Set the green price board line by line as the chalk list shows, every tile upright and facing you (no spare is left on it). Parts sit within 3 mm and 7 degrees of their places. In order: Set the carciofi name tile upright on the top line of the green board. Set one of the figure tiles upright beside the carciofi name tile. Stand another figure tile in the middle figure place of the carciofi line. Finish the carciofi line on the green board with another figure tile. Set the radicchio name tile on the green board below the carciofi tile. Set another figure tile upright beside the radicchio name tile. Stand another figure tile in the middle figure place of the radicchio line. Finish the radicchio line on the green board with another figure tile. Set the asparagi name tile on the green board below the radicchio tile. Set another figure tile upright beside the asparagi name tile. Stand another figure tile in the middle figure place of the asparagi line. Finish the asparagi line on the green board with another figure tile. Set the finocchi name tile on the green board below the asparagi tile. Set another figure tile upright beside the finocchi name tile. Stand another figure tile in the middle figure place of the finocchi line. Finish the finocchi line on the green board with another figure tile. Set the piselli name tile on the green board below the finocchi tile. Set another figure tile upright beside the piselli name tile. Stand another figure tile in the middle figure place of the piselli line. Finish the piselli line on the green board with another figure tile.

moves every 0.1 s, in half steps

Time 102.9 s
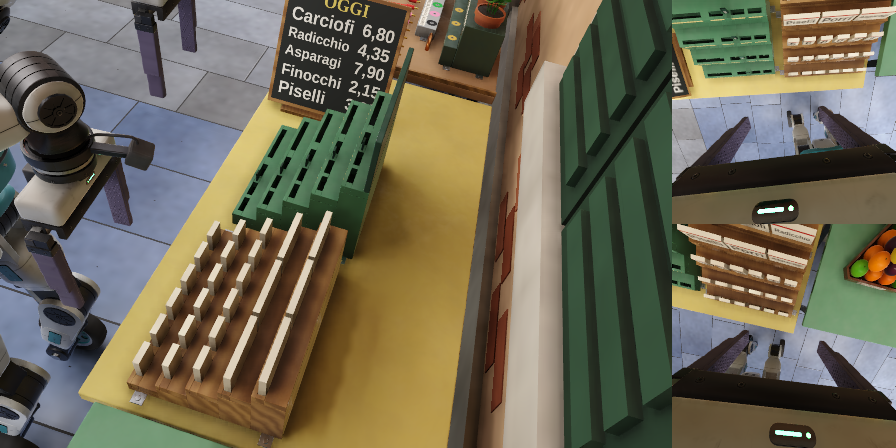C549 R445653353500600500482500402128e390598304 L453638443500600500482500402128e408584502

hold
B504500495
B515500481
B530499463
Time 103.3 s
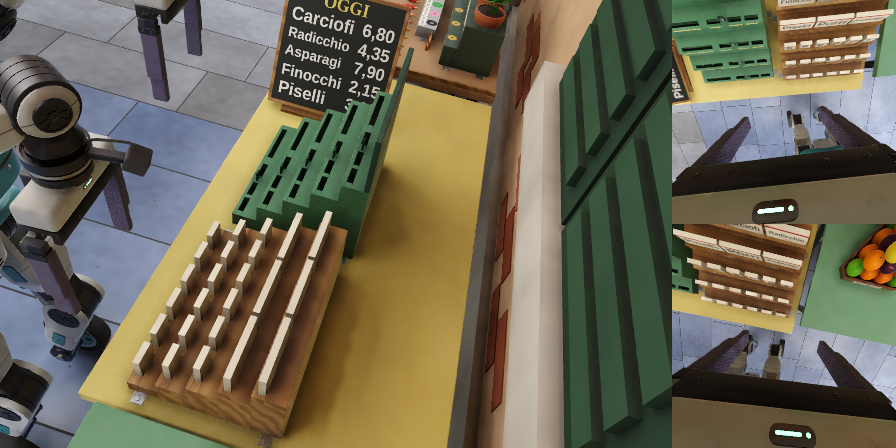C549 R446652349500600500478500402128e390598303 L457637438501600500479500402128e413584500

R506504495 L506504495 B542498448
R505504493 B548497440
L502500496 B548497439
B543498445
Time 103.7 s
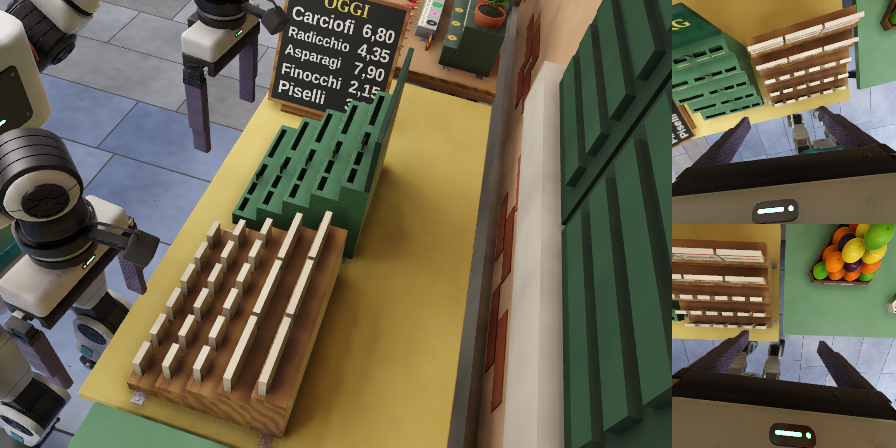C549 R454653324500600500461500408128e389598290 L481638410500600500462500408128e446584480

B534499456
B521499473
L497498505
R497498505
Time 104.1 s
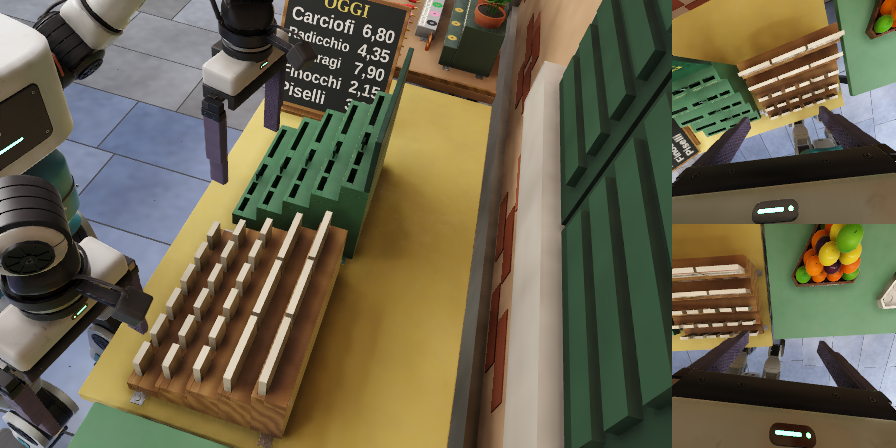C549 R455653315500600500455500411128e388599283 L488638398500600500455500411128e462584467

hold
R501500502
hold
hold
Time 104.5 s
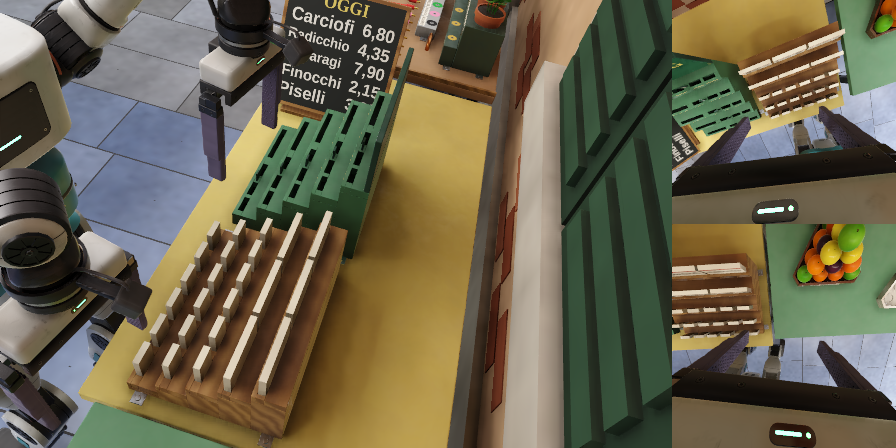C549 R455653315500600500455500411128e388599284 L487638399500600500456500410128e461584468

hold
hold
hold
R491500484 L508514494500484497460
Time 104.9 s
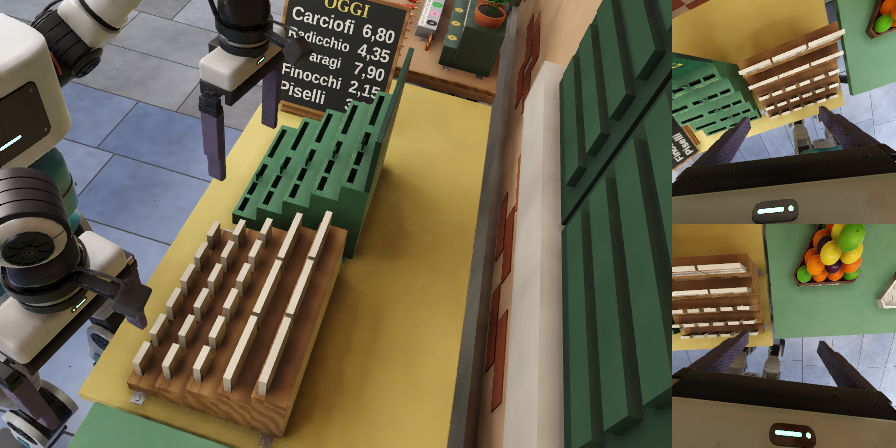C549 R455653315500600500455500411128e388598284 L488638399500600500457500410128e461584468

R482500463 L515526487503468495460
R471500438 L518532484503464495460
R461500420 L520532483502462493460
R456500414 L520534483502462493460e499494474
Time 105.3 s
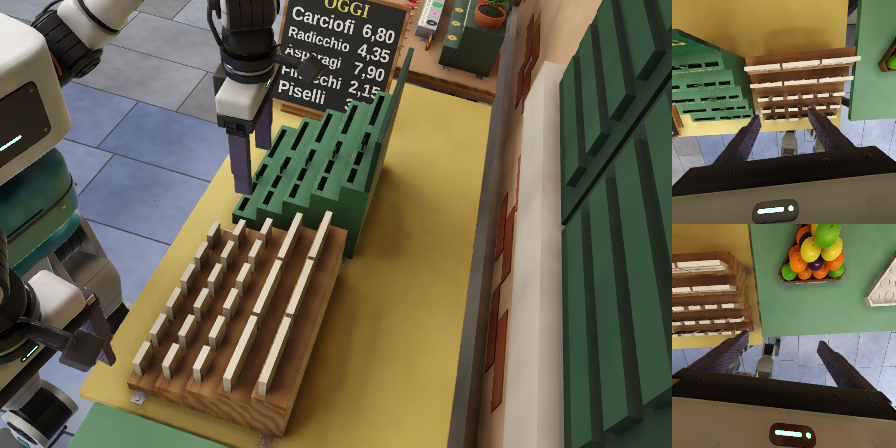C549 R447653301500600500455500411128e380602278 L492645395504600503484504401088e462584464

R457500416e446514473 L520534483503464495460e500492469
R465500428e455510481 L521532482503464495460
R473500444 L521534482502464493460e512508471
R481500461 L523532483502464493467e519516473
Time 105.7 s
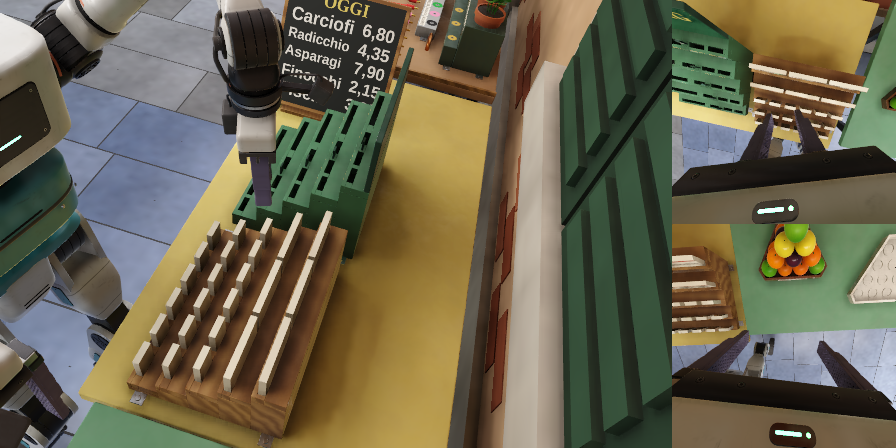C549 R440653286500600500455501411128e369605273 L496653391508599507512506401030e463584457

R489500478 L524530482502462493500e515512469
R495500491 L523530481502462493500e513512466
L522530479502464493500e517520467
L524528479502464493500e516520463
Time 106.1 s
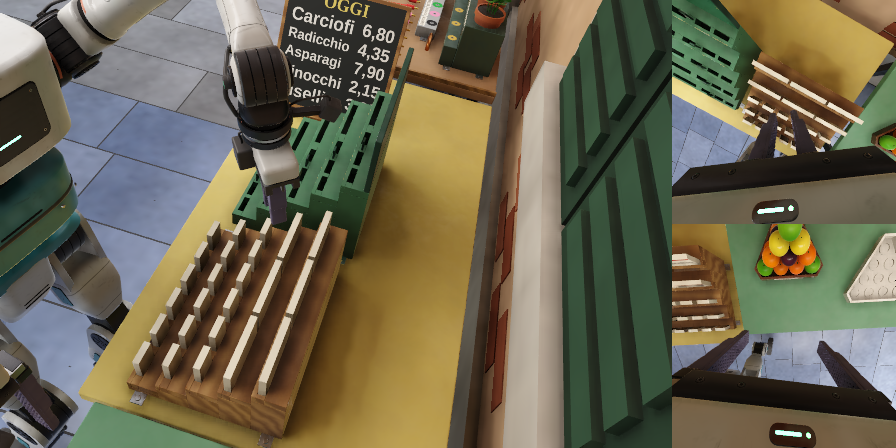C549 R439653284500600500455500411128e368605272 L501659387510599512540507409026e467587450

L524526479502464493500
L524526479502464493500
L524528479502464493500e515526461
L523530481502464493500e516530463
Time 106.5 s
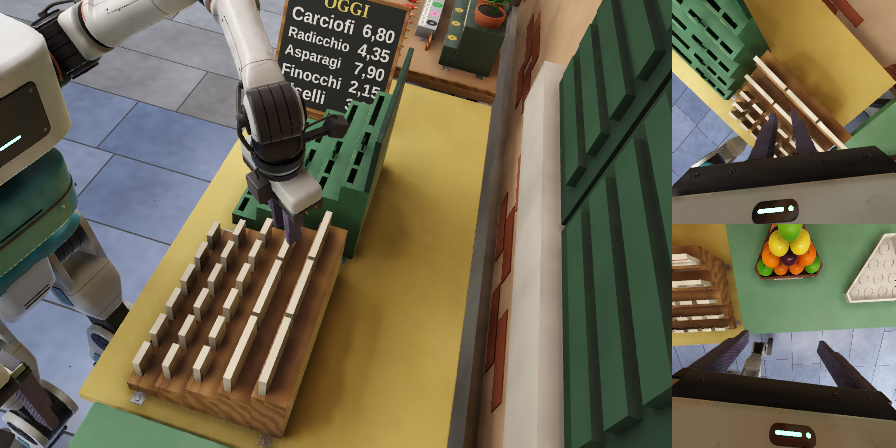C549 R439653284500600500455500411128e368605272 L507666383510598517565506424026e469591441

L521530482503464495500
L521530482502462493500
L520532483502462493500e509528464
L517536486502464493500e513534468
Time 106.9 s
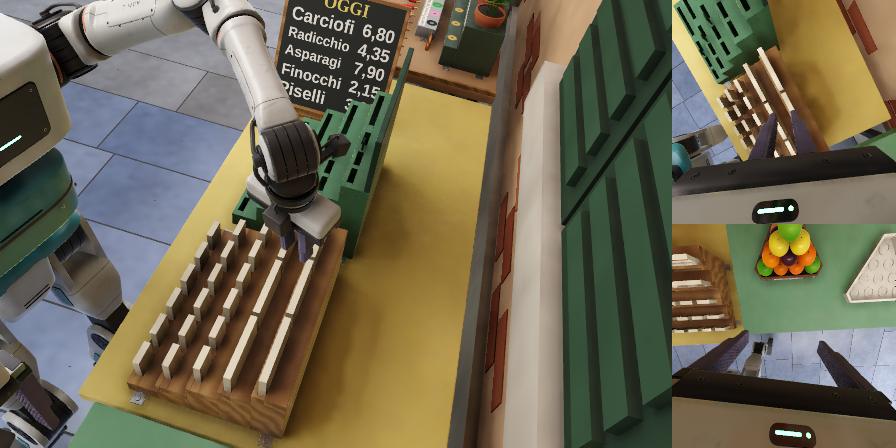C549 R439653284500600500455500411128e368605272 L511672379509597522584504446026e471597432

L514538488502464493500e510532468
L512538490504464492500
L509540492503466495500
L506542495502474496500
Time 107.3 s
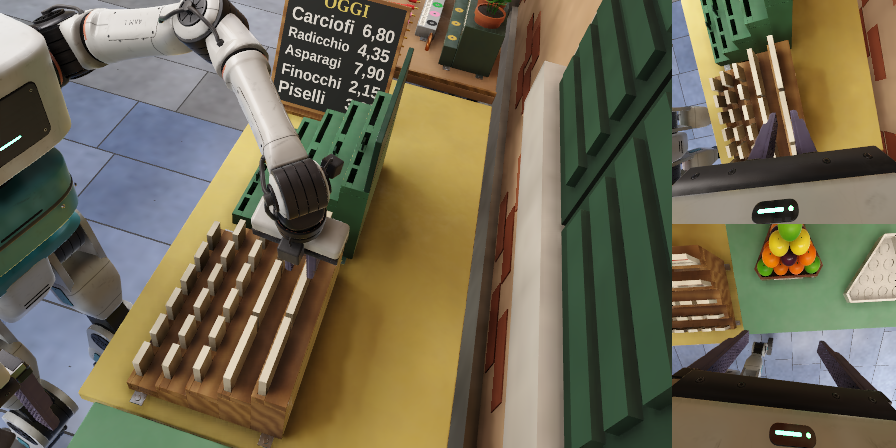C549 R439653284500600500455500411128e368605272 L513681377507596526595501470026e473604425

L505540496500484497500
L503532497500494497500e510524499
L502522499e512522505
L500514500e507512505
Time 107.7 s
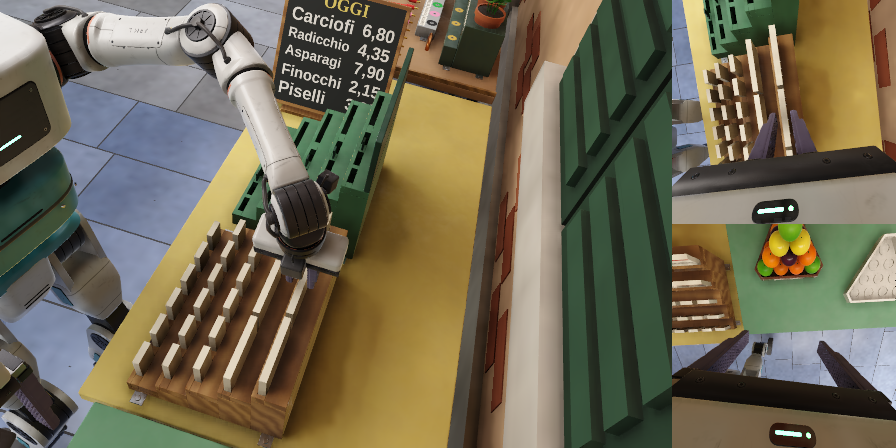C549 R439653284500600500455500411128e368605272 L514688376507596527597500474026e475610424

L500508500
hold
hold
hold
L501514502
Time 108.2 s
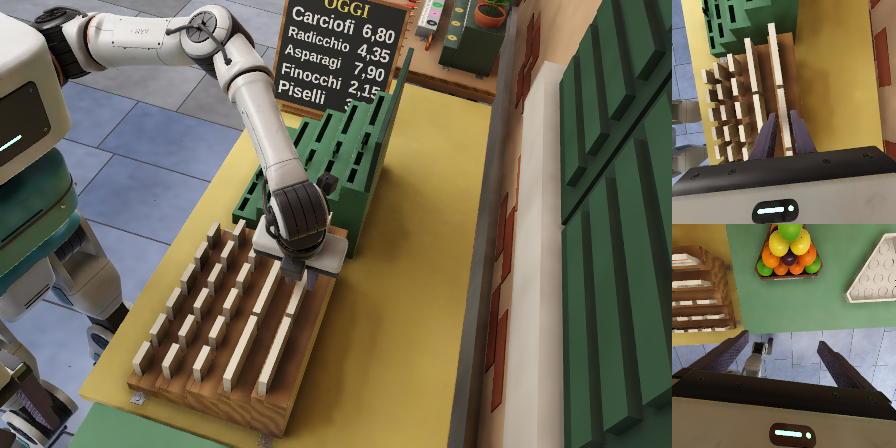C549 R439653284500600500455500411128e368605272 L514688376507596527597500474026e475610424

L501528502
L501536502
L500534500
L498526501
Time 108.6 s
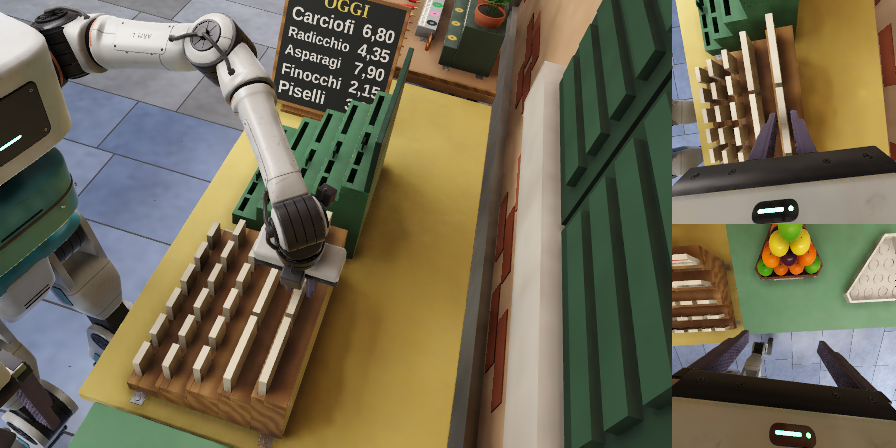C549 R439653284500600500455500411128e368605272 L514695377507596527597500474026e476614423

L500514500
hold
hold
L499500498500500500474
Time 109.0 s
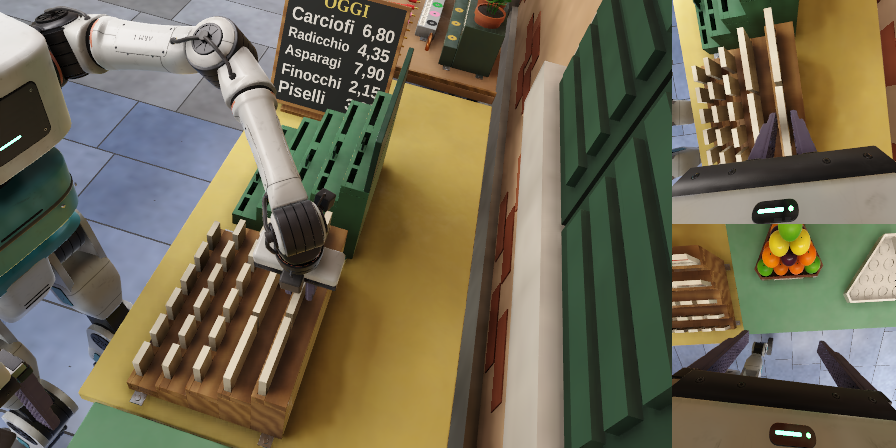C549 R439653284500600500455500411128e368605272 L514697377507596527597500474026e476614423

hold
hold
hold
hold
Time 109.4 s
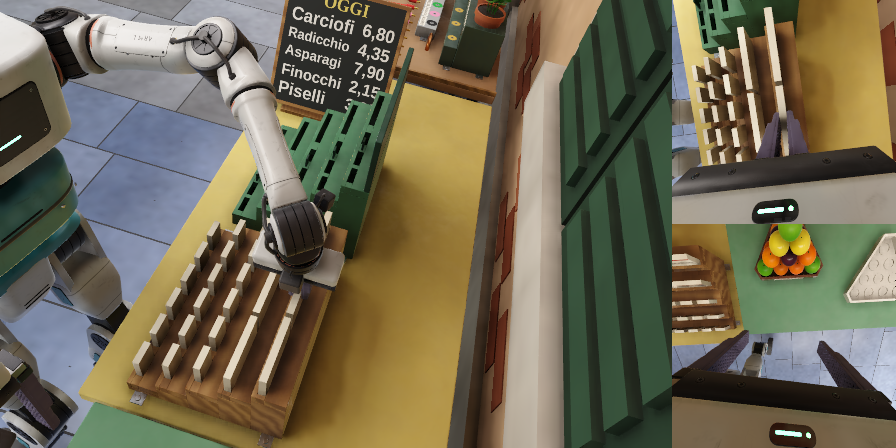C549 R439653284500600500455500411128e368605272 L514697376507596527597500474011e476614423

hold
L500498500
L500492500
L500482500
L500468500
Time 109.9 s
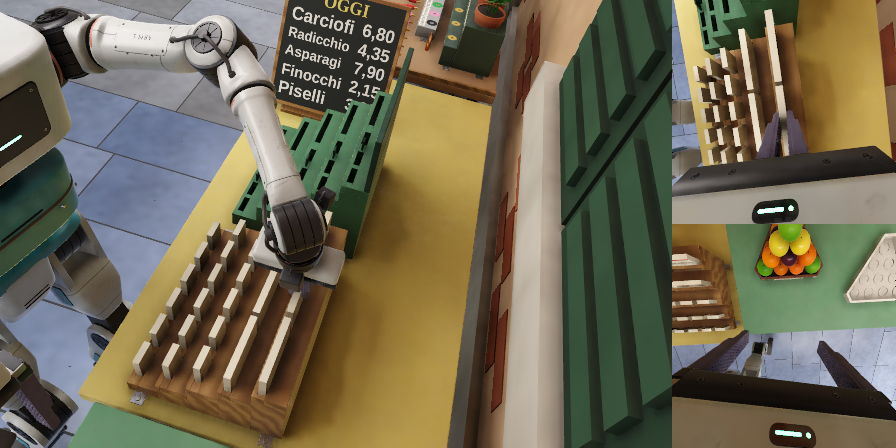C549 R439653284500600500455500411128e368605272 L514695376507596527597500474011e476614424

L500458500
L500444500
L500436503
L502440512
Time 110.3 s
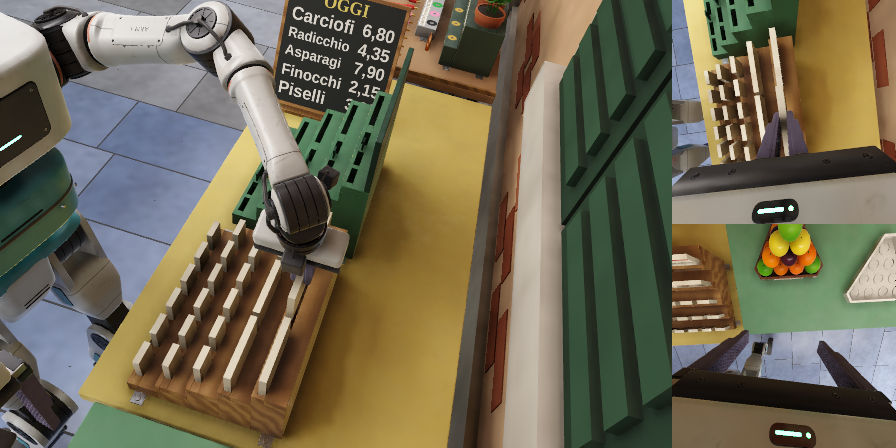C549 R439653284500600500455500411128e368605272 L514684377507596527597500474011e474608425

L504452526
L507464552e500468547
L511474575e503468568
L515484592
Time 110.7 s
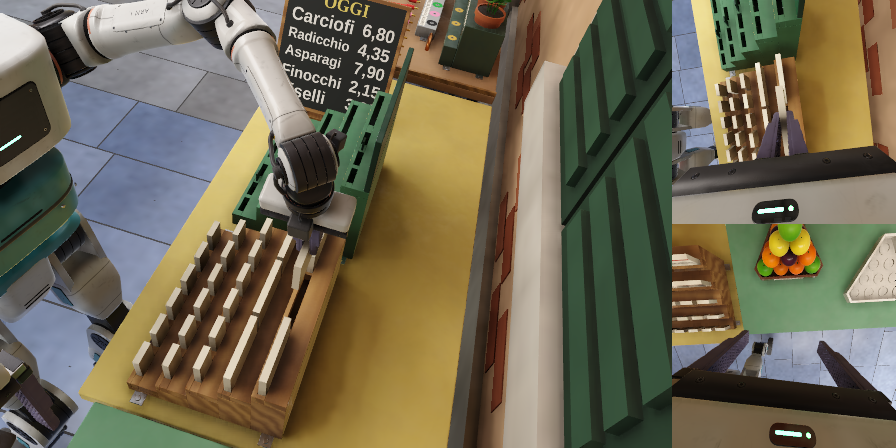C549 R439653284500600500455500411128e368605272 L516675387508596527597500474011e475602435

L517492604
L517498606
L517500606
L520502607e498514591
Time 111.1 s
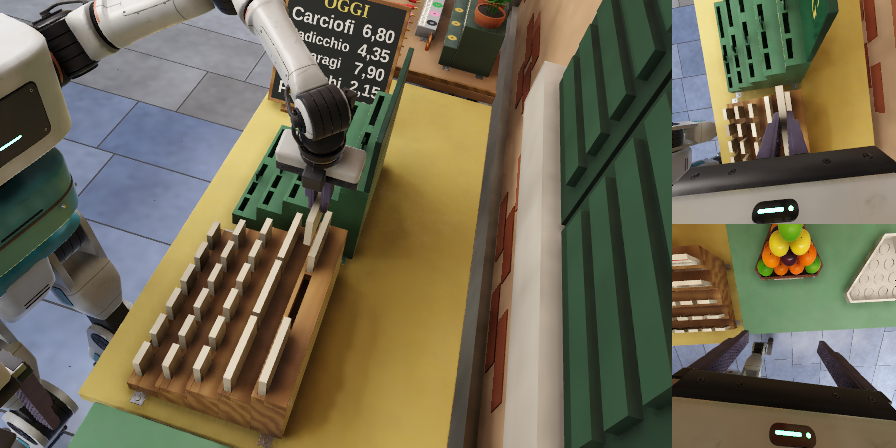C549 R439653284500600500455500411128e368605272 L519674410507596526597500474011e475600456

L521502605
L522502607
L522500607
L521498605
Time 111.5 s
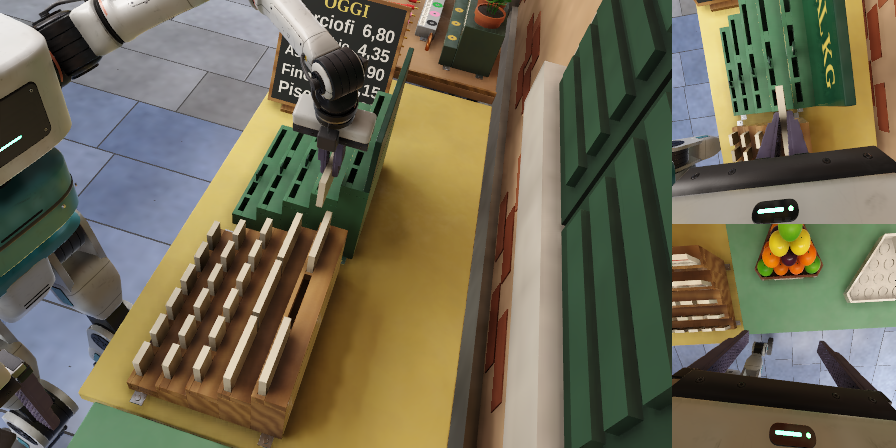C549 R439653284500600500455500411128e368605272 L524675434507596526597500474011e473604475

L524498606e483530570
L527498606
L528496605
L531492602
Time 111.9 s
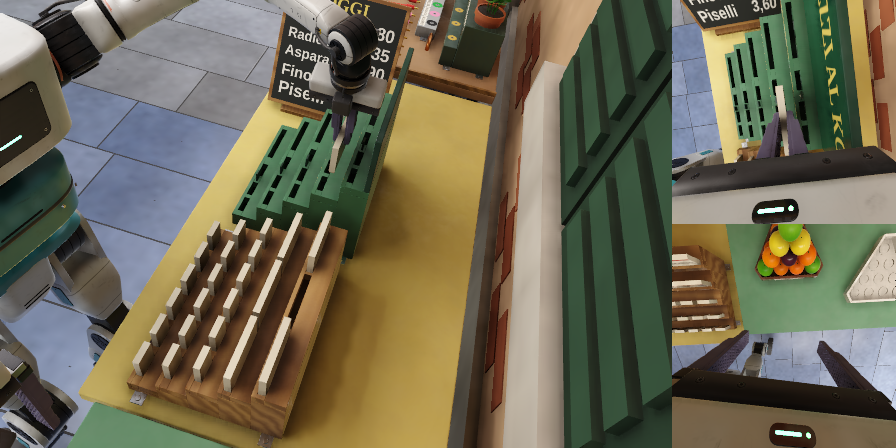C549 R439653284500600500455500411128e368605272 L530674457507596526597500474011e469610489

L533492603
L537492602
L541490599
L546488592
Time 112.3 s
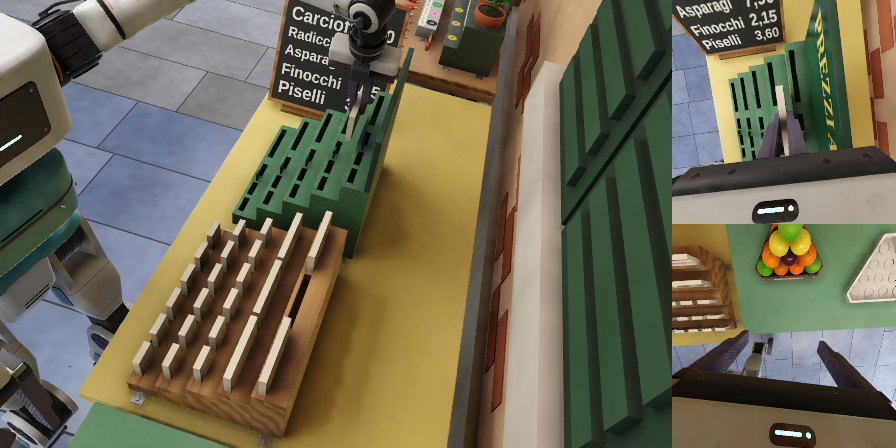C549 R439653284500600500455500411128e368605272 L538672480507596526597500474011e466613494

L550486584
L550490565
L546496542
L534502521
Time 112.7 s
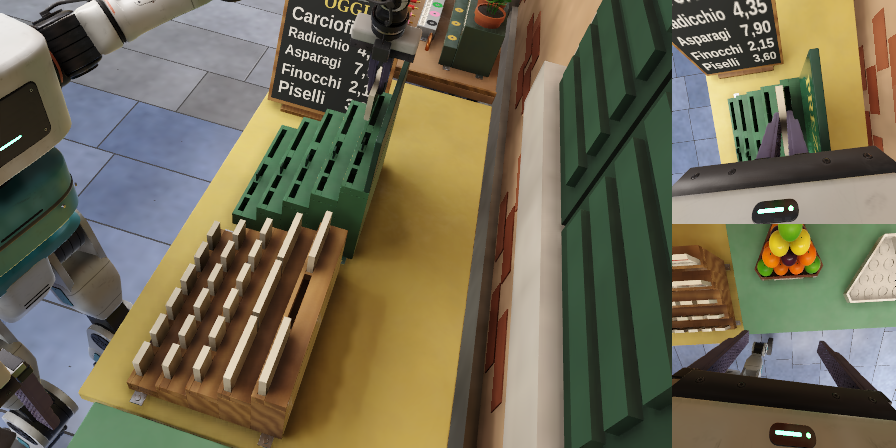C549 R439653284500600500455500411128e368605272 L548671495506596526597500475011e470614489

L519508507
L510510502
L504510499
L502508499
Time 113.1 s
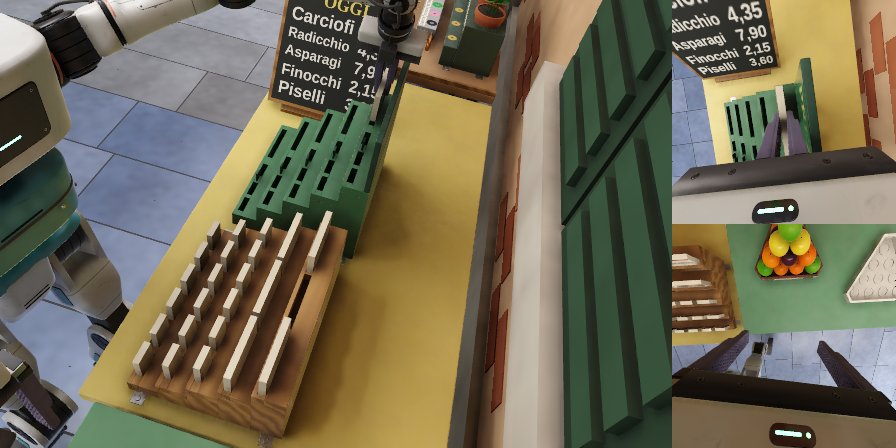C549 R439653284500600500455500411128e368605272 L551673496507596527597500474011e472615486

L499506498
hold
L500500500
hold
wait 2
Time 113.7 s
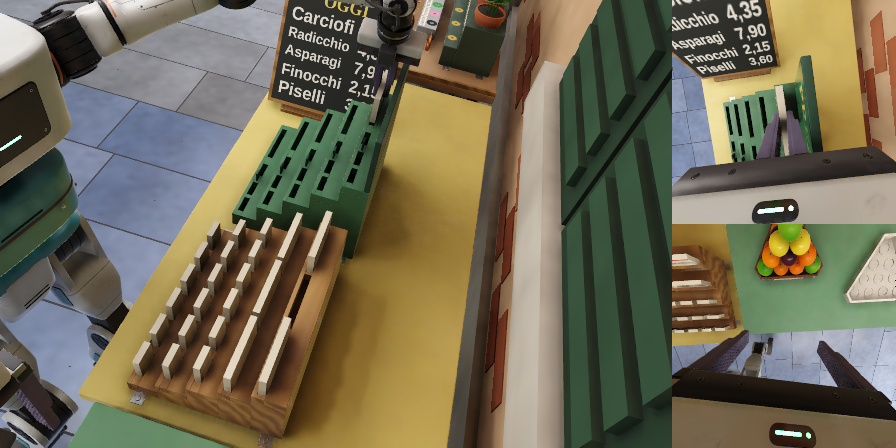C549 R439653284500600500455500411128e368605272 L551674496507596527597500474011e472616486

L500502500
L500506500
L500508500
L500510500
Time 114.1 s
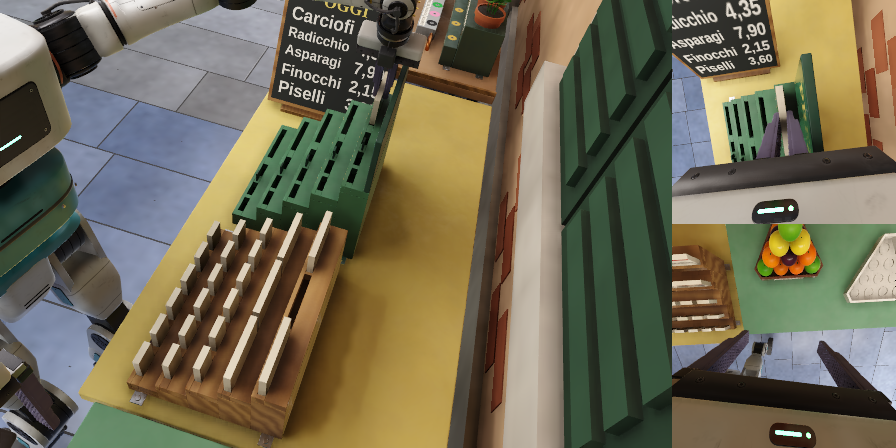C549 R439653284500600500455500411128e368605272 L551675496507596527597500474011e472616487

L500510500
L500510500
L500512500
L500512500
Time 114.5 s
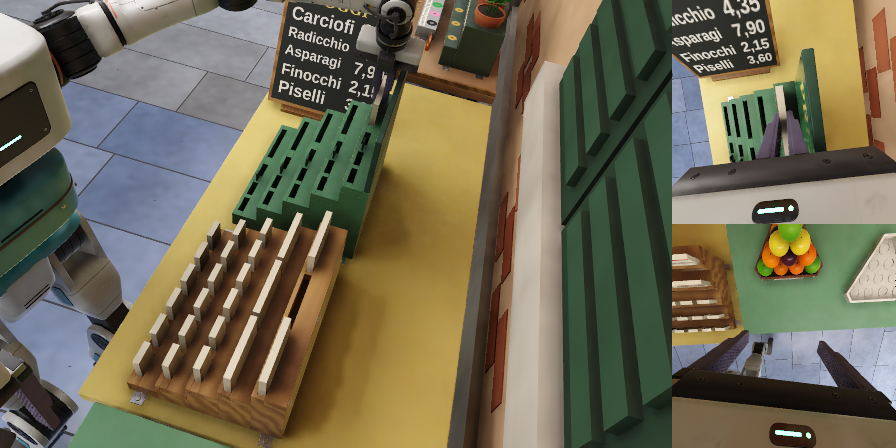C549 R439653284500600500455500411128e368605272 L551678496507596527597500474011e472617487

L500512500
L500510500
L500506500
hold
hold
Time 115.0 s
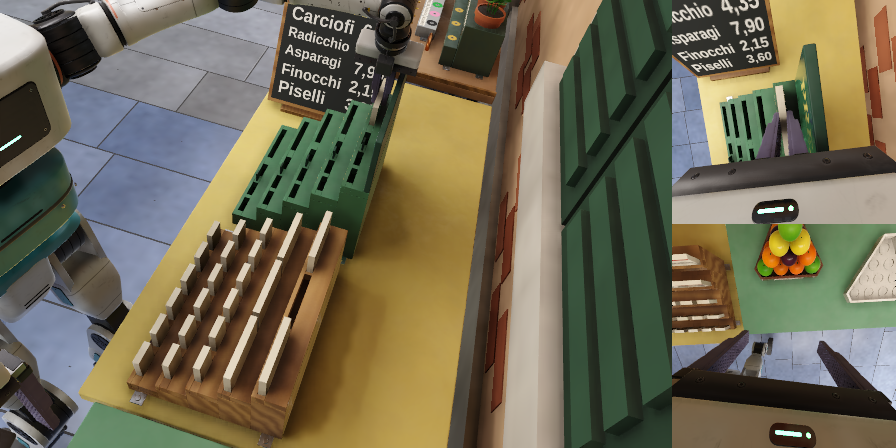C549 R439653284500600500455500411128e368605272 L551679496507596527597500474011e472618488

L500500500500500500511
hold
hold
hold
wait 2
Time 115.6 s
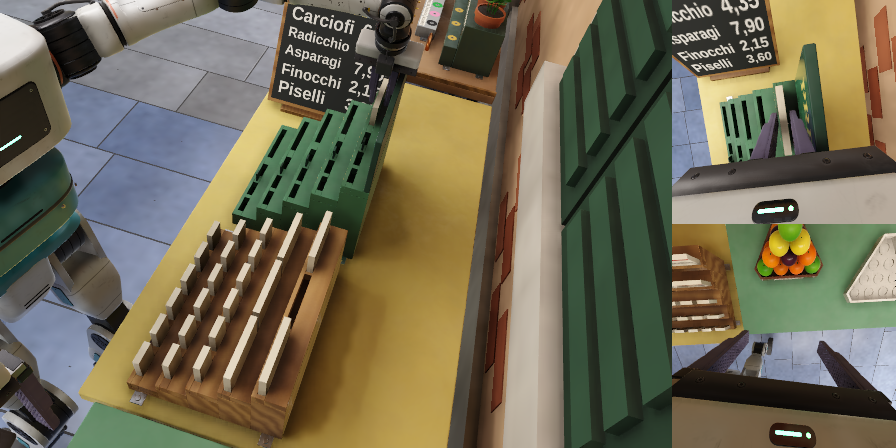C549 R439653284500600500455500411128e368605272 L551679496507596527597500474022e472618488

L500494500
L500484500
L500470500
L500458500
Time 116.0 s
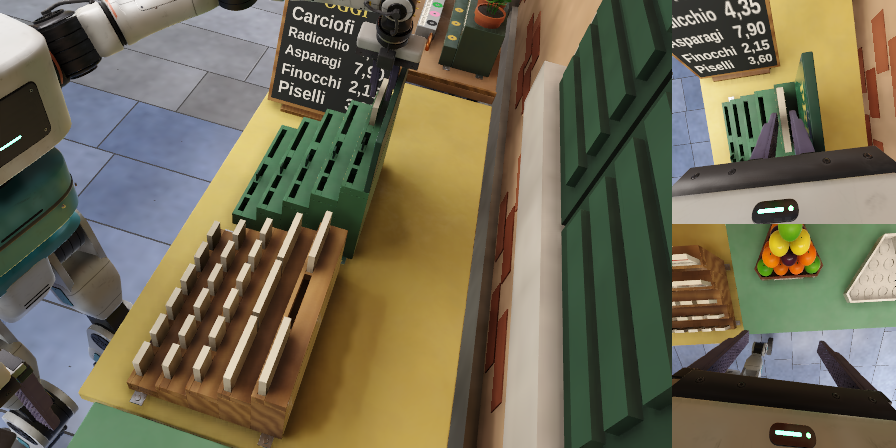C549 R439653284500600500455500411128e368605272 L551675496507596527597500474022e472617487

L494456490
L482462473
L469476448498500501500
L455496422496500501500
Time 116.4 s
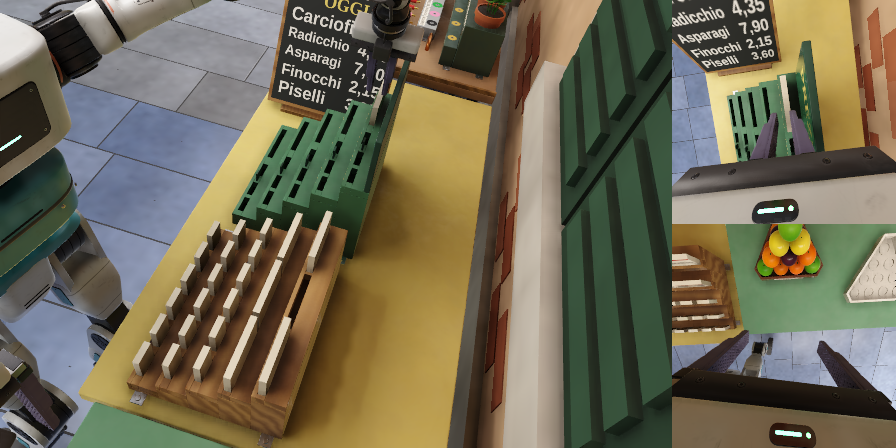C549 R439653284500600500455500411128e368605272 L546668487507596526597500474022e470613488

L448516408494500502504
L445528405490500503500
L445534405488500505500
L444540406487500506500e495506510
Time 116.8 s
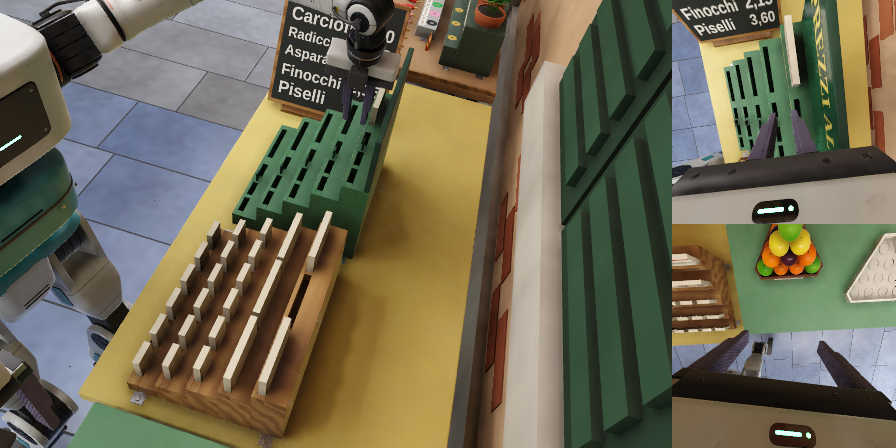C549 R439653284500600500455500411128e368605272 L534674467506598520596500474026e467614493

L442542407485500504500e496506508
L438540408485498504500e498508507
L437540410485498504500e501506502
L437538410485500504500
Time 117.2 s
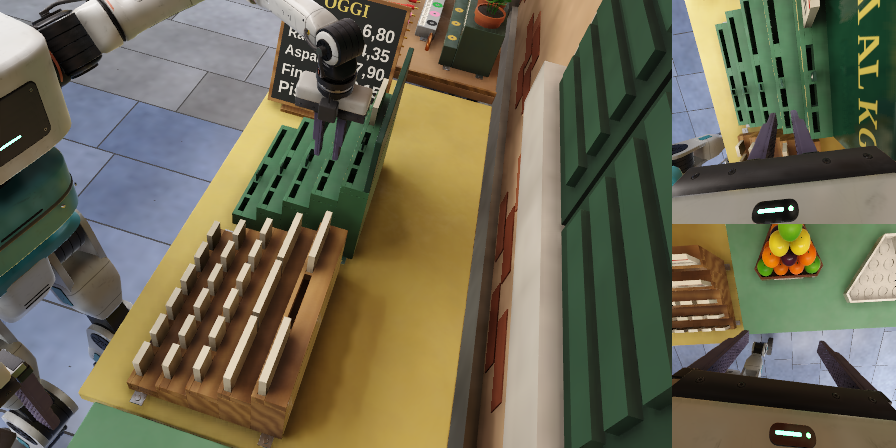C549 R439653284500600500455500411128e368605272 L521682447503599510597500474026e467615494

L435536411488500505500
L434534412488500505500
L434534412490500503500
L436534412491500502500
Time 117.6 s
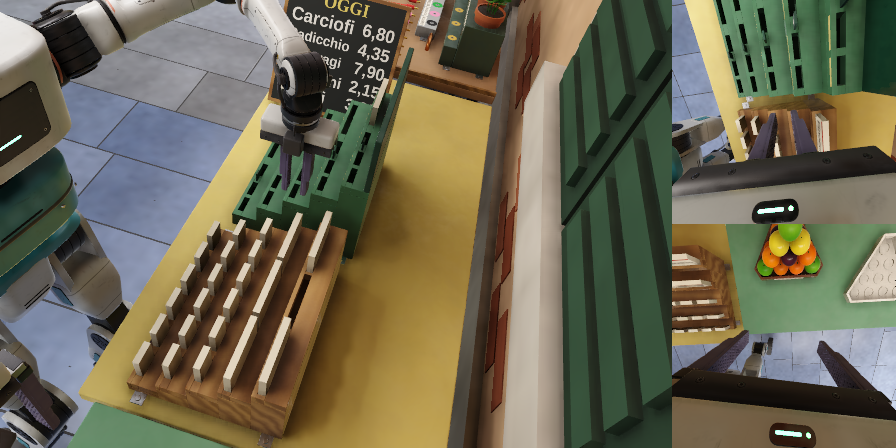C549 R439653284500600500455500411128e368605272 L506690428501600504597500474026e469617492

L439536413491500502500e520494465
L442536413e524490454
L448538423497500503500e525494450
L461538436
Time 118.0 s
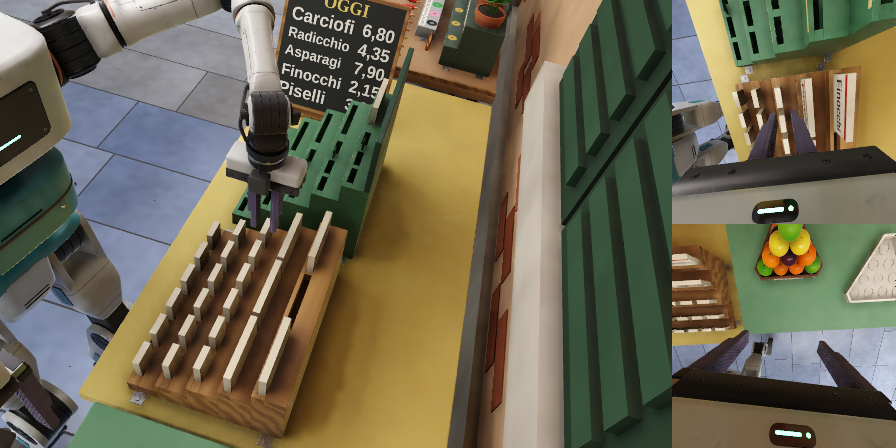C549 R439653284500600500455500411128e368605272 L494698410500600501597500474026e474615482

L474534454
L486526475
L495516491
L499510498
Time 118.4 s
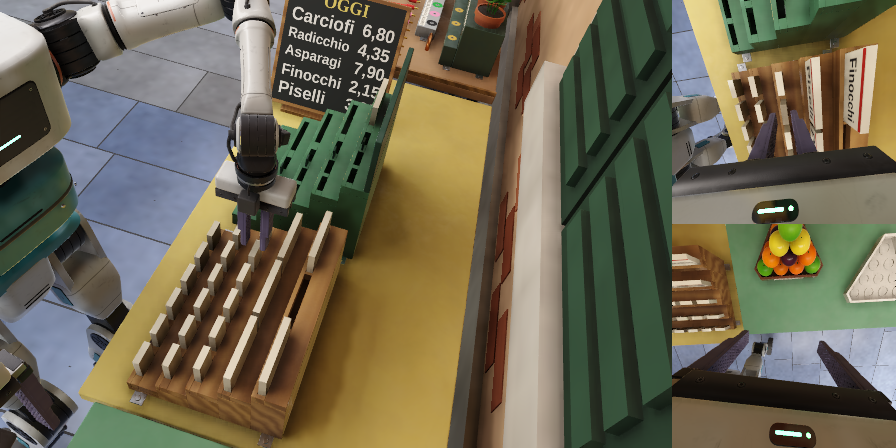C549 R439653284500600500455500411128e368605272 L491703405500600501597500474026e477616476

hold
hold
hold
L503514500
L503530500
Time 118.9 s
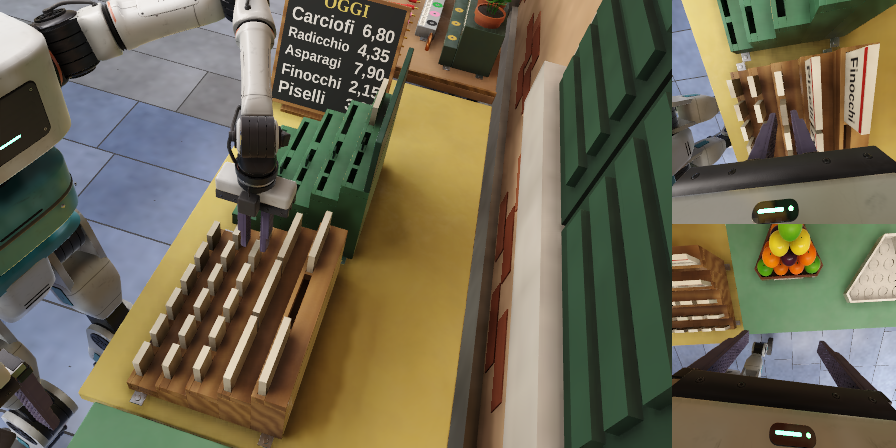C549 R439653284500600500455500411128e368605272 L492705405500600500597500474026e477617476

R502500499 L500538500
L500534500
L500524500
L500514500
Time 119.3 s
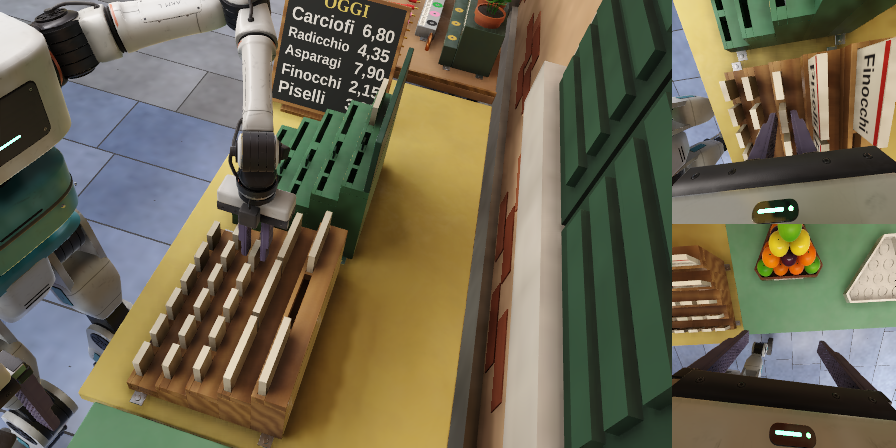C549 R439653284500600500455500411128e368605272 L492712405500600500597500474026e478620475

L500506500
L500502500
L500500500500500500474
hold
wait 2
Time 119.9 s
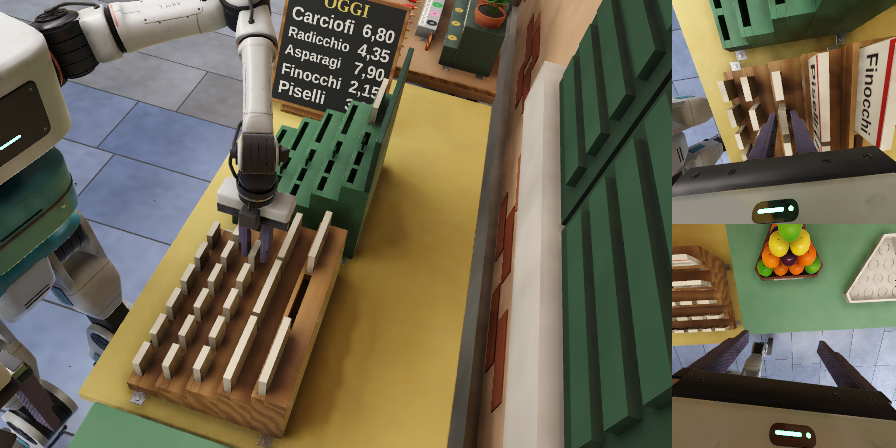C549 R439653284500600500455500411128e368605272 L492712405500600500597500474026e478620475

hold
hold
L500498500
L500492500
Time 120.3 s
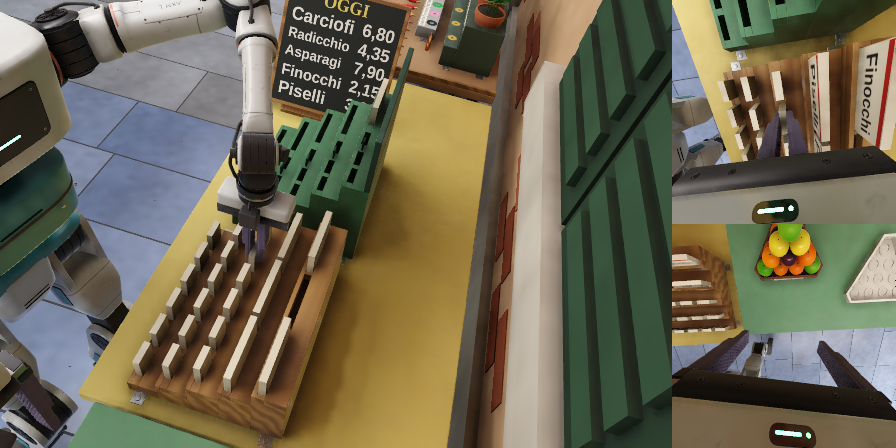C549 R439653284500600500455500411128e368605272 L492712405500600500597500474011e478620475

L500482500
L500470500
L502458499e492478506
L508442504e489472509
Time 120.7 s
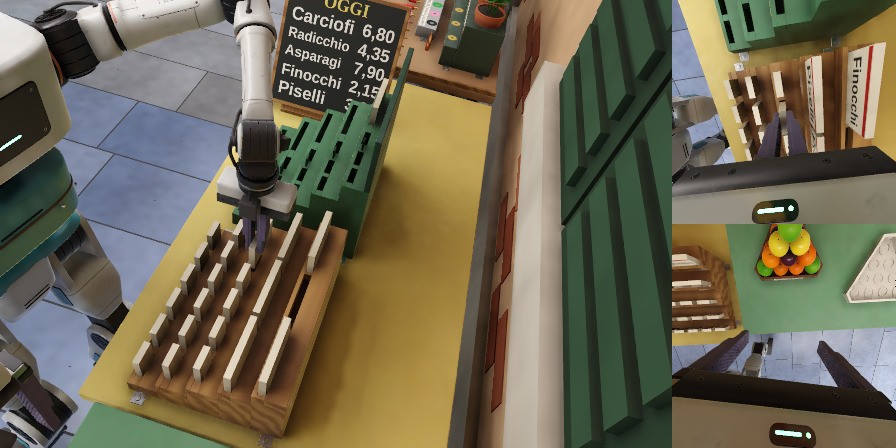C549 R439653284500600500455500411128e368605272 L492705405500600500597500474011e477618476

L518428509
L533422527
L543424548
L548438566
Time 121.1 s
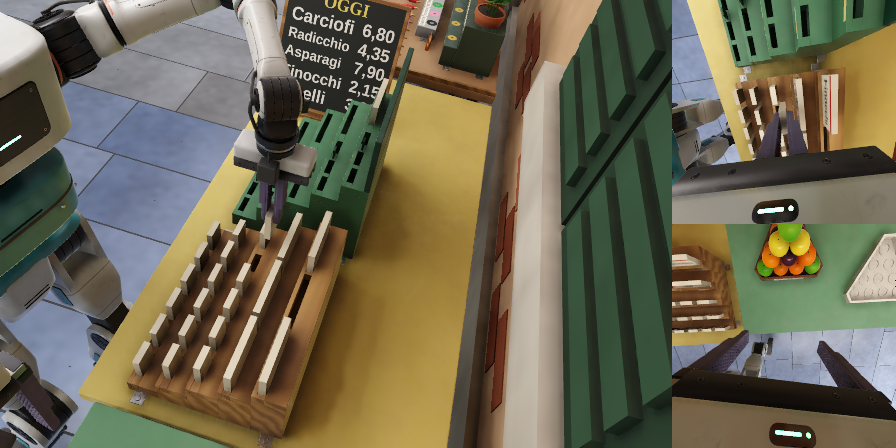C549 R439653284500600500455500411128e368605272 L500688412500600500597500474011e474613481

L550452581
L548464588e472504550
L548470591e472508547
L549476592e475514542
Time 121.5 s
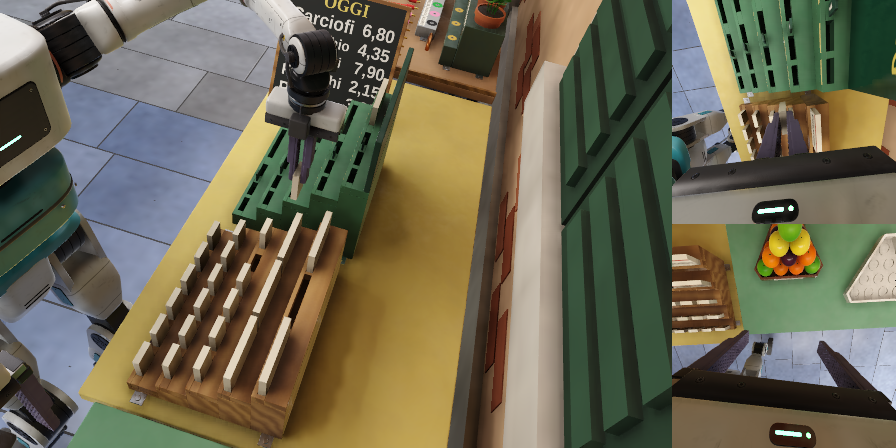C549 R439653284500600500455500411128e368605272 L510680432500600499597500474011e468615493

L550480594e479512534
L553482594e482508525
L553482591e487508519
L556482588e492502509
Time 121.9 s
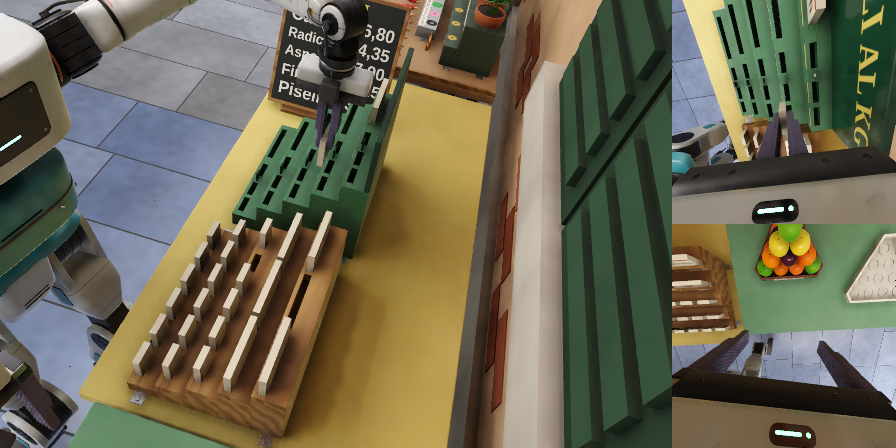C549 R439653284500600500455500411128e368605272 L522676452499600499597501474011e464617499

L561484587
L566482581
L568484568
L566488544
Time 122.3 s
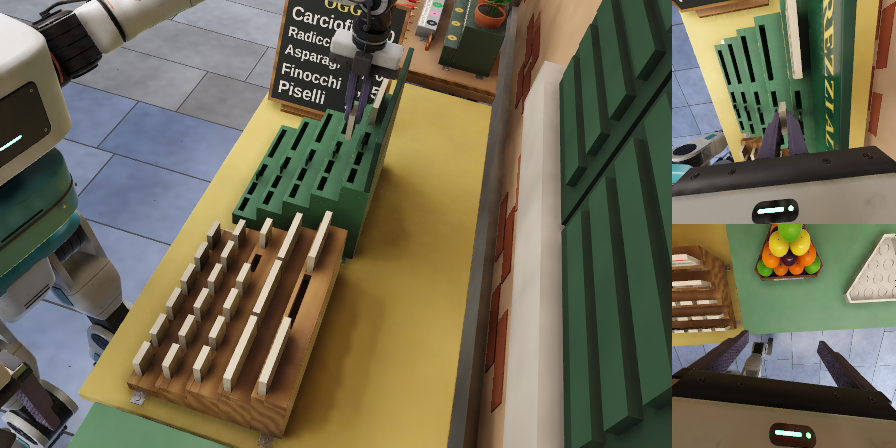C549 R439653284500600500455500411128e368605272 L536672469499600499597501475011e466617496

L559494521
L543502501
L523510491
L509510492
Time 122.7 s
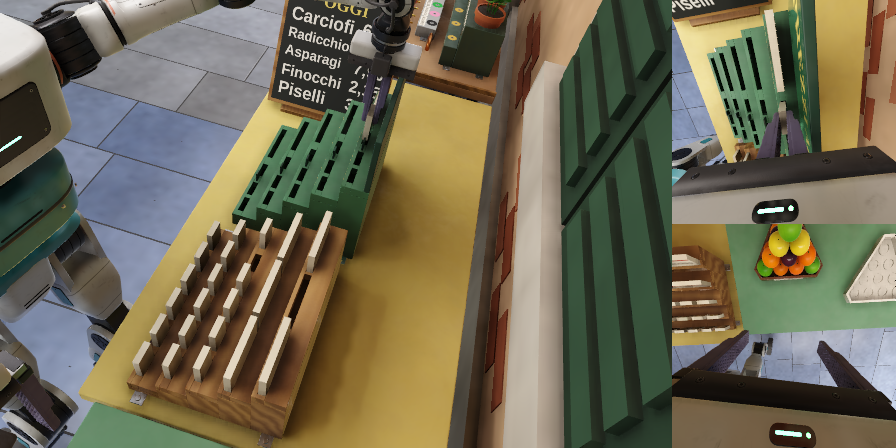C549 R439653284500600500455500411128e368605272 L544673470500600500597501474011e472616487

hold
L502502499
hold
hold
hold
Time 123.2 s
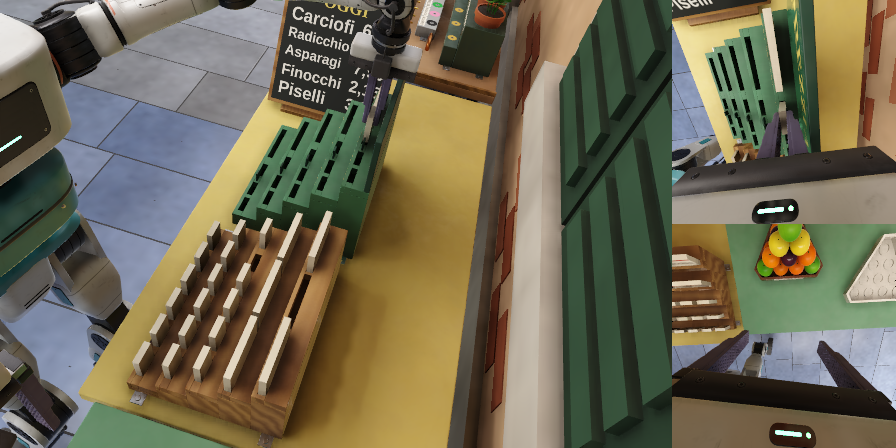C549 R439653284500600500455500411128e368605272 L544674469500600500597500474011e472616487

hold
L499502498
L497506500
L498508501
L500510500
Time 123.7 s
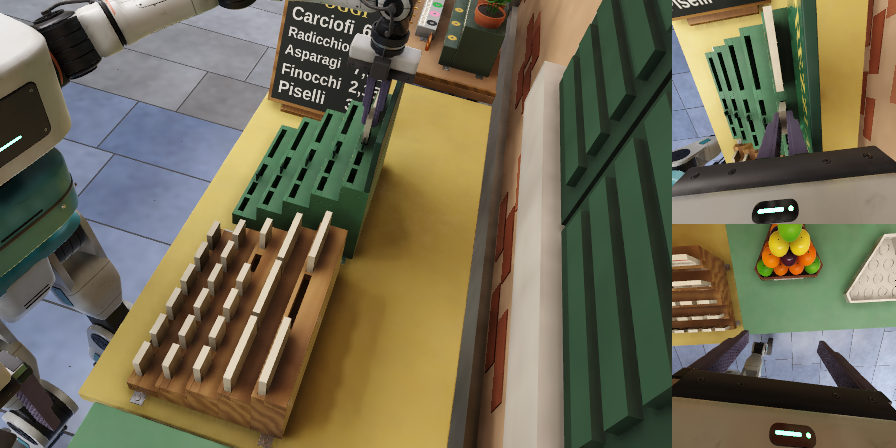C549 R439653284500600500455500411128e368605272 L544675469500600500597500474011e472617487

L500512500
L500512500
L500512500
L500510500
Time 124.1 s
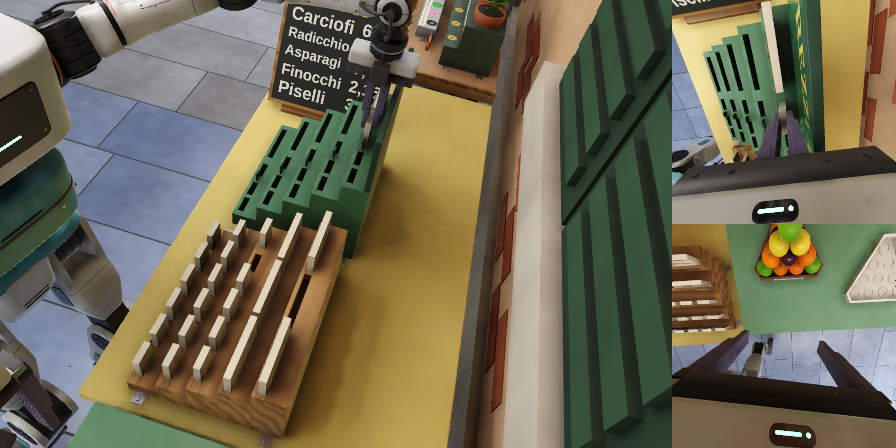C549 R439653284500600500455500411128e368605272 L544677469500600500597500474011e472618488

L500510500
L500510500
L500508500
hold
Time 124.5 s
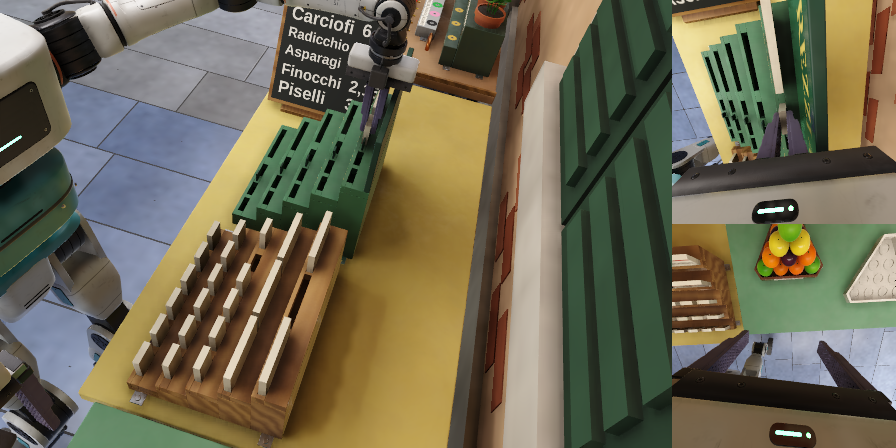C549 R439653284500600500455500411128e368605272 L544679469500600500597500474011e472618488

hold
L500500500500500500511
hold
hold
hold
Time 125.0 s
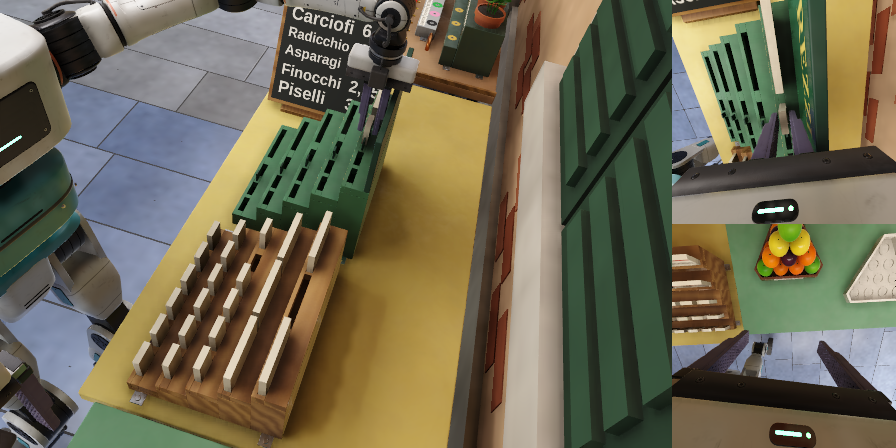C549 R439653284500600500455500411128e368605272 L544679469500600500597500474022e472618488

hold
L500492500
L500482500
L500468500
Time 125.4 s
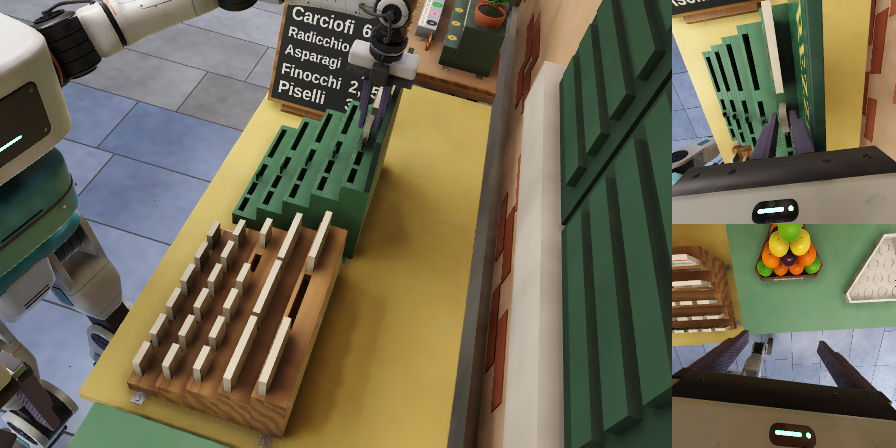C549 R439653284500600500455500411128e368605272 L544677469500600500597500474022e472618488

L499456498
L494462490
L485476476
L473492455
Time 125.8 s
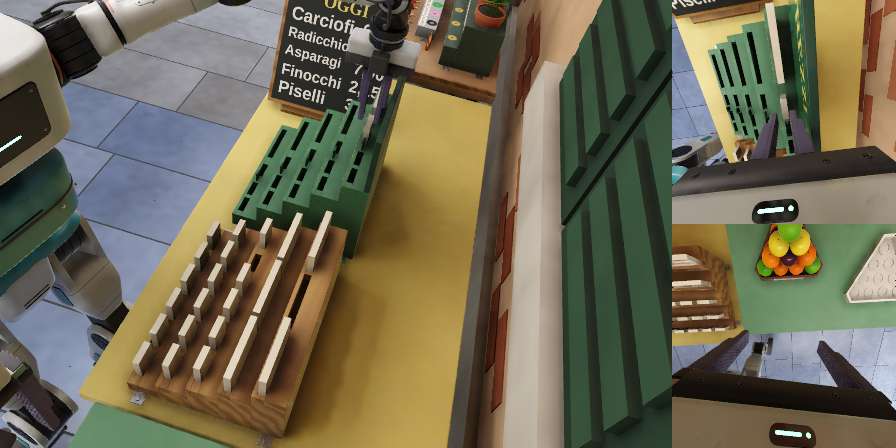C549 R439653284500600500455500411128e368605272 L542670465500600500597500475022e471615487

L459504436500500500504e489494518
L448514423e487494519
L443524420e490498513
L441532421
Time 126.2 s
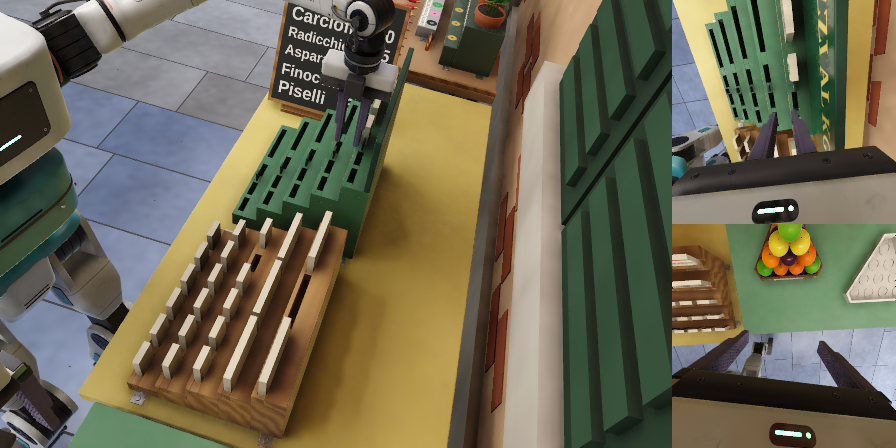C549 R439653284500600500455500411128e368605272 L530674449501600501597500474026e469614491

L441536421
L441538424
L440540425
L440542425
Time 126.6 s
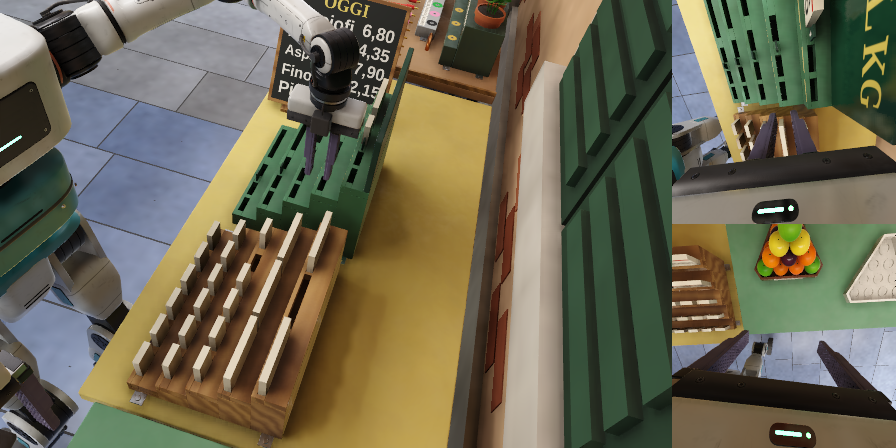C549 R439653284500600500455500411128e368605272 L517682432501600501597500474026e469615491

L441542427e511498482
L441540427e513494476
L440538425e517496467
L441538424e519496460
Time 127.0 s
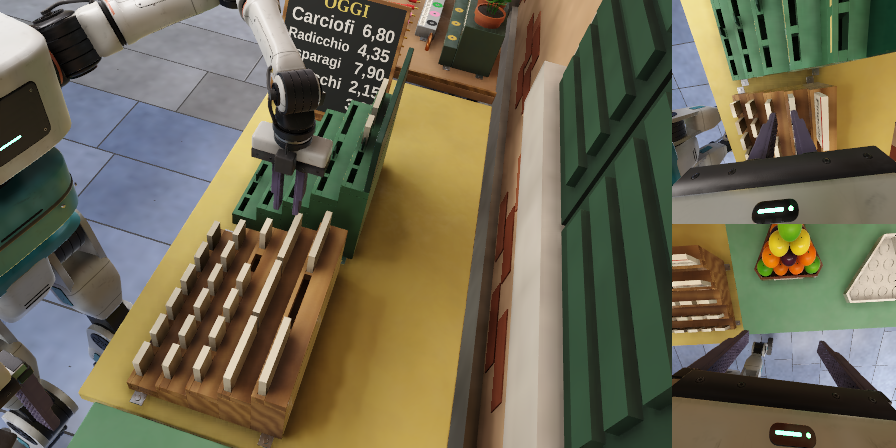C549 R439653284500600500455500411128e368605272 L503691416500600501597500474026e472615485

L443536423e521496453
L447534422e523496444
L451532421e522498437
L459528427e519500439
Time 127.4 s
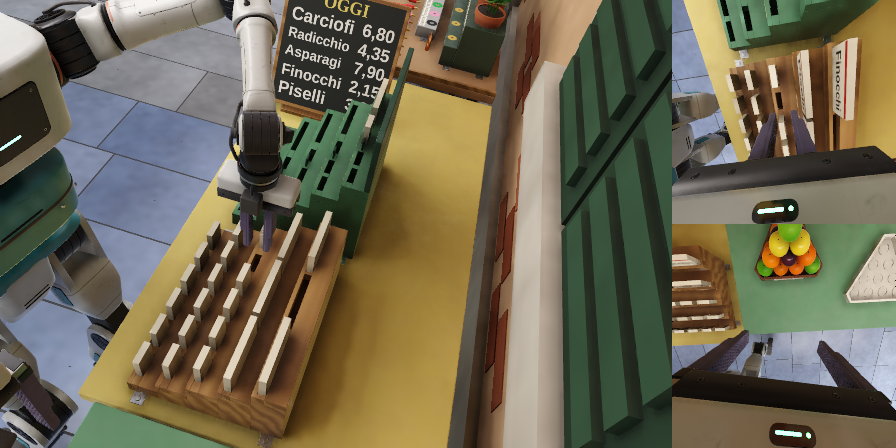C549 R439653284500600500455500411128e368605272 L492699399500600501597500474026e478614472

L467524439e514502446
L479520457
L489516475
L495510488
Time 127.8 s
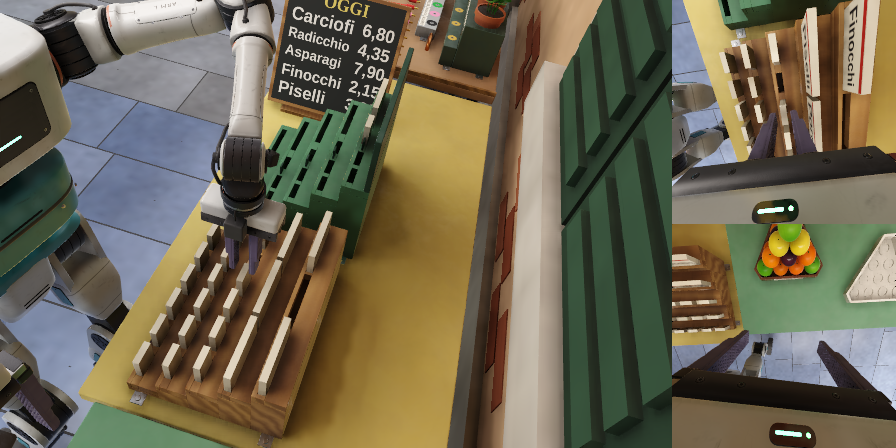C549 R439653284500600500455500411128e368605272 L488703390500600501597500474026e480614462

L497506497
hold
L501502502
hold
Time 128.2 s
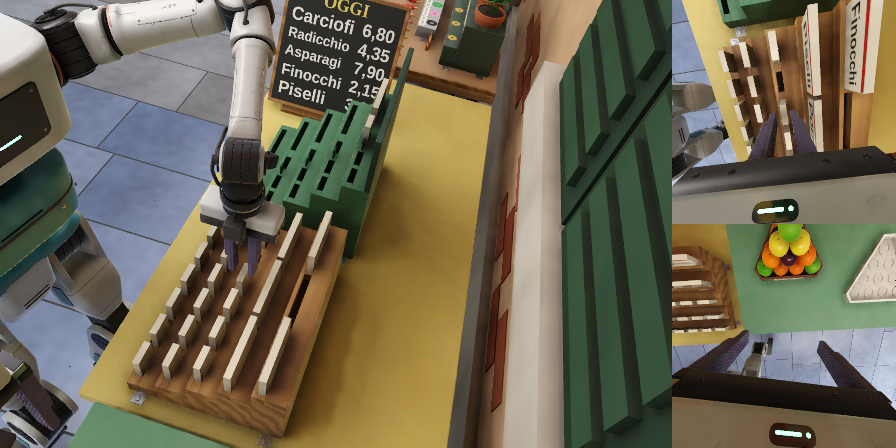C549 R439653284500600500455500411128e368605272 L488703390500600500597500474026e480615462

hold
L500502500
L500514500
L500528500
L500534500
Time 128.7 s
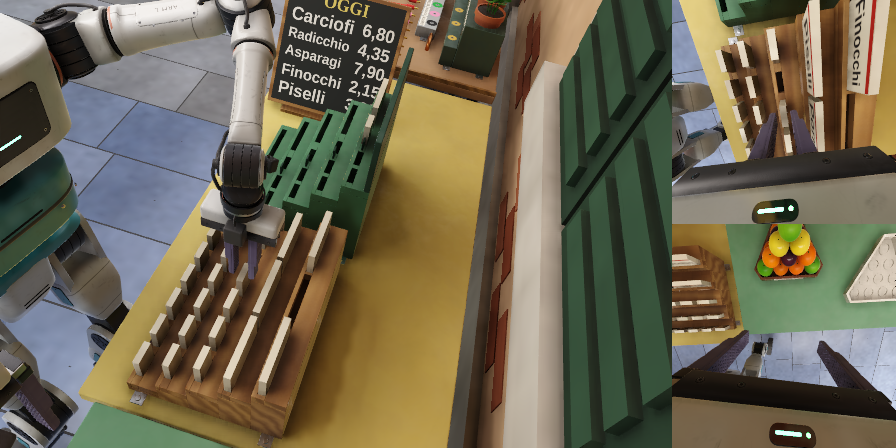C549 R439653284500600500455500411128e368605272 L488707390500600500597500474026e481616461

L500534500
L500524500
L500514500
L500506500
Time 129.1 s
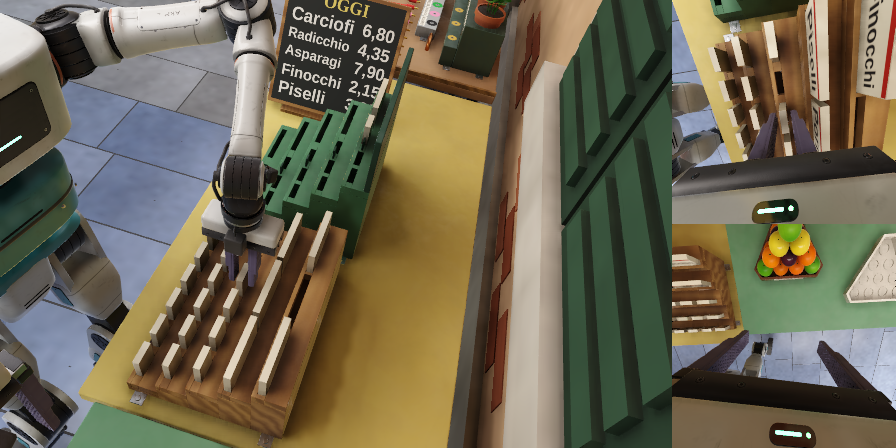C549 R439653284500600500455500411128e368605272 L488712390500600500597500474026e481619461

hold
hold
L501500502500500500474
hold
hold
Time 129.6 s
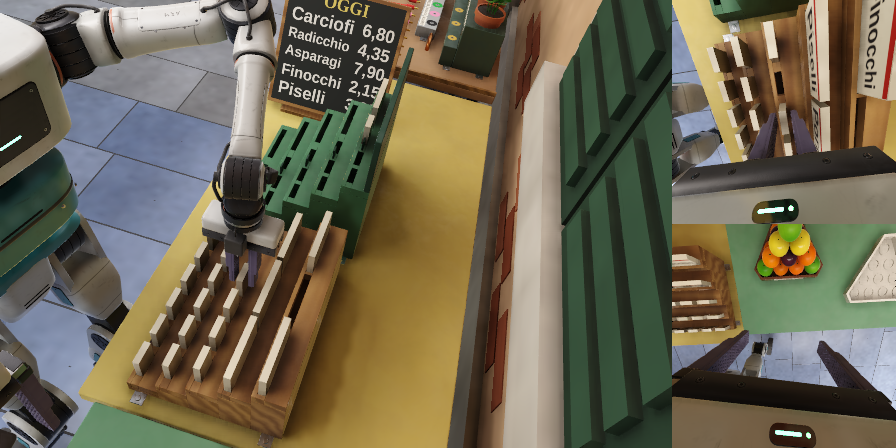C549 R439653284500600500455500411128e368605272 L488712390500600500597500474025e481619461

hold
hold
hold
L499498498
L499490498
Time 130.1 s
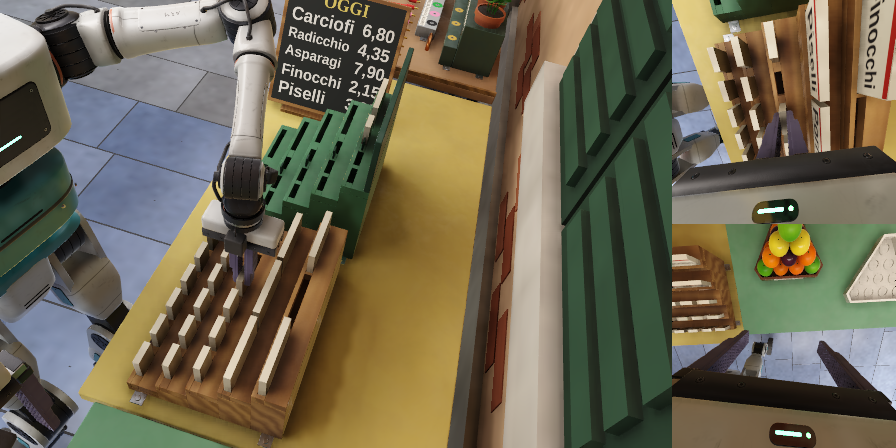C549 R439653284500600500455500411128e368605272 L488712390500600500597500474011e481619461

L500482500
L501470502
L503458503
L510446515e490474522
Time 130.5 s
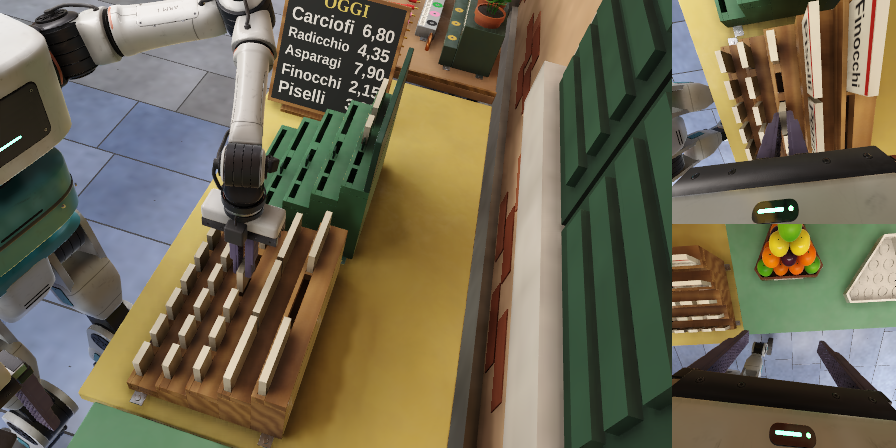C549 R439653284500600500455500411128e368605272 L488704391500600500597500474011e481616462

L523438533e484470537
L535436554
L545440572
L550444578
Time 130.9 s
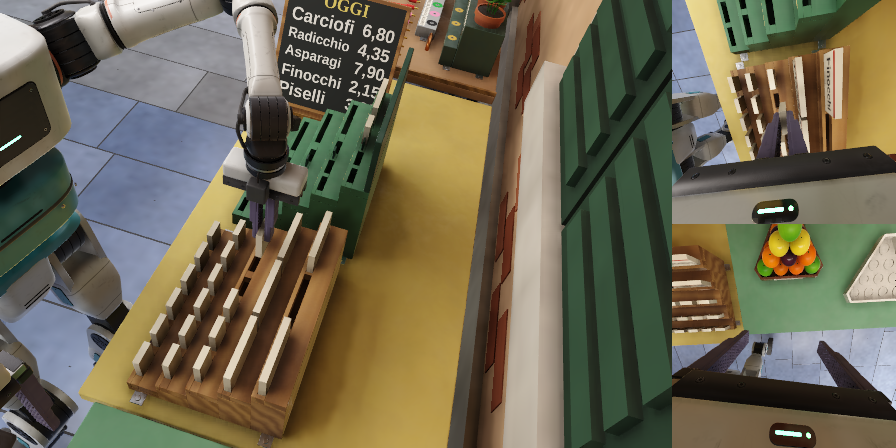C549 R439653284500600500455500411128e368605272 L497691404500600500597500474011e476612474

L554448580
L559450579
L563452578
L565456576e483498530
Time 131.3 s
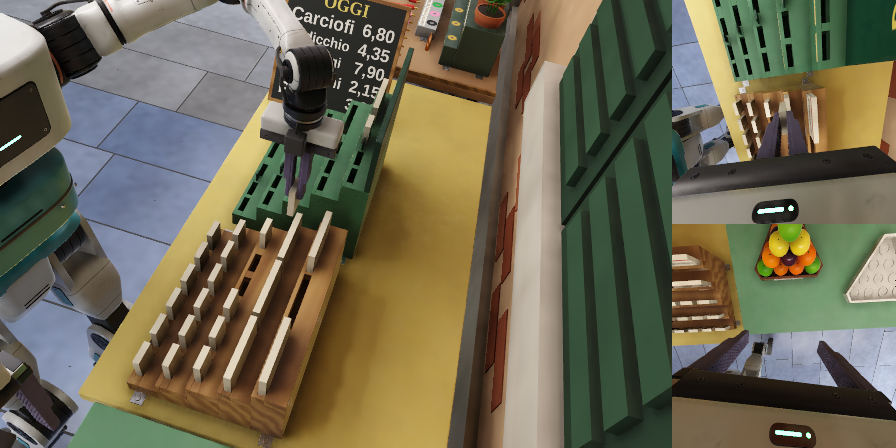C549 R439653284500600500455500411128e368605272 L510680421500600500597500474011e472613485

L567460577e487494519
L572466576e492494509
L573470574
L575478576
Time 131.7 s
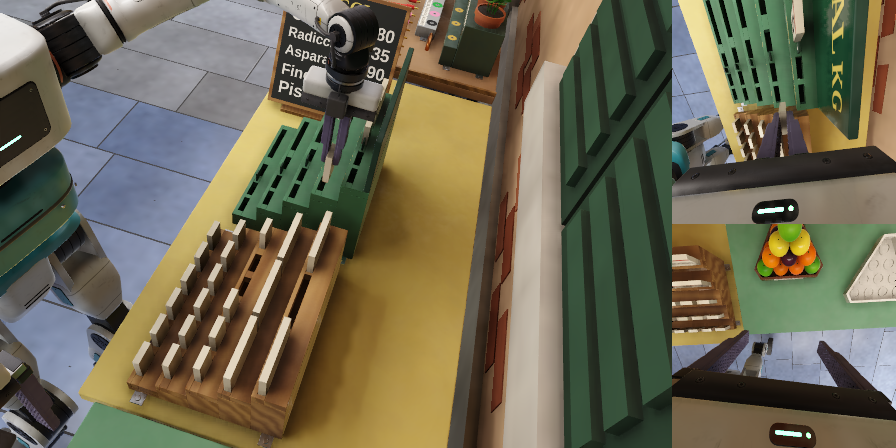C549 R439653284500600500455500411128e368605272 L526672438499600500597501474011e470612488

L573486574
L563496565
L550504552
L533510535
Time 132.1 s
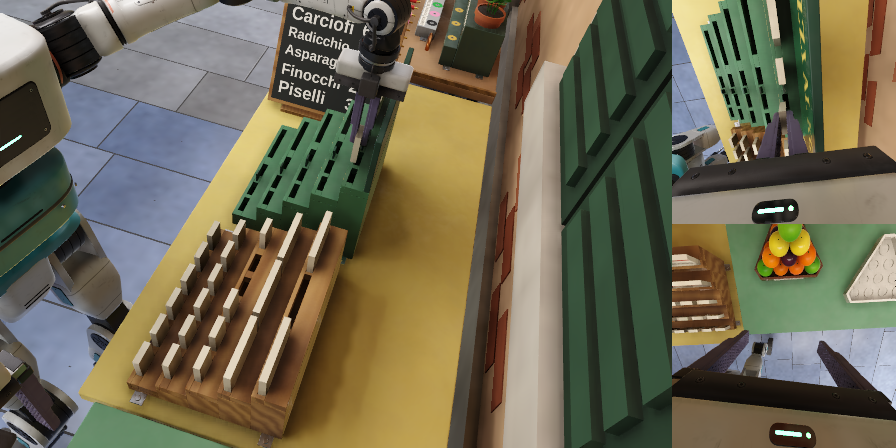C549 R439653284500600500455500411128e368605272 L538672451499600500597501474011e472614485

L518512519
L508508506
L501506502
hold
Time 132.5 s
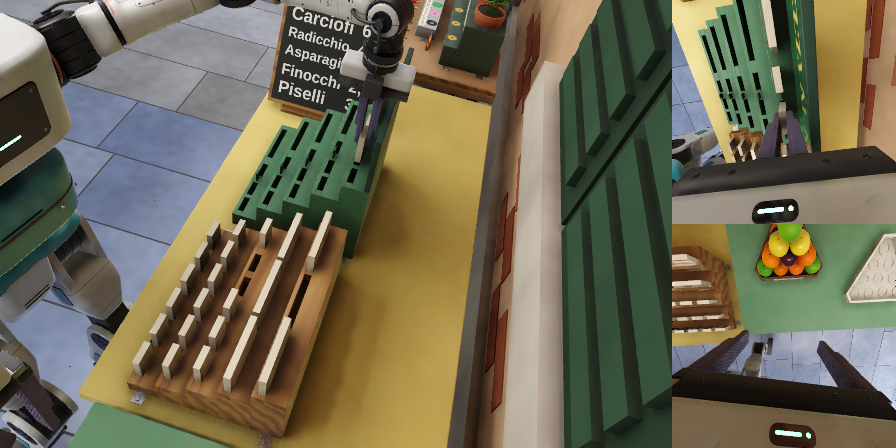C549 R439653284500600500455500411128e368605272 L539673453500600500597500474011e472615485

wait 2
L500500500
L501504502
L501508502
L500510500
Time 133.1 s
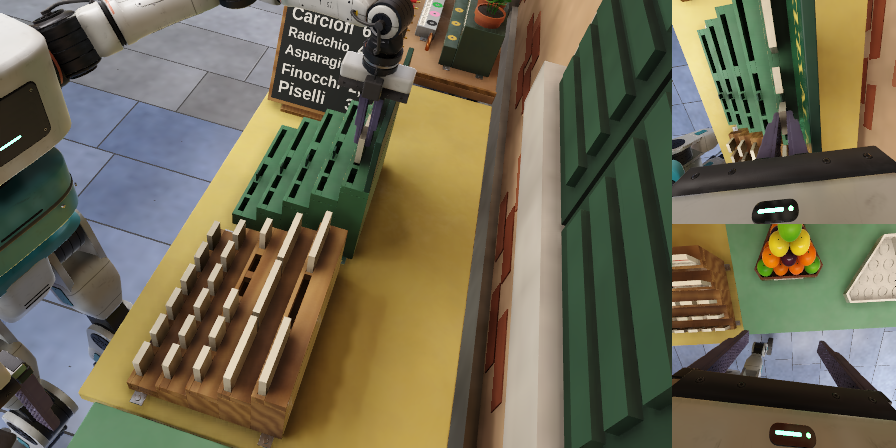C549 R439653284500600500455500411128e368605272 L540674453500600500597500474011e472615485

L500510500
L500510500
L500512500
L500512500
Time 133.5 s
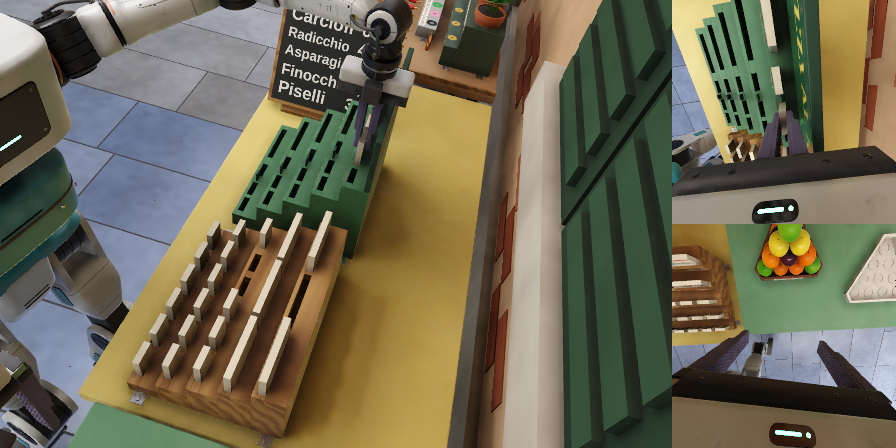C549 R439653284500600500455500411128e368605272 L540677453500600500597500474011e472616486

L500512500
L500512500
L500510500
L500506500
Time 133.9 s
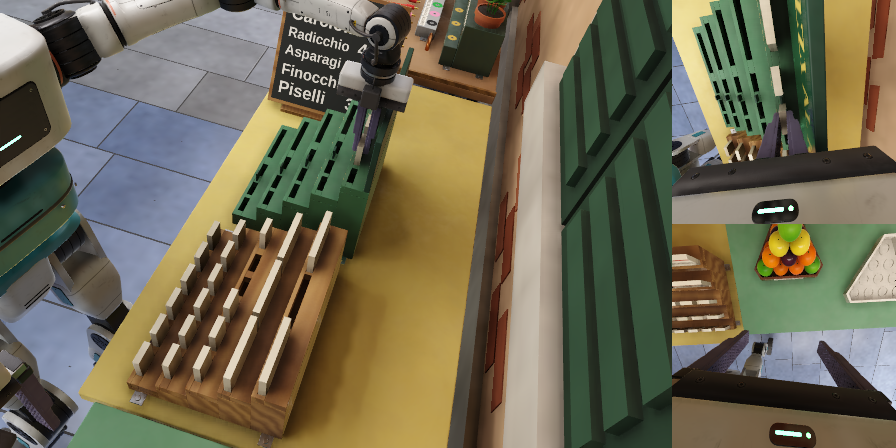C549 R439653284500600500455500411128e368605272 L540679453500600500597500474011e472617486

hold
L500502500
hold
L500502500500500500511
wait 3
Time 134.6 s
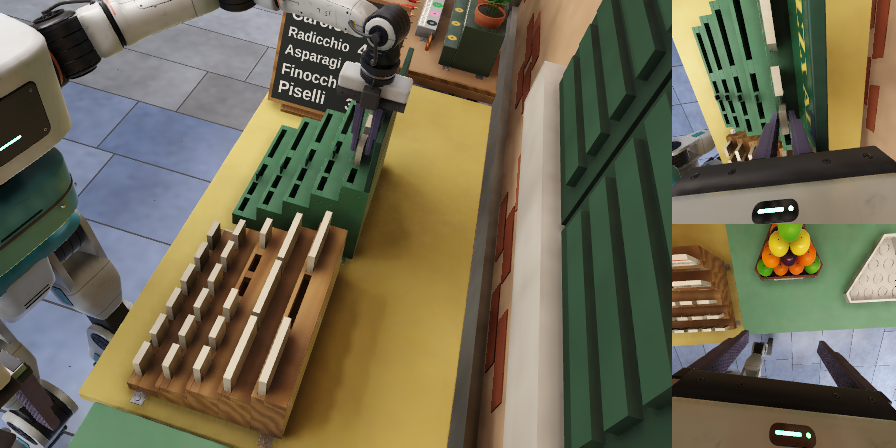C549 R439653284500600500455500411128e368605272 L540680453500600500597500474022e472617486

hold
L500492500
L500480500
L500466500
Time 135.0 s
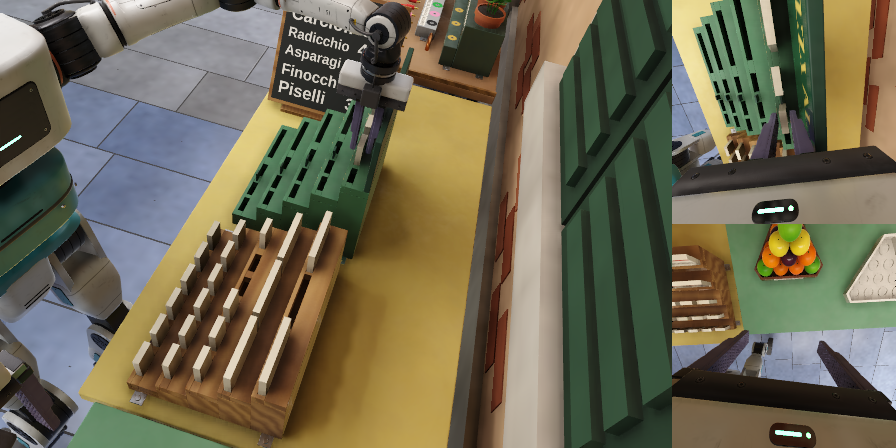C549 R439653284500600500455500411128e368605272 L540678453500600500597500474022e472617486

L499456498
L492462488
L485478476e497486497
L470494455e496488501
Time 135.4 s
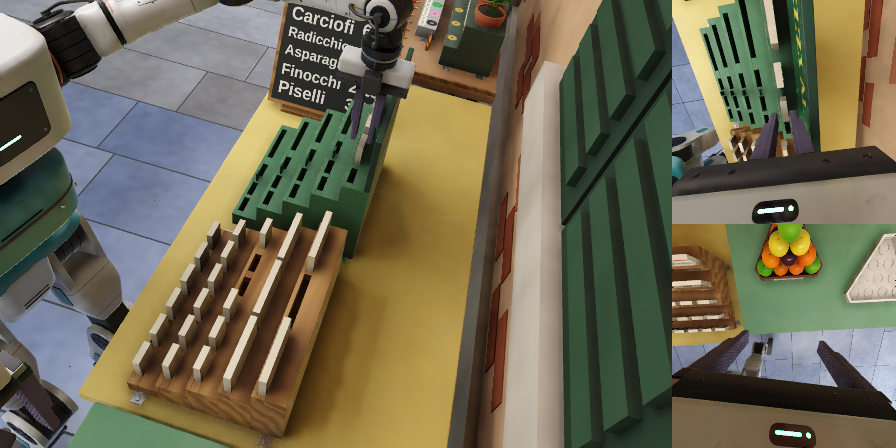C549 R439653284500600500455500411128e368605272 L538670451500600500597500474022e472613485

L456502435500500500504e494488502
L447510425
L441520421
L440528423
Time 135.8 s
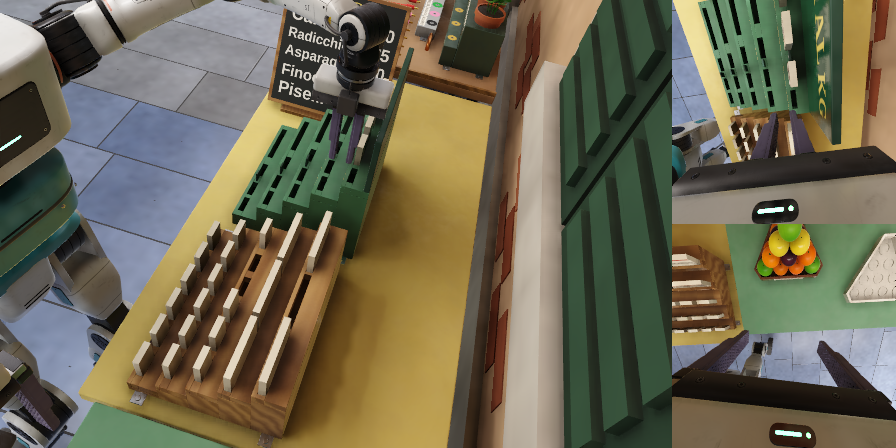C549 R439653284500600500455500411128e368605272 L527672435501600501597500474022e471612485

L441534424
L441538424
L441542427
L442544428e512498474
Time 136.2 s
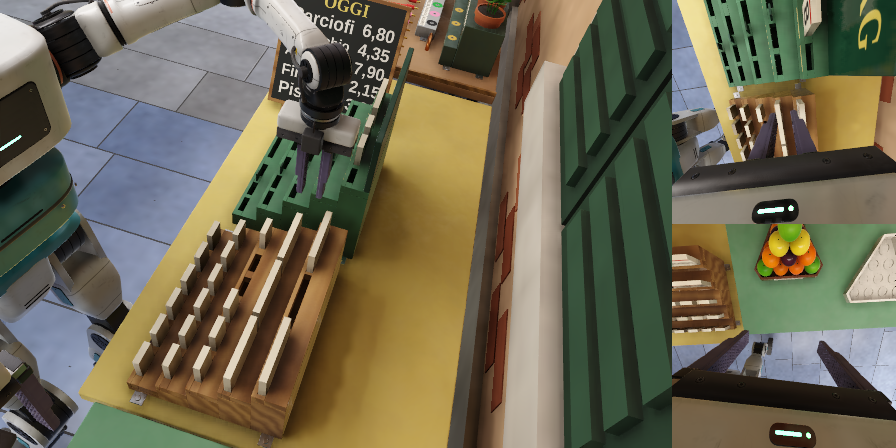C549 R439653284500600500455500411128e368605272 L513681418501600501597500474026e473613482

L444544427e514496464
L444544427e516500460
L444542427e517500455
L444538424e517500446
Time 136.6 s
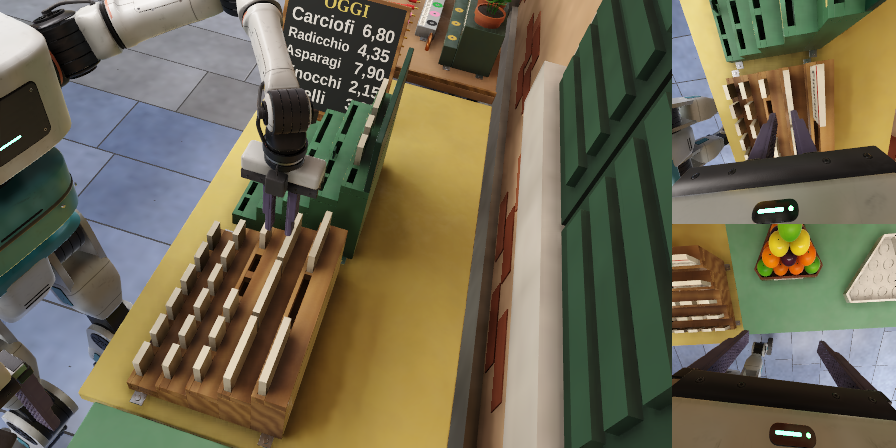C549 R439653284500600500455500411128e368605272 L501690402500600501597500474026e477612472

L445536423e516502439
L447534422e514502433
L450530422e512502430
L457526431e508506435
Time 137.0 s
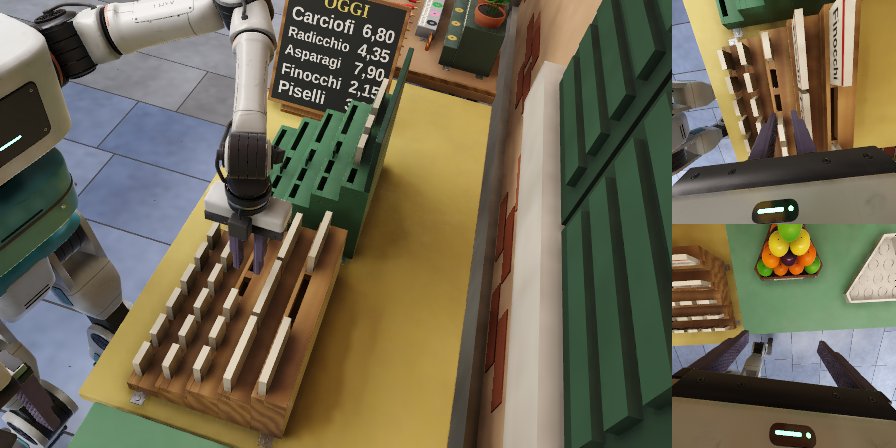C549 R439653284500600500455500411128e368605272 L489698385500600501597500474026e480612457

L469524445e504506446
L481522461
L490516479
L495512491
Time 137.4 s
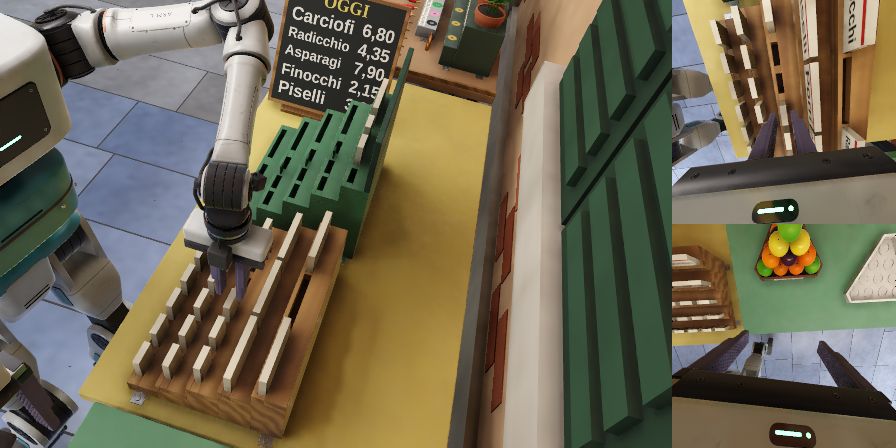C549 R439653284500600500455500411128e368605272 L484703376500600501597500474026e481614448

L499508498
hold
hold
hold
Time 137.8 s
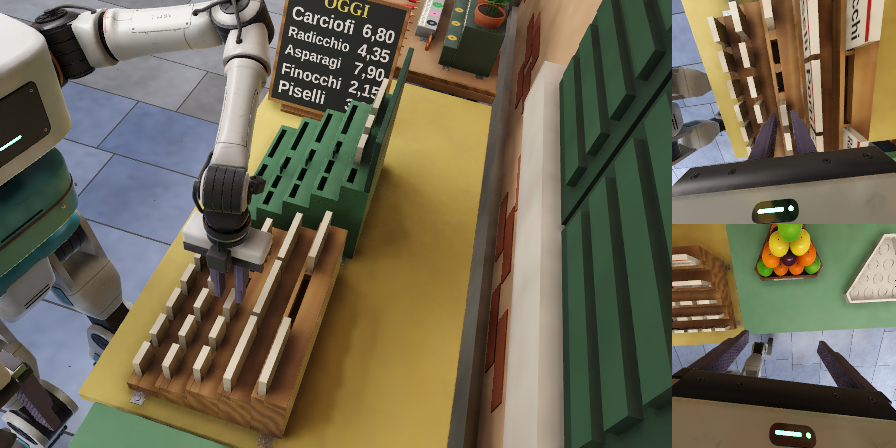C549 R439653284500600500455500411128e368605272 L484704376500600500597500474026e481614448

L502514499
L502528499
L500536500
L500534500
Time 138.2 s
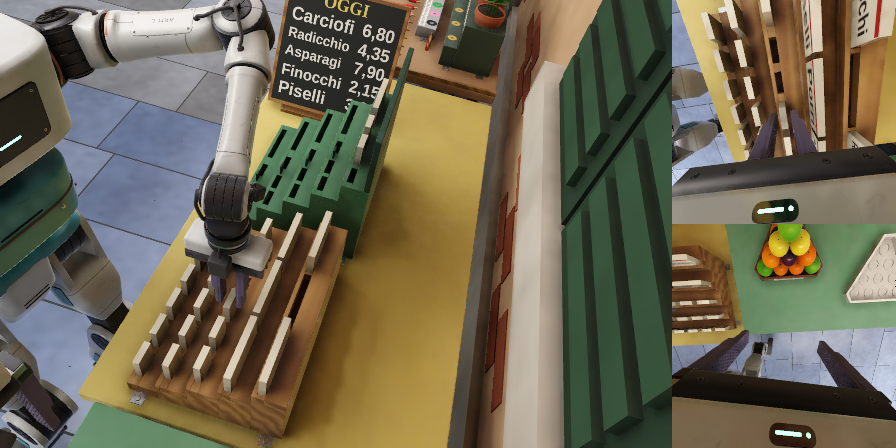C549 R439653284500600500455500411128e368605272 L484709376500600500597500474026e482617447

L500524500
L500514500
hold
hold
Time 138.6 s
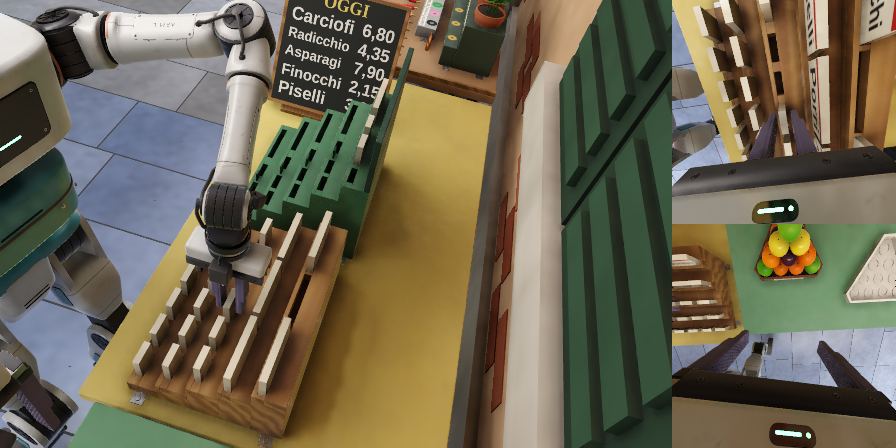C549 R439653284500600500455500411128e368605272 L484712376500600500597500474026e482619446

L500500500500500500474
hold
hold
hold
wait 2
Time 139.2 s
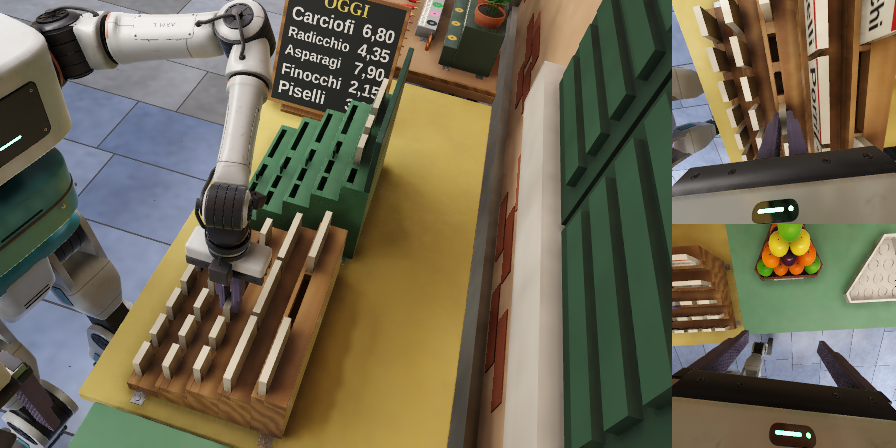C549 R439653284500600500455500411128e368605272 L484712376500600500597500474011e482619446

L500498500
L500490500
L500480500
L500470500
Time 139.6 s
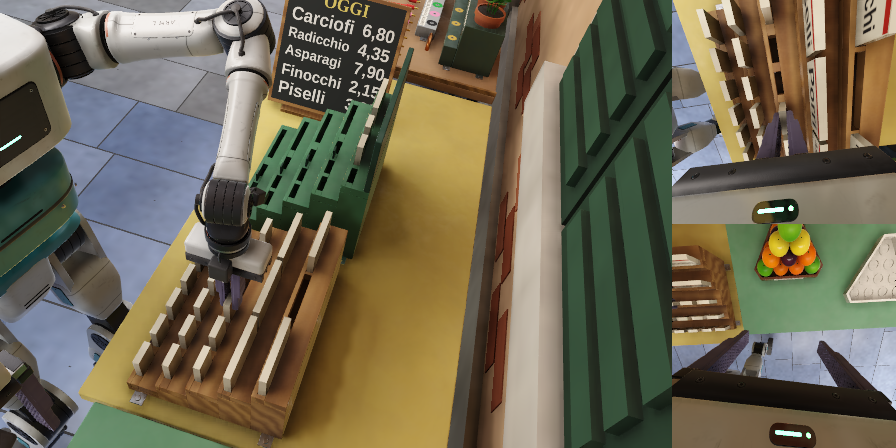C549 R439653284500600500455500411128e368605272 L484709376500600500597500474011e482618447

L501460502
L511446517
L523438536
L535438557
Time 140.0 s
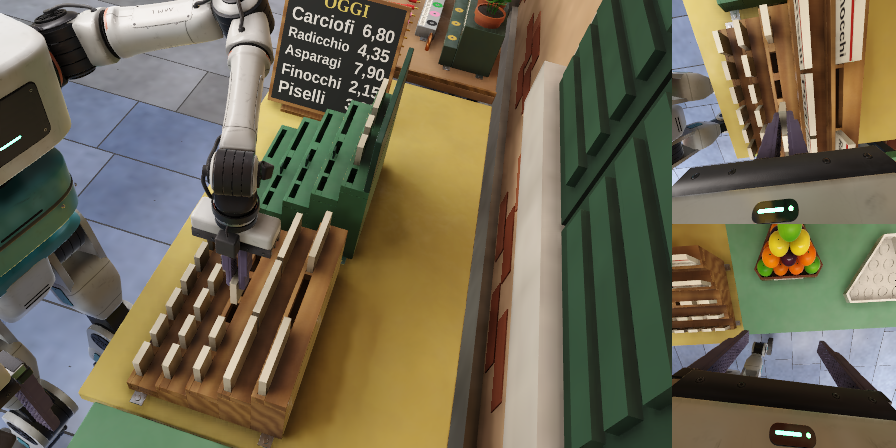C549 R439653284500600500455500411128e368605272 L488697381500600500597500474011e481613452

L546440573e487480571
L553446581e484484571
L556450581e482490568
L558454582e482496560
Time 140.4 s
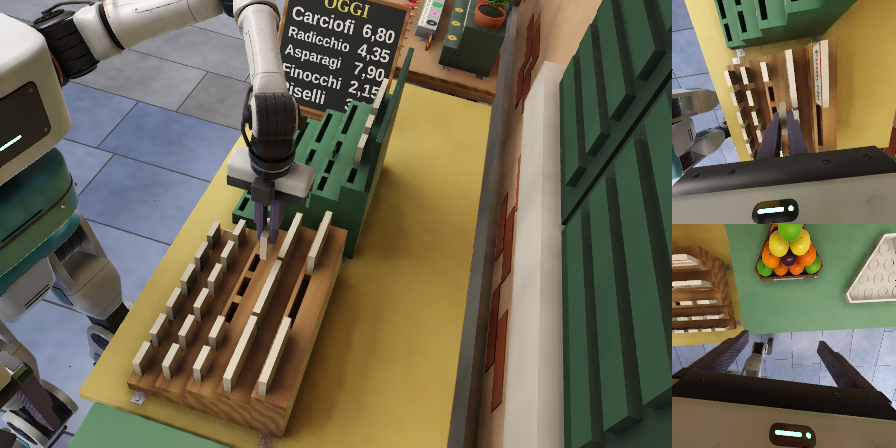C549 R439653284500600500455500411128e368605272 L499685399500600499597500474011e477610469

L563454580e483500554
L564458579e485500544
L567460577e487502534
L570464577e489502525
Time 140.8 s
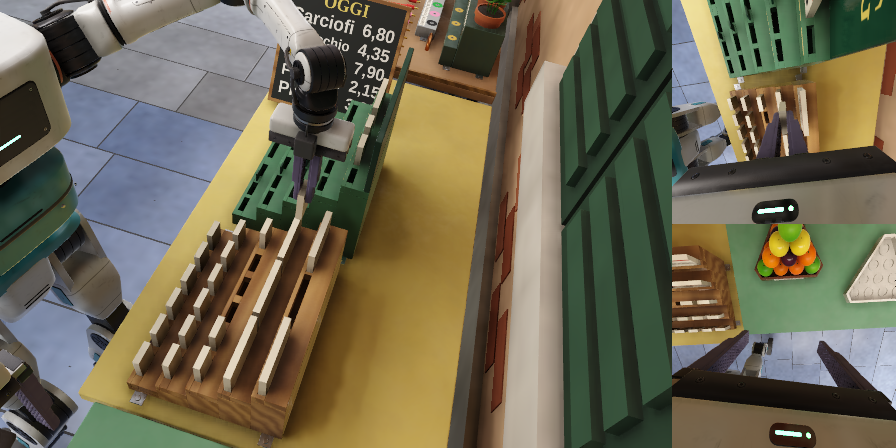C549 R439653284500600500455500411128e368605272 L514676416500600500597500474011e474610479

L573466577e493502516
L573474577e496504511
L572482576e500504503
L562494568e505504496
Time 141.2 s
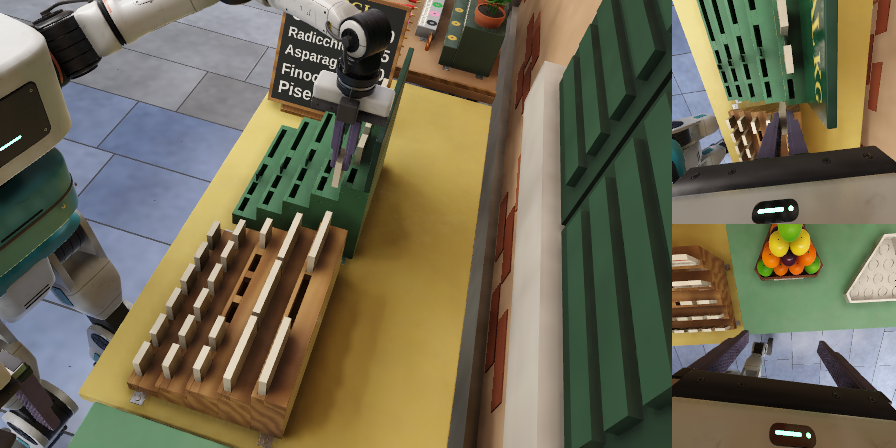C549 R439653284500600500455500411128e368605272 L530671433499600500597500474011e473611482

L551502554
L533510535
L517512517
L508510506
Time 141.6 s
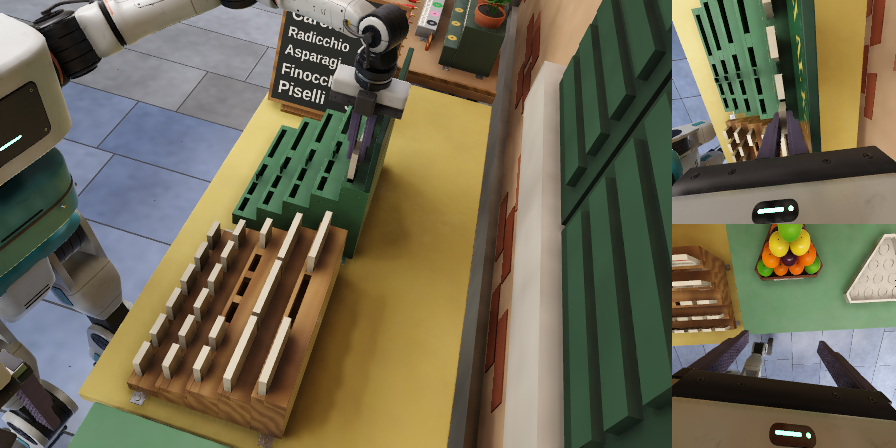C549 R439653284500600500455500411128e368605272 L536673440500600500597500474011e474613481

hold
L500502500
hold
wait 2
L500504500
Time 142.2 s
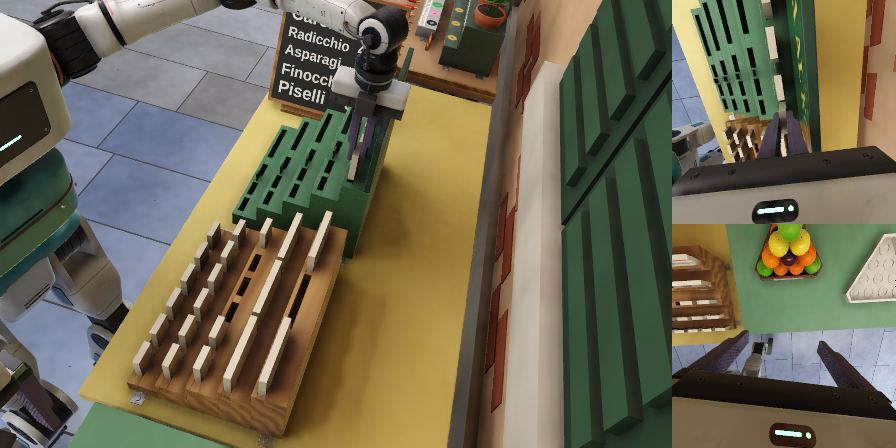C549 R439653284500600500455500411128e368605272 L536673440500600500597500474011e474613481

L500506500
L500508500
L500510500
L500512500
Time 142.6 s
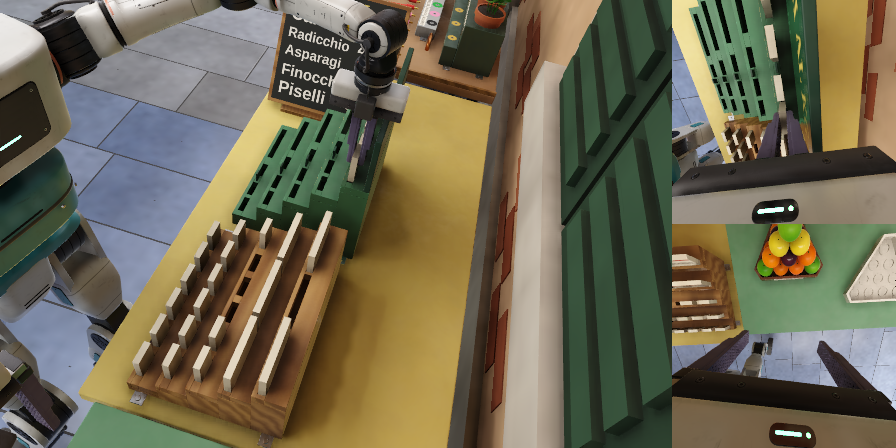C549 R439653284500600500455500411128e368605272 L536675440500600500597500474011e474614481

L500512500
L500510500
L500510500
L499512498
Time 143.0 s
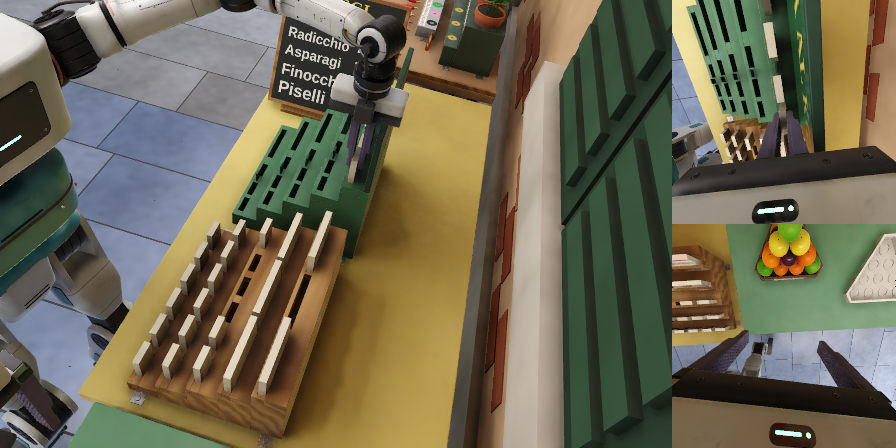C549 R439653284500600500455500411128e368605272 L536678440500600500597500474011e474615482

L499512498
L500510500
hold
hold
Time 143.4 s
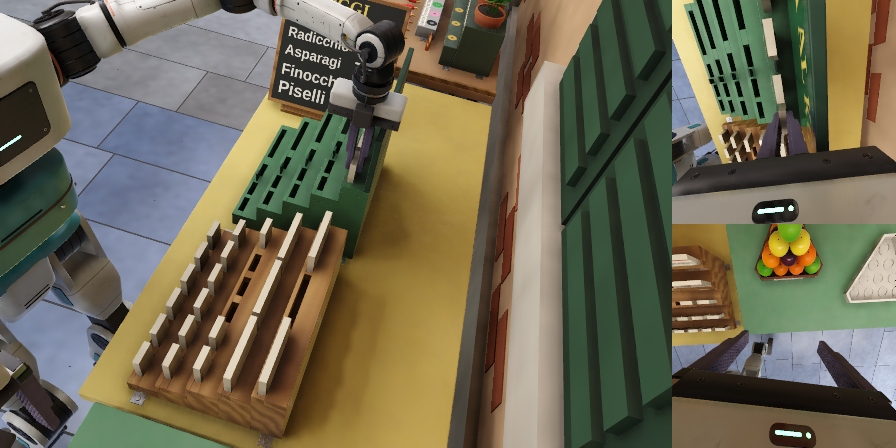C549 R439653284500600500455500411128e368605272 L536679440500600500597500474011e474615482

L500502500500500500511
hold
hold
hold
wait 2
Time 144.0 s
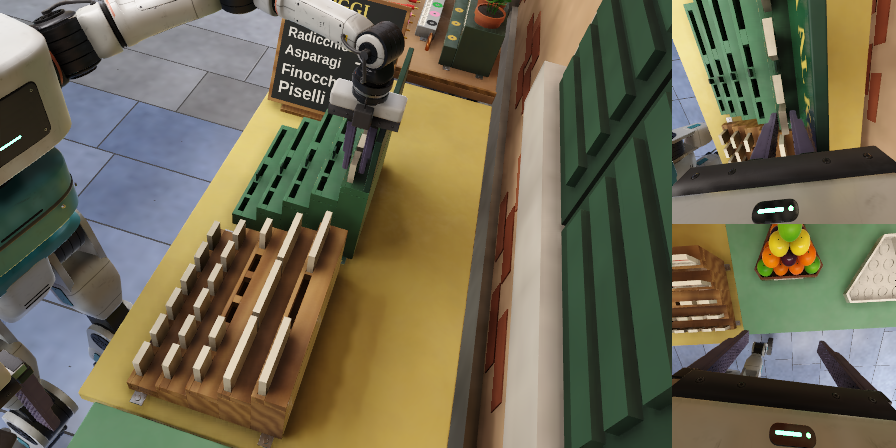C549 R439653284500600500455500411128e368605272 L536680440500600500597500474022e474615482

L500496500
L500484500
L500472500
L500460500
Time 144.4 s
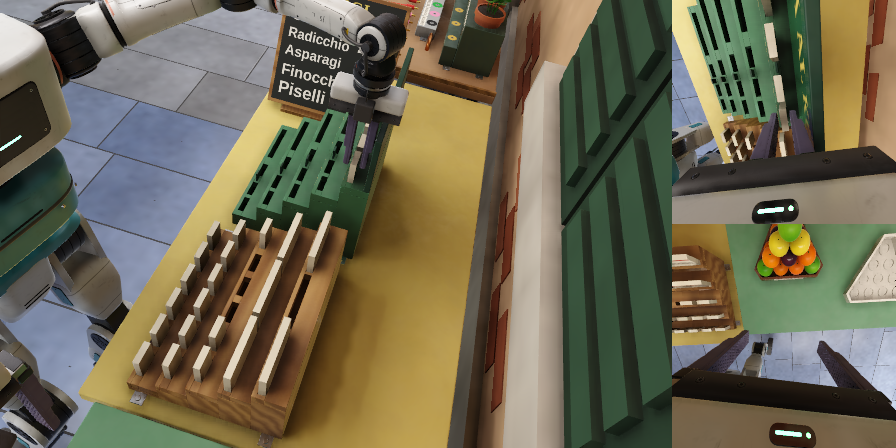C549 R439653284500600500455500411128e368605272 L536675440500600500597500474022e474614482

L496458495
L486472480
L476488460
L464498433
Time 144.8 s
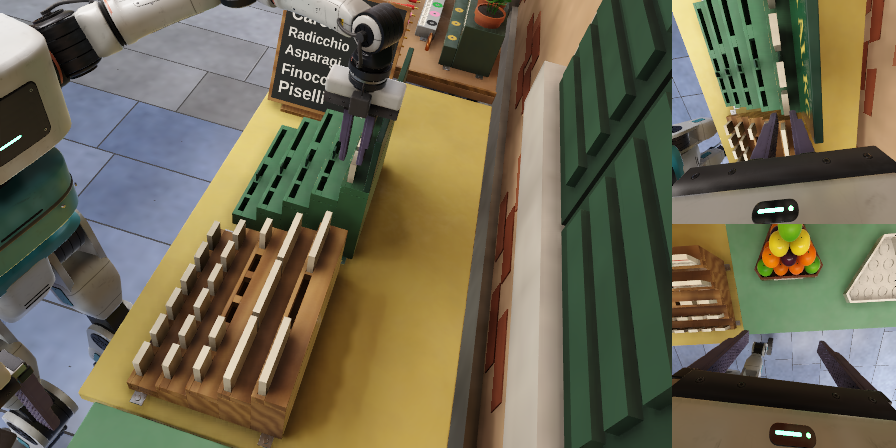C549 R439653284500600500455500411128e368605272 L532670433500600500597500475022e474612480

L459504411498500501504e507484471
L460510400
L462514396
L466520395496500501500
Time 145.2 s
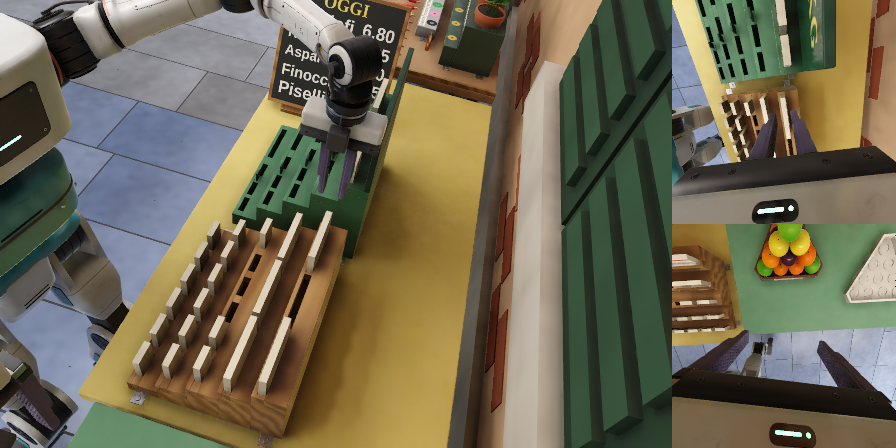C549 R439653284500600500455500411128e368605272 L523673411500600500597500474026e476609472

L471524394
L473526394496500501500
L475526393e510502428
L476528394496500501500e508504423
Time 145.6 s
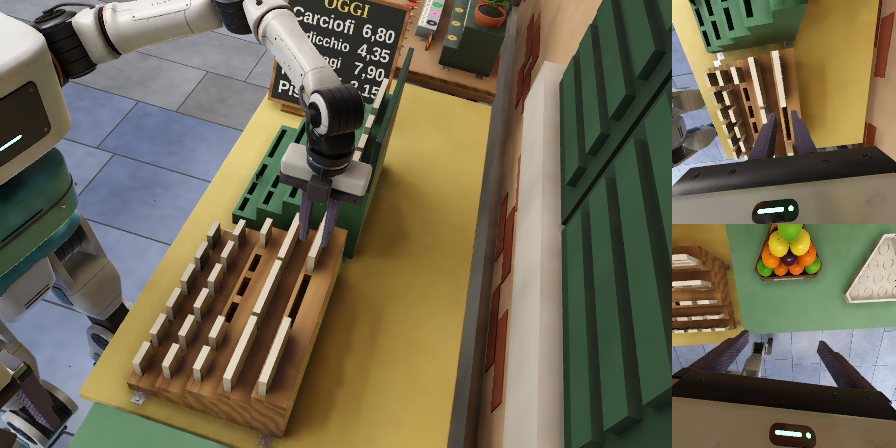C549 R439653284500600500455500411128e368605272 L517678388499600497597500474026e479610457

L476528394496500501500e505510422
L475526396496500501500e501514421
L473524394494500500500e497514419
L472522395
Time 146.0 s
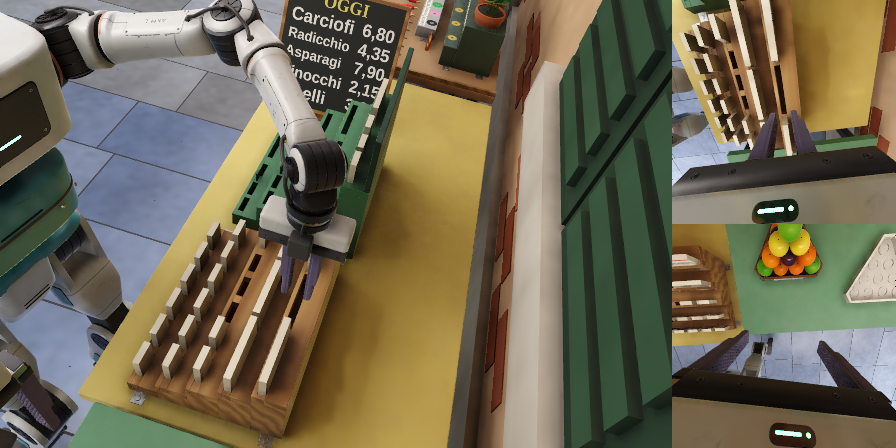C549 R439653284500600500455500411128e368605272 L511684365498600495597500475026e480613438

L471518401497500500500
L476514416
L481512435
L487510456
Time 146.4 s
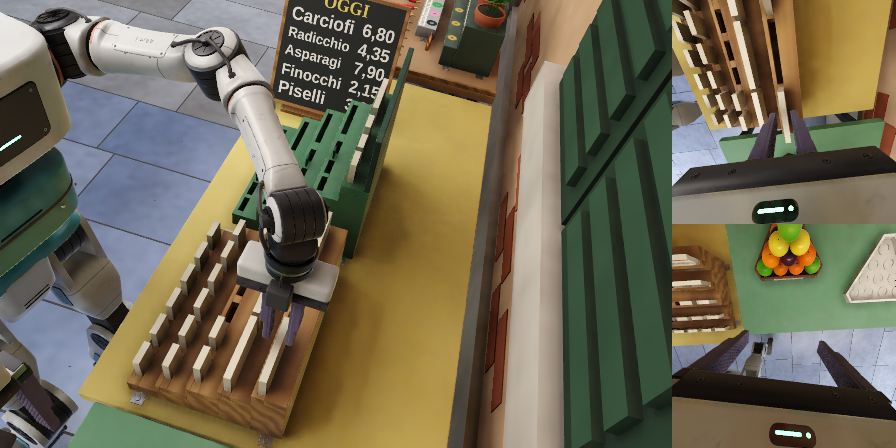C549 R439653284500600500455500411128e368605272 L506687348498600494597501475026e476617421

L493508477
L498506491
L500504497
L500502500
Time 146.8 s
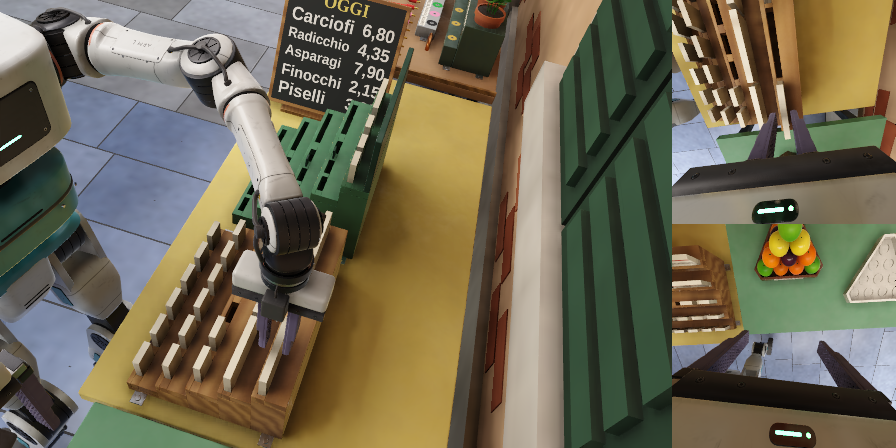C549 R439653284500600500455500411128e368605272 L506689345498600494597500475026e475618418

hold
hold
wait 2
L503514500
L503528500
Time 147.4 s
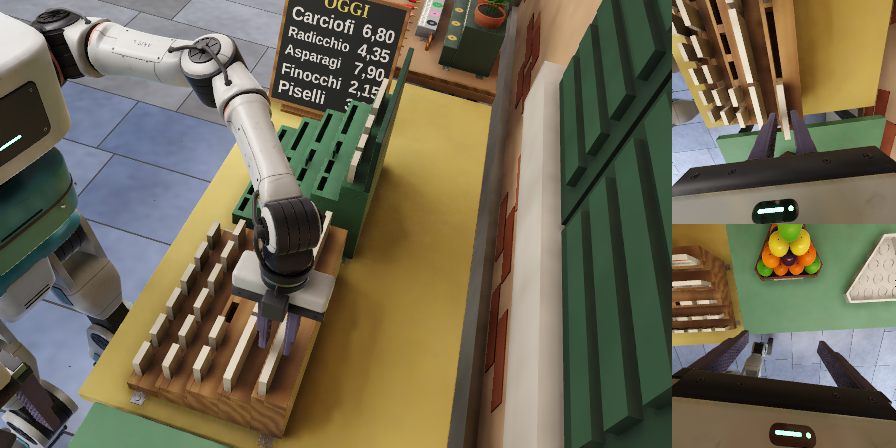C549 R439653284500600500455500411128e368605272 L506690346498600494597500475026e475619418

R500500500 L500536500
L500534500
L500526500
L500514500
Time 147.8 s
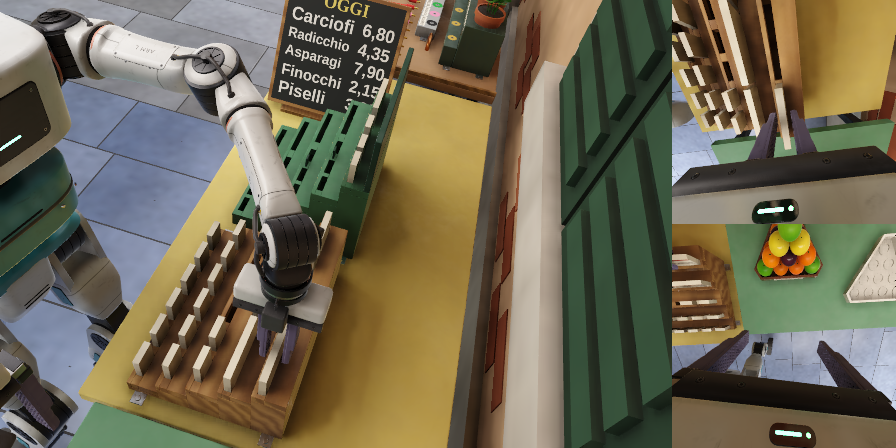C549 R439653284500600500455500411128e368605272 L506697346498600494597500475026e476622418

hold
hold
L500500500500500500474
hold
hold
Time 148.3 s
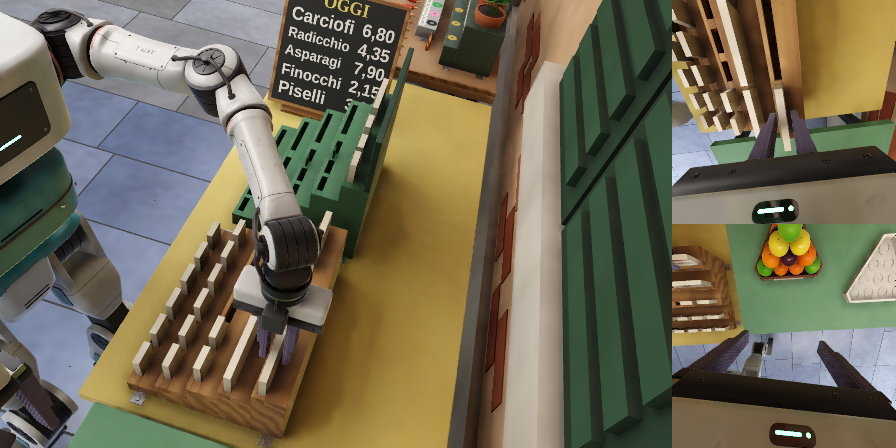C549 R439653284500600500455500411128e368605272 L506697346498600494597500475016e476622418

hold
hold
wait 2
L500492500
L500482500
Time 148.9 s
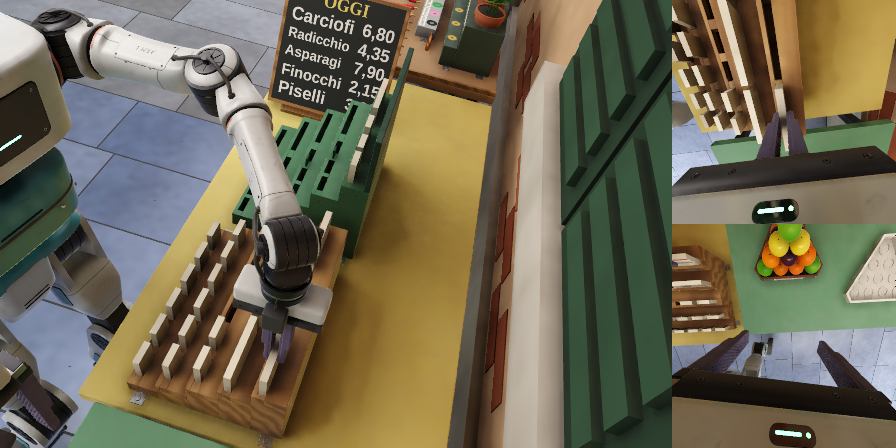C549 R439653284500600500455500411128e368605272 L506696346498600494597500475011e476622418

L500468500
L500460503
L500458521
L499462543
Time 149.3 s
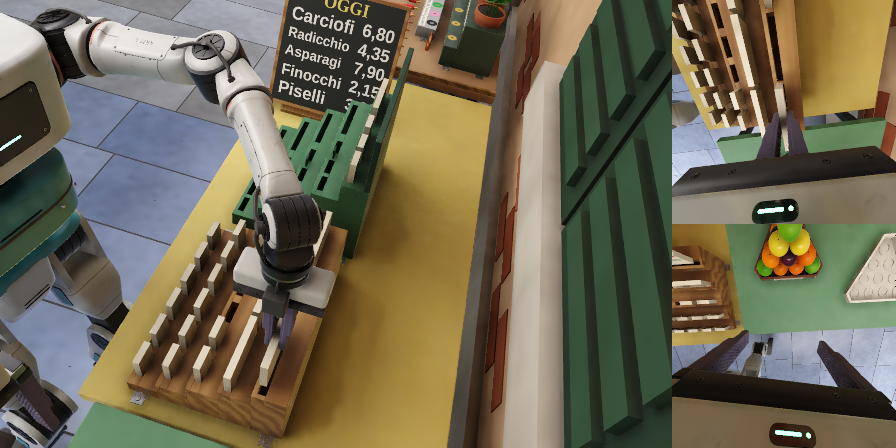C549 R439653284500600500455500411128e368605272 L506688349499600494597500475011e476618420

L501468572
L500476597e517466604
L502484608e512472610
L504488610e505484608
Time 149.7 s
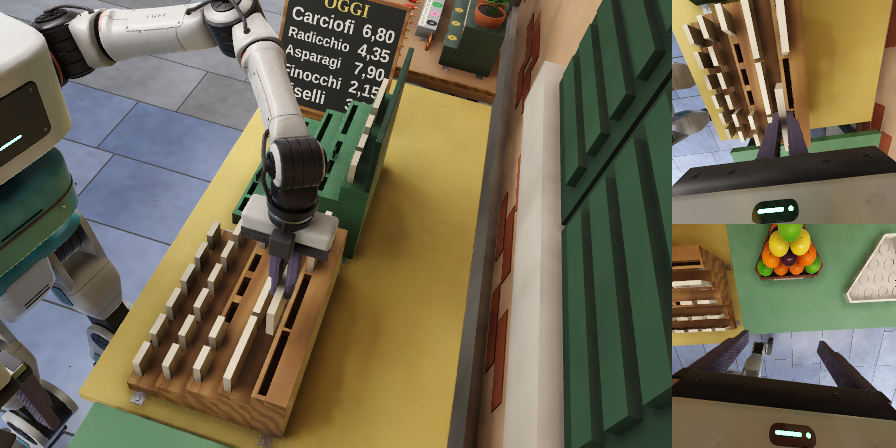C549 R439653284500600500455500411128e368605272 L506683370499600493597499475011e479611441

L505492611e500492605
L505496611e494498602
L506496610e487502600
L509498610e482506596
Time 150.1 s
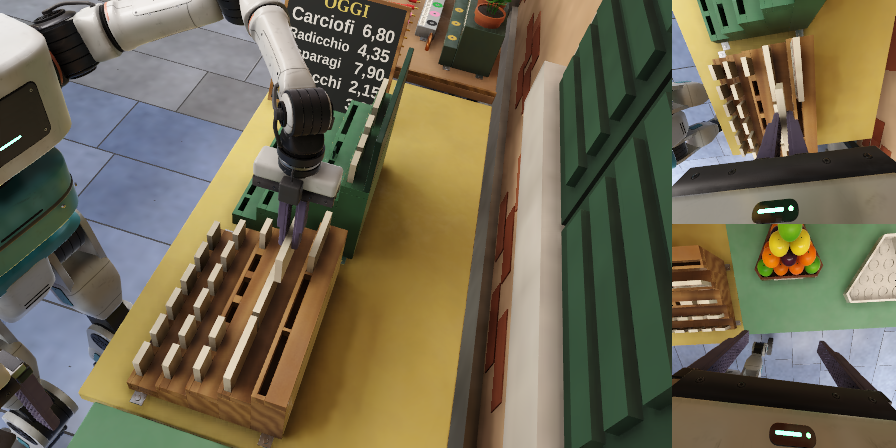C549 R439653284500600500455500411128e368605272 L508682394499600493597499475011e478610464

L511498609e477510593
L511498609e473516589
L512498610e469518581
L514498609e465518577
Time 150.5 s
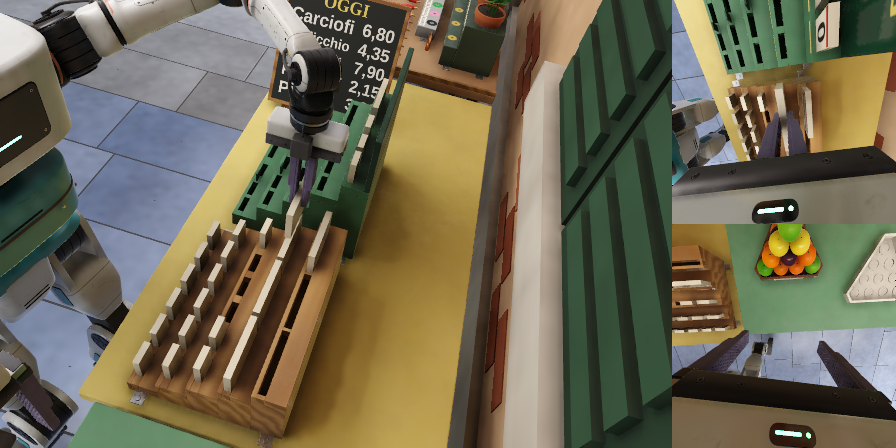C549 R439653284500600500455500411128e368605272 L511682418498600493597500475011e472614484

L515498608e464520569
L517496606
L520498607500500500500
L521498608
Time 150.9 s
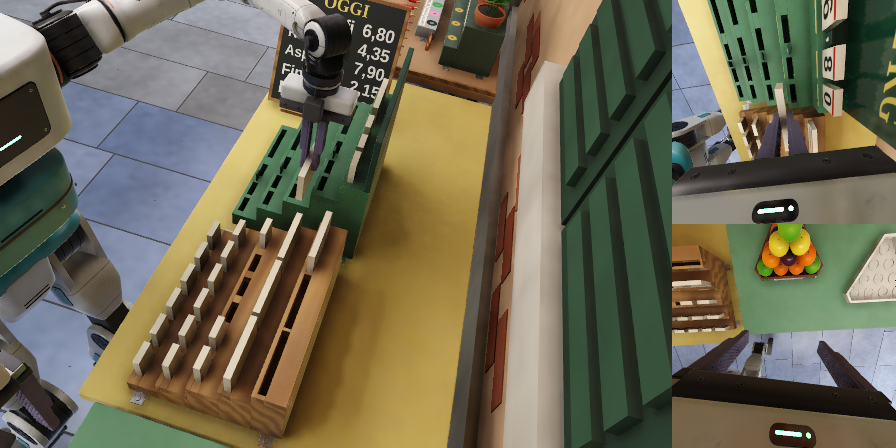C549 R439653284500600500455500411128e368605272 L514681442498600492597500474011e464619499

L522498607
L524498606
L527498606
L528498605
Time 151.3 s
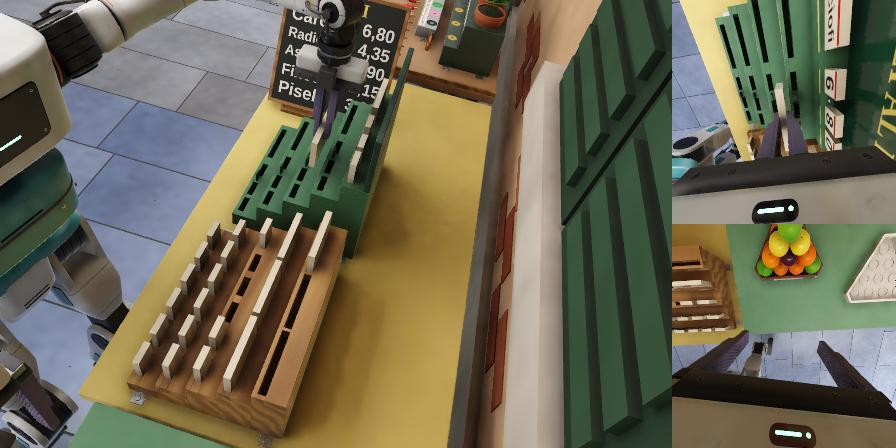C549 R439653284500600500455500411128e368605272 L520681466498600492597500474011e458625507

L533498603e486500512
L537500602e495498504
L543502600e508496494
L545506593
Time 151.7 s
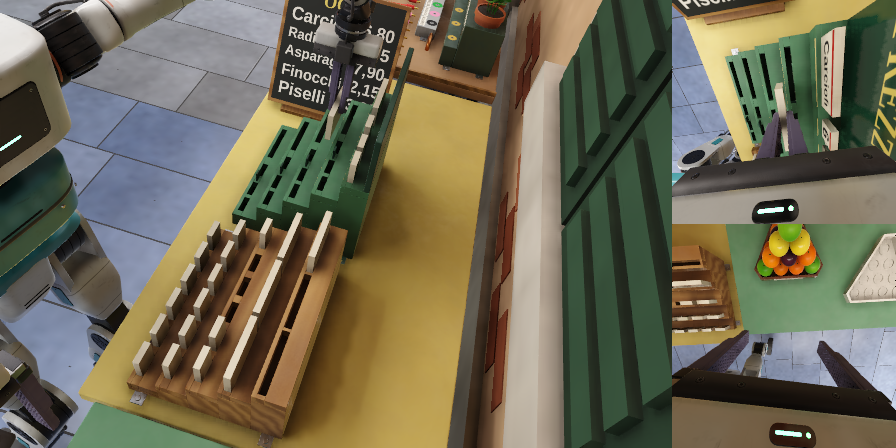C549 R439653284500600500455500411128e368605272 L528681488498600492597500474011e456625508

L548506575
L544512555
L533514533
L522514513
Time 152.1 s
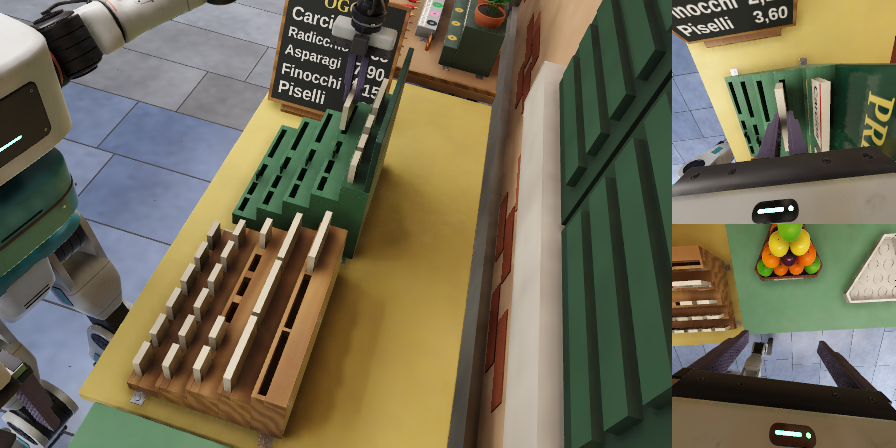C549 R439653284500600500455500411128e368605272 L536684499498600493597500474011e462624503

L511510504
L503506500
hold
hold
hold
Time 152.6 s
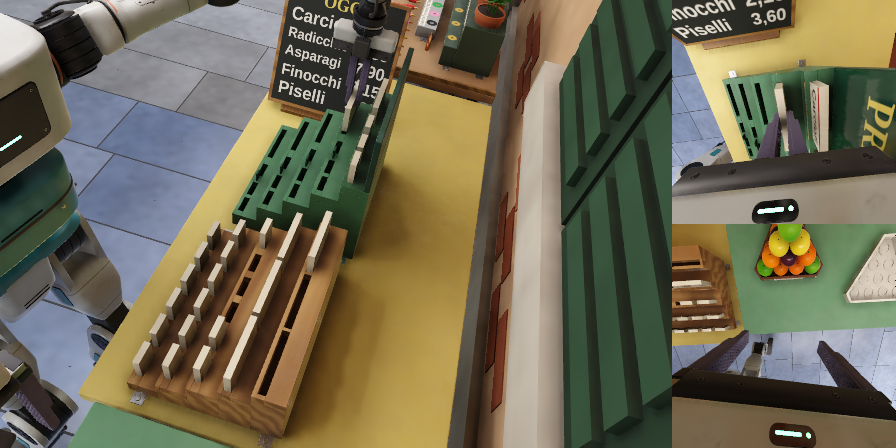C549 R439653284500600500455500411128e368605272 L537685499498600493597500474011e463624502

L500502497
L500504497
L500506500
L500510500
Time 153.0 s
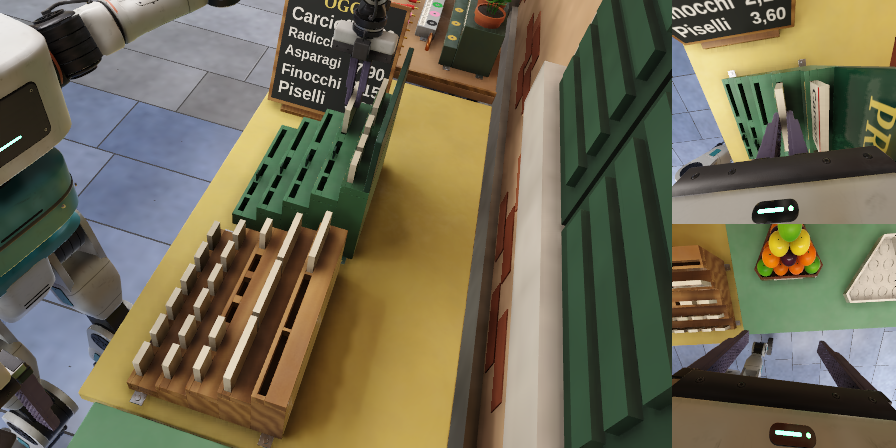C549 R439653284500600500455500411128e368605272 L537686499498600493597500474011e463624502

L500512500
L500510500
L500510500
L500510500
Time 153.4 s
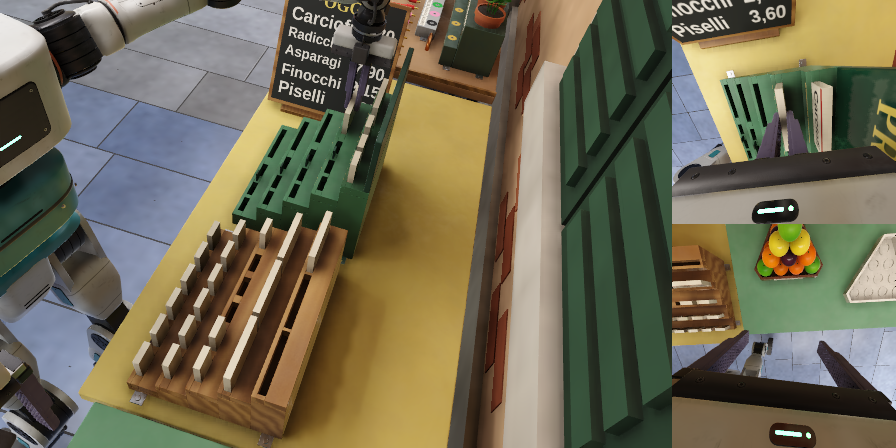C549 R439653284500600500455500411128e368605272 L537689499498600493597500474011e463625502

L500512500
L500512500
L500510500
L500506500
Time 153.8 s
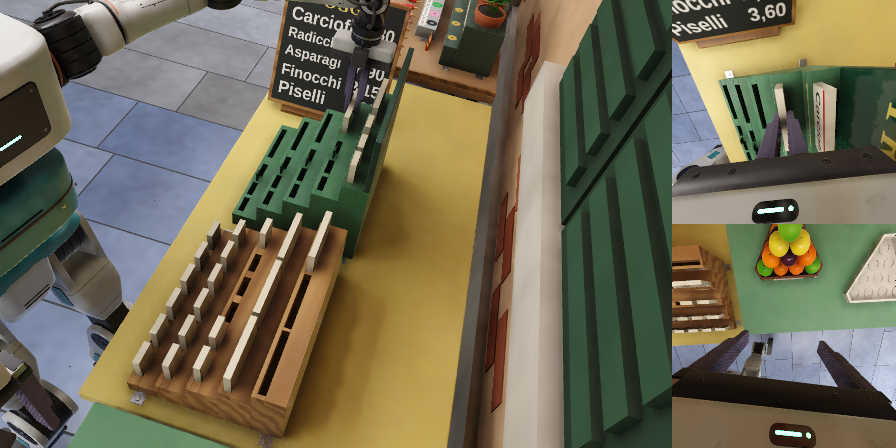C549 R439653284500600500455500411128e368605272 L537691499498600493597500474011e463626502

hold
hold
L500504500500500500511
hold
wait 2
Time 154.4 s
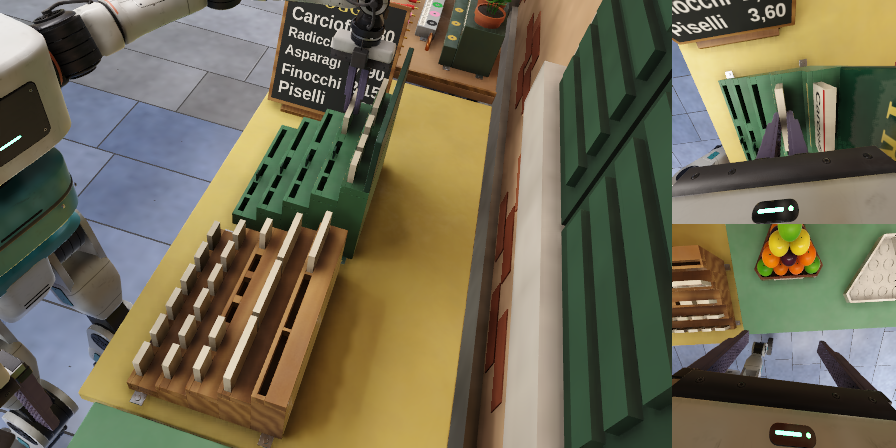C549 R439653284500600500455500411128e368605272 L537691499499600494597500474019e463626502

L500502500
hold
L500494500
L500486500
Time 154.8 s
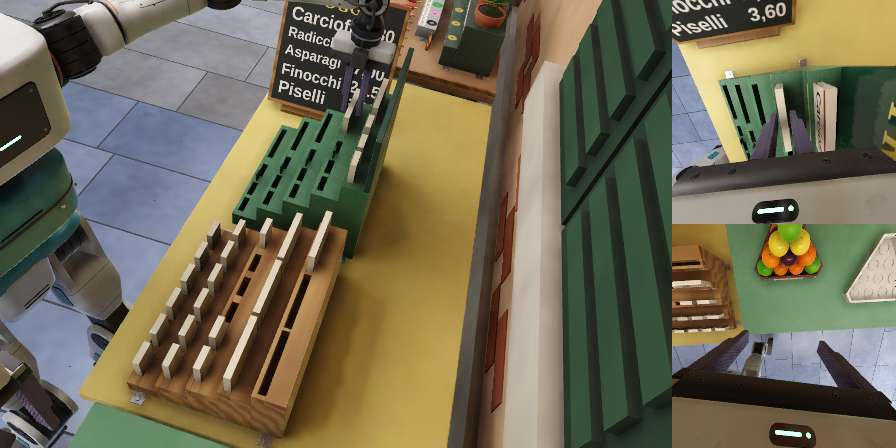C549 R439653284500600500455500411128e368605272 L537691499498600493597500474022e463626502

L500474500
L500462500
L498458494
L492470481
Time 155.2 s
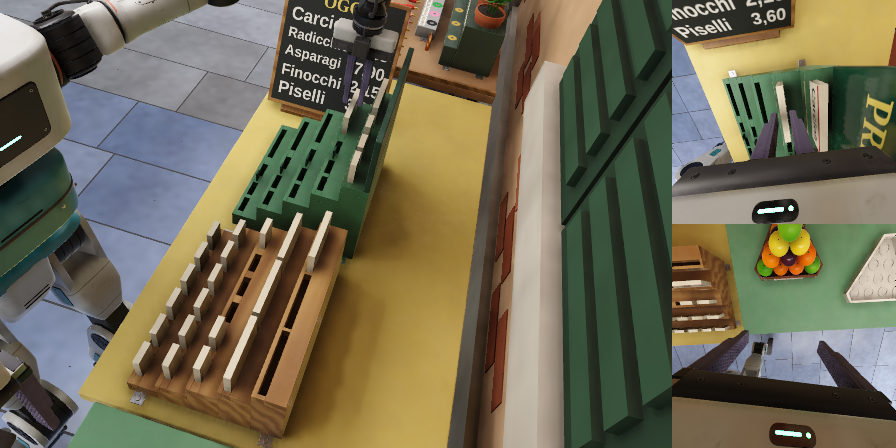C549 R439653284500600500455500411128e368605272 L537683498499600493597500474022e463624502

L481486461
L465494440
L455498422498500501504
L450502414
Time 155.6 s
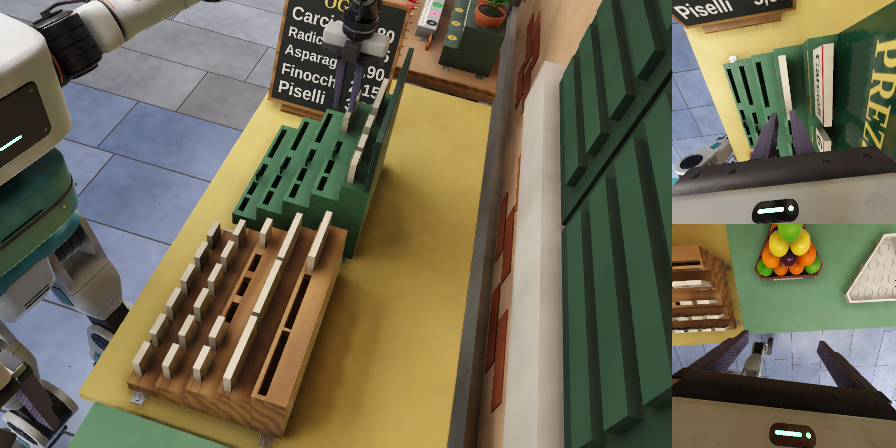C549 R439653284500600500455500411128e368605272 L530681486499600494597500474022e458625507

L448506411500500500500e484504516
L445512410e486498512
L444516412e494500505
L445520413500500503500e500504500
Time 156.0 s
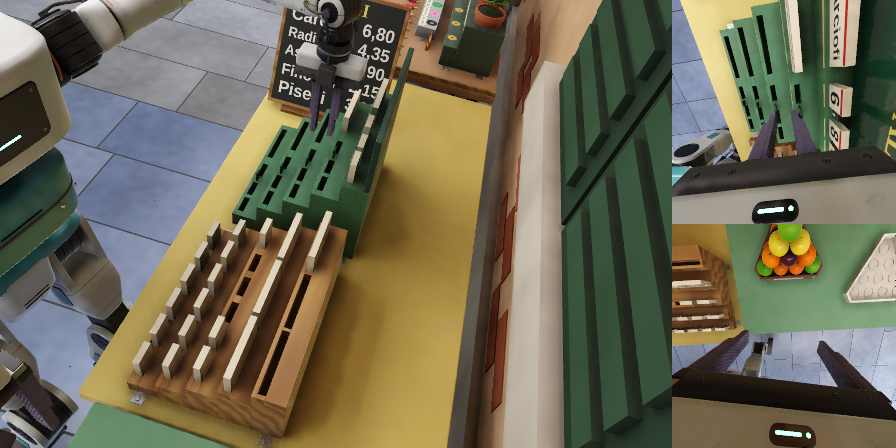C549 R439653284500600500455500411128e368605272 L518684467499600495597499474026e455626510

L445522416501500502500
L445526416
L445530416500500500500
L445532416
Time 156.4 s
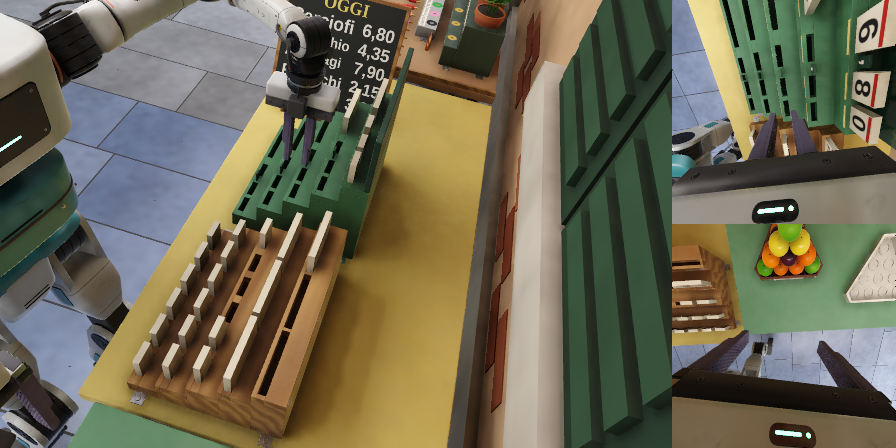C549 R439653284500600500455500411128e368605272 L506689448499600496597500474026e457626508

L446532417501500502500
L446534417e533478462
L446534417502500499500
L447534419502500499500
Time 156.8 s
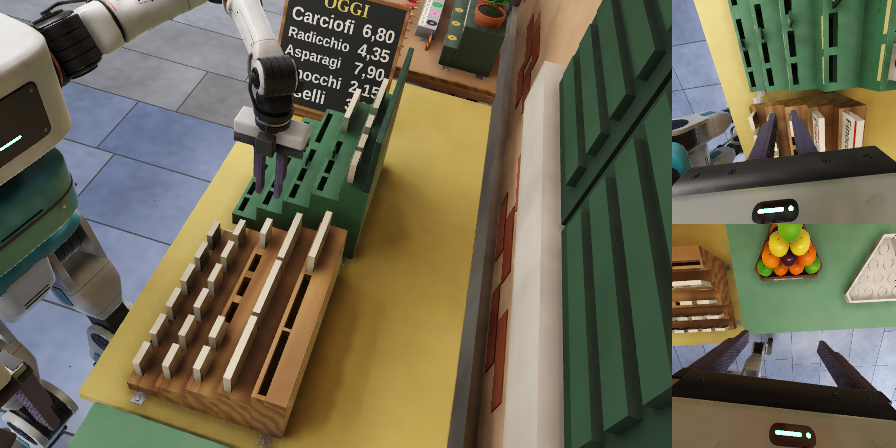C549 R439653284500600500455500411128e368605272 L494696430500600499597500474026e464622500

L449534418
L452534415500500500500e543482430
L452532415e542482420
L453530417500500500500e540490417
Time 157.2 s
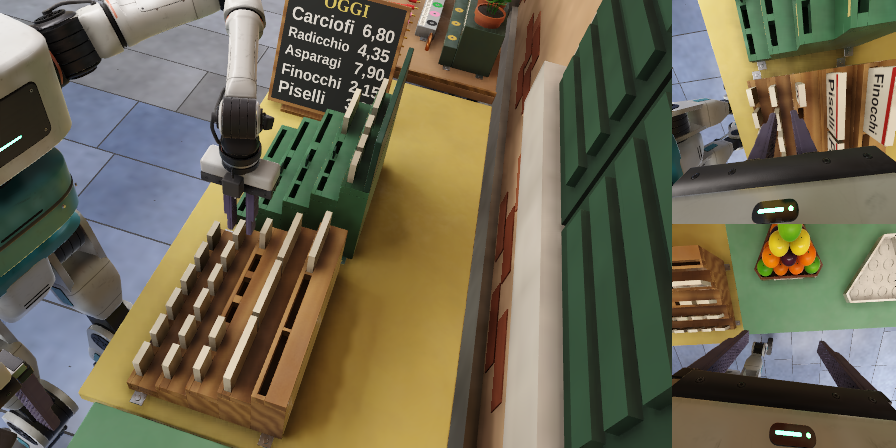C549 R439653284500600500455500411128e368605272 L482704412500600500597500474026e474618484

L458528420e534494416
L466524432
L475518448
L484514466
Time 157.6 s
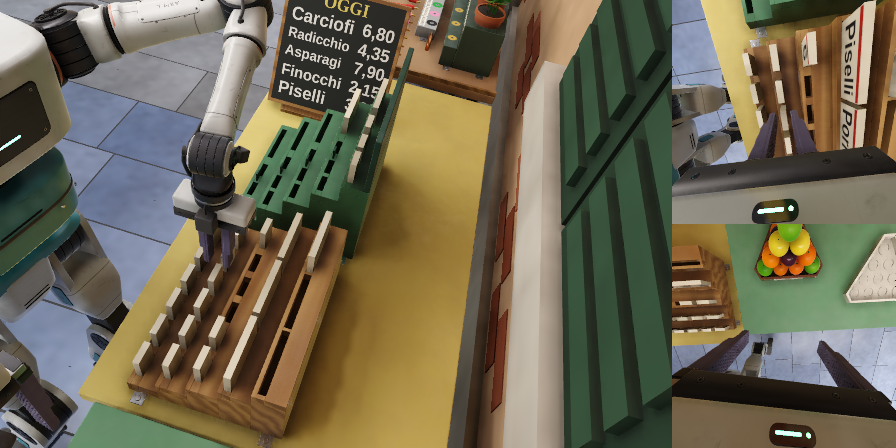C549 R439653284500600500455500411128e368605272 L475709397500600500597500475026e480617467

L494510481
L499506493
L499504498
hold
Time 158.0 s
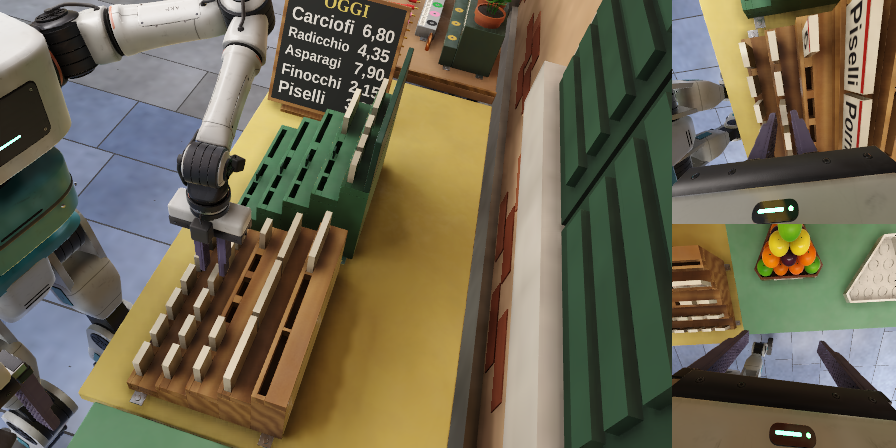C549 R439653284500600500455500411128e368605272 L474711394500600500597500475026e481618465

hold
L500514500
L500528500
L501536502
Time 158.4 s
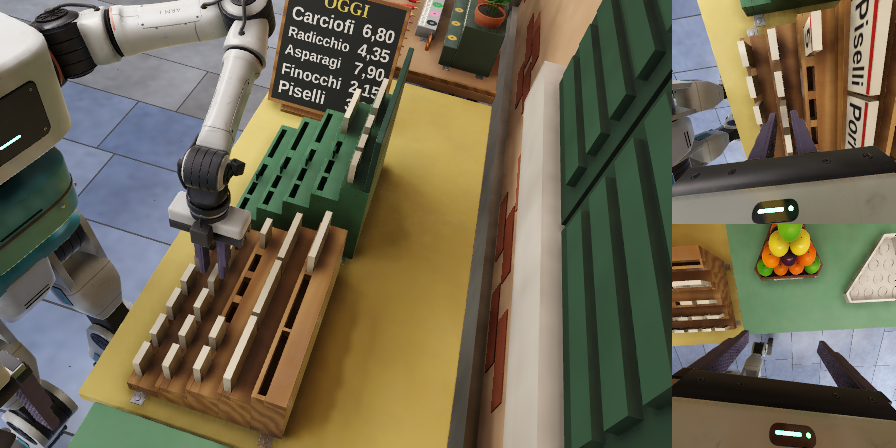C549 R439653284500600500455500411128e368605272 L473714394500600500597500475026e481620464

L501534502
L500524500
L502512499500500500500
L502506499
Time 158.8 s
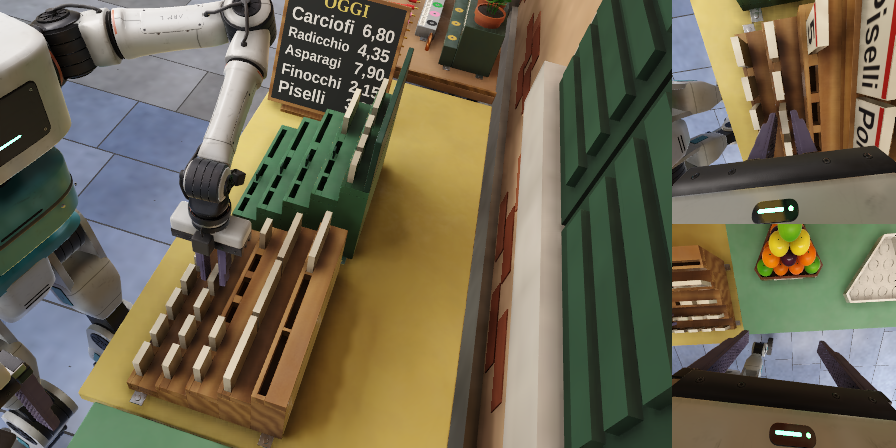C549 R439653284500600500455500411128e368605272 L474720394500600500597500474026e482622463

L500502500
hold
L500500500500500500474
hold
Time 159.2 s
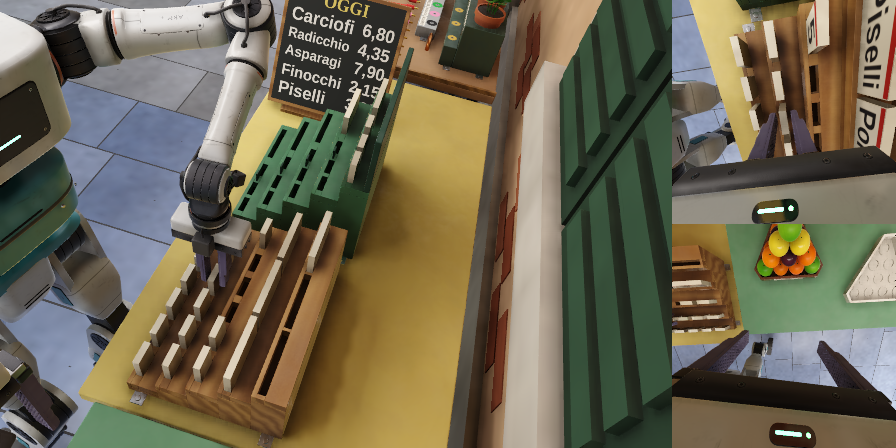C549 R439653284500600500455500411128e368605272 L474720394500600500597500474025e482623463

hold
hold
L500498500
L500490500
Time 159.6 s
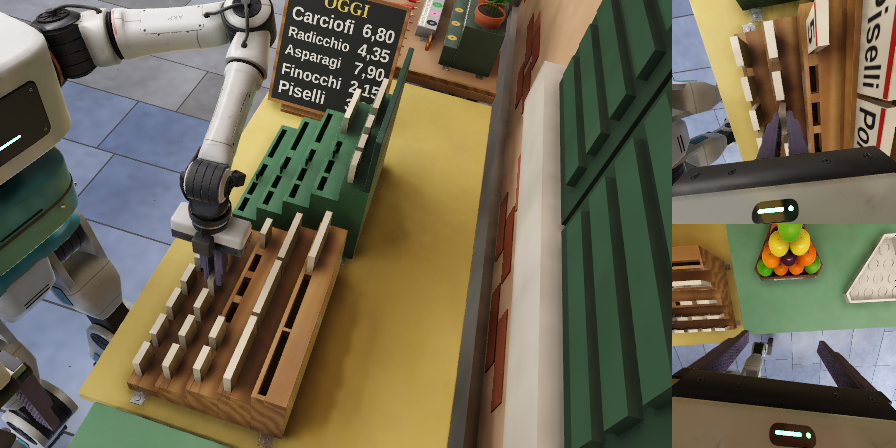C549 R439653284500600500455500411128e368605272 L474720394500600500597500474011e482623463

L500480500
L500470500
L501460502e492474506
L507448502
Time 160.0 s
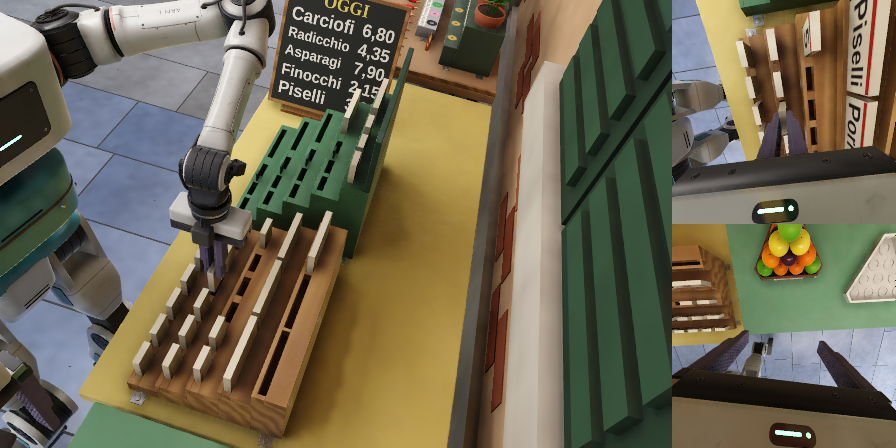C549 R439653284500600500455500411128e368605272 L474712394500600500597500474011e481619464

L512440505
L519440513
L528444524
L538448541
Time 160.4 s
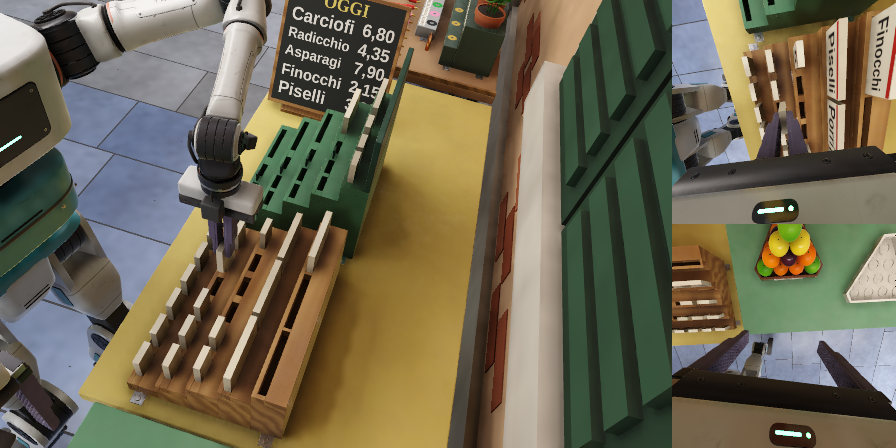C549 R439653284500600500455500411128e368605272 L479699398500600500597500474011e478614470

L543450558
L547456571
L550462581e469502568
L551468585e466506565
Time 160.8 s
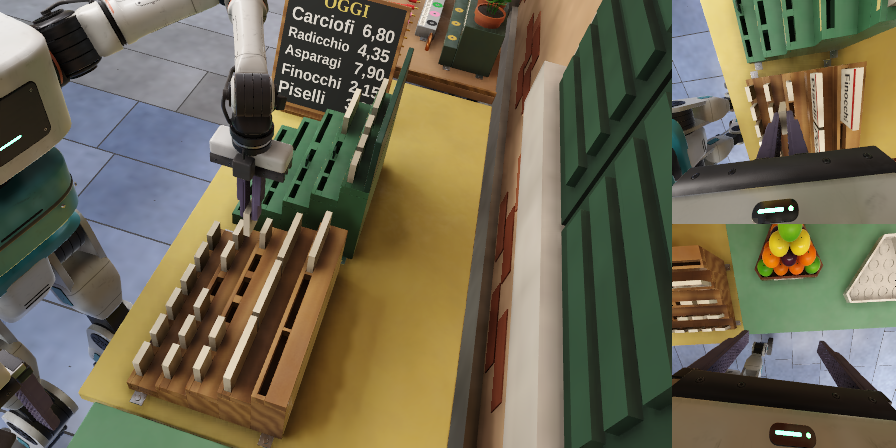C549 R439653284500600500455500411128e368605272 L490689414500600499597500474011e472615486

L551472588e465514564
L551474588e467516554
L551474588
L554476588
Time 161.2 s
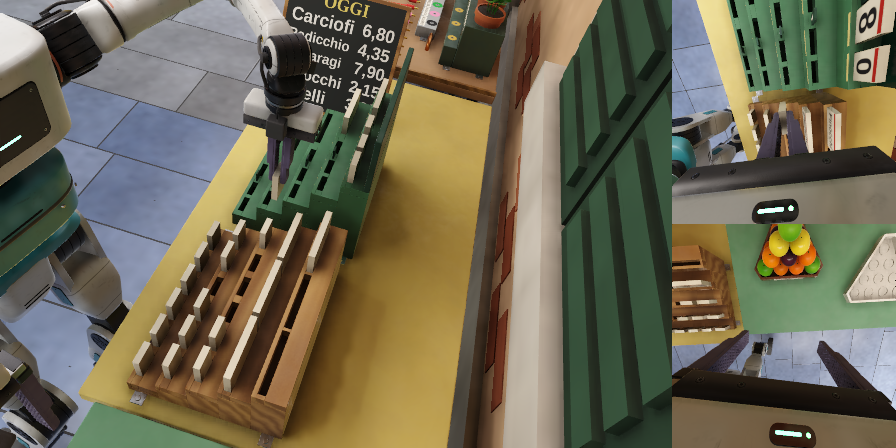C549 R439653284500600500455500411128e368605272 L501684434500600499597500474011e464618498

L555476587
L555478587
L555478587
L558480587
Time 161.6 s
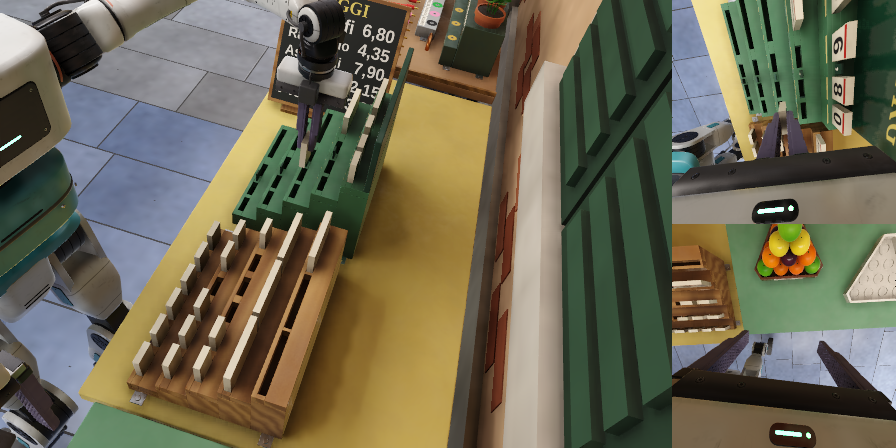C549 R439653284500600500455500411128e368605272 L513679453499600499597500474011e460622505

L561484585e495498504
L559490576e500492497
L554494567
L544504552
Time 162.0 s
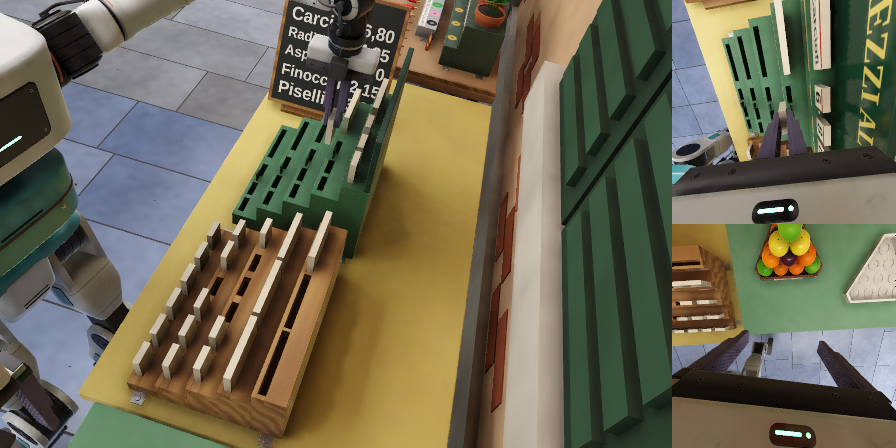C549 R439653284500600500455500411128e368606272 L525677470499600499597501474011e460622504

L534512534
L523524517
L514530507
L507530502
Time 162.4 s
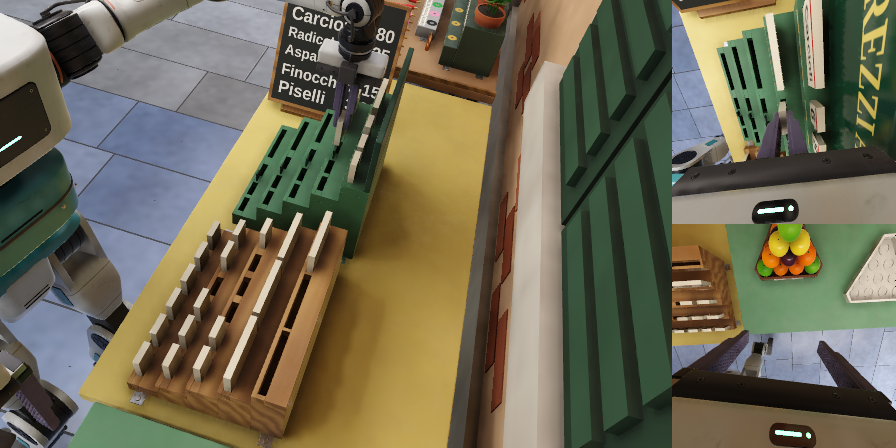C549 R439653284500600500455500411128e368605272 L530682473500600500597500474011e461622503

L502524499
L499514498
L500506500
hold
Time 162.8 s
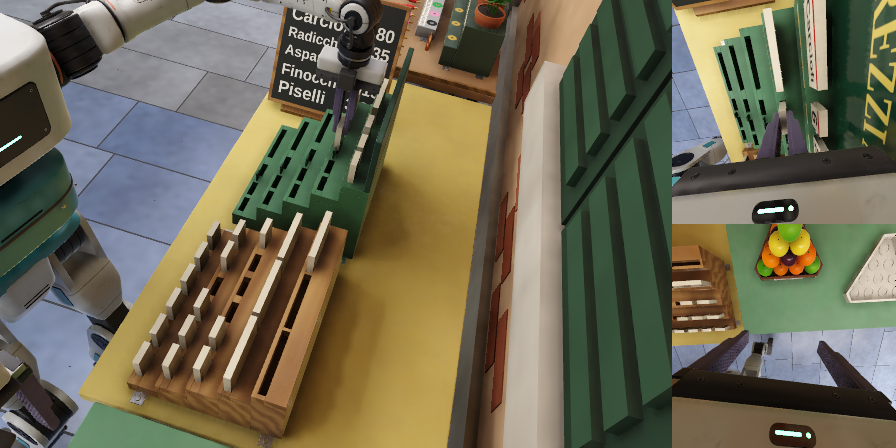C549 R439653284500600500455500411128e368605272 L530685473500600500597500474011e461623503

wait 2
L500502500
L500504500
L500508500
L500510500
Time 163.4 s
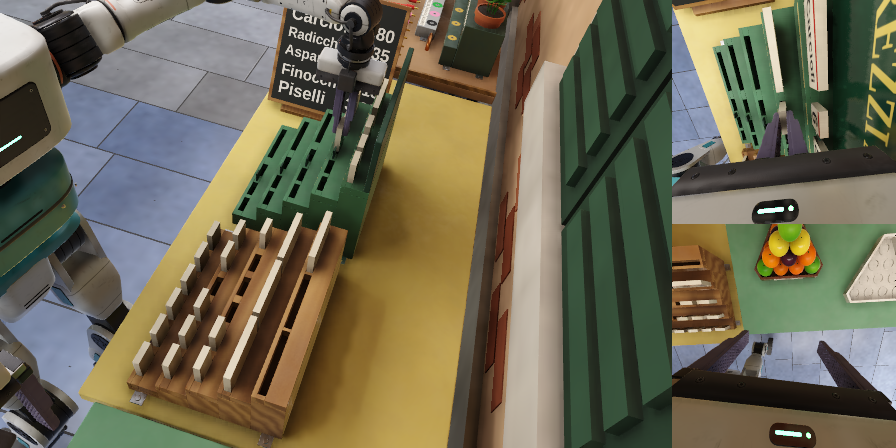C549 R439653284500600500455500411128e368605272 L530686473500600500597500474011e461624503

L500510500
L500510500
L500512500
L500512500
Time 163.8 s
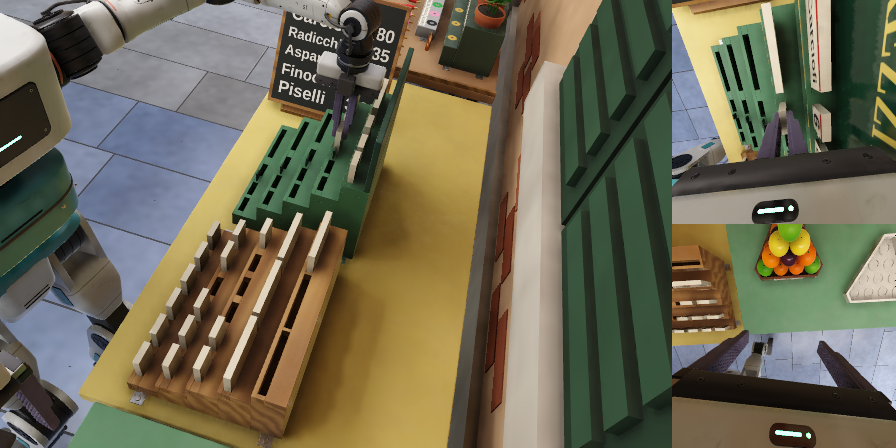C549 R439653284500600500455500411128e368605272 L530688473500600500597500474011e461624504

L500512500
L500512500
L500510500
hold
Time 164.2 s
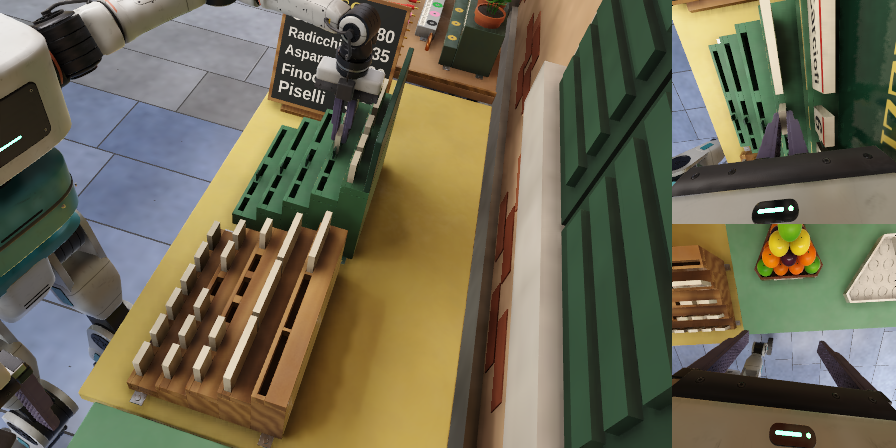C549 R439653284500600500455500411128e368605272 L530691473500600500597500474011e461625504

hold
L500502500500500500511
hold
hold
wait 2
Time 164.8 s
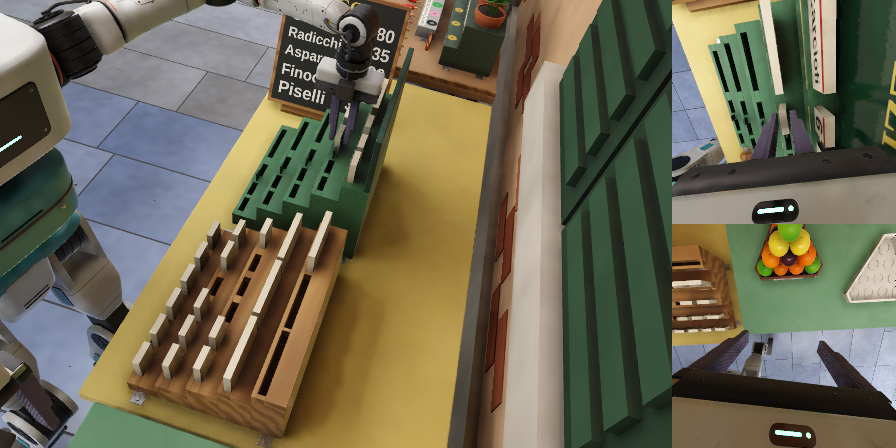C549 R439653284500600500455500411128e368605272 L530691473500600500597500474022e461625504

hold
L500496500
L500486500
L500474500
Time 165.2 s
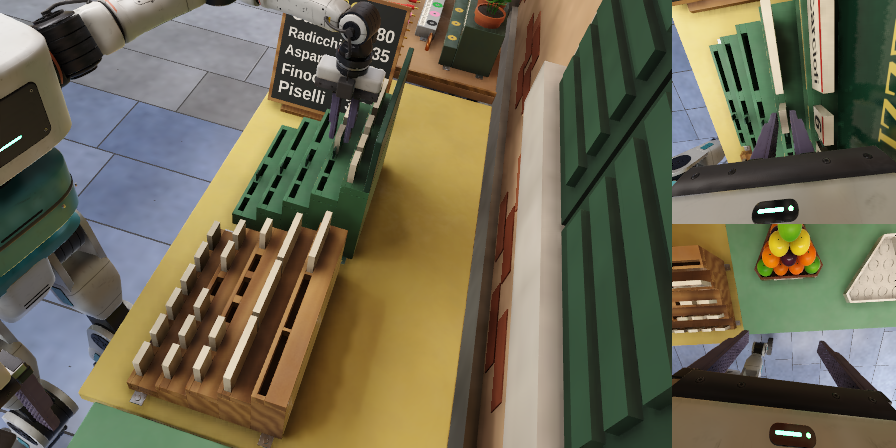C549 R439653284500600500455500411128e368605272 L530689473500600500597500474022e461625504

L500462500
L499458496
L490470482
L479486463
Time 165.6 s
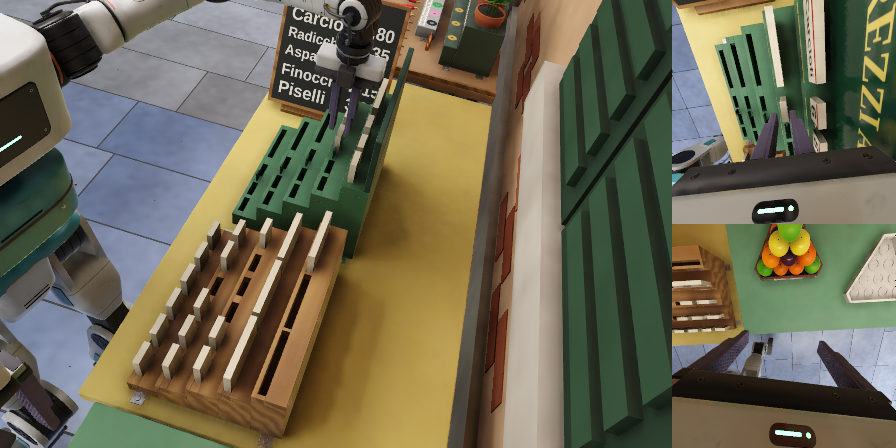C549 R439653284500600500455500411128e368605272 L528682470500600500597500474022e461623503

L467496439e499490498
L456498420500500500504e502488496
L451504411e506492492
L449510409e511490485
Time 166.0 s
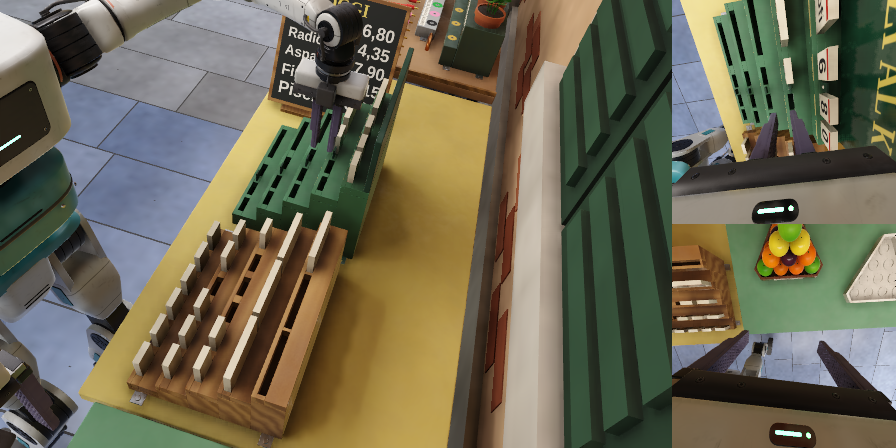C549 R439653284500600500455500411128e368605272 L519682453500600501597500474026e462621502

L449516409
L449518409
L449522409
L449526412
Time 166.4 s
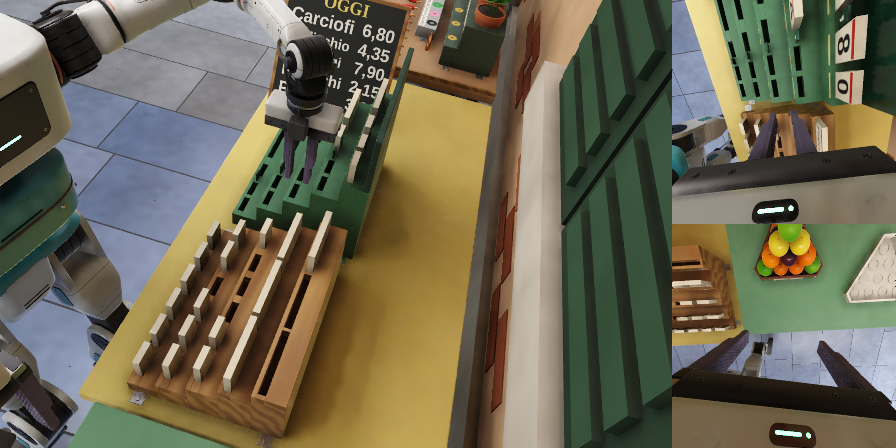C549 R439653284500600500455500411128e368605272 L507687433500600501597500474026e466619497

L449530412e525484461
L449532412
L449534415
L449536415
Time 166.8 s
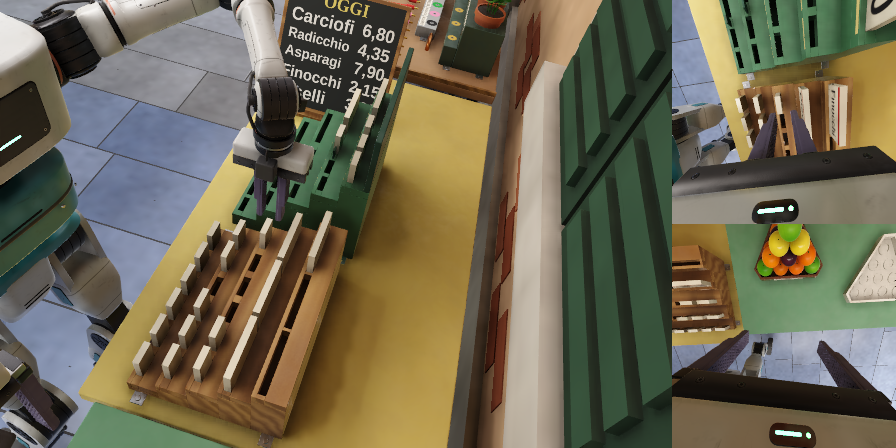C549 R439653284500600500455500411128e368605272 L496694414500600501597500474026e472616486

L450534416
L449534415e527494427
L449534415e523492422
L447532416e521498419
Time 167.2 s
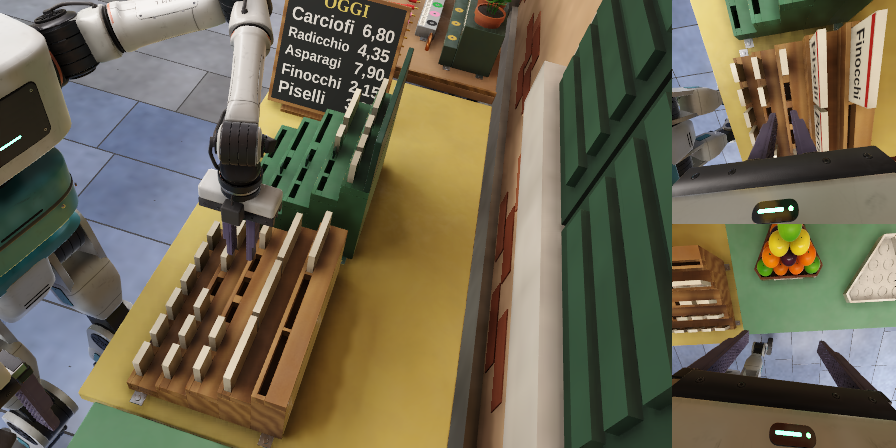C549 R439653284500600500455500411128e368605272 L484702395500600501597500474026e479615469

L446528415e517502415
L446526415e512502409
L449522415
L450520419
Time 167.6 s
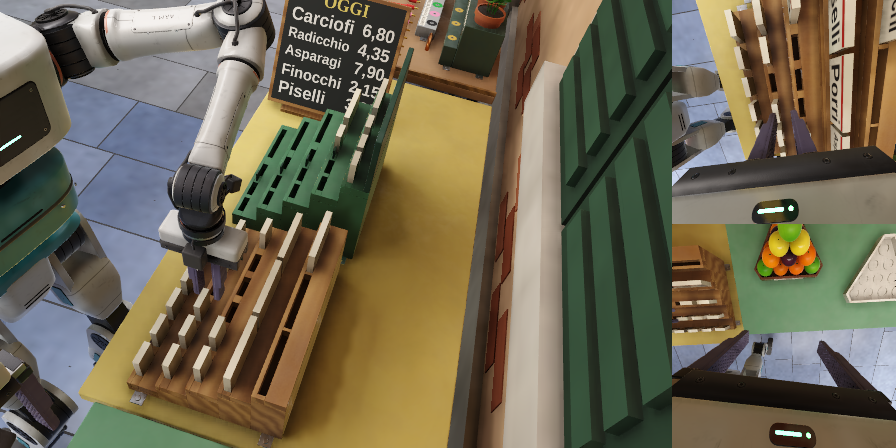C549 R439653284500600500455500411128e368605272 L473707376500600501597500474026e481615449

L457516431
L466512445
L477510464
L489508481
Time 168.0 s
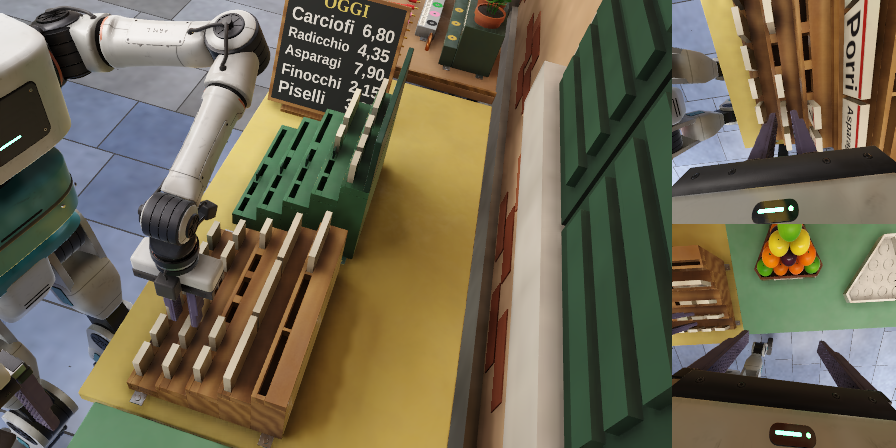C549 R439653284500600500455500411128e368605272 L466710366500600501597500474026e480618435

L498506491
L500506497
hold
hold
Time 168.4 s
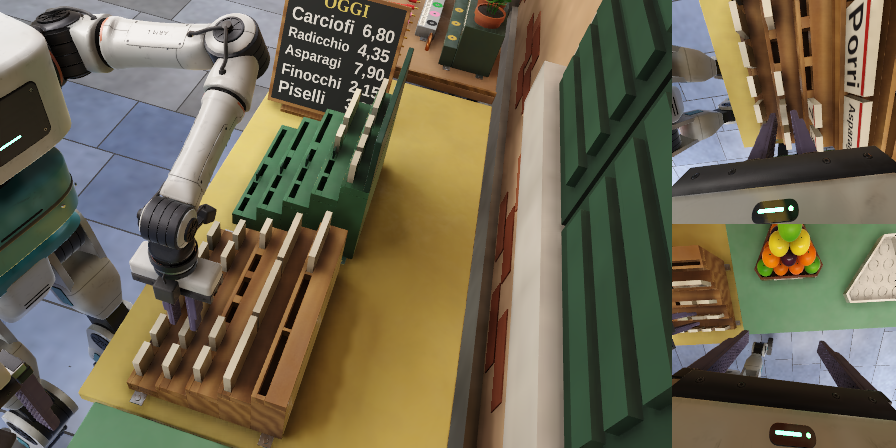C549 R439653284500600500455500411128e368605272 L466711365500600500597500474026e480618434

L500502503
L500514503
L501528502
L502534499
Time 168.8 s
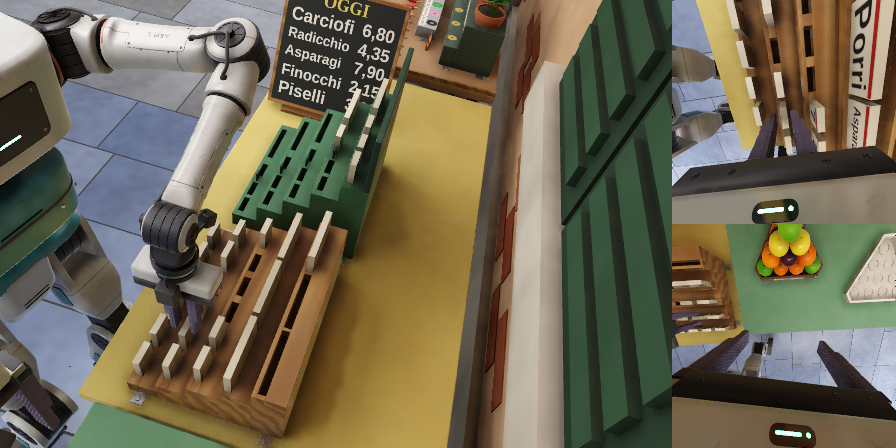C549 R439653284500600500455500411128e368605272 L466715365500600500597500474026e481620434

L500534500
L498524501
L500512500
L500506500
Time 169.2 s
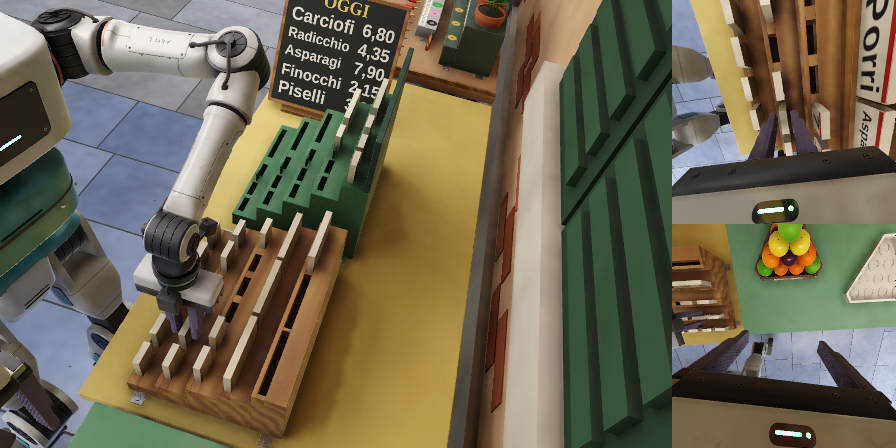C549 R439653284500600500455500411128e368605272 L466720365500600500597500474026e481623433

hold
hold
L500500500500500500474
hold
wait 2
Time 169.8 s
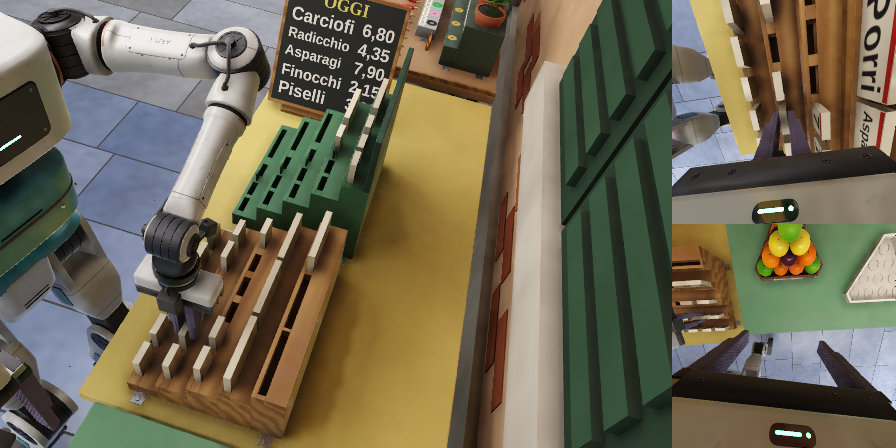C549 R439653284500600500455500411128e368605272 L466720365500600500597500474011e481623433

hold
hold
L500498500
L500490500
L500482500
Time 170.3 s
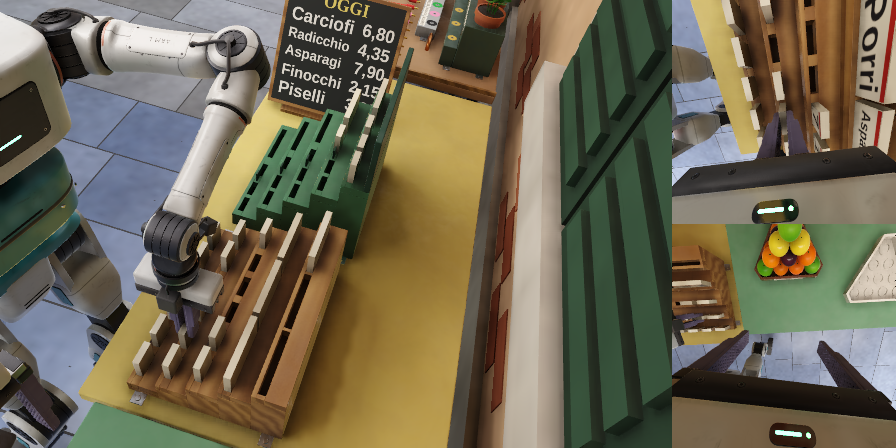C549 R439653284500600500455500411128e368605272 L466718365500600500597500474011e481623433

L500470500
L501458502
L507442505e494464515
L513430510
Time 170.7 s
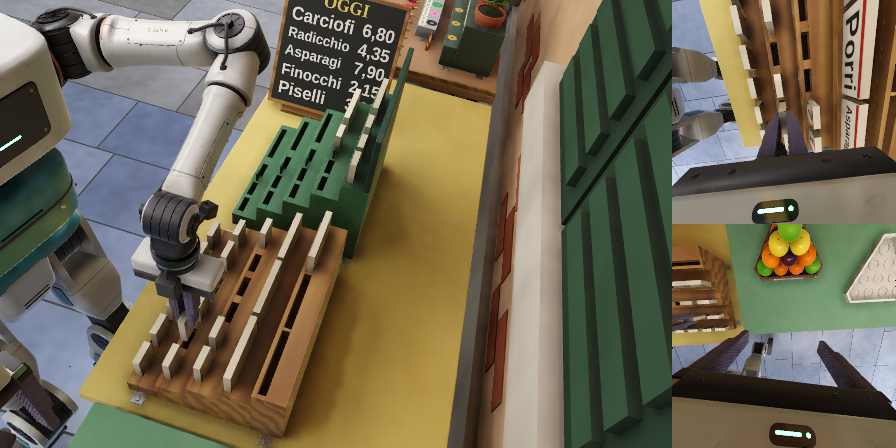C549 R439653284500600500455500411128e368605272 L467708366500600500597500474011e480618436

L526426528
L540432550
L547444568
L552456577
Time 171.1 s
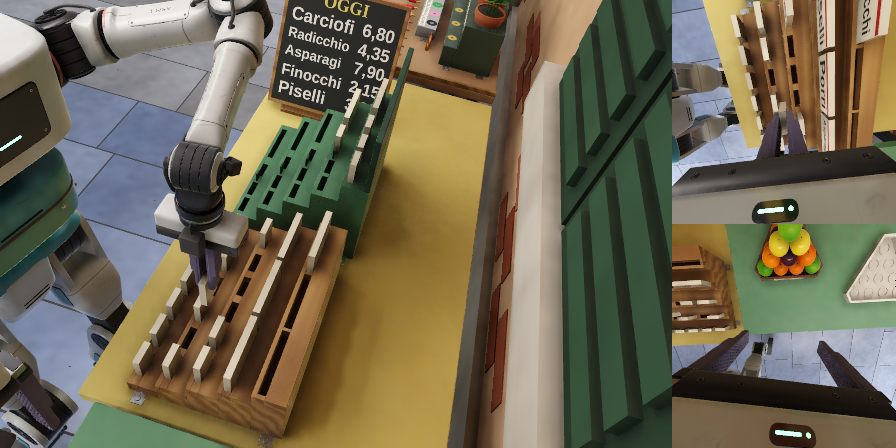C549 R439653284500600500455500411128e368605272 L476694378500600499597500474011e480611449

L553466584
L552472587e487496584
L554478588e483498582
L554482588
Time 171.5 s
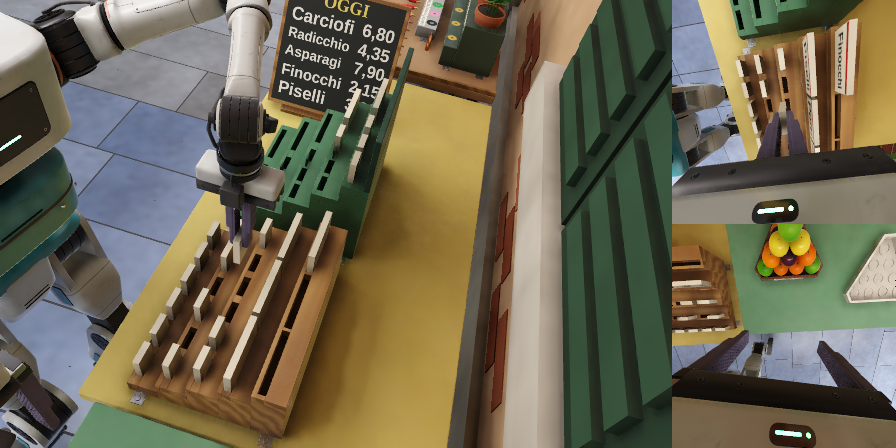C549 R439653284500600500455500411128e368605272 L488688397500600499597500474011e477611469

L554484588
L555484587
L556486588
L556488588
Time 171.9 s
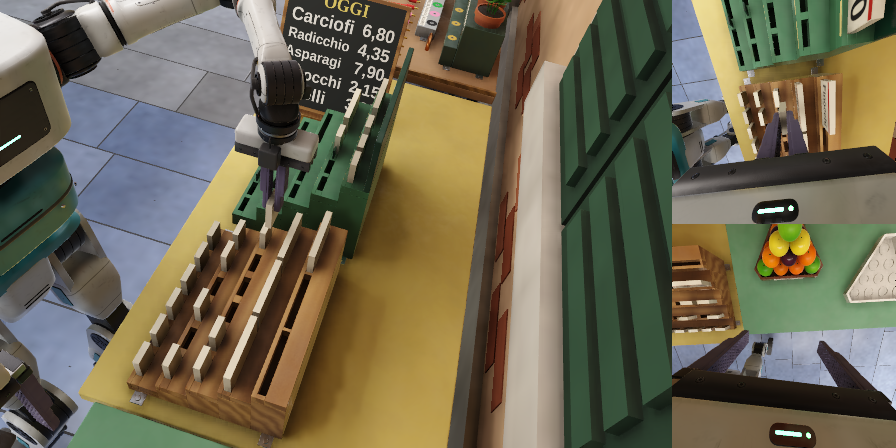C549 R439653284500600500455500411128e368605272 L500685417500600499597500474011e473615485

L558490587e475510548
L557492586
L558492584
L560494586
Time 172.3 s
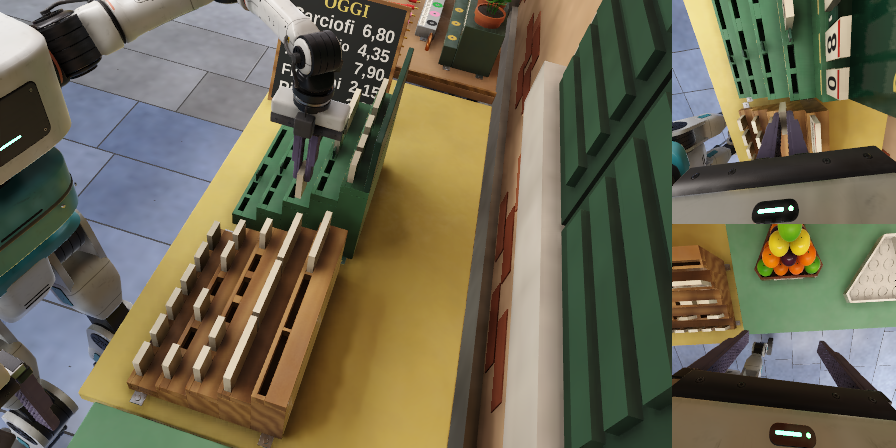C549 R439653284500600500455500411128e368605272 L513683436500600499597500474011e468618495

L557498586
L551500582
L542502572
L533506558e492502509
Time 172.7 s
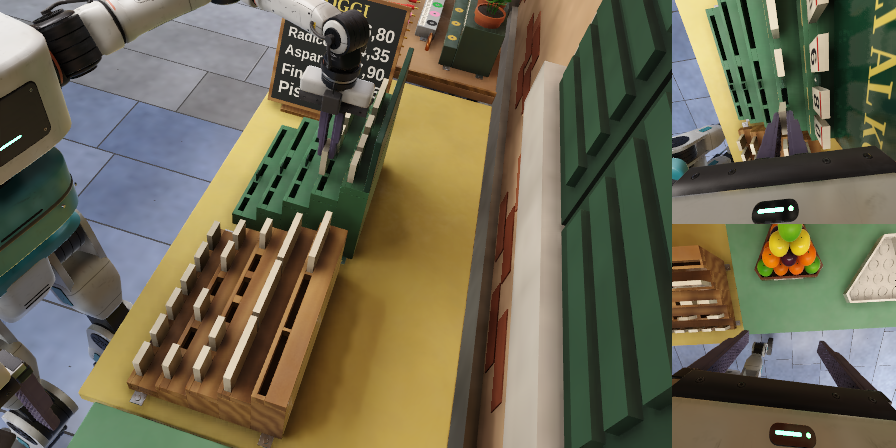C549 R439653284500600500455500411128e368605272 L523683453499600499597500474011e465621499

L519508539
L510508521
L505508509
hold
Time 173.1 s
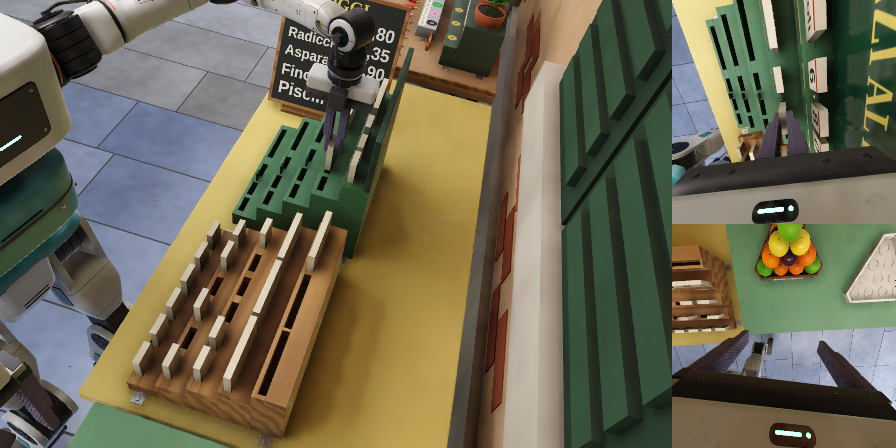C549 R439653284500600500455500411128e368605272 L525685457500600500597500474011e464622500

L500502500
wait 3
L500502497
L500504497
L500506500
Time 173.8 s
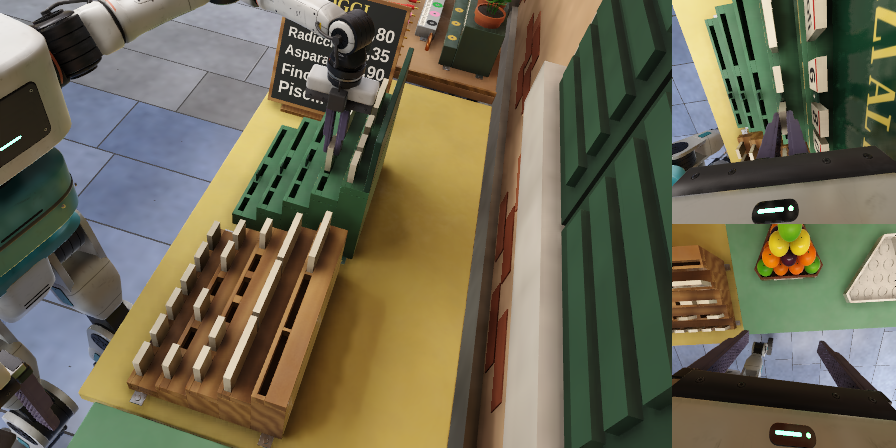C549 R439653284500600500455500411128e368605272 L525685457500600500597500474011e464622500

L500510500
L500512500
L500512500
L500510500
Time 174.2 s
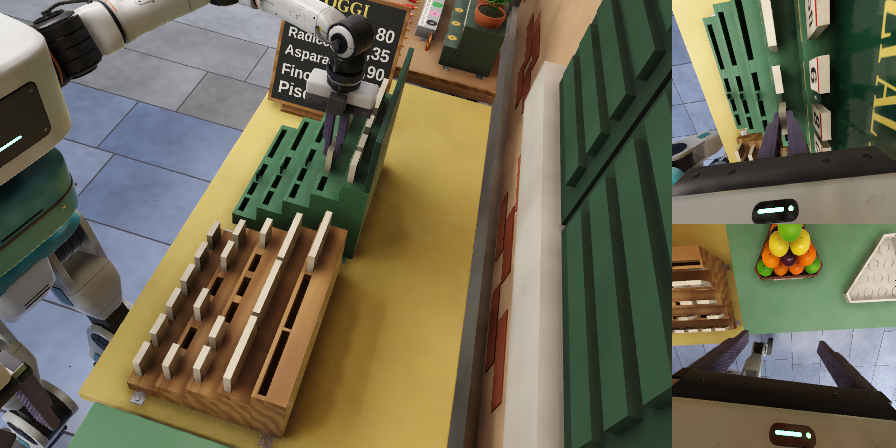C549 R439653284500600500455500411128e368605272 L525688457500600500597500474011e464623500

L500510500
L500510500
L500512500
L500512500
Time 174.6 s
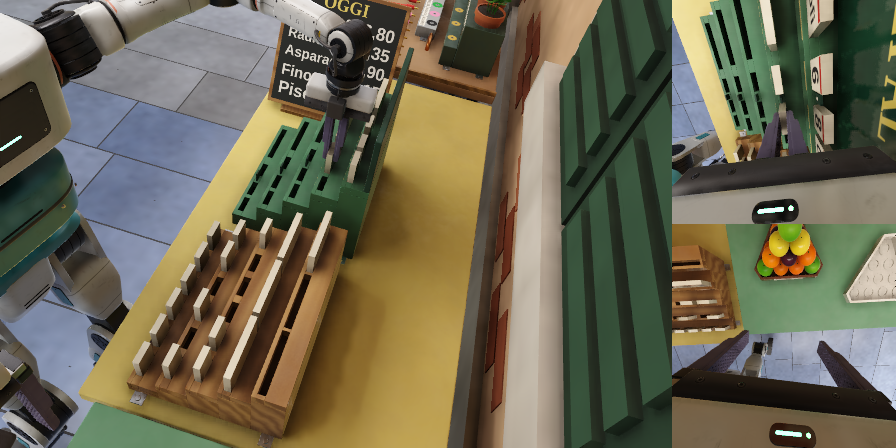C549 R439653284500600500455500411128e368605272 L526690457500600500597500474011e464623500

hold
L500502500
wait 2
L500502500500500500511
hold
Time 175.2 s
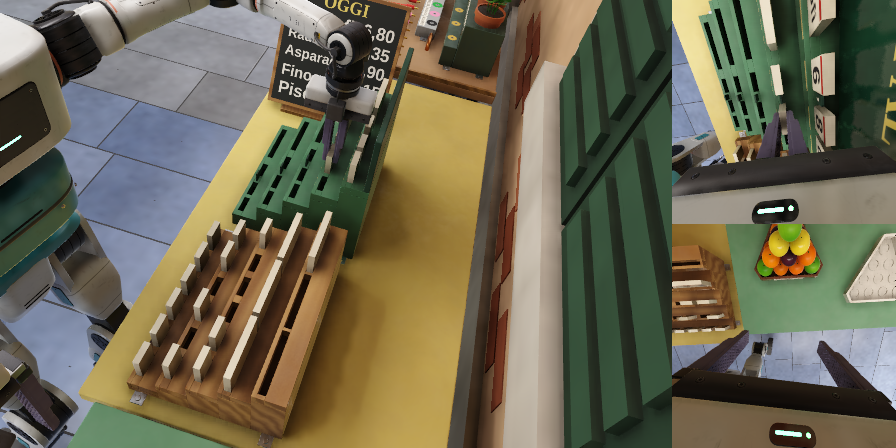C549 R439653284500600500455500411128e368605272 L526691457500600500597500474013e464624500

hold
hold
L500496500
L500486500
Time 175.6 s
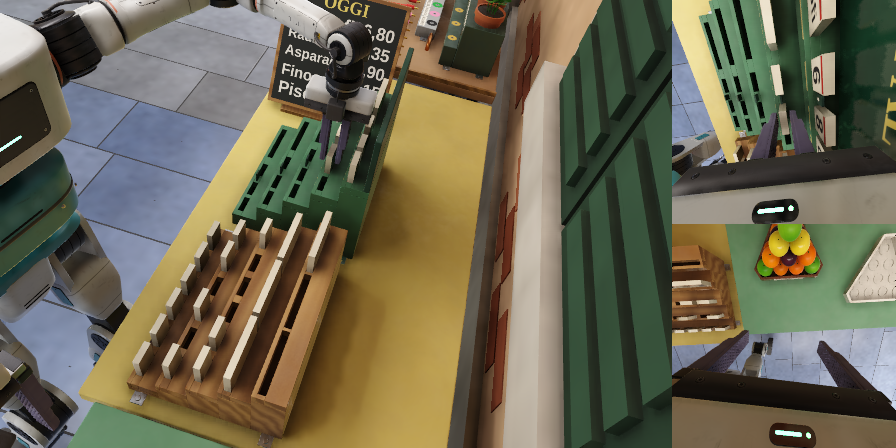C549 R439653284500600500455500411128e368605272 L525691457500600500597500474022e464624500

L500472500
L500460500
L497458497
L487468485
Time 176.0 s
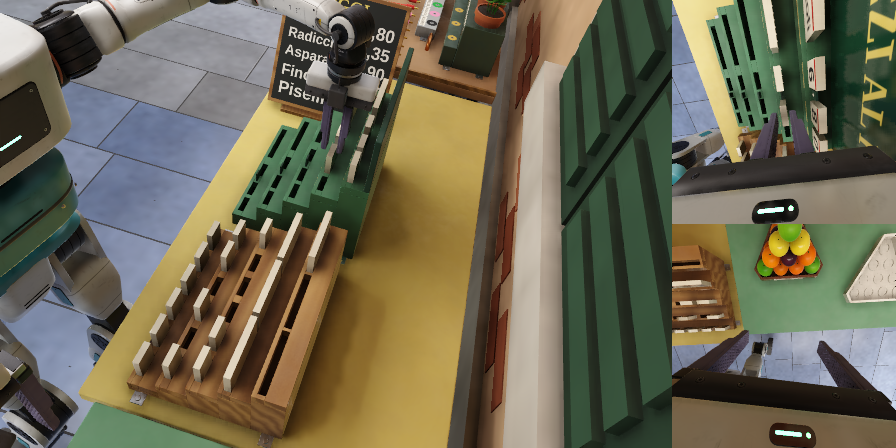C549 R439653284500600500455500411128e368605272 L525682456500600500597500474022e464622500

L473484471
L457500452
L447516440500500500504e498496501
L444534434e503494495
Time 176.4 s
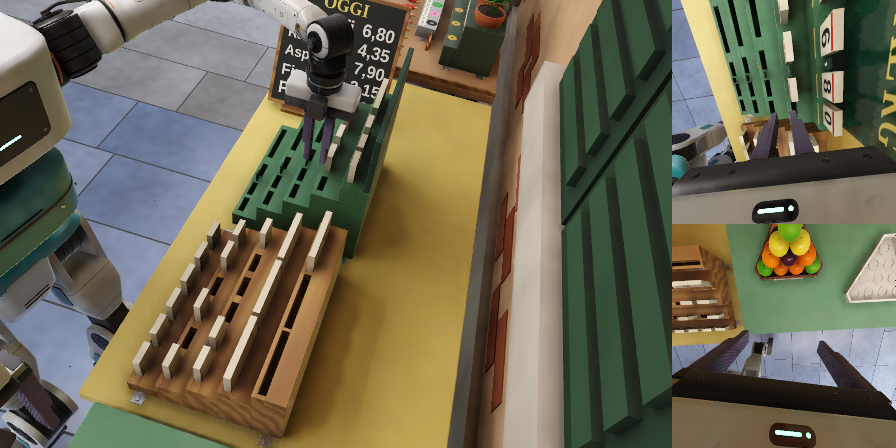C549 R439653284500600500455500411128e368605272 L515684445501600500597499474022e464621500

L446546433
L447554435
L450554438
L453548438
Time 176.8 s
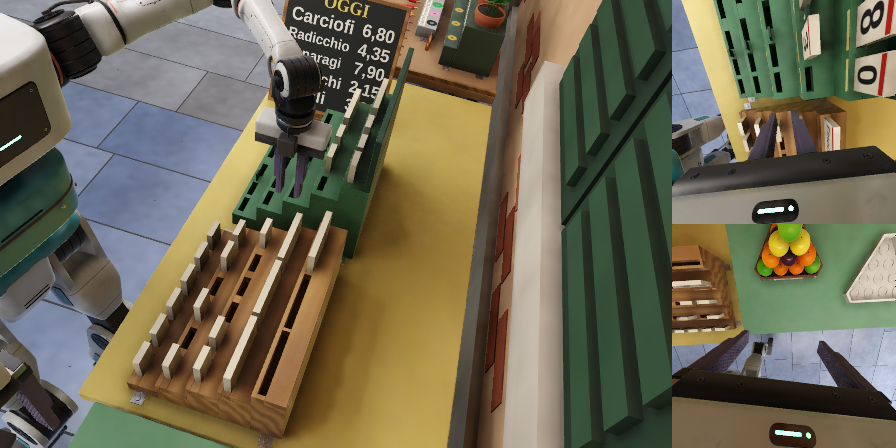C549 R439653284500600500455500411128e368605272 L504695431500600501597500474026e467622497

L454540439
L462532449
L472526461
L484518475
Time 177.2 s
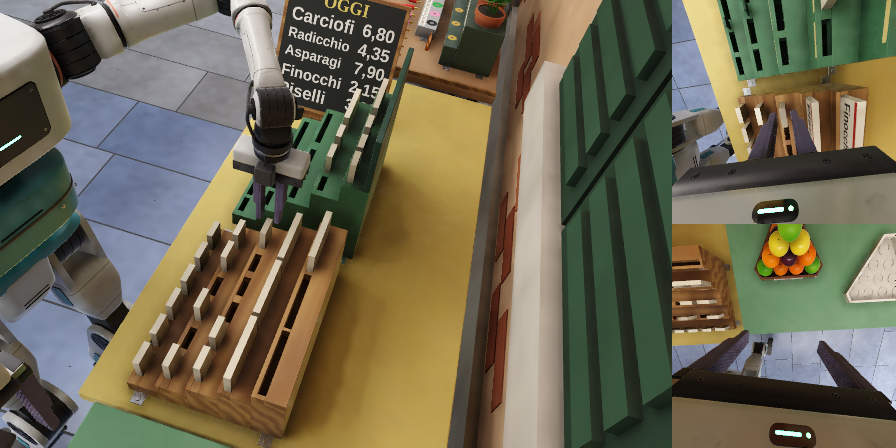C549 R439653284500600500455500411128e368605272 L496702421500600501597500474026e471622491

L491512486
L496508495
L500506500e500494497
hold
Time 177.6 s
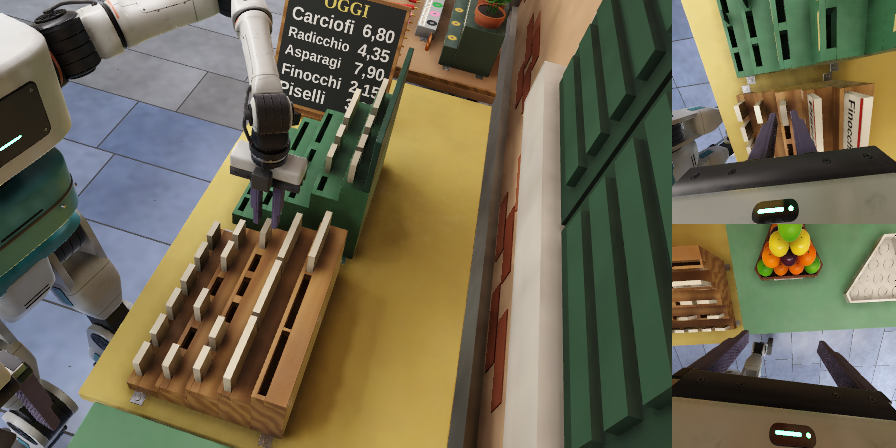C549 R439653284500600500455500411128e368605272 L496704420500600500597500474026e472622489

hold
hold
L500514500
L499528498
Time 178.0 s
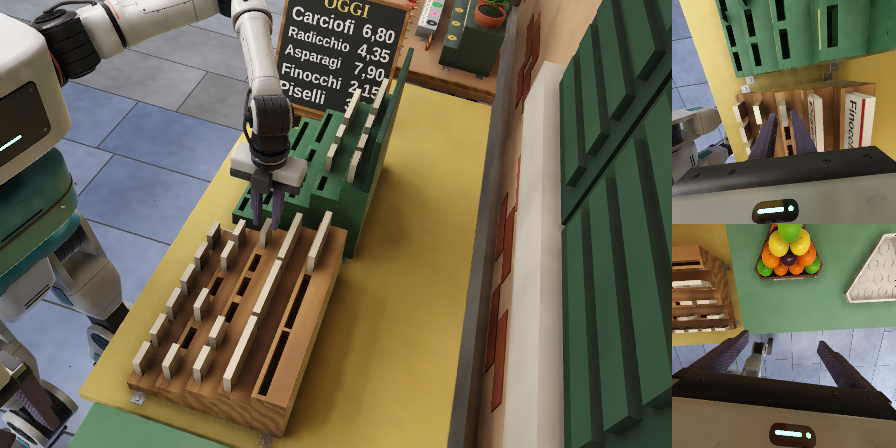C549 R439653284500600500455500411128e368605272 L495706419500600500597500474026e472622489

L500534500
L500534500
L500524500
L500514500
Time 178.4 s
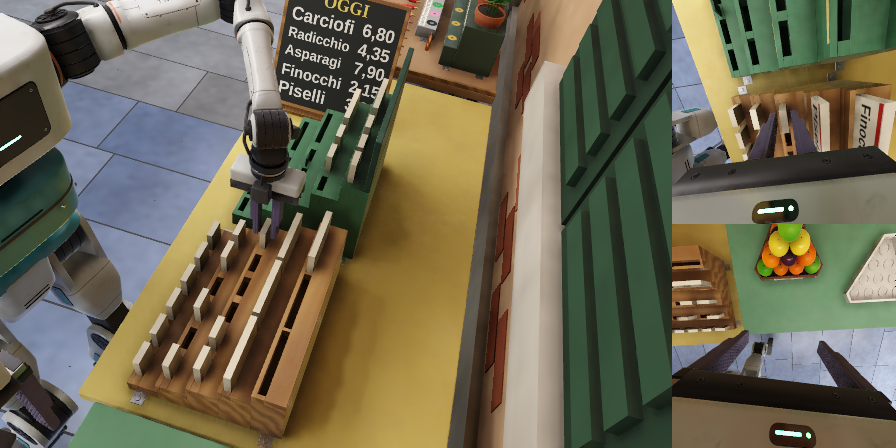C549 R439653284500600500455500411128e368605272 L495712419500600500597500474026e473624488

hold
hold
L500500500500500500474
hold
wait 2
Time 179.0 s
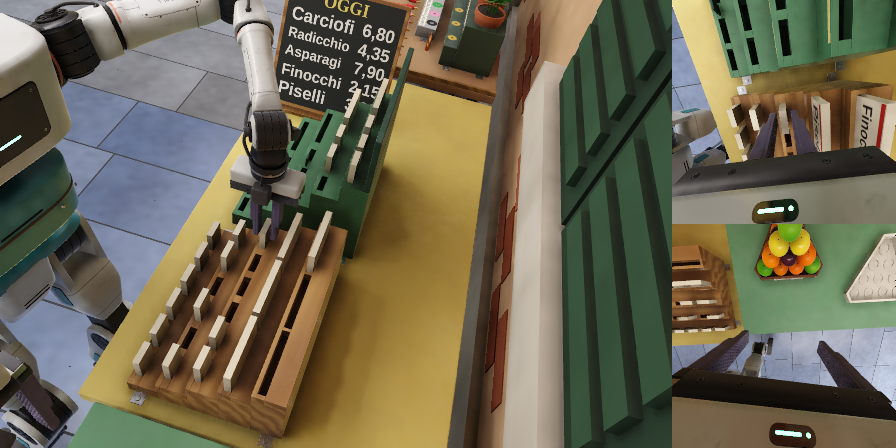C549 R439653284500600500455500411128e368605272 L495712419500600500597500474020e473624488

hold
hold
L500498500
L500490500
L500480500
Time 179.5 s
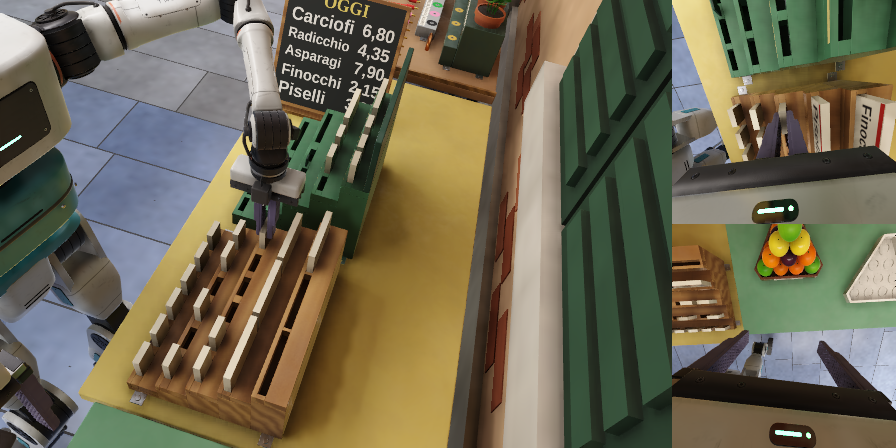C549 R439653284500600500455500411128e368605272 L495712419500600500597500474011e473624488

L500470500
L503460503
L509450511
L521444522
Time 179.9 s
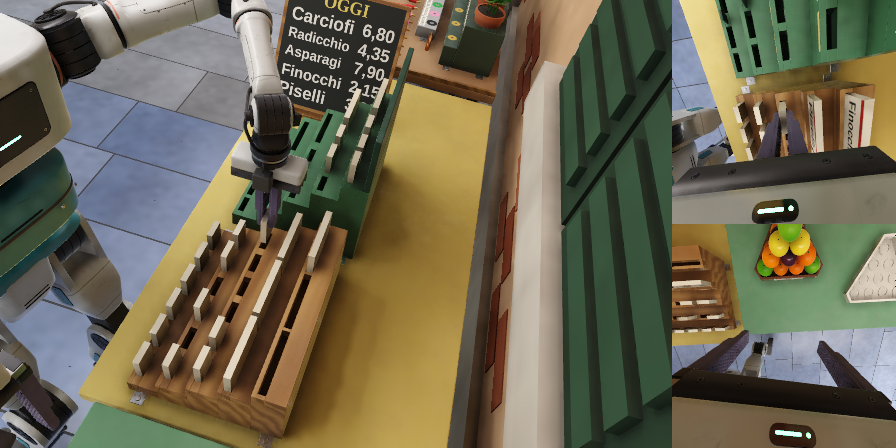C549 R439653284500600500455500411128e368605272 L496703420500600500597500474011e471622490

L532442538
L540440553e476488531
L543440560
L549444561
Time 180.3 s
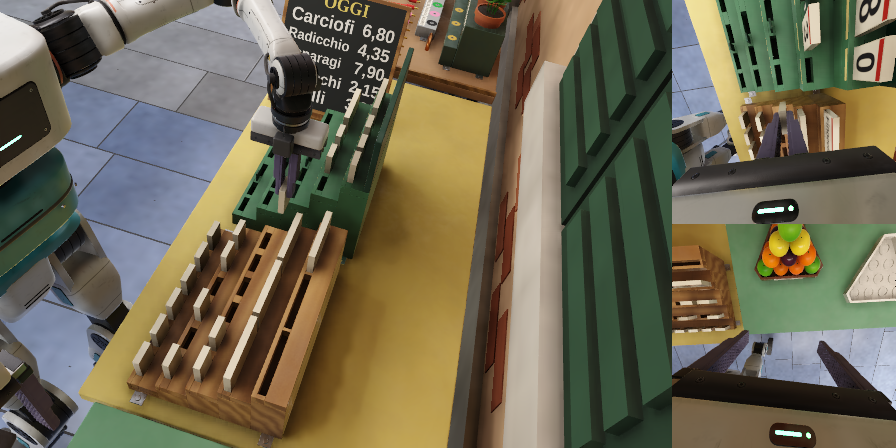C549 R439653284500600500455500411128e368605272 L504690431500600499597500474011e467620496

L558456553
L563470544
L558488535
L549502527
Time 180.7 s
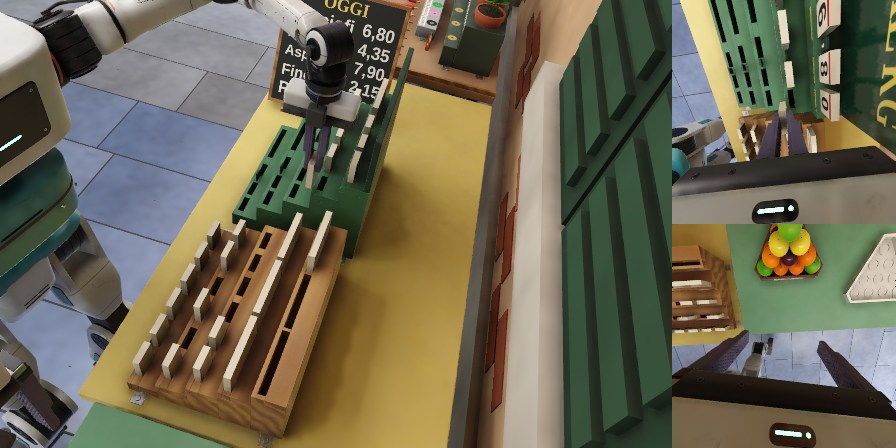C549 R439653284500600500455500411128e368605272 L517683441499600500597500474011e467620496

L533508517
L516510510
L507508505
L501506502
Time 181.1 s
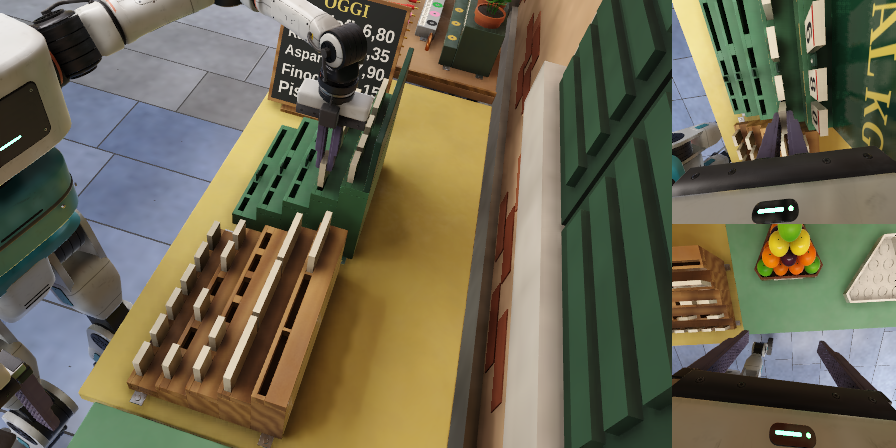C549 R439653284500600500455500411128e368605272 L522685444500600500597500474011e467620495

hold
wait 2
L500500500
L500504500
L500508500
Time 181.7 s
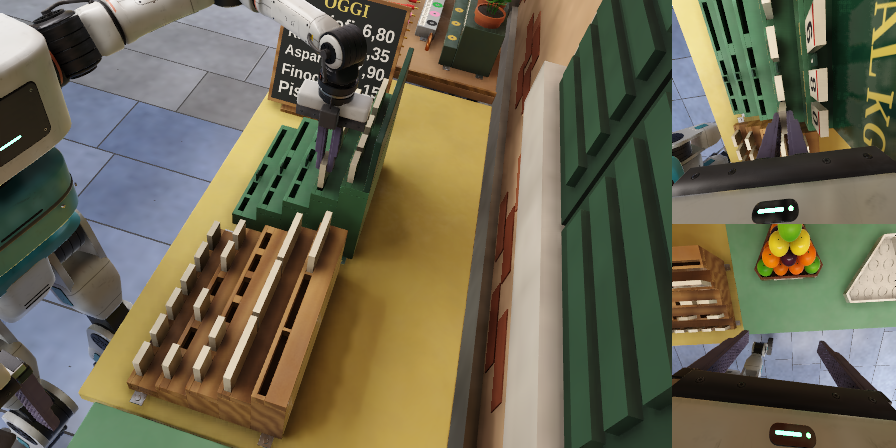C549 R439653284500600500455500411128e368605272 L522685444500600500597500474011e467620495

L500510500
L500510500
L500510500
L500510500
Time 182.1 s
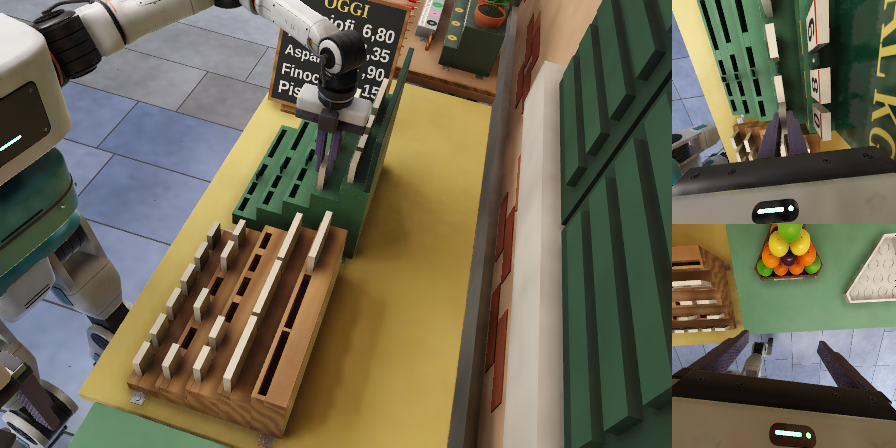C549 R439653284500600500455500411128e368605272 L522688444500600500597500474011e468621496

L500512500
L500512500
L500510500
L500510500
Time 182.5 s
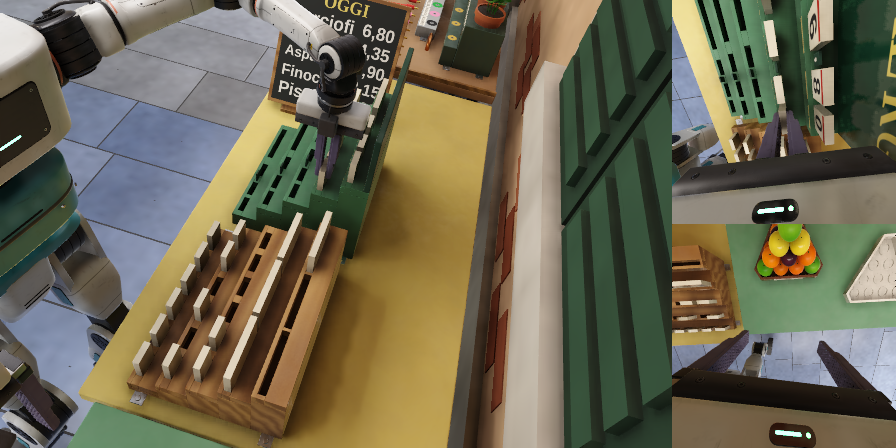C549 R439653284500600500455500411128e368605272 L522690444500600500597500474011e468622496

L500508500e502492496
Le500492497
hold
hold
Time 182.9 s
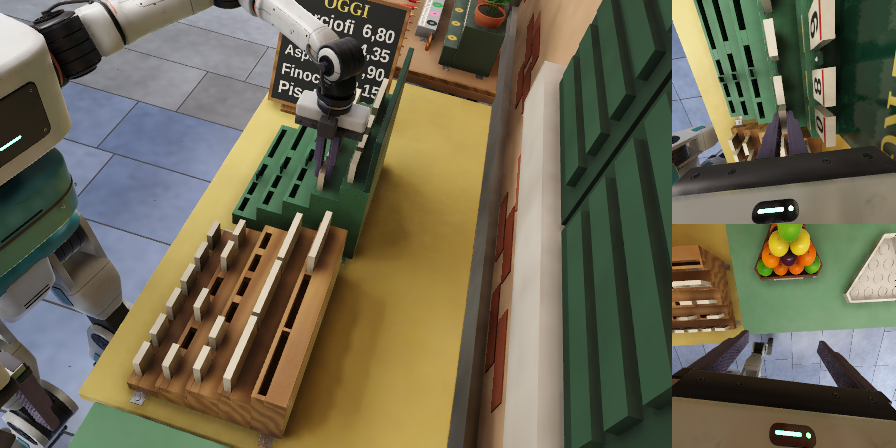C549 R439653284500600500455500411128e368605272 L522691444500600500597500474011e468621495

L500502500500500500511
hold
hold
hold
hold
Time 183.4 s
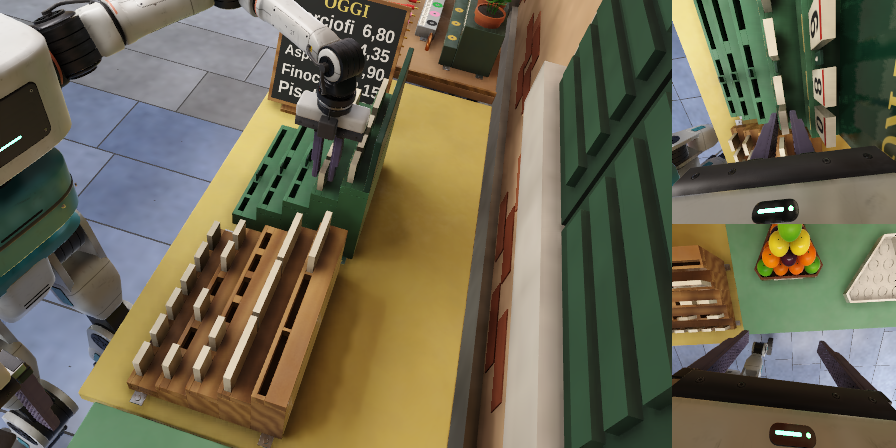C549 R439653284500600500455500411128e368605272 L522691444500600500597500474022e468621495

L500490500
L500478500
L500466500
L500458500
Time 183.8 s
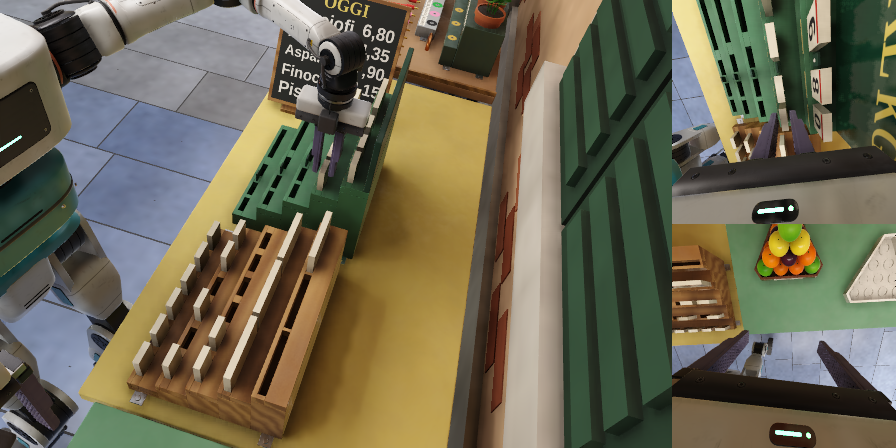C549 R439653284500600500455500411128e368605272 L522687444500600500597500474022e467620495

L496464485
L490480467
L482494439
L475498414500500500504
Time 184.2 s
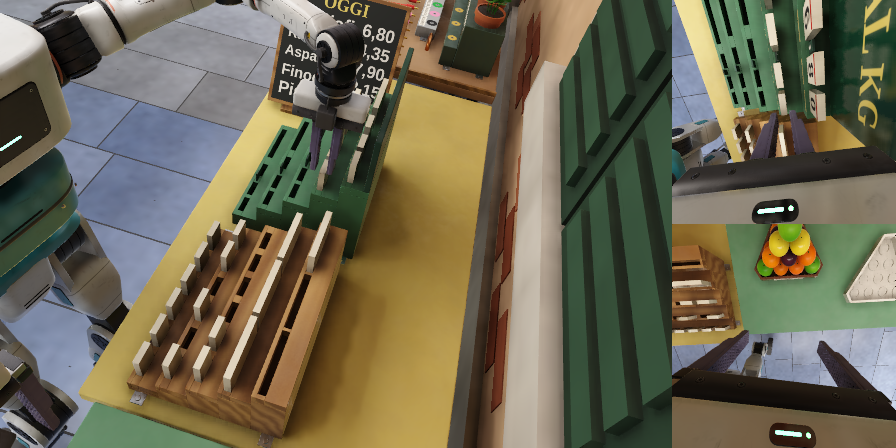C549 R439653284500600500455500411128e368605272 L520682436500600500597500474022e469618492

L470502400
L469506395e526478438
L468510394
L469512395
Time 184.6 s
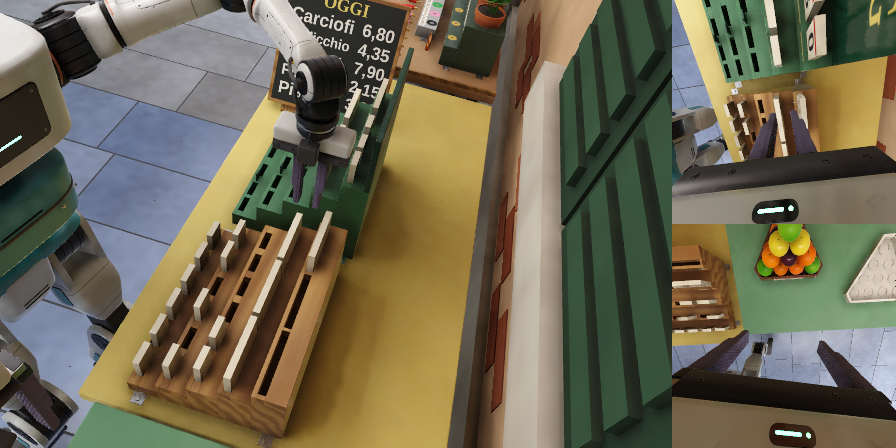C549 R439653284500600500455500411128e368605272 L513683414500600501597500474026e475614478

L467518397
L469520395
L467524397e517496418
L469526398e511498414
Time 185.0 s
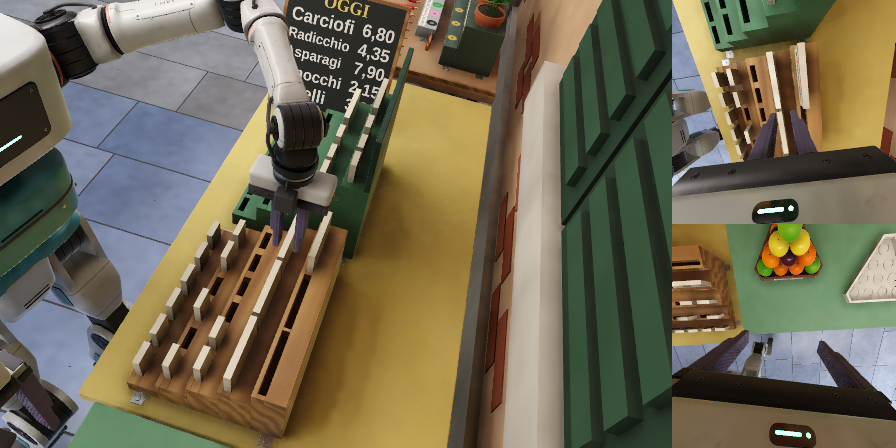C549 R439653284500600500455500411128e368605272 L506687391500600501597500474026e480613460

L467526399e507504413
L466526398e503510411
L466520398e498510410
L466516401e491512408
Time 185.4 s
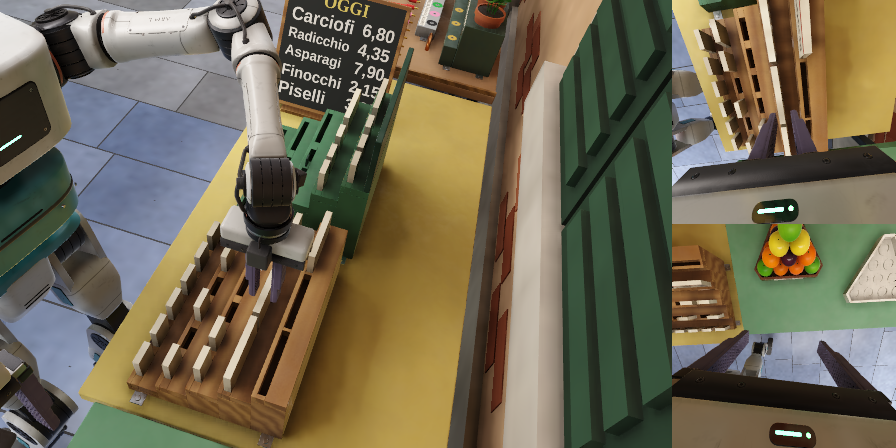C549 R439653284500600500455500411128e368605272 L498693368500600501597500474026e480614440

L471512410e486512418
L475508424
L482506447
L490508469
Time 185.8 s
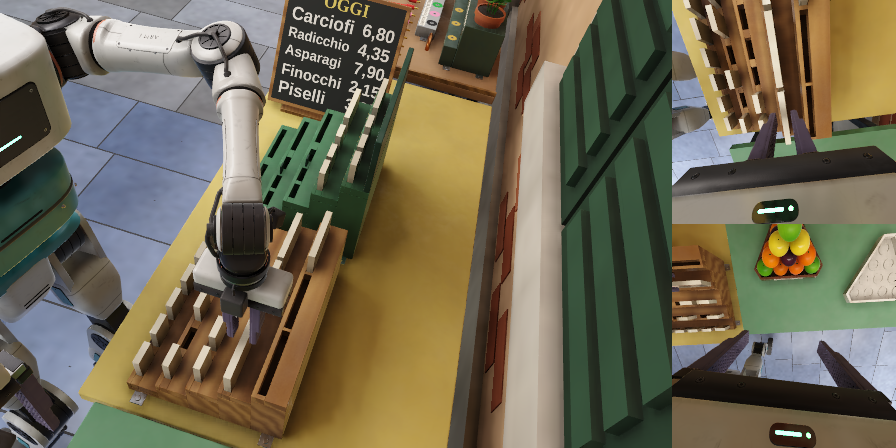C549 R439653284500600500455500411128e368605272 L492695351500600501597500474026e477617424

L497506484
L500506494
hold
hold
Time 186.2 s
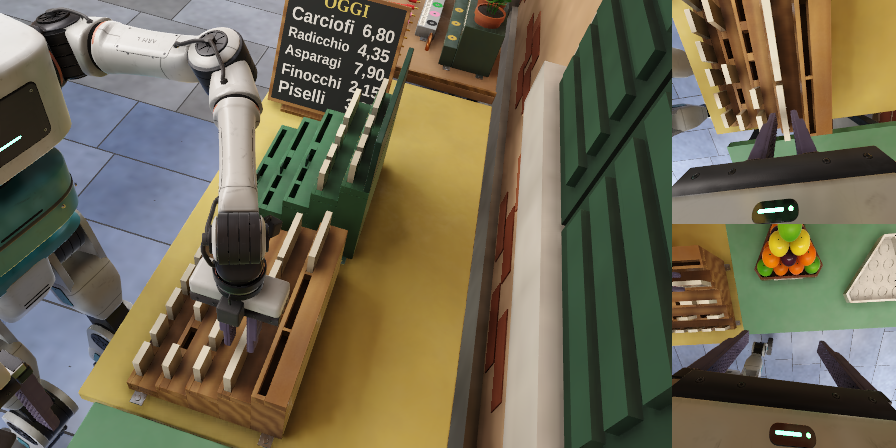C549 R439653284500600500455500411128e368605272 L492696349500600500597500474026e477618422

hold
L500514500
L500528500
L498536501
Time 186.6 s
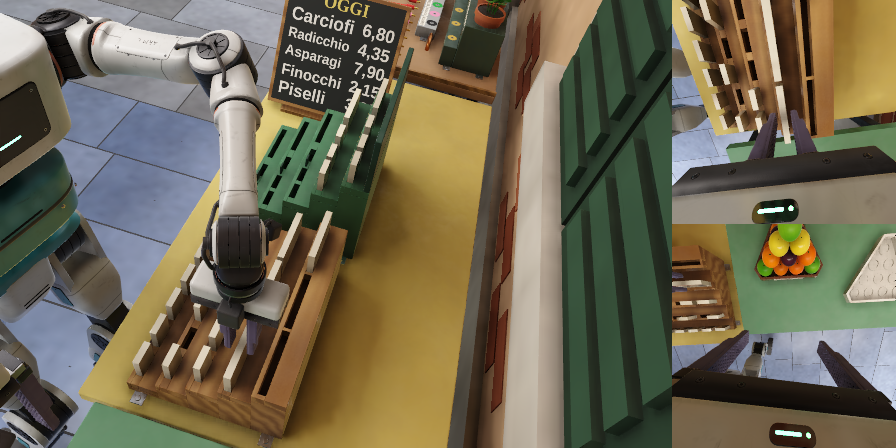C549 R439653284500600500455500411128e368605272 L492699349500600500597500474026e477619422

L500534500
L501526502
L500514500
hold
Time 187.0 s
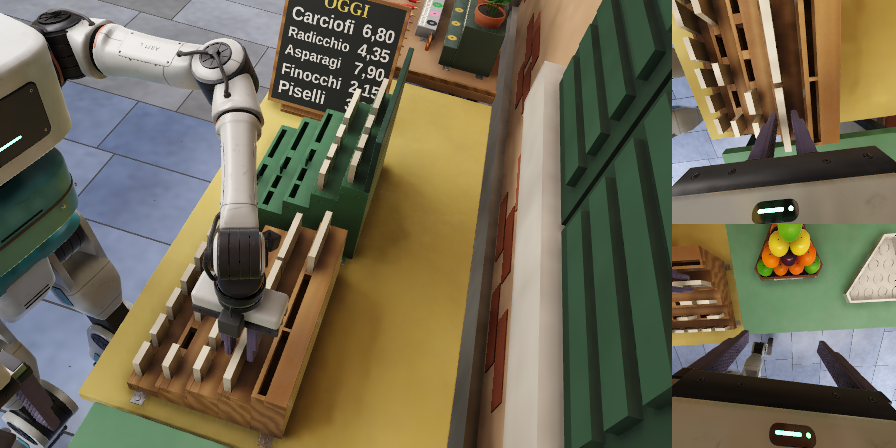C549 R439653284500600500455500411128e368605272 L492705350500600500597500474026e477622422

hold
L500500500500500500474
hold
hold
hold
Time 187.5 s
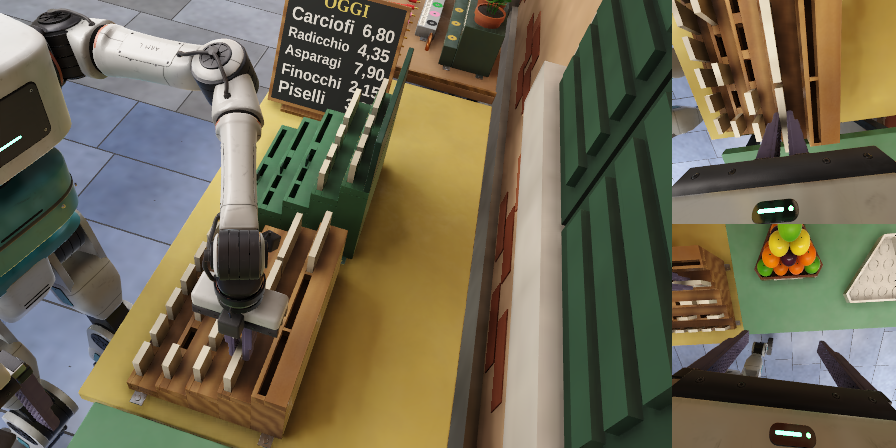C549 R439653284500600500455500411128e368605272 L492705350500600500597500474011e477622422

hold
L500492500
L500482500
L500468500
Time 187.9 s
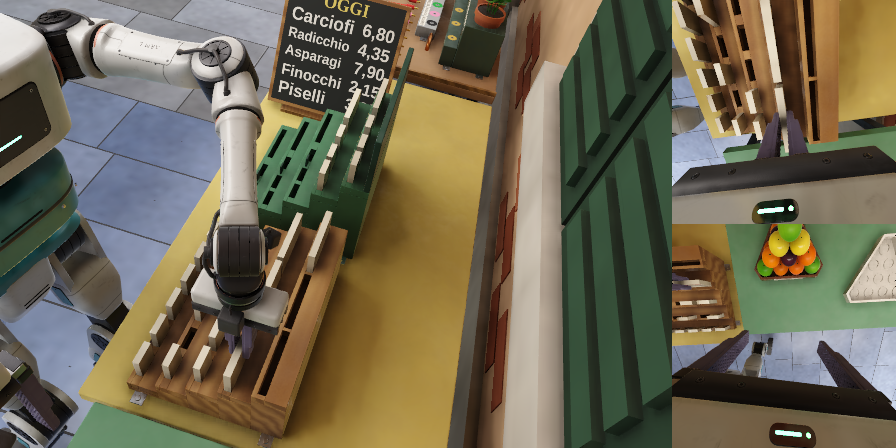C549 R439653284500600500455500411128e368605272 L492702350500600500597500474011e477621422

L500456500
L501440502
L502428506
L504428526
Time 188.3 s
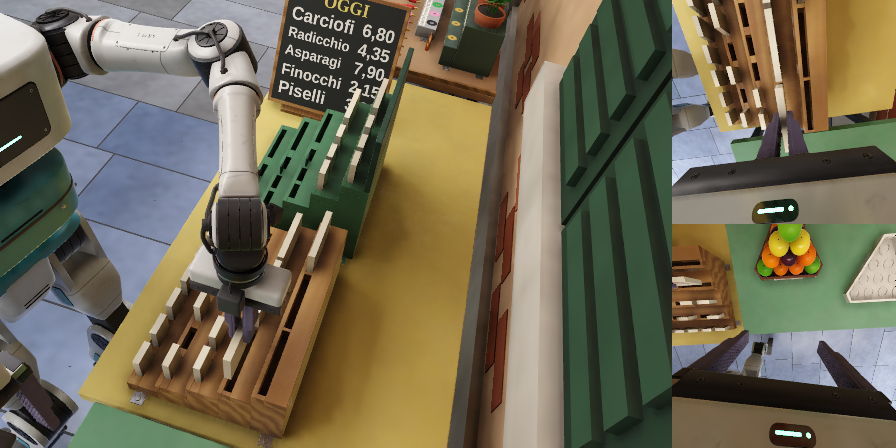C549 R439653284500600500455500411128e368605272 L492689351500600500597500474011e476615423

L507436549
L514452575e510466573
L518468595e509474592
L518482605e509486600
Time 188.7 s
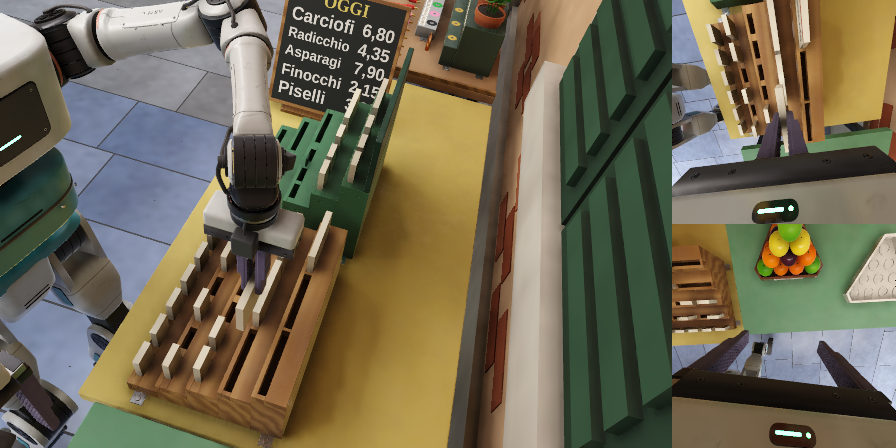C549 R439653284500600500455500411128e368605272 L495679368501600499597499474011e478608439

L520490607e505496598
L521494605e499500595
L521498605e494506595
L522502607501500502500e488510591
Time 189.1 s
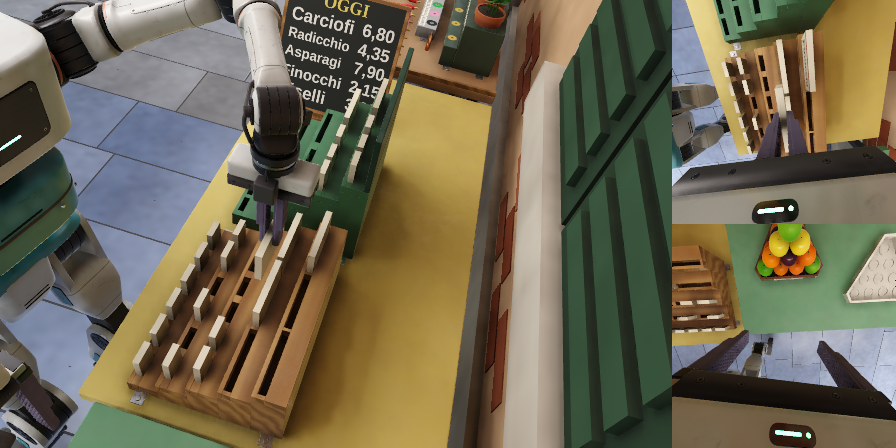C549 R439653284500600500455500411128e368605272 L500678392500600499597499474011e478608461

L522504607
L521506605
L521506605
L521506605
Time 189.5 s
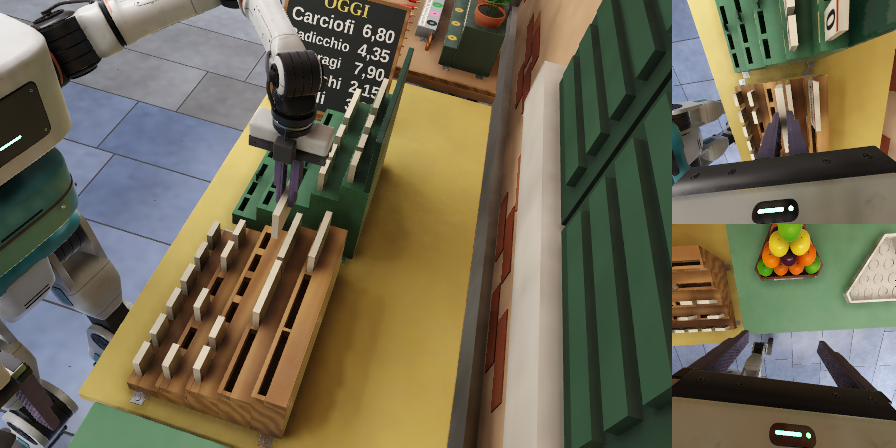C549 R439653284500600500455500411128e368605272 L505679415500600499597500474011e474613482

L523508604
L524510606e465522567
L524510606
L523510604
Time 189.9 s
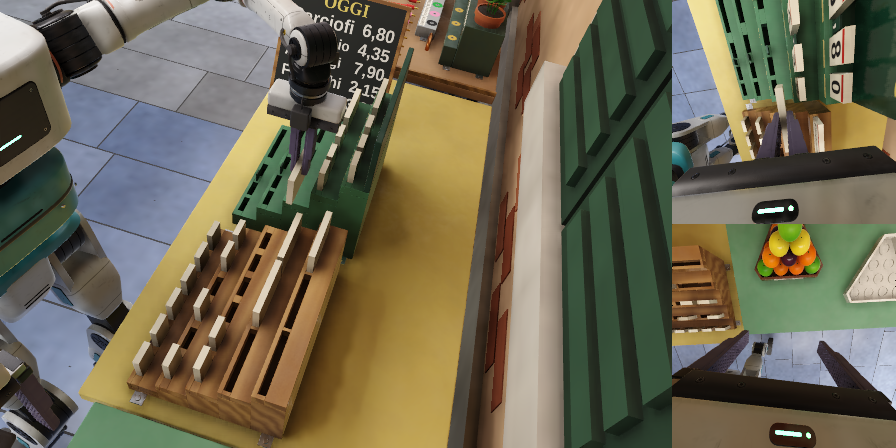C549 R439653284500600500455500411128e368605272 L510682439500600499597500474011e466619497

L523512604
L524512606
L523512604
L521512605
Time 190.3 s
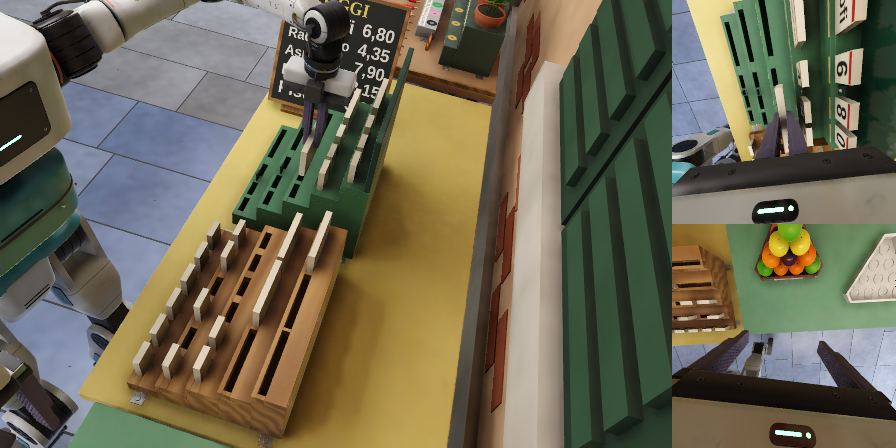C549 R439653284500600500455500411128e368605272 L515684462500600499597500474011e458626508

L523514604
L523516604
L523516604
L521520603
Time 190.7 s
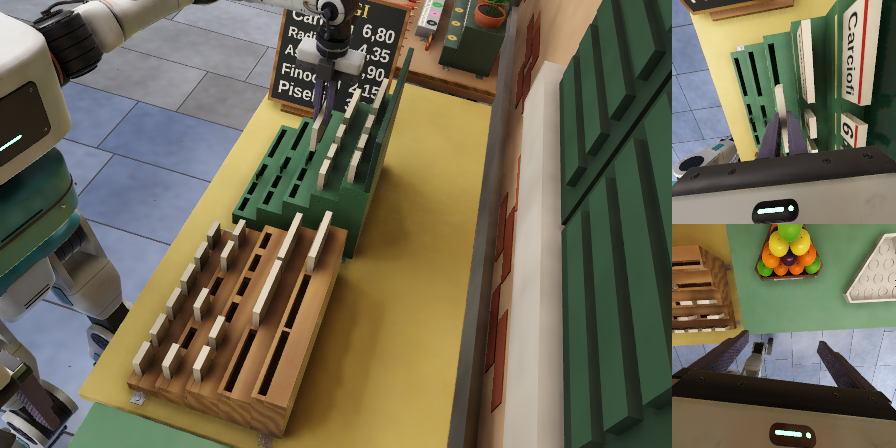C549 R439653284500600500455500411128e368605272 L520688485500600499597500474011e452631513

L517524598
L513526581
L510528562
L504526539
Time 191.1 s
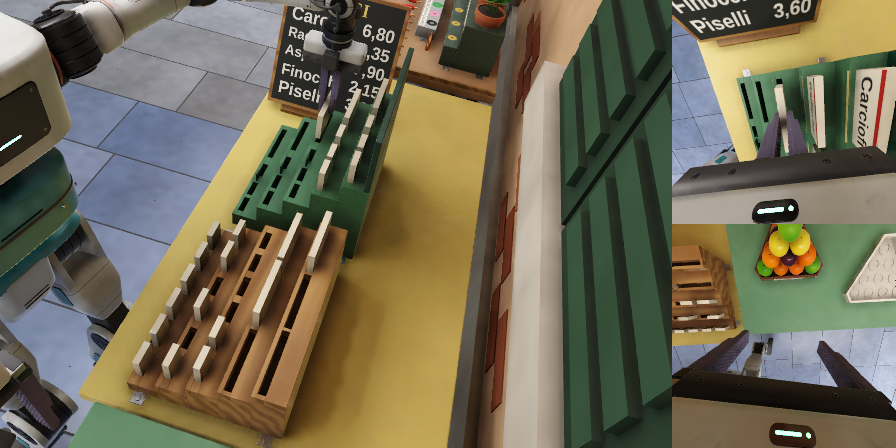C549 R439653284500600500455500411128e368605272 L523694502500600500597500474011e449633515

L501520517
L501512504
L500506500
hold
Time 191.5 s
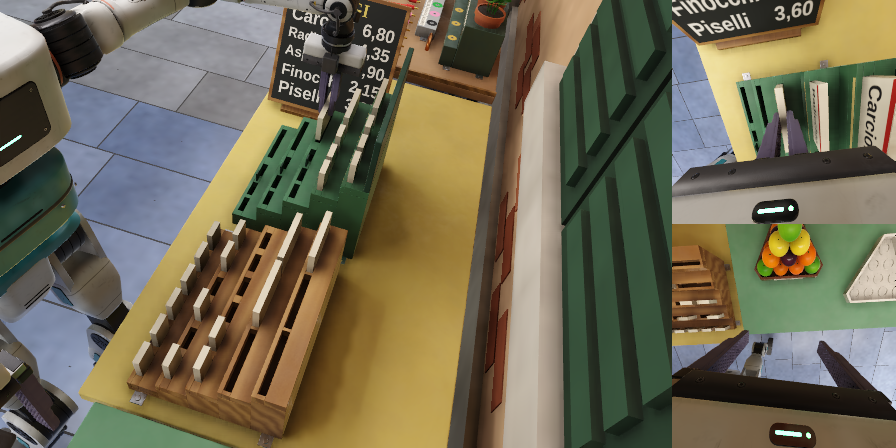C549 R439653284500600500455500411128e368605272 L523697503500600500597500474011e449634515

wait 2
L502500499
L502504499
L500508500
L500510500
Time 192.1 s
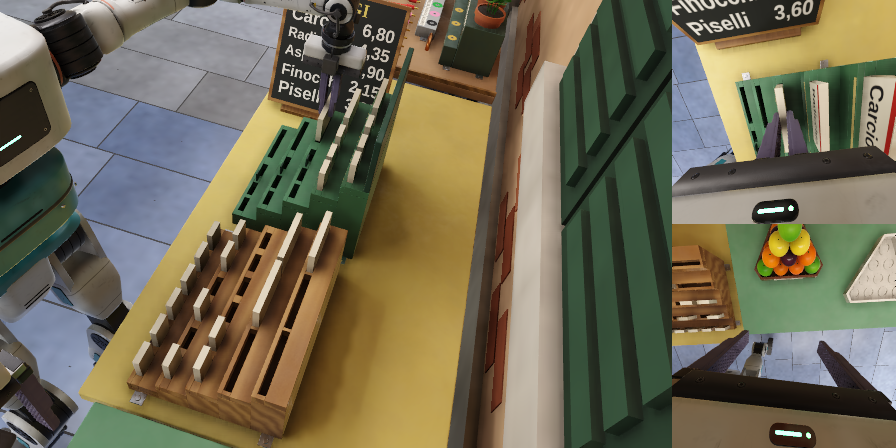C549 R439653284500600500455500411128e368605272 L523697503500600500597500474011e449634515

L500510500
L500510500
L500512500
L500512500
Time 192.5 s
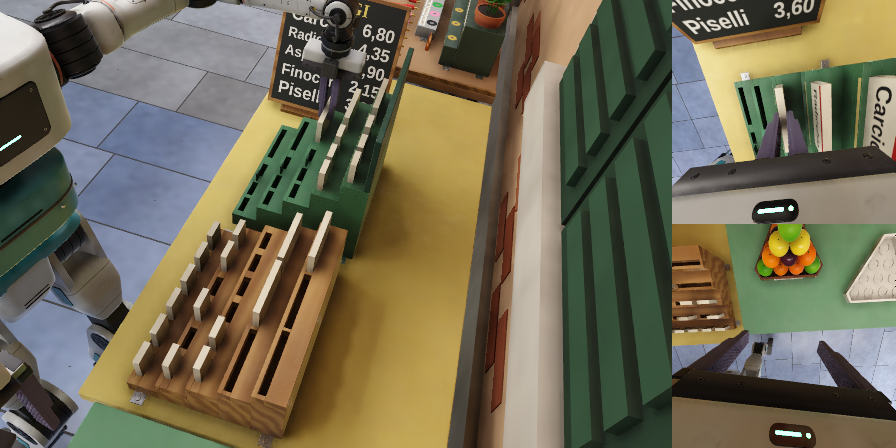C549 R439653284500600500455500411128e368605272 L523700503500600500597500474011e449634515

L500510500
L500510500
L500510500
hold
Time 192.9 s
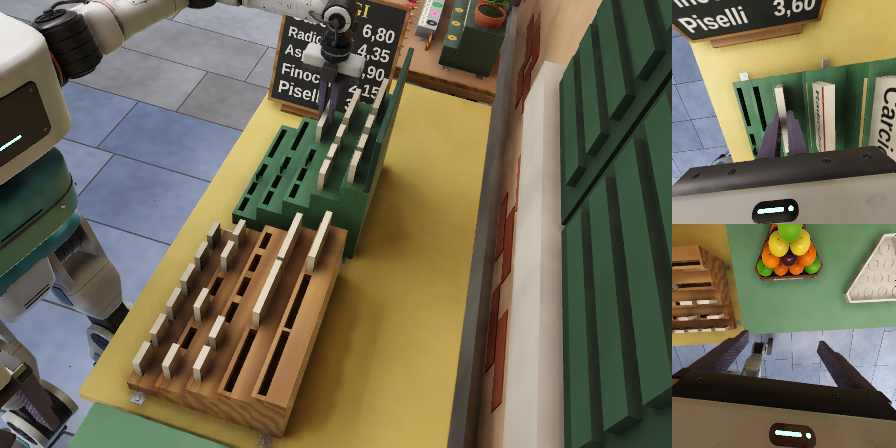C549 R439653284500600500455500411128e368605272 L523702503500600500597500474011e449634515

hold
L500502500500500500511
hold
hold
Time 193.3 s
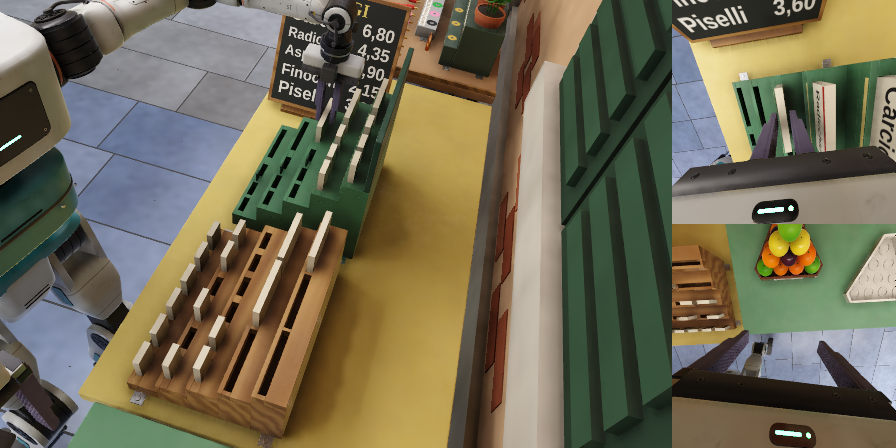C549 R439653284500600500455500411128e368605272 L523703503500600500597500474022e449634515

hold
L500496500
L500486500
L500474500
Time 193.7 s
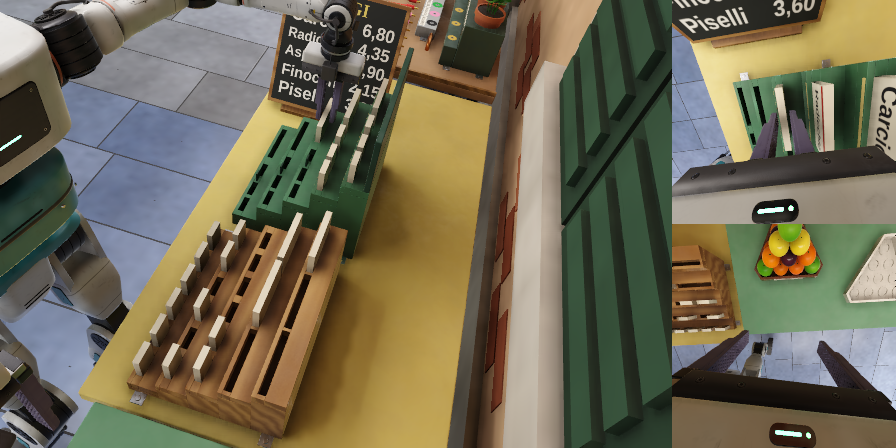C549 R439653284500600500455500411128e368605272 L523701503500600500597500474022e449634515

L500462500
L499458496
L493470480
L486486459
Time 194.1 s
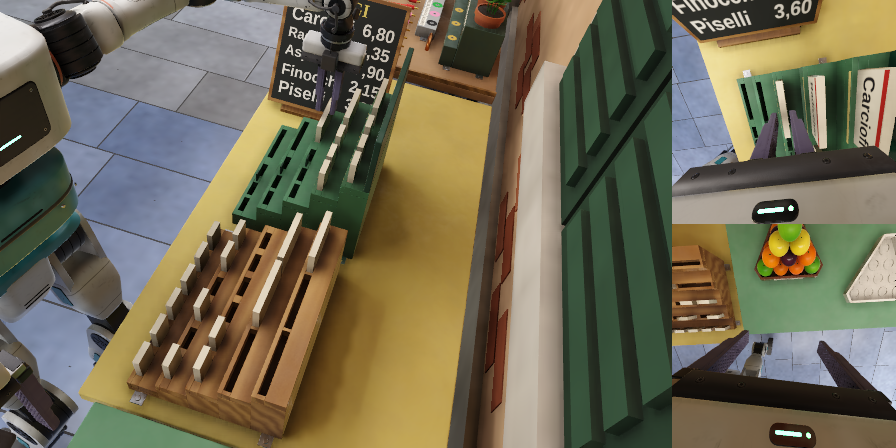C549 R439653284500600500455500411128e368605272 L522693500500600500597500474022e449634515

L479492432
L472496408500500500504
L469498398
L468500394
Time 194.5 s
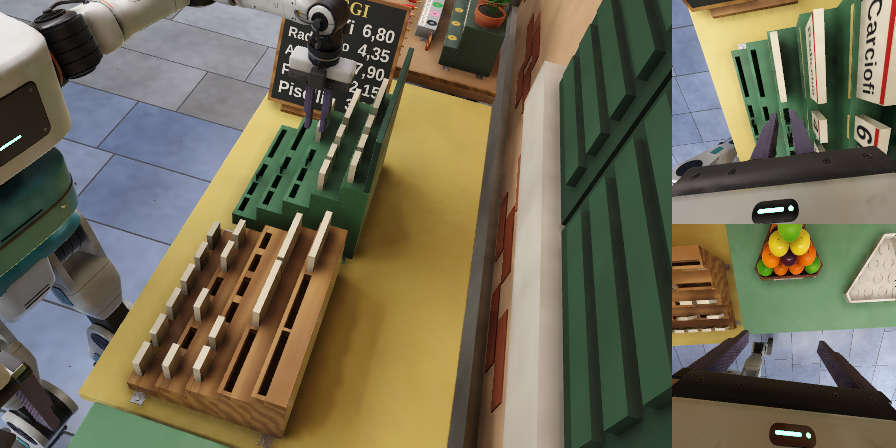C549 R439653284500600500455500411128e368605272 L516692480501600501597500474025e449634515

L468504394
L469506395
L471508394e532480473
L471508394e535476470
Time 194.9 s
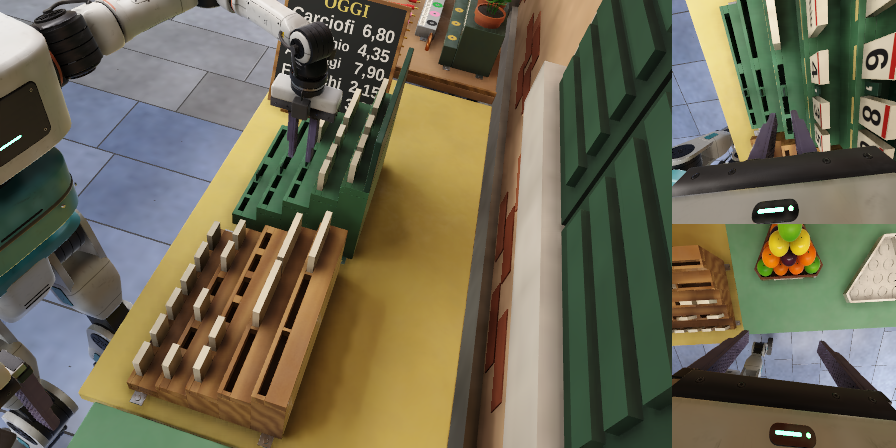C549 R439653284500600500455500411128e368605272 L509694456500600501597500474026e455631510

L469508395e540480464
L469512395e543480455
L471514394e545478448
L469514395
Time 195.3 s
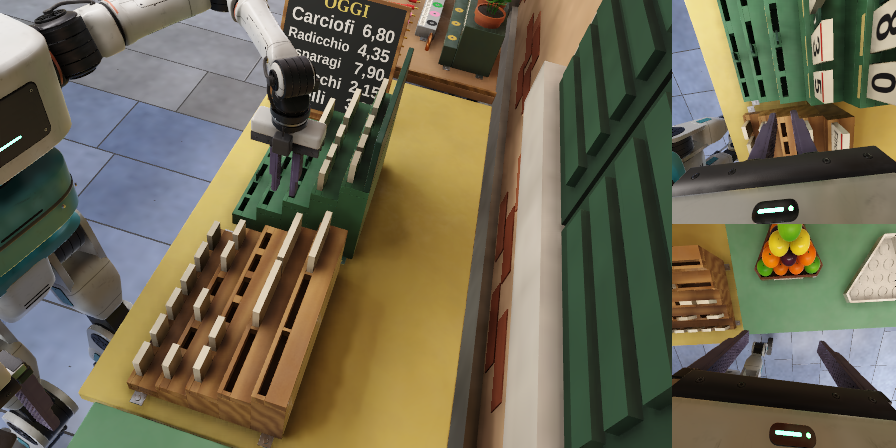C549 R439653284500600500455500411128e368605272 L502697433500600501597500474026e465626500

L467514397
L467514397
L469512395
L467512397e538484415
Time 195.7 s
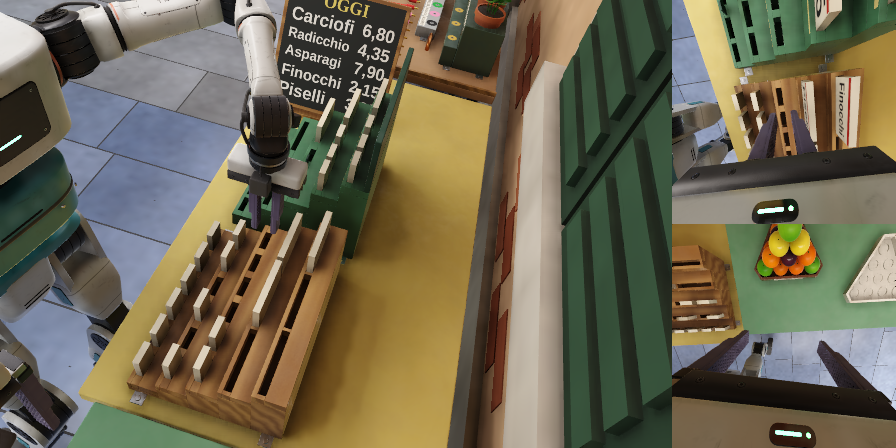C549 R439653284500600500455500411128e368605272 L494700410500600501597500474026e475623484

L467510397e533484412
L467508397e527490409
L467508397
L469506395
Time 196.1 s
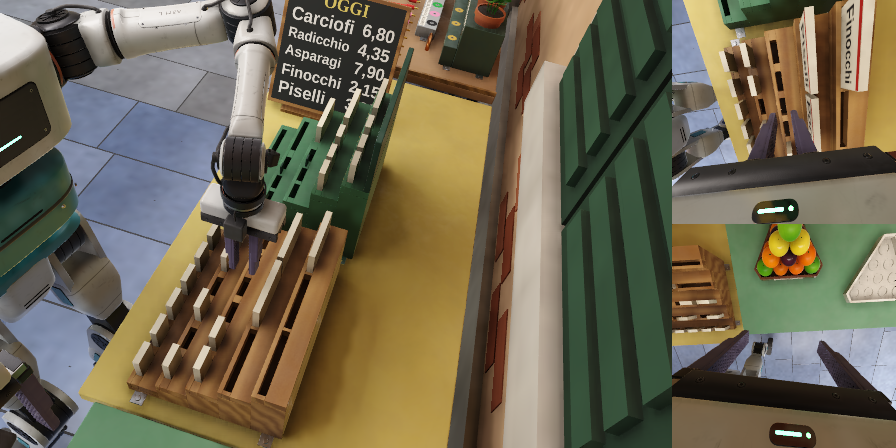C549 R439653284500600500455500411128e368605272 L487702387500600501597500474026e481620463

L470504397
L471504401
L475502414
L482504432
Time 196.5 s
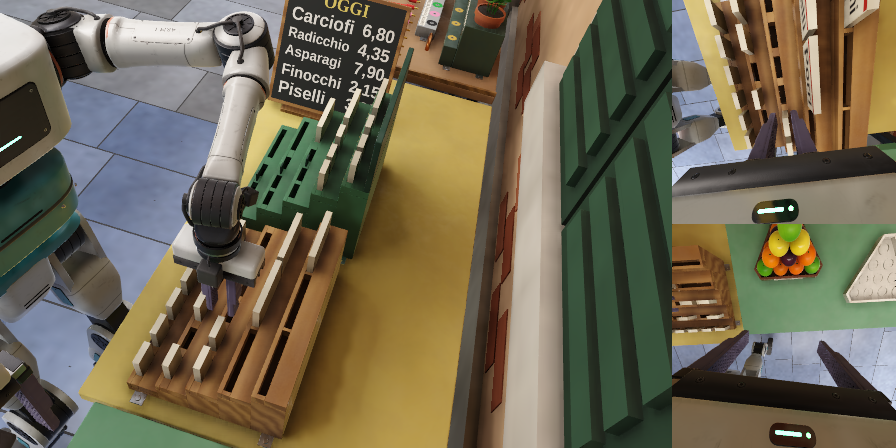C549 R439653284500600500455500411128e368605272 L481702367500600501597500474026e482621442

L489504457
L495504475
L498504488
L500504497
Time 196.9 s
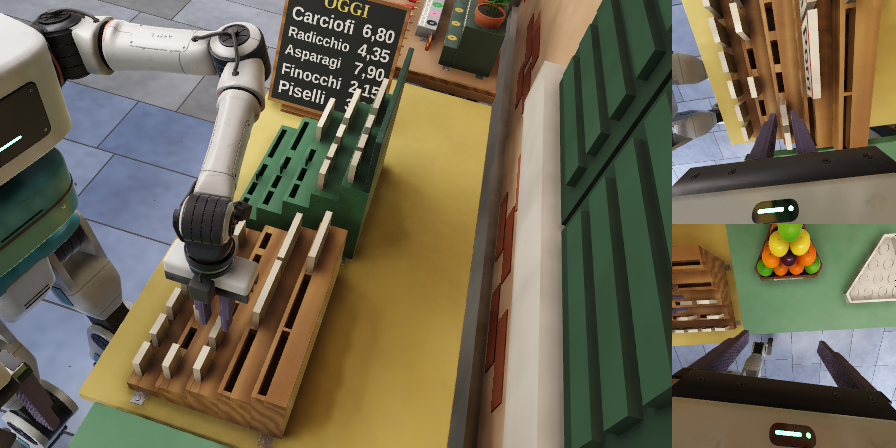C549 R439653284500600500455500411128e368605272 L480703361500600500597500474026e481622435

hold
L500502500
hold
hold
L501514502e500500500
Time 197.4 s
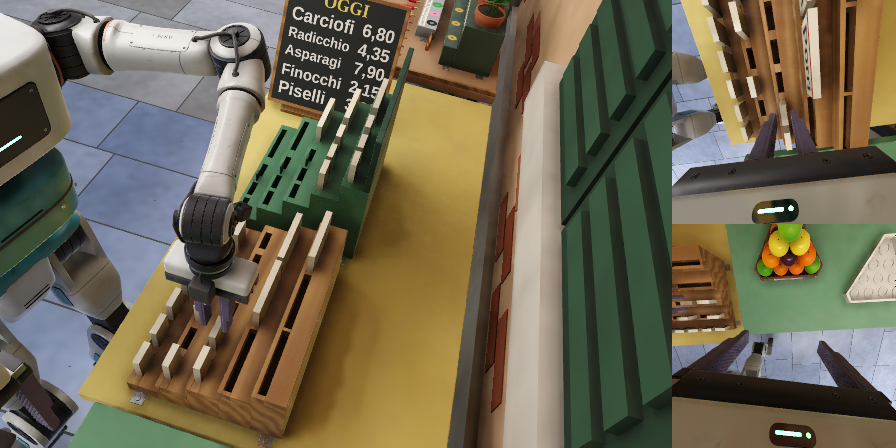C549 R439653284500600500455500411128e368605272 L480704361500600500597500474026e481623435

L501528502e500506494
L500536500
L500536500
L500524500
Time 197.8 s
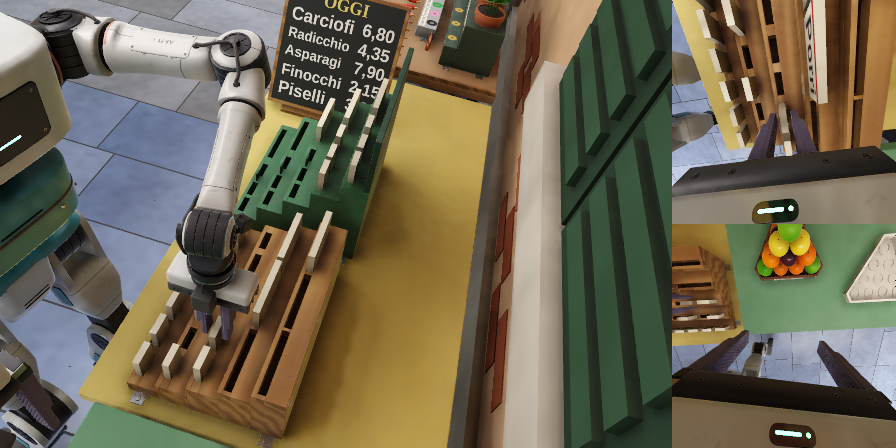C549 R439653284500600500455500411128e368605272 L480711362500600500597500474026e482625434

L500512500
L500506500
hold
hold
L500498500500500500474
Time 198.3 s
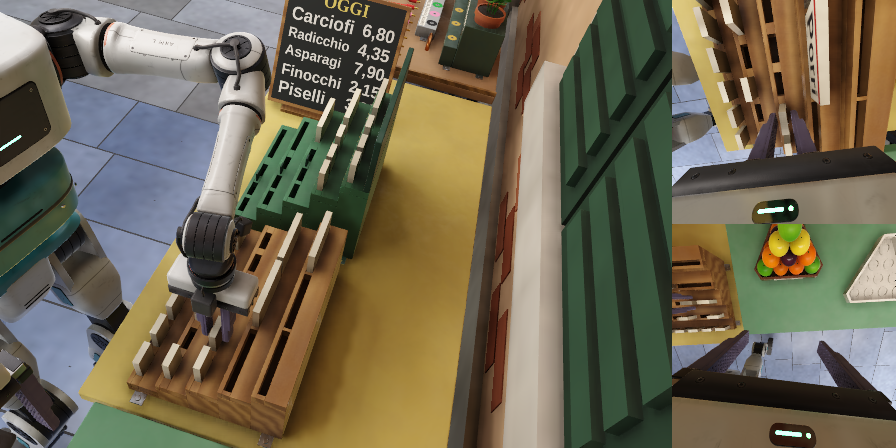C549 R439653284500600500455500411128e368605272 L480713362500600500597500474026e482626434

hold
hold
hold
hold
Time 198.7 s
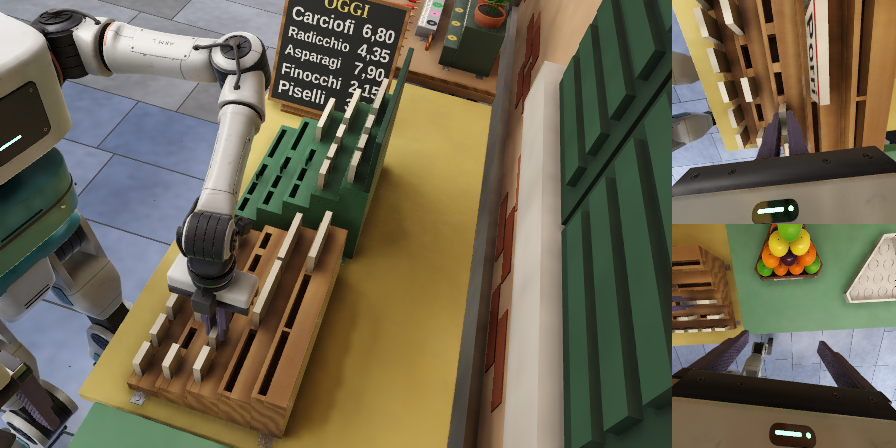C549 R439653284500600500455500411128e368605272 L480712362500600500597500474011e482626434

hold
hold
L500492500
L500482500
L500470500
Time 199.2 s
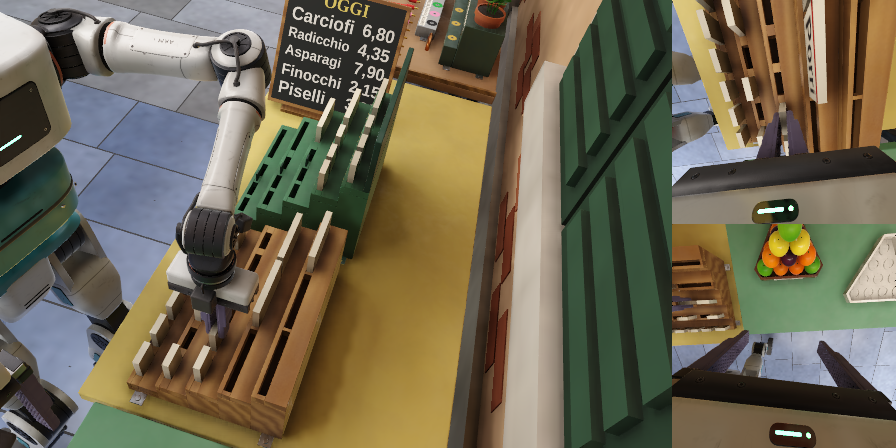C549 R439653284500600500455500411128e368605272 L480710362500600500597500474011e482625435

L500462503
L505468512
L512480529
L521482556
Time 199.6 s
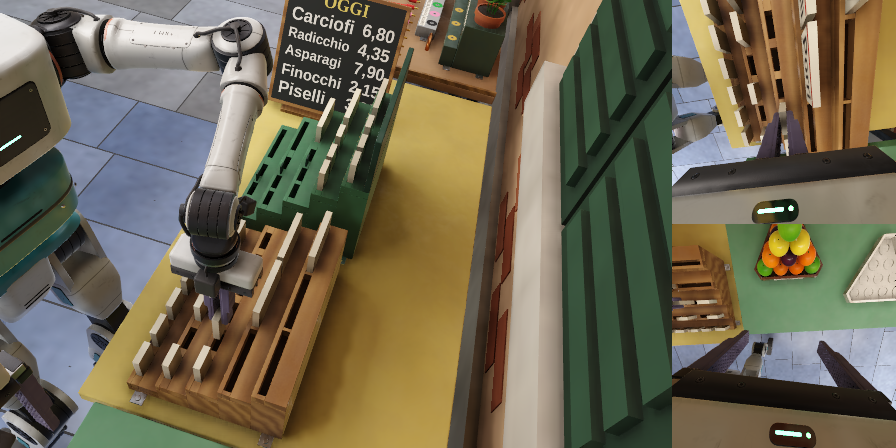C549 R439653284500600500455500411128e368605272 L482704366500600500597500474011e482622439

L529478578
L532476591
L533478595
L535478597e488492591
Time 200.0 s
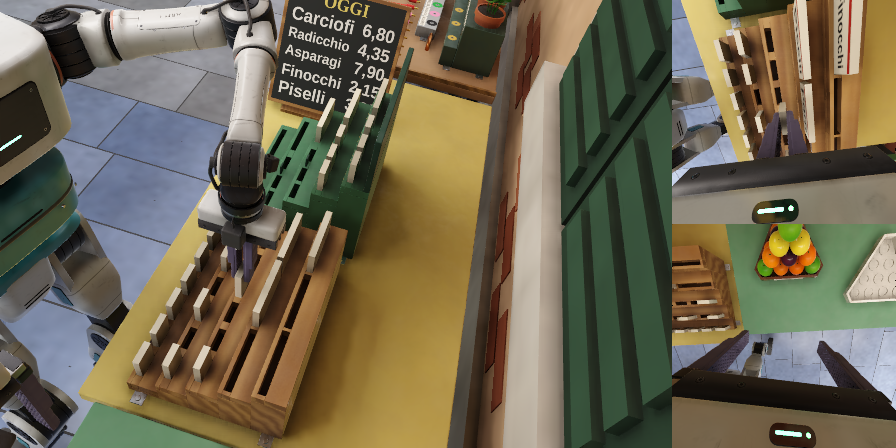C549 R439653284500600500455500411128e368605272 L489698386500600499597500474011e482620458

L533480598e481490589
L531480599
L530480598
L530482598
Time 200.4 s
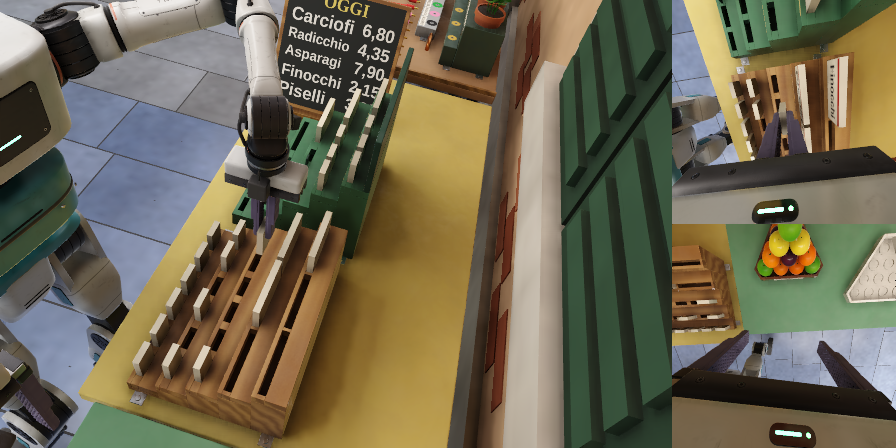C549 R439653284500600500455500411128e368605272 L496694408500600499597500474011e477620478

L530482598
L529484599
L529484599
L529484599
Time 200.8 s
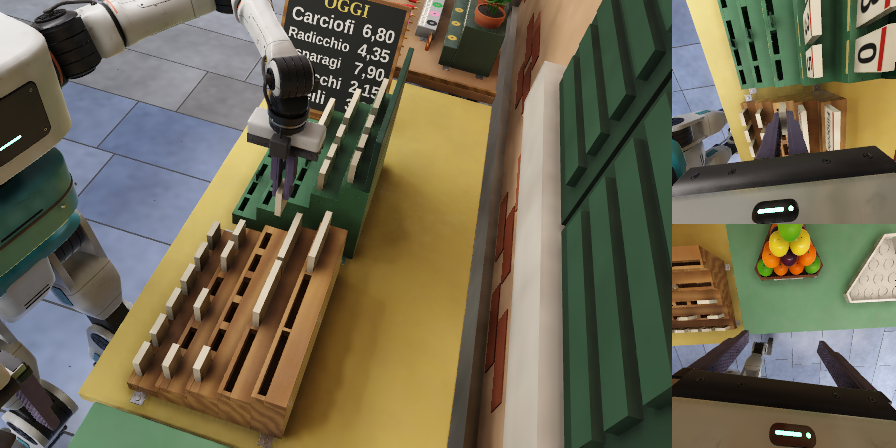C549 R439653284500600500455500411128e368605272 L503690430500600499597500474011e469623495

L529486599e459510553
L529488599
L527488600
L527490600
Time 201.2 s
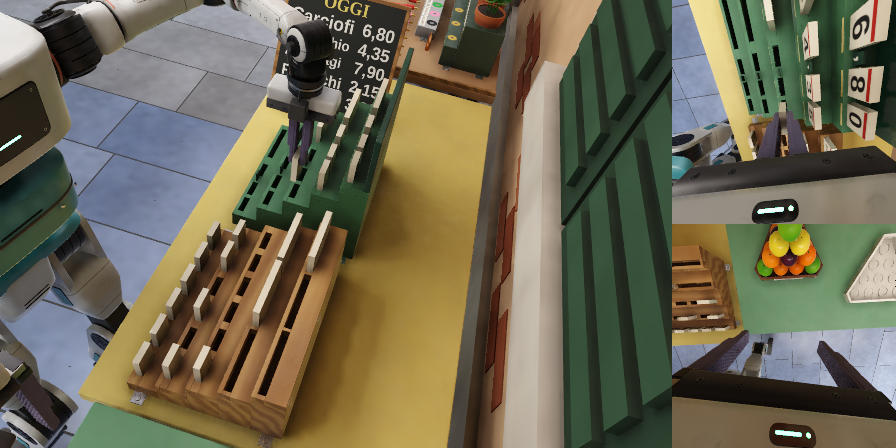C549 R439653284500600500455500411128e368605272 L509687452500600499597500474011e459627506

L529494599
L526500593
L524504584
L519510565
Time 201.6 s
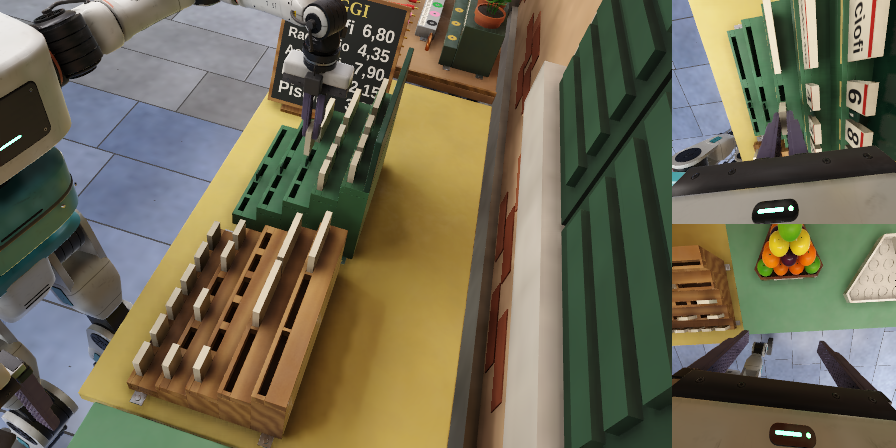C549 R439653284500600500455500411128e368605272 L515688472500600500597500474011e453631512

L513518547
L508528528
L503532513
L501530504
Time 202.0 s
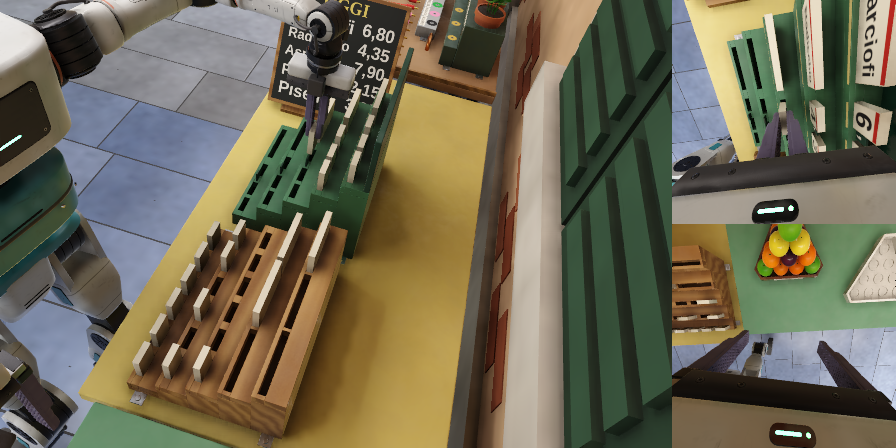C549 R439653284500600500455500411128e368605272 L516694477500600500597500474011e451633514

L500522500
L499514498
L500506500
L500502500
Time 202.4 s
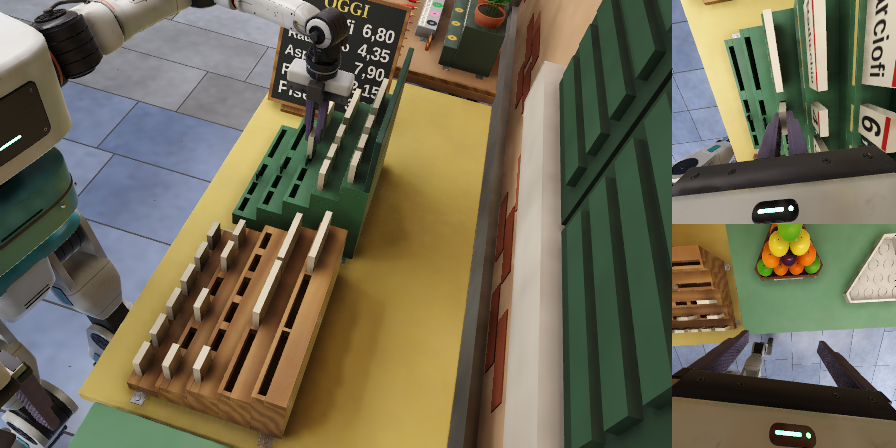C549 R439653284500600500455500411128e368605272 L516696477500600500597500474011e450633514

hold
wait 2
L500502500
L500504500
L501508502
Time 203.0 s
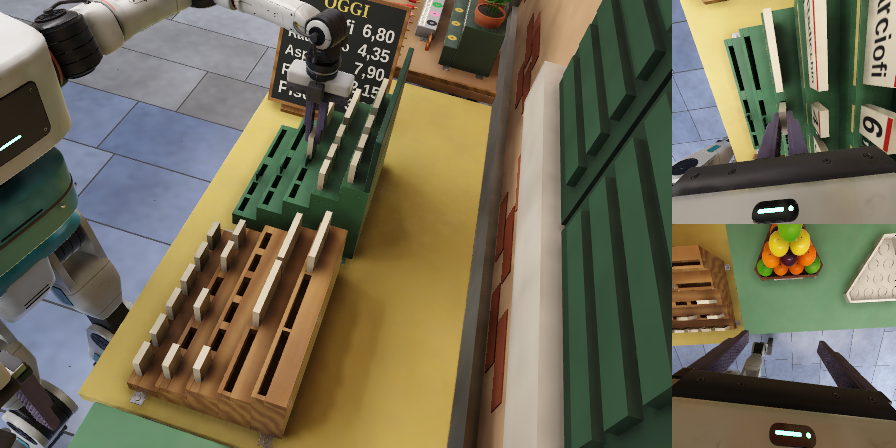C549 R439653284500600500455500411128e368605272 L516697477500600500597500474011e450633514

L501510502
L500510500
L499510498
L500512500
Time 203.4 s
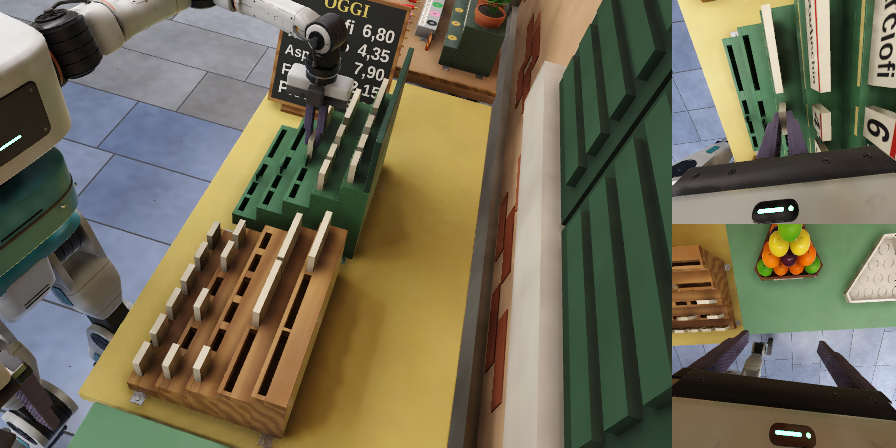C549 R439653284500600500455500411128e368605272 L516699477500600500597500474011e450634514

L500512500
L500510500
L500510500
L500510500
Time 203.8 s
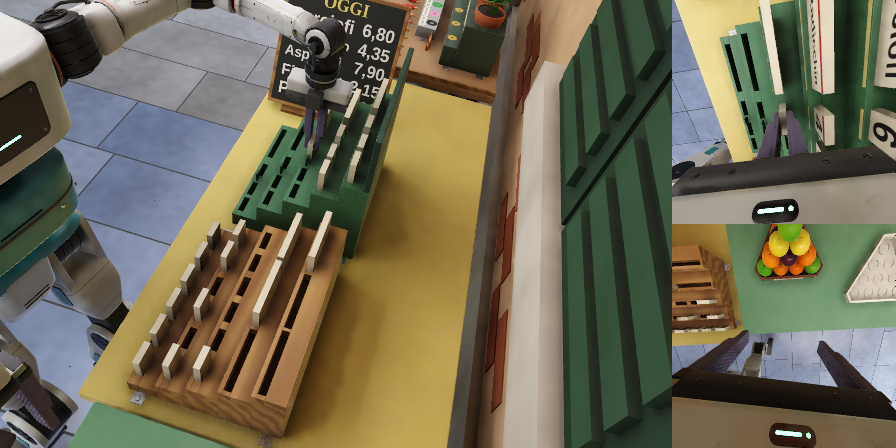C549 R439653284500600500455500411128e368605272 L516702477500600500597500474011e450634514

L500508500
hold
hold
L500502500500500500511
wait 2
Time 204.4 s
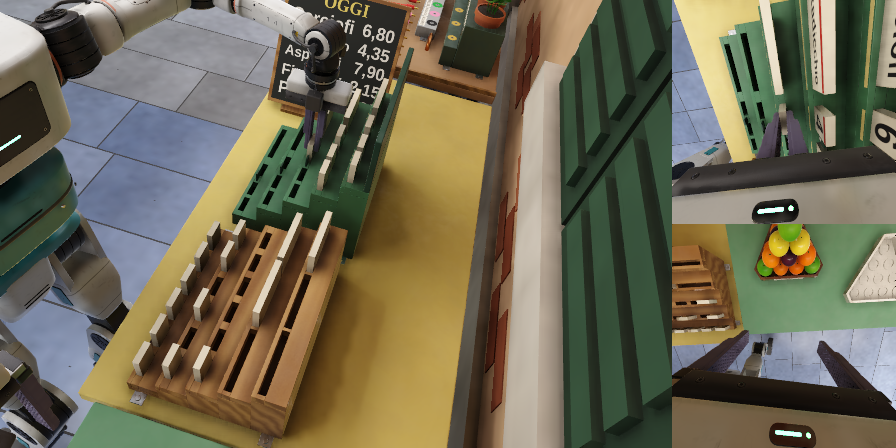C549 R439653284500600500455500411128e368605272 L516702477500600500597500474019e450634514

hold
hold
hold
L500496500
L500486500
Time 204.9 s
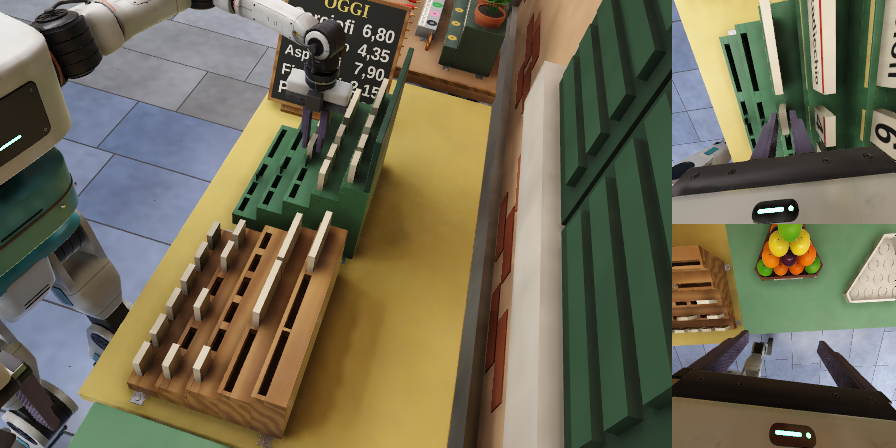C549 R439653284500600500455500411128e368605272 L516702477500600500597500474022e450634514

L500474500
L500462500
L499458496
L490470479
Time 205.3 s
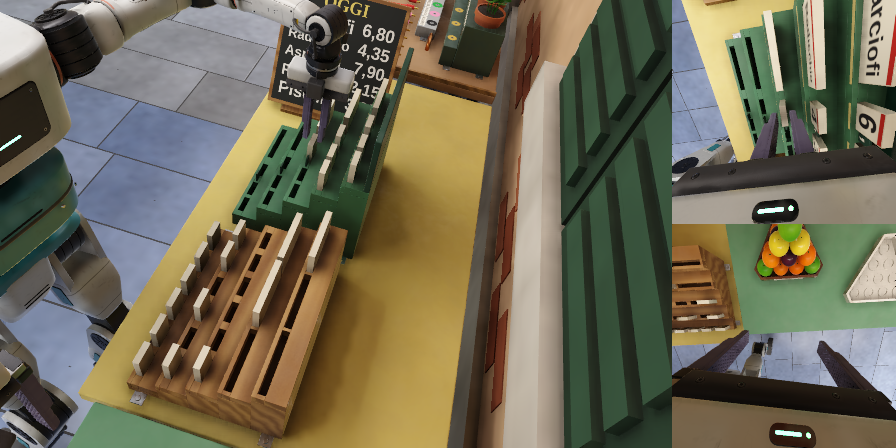C549 R439653284500600500455500411128e368605272 L516694476500600500597500474022e450633514

L478488458
L467496433
L459500414500500500504e515488487
L454504405e521484482
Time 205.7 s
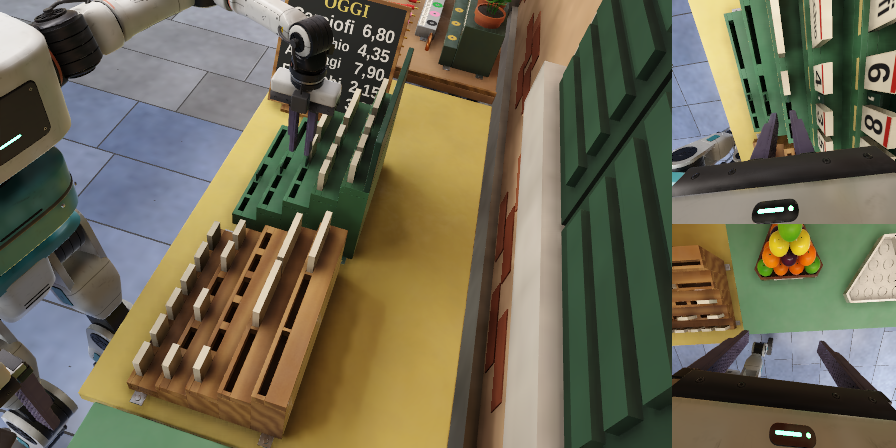C549 R439653284500600500455500411128e368605272 L508693460501600501597499474022e453632512

L454506403498500501500e527482477
L454510403e535480467
L456514401
L454518403
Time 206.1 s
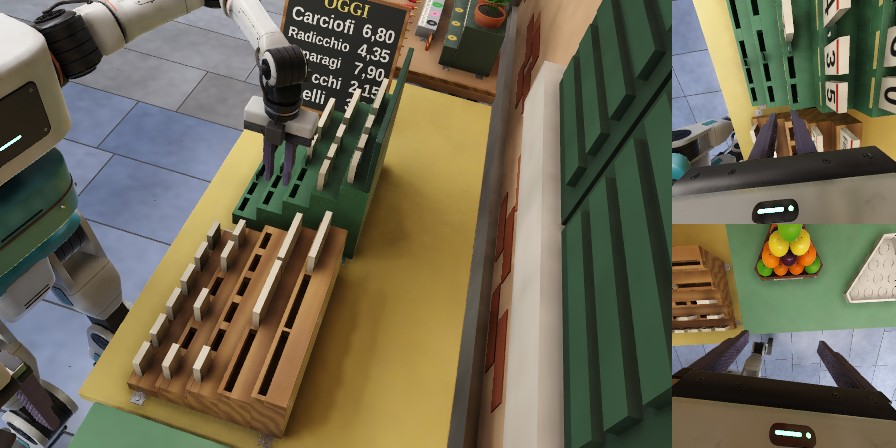C549 R439653284500600500455500411128e368605272 L498696439500600501597500474026e460627506

L455520404
L457522406
L457524403
L457526403e546484424
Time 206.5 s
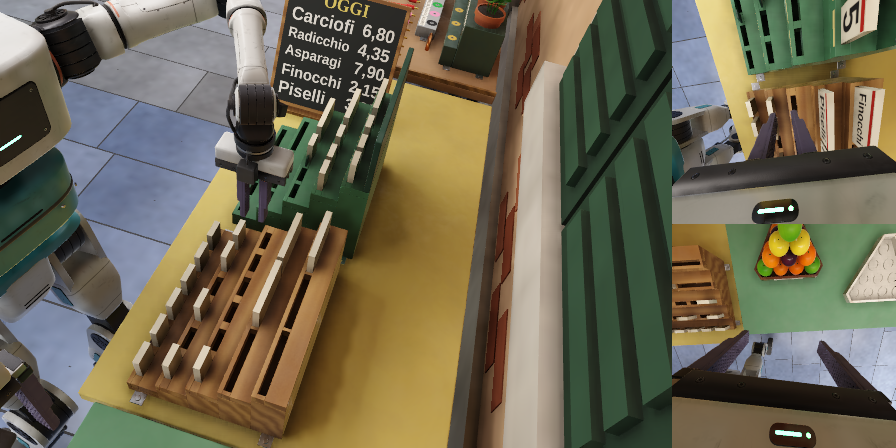C549 R439653284500600500455500411128e368605272 L488701417500600501597500474026e471625492

L457528406
L455526407
L454524405
L455520407
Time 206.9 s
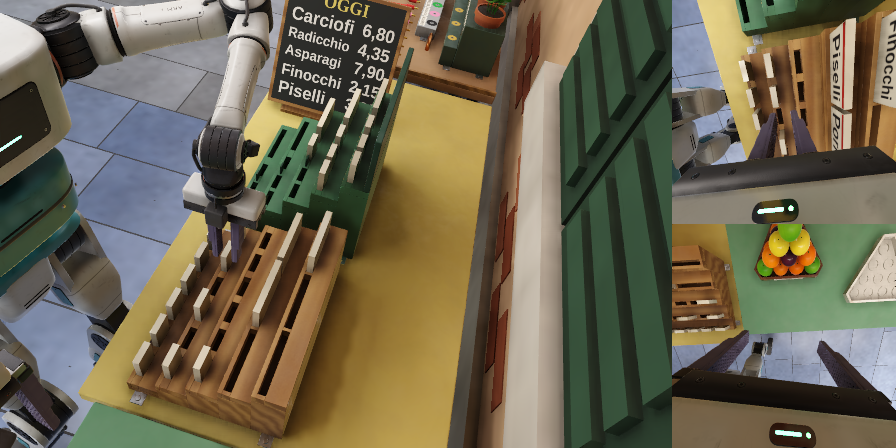C549 R439653284500600500455500411128e368605272 L478707397500600501597500474026e480623472

L459518411e521496407
L465514425
L472512440
L483510462
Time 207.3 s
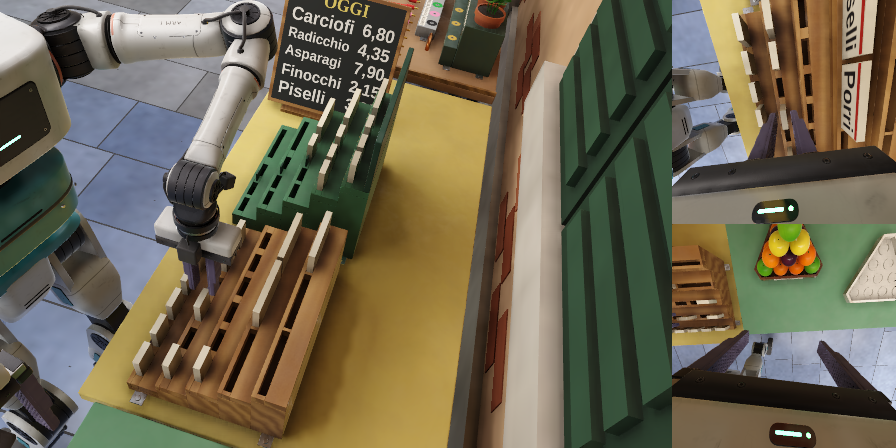C549 R439653284500600500455500411128e368605272 L470710381500600501597500474026e483623454

L490508479
L498506491
L500504497
hold
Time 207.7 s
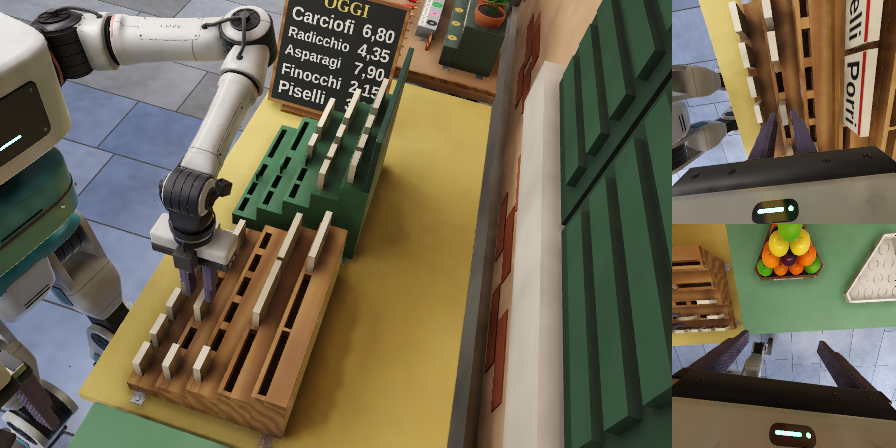C549 R439653284500600500455500411128e368605272 L470711380500600500597500474026e483624451

hold
L500516500
L500530500
L501536502
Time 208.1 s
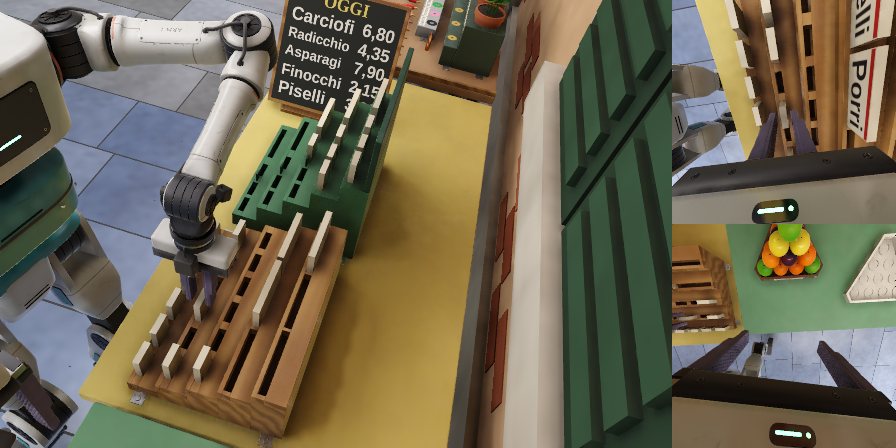C549 R439653284500600500455500411128e368605272 L470715380500600500597500474026e483626450

L501534502
L500524500
L500512500
L500506500
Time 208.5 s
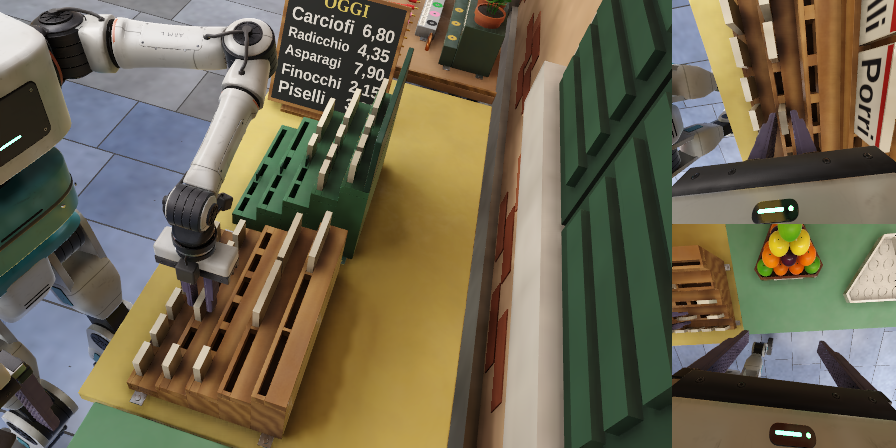C549 R439653284500600500455500411128e368605272 L470720380500600500597500474026e484628450

hold
hold
L500500500500500500474
hold
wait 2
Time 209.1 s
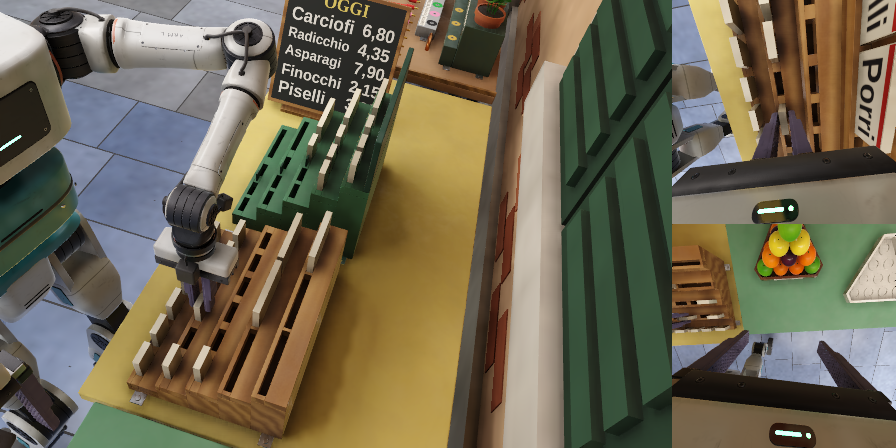C549 R439653284500600500455500411128e368605272 L470720380500600500597500474011e484629450

hold
hold
L500498500
L500490500
L500480500
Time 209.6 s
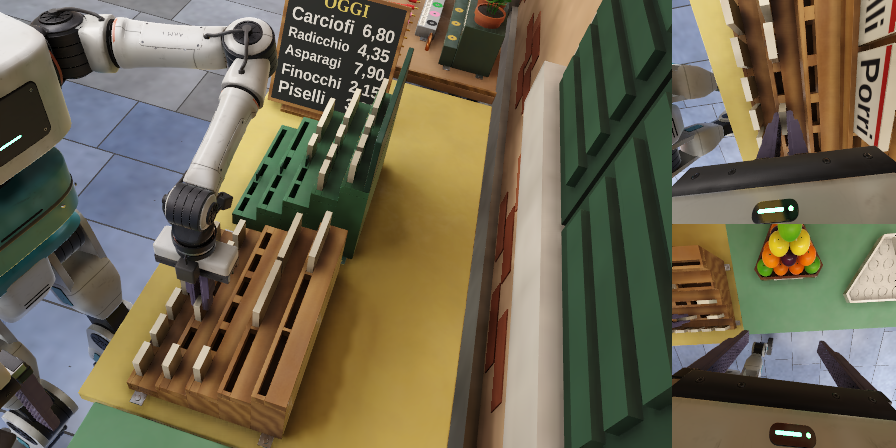C549 R439653284500600500455500411128e368605272 L470719380500600500597500474011e484628450

L500470500
L501460502
L510452515
L521448532
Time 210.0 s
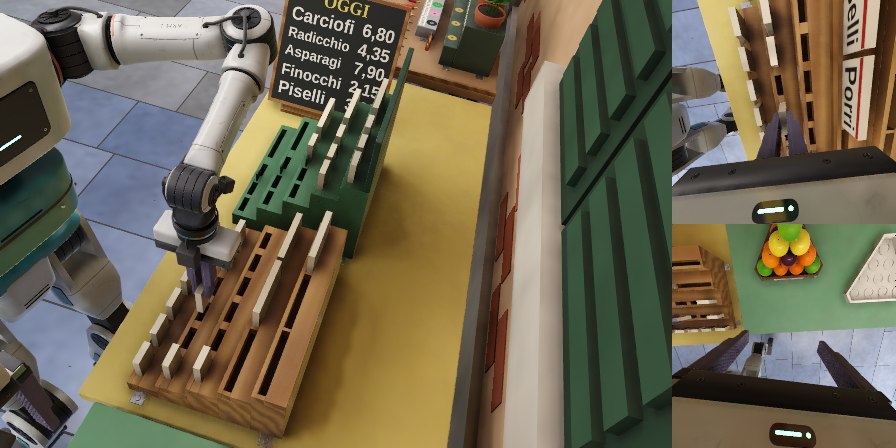C549 R439653284500600500455500411128e368605272 L472709382500600500597500474011e483624453

L532450554e489472564
L542454574
L545462585
L545470587
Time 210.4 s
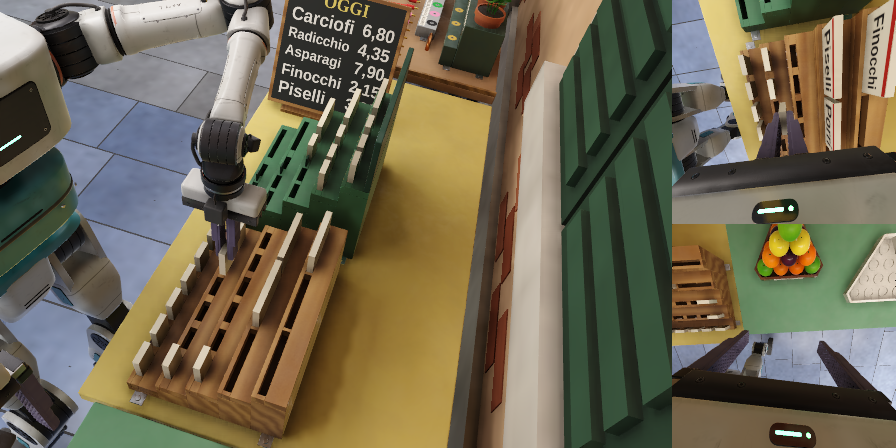C549 R439653284500600500455500411128e368605272 L481700398500600499597500474011e480620471

L545478590
L543482592
L543484592
L543486592e460508568
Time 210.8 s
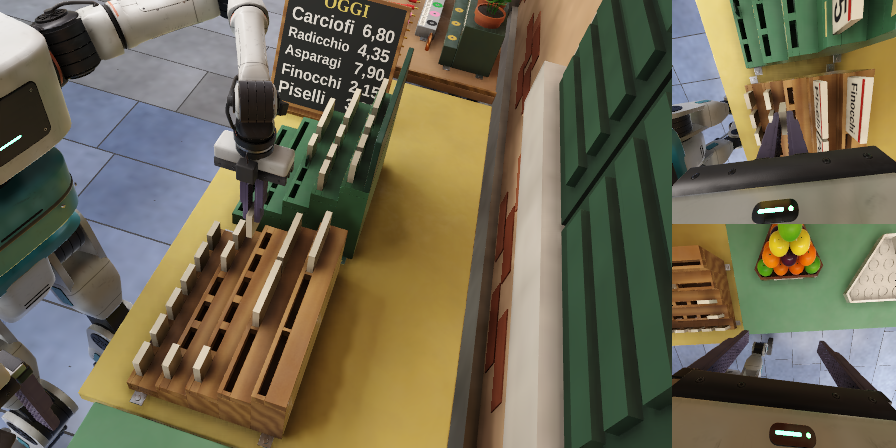C549 R439653284500600500455500411128e368605272 L491696418500600499597500474011e472623489

L545490593e459510560
L545492593e460516555
L545494593e462518548
L546496592
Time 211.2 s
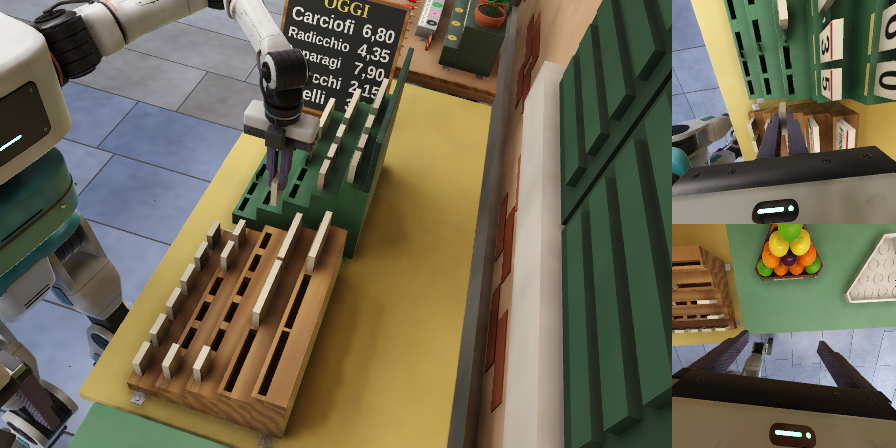C549 R439653284500600500455500411128e368605272 L500694439500600499597500474011e463626503

L545498590
L544502586
L538506573
L529508556
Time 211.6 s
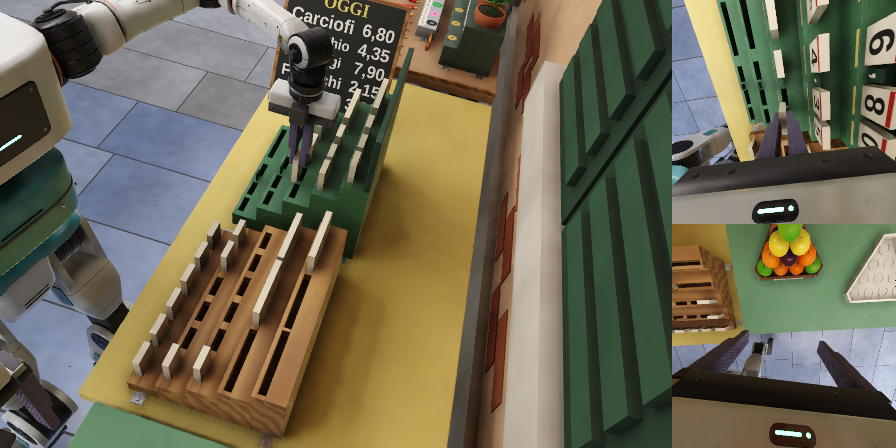C549 R439653284500600500455500411128e368605272 L509695457500600499597500474011e456630509

L520508536
L511508519
L505506509
L501504504
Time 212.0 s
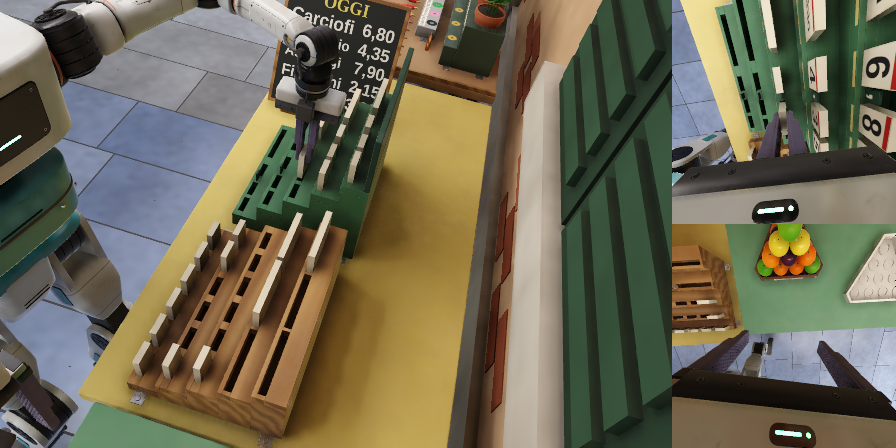C549 R439653284500600500455500411128e368605272 L512696461500600500597500474011e455631510

L500502500
hold
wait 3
L500502500
L500506500
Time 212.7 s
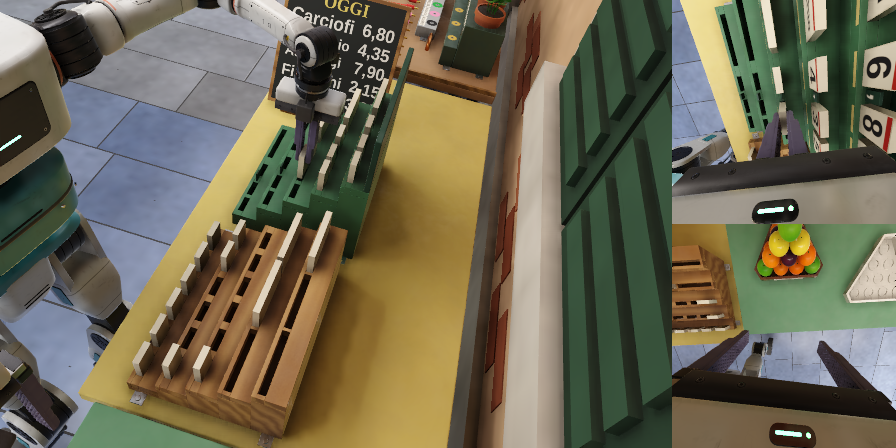C549 R439653284500600500455500411128e368605272 L512697461500600500597500474011e455631510

L500510500
L500512500
L500512500
L500512500
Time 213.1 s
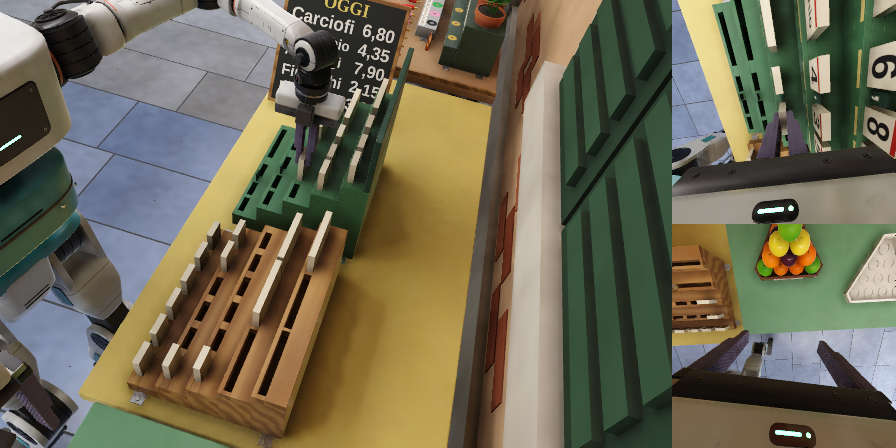C549 R439653284500600500455500411128e368605272 L512699460500600500597500474011e455632510

L500510500
L500510500
L500512500
L500512500
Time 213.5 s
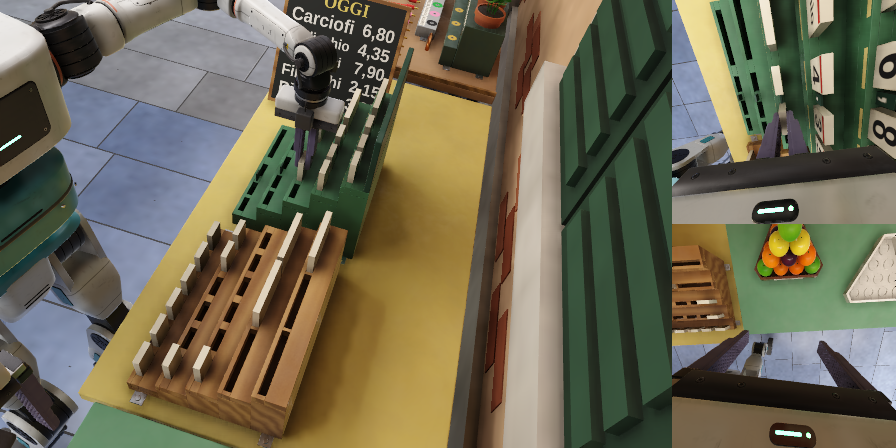C549 R439653284500600500455500411128e368605272 L512702460500600500597500474011e455632510

L500508500
hold
hold
L500500500500500500511
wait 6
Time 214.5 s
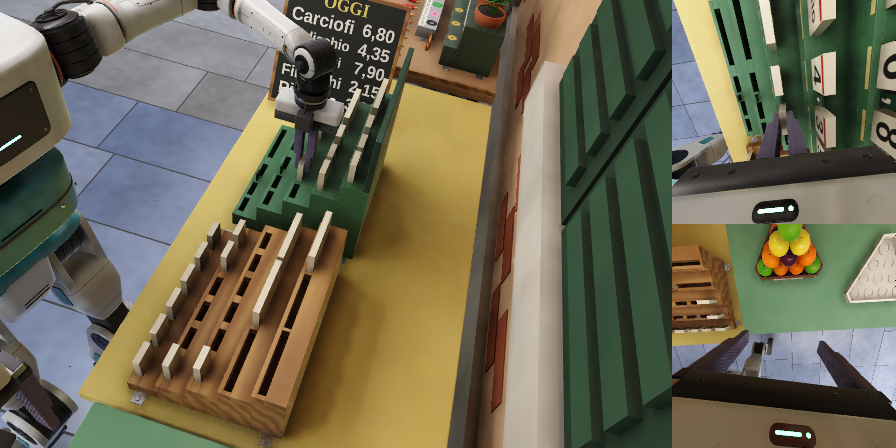C549 R439653284500600500455500411128e368605272 L512703460500600500597500474011e455632510

hold
hold
hold
L500498500
L500488500
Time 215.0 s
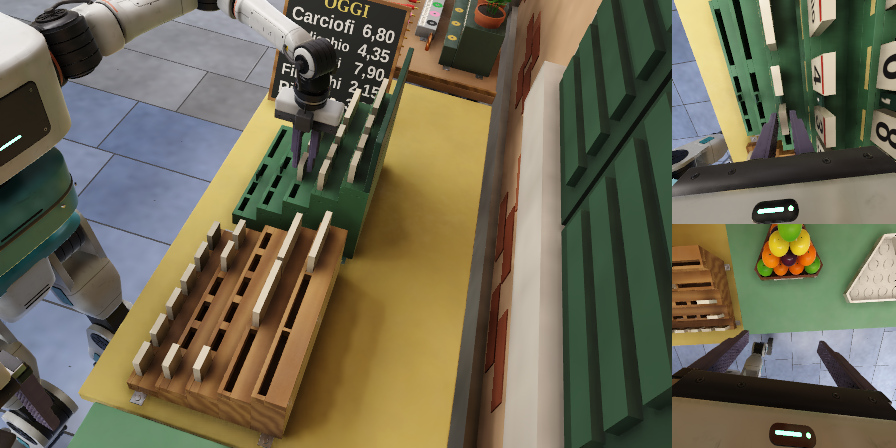C549 R439653284500600500455500411128e368605272 L511702460500600500597500474022e455632510

L500476500
L500462500
L499456496
L492468481
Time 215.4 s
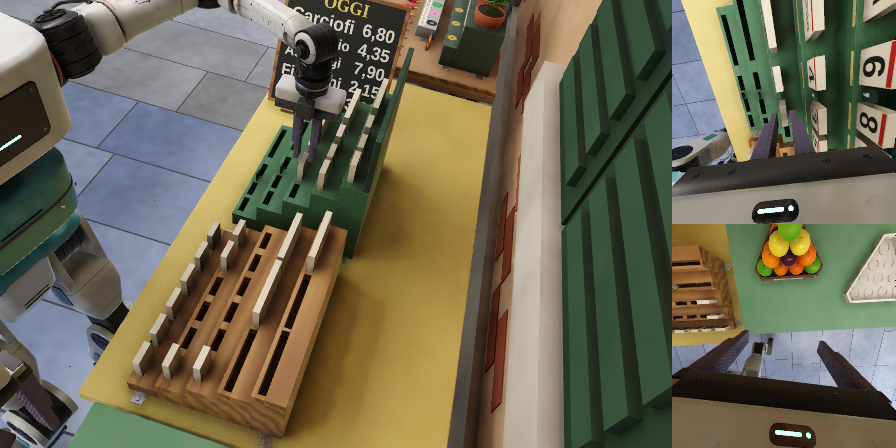C549 R439653284500600500455500411128e368605272 L511694460500600500597500474022e455631510

L481484461
L469492435e519482482
L460496413500500500504
L457500403
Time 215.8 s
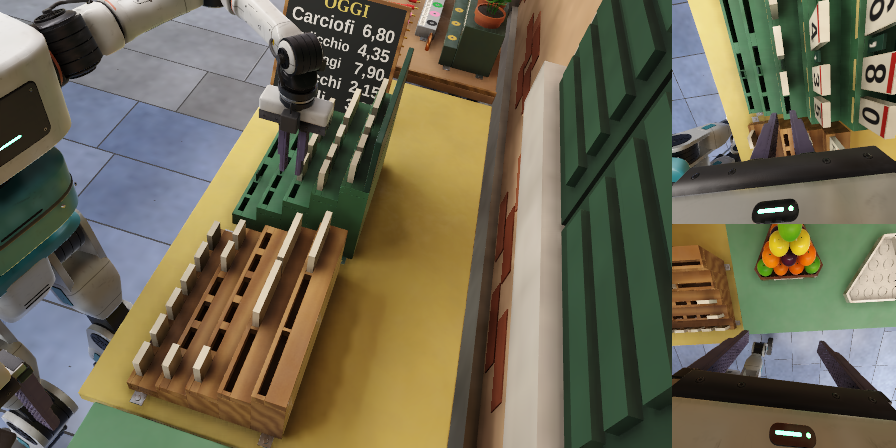C549 R439653284500600500455500411128e368605272 L504692444501600500597500474022e459628506

L456506401
L457510400
L457514400e543476440
L459518401
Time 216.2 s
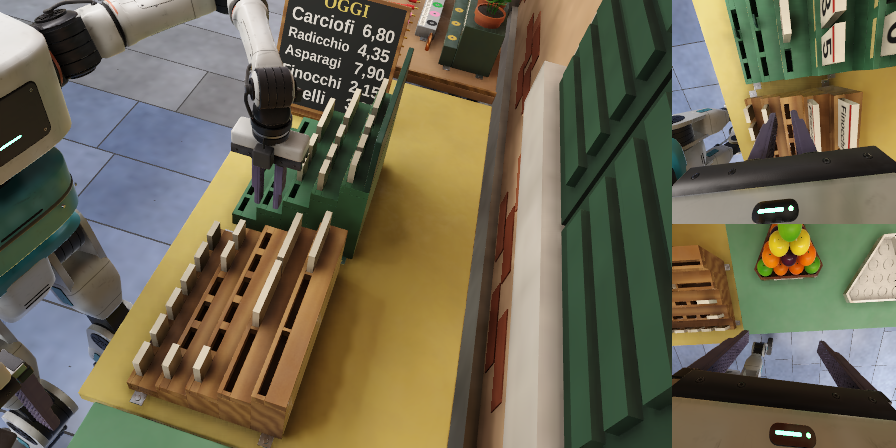C549 R439653284500600500455500411128e368605272 L494695422500600501597500474026e469623495

L460518403
L457524403
L457526403
L458526404e532494410
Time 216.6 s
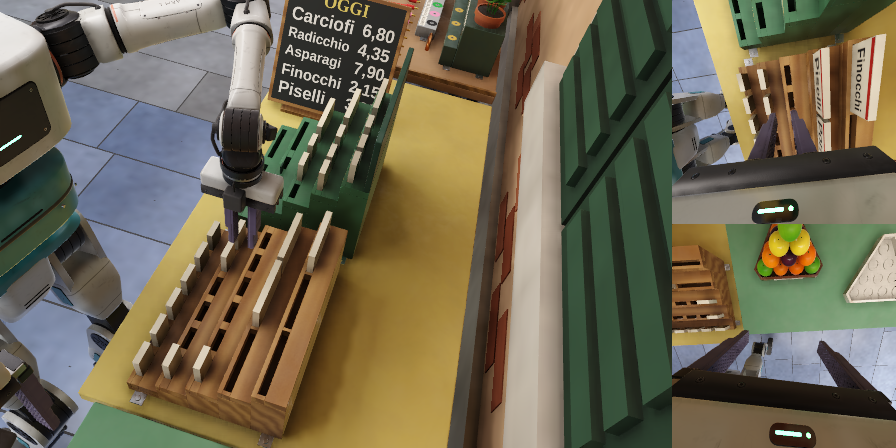C549 R439653284500600500455500411128e368605272 L485700401500600501597500474026e478621477

L458528404e526494407
L455526407
L454524405
L454520403
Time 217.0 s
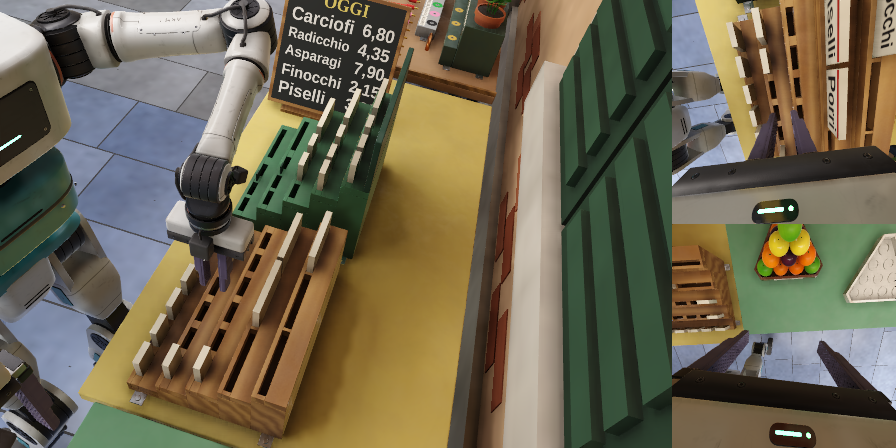C549 R439653284500600500455500411128e368605272 L475706380500600501597500474026e483621455

L454516403
L455512404
L459510409e485504405
L467510421
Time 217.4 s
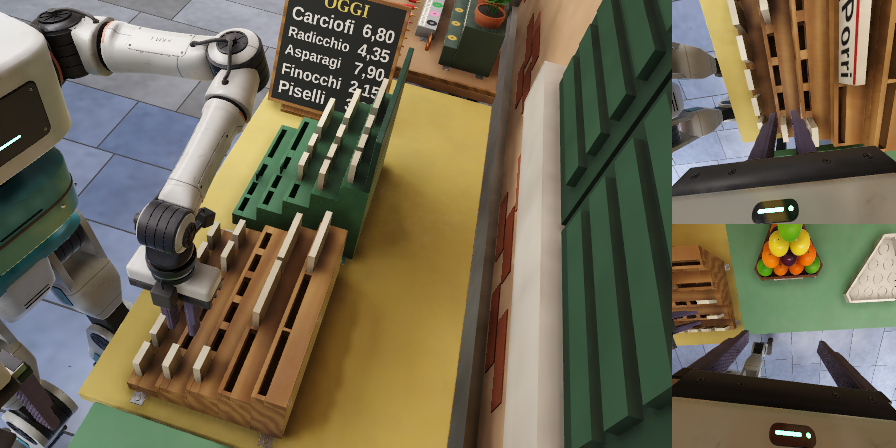C549 R439653284500600500455500411128e368605272 L465709359500600501597500474026e481623432

L475508437
L484508459
L492508475
L498506488
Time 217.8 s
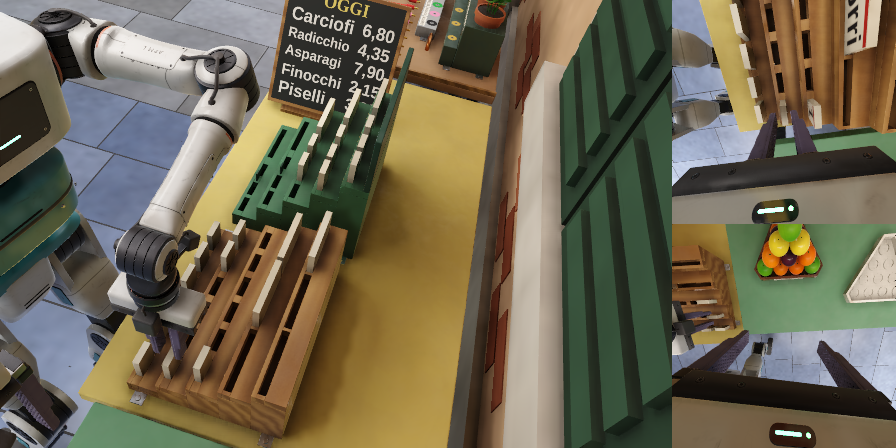C549 R439653284500600500455500411128e368605272 L462711351500600500597500474026e478625422

L500504497
hold
hold
hold
L500502500
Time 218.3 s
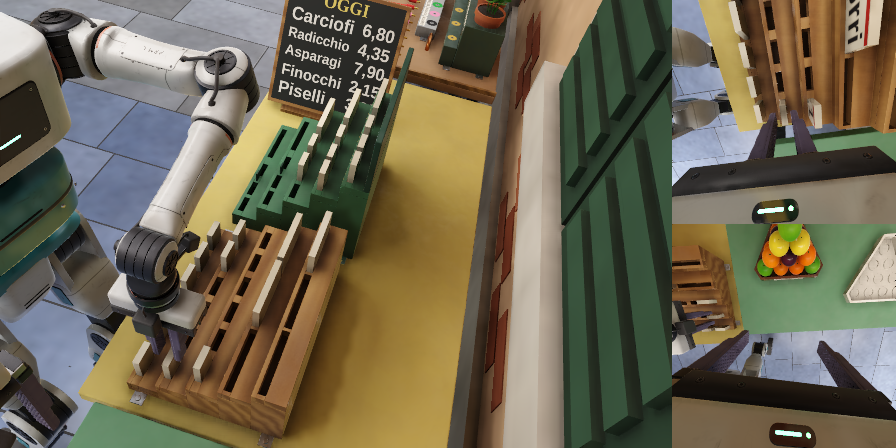C549 R439653284500600500455500411128e368605272 L462711351500600500597500474026e478626422

L500514500
L500528500
L500534500
L498534501
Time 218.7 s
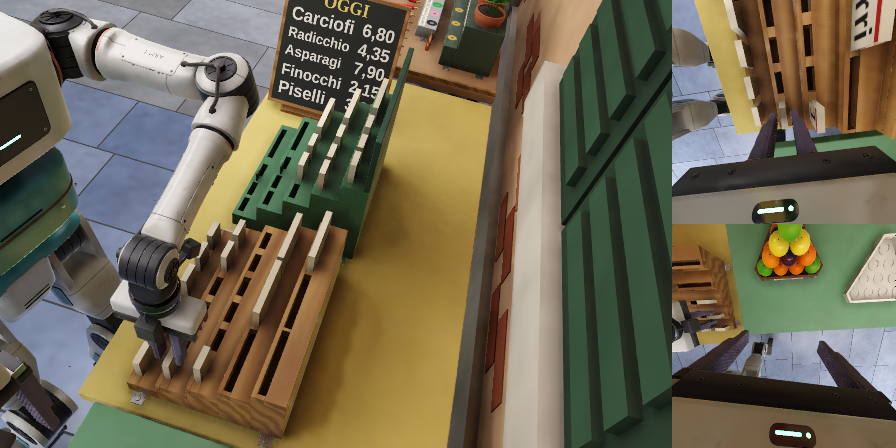C549 R439653284500600500455500411128e368605272 L462716351500600500597500474026e478628421

L500524500
L500514500
L500506500
L500502500
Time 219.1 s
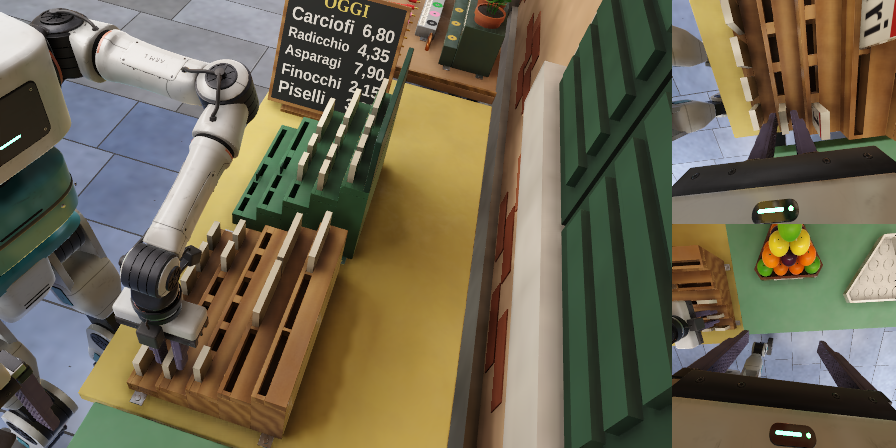C549 R439653284500600500455500411128e368605272 L462720351500600500597500474026e478630421

L500500500500500500474
hold
hold
hold
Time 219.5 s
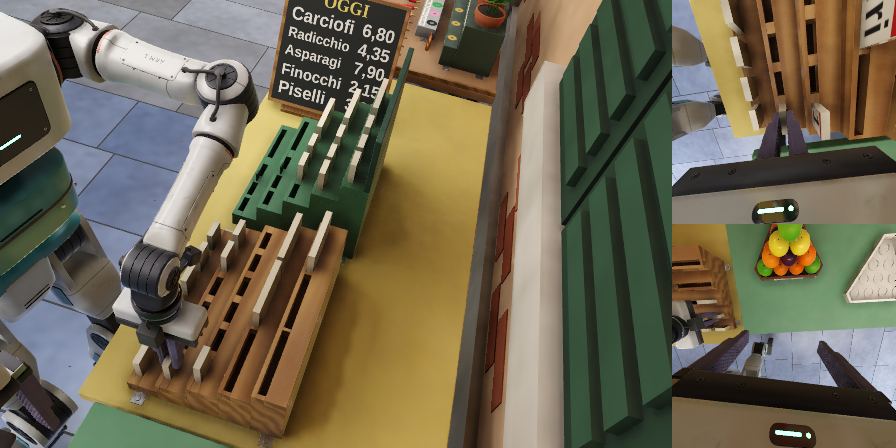C549 R439653284500600500455500411128e368605272 L462720351500600500597500474011e478630421

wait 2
L500498500
L500492500
L500482500
L500470500
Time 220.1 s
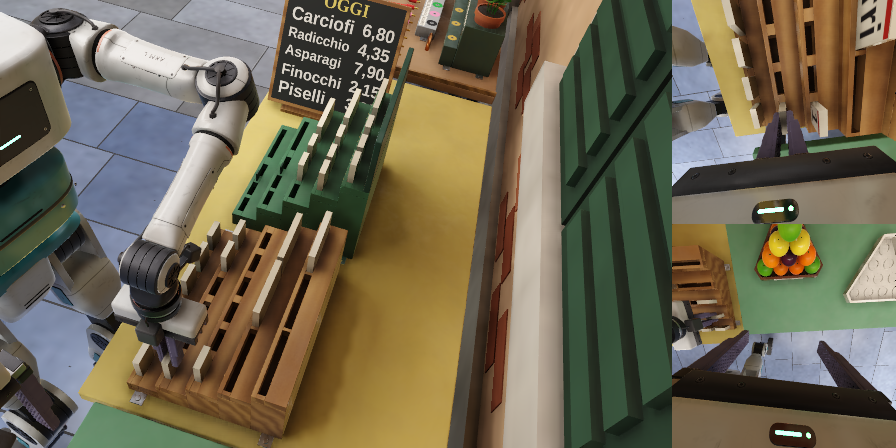C549 R439653284500600500455500411128e368605272 L462717351500600500597500474011e478629421

L500462503
L507464518
L516472534
L526472559
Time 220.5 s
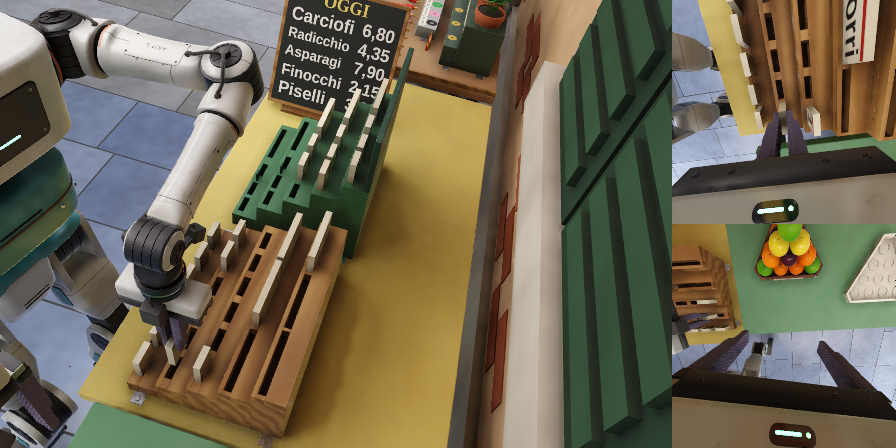C549 R439653284500600500455500411128e368605272 L464710356500600500597500474011e480625426

L534468581
L539470593e513478596
L542474596e506480597
L545480596e500488599
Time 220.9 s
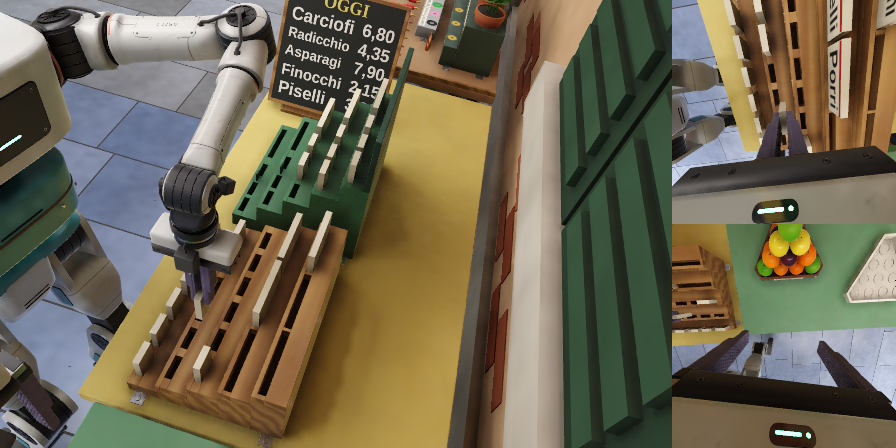C549 R439653284500600500455500411128e368605272 L473703376500600499597499474011e483621447

L546482597e493492597
L546482597
L546484595
L548484593
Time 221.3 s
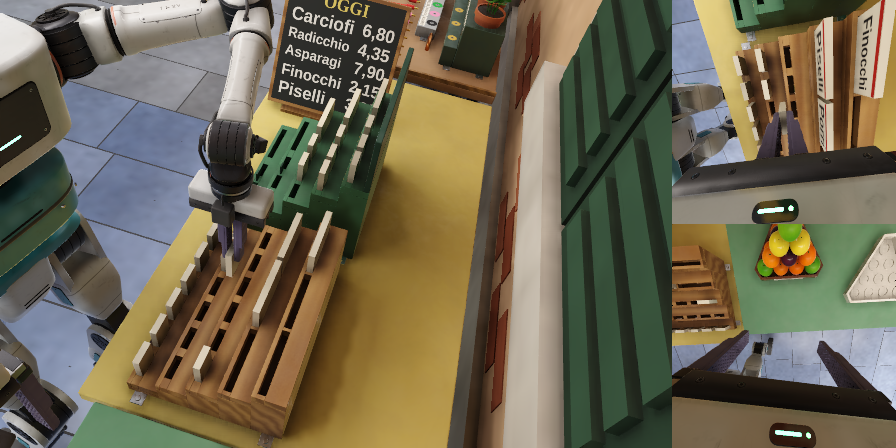C549 R439653284500600500455500411128e368605272 L484700398500600499597500474011e480620470

L549484595
L549482595
L549482595
L547484596e462506566
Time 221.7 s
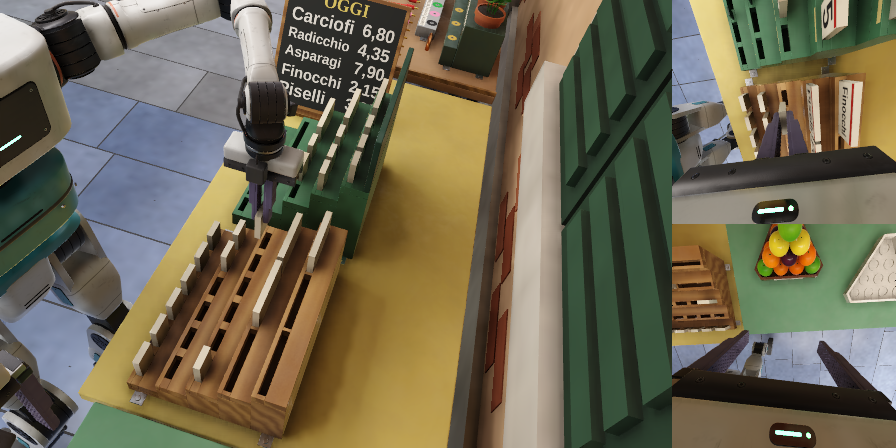C549 R439653284500600500455500411128e368605272 L495696419500600499597500474011e473623489

L547486596
L546490595
L543496592
L536502580
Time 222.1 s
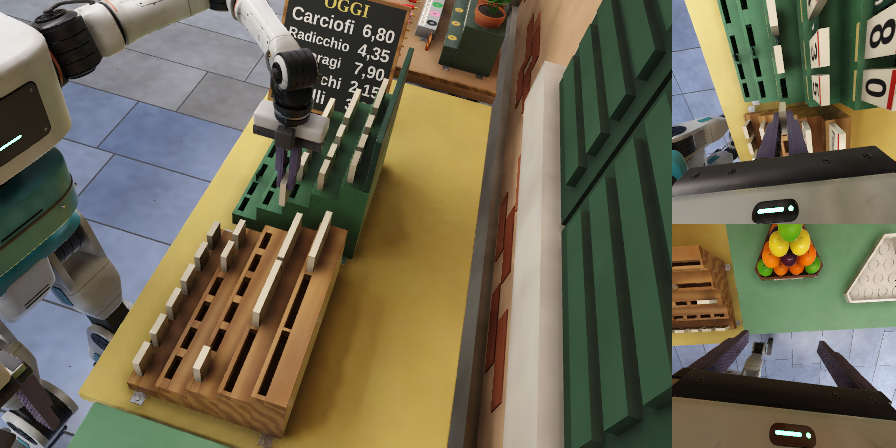C549 R439653284500600500455500411128e368605272 L504694439500600499597500474011e464626501

L527506563
L519508541
L512508524
L503508510
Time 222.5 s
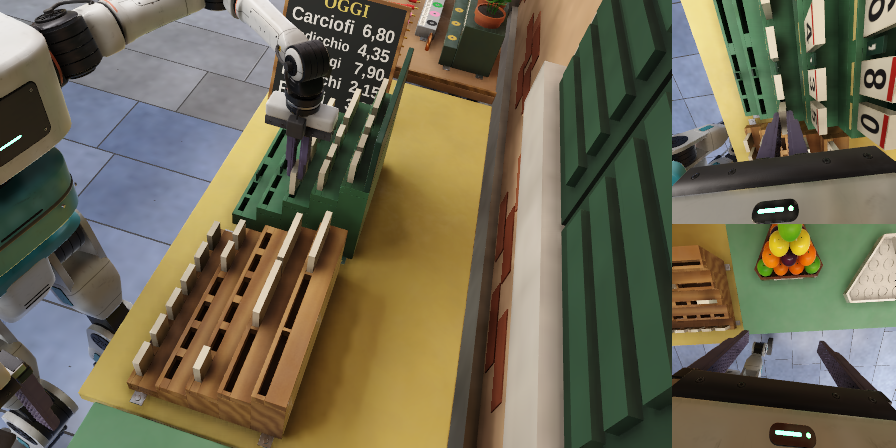C549 R439653284500600500455500411128e368605272 L508696447500600500597500474011e460629505

L500506503
hold
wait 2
L502502499
L502504499
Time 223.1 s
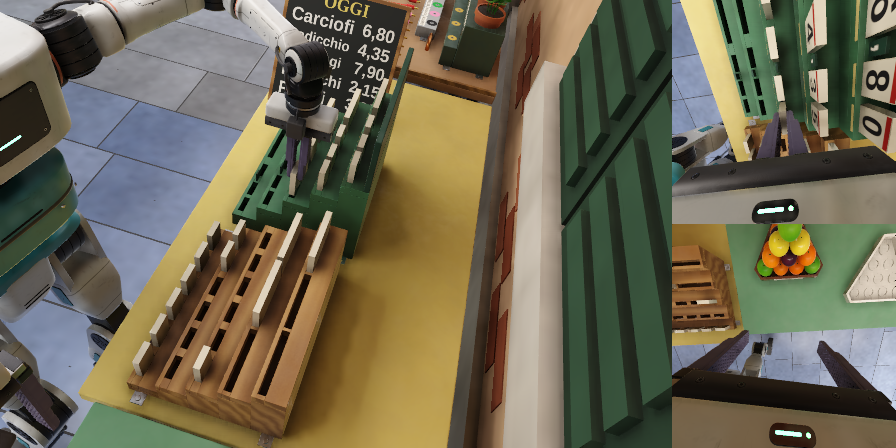C549 R439653284500600500455500411128e368605272 L508697447500600500597500474011e460629506

L500506500
L500510500
L500512500
L500512500
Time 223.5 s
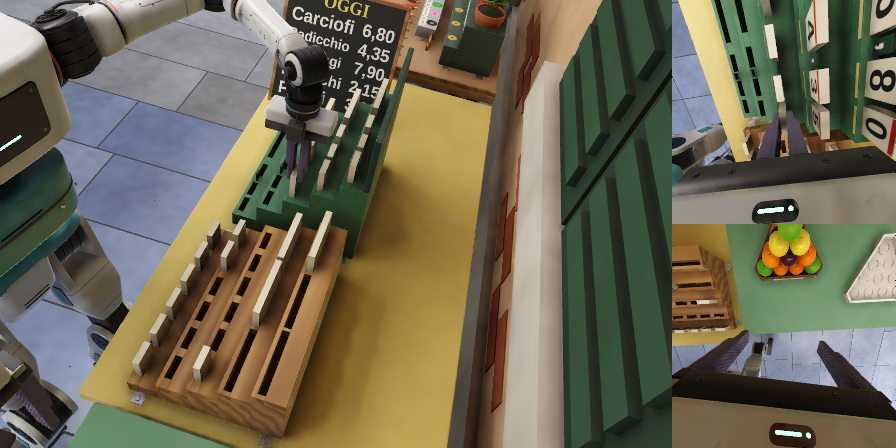C549 R439653284500600500455500411128e368605272 L508699447500600500597500474011e460629505

L500510500
L500510500
L500510500
L500512500
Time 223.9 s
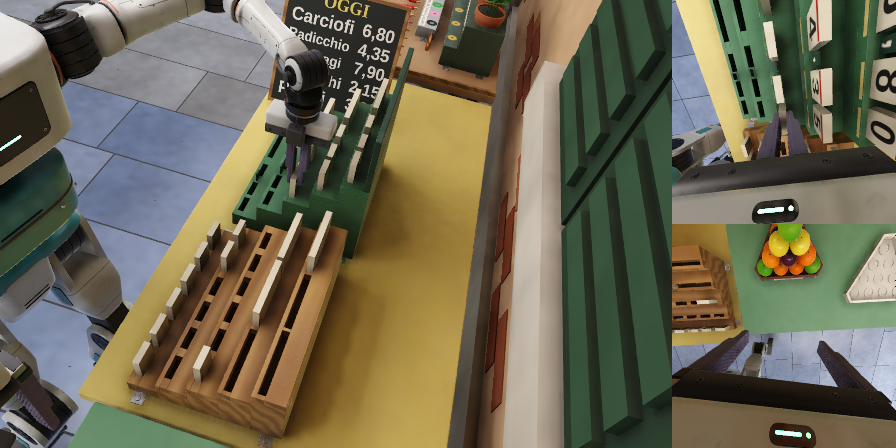C549 R439653284500600500455500411128e368605272 L508701447500600500597500474011e460630505

L500512500
L500508500
hold
hold
L500502500500500500511
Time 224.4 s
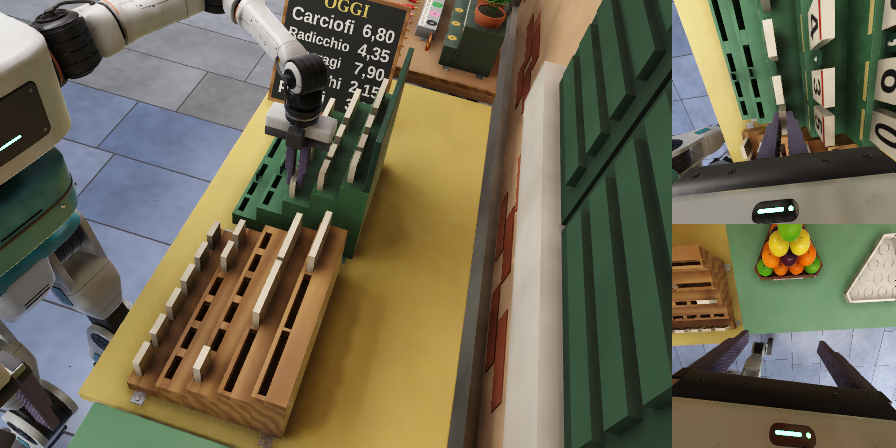C549 R439653284500600500455500411128e368605272 L508702447500600500597500474011e460630505

hold
hold
hold
L500496500
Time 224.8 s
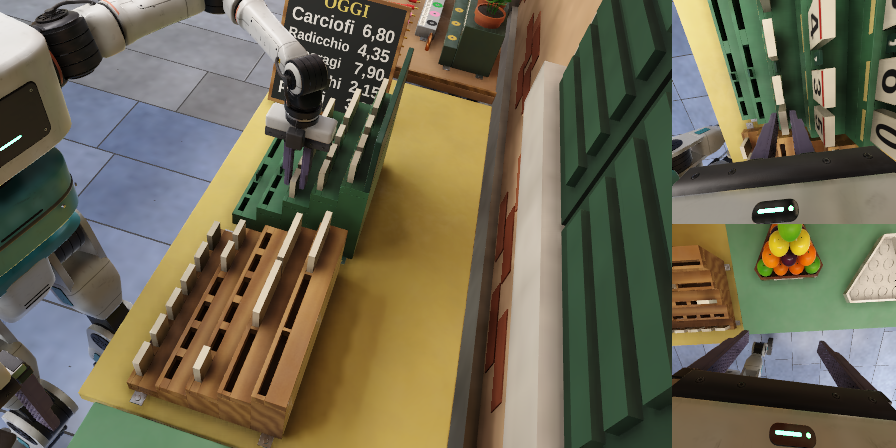C549 R439653284500600500455500411128e368605272 L508703447500600500597500474022e460630505

L500486500
L500474500
L500460500
L499454496e502482496
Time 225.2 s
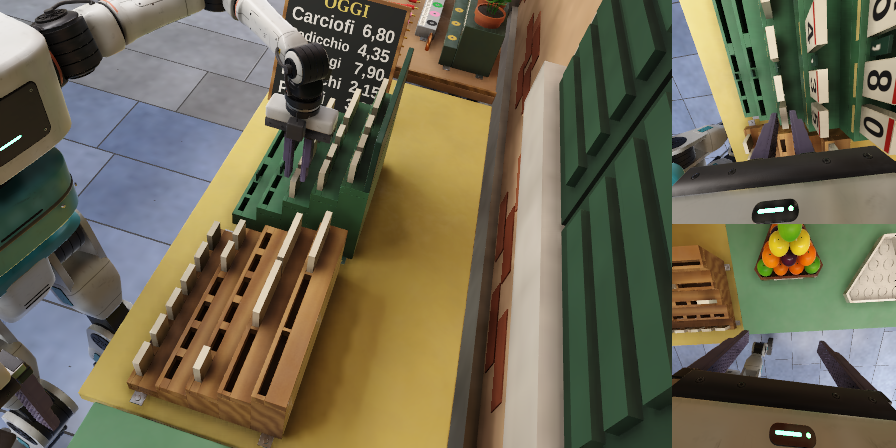C549 R439653284500600500455500411128e368605272 L508696447500600500597500474022e460629506

L499456480
L502460459
L511470433
L519480414501500502504
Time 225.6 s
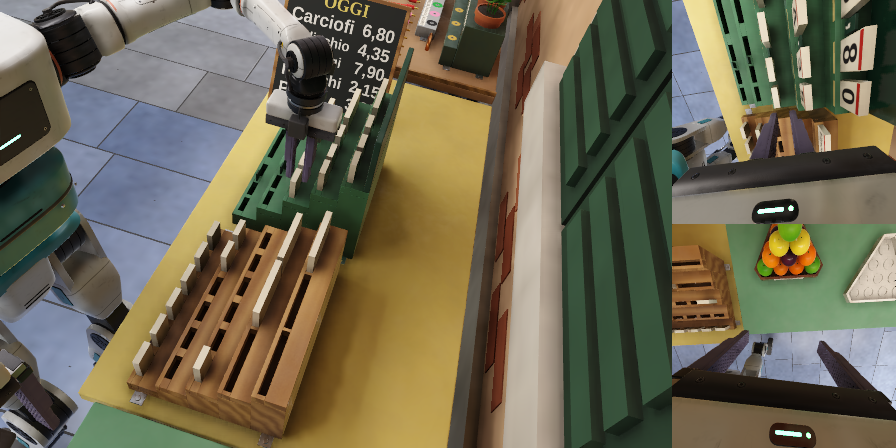C549 R439653284500600500455500411128e368605272 L510688436500600500597500474022e465624500

L529492407
L536500409
L539502412
L535500418e532486420
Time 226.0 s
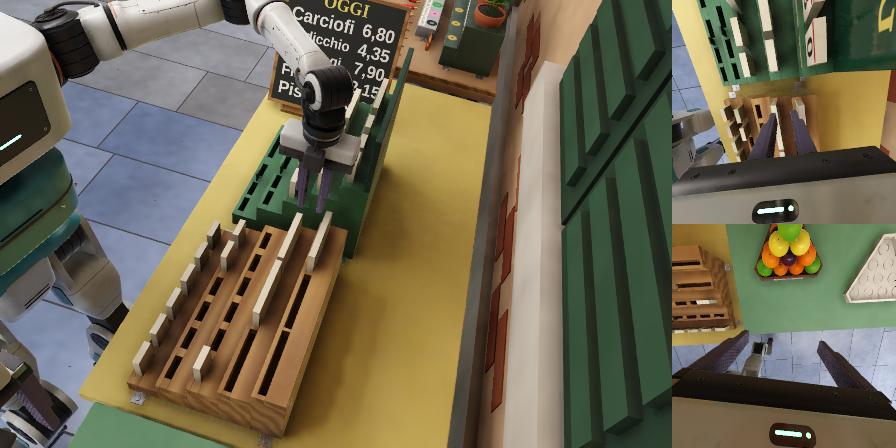C549 R439653284500600500455500411128e368605272 L517688416499600501597501474026e476620481

L531500432e521488435
L524500448
L514502467
L509504482
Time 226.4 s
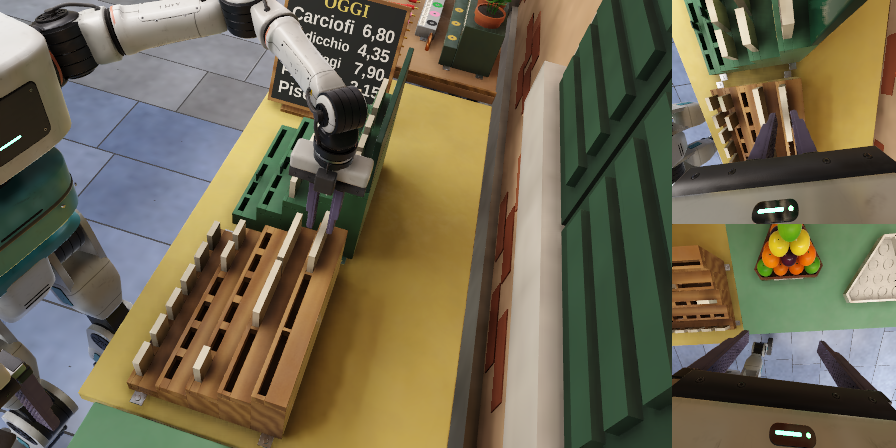C549 R439653284500600500455500411128e368605272 L521688406499600501597501474026e480619469

L505504493
L502504499499500498500
hold
hold
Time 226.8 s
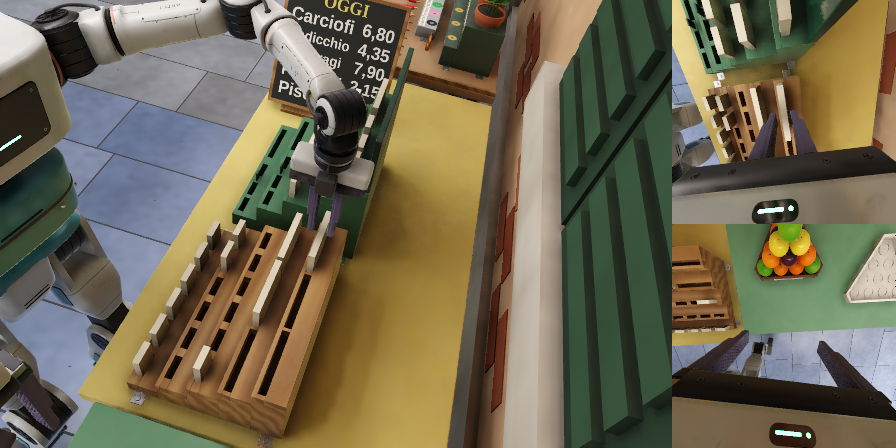C549 R439653284500600500455500411128e368605272 L522689406500600500597500474026e480619468

L501514502
L501530502
L500536500
L500534500
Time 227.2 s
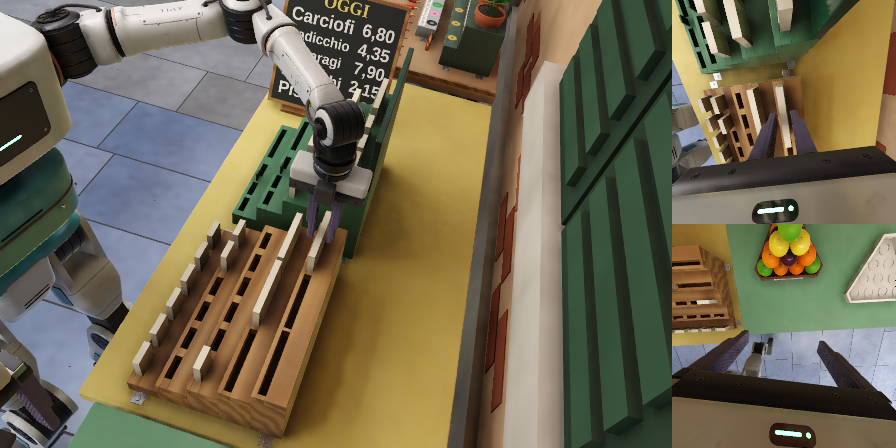C549 R439653284500600500455500411128e368605272 L522695406500600500597500474026e480621468

L500524500
L500514500
L500506500
hold
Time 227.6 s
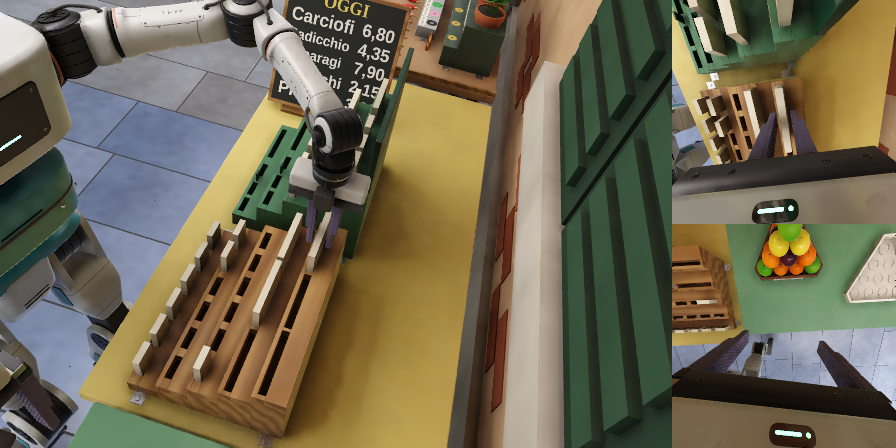C549 R439653284500600500455500411128e368605272 L522697406500600500597500474026e481623468

hold
L500500500500500500474
hold
hold
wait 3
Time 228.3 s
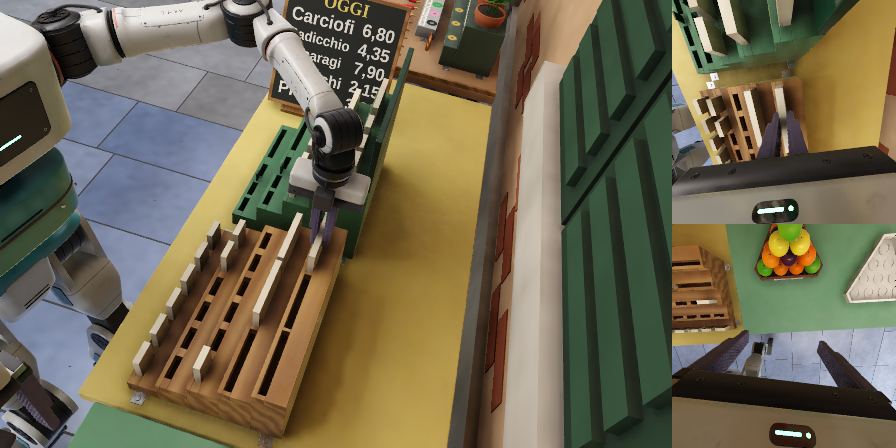C549 R439653284500600500455500411128e368605272 L522698406500600500597500474011e481623468

L500494500
L500486500
L500476500
L500464500
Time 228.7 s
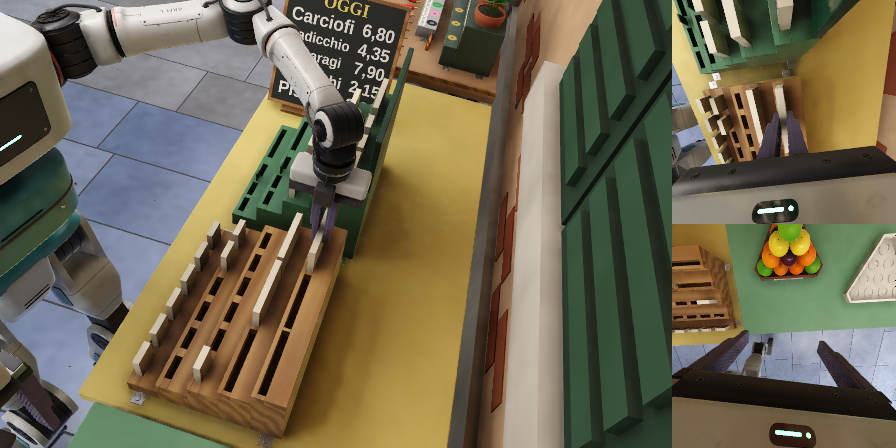C549 R439653284500600500455500411128e368605272 L522694406500600500597500474011e481622468

L494458508
L481456521
L467460544
L454462570
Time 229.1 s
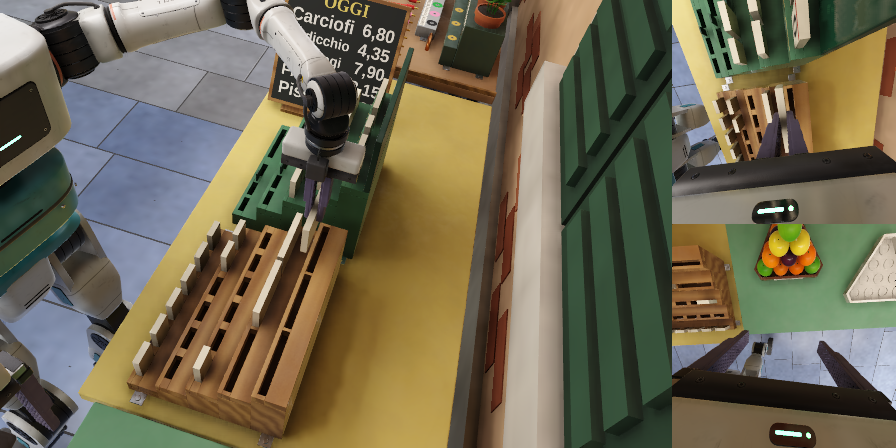C549 R439653284500600500455500411128e368605272 L517685413501600500597499474011e478619475

L452468588e458494590
L454478597
L457492601
L466500605
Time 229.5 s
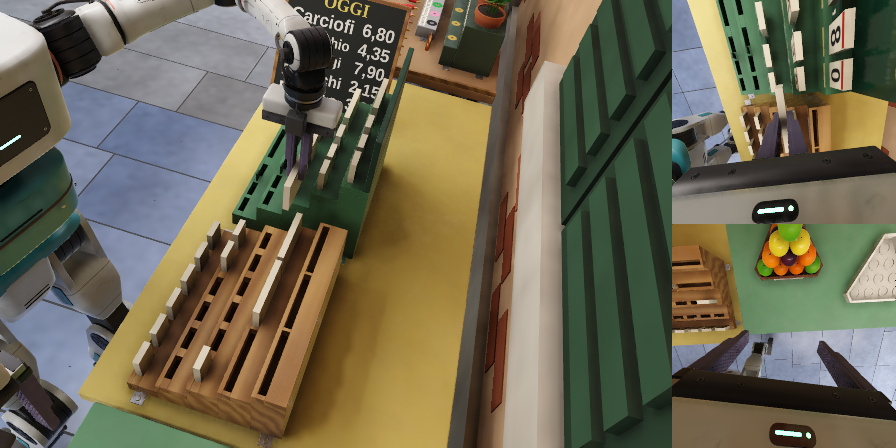C549 R439653284500600500455500411128e368605272 L507681434501600499597499474011e468620495

L474508609
L481516608
L488524607
L495530606
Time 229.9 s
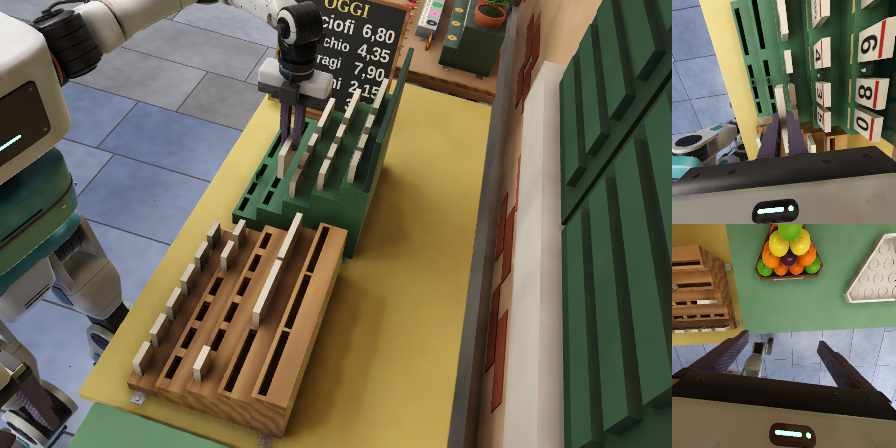C549 R439653284500600500455500411128e368605272 L504685458500600499597500474011e454629511

L501536604
L507540601
L512542600
L516544599
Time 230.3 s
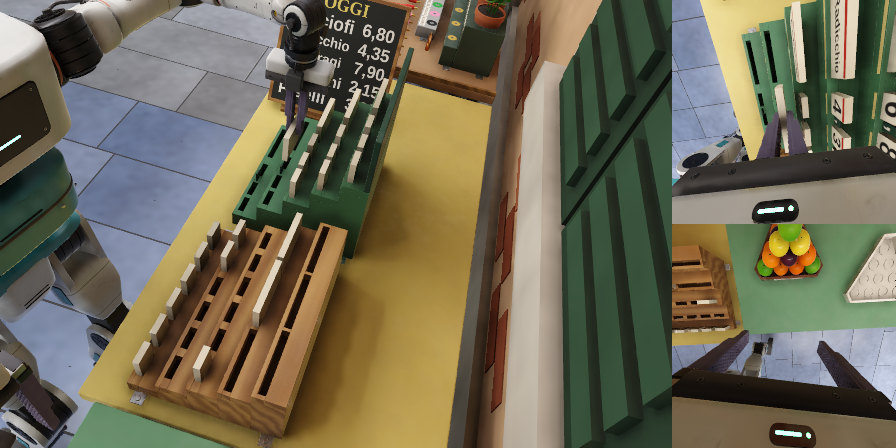C549 R439653284500600500455500411128e368605272 L505694480500600499597500474011e443636519

L516546596
L516548594e474518509
L513544586e482516507
L508536572e484514506
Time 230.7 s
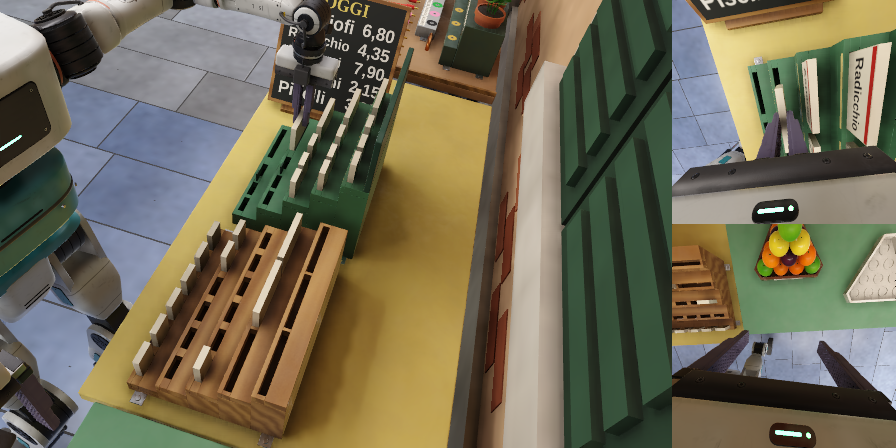C549 R439653284500600500455500411128e368605272 L508704500499600500597500474011e437640521

L504528554
L502520533
L500512516
L498506504
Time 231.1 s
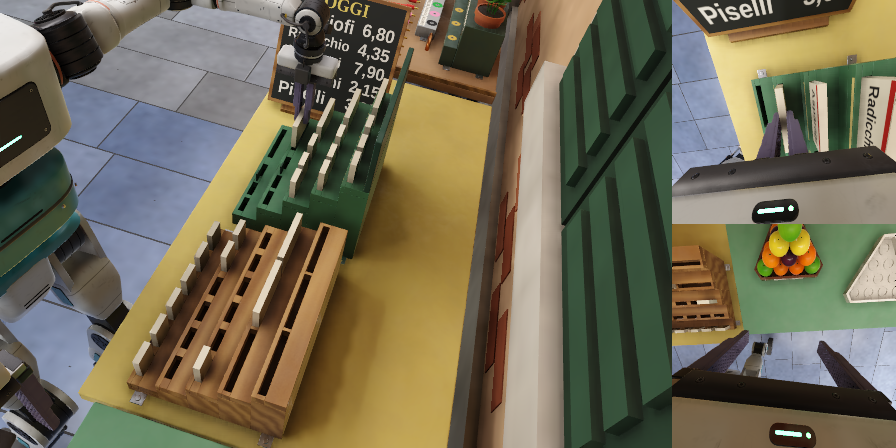C549 R439653284500600500455500411128e368605272 L509708507500600500597500474011e435641522

L500504500
hold
hold
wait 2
L500504500
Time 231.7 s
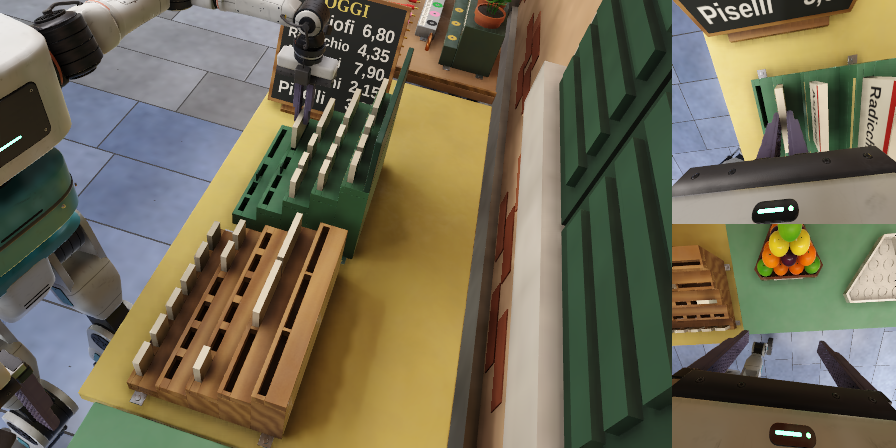C549 R439653284500600500455500411128e368605272 L509708507500600500597500474011e435641522

L500508500
L500510500
L500510500
L500510500
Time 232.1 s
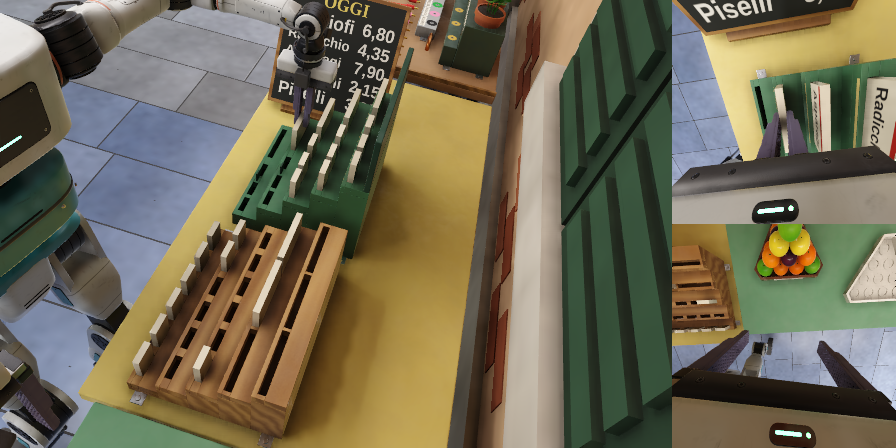C549 R439653284500600500455500411128e368605272 L509711507500600500597500474011e435641522

L500510500
L500510500
L499510498
L500512497
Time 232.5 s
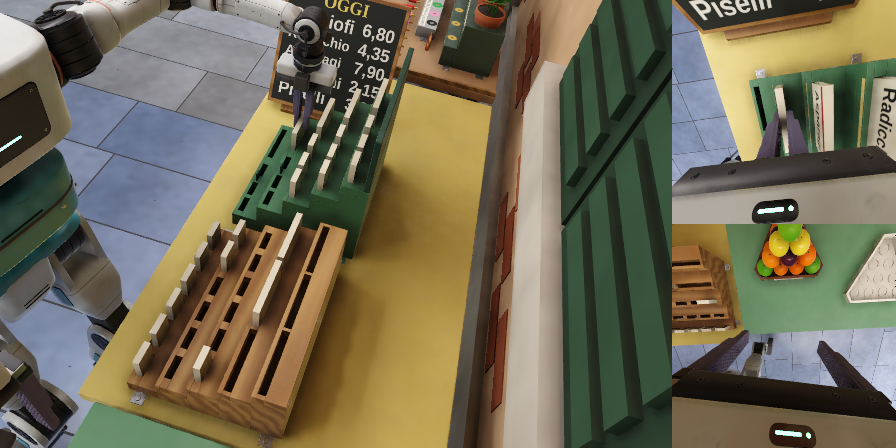C549 R439653284500600500455500411128e368605272 L509713507500600500597500474011e435641522

L500510500
L500506500
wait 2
L500502500500500500511
hold
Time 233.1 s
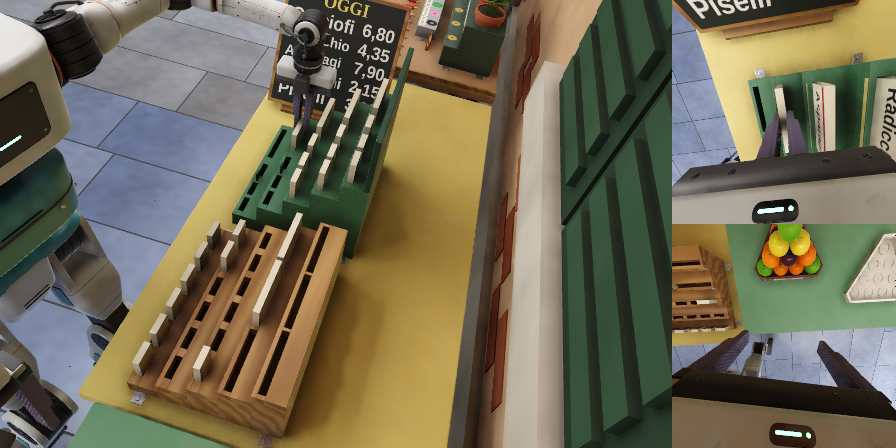C549 R439653284500600500455500411128e368605272 L509714506500600500597500474011e436641522

hold
hold
L500496500
L500486500
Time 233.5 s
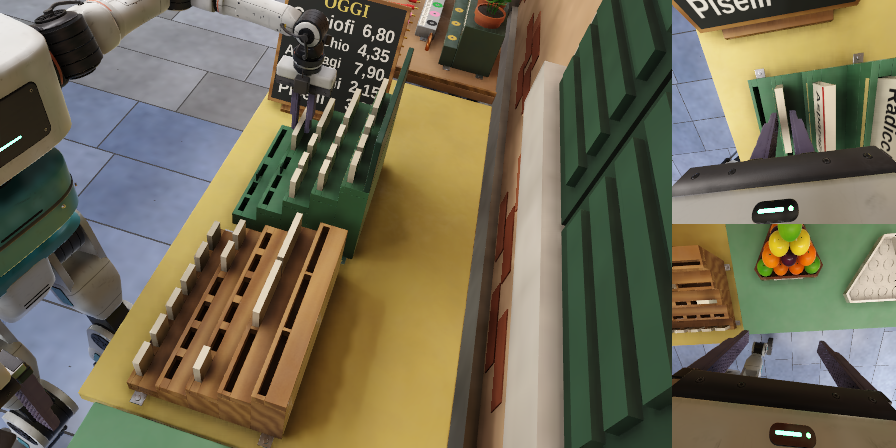C549 R439653284500600500455500411128e368605272 L509714506500600500597500474022e435641522

L500474500
L500462500
L499458496
L493470480
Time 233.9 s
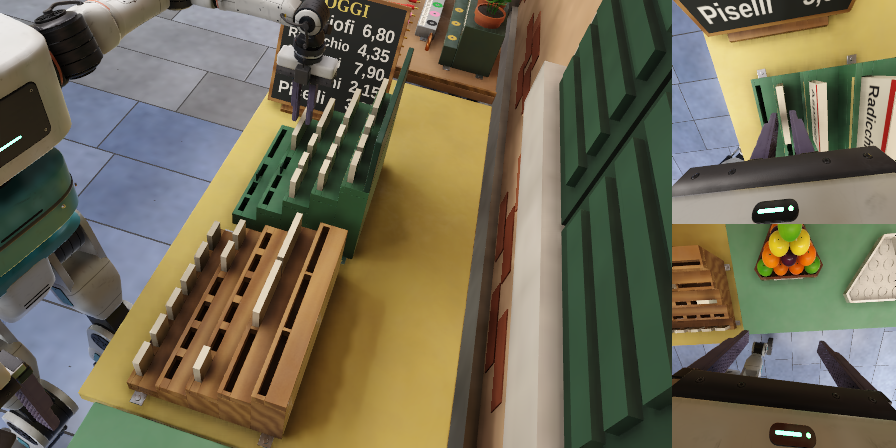C549 R439653284500600500455500411128e368605272 L509707506500600500597500474022e435641522

L486484459
L477492430
L469494408500500500504
L466496398
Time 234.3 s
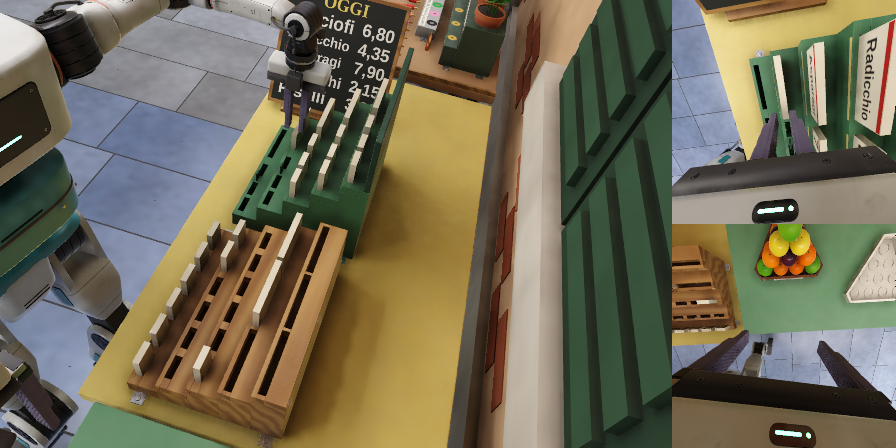C549 R439653284500600500455500411128e368605272 L504704492501600501597500474022e435640522

L466500395498500501500
L466506392
L468510394
L466512395
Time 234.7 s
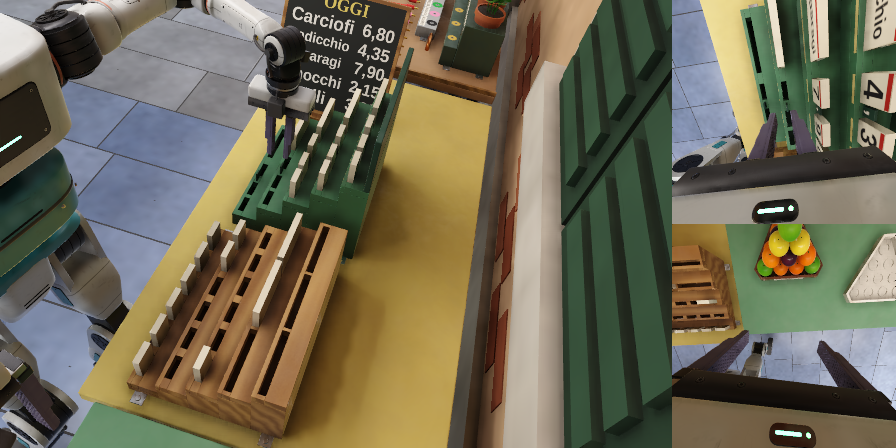C549 R439653284500600500455500411128e368605272 L496705469500600501597500474026e441638519

L466516395
Re500498500 L465518396e557476465
L463516398e560470457
L466510398e564468449
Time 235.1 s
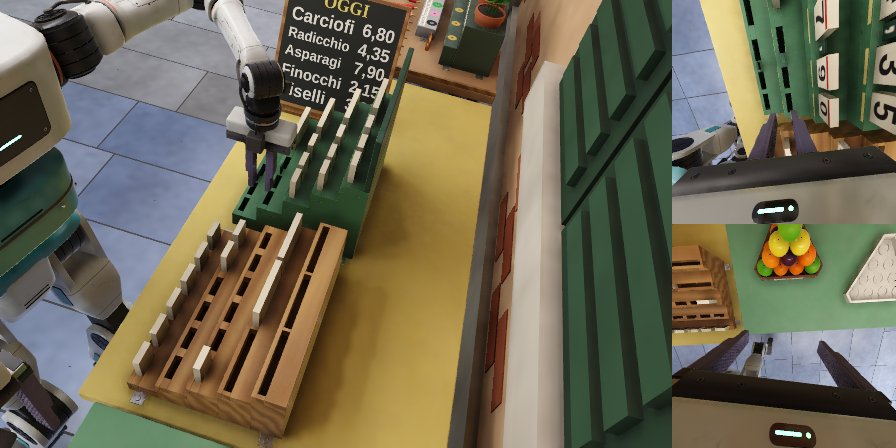C549 R439653284500600500455500411128e368605272 L489708446500600501597500474026e454632511

L467508402e563470441
L472504414e554476444
L480502430
L487506453
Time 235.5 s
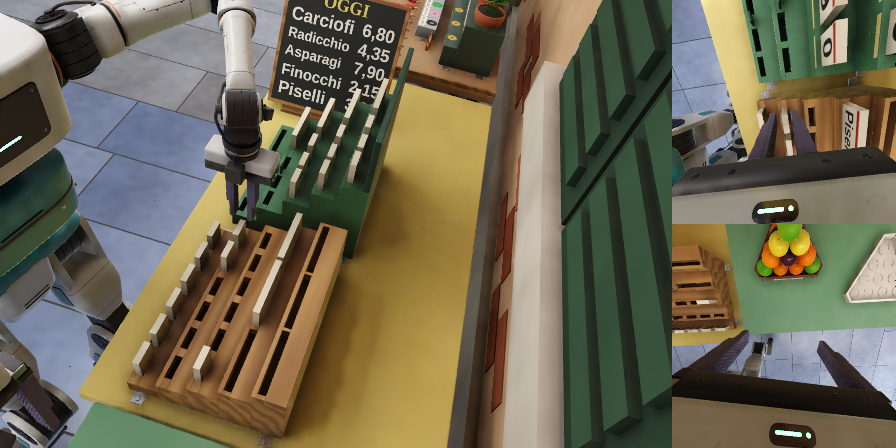C549 R439653284500600500455500411128e368605272 L482710427500600501597500474026e467627498

L494506474
L498504488
L500504497
hold
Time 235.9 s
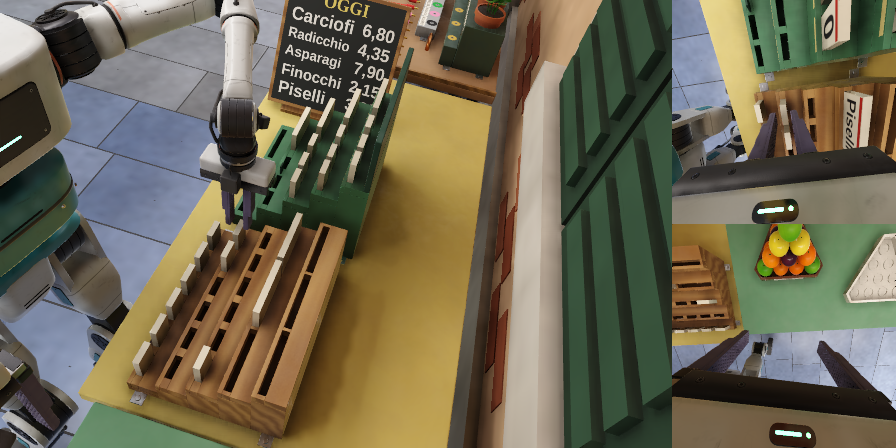C549 R439653284500600500455500411128e368605272 L481711423500600500597500474026e469627495

hold
L500502500
L500514500
L500528500
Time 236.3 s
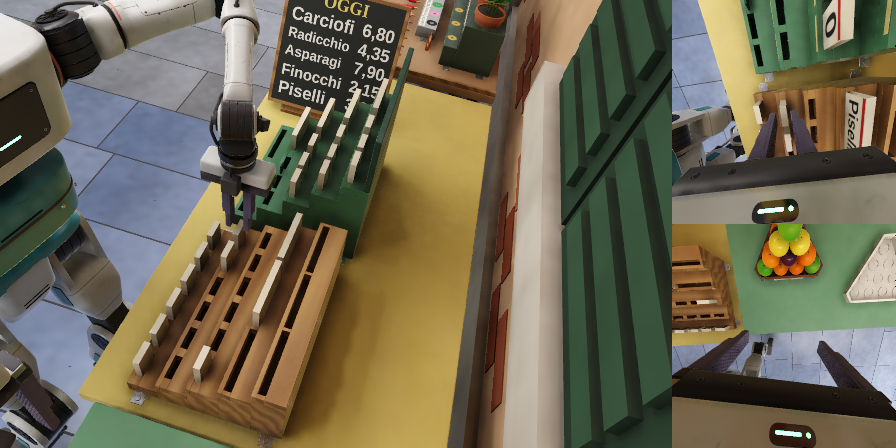C549 R439653284500600500455500411128e368605272 L481713423500600500597500474026e469627495

L500536500
L501534502
L500524500
L500514500
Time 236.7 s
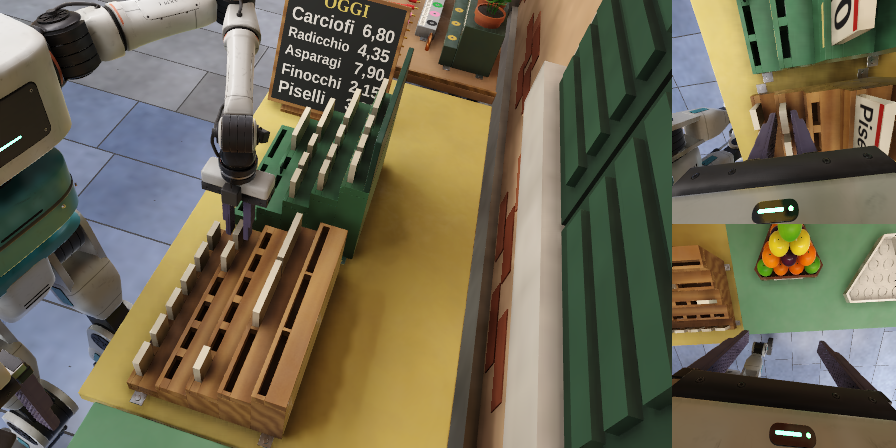C549 R439653284500600500455500411128e368605272 L481720423500600500597500474026e470629494

hold
L500502500
L500500500500500500474
hold
hold
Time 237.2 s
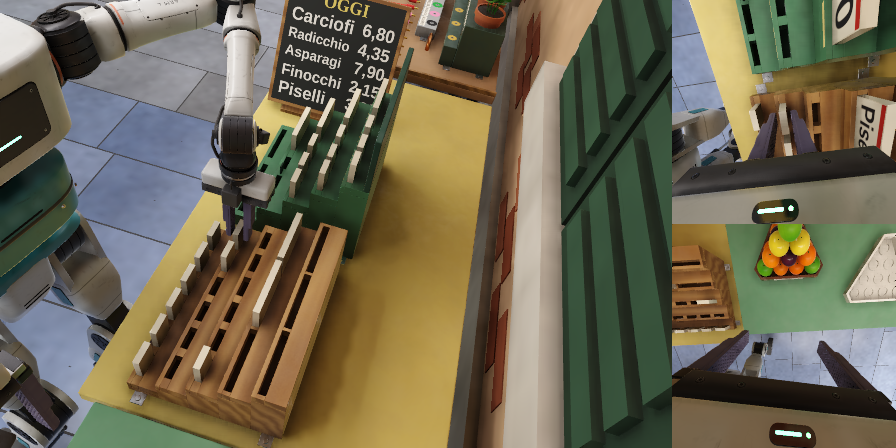C549 R439653284500600500455500411128e368605272 L481720423500600500597500474026e470630494

hold
hold
hold
hold
L500492500
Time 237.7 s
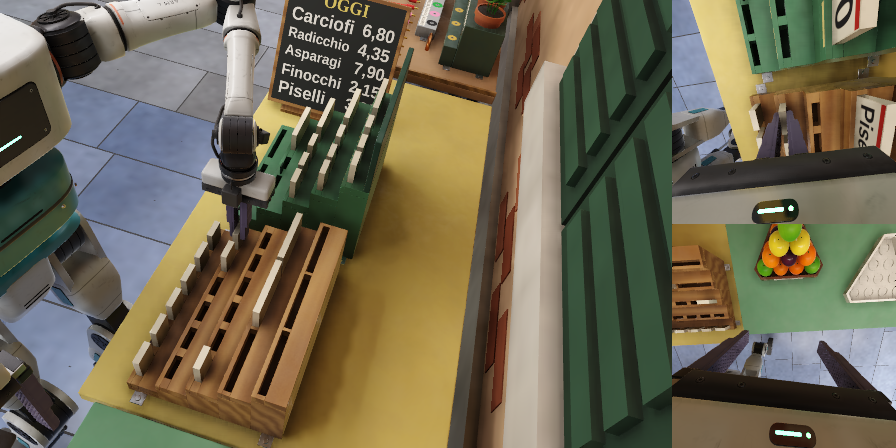C549 R439653284500600500455500411128e368605272 L481720423500600500597500474011e470630494

L500482500
L500470500
L501462502
L505462509
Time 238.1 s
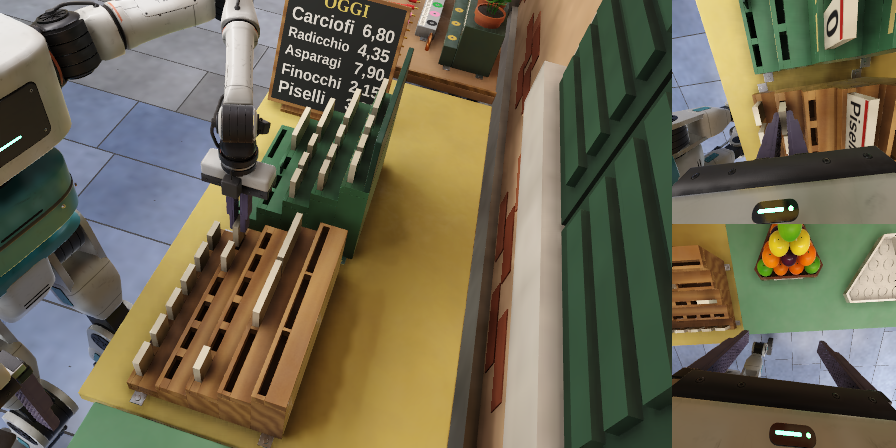C549 R439653284500600500455500411128e368605272 L482713424500600500597500474011e469628495

L508468522
L518470545
L526466567
L529466583
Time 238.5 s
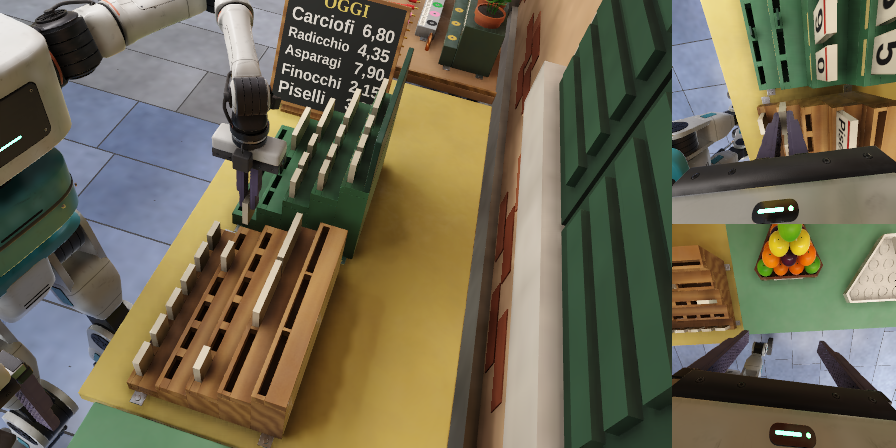C549 R439653284500600500455500411128e368605272 L486705435500600499597500474011e462629504

L530468588
L529472590
L528476592
L529480593
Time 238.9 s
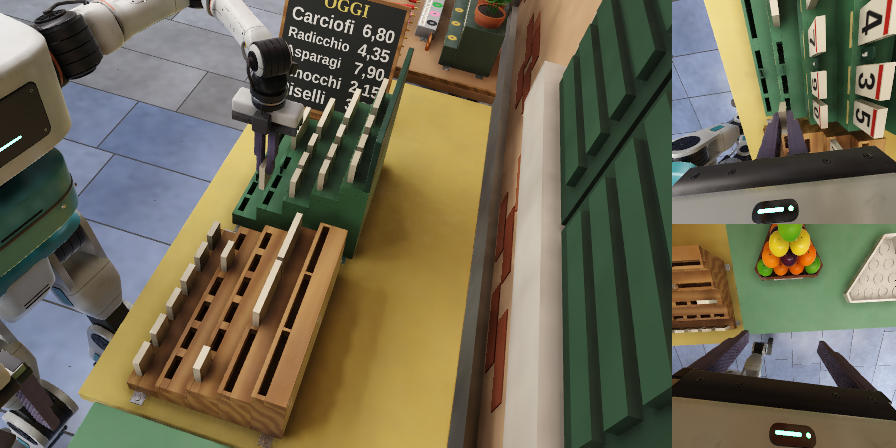C549 R439653284500600500455500411128e368605272 L492700455500600499597500474011e449634515

L532486593
L532494591
L530504585
L527514572
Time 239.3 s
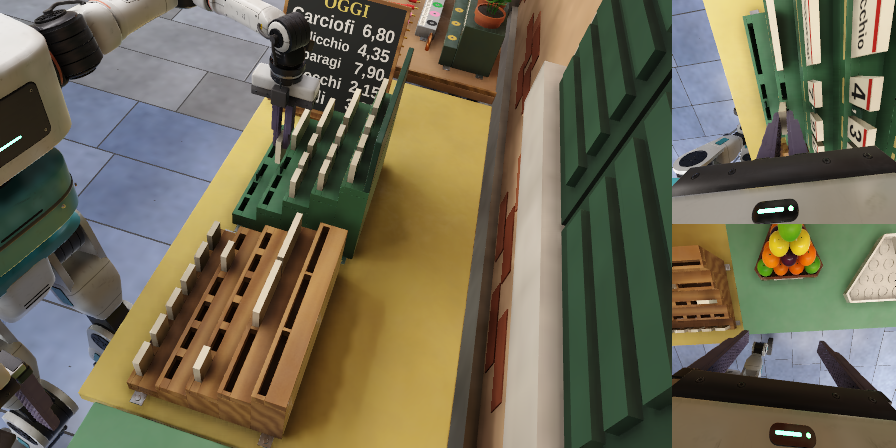C549 R439653284500600500455500411128e368605272 L499699474500600499597500474011e440638520

L522522554
L514530532
Re500498500 L507534515e496510501
L501530504
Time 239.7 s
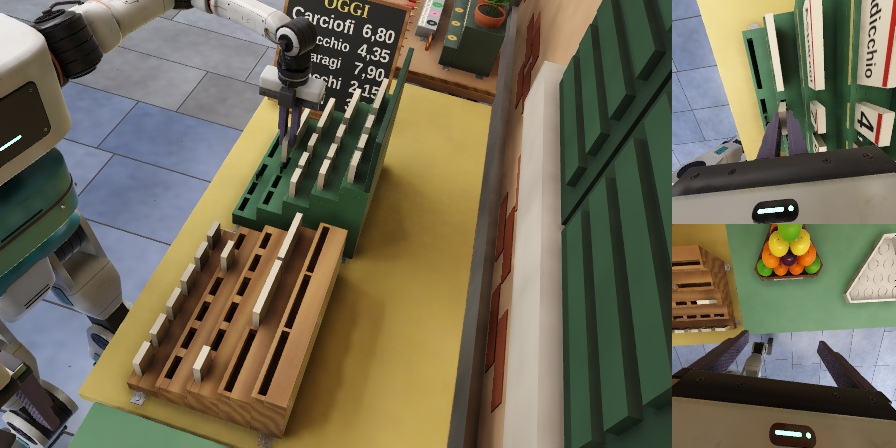C549 R439653284500600500455500411128e368605272 L502706481500600500597500474011e438640521

L502520499
L497514500
L499506498
L500502500
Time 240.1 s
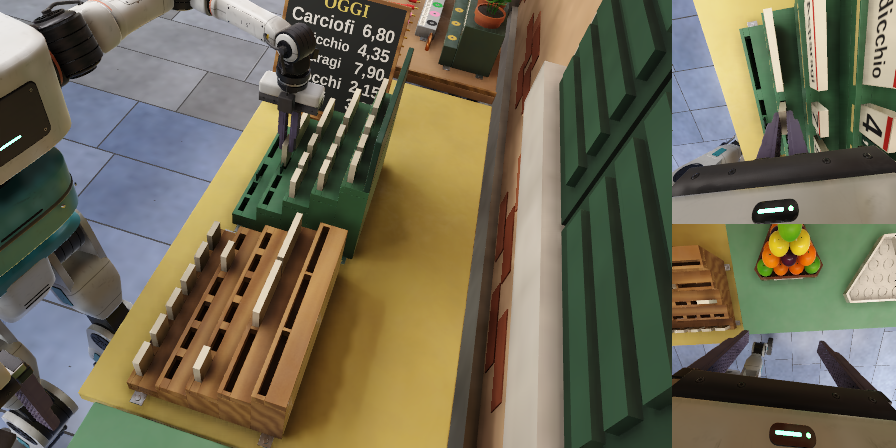C549 R439653284500600500455500411128e368605272 L502708481500600500597500474011e438640521

hold
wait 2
L500502500
L500504500
L500508500
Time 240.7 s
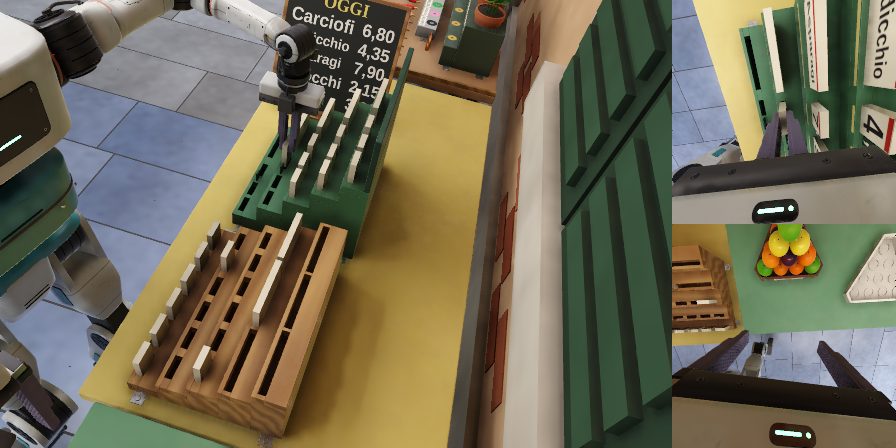C549 R439653284500600500455500411128e368605272 L502709481500600500597500474011e438640521

L500510500
L500510500
L500510500
L500512500
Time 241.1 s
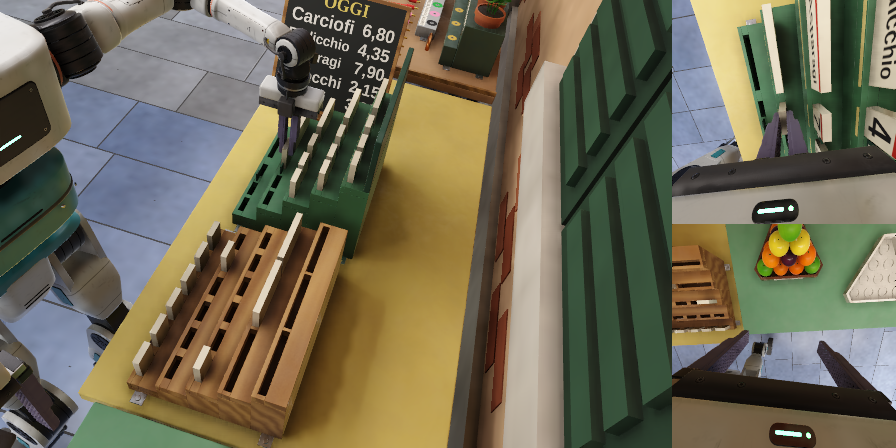C549 R439653284500600500455500411128e368605272 L502711481500600500597500474011e438640521

L502512499
L502510499
L500510500
L500510500
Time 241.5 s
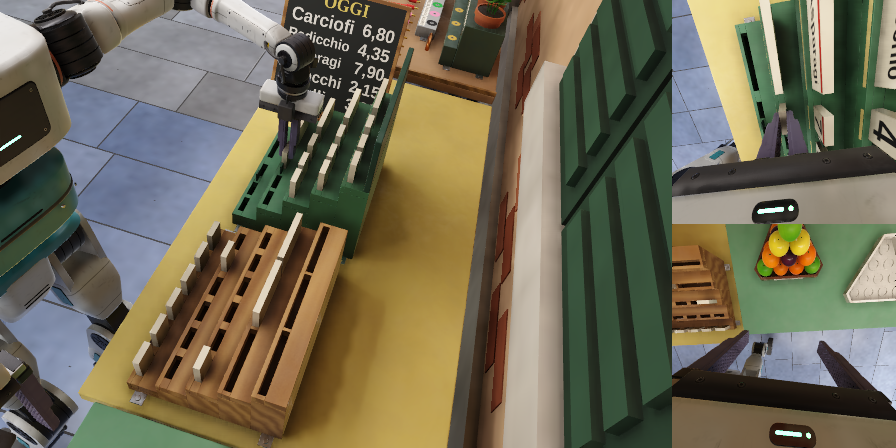C549 R439653284500600500455500411128e368605272 L502714481500600500597500474011e439640521

L500506500
L500502500
hold
hold
L500502500500500500511
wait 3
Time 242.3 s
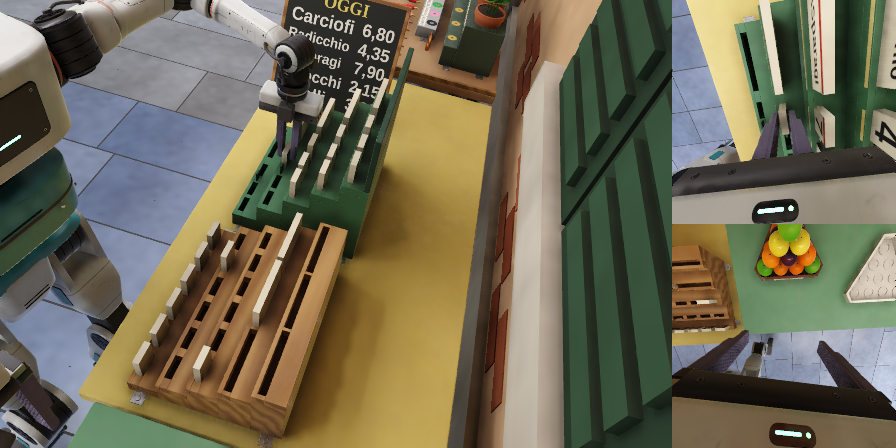C549 R439653284500600500455500411128e368605272 L502714481500600500597500474022e439640521

hold
hold
L500496500
L500488500
L500476500
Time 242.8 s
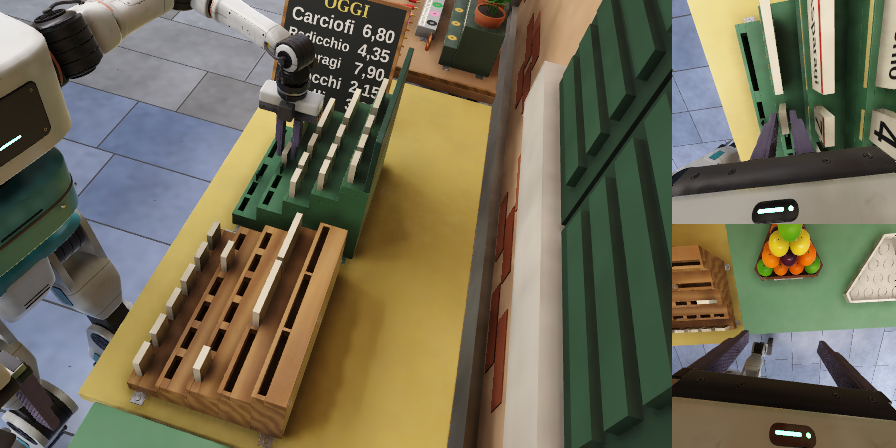C549 R439653284500600500455500411128e368605272 L502713481500600500597500474022e439640521

L500462500
L496456495
L489470481
L482486460
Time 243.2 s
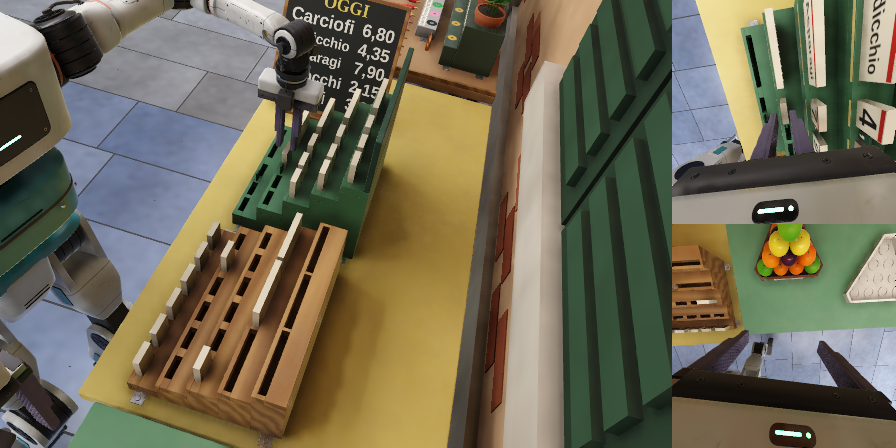C549 R439653284500600500455500411128e368605272 L501705479500600500597500474022e438639521

L472494432
L460496413500500500504
L454498403
L454500400
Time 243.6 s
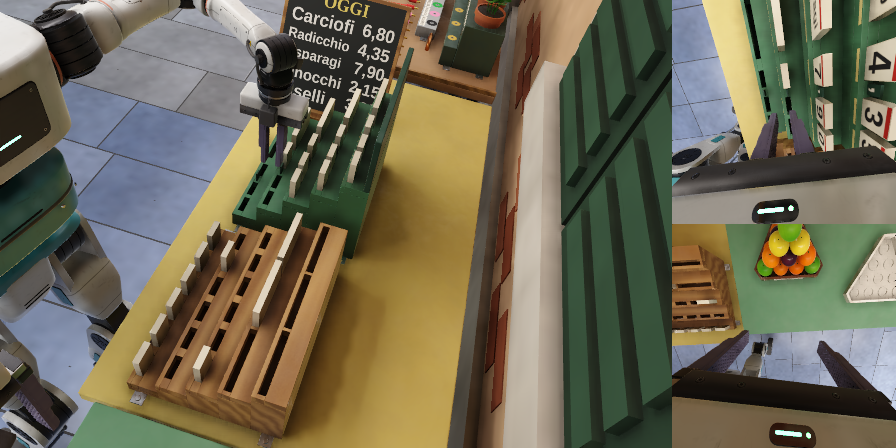C549 R439653284500600500455500411128e368605272 L493704461500600500597500474022e444637518

L454502400
L454502400e556468458
L454506400
L457508400
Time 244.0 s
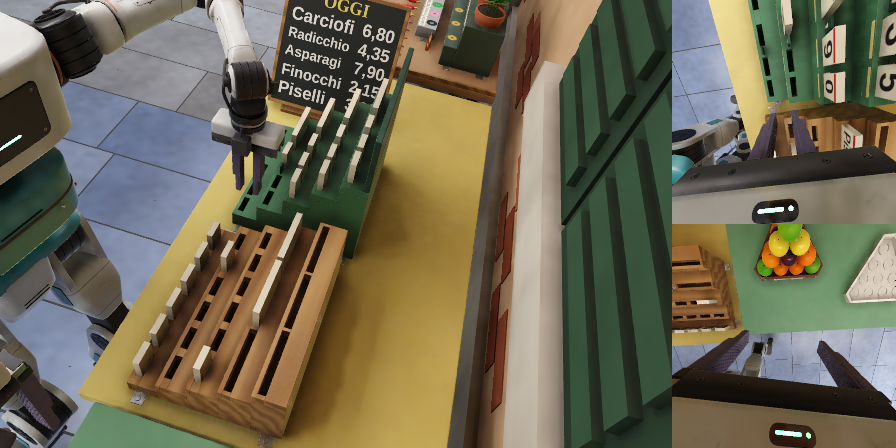C549 R439653284500600500455500411128e368605272 L483705439501600501597500474026e457630509

L456512401
L456512401e565468419
L454516400
L456518401
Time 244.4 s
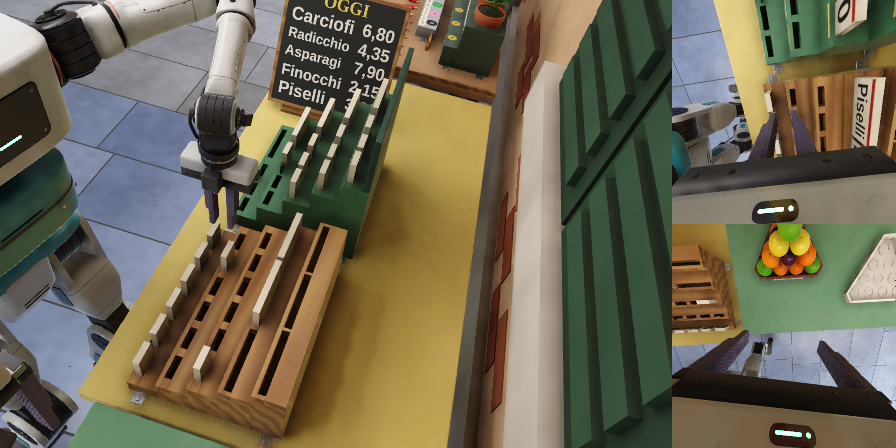C549 R439653284500600500455500411128e368605272 L473708417500600501597500474026e472623490

L456522401
L457524400
L459524401e532500383
L459524401e522502384
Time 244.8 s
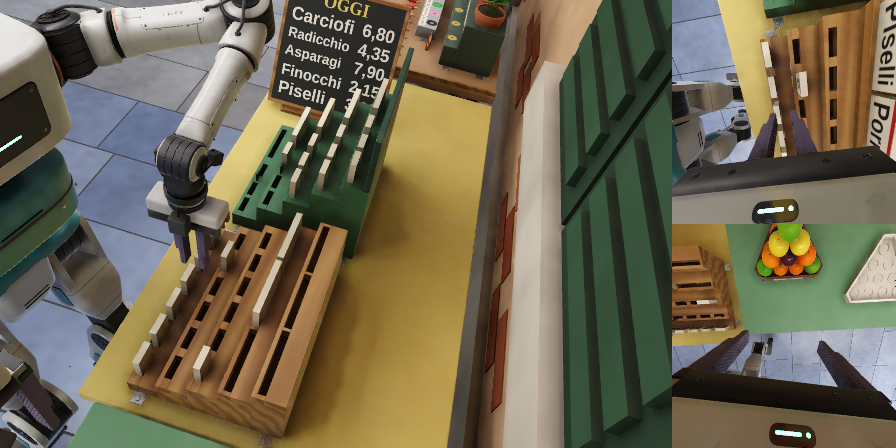C549 R439653284500600500455500411128e368605272 L463713396500600501597500474026e482623464

L459522401
L462516406
L467512418
L476508434
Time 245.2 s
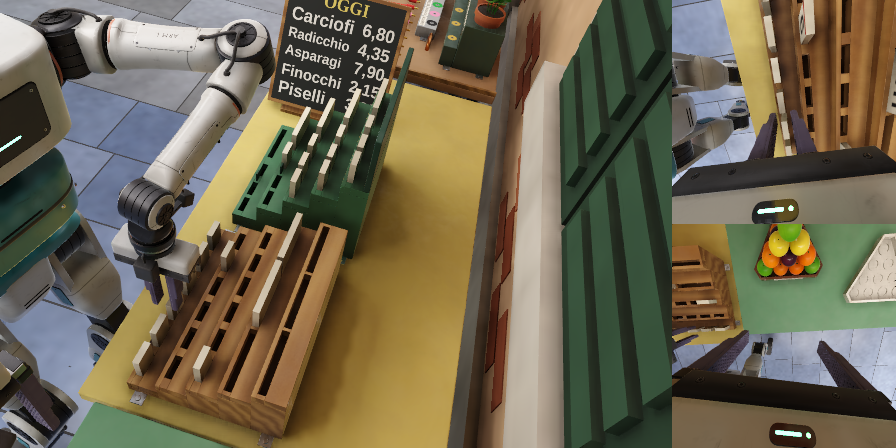C549 R439653284500600500455500411128e368605272 L454717376500600501597500474026e483625440

L485506455
L492506475
L497506490
L500504497
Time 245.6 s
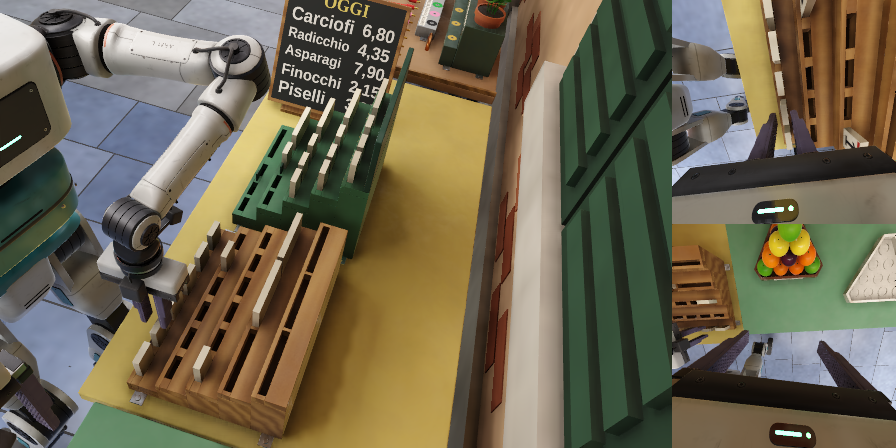C549 R439653284500600500455500411128e368605272 L452718369500600500597500474026e482627433

hold
hold
hold
L501514502
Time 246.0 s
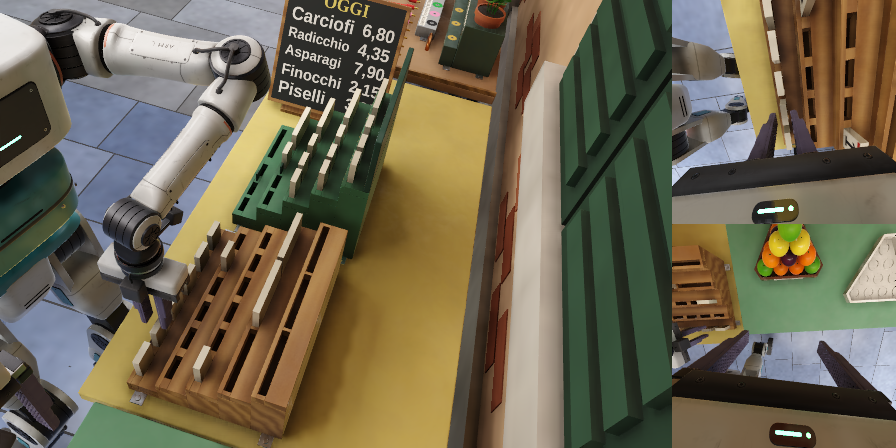C549 R439653284500600500455500411128e368605272 L452719369500600500597500474026e482627433

L504530502
L501536502
L500532500
L500524500
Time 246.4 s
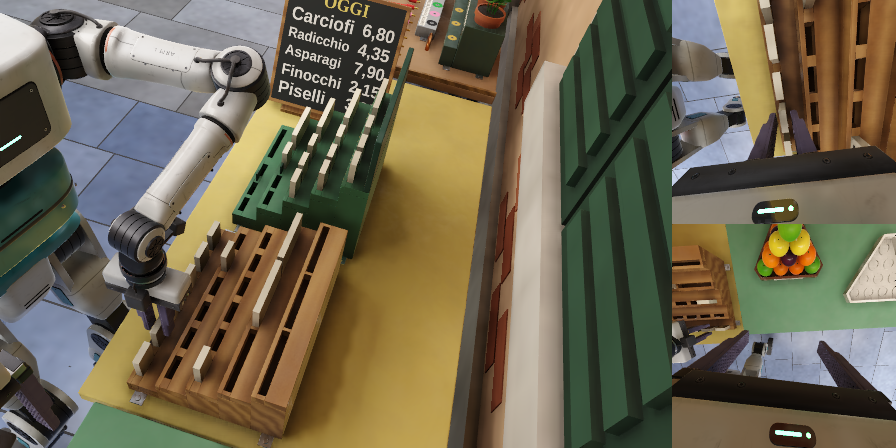C549 R439653284500600500455500411128e368605272 L452726369500600500597500474026e482631433

L500514500
L500506500
hold
hold
L500500500500500500474
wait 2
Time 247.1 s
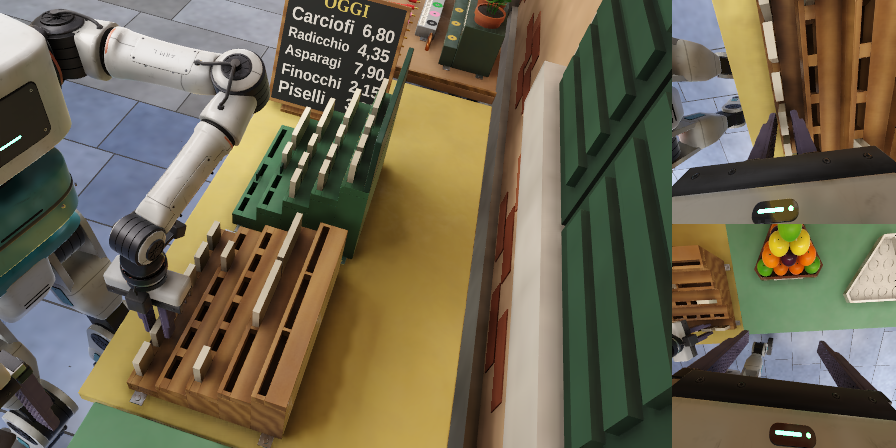C549 R439653284500600500455500411128e368605272 L452728369500600500597500474026e482632432

hold
hold
hold
L500498500
L500490500e499488498
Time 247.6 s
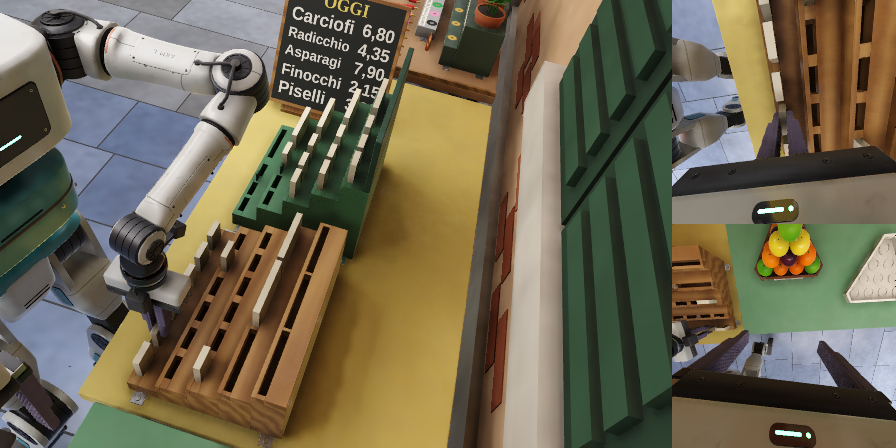C549 R439653284500600500455500411128e368605272 L452728369500600500597500474011e482632432

L500480500
L500470500
L501458502
L505440506
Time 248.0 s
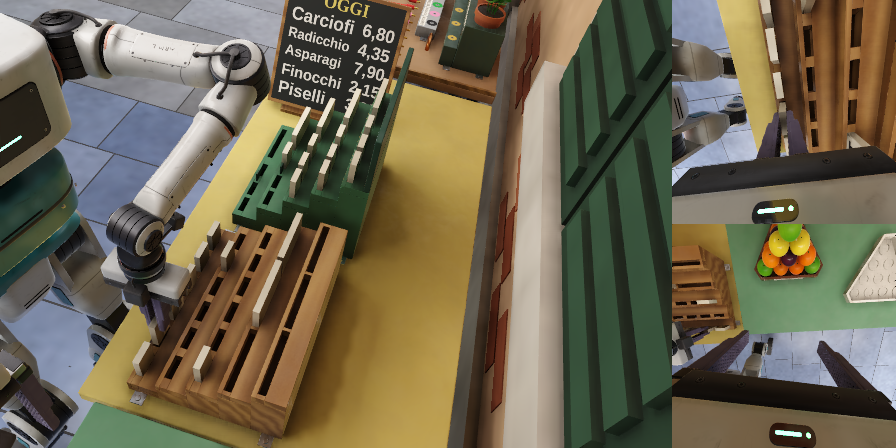C549 R439653284500600500455500411128e368605272 L452721369500600500597500474011e482628433

L510426515
L521424537
L532432562
L537448584
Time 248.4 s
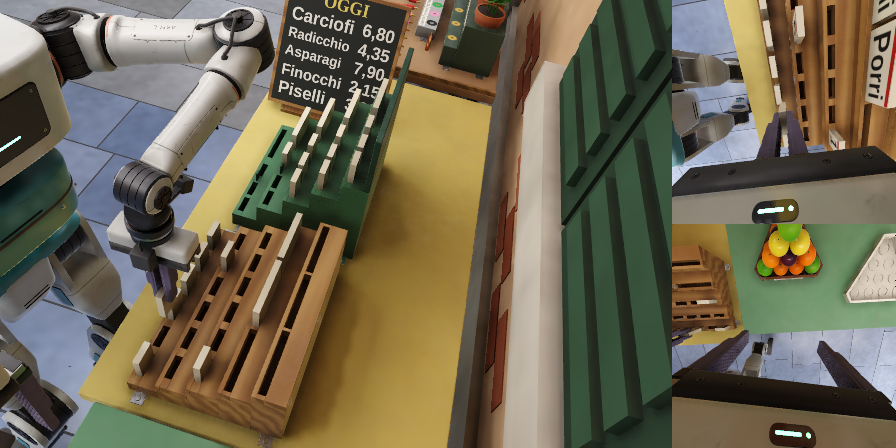C549 R439653284500600500455500411128e368605272 L457705377500600499597500474011e482620446

L540466594e491482607
L540480600e483492614
L540490603e476506617
L543498603e468516614
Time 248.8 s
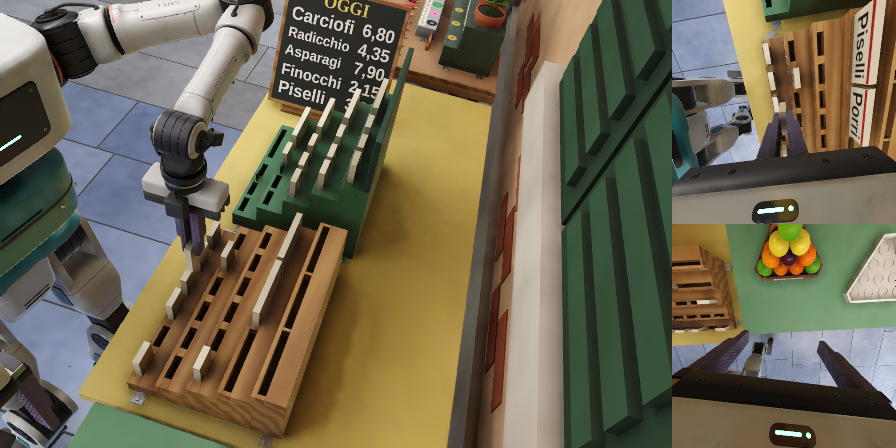C549 R439653284500600500455500411128e368605272 L466700399500600499597500474011e479618472

L545502603e458520611
L545506603
L546510600
L549512598
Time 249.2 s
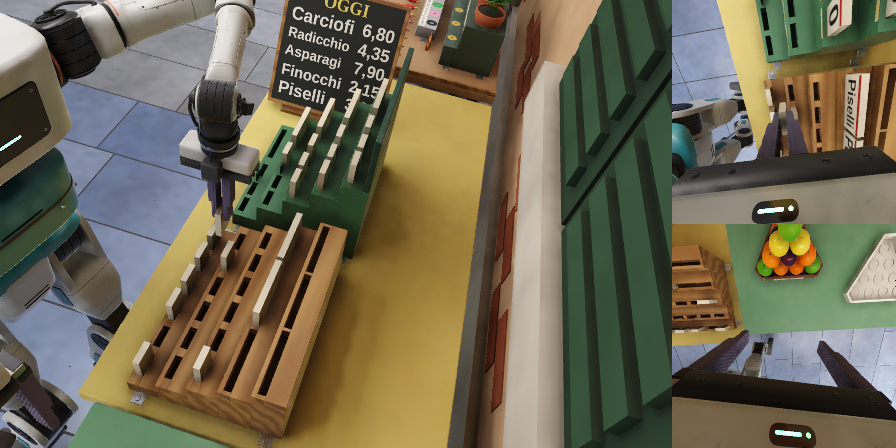C549 R439653284500600500455500411128e368605272 L476701421500600499597500474011e468625496

L550514599
L551514598
L551514598
L552514595
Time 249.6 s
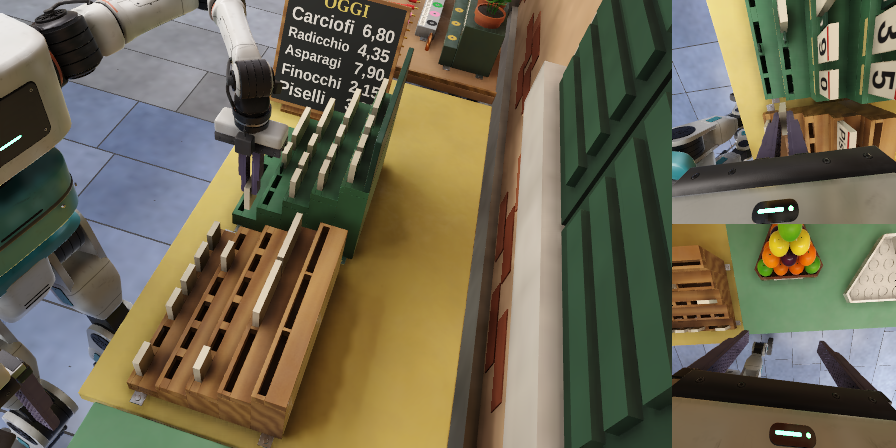C549 R439653284500600500455500411128e368605272 L487704443500600499597500474011e454632511

L549514592
L543512582
L533510567
L522510544
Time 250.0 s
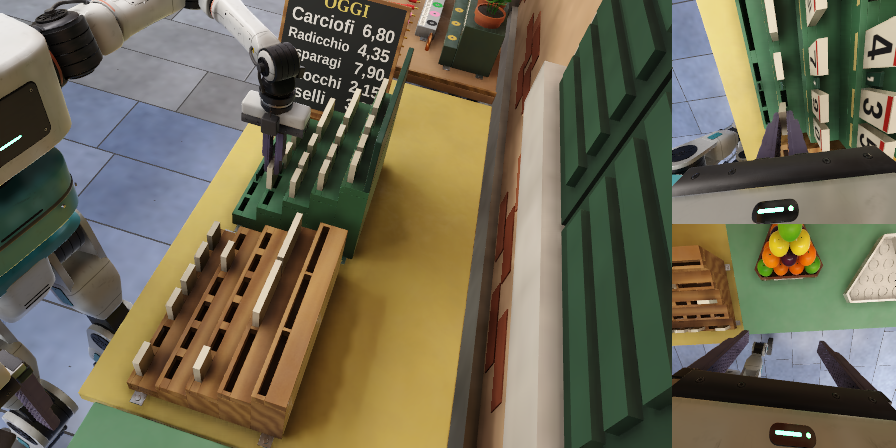C549 R439653284500600500455500411128e368605272 L496706461500600499597500474011e446636517

L511508525
L505506509
L501504502
L500504500
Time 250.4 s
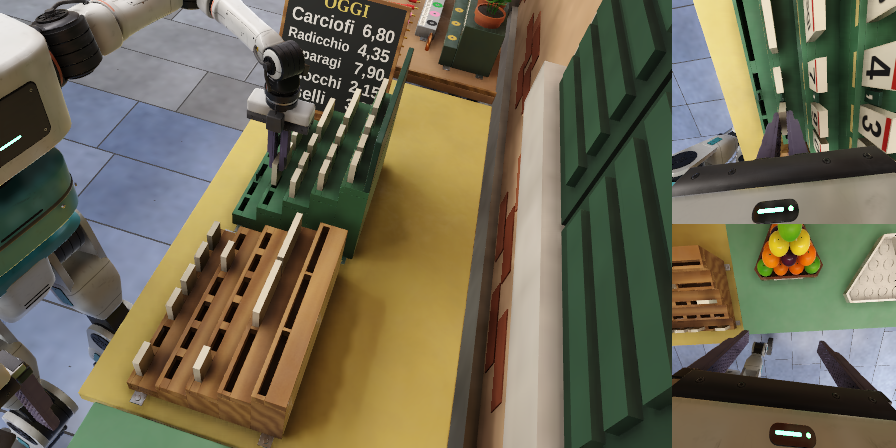C549 R439653284500600500455500411128e368605272 L498708464500600500597500474011e445637518

hold
L500500500
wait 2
L500502500
L500506500
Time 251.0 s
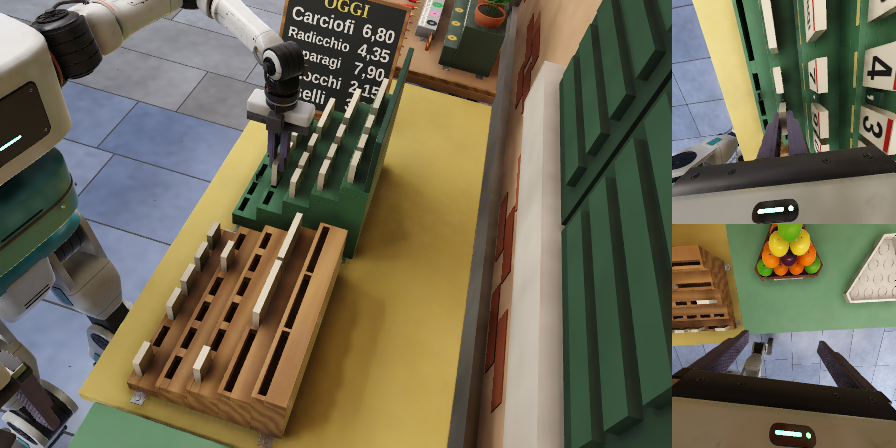C549 R439653284500600500455500411128e368605272 L498709464500600500597500474011e444637518

L500508500
L500510500
L500512500
L500512500
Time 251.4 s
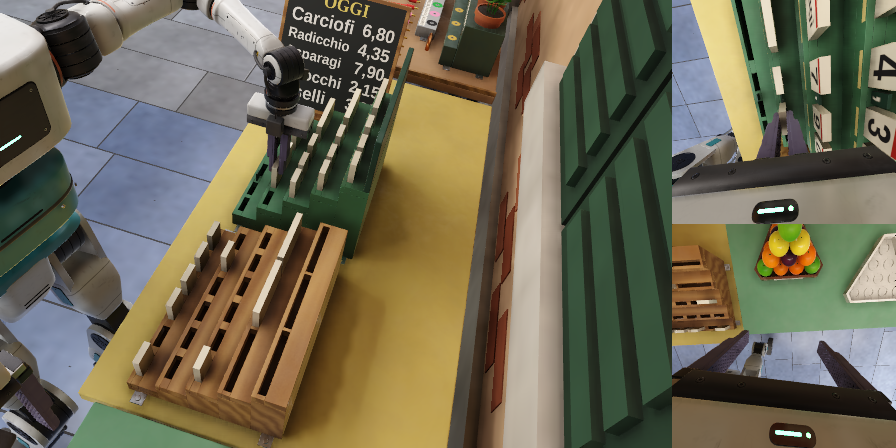C549 R439653284500600500455500411128e368605272 L497711464500600500597500474011e445637518

L502510499
L500510500
L500510500
L500512500
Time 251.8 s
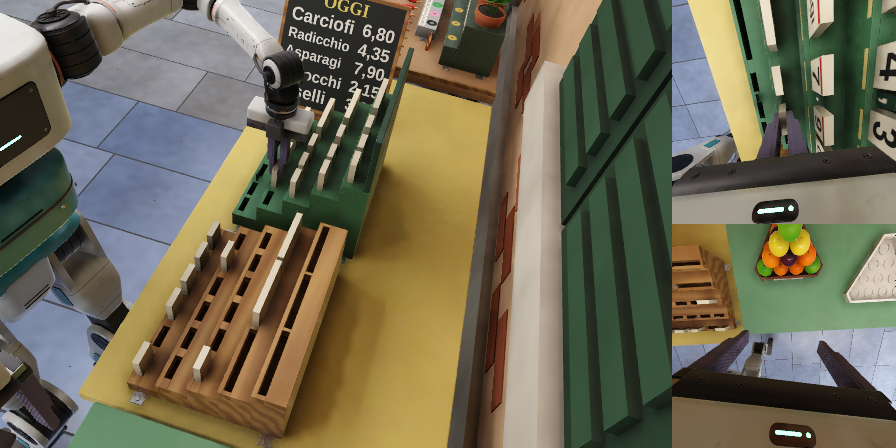C549 R439653284500600500455500411128e368605272 L498713464500600500597500474011e445637517

L500508500
hold
L500500500
hold
L500500500500500500511
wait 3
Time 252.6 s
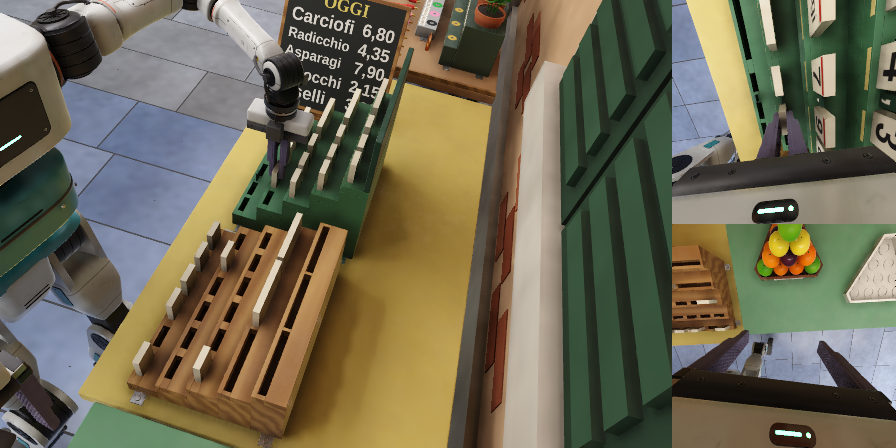C549 R439653284500600500455500411128e368605272 L498714464500600500597500474014e445637517

hold
hold
hold
L500494500
L500482500
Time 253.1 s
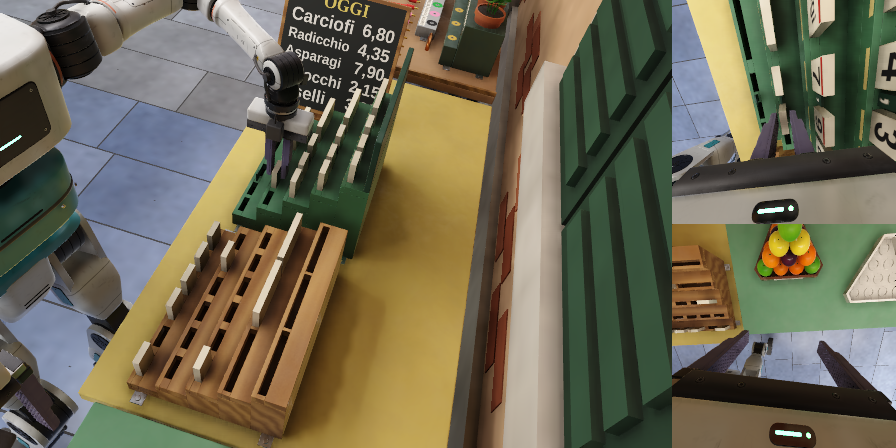C549 R439653284500600500455500411128e368605272 L498713464500600500597500474022e445637517

L500468500
L500458500
L495462491
L488478476
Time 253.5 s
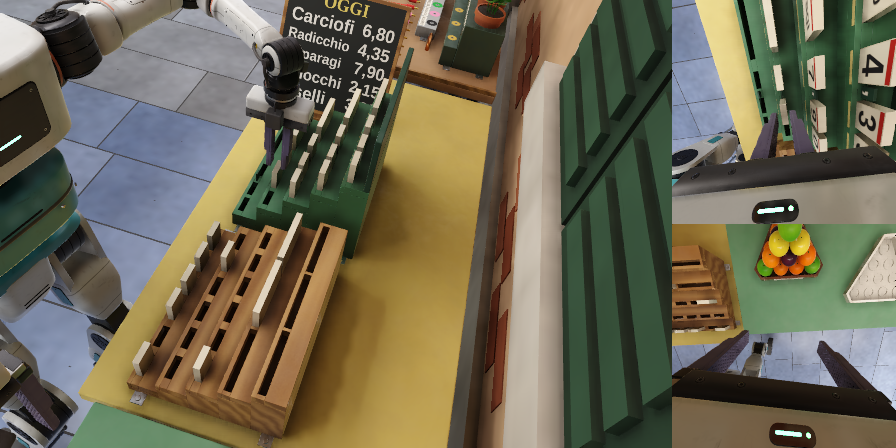C549 R439653284500600500455500411128e368605272 L497705463500600500597500474022e445636518

L477490454
L466494432500500500504
L457496418e536482475
Re497496500 L450502414e544474468
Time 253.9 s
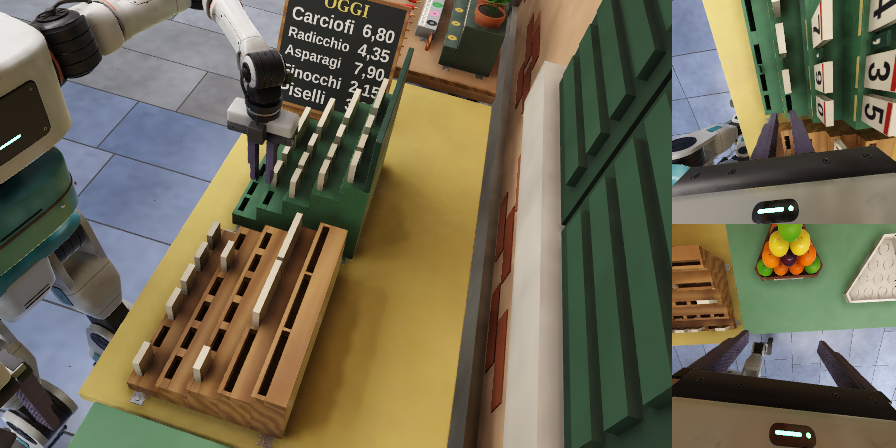C549 R439653284500600500455500411128e368605272 L489704448501600500597500474022e450634514

L448508413
L446514415
L444522419
L443528423
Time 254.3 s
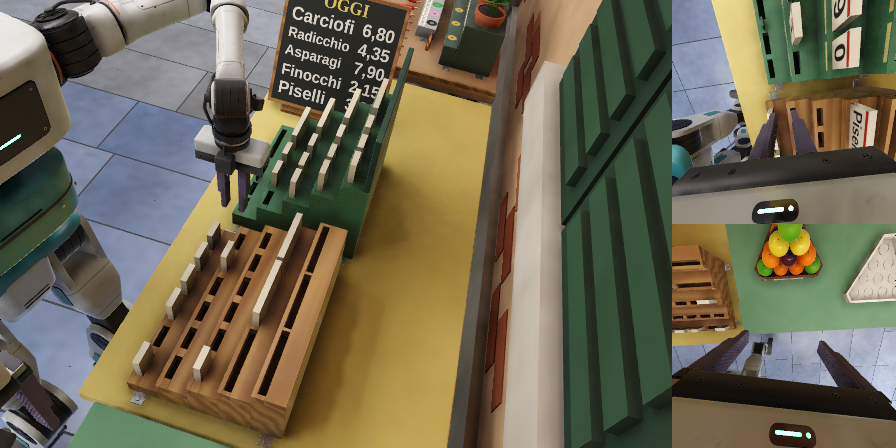C549 R439653284500600500455500411128e368605272 L477708429501600501597500474026e462629504

L444532422498500501500e557484428
L446532420
L451528418
L457522416
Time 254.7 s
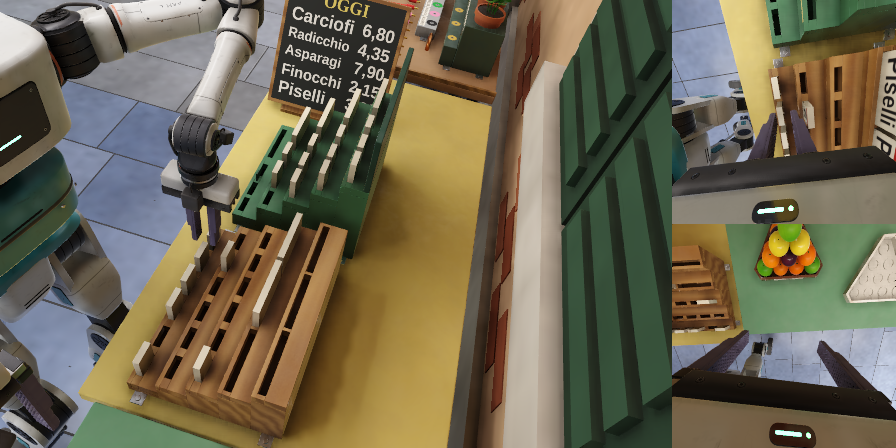C549 R439653284500600500455500411128e368605272 L465715412500600501597500474026e475627485

L467518423
L475514437
L485510455e515498443
L491508471
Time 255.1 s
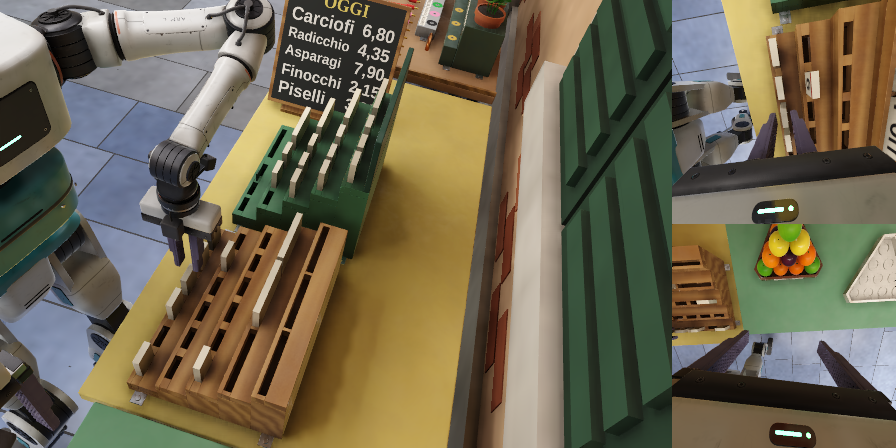C549 R439653284500600500455500411128e368605272 L460717399500600501597500474026e481627468

L496506485
L499506496
hold
hold
hold
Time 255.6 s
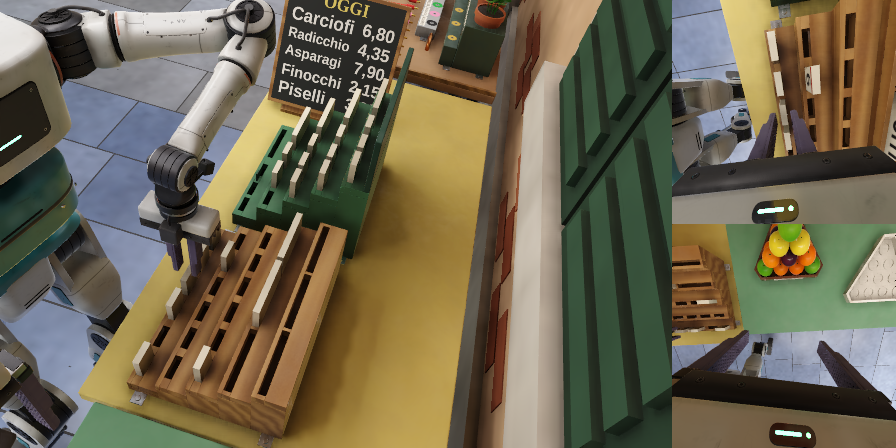C549 R439653284500600500455500411128e368605272 L460718398500600500597500474026e482628466

L500514500
L500530500
L500536503
L500534500
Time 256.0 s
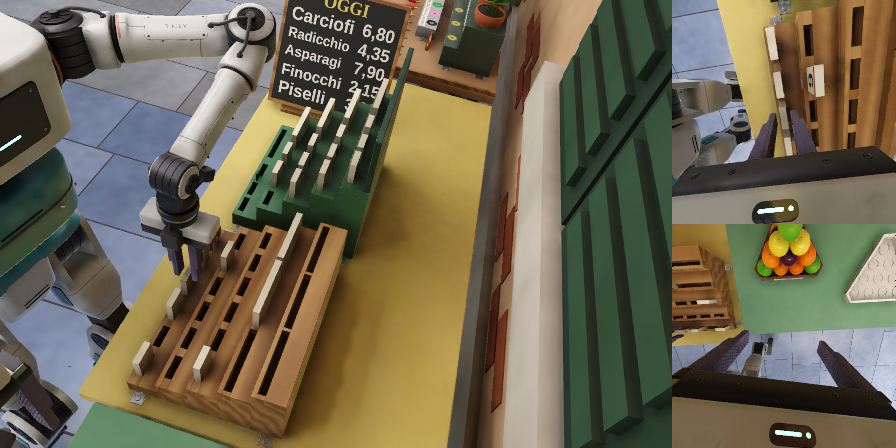C549 R439653284500600500455500411128e368605272 L460724398500600500597500474026e482631465

L500526500
L500514500
L500506500
hold
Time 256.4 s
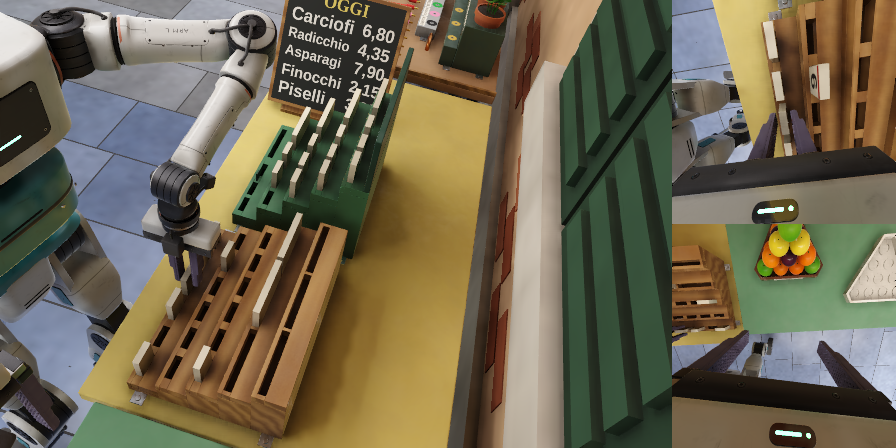C549 R439653284500600500455500411128e368605272 L460728398500600500597500474026e483633464

hold
L500498500500500500474
hold
hold
hold
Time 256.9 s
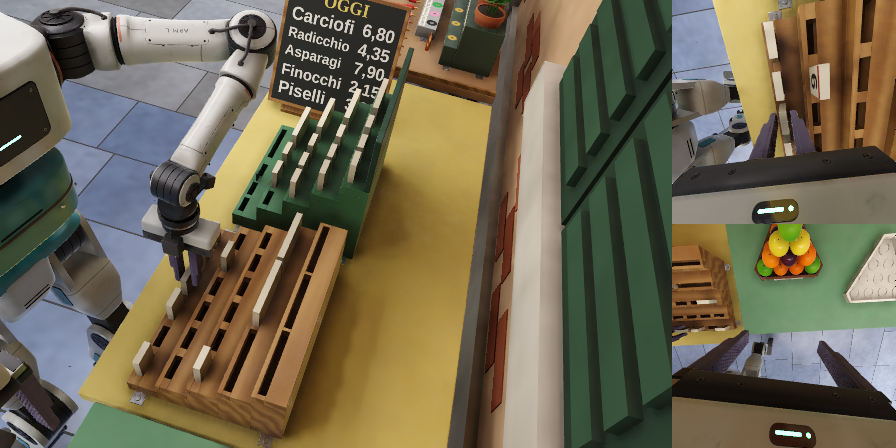C549 R439653284500600500455500411128e368605272 L460727398500600500597500474014e483633464

hold
hold
hold
L500492500
L500482500
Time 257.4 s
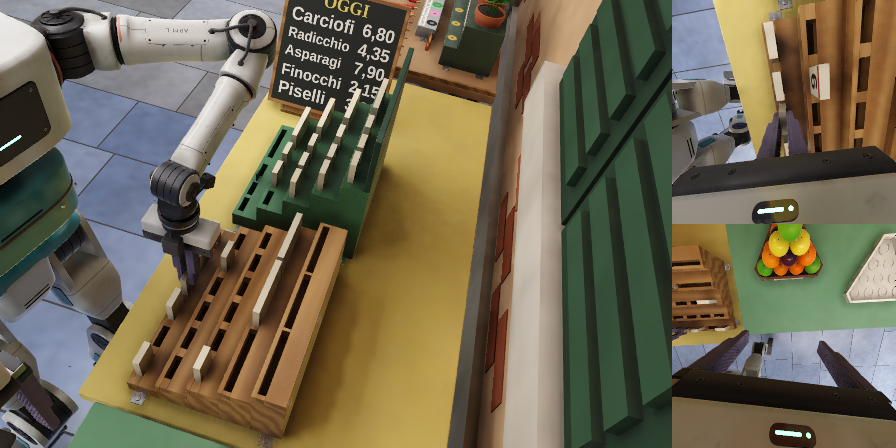C549 R439653284500600500455500411128e368605272 L460727398500600500597500474011e483632464

L500470500
L501458502
L505442503
L512430511e489460527
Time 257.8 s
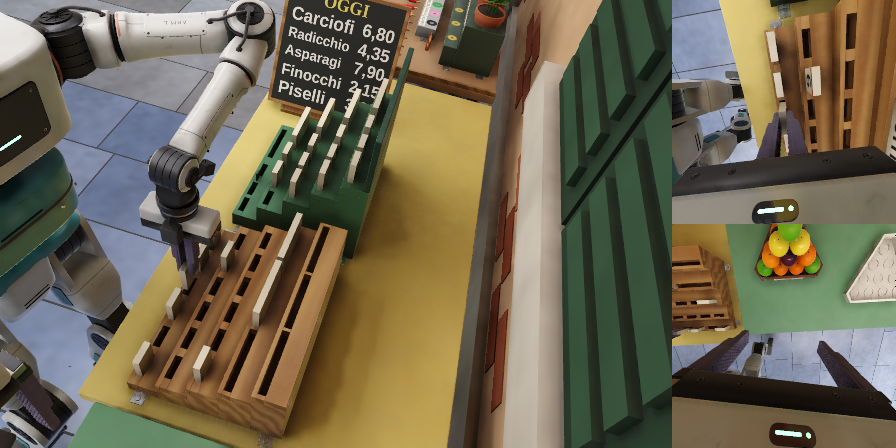C549 R439653284500600500455500411128e368605272 L460717398500600500597500474011e482628467

L524428532e480462551
L534432552e471474574
L541450573e461492590
L545472585e454506597
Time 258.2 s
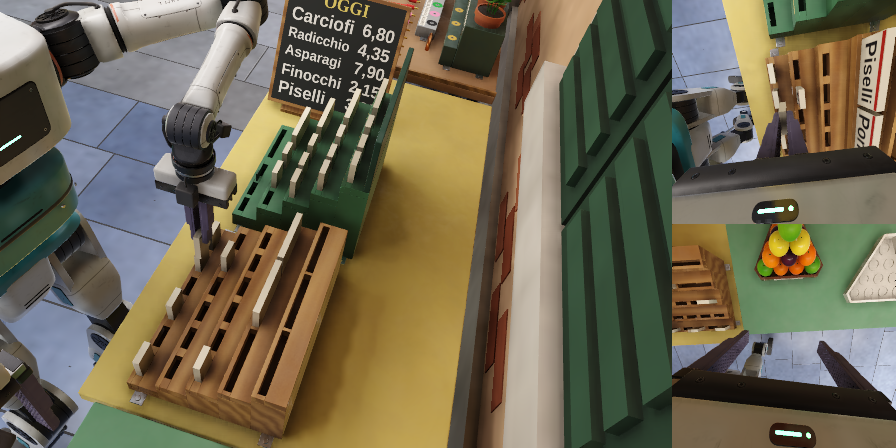C549 R439653284500600500455500411128e368605272 L467703409500600499597500474011e475622483

L549490589
L554502588
L558510587
L560514586
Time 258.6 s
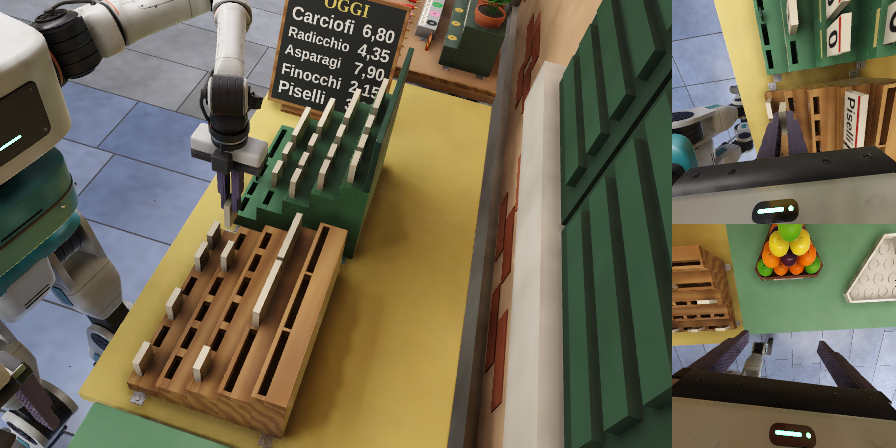C549 R439653284500600500455500411128e368605272 L479703429500600499597500474011e463628502

L558516584
L556516578
L547512568
L537510556
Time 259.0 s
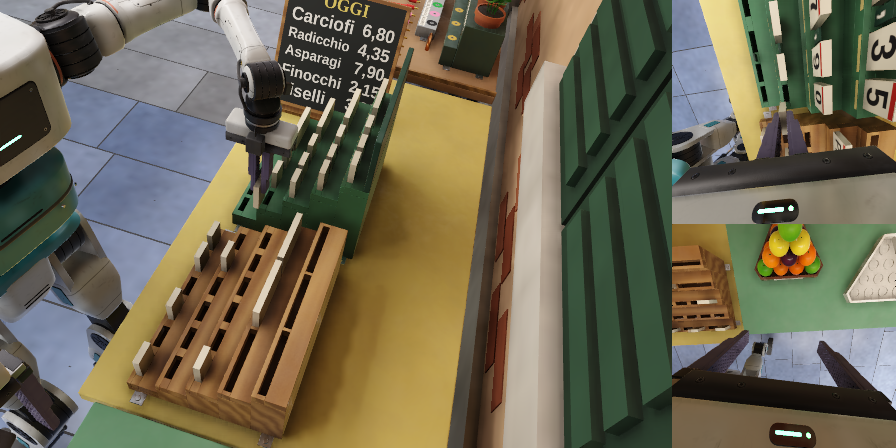C549 R439653284500600500455500411128e368605272 L491706446499600499597500474011e454633511

L523510536
L510508521
L503506510
L501504502
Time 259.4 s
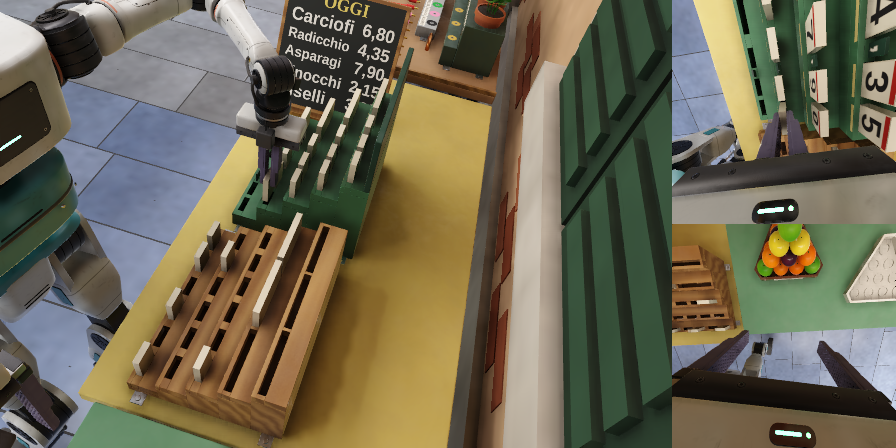C549 R439653284500600500455500411128e368605272 L494708451500600500597500474011e451634513

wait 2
L500500500
hold
L500502500
L500504500
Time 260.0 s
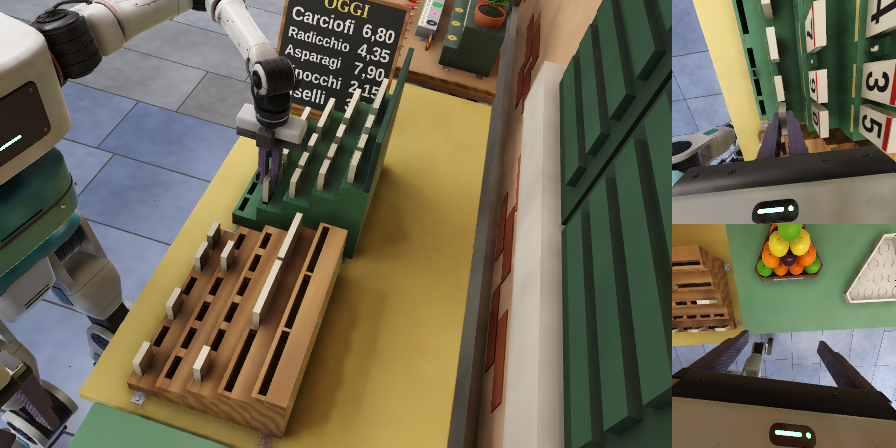C549 R439653284500600500455500411128e368605272 L494708451500600500597500474011e452634513

L500506500
L500508500
L500510500
L500510500
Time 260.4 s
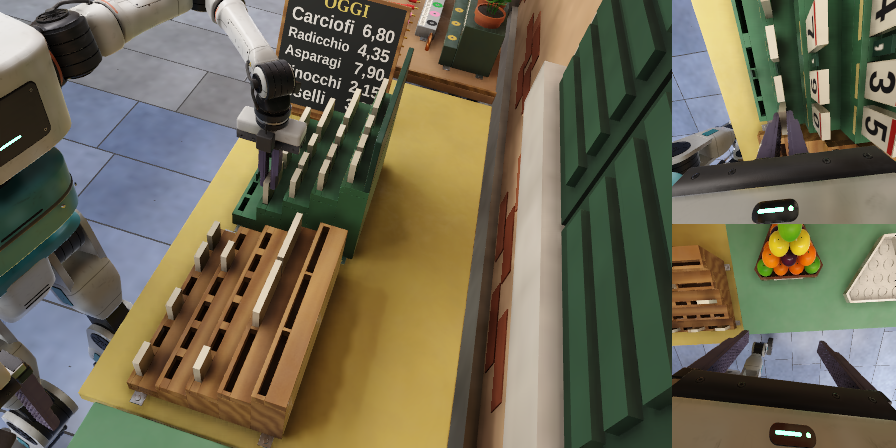C549 R439653284500600500455500411128e368605272 L494710451500600500597500474011e452634513

L500512500
L500512500
L500512500
L500510500
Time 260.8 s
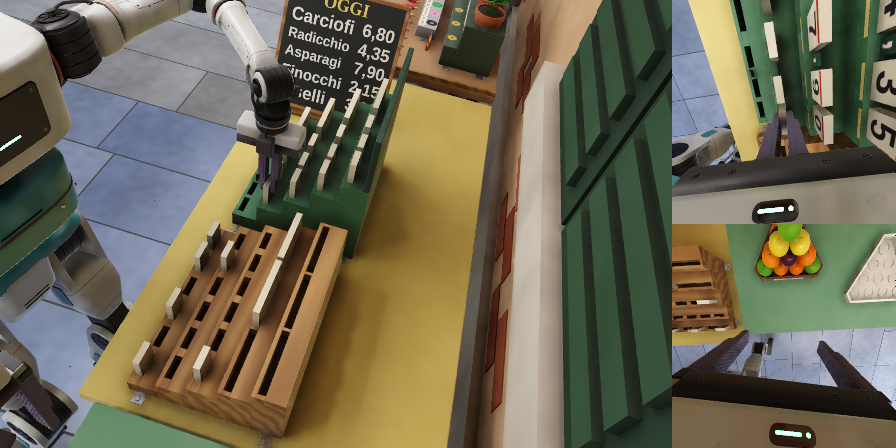C549 R439653284500600500455500411128e368605272 L494713451500600500597500474011e452635513

L500510500
L500508500
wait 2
L500502500500500500511
hold
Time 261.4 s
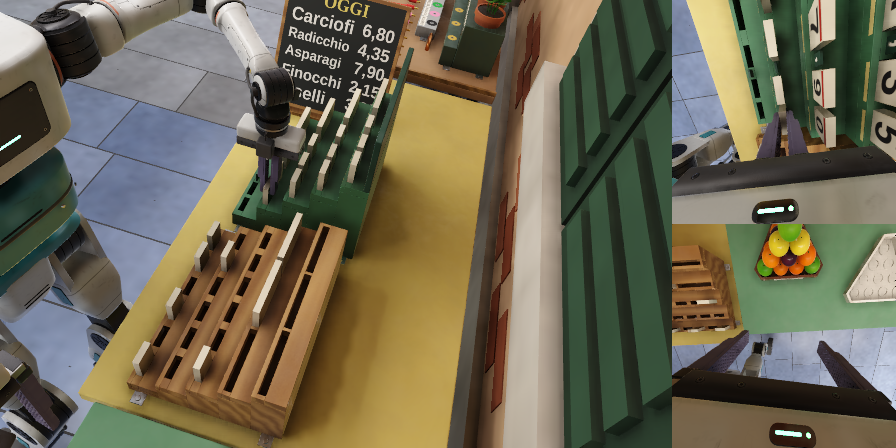C549 R439653284500600500455500411128e368605272 L494714451500600500597500474011e452635513

hold
hold
hold
hold
L500496500
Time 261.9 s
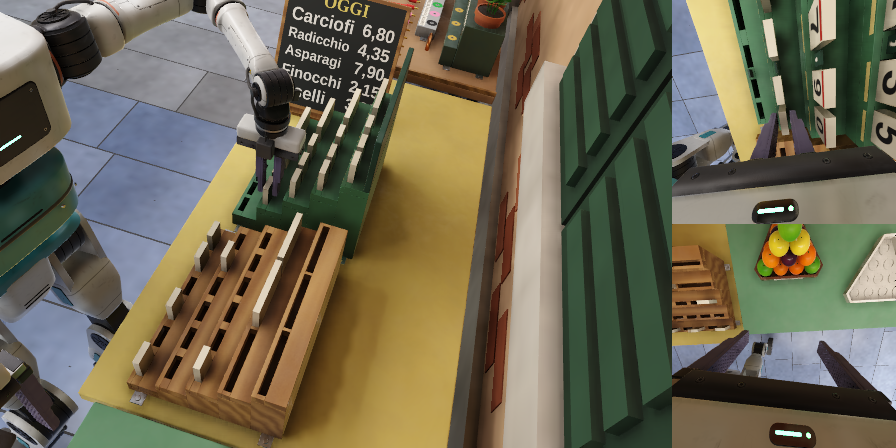C549 R439653284500600500455500411128e368605272 L494714451500600500597500474022e452635513

L500486500
L500476500
L500464500
L500454497
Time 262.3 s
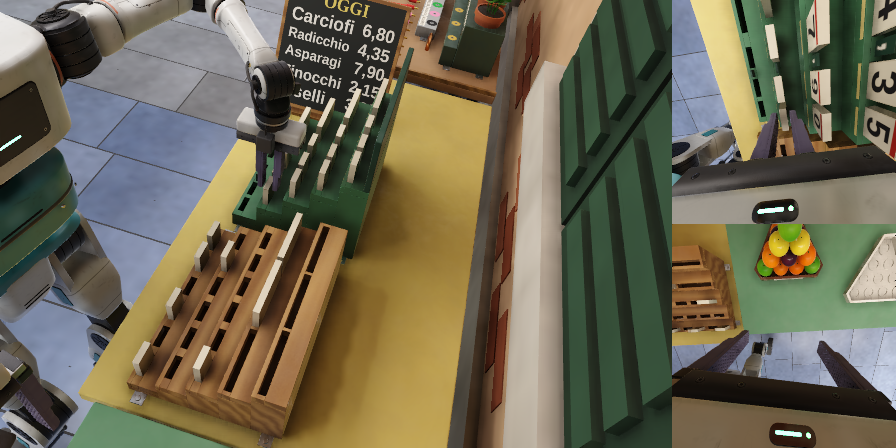C549 R439653284500600500455500411128e368605272 L494709451500600500597500474022e452634513

L500450482
L502450462e526478478
L508458435e549464456
L518466416500500500504
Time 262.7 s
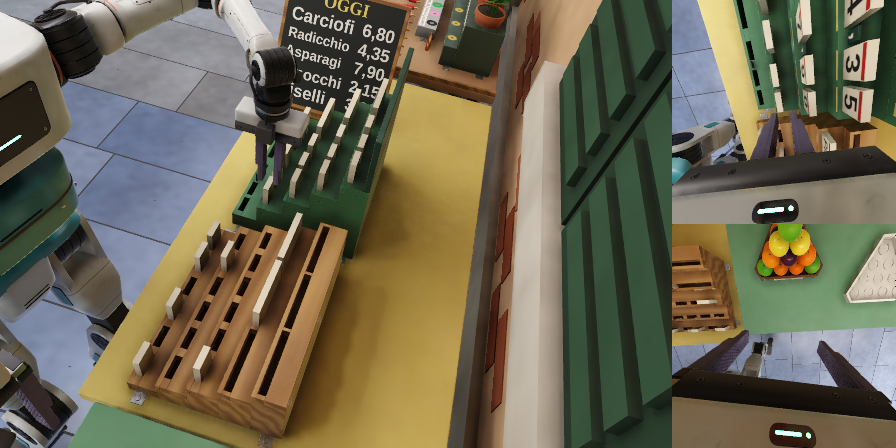C549 R439653284500600500455500411128e368605272 L495699443500600500597500474022e457630508

L529480407
L535490408
L537496411
L537498416
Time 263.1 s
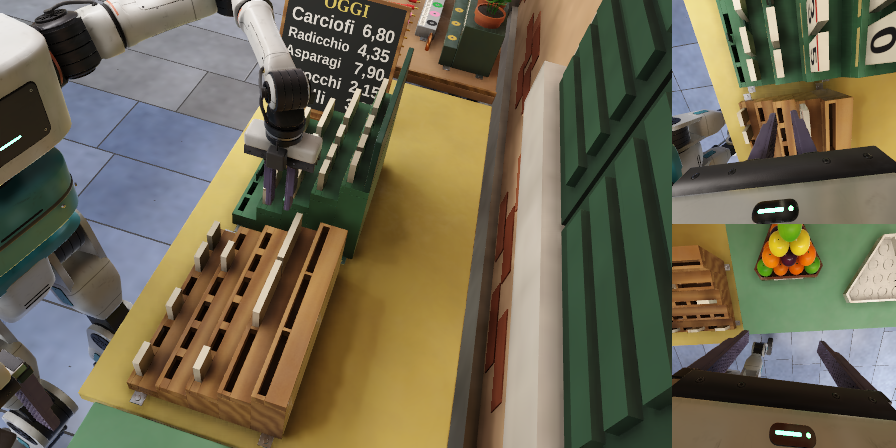C549 R439653284500600500455500411128e368605272 L502695423500600500597500474026e471623491

L531498429
L524498445
L516502466
L510504481
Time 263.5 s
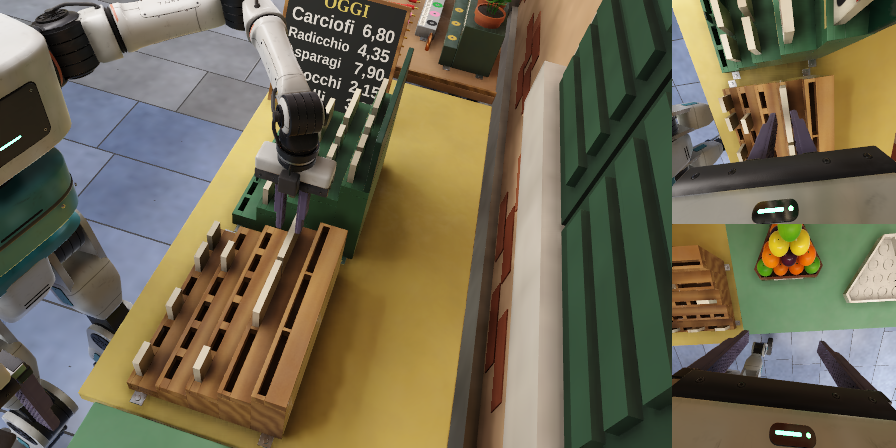C549 R439653284500600500455500411128e368605272 L507695410500600500597500474026e477622479

L506504492e504496489
L502504499e500494497
hold
hold
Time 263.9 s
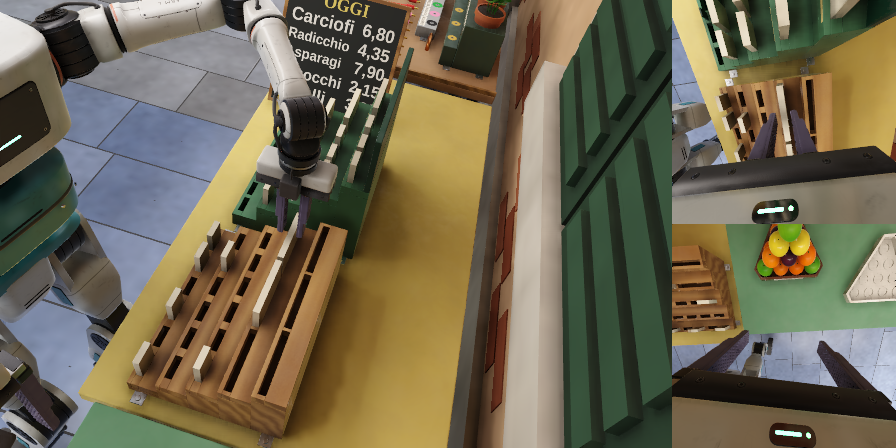C549 R439653284500600500455500411128e368605272 L508696409500600500597500474026e477621478

L500502500
L500514500
L500528500
L500536500
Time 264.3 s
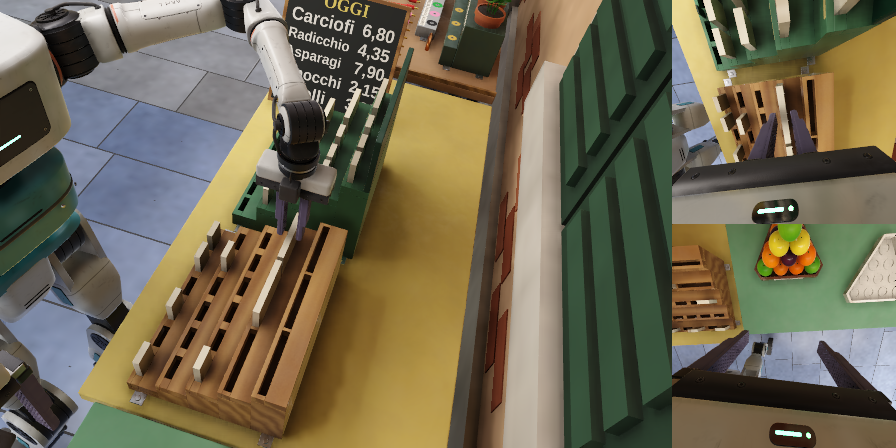C549 R439653284500600500455500411128e368605272 L508699409500600500597500474026e478622478

L500536500
L500524500
L500514500
hold
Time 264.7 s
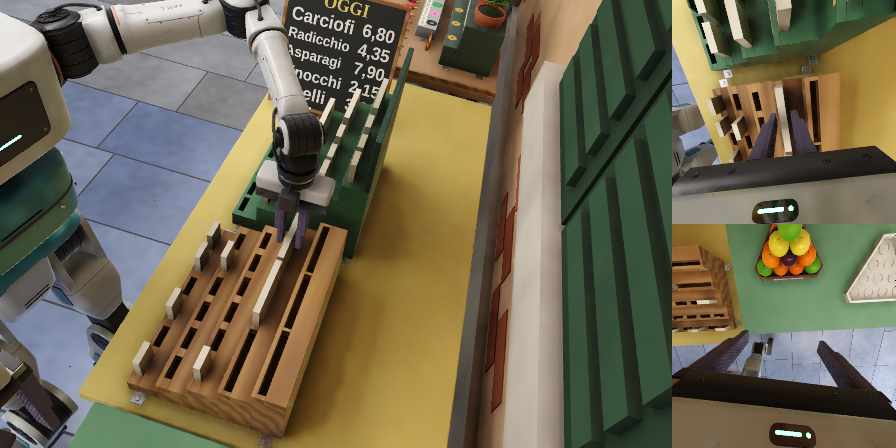C549 R439653284500600500455500411128e368605272 L508705409500600500597500474026e478625477

hold
L500498500500500500474
hold
L500500500
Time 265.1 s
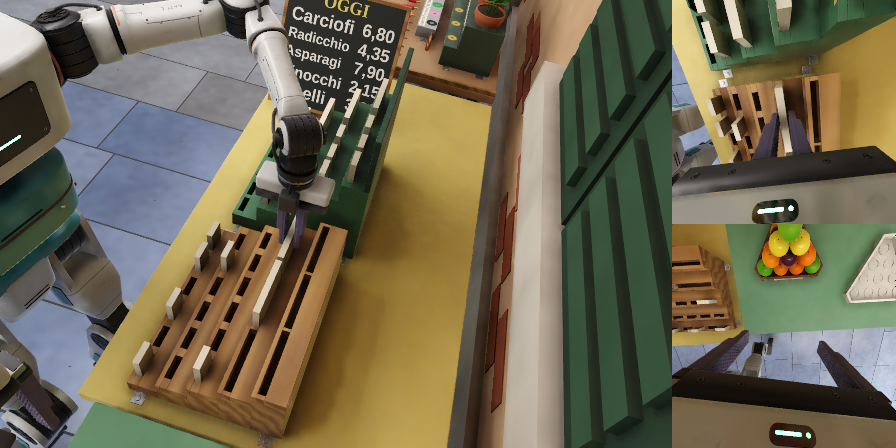C549 R439653284500600500455500411128e368605272 L508705409500600500597500474012e478625477

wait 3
L500500500
L500492500
L500482500
L500468500
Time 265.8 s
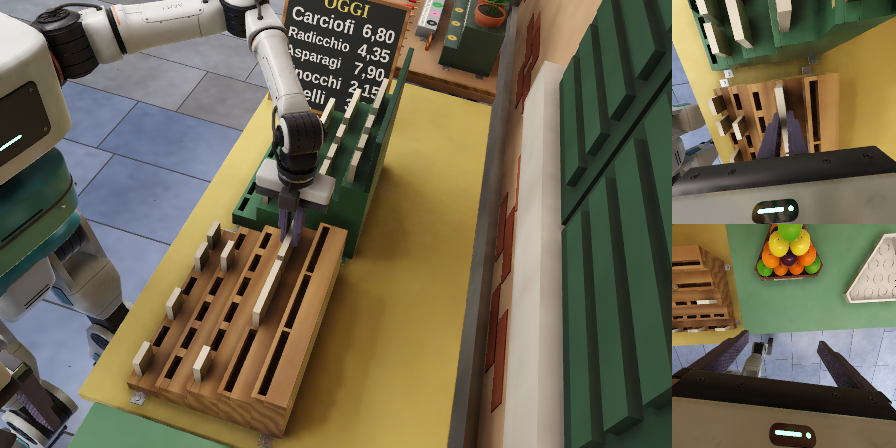C549 R439653284500600500455500411128e368605272 L508703409500600500597500474011e478624478

L498462501
L488466513
L475472529
L461476556
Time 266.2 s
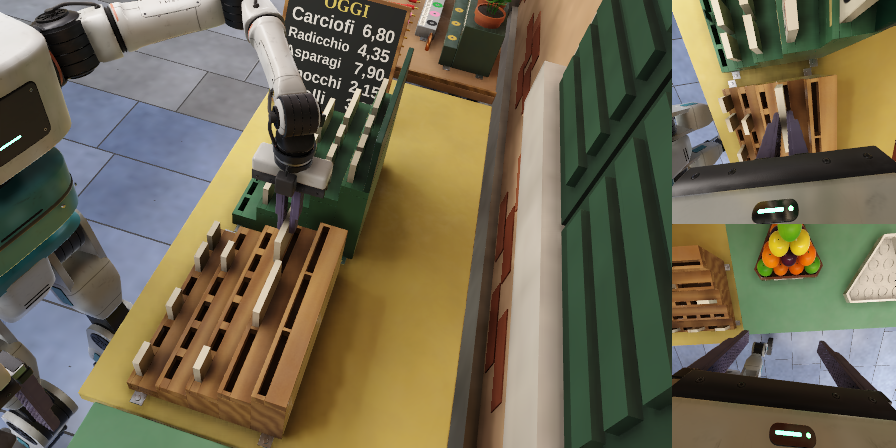C549 R439653284500600500455500411128e368605272 L505696413501600500597499474011e476622482

L452476580
L454480594
L457486601
L466496605
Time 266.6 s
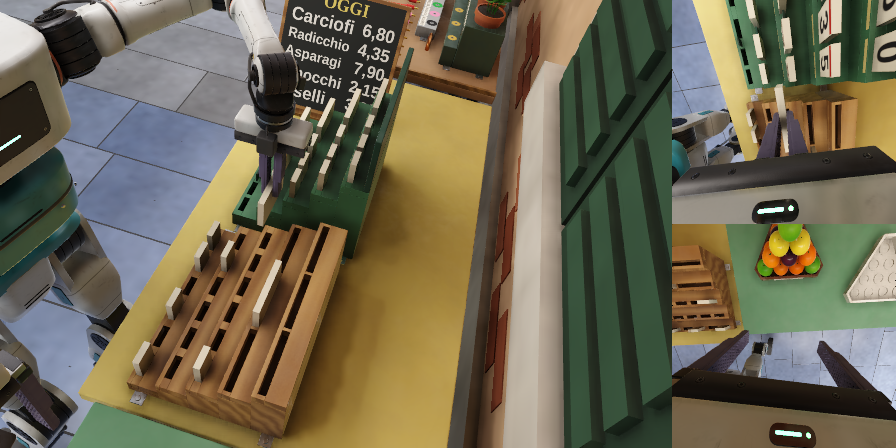C549 R439653284500600500455500411128e368605272 L495691432501600499597499474011e464625501

L473504607
L480512609
L485518609
L491526607
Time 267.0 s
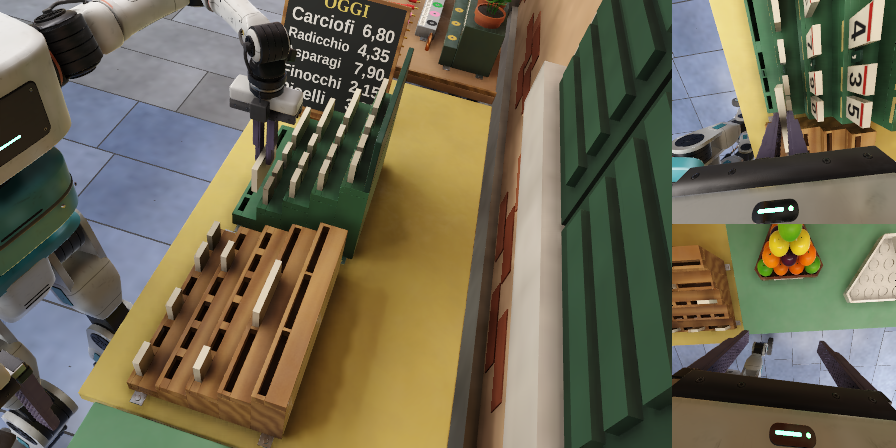C549 R439653284500600500455500411128e368605272 L491694456501600499597499474011e446635517

L495532606e425542535
L501538604e431544527
L504542601e439534520
L509546600e449520514
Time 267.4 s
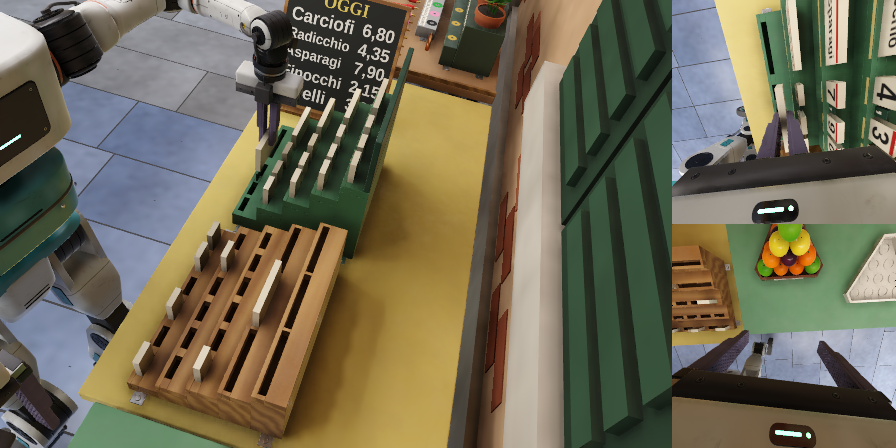C549 R439653284500600500455500411128e368605272 L491702479500600499597500474011e430643523

L510548599e458518509
L513548596e468512506
L514548591e477510504
L512542579e484504503
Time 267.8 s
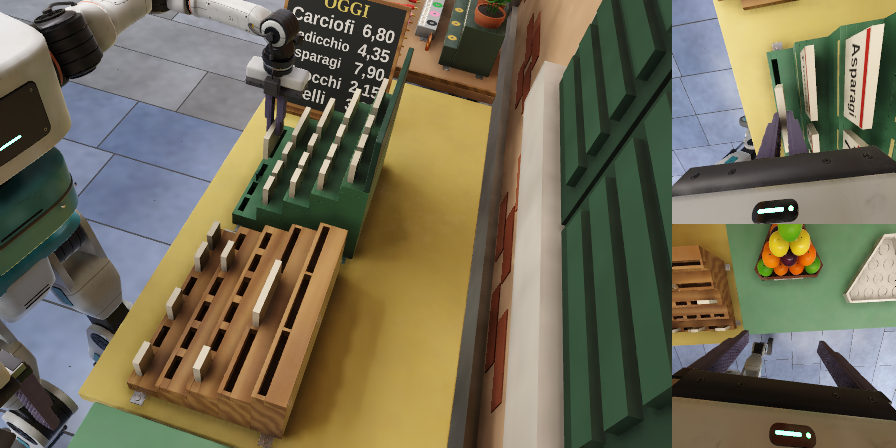C549 R439653284500600500455500411128e368605272 L493713500500600499597500474011e423646525

L510534565e493504501
L506524542
L505516522
L501510510
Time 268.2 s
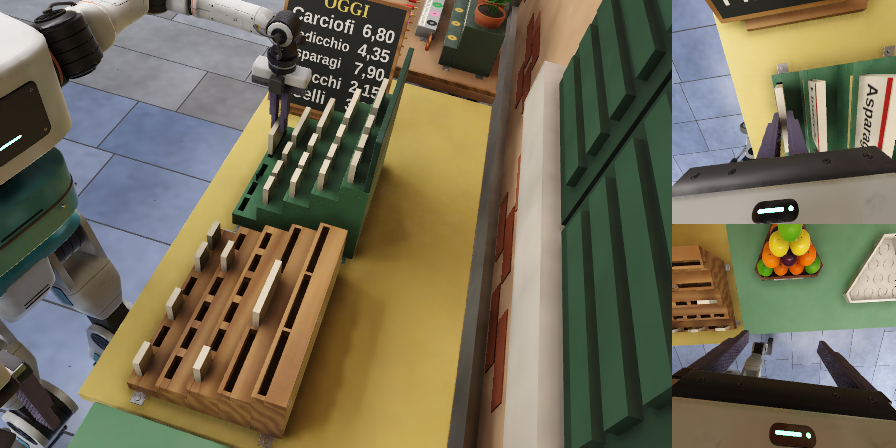C549 R439653284500600500455500411128e368605272 L495719510500600500597500474011e421647525

L501506502
hold
hold
hold
L499500498
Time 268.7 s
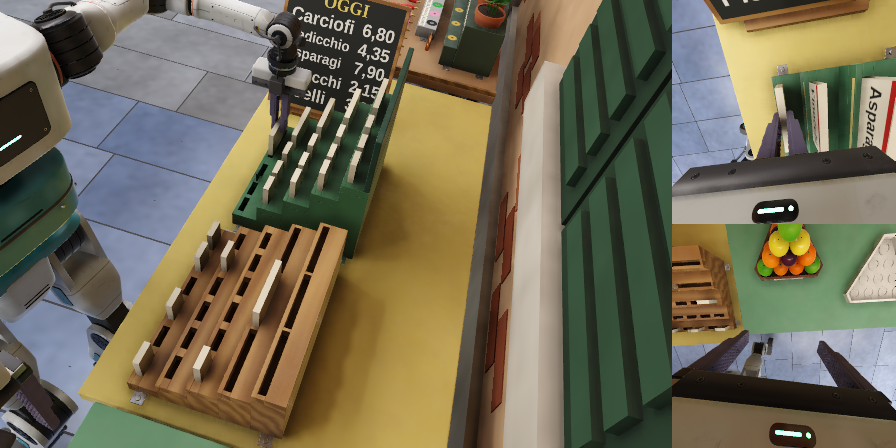C549 R439653284500600500455500411128e368605272 L495720510500600500597500474011e421647525

L499504498
L497508500
L500510500
L500510500
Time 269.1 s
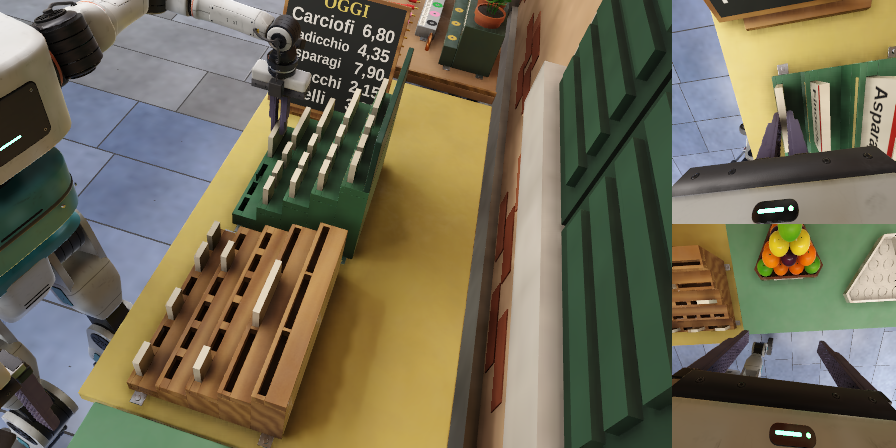C549 R439653284500600500455500411128e368605272 L495721510500600500597500474011e421647525

L500510500
L500512500
L500512500
L500510500
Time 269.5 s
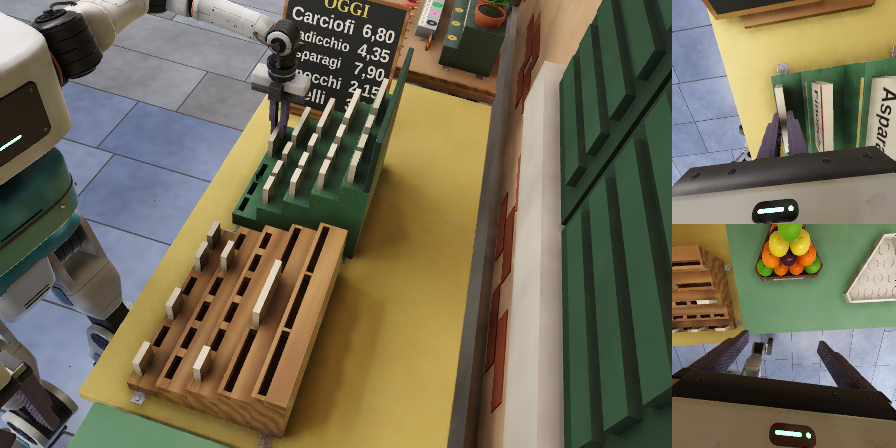C549 R439653284500600500455500411128e368605272 L495724510500600500597500474011e422647525

L500510500
L500508500
L500504500
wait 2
L500500500500500500511
hold
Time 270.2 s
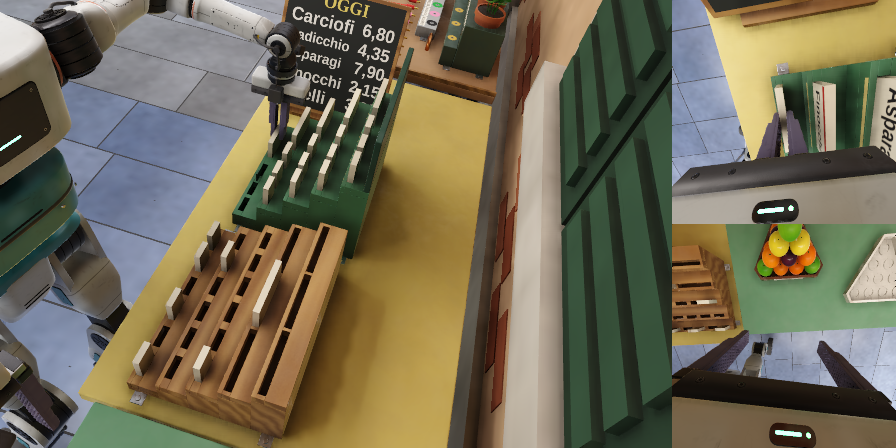C549 R439653284500600500455500411128e368605272 L495725510500600500597500474011e422646525

hold
hold
hold
hold
L500494500
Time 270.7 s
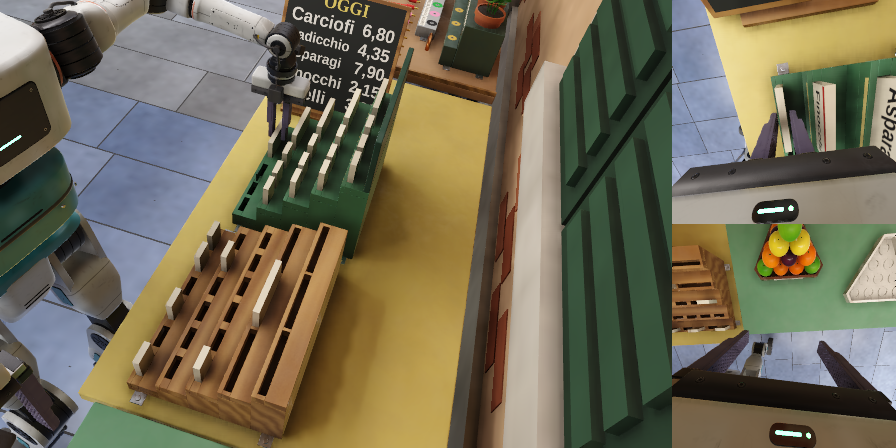C549 R439653284500600500455500411128e368605272 L495725510500600500597500474022e422646525

L500482500
L500470500
L500460500e497506500
L497462490
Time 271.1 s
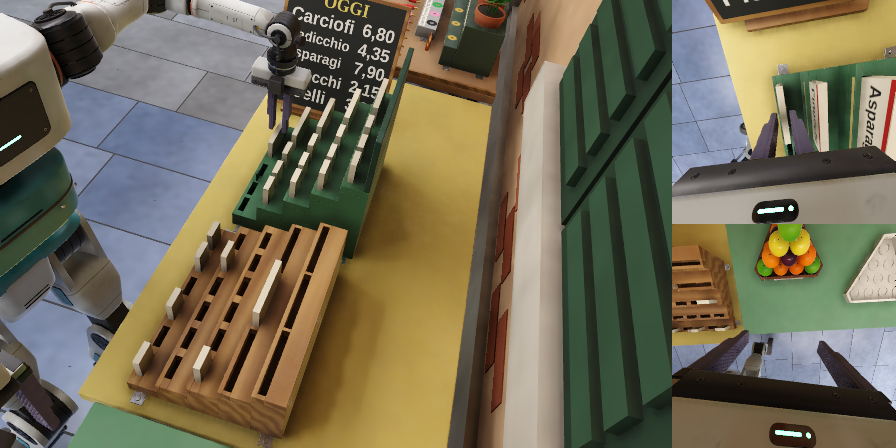C549 R439653284500600500455500411128e368605272 L495718510500600500597500474022e421647525

L490476472
L479488447
L473492421e502504499
L468494404500500500504e510502497
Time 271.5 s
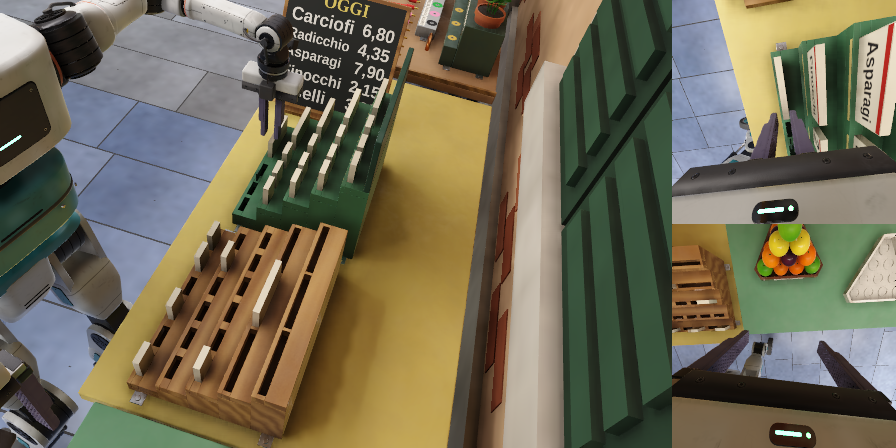C549 R439653284500600500455500411128e368605272 L490715496500600500597500474022e420647526

L467496397e520492496
L466500395498500501500e526488496
L466504392e540488492
L469504392
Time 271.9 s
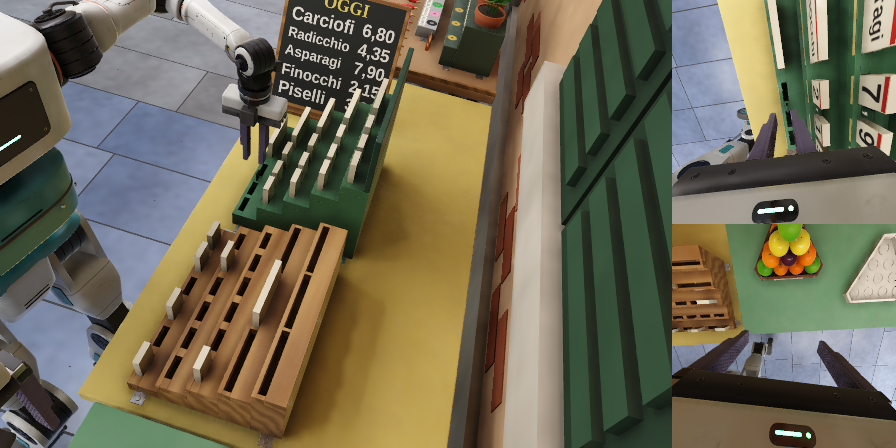C549 R439653284500600500455500411128e368605272 L483715473500600501597500474026e426645524

L468508394
L466510395
L465508396
L465504396
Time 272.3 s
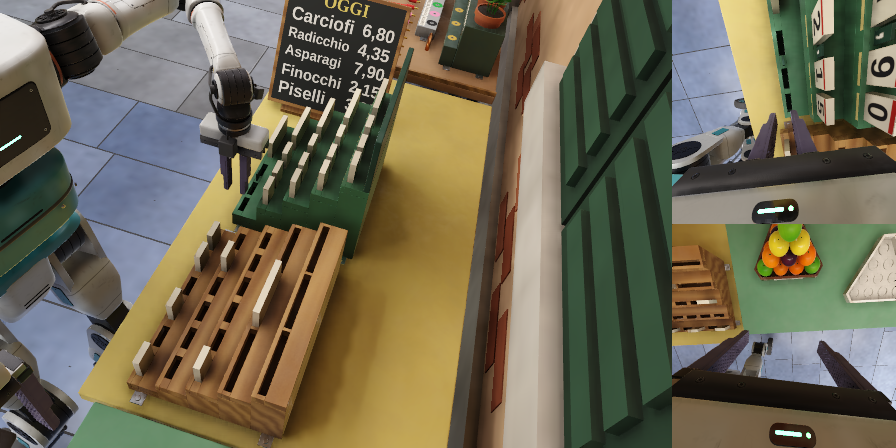C549 R439653284500600500455500411128e368605272 L475717450500600501597500474026e442638519

L465502396
L468502404
L476502418
L482502439
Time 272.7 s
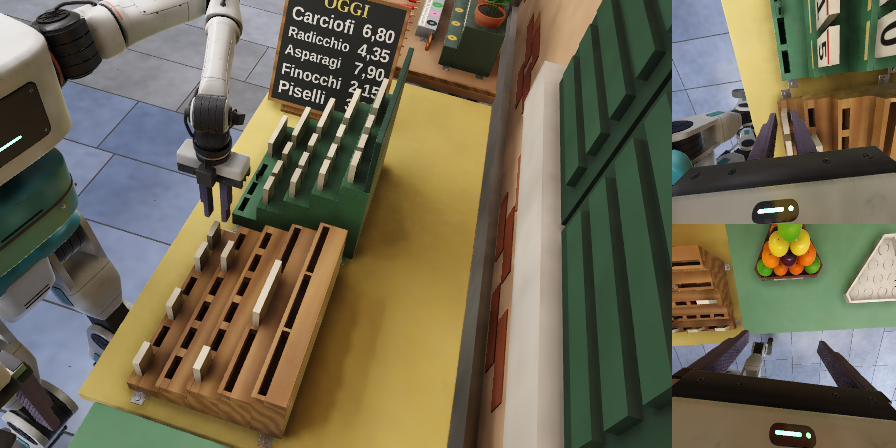C549 R439653284500600500455500411128e368605272 L468717431500600501597500474026e462632504

L489504462
L496504480
L499504493
L500504500
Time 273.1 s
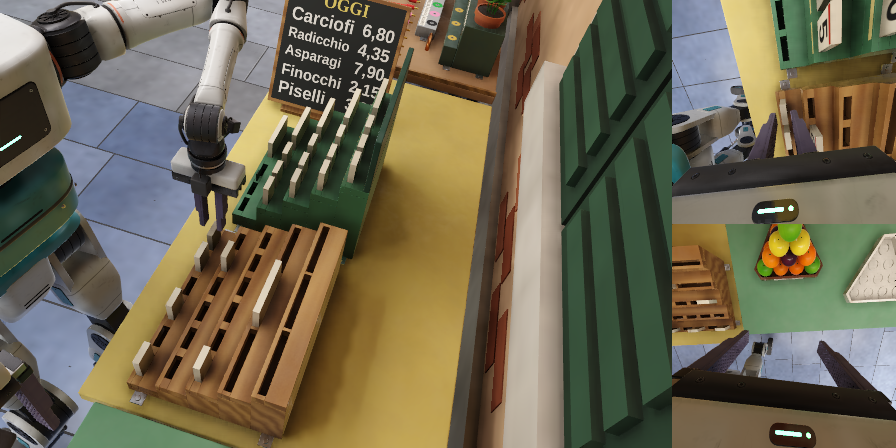C549 R439653284500600500455500411128e368605272 L467718427500600500597500474026e466631499

hold
hold
hold
L502514499
L502530499e508502491
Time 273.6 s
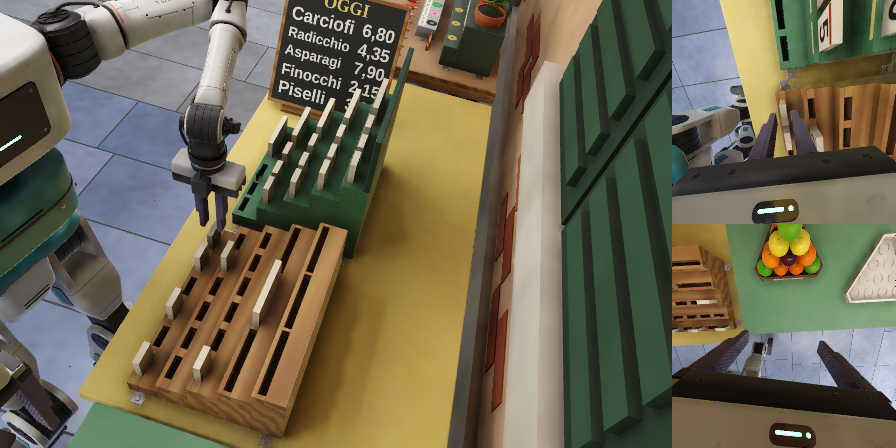C549 R439653284500600500455500411128e368605272 L467720427500600500597500474026e466632499

L500536500
L500534500
L500524500
L502512499
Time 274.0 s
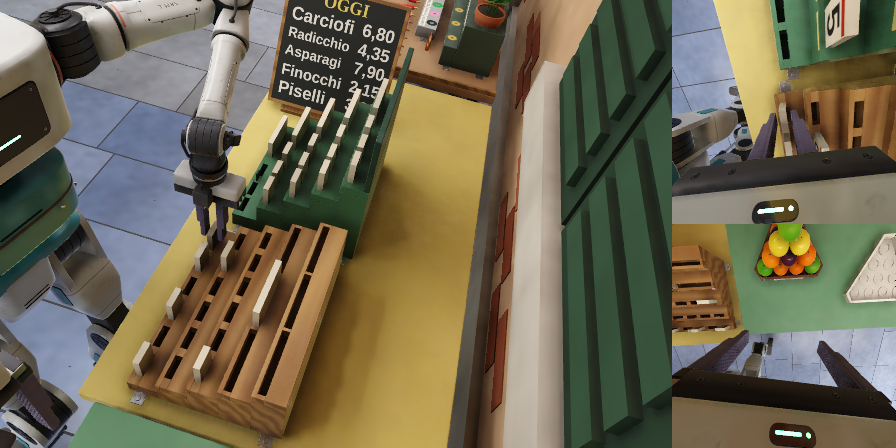C549 R439653284500600500455500411128e368605272 L468727427500600500597500474026e468633497

L500506500
hold
hold
L500500500500500500474
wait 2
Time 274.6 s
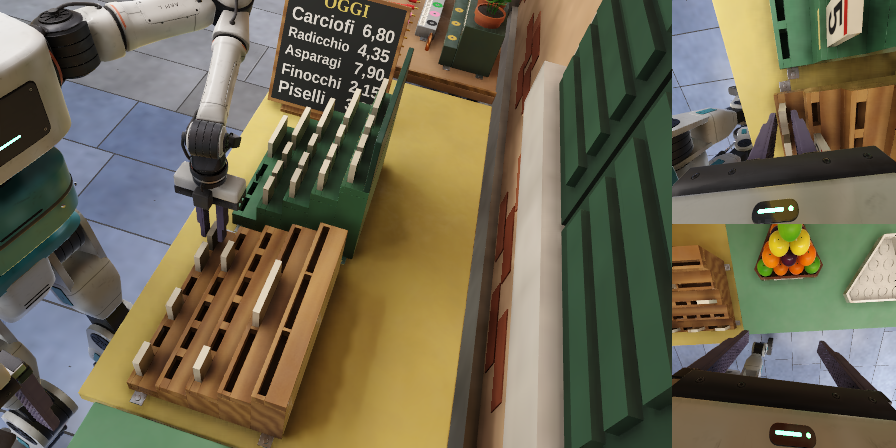C549 R439653284500600500455500411128e368605272 L468728427500600500597500474026e468633497

hold
hold
hold
L500498500
L500490500
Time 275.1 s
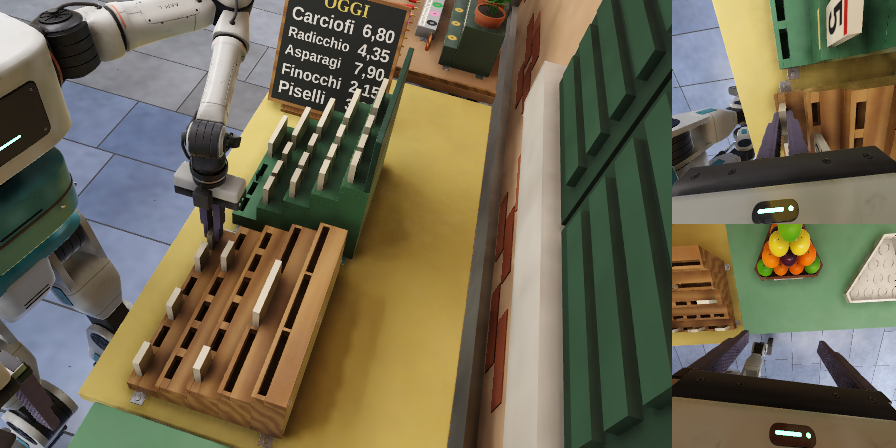C549 R439653284500600500455500411128e368605272 L467727427500600500597500474011e468633497

L500480500
L500470500
L501464502
L502466509
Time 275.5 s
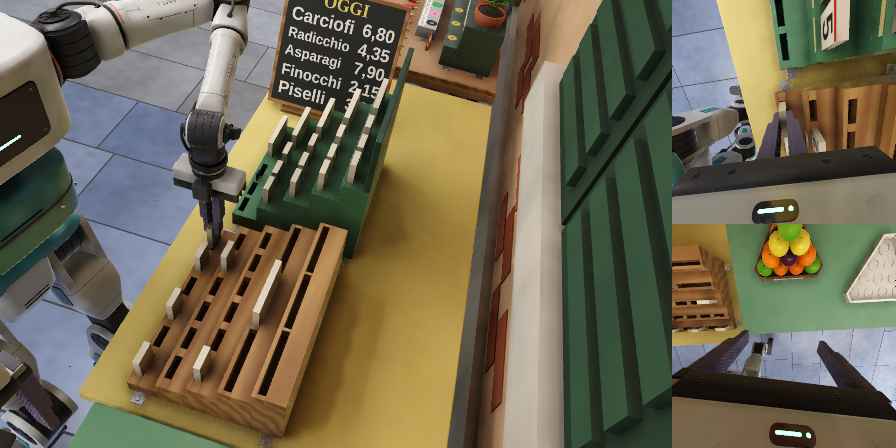C549 R439653284500600500455500411128e368605272 L468721427500600500597500474011e466632499

L506472519
L514474541
L520474564
L527474582
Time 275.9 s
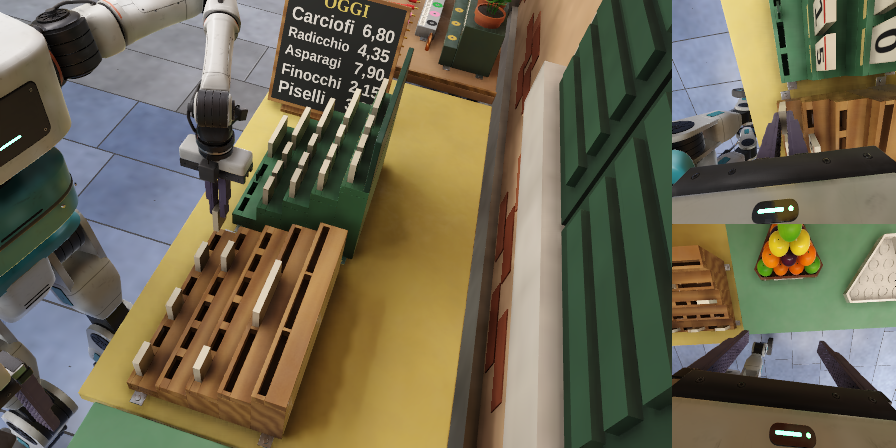C549 R439653284500600500455500411128e368605272 L470715436500600499597500474011e457633509

L531476592
L532478596
L533480598
L536482598e430534528
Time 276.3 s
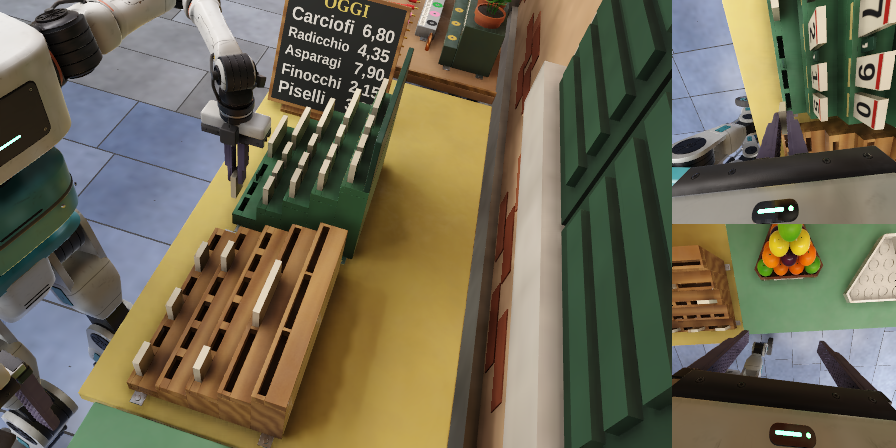C549 R439653284500600500455500411128e368605272 L477710456500600499597500474011e438639521

L537488597
L535500591
L531510586
L527518569
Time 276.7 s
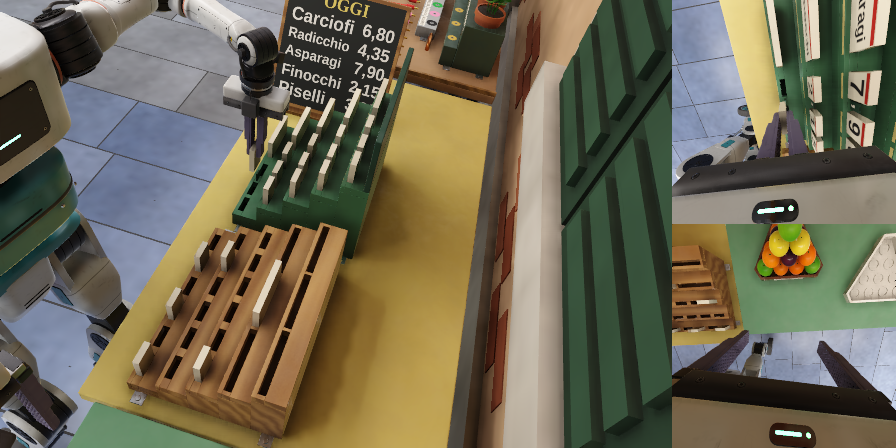C549 R439653284500600500455500411128e368605272 L485709477500600499597500474011e427644524

L521526550
L513532531
L506534516e496504501
L501528504e502504499
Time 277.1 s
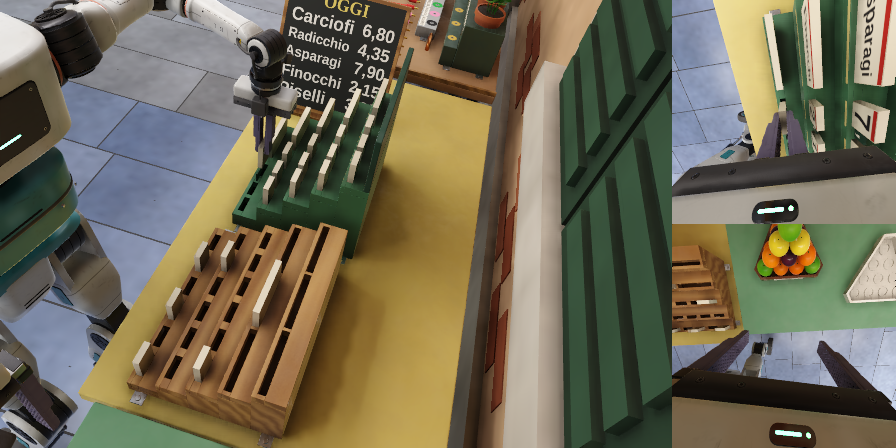C549 R439653284500600500455500411128e368605272 L488716484500600500597500474011e425644525

L500522500e502504499
L500514497
L500508497
hold
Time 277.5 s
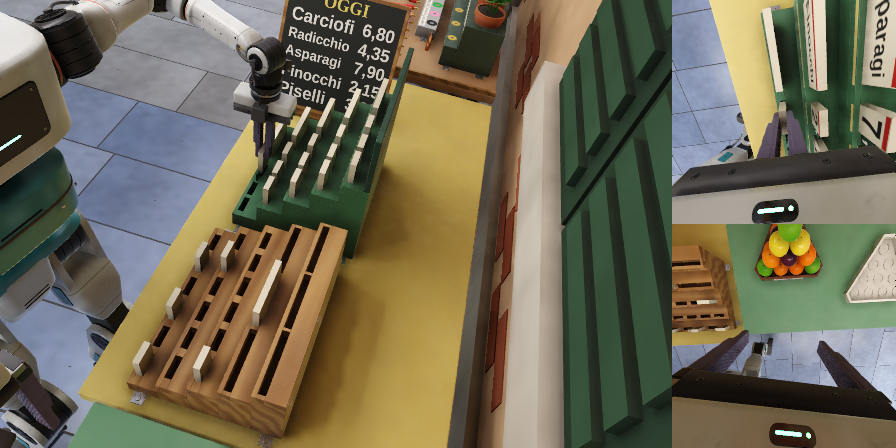C549 R439653284500600500455500411128e368605272 L488720484500600500597500474011e425645525

L500500500
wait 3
L500504500
L500508500
L500510500
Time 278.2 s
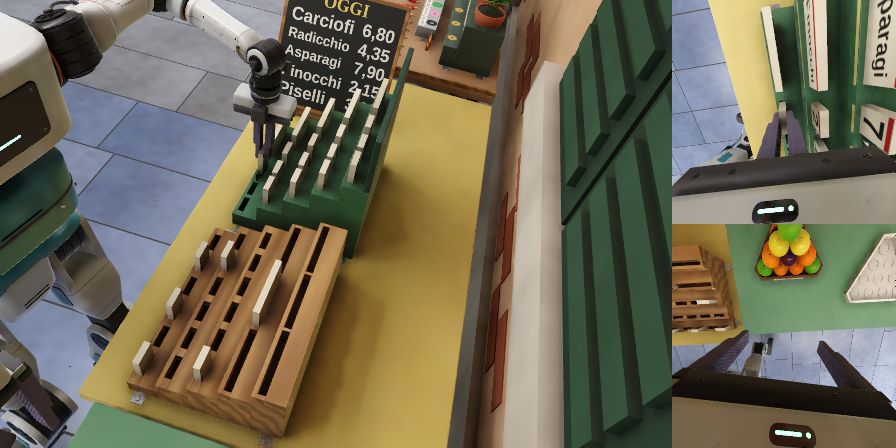C549 R439653284500600500455500411128e368605272 L488721484500600500597500474011e425645525

L500510500
L500512500
L500512500
L500510500
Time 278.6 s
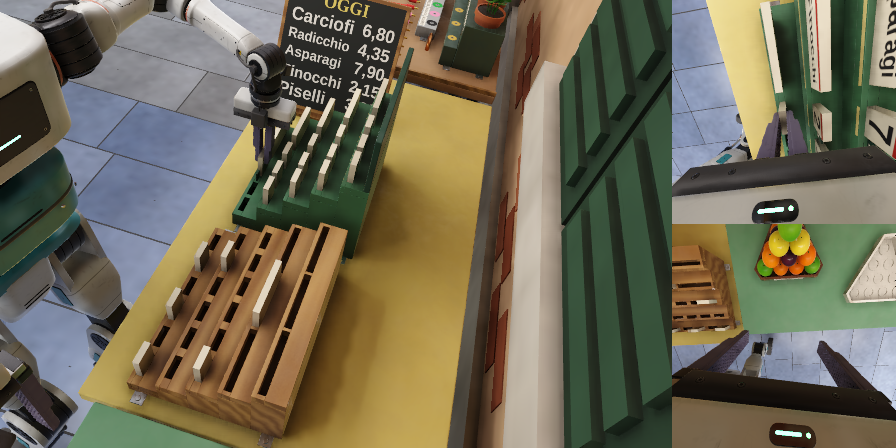C549 R439653284500600500455500411128e368605272 L488723484500600500597500474011e426644525

L500510500
L500512500
L500510500
L500506500
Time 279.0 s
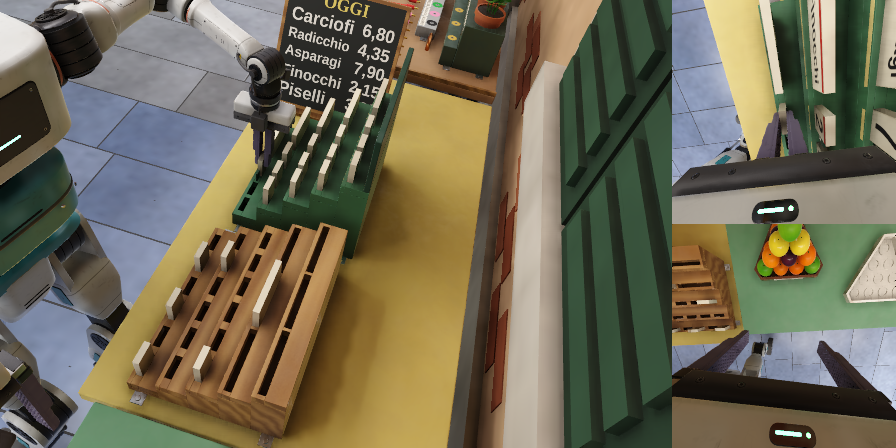C549 R439653284500600500455500411128e368605272 L488725484500600500597500474011e426644525

hold
hold
L500500500500500500511
hold
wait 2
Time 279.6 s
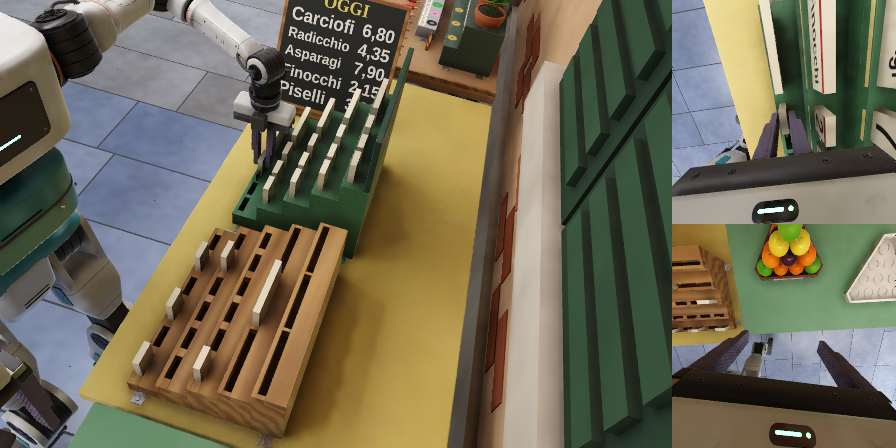C549 R439653284500600500455500411128e368605272 L488726484500600500597500474022e426644525

L500498500
L500488500
L500476500
L500462500
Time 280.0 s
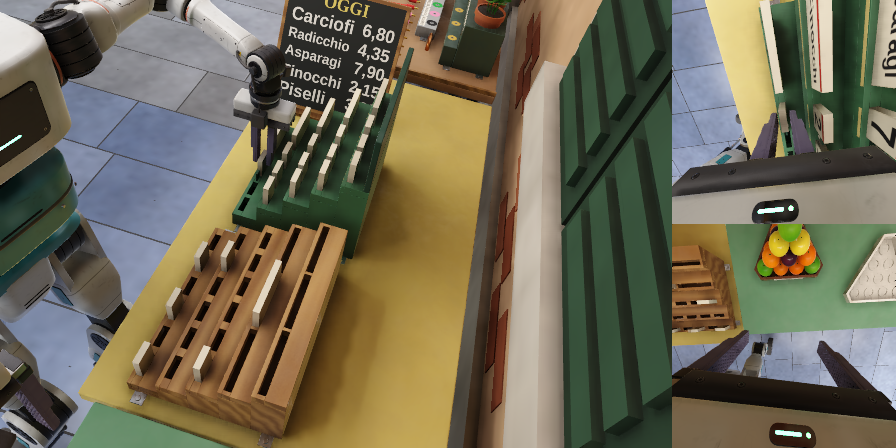C549 R439653284500600500455500411128e368605272 L488723484500600500597500474022e425644525

L499456496
L496468480e504504499
L492480457e517502496
L488484427
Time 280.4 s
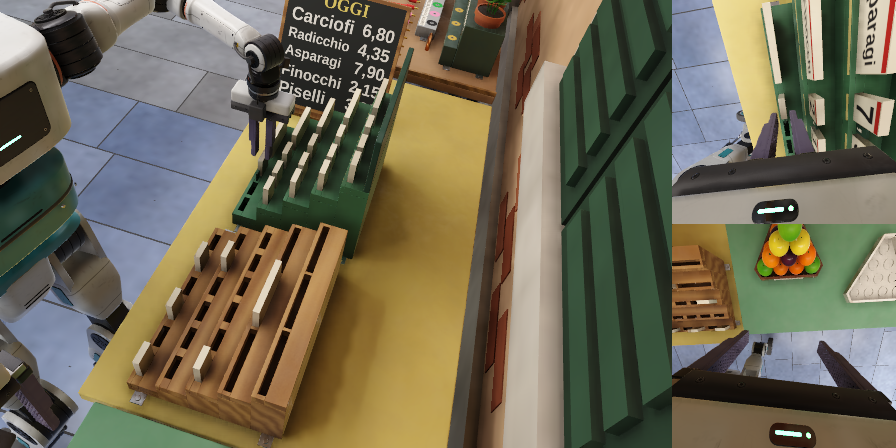C549 R439653284500600500455500411128e368605272 L487716480500600500597500474022e427645524

L482482405500500500504
L479486395
L479488389
L479492389
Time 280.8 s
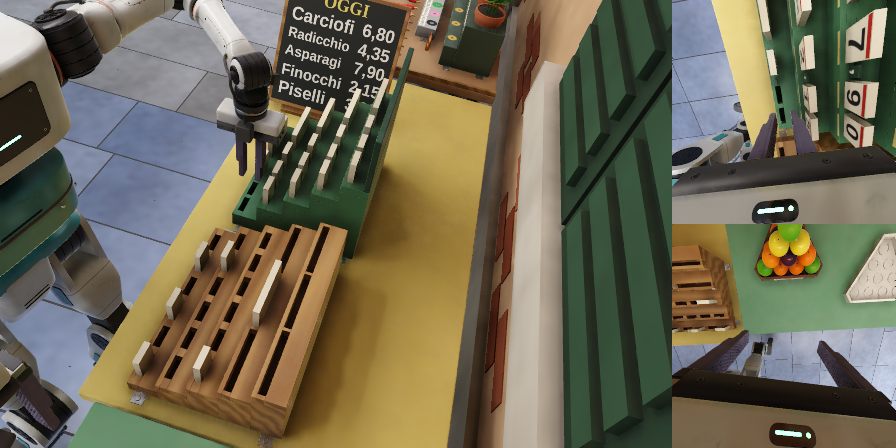C549 R439653284500600500455500411128e368605272 L483712457501600501597500474026e441638519

L482496389
L488494390e592460430
L492492389e591456415
L494492390e581458410
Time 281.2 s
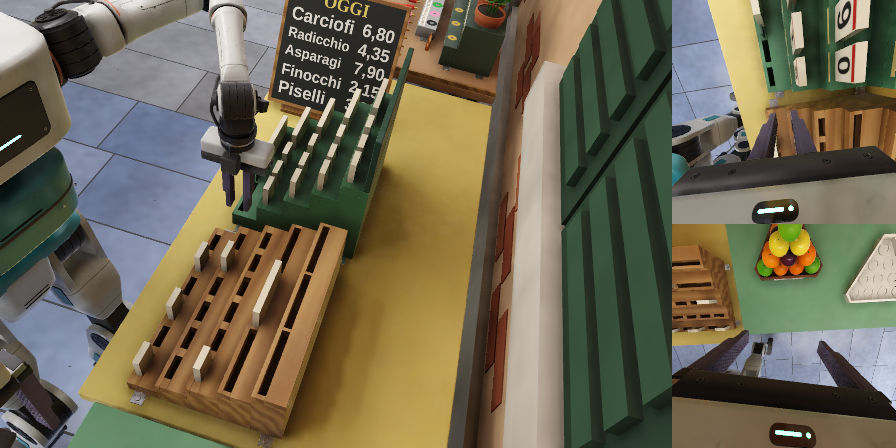C549 R439653284500600500455500411128e368605272 L480711433500600501597500474026e462629504

L492492394
L493496409
L493498427
L496502451
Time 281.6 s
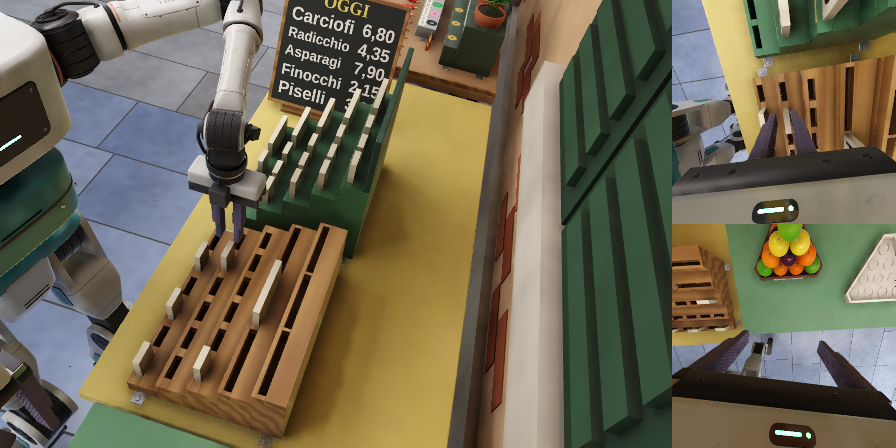C549 R439653284500600500455500411128e368605272 L478710412500600501597500474026e475624485

L498504473
L501506489
L500504497
L500502500
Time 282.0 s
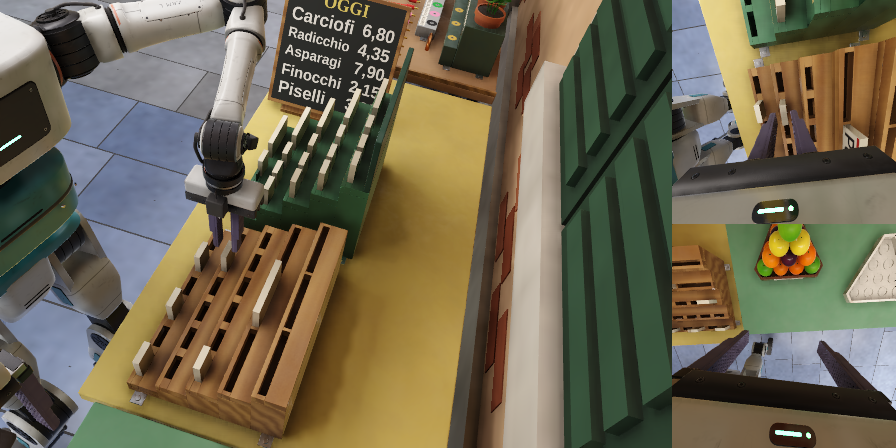C549 R439653284500600500455500411128e368605272 L478711409500600500597500474026e477624481

hold
hold
L501514502
L501530502
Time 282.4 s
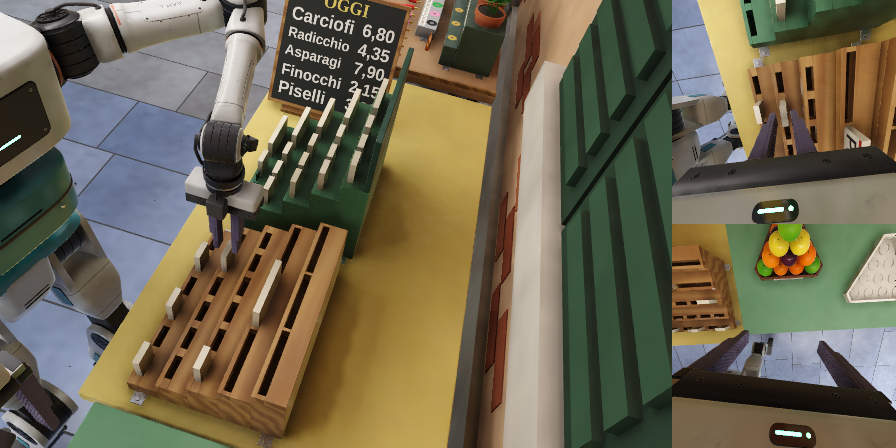C549 R439653284500600500455500411128e368605272 L478713409500600500597500474026e477625481

L500536500
L500534500
L502524499e504504492
L500514500
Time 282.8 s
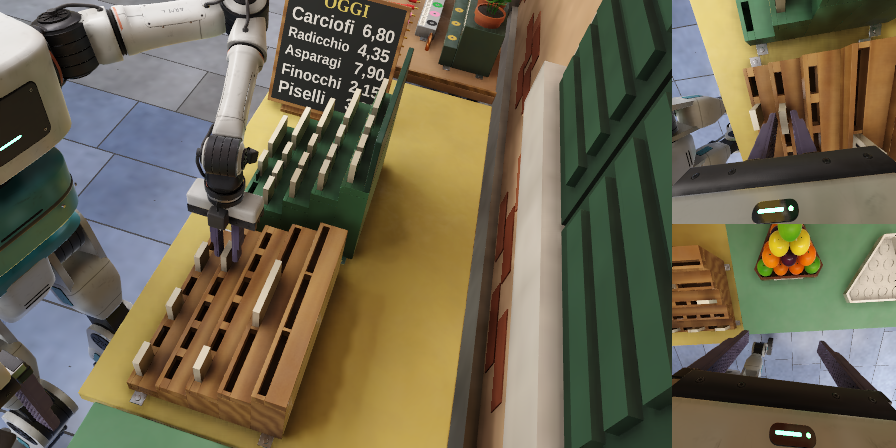C549 R439653284500600500455500411128e368605272 L478720409500600500597500474026e478627480

L500506500500500500500
hold
hold
L500498500500500500474
hold
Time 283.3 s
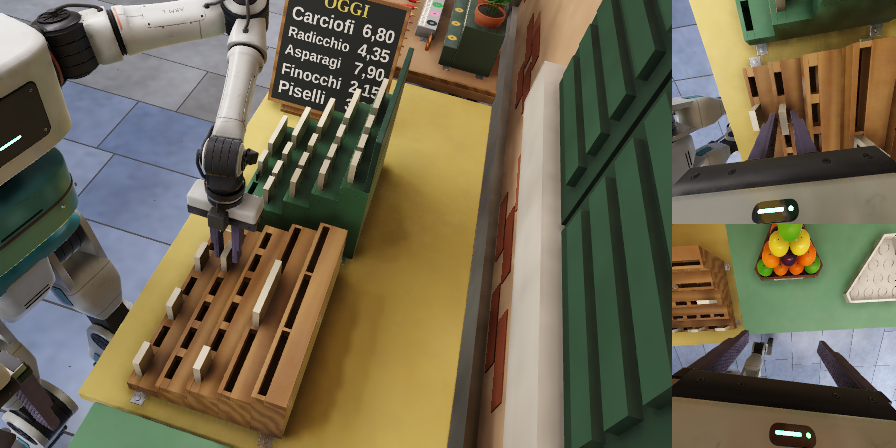C549 R439653284500600500455500411128e368605272 L478720409500600500597500474026e478627480

hold
hold
hold
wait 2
L500492500
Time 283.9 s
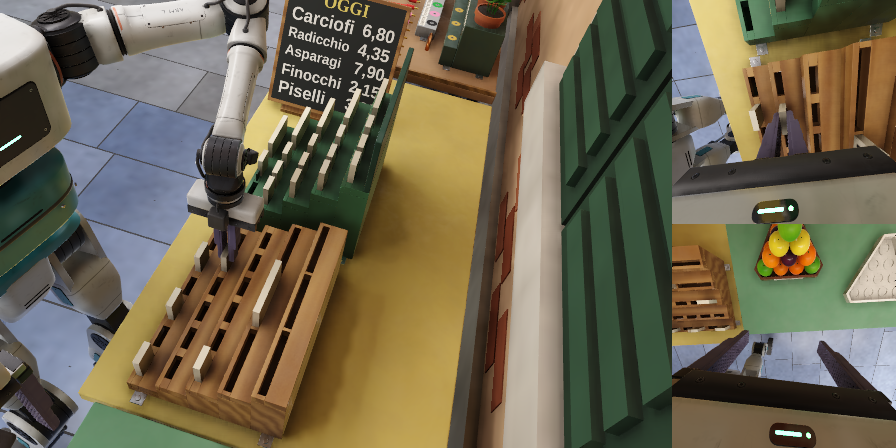C549 R439653284500600500455500411128e368605272 L478720409500600500597500474011e478627480

L500482500
L500470500
L500462503
L501470517
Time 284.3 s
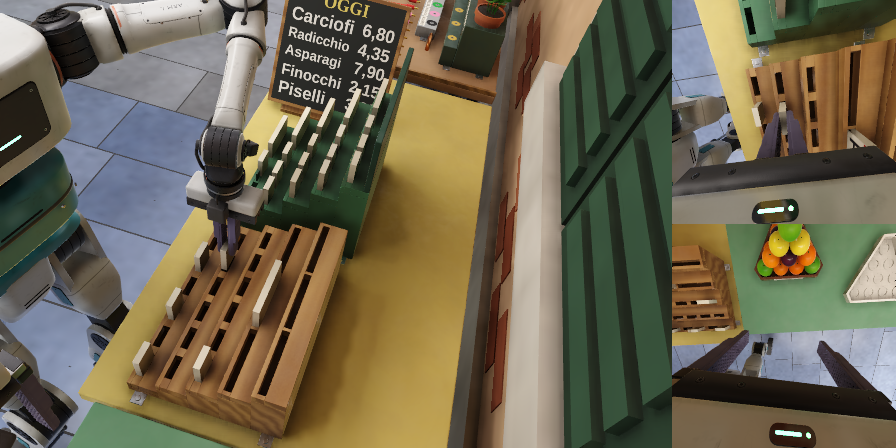C549 R439653284500600500455500411128e368605272 L478714409500600500597500474011e477625481

L503482537
L504488567
L507492591
L508496603
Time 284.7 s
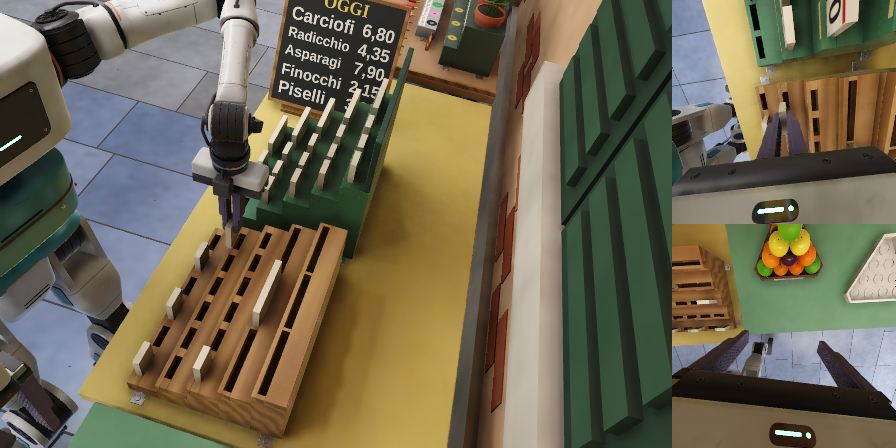C549 R439653284500600500455500411128e368605272 L479711423500600499597500474011e468627496

L508500606
L510510607
L510520604
L513528602
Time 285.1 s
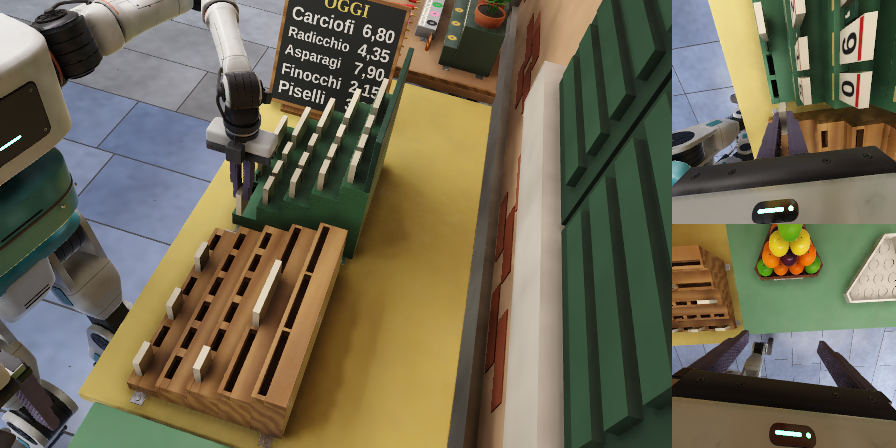C549 R439653284500600500455500411128e368605272 L481713446500600499597500474011e450635514

L513530596
L510524583
L507516567e447524521
L505512546
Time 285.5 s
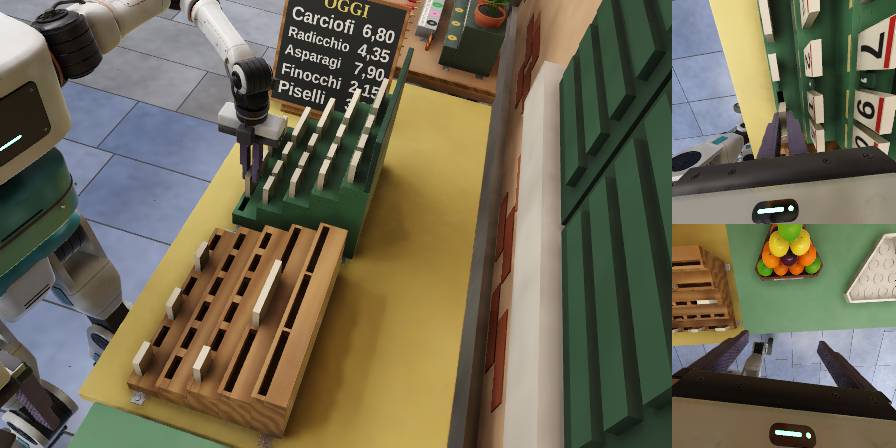C549 R439653284500600500455500411128e368605272 L483718465500600500597500474011e435641522

L504508526
L502506512
L501504502
L500504500
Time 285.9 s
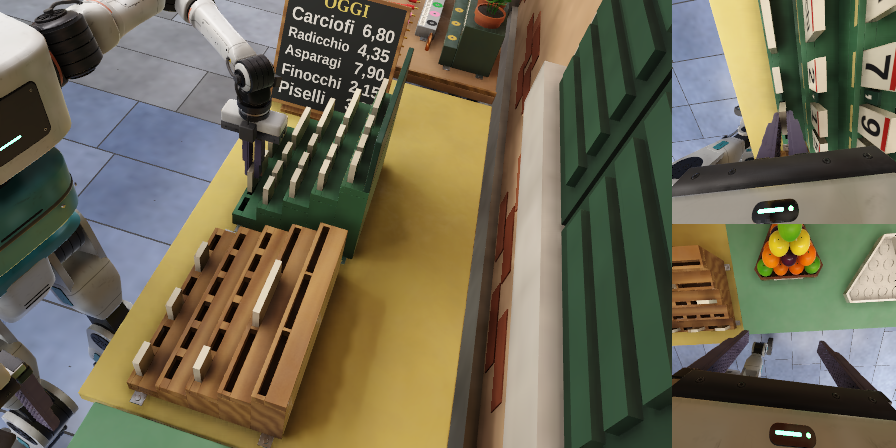C549 R439653284500600500455500411128e368605272 L484719468500600500597500474011e433642523

hold
hold
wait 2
L500504500
L500508500
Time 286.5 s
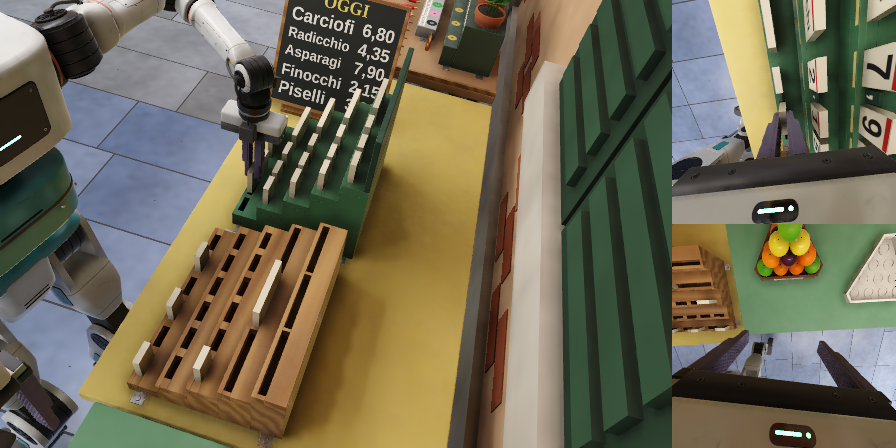C549 R439653284500600500455500411128e368605272 L484720468500600500597500474011e433642523

L500510500
L500510500
L500510500
L500510500
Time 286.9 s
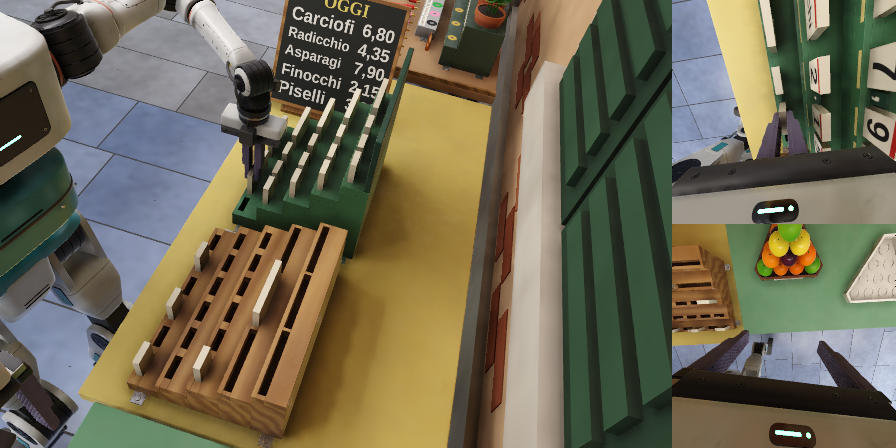C549 R439653284500600500455500411128e368605272 L484722468500600500597500474011e434642523

L499510498
L499512498
L500512500
L500510500
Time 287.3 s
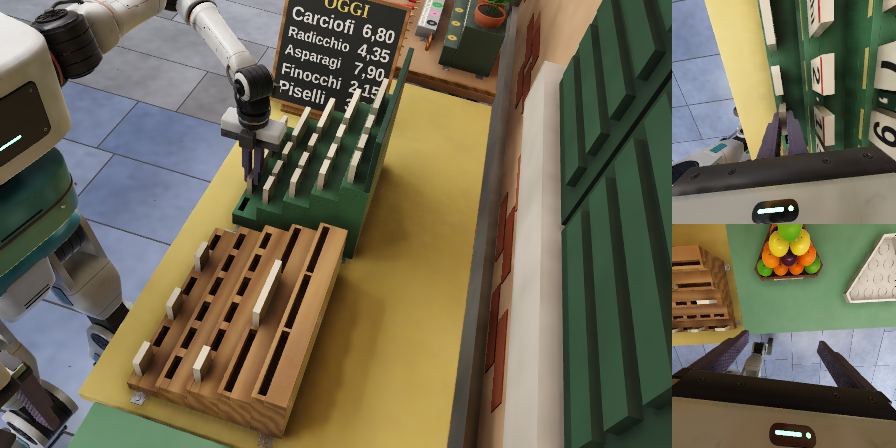C549 R439653284500600500455500411128e368605272 L483725468500600500597500474011e434641522

hold
hold
L500502500500500500511
hold
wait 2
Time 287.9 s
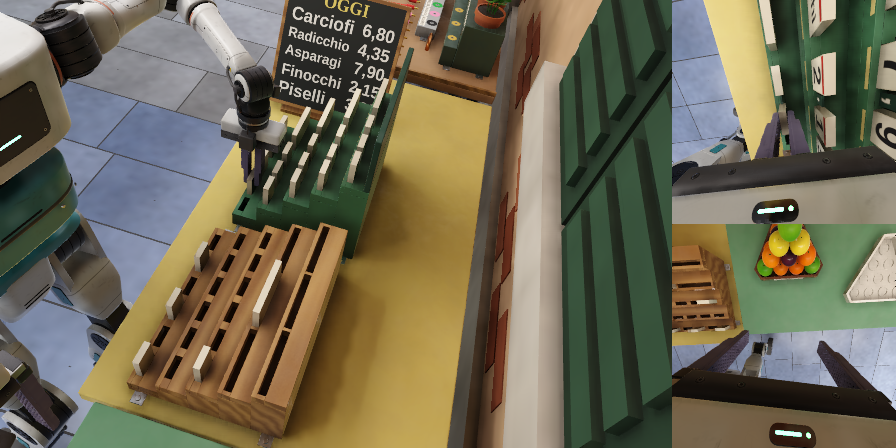C549 R439653284500600500455500411128e368605272 L483726468500600500597500474022e434641522

hold
hold
L500496500
L500486500
L500474500
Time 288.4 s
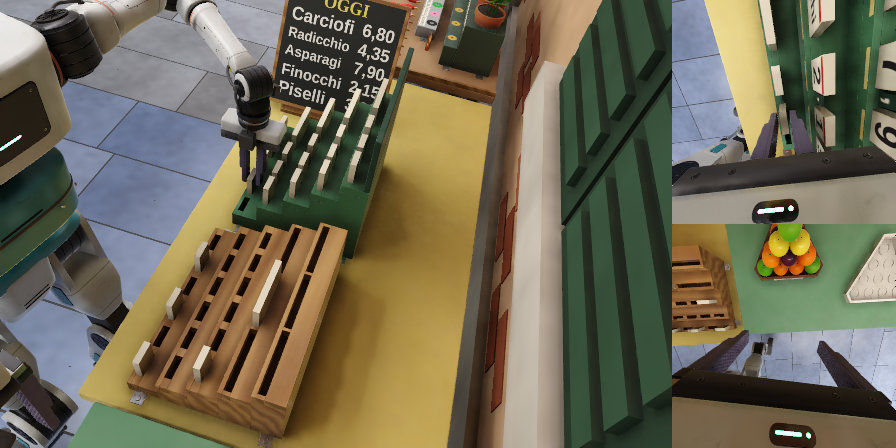C549 R439653284500600500455500411128e368605272 L483724468500600500597500474022e434641522

L500462500
L499458496
L493472482
L486486462
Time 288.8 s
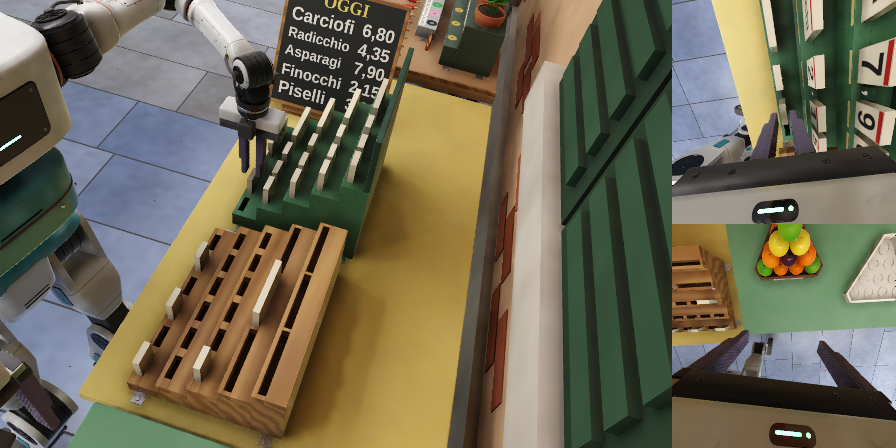C549 R439653284500600500455500411128e368605272 L483717466500600500597500474022e434641523

L477492436
L470494415500500500504
L467496405
L466498401
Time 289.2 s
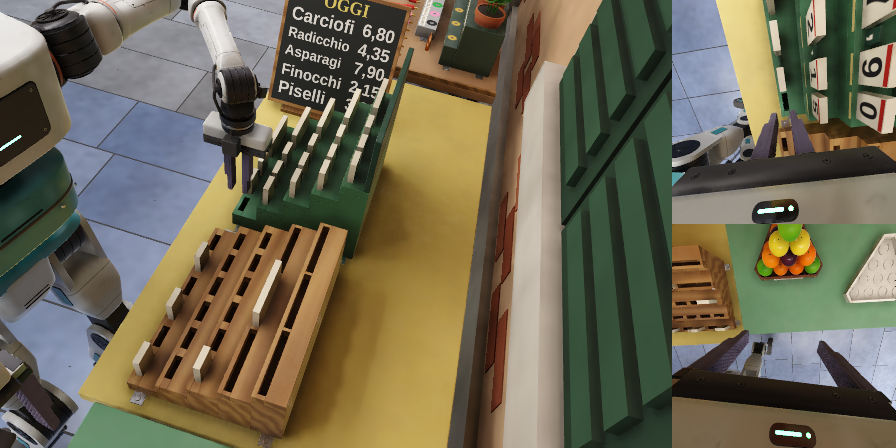C549 R439653284500600500455500411128e368605272 L477715449500600501597500474025e446637517

L464502399e588466436
L466506401e589464422
L468508404
L469510408
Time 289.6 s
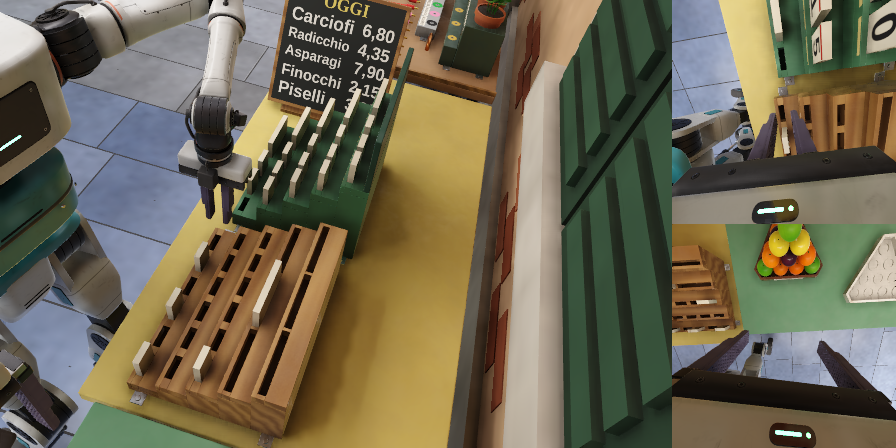C549 R439653284500600500455500411128e368605272 L469716428500600501597500474026e466629499

L473506421
L477504438
L484504459
L492506478
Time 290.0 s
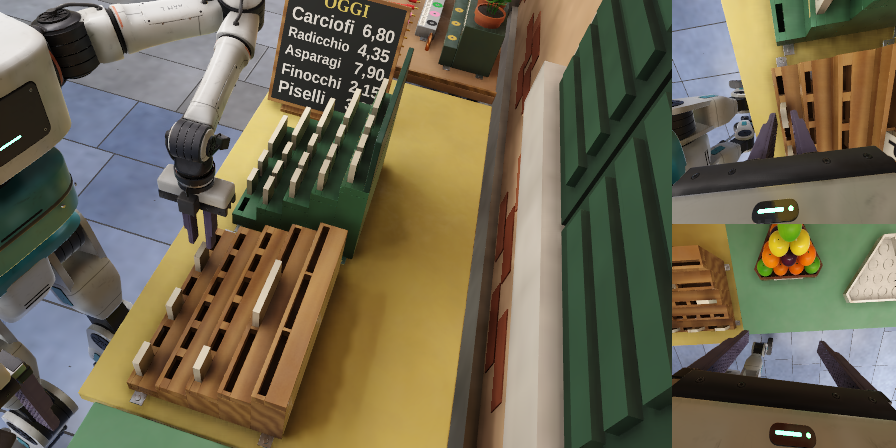C549 R439653284500600500455500411128e368605272 L464718414500600501597500474026e476628484

L498506491
hold
L500502500
hold
hold
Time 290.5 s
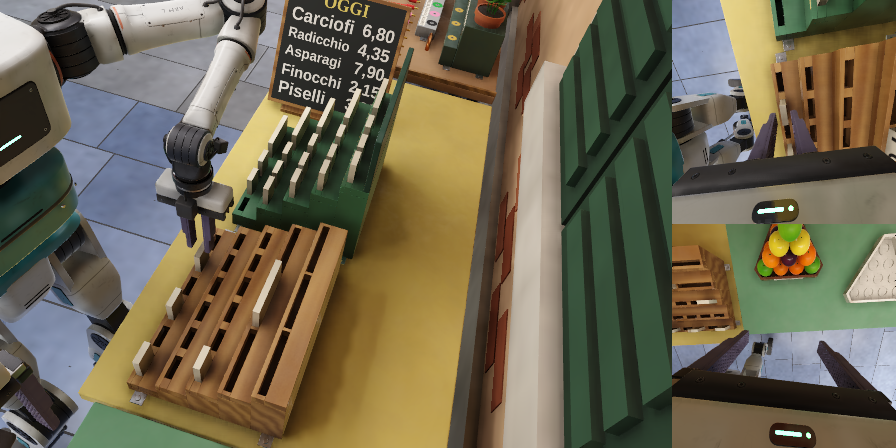C549 R439653284500600500455500411128e368605272 L464719412500600500597500474026e476628483

L500502500
L500514500
L500528500
L501534502
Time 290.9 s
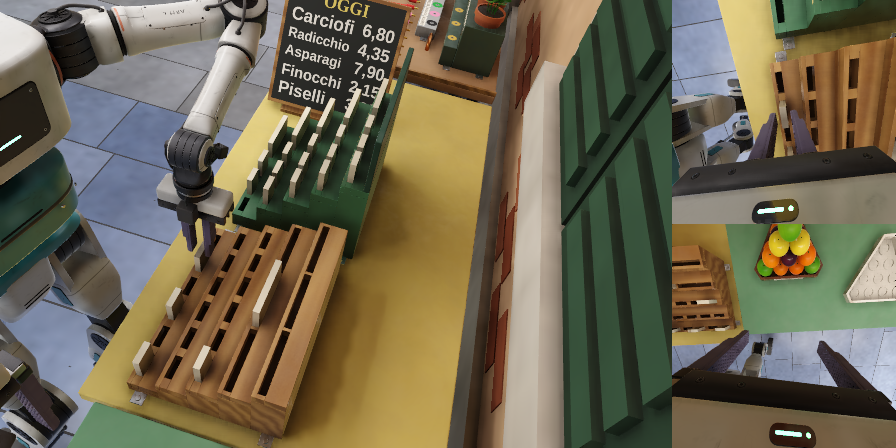C549 R439653284500600500455500411128e368605272 L464723412500600500597500474026e477630482

L501534502e505508493
L500524500
L500514500
hold
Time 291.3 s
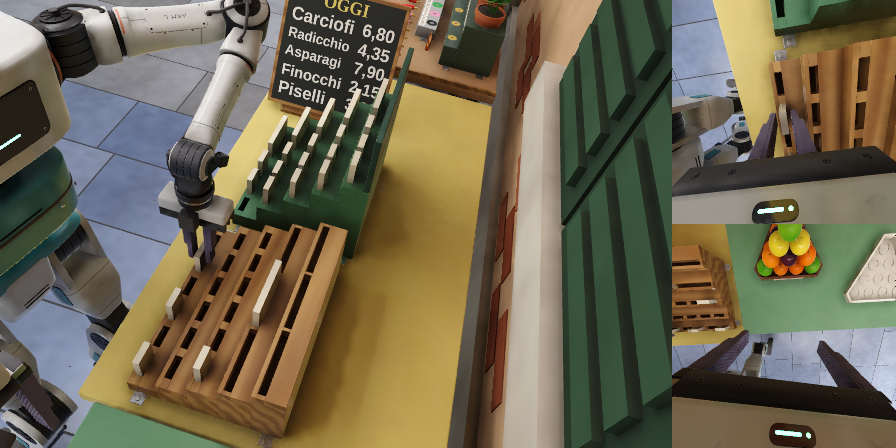C549 R439653284500600500455500411128e368605272 L464727413500600500597500474026e478632481

hold
L500500500500500500474
hold
hold
hold
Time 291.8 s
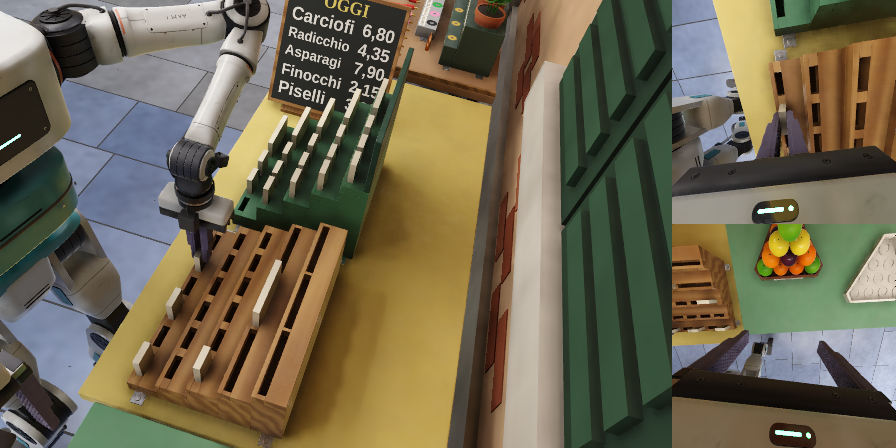C549 R439653284500600500455500411128e368605272 L464727413500600500597500474011e478632481

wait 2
L500498500
L500490500
L500482500
L500470500
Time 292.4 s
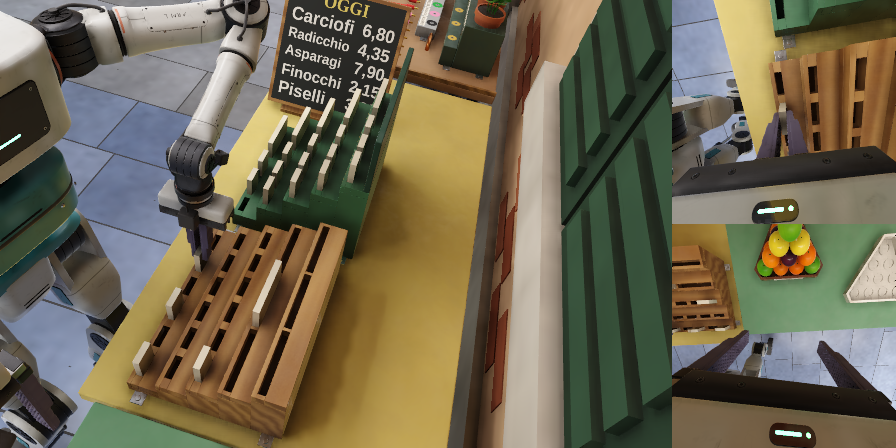C549 R439653284500600500455500411128e368605272 L464725413500600500597500474011e477631481

L500462503
L506460516
L513466534
L523478562
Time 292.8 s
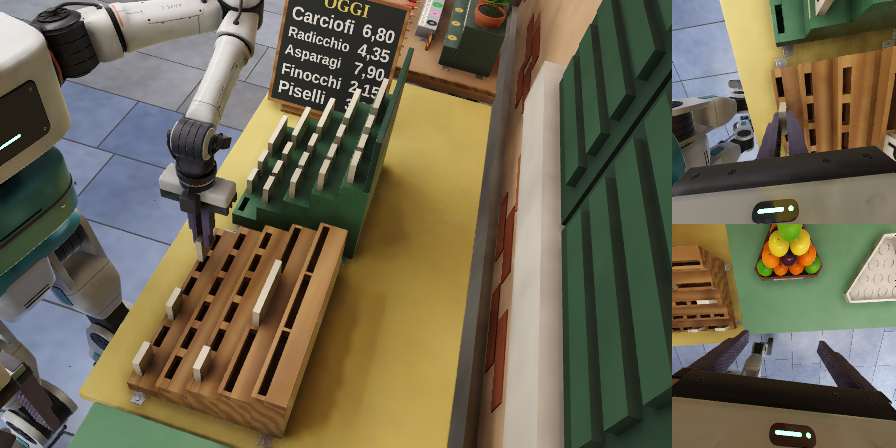C549 R439653284500600500455500411128e368605272 L465717416500600500597500474011e474628488

L530492585
L535502594
L538506594
L538506591
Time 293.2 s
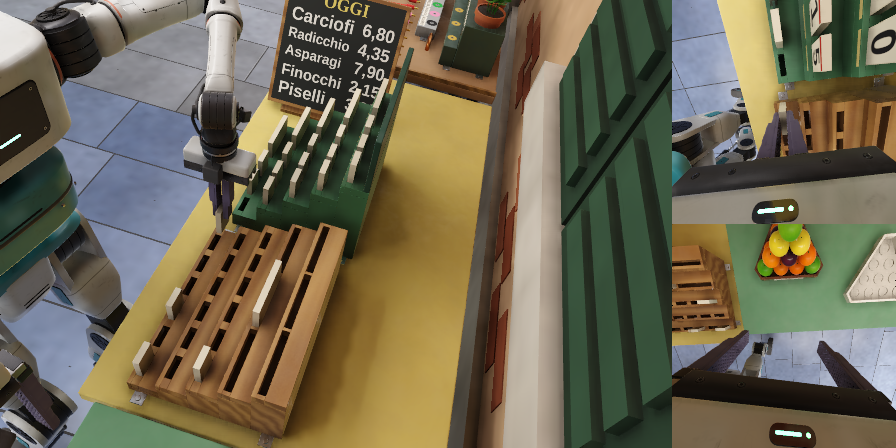C549 R439653284500600500455500411128e368605272 L473717436500600499597500474011e458633508

L534504587
L528504573
L522508557
L515510540
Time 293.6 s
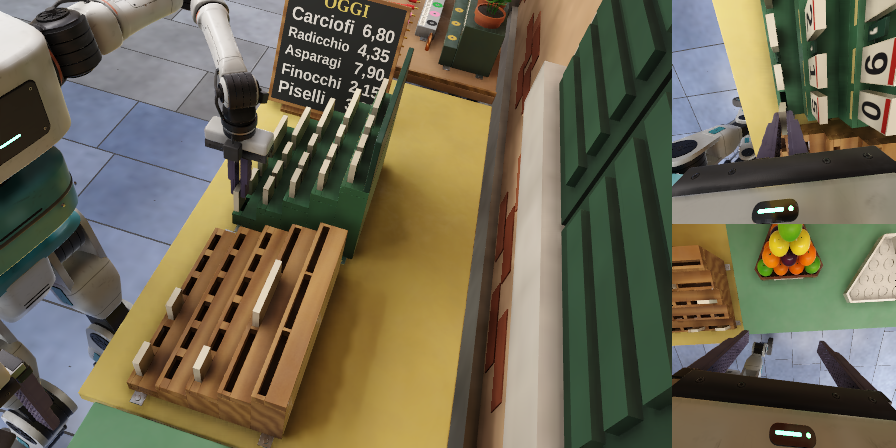C549 R439653284500600500455500411128e368605272 L479718452500600500597500474011e445637518

L508508522
L505506509
L501504502
hold
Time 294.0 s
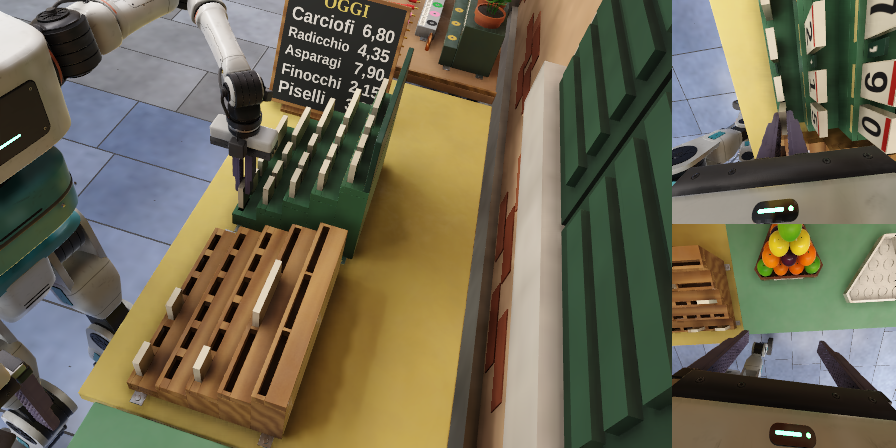C549 R439653284500600500455500411128e368605272 L480719455500600500597500474011e443637519

hold
hold
L500504500
L500506500
L500508500
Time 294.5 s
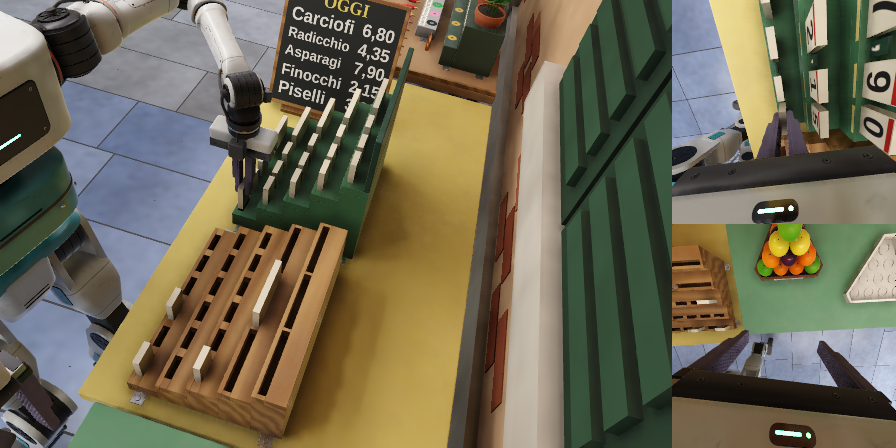C549 R439653284500600500455500411128e368605272 L480720455500600500597500474011e443637518

L500510500
L500512500
L500512500
L500510500
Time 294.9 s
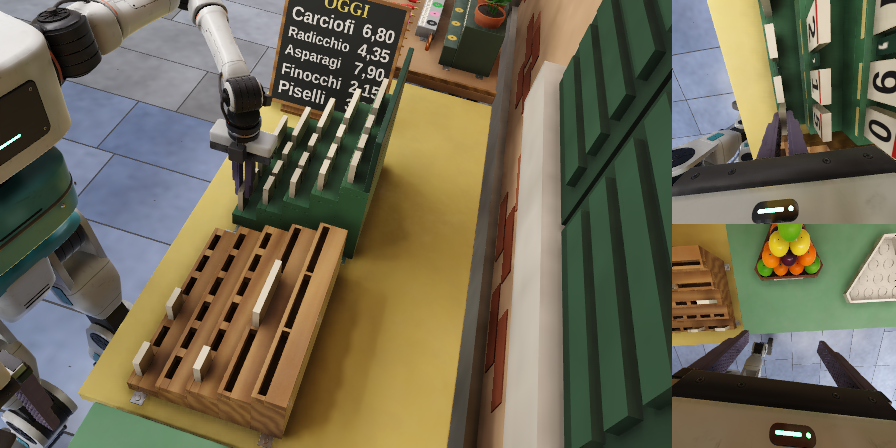C549 R439653284500600500455500411128e368605272 L480723455500600500597500474011e444637518

L500510500
L500510500
L500512500
L500510500
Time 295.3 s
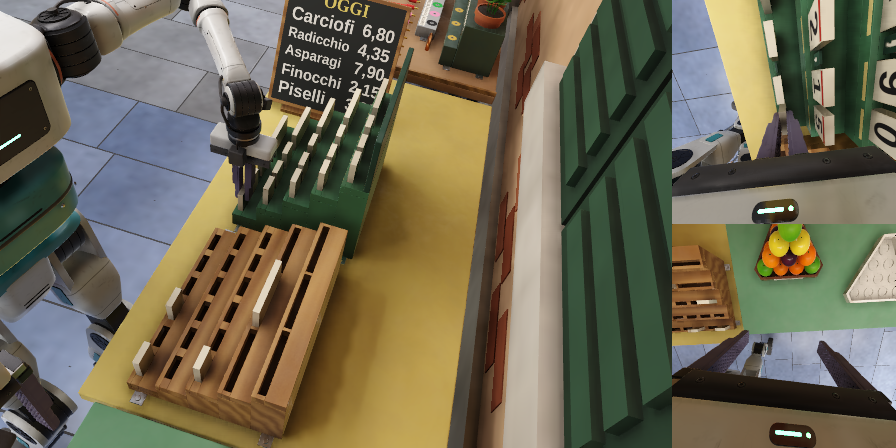C549 R439653284500600500455500411128e368605272 L480725455500600500597500474011e444637518

hold
hold
L500502500500500500511
hold
hold
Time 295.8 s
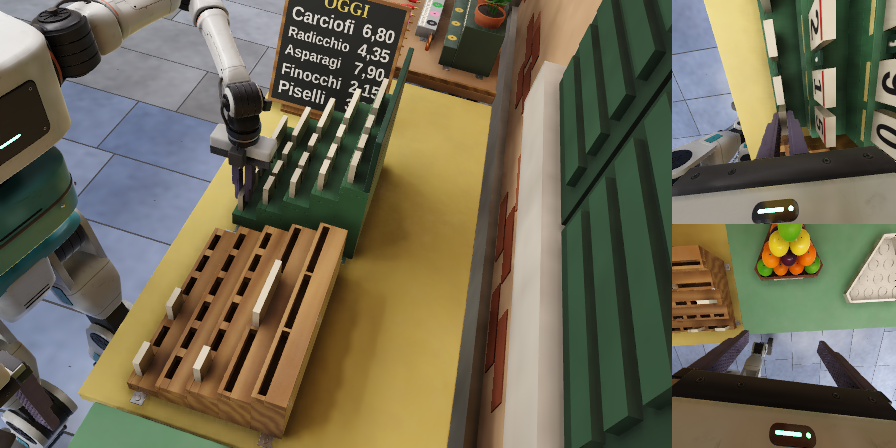C549 R439653284500600500455500411128e368605272 L480726455500600500597500474021e444637518

hold
L500496500
L500486500
L500474500
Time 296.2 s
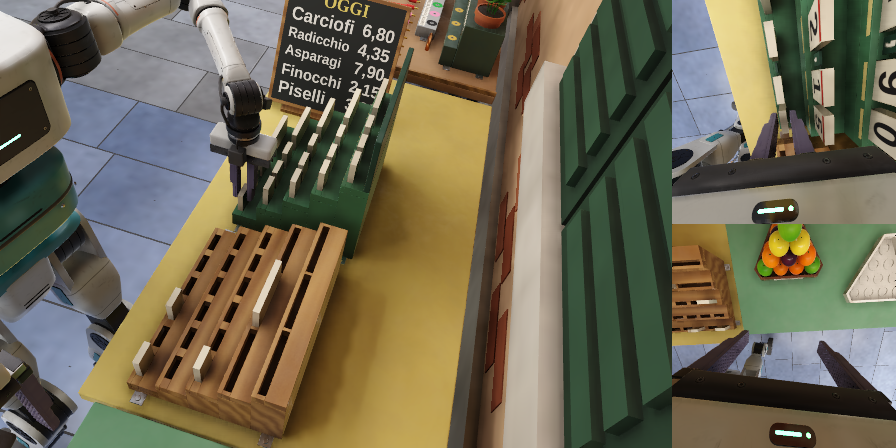C549 R439653284500600500455500411128e368605272 L480724455500600500597500474022e444637518

L500462500
L497450500
L485438504e475510511
L475428508e469516513
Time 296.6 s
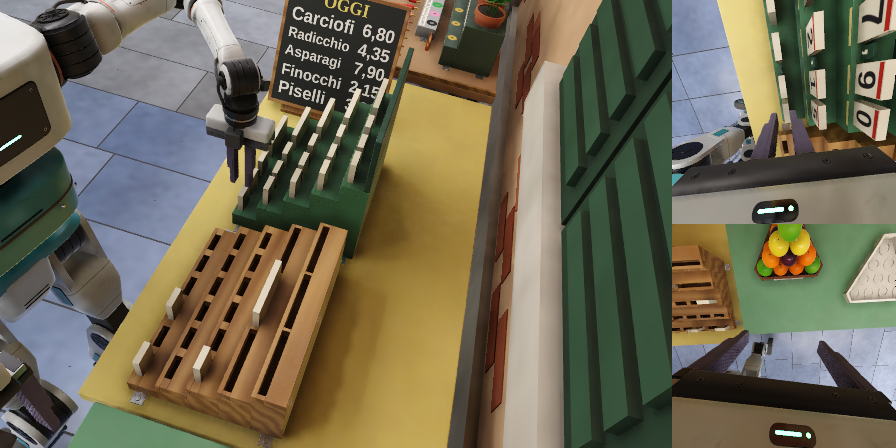C549 R439653284500600500455500411128e368605272 L478712456500600500597500474022e440638520

L468418509
L464416510500500500540
L468426509501500502540
L475442505501500502540
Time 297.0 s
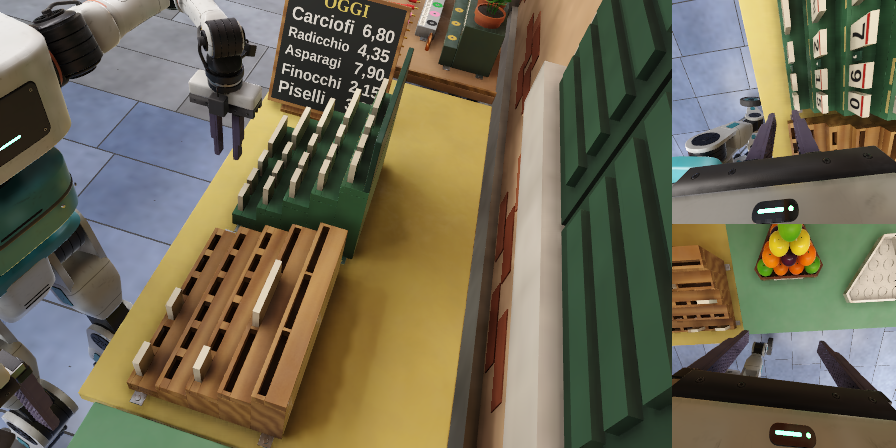C549 R439653284500600500455500411128e368605272 L471694458501600500597499474041e435641522

L484464503501500502540
L490480503500500503540
L496492501498500501540
L500498500500500500538
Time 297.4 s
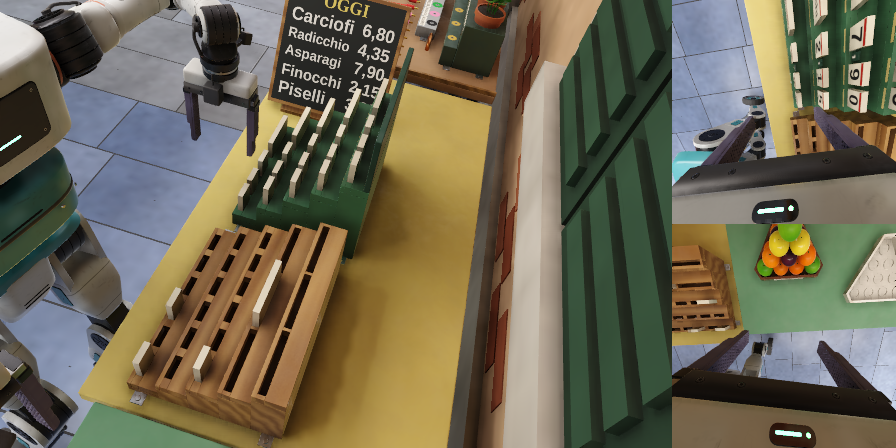C549 R439653284500600500455500411128e368605272 L469690458500600499597500474120e434641522

L500500500
hold
hold
hold
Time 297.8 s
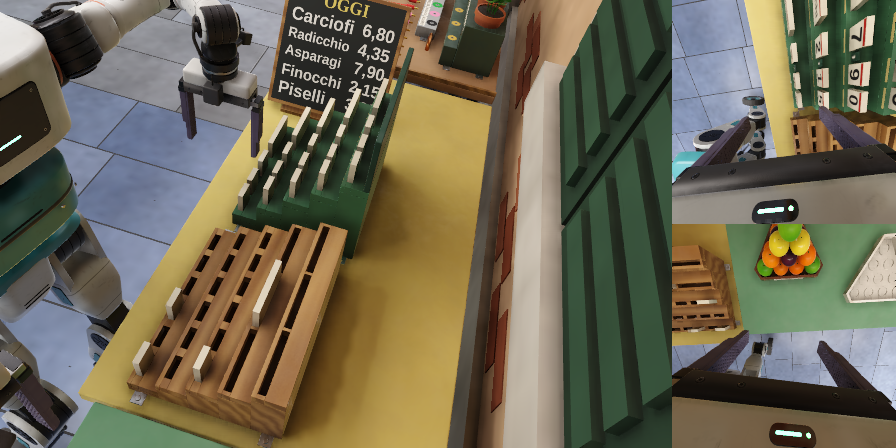C549 R439653284500600500455500411128e368605272 L469690458500600500597500474128e434641522

hold
hold
hold
hold
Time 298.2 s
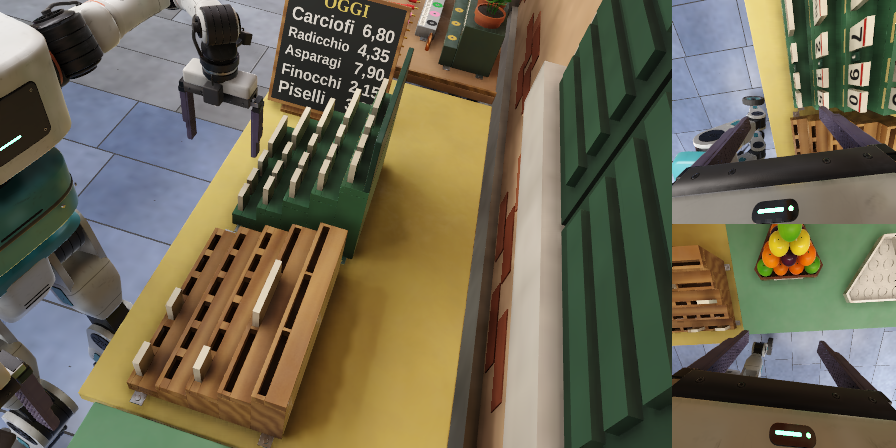C549 R439653284500600500455500411128e368605272 L469690458500600500597500474128e434641522

done
